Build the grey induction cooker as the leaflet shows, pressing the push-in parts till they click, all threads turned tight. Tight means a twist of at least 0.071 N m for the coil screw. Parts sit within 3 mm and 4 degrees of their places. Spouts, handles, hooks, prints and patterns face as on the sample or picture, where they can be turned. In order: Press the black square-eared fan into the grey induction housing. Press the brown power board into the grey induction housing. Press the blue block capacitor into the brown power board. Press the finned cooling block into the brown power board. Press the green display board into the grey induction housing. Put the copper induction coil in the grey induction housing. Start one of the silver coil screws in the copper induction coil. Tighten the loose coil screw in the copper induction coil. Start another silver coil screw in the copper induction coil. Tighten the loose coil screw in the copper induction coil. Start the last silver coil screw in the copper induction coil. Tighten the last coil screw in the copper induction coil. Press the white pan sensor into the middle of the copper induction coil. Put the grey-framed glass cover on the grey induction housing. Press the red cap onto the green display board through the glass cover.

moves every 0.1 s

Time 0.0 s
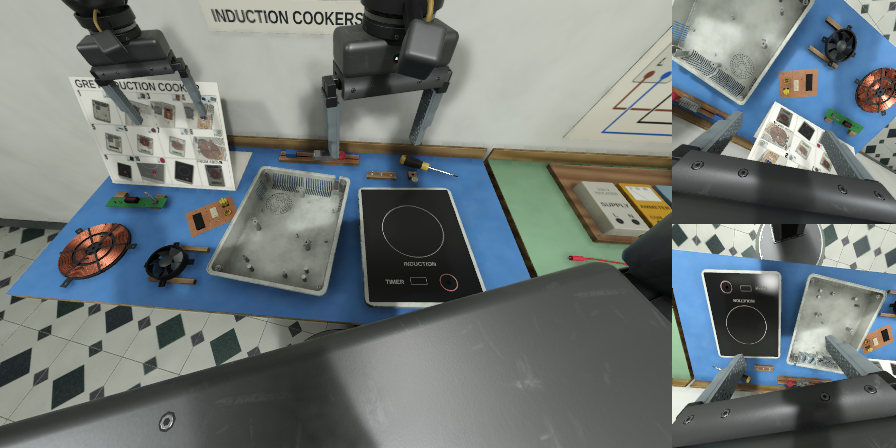C557 R514554314500600500403500476110e575466289 L417568354500600500403500476110e409495291

hold
R500498500 L500498500
R500493500e500493500 L500493500e500493500
R500486500e500486500 L500486500e499486500
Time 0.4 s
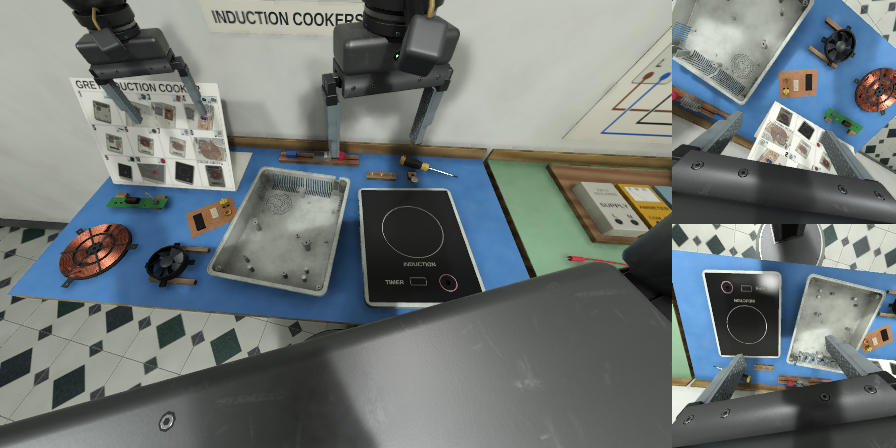C557 R514554314500600500403500476110e575467289 L417567354500600500403500476110e409496290

R500479500e500480500 L500479499e500480500
R500474499e501478498 L500474499e502477500
R500473499e501477497 L500473500e503476499
R500475500e500477498 L500475500e502477500
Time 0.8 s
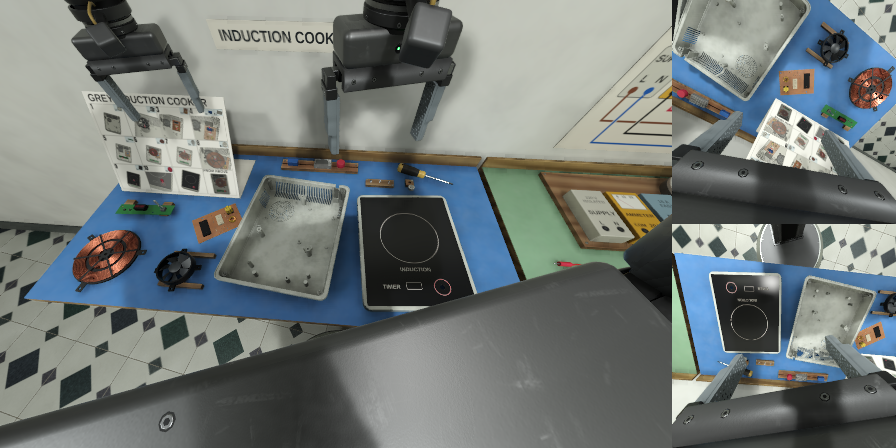C557 R514552314500600500403500476110e575467289 L417566354500600500403500476110e410496290

R500479500e500479500 L500479500e500479500
R500481500e500479501 L500481500e499479500
R500481500e500479501 L500480500e499479500
R500479500e500478501 L500479500e500479500
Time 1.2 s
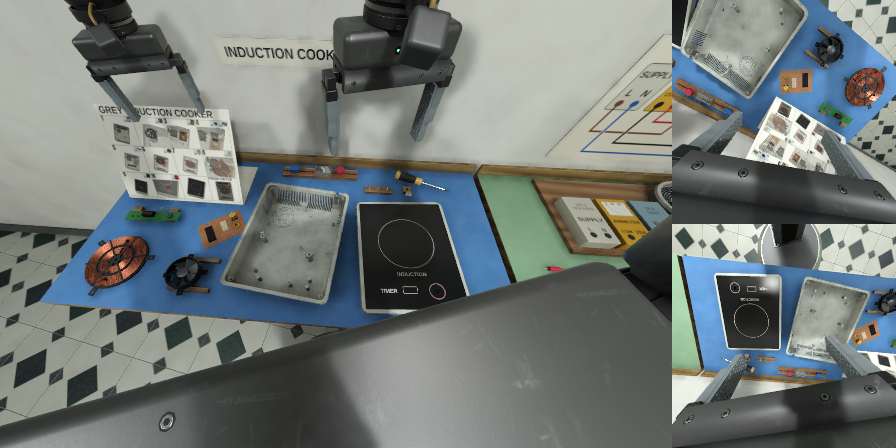C557 R514552314500600500403500476110e575467288 L417566354500600500403500476110e410496290

R500477499e500478500 L500477500e500478500
R500476499e500477499 L500477500e500477500
R500478500e500478500 L500478499e500478500
R500480500e500479501 L500479499e500479500
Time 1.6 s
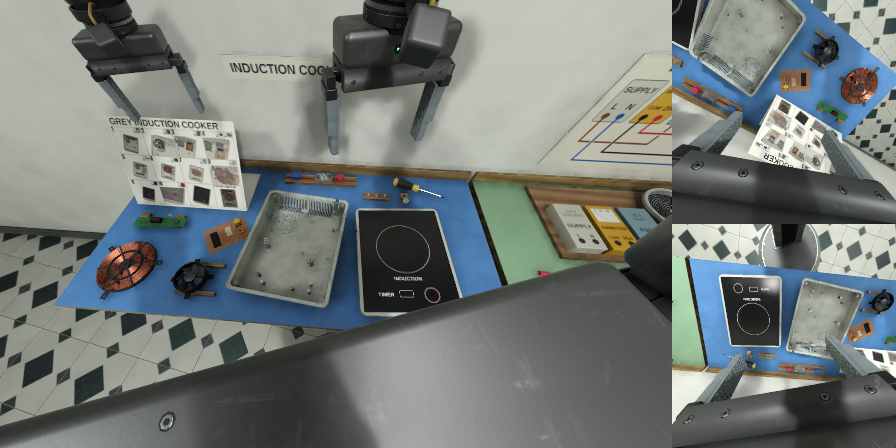C557 R514552314500600500403500476110e575467289 L417566354500600500403500476110e410496290

R500480500e500479501 L500479500e499479500
R500482500e500479502 L500482500e498480501
R500487500e499482503 L500488500e496484501
hold
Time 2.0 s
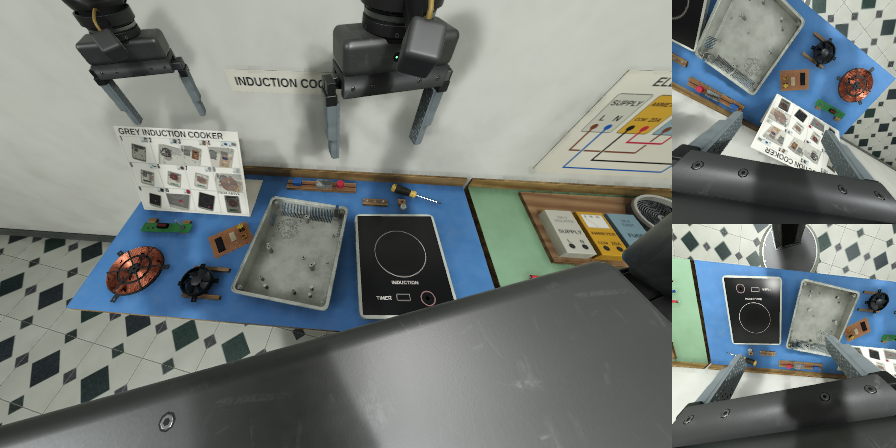C557 R514554314500600500403500475110e575466289 L417568354500600500403500476110e409496291

hold
hold
hold
hold
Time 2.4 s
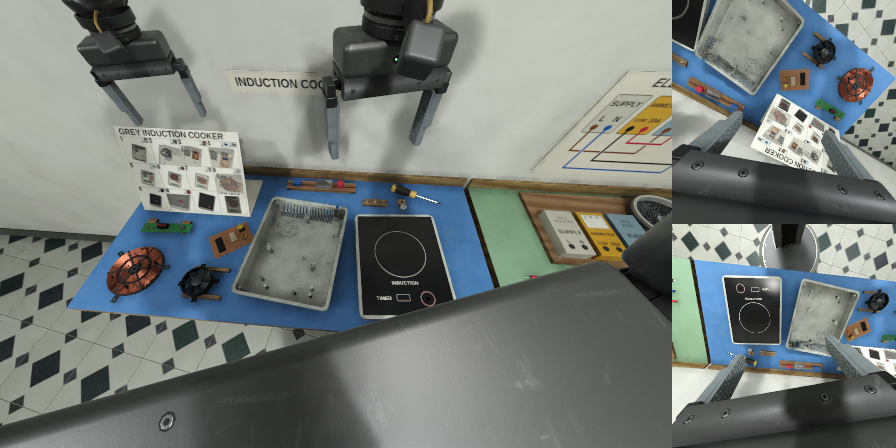C557 R514554314500600500403500476110e575466289 L417568354500600500403500476110e409495290

L500500499500501500492
L498507495500505500500
L495516489500510500500
L491528482500518500500
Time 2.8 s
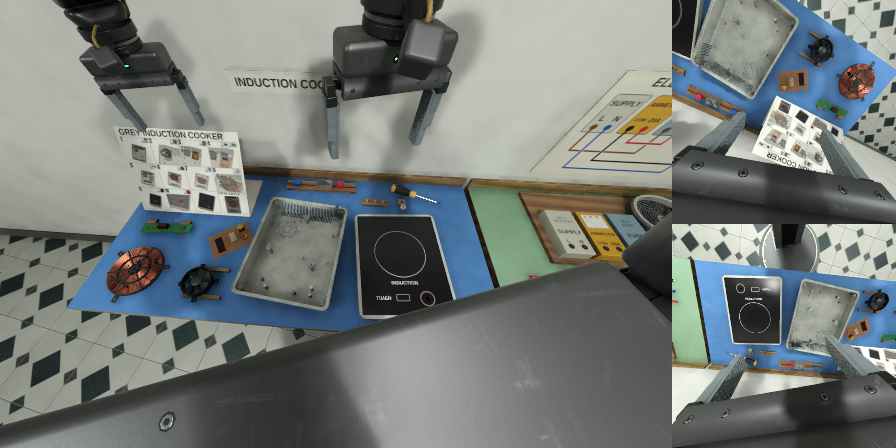C557 R514554314500600500403500476110e575466289 L416572351500600500401500485102e405496289

L488538476500524500500
L487543473500527500500
L487544471500527499500
L488543472500527499500e465520490
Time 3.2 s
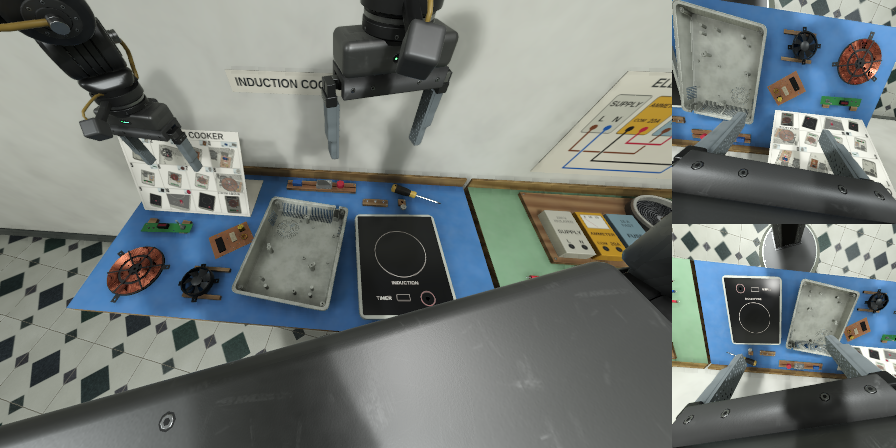C557 R514554314500600500403500476110e575466289 L411590341500600500403500523102e390501285

L488543472500528500500e465526492
L488544472500528500500e467530493
L487543472500527500500e469532493
L487543472500527500500e472534493
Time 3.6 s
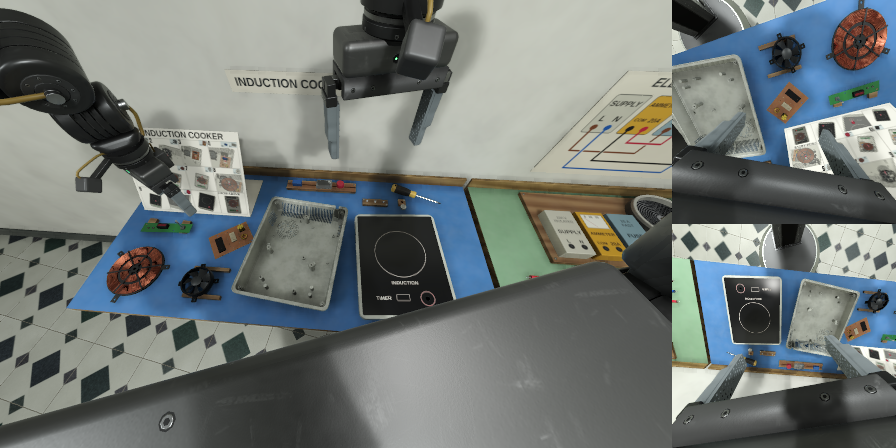C557 R514554314500600500403500476110e575466289 L406606330500600500417500555102e376513281

L487544472500528500500
L487544472500527500500e476534491
L487543472500527500500e478533490
L488544472500528500500e480532489
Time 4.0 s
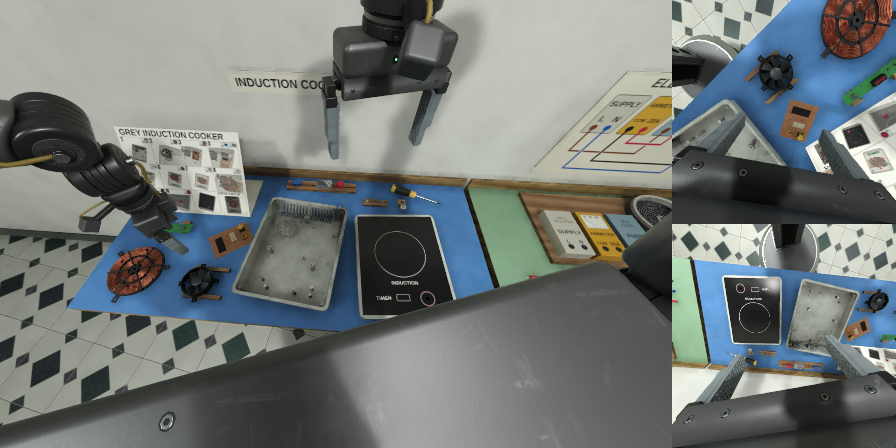C557 R514554314500600500403500476110e575466290 L400627317500600500449500586102e365527278

L488544472500528500500e481536488
L488543473500527500500e481537486
L488542474500526500500e483539485
L490540479500520500500e488536488
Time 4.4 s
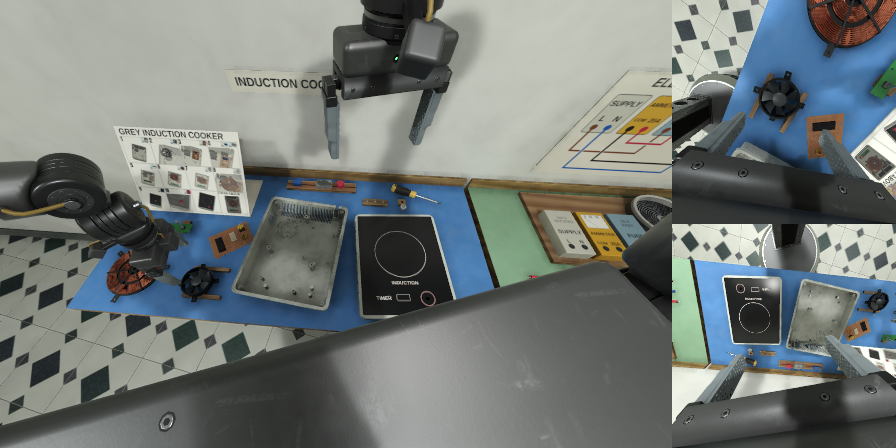C557 R514554314500600500403500476110e575466289 L395644307500600500484500599102e358541272

L494535486500513500500
L497528494500507500500
L499519499
L501510500
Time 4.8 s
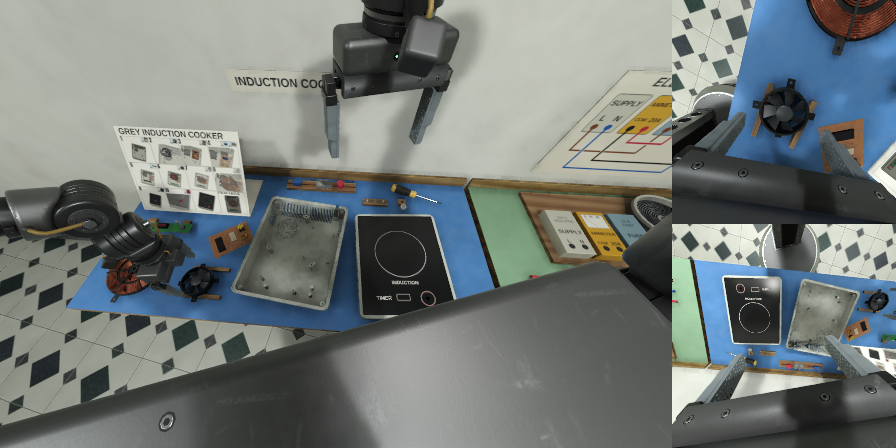C557 R514554314500600500403500476110e575466289 L394654304500600500493500600102e356550271

hold
hold
hold
hold
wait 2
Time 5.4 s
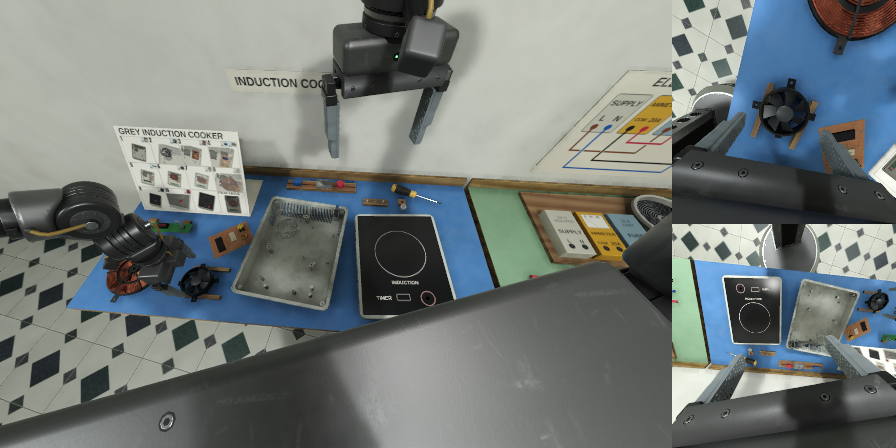C557 R514554314500600500403500476110e575466289 L394655304500600500493500600102e356551271

L500510500
L500521501
L500529500
L500531501
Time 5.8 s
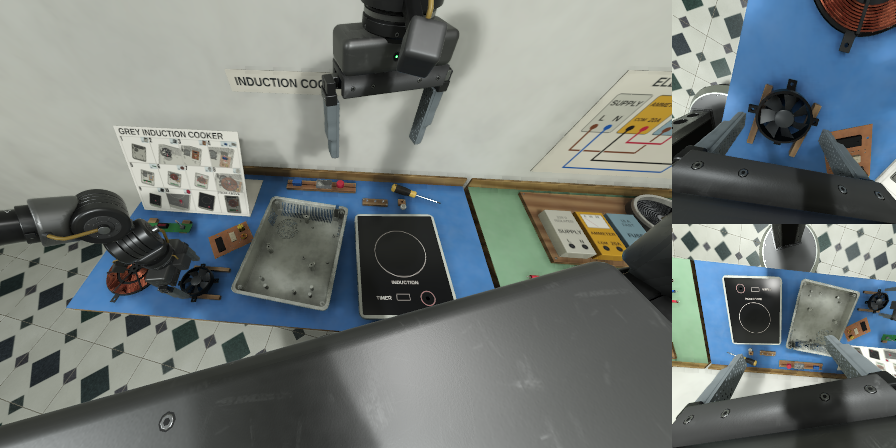C557 R514554314500600500403500476110e575466289 L394660304500600500493500600102e357556272

L501526500
L501518500e505510505
L500508500
hold
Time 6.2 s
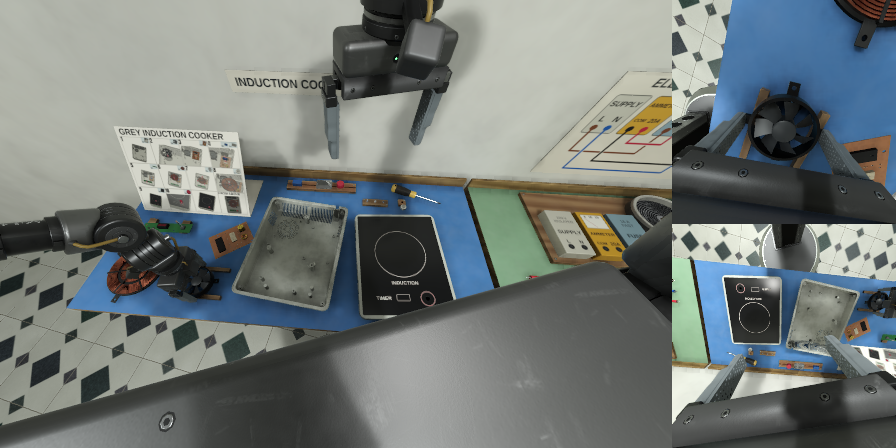C557 R514554314500600500403500476110e575466289 L394671304500600500493500600102e359561274

hold
L500500500500500500460
L500500500500500500460
L500500500500500500460
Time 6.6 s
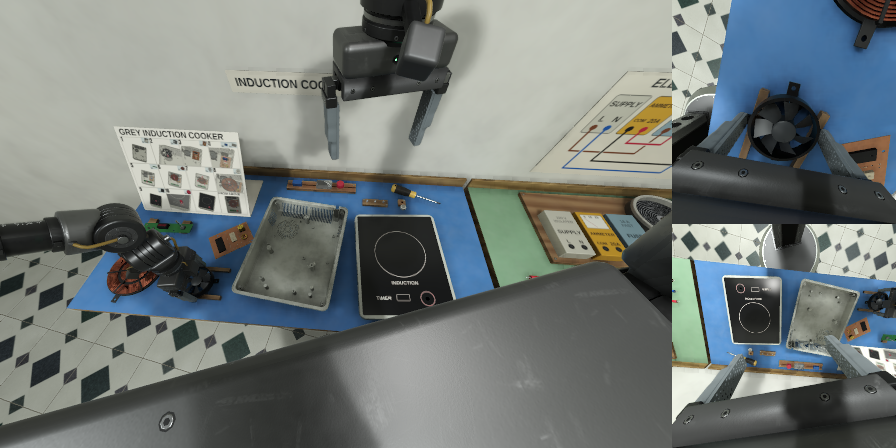C557 R514554314500600500403500476110e575466290 L394671304500600500493500600091e359561274

L500500500500500500460
L500500500500500500460
L500500500500500500490
L500500500500500500490
L500500500500500500490
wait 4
R505508503500502500500e505506510 L500489500
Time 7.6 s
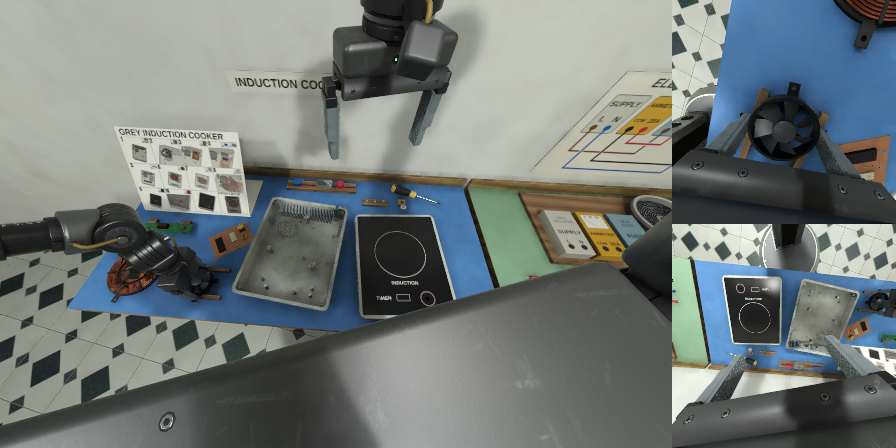C557 R514554314500600500403500476110e575466290 L394670304500600500493500600087e359561274

R511518506500505500500e510514523 L501475500
R518531511500509500500e516524538 L502458502500499500500
R524541515500512500500e520533546 L506448505
R528547517500514500500e520534542 L520455515499496500500
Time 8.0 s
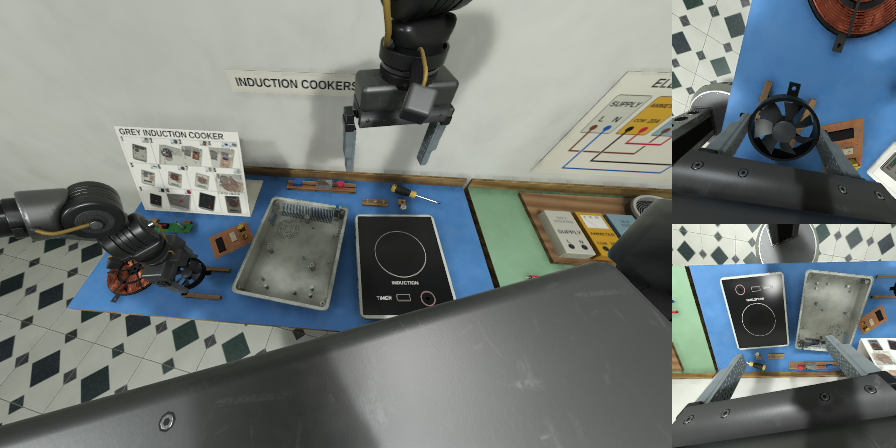C557 R521568319500600500401500489110e581475303 L396653306500600501491499600087e357551272

R529549518500515500500e517531533 L535469526499492500500
R528548518500515500500e515528526 L545485534499489500500
R528548518500514500500e515531526 L549495538500488500500
R528549517500514500500e520540530 L550500539500488500500
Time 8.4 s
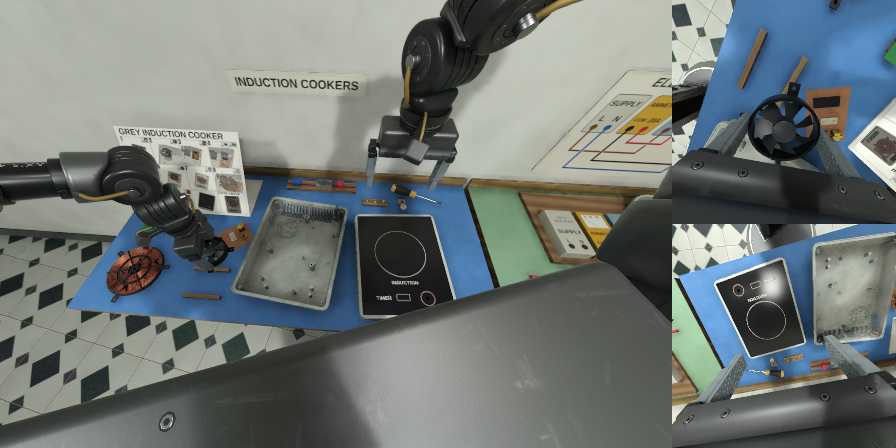C557 R533588326500600499401500510110e588488316 L414647320500600500476500597087e369547287

R528548516501514500500e524548531 L550500538500489500500
R529548514501514500500e525551527 L550500538501489500500
R530549511501514500500e527553521 L551499538501488500500
R530549507500514500500e527552515 L550500537501488500500
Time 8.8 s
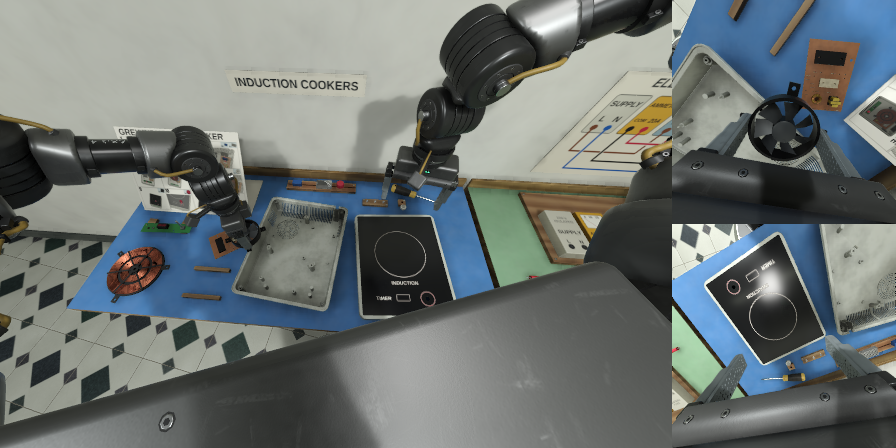C557 R545608331500600500405500530110e598508327 L434647335500600500460500592087e389549301

R531550504500513500500 L549500538500488500500
R531549502500512500500e527547504 L547499536500489500500
R532549499501512500500e530549499 L543501533501490500500
R532548496501511500500e528547495 L533511525501493500500
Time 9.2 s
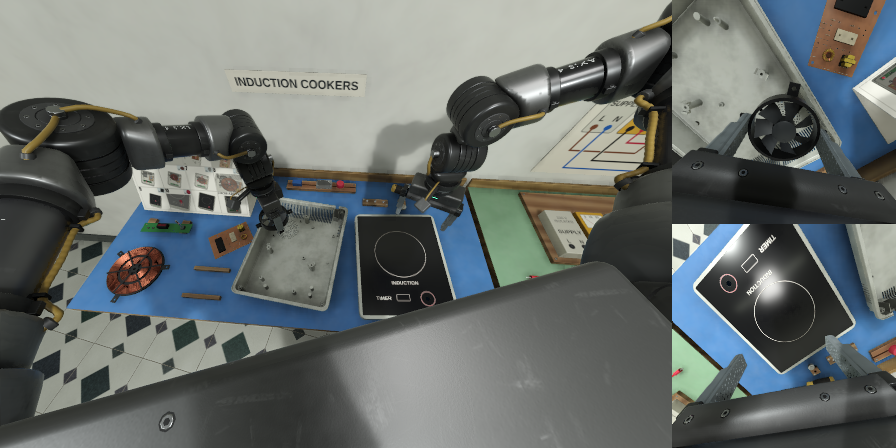C557 R558629332500600500411500547110e610528329 L453648350500600500447500585087e411552310

R531546495500510500500e530547490 L521520516501495500500
R526539496500509500500e524539489 L509522507
R521533496500508499500 L501518502
R514522498501505499500 L499509500
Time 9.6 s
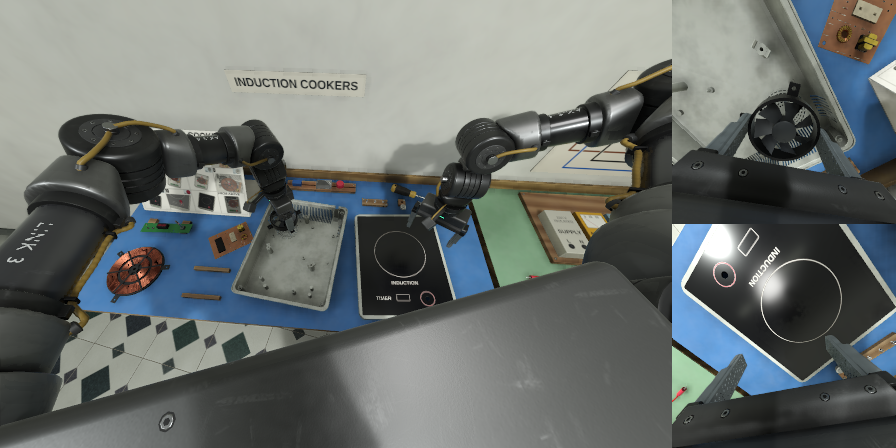C557 R568645330500600499418501557110e620544325 L457656353500600500444500583087e420559312

R509514498501503500500
R505506499
L500500499
R500500500
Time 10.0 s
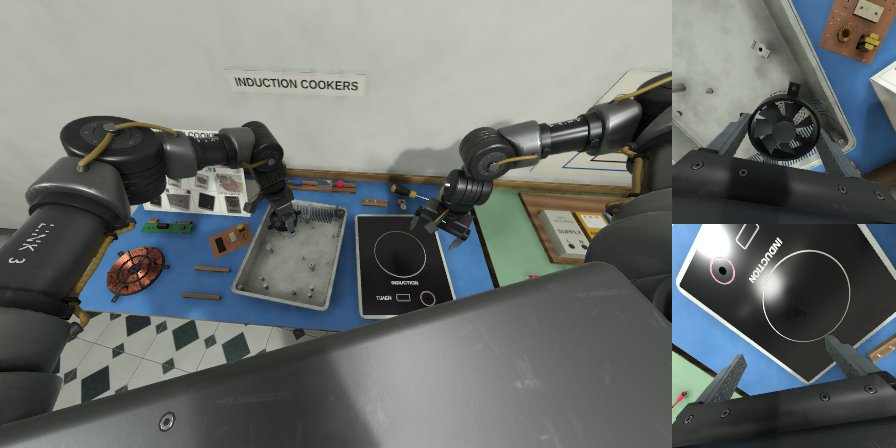C557 R570647330500600500419500558110e622547324 L457656353500600500444500583087e420559312

R499500500
hold
hold
hold
L500509500
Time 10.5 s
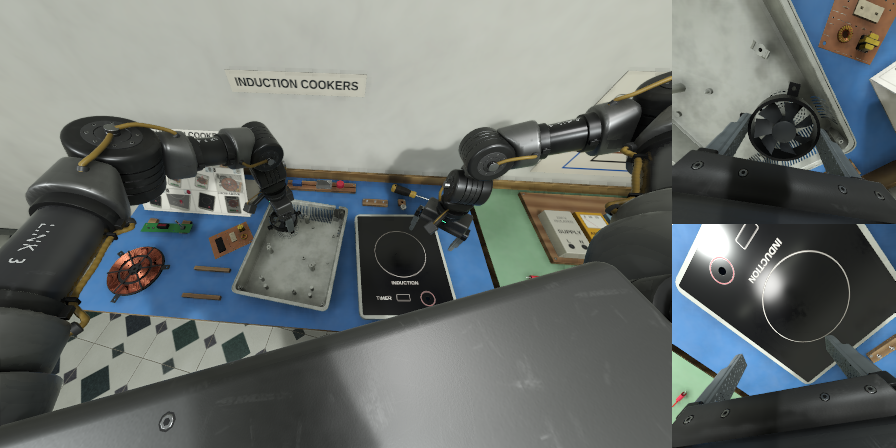C557 R570647330500600500419500558110e622547324 L457656353500600500444500583087e420559312

L499519500500499500500
L499526500
L499526501
L501521500
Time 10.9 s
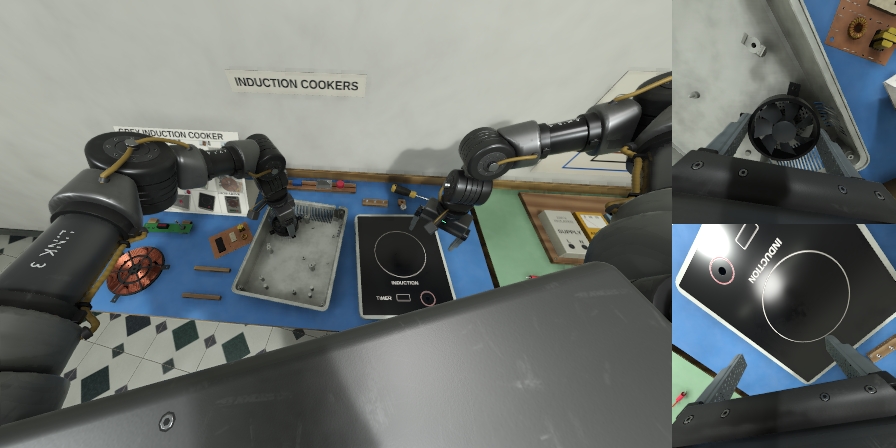C557 R570647330500600500419500558110e622547324 L456664353500600500443500582087e423566312

L501514499
L500506500
hold
hold
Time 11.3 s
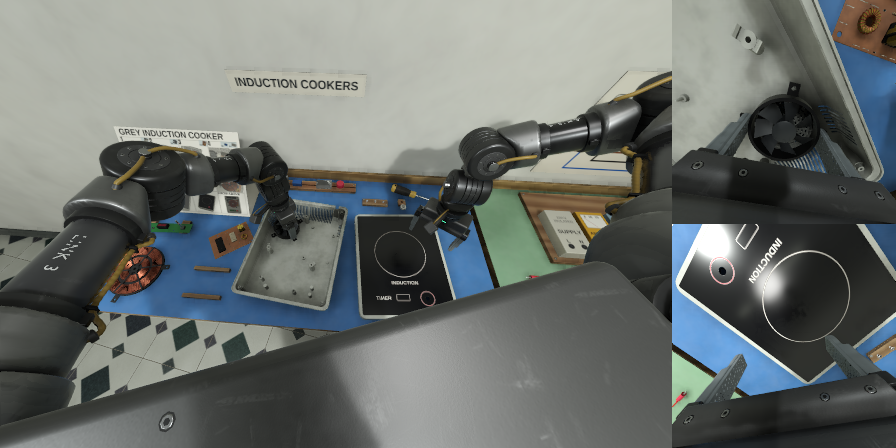C557 R570647330500600500419500558110e622547324 L457669353500600500444500583087e424569311

hold
L500506500
L500511500
L500515500
L500518500
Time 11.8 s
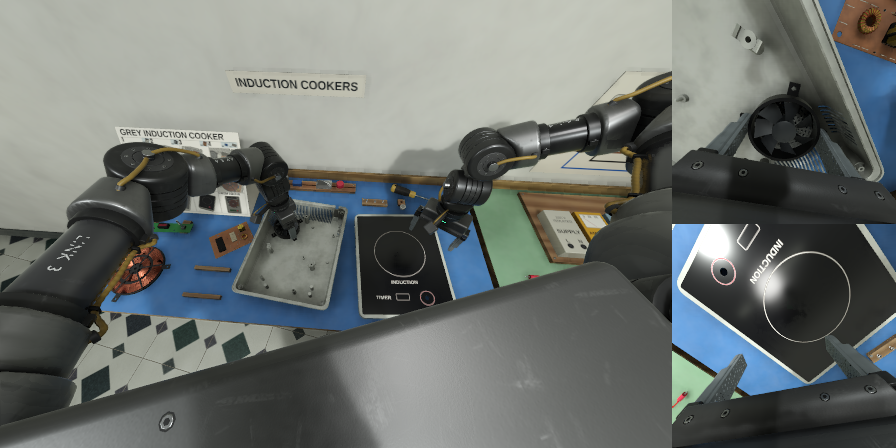C557 R570647331500600501419500558110e622547325 L456670354500600500444500583087e424570313

hold
hold
hold
hold
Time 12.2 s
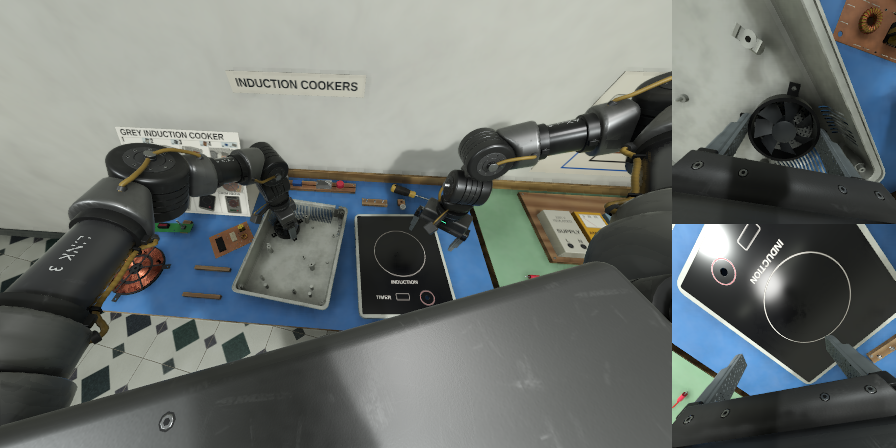C557 R570647331500600501419500558110e622548325 L456670354500600500444500583087e424570313

L499511500
L499505500
L499501500
L499498500
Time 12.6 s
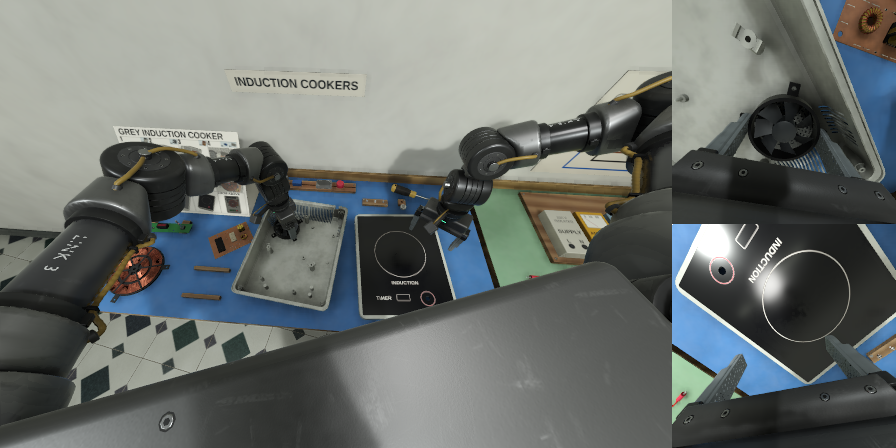C557 R570647330500600500419500558110e622547324 L457669353500600500444500583087e424569311

hold
hold
hold
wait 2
L501500499
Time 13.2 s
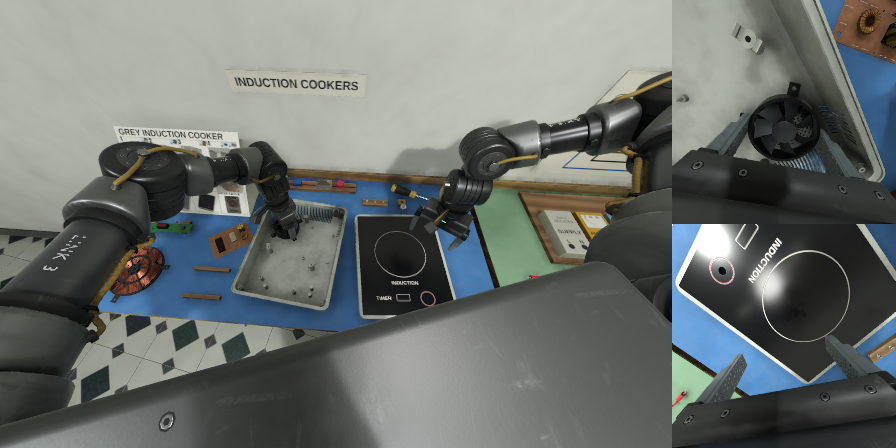C557 R570647330500600500419500558110e622547324 L457669353500600500443500582087e423569311

L500501499
hold
L500500500
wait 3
L500500500500500500511
hold
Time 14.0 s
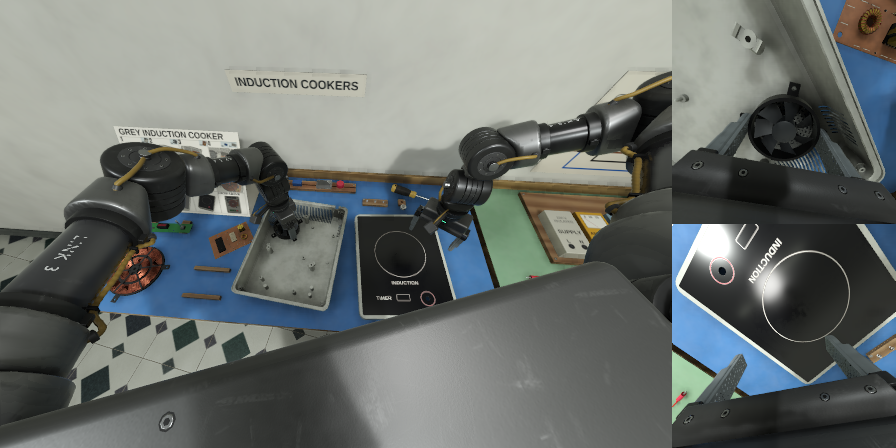C557 R570647330500600500419500558110e622547324 L457669353500600500443500582087e424569311

hold
hold
hold
hold
L500490500e497491501
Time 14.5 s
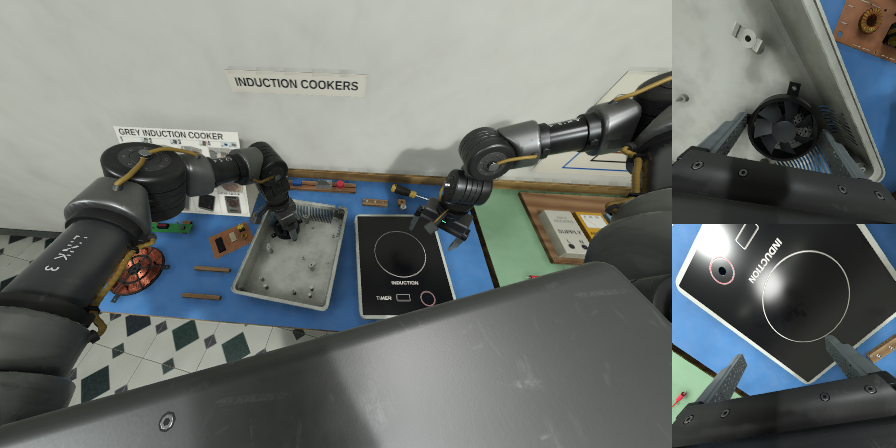C557 R570647330500600500419500558110e622547324 L457669353500600500443500582098e424569311

L500478500e494481502
L500462500e491471503
L504453499500502500500e492466502
L517456500500507500500
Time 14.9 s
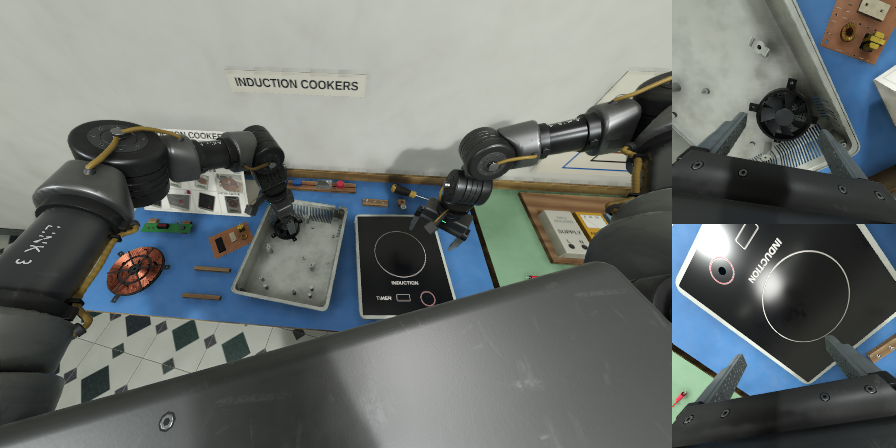C557 R570647330500600500419500558110e622547324 L457659353500600500444500583098e421559312

L529469501499512500500
L536484502499514500500
L532494502500513500500
L524500501500510500500
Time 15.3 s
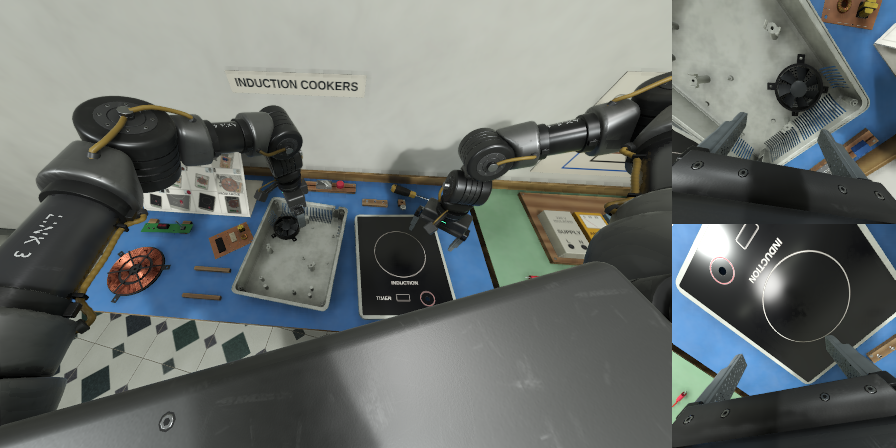C557 R570648330500600500419500558110e622547324 L470648353500600500460500592098e430553314

L515500500500506500500
hold
L502500500
hold
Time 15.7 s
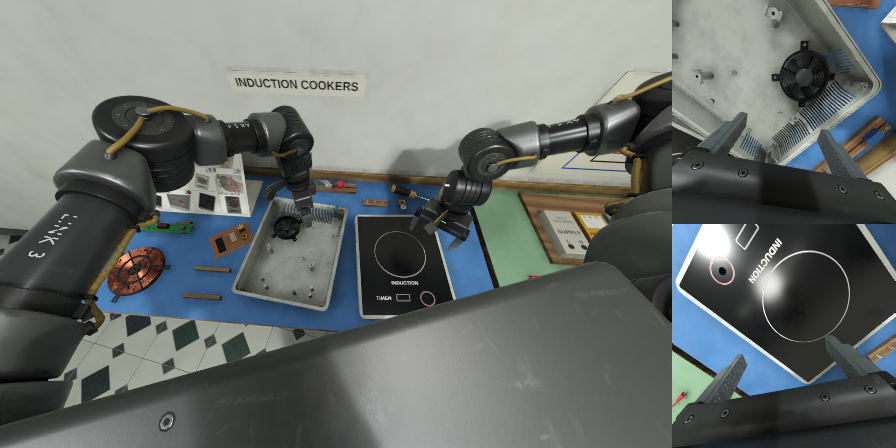C557 R570648330500600500419500558110e622547324 L474648353500600500465500594098e435554314

hold
hold
B504500501
B515500506
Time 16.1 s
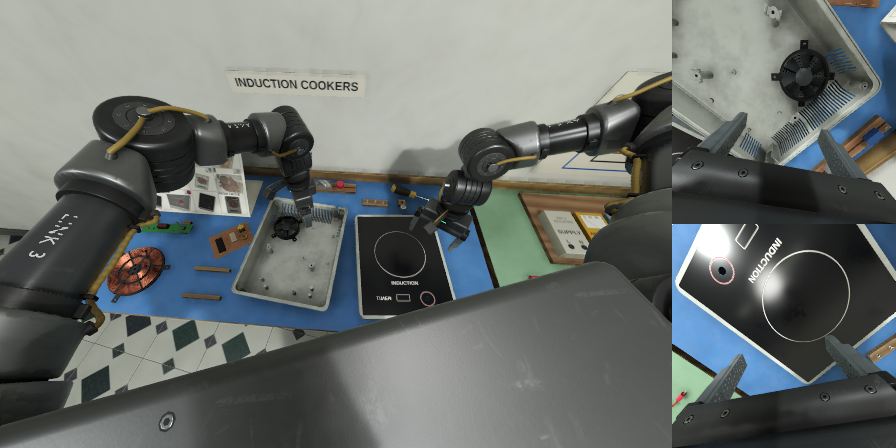C557 R570648330500600500419500558110e622547324 L474648354500600500465500594098e434554314

B531500512
B546501517
B555501520
B557501521
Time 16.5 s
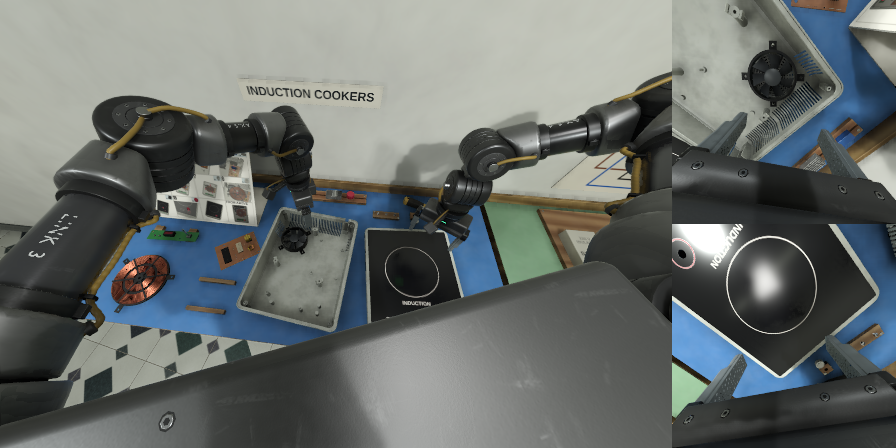C557 R570648331500600501419499558110e620548329 L474647354500600500465500594098e433554317

B553501519
B543501516
B529500510
B513500504
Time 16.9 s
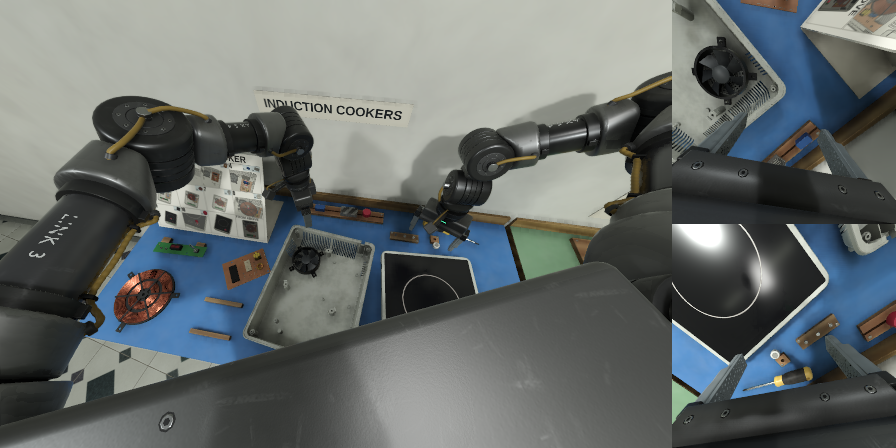C557 R570648330500600500419500558110e622547324 L474648353500600499465501594098e435553313

hold
hold
hold
hold
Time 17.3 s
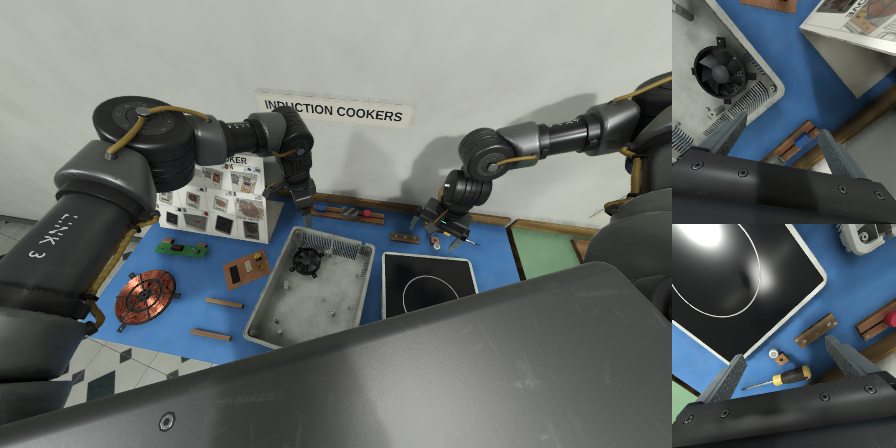C557 R570648330500600500419500558110e622548325 L474647354500600500465500594098e434554315

hold
hold
hold
hold
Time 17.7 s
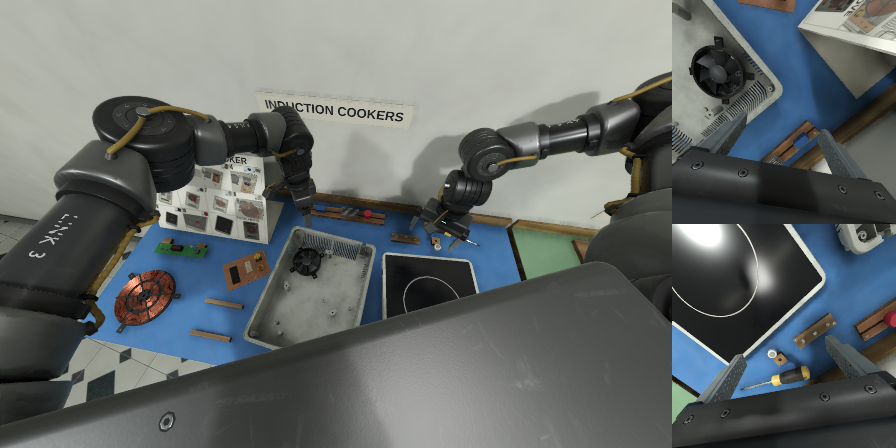C557 R570648330500600500419500558110e622547324 L474648353500600500465500594098e435554313

L492499493500500500460
L482500486500499500460
L468500477500498500460
L458500468500498500500
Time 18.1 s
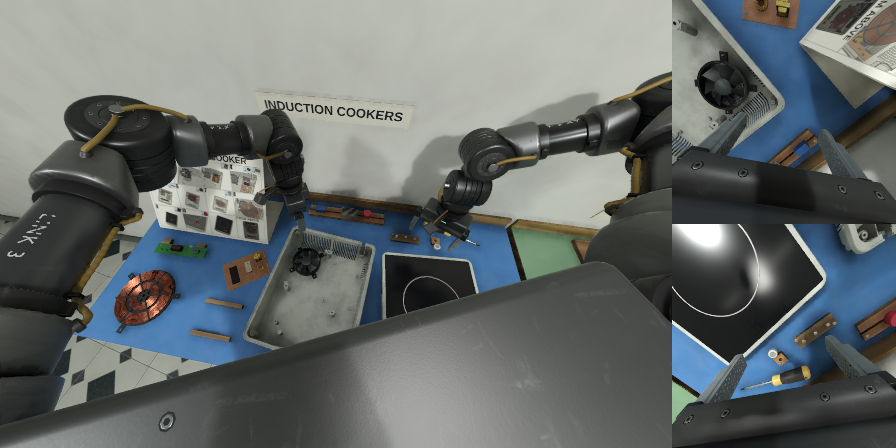C557 R570648330500600500419500558110e622547323 L467648348500600500463500593098e424553313

L453500463500498500500
L452500461500498500500e442495485
L452500462499497500465
L452499462499497500500
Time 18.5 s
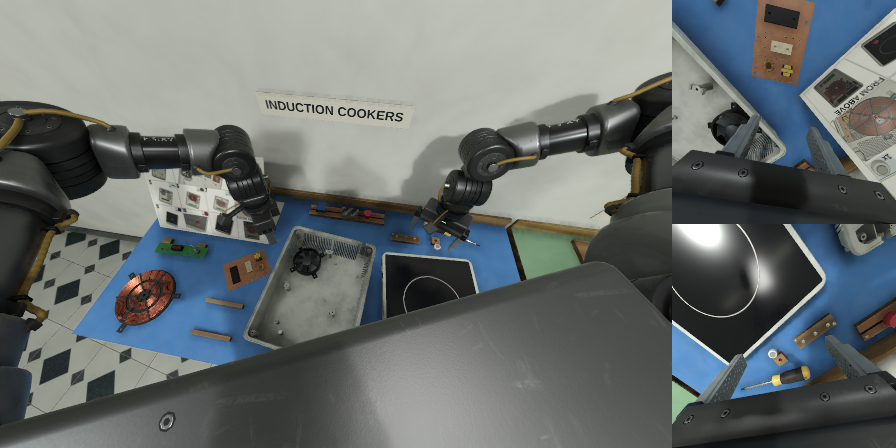C557 R570648330500600500419500558110e622547324 L450648335500600501461499592066e400551307

L455500464499498500500
L459501467499498500500
L469509475
L479516483
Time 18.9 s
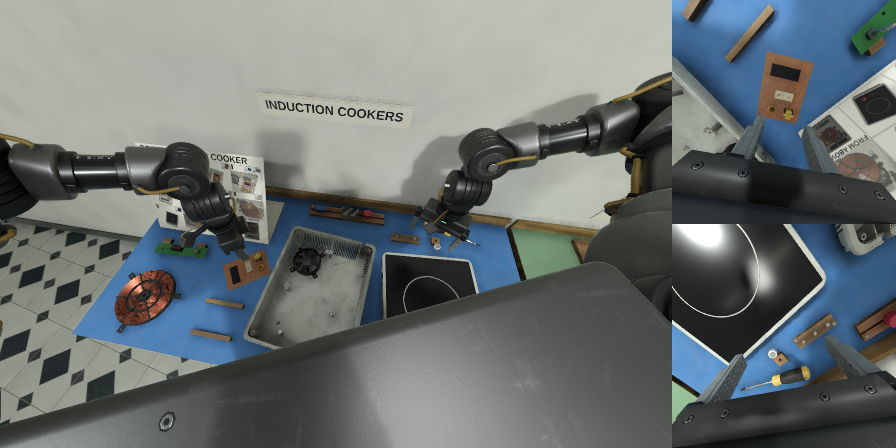C557 R570648330500600500419500558110e622548324 L432649320500600500457500591052e383552298

L490519492e493509495
L497516498
L500509500
hold
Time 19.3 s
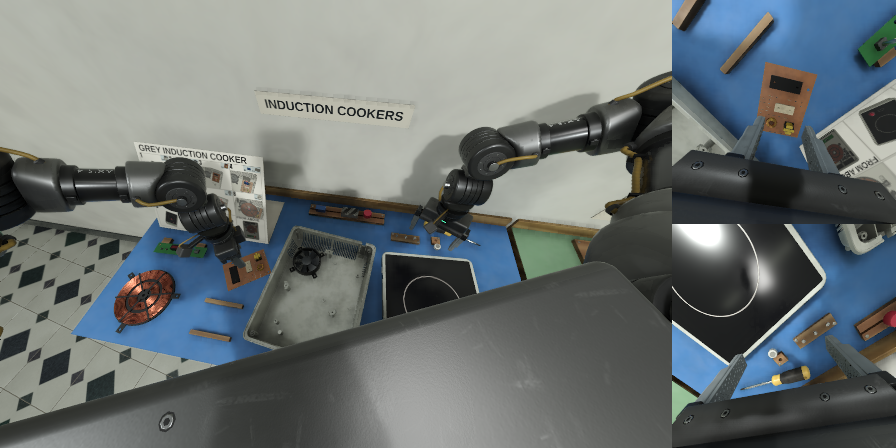C557 R570647330500600500419500558110e622547323 L429655318500600500458500591052e381555296

hold
hold
hold
hold
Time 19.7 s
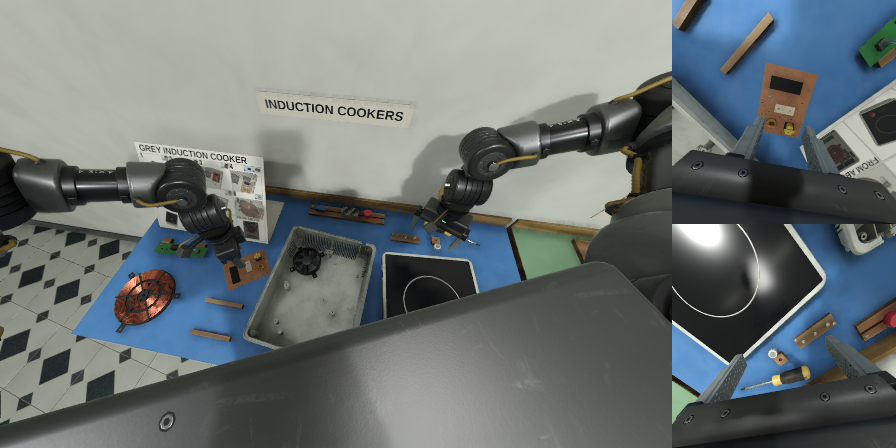C557 R570647330500600500419500558110e622547324 L429655318500600500458500591052e381555296

hold
hold
L500508500
L501517501
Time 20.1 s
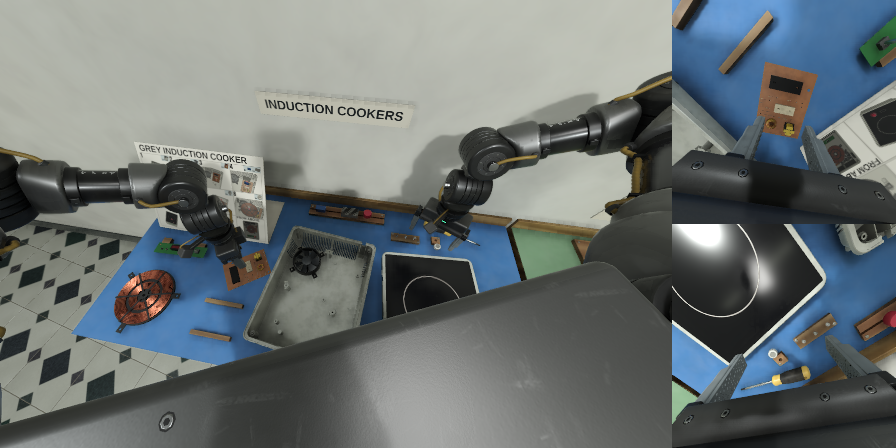C557 R570647330500600500419500558110e622547324 L429657318500600500458500591052e381556296

L501528501500499500500
L501533501
L500533501
L500528500
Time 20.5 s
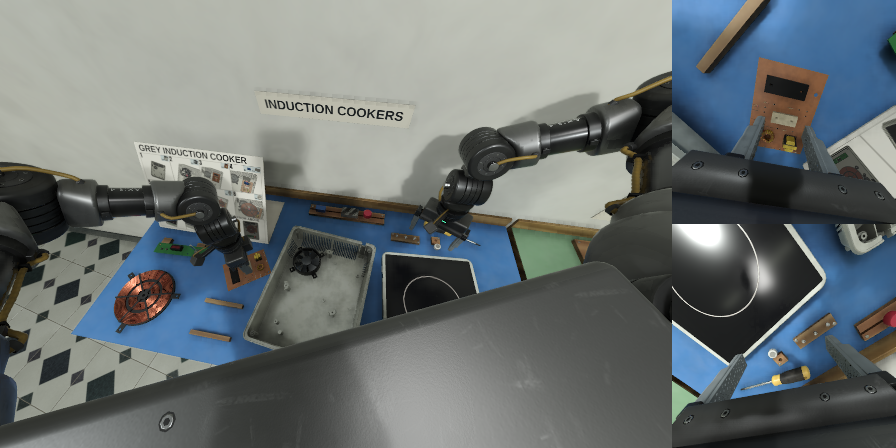C557 R570647330500600500419500558110e622547324 L429669318500600500457500590052e383566297

L500521500501500500500
L500513500
L500506500
hold
L500501500500500500460
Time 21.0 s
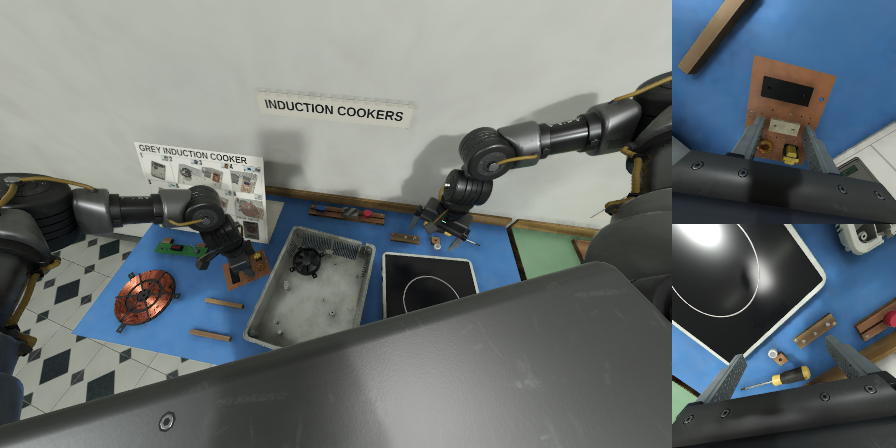C557 R570647330500600500419500558110e622547324 L429674318500600500457500590052e384570296

L500501500500500500460
L500501500500500500460
L499501500500500500462
hold
hold
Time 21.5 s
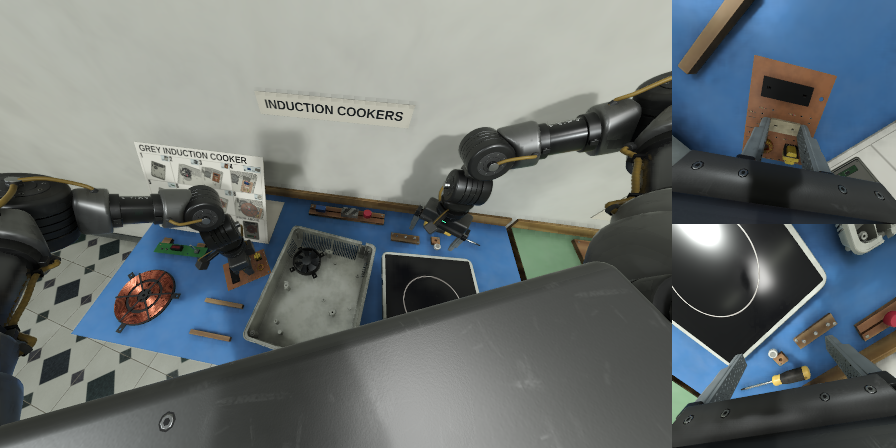C557 R570647330500600500419500558110e622547324 L429674318500600500457500590038e384570296

L499489500
L499476500e496481501
L500457500e493467501
L503445498500502500500e495460502
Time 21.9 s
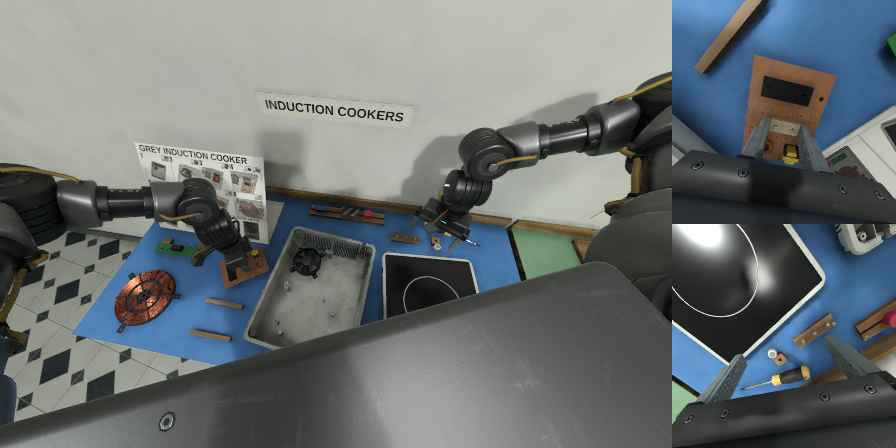C557 R570648330500600500419500558110e622547324 L429666318500600500457500590038e383564296

L511444497500509500500e500459504
L522454495500519500500
L533473492499528500500
L540490490499534500500
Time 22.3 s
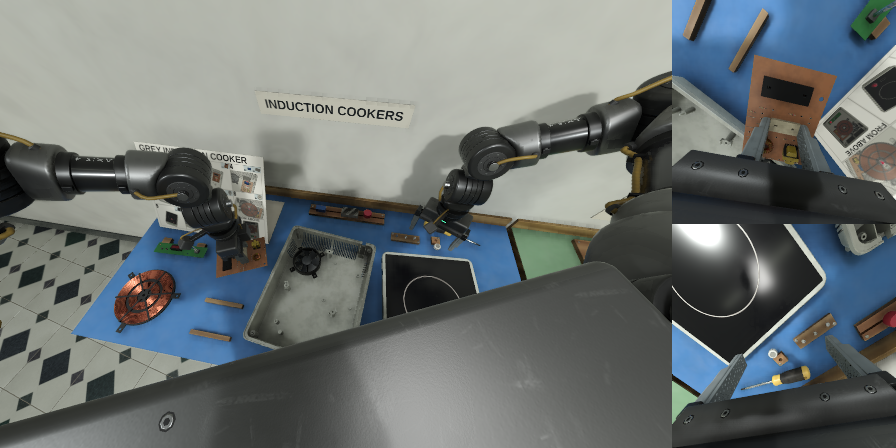C557 R570647330500600500419500558110e622547324 L437647317500600500479500598038e386550300

L542499490500536501500
L542500490500536500500
L542499489500536500500
L542499489500536500500e539497516
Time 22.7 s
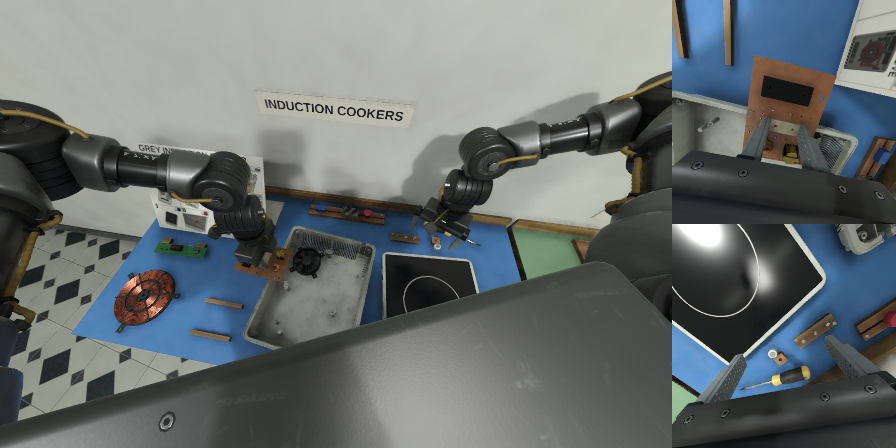C557 R570647330500600500419500558110e622547324 L454647312500600500530500595038e401550307

L542499489500536500500e542496514
L542500489500536500500e542498512
L541500489500536500500e543500509
L542499490500536499500e543498507
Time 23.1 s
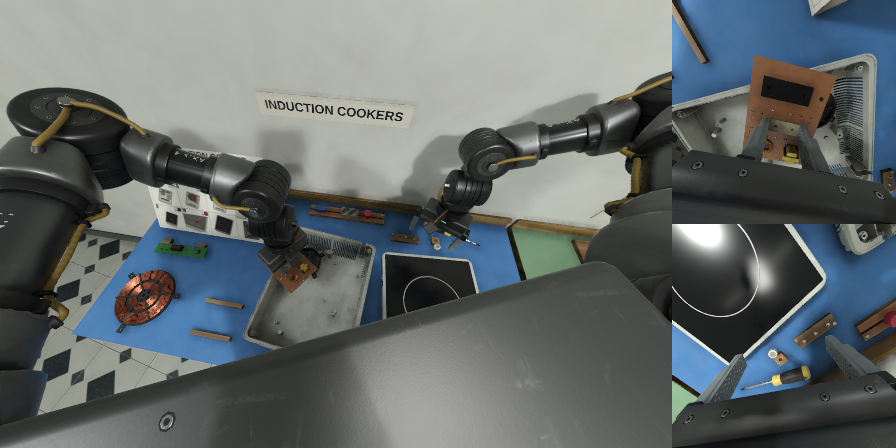C557 R570647330500600500419500558110e622547324 L471647308500600500574500567038e418550312

L542499490500536499500
L541499490500536500500
L541499489500536500500
L541499490500536500500
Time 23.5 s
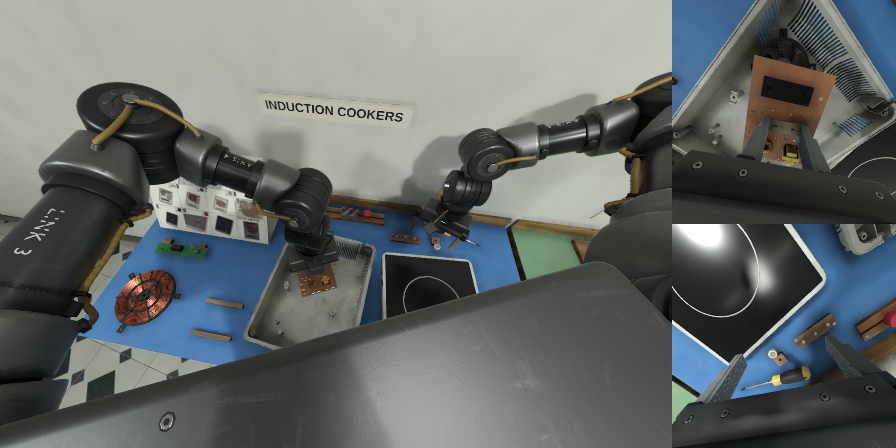C557 R570648330500600500419500558110e622548324 L489648304500600500598500522038e437549314

L540499490500534500500
L537502491500532500500
L527511493500524499500e525514497
L516522496500515499500e515526498
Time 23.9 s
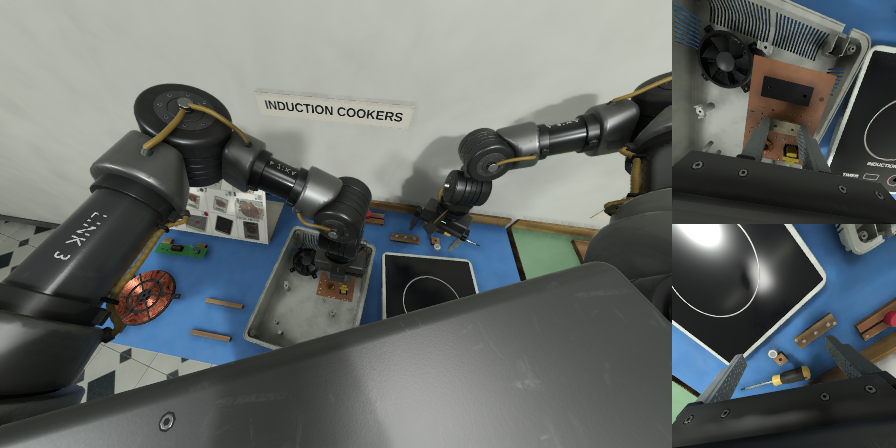C557 R570648330500600500419500558110e622547324 L503649300500600500598500478038e451551312

L506523498e508526498
L501518499500502500500e505517498
L500508500
L500504499
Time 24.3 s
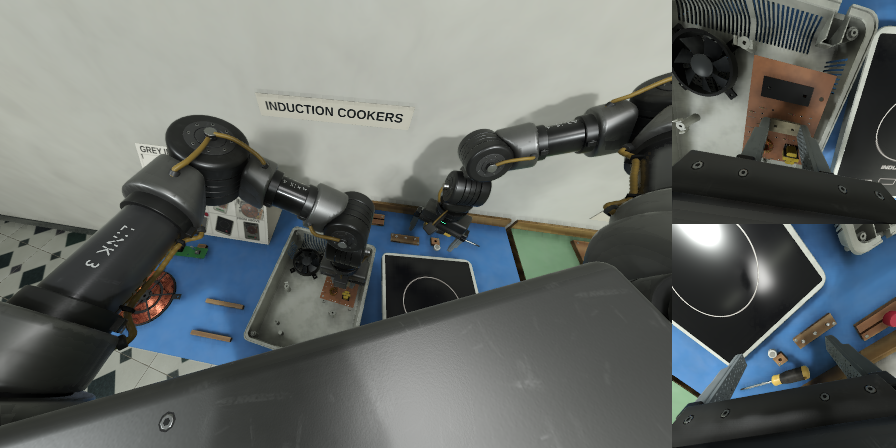C557 R570649330500600500419500558110e622548324 L505658299500600500596500472038e454559311

hold
hold
hold
hold
hold
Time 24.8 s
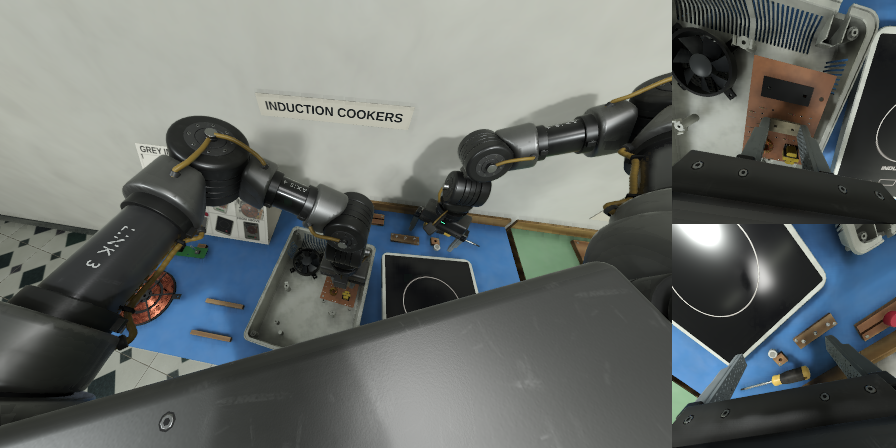C557 R570648330500600500419500558110e622548324 L505658300500600500596500472038e453559312

L499508500501500500500e496511500
L498517501e494523499
L498523501e497528497
L499524501e501523496
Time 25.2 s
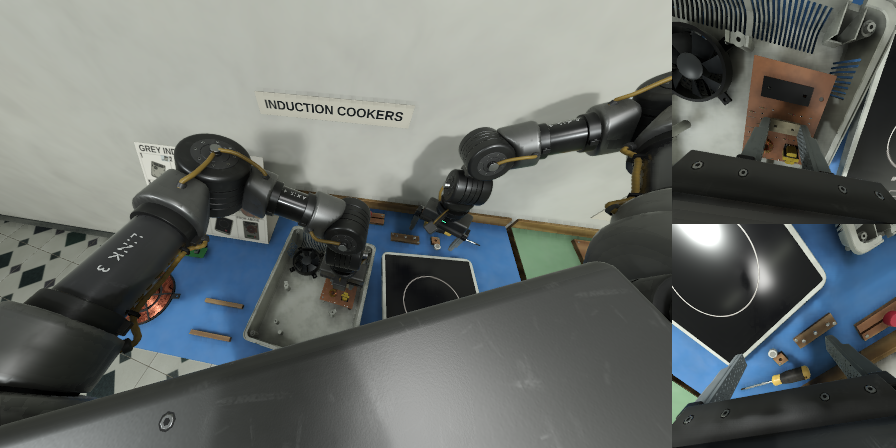C557 R570648330500600500419500558110e622547324 L505664300500600500596500472038e452566311

L500520499e501515497
L500513499
L500505500
hold
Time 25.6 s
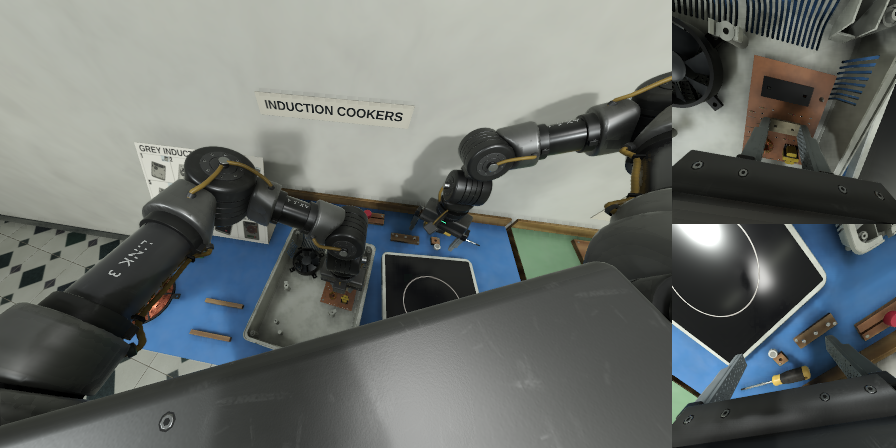C557 R570648330500600500419500558110e622547324 L505669300500600501596500472038e453571310

hold
L500505500
L500510500e499514497
L500514500e497519496
L499516500e496520496
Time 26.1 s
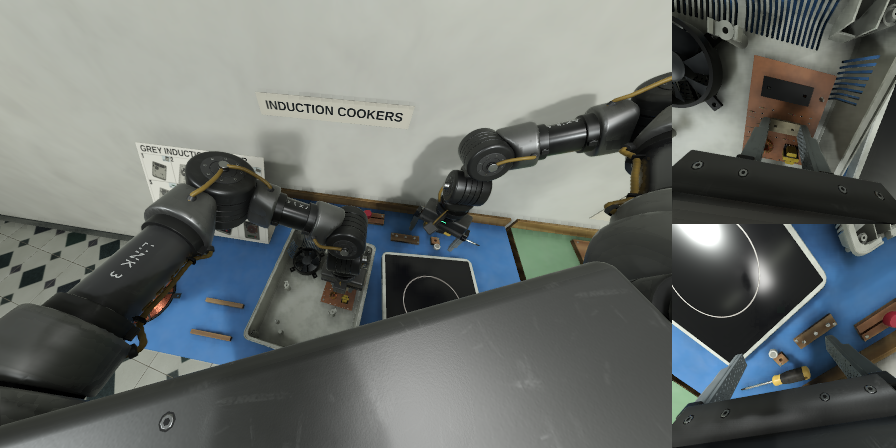C557 R570648330500600500419500558110e622548325 L505670301500600501596500472038e452573311

L499516500
hold
hold
hold
L499510500
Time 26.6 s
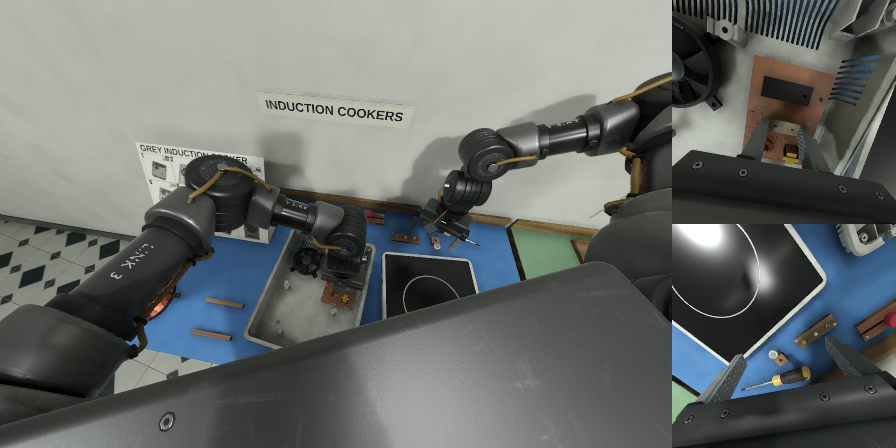C557 R570648330500600500419500558110e622548325 L505670301500600501596500472038e452574311

L499505500
L499501500
L499498500
hold
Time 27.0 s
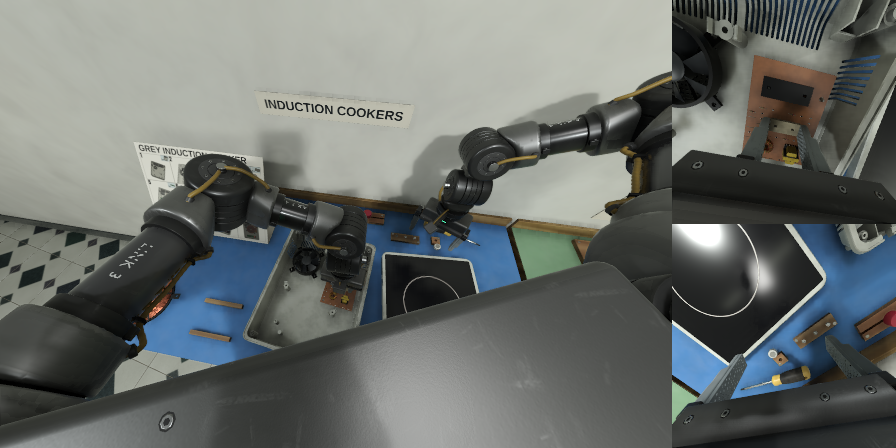C557 R570647330500600500419500558110e622547324 L504669300500600501596500472038e451574310

L500497500
L500498500
hold
hold
hold
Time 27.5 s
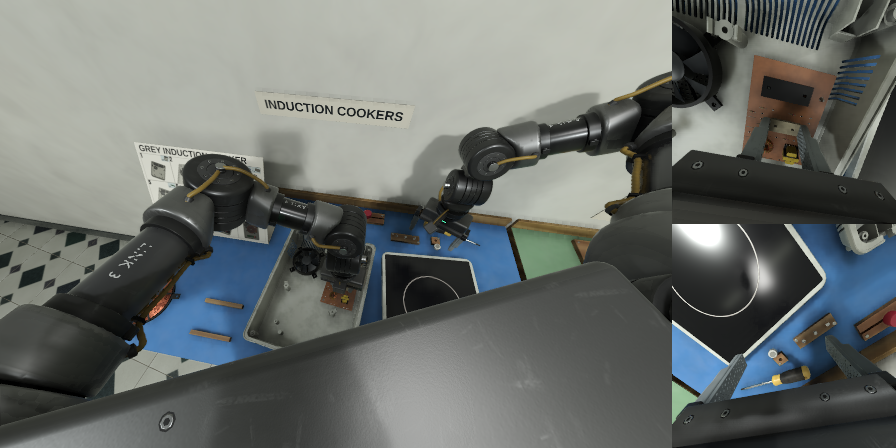C557 R570647330500600500419500558110e622547324 L505669300501600500596500472038e451574310

L499499500500500501510
hold
hold
hold
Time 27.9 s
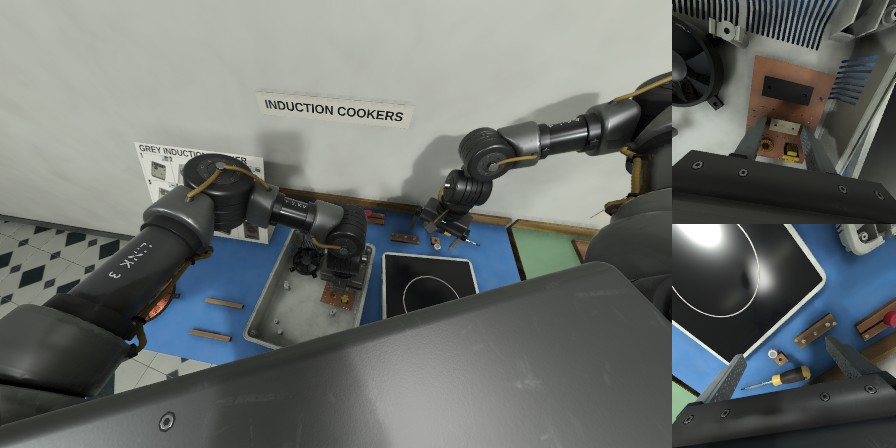C557 R570647330500600500419500558110e622547324 L504669300500600500596500472048e451574310

hold
hold
L500489499
L500476499
L498459499
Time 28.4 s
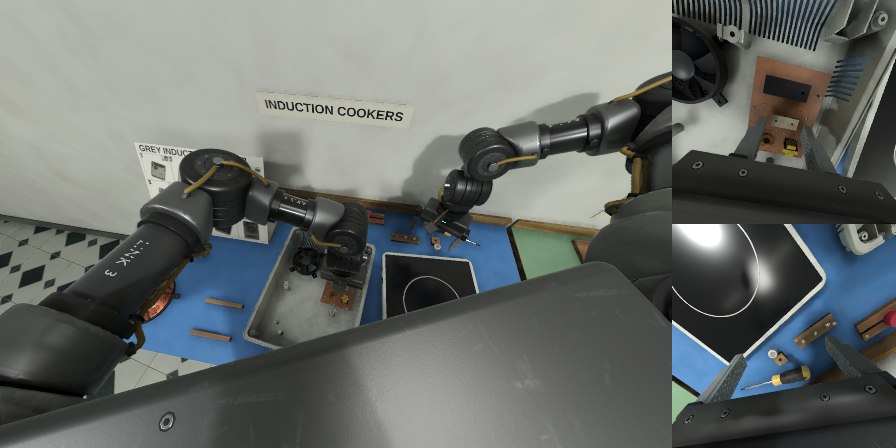C557 R570648330500600500419500558110e622547324 L505664300500600500596500472048e451570310

R498500500500501500460 L491451499e492452508
R490500504500504500460 L473458497500502500500e477454508
R480500510500507500460 L454472494499503500500e460469506
R465499518500513500500 L441488492499503500500
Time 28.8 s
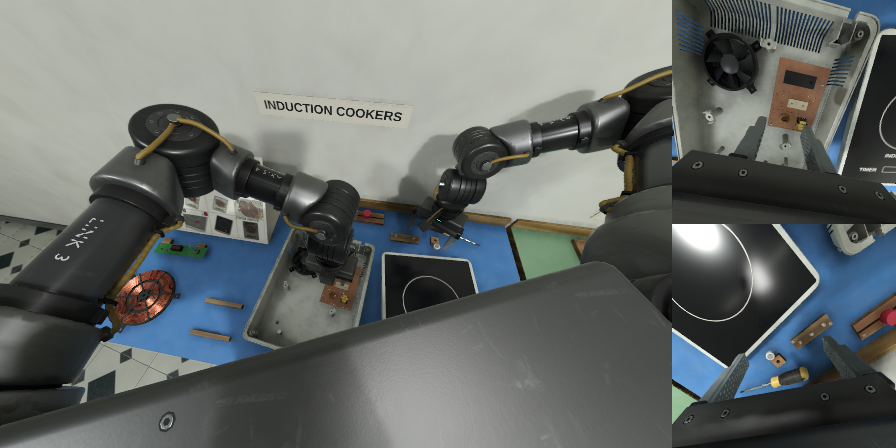C557 R566648332500600500422500562096e617547327 L494648299500600501595500470048e441555314

R453499525500517500460 L436497492499503500500e447479500
R447500527500519500460 L435501492499503500500e447483496
R447500527500520500463 L436499492500503500500e443489492
R448499526500520500500 L438500491500504500500e439498488
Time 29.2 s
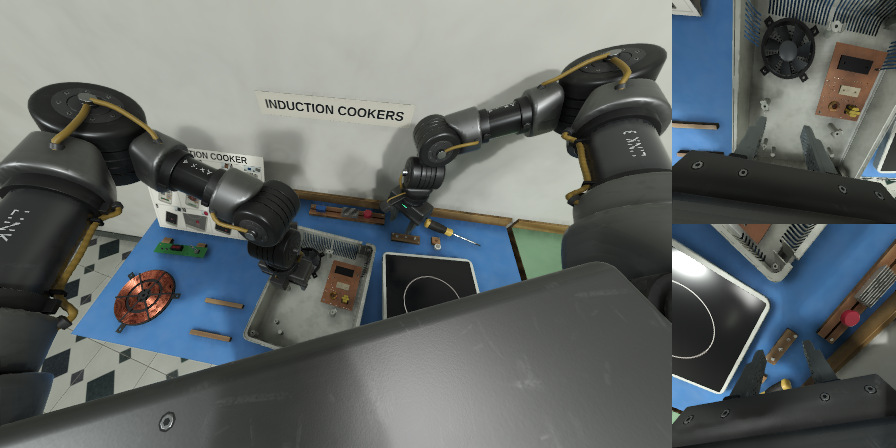C557 R547647342500600500441500580044e599547338 L469647295500600500594500466048e419549312

R447498527501520500500 L438499491500504500500e434500482
R447499527501520500500 L437501490499503500500e433503476
R447500527500521500500 L437501491499503500500e433503470
R446499528500521501500 L437500492500503501500
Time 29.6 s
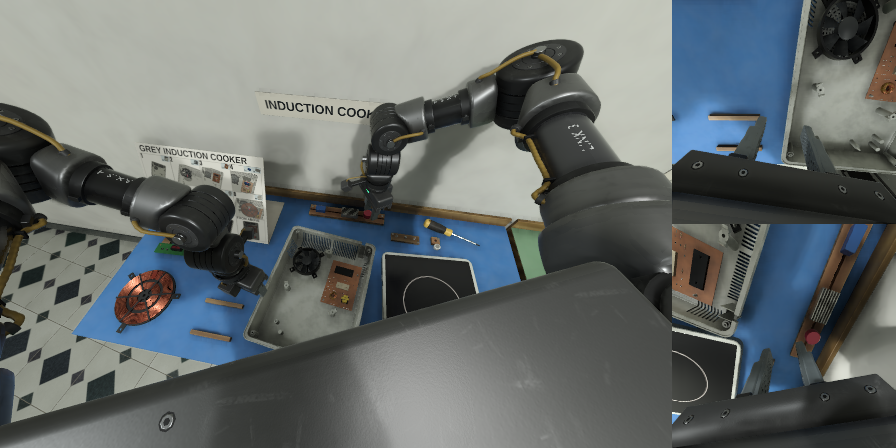C557 R525647354500600500467500594033e577548344 L443647292501600500592500461048e391549302

R447500527501520501500 L438500492500503501500
R448500527501519500500 L438499491500504500500
R447499528502520500500 L437500491500504500500
R449499527503519500500 L438500491500503500500
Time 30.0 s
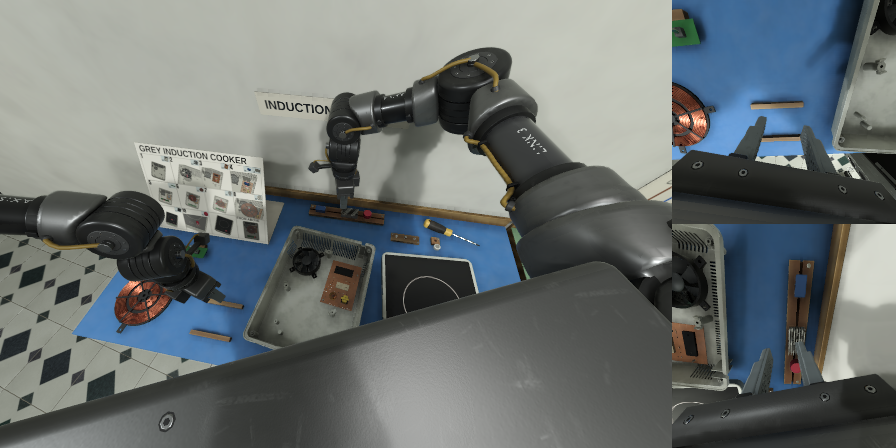C557 R503647365500600500495500600033e554552345 L418647288500600500590500457048e364549282

R453501525504518500500 L440500492500503501500e457495441
R464507520504514500500 L449500493500503501500e469494450
R476515515504510500500 L459500494
R490519509 L472499496500502500500
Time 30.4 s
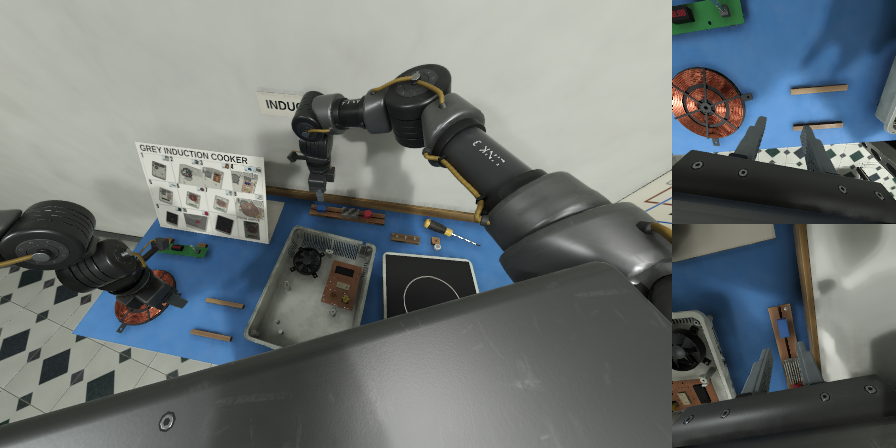C557 R487650373501600504516496599033e535557342 L396647285500600500589500454048e351548260

R498516504 L482499498
R501510501
L497500500
L500500500
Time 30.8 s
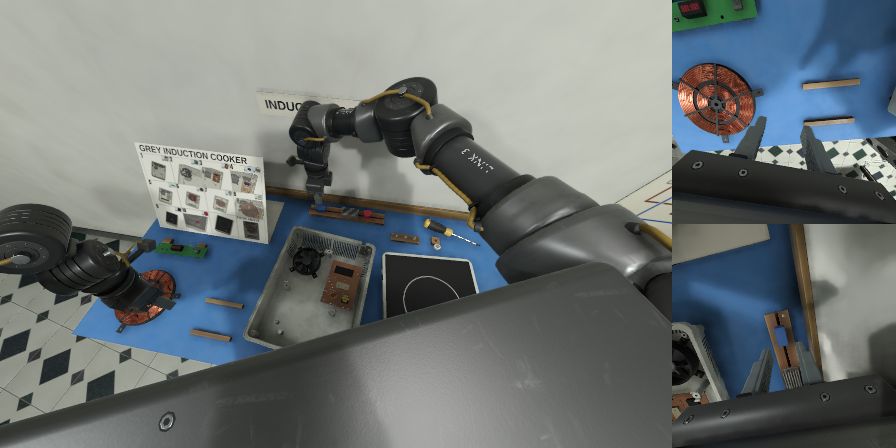C557 R486655374501600505517494598033e532560340 L391647285500600500588500453048e348548254

R501500500
hold
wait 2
R500511499500501500500
R500522499
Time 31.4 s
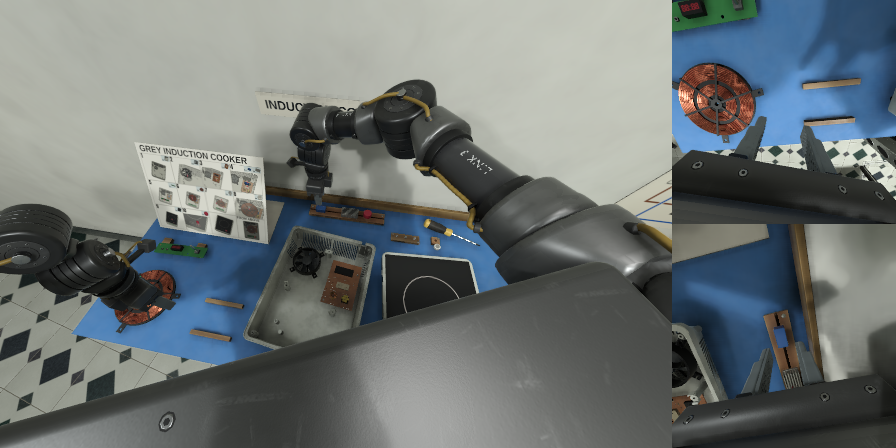C557 R486657374501600505517495598033e532561340 L391647285500600500588500453048e348548254

R500533499
R500534500500501500500
R500529499
R500518500500500501467
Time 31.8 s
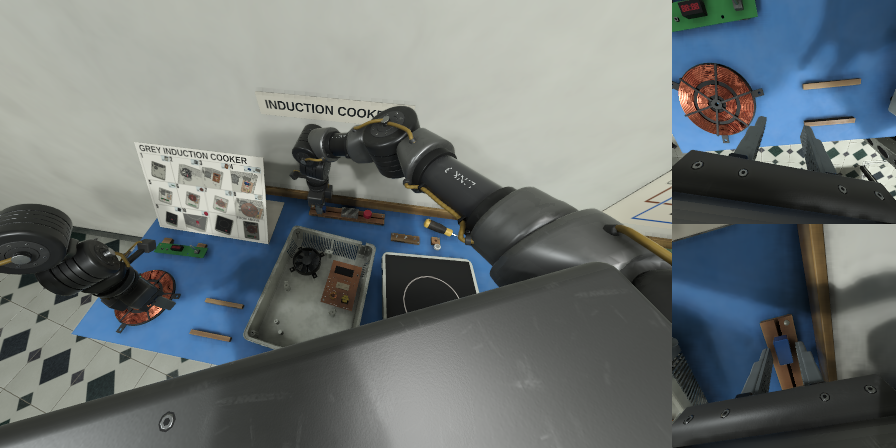C557 R486670374501600505518495598033e528570337 L391647285500600500588500453048e348548254

R500508500
R500503500500500500500
hold
hold
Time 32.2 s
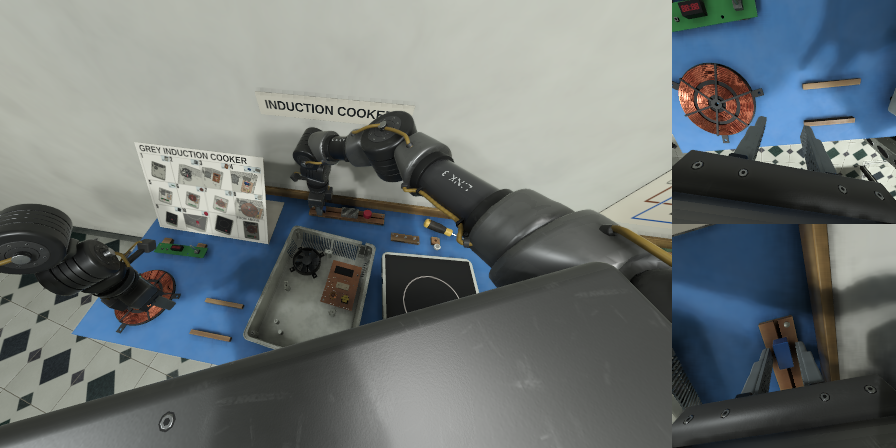C557 R486671374501600505518495598033e527572337 L391647285500600500588500453048e348548254

hold
hold
hold
hold
hold
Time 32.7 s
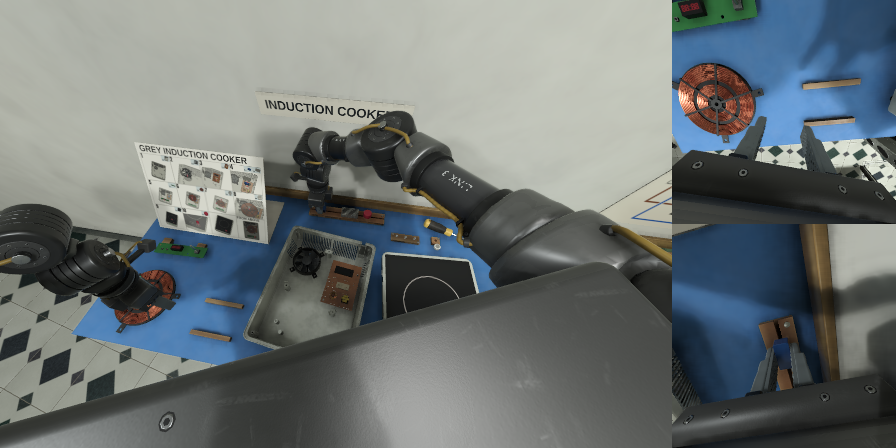C557 R486671374501600505518495598018e527572337 L391647285500600500588500453048e348548254

R500489500
R500477500
R501460500
R502451495499500500500
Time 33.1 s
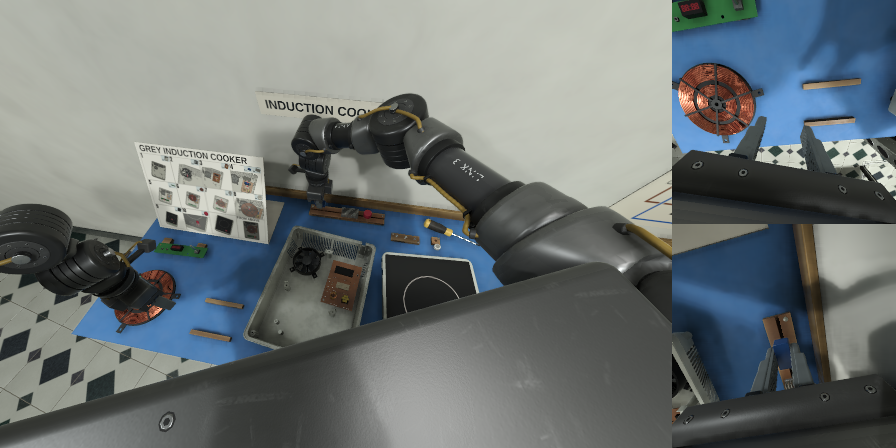C557 R486660374501600505518495598018e530566339 L391647285500600500588500453048e348548254

R506452480497501500500
R510463462495501501500
R514479449496501501500e534479510
R516492442497502500500e527486507
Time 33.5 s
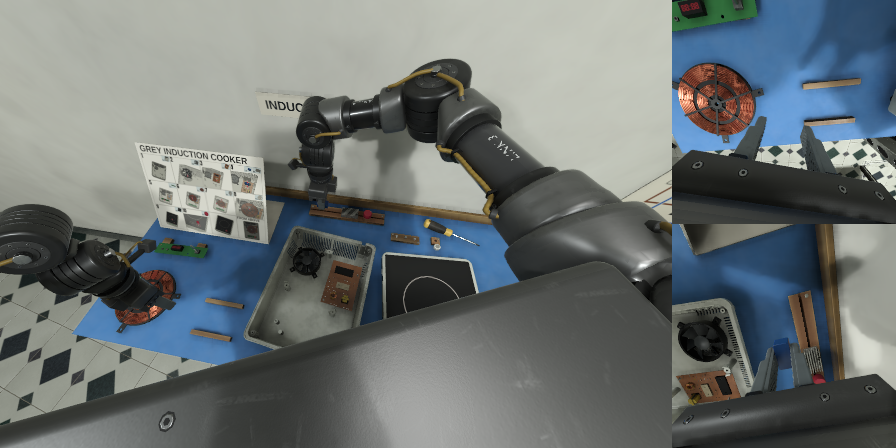C557 R490647358500600501519499598018e542555343 L391648285500600500588500453048e348548254

R516500438e521495504
R516502437499502500500e518503503
R516500439499502500500e511503502
R516501439499502500500e501494501
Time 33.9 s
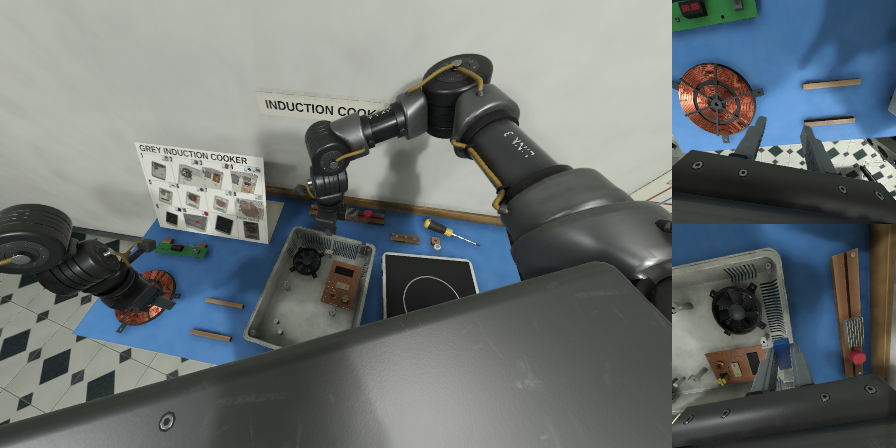C557 R496647333499600501522499597018e550553345 L391647285500600500588500453048e348548254

R517501438499502499500e492494500
R516501439499502499500e487499499
R515501441499502500500e483504497
R513503448e474498496
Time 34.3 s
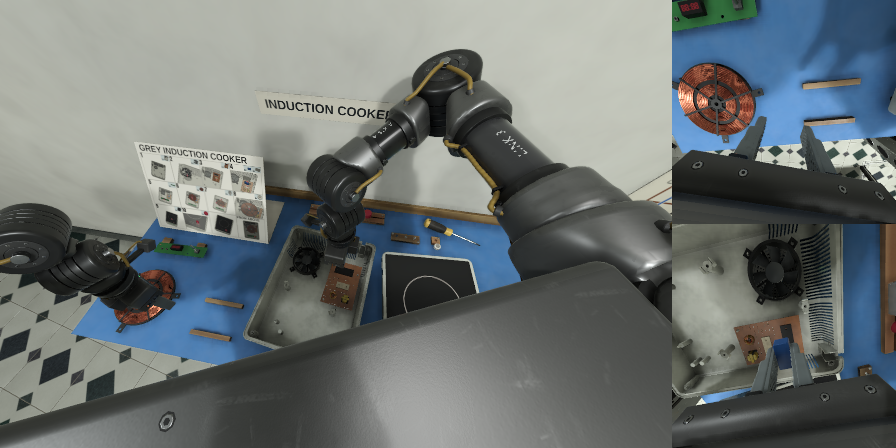C557 R502647312500600501525499597018e546552344 L391647285500600500588500453048e348548254

R511511460499501500500e474503496
R508520474e482515495
R503521488e492521497 Le500498502
R501516497e498517497
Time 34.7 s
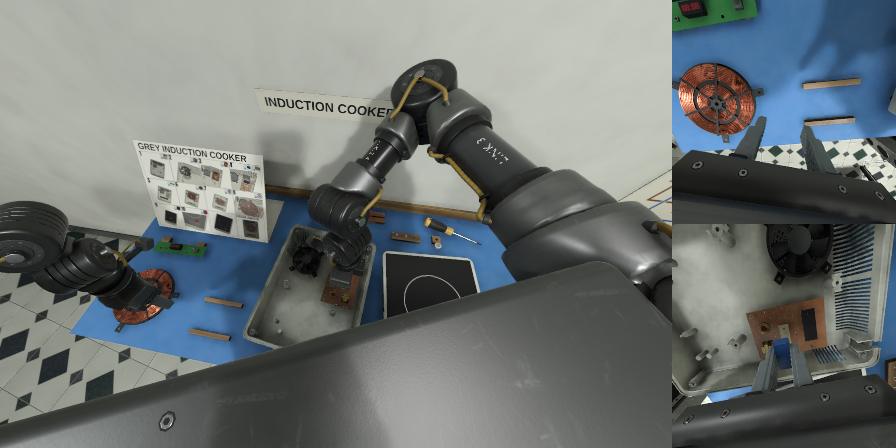C557 R505653300500600500526500597018e538556343 L391647285500600500588500452048e348548254

R500509500500500500500
hold
R500500500
hold
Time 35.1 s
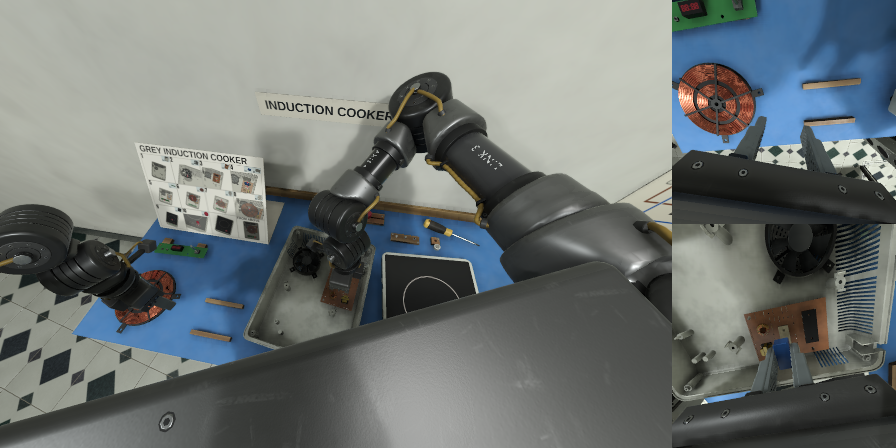C557 R505656300500600500526500597018e538559342 L391648285500600500588500453048e348548255

hold
hold
hold
R499507501500501500500
R499516502500502500500
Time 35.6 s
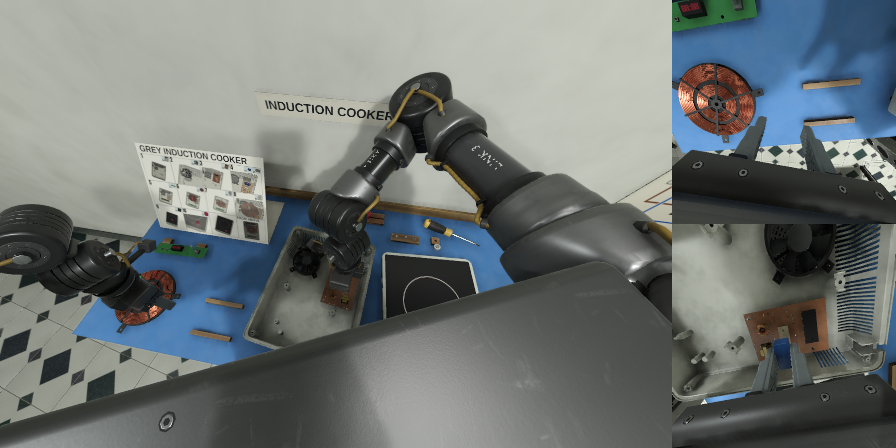C557 R505657300500600500526500597018e538560342 L391648285500600500588500453048e348548255

R499523502
R500524501500501500500
R500519500
R500513500
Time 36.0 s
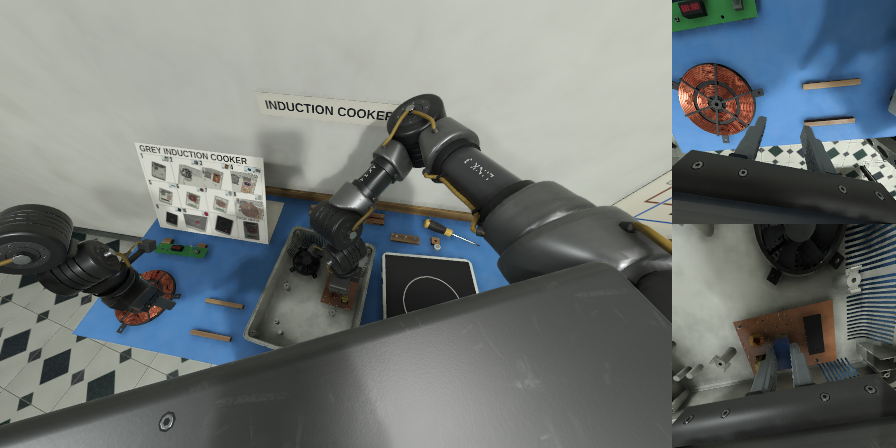C557 R505666300500600500528500596018e539568341 L391648285500600500588500453048e348548254

R500506500
R500502500
hold
hold
R500507500
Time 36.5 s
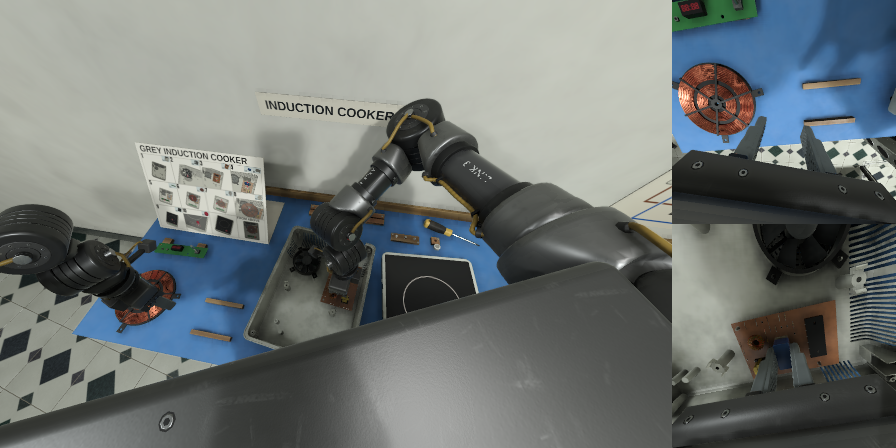C557 R505667301500600500528500596018e540569341 L391648285500600500588500453048e348548255

R500512500
R500516500
R500519500500500500500
hold
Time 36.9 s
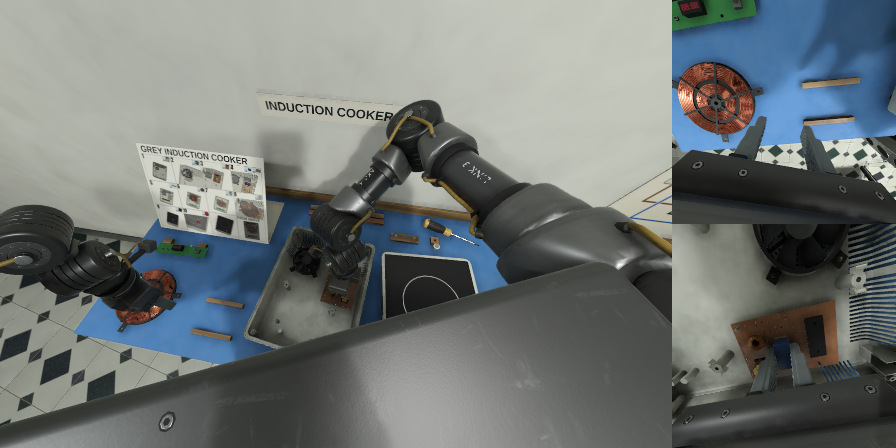C557 R504668302500600501528499596018e539570342 L391648285500600501588500453048e347548256

R500519500
hold
hold
hold
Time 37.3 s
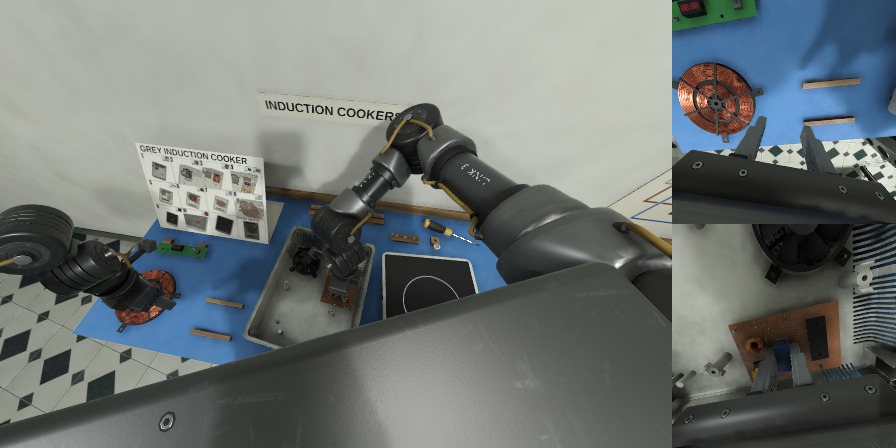C557 R504669301500600501528499596018e540571342 L391648285500600500588500453048e348548255

hold
hold
R500508500
R500505500
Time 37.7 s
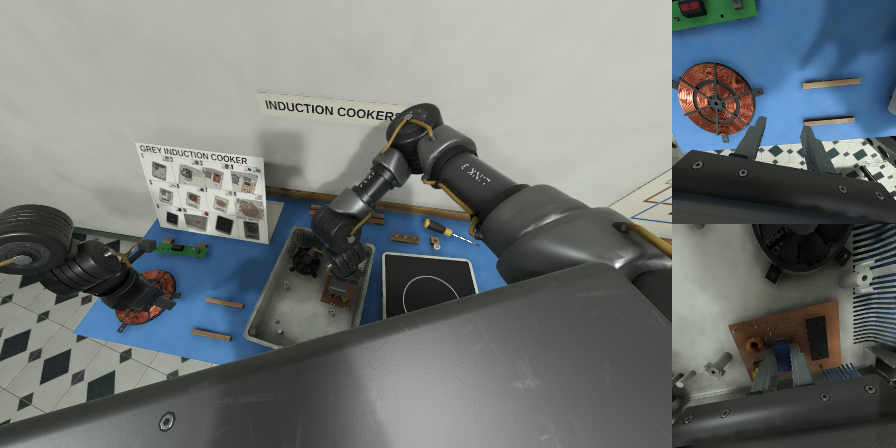C557 R504669301500600501528499596018e540571342 L391648285500600500588500453048e348548255

R500502500
R500499500
R500498500
hold
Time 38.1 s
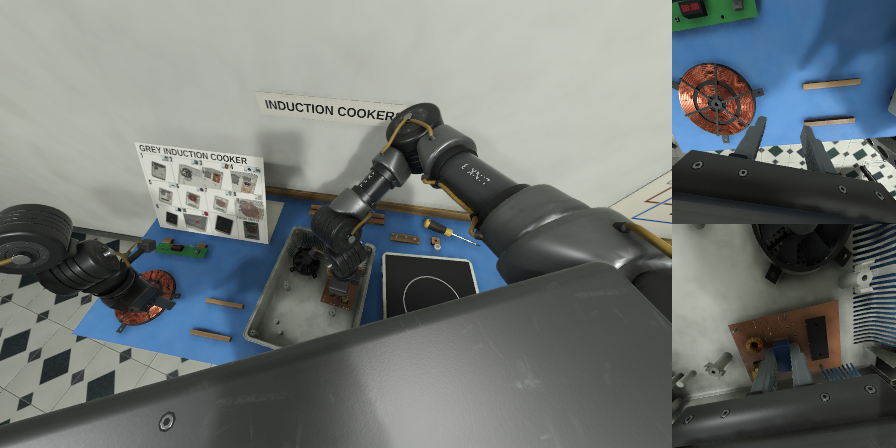C557 R505669300500600500528500596018e540571341 L391647285500600500588500453048e348547254

hold
hold
hold
R500499500500500500510
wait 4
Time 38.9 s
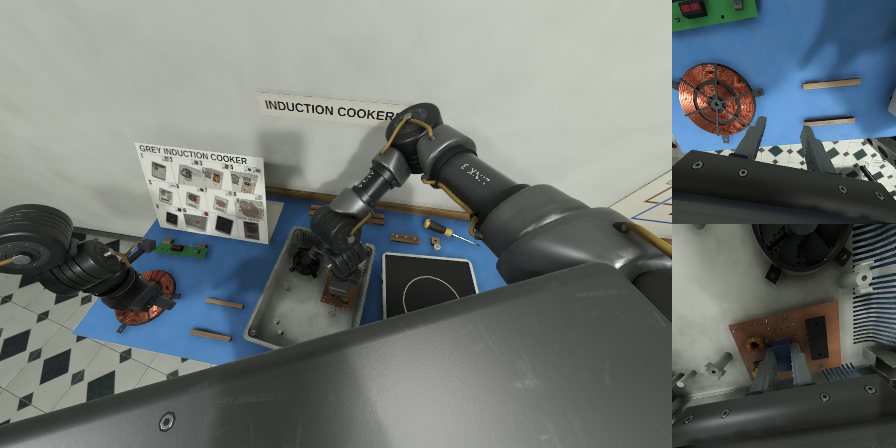C557 R505669301500600500528500596026e539571341 L391647285500600500588500453048e348548254

hold
hold
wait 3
R500489500
R500476500500500500518
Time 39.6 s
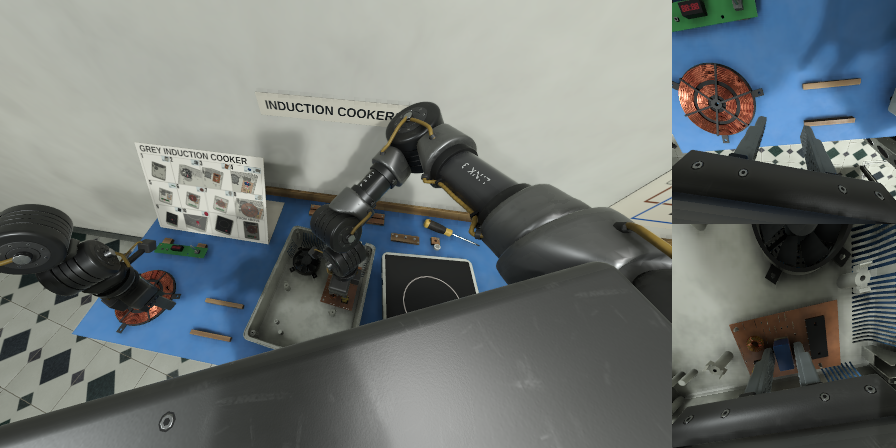C557 R505667301500600500528500596028e539569341 L391648285500600500588500453048e348548254

R501460503e498462505
R502451509
R504458528500498500500
R506475547500497500500
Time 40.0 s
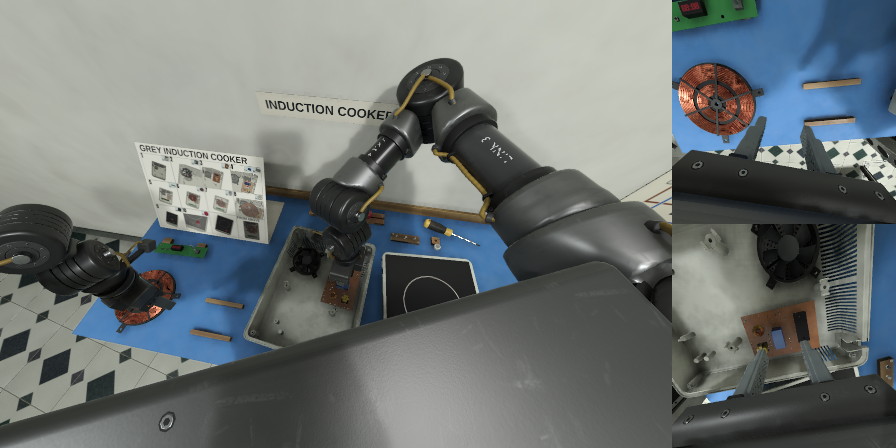C557 R505650306500600501527499596046e543553344 L391647285500600500588500453048e348547255

R508489560499497500500
R508497563499497500500
R508500564500496500500e530490502
R507500562501496500500
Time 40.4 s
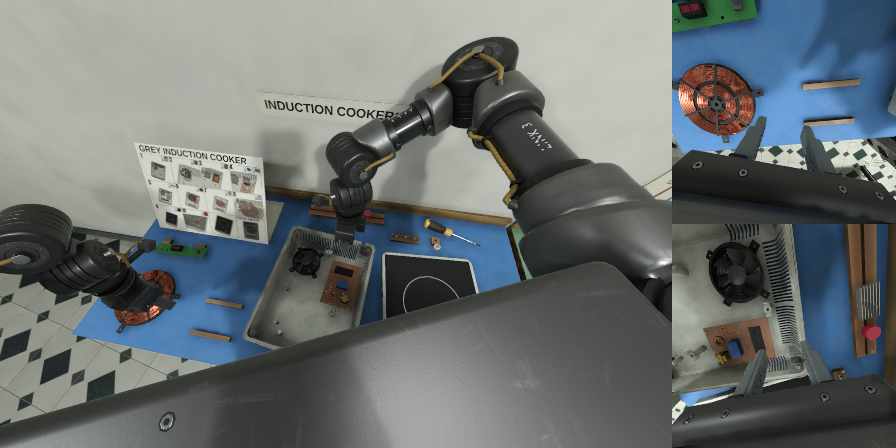C557 R508648330500600499522500598046e558548345 L391647284500600500588500453048e347548254

R507499563501496500500
R508500563500496500500
R508500561501497500500
R508501556502497500500
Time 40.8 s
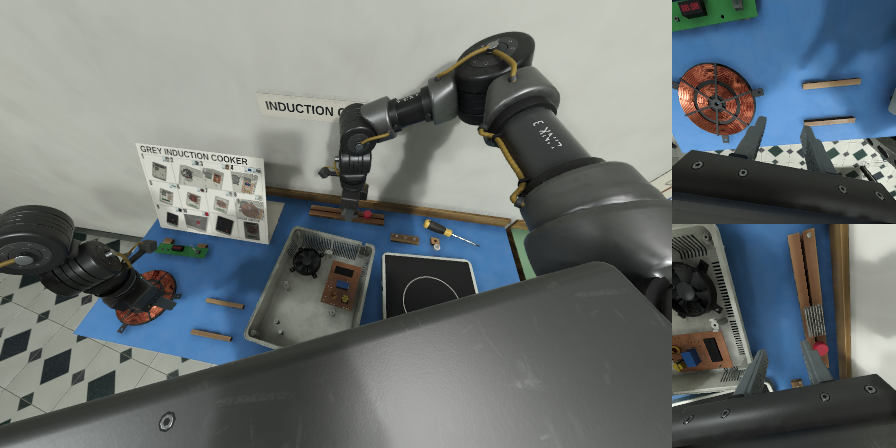C557 R511648356500600500517500599046e562547345 L391648285500600500588500453048e348548255

R505508542504497499500
R503515529505498499500
R501519514504499499500
R501516505
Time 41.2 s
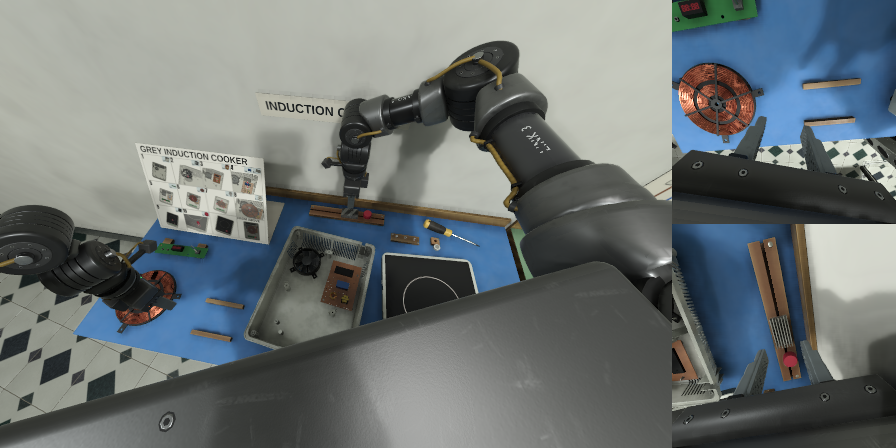C557 R513653370501600504514495599046e560550346 L391648285500600500588500453048e348548255

R500510500
hold
hold
hold
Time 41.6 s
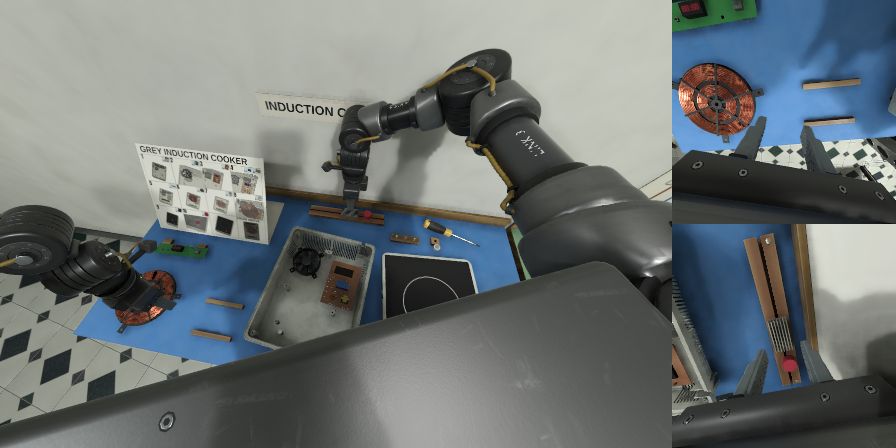C557 R513655370501600505514495599046e559552345 L391648285500600500588500453048e348548255

hold
hold
hold
R500511499
R499522498500501501500
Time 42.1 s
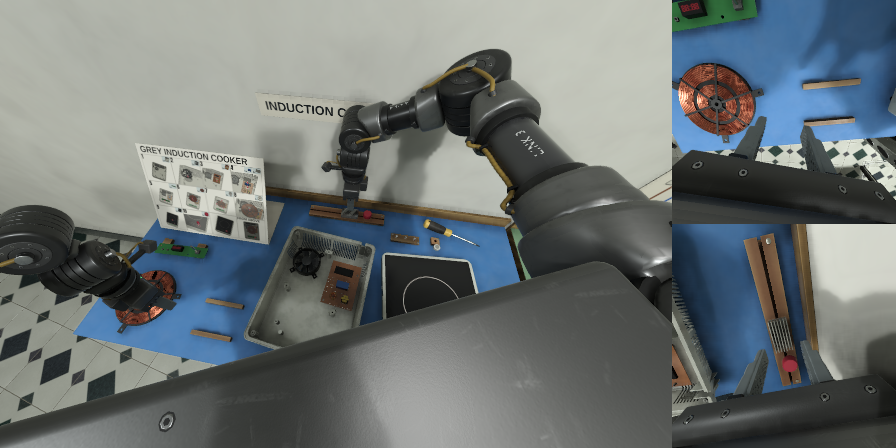C557 R513657370501600505514495599046e559553346 L391648285500600500588500453048e348548255

R498533498
R499534500
R500528500
R500518500
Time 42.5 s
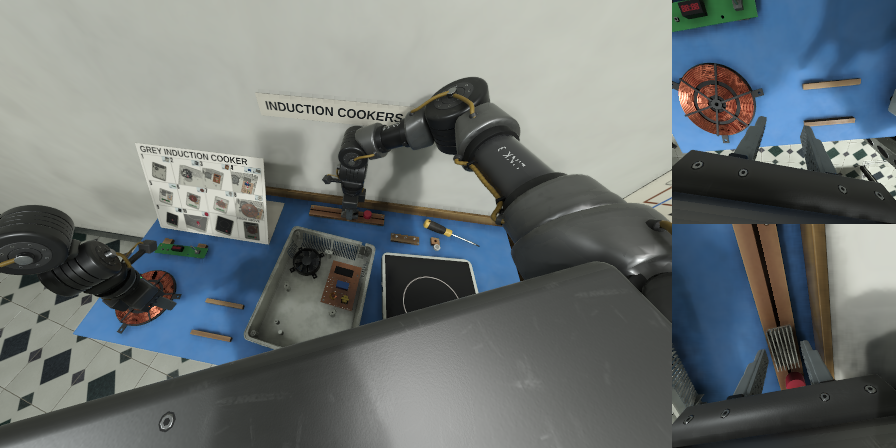C557 R513670369501600505515495599046e556563345 L391648285500600500588500453048e348548254

R500508500
hold
hold
R500500499500500500460
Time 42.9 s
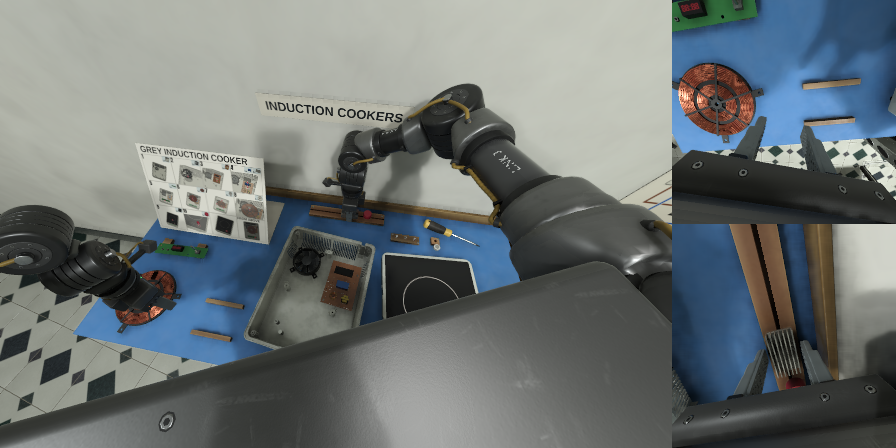C557 R513672369501600505515495599046e556564345 L391648285500600500588500453048e348548255

R500500500500500500460
R500500500500500500460
R500500500500500500460
R500500499500500500467
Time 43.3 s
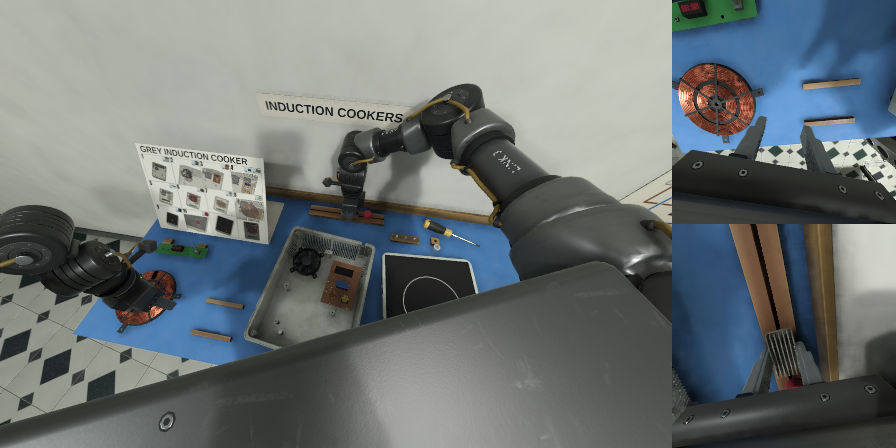C557 R513672369501600505515495599032e556564345 L391648285500600500588500453048e348548255

hold
hold
R500500500
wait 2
R500490500
R500479500
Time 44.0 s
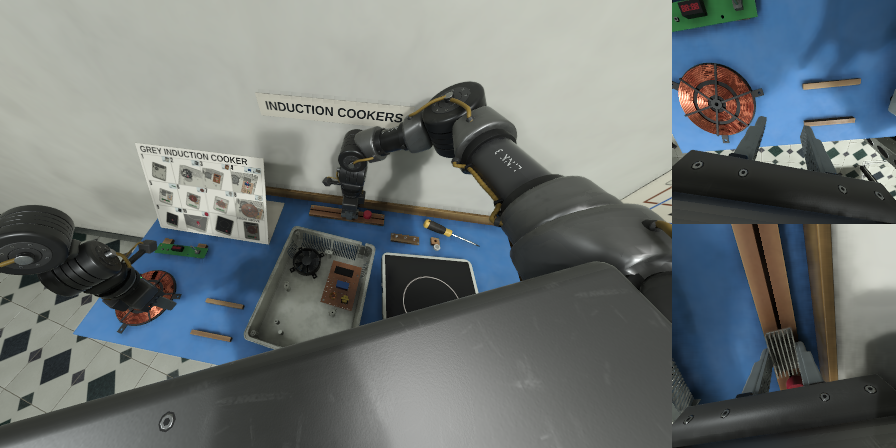C557 R513669369500600505515495599032e556564344 L391648285500600500588500453048e348548255

R500463500
R500454497e509465503
R498452484497501500500e510462502
R497461468495502500500
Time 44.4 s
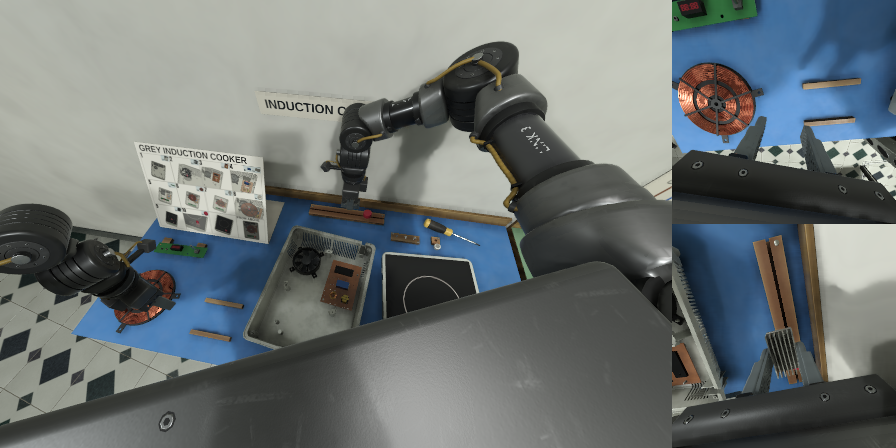C557 R512653367500600504515496599032e560550345 L391647284500600500588500453048e348547254

R495476454495503500500
R494491445497504500500
R494499441499504500500
R494501441500504500500
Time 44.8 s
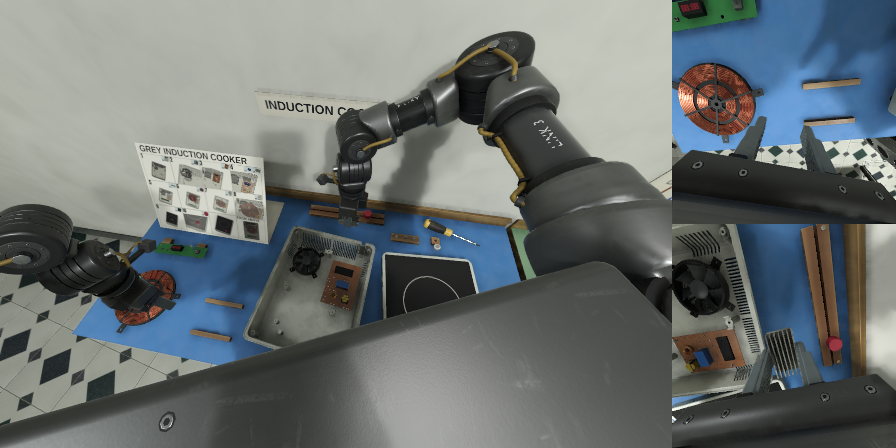C557 R510647346500600501520499598032e562547345 L391647285500600500588500453048e348548254

R493501441500504500500
R493500441499504500500e481503500
R493500445499504500500
R495502451499504500500
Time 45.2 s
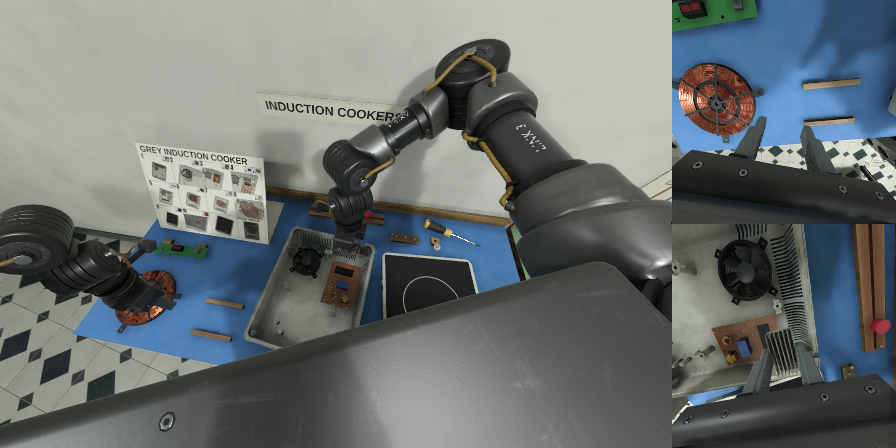C557 R507648320500600501527500596032e555549345 L391648285500600500588500453048e348548255

R496512464
R498520479
R499521491500501500500
R500516498
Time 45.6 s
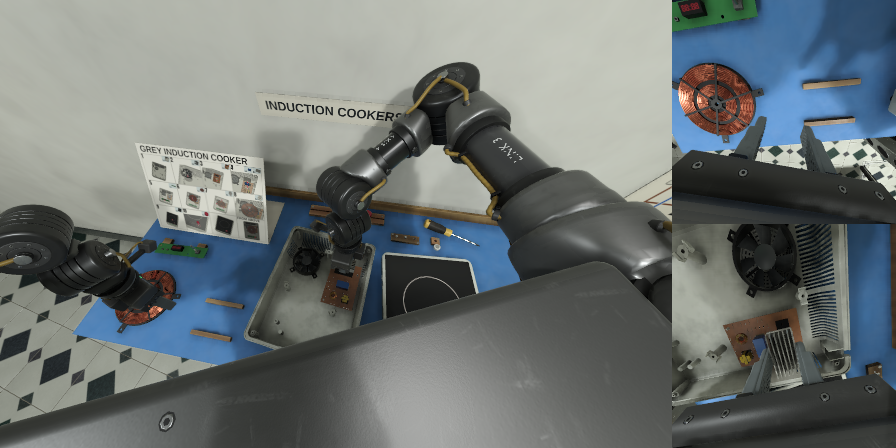C557 R506655312500600500529500596032e548556344 L391648285500600500588500453048e348548255

hold
R501503500
R500500500
hold
hold
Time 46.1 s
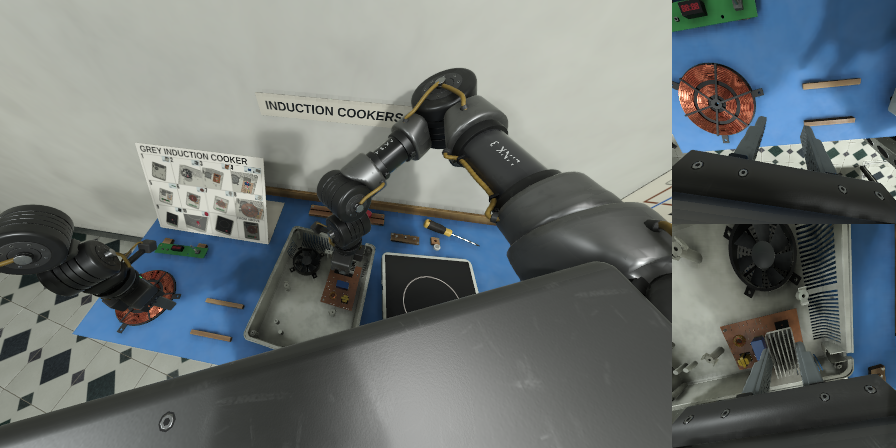C557 R506656312500600500529500596032e548558344 L391648285500600500588500453048e348548255

hold
hold
R500507501
R500516501
R500523501
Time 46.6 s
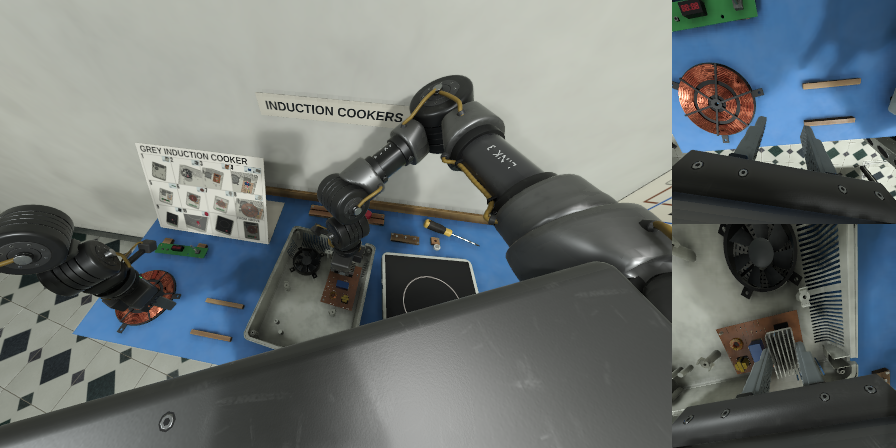C557 R506660312500600500529500596032e548561344 L391648285500600500588500453048e348548255

R500524501
R500519500
R500513500
hold
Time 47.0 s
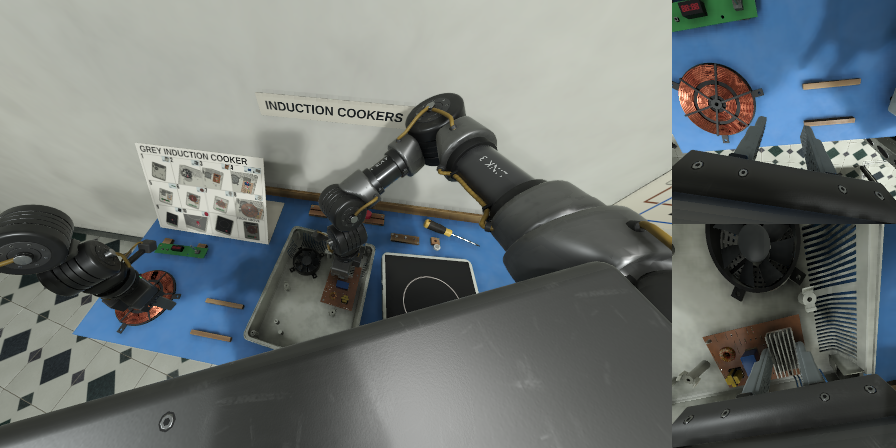C557 R506668312500600500529500596032e548568343 L391648285500600500588500453048e348548255

R500502500
R500501499499500500500
hold
hold
R500506499
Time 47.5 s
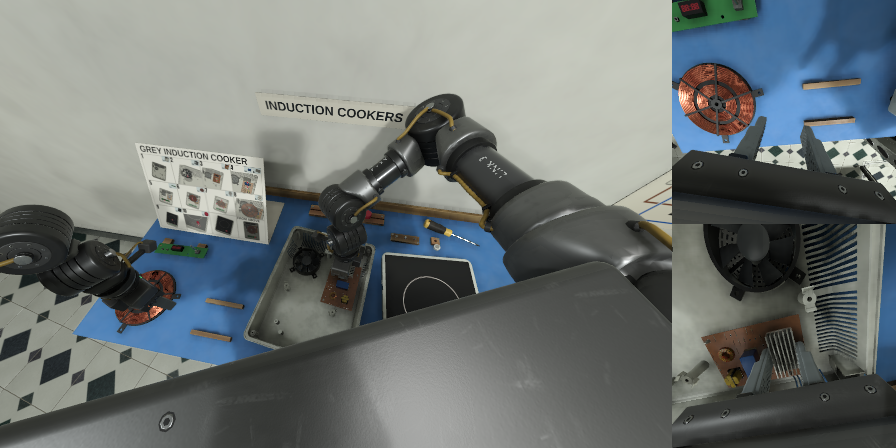C557 R506668312500600500528500596032e548568343 L391648285500600500588500453048e348548255

R500511499e499506499
R500514499
R500516500
R500517500
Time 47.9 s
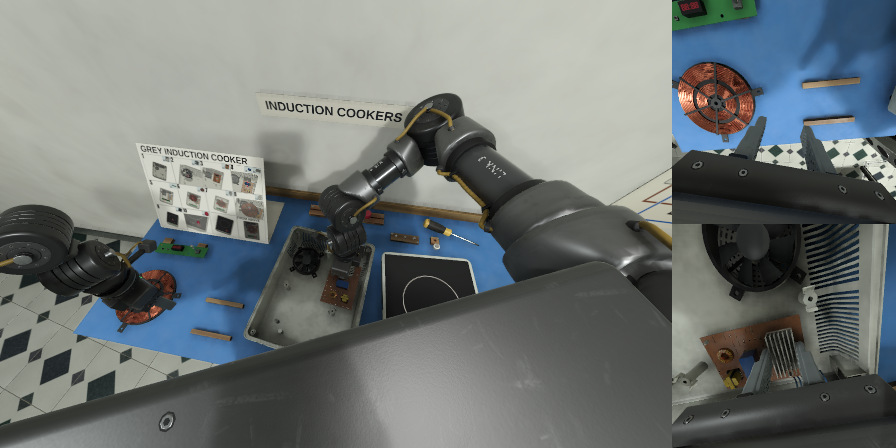C557 R506668313500600501528499596032e548568344 L391648285500600501588500453048e348548256

hold
hold
hold
R500509500
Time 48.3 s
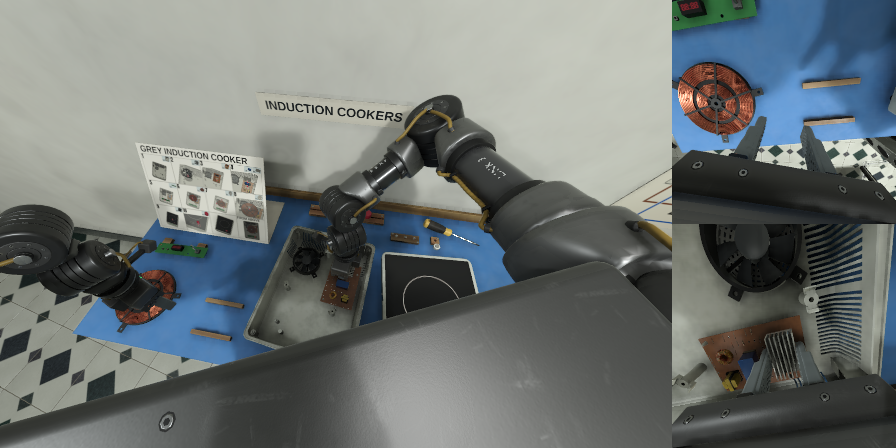C557 R506669313500600500528500596032e548568344 L391648285500600500588500453048e348548255

R500505500
R500502500
R500499500
R500498500
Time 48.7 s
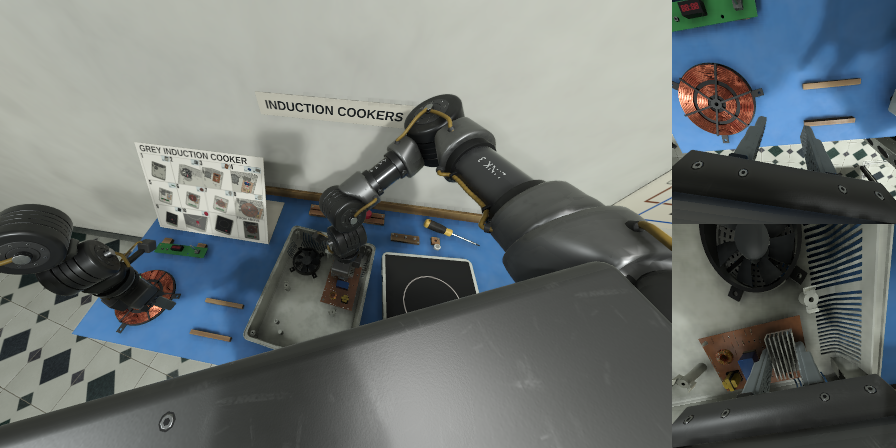C557 R506669312500600500529500596032e548568343 L391647285500600500588500453048e348547254

hold
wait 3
R500499499500500500510
hold
hold
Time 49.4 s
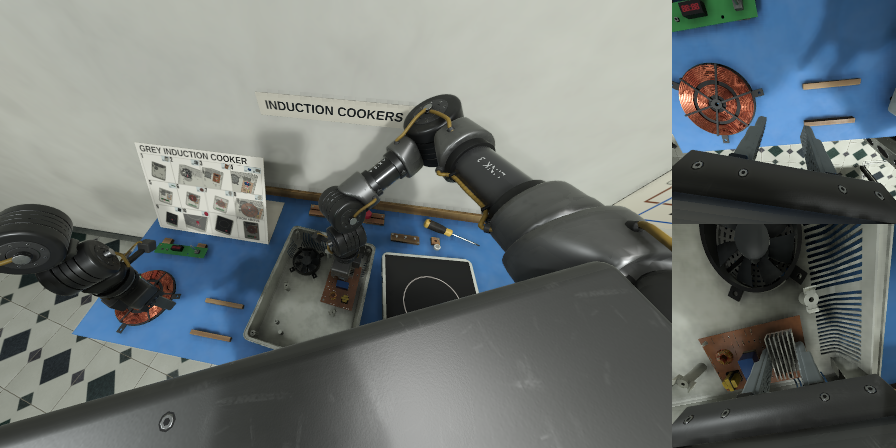C557 R506669312500600500528500596032e548568343 L391647285500600500588500453048e348548254

R500499500
hold
hold
R501489500 L496500509500498500500
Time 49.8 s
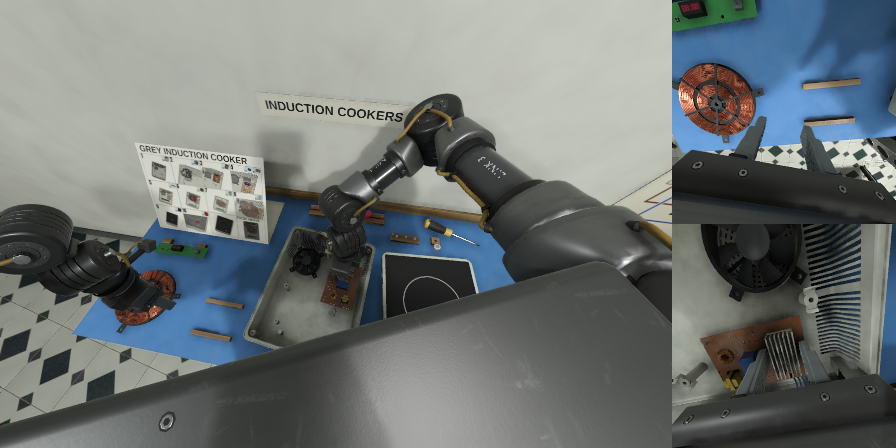C557 R506669312500600500528500596042e548568343 L391648285500600500588500453048e348548255

R501475500 L491500519500496500500
R504459501 L484499533500493500500
R511450503 L479500543500490500500
R530460509500502500500 L476500550500489500500
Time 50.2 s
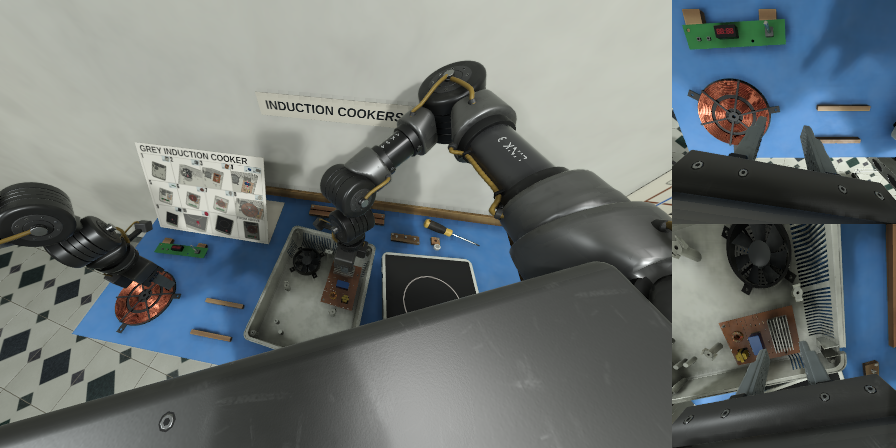C557 R509651313500600501529500596042e551556345 L384648299501600500593499463048e350547259

R549477514500503500500e554476503 L475500552500489501500
R562491517500503500500e569488499 L475499553500488501500
R565498517499503500500e574494493 L476499553500488501500
R564501517499503500500e578497486 L477500549501489500500
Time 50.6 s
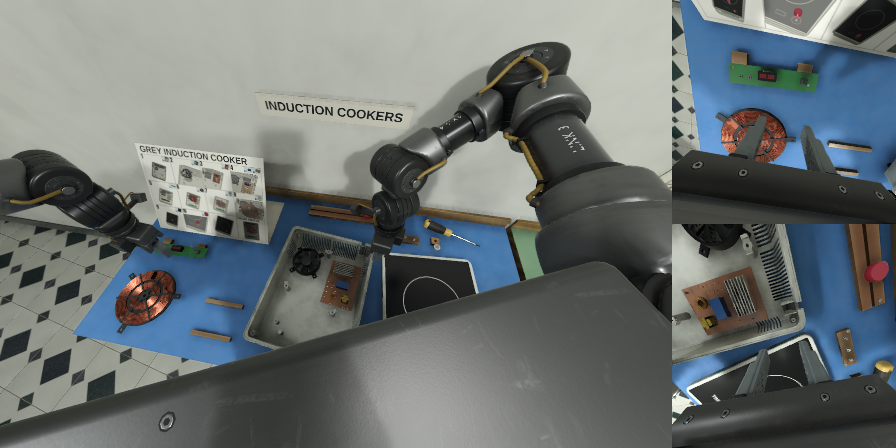C557 R533648320500600500533500594042e576549344 L373648321500600499598500479048e355548269

R562500517500503500500 L478501543501491500500
R561499516500503500500 L483509531501493501500
R559500515500503499500 L489517520500495501500
R553501514500503499500 L495519510
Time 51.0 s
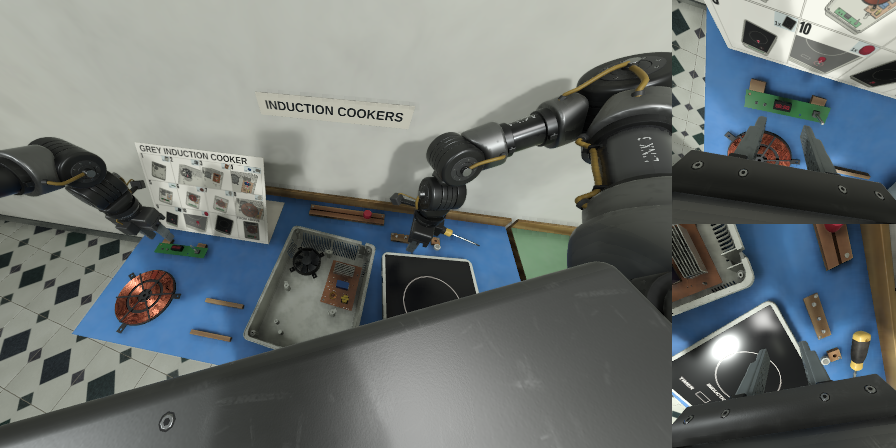C557 R558648327500600500537500593042e608548334 L367652333500600499599500488048e362551279

R544500512 L498515504
R530499508500501500500e527497480 L500509500
R519499505
R508500503501501500500
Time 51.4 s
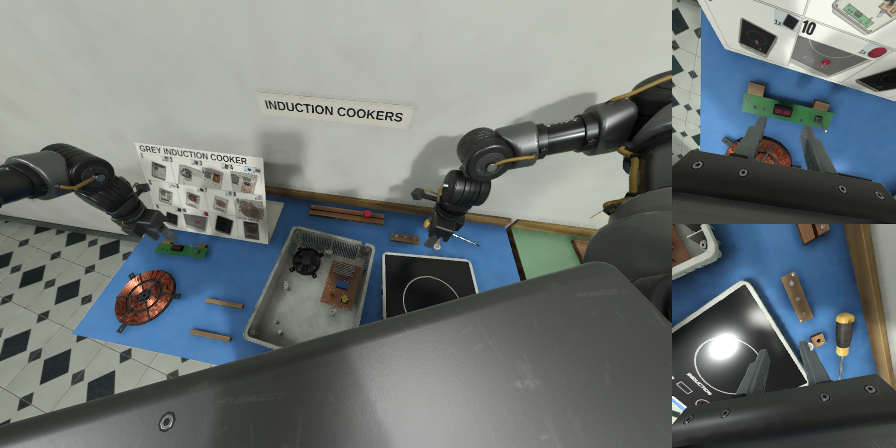C557 R570647330500600500538500592042e621548324 L367655333500600500599500488048e364554281

hold
R500500500
hold
hold
hold
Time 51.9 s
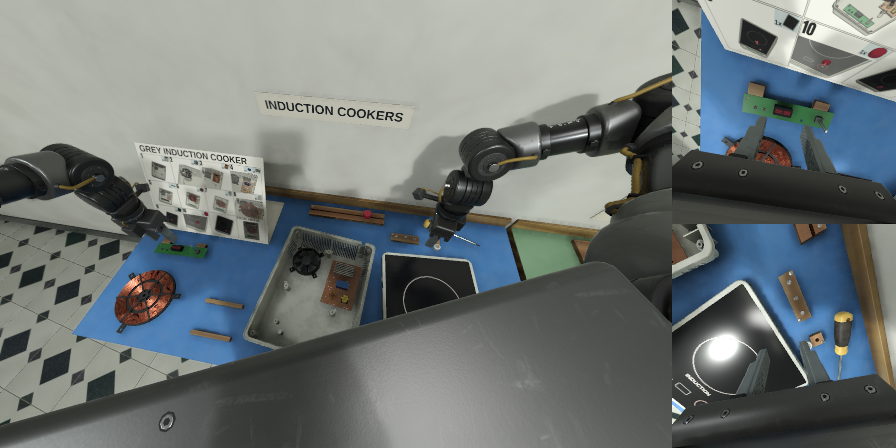C557 R570647330500600500539500592042e622548324 L367655333500600500599500488048e363554280

L499511500
L498523500
L498533500
L499534501
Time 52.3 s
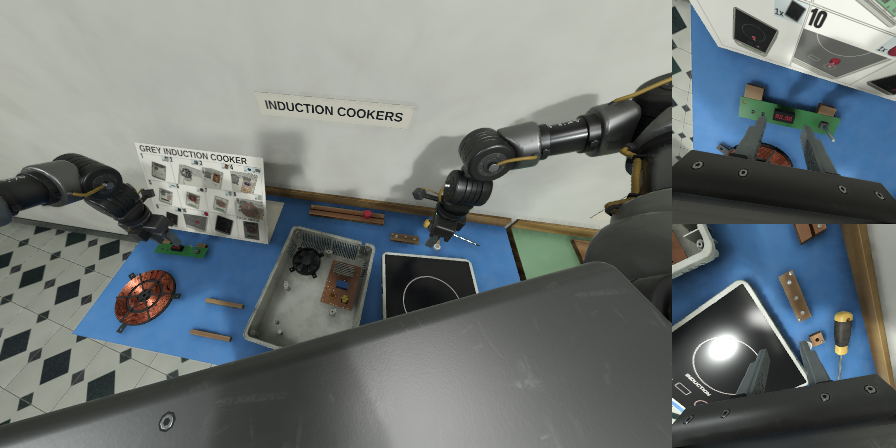C557 R570647330500600501539500592042e622548324 L366663333500600500599500488048e365559282

L500528500
L500519499501500500500
L500509500
hold
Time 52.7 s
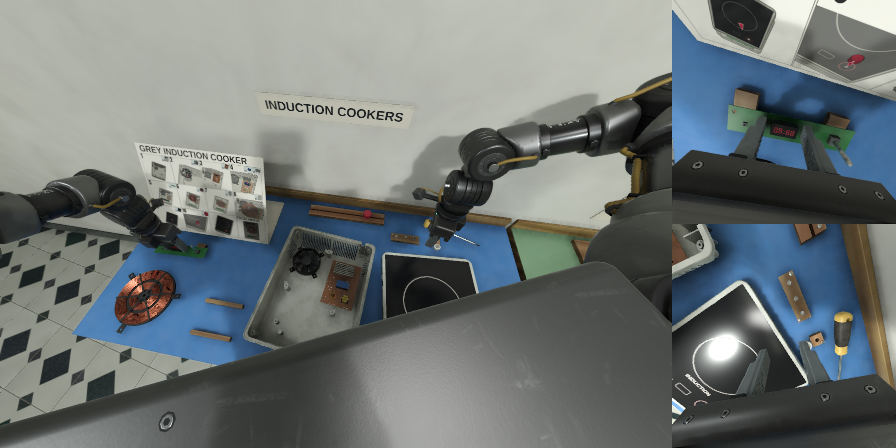C557 R570647330500600501539500592042e622548324 L367671333500600500599500488048e367565283

hold
L500500500500500500460
L500500500500500500460
L500500499500500500460
hold
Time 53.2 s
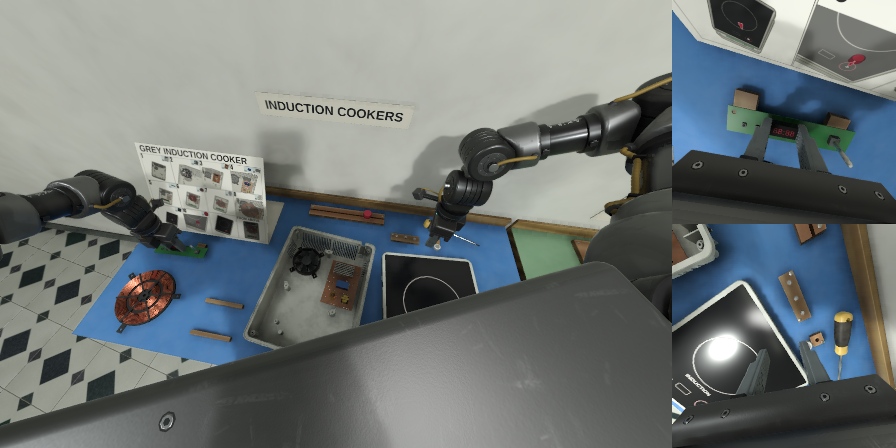C557 R570647330500600501539500592042e622548324 L366672333500600500599500488034e367566283

L500499500500500500466
hold
hold
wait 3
L500491500
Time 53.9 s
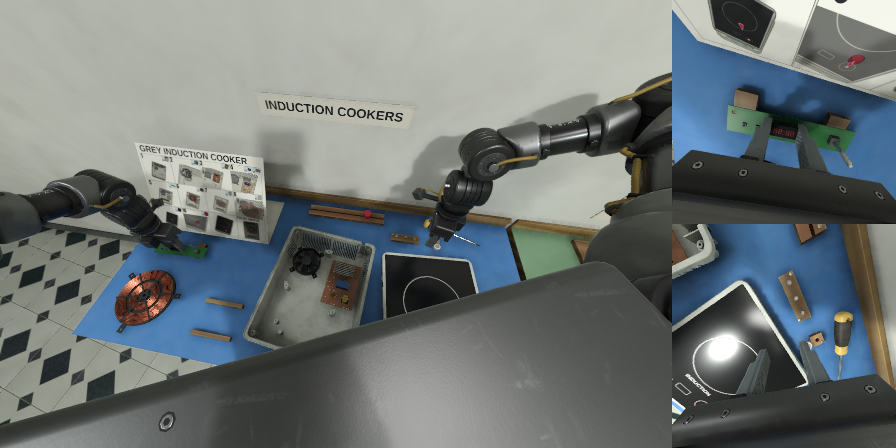C557 R570647330500600501539500592042e622548324 L367671333500600500599500488033e367565283

L500480500
L500466500e492475497
L500458499e491469494
L500457499
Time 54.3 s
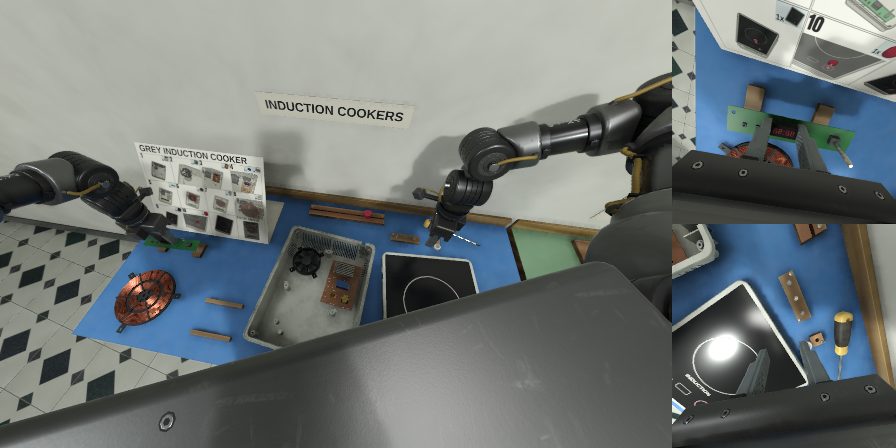C557 R570647330500600501539500592042e622548324 L367659333500600501599500488033e364556281

L500465499
L500475500
L500484500
L500492500
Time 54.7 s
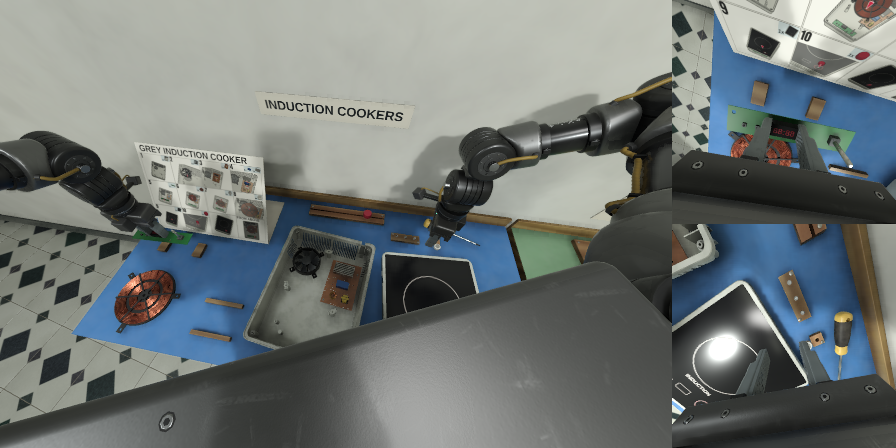C557 R570647330500600501539500592042e622547324 L367647333500600500599500488033e362549279

hold
hold
hold
B494500494
B483500482
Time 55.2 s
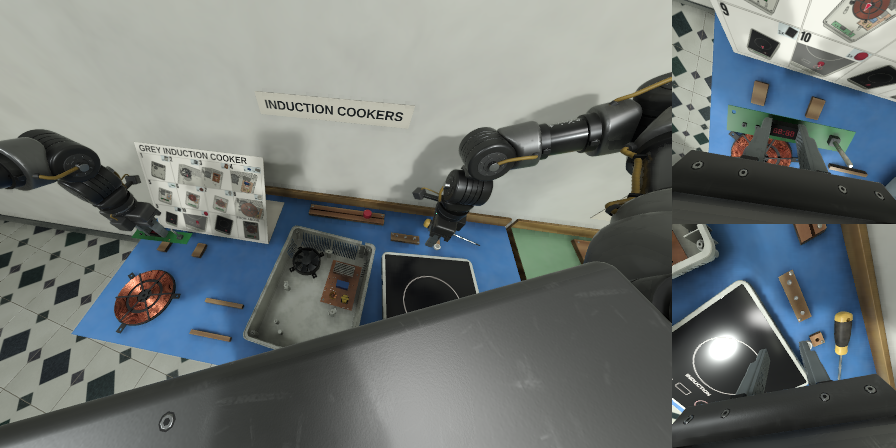C557 R570647330500600500539500592042e623547323 L367647333500600500599500488033e363549278

B470501467
R503499495500500500500 L503496497 B459502454
B449503445
R503499497 L503497498 B442503439
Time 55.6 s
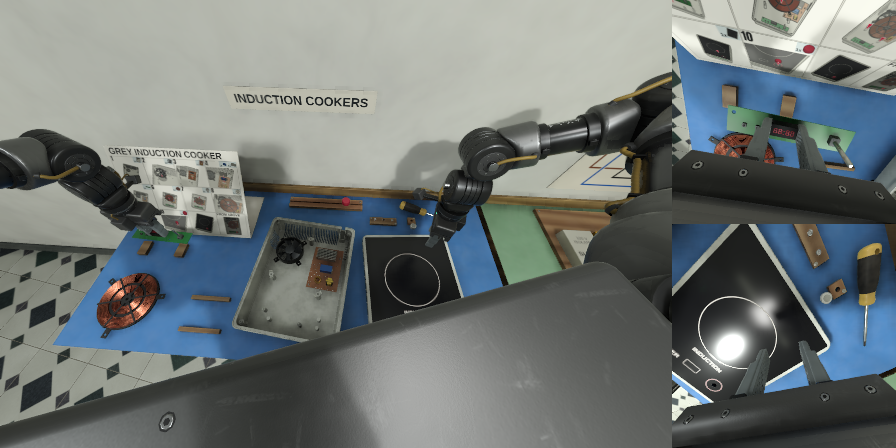C557 R570647329500600500539500592042e625547318 L367647333500600500599500488033e365549279

B437504434
L499500500 B435504430
B432505428
B435504432
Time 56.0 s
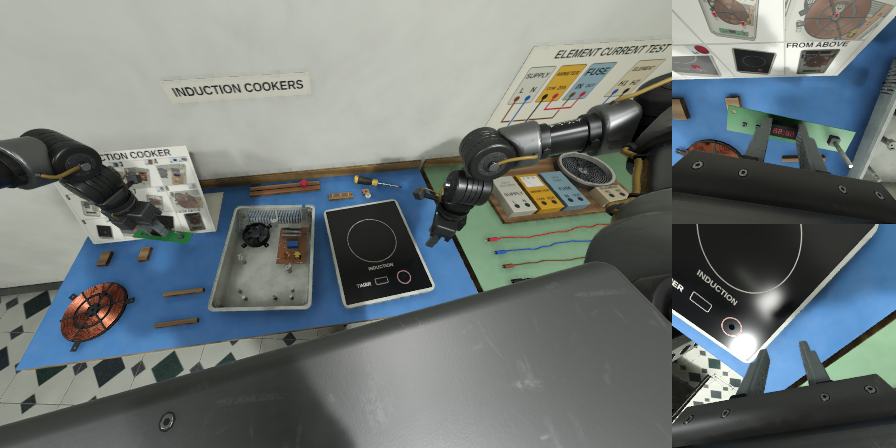C557 R570647330500600500539500592042e622547323 L367647334500600500599500488033e363549279

B439504437
B447503445
L497503501 B455502453
B466502466
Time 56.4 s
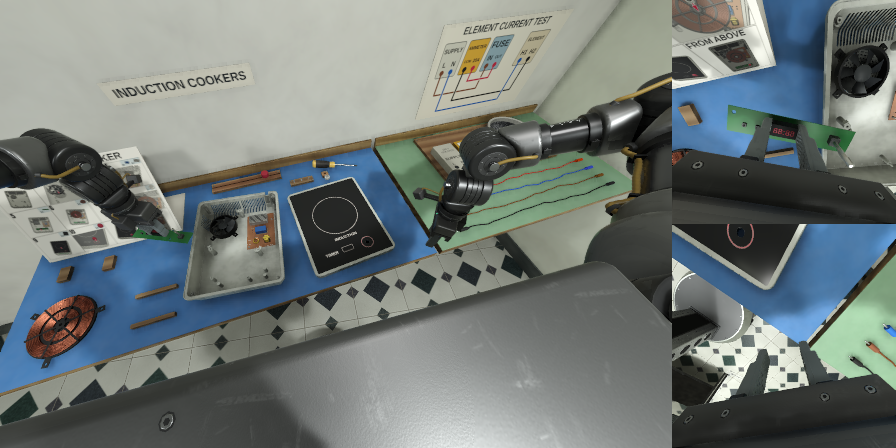C557 R570647330500600500539500592042e624548321 L367647334500600501599500488033e363549280

L498502501 B478501477
R498501502 L499501501 B490501490
L498502501
R497501503
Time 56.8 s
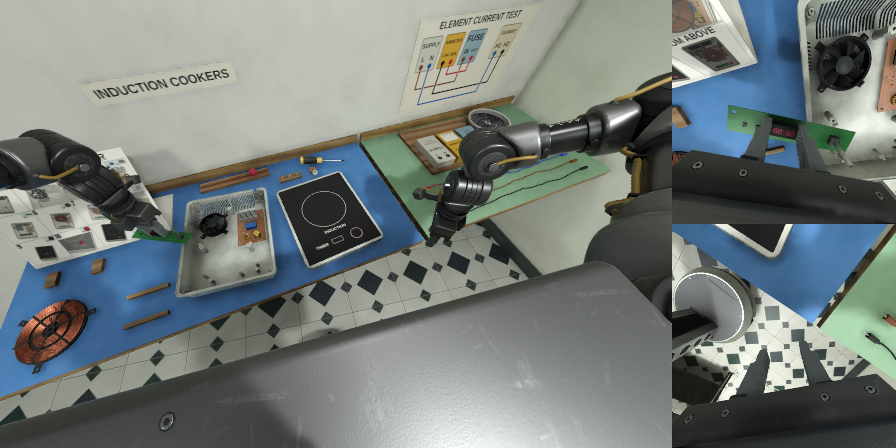C557 R570647330500600500539500592042e621548325 L366647334500600501599500488033e361549280

hold
L500499499
hold
hold
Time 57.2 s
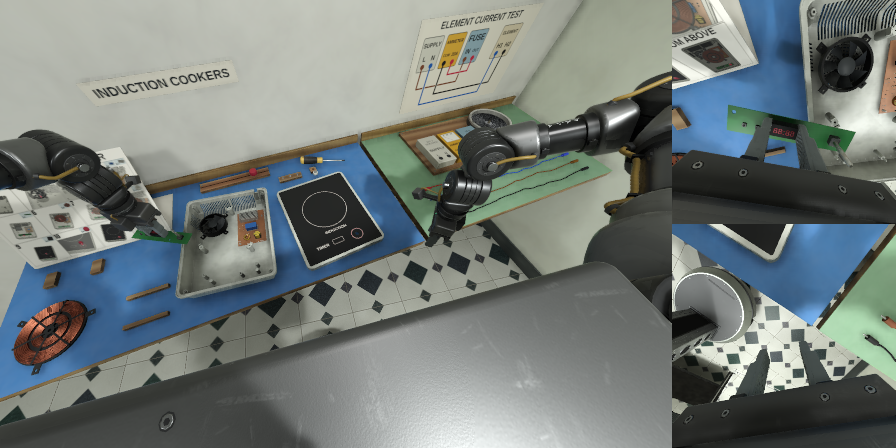C557 R570647330500600500539500592042e622548324 L366647333500600500599500488033e362549279

hold
hold
hold
hold
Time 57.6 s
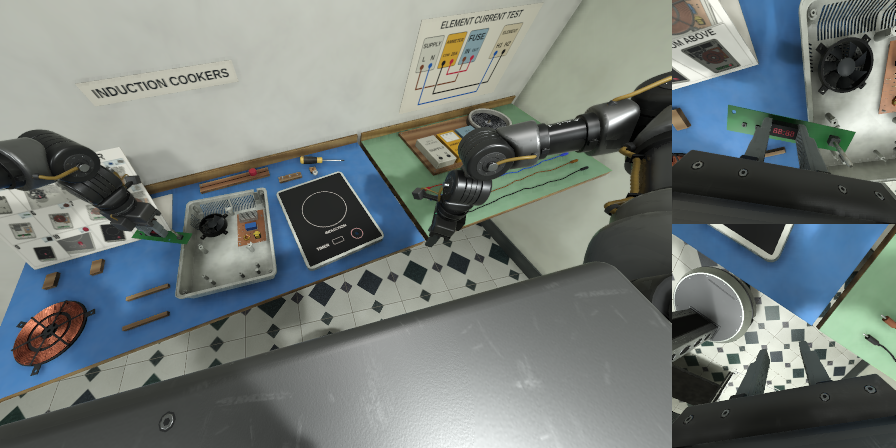C557 R570647330500600500539500592042e622547324 L367647333500600500599500488033e362549279

L510499495500498500500 B500500500
L521500490500496500500
L535500483500492500500
L545500478500490500500
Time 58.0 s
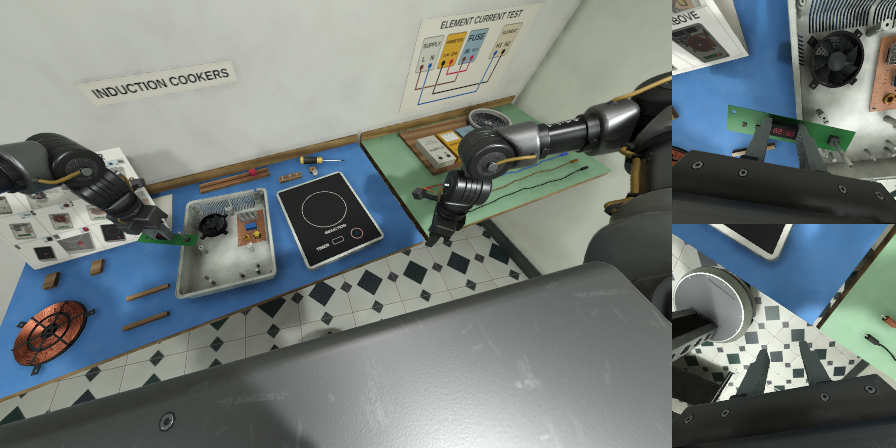C557 R570647330500600500539500592042e622548324 L372647331500600501600500492033e361549277

L551499475500489500500
L554500474500488500500
L555500474500488499500
L555501475499488499500e511503513
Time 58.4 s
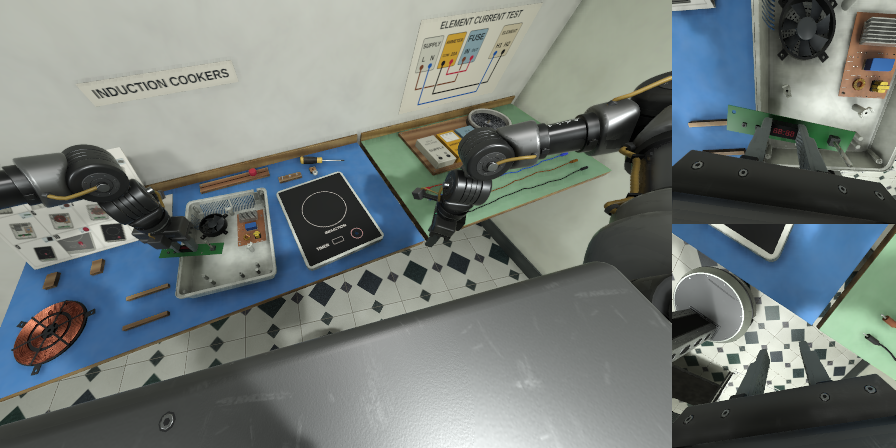C557 R570647330500600500539500592042e622548324 L393647321499600501600501508033e361550278

L551501476499489499500e514501517
L546503478500490500500e516504519
L534512484500492500500
L520523490
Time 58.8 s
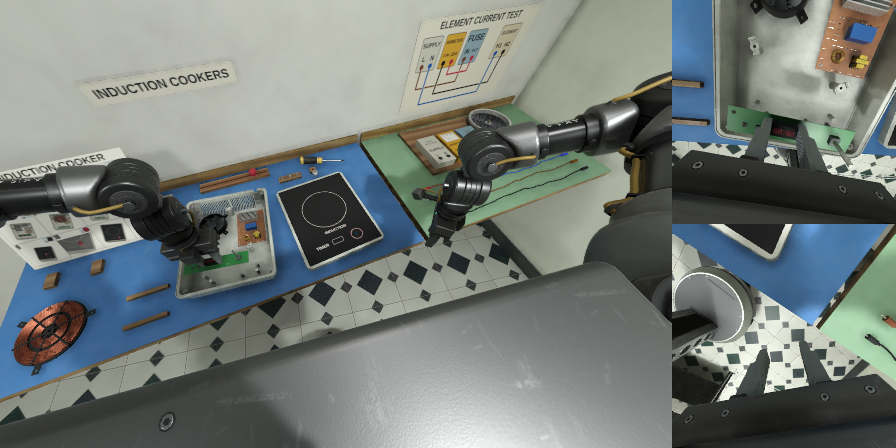C557 R570648330500600500539500592042e622548324 L413648311500600501597500523033e367553285

L508523496499498499500
L502518499
L499509500
hold
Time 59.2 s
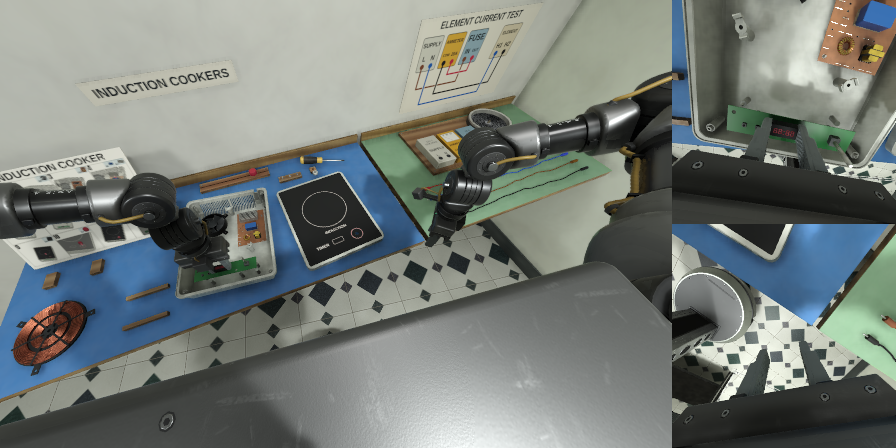C557 R570647330500600500539500592042e622547324 L417657309500600500597500526033e369558286

hold
hold
L500500500
hold
hold
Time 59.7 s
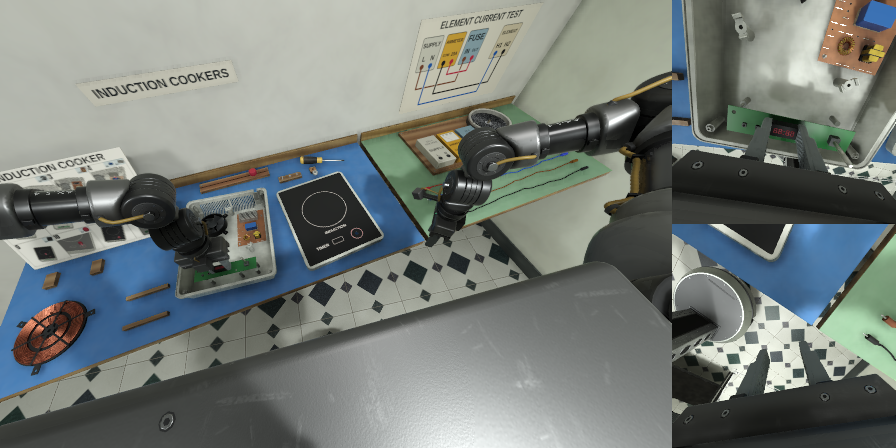C557 R570647330500600500539500592042e622548324 L416657310500600500597500526033e369559286

L501506501
L501512501501500501500
L501515501
L500513500
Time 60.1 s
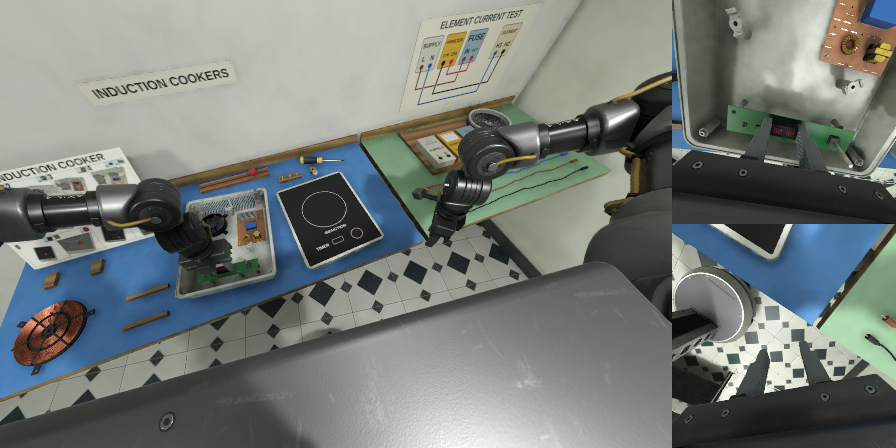C557 R570647330500600500539500592042e622548324 L417661310499600501597500526033e370561286

L500511500
L500508500
L500504500
hold
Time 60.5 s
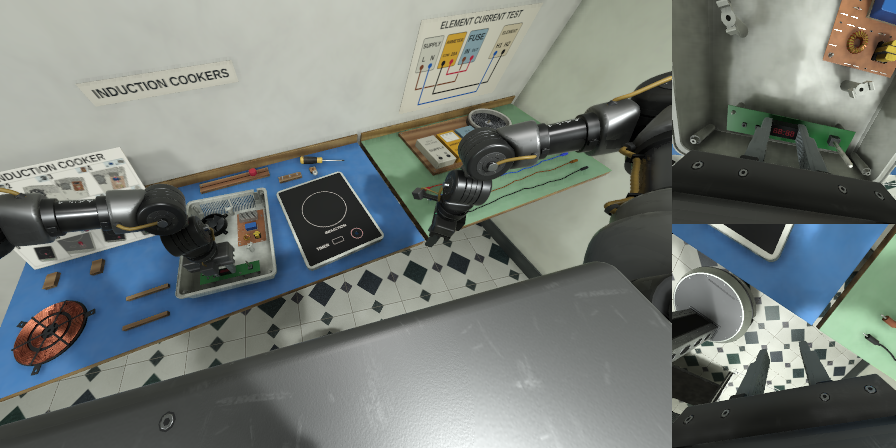C557 R570647330500600500539500592042e622548324 L417664310499600501597500525033e370564287

hold
L500506500
L500511500
L500514500
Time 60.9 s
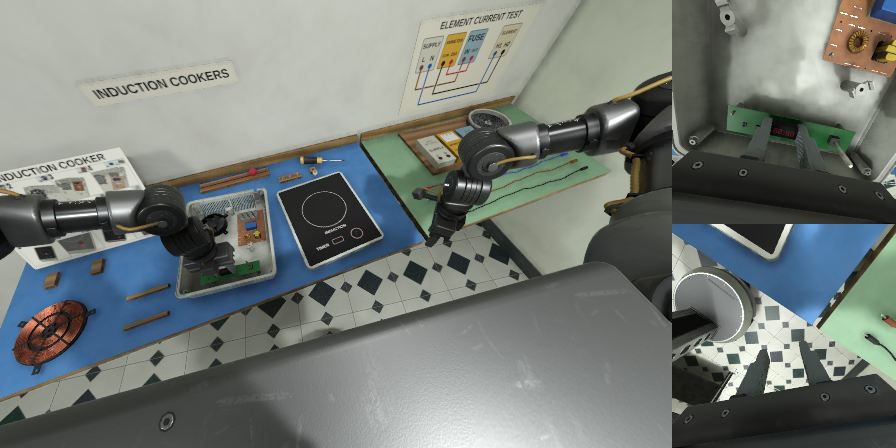C557 R570647330500600500539500592042e622548325 L416665311500600501597500525033e370564287

L500517500
L500517500
hold
hold
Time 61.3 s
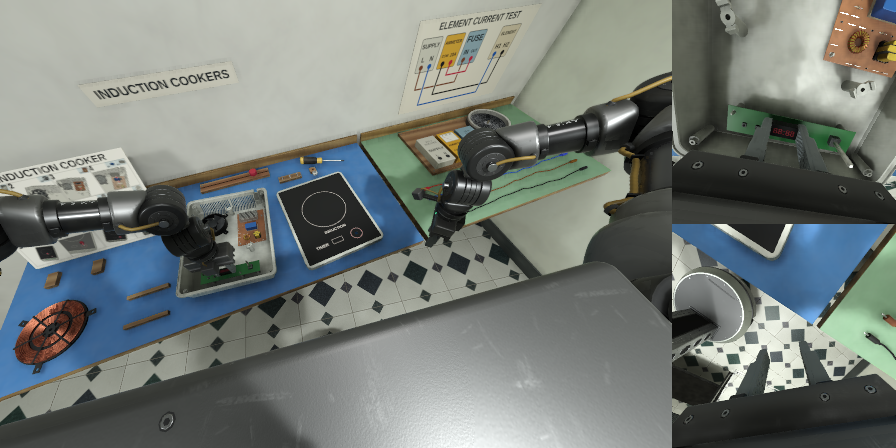C557 R569647330500600500539500592042e621548325 L416665311499600501597501525033e370565288

hold
L500511500
L500506500
L500502500
L501499500
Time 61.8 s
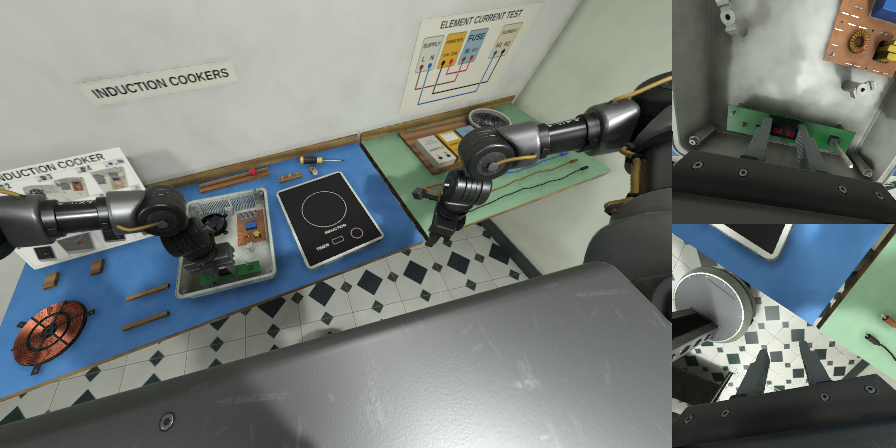C557 R570647330500600500539500592042e622547324 L417664310499600501597501526033e370564286

hold
L501498501
hold
hold
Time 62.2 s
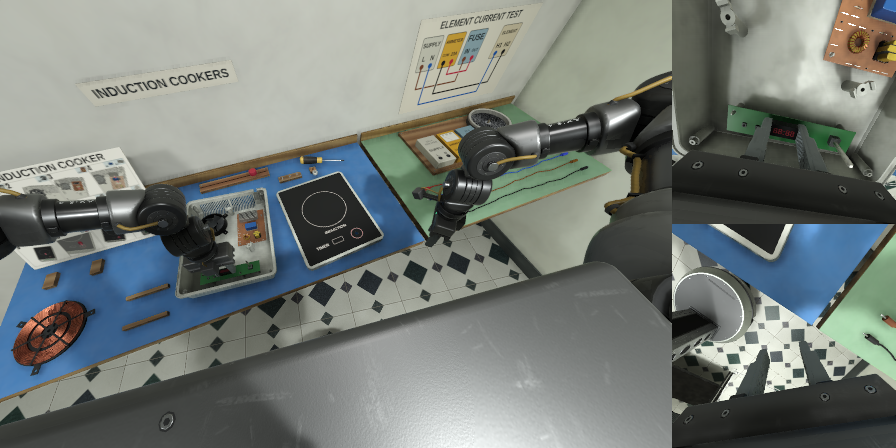C557 R570647330500600500539500592042e622547324 L417664310499600501597501526033e370564287

hold
L500501500
hold
L500501500
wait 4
L500500500500500499510
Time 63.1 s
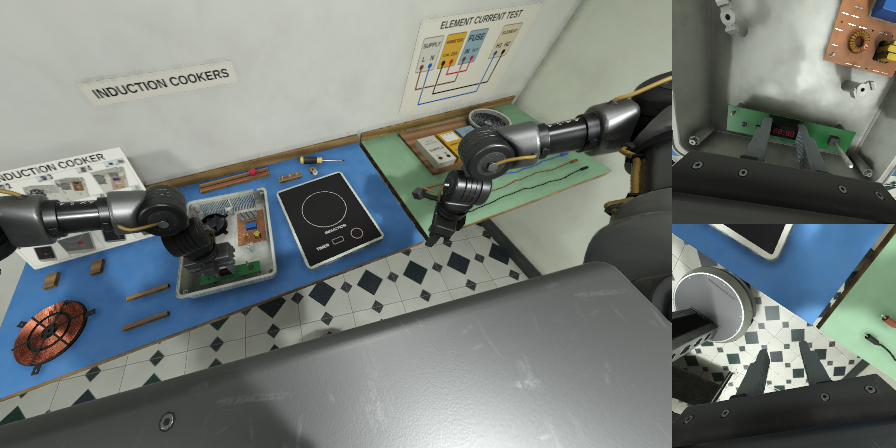C557 R570647330500600500539500592042e622547324 L417665310499600501597501526033e370565287

hold
hold
hold
hold
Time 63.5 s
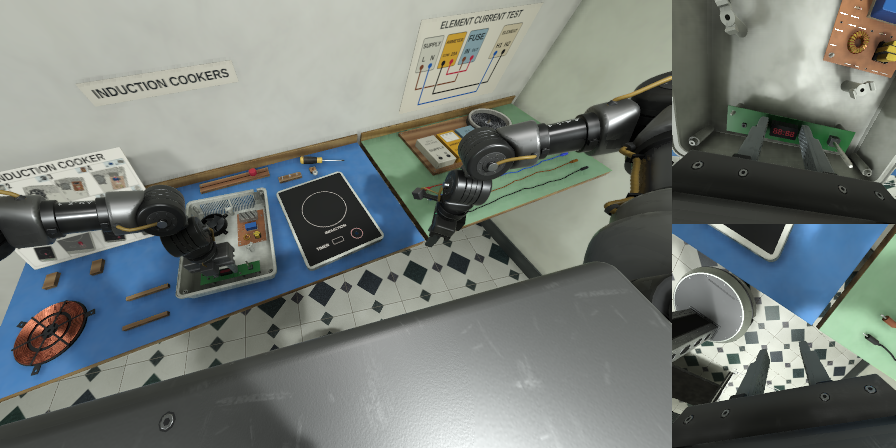C557 R570647330500600500539500592042e622547324 L417665310500600501597500526043e370565286

hold
L500489500
L500477500
L500466500499500500500e496474500
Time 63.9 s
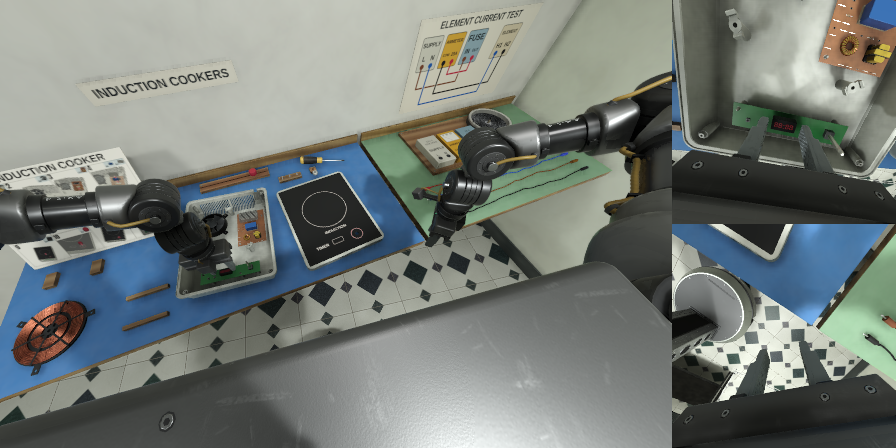C557 R570647330500600500539500592042e622547324 L417659310500600501597500526043e369562286

L500464499e498471501
L500469500
L500479500
L500491499
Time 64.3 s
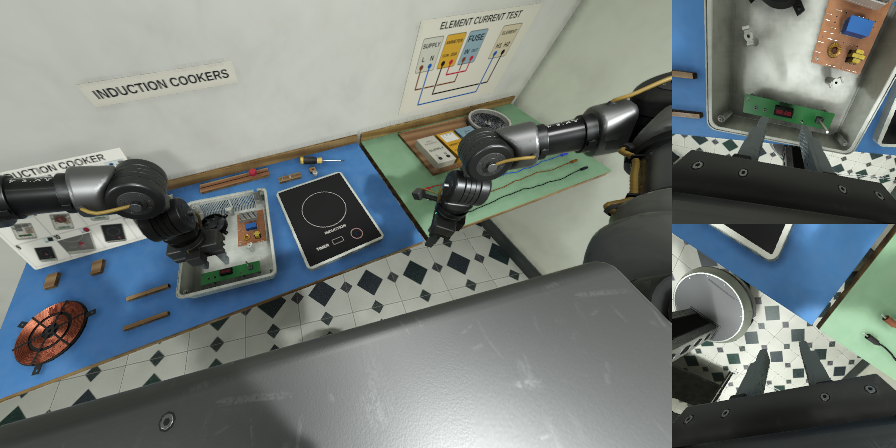C557 R570648330500600500539500592042e622548324 L417648310500600500597500526043e368553286

L499497500
hold
L500500500
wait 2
B500500501
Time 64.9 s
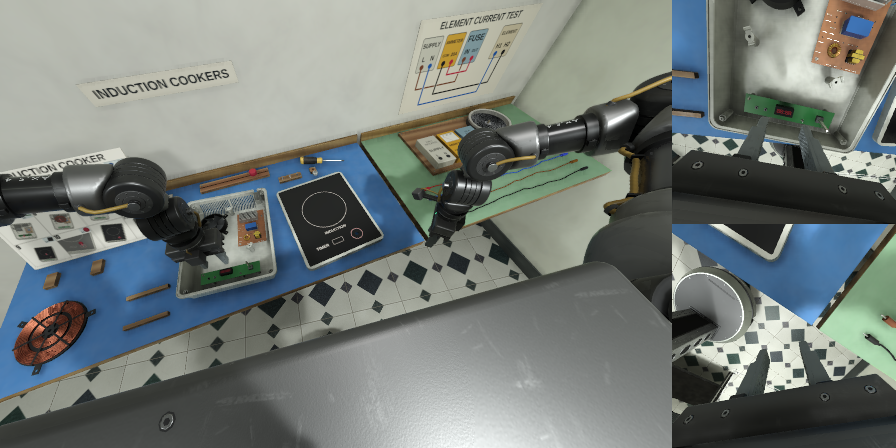C557 R570648330500600500539500592042e622548324 L417648310500600500597500526043e368552286

B500500508
B500500521
R499500500 B500500538
L498500499 B500500553
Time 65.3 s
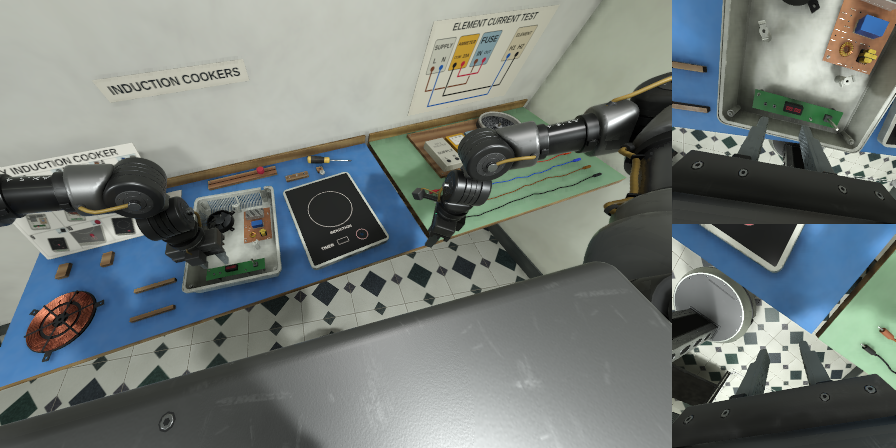C557 R569648330500600500539500592042e621548324 L416647310500600500597500526043e368552286

R497499500 B500500564
L497501499 B500500569
R499499500 L499500499 B500500573
R500500500 L500500499500499500500 B500500573
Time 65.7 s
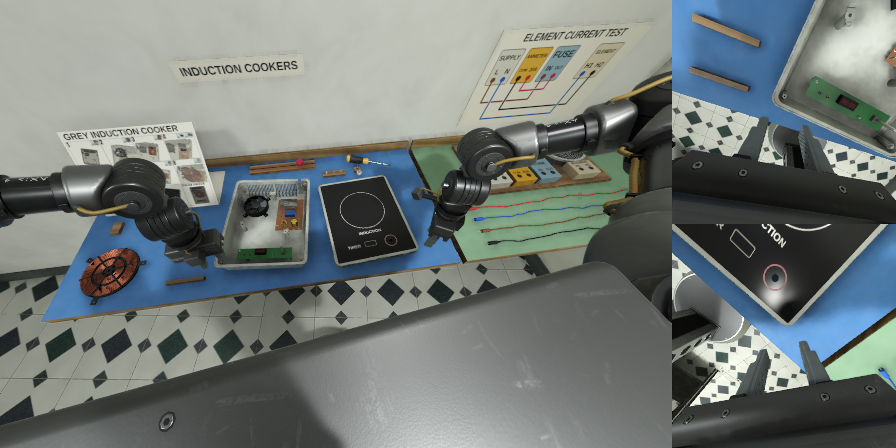C557 R569648330500600500539500592042e622548324 L416648310500600500597500526043e368552285

B500500569
B500500561
B500500552
R501500499 L501499500 B500500537
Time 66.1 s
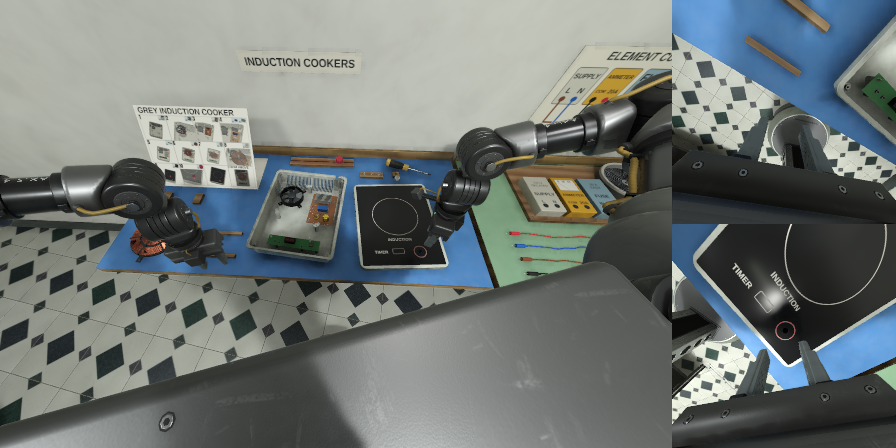C557 R569648330500600500539500592042e622548324 L416648310500600500596500527043e368552285

R502500499 L502499500 B500500523
L502499501 B501500510
R503500500 L502500501500501500500 B507500510
B516500522
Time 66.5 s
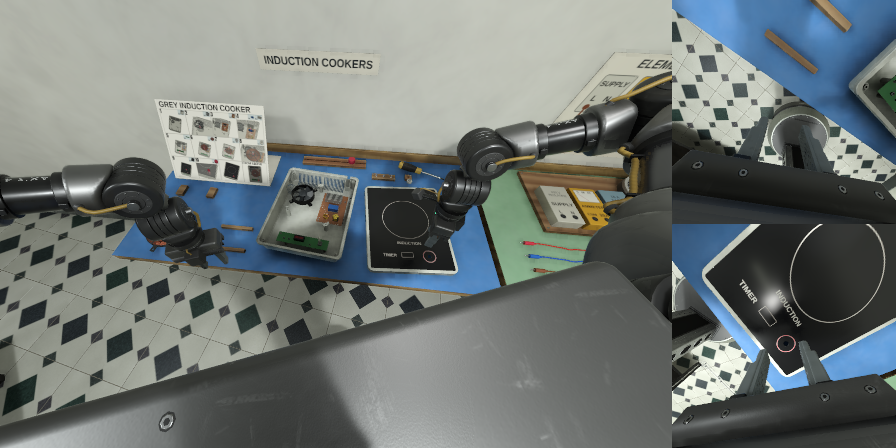C557 R569647330500600500539500592042e621548325 L416647310500600500597500526043e368552286

R499501502 L499501501500500500500 B526501538
R495501503 B535502551
R495500503 L496502502 B543502560
B548503566
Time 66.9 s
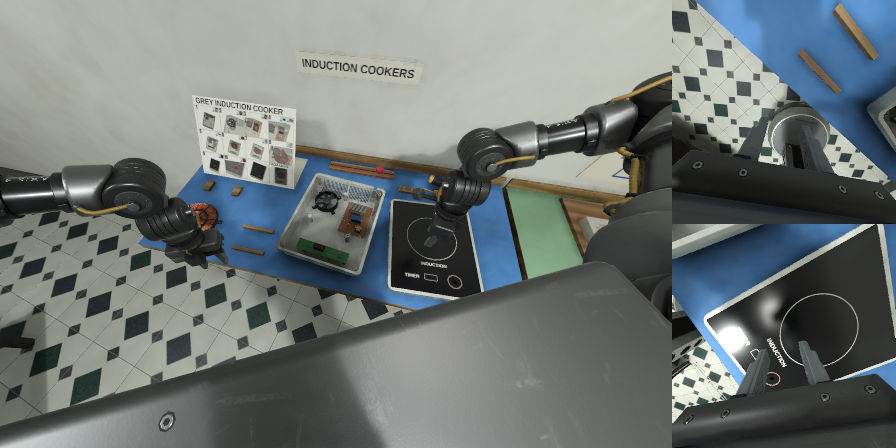C557 R569648330500600500539500592042e618548329 L416648310500600500597500526043e366552285

B552503574
R500500500 B553504577
B553504575
L498501499 B552504573
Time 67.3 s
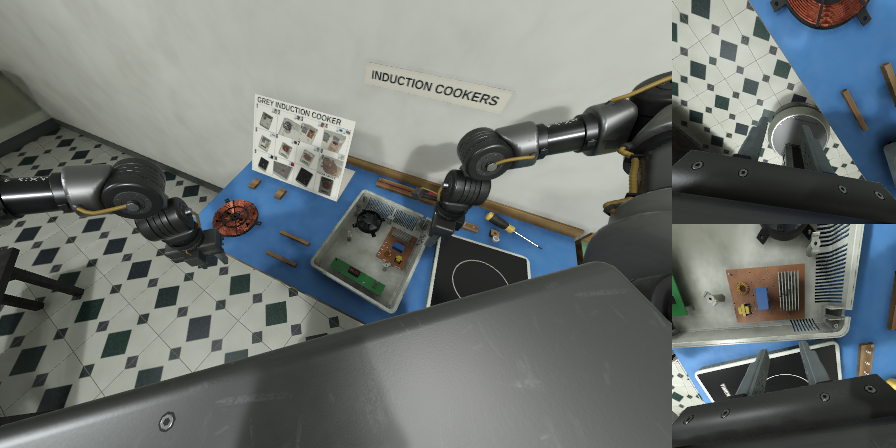C557 R569648330500600500539500592042e621548324 L416647310500600500597500526043e367552285

B547503566
B541502557
B533502547
B525501536
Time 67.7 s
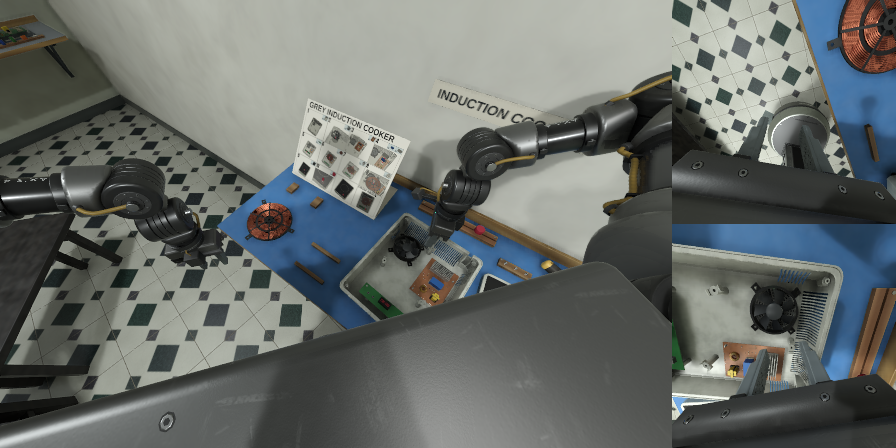C557 R570648330500600500539500592042e622548324 L417648309500600500597500526043e368552284

L501498499 B514501522
L502499499
R503499497 L503498499
hold
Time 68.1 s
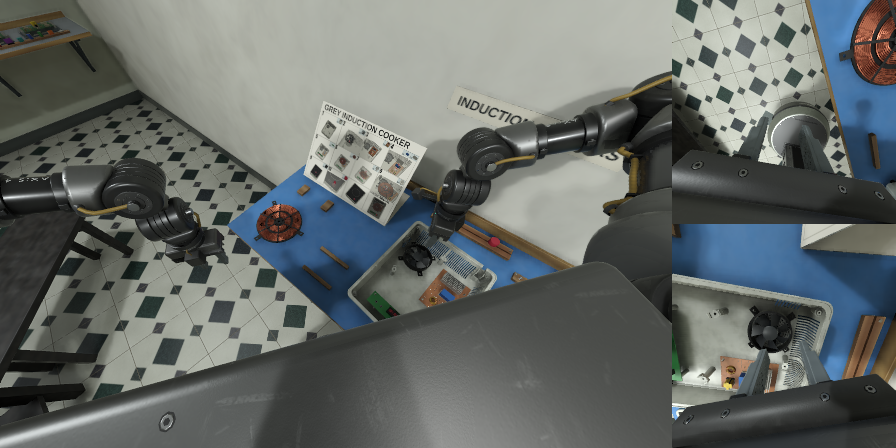C557 R570648330500600500539500592042e622548324 L417648310500600500597500526043e368552285

R501500499
hold
hold
hold
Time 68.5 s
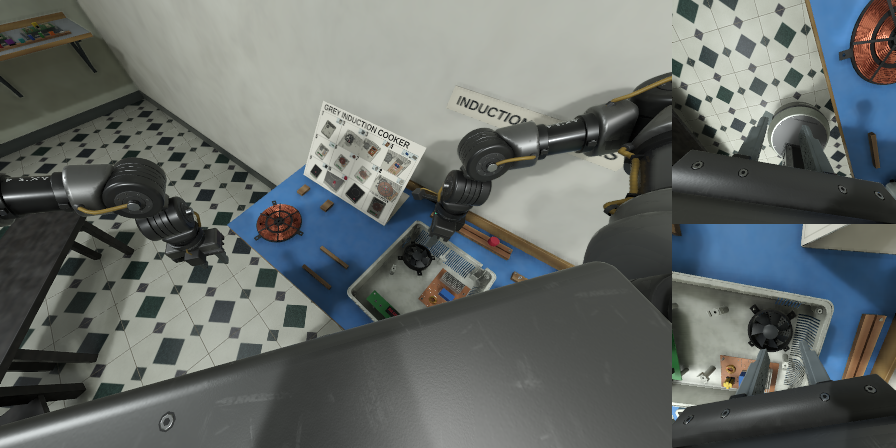C557 R570648330500600500539500592042e622548324 L417648310500600500597500526043e368552285

hold
hold
hold
R488500502500500500486 L501500505500492500484
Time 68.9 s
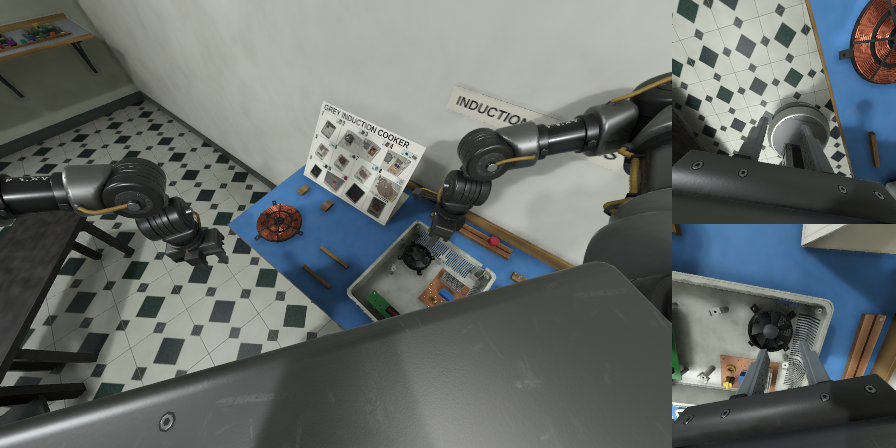C557 R570648330500600500539500592042e622548324 L417648310500600500597500526043e368552286

R475500505500501500500 L503500510500483500500
R458500509500502500500 L506500517500472500500
R446500511500502500500 L509501522500464500500
R438500512500502500500e436497533 L510501525500459500500
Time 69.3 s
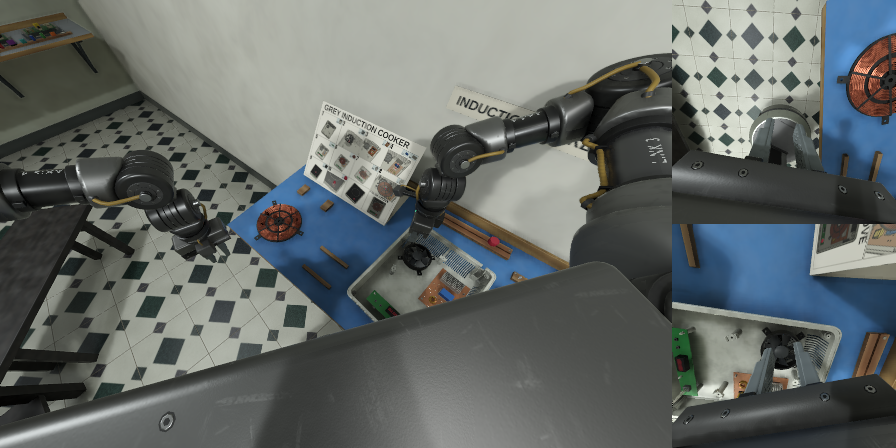C557 R554648333500600500541500591028e607548334 L419648316500600500581500559027e371553289

R436500513500502500500e434497528 L510501525500457500500
R436500512500503500500 L510500525500456500500e518497515
R437500511500503500500 L510500525500457500500e519494515
R436499512 L510498526501457500500
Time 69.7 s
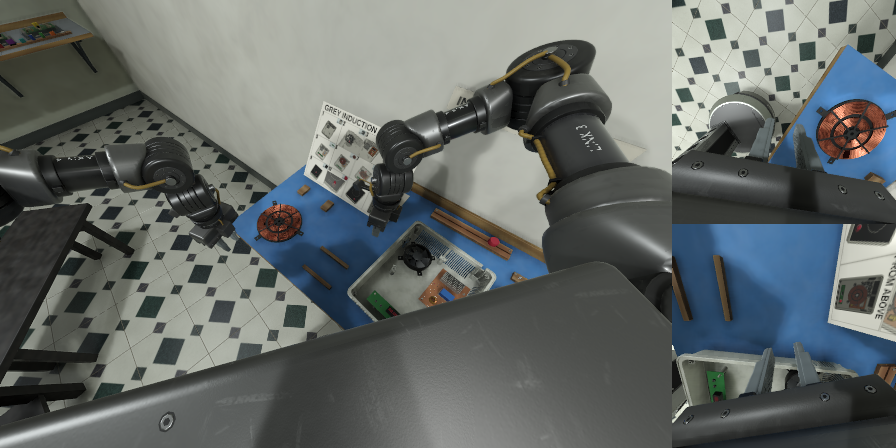C557 R528648338501600500544500590028e580548344 L423648327500600500532500595027e379553295

R436499513500502501500 L511499526500456500500
R436500513500503500500 L510500526500456500500
R436500513500503500500 L510501525500457500500e521499513
R436500512501502500500 L510501525501458500500e521497513
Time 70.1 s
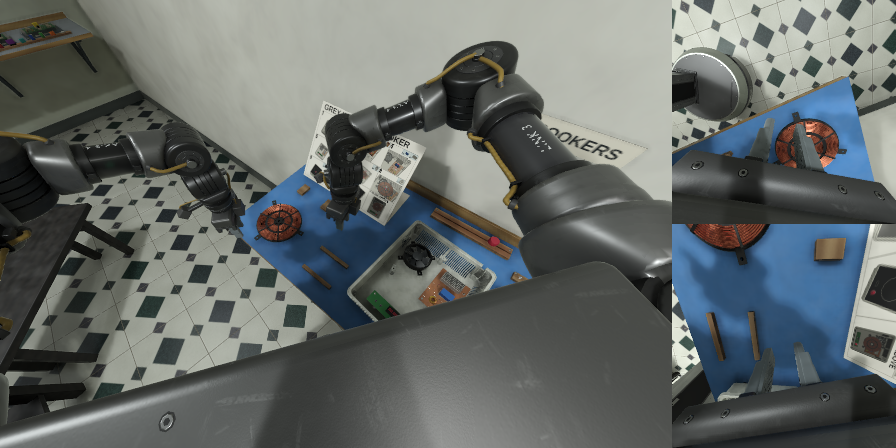C557 R502648343501600499547500588028e555550345 L428648337500600499471501596027e387555300

R437499512501502501500 L509501523501461500500e520497513
R439500512501502501500 L507508516500470500500e517502509
R444501512501502501500 L504514512500480500500e514506507
R456508509501502500500 L502518506500489500500
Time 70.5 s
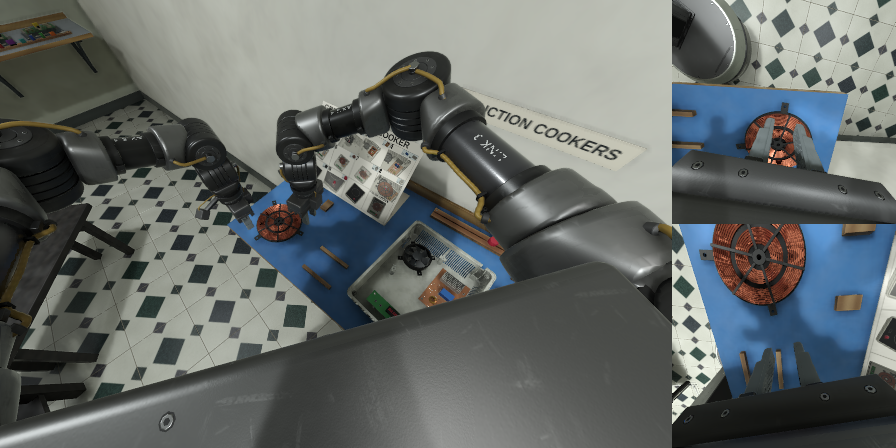C557 R476648348500600500550500587028e530552340 L430651345500600500433500574027e394555304

R471516506 L501516502
R485518504 L500510500
R496516502
R501509501 L501499500
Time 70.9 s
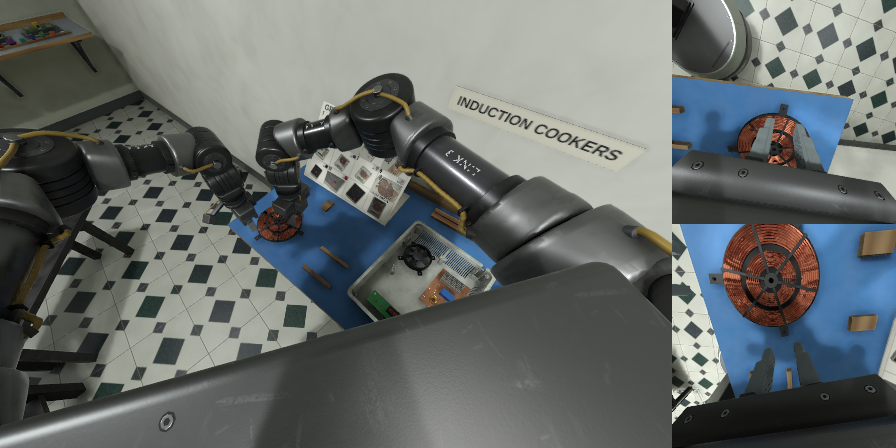C557 R468654350501600500551500586028e521557336 L431656345500600500430500571027e396558304

R501504499
hold
hold
hold
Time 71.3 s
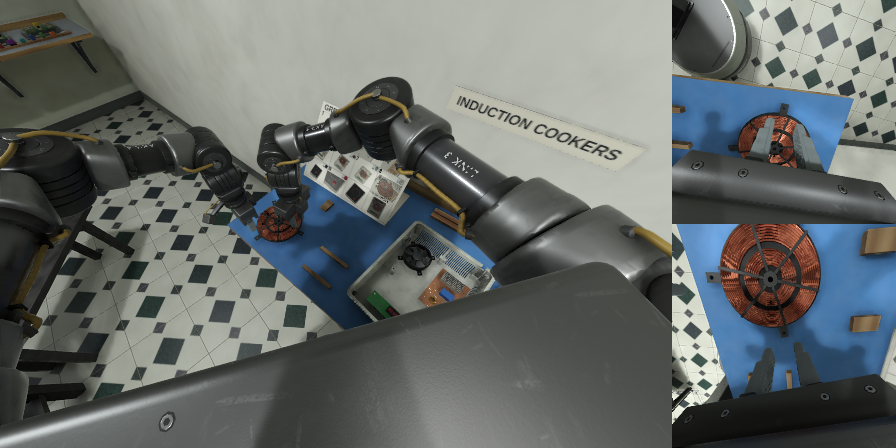C557 R468655350500600500551500586028e521558336 L431655345500600500430500571027e395558305

hold
hold
R500507500 L500508499
R500517500 L500517499
R499528500 L500528499
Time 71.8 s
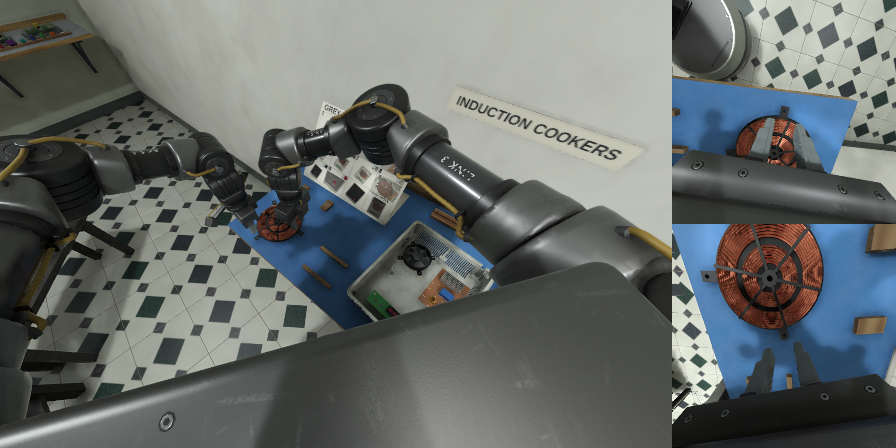C557 R468660350500600500551500586028e520560336 L431660345500600500430500571027e396561305

R499533501499500501500 L500533500
R500533501 L500533499
R501528500 L500528500
R500520499501500500500 L500520500
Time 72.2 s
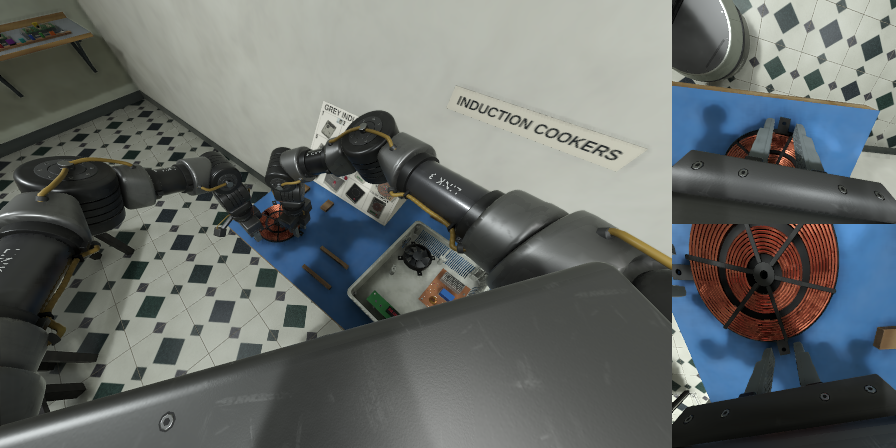C557 R468672350499600499551501586028e518570333 L430673345500600500430501572027e399570304

R500512499 L500512499
R500505500 L500505499
R500502500 L500502500
hold
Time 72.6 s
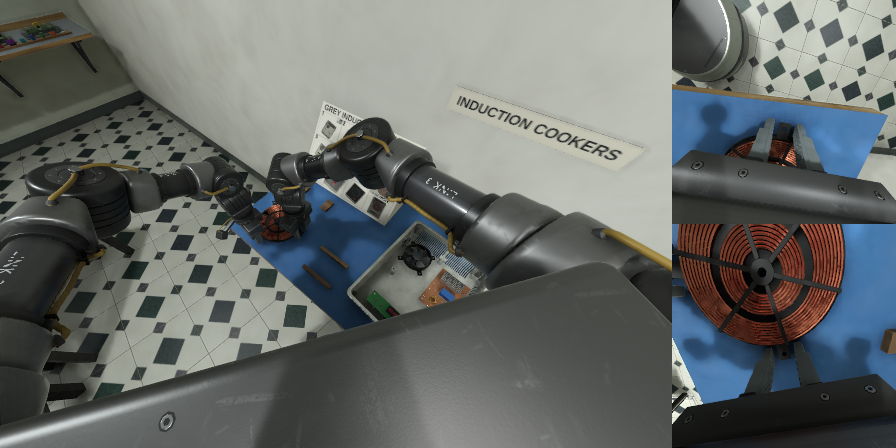C557 R468675350500600500551500586028e517572332 L430675345500600500430500572027e400572304

hold
R500499500500500500472 L500500500500500501472
hold
hold
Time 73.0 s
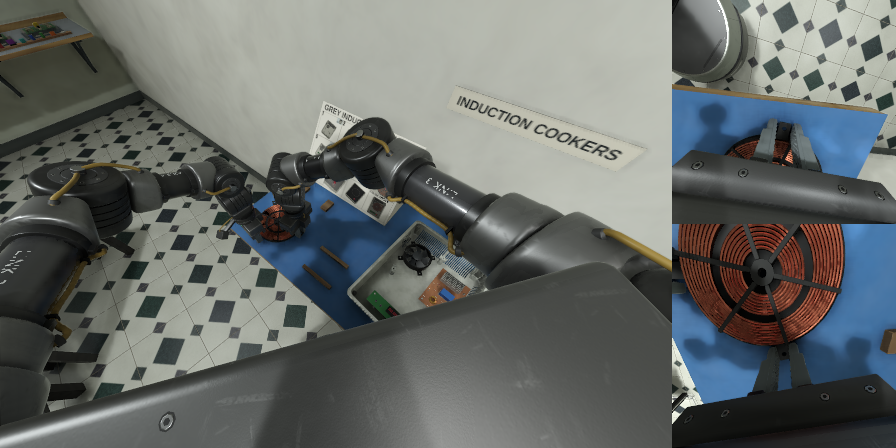C557 R468675350500600500551500586015e517572332 L430675345499600500430500572015e400572304

hold
hold
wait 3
R500491500 L500490500
R500481500 L500480500
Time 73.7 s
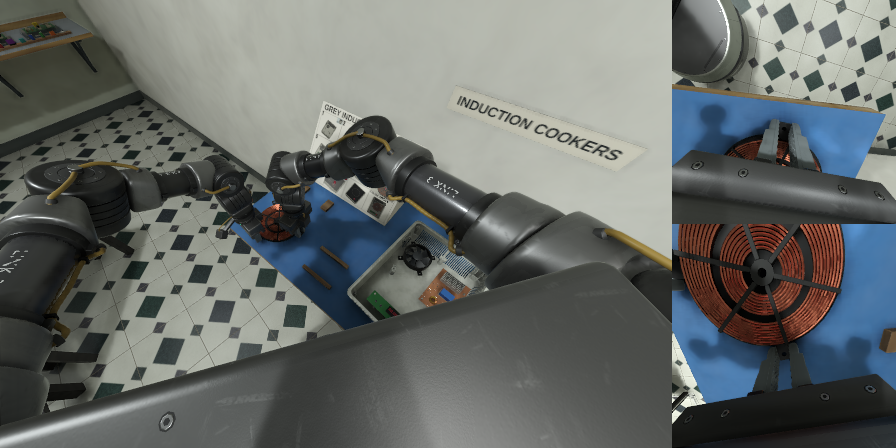C557 R468674350500600500551501586015e517572332 L430674345499600499430500571015e400572304

R500465501 L500464500e490473501
R502454499 L502453499
R504448498501501500500 L503447499501501500500
R508453494500503500500 L508452499501503499500
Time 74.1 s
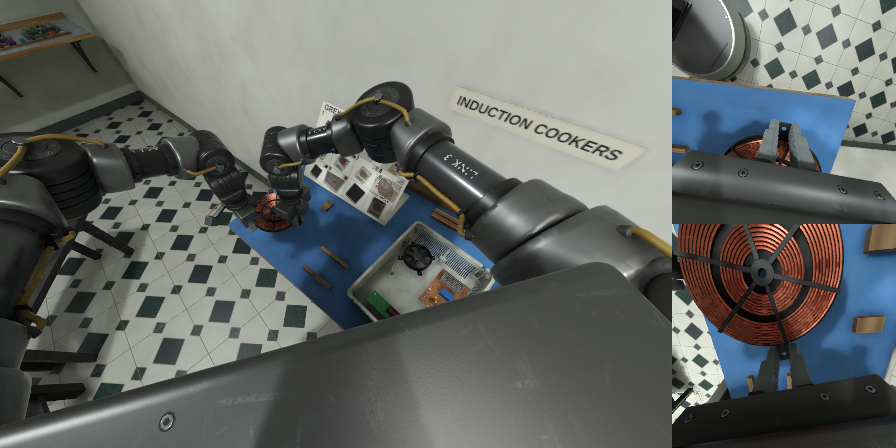C557 R469655349499600500552500586015e522560336 L431655345499600500431499572015e396560305

R517467489500508500500 L516467499500508499500
R527483484500512500500 L526483499500512500500
R532494481500514500500e532494512 L532494499500514500500
R532498482500513500500 L532497500501514500500
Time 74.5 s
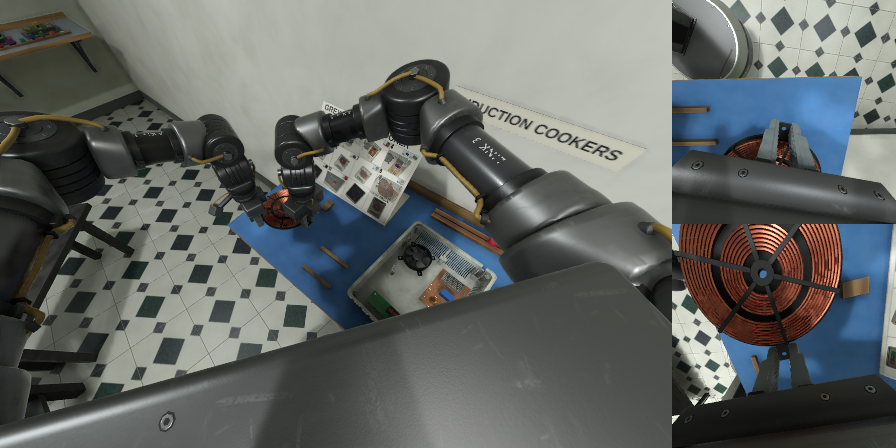C557 R479649343499600500565501576015e533554341 L441649344500600499443501582015e400554306

R526499483500512499500 L527499499501512500500
R520500486500509499500 L521499499501510500500
R513499490500507499500 L514499499501507500500
R509500494500504499500 L510499500501504500500
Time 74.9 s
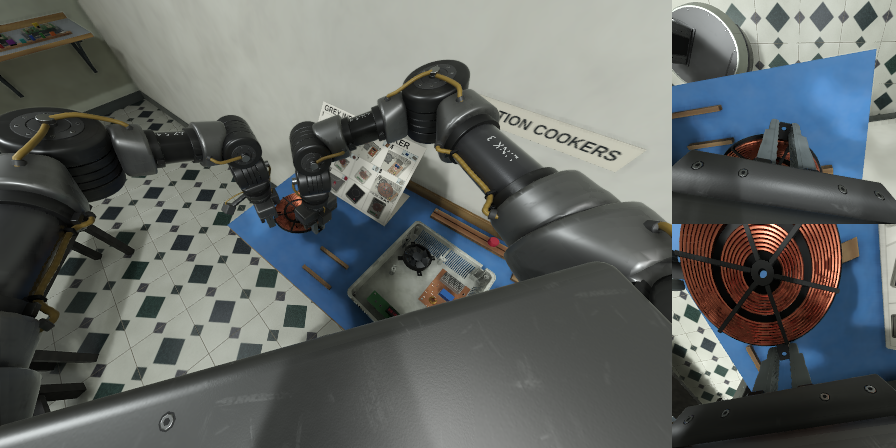C557 R487649338499600500574501567015e542555343 L449649344500600499454500589015e407554309

R505499497500502499500 L505499500501502500500
hold
L500498500
hold
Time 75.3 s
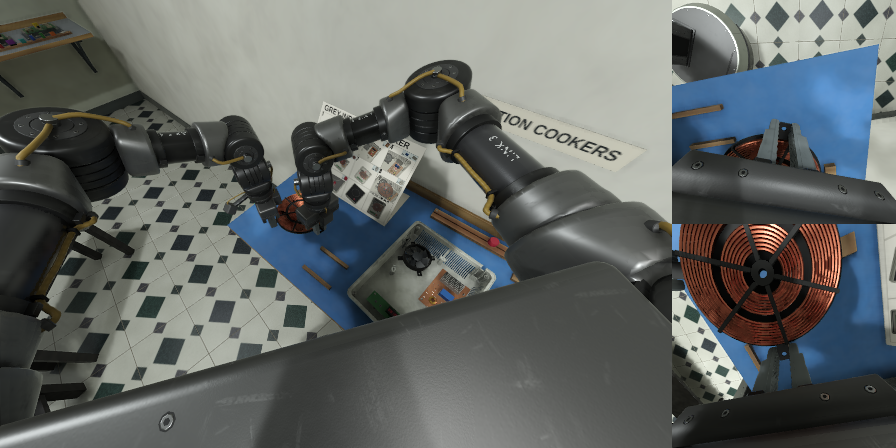C557 R488649338499600500575501566015e543555343 L450649344500600500455500589015e408554309

hold
hold
B499500499
B491500492
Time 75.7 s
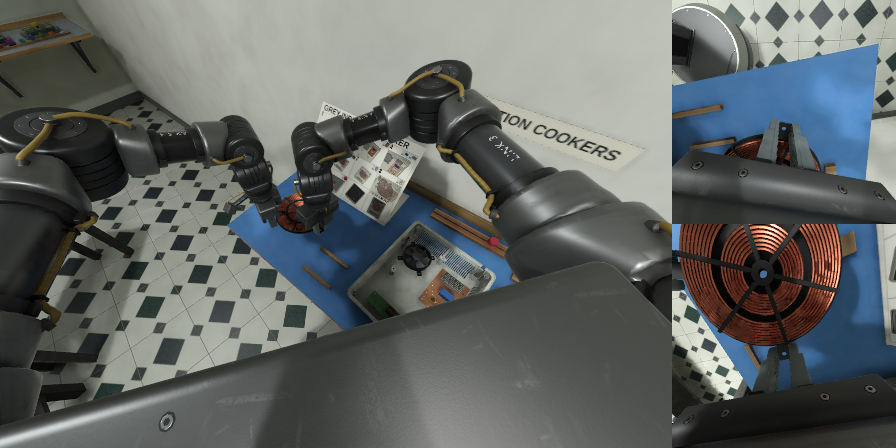C557 R488649337499600500575501566015e543555343 L450649344500600499455500589015e408554309

B476500478
R503498498 L503497498501500500500 B461501468
R506497494 B450501463
L504494492 B446501459
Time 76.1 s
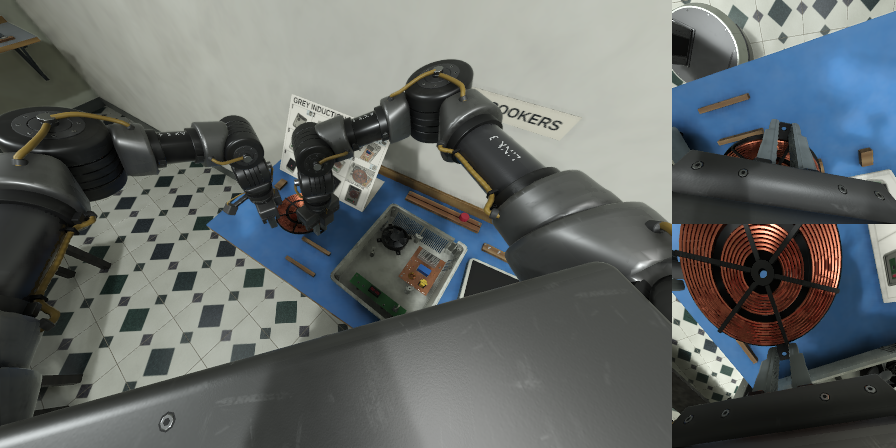C558 R488649335499600499575501566015e541554343 L451649342500600499455501589015e406554306

L502495492 B449501460
B457500466
R497501504 B471499478
L496505508 B489499492
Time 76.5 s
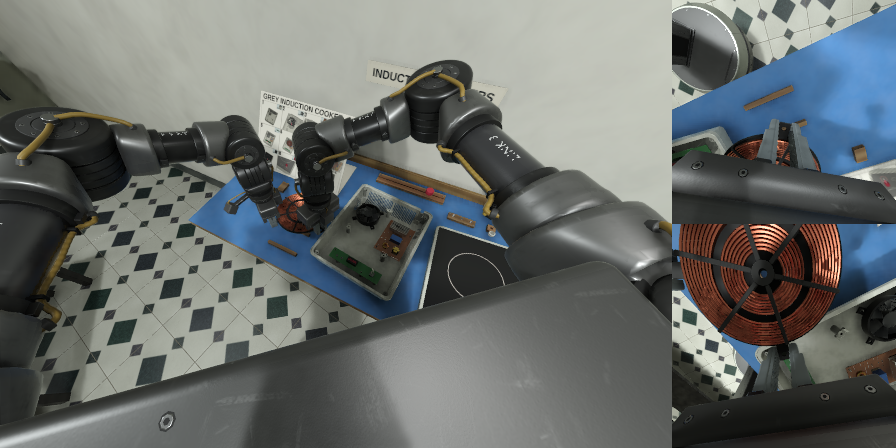C557 R487648339499600501575500566015e542555347 L450648346499600500455499589015e407555312

R495503507 L495504507 B500499489
R497501503 B503499471
L502498499 B501499450
R507497497 B500499438
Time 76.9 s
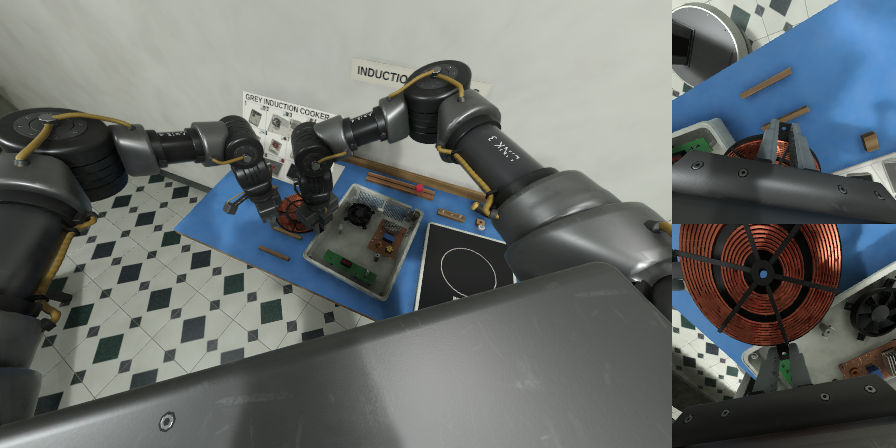C557 R488649338500600500575500567015e541555344 L451649344500600500455501589015e407555307

R508498498501501500500 B499499433
B500499433
L498500501 B500499441
R497499500 L497499500 B501499455
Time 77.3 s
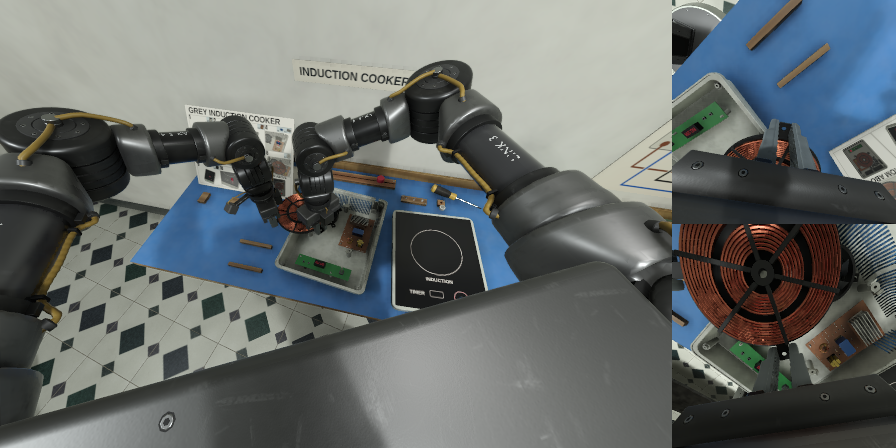C557 R488649337500600500575501566015e541555344 L451649344500600499455500589015e407555307

L498498499501500500500 B500499471
R499498498 L499497498
L498498498
R498499499
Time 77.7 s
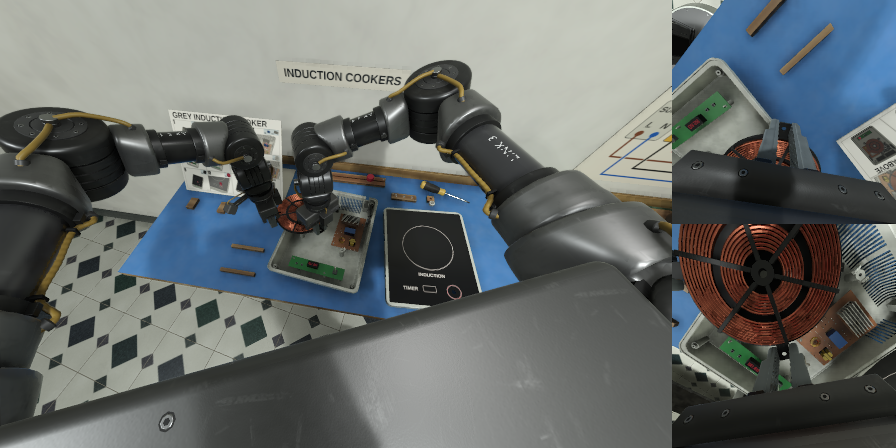C557 R487649337499600500575500566015e542555344 L450649344500600500455500589015e408554310

hold
hold
hold
hold
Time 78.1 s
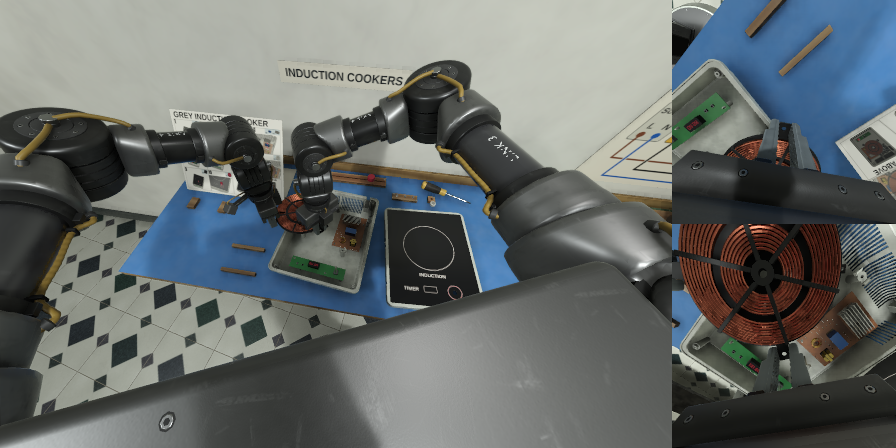C557 R488649337499600500575500566015e542555343 L450649344500600500455500589015e408555309

hold
hold
R504499497501503499500 L505498500500502500500 B500500500
R510499494501505499500 L512498500500505500500
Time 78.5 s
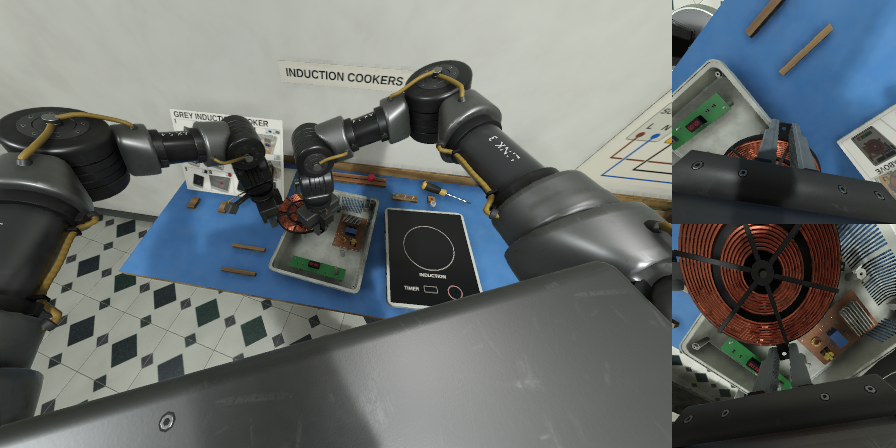C557 R489649337500600500576500565015e544555343 L452649344500600499457500590015e409555310

R518499490500508500500 L521498500501508500500
R524499487500511500500 L528498500501511500500
R527499485500513500500e520493503 L532498501501513500500
R527499485500514499500e517491502 L533499502501514500500
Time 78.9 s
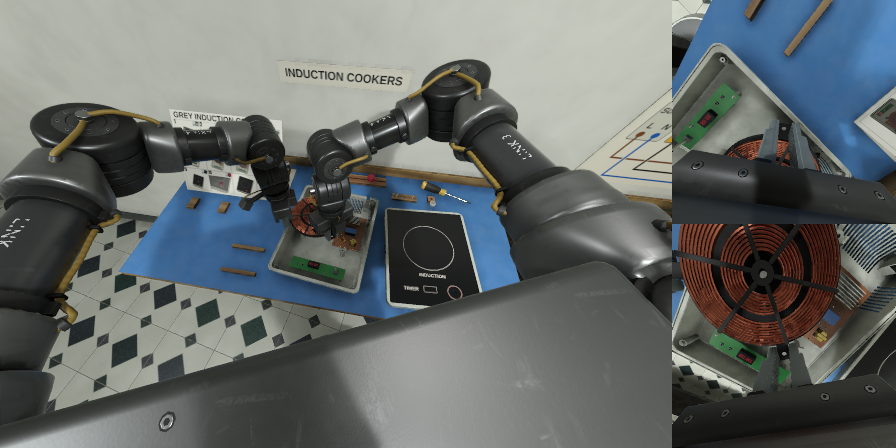C557 R498649332499600500585501552015e550555345 L462649345499600500472500596015e417555312

R523502486500513499500e516496502 L530502502501513499500
R519507488500510499500e513505501 L525506501501510499500
R512515493500506499500e507513500 L515514500501506500500
R505517498e504513500 L507517501501503500500
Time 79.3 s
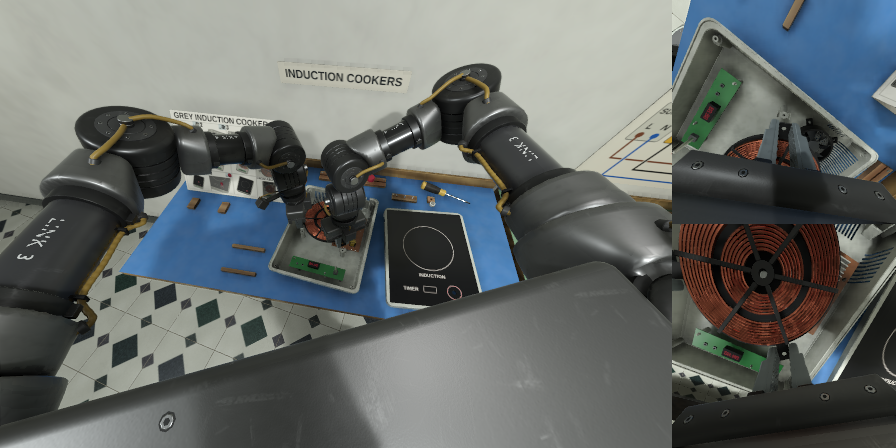C557 R504652328499600501591500541015e556557345 L471652346499600500484500599015e427556313

R501518499e498514499 L502519499
R499512499e499508500 L499512499
R499505500e498502500 L499504500
Re498501500
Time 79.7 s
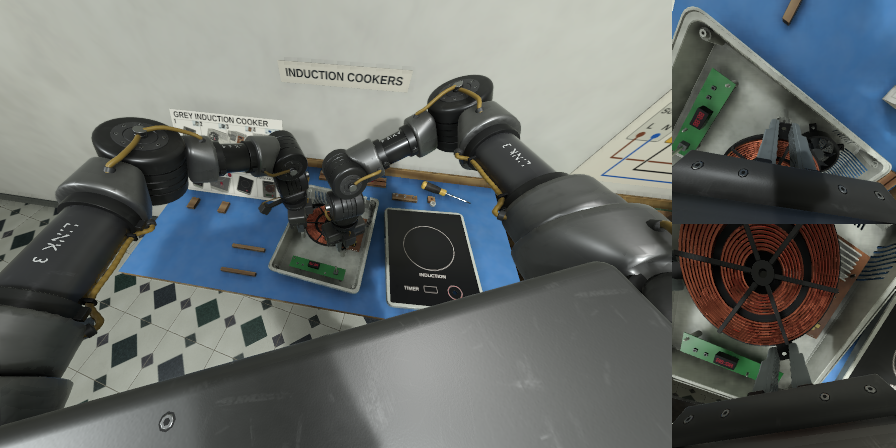C557 R505658328500600500591500541015e556561345 L471658345499600500484500599015e429560313

L501498500
hold
hold
hold
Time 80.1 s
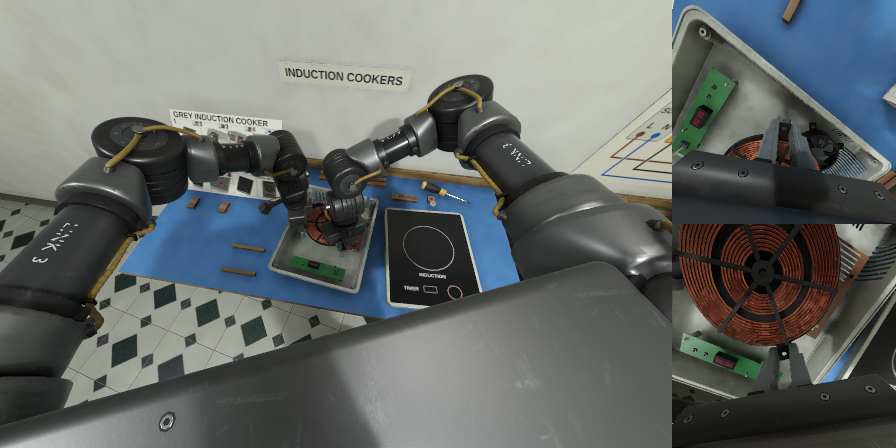C557 R505658328500600500591500541015e556560345 L471658346499600500484500599015e429560313

R500499499
hold
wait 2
R500503500 L500504500501500499500
R501508501 L500509500
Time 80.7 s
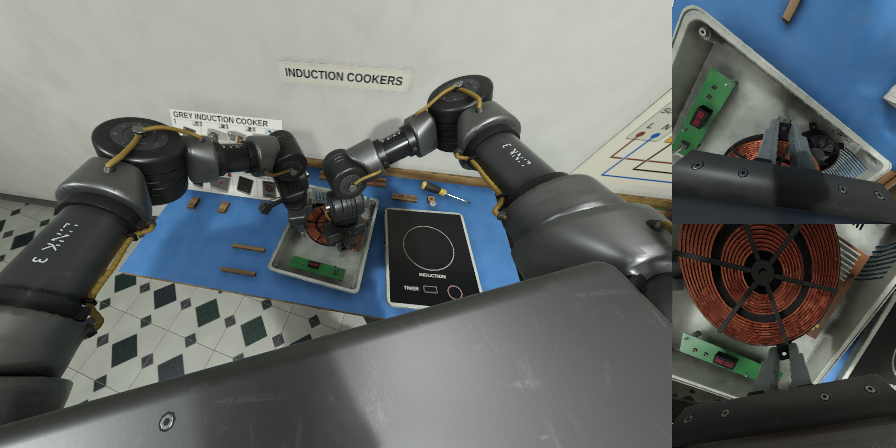C557 R505658328500600500591500541015e556561345 L471658346500600500484500599015e428561313

R500510501 L500511500
R500508501501500499500 L500508500
R500505499 L500505499
R500501499 L500501498500500500500
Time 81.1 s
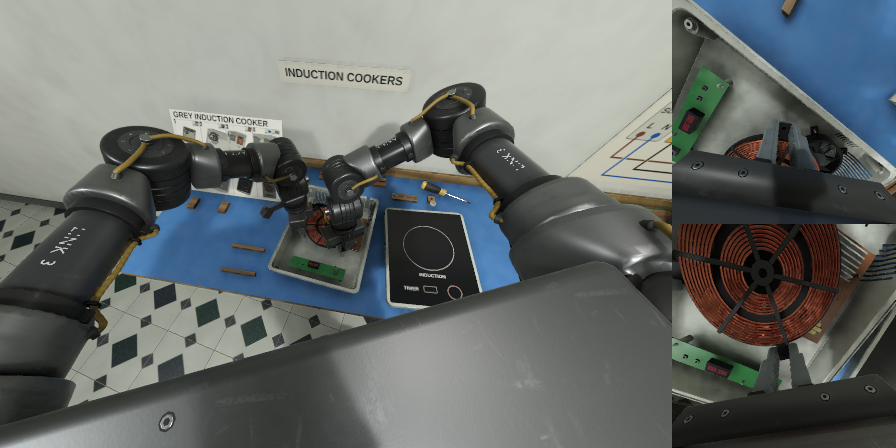C557 R505662328501600501591499541015e554564344 L471662346501600501484499599015e428564312

hold
L500499500
hold
R500499500500500500500
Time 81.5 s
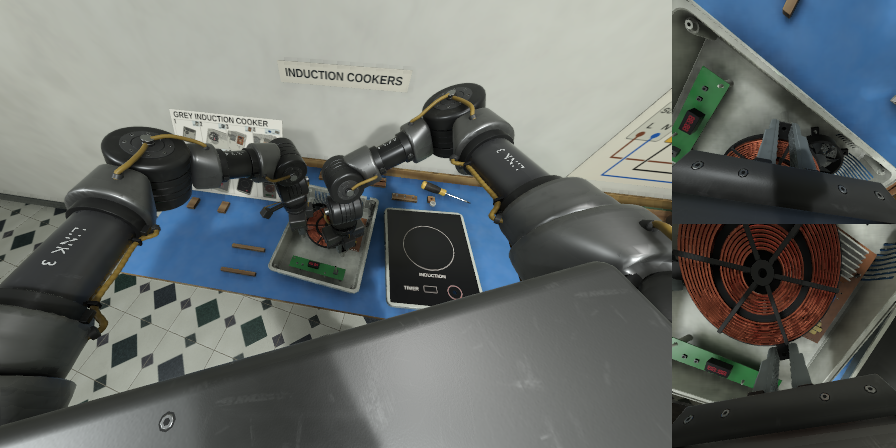C557 R505662328501600501591499541015e555564344 L471662346501600501484500599015e429564313

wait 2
R500500499500500501510 L500501499500500500510
R500500499500500501509 L500501499500500500509
hold
L500500500
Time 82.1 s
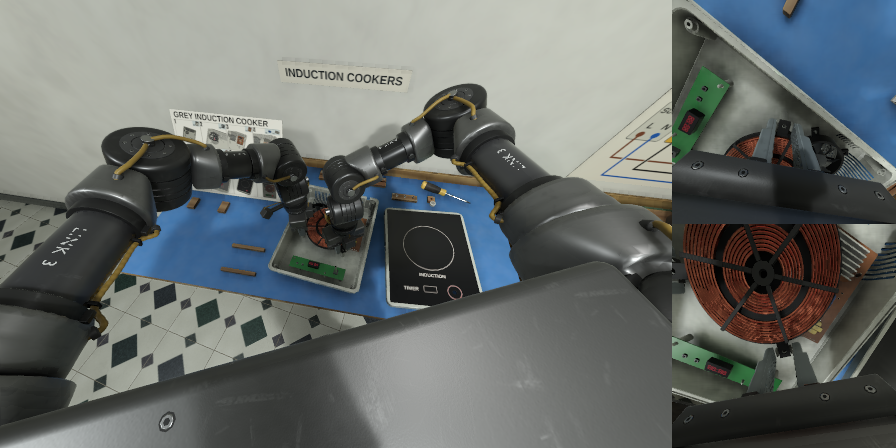C557 R505662328500600501591500541024e555564344 L471662346500600501484499599022e429564313

hold
hold
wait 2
R500489500 L500489500
R501478501500500500497 L498478499
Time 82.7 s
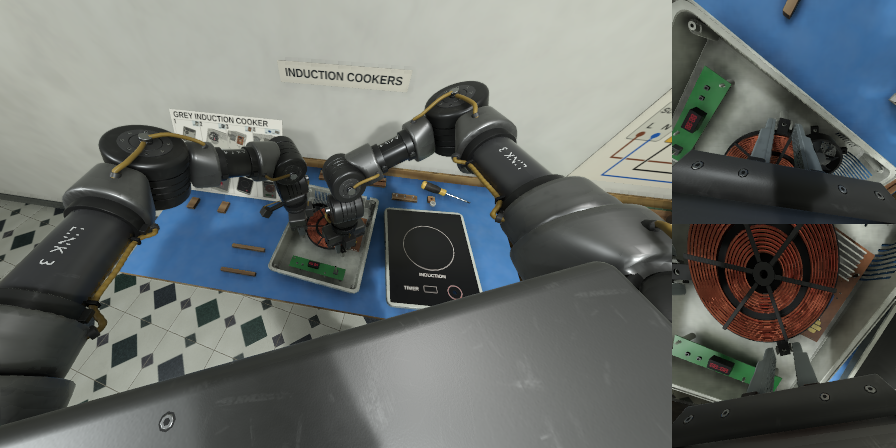C557 R505659328500600501591500541024e556563344 L471659346501600501484499599024e428563312

R505467507500497500500 L493467495499500500500
R512466514499492500500e517468502 L485465488499499501500e478473499
R521476525499486500500 L471475478499498501500e463478495
R530490534500482500500 L460489470500497500500
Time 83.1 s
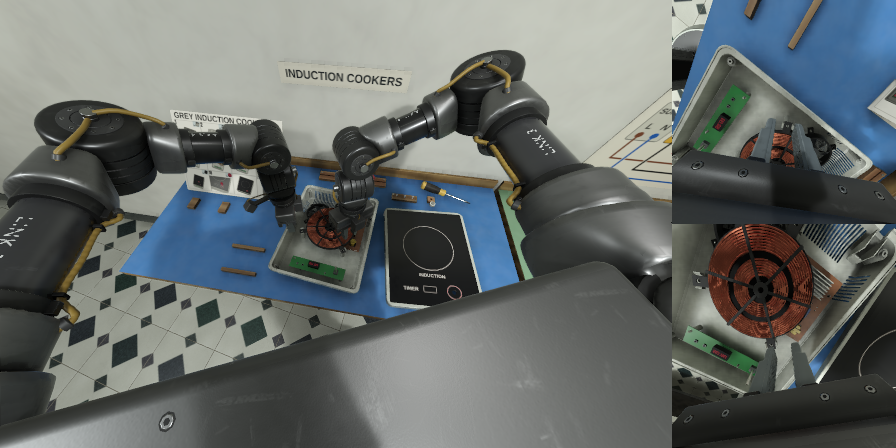C557 R511649336500600500584500554021e562552346 L463649340500600500482500598024e419554312

R535499539500479500500 L453499465499497500500
R535500542500478500500 L451500464499497500500
R535499542500478500500 L451500463499497500500
R536499542500478500500 L451500463500497500500e448497476
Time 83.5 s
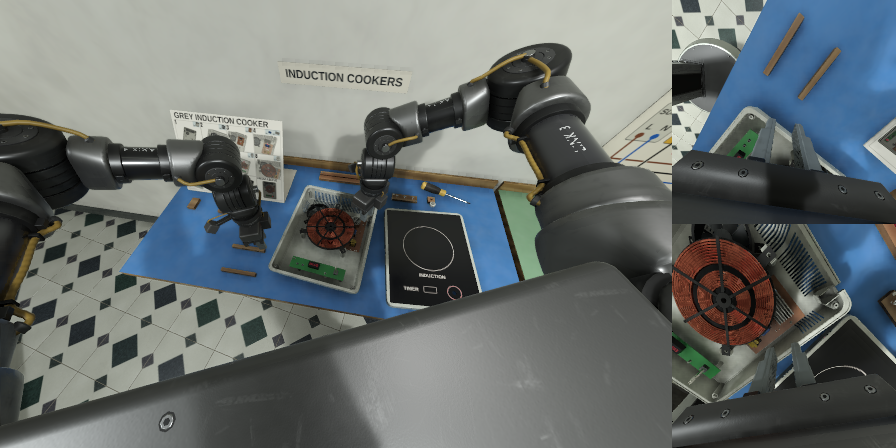C557 R524649350500600500567501574021e577549344 L446649327500600500478500598024e396554305

R536500541501477500500 L451500463500497500500e450496473
R536500541501477499500 L451500463500497500500e451496469
R535499542501477500500 L451500463499497500500
R535500542500478500500 L451500463499497500500
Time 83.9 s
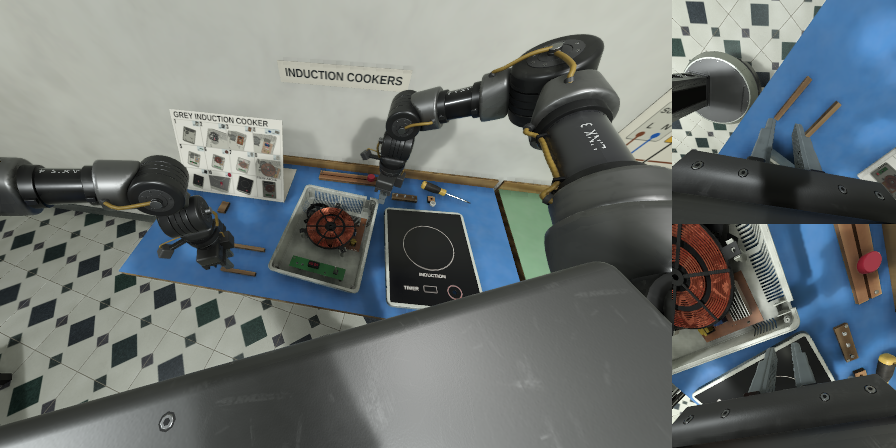C557 R541648370500600500537500593021e585547343 L423648310500600500473500596024e375552292

R535500541500478500500 L451500464499497500500
R535499541501478500500 L452500464500497500500
R533499540501478500500e500509500 L453500464500497500500
R530501536501480499500e497513502 L455500465499497500500
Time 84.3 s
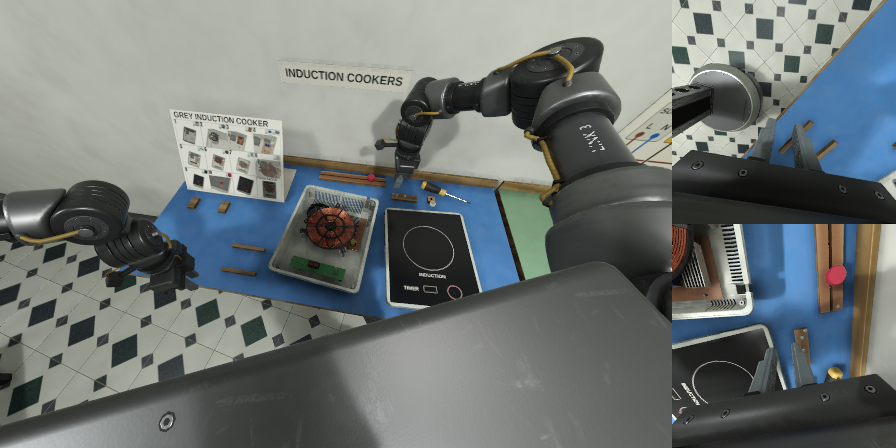C557 R555648387500600500507500600021e586548342 L404648295500600500469500595024e357552273

R524510526500485499500 L461500470499497500500
R516517517500490500500 L469500477
R508519509 L477499484500498501500
R503515503 L485500489e493498483
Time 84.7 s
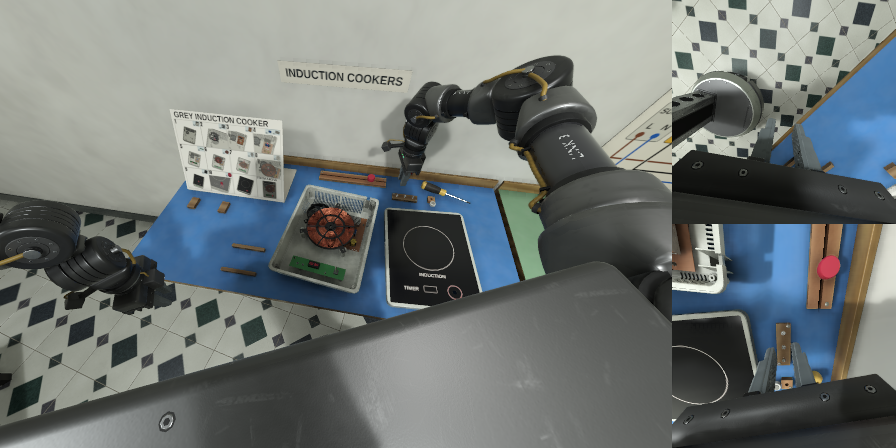C557 R560654393500600499495501600021e583553343 L392648286500600500466500594024e348552255

R500509500 Le497498494
hold
L500499500
hold
hold
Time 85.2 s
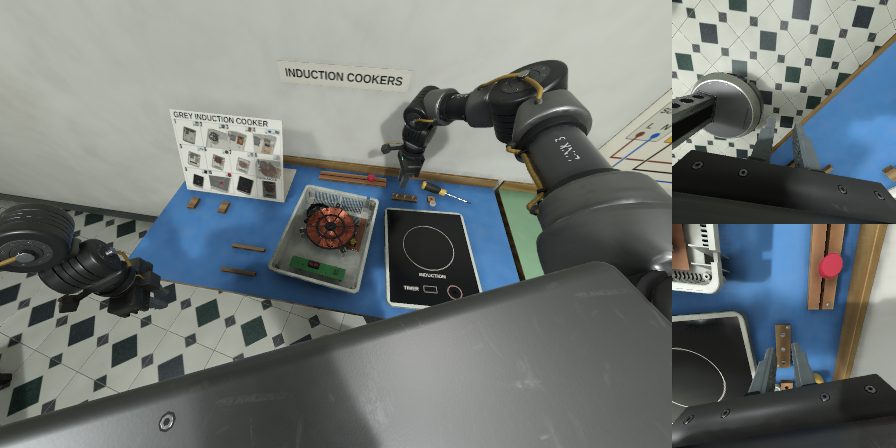C557 R560656393500600500495500600021e582555343 L390648285500600500466500594024e347551253

hold
R500500500
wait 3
R499511499500499500500
R499522498
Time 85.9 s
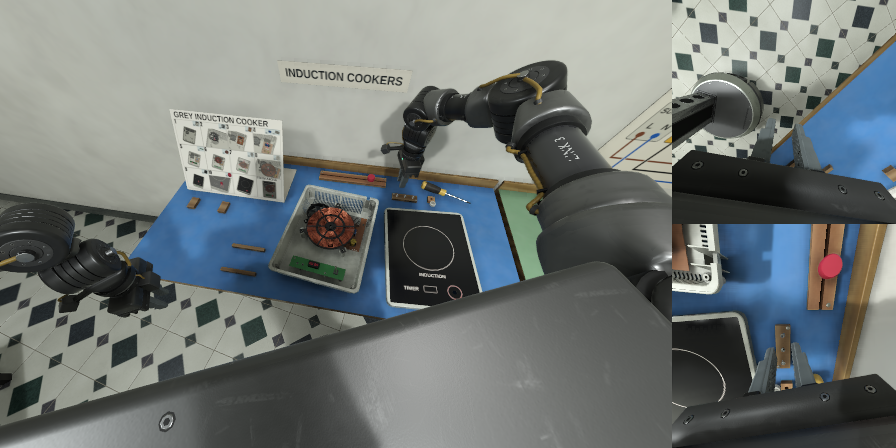C557 R560657393500600500495500600021e582556343 L391648285500600500466500594024e347551254

R500532498
R500533500
R500528500
R500519500
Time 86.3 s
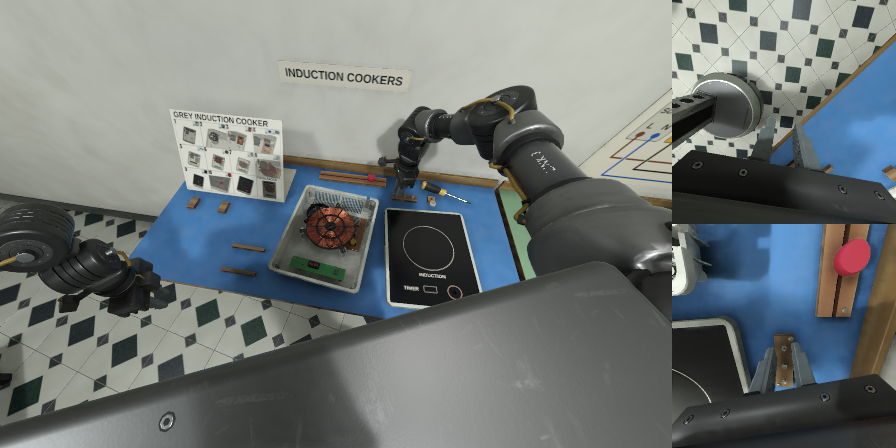C557 R560669392500600500494500600021e577565343 L391648285500600500466500594024e347551253

R500508500
hold
hold
R501500500500500499493
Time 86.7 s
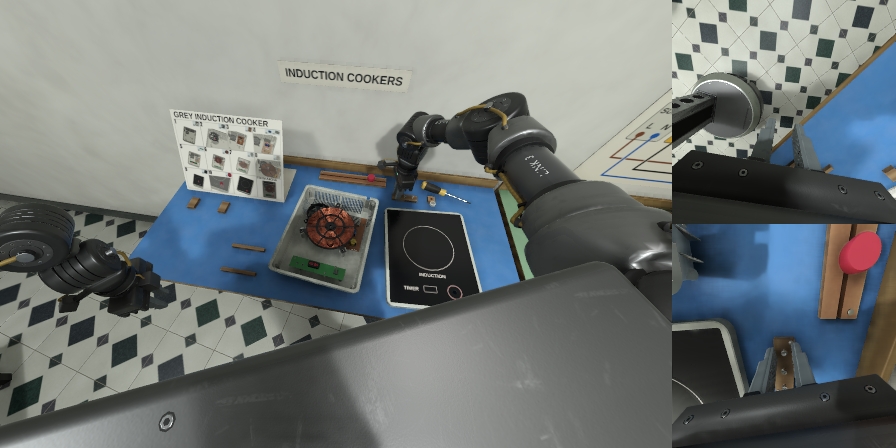C557 R560672392500600500494500600021e577567343 L391648285500600500466500594024e347551254

hold
R500500500
hold
hold
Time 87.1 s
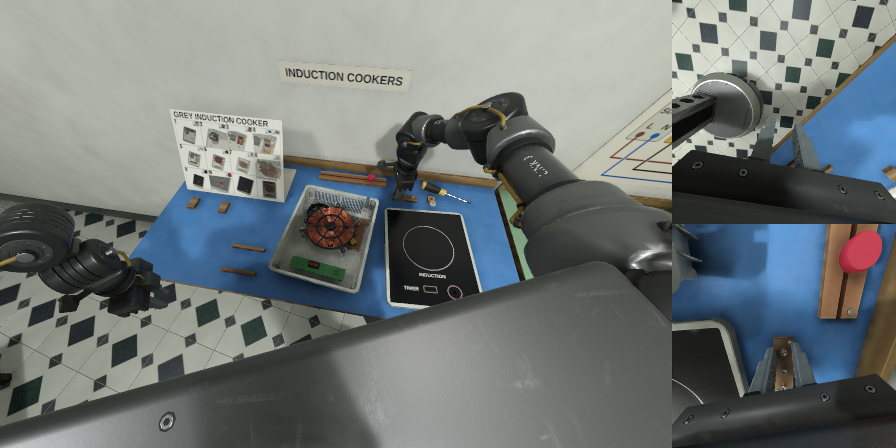C557 R560672392501600500494500600020e576567343 L391648285500600500466500594024e347551254

hold
R500500500500500500494
hold
R500500500500500500497
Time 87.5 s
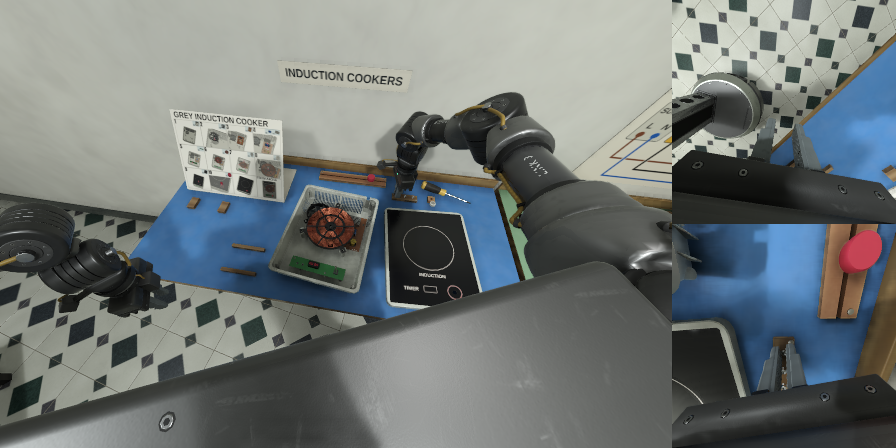C557 R560672392501600500494500600008e576567343 L391648285500600500466500594024e347551254

hold
hold
hold
R500488500
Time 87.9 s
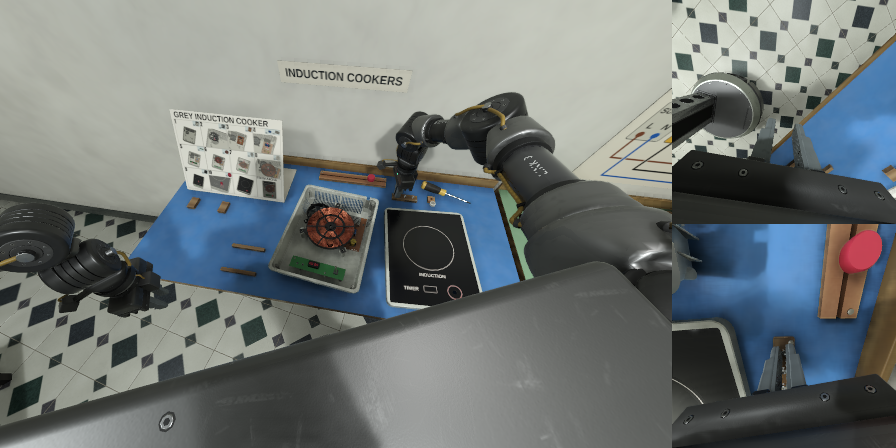C557 R560672392501600500494500600007e576567343 L391648285500600500466500594024e347551254

R500474500
R499456499501499501500
R495447496500498501500
R480452489500492500500
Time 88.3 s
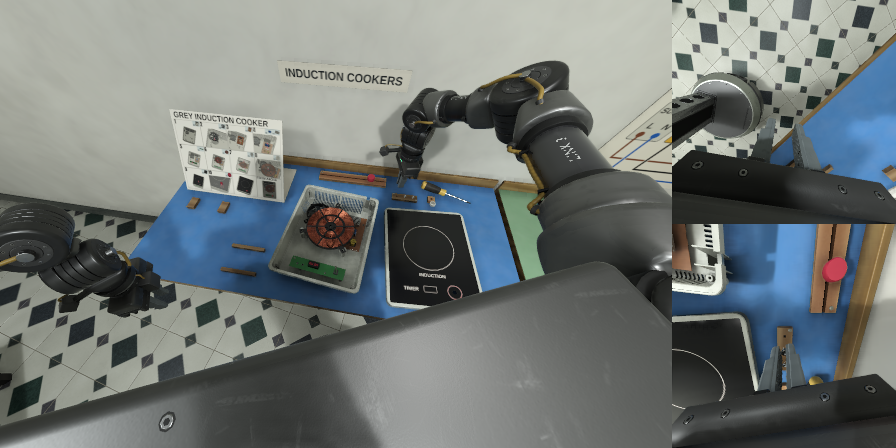C557 R558654392500600501492499600007e582555343 L390648285500600500466500594024e347551254

R463469480499485500500
R452485475499480500500
R449495474500479500500
R448500473500479500500
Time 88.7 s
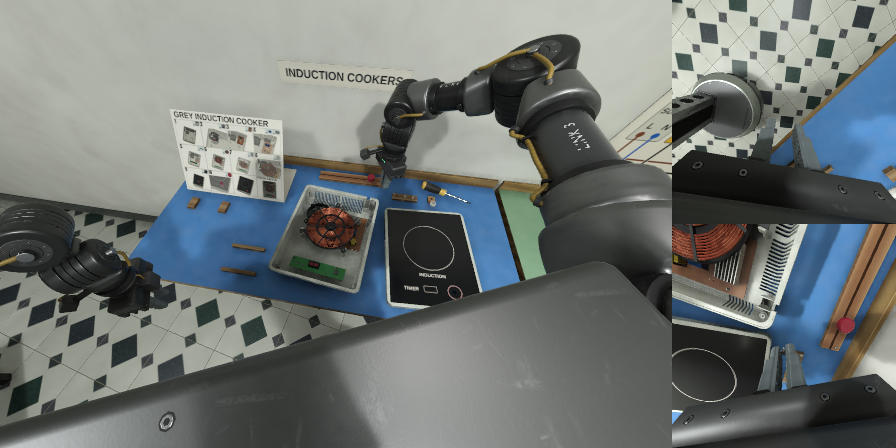C557 R539648381500600501465499594007e579547344 L391648285500600500466500594024e347551253

R447501471500478500500
R448500472500478500500
R448499472500478500500
R447499472500478500500
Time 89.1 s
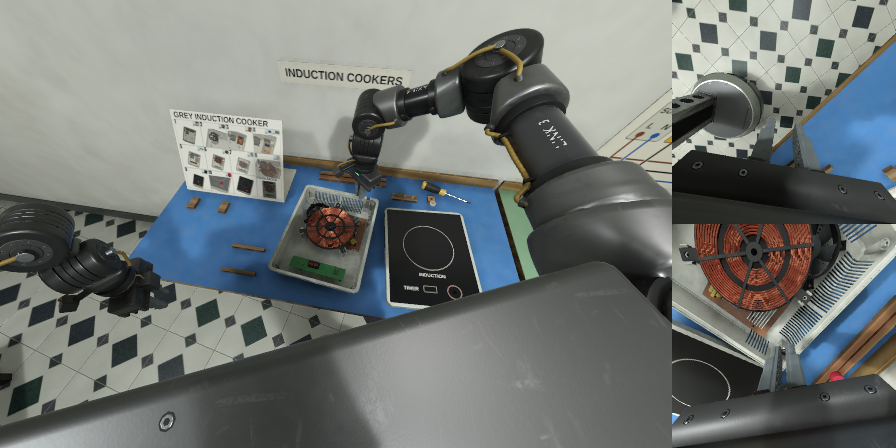C557 R518648370500600501438499578007e566546345 L391648285500600500466500594024e347551254

R448500472500479500500
R447500472499479500500
R449500473499479500500
R449500473500479500500
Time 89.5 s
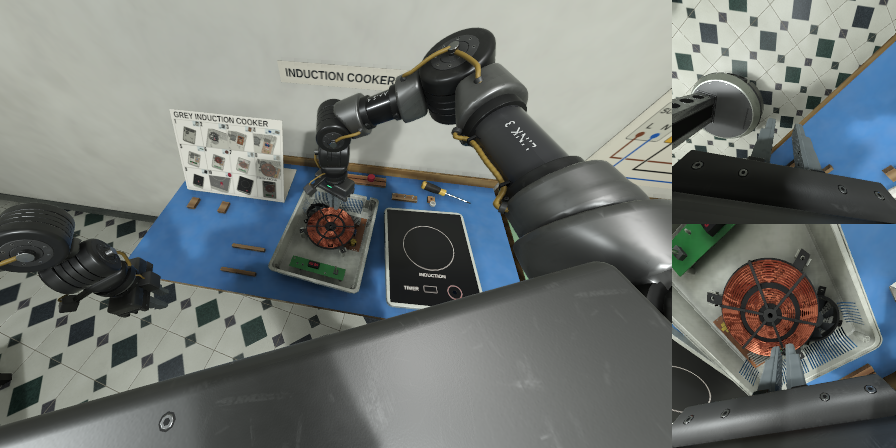C557 R499648360500600500419500559007e548546344 L391648285500600500466500594024e347551254

R448500472500478500500
R450500473500479500500
R454501475500481500500
R463506480500484500500
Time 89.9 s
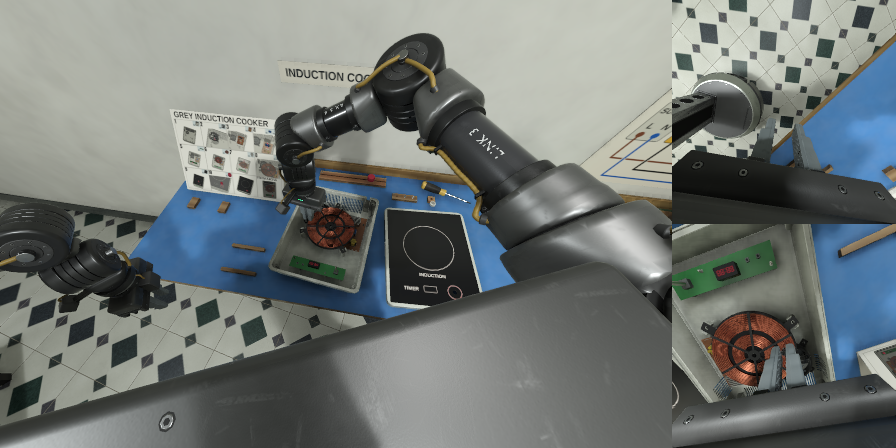C557 R476649348500600501405500530007e529546340 L391648285500600500466500594024e347551254

R474512486500489500500
R486516493500494501500
R495516498
hold
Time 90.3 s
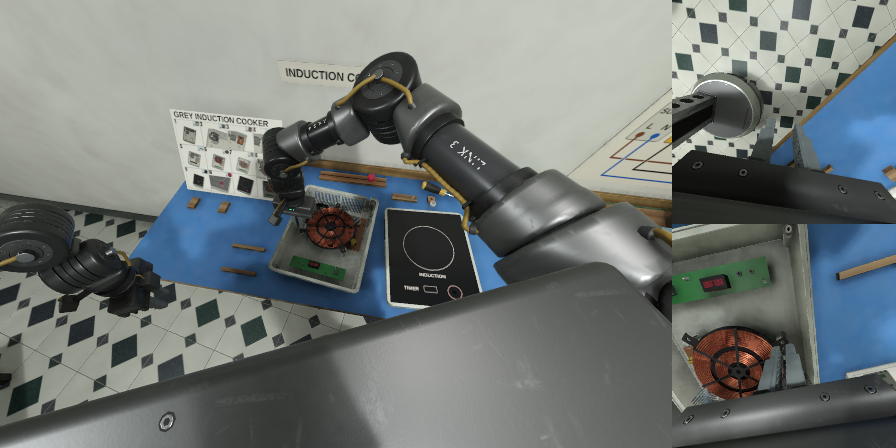C557 R471655345500600500402500522007e522550337 L391648285500600500466500594024e347551254

R501504500
hold
hold
hold
hold
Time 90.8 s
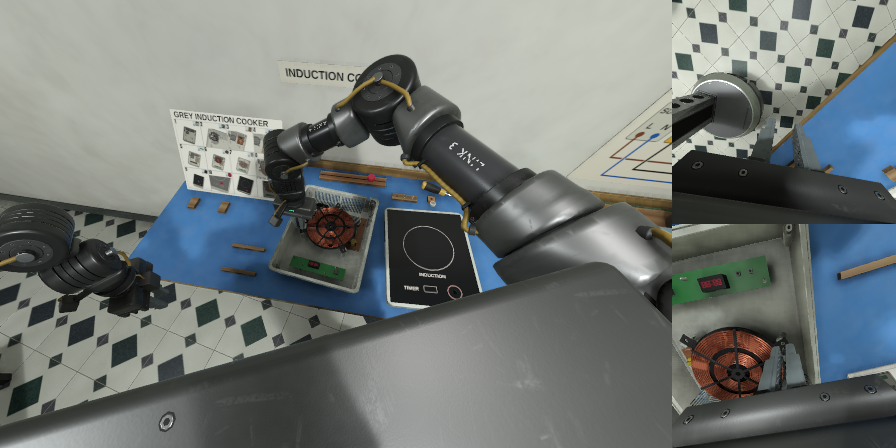C557 R471655345500600500403500522007e522551337 L391648285500600500466500594024e347551254

hold
R501505500500496499500
R502509500500492499500
R502511500500490499500
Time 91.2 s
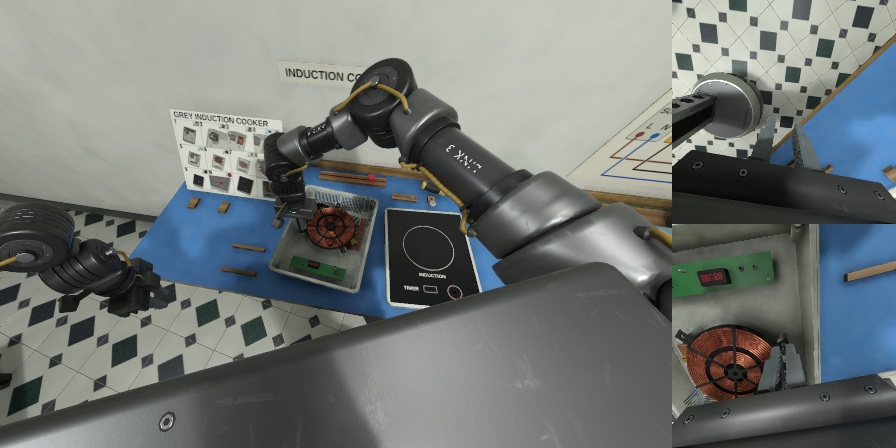C557 R471658345501600501401501515007e521552336 L391648285500600500466500594024e347551254

R501510500500491500500
hold
R501502500500498500500
hold
hold
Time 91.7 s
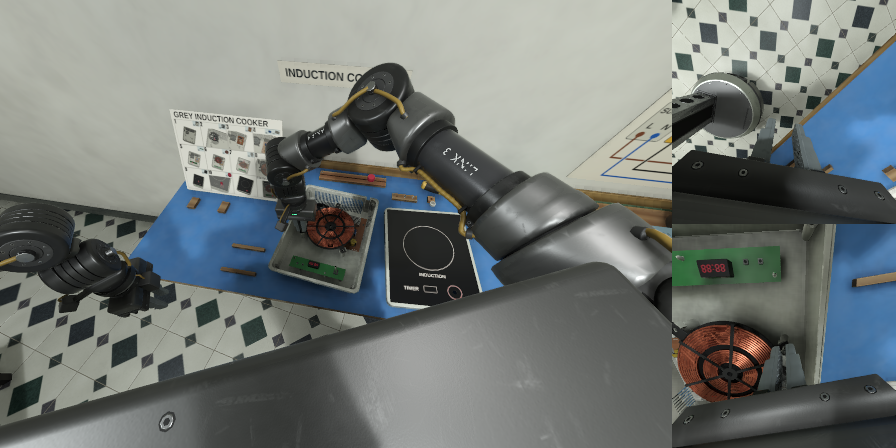C557 R472660345501600500400501509007e520553336 L391648285500600500466500594024e347551254

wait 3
R500500500
R499500500
R499501499
R500502499
R500504500
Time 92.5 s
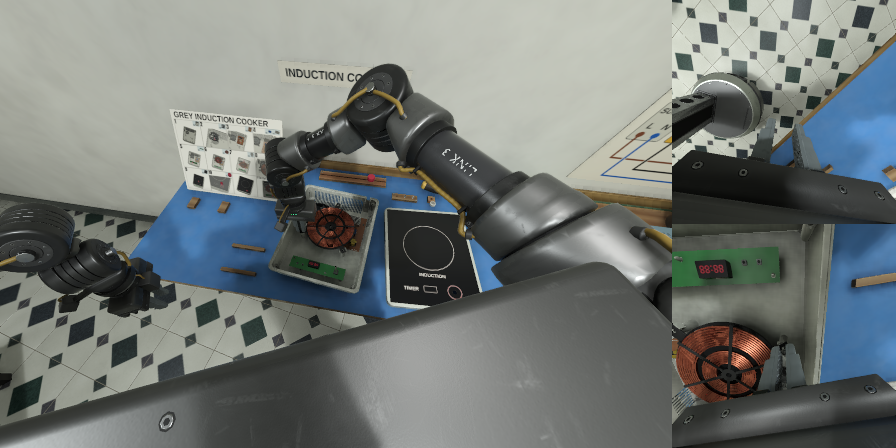C557 R471660345501600500400501509007e520554336 L391648285500600500466500594024e347551254

R500504500
R500503500
R500503500
R500504500
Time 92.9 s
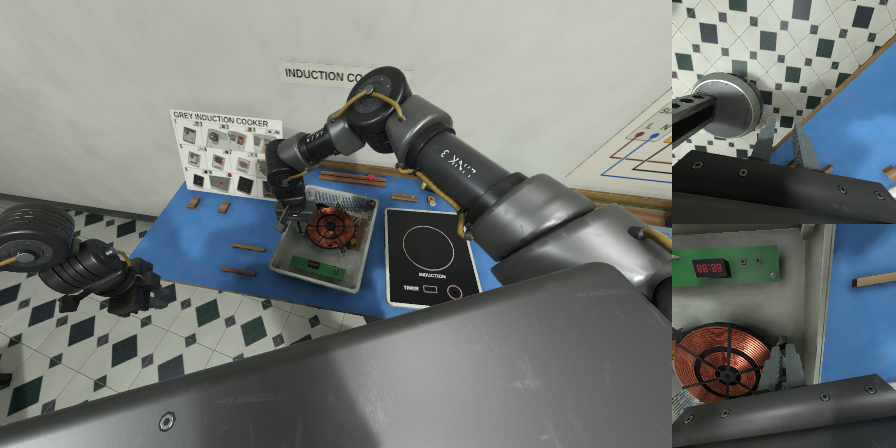C557 R471661346501600501400501509007e519554336 L390648285500600500466500594024e347551254

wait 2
R500502500
R500501501
hold
R499501500
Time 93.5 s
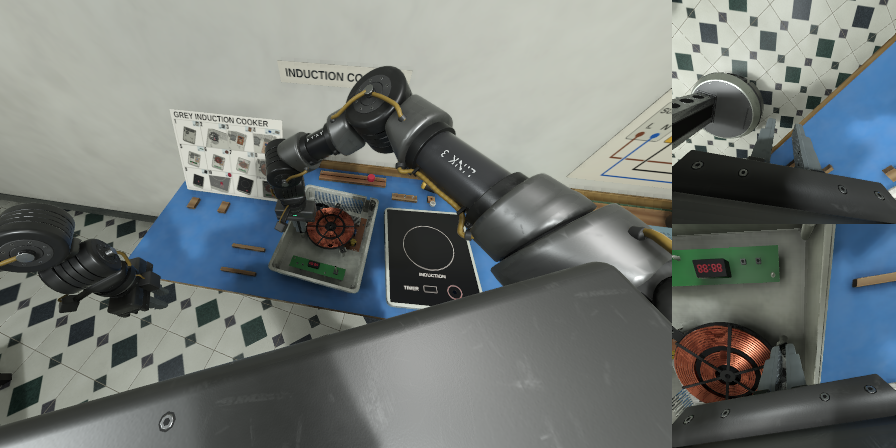C557 R471661346501600500400501509007e519554336 L391648285500600500466500594024e347551254

L500500500
R500501499
hold
R501501498
R501501499
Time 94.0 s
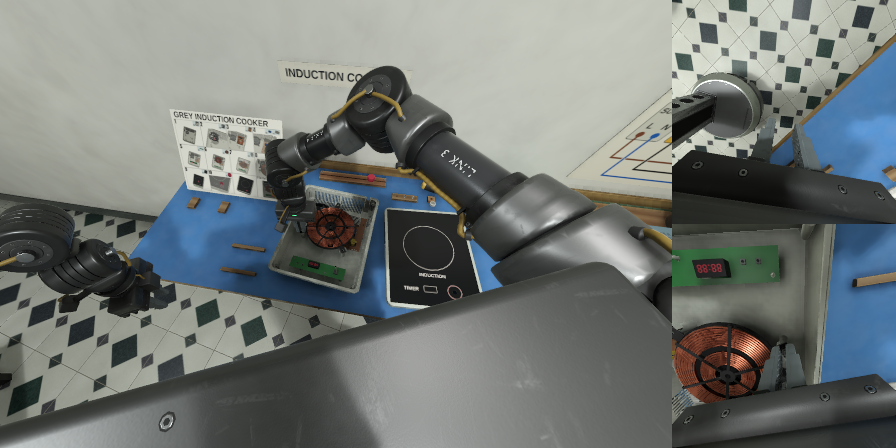C557 R471661345501600501400501509007e520554336 L391648285500600500466500594024e347551254

hold
R501501501
hold
R501501502
R500501502
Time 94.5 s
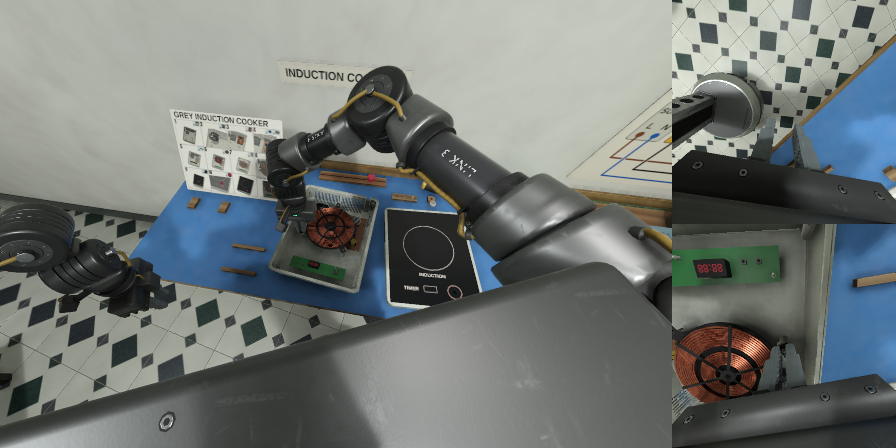C557 R471661346501600500400501509007e520554336 L391648285500600500466500594024e347551254

R500501501
R499501499
hold
R500502499
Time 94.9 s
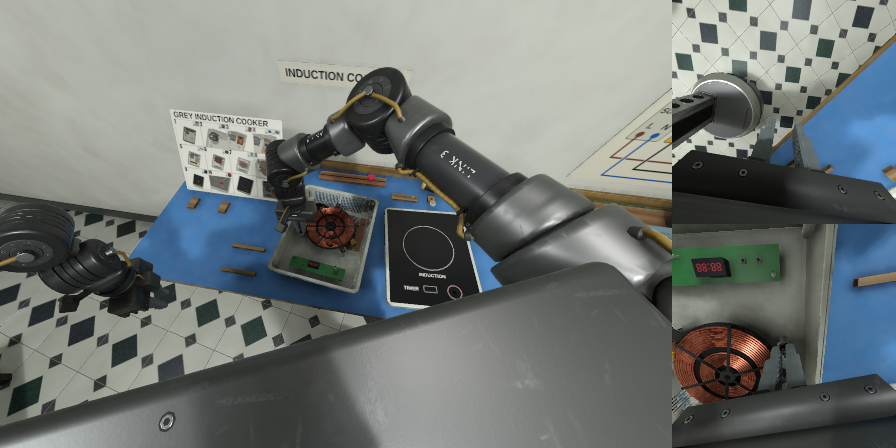C557 R471661345501600501400501509007e519555336 L390648285500600500466500594024e347551254

hold
hold
hold
R500500500500521500500
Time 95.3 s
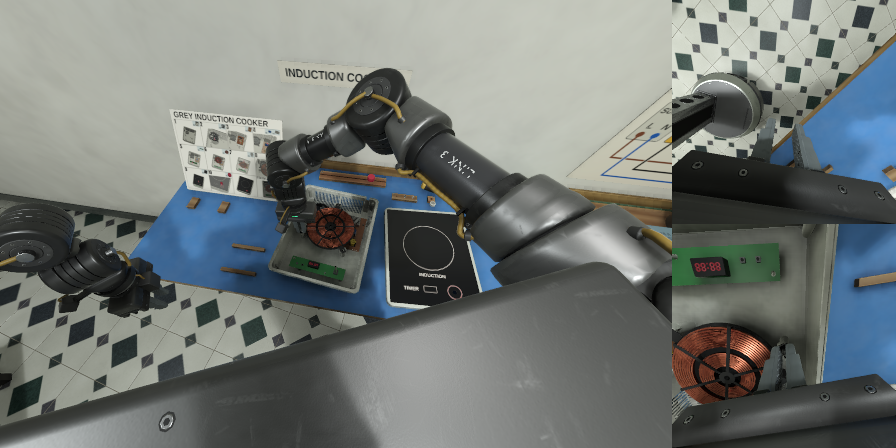C557 R471662345501600501400501509007e519555336 L390648285500600500466500594024e347551253

R500499500500542500500
R500499500500555500500
R500499500501559500500
R500500500501562500500
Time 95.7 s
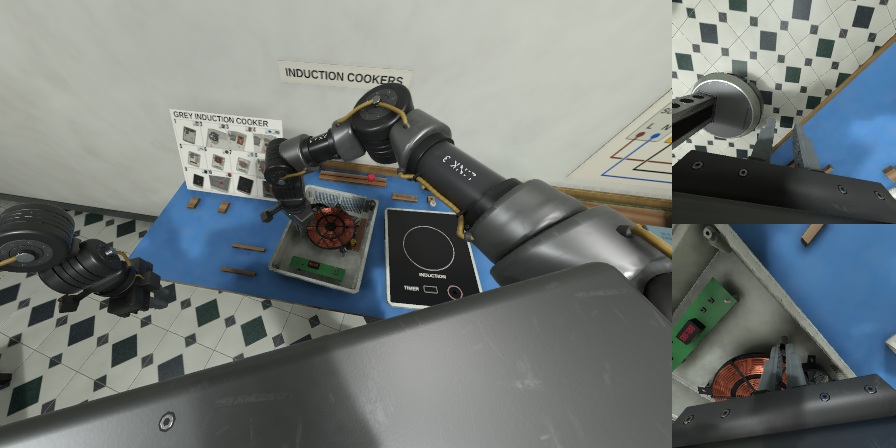C557 R471662345502600500438501578007e522560336 L391648285500600500466500594024e347551253

R500500501501562500500
R500500501501561500500
R501500501502561499500
R501500500502562499500
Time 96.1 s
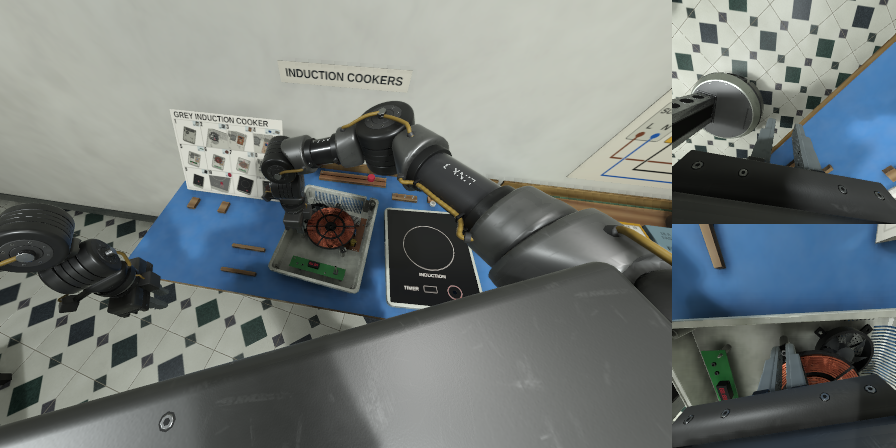C557 R471662346503600500520499598007e524567336 L391648285500600500466500594024e347551253

R501500500502561500500e499505500
R501500500502562500500e499498500
R501500500502561500500e497498500
R501500500502561499500e498501498
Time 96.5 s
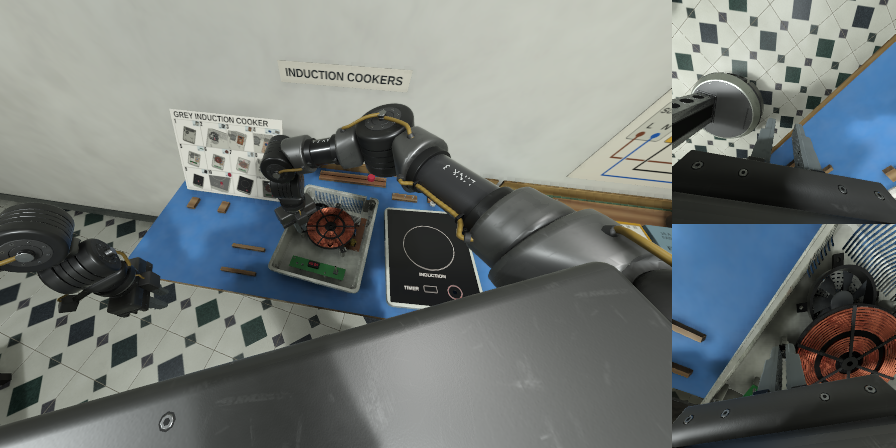C557 R471662346503600500588497548007e523568336 L391648285500600500466500594024e347551253

R501500500502561499500e497499499
R501500500503562500500e498496500
R501500500503563500500e499498500
R501500500503562499500e499500498
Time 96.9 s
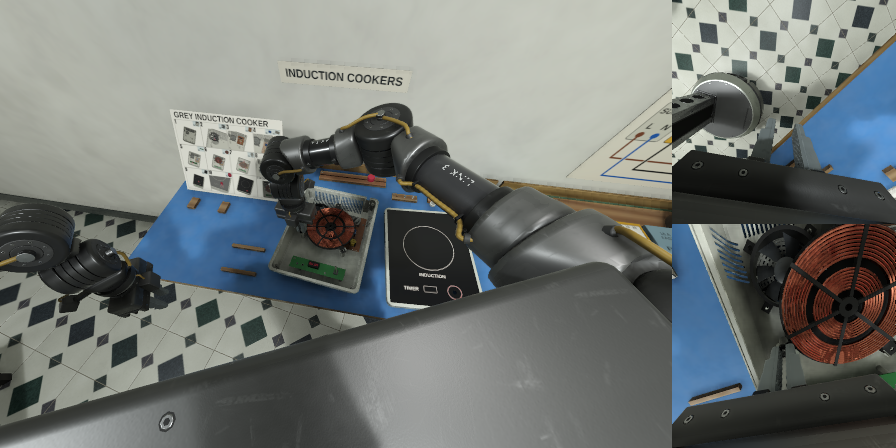C557 R472662346504600501593497463007e523568336 L391648285500600500466500594024e347551254

R501500499503562499500e499499498
R501500499503562500500e498499500
R501500499503562500500e499500500
R501500499503562500500e497496500
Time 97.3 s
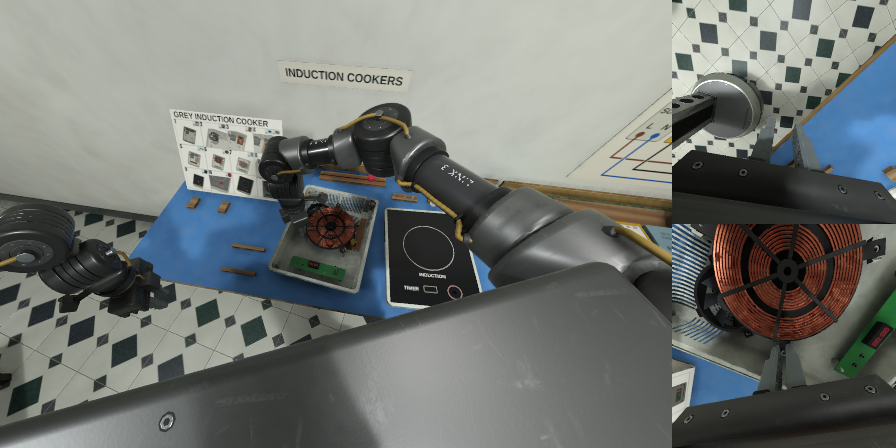C557 R472662346505600501531499405007e522567335 L391648285500600500466500594024e347551253

R501500499503562500500e495494500
R501500499504561500500e498496499
R501500499504561500500e497498499
R500500499504562500500e497499499
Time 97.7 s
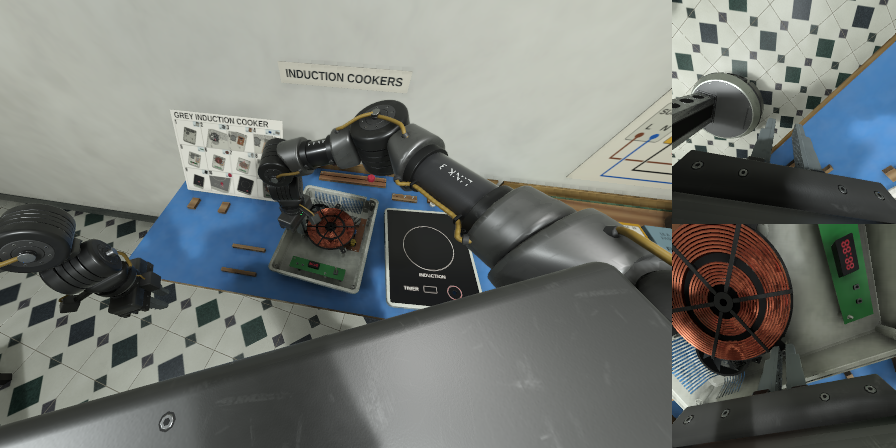C557 R472662345506600501447504415007e521566335 L391648285500600500466500594024e347552254

R500500499504561500500e497502499
R500500499504559500500
R500500500503552500505
R500500500502532500500
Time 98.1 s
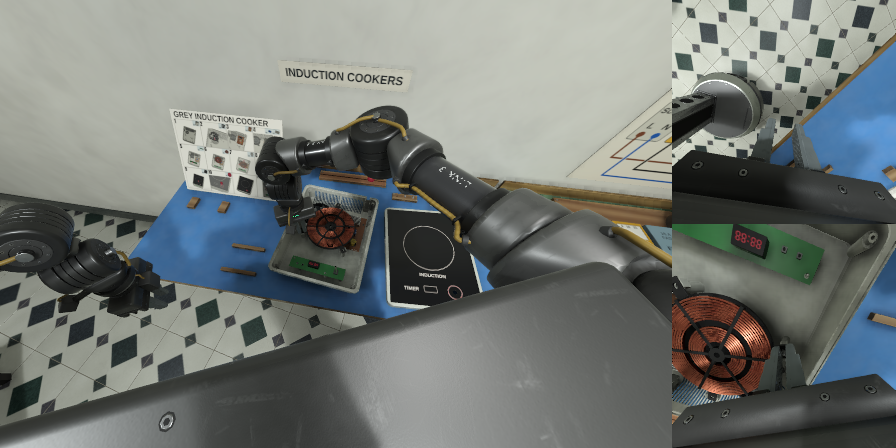C557 R472662345507600501403507477007e521568335 L391648285500600500466500594024e347551253

R501500500501513500500
hold
R500500500
hold
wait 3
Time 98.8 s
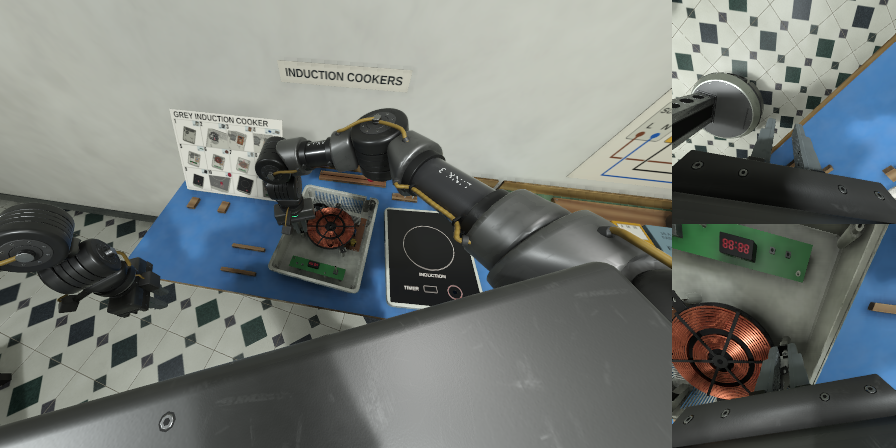C557 R472662345507600501402507481012e521569335 L391648285500600500466500594024e347551254

R499497501499500504500
R499495501499497507500
R500496502499480506500e515491508
R501498500499460503488e503486505
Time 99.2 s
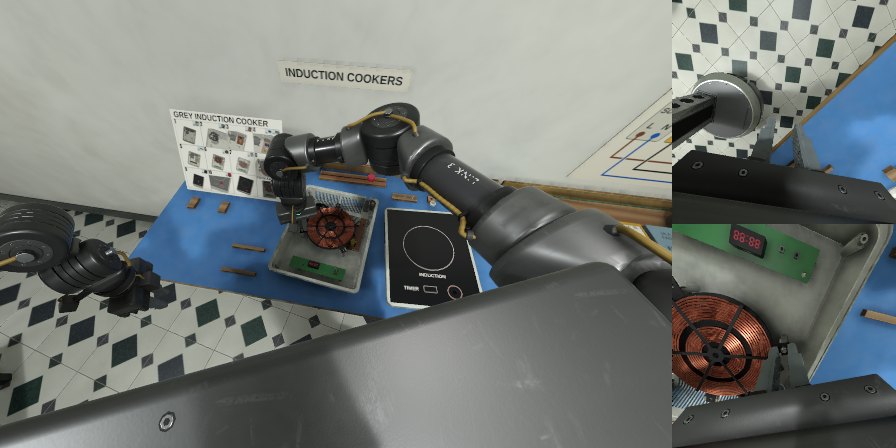C557 R471661346500600501407500464012e526568337 L390648285500600500466500594024e347551253

R500499500499446500500
R499500499500440500500
R499499500500438500500
R501500500500439500500e493483499
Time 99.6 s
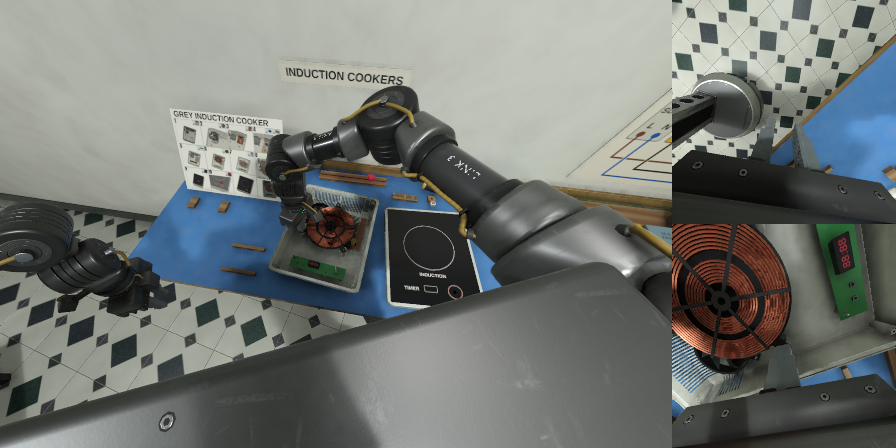C557 R471660346500600500465500406000e525562337 L391648285500600500466500594024e348551253

R501500500500439500500
R501500499500438500500
R500499500500439500500
R500499501500438500500e495490498
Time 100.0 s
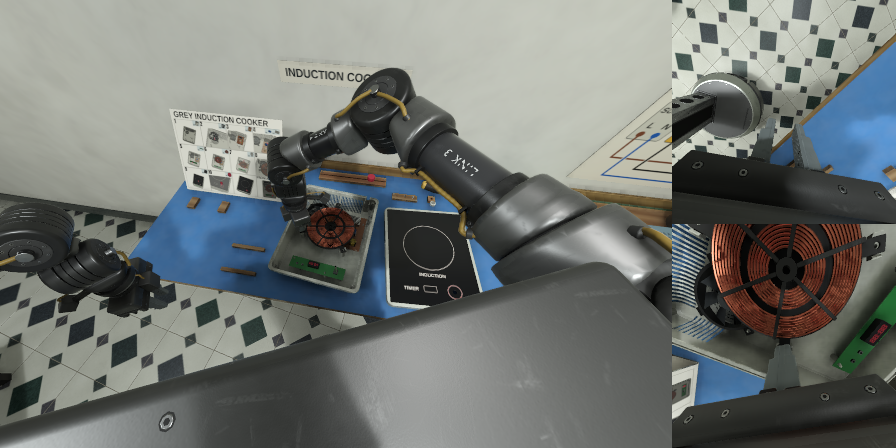C557 R471660346500600500540500408000e521555336 L390648285500600500466500594024e347551254

R500500500500439500500e498497499
R501500500500439500500e500500500
R501500500500438500500e500500500
R500500500500438500500e501502500
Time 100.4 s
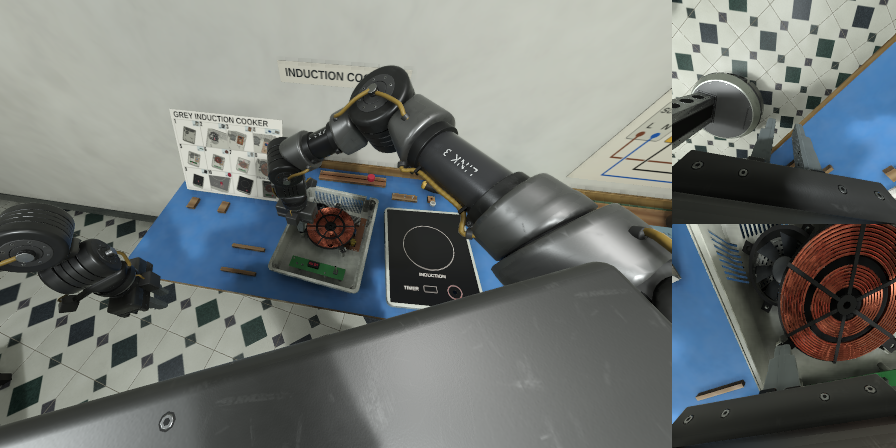C557 R471660346500600500598500483000e521554336 L390648285500600500466500594024e347551253

R499500499500438500500e499501500
R500500500500438500500e499500500
R501500500500438500500e499499500
R501499500500438500500e502500500
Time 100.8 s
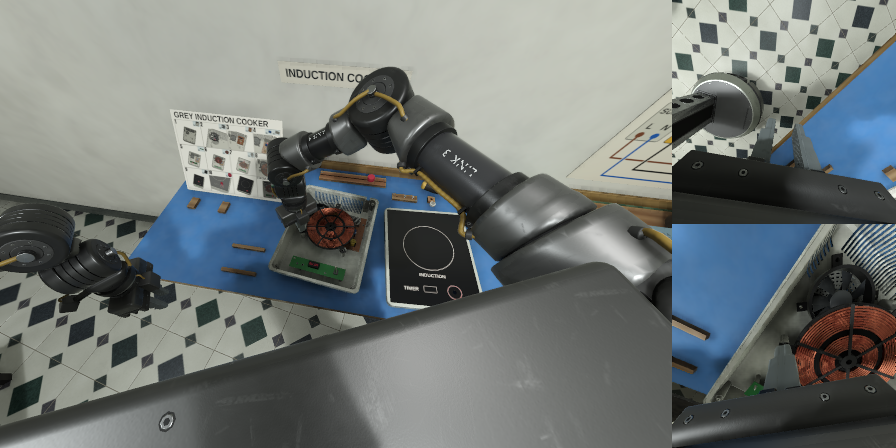C557 R471661346500600500576500565000e521555336 L391648285500600500466500594024e347552254

R500500500500439500500e500501500
R500500500500439500500e500501500
R500499500500438500500e501498499
R501500500500437500500e501498499
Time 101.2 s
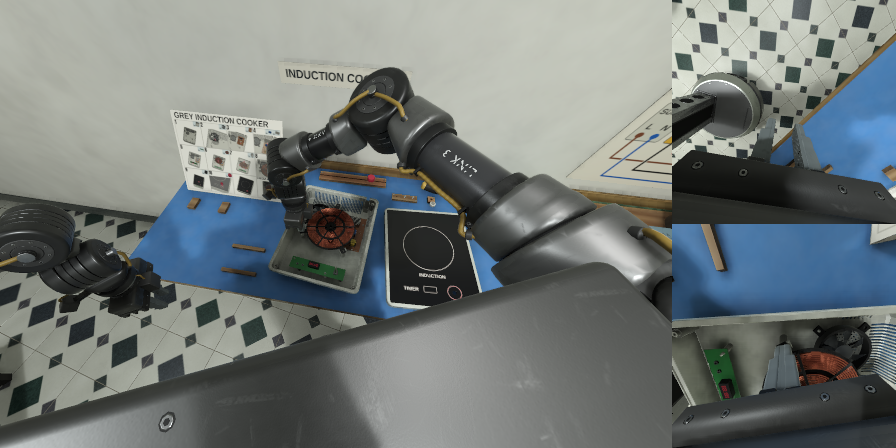C557 R471661346500600500500500600000e521554336 L391648285500600500466500594024e347551254

R501501500500437500500e500500500
R499499500500438500500e500501500
R500500499500439500500
R500500500500439500500e498497500
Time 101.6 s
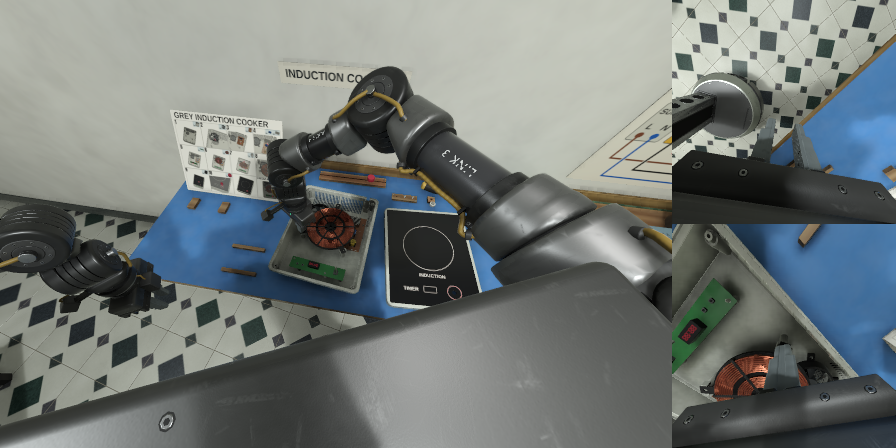C557 R471661346500600501423500563000e520554336 L390648285500600500466500594024e347552254

R500501500500441500500
R500503500499449500500
R500506500500468500500
R500510500500491500500
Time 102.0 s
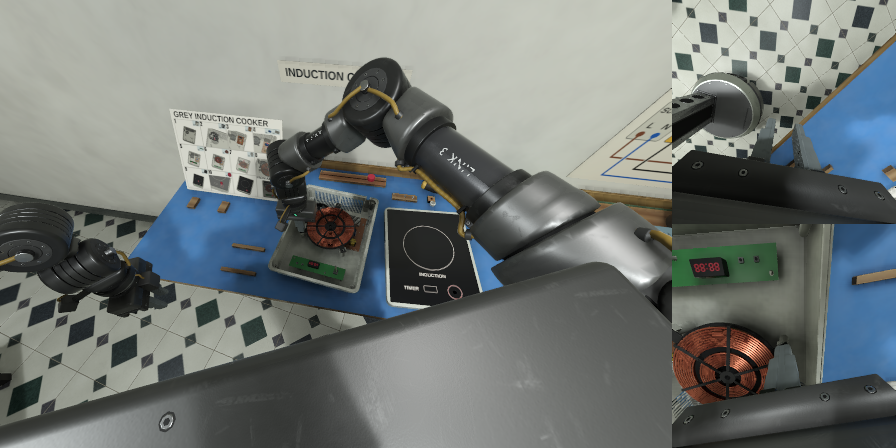C557 R471661346500600501400500510000e518551335 L390648285500600500466500594024e347551254

R500511500500519500500
R500511500499541500500
R500511500499554500500
R500511500499560500500
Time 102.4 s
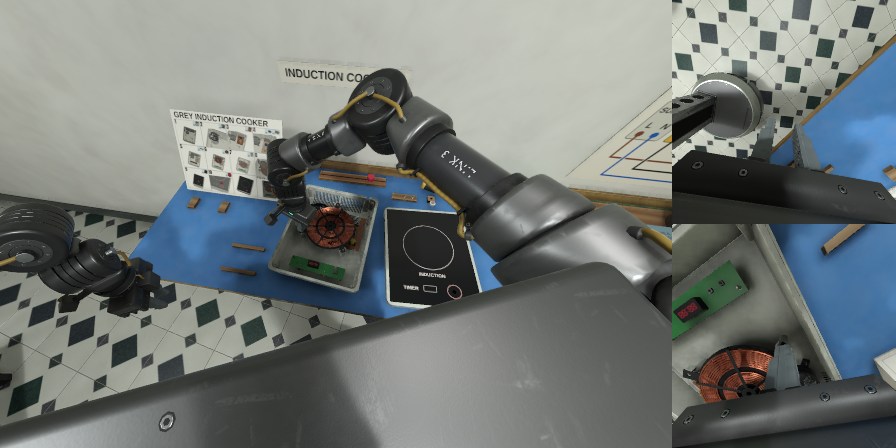C557 R471661346500600500421500562000e520555336 L390648285500600500466500594024e347551254

R500511500500562500500
R500511500500563501500
R500511500500563501500
R500511500499563501500
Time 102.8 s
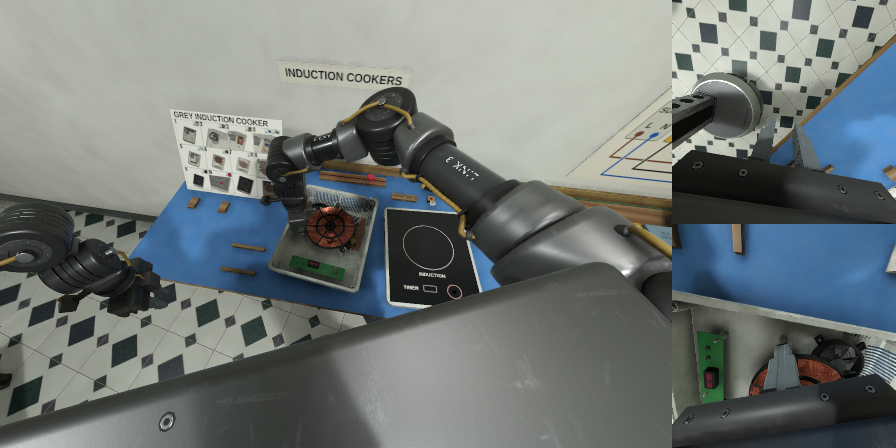C557 R471661346500600501497499600000e523562338 L390648285500600500466500594024e347551254

R500511500499564500500
R500511500499563500500
R500511500500563500500
R500511500500563500500e503518497
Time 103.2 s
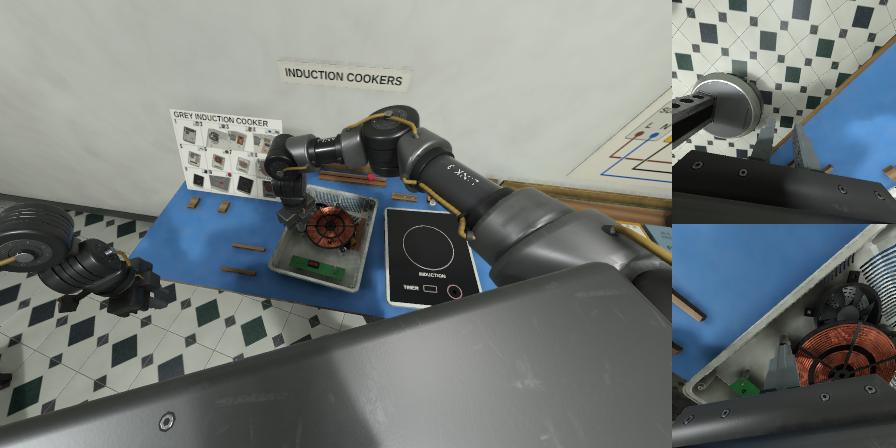C557 R471661346500600501574499567000e526569338 L390648285500600500466500594024e347551254

R500511500499564500500e501513497
R500511500499564501500e500507499
R500511500500564500500e500506498
R500511500500564500500e499507498
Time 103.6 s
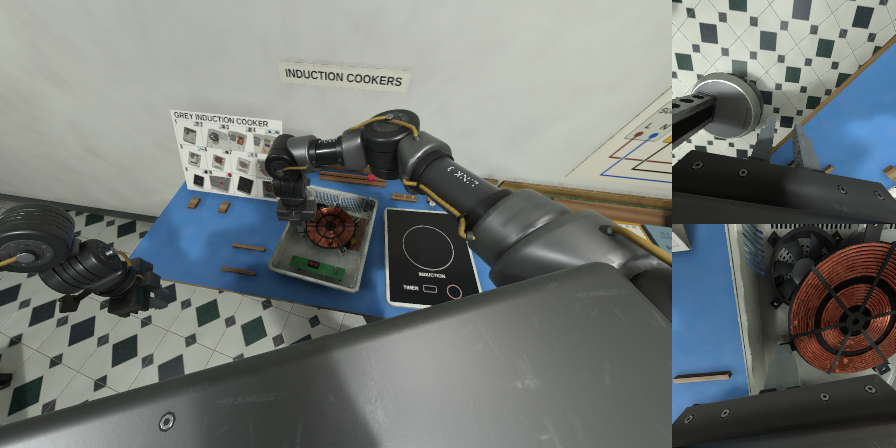C557 R471662346500600501599500485000e526571337 L390648285500600500466500594024e347552254

R500511500499563500500e499507498
R500511500499563500500e499506498
R500511500500563500500e500507498
R500511500500563500500e500505499
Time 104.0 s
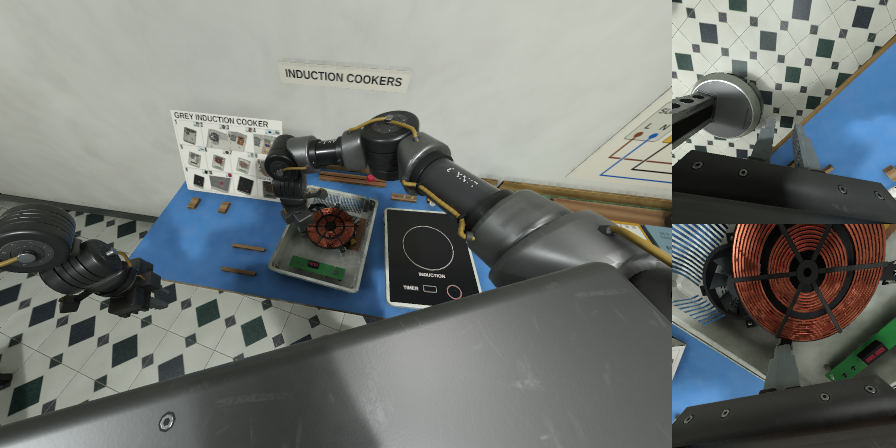C557 R471662346500600501552501414000e526571337 L390648285500600500466500594024e347552254

R500511500499563500500e500507498
R500511500499563500500e500507498
R500511500500563500500e500506498
R500511500500563500500e500506498
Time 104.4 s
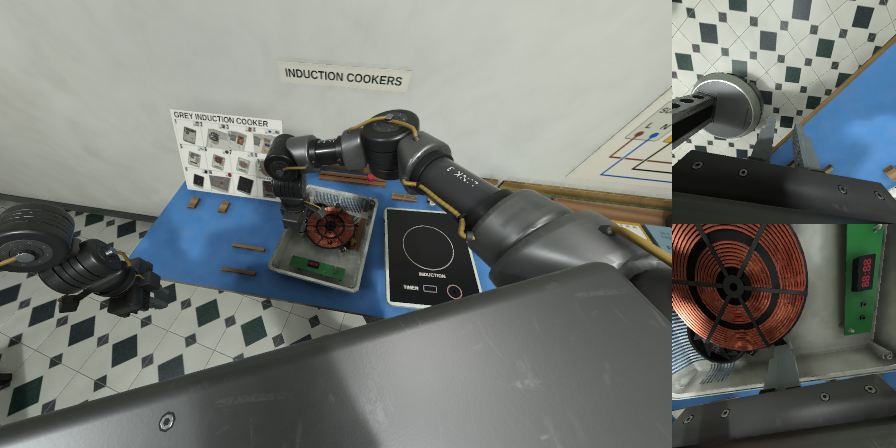C557 R471661346500600501478501402000e526571337 L390648285500600500466500594024e347551254

R500511500499564500500e501507498
R500511500499563501500e502513498
R500511500499559501500
R500511500499552500500
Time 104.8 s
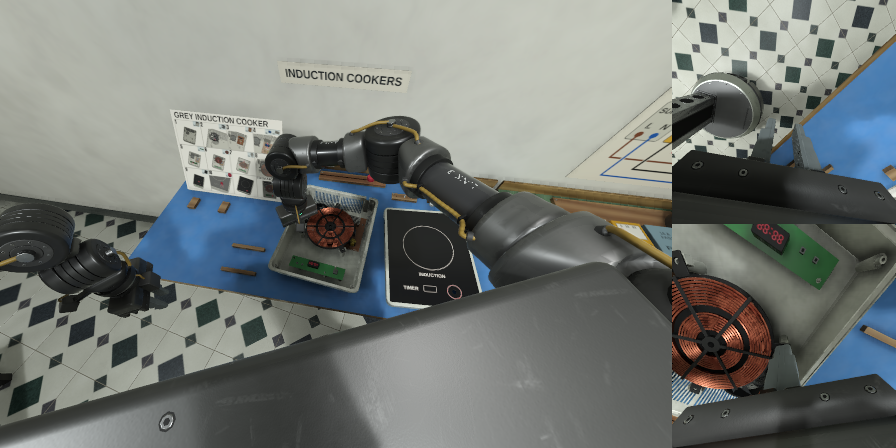C557 R471662346500600500408500461000e527573337 L390648285500600500466500594024e347551254

R500511500499533500500
R500511500500515500500
hold
hold
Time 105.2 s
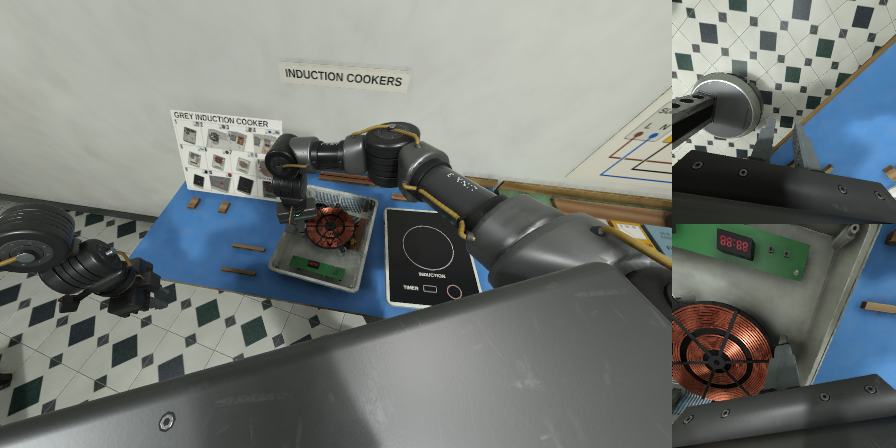C557 R471662347500600501402500481000e527575337 L390648285500600500466500594024e347551254

R500505500
R500499500499497500500e501493502
R500497500499480500500e499483504
R500497500500460500500
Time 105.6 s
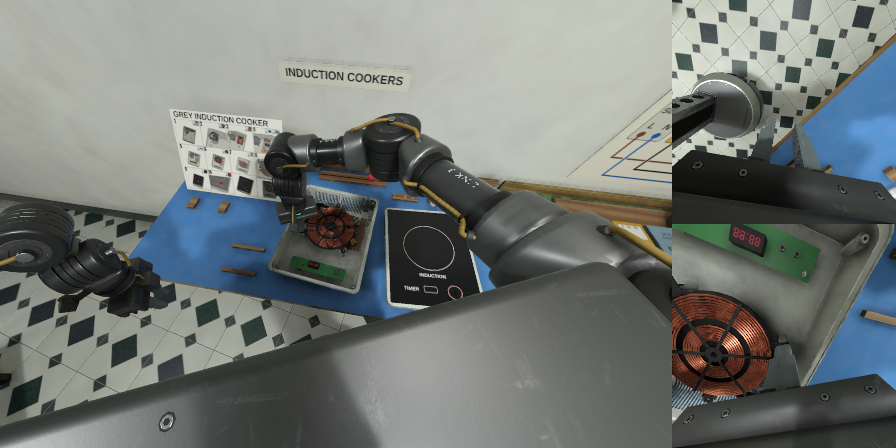C557 R471661346500600500407500463000e527572336 L391648285500600500466500594024e347551253

R501499499500447500500
R501500499500441500500
R500500500500439500500e495484501
R500500500500438500500
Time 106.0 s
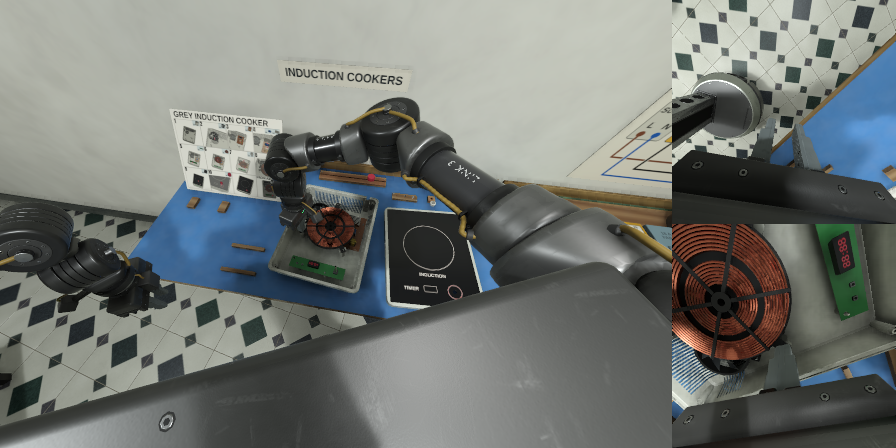C557 R471660346500600500465500406000e525566337 L390647285500600500466500594024e347551253

R500500500500438500500
R500500500500439500500
R500500500500438500500
R500500500500438500500
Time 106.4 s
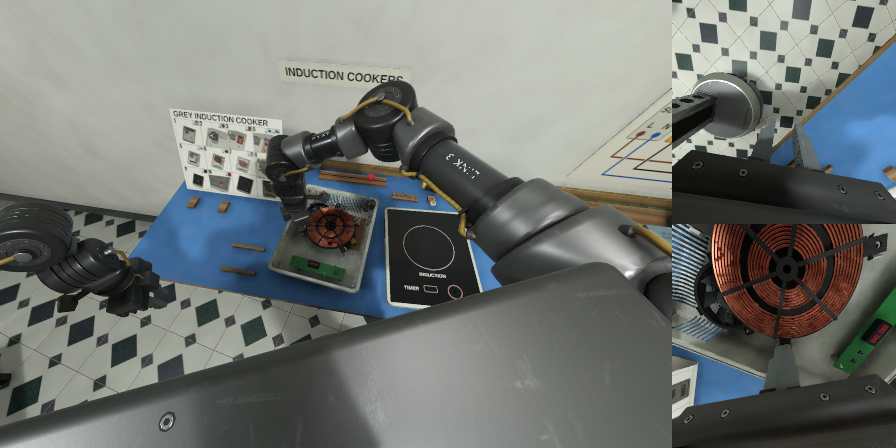C557 R471660346500600500550500413000e523560337 L390647285500600500466500594024e347551253

R500500499500439500500
R501500500500438500500
R501500500500439500500e497491498
R500500500500439500500e498495498
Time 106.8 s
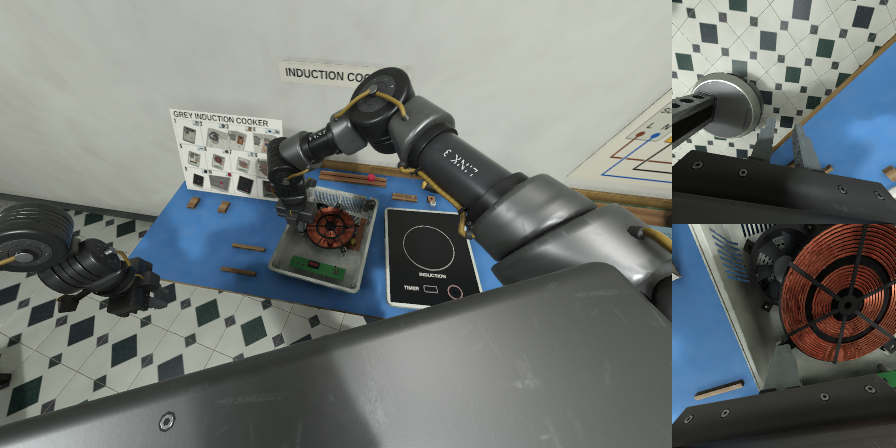C557 R471661346500600500598500483000e521555336 L391648285500600500466500594024e347551253

R500500500500439500500e499498499
R501500500500438500500e500499500
R500500500500439500500e502501500
R500500500500439500500e501501500
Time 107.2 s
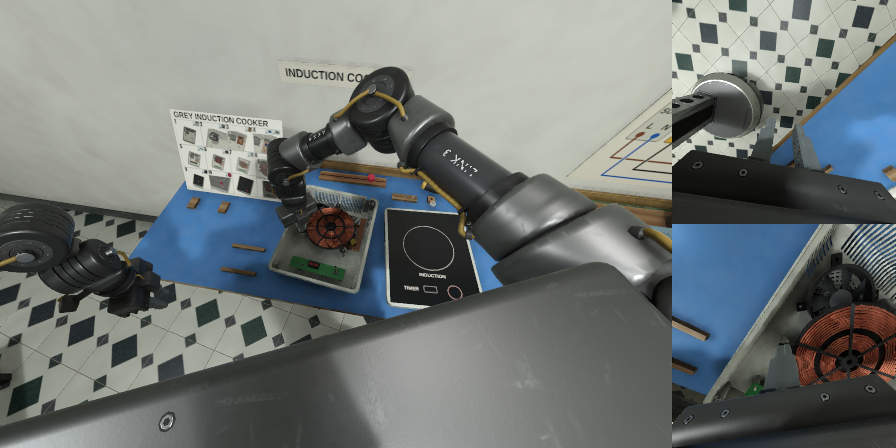C557 R471661346500600500577500564000e521555336 L391648285500600500466500594024e347551253

R500500500500438500500e502502500
R500500500500438500500e499499500
R501500500500438500500e498499501
R500500500500438500500e501501500
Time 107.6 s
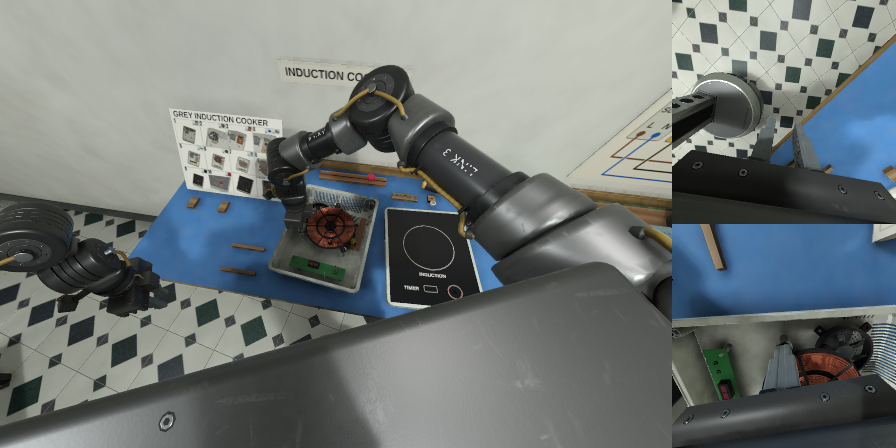C557 R471661346500600500499500600000e521555336 L391648285500600500466500594024e347552253

R500499500500438500500e501502501
R501501500500439500500e500500500
R500500500500439500500e498498500
R500500500500438500500
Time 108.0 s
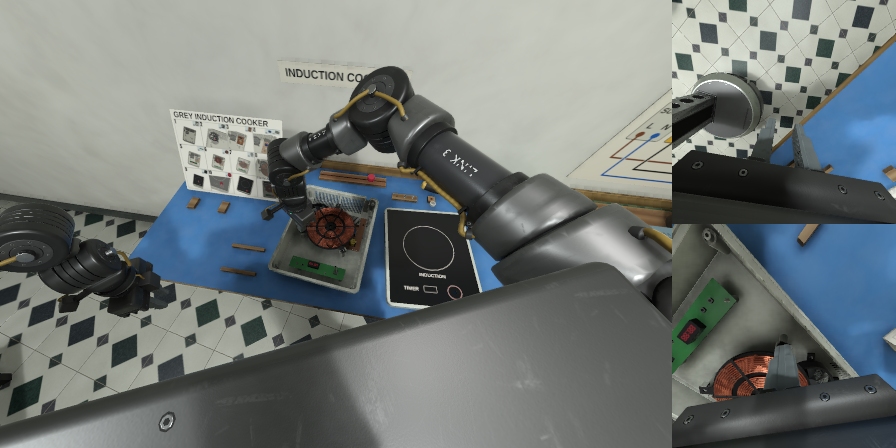C557 R471661346500600500431500572000e521554336 L390648285500600500466500594024e347551253

R500501499500441500500
R500502500500448500500
R500507499500468500500
R500510500500490500500
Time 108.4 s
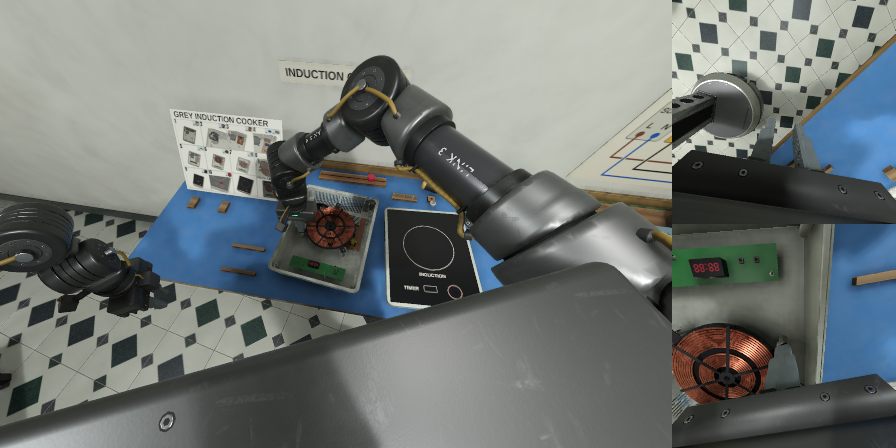C557 R471661346500600501400500509000e517550335 L390648285500600500466500594024e347551254

R501511500500519500500
R501511500499541500500
R501511500499555500500
R501511500499560500500
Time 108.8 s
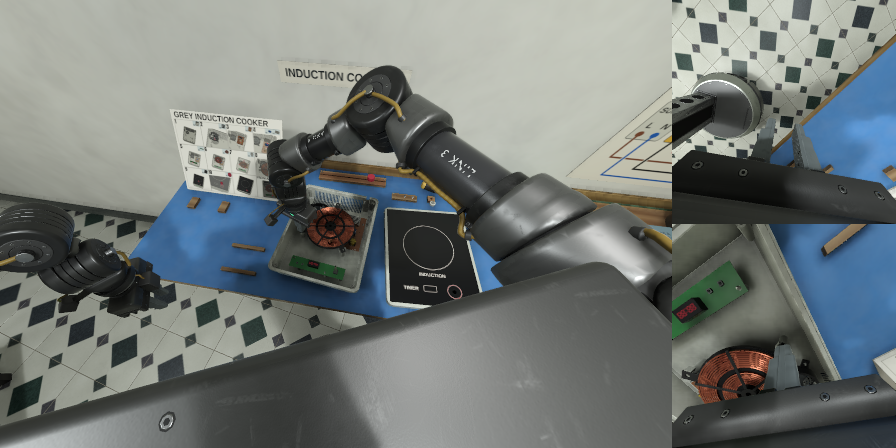C557 R471661346500600501421499561000e519554336 L390648285500600500466500594024e347551254

R501511500499563500500
R501511500499563500500
R501511500499563500500
R501511500499564500500
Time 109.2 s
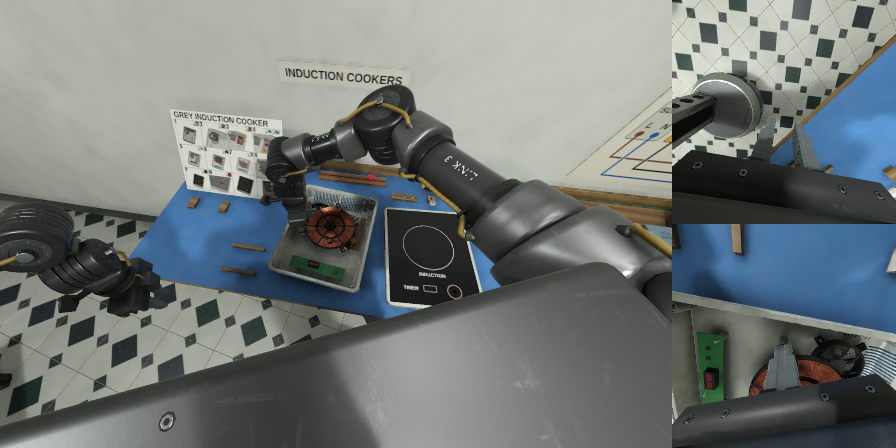C557 R471661346500600500496500600000e523561337 L390648285500600500466500594024e347551254

R501511500500564500500e505520499
R500512500500564500500e503519498
R500512499499563500500
R500512499499563501500
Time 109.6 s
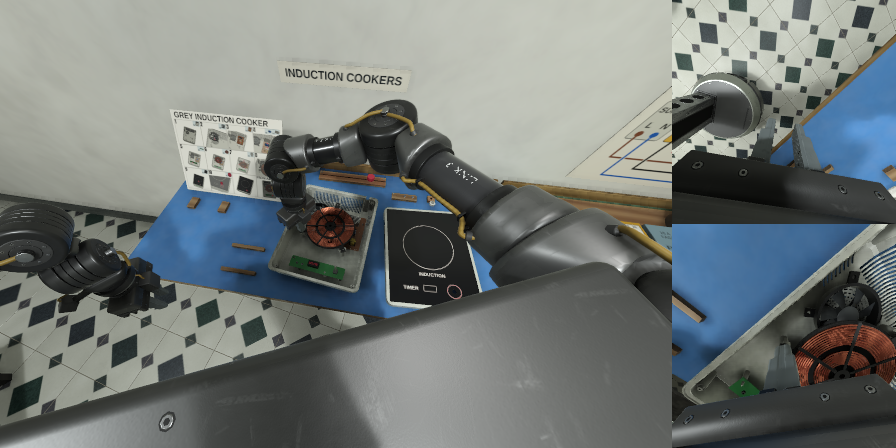C557 R471661347500600501574499567000e524567338 L390648285500600500466500594024e347551254

R500512499499564501500
R500512499499564500500e502515497
R500512499499563500500e499506498
R500512500500563500500e499506498
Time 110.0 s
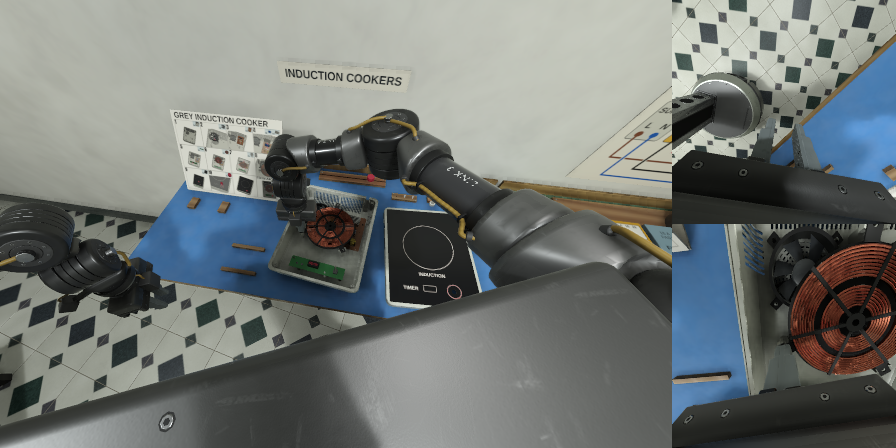C557 R471662347500600500600500496000e526570337 L390648285500600500466500594024e347551254

R500512500500563500500e500508498
R500512500499564500500e499507498
R499512500499564501500e500508498
R499512500499563501500e500509498
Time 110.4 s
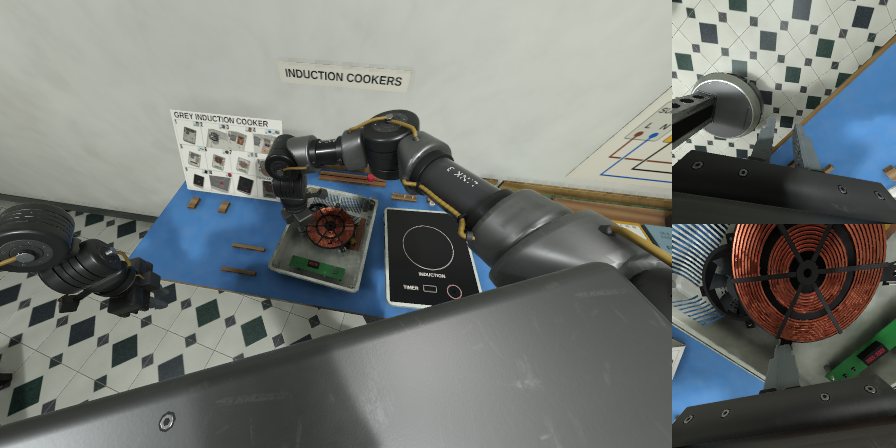C557 R471662347500600501552501415000e526571337 L390648285500600500466500594024e347552254

R499512500499563500500e500508497
R499512500499564500500e499507498
R500512500500563500500e500506499
R500512500500563500500e500505499
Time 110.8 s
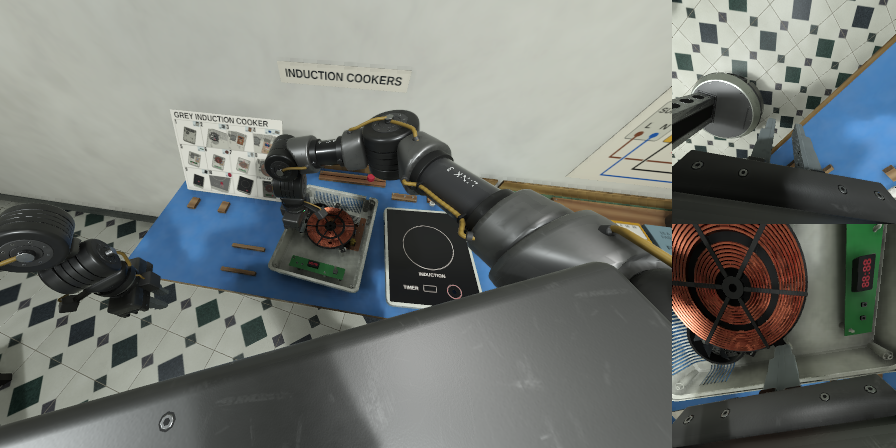C557 R471661346500600501467501406000e526571337 L390648285500600500466500594024e347551254

R500512501499563500500e500506498
R500512501499563501500e500509498
R500512501500560501500e502513498
R500512501500553500500
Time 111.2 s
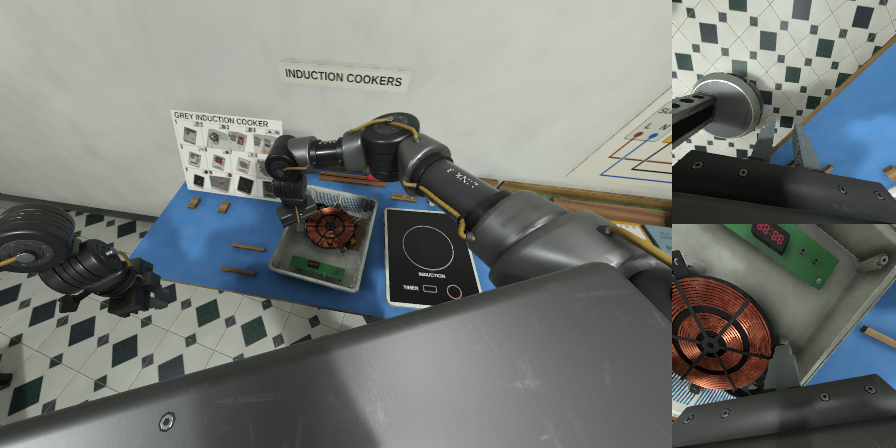C557 R471662347500600501408500461000e526572337 L390648285500600500466500594024e347551254

R500512501499533500500
R500512501499514500500
hold
hold
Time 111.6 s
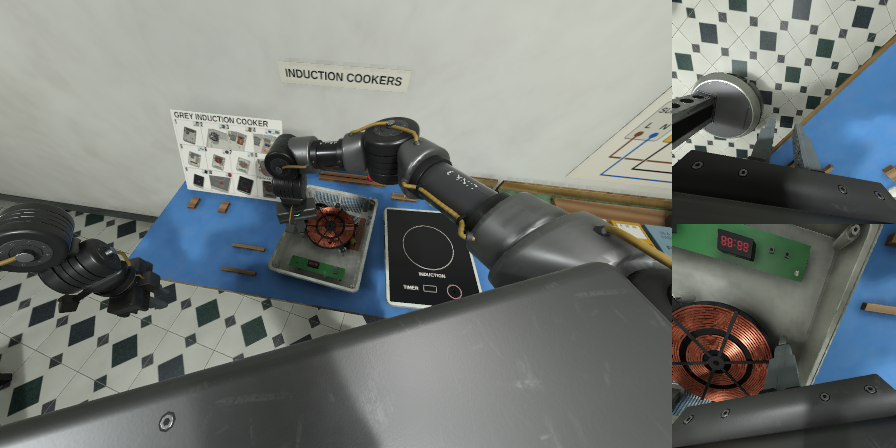C557 R471662347500600500402500480000e526574337 L390648286500600500466500594024e347551254

R500505501
R500499501500498500500
R500498500500481500500
R501498500500462500500
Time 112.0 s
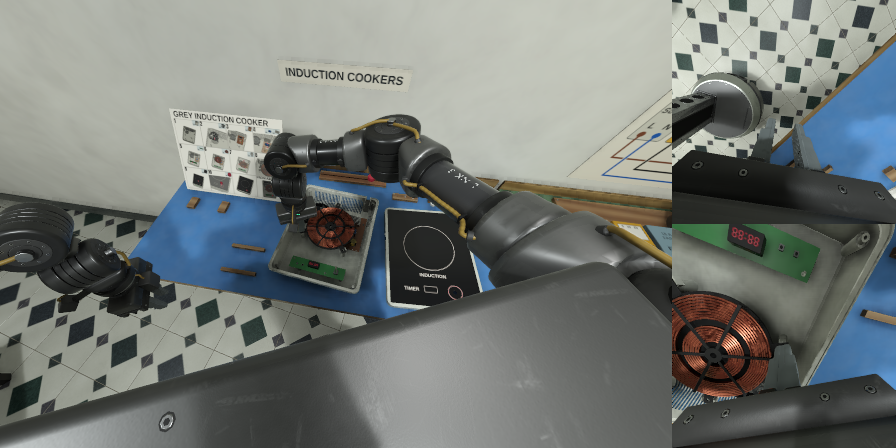C557 R471661345500600500407500463000e527572336 L391648285500600500466500594024e347551253

R501499499500448500500
R501499500500442500500e496484502
R500500500500440500500
R500500500500441500500
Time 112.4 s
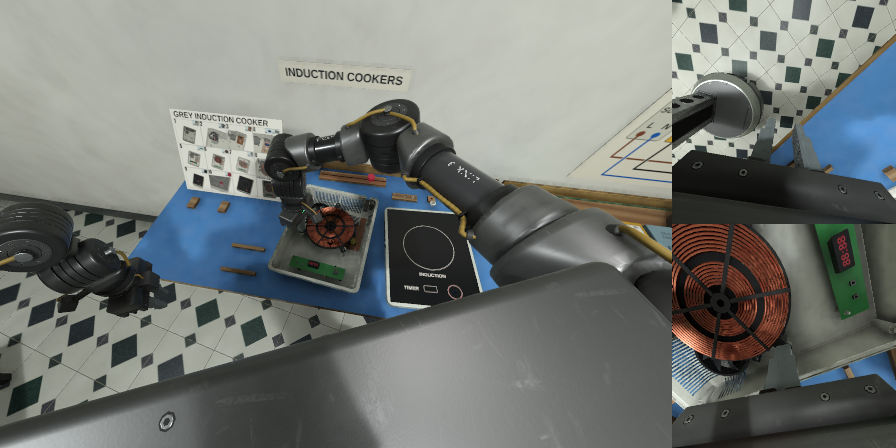C557 R471661346500600500463500407000e526567337 L391647285500600500466500594024e347551253

R500500500500441500500
R501500500500440500500e493484500
R501500500500440500500
R500500500500441500500
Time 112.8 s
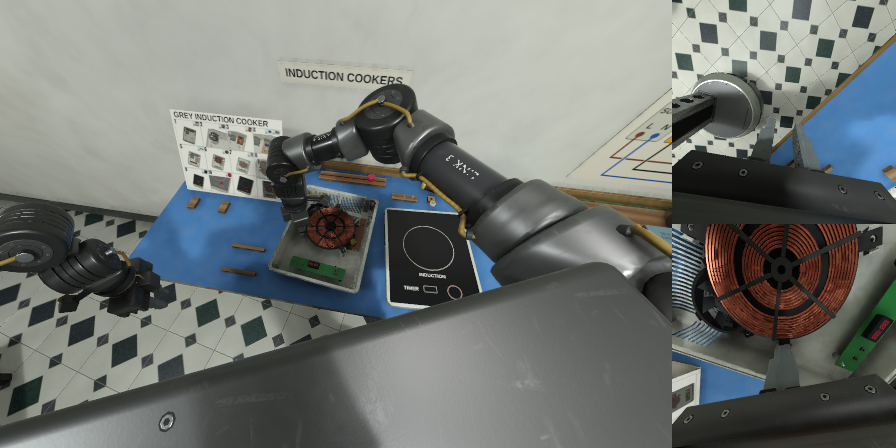C557 R471661346500600500544500410000e524561337 L390648285500600500466500594024e347551254

R500500500500441500500
R500500500500439500500e492483497
R500500500500440500500e494487497
R500500500500440500500e498497499
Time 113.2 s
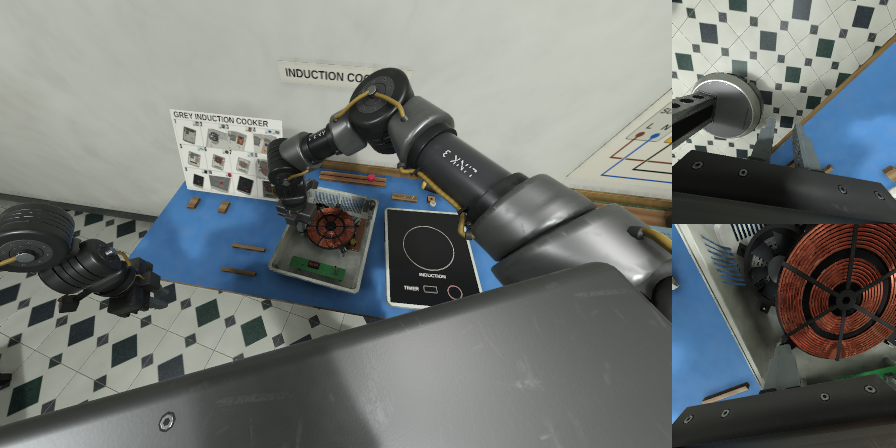C557 R471661346500600500597500475000e521555336 L391648285500600500466500594024e347551254

R501501499500441500500e501501500
R501500500500441500500e501500500
R501500500500440500500e498498500
R500501500500441500500e499501500
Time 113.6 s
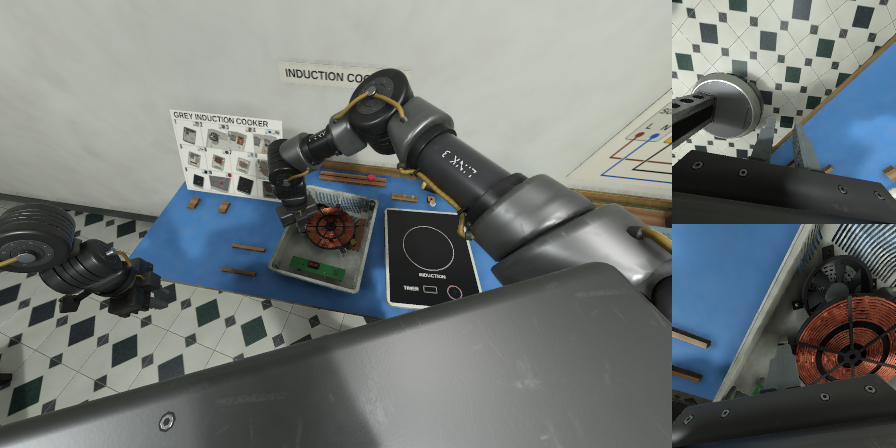C557 R472661346500600500583500556000e520555336 L390648285500600500466500594024e347552253

R499501500500444500500e501504500
R500503500500451500500
R501507500500468500500
R501511500500491500500
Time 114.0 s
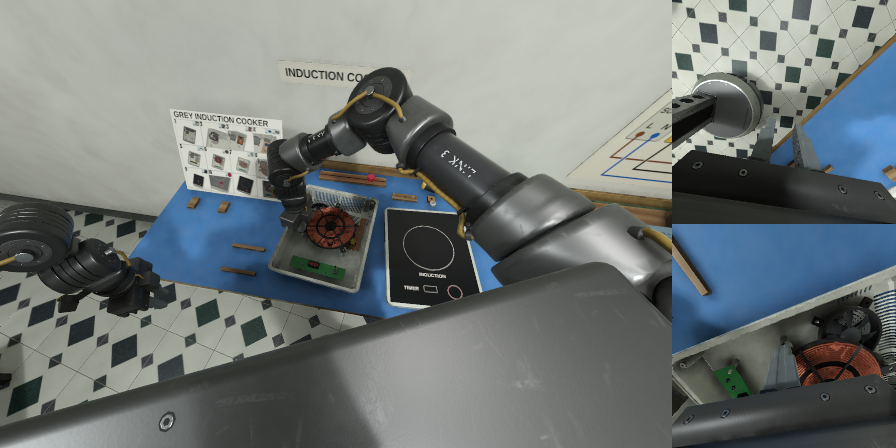C557 R471661346500600500539500592000e520555336 L390648285500600500466500594024e347551254

R501512500500518500500
R501512500500539500500
R501512500499553500500
R501512500499559500500
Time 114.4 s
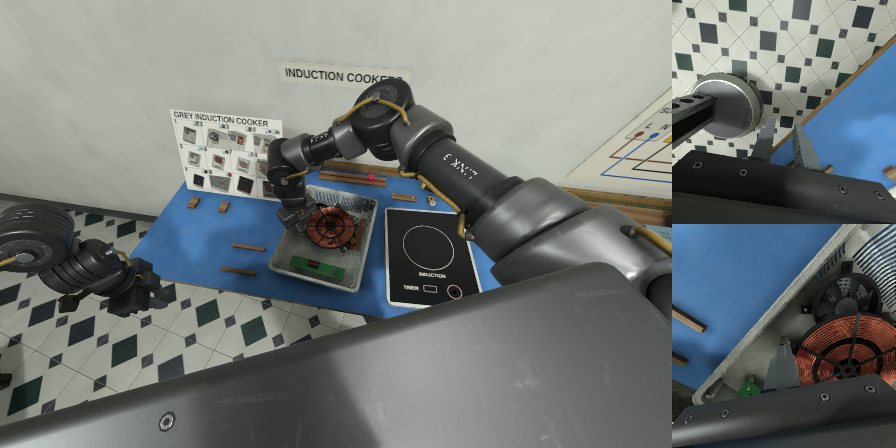C557 R471662346500600501582500557000e522559337 L390648285500600500466500594024e347551254

R501512500499560500500
R501512500499561500500e505522499
R501512500499561500500e503520499
R500512500500561500500
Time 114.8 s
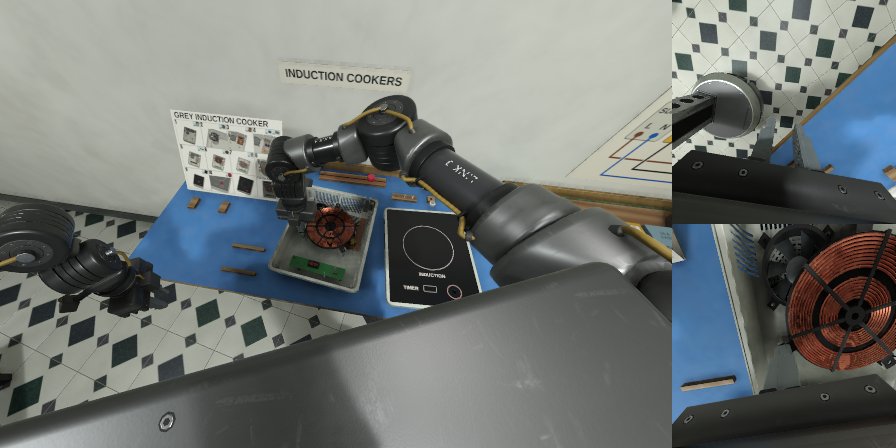C557 R471662347500600500597500477000e524565338 L390648285500600500466500594024e347551254

R500512500500561500500
R500512499499562500500
R500512499499562501500e503519497
R500512499499562500500e501512497
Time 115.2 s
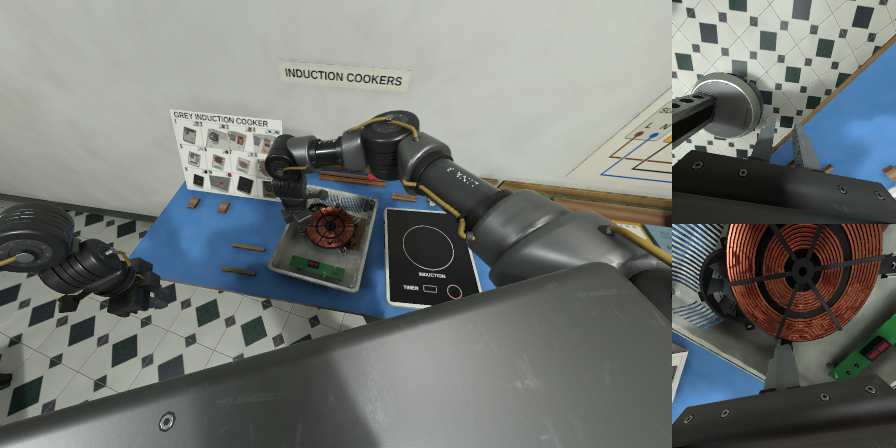C557 R471662347500600501546501411000e526571337 L390648285500600500466500594024e347552254

R500512500499561500500e499506498
R500512500499561500500e499505498
R500512500500561500500e500507498
R500512500500561500500e500507498
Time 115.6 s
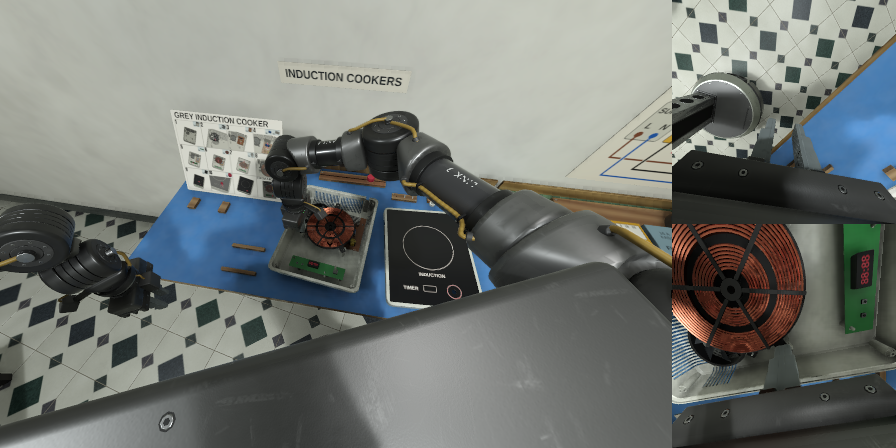C557 R471662347500600501465501406000e526571337 L390648285500600500466500594024e347551254

R500512500499561501500e500508499
R499512500499561501500e500508498
R499512500499558500500e501514496
R499512500499552500500e501516496
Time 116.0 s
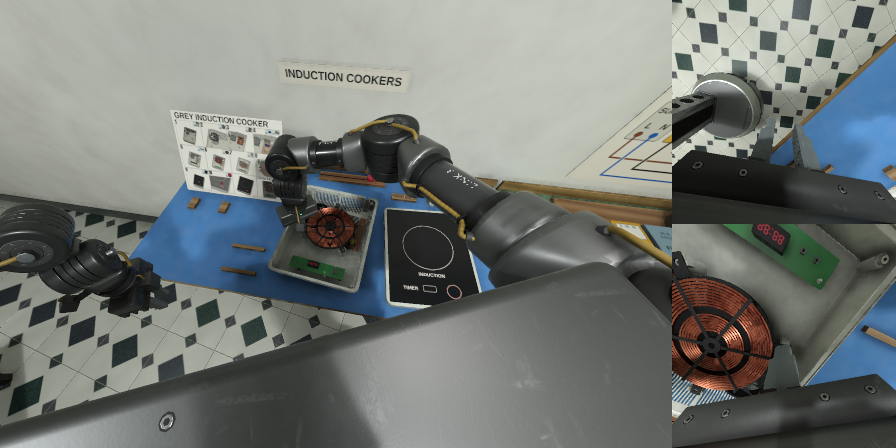C557 R471662347500600500408500461000e526572337 L390648285500600500466500594024e347551254

R499512500500533500500
hold
hold
hold
R499505501
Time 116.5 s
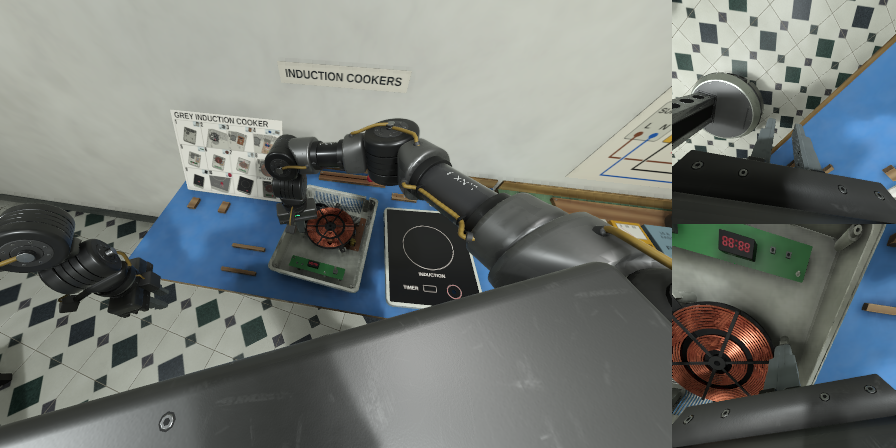C557 R471662346501600501402501480000e526574337 L390648285500600500466500594024e347552254

R499500501499498501514
R498498501499482501500
R497498501500464500500
R498498500501450500500
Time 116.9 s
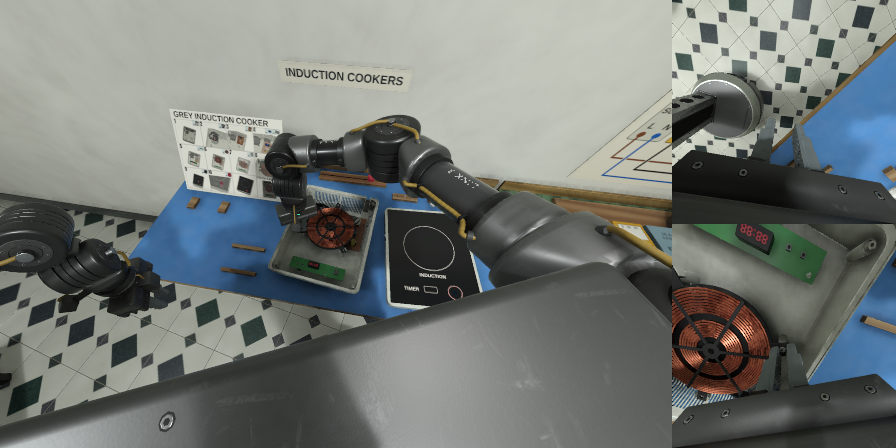C557 R471661346500600500410500456014e527572336 L391648285500600500466500594024e347551253

R499499499500445500500e496485501
R500500500500443500500
R500501500500443500500
R500501500500442500500e497485500
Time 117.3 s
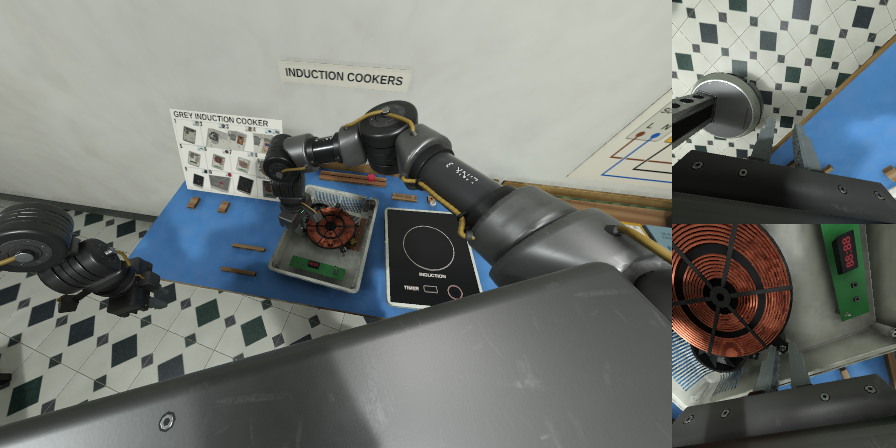C557 R471661346500600500468500405014e525567337 L391648285500600500466500594024e347551253

R500500499500442500500
R501500498500446500500
R501501498500452500500
R500503499500470500500
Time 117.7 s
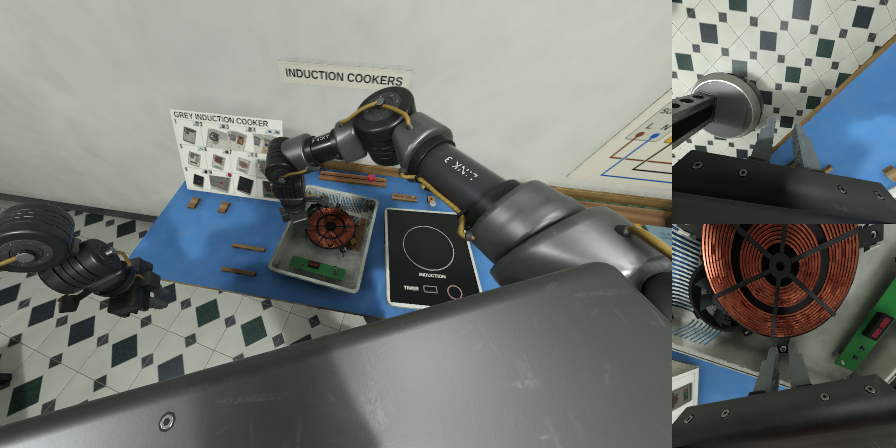C557 R471662345500600500543500410014e523561337 L391648285500600500466500594024e347551254

R500504500500488500500
R501504500
R501503500500500500486
R501502500500501500500
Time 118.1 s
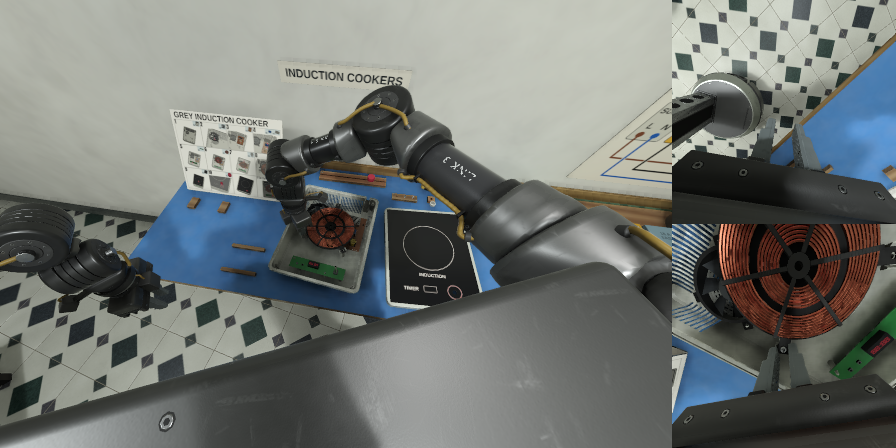C557 R471662345500600500552500415013e522561337 L391648285500600500466500594024e347551254

hold
hold
R500502501500503500500
R500502501500513500500e500503500
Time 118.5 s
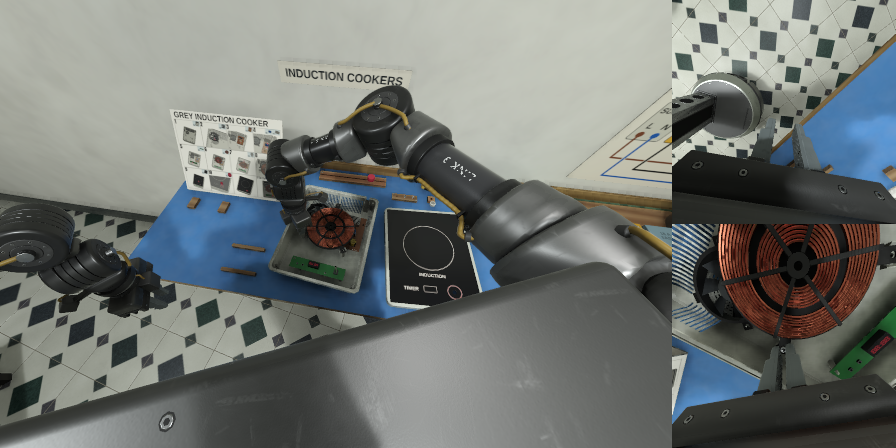C557 R471662345500600500552500415007e522561337 L391648285500600500466500594024e347551254

R500502501500526500500
R500502502500538500500
R500502502500545500500
R500502502500541500500e505510499
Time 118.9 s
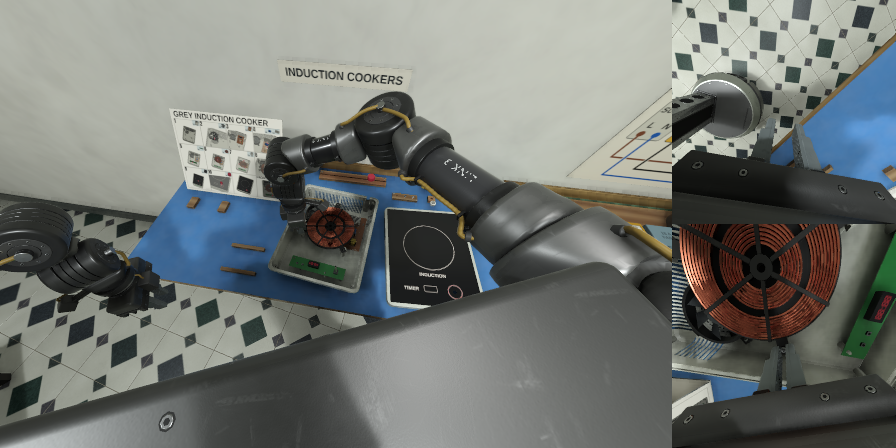C557 R471662346500600500516500401007e524564337 L391647285500600500466500594024e347551253

R501501501500532500500
R501501501500518500500
hold
hold
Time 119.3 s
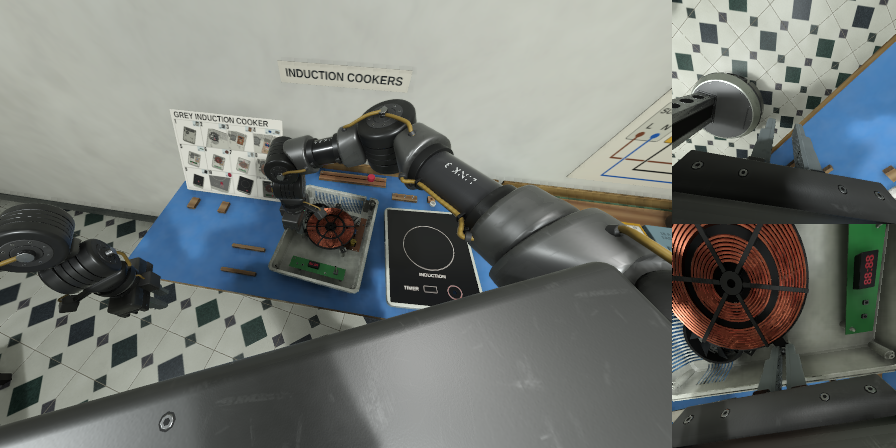C557 R471662346500600500479500402007e524567337 L391648285500600500466500594024e347551254

R500501500500501500510
R500500500500501500507
hold
hold
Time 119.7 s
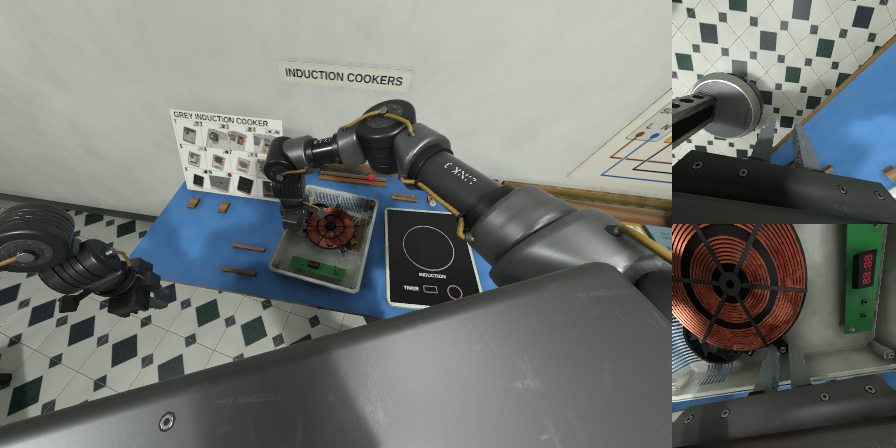C557 R471662346500600500478500403014e524567337 L391648285500600500466500594024e347551253

hold
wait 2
R500500500500479500500
R500500499500457500500
R500501499500447500500e495484499
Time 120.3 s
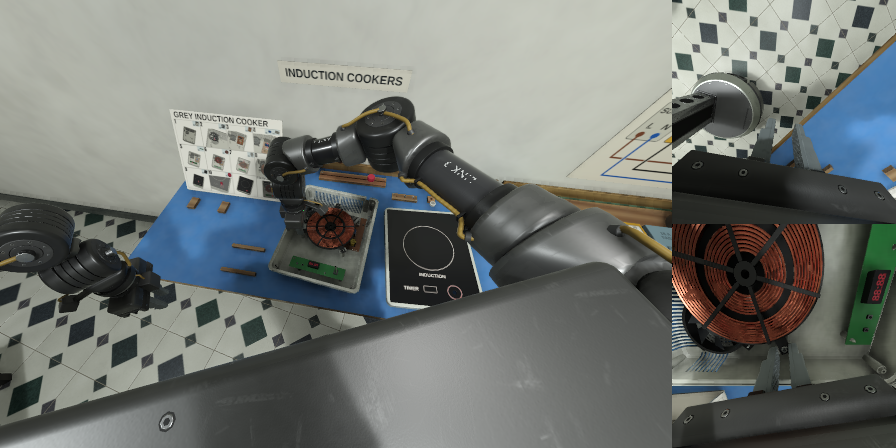C557 R471662346500600500506500400014e524565336 L390648285500600500466500594024e347551253

R500501498500449500500
R500501498500467500500
R501502499500487500486
hold
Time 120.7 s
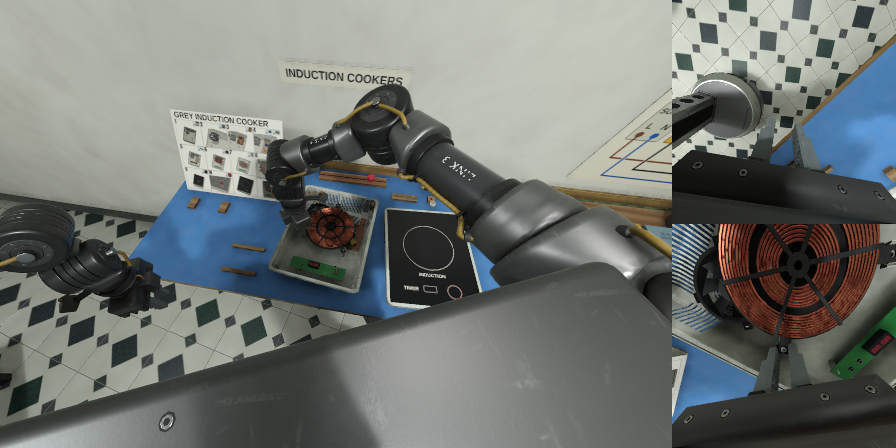C557 R471662346500600500552500414014e522561337 L391648285500600500466500594024e347551254

hold
hold
R501502501500503500500
R501502501500514500500
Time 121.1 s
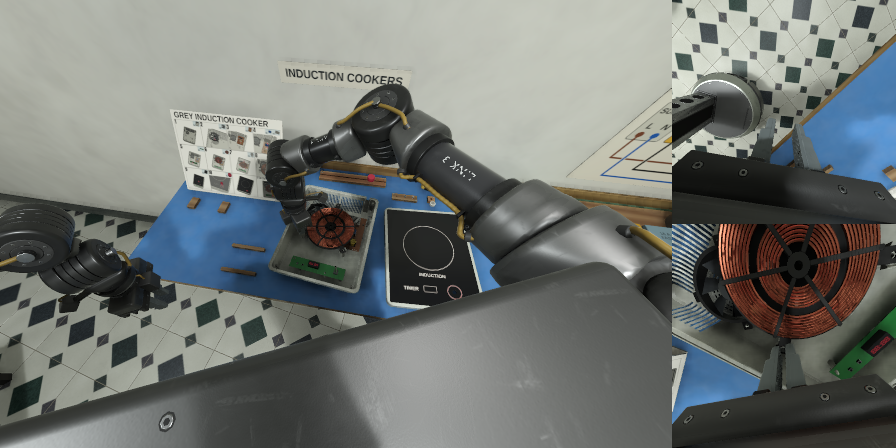C557 R471662345500600500552500414007e522561337 L391648285500600500466500594024e347551254

R500502501500527500500
R500502502500538500500
R500502502500545500500
R500502502500542500500
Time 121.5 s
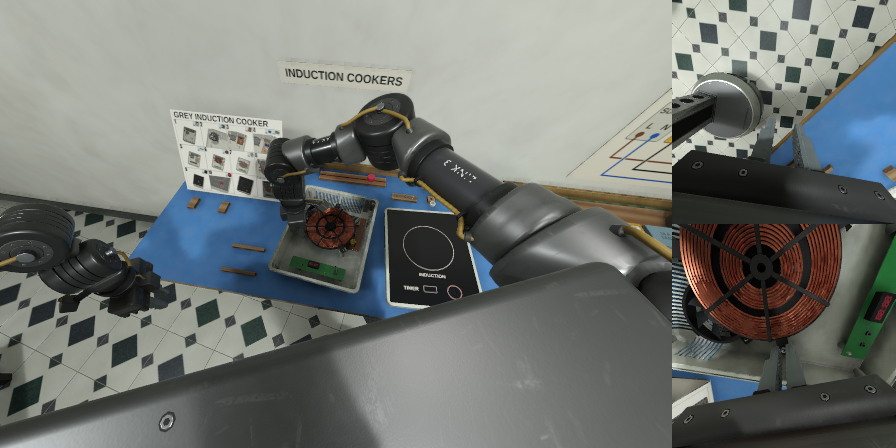C557 R470662346500600500507500400007e523565337 L390648285500600500466500594024e347551254

R500501501500532500500e502506500
R500501501500518500500
R501501501500508500500
hold
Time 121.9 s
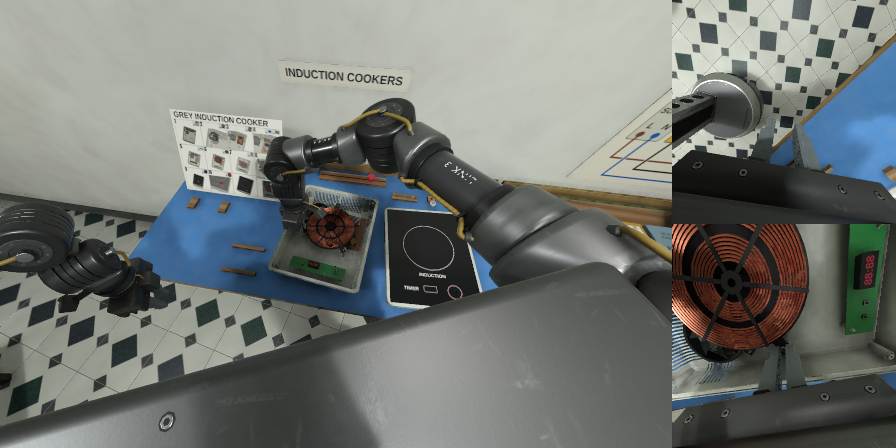C557 R471662346500600500479500402007e524566337 L391648285500600500466500594024e347551254

hold
R501501500500501500510
R501500500500501500507
hold
hold
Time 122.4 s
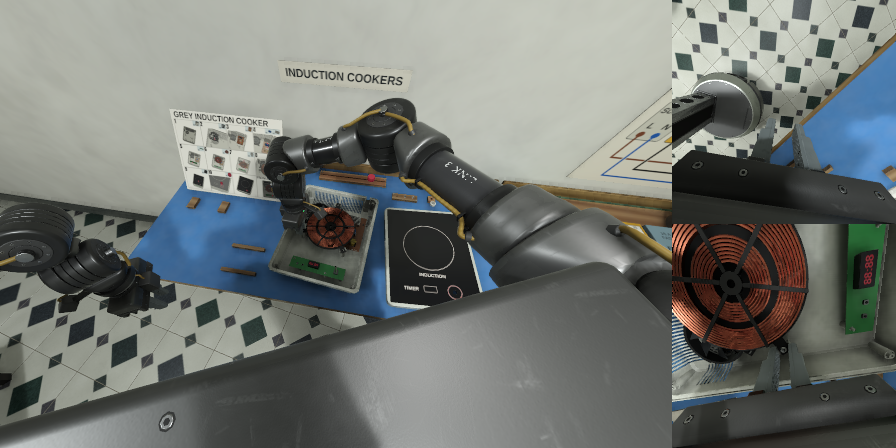C557 R471662346500600500478500402014e524566337 L391648285500600500466500594024e347551253

hold
hold
hold
R500490500
R501478501500500500507
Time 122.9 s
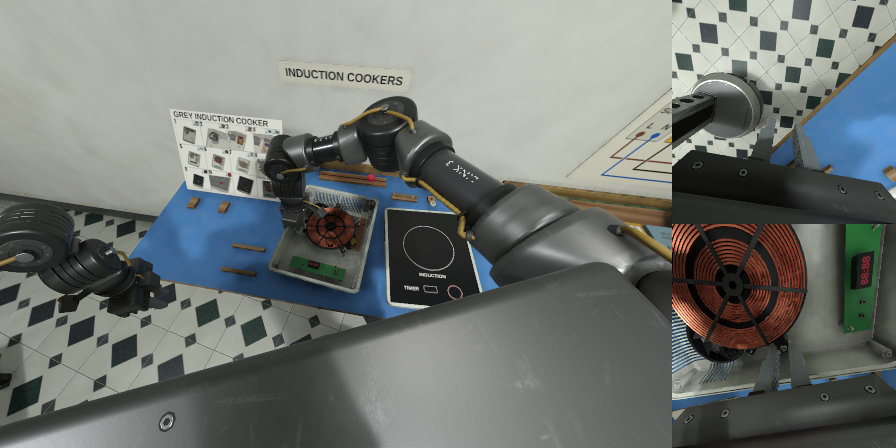C557 R471660346500600500478500402014e525565337 L391648285500600500466500594024e347551253

R508467505
R519466509500499500500e519468511
R534477515500497500500e531471513
R547490521500496500500e542483514
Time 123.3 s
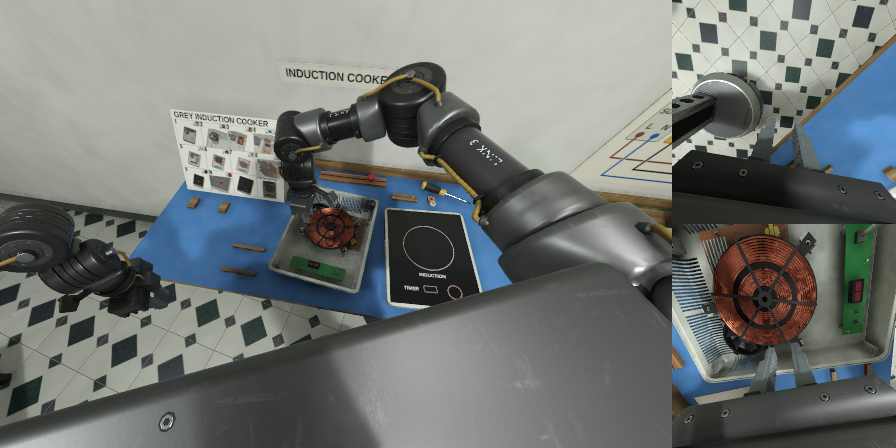C557 R481649351500600501480501402021e533554341 L391648285500600500466500594024e348551254

R555499525499496500500e548491513
R557500527500496500500e550494510
R556500526500495500500e549496507
R555500525500495500500e547496504
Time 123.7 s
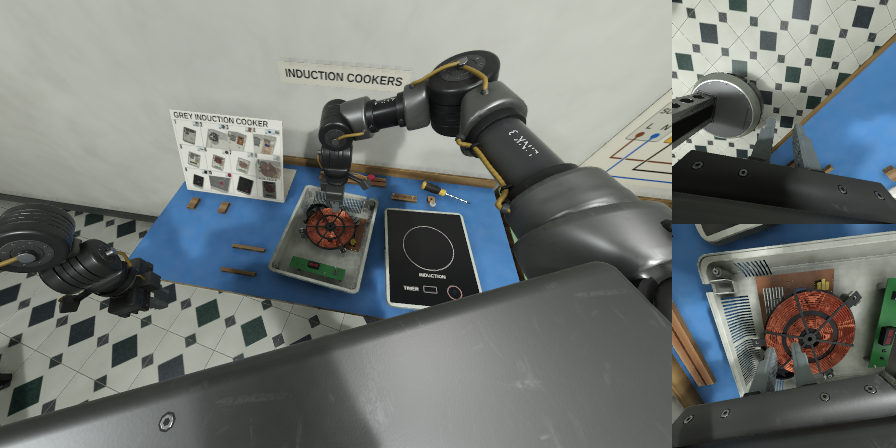C557 R503649361500600500487500401021e553552345 L390648285500600500466500594024e347551253

R555500525500495500500e546497502
R556500526500496500500
R557500526500496499500
R556500526500496499500
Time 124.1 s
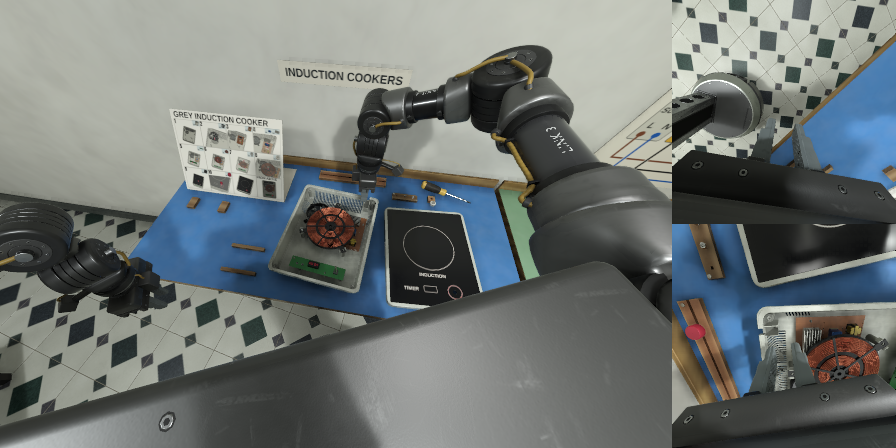C557 R526648372500600500493500400021e571550345 L390648285500600500466500594024e347551253

R556500526500495500500
R555500525500495500500
R555499525500496500500
R556499526500496500500e522496494
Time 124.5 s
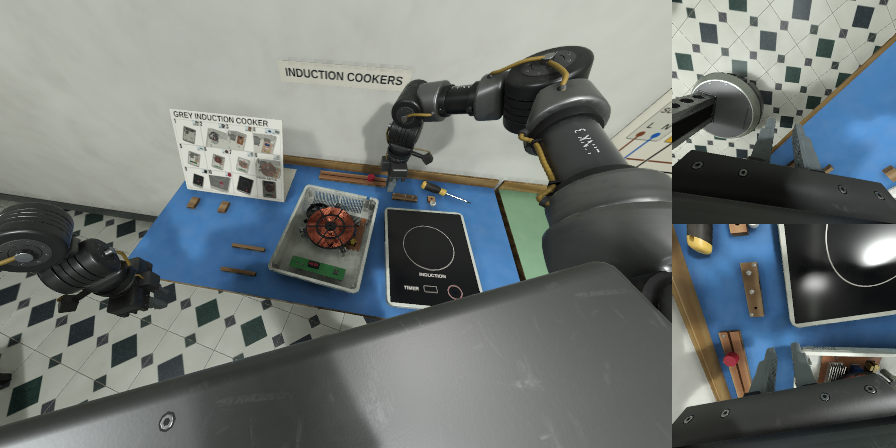C557 R549648382500600500499500400021e584550343 L390648285500600500466500594024e347551253

R553500524500496500500e518496496
R547501522501496500500
R536509517501497499500
R524517511
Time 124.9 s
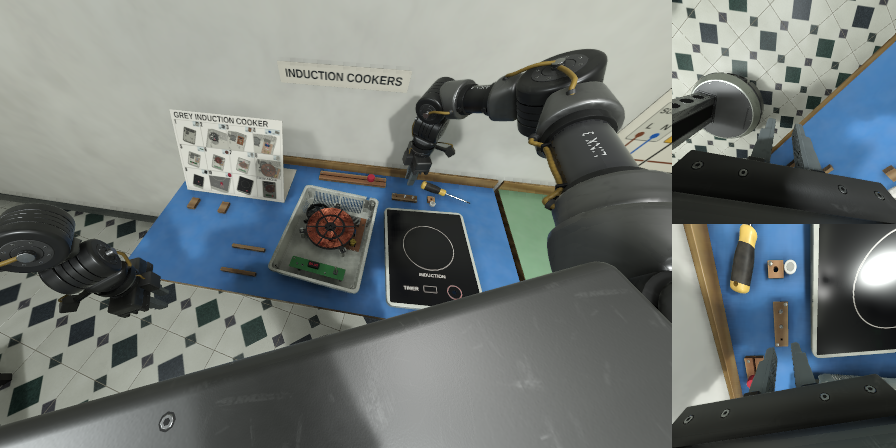C557 R567651391500600500505500400021e590551341 L390648285500600500466500594024e347551254

R511519505500499500500
R503515502
R500509500 L500500500
hold
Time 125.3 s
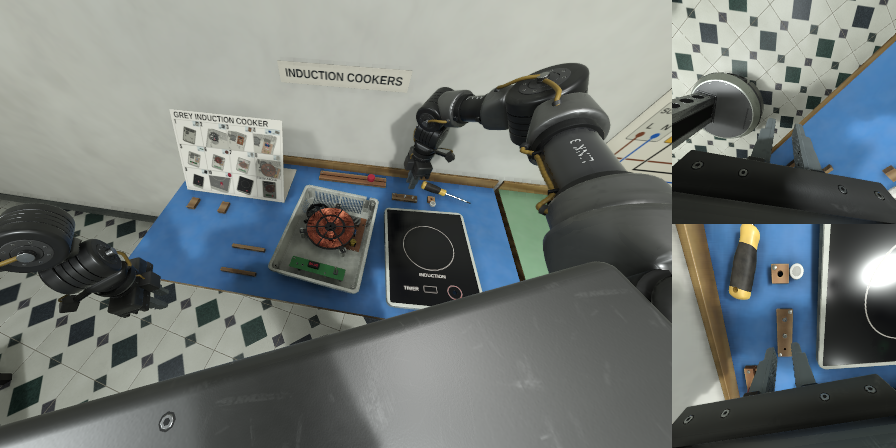C557 R569656391500600500505500400021e589555341 L390648285500600500466500594024e347551253

hold
hold
hold
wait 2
R499510499
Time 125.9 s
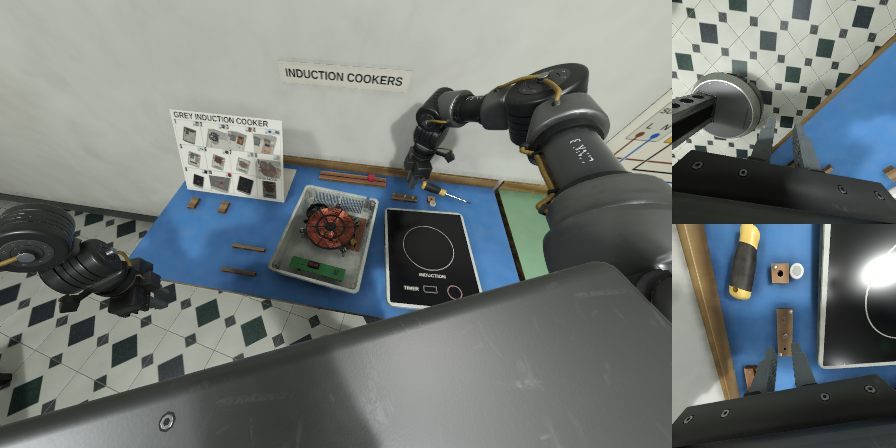C557 R568656391500600500505500400021e589555341 L391648285500600500466500594024e347551254

R499521499500500499500
R499531499
R499533500
R500528499
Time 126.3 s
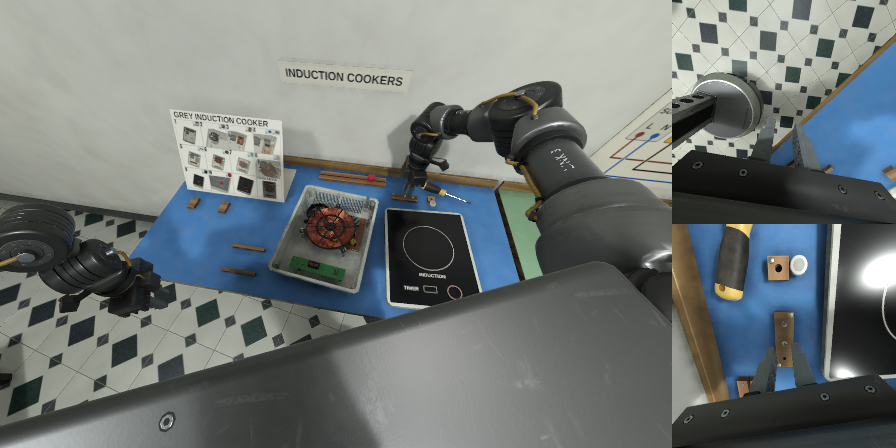C557 R568667391500600500505500400021e585563342 L391648285500600500466500594024e347551253

R500517499
R500508500
hold
hold
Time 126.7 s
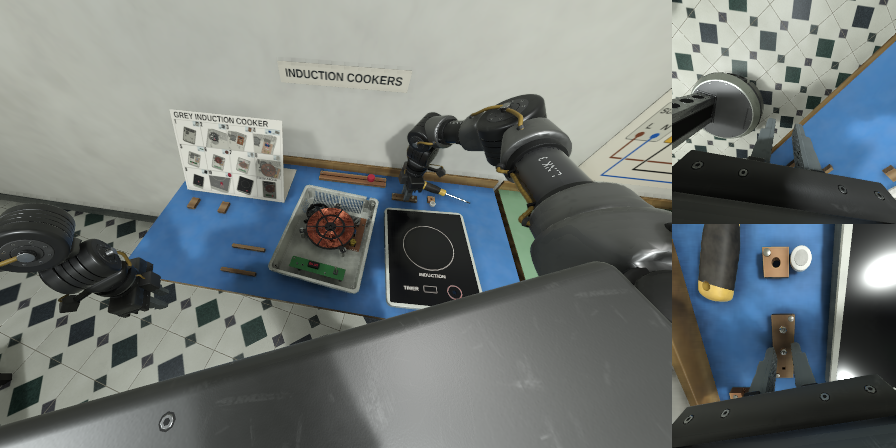C557 R568672391500600500505500400021e583567342 L391648285500600500466500594024e347551254

R500499500500500500493
hold
R501500500500500500493
R500500500500500500494
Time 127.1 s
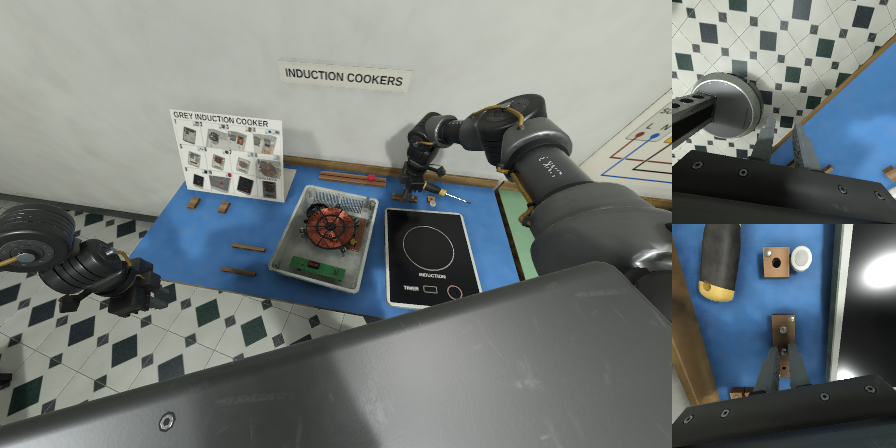C557 R568672391500600500505500400013e583567342 L391648285500600500466500594024e347551254

R500500500
R500500500500500500497
hold
hold
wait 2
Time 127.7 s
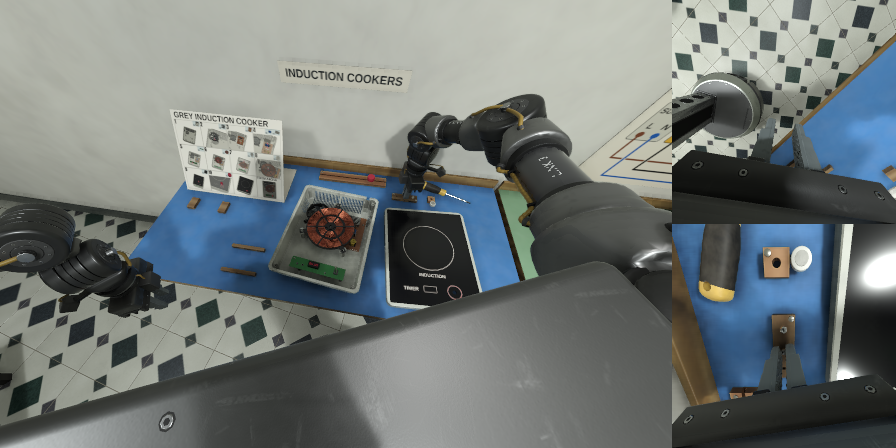C557 R568672391500600500505500400007e583567342 L391648285500600500466500594024e347551254

R500488500
R500475500
R499457500500499500500
R498448497500495501500
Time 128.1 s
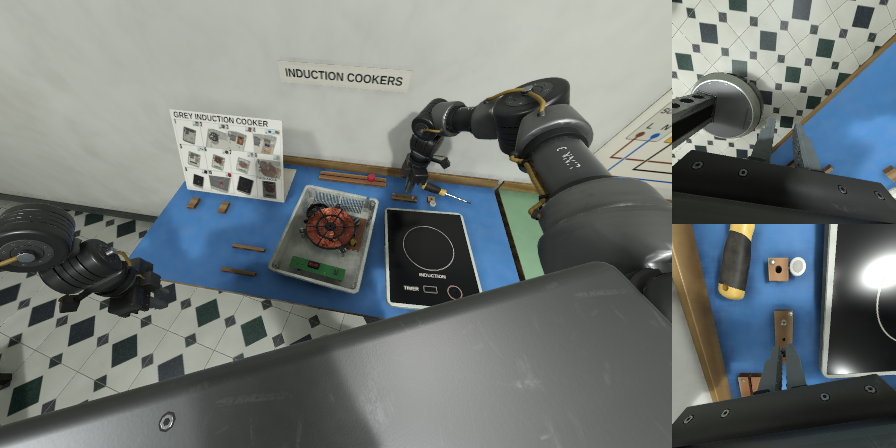C557 R568660391500600500506500400007e587560342 L390648285500600500466500594024e347551253

R492453492500483501500
R487470485500471500500
R482486481500462500500e505485497
R480495480499459500500e501492499
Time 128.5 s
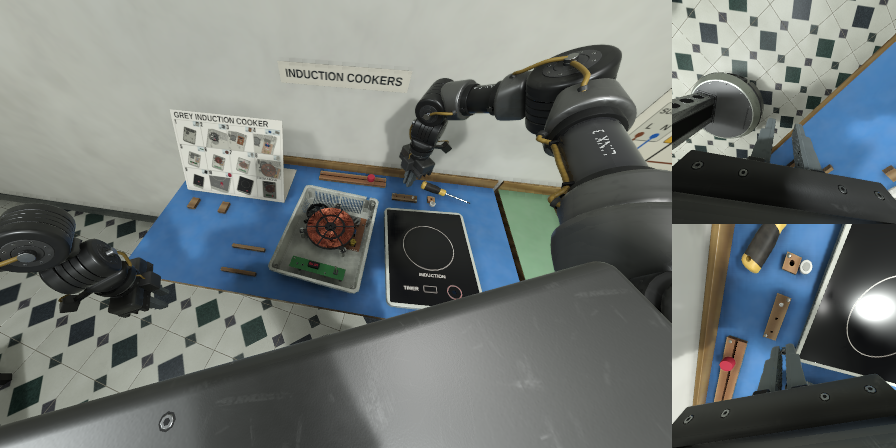C557 R562649385500600501547501412007e592549341 L391648285500600500466500594024e347552254

R480499480499457500500e499493500
R480501480500457500500
R480500479500457500500e499497500
R480499479500457500500 Le500497501
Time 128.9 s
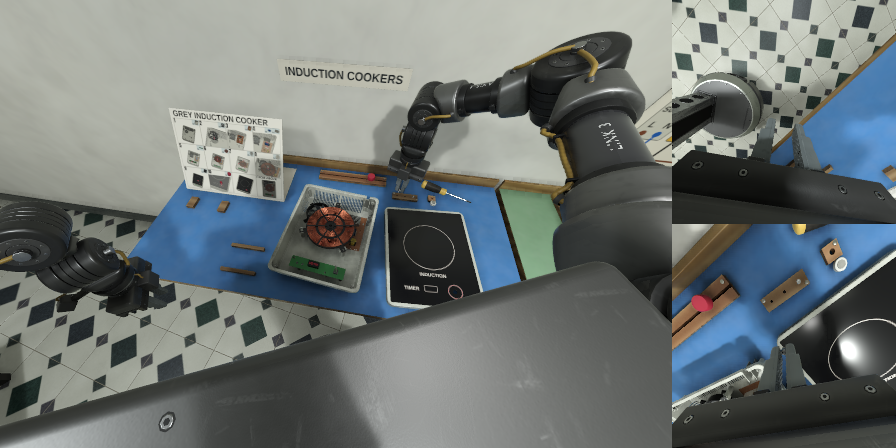C557 R554647377500600500589500455007e592545341 L391647285500600500466500594024e347551253

R480500480500457500500
R479500480500457500500e494498502
R480501479499457500500e495503502
R480500480500456500500e493500502
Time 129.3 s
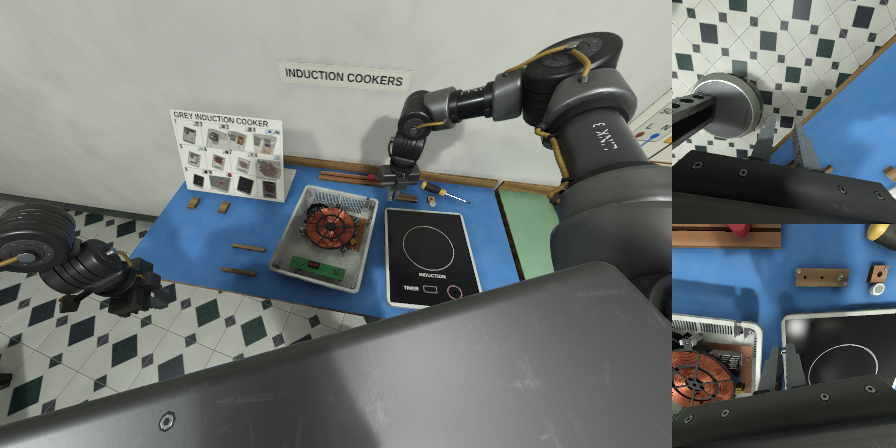C557 R546649368500600500599500515007e589546341 L391649285500600500466500594024e347552254

R480500480500456500500
R481501479500457500500
R480498480499457501500
R480499480499458500500e489502503
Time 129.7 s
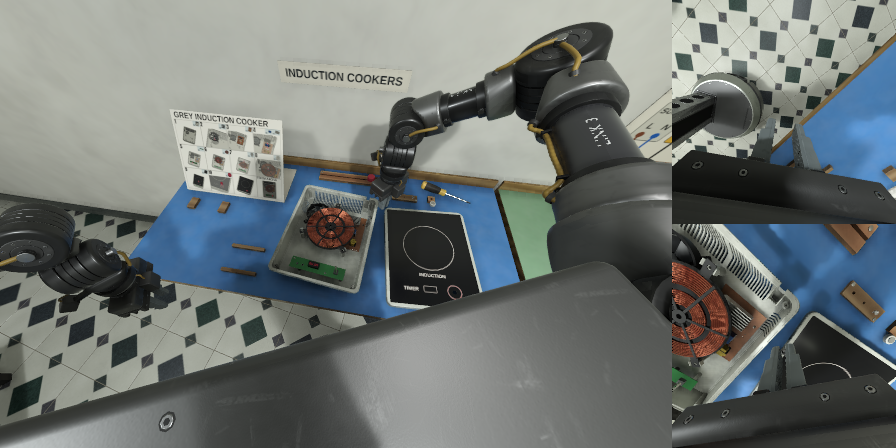C557 R537649360500600500572500570007e585543342 L391648285500600500466500594024e347551254

R479500480500457500500
R480501479500457500500
R481500479500457500500e486501503
R480499479499457500500e488503503
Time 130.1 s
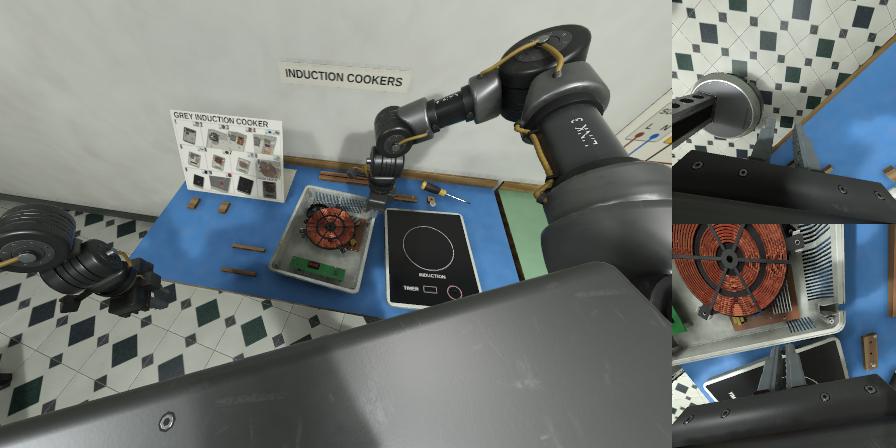C557 R530649352500600500526500597007e579544344 L391648285500600500466500594024e347551254

R480500480499457501500
R480500480500457501500
R480500480500457500500
R480500480500457500500
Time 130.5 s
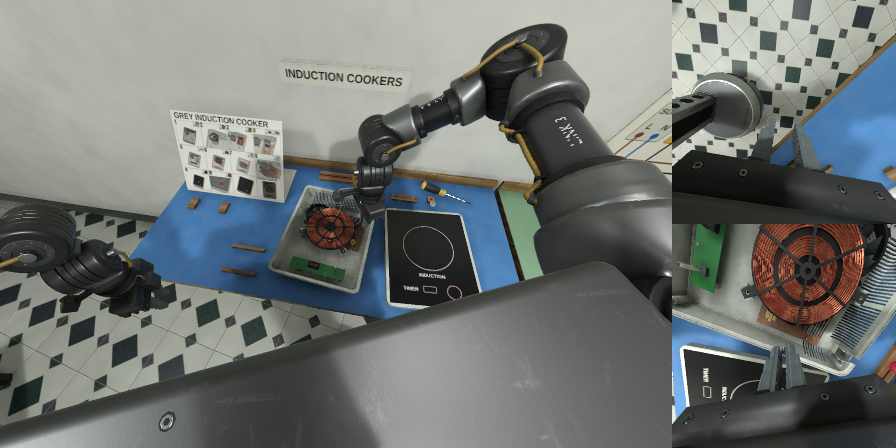C557 R521649343500600500458500591007e572544345 L390648285500600500466500594024e347551254

R480500480500457500500
R480500479500457500500
R480500479500457500500e473493500
R480500480500457500500
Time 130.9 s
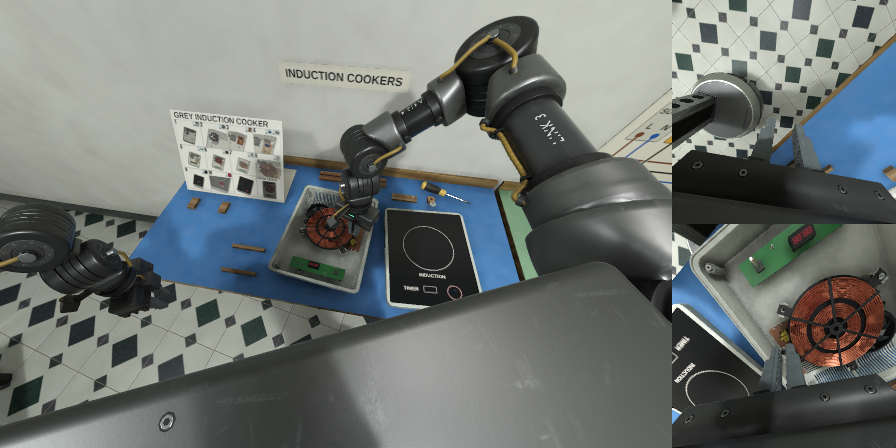C557 R513649335500600500413500550007e561542345 L391648285500600500466500594024e347551254

R481499481500459500500
R482500482499461500500
R486507486499470500500
R491514490500479501500
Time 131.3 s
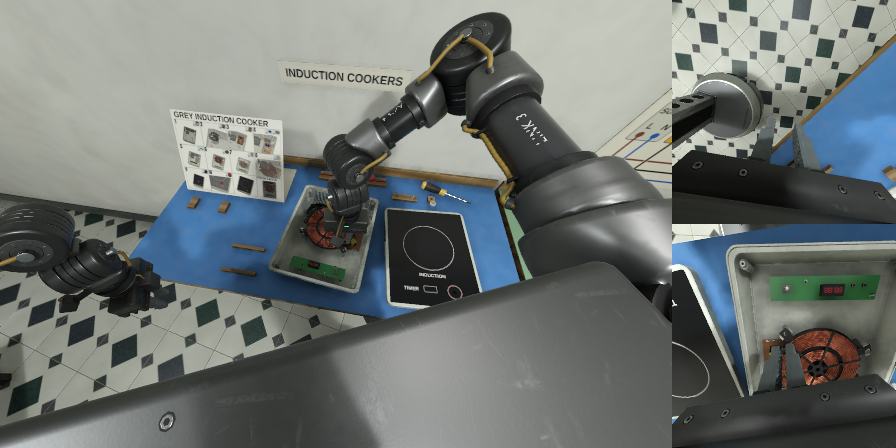C557 R506650328500600499400500503007e551542345 L391648285500600500466500594024e347551254

R495517495500489501500
R499515498500496500500
R500509500
R500503500
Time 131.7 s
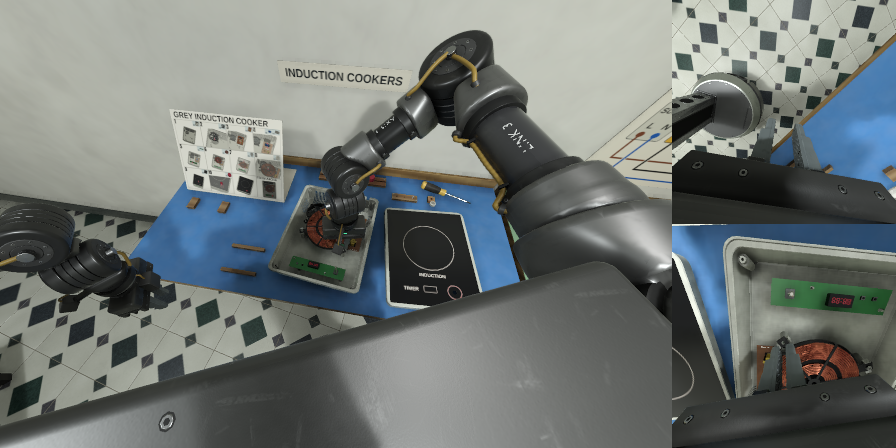C557 R505655327500600500400500496007e549546344 L391648285500600500466500594024e347551254

hold
hold
hold
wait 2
R501504500500495500500
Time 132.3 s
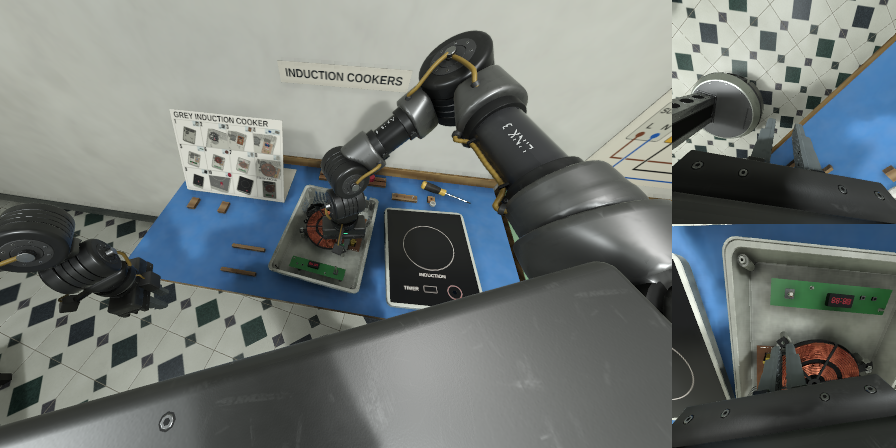C557 R505656327500600500400500496007e549547345 L391648285500600500466500594024e347551254

R501509500501491500500
R501511500501490500500
R501509500501492500500
R501505500501495500500
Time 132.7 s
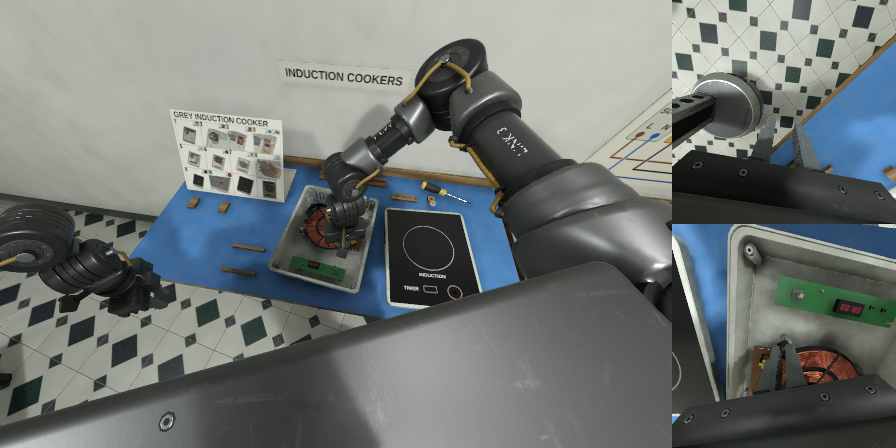C557 R505659327500600501401500484007e548549344 L391648285500600500466500594024e347551254

hold
hold
hold
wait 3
R499500500
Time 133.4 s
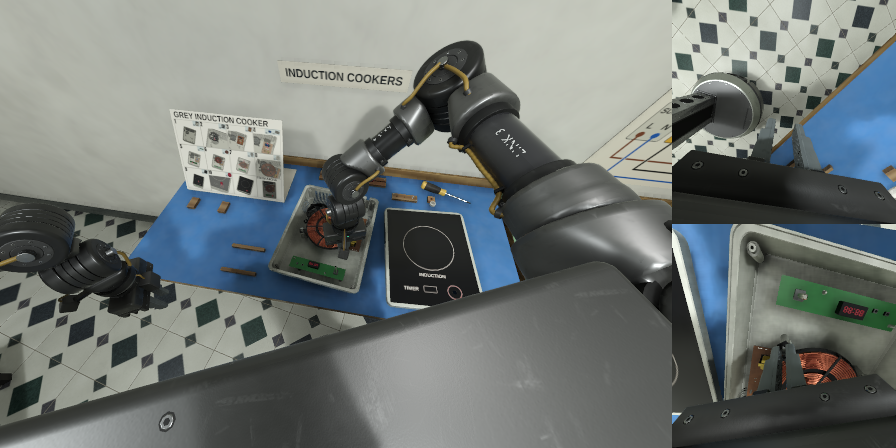C557 R505660327500600501402500482007e548549344 L391648285500600500466500594024e347551254

hold
R499501500
R500502500
R500503500
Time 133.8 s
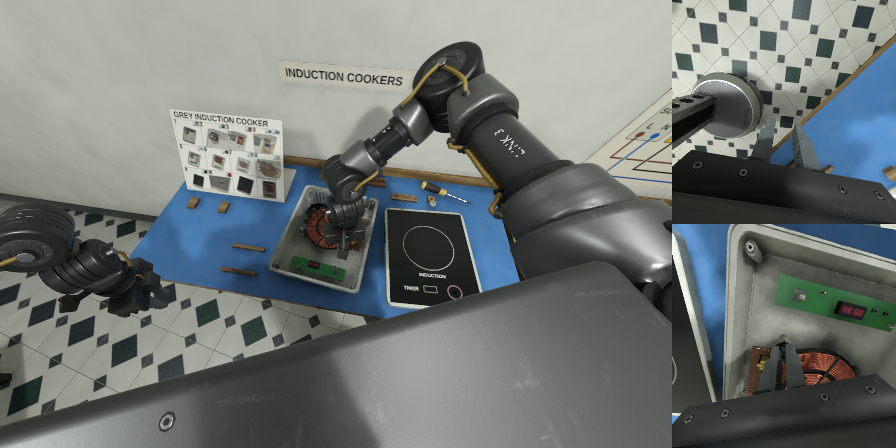C557 R505660327500600501402500482007e547550344 L391648285500600500466500594024e347551254

R500504500
R500503500
R500503500
hold
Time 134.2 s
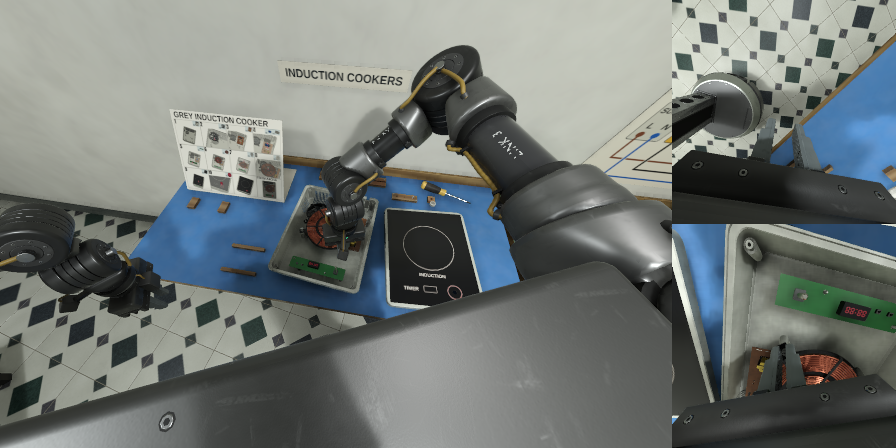C557 R505662327500600501402500482007e547551344 L391648285500600500466500594024e347551254

R500500500500500500497
hold
R500500500
hold
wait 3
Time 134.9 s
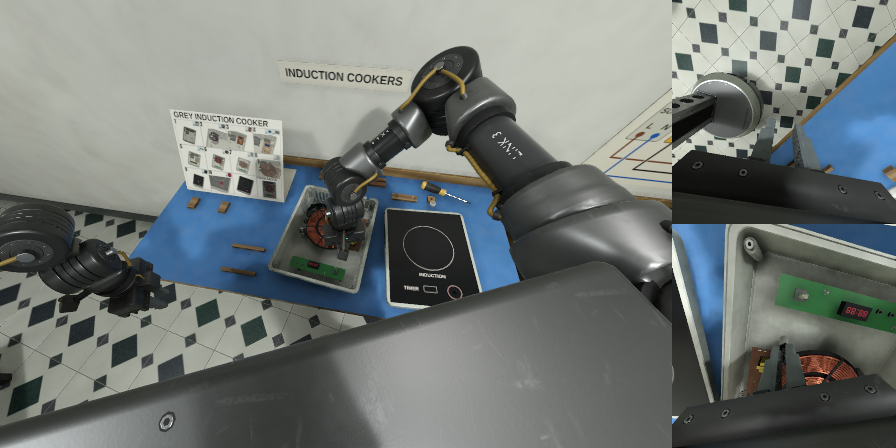C557 R505662327500600501402500482007e547551344 L391648285500600500466500594024e347551254

R500500500500521501500e502501501
R500500500500542501500
R500500500500555501500
R501500500500559501500
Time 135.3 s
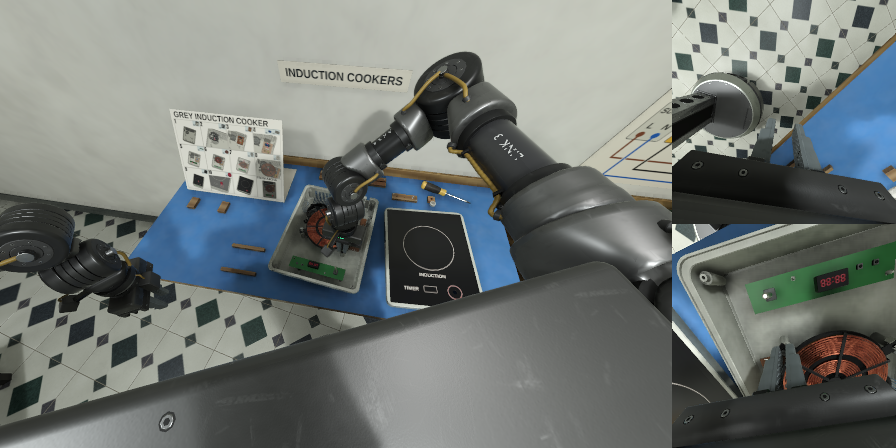C557 R505662327500600501404499529007e549553345 L391648285500600500466500594024e347551254

R501500500500561502500
R501500500500562502500
R501500500500563501500e505509500
R501500500500562501500
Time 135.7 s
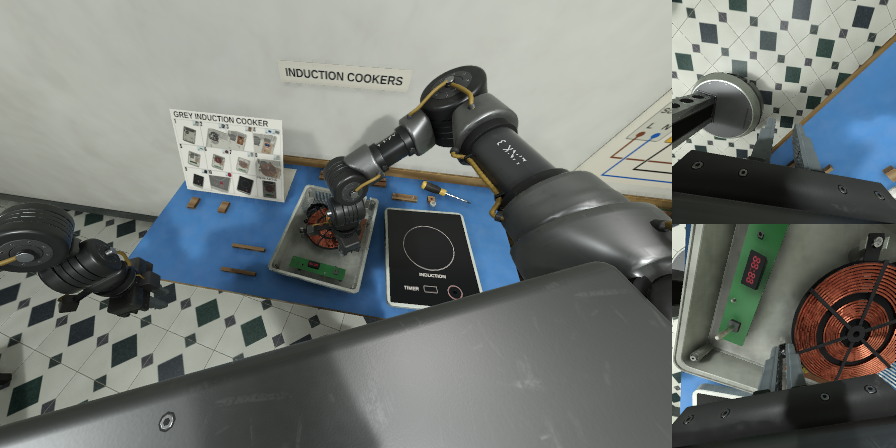C557 R505661327499600502472498596007e553557345 L391648285500600500466500594024e347551254

R501500500500561502500
R500500500500561502500
R500500500500562502500
R500500499500562502500e503509499
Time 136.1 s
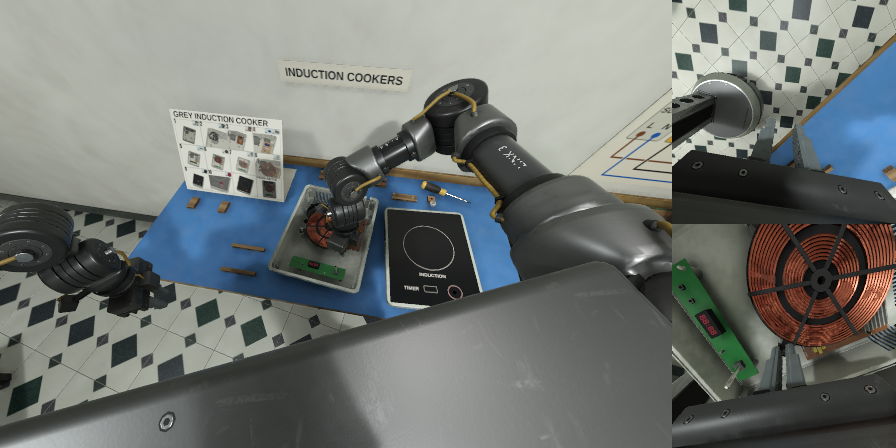C557 R505661328499600503555498583007e555562345 L390648285500600500466500594024e347551253

R500500499500561502500
R500500499499562503500
R500500499499562503500
R500500499499563503500e504508499
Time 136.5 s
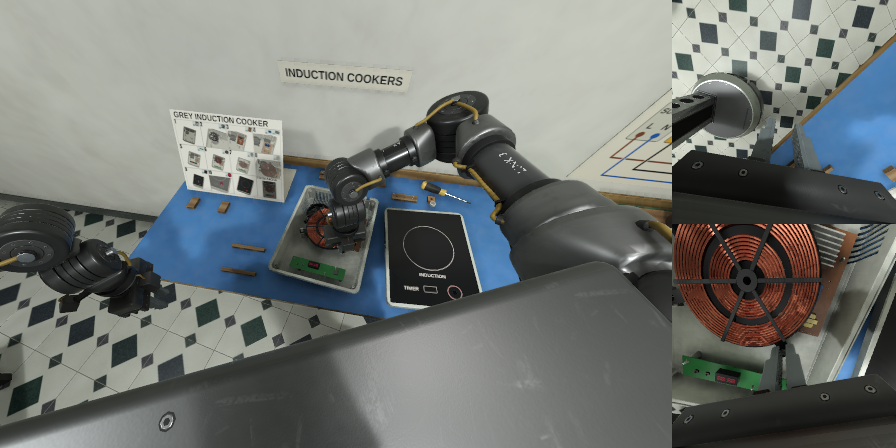C557 R505662328498600504599501511007e557567344 L391648285500600500466500594024e347551253

R500500499499561503500
R500500499499561503500e498497500
R499500499499562503500
R499500499499562503500e501502500
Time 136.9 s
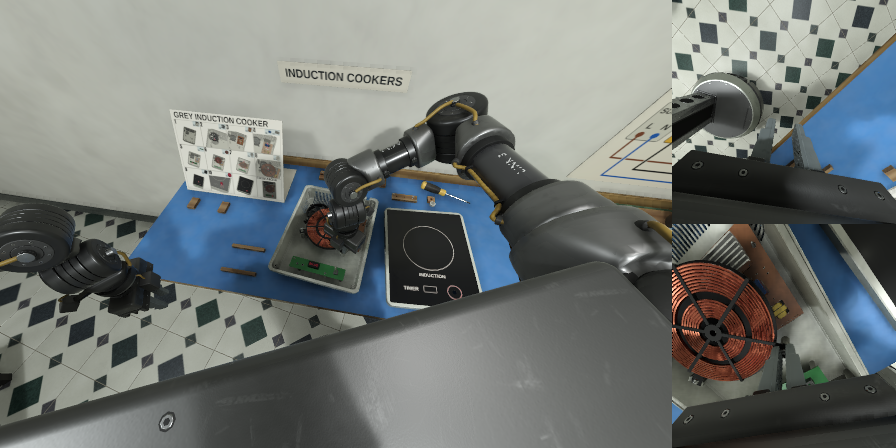C557 R505662328498600505572504430007e557567344 L391648285500600500466500594024e347551254

R499500499499563504500e499499500
R499500499499561504500e501497501
R499500499499561504500
R499500499499562504500e501501500
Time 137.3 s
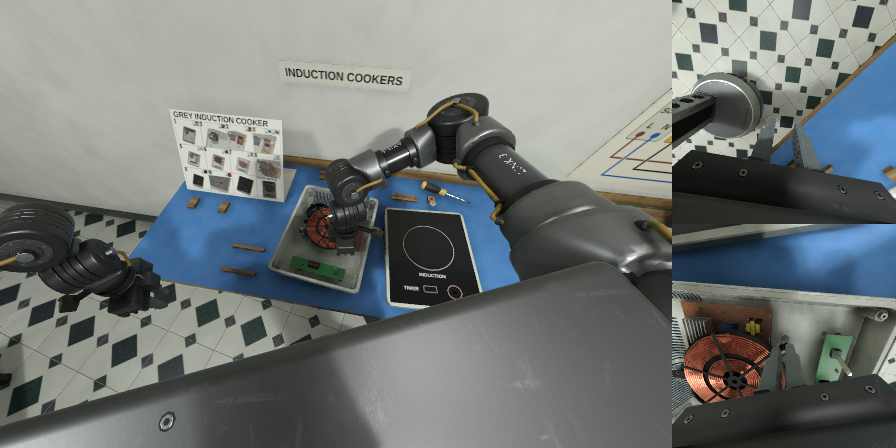C557 R505662328498600505503505400007e558567344 L391648285500600500466500594024e347551254

R499500500499561504500e498497500
R499500500499562504500
R499500500499558504500e504507499
R499500500499552504506
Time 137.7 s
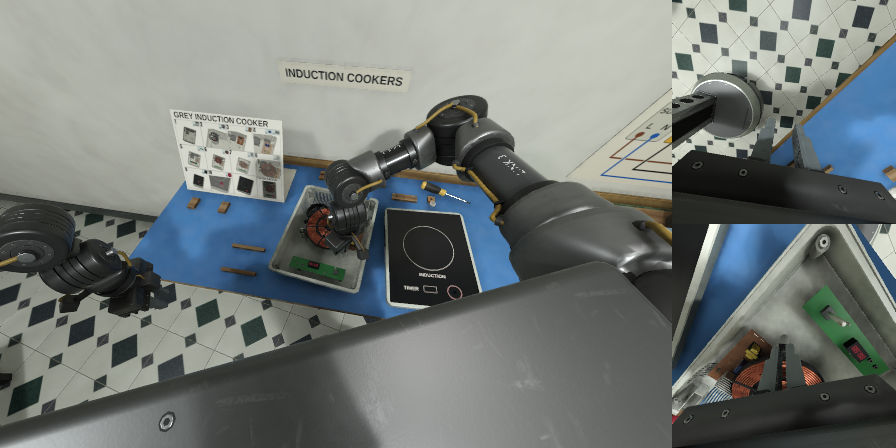C557 R505662328498600506427503432007e558568344 L391648285500600500466500594024e347551254

R499500500500532503500
R499500500500513502500
R500500500
hold
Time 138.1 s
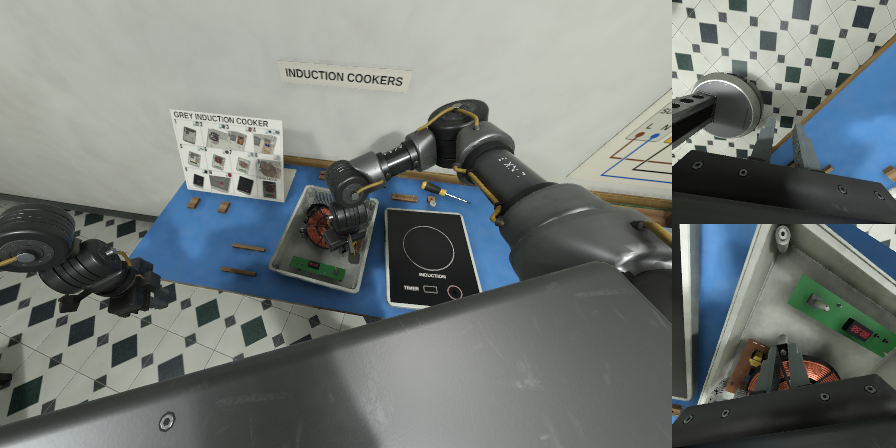C557 R505662327497600507410500456013e559570344 L391648285500600500466500594024e347551254

hold
hold
hold
R501497500496500498500
R501495501493496497500
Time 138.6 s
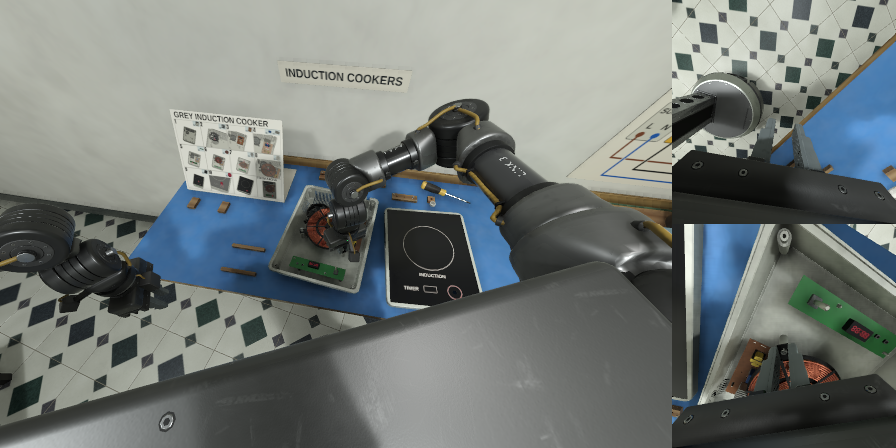C557 R505661328498600503410500455013e559570344 L391648285500600500466500594024e347551254

R500495501495479497500e496489502
R501498500498460498487e495489502
R500500499500447500500
R500500500500440500500
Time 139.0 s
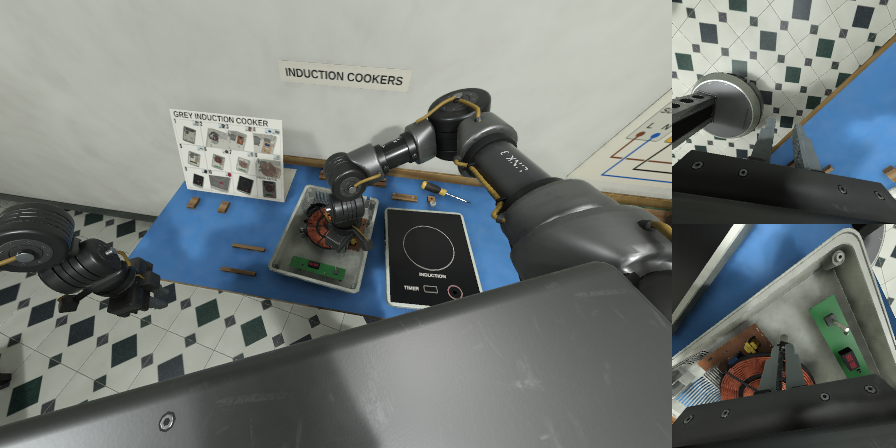C557 R505660328500600500450500413000e558565344 L391648285500600500466500594024e347551254

R500500500500439500500e494489501
R501500500500439500500
R500499500500438500500
R500500500500438500500
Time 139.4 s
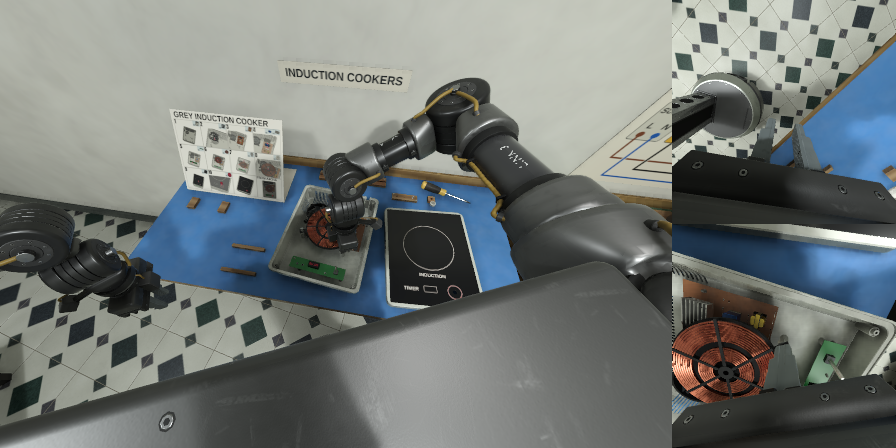C557 R505660328500600500534500406000e556562345 L391648285500600500466500594024e347551254

R500500500500438500500e494487501
R500500500500438500500
R500499500500438500500
R501500500500438500500
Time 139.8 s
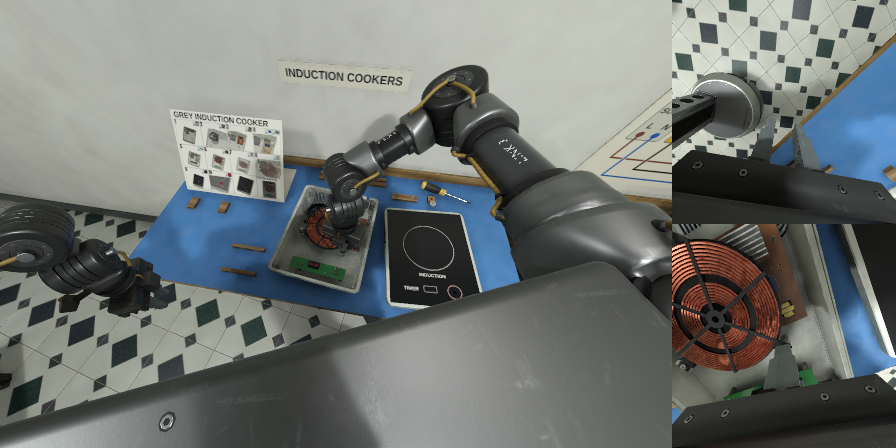C557 R505660328500600500594500466000e553557345 L391648285500600500466500594024e347551254

R500500499500439500500e494490500
R501500500500438500500
R500499500500438501500e493487500 Le499500500
R500500500500439501500e498495500 Le499500500
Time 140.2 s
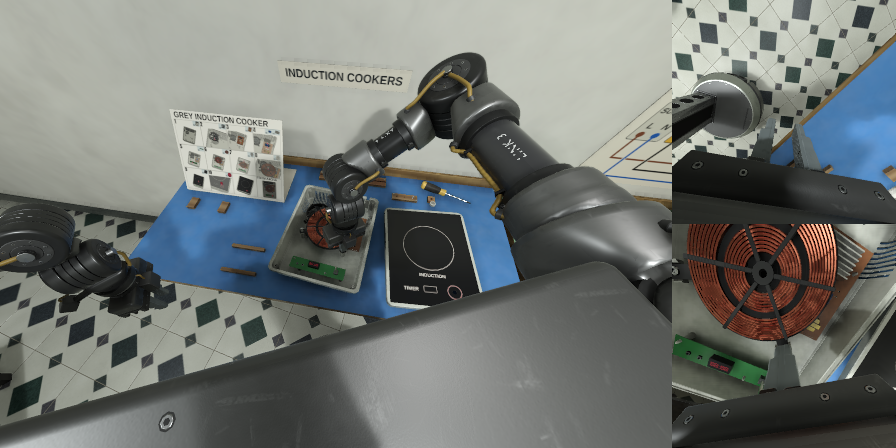C557 R505660328500600500586500551000e551553345 L391648285500600500466500594024e347551254

R500499500500438500500e500500500 Le499500500
R501500500500438500500
R500500500500438500500e501502500 Le500500501
R500500500500437500500
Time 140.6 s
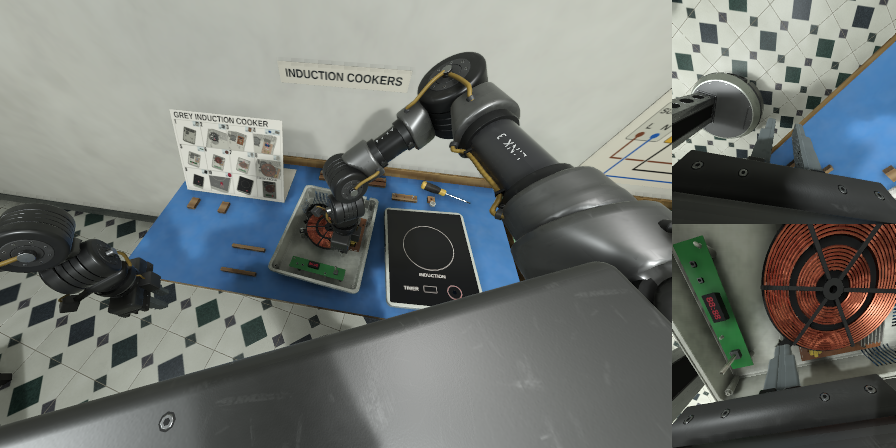C557 R505661328500600500527500596000e550553345 L391648285500600500466500594024e347551254

R500500499500438500500
R500500500500439500500e501501500 Le500500501
R500500499500438500500
R501500500500438500500e500500500 Le499500500
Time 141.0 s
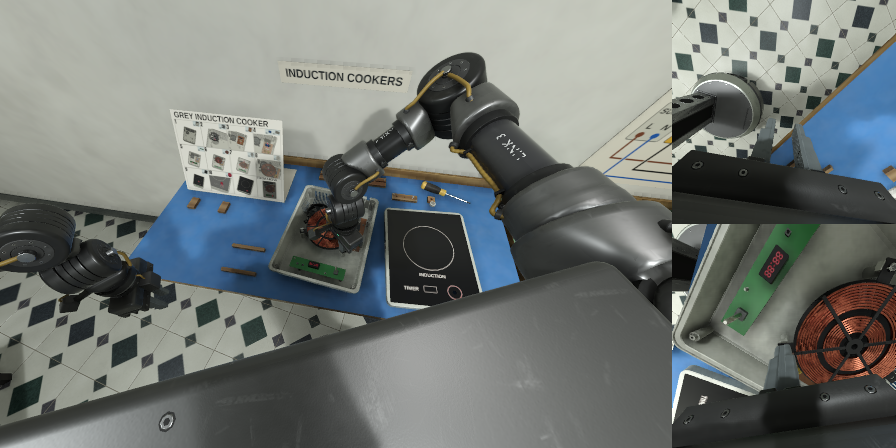C557 R505661328500600500443500582000e550553345 L391648285500600500466500594024e347551254

R500500501500438500500e501501500 Le500500501
R500500500500438500500
R500501500500442500500
R500502500500449500500
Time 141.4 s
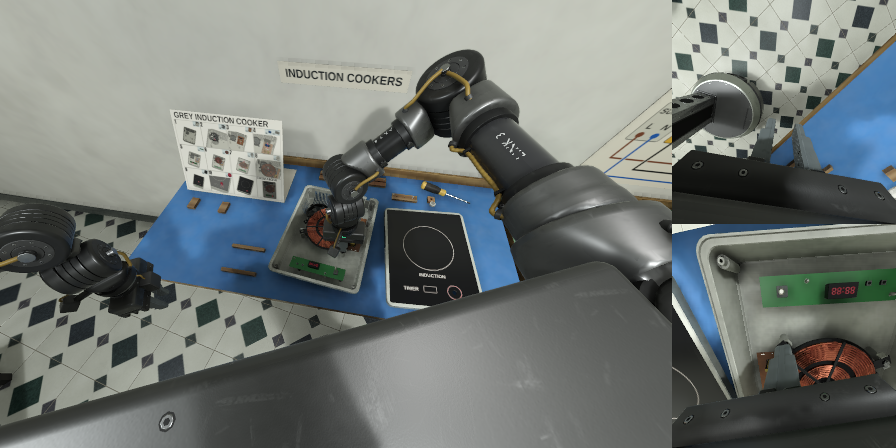C557 R505661328500600500401500510000e549552345 L391648285500600500466500594024e347551254

R500507499500468500500
R500510500500491500500
R501511500500519500500
R501511500499541500500
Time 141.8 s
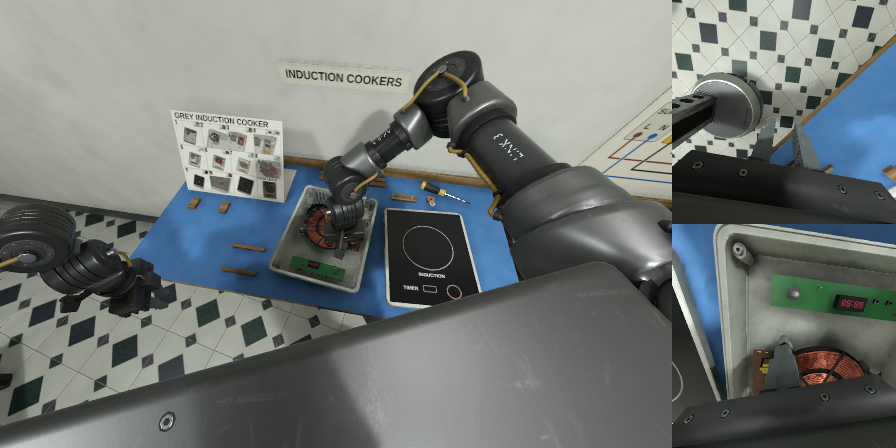C557 R505662328500600501400500500000e549553346 L390648286500600500466500594024e347551255

R501511501499554500500
R501511501499561500500
R501511500500563500500e507519500
R501511500500563500500e505519499
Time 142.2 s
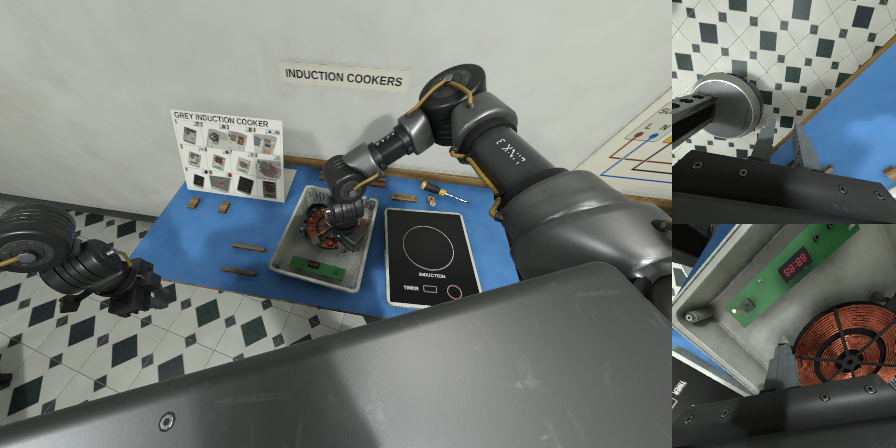C557 R505661328500600501433499574000e552557346 L390648285500600500466500594024e347551254

R501511500500563500500e506519499
R501511500499563500500e506518499
R501511500499563501500e508518499
R501511500499562501500
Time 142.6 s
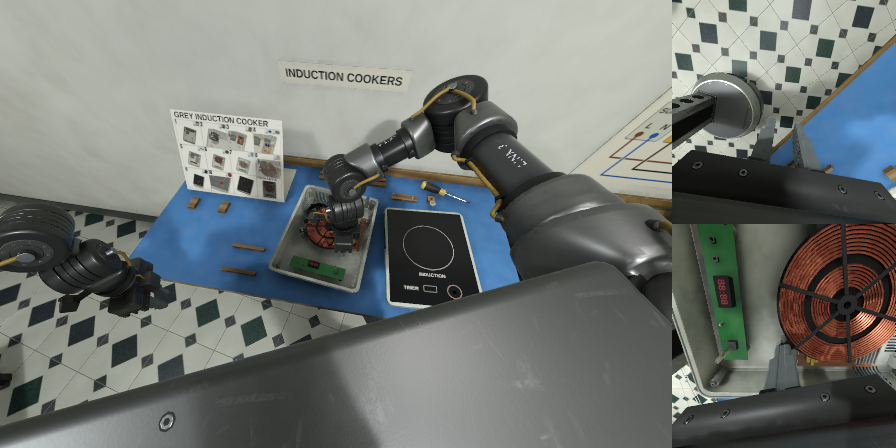C557 R505661328500600501514500599000e554561346 L391648285500600500466500594024e347551254

R501511500500563500500
R501511500499563500500e502514498
R501511500499563500500e502513498
R500511500499564500500e503514498
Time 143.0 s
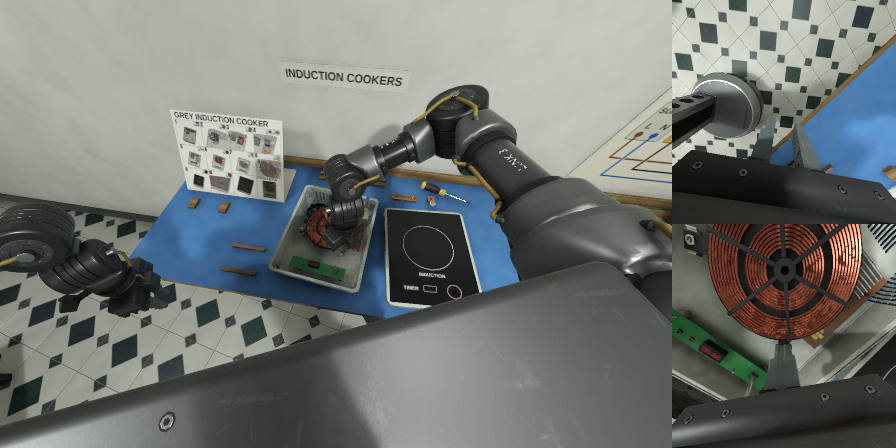C557 R505661328500600500585500553000e556564345 L390648285500600500466500594024e347551254

R500511500500563500500e504516498
R500511500500564500500
R500511500499563500500e500511498
R500511500499564501500e501506499
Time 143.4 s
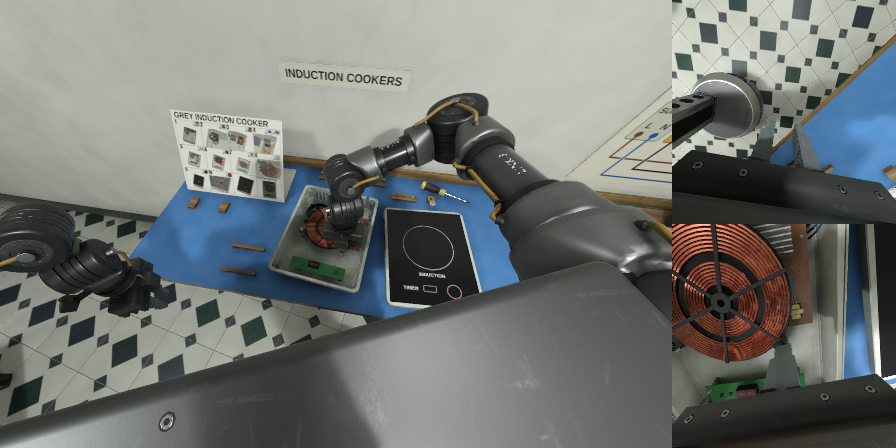C557 R505661328500600500595500468000e557567345 L390648285500600500466500594024e347551254

R500511500500564501500e501510498
R500511500500563500500e499510498
R500511500499564500500e499506499
R500511500499563500500e501508499
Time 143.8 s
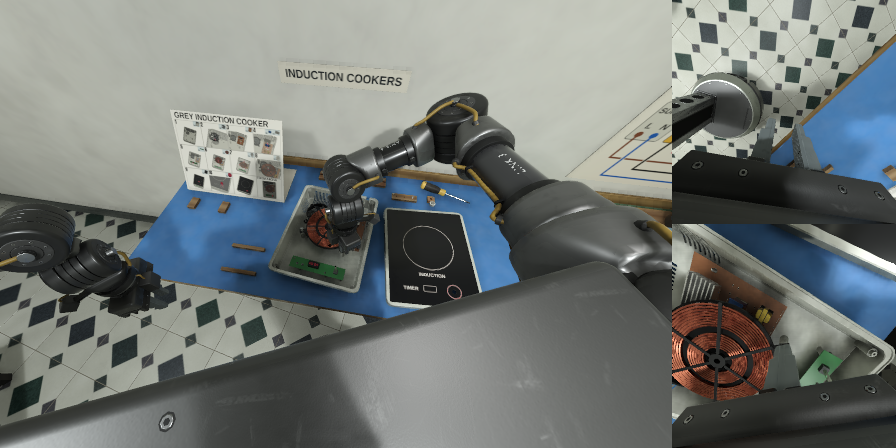C557 R505662328500600501546501411000e557567345 L390648285500600500466500594024e347551254

R500511500499563500500e500506499
R500511501499563500500e500506499
R500511501500563500500e502508499
R500511501500562501500e504516497
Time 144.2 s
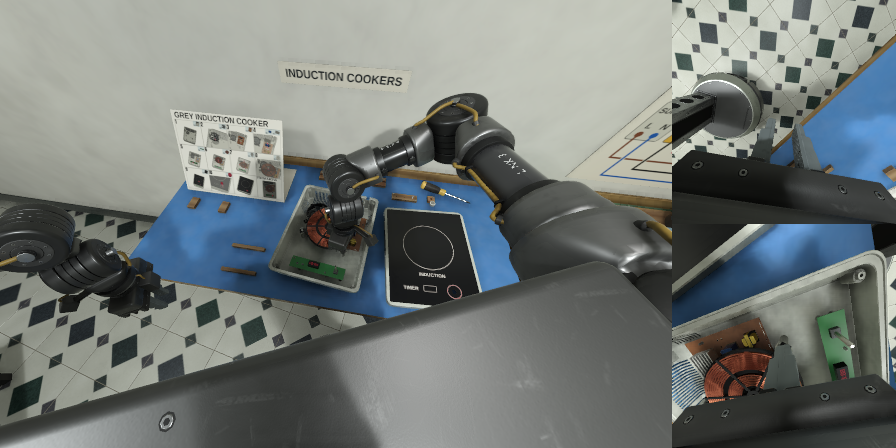C557 R505661328500600501452501412000e557567345 L390648285500600500466500594024e347551255

R501511501500560501500e505516497
R501511501499553500500e503511498
R501511501499534500500e501506499
hold
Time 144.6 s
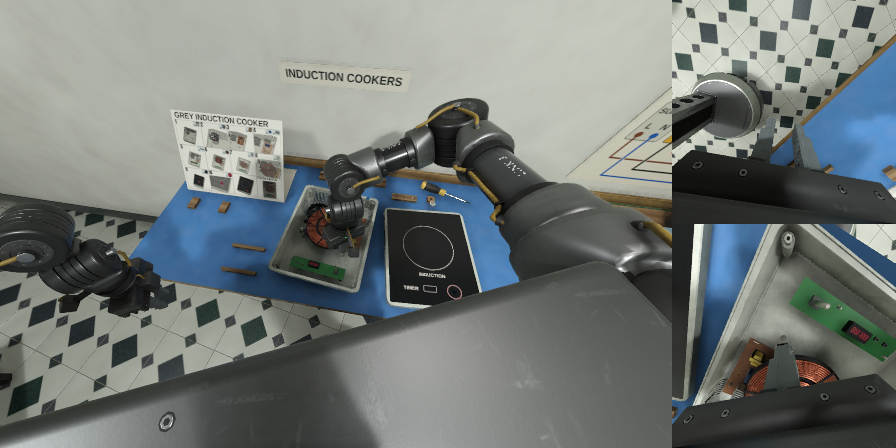C557 R505662328500600500411500454000e558569345 L390648285500600500466500594024e347551255

hold
hold
R501505501500501500500
R501499501500498500500
R501498500500480500500
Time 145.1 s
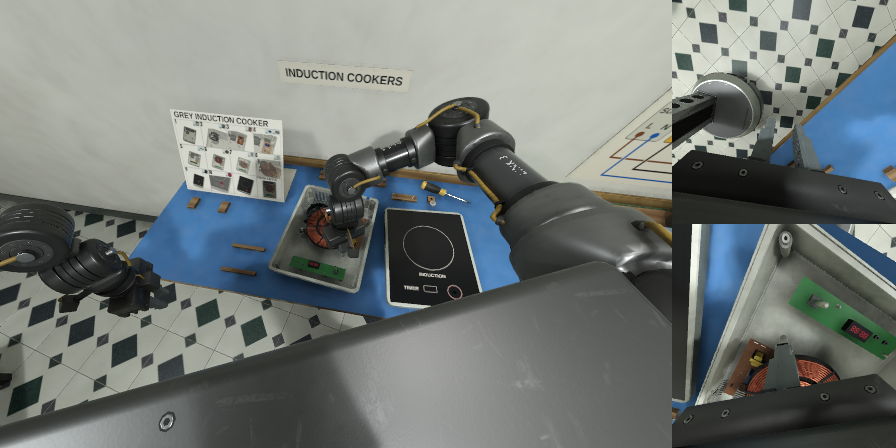C557 R505661328500600500411500454000e559569344 L391648285500600500466500594024e347551254

R501498500500460500500
R500499499500447500500
R500499499500442500500e493489501
R500500500500438500500
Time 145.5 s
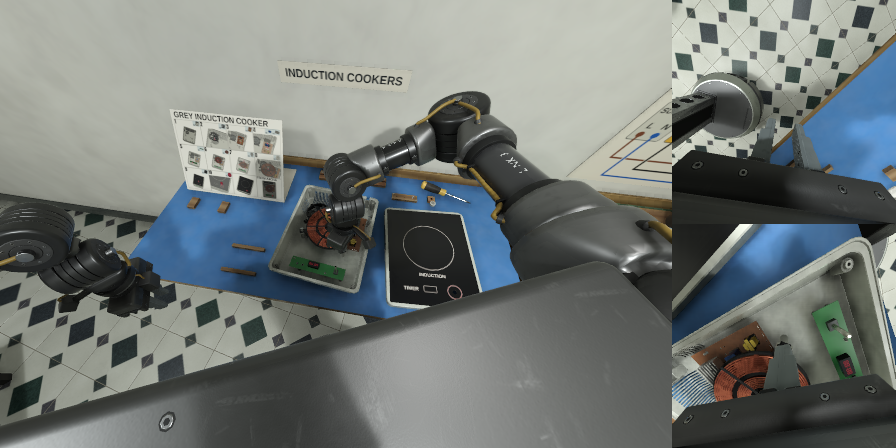C557 R505661328500600500459500409000e557566345 L390648285500600500466500594024e347551254

R500500501500437500500
R500500501500439500500e495490501
R500500500501439500500
R500500499500438500500
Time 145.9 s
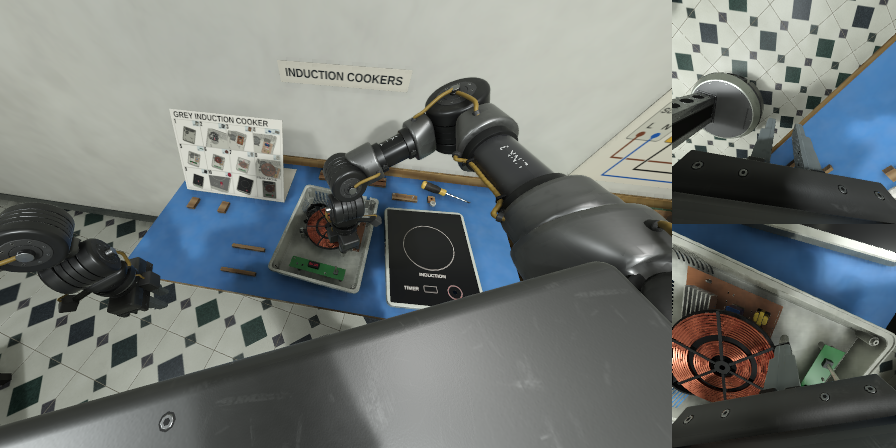C557 R505660328500600500545500411000e555561345 L391648285500600500466500594024e347551254

R500500500500438500500e493490500
R500500500500439500500
R501500500500438500500
R501501500500438500500e494490500
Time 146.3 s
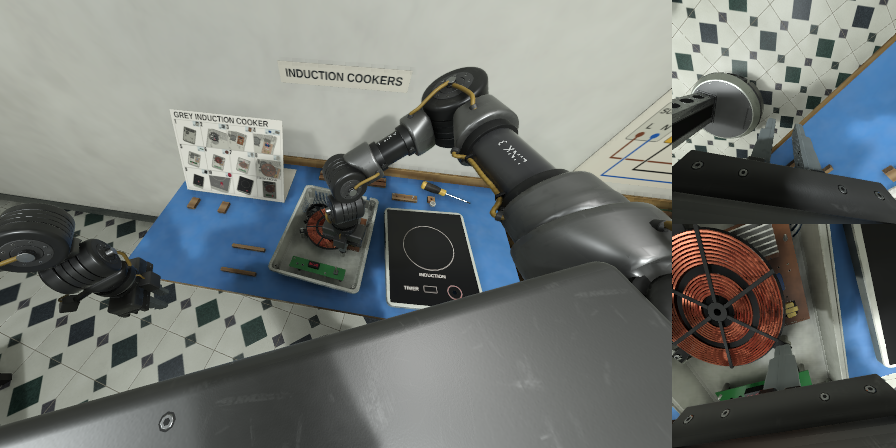C557 R506661328500600500597500477000e553558345 L391648285500600500466500594024e347551254

R500500500500438500500
R500500500500438500500
R500500500500439500500
R500500500500438500500e500497499
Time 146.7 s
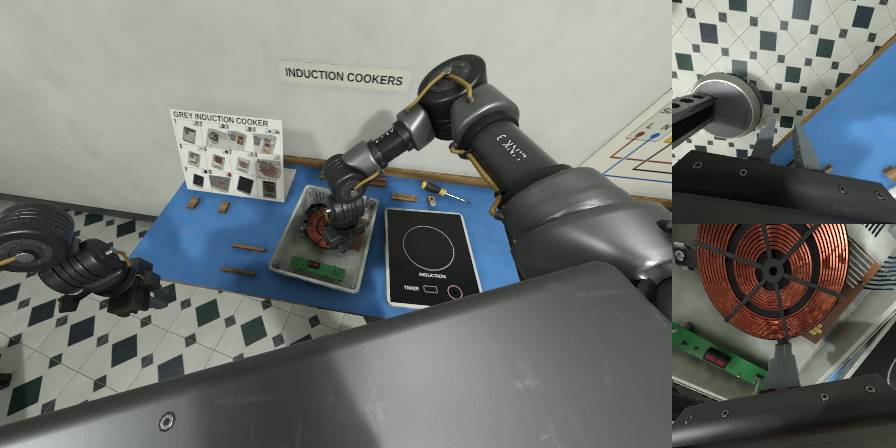C557 R505661328500600500580500560000e550553345 L391648285500600500466500594024e347551254

R500500500500439500500
R500500499500438500500e500499500 Le500500501
R500500500500439500500e501500500
R500500500500439500500
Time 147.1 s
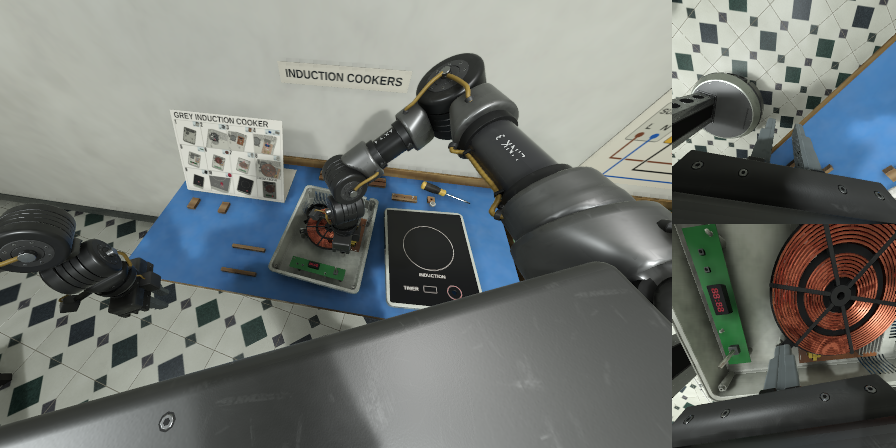C557 R505661328500600500505500600000e550553345 L391648285500600500466500594024e347551254

R500500500500438500500e503503500 Le500501500
R500500500500438500500
R501501500500438500500
R501500500500439500500e501501500 Le499500500
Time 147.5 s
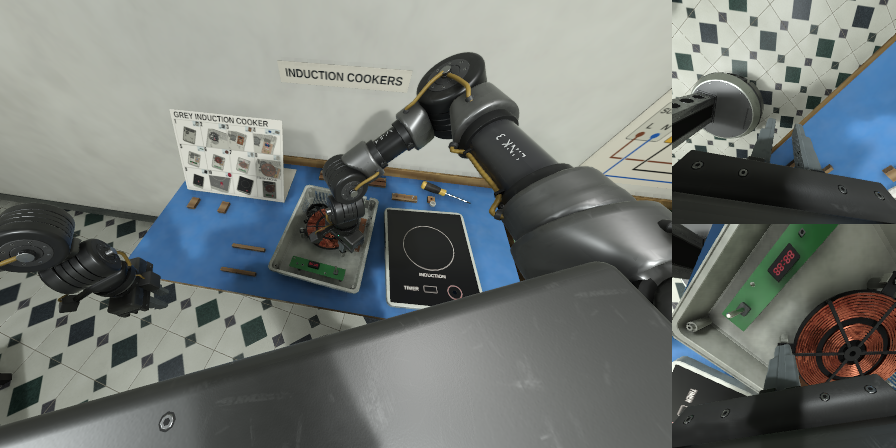C557 R505661328500600500426500567000e550553345 L390648285500600500466500594024e347551254

R500500499500439500500
R500501500500442500500
R500502501500448500500
R500507500500468499500
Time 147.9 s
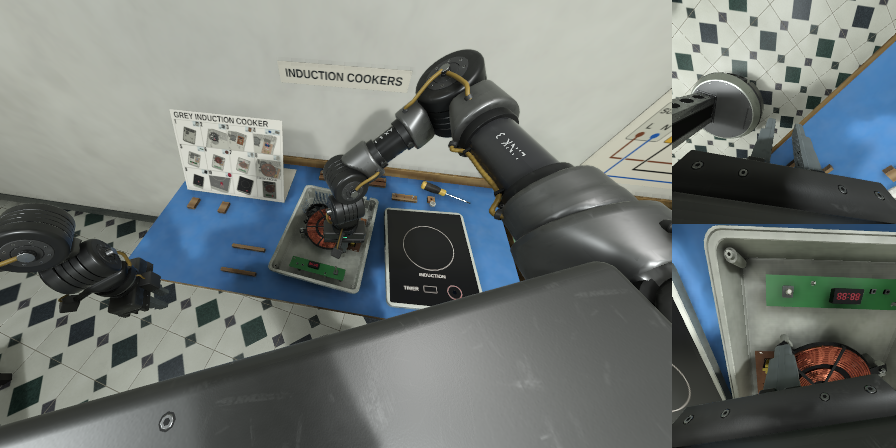C557 R505661328500600500400500493000e549552345 L391648285500600500466500594024e347551254

R500511499500490500500
R500511500500519500500
R500511500499541500500
R500512500499555500500
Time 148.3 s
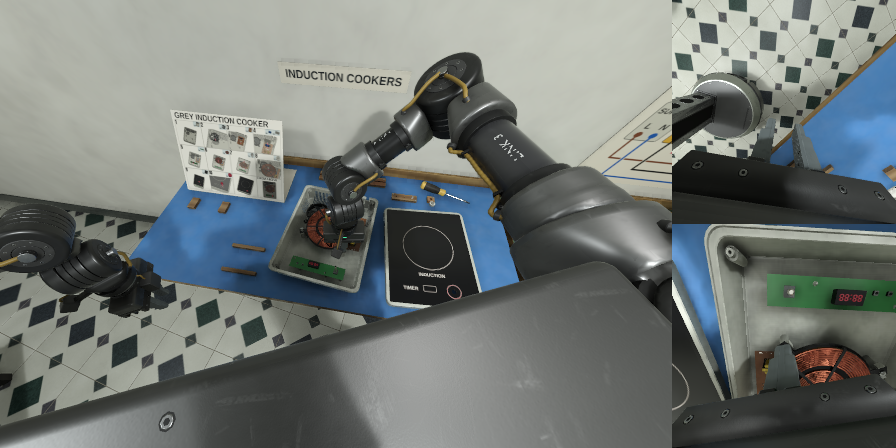C557 R505662329500600501400500500000e549554346 L390648285500600500466500594024e347552255

R500512500499561501500
R500512500500564501500
R500512500500564501500
R500512500499564500500e505518499
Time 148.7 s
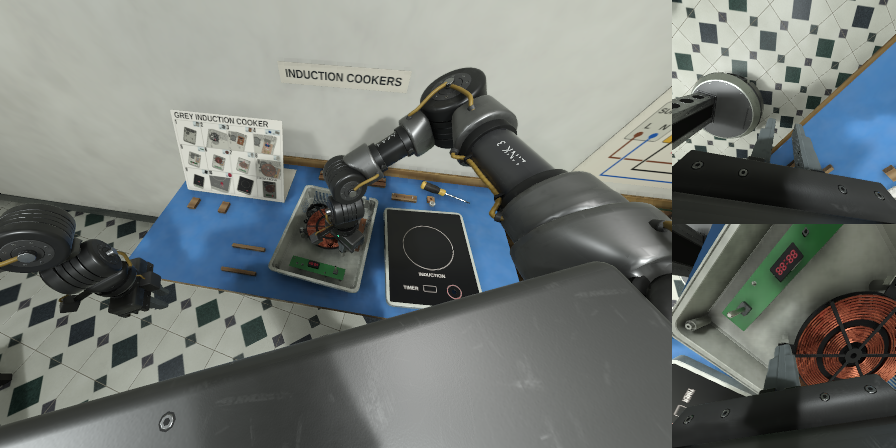C557 R505662328500600501441499581000e553559346 L390648285500600500466500594024e347552254

R500512500499563500500
R500512501499564500500
R500512501500564501500
R500512501500564501500e504516498
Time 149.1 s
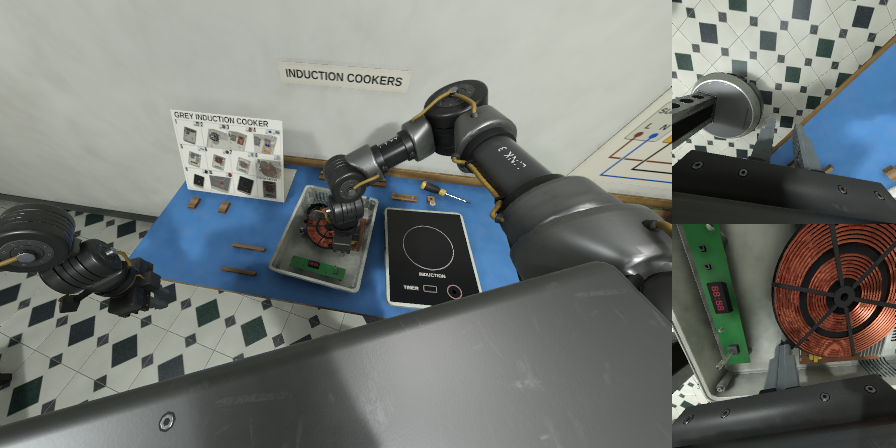C557 R505662328500600500525500597000e556563346 L391648286500600500466500594024e347552255

R500512501500563500500e500513498
R500512501499563500500e502514498
R501512501499564500500e505516498
R501512501500564500500
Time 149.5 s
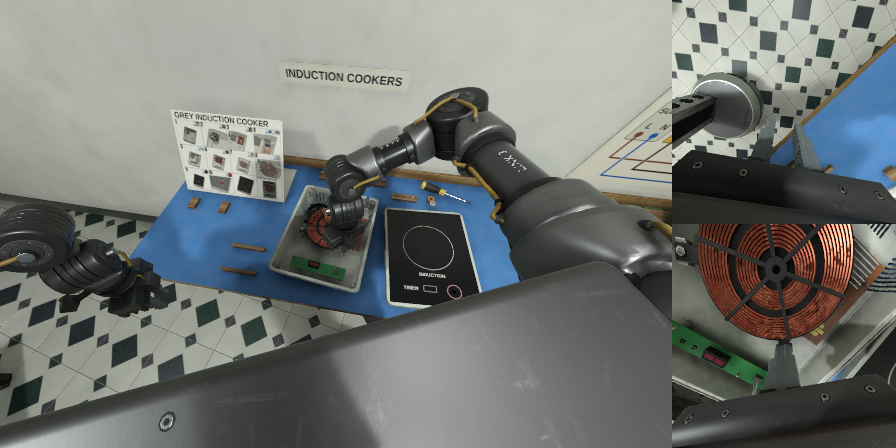C557 R505662328500600500590500543000e557566345 L391648285500600500466500594024e347551254

R501512501500563500500
R501512501500564500500e501508499
R501512501499564500500e500506499
R501512501499563500500e500510498
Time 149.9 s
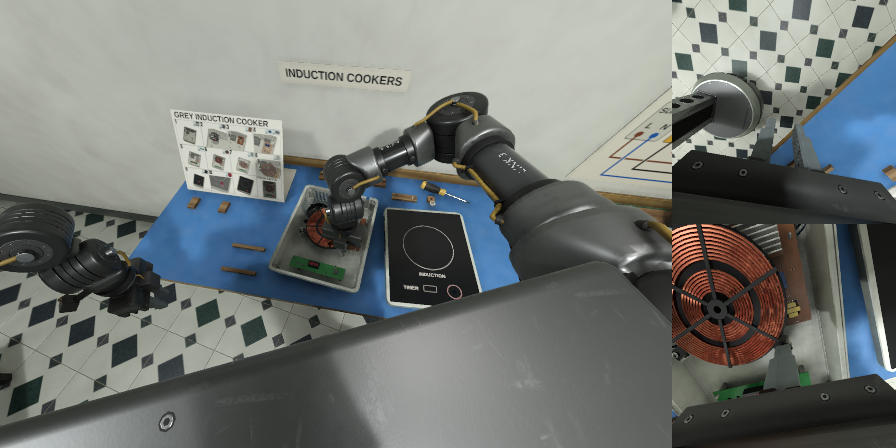C557 R505662328500600501595501469000e557567345 L390648286500600500466500594024e347551254

R501512501499564500500e500506499
R501512500499564500500e500506499
R501512500499563500500e502512498
R501512500499563500500e501507499
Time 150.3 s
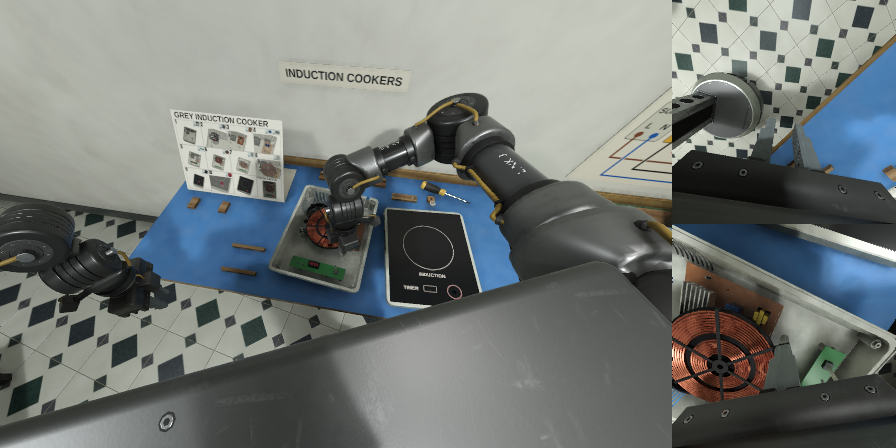C557 R505662328500600500526501404000e558568345 L391648285500600500466500594024e347551254

R501512500499563500500e500506499
R501512500500564500500e501511498
R501512500499562500500e502515497
R501512500499559500500e503512498
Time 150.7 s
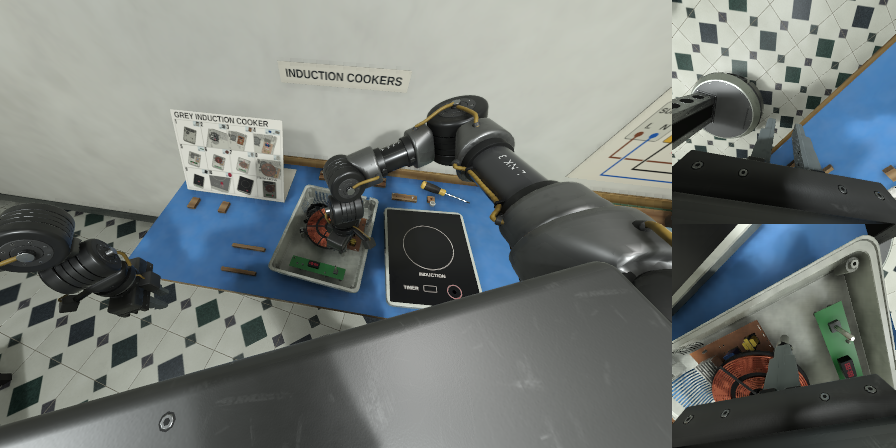C557 R505662329500600501443501418000e558569345 L390648285500600500466500594024e347551254

R501512499499552500500e503512498
R500512499500534500500
hold
hold
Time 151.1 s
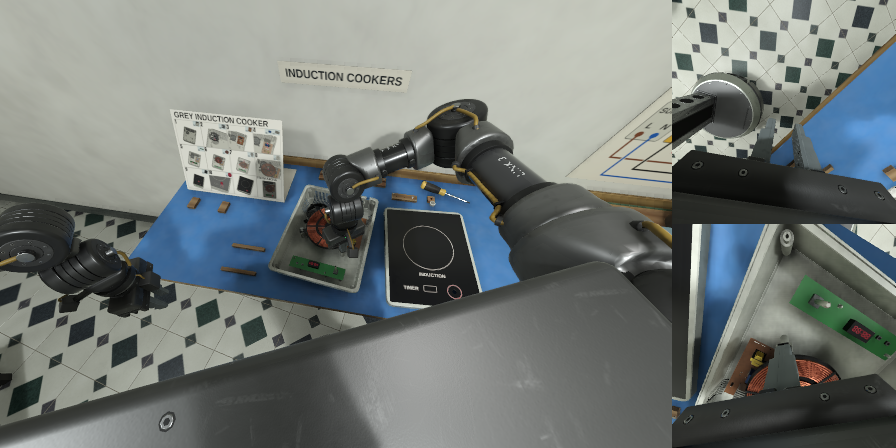C557 R505662328500600501411501455000e558570344 L390648285500600500466500594024e347551254

R500512500499501501500
hold
hold
R500505500
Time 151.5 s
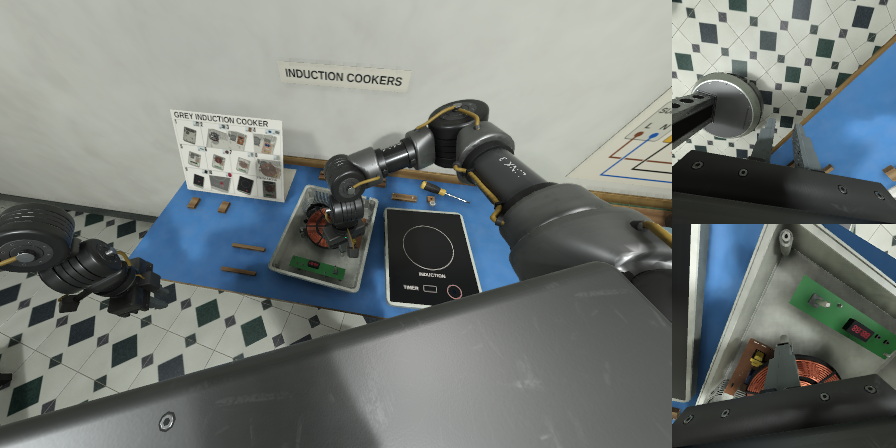C557 R505662329500600501411500455000e558570345 L390648285500600500466500594024e347551254

R500499499499498500500e496492501
R500498499499481500500e495482503
R500498499500462500500
R501499499501448500500
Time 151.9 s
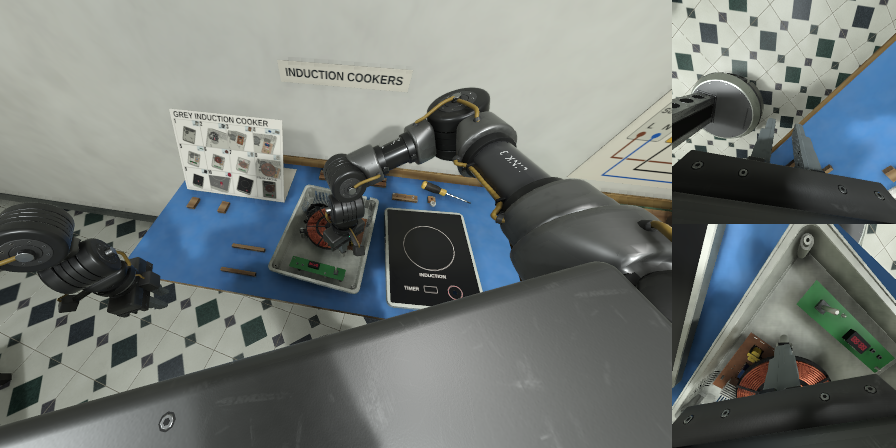C557 R505661327500600500420500440000e557565344 L391648285500600500466500594024e347551253

R501500500500443500500
R500500501500442500500
R500500501500440500500
R500500500500440500500
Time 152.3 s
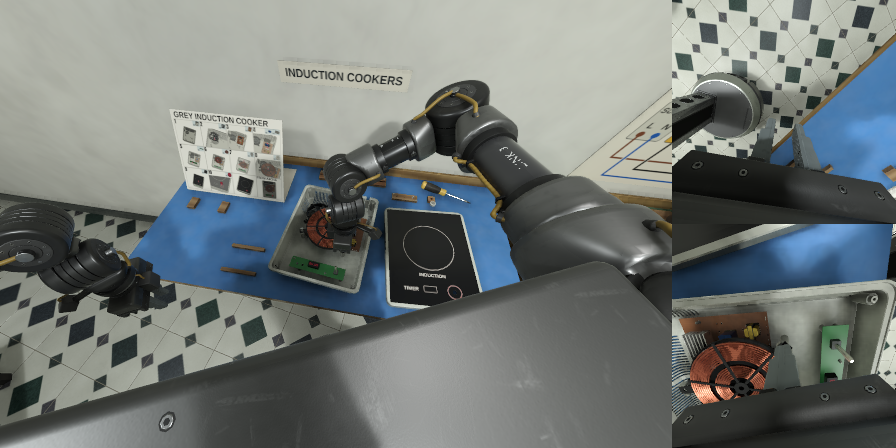C557 R505661328500600500498500400000e556562345 L390648285500600500466500594024e347551253

R500500500500441500500
R500500500500440500500e493491500
R500500500500440500500
R501501500500440500500
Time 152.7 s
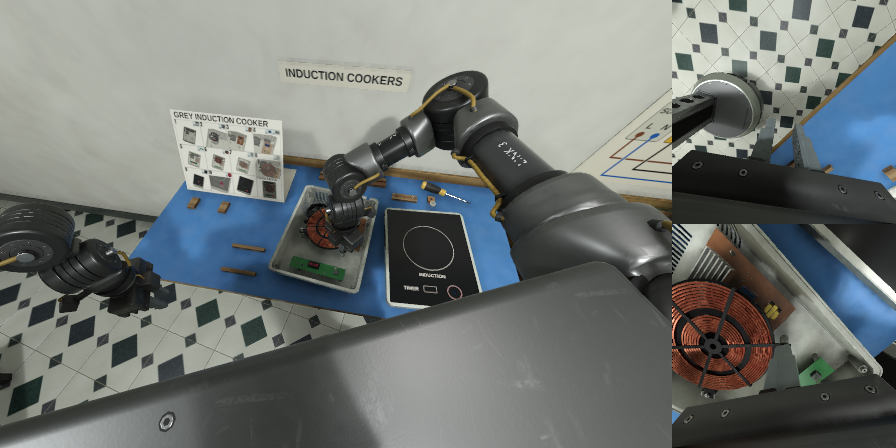C557 R505661328500600500574500432000e554559345 L391648285500600500466500594024e347551254

R501501500500441500500e493489500
R500500500500440500500
R500500500501441500500
R500500499500441500500
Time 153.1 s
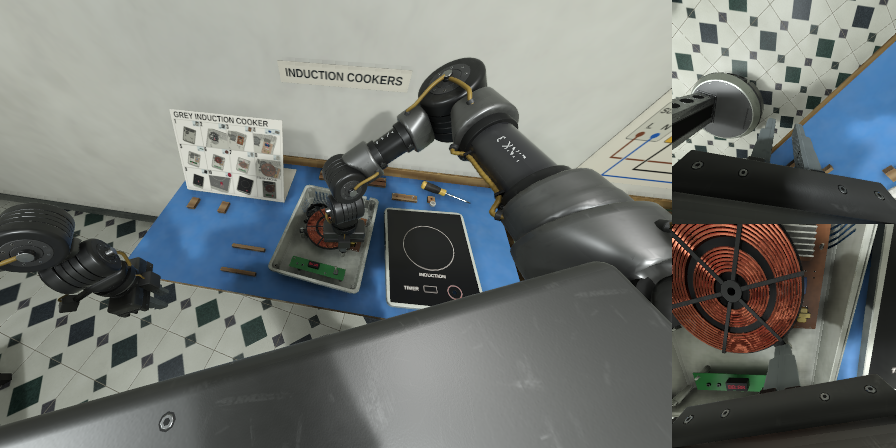C557 R505661328500600500599500510000e551555345 L391648285500600500466500594024e347551254

R500500499500441500500
R500500500500441500500e502501500
R500500500500441500500
R501501500500441500500
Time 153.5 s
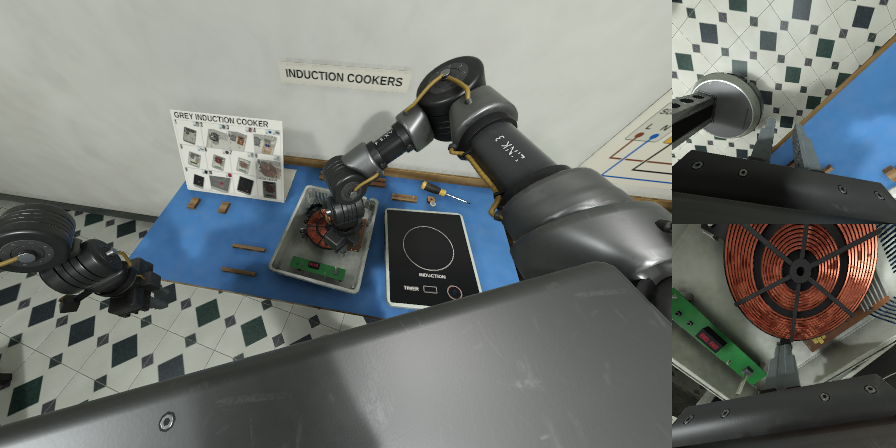C557 R505662327500600500559500581000e550554345 L391648285500600500466500594024e347552254

R500500501500441500500e502502500
R500500500500441500500
R500500500500440500500
R500500500500440500500e501500500
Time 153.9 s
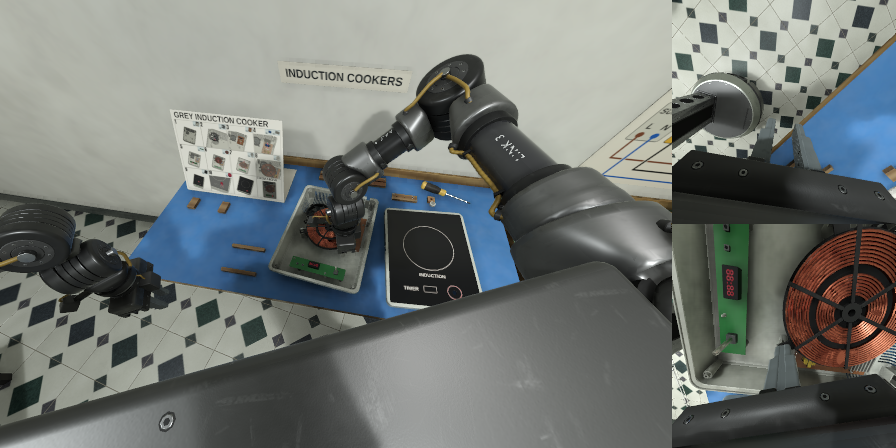C557 R506662328500600500490500599000e550553345 L391648285500600500466500594024e347552254

R500500499500441500500
R501501499500445500500
R500502501500451500500e502504500
R500508500500468500500
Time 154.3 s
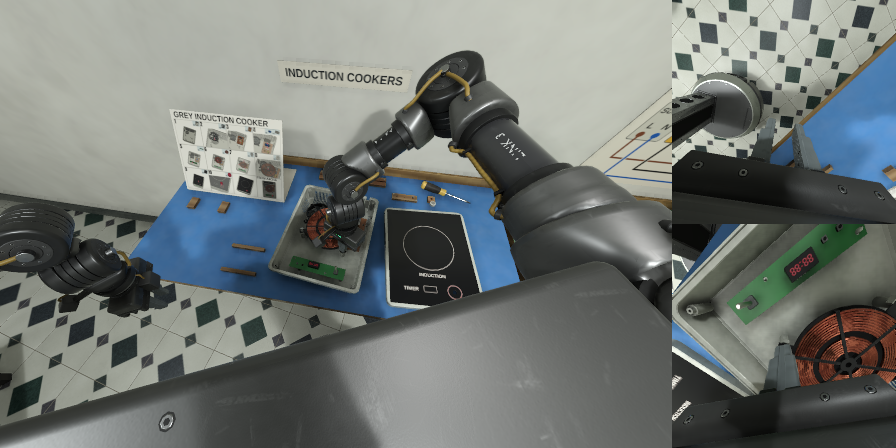C557 R505661328500600500417500555000e550553345 L391648285500600500466500594024e347551254

R501511500500490500500e505516500
R500512500500518500500
R501512500499539500500
R500512500499553500500
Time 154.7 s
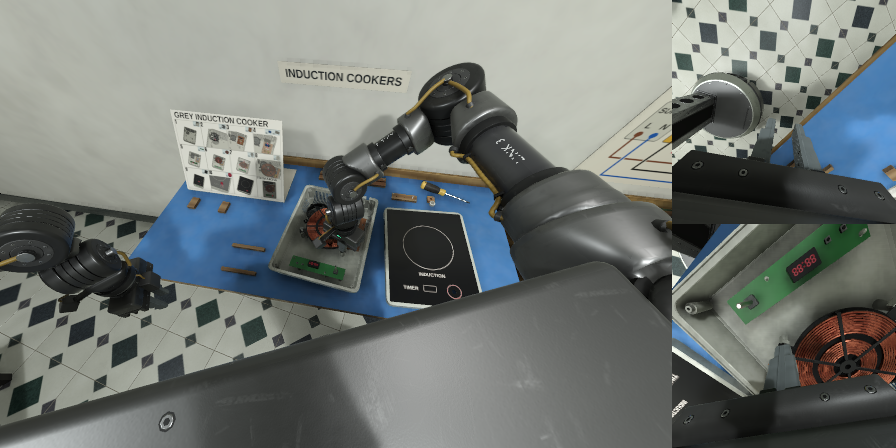C557 R505662329500600501425499566000e552557346 L390648285500600500466500594024e347551254

R500512500499559500500
R500512500499560500500
R500512500499561501500e505519498
R500512500500561501500e504517498
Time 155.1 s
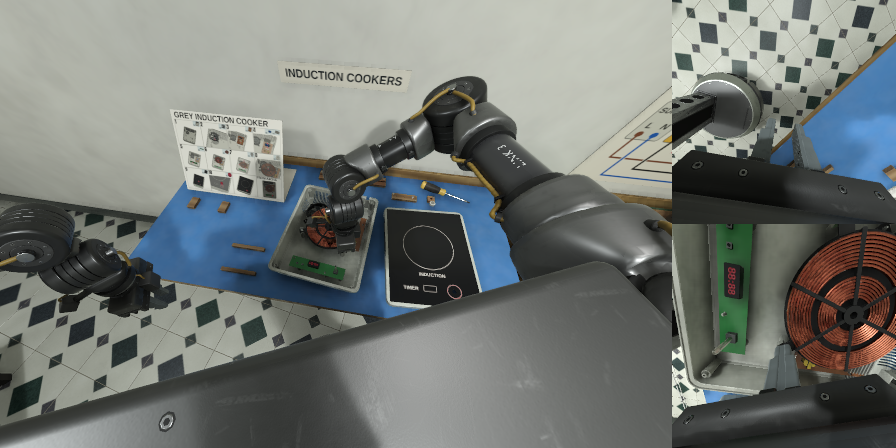C557 R505662328500600500497500600000e554562346 L390648285500600500466500594024e347551254

R500512500500561500500
R500512500499561500500e503515498
R500512500499560501500e503513498
R500512501500561501500e504515498
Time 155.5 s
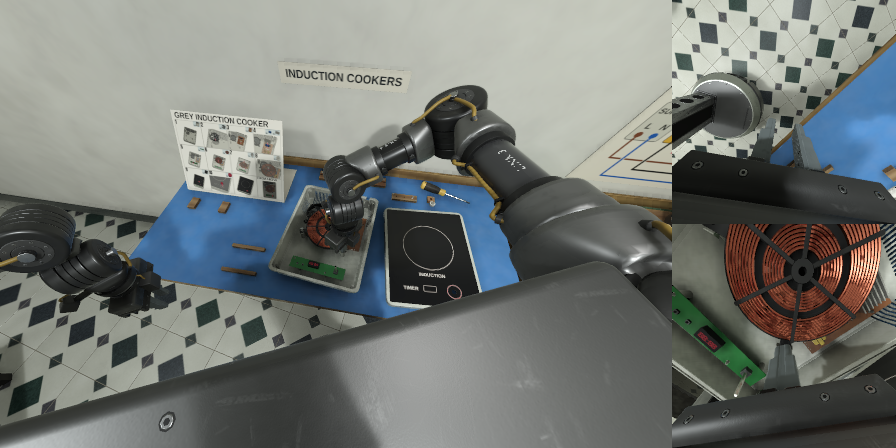C557 R505662328500600500573500568000e556565345 L390648285500600500466500594024e347552254

R500512501500561500500e503519497
R500512501499561500500e504518497
R500512501499561500500e503513498
R500512501499561501500e500506499
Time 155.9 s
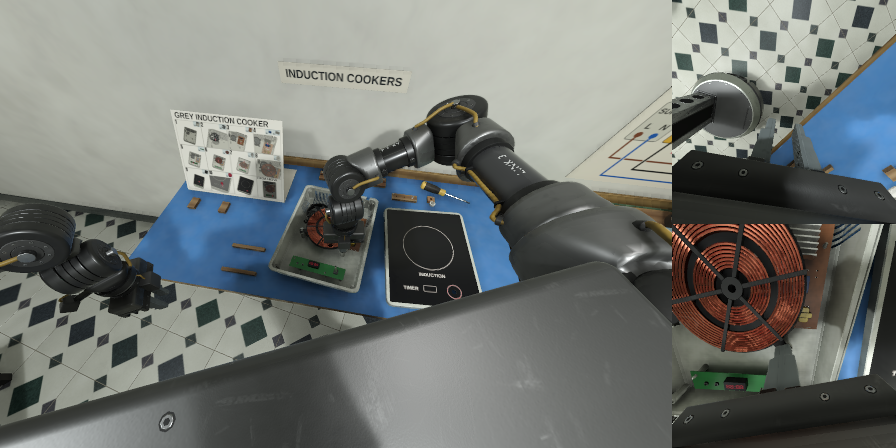C557 R505662328500600500600500491000e558568345 L390648285500600500466500594024e347552254

R501512501500562500500e500507499
R501512501500561500500e501511498
R501512501499561500500e500506499
R501512501499561500500e500506499
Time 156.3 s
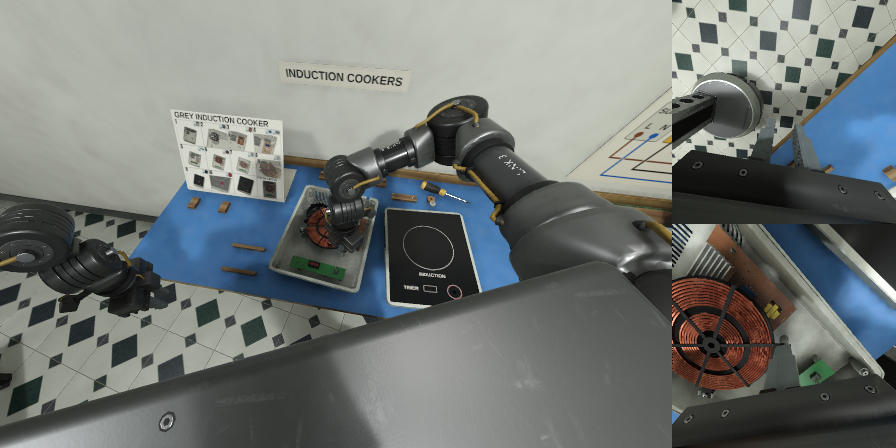C557 R505662328500600501559501420000e558568345 L391648286500600500466500594024e347551254

R501513501499561500500e501511498
R501513500500562500500e498509498
R500513500500561500500e499507499
R499513500499562500500e501512498
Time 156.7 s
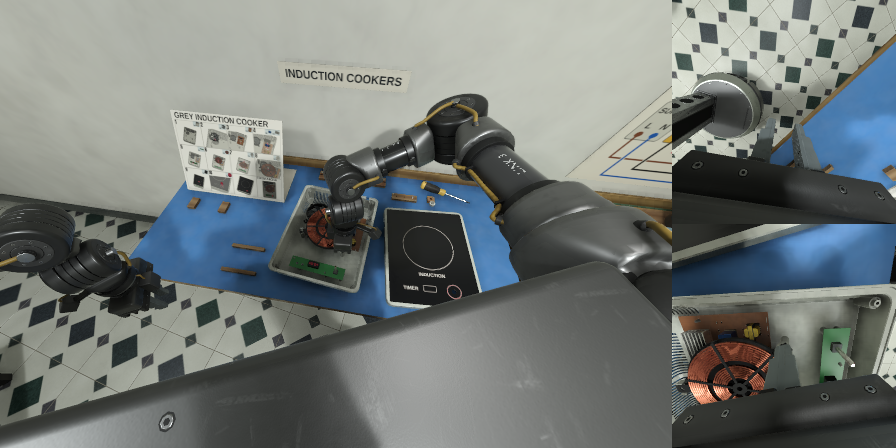C557 R505662329500600501480501402000e557568345 L390648286500600500466500594024e347552254

R499513500499561501500e504516497
R499513501500558501500e501513497
R499513502500552500500e500510498
R499513501500533500500e500511498
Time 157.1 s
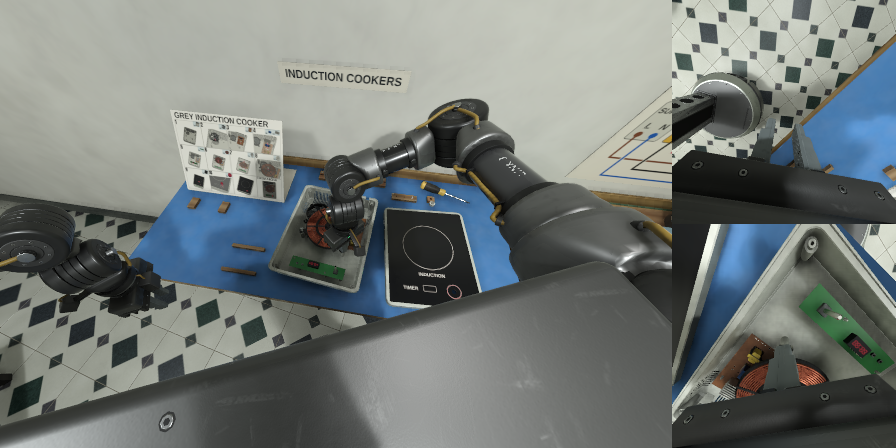C557 R505662328500600500421500438000e558570345 L390648286500600500466500594024e347552255

R499513502500514500500
hold
hold
R499506502
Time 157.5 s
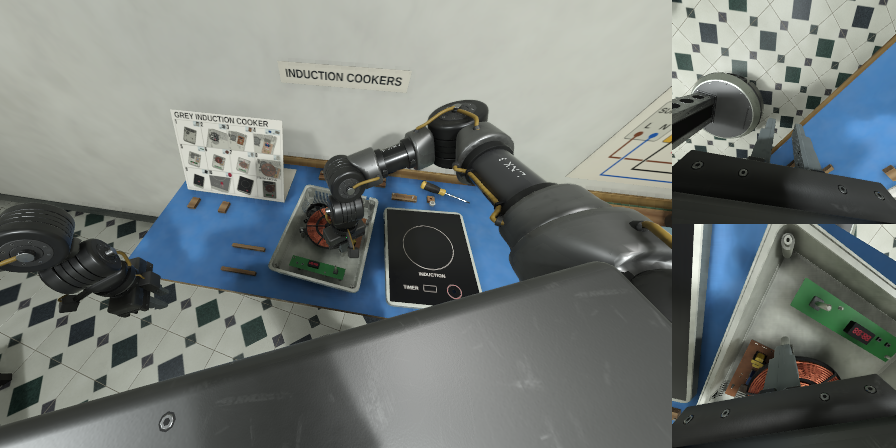C557 R506662328500600501411501455000e558570345 L390648286500600500466500594024e347551255

R499500502500498501514e498493501
R499498500500482501500e498488502
R499498499500464500500
R500499497500452500500
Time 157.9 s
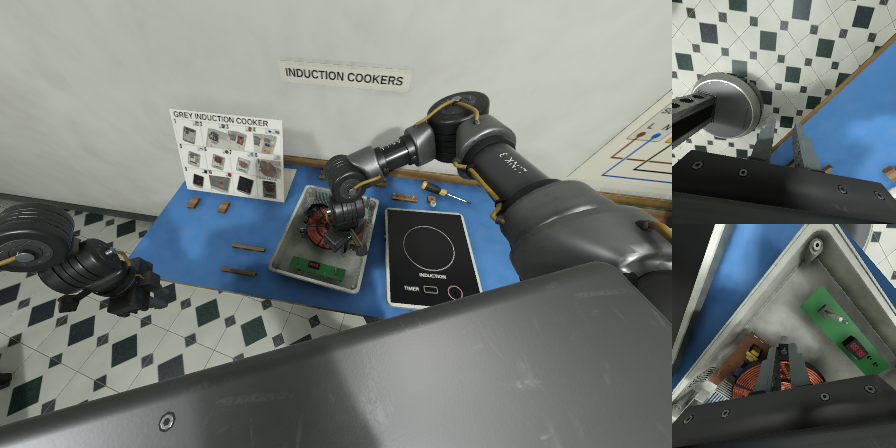C557 R506661327500600500431500428014e558567344 L391648285500600500466500594024e347551253

R500500498500446500500
R500500500500444500500e495490501
R500501501500444500500
R500500501500444500500
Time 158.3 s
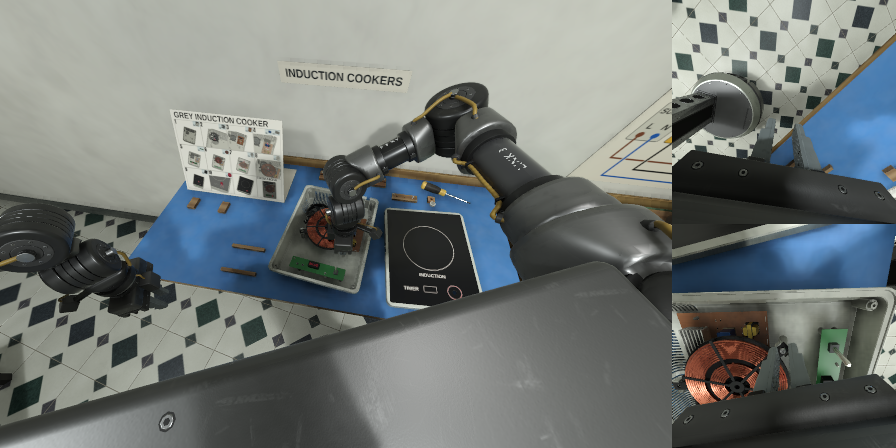C557 R505662327500600500503500400014e556563345 L391648285500600500466500594024e347551253

R500500499500444500500e496491501
R500500499500444500500
R500500500500444500500
R501501500500444500500e493490500
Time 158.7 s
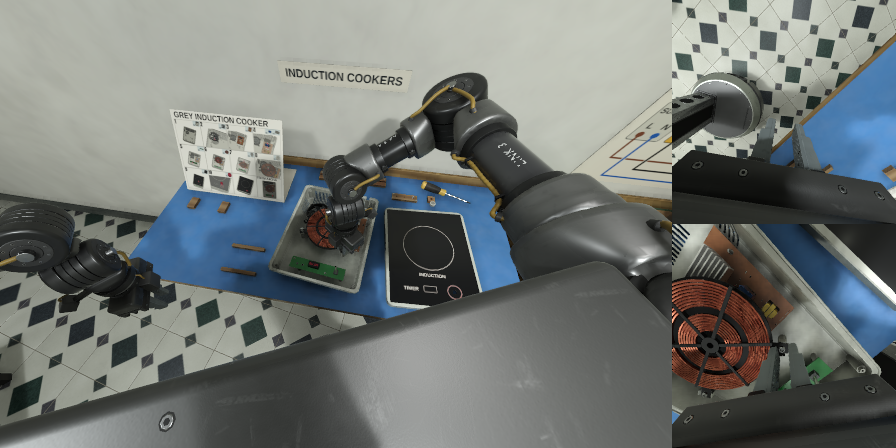C557 R505661327500600500573500432014e554560345 L391648285500600500466500594024e347551254

R500501500500443500500
R500500500500443500500
R500500499500444500500
R501500500500444500500e495490500
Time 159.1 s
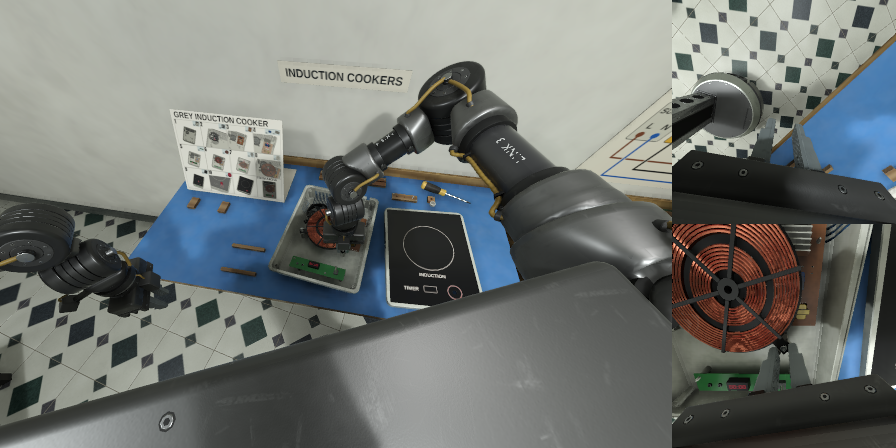C557 R505661327500600500600500506014e551556345 L391648285500600500466500594024e347551254

R502500501500444500500
R501500501500446500500e500498500
R501502500500453500500
R501503500500471501500
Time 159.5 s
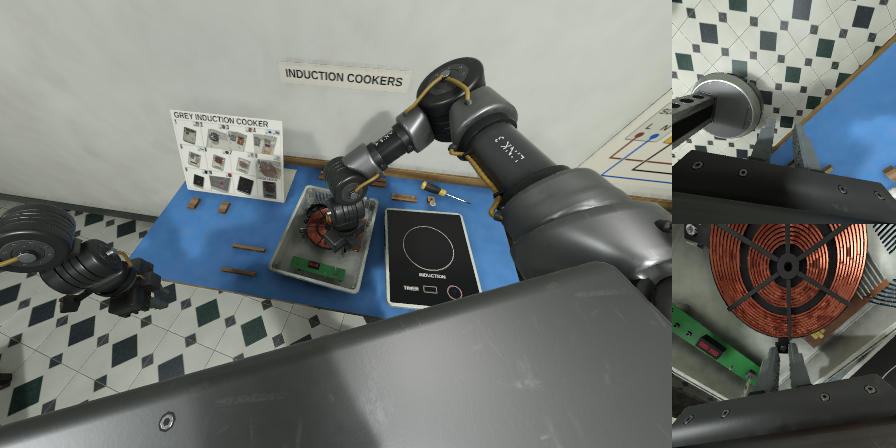C557 R506662327500600500572500569014e550555345 L391648285500600500466500594024e347552254

R501504500
R500503500
R500502500500501500486
R500502500
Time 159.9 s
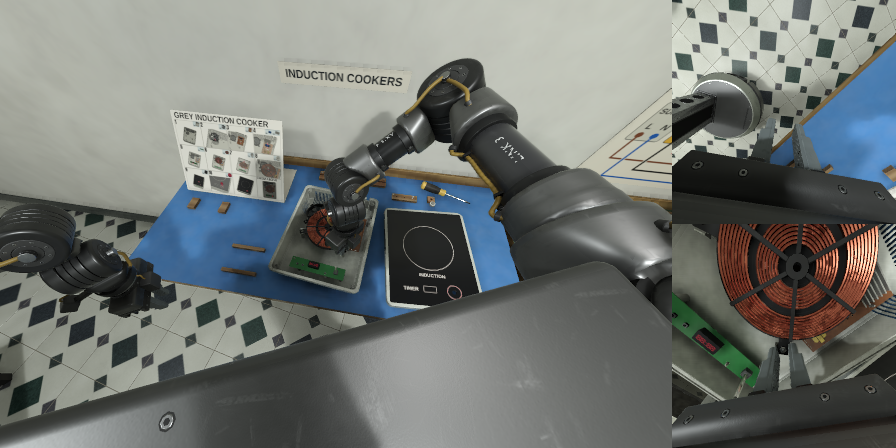C557 R506663327500600500569500572014e551555345 L391648285500600500466500594024e347552254

hold
R500502500500500500500
hold
hold
R500502500500503500500
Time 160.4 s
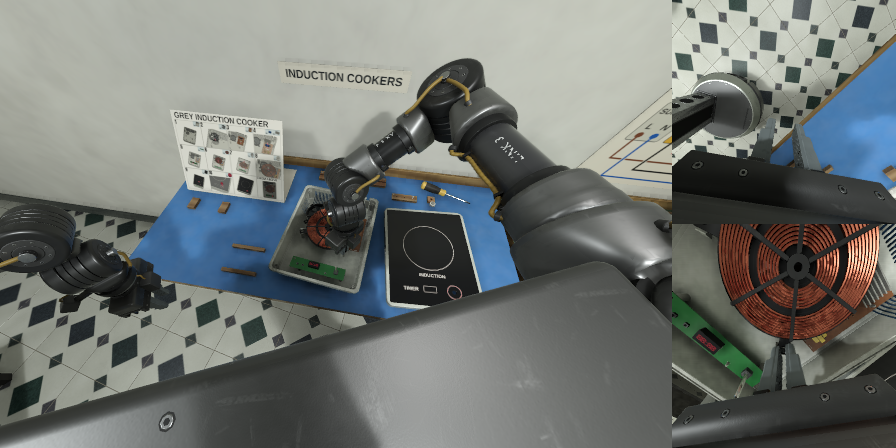C557 R506663327500600500569500573007e551555345 L391648285500600500466500594024e347552254

R500502500500513500500
R500502500500526500500
R500502500500538500500
R500502500500544500500
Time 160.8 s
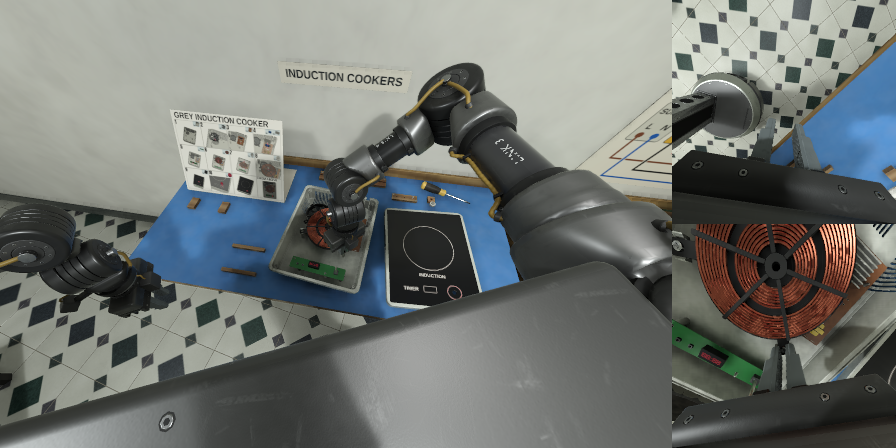C557 R506663327500600500588500548007e552557345 L391648285500600500466500594024e347552254

R500502500500541500500
R500502500499533500500
R500501500499519500500
hold
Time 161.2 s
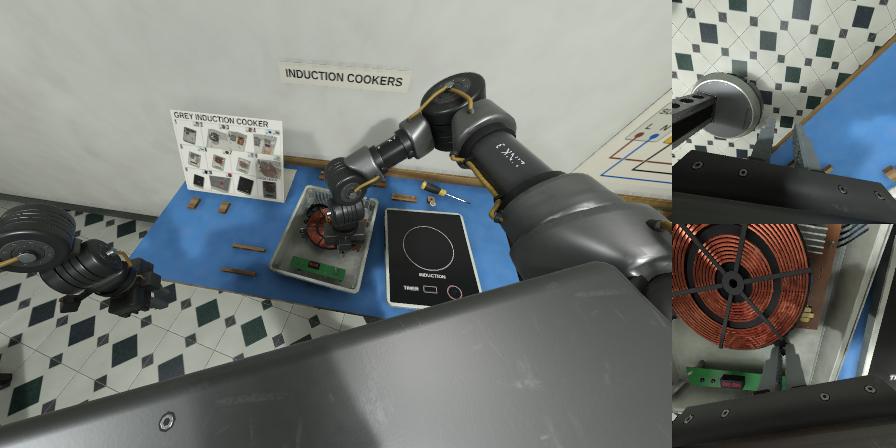C557 R505663327500600500600500506007e553560345 L391648285500600500466500594024e347552254

hold
hold
R500501500500501500510
R500500500500501500507
hold
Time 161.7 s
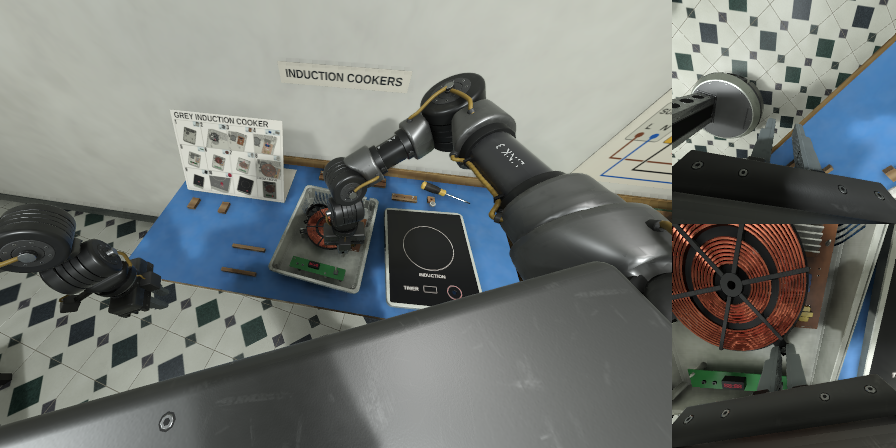C557 R505663327500600500600500504015e553560345 L391648285500600500466500594024e347552254

hold
hold
hold
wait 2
R501500500500478500500
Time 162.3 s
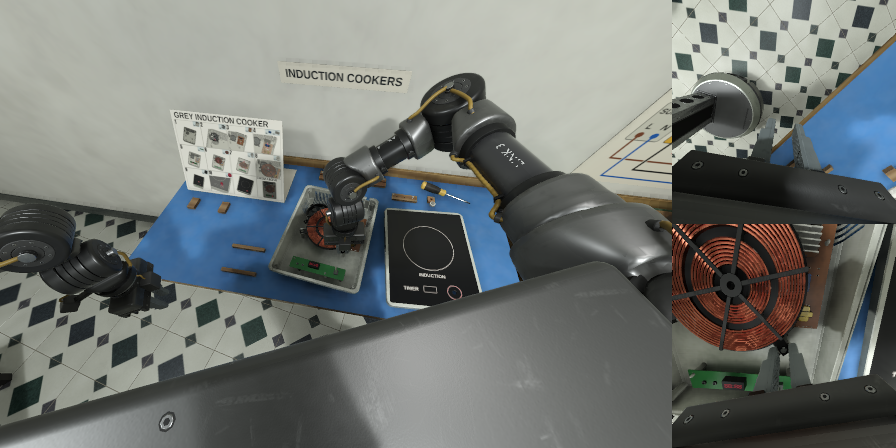C557 R505663327500600500600500504014e553560345 L391648285500600500466500594024e347552254

R502500500500457500500e493489500
R501501501501447500500
R501501501501450500500
R501502501500467500500
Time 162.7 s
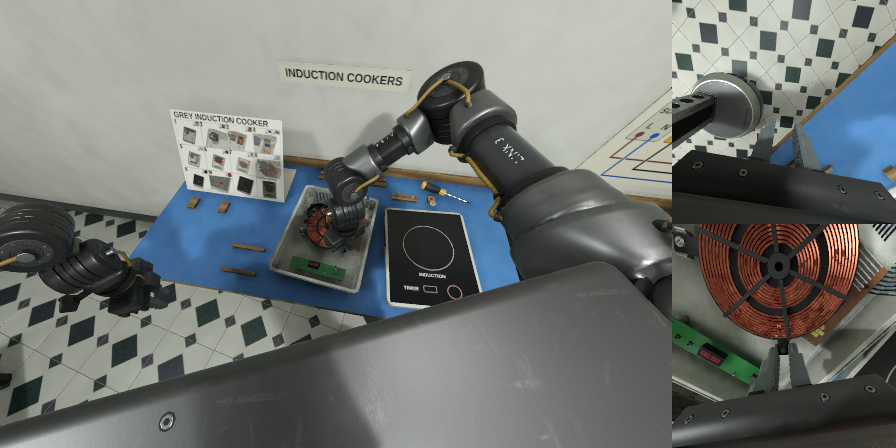C557 R506662327500600501577500564014e551556345 L391648285500600500466500594024e347551254

R502502500499487500486
hold
hold
hold
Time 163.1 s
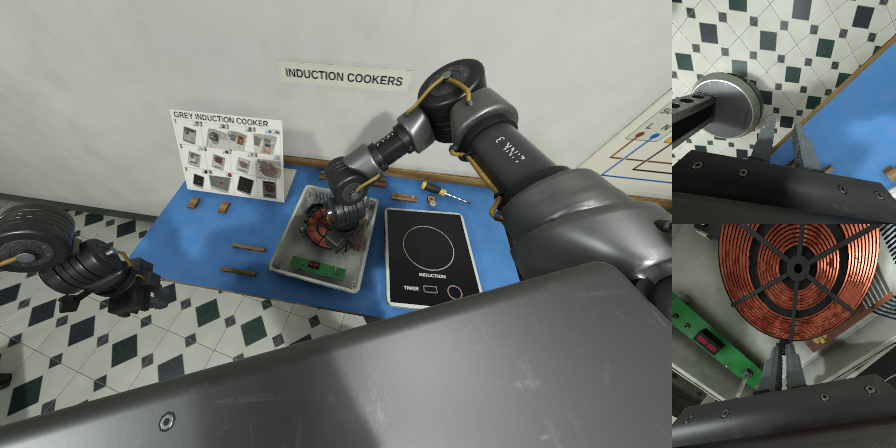C557 R506662327499600500569500573007e551555345 L391648285500600500466500594024e347551254

R501502499500503500500
R501502499500513500500
R500502499500526500500
R500502499500539500500
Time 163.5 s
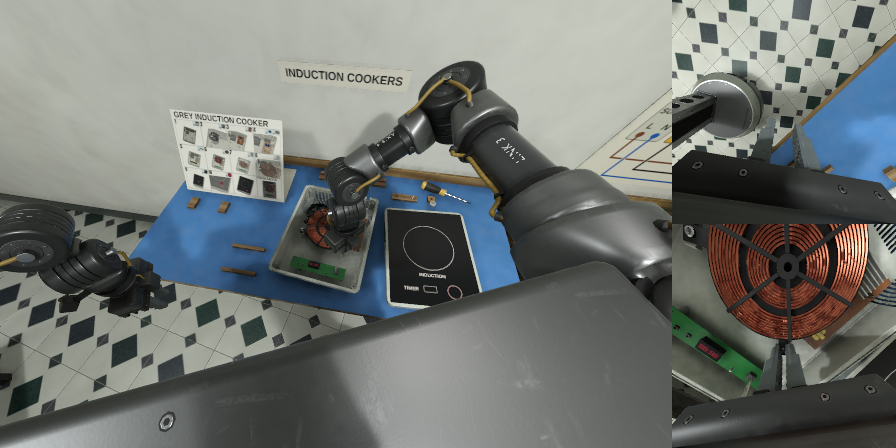C557 R506662327499600500576500565007e552556345 L391648285500600500466500594024e347551254

R500502499499545500500
R499502499499541500500e503507500
R499502499500532500500
R500501499500519500500
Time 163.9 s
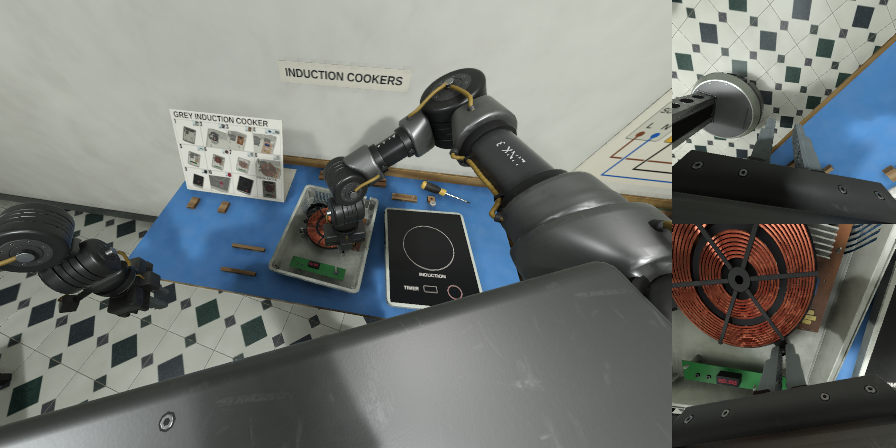C557 R505662327500600501599500511007e553559345 L391648285500600500466500594024e347551254

hold
hold
hold
R500501500500501500510
R500500500500501500507
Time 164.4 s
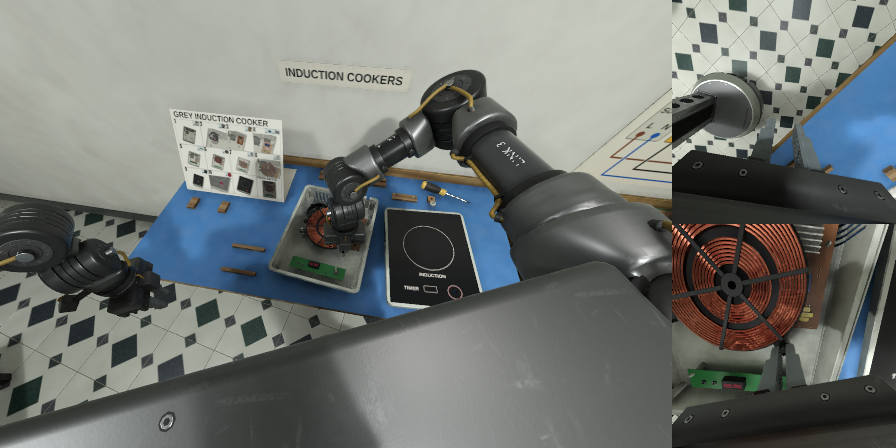C557 R505662327500600500600500505007e553559345 L391648285500600500466500594024e347551254

hold
hold
hold
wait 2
R500490500
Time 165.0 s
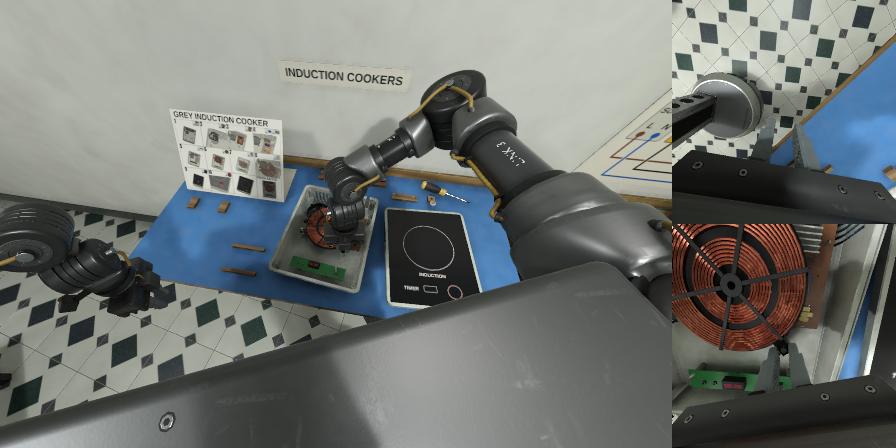C557 R505662327500600500600500504014e553559345 L391648285500600500466500594024e347551254

R501479501500500500507
R507469506500499500500
R517467513500498499500
R529477525500496500500
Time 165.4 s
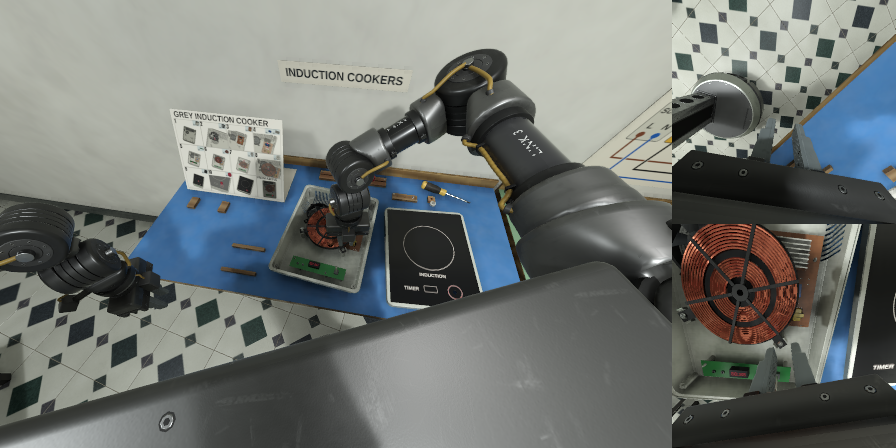C557 R508651330500600501600500505021e558550346 L391648285500600500466500594024e348551254

R539491534499495500500e545486499
R545500539499495500500e547491497
R546500541500494500500
R546500541500494500500
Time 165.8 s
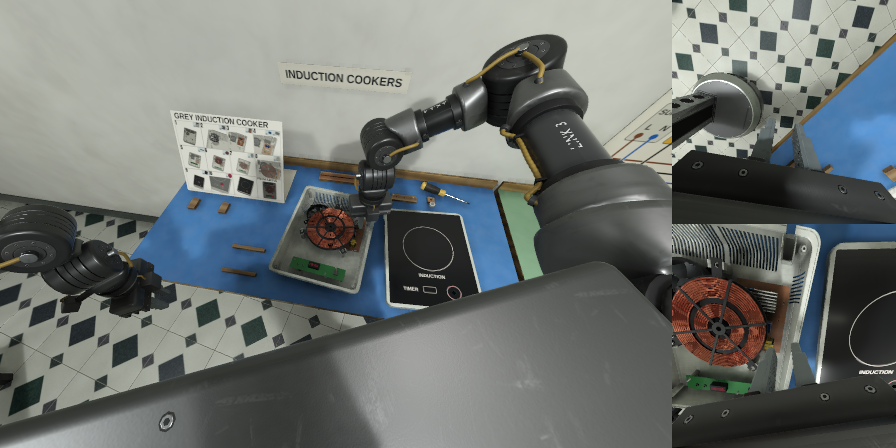C557 R525650344500600500599500513021e576547344 L390649285500600500466500594024e347552254

R545500541500494500500
R545500541501494500500
R546500540501494500500
R546500541500494500500
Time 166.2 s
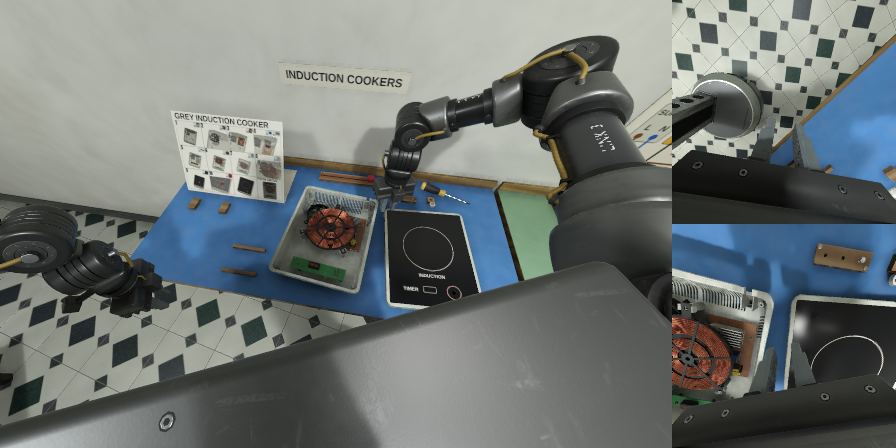C557 R544651361499600500598501521021e591546341 L391649285500600500466500594024e347552254

R545500541500494500500e520504493
R545500540501494499500e513505495
R545499540501494499500e508504497
R542498539501494500500e506508498
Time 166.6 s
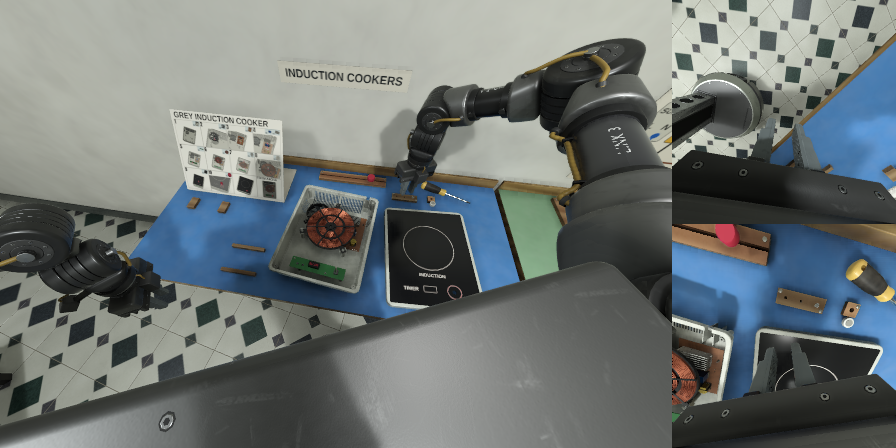C557 R563650378500600500596500529021e597547339 L391648285500600500466500594024e347552254

R539502534500494500500e501514500
R530510526500496500500e496517501
R519516518501497500500e494517503
R509520508e495517502
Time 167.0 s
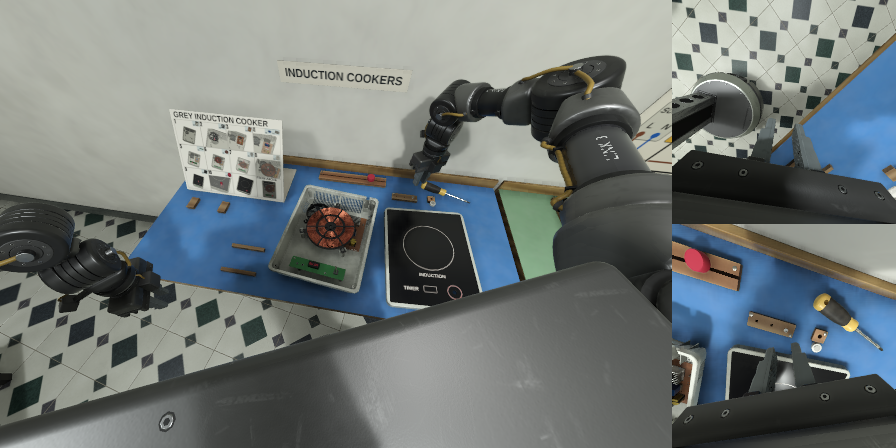C557 R575651389499600500594501535021e596553339 L390648285500600500466500594024e347551253

R502515503e496512501
R500509500500500499500e496508501
hold
hold
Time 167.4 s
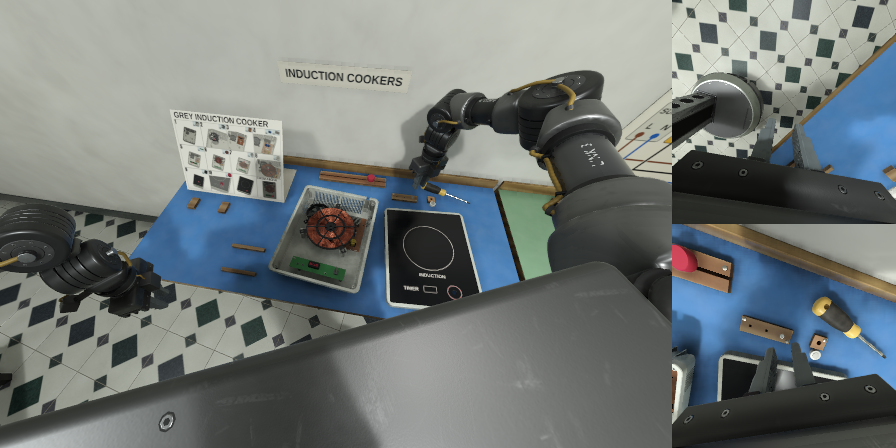C557 R576657390500600500593500536021e594557340 L391648285500600500466500594024e347552254

hold
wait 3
R498510499
R497521498
R498530498
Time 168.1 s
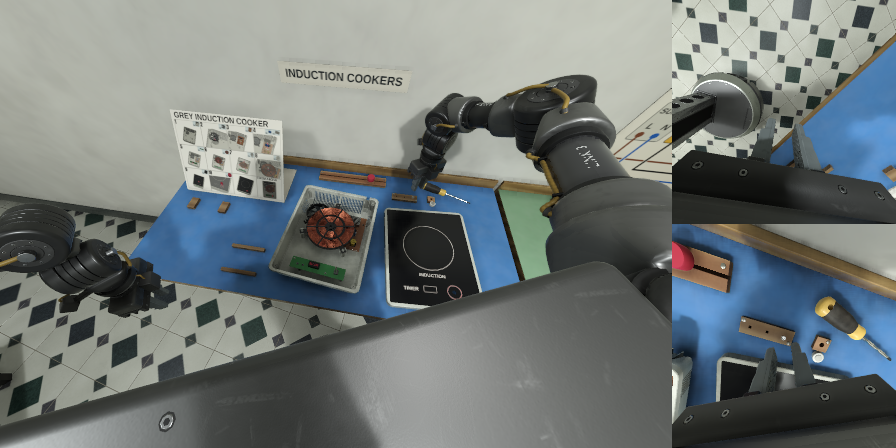C557 R576661390500600500593500536021e593559340 L391648285500600500466500594024e347552254

R499531500
R500527500
R500518500
hold
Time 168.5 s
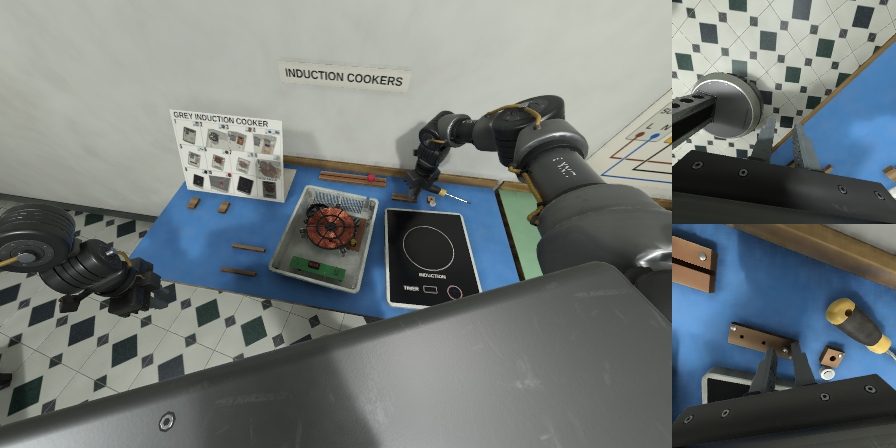C557 R575672390500600500593500536021e589567340 L391648285500600500466500594024e347551253

R500502499
hold
hold
hold
R500500500500500501493
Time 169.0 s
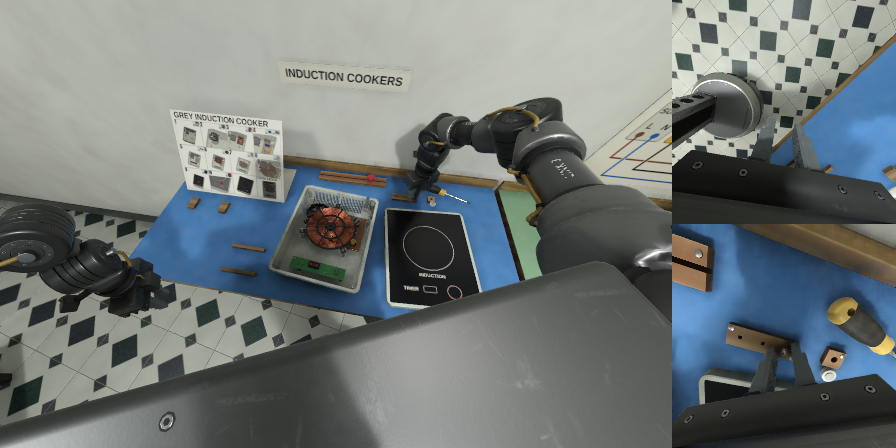C557 R575672390500600500593500536021e589568340 L391648285500600500466500594024e347552254

hold
R500500500500500500493
R500500500500500500494
R500500500500500500496
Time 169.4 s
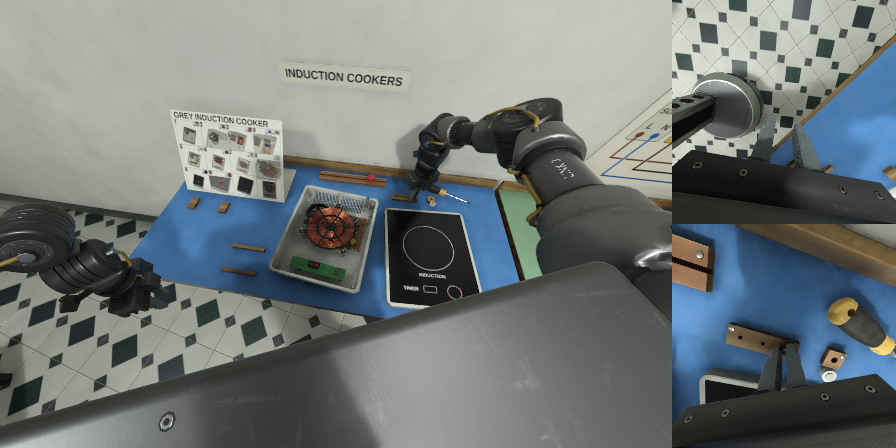C557 R575672390500600500593500536008e589568340 L390648285500600500466500594024e347552254

hold
hold
R500500500500500500497
hold
hold
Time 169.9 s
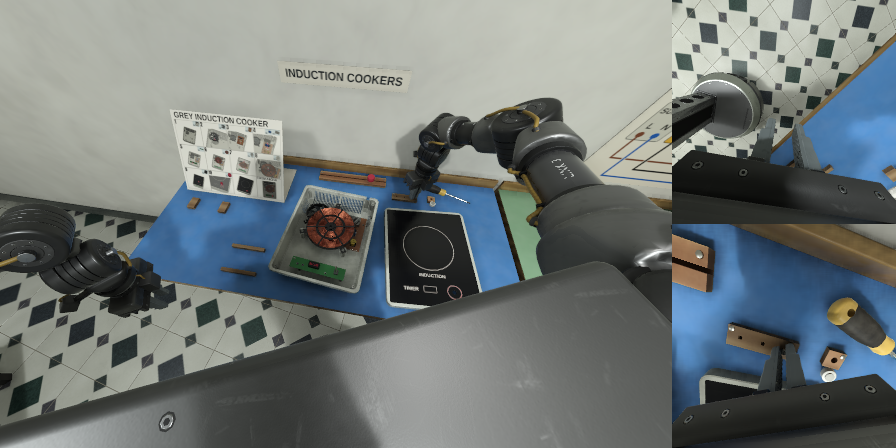C557 R575672390499600500593500536007e589568340 L391648285500600500466500594024e347552254

R500488500
R500474500
R498456500500499500500
R494448497500495500500
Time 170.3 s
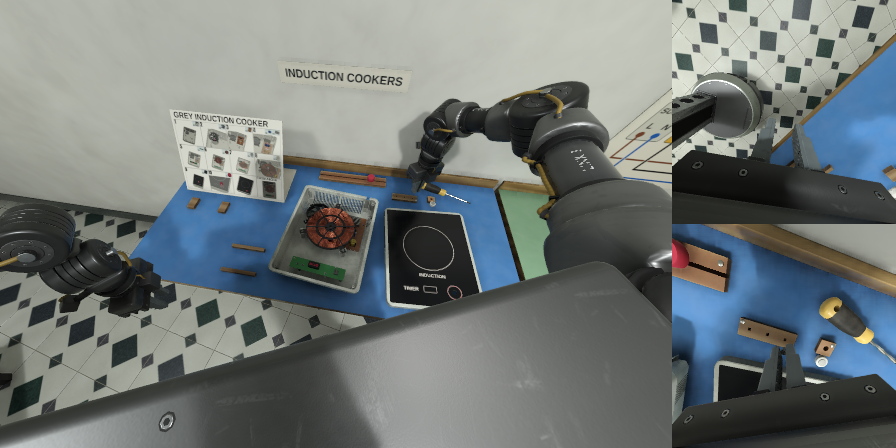C557 R575663390499600500593500536007e593561340 L390648285500600500466500594024e347551253

R482455495500485500500
R469472492500474499500
R460487491500466499500
R457496491499464500500
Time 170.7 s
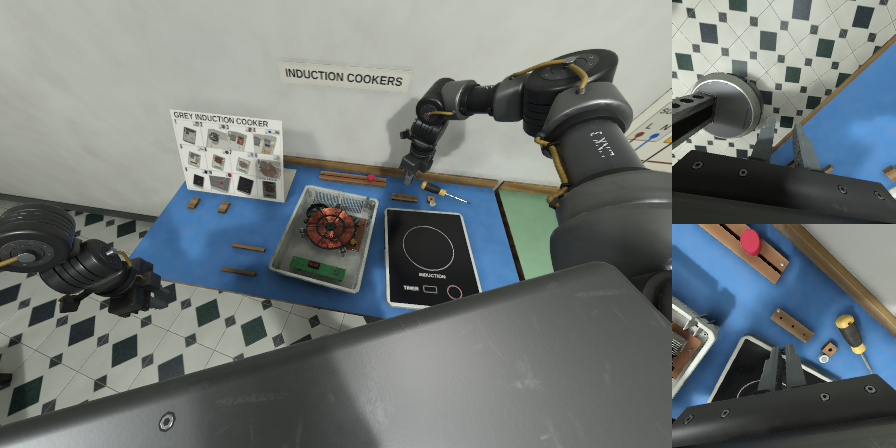C557 R562649387500600501573499569007e592550341 L391648285500600500466500594024e347552254

R457500490499463500500
R457500490500463500500e475499506
R457500490500463500500
R457500490500464500500
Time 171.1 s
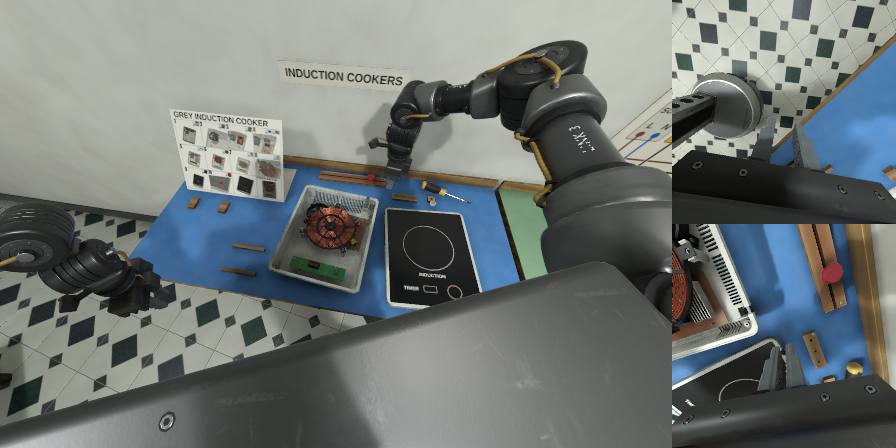C557 R544649383500600500528500596007e582549343 L390648285500600500466500594024e347551254

R457499491500464500500
R457500490500464500500
R457500490500464501500e471501503
R457500489500464500500e468502502
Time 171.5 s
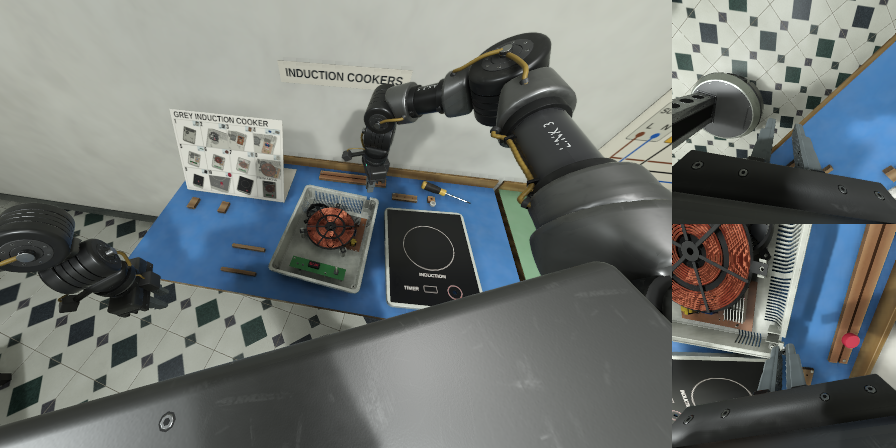C557 R527649379500600500477500597007e570547345 L391648285500600500466500594024e347551254

R458500490500464500500
R458500490500464500500
R459499491500465500500
R461501491500467500500
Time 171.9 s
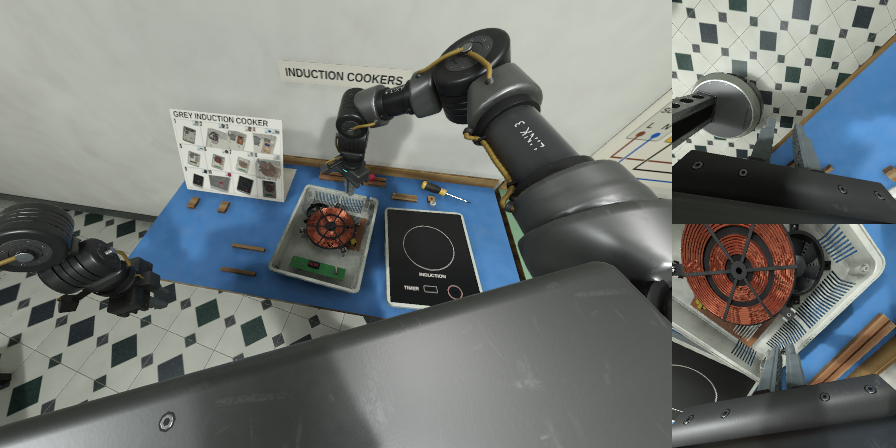C557 R511649375500600500437500578007e555546345 L391648285500600500466500594024e347551253

R469506493500474500500
R478512495500481500500
R489516497500490500500
R497516499
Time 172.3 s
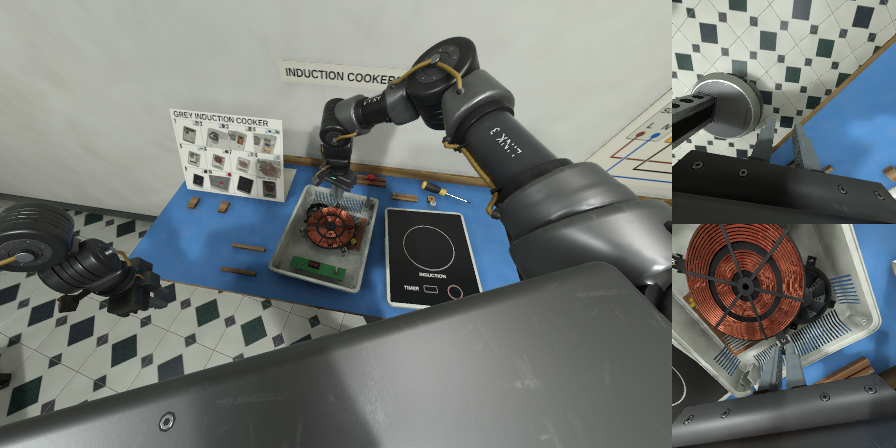C557 R502654373500600500417500556007e544548344 L391648285500600500466500594024e347551254

R501510500
R501503500500500501500
hold
hold
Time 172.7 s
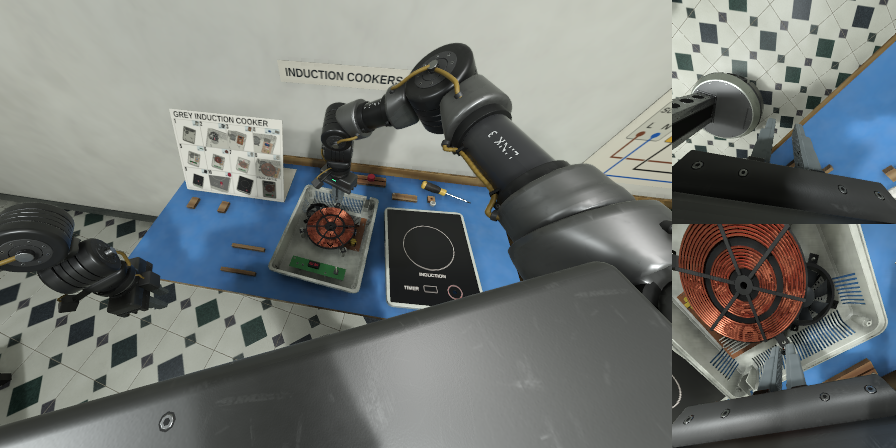C557 R502655373500600500417499556007e545550344 L391648285500600500466500594024e347551254

hold
hold
R500500500
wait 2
R500504500500495500500
R500509500499491500500
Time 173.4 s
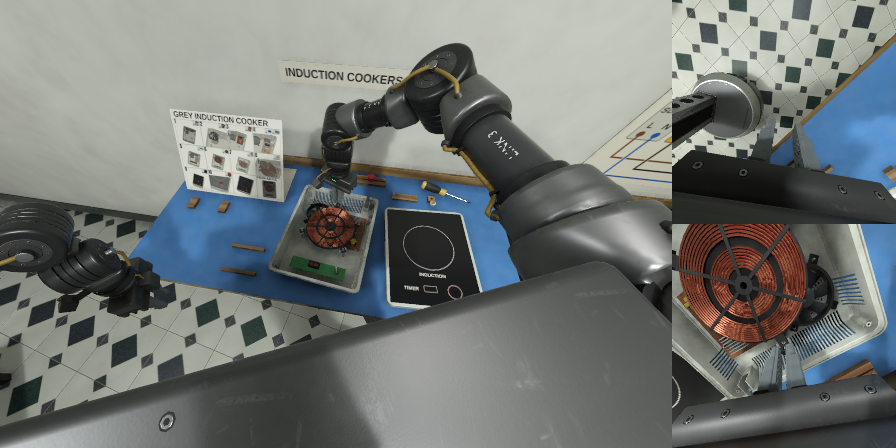C557 R502656373499600500416499554007e544550344 L391648285500600500466500594024e347551254

R500510499499490500500
R500508500500492500500
R500504500500495500500
R500501500500498500500
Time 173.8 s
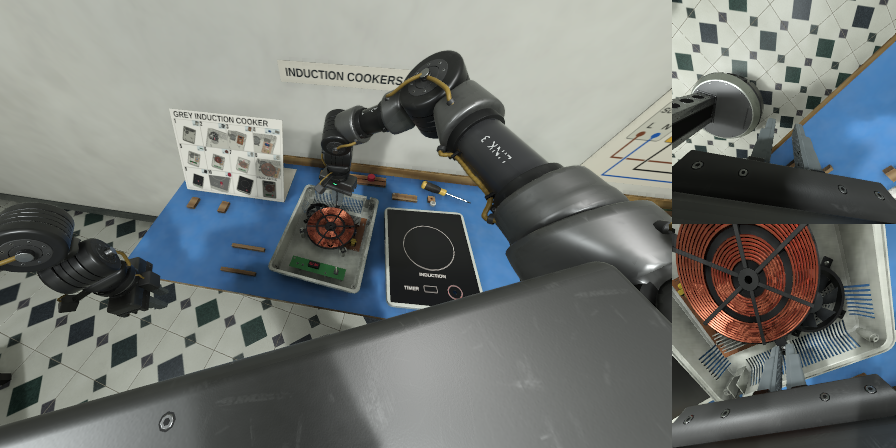C557 R502659373500600499410500544007e543552344 L391648285500600500466500594024e347551253

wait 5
R501500500
hold
R501502500
hold
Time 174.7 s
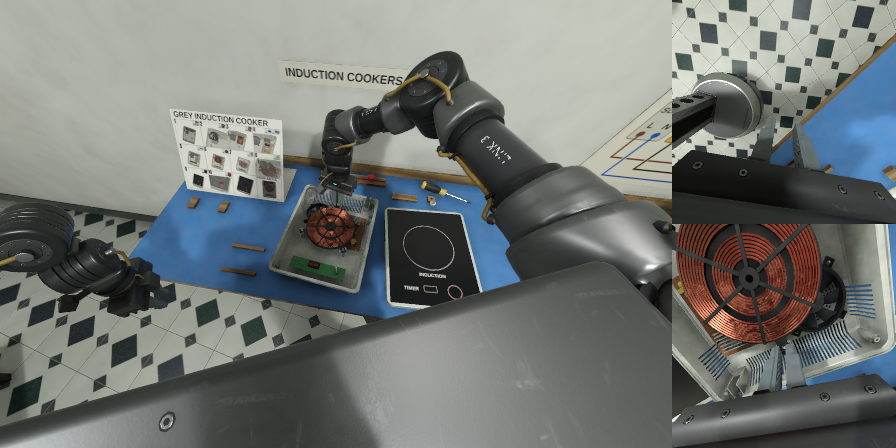C557 R502660373500600499410500544007e543552344 L391648285500600500466500594024e347551253

R500503499
R500503499
R500504500
R500503500
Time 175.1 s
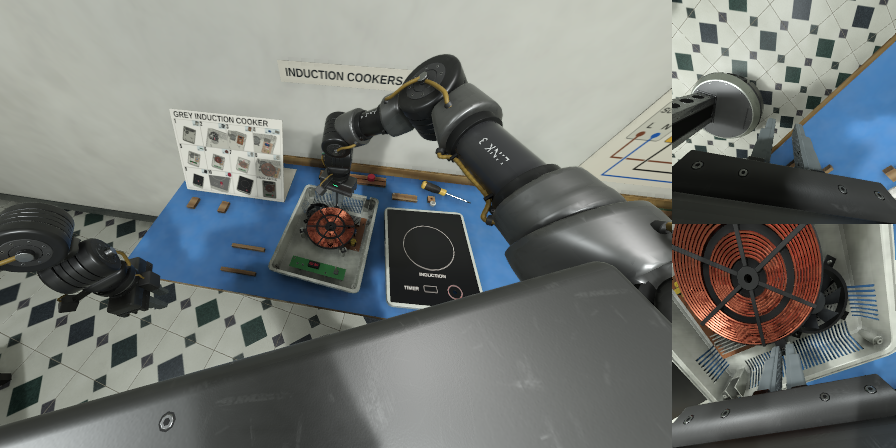C557 R502661373500600499410500544007e543553344 L391648285500600500466500594024e347551253

hold
hold
hold
R500500500500520500500
R500500500500542500500
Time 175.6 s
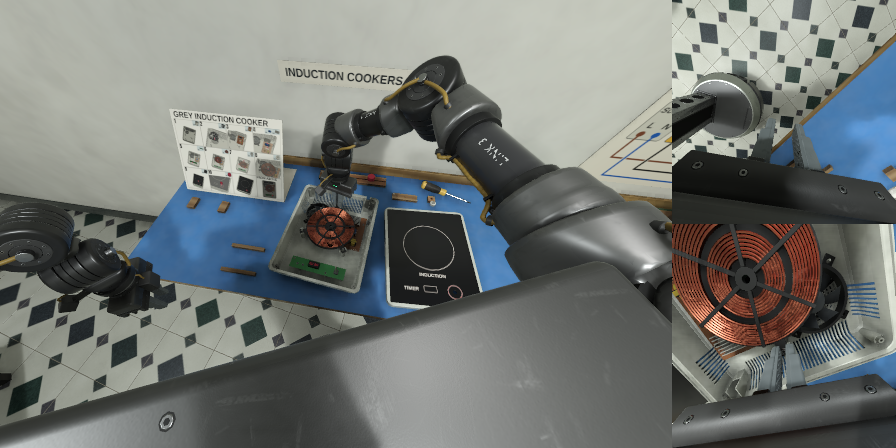C557 R502661373500600499414500552007e543554344 L391648285500600500466500594024e347551253

R500500500499555500500
R500500500499560500500
R500500500499561499500
R500500500499562499500
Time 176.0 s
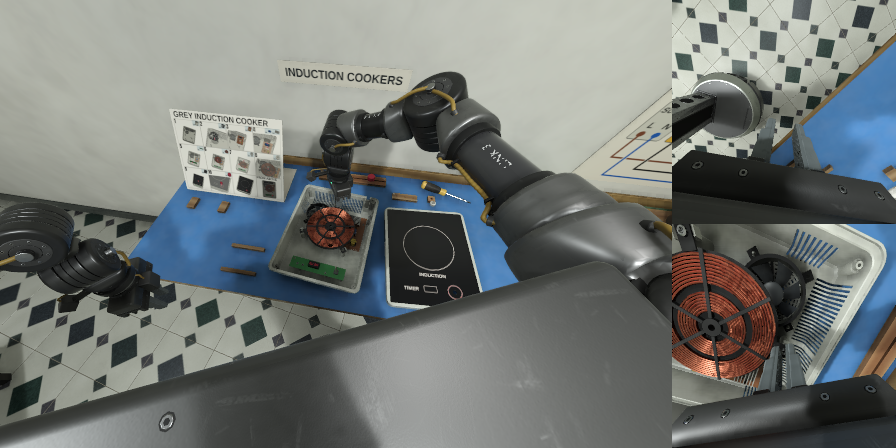C557 R502661373500600499479501598007e546560344 L391648285500600500466500594024e347551253

R500500500499562499500
R500500500499562499500
R500500500499562499500
R500500500499562499500
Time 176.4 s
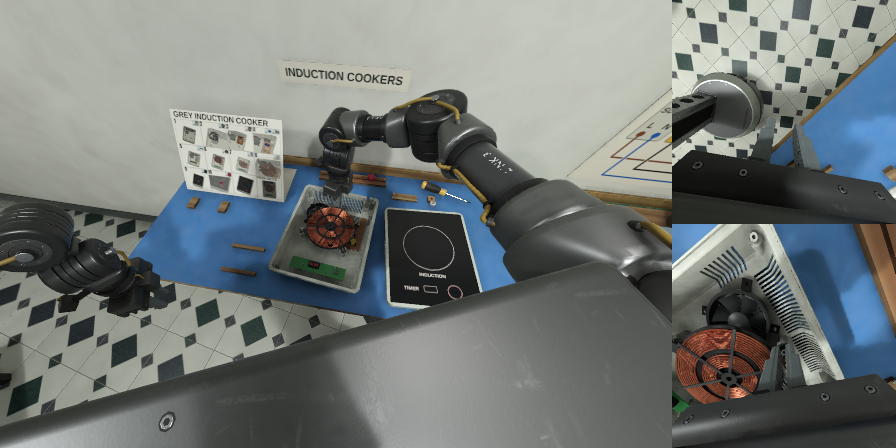C557 R502661373500600498562502578007e547566343 L391648285500600500466500594024e347551253

R500500500499562499500e501507499
R500500500499562499500e500501500
R500500500499561498500e499501499
R500500500498561498500e499502499
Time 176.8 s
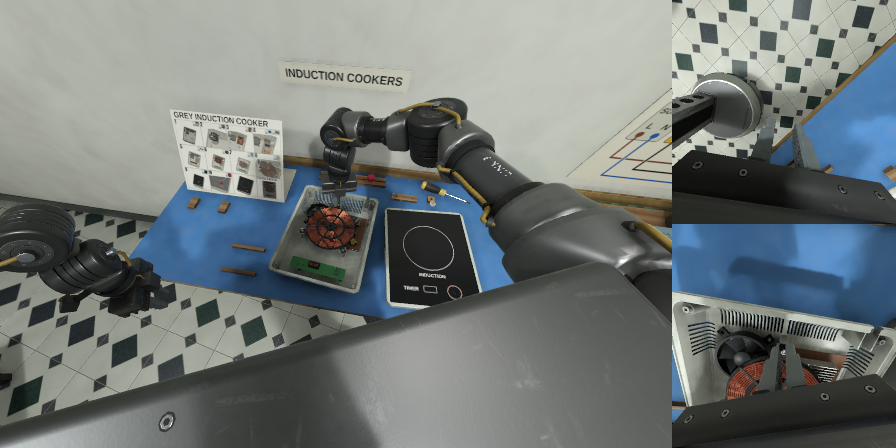C557 R502662373499600497600501502007e548569343 L391648285500600500466500594024e347551254

R500500500498561498500e498500500
R500500500499562498500e499498501
R500500500499562497500e498499500
R500500500498562497500e498500499
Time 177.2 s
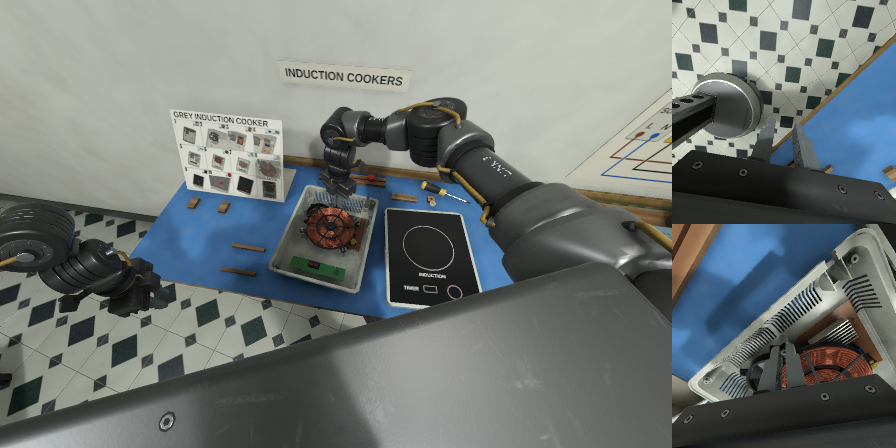C557 R502662373499600496574498433007e547569343 L391648285500600500466500594024e347551254

R500500500498562497500e499500499
R500500500499562497500e499500500
R500500500499562497500e500500500
R500500500498562497500e498500500
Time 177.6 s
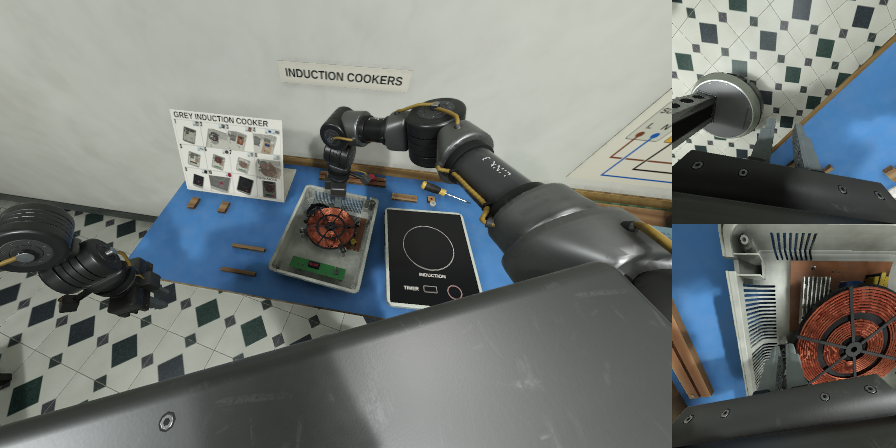C557 R502662373499600495484495401007e547569343 L391648285500600500466500594024e347551254

R500500500498562497500e498501500
R500500500498562497500e500499500
R500500500498562497500e500500500
R500500500498561496500e498500499
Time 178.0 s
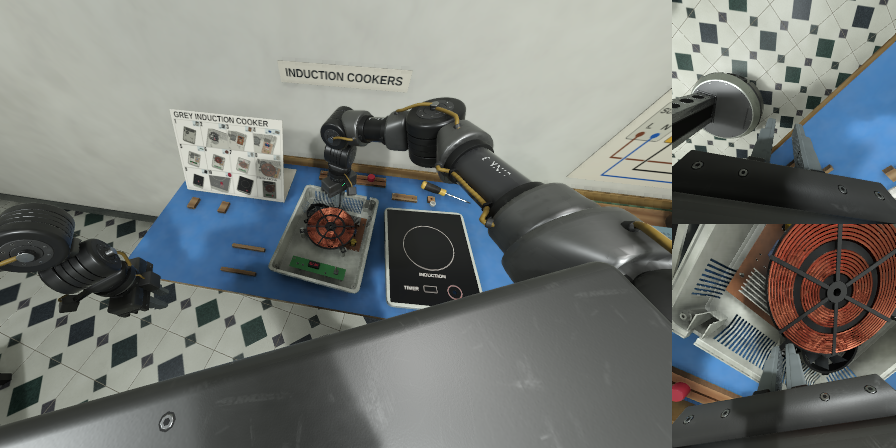C557 R502662373498600494420495440007e547569343 L391648285500600500466500594024e347551254

R500500500498558496500
R500500500499551497505
R500500500499533498500
hold
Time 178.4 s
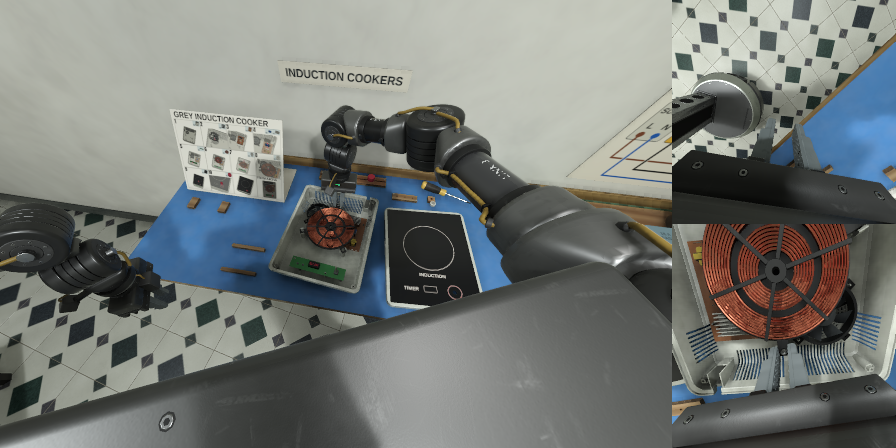C557 R502662373498600493401499512012e547571342 L391648285500600500466500594024e347551253

R500500500500502500500
hold
hold
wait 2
R500497500504500499500
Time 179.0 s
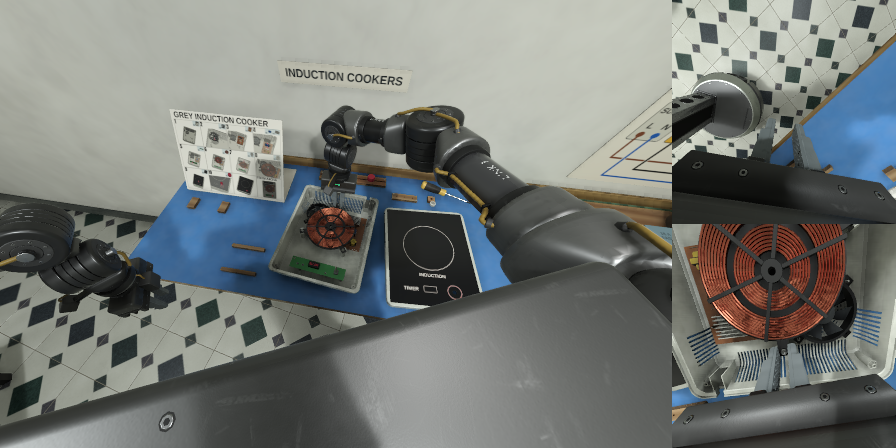C557 R502662373498600493402499517012e547571342 L391648285500600500466500594024e347551254

R500495500507496498500
R500496500506479499500e505490503
R500499499503460500488
R500500499500446500500
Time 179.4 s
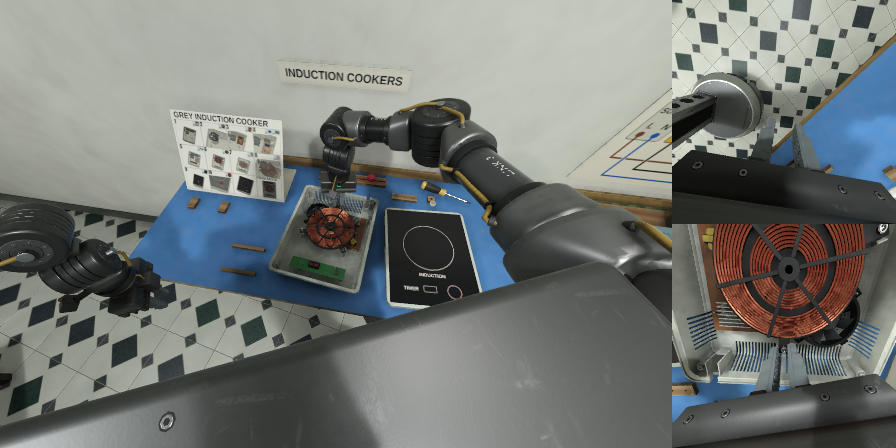C557 R502661373500600500400500498012e549568343 L390648285500600500466500594024e347551254

R500500500500441500500
R500499500500439500500e495485502
R500499500500438500500
R500499500500438500500
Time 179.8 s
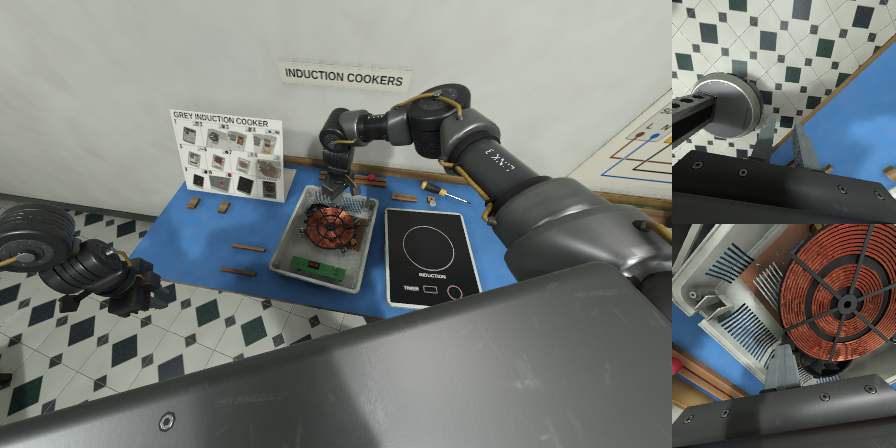C557 R502661373500600500444500417000e548563344 L391648285500600500466500594024e347551253

R501500500500439500500
R500500500500439500500e493485500
R500500499500439500500
R500499500501438500500e498493500
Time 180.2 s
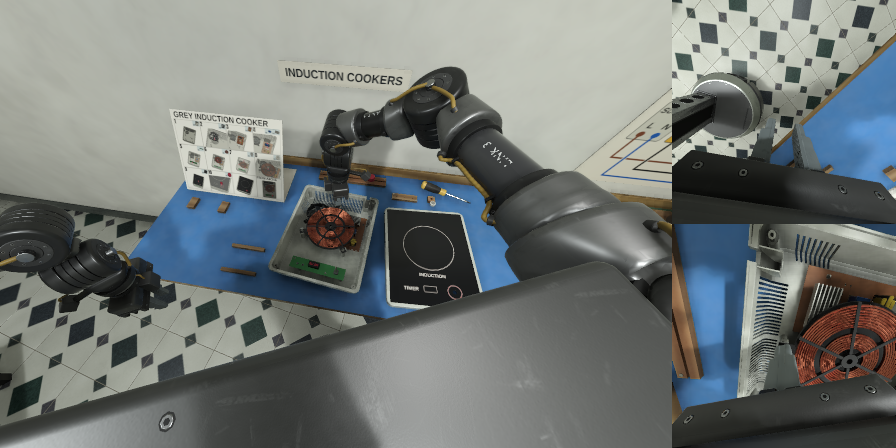C557 R502661373500600500527500404000e545557344 L391648285500600500466500594024e347551253

R501499500501439500500
R501501500500438500500e499500500
R500500500500439500500e501502500
R500500500500439500500e502503500
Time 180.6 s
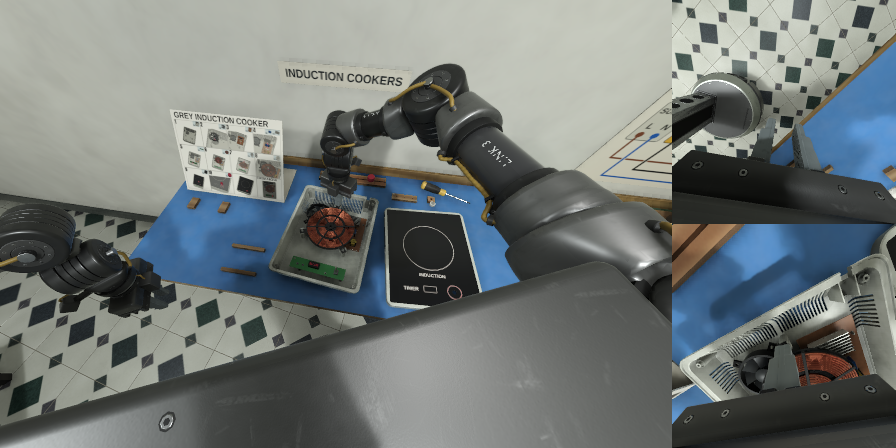C557 R502661373500600500591500459000e545557344 L391648285500600500466500594024e347551254

R500500500500438500500e500501500
R500500500500439500500e499498499
R500500500500439500500e498499500
R500499500501438500500e500499501
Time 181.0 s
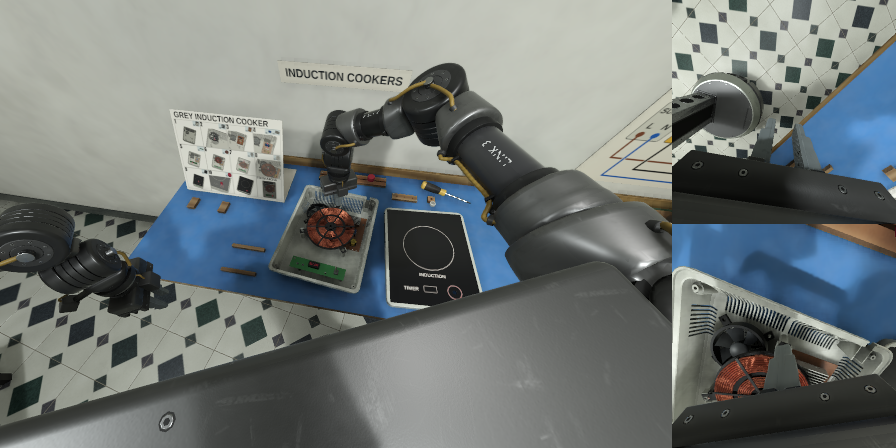C557 R502661373500600500590500543000e545556344 L391648285500600500466500594024e347551254

R500500500500438500500e501501499
R500500500500439500500e501502500
R500500500500438500500e499499500
R500500500500438500500e499499500
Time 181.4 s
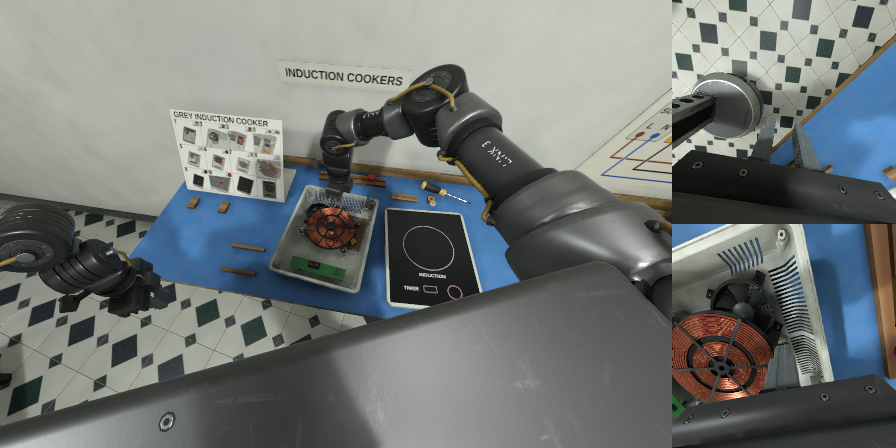C557 R502661373500600500535500594000e545557344 L391648285500600500466500594024e347551254

R500499500500438500500e500499500
R500500499500439500500e501501500
R500500500500439500500
R501501500500442500500
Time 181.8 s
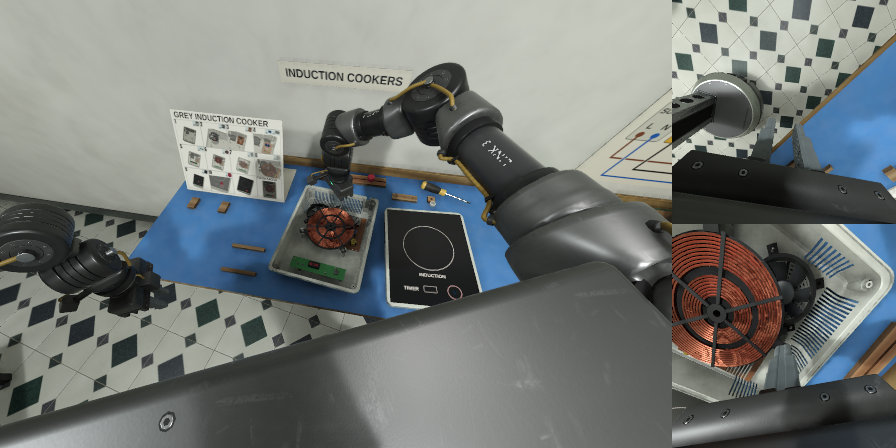C557 R502661373500600500442500581000e544556344 L391648285500600500466500594024e347551253

R501503500500448500500
R500507500500467500500
R500510500500491500500
R500511500500519500500
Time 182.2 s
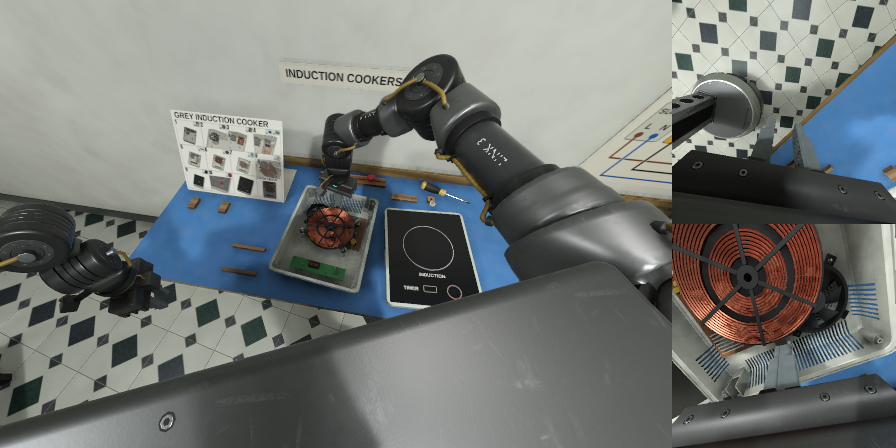C557 R502662374500600501410500544000e542554344 L391648285500600500466500594024e347552254

R500512500499541500500
R500512500499554500500
R500512500499560501500
R500512500500562501500
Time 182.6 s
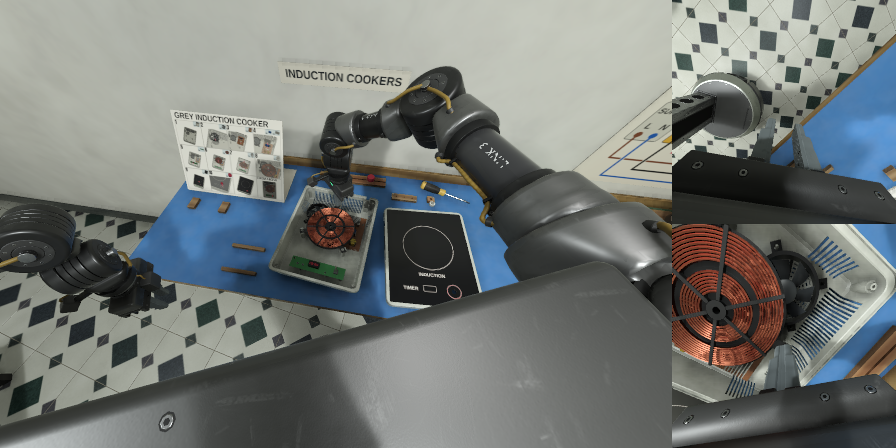C557 R502662374500600501448500585000e544558345 L390648285500600500466500594024e347552255

R500512500500564500500
R500512500499564500500
R500512500499564501500
R500512500500563501500
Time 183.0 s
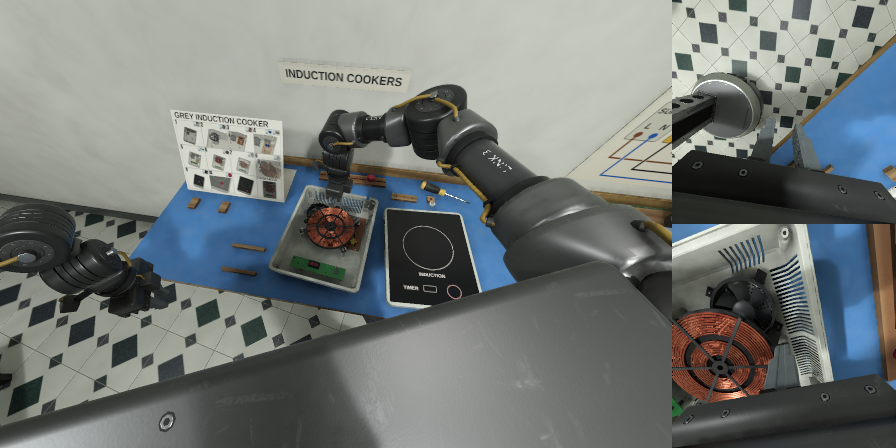C557 R502662374500600500543500590000e547565344 L391648286500600500466500594024e347552255

R500512500500563500500
R500512500499563500500
R500512500499563501500
R500512500499564501500
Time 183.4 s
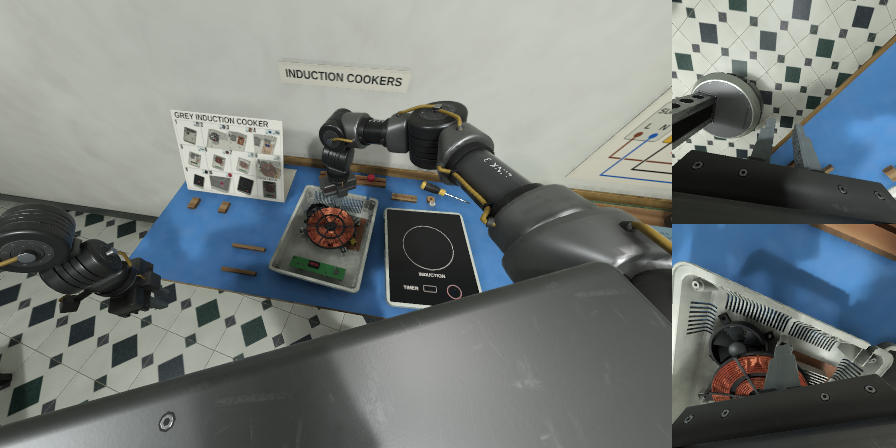C557 R502662374500600501593499536000e548571344 L390648286500600500466500594024e347552255

R500512500499564501500e502514497
R500512500499563500500e499510497
R501512500499563500500e498506499
R501512500499563500500e500507498
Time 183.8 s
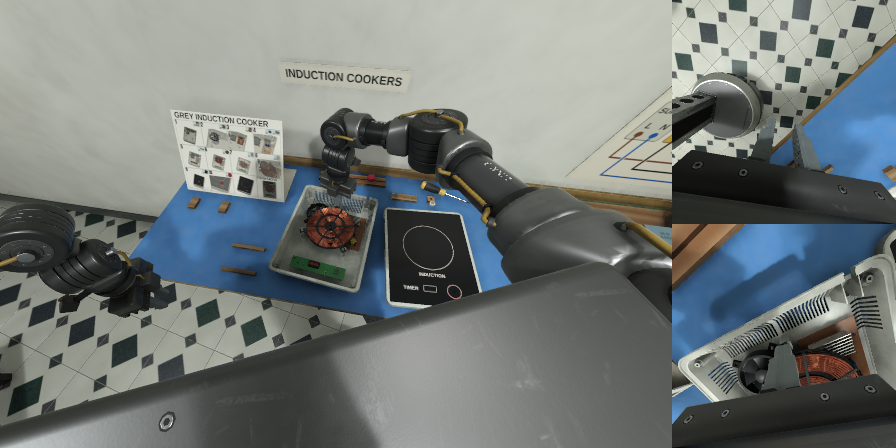C557 R502661374500600501581500442000e549573343 L390648286500600500466500594024e347552255

R501512500499563500500e500507498
R501512500499564500500e499506498
R501512500499564500500e499506498
R501512500499563500500e499507498
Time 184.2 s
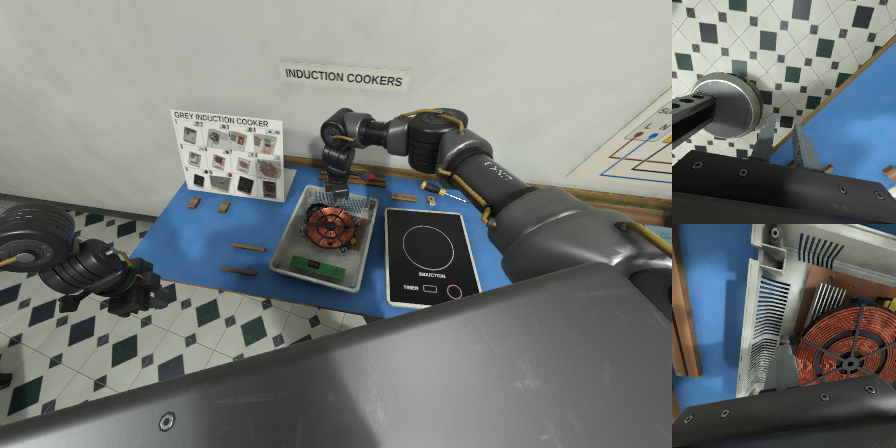C557 R502662374500600501508501400000e549573343 L390648286500600500466500594024e347552255

R501512500499564500500e500506498
R500512499499563500500e499507498
R500512499499563500500e499507498
R500512499499563500500e499506498
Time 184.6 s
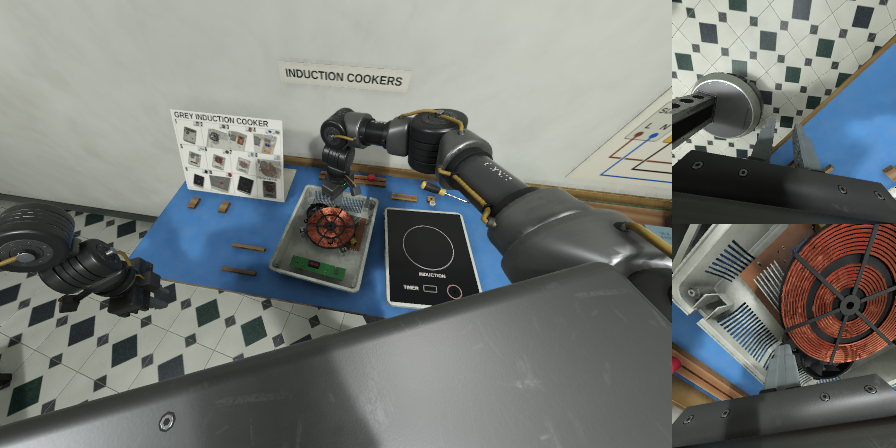C557 R502661374500600501428500431000e549573343 L390648286500600500466500594024e347551254

R500512499499562500500e500508497
R500512499499560500500e500513496
R500512499499553501500e501514497
R500512499500533501500e501512498
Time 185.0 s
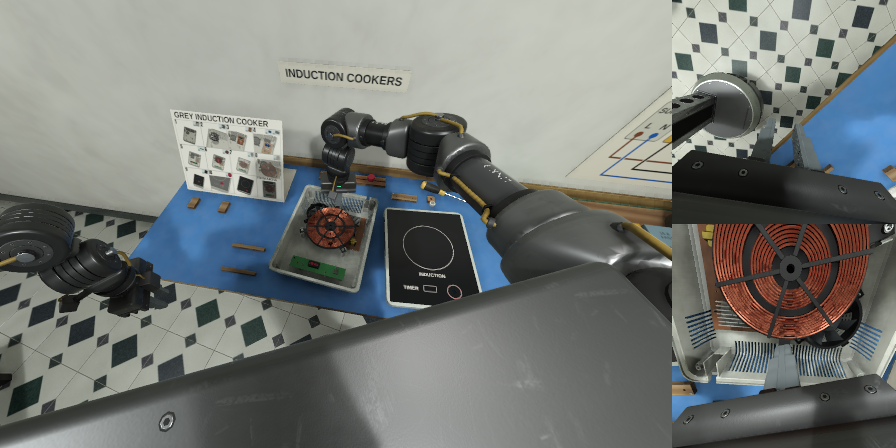C557 R502661374500600500400500505000e549575343 L390648285500600500466500594024e347551254

R500512499500514500500
hold
hold
hold
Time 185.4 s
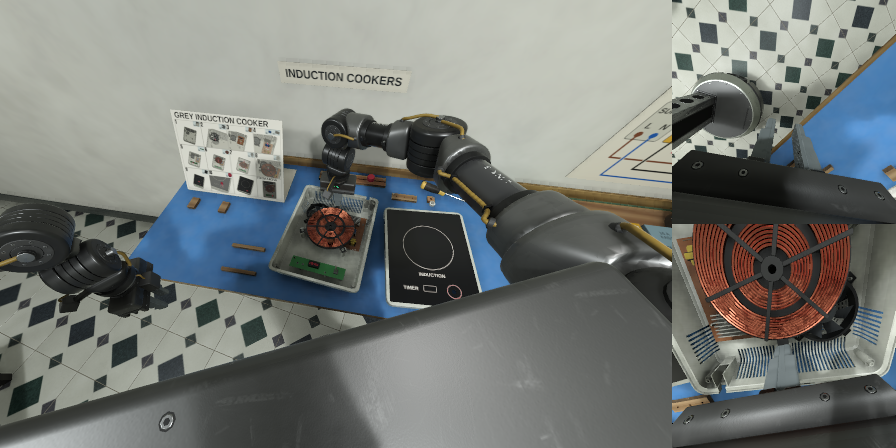C557 R502662374500600501401500517000e549575343 L390648285500600500466500594024e347552254

hold
R500505499
R500499499499497500500
R500498499499480500500
R500498499499461500500e501486502
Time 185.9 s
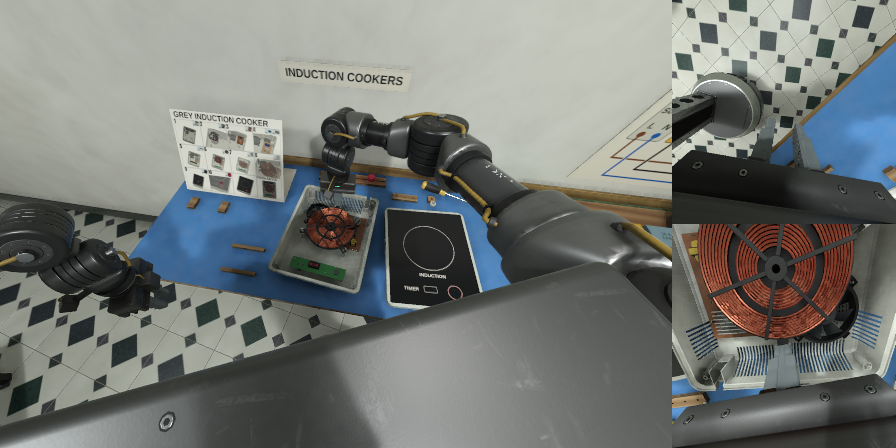C557 R502661373500600500400500505000e550574341 L391648285500600500466500594024e347551253

R500499499500447500500
R500499500500440500500
R500500500500438500500e499485502
R500500501500439500500
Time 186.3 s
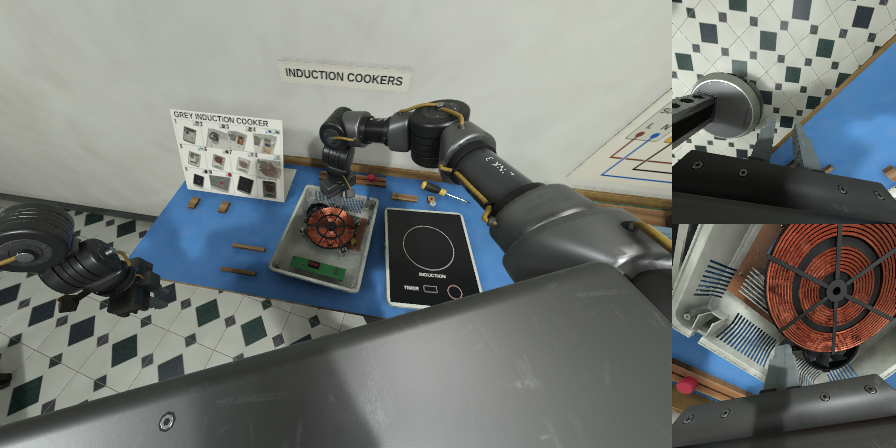C557 R502661373500600500426500432000e549568343 L391648285500600500466500594024e347551254

R500500500500438500500
R500500499500438500500
R501500500500438500500
R500500500500438500500
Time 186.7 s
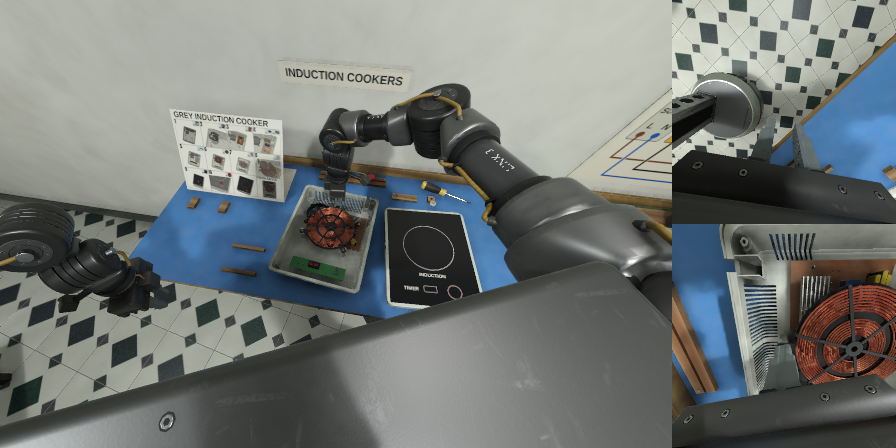C557 R502661373500600500505500400000e548563344 L391648285500600500466500594024e347551254

R500500500500439500500
R500500500500438500500
R500500500500439500500
R500500500500438500500e495491499
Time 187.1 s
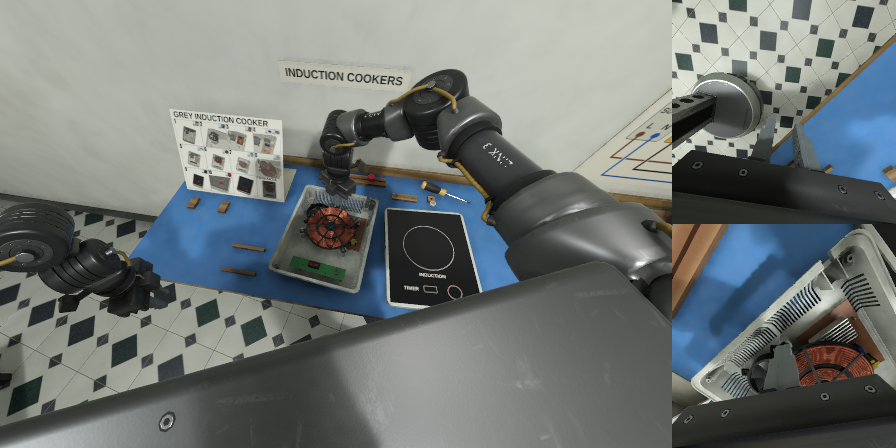C557 R502661373500600500573500432000e545558344 L391648285500600500466500594024e347551253

R501500500500438500500e497495500
R500500500500439500500e500499499
R500500500501438500500e501499500
R500500500501438500500e501499500
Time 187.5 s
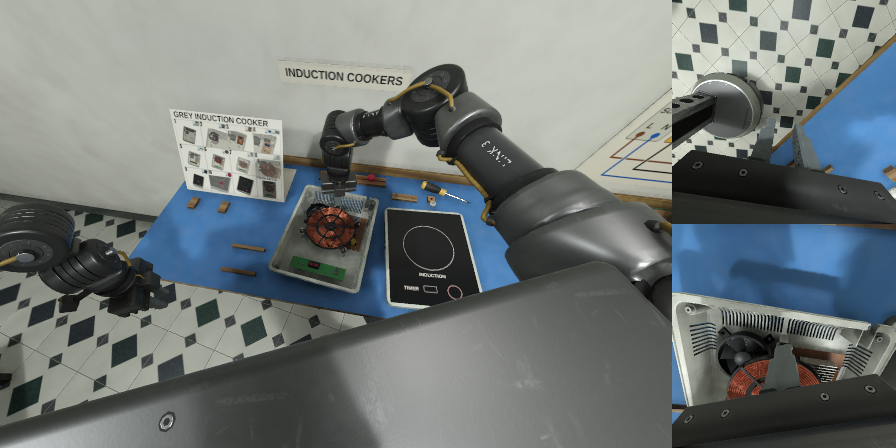C557 R502661373500600500599500512000e544557344 L391648285500600500466500594024e347551254

R501500500500438500500e501501500
R500500500500439500500e500500500
R500500500500438500500e499500501
R500500500500438500500e500500500
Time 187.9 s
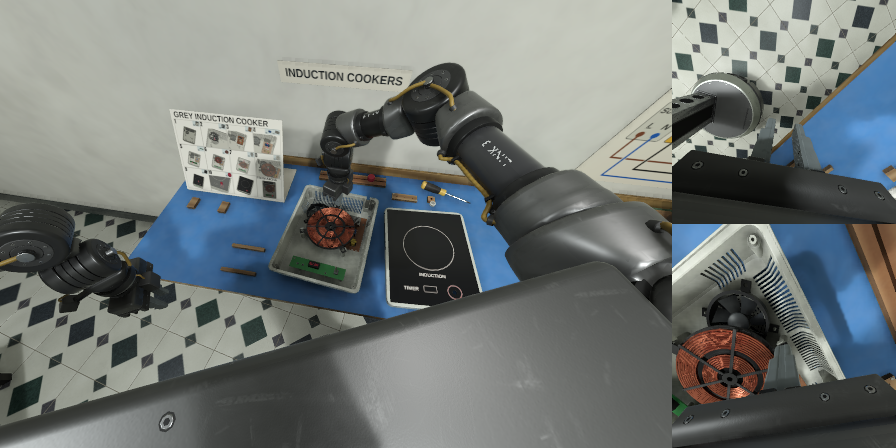C557 R502661373500600500554500584000e545556344 L391648285500600500466500594024e347551254

R500500500500438500500e500500500
R500500500500438500500e501502500
R500500500500439500500e502502499
R501501499500439500500
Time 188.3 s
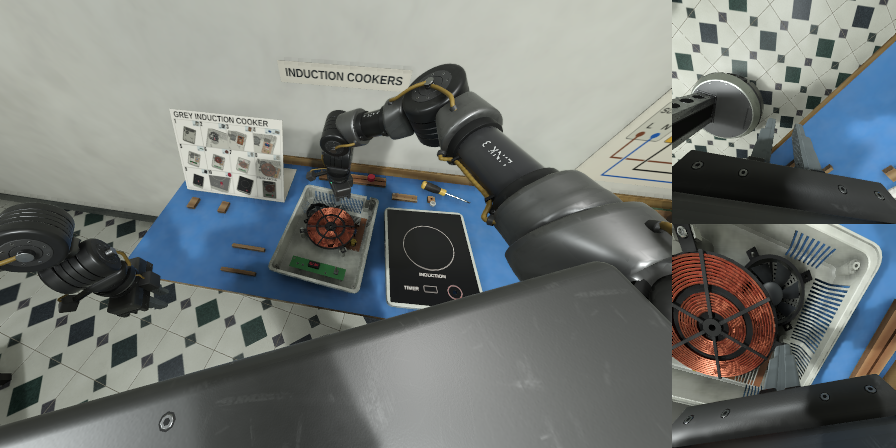C557 R502661373500600500459500591000e545557344 L391648285500600500466500594024e347551254

R500501500500442500500
R500502500500449500500
R500507500500468500500
R501511500500491500500
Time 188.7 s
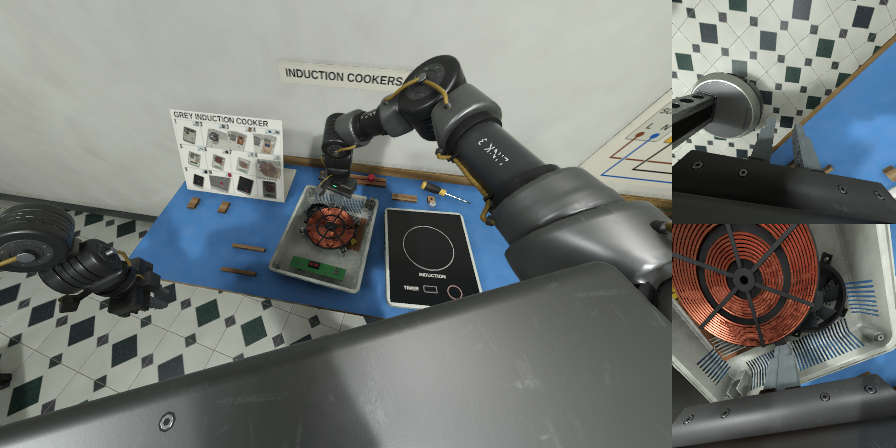C557 R502661373500600500412500548000e542554344 L391648285500600500466500594024e347551254

R501512500500519500500
R501512500499540500500
R500512500499555500500
R500512500499561500500
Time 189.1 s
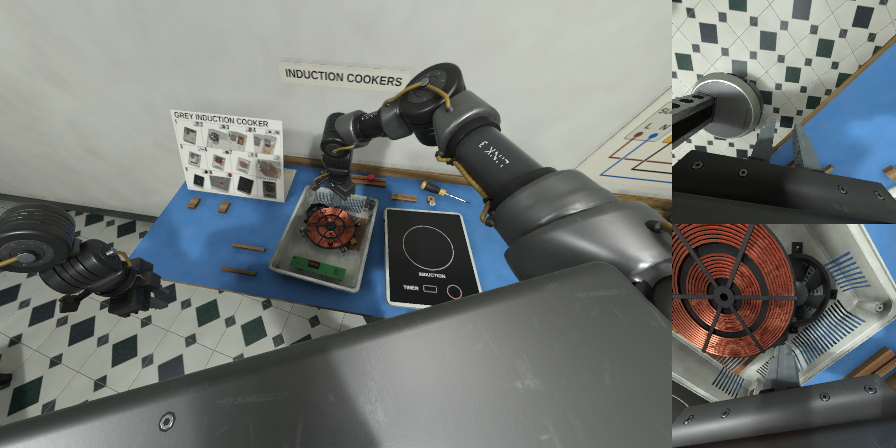C557 R502662374500600501439499579000e544557345 L390648285500600500466500594024e347552254

R501512500499563500500
R501512500499564500500
R501512500499564500500
R500512500500563501500
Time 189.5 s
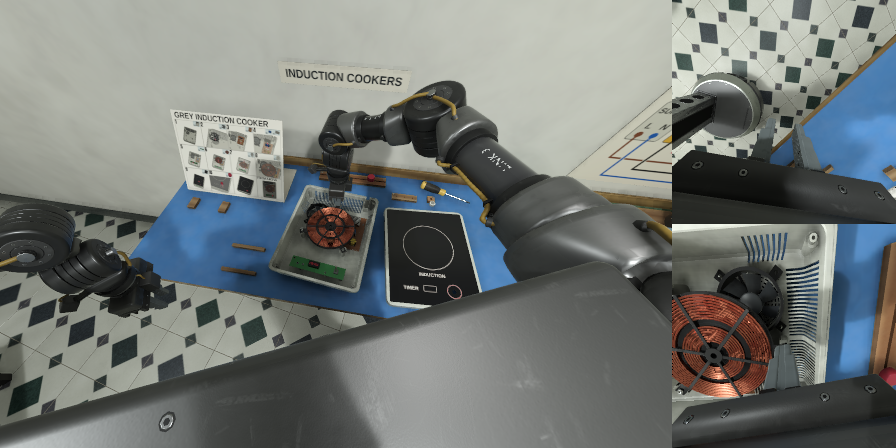C557 R502662374500600500511500599000e546563344 L391648286500600500466500594024e347552254

R500512500500563501500
R500512500499563500500
R500512500499564500500
R500512500499564500500
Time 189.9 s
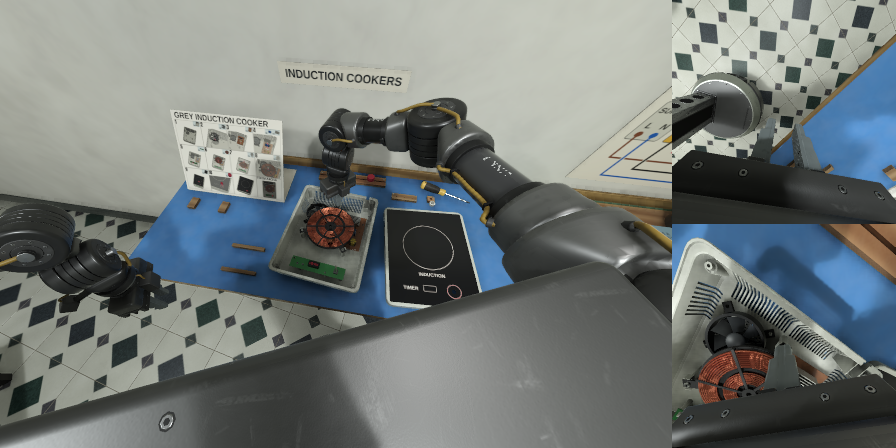C557 R502662374500600500589499545000e548569344 L390648285500600500466500594024e347552254

R500512500500563501500
R500512500500563501500e503514497
R500512500499563501500e500509498
R500512500499563500500e498506498
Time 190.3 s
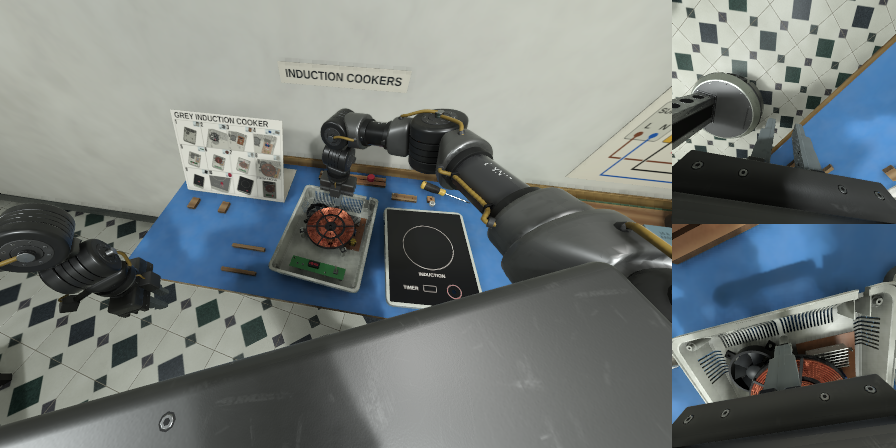C557 R502662374500600501592501461000e549573343 L390648286500600500466500594024e347552255

R500512500499564500500e498508498
R500512500499563500500e499507498
R500512500499563501500e501507498
R500512500500563500500e499506498
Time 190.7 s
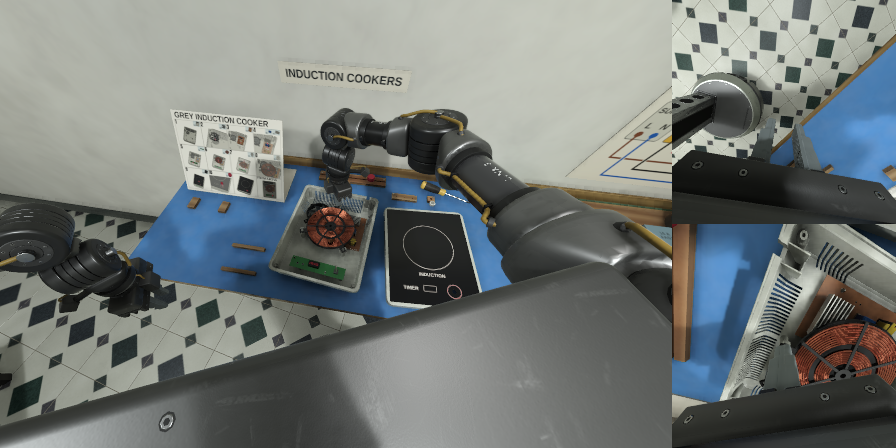C557 R502662374500600500529500404000e549573343 L390648286500600500466500594024e347552255

R500512500500563500500e500506498
R500512500499563500500e499505498
R500512500499563501500e499507499
R500512500499563501500e499507499
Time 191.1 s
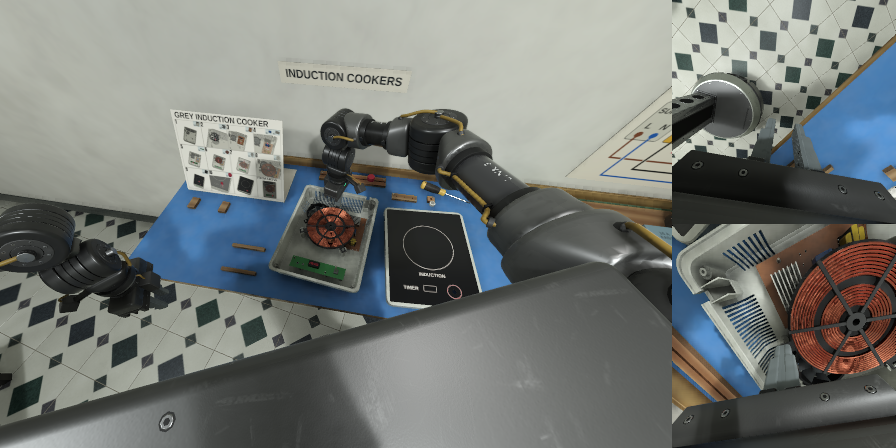C557 R502662374500600501454501411000e549573343 L390648286500600500466500594024e347552255

R500512500499563500500e499508497
R500512500499563500500e499509497
R500512500500560500500e500512497
R500512500500553500500e501514496
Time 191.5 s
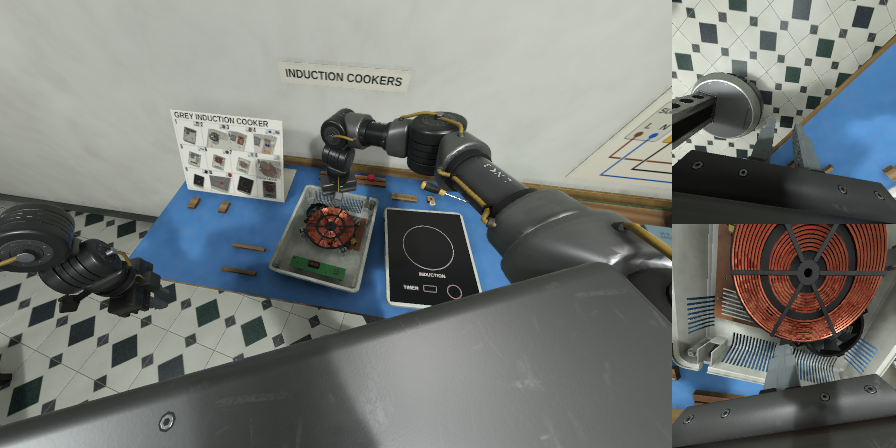C557 R502662374500600501401500487000e549574343 L390648286500600500466500594024e347552254

R500512500499534501500e500512497
R500512500499514501500
hold
hold
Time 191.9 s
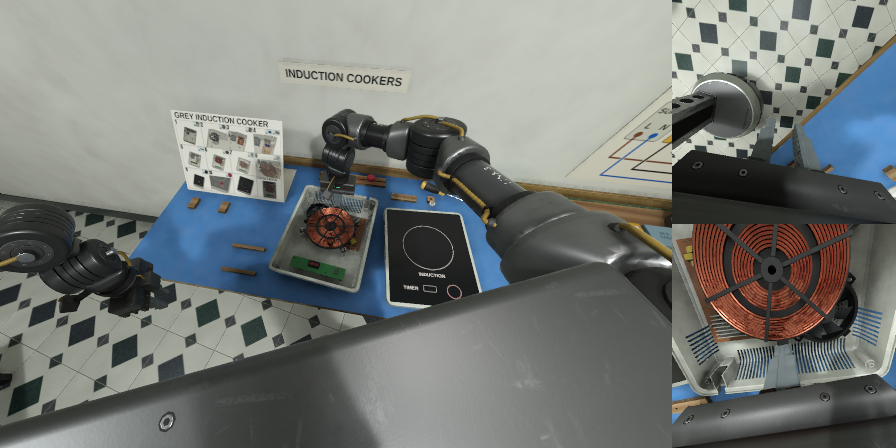C557 R502662374500600501401500516000e549576343 L390648286500600500466500594024e347552255

R500505500
R500500500499497500500
R500498500499481500500
R500498500500463500500e500486503
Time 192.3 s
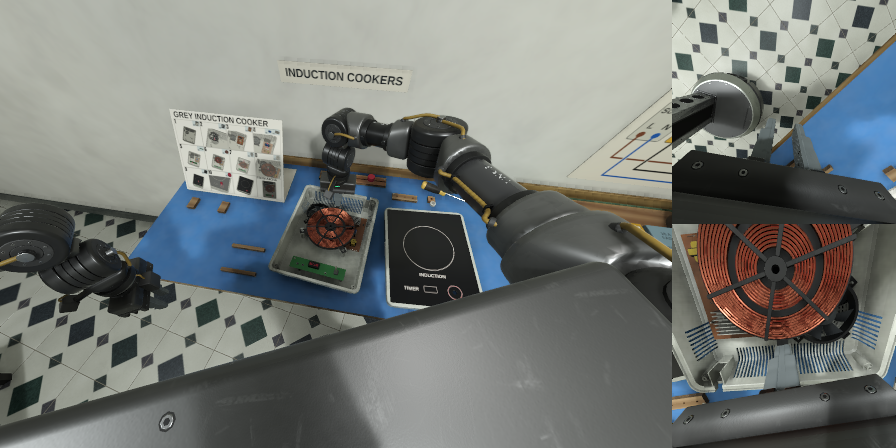C557 R502661373500600500401500512000e550575342 L391648285500600500466500594024e347551253

R501499499500449500500
R501499499500444500500
R500500500500441500500e498486502
R500501500500441500500
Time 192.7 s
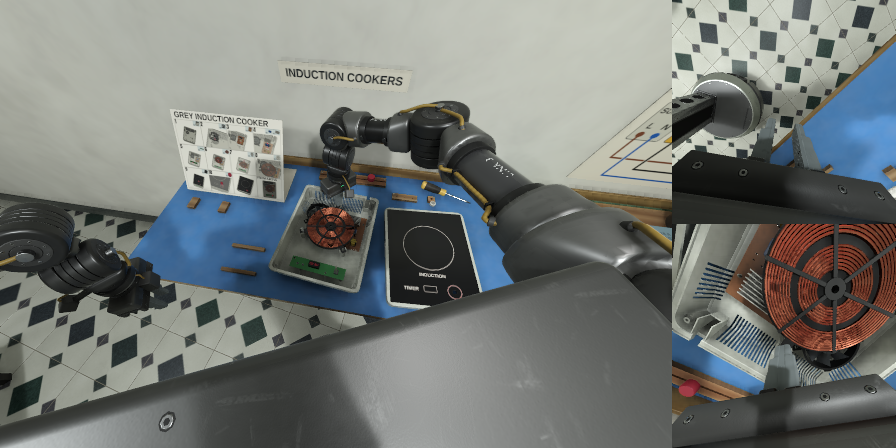C557 R502661373500600500424500435000e549569343 L391648285500600500466500594024e347551254

R500500500500441500500
R500500499500441500500
R501499500500441500500
R501500500500441500500
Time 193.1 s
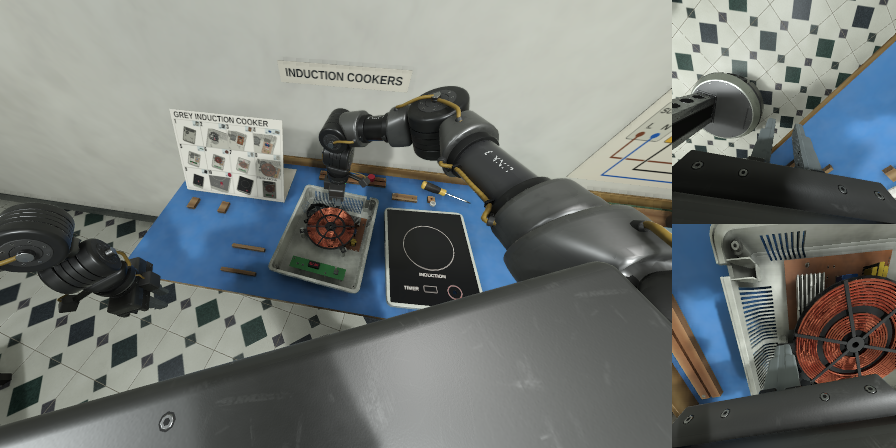C557 R502661373500600500497500400000e548564344 L391648285500600500466500594024e347551254

R500500501500441500500
R500501500500441500500
R500500500500441500500e494485499
R500500499500441500500
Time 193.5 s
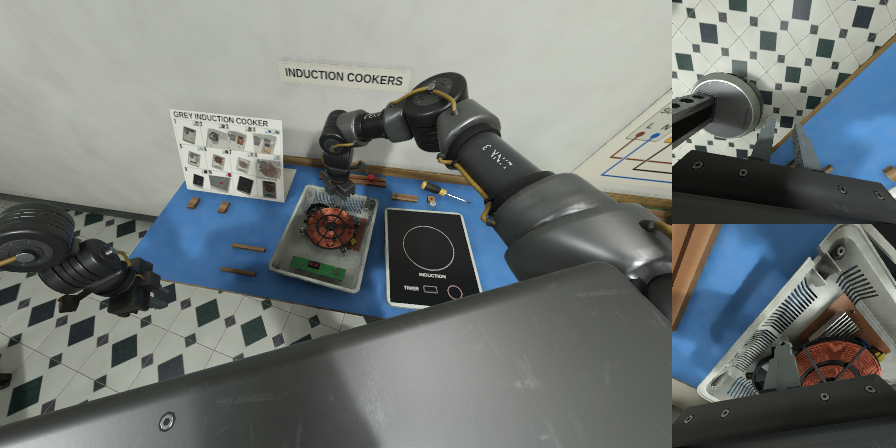C557 R502661373500600500565500424000e545559344 L391648285500600500466500594024e347551253

R500499500500441500500e498494499
R500500500500440500500e502501499
R500500501500441501500e503501500
R500501500500441500500e500499499
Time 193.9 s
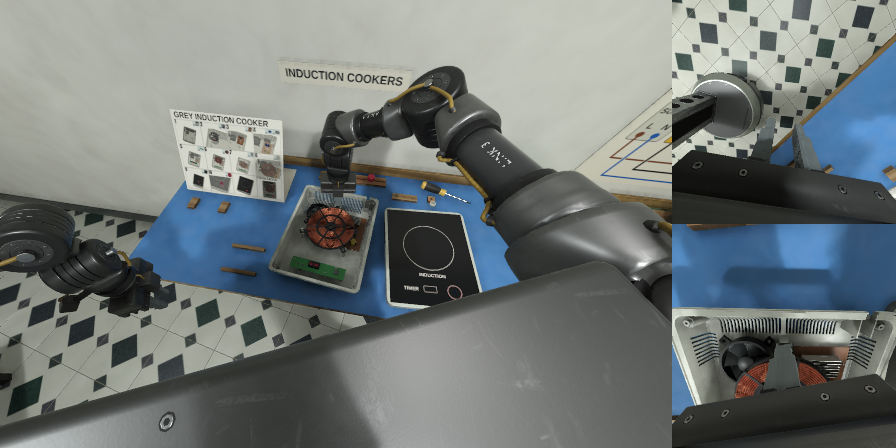C557 R502661373500600500600500508000e545557344 L391648285500600500466500594024e347551253

R500501500500444500500e499501500
R500503499500451500500e501503499
R500507500500469500500
R500511500500491500500
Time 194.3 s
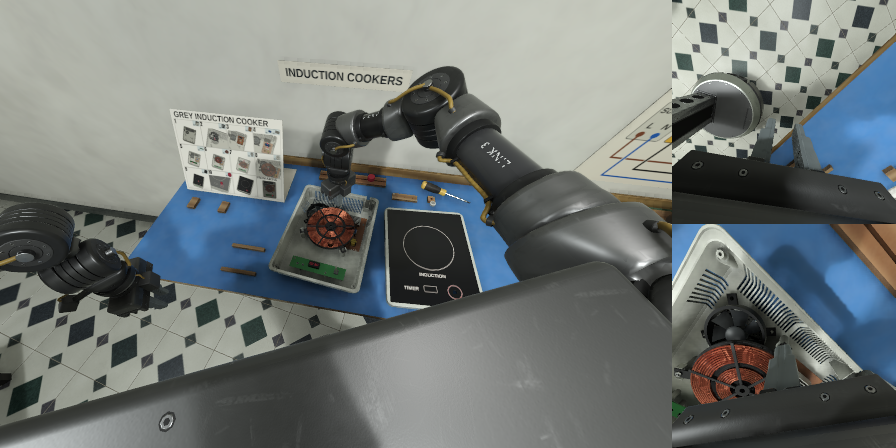C557 R502662373500600500574500568000e544558344 L391648285500600500466500594024e347551254

R500512500500517500500
R500512500500539500500
R500512500499553501500
R500512500499558501500
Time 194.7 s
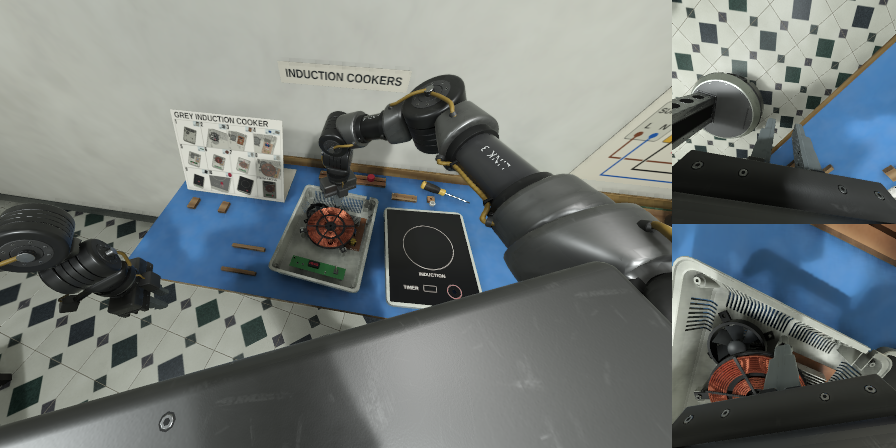C557 R502662374500600501595500531000e546561345 L391648285500600500466500594024e347552254

R501512500499561500500
R501512500499560500500
R500512500499560500500e504518496
R500512500500561500500e501517497
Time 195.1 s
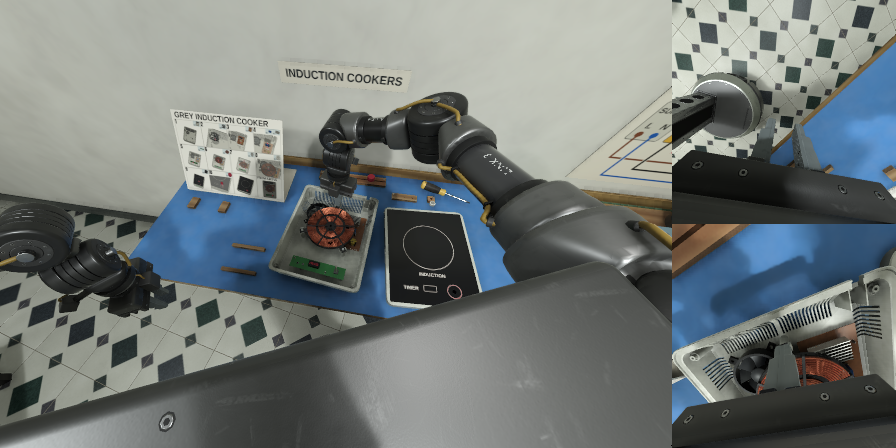C557 R502662374500600500587500451000e548567344 L391648286500600500466500594024e347551254

R500512500500561500500
R500513500499561501500
R500513500499560501500
R500513500499561501500e500516497
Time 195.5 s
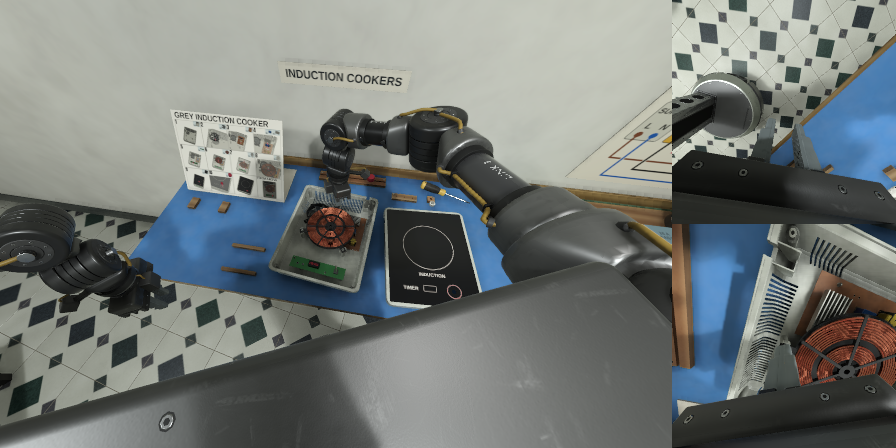C557 R502662374500600501531501405000e549572343 L390648286500600500466500594024e347552255

R500513500499561500500e498511497
R500513500499561500500e499508497
R500513500499561500500e500507497
R500513500499561501500e500505499
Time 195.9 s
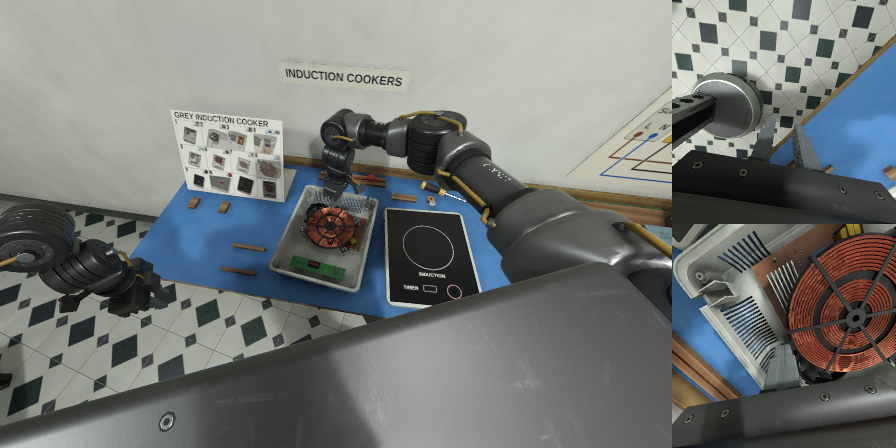C557 R502662374500600501441501419000e549573343 L390648286500600500466500594024e347552255

R500513500499561501500e500505499
R500513500499560500500e499509497
R500513500499558500500e500513496
R500513500500551500500
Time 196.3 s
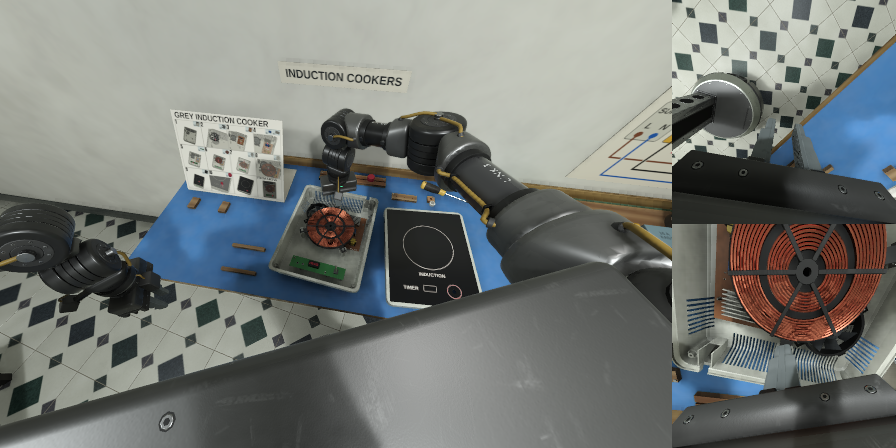C557 R502662374500600500401500488000e549574343 L390648286500600500466500594024e347552255

R500513500500532500500
R499513500500514500500
hold
hold
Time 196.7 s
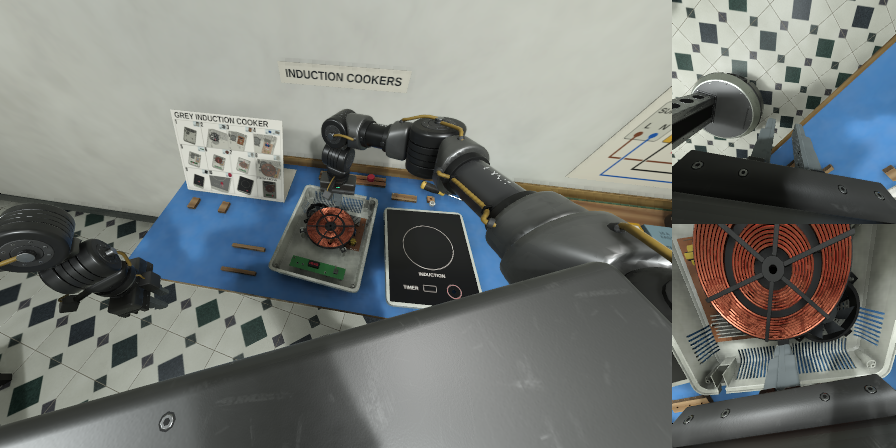C557 R502662374501600501401500516000e549576343 L390648286500600500466500594024e347552255

R499506500499501501500
R500500500499497501514
R500499501499480500500
R501499502500460500500e499485503
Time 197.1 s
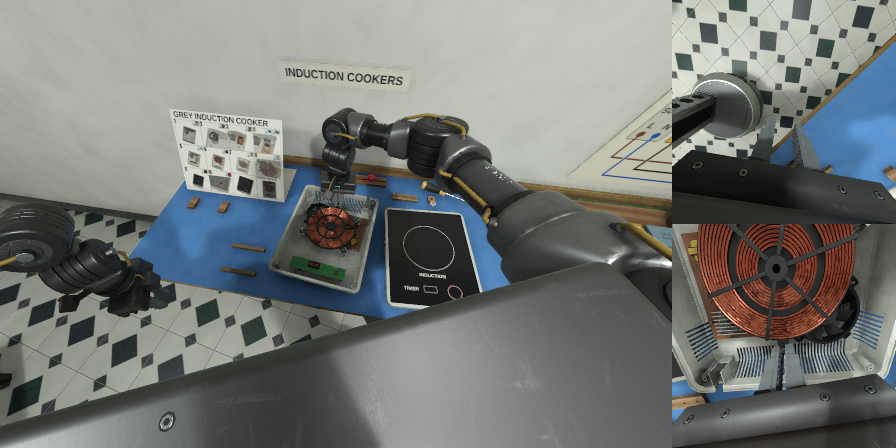C557 R502662373500600500400500506013e550575341 L391648285500600500466500594024e347551253

R501499501500446500500
R501498500500440500500
R500500500500438500500e499485502
R500500501500437500500
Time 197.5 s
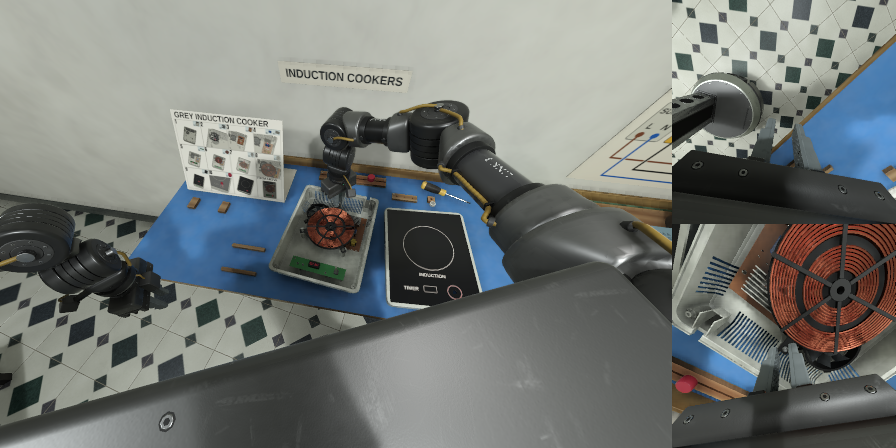C557 R502661374500600500427500431014e549568343 L391648285500600500466500594024e347551254

R500500500500438500500
R500500499500437500500
R500500499500437500500
R500500500500437500500
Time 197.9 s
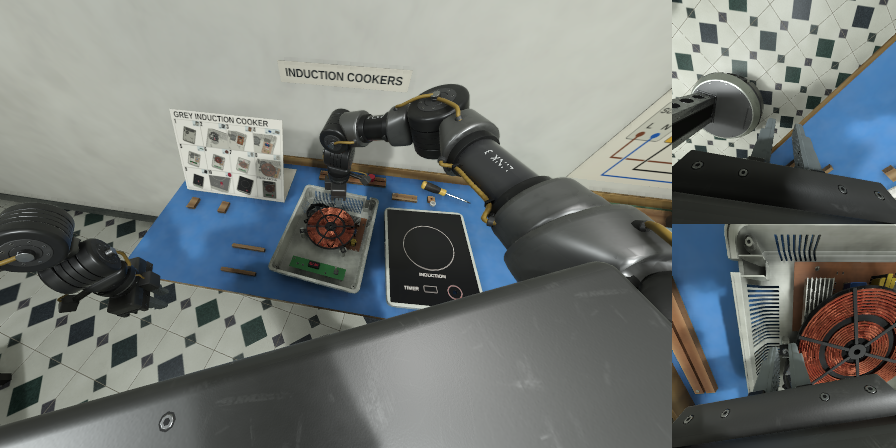C557 R502661373500600500507500400014e547563344 L391648285500600500466500594024e347551254

R500500500500437500500
R500500500500438500500
R500500500500437500500
R499500500500438500500e495494500
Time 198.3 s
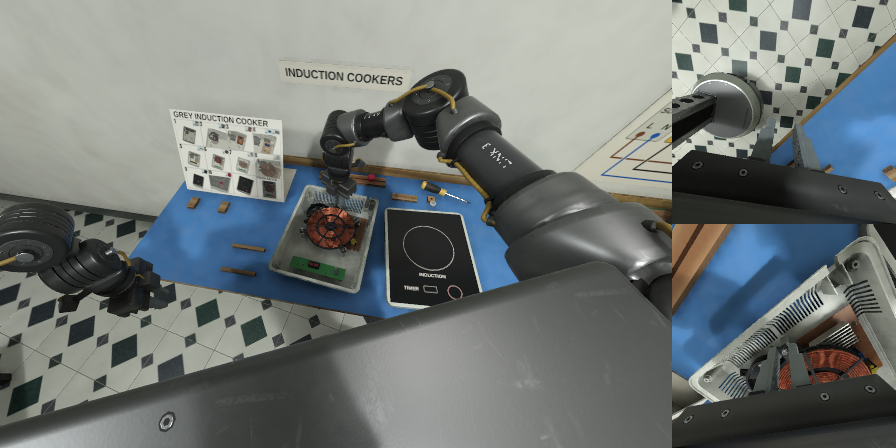C557 R502661373500600500583500444014e545558344 L391648285500600500466500594024e347551253

R499501500500442500500e497500500
R499502501500449500500e499503499
R500503501500468500500
R500504500500487500500
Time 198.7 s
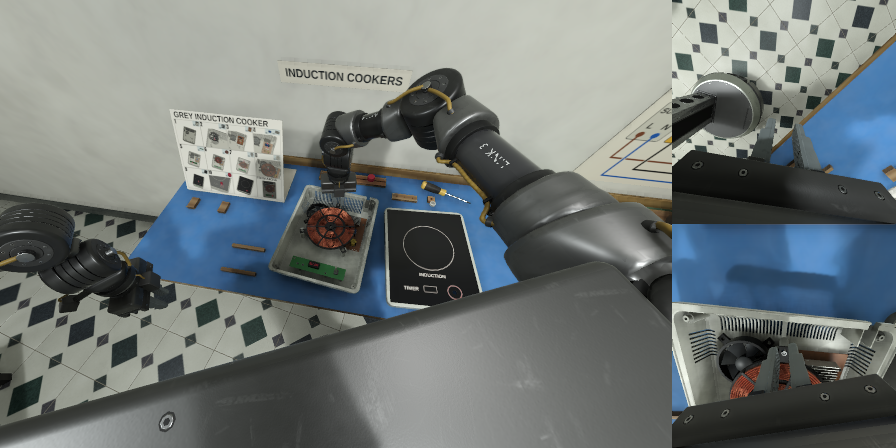C557 R502662374500600500600500509014e544558344 L391648285500600500466500594024e347551253

R500503499e503506499
R500502499500500500486e502506500
hold
R500503500
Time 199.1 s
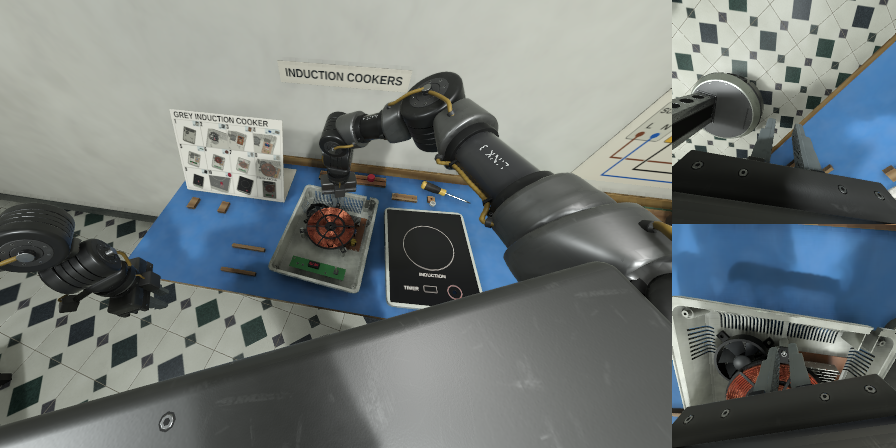C557 R502662374500600500599500512013e544559344 L391648285500600500466500594024e347551254

hold
hold
hold
R500503500500503500500
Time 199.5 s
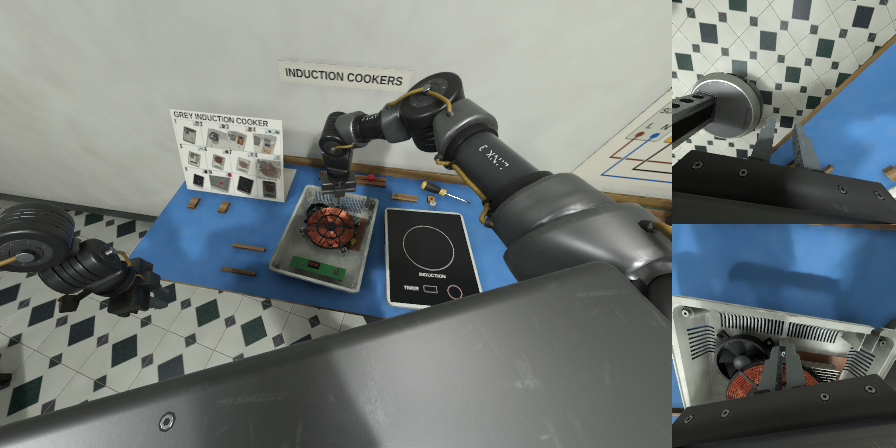C557 R502662374500600500599500511007e544560344 L391648285500600500466500594024e347551254

R501503500500513500500
R501503500500526500500
R501503500500539500500
R501503500500545500500
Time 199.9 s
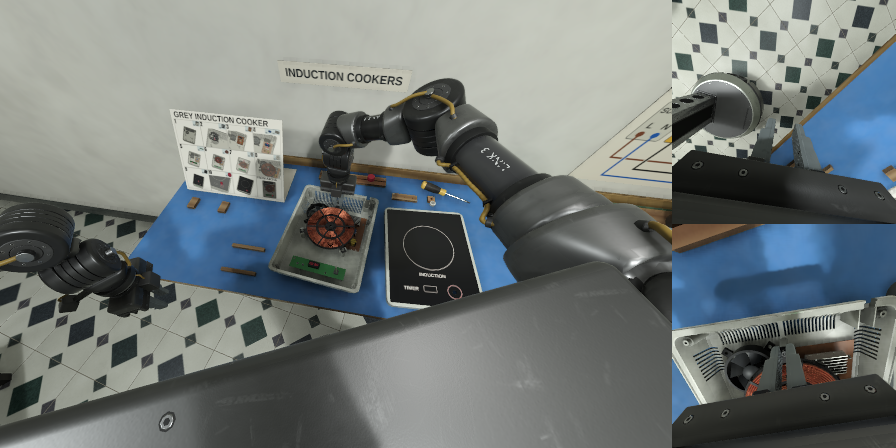C557 R502662374500600500596500472007e545562344 L391648285500600500466500594024e347551254

R501502500500541501500
R501502500500531500500
R501502500500518500500
R500502500500508500500
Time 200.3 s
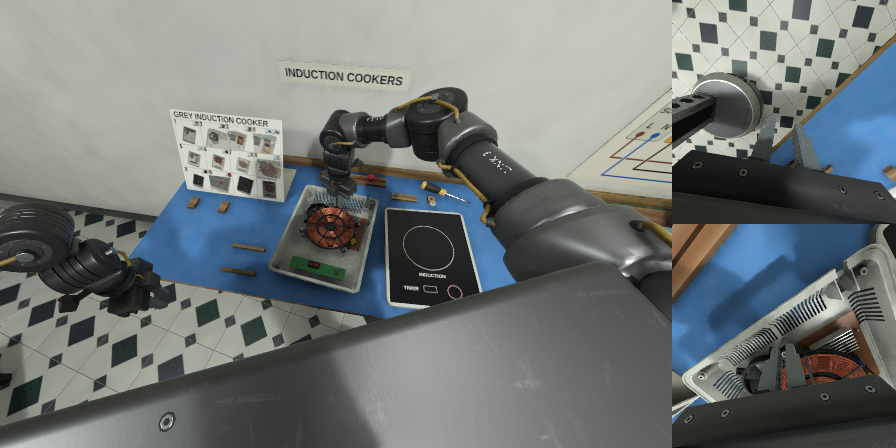C557 R502662374500600500580500440007e547565344 L391648285500600500466500594024e347551254

hold
hold
R500501500500501500510
R500501500500501500507
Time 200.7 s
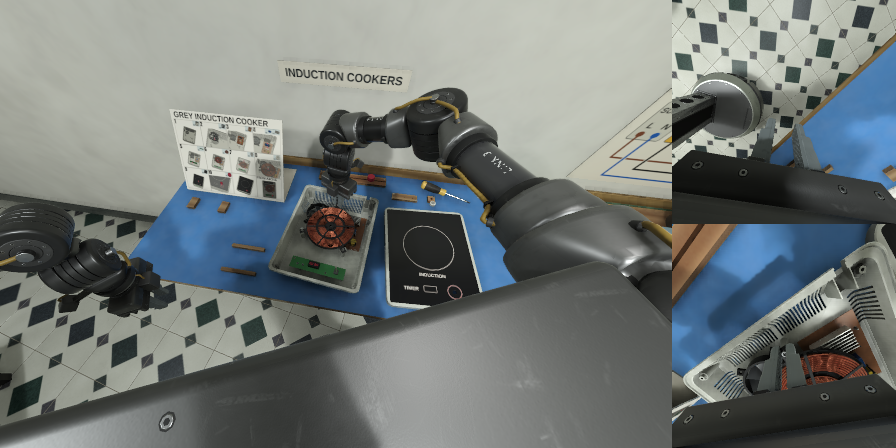C557 R502662374500600500580500440008e547565344 L390648285500600500466500594024e347551254

hold
hold
hold
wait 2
R500501500500479500500
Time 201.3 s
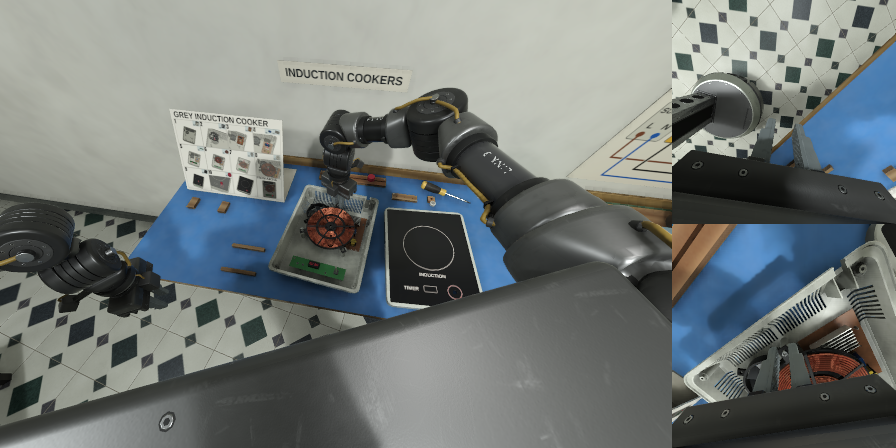C557 R502662374500600500581500441014e547565344 L391648285500600500466500594024e347551254

R500501500500458500500e495488501
R500501501500447500500
R500501501500450500500
R500502501500467500500
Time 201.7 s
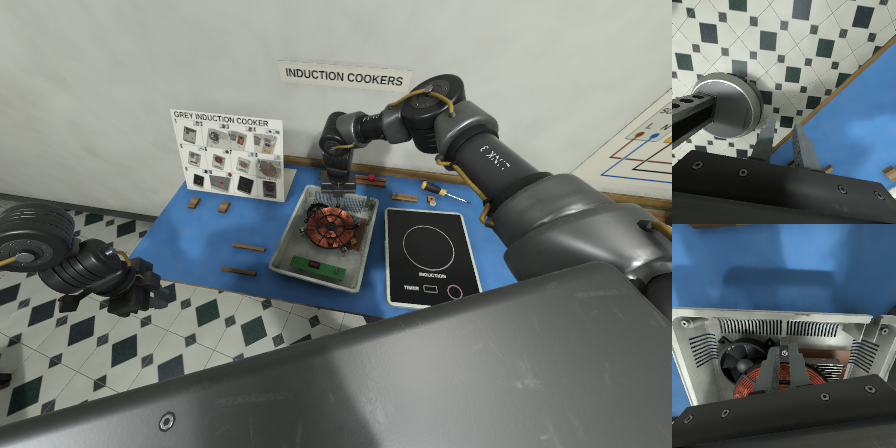C557 R502662374500600500600500506014e545560344 L391648285500600500466500594024e347551254

R501502501500487500486
R501503501
hold
hold
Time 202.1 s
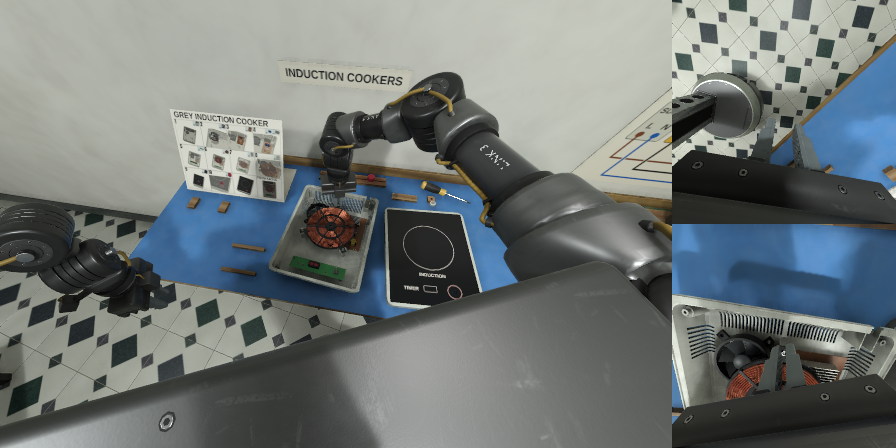C557 R502662374500600500599500512007e545560344 L391648285500600500466500594024e347551254

R500503501500503500500
R501503501500513500500
R501503501500526500500
R501503500500539500500
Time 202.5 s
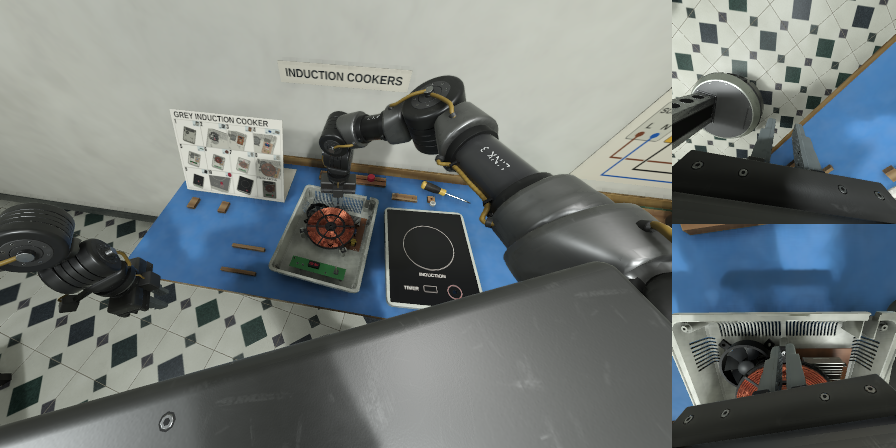C557 R502662374500600500600500495007e545561344 L391648285500600500466500594024e347551254

R502503500500545500500
R501502500500541500500
R501502500500532500500
R501502500500519500500
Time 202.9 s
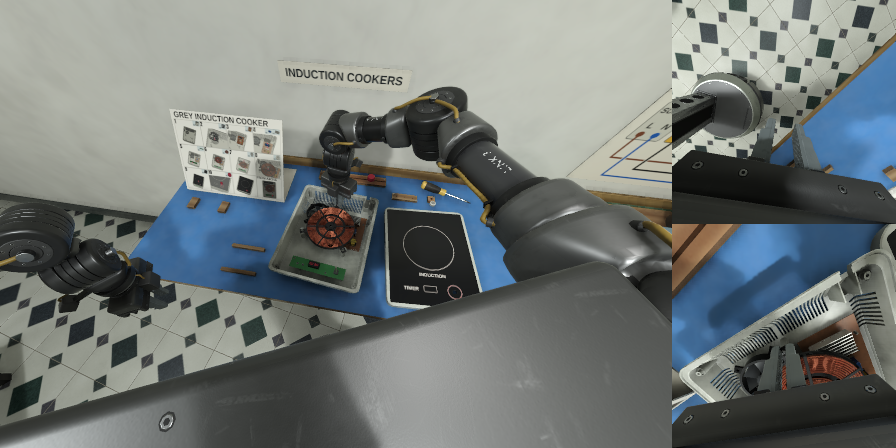C557 R502662374500600500584500445007e547565344 L391648285500600500466500594024e347551254

hold
hold
hold
R500501500500502500510
R500501500500502500507
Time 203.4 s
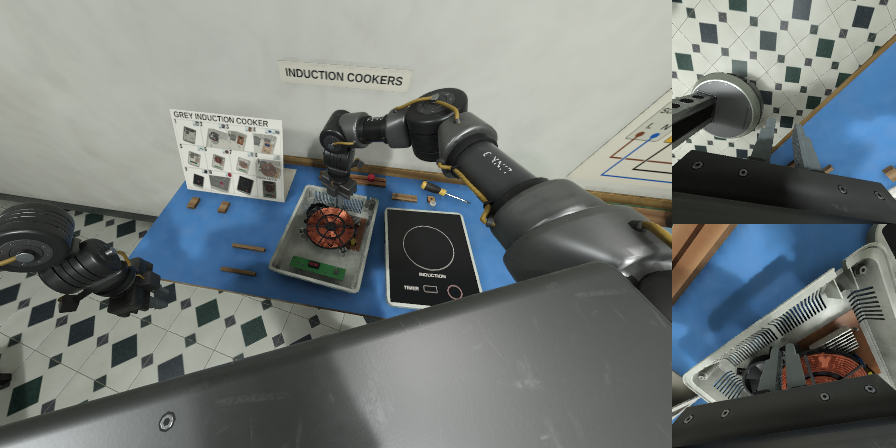C557 R502662374500600500580500440009e547565344 L391648285500600500466500594024e347551254

hold
hold
hold
hold
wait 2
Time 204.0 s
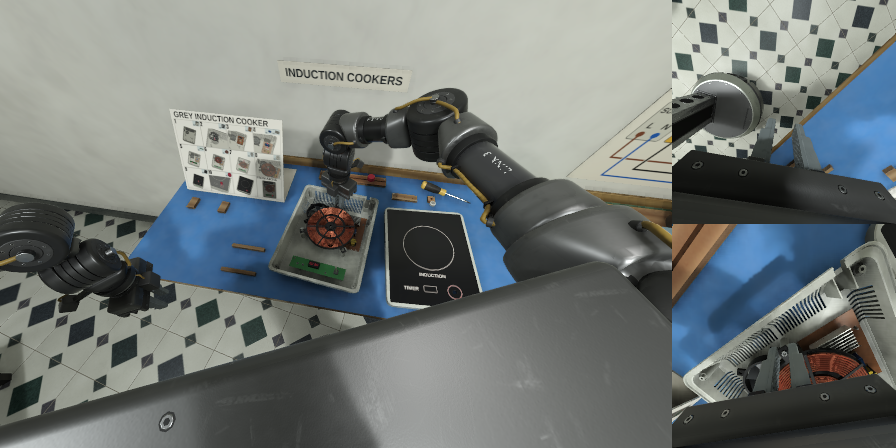C557 R502662374500600500579500439014e547565344 L391648285500600500466500594024e347551254

R500490500
R502479500500500500520
R510469501500499500500e516475504
R521468501500497500500
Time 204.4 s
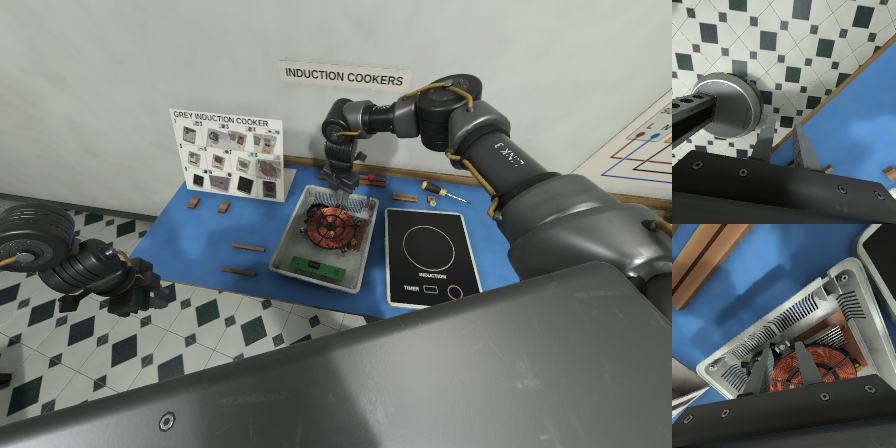C557 R505654374500600500580500440034e551560344 L391648285500600500466500594024e347551253

R536477503500493500500
R549491504500490500500
R558500505499489500500
R558500506499490501500
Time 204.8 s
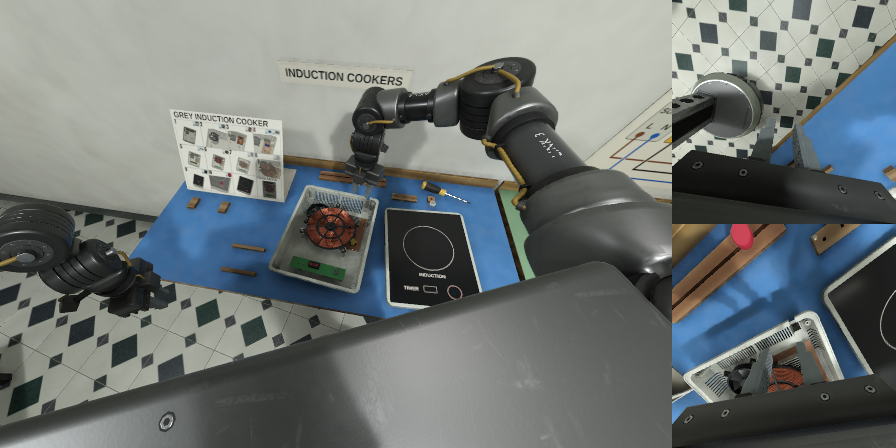C557 R525650375500600500588500452034e568554345 L390648285500600500466500594024e347551253

R559500506500489500500
R558500504500489500500
R558500504500489500500e542491490
R559500505500489500500
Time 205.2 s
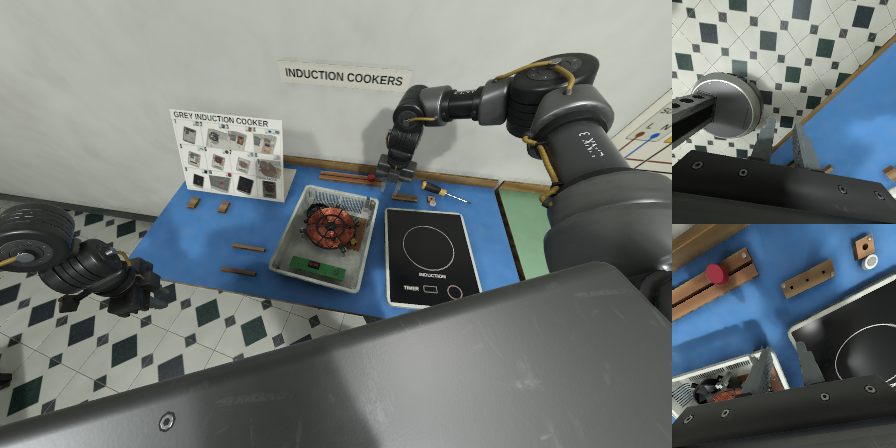C557 R549649378500600500594501466034e587551342 L391648285500600500466500594024e347551254

R559500506500489500500
R558500506500489500500
R559500505500489500500
R558500505500489499500
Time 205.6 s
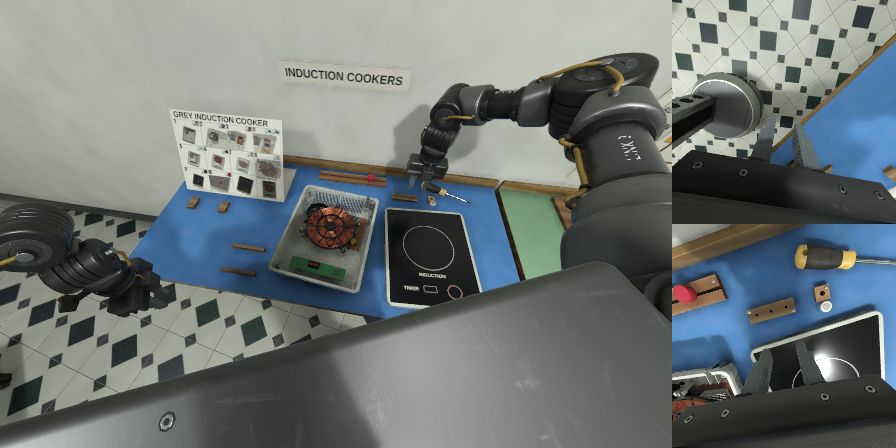C557 R573650380499600500598501481034e602550336 L390648285500600500466500594024e347551253

R556499505500490499500
R549501505500490500500
R537509504500493500500
R525517502500496500500
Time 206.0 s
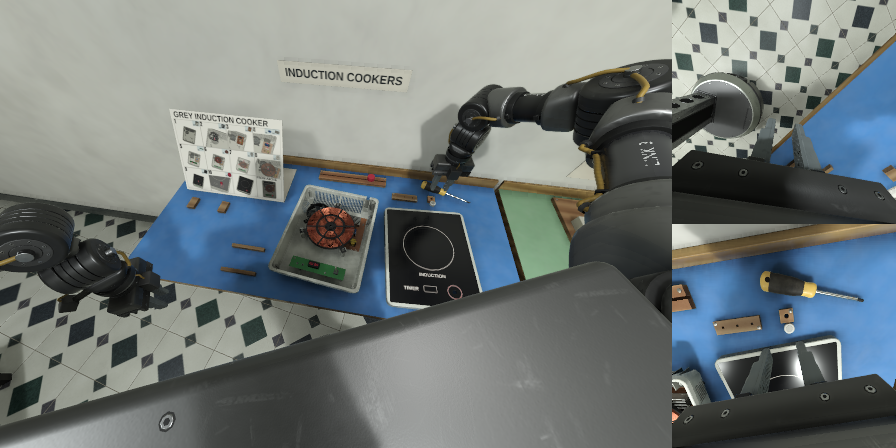C557 R591652382500600500600500493034e610550332 L390648285500600500466500594024e347551254

R511518501500498499500
R503515500
R499508500
R499503500
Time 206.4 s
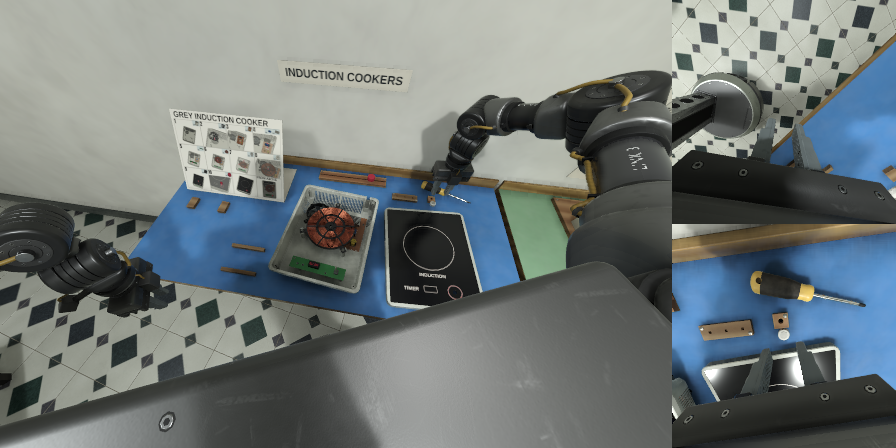C557 R593657382500600500600500494034e610554332 L391648285500600500466500594024e347551253

hold
hold
hold
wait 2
R500510500
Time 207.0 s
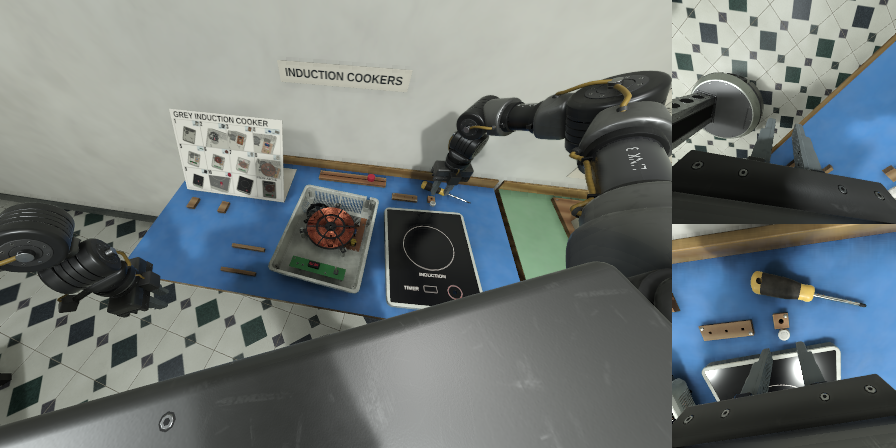C557 R593657382500600500600500494034e610554332 L391648285500600500466500594024e347551253

R501522501500499501500
R501531501
R501533501
R500527500
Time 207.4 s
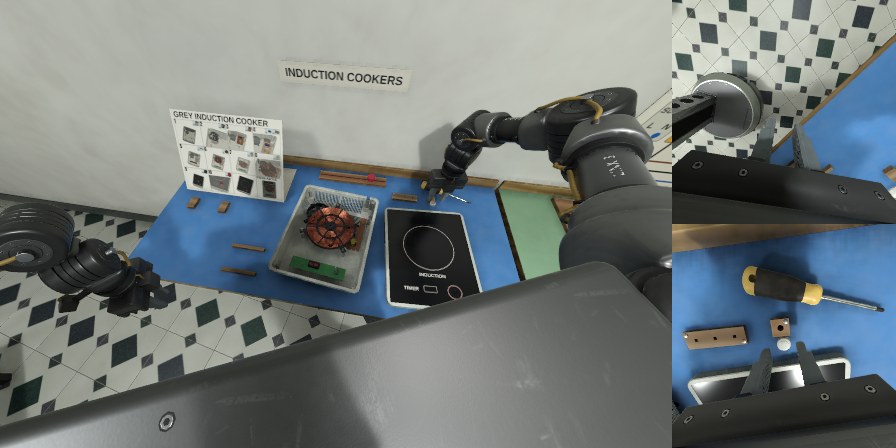C557 R593668382499600500600501495034e606561334 L390648285500600500466500594024e347551253

R500518500
R500508500
hold
hold
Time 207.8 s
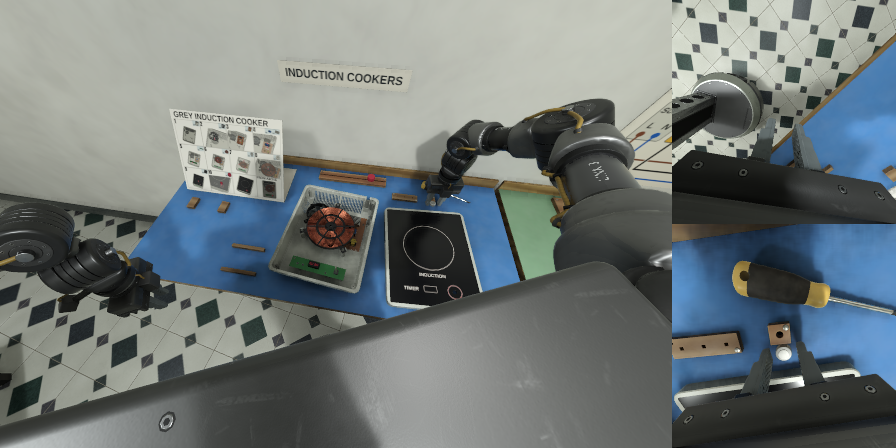C557 R593673382500600500600500495034e605565334 L391648285500600500466500594024e347551254

R500500500500500500466
hold
hold
hold
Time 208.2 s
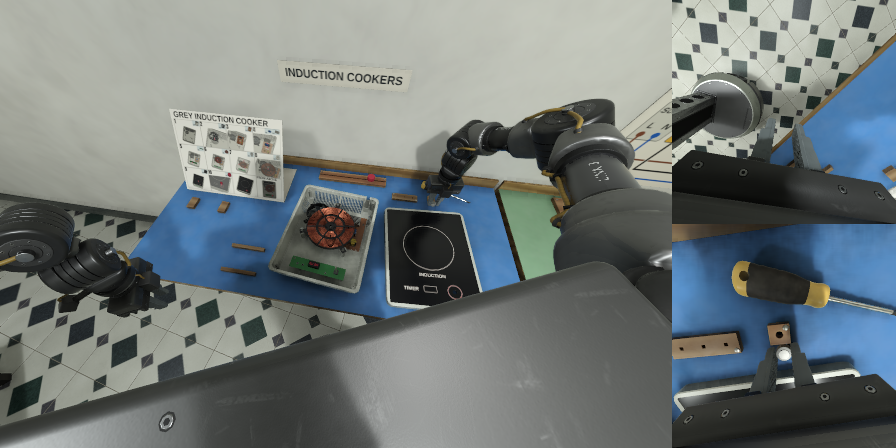C557 R593673382499600500600500495019e605565334 L391648285500600500466500594024e347551253

hold
hold
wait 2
R500488500
R499474500
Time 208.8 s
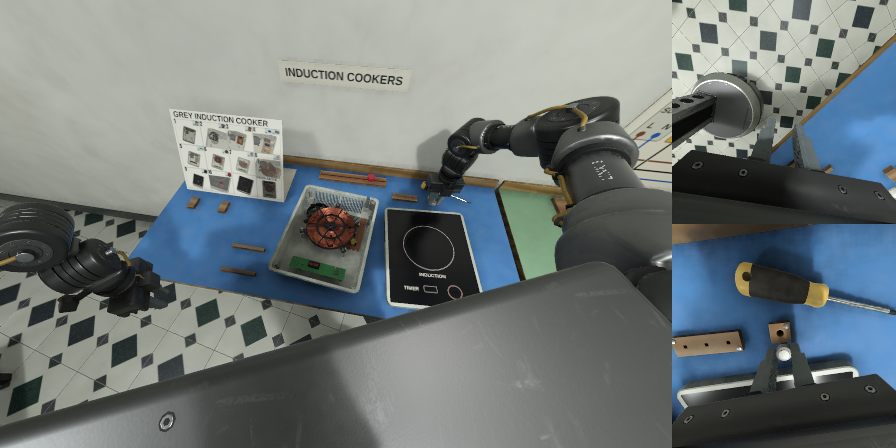C557 R593671382500600500600500495019e605564334 L391648285500600500466500594024e347551253

R498456499
R494447497500498500500
R477454491500493500500
R460470486500487499500
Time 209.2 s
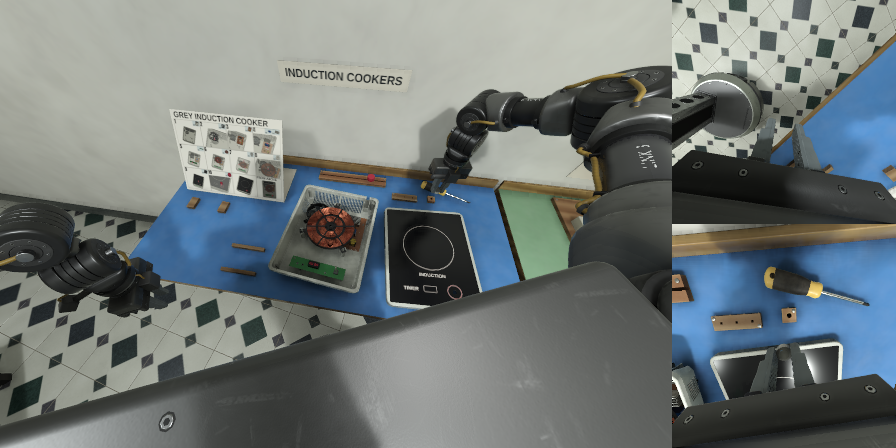C557 R589653381499600501600501499019e611552332 L390648285500600500466500594024e347551254

R447486483499483499500
R443496482499482500500
R442500480499481500500
R443500480500481500500
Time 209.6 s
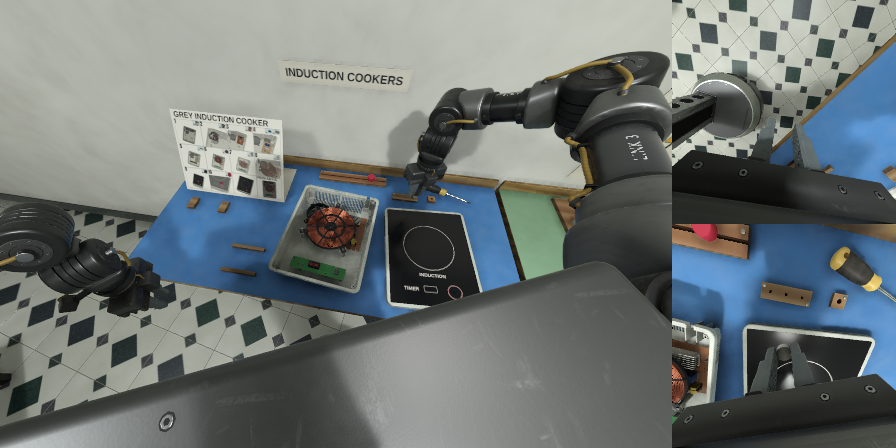C557 R564649372501600500596499528019e604549335 L391648285500600500466500594024e347551253

R442500480500481501500e468496514
R442500480500482501500
R442500481500482500500
R442501481500481500500
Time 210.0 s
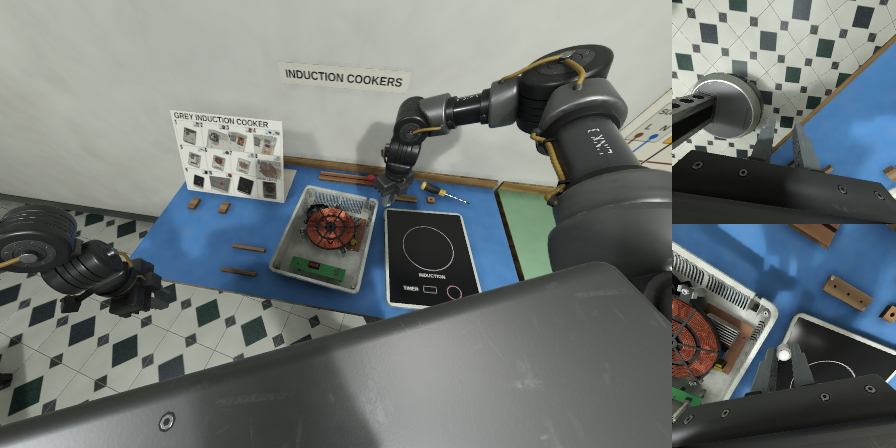C557 R540650364500600501586499552019e589549341 L391649285500600500466500594024e347552254

R442500481499481500500
R442500481499481500500
R442500480500482500500
R443500481500482501500e449499503
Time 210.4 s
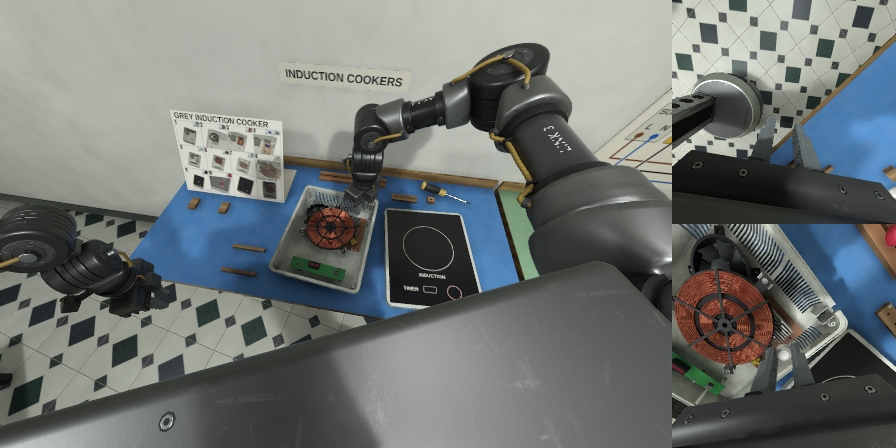C557 R516651356500600500569500573019e570550345 L391649285500600500466500594024e347552254

R444499481500482501500
R448500483500483500500
R460508486500487500500
R472515491500491500500
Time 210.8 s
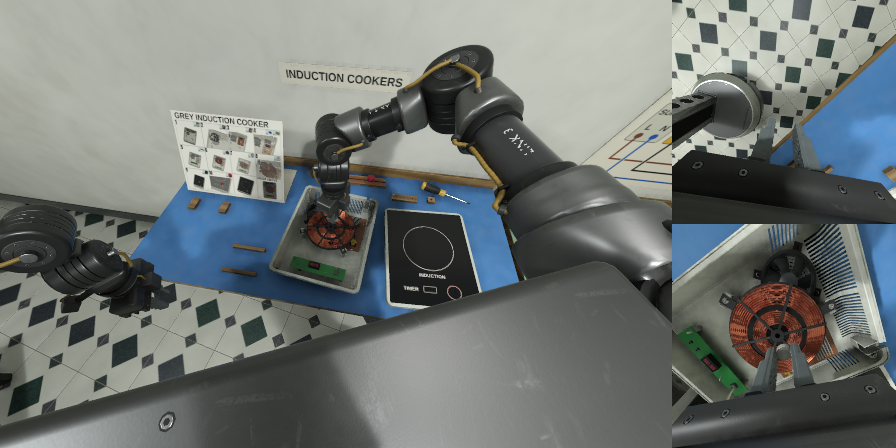C557 R497653350500600500552500586019e551551345 L391649285500600500466500594024e348552254

R487518496500495501500
R496517498
R501510500
hold
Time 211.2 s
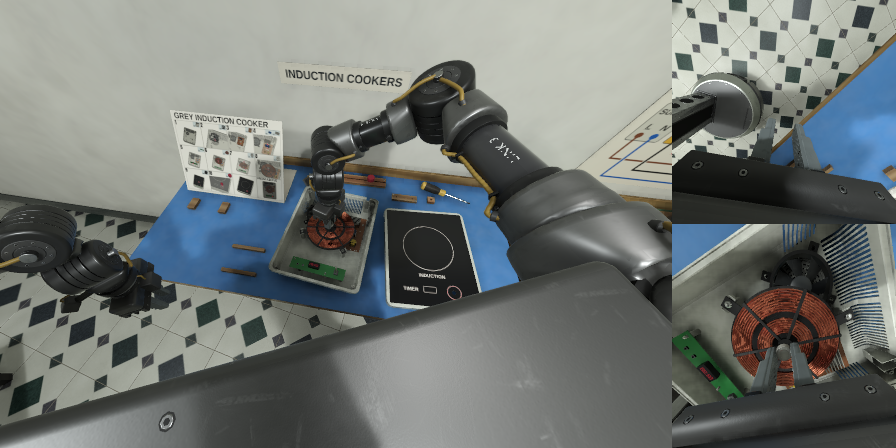C557 R495658349500600500549500587019e546555344 L390649285500600500466500594024e347552254

R500500500
hold
hold
hold
hold
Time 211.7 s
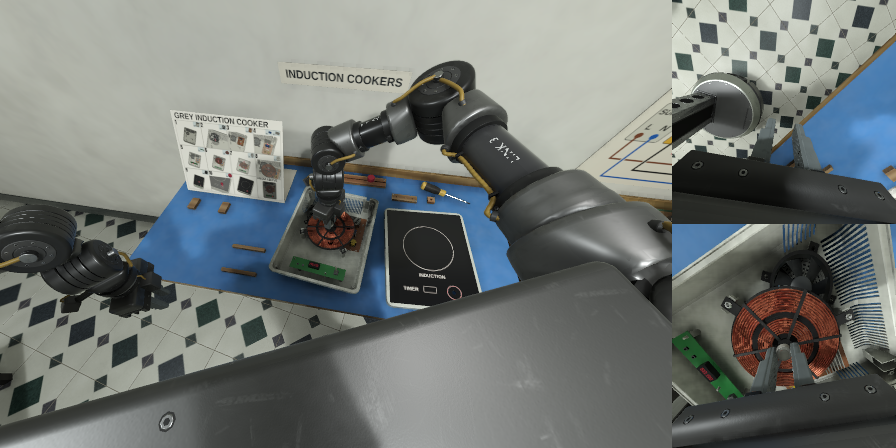C557 R495658349500600500549500587019e546556344 L391649285500600500466500594024e347552254

R501503501500500499500
R501506501
R500508501
R500508501
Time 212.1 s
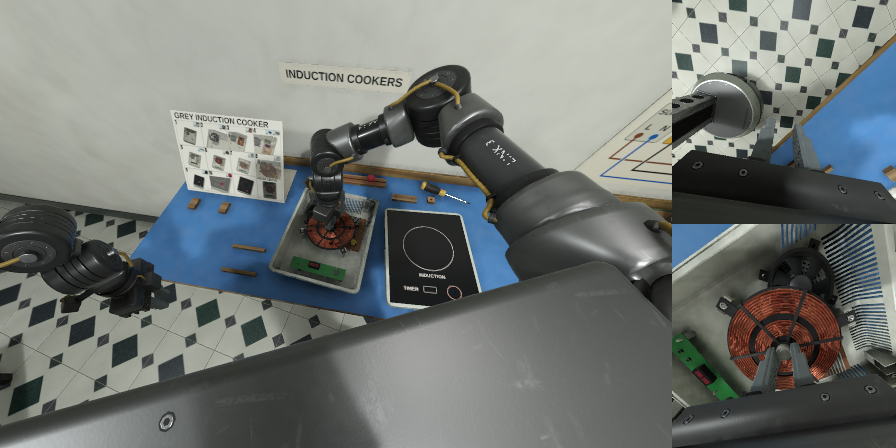C557 R495660350501600500549500587019e545557344 L391649285500600500466500594024e347552254

R500505500
hold
hold
hold
R500505500
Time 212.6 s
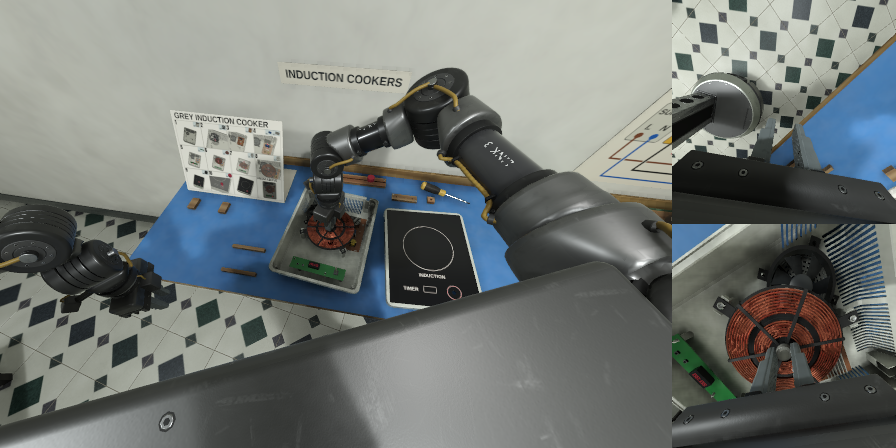C557 R495662350501600500549500587019e545558344 L391649285500600500466500594024e347552254

R500510500
R500514500
R500517500500500500500
hold
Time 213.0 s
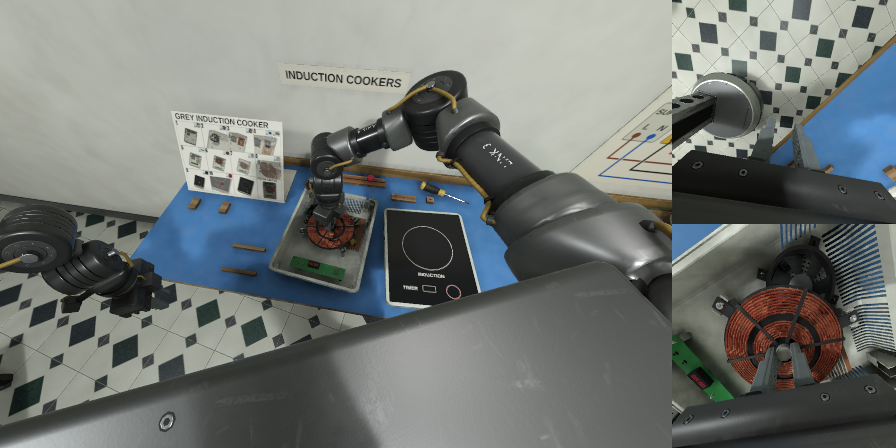C557 R495662351501600501549499587020e544559345 L390649286500600500466500594024e347552255

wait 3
R500515500
hold
hold
R499510500
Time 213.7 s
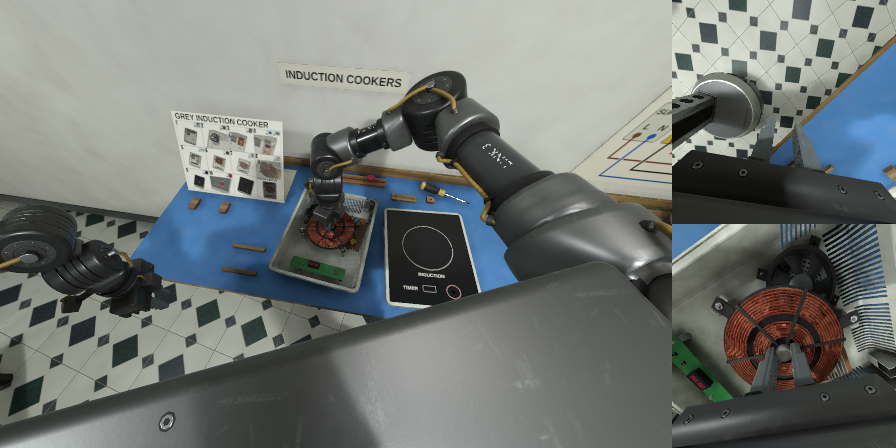C557 R495662351501600501549499587019e544559345 L390649286500600500466500594024e347552255

R499505500
R499501500
R499499500
R499498500
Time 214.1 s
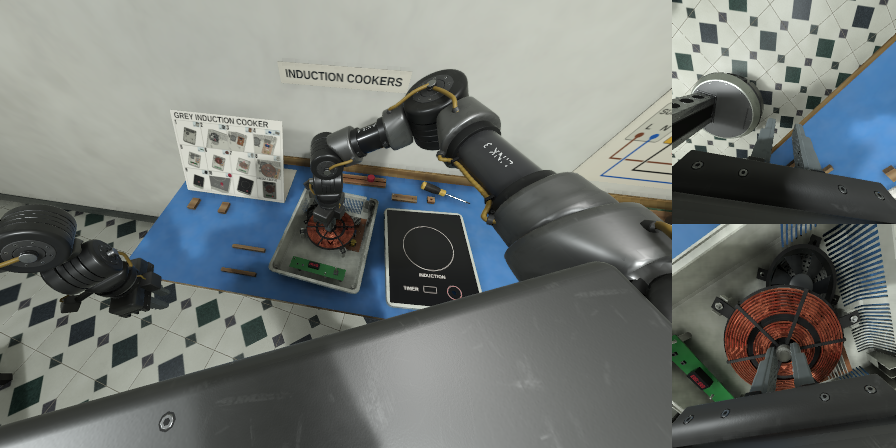C557 R495662349501600500549499587019e545558344 L391649285500600500466500594024e347552254

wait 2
R499501500500500500511
R499504500
R499505500
hold
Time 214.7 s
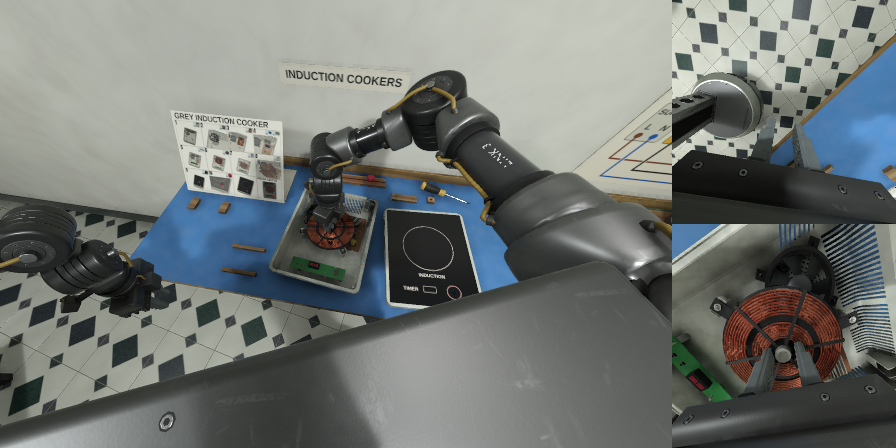C557 R495662350501600501549499587030e545559344 L390649285500600500466500594024e347552254

hold
hold
hold
R499496499
R499487499
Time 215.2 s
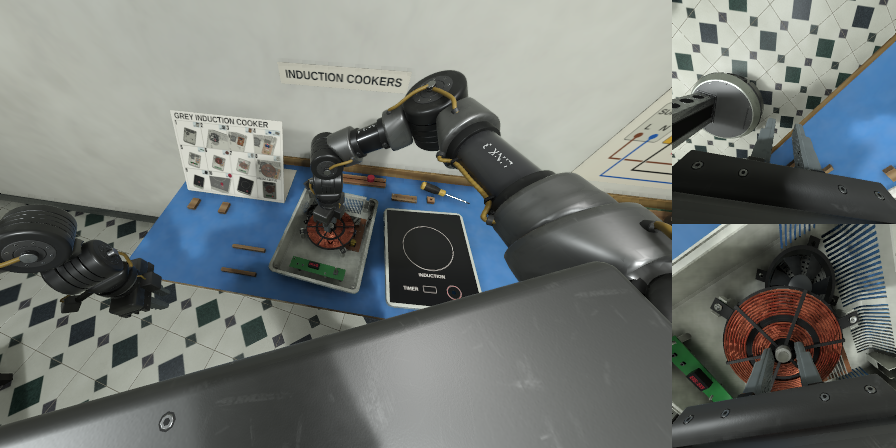C557 R495662350501600500549500587030e545559344 L390649285500600500466500594024e347552254

R500476500500500501500
R501472499
R501477499
R501485499
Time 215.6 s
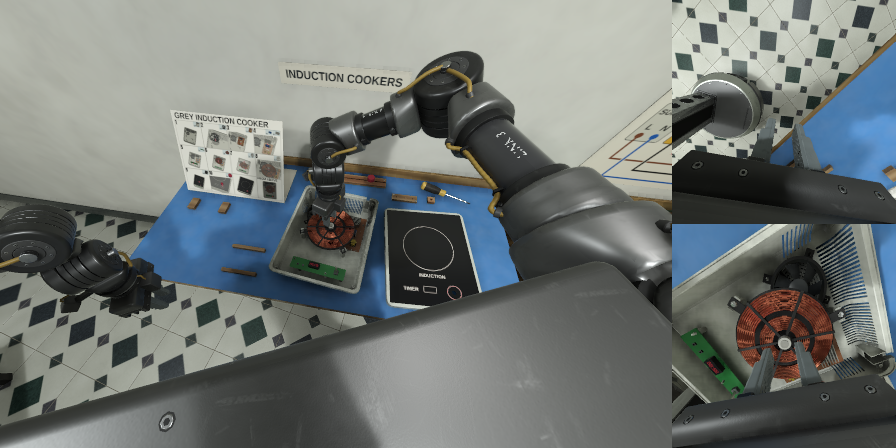C557 R495652350500600500549500587030e547552345 L390649285500600500466500594024e347552254

R500493500
hold
hold
hold
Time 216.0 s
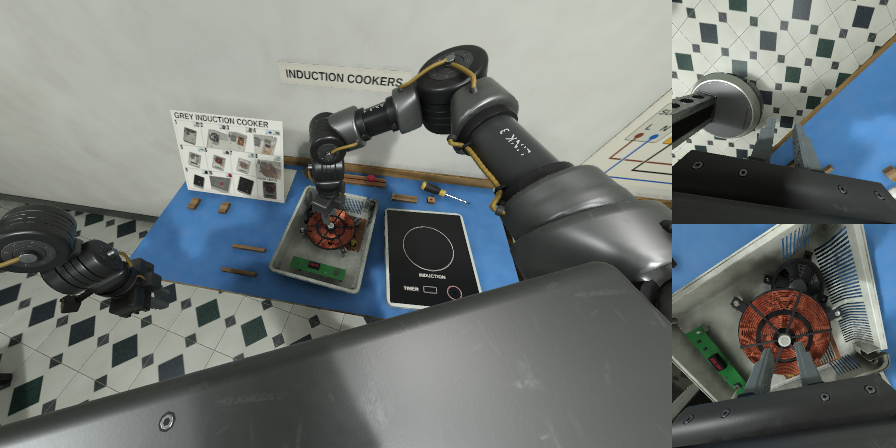C557 R495650350500600500549500587030e548550344 L391649285500600500466500594024e347552254

B500500499
B501500492
B503500480
R502500501 L501500501 B506500464
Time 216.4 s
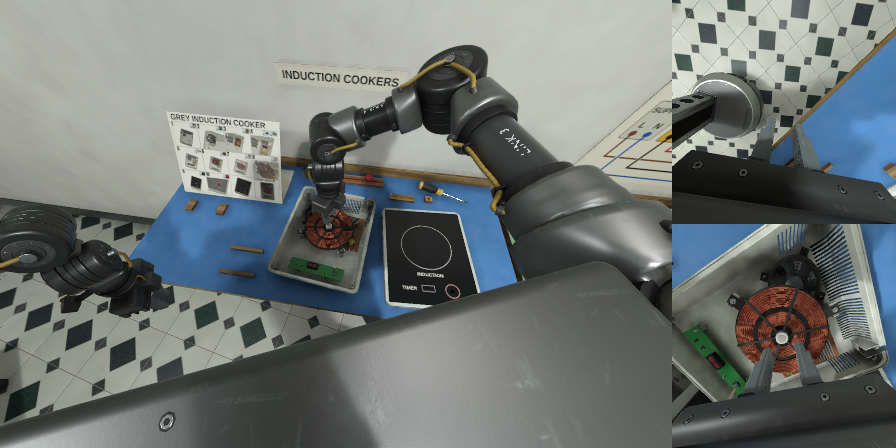C557 R495650350500600500549500587030e548551345 L391649285500600500466500594024e348552254

B508500450
R503501502 L502500503 B510499438
B511499430
B512499426
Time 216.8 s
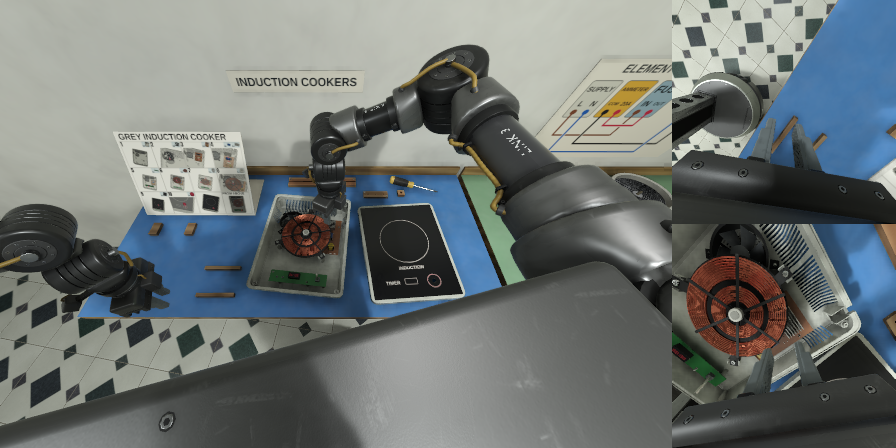C557 R496650350500600500549500587030e548550344 L391649285500600500466500594024e348552254

R501500499 L501499500 B512499426
B512499427
B511499431
B510499439
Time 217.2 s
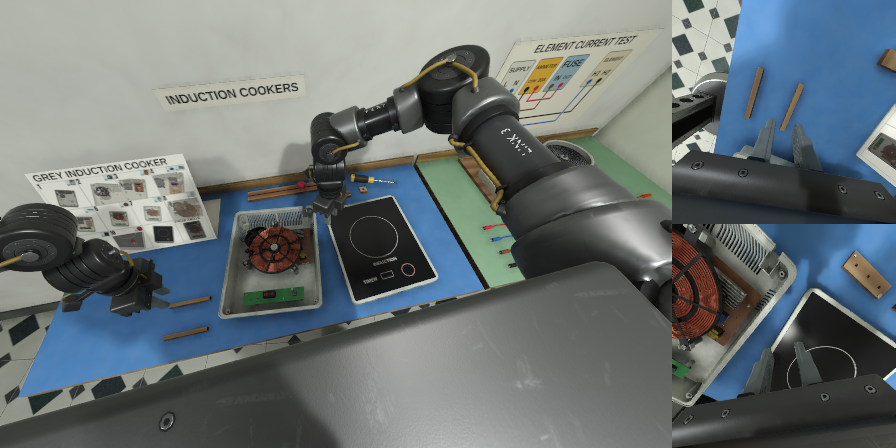C557 R496651350500600500549500587030e548550344 L391649286500600500466500594024e348552254

L500500499 B508500450
R499499499 B506500464
L499500497 B504500479
hold
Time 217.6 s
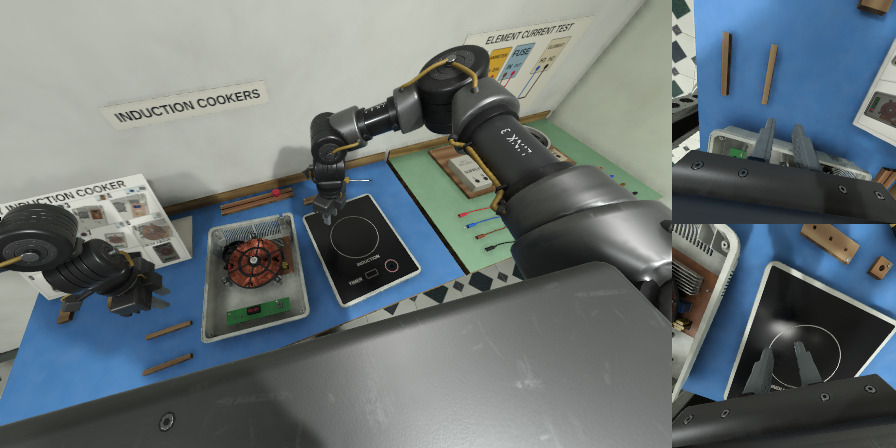C557 R495651349500600500549500587030e548550344 L391649285500600499466500594024e347552255

R498499499 L498500498
hold
R499500500
hold
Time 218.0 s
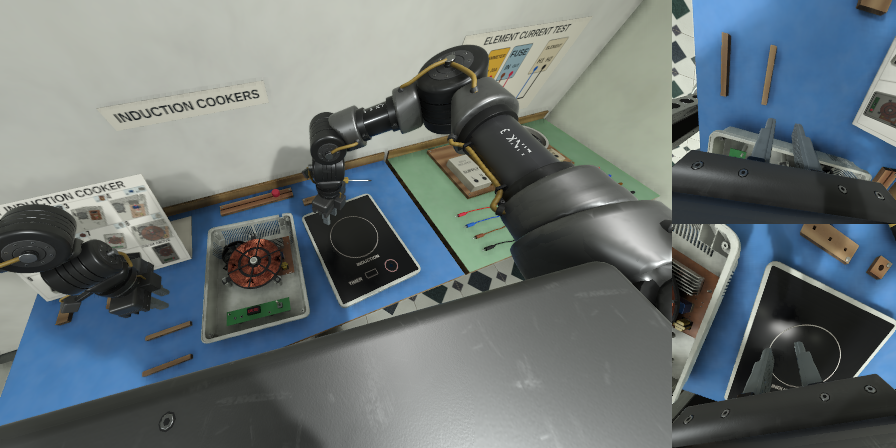C557 R495650350500600500549500587030e548550345 L391649285500600500466500594024e348552254

hold
hold
hold
R504497500500501500540 L509500503500504500540
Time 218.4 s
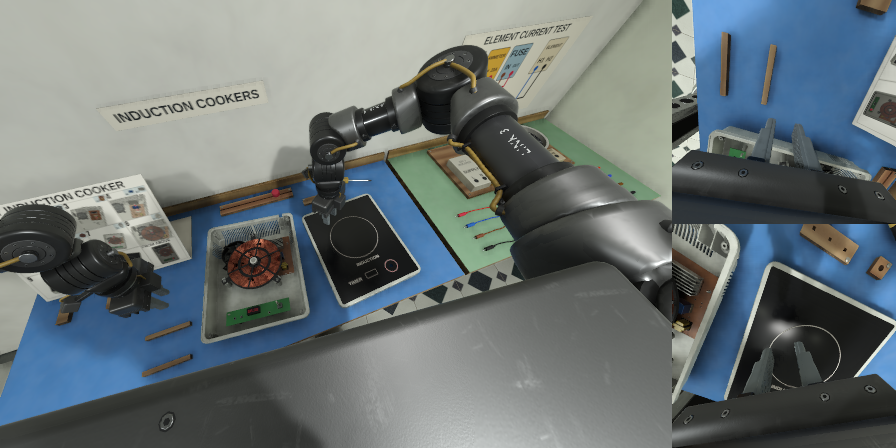C557 R495650350500600500549500587030e548551344 L390649285500600500466500594024e347552254

R509494500499504501540 L521500509501508499540
R522495501499509503540 L535499515501514498540
R536497501498514504540 L546499520501518498540
R547499501497518505540 L553499522501521498540
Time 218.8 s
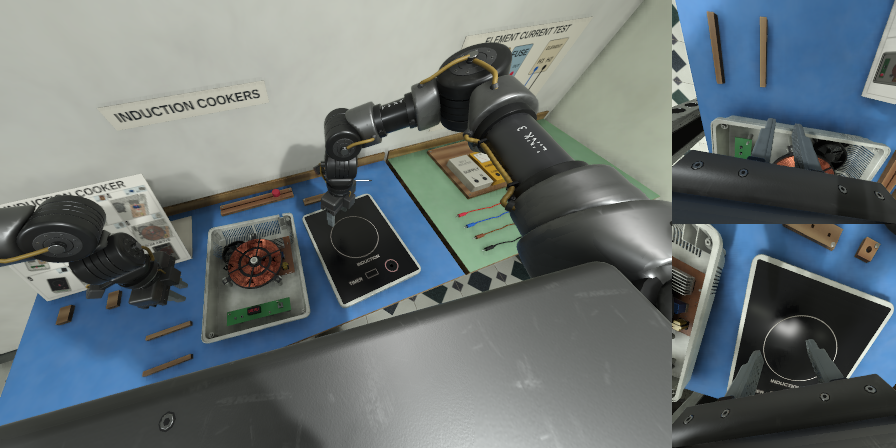C557 R504649350497600499559503581067e559550346 L403649291502600501483500599024e354553266

R551499501496520505540 L555498523502522498540e532501549
R552498500495520505528 L553499522502521497540e535499545
R551497500495520505500 L552499522502521497540
R549498500495520505500 L552499522503521498540
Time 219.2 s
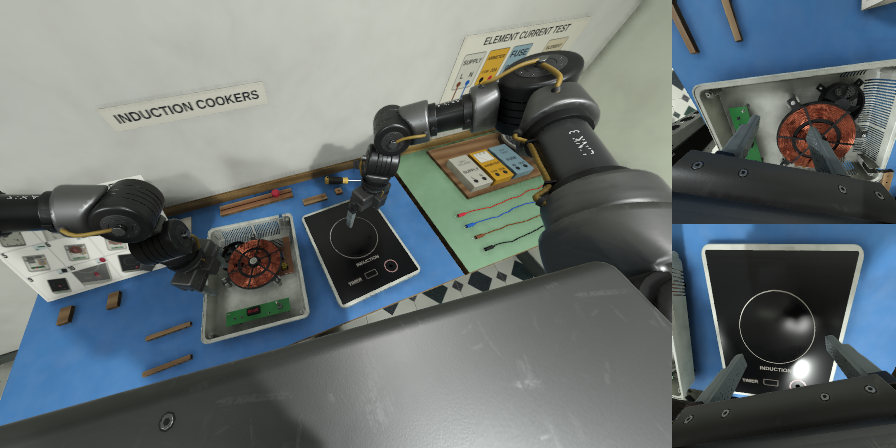C557 R521648350490599495576511564110e585551342 L422649299505600502510498599066e367554285

R546500500495519504500 L554499522503522498537
R537507500495514503500 L553499522503522498500
R526514500497509502500 L553499523503522497500
R512518500498505501500 L551500523504521498500e542501526
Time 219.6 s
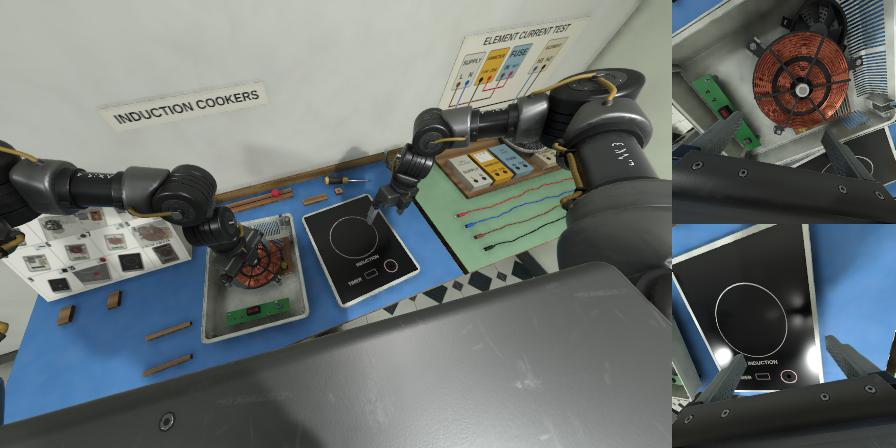C557 R539651350482598492589520542110e602555336 L446648309509600504544493590110e384556299

R503516500 L551500522504521498500e544500524
R499509501500500500500 L552499522504521498500e544500521
R500504500 L553499523504521498500e544501518
L553498522505521498500e544499515
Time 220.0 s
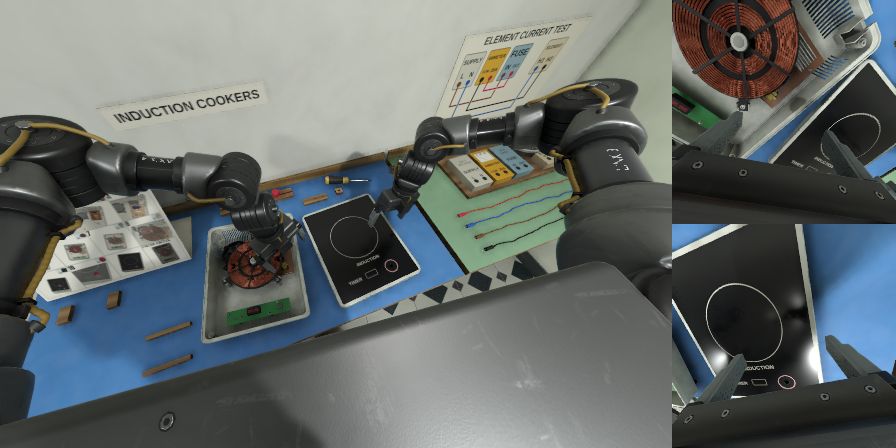C557 R541655350482598492589520540110e603557336 L468648319513599505568487572110e404556308

L552499522505521499500e545498513
L551499521505520499500e547499511
L546501519504518499500e540501507
L536506516504514499500e532506504
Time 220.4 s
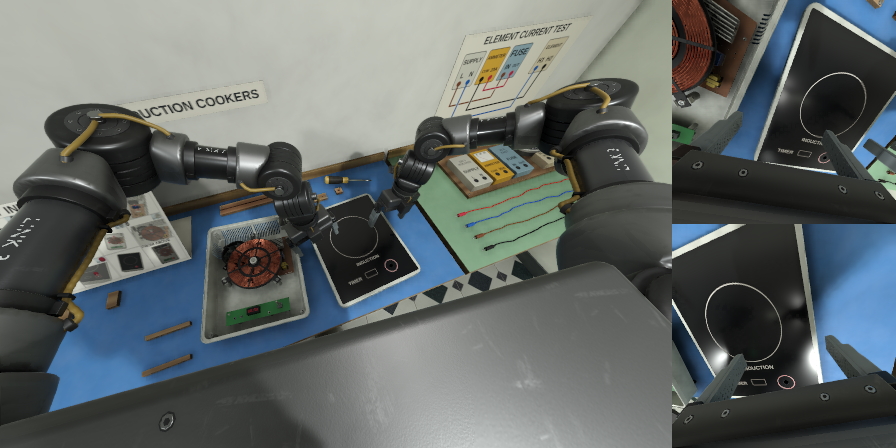C557 R540655350482598492589520540110e603557336 L489648327516598507586482549110e423555313

L524515511503510499500e524511502
L512518505e512513500
L503516502e506510500
R499499500e498497502 L499509500e499506499
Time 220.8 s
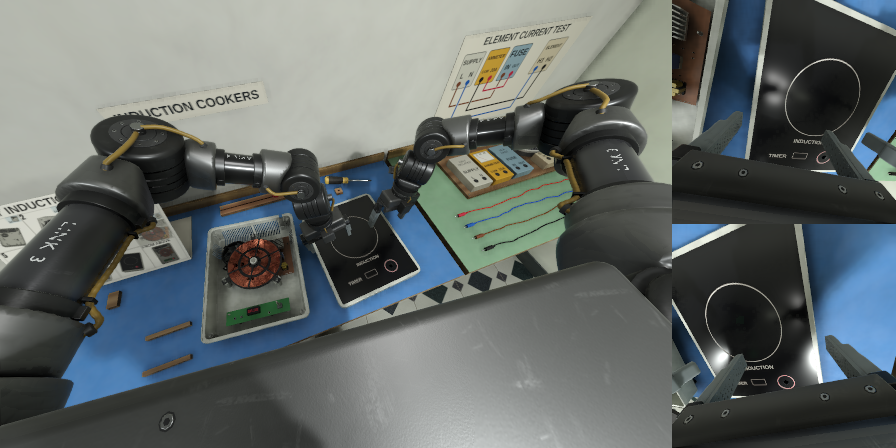C557 R540655350482598492589520540110e603557336 L496654330518598508589480540110e430559313

hold
hold
hold
L500500500
hold
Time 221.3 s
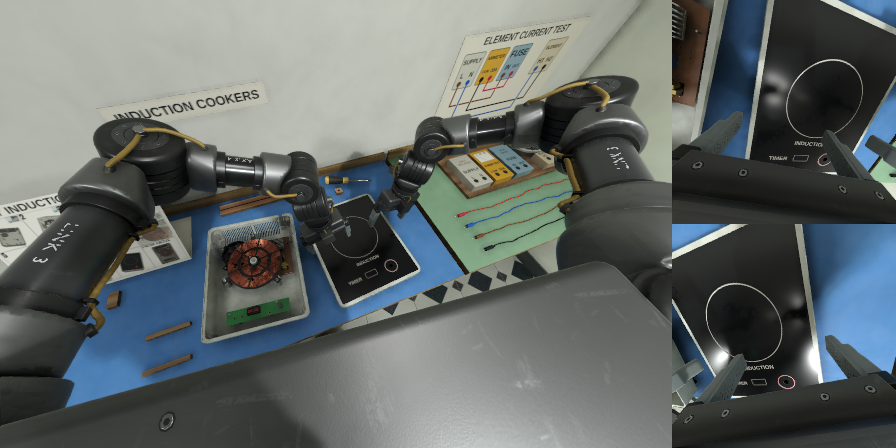C557 R540655350482598492589520540110e602556336 L496655330518598508589480540110e429560313

hold
hold
R500509500 L500509500
R499519500 L500519501500501500500
R499528500 L500528501
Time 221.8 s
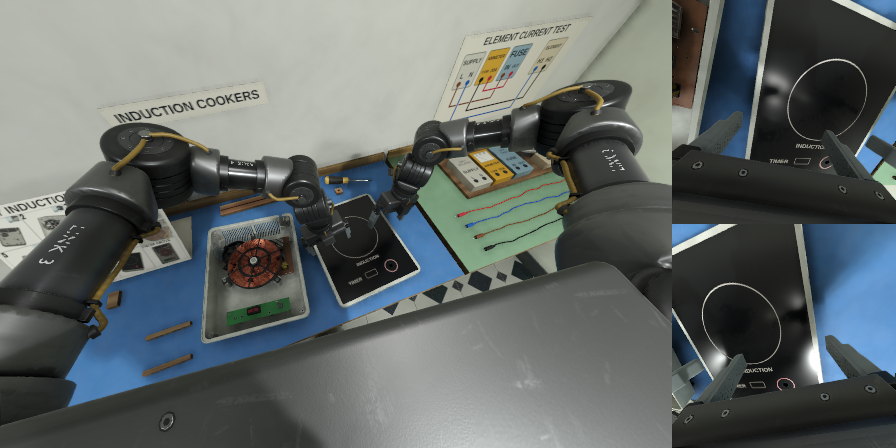C557 R540657351482598492589520540110e602559337 L496657330518598508589480540110e430563313

R499532501 L500531501
R499531500 L500531501
R499525499 L501525501
R495514497 L505515502
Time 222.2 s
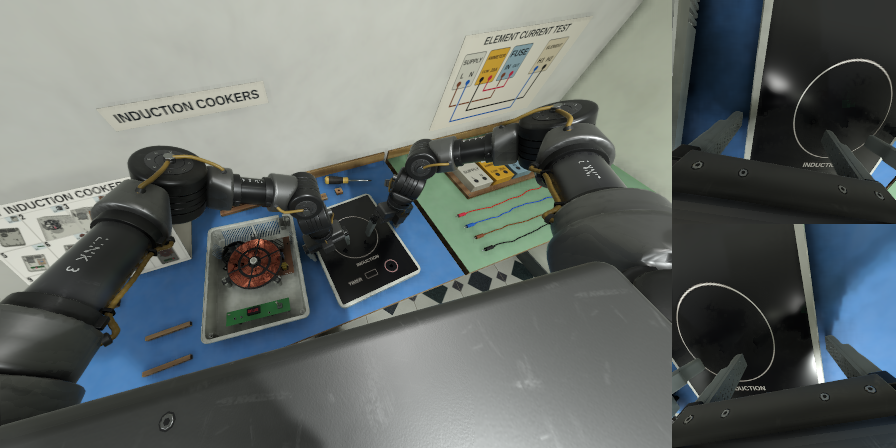C557 R540671350482598491589520540110e599567336 L496671331518598508590480540110e432572311

R490506495 L509506503
R488501495 L511501504
R489500495 L511500504
R488499495 L512499504
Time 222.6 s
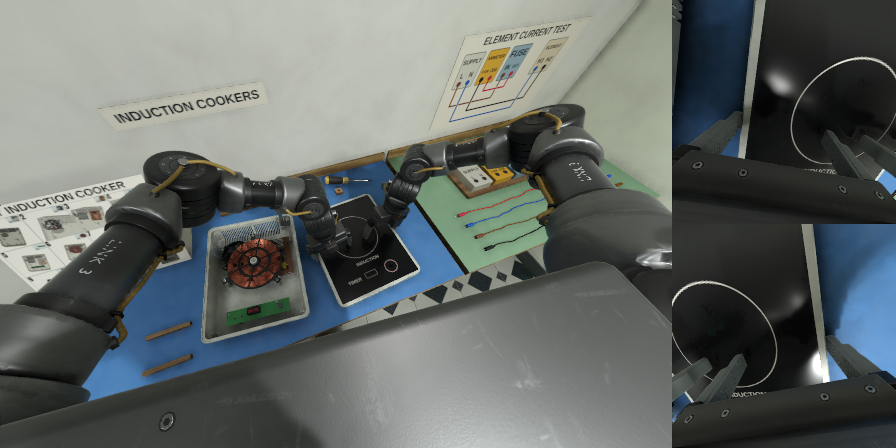C557 R538673350484598493590517540110e596568338 L497673332515599507590483540110e436573311

hold
hold
R488490495 L511489504
R488480496 L511479504
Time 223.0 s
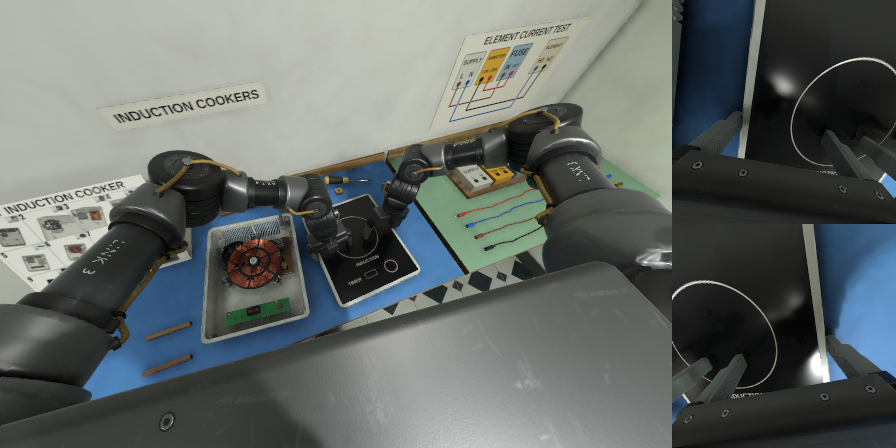C557 R538673349485599493590516540110e596568338 L497673332514599506590485540110e437573311

R488466496 L512466504
R489458495 L512457502502500495500
R487452494 L511451502
R484453493 L507452501
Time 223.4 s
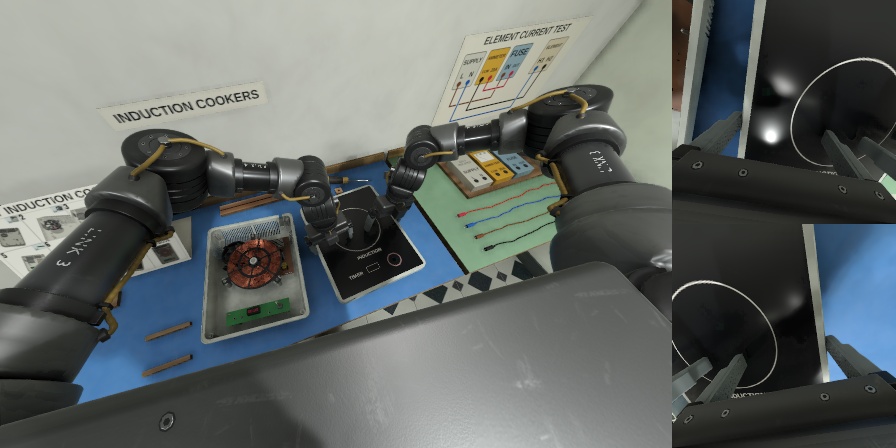C557 R538658349486599493590516540110e599559337 L497658332514599506590485540110e434563313

R472462489499500504500 L494460498502501495500
R459474484499501504500e481486508 L481472494502502495500
R449486480498502505500 L471485491502503495500e458489496
R446492479498502505500 L468492489501503494500e454494493
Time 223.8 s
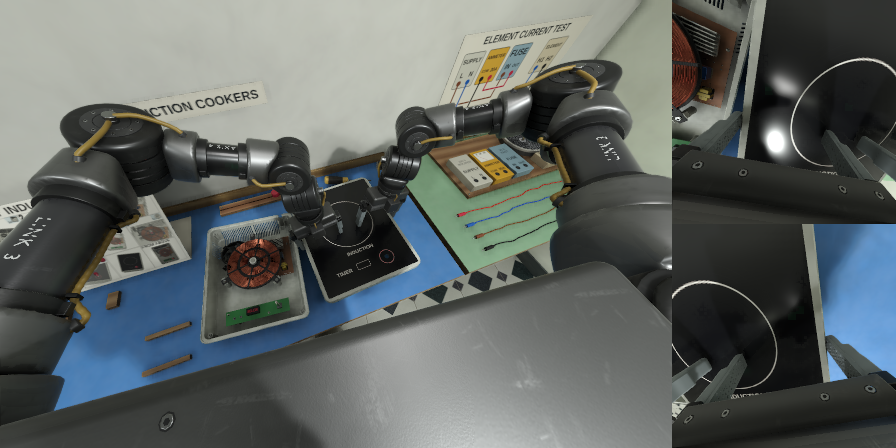C557 R528647345486599494591516537110e592553340 L487648329514599507591485538110e422555313

R445496478 L467495488501503495500e454497491
R446497478499501505500 L468496489e456499489
R446496478499502505500 L467495489502503495500e454497486
R445496478499502505500 L467495489502503495500
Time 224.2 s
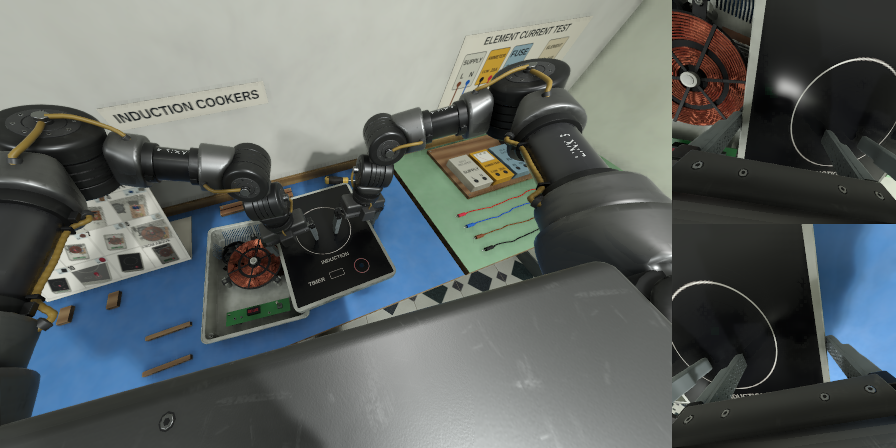C557 R511647338485599494593516534110e577554344 L469647323515599506592484535110e404553308

R445497477499502505500 L467496488501503495500
R445496478499502505500 L467496489501503495500
R446496478499502505500 L468496489501503495500
R445496478499502505500 L467496489502503496500
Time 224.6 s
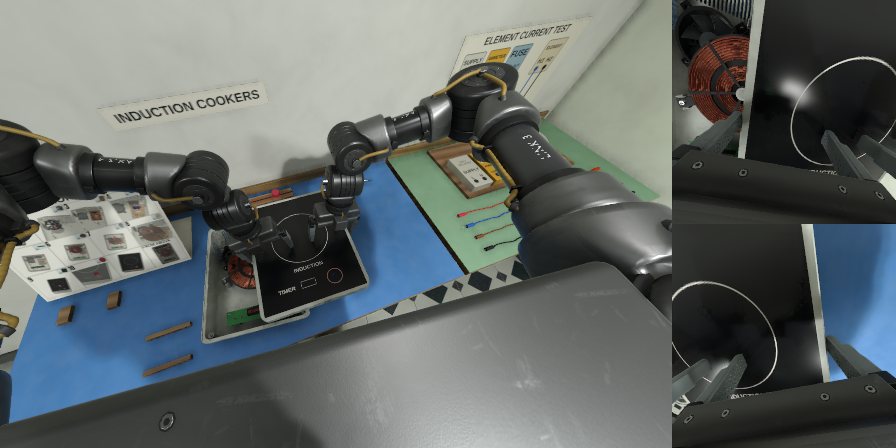C557 R496647332485599495594516531110e559556345 L454647318515599505593484532110e388552300

R445496477499502505500 L467496488502503496500
R445496477499502505500 L467496488501503495500e460497470
R446497478499503505500 L468496489501503495500e463496469
R446496478 L468496489501503495500e465498467
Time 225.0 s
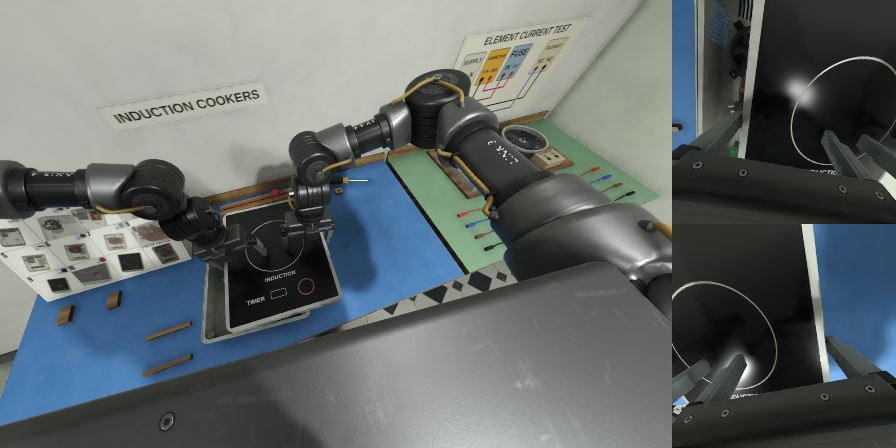C557 R476647324486599495595515527110e541558343 L434647312516599504595484528110e372551289

R448496479499502505500 L471496490e468499467
R451496480499502506500 L474497491502502496500e472499469
R461503484499502506500 L483504494502502496500
R471509488 L494510497501502495500
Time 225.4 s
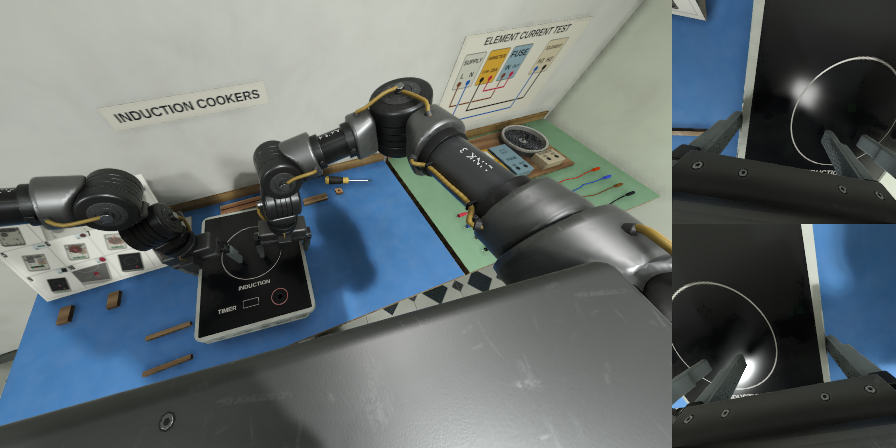C557 R462648319485599496596515525110e527559339 L419648307515599504595484525110e362551278

R481513492499501505500 L504512500
R486509495 L509509503
R488503496
L512499503
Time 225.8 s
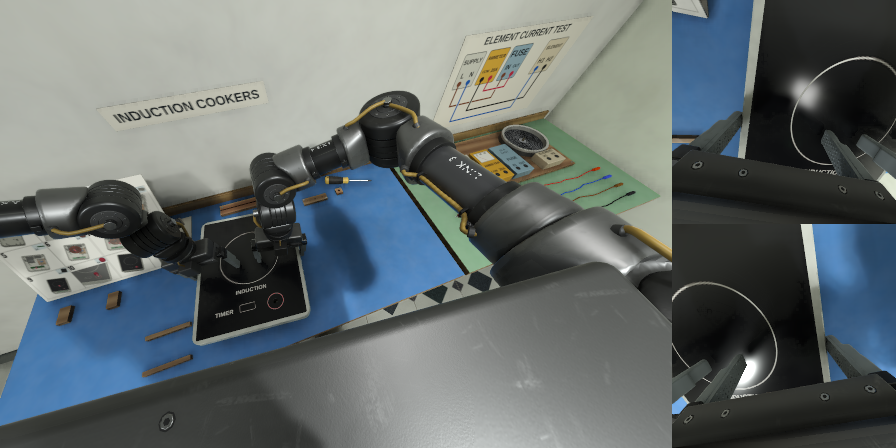C557 R460653317485599496596515524110e524563337 L416653306516599503596484525110e360554276

L512497502502501496500
hold
hold
hold
hold
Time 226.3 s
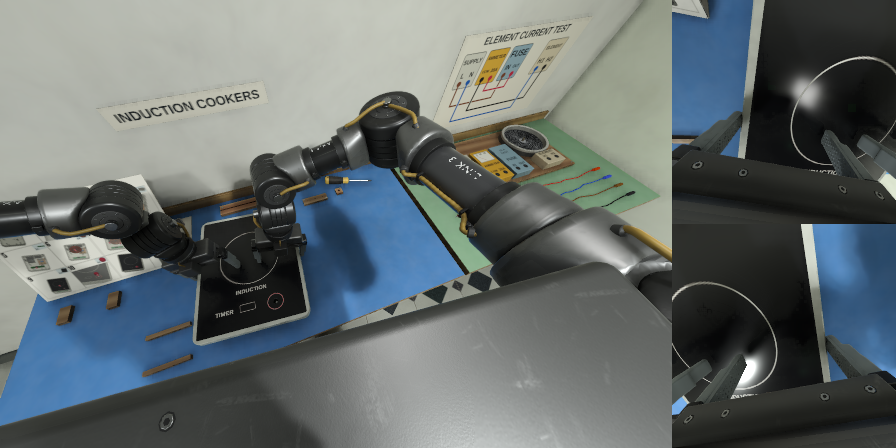C557 R460653317485599496596515524110e524563337 L416653306515599504596484525110e360554276

R489496496498500504500 L512497503501501494500
R488495497498500503500 L511497504
R487495497498500503500 L510498505500501493500
R487496497498501503500 L510499505
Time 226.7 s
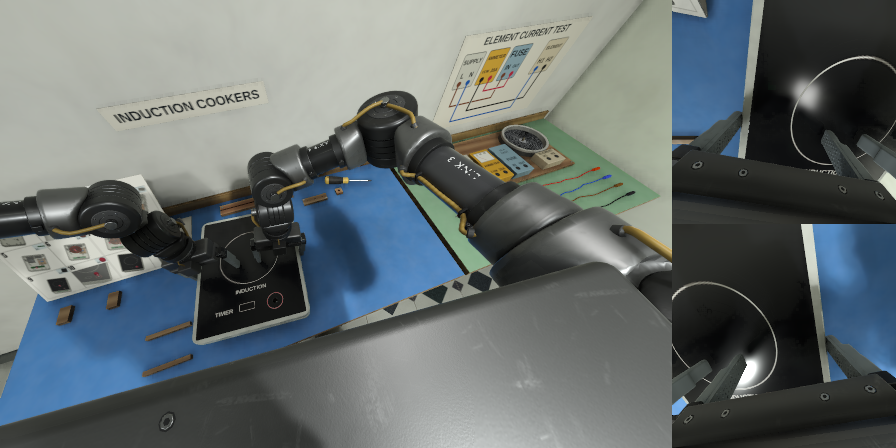C557 R459653318487599495596514524110e523563336 L416654307517598502595483524110e360555276

R488498496 L511500504501501494500
R489500496498500504500 L512501503501501494500
R489501496498500504500 L512501503
R489500496 L512500503
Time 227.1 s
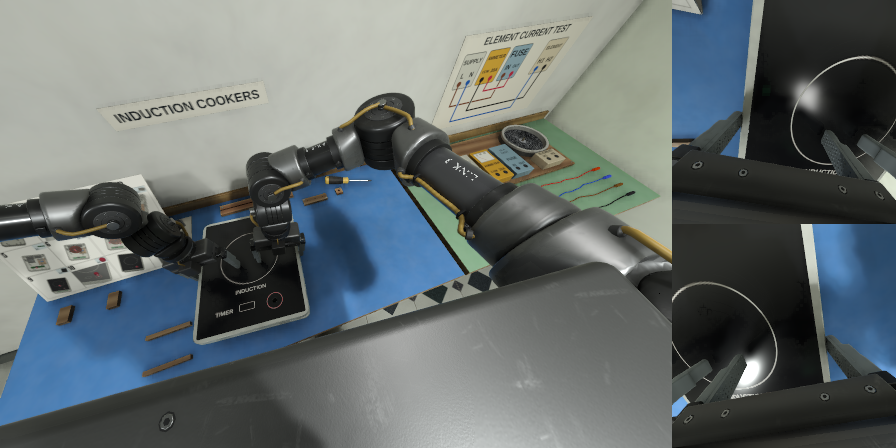C557 R459654318488599494596513524110e522564336 L416656307519598501595481525110e360556275

R491499495 L514499503
R492498494 L515498502
R493497494 L516496501
R493497494 L516496501
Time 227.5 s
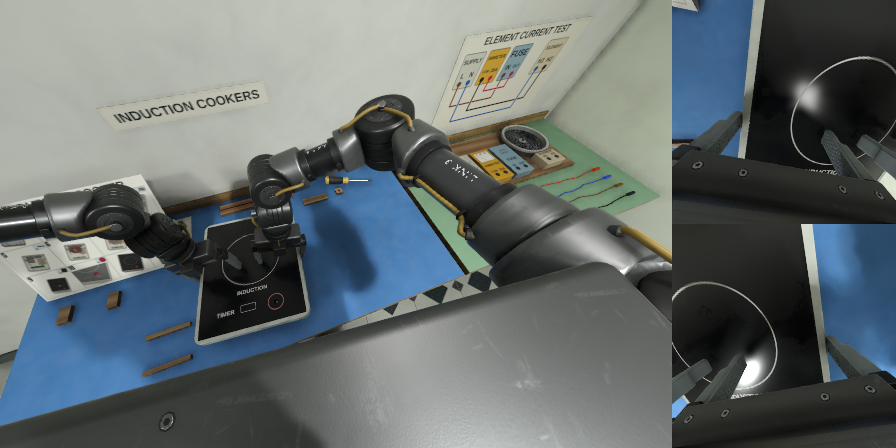C557 R460655318488599494596513523110e523564336 L416656307519598501595481524110e360557276

R492499494500500506500 L515498501502500496500
R491501494500500507500 L514499501503500497500
R491502494500500507500 L514499501503501498500
R491502494500501507500 L514499501503501498500
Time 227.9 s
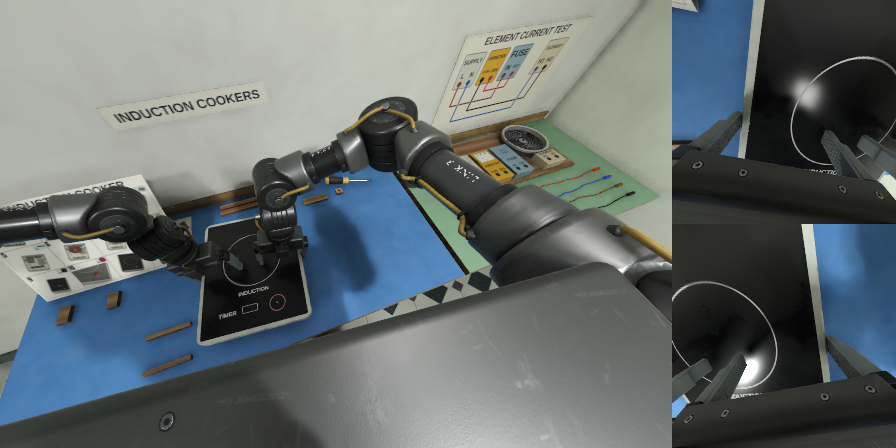C557 R461657317486599496596515524110e525566336 L417657306517599503596483524110e361557276

R489501495 L512499502
R488499496 L511498503
R487499496 L510500503
R488500497 L511501503
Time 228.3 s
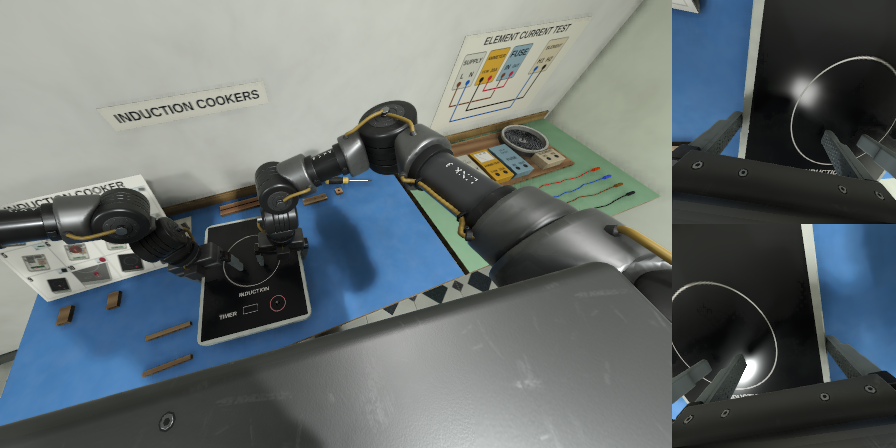C557 R460658317485599497596516524110e524567336 L417658306516599504596484524110e361558277

R489500496
R489499496 L512500503
hold
hold
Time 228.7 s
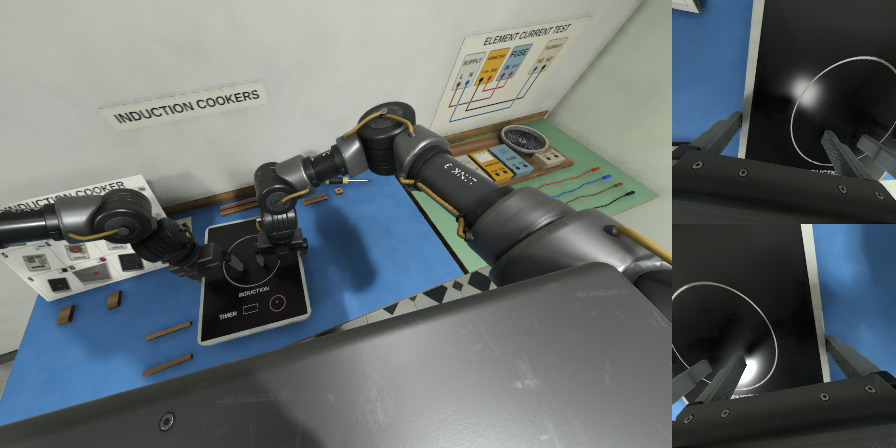C557 R460659318485599497596515524110e524567336 L416659307515599504596485524110e361558277

hold
R496498498 L505498502
R502496499 L499496500
R507493501499500502500 L493494499501500497500
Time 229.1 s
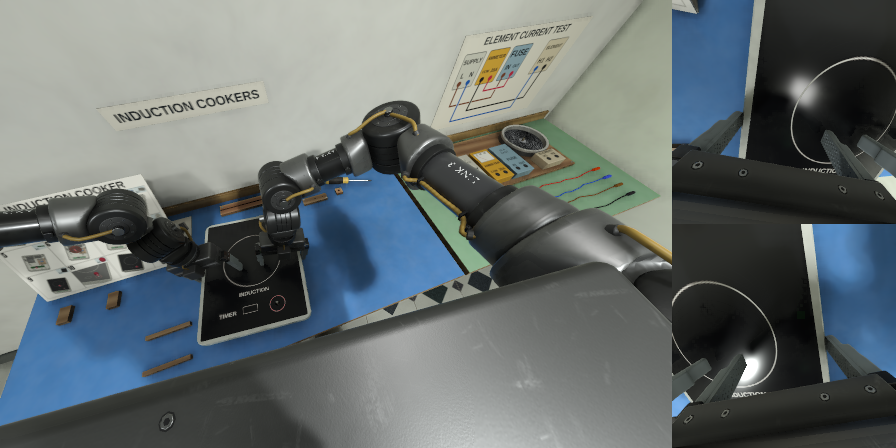C557 R461658317482598496596518523110e526567337 L416658306518598504595482523110e360558275

R512491503500500498500e505488504 L489491497500500502500
R513487503501500494500 L487487496498500506500
R514485503502500491500 L487485496497500509500
R512485503503500491500 L489486498498500510500e508482513
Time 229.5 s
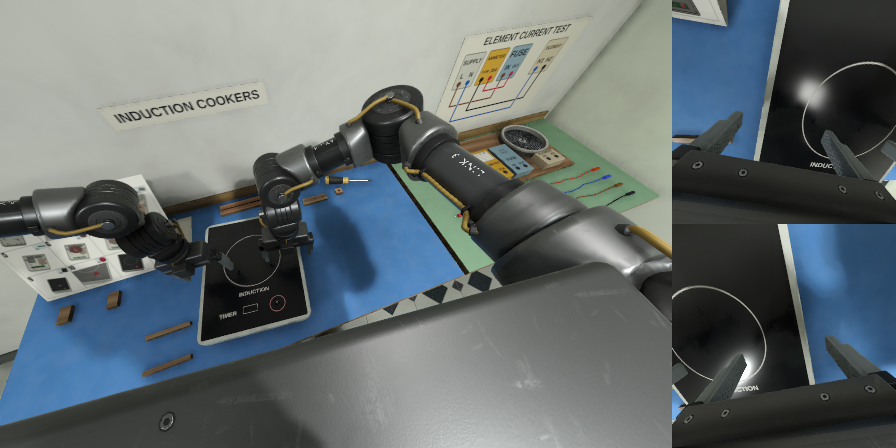C557 R465653319490599498597510524110e525561338 L411653305510599502597489524110e360554276

R510488503502500492500 L491488498498500509500
R508491502501500494500 L493491498498500506500
R505494501501500495500e493490497 L495494499499500504500
Re493492498 L497497499
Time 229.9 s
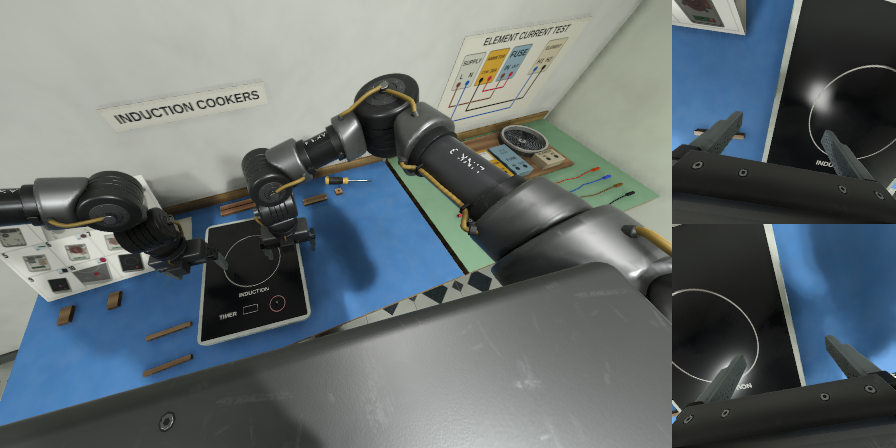C557 R468649319500600500597500524110e521556336 L408650305500600500597499524110e362549279

hold
hold
hold
hold
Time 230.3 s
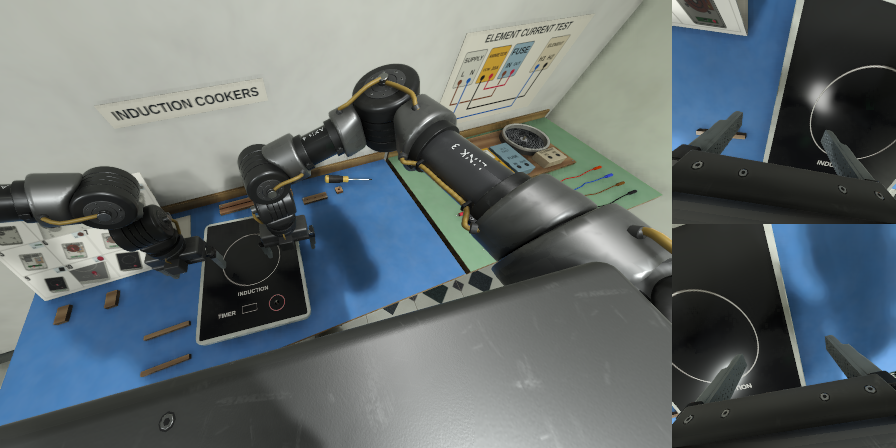C557 R468647319500600500597500524110e521553336 L408648305500600500597500524110e362548279

hold
L494500492500498500500
L486500483500496500500
L476500473500493500500
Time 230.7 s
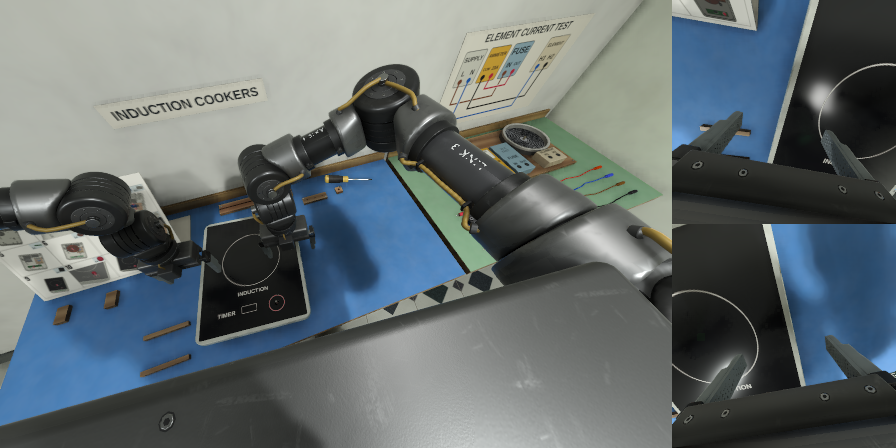C557 R468647319500600500597500524110e521553336 L405648301500600500596500527110e359548275

L470500466500492500500
L470500466500492500500
L475499471500493500500
R501500500 L482499480500494501500
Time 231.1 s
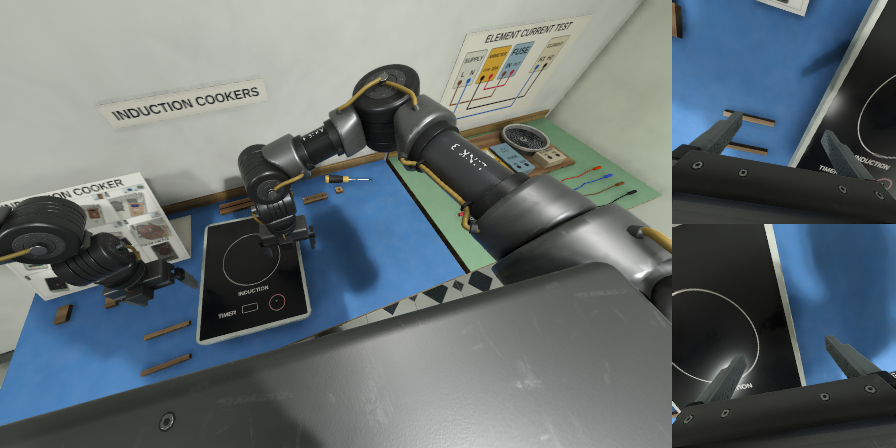C557 R468647320500600500597500524110e521554337 L393648288500600501592499538110e350549259

L489500487
L495500494499498500500
hold
L500500500500500500500
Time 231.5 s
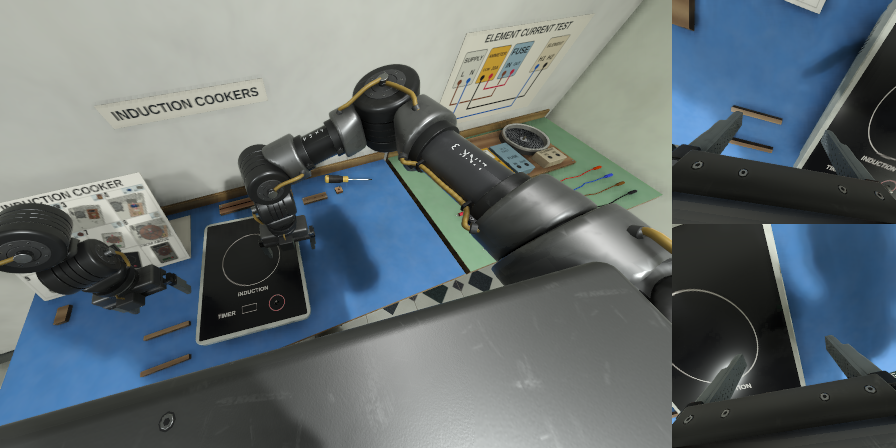C557 R468647319500600500597500524110e521554336 L391648285500600500591500541110e347549254

hold
hold
B500500503
B500500512
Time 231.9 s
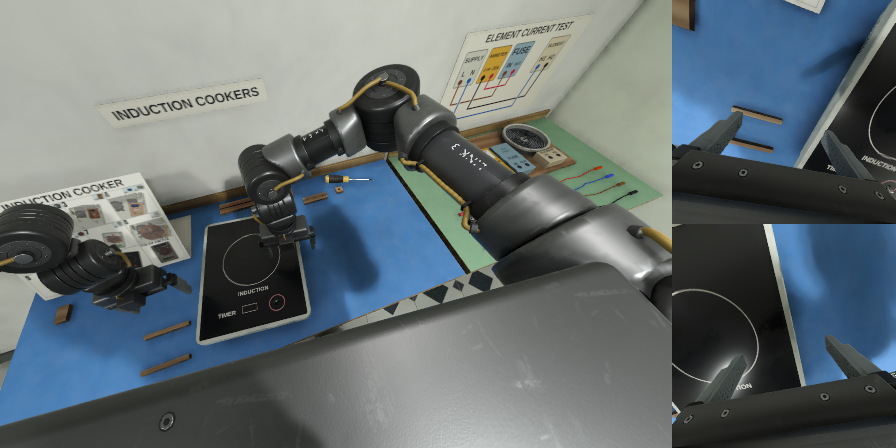C557 R468647319500600500597500524110e521554336 L391648285500600500592500540110e348549255

B500500526
L499500499 B500500540
R498499498 L498500498 B500500551
B500500561
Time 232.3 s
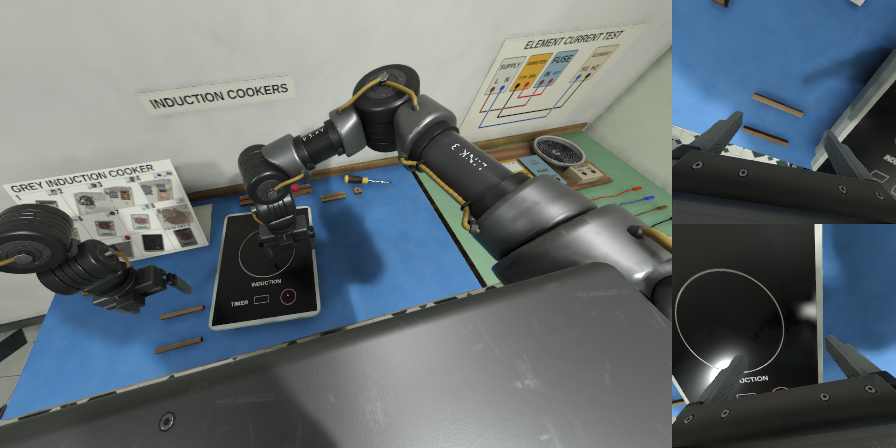C557 R468647319500600500597500524110e521554336 L391648285500600500592500540110e347549254

R499500499 B500500569
L500500499 B500500576
B500500578
B500500578
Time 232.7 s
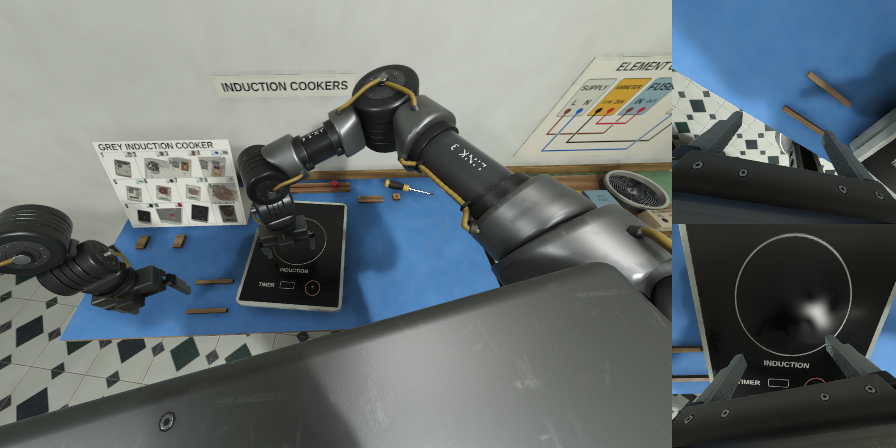C557 R468647319500600500597500524110e524554336 L391648285500600500592500540110e349549258

B500500577
B499500572
B499500566
L501499500 B500500558
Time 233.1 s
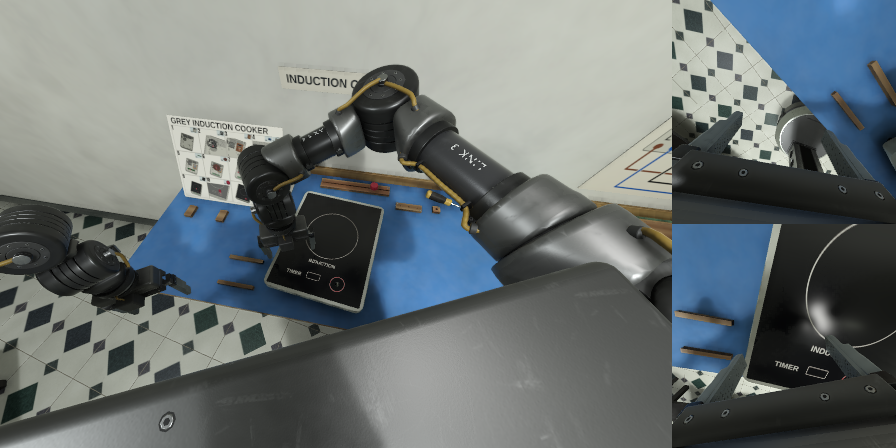C557 R468647319500600500597500524110e523554336 L391648285500600500592500540110e348549257

B500500546
B500500533
B500500520
R502500501 L502499501
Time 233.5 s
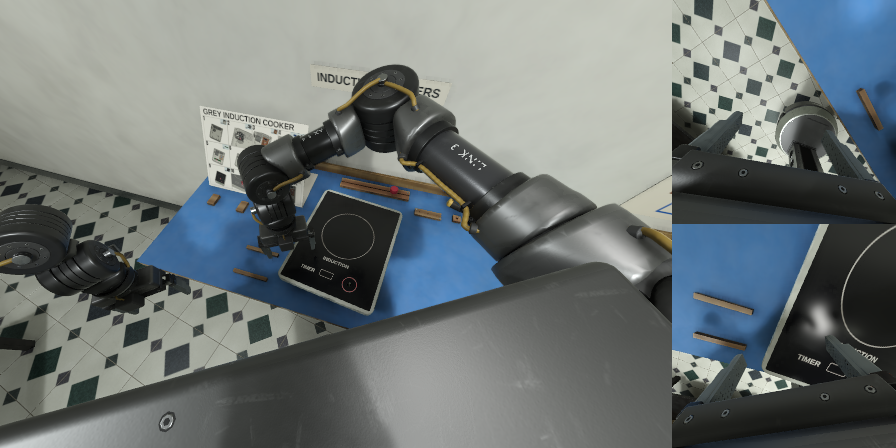C557 R468647319500600500597500524110e521554336 L391648285500600500592500540110e348549254

L502499502
hold
hold
hold
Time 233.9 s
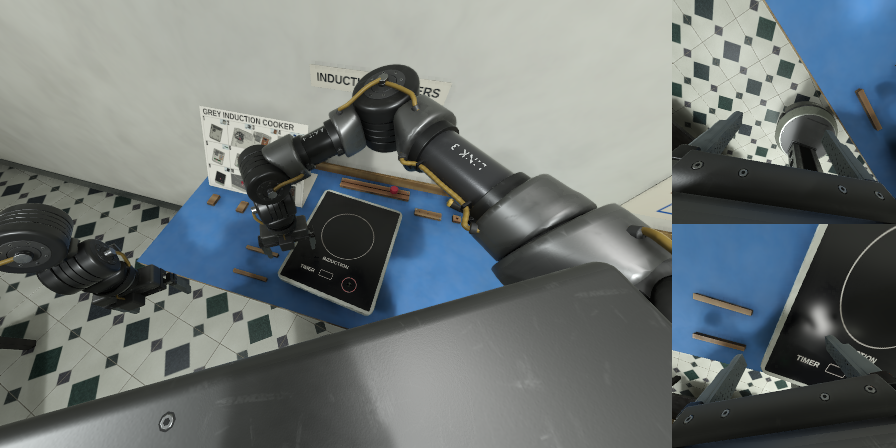C557 R468647319500600500597500524110e521554336 L391647285500600500592500540110e347549254

R505500504500506500460
R512500510500513500460
R522500519500522500460e521496510
R528500524500529500460e527492511
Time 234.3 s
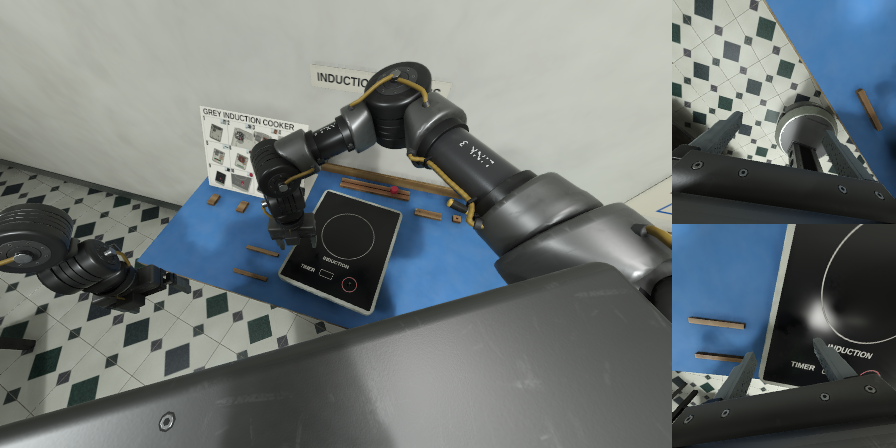C557 R474647325500600500600500502071e526553338 L391647285500600500592500540110e348549254

R532499528500533500465e533494512
R532500528500534500500e535499511
R532500528500534500500e536503510
R533500528500534500500
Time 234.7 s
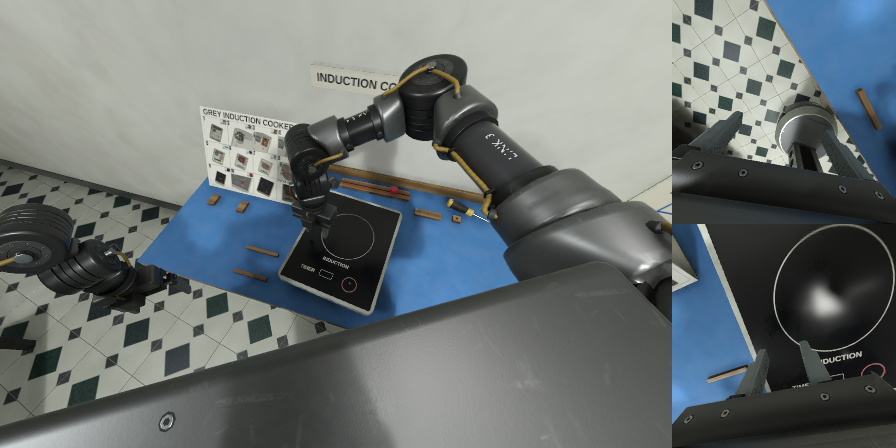C557 R486648335500600500592500460044e540553343 L391648285500600500592500540110e348549254

R532499527500534500500
R532500528500534500500
R532500528500534500500
R533500528500534500500
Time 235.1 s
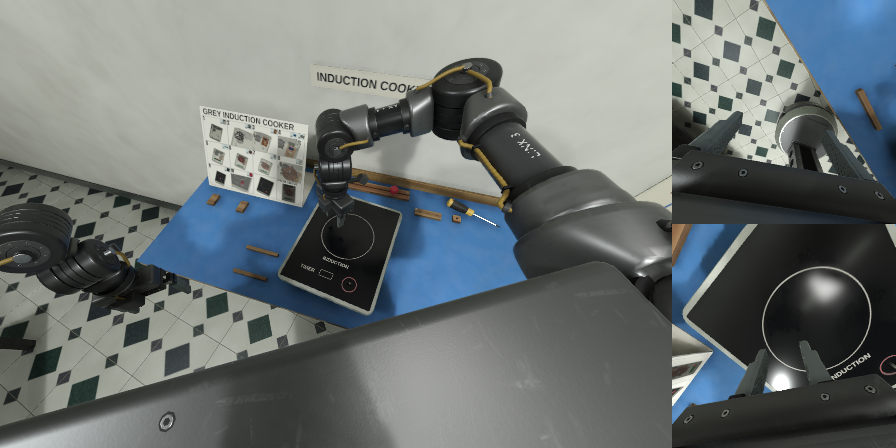C557 R501647348500600500557500418044e555554345 L391647285500600500592500540110e348549254

R532500527500534500500e530500501
R532500527500534500500e525491501
R532499528500534500500e524491500
R533500529500534500500e525497499
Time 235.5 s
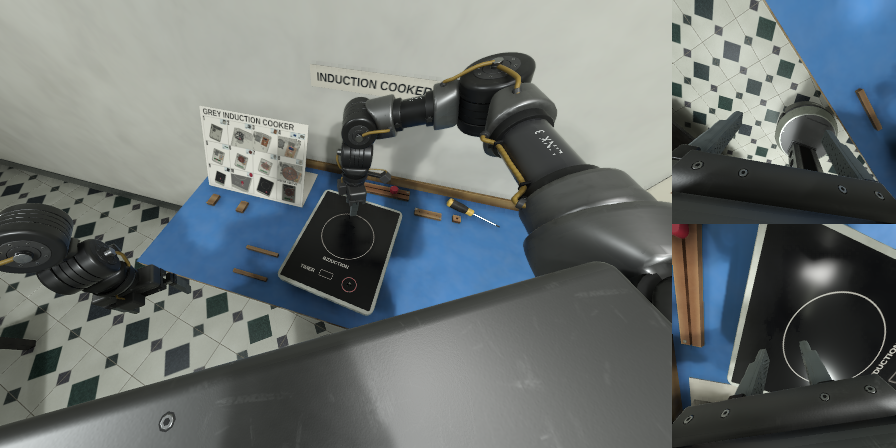C557 R514647359500600500511500401044e566553346 L391647285500600500592500540110e348549254

R532500528500534500500
R532500528500534500500
R531500527500534500500
R532500528500534499500
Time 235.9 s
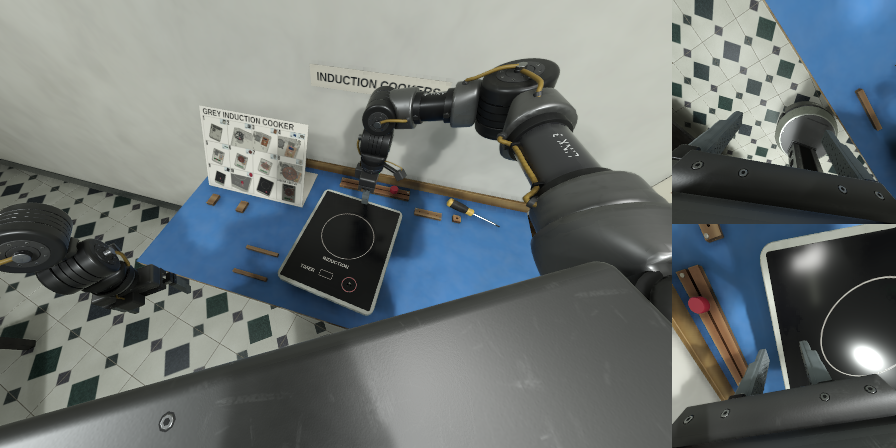C557 R527647371500600500463499407044e575554344 L391647285500600500592500540110e347549254

R532500527500534499500
R532500528500534500500e511496498
R532500528501534500500e509494498
R532499529501533500500
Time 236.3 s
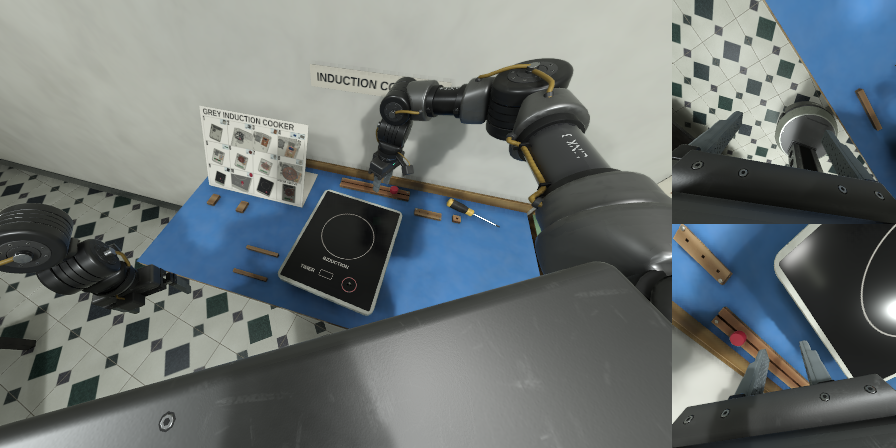C557 R540647382500600500424500435044e580554344 L391648285500600500592500540110e347549254

R532500527500533500500
R532500528500534500500
R530500527503533499500
R527501525505529499500
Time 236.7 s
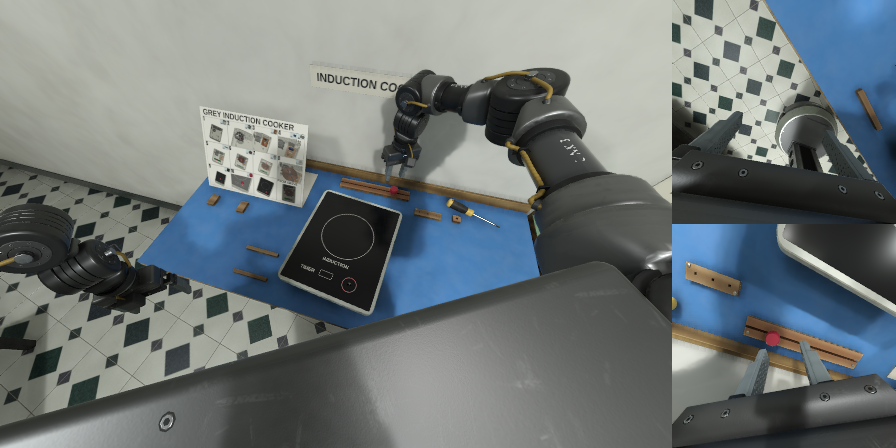C557 R553648393500600502403501477044e581557343 L391648285500600500592500540110e347549254

R522508519506522499500
R515515513505515499500
R507519506502508499500
R502516503501503500500
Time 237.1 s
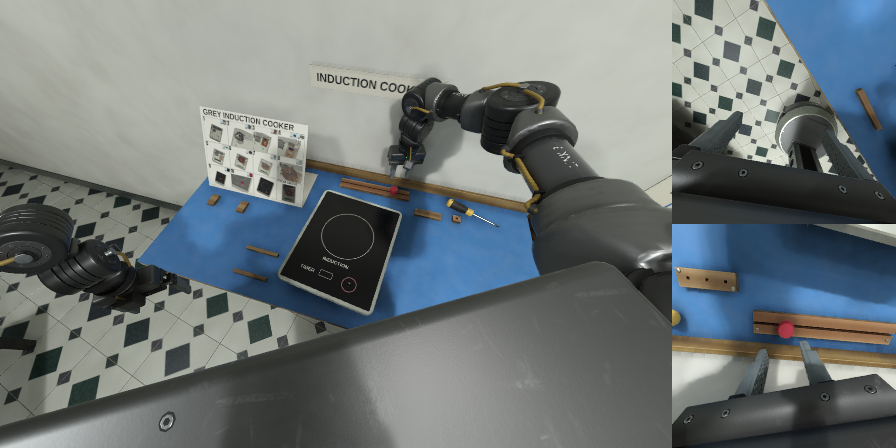C557 R558654398502600506400502497044e581561343 L391648285500600500592500540110e347549254

hold
R500503500
hold
hold
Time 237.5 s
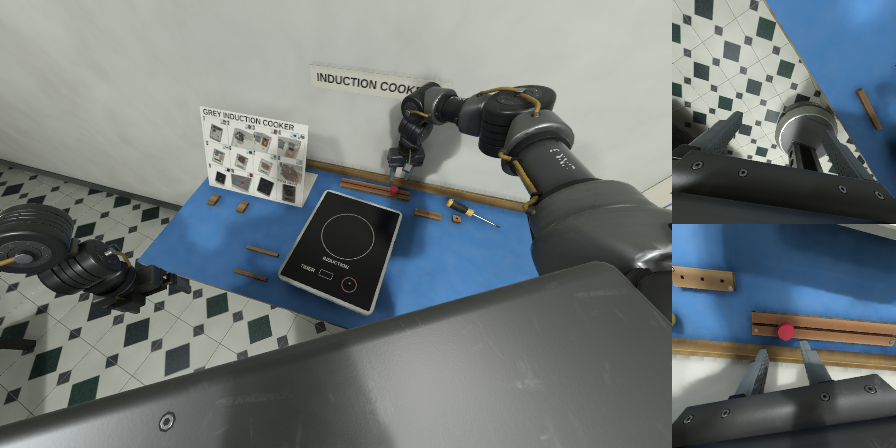C557 R559655398502600507400502497044e581563343 L391648285500600500592500540110e347549254

hold
hold
hold
R498510498
R497521497499499500500
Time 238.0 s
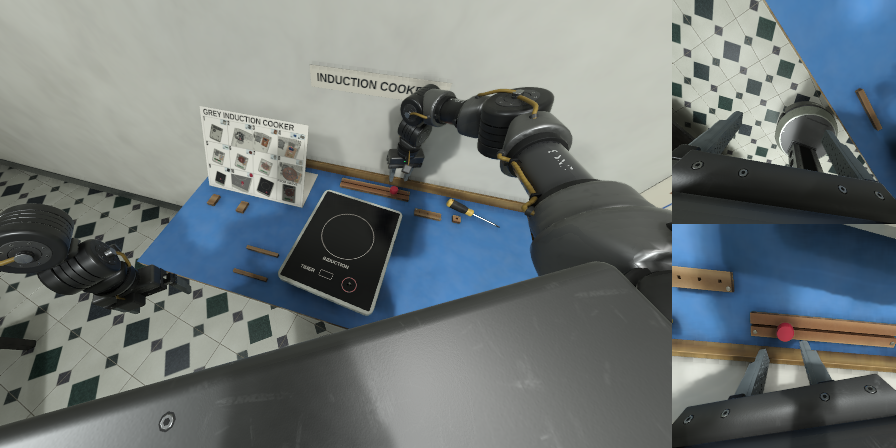C557 R558656398502600507400502497044e581564343 L391648285500600500592500540110e348549254

R497531497
R498533499
R499528499
R501518499
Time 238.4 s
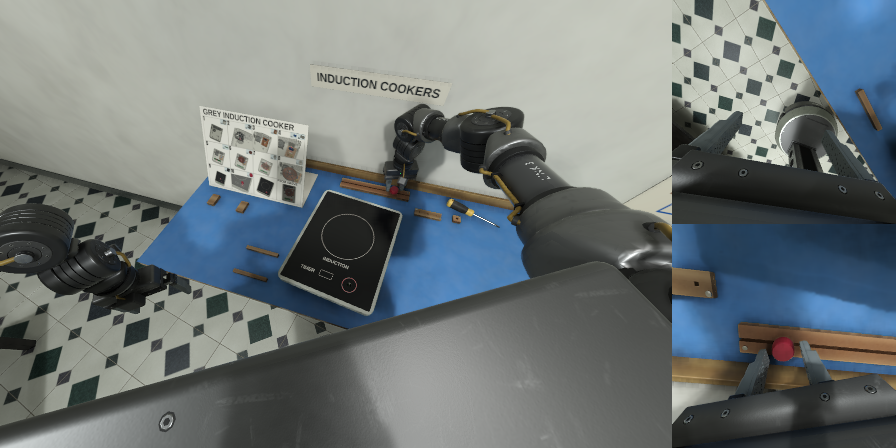C557 R557669397502600506400502496044e575572342 L391648285500600500592500540110e348549254

R501508499
hold
R500500501
R500500501500500500460
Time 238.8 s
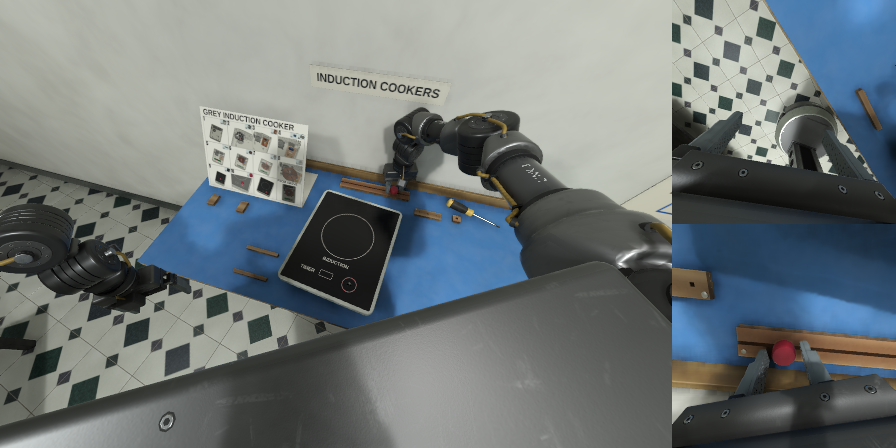C557 R557671397502600506400502496044e575574342 L391648285500600500592500540110e347549254

R500500500500500500460
R500499500500500500460
R500499500500500500470
hold
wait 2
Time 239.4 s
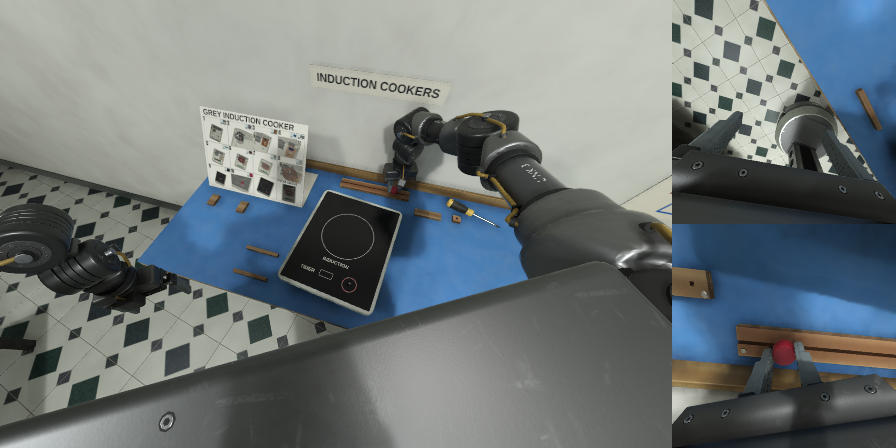C557 R557671397502600506400502496029e574574342 L391648285500600500592500540110e348549254

hold
R500490499e507489501
R500478499
R500462499
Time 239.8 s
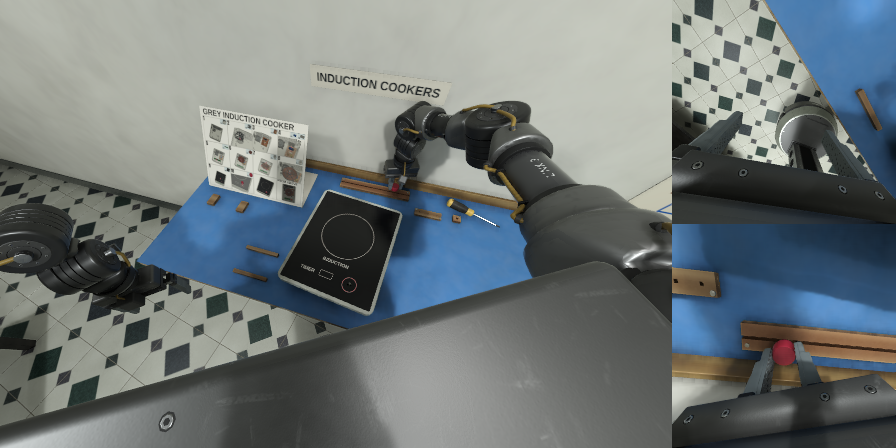C557 R557665397502600506400502495029e577570342 L391647285500600500592500540110e348549254

R499452497499499501500
R494453486496493501500
R487462473494486502500e517469499
R481477462495480501500e517473498
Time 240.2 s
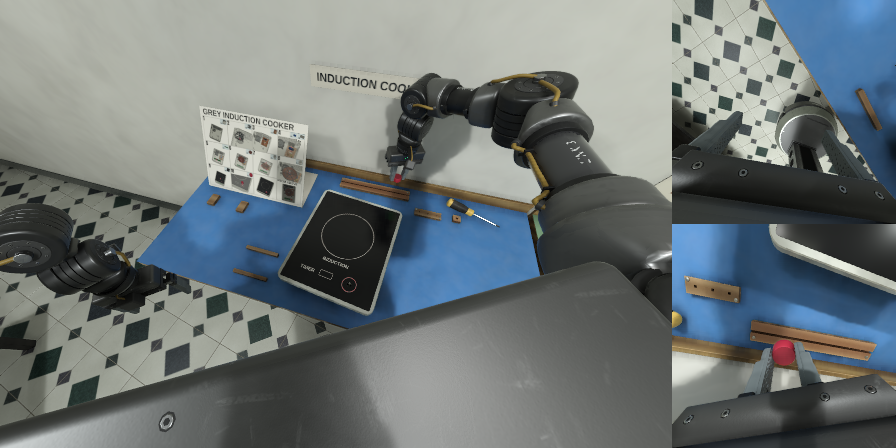C557 R554647390500600502402500483029e585557342 L391647285500600500592500540110e347549254

R479490455497476501500e519482495
R478497452498474501500
R477498452499474501500
R477498454499474501500
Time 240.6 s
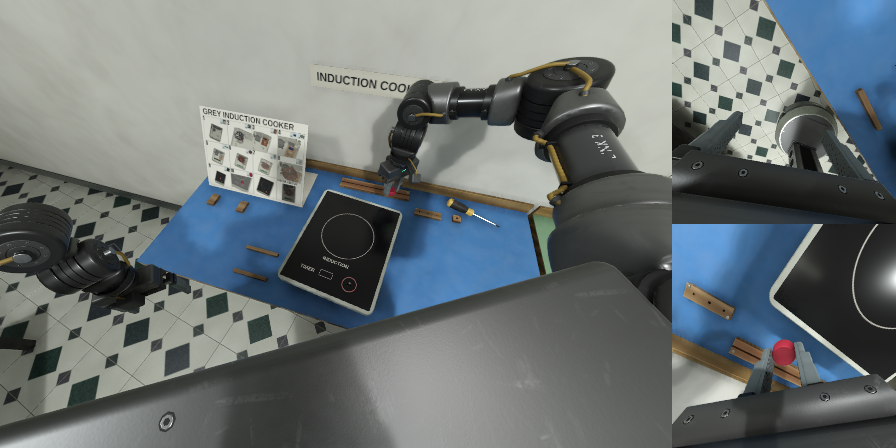C557 R546646374499600500412499453029e591552341 L391647285500600500592500540110e347549254

R477498454499475501500
R477497453500474501500
R478497453500474501500e496495502
R477497453500474501500
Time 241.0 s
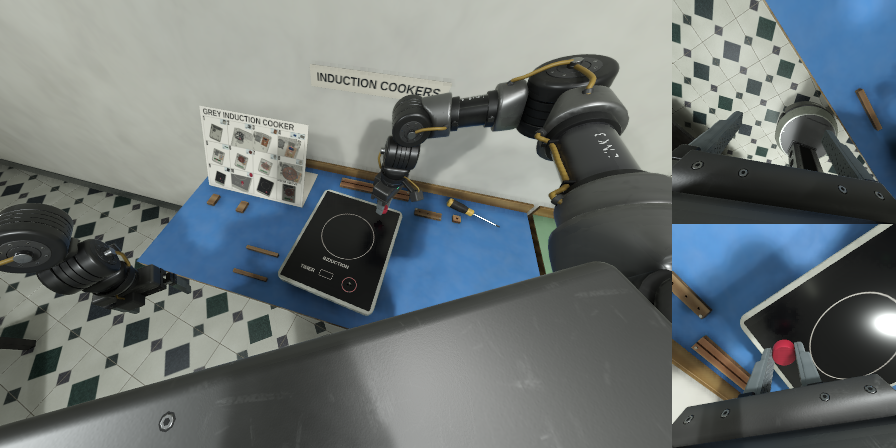C557 R536645352498600500438498421029e592551341 L391648285500600500592500540110e348549254

R477498454499475501500
R477498453499475501500
R478497454500474501500
R478497454500474501500
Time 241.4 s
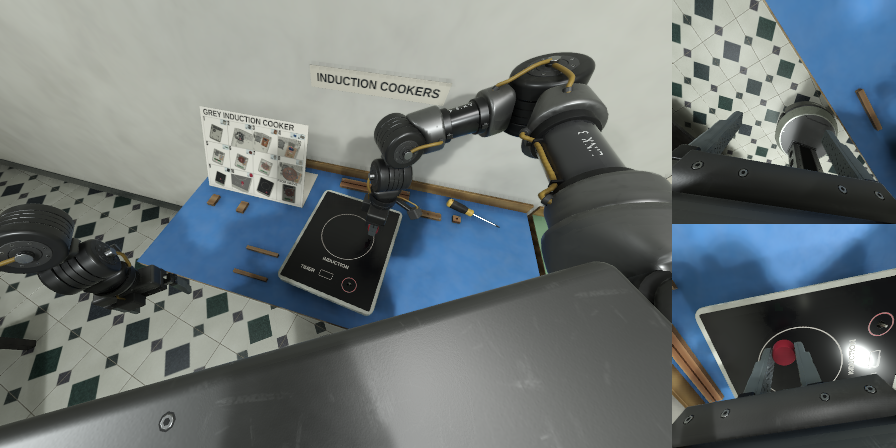C557 R526644333497600499471498404029e585551343 L391648285500600500592500540110e348549254

R478498454500475501500e469498507
R478498454500475501500e461497506
R477497453501475501500e454490506
R477496455501475501500e448491503
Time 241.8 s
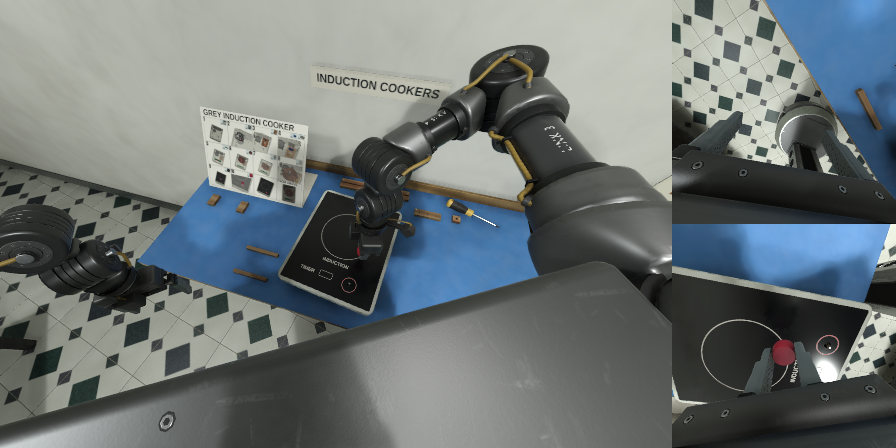C557 R517643314496600499506499400029e569551345 L391648285500600500592500540110e347550254

R479497457500476501500e448494500
R483499463500480501500e456501498
R485497469500483501500
R490499477500488501500
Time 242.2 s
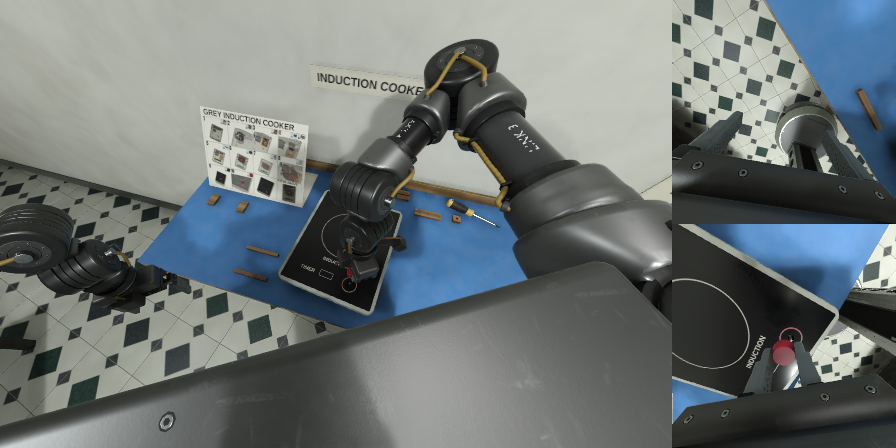C557 R511642301495600498531500405029e550549345 L391648285500600500592500540110e348549254

R494499486500492501500
R497500494
R499500498
hold
hold
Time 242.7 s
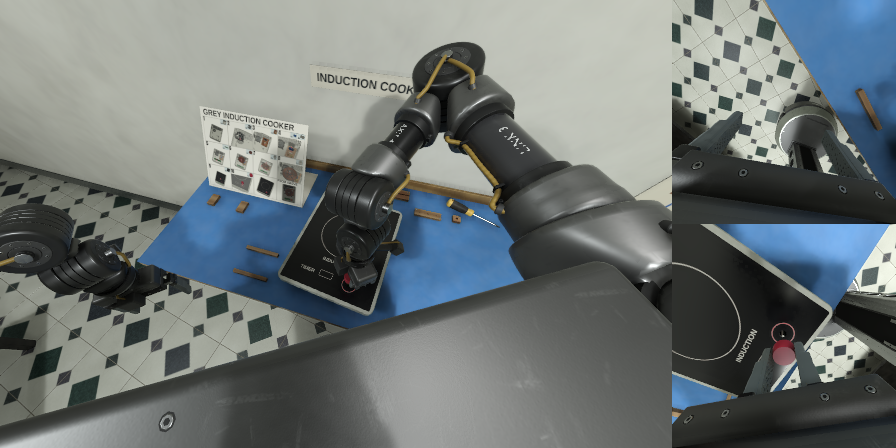C557 R509642297494600498538500407029e545549344 L391648285500600500592500540110e348549254

hold
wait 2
R501507500500500499500
R501514501
R501520501
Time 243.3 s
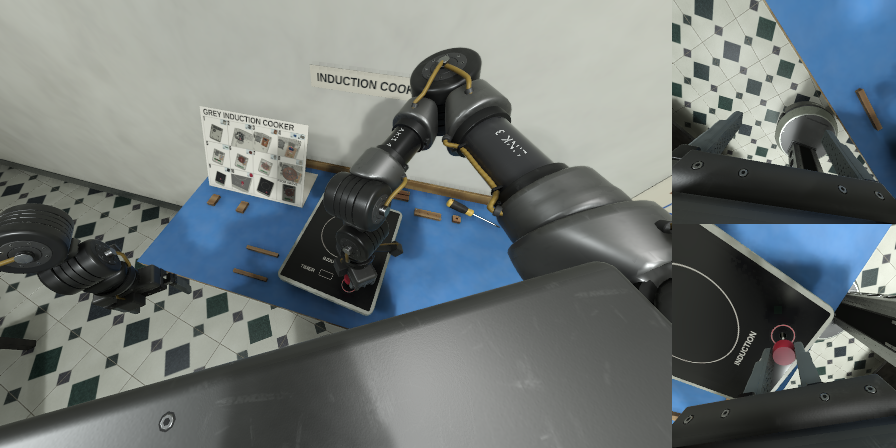C557 R509644297495600498538500407029e545552344 L391648285500600500592500540110e348549254

R501522501
R501520500
R501515500
R500510499
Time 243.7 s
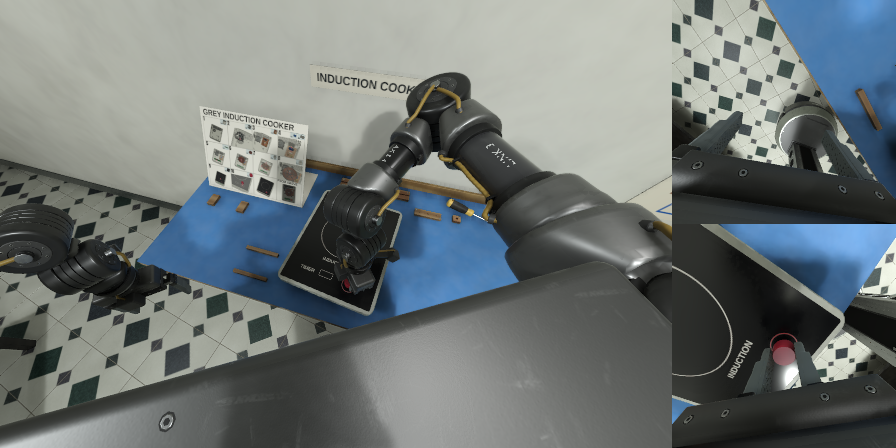C557 R509652298495600498538500407029e546560344 L391648285500600500592500540110e347549254

R500508499
hold
R501502500
hold
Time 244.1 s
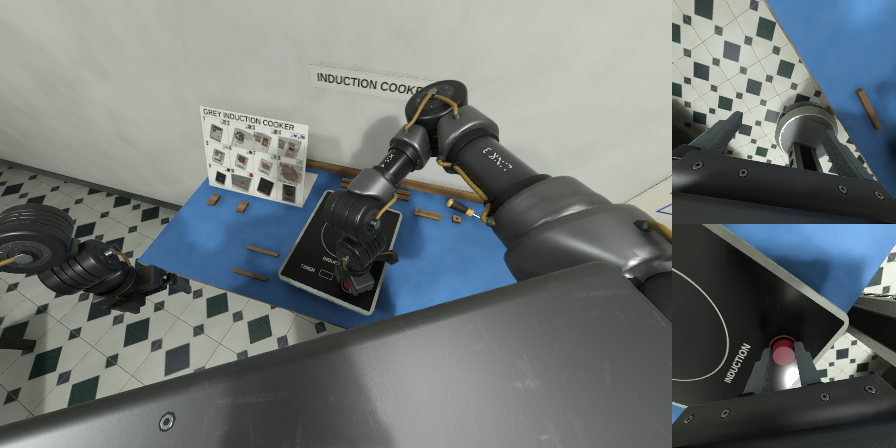C557 R509654297495600498538500407029e547562344 L391648285500600500592500540110e348549254

hold
R501505500
R501510500
R501513500
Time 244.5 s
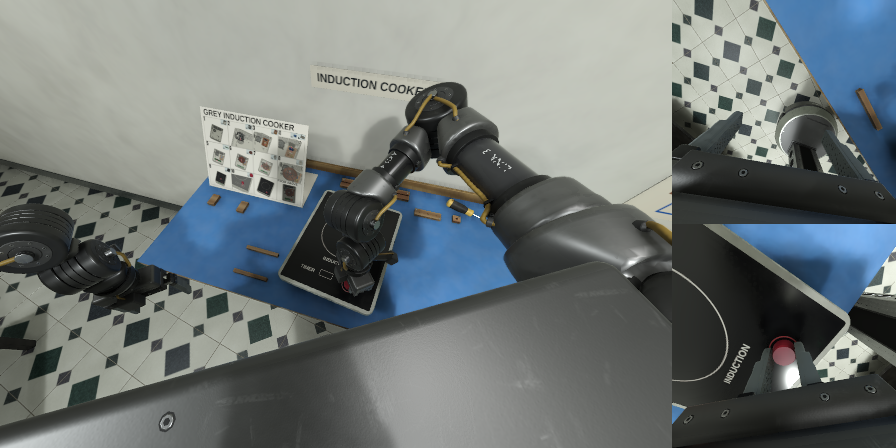C557 R509655298495600498538500407029e547563344 L391648285500600500592500540110e348549254

R501515500
R501516500
hold
hold
hold
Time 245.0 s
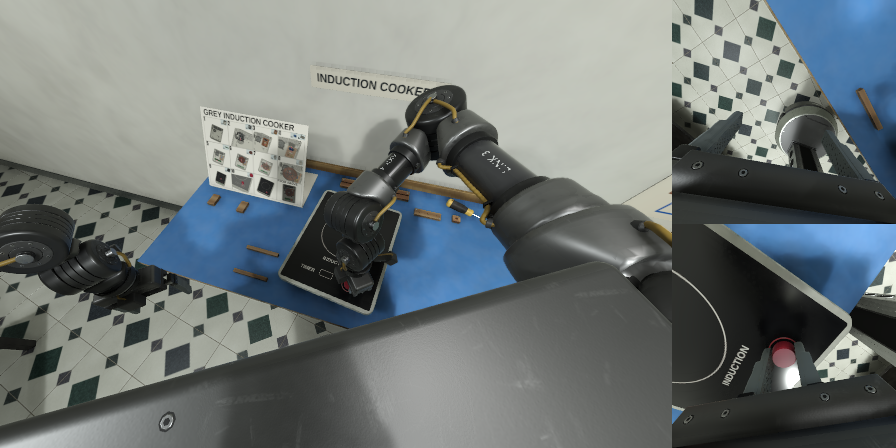C557 R509656298495600498538500407029e547564344 L391648285500600500592500540110e348549255

R501508500
R501505500
R501501500
R501499500
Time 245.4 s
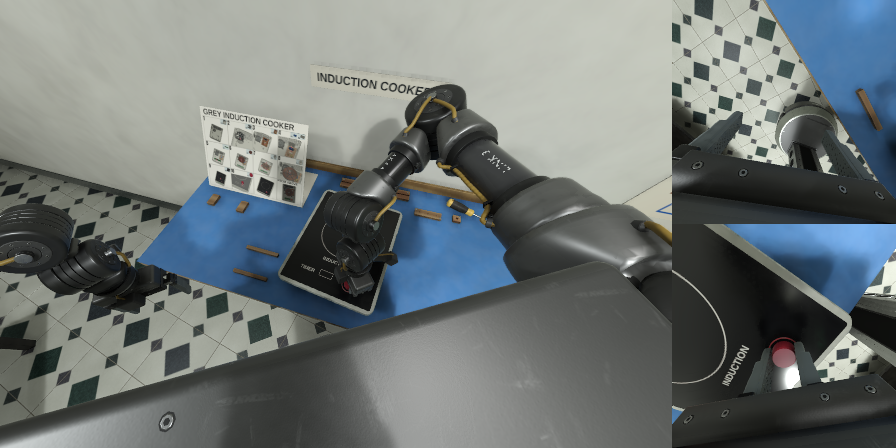C557 R509656297495600498538500407029e547564344 L391648285500600500592500540110e348549254

R501498500
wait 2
R501498500500500500511
R501499500
hold
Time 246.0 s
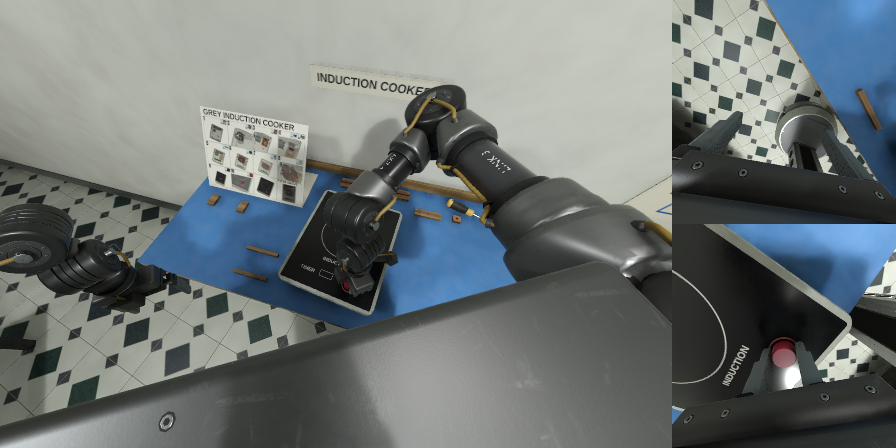C557 R509656297495600498538500407039e547564343 L391648285500600500592500540110e348549254

hold
hold
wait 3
R500492500
R500483500
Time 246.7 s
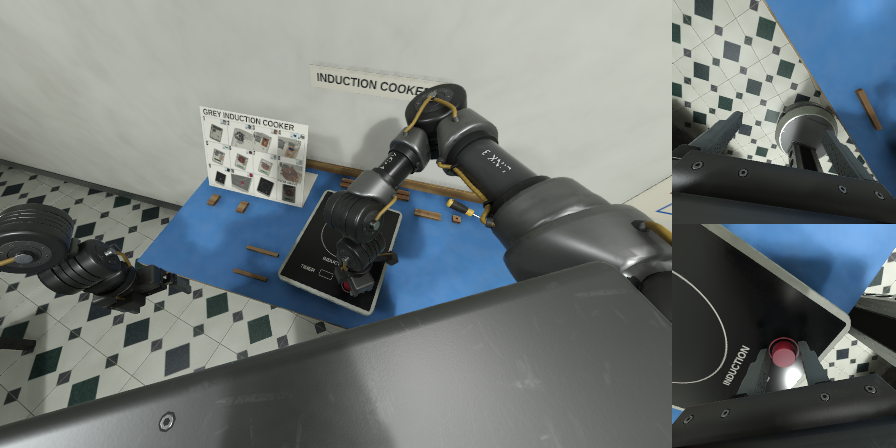C557 R509655297495600498538500407040e547563344 L391648285500600500592500540110e348549254

R500472500500499500500
R500465500500497500500
R500467500500493500500e497463500
R501475499500491500500e498470499
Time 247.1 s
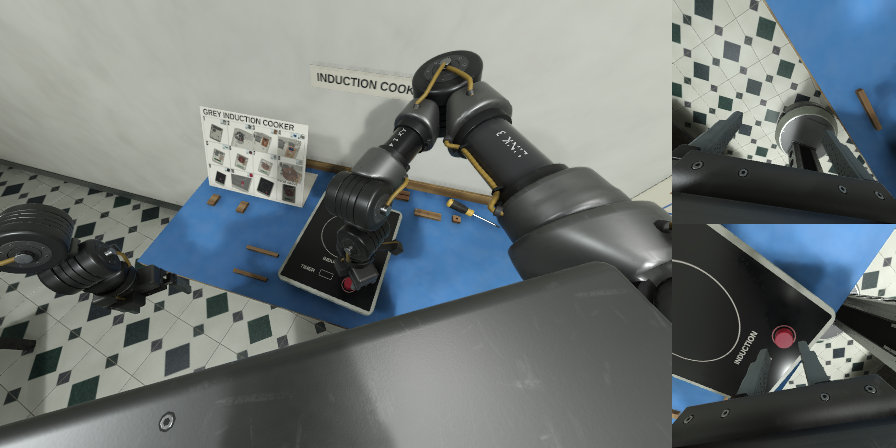C557 R509643298495600498540500409040e546550344 L391648285500600500592500540110e348549254

R500483499500491500500e499481499
R500489500500493500500e500489499
Re501495500
hold
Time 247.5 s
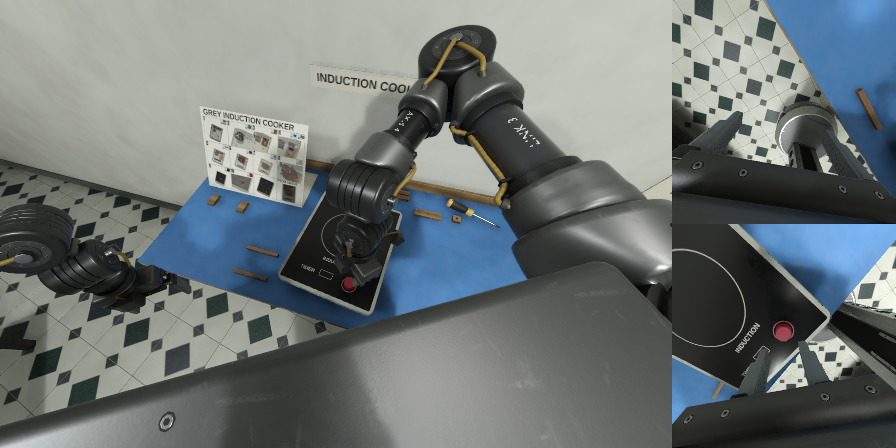C557 R509637297495600498551500414040e546544344 L391648285500600500592500540110e348549254

R500500500
hold
hold
hold
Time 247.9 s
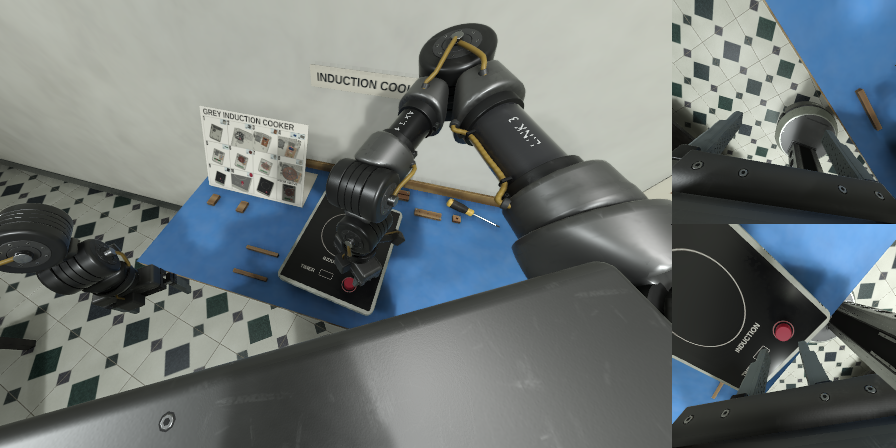C557 R509637297495600497551500414040e546544344 L391647285500600500592500540110e348549254

hold
hold
hold
hold
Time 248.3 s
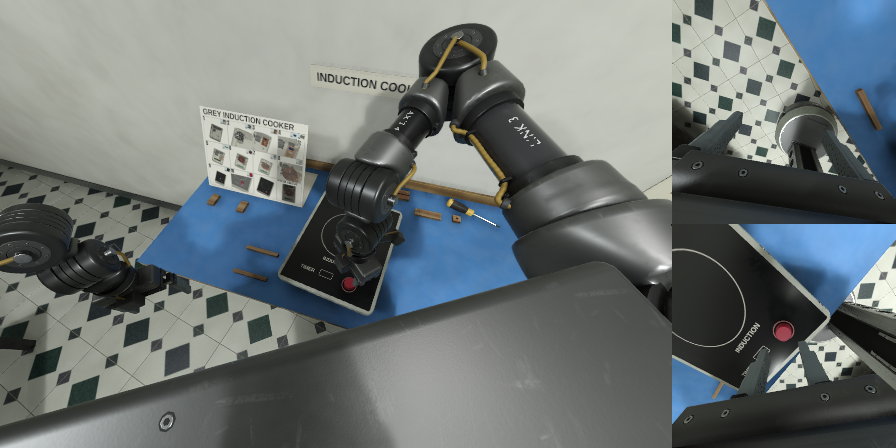C557 R509637297495600497550500414040e546544344 L391647285500600500592500540110e348549254

done
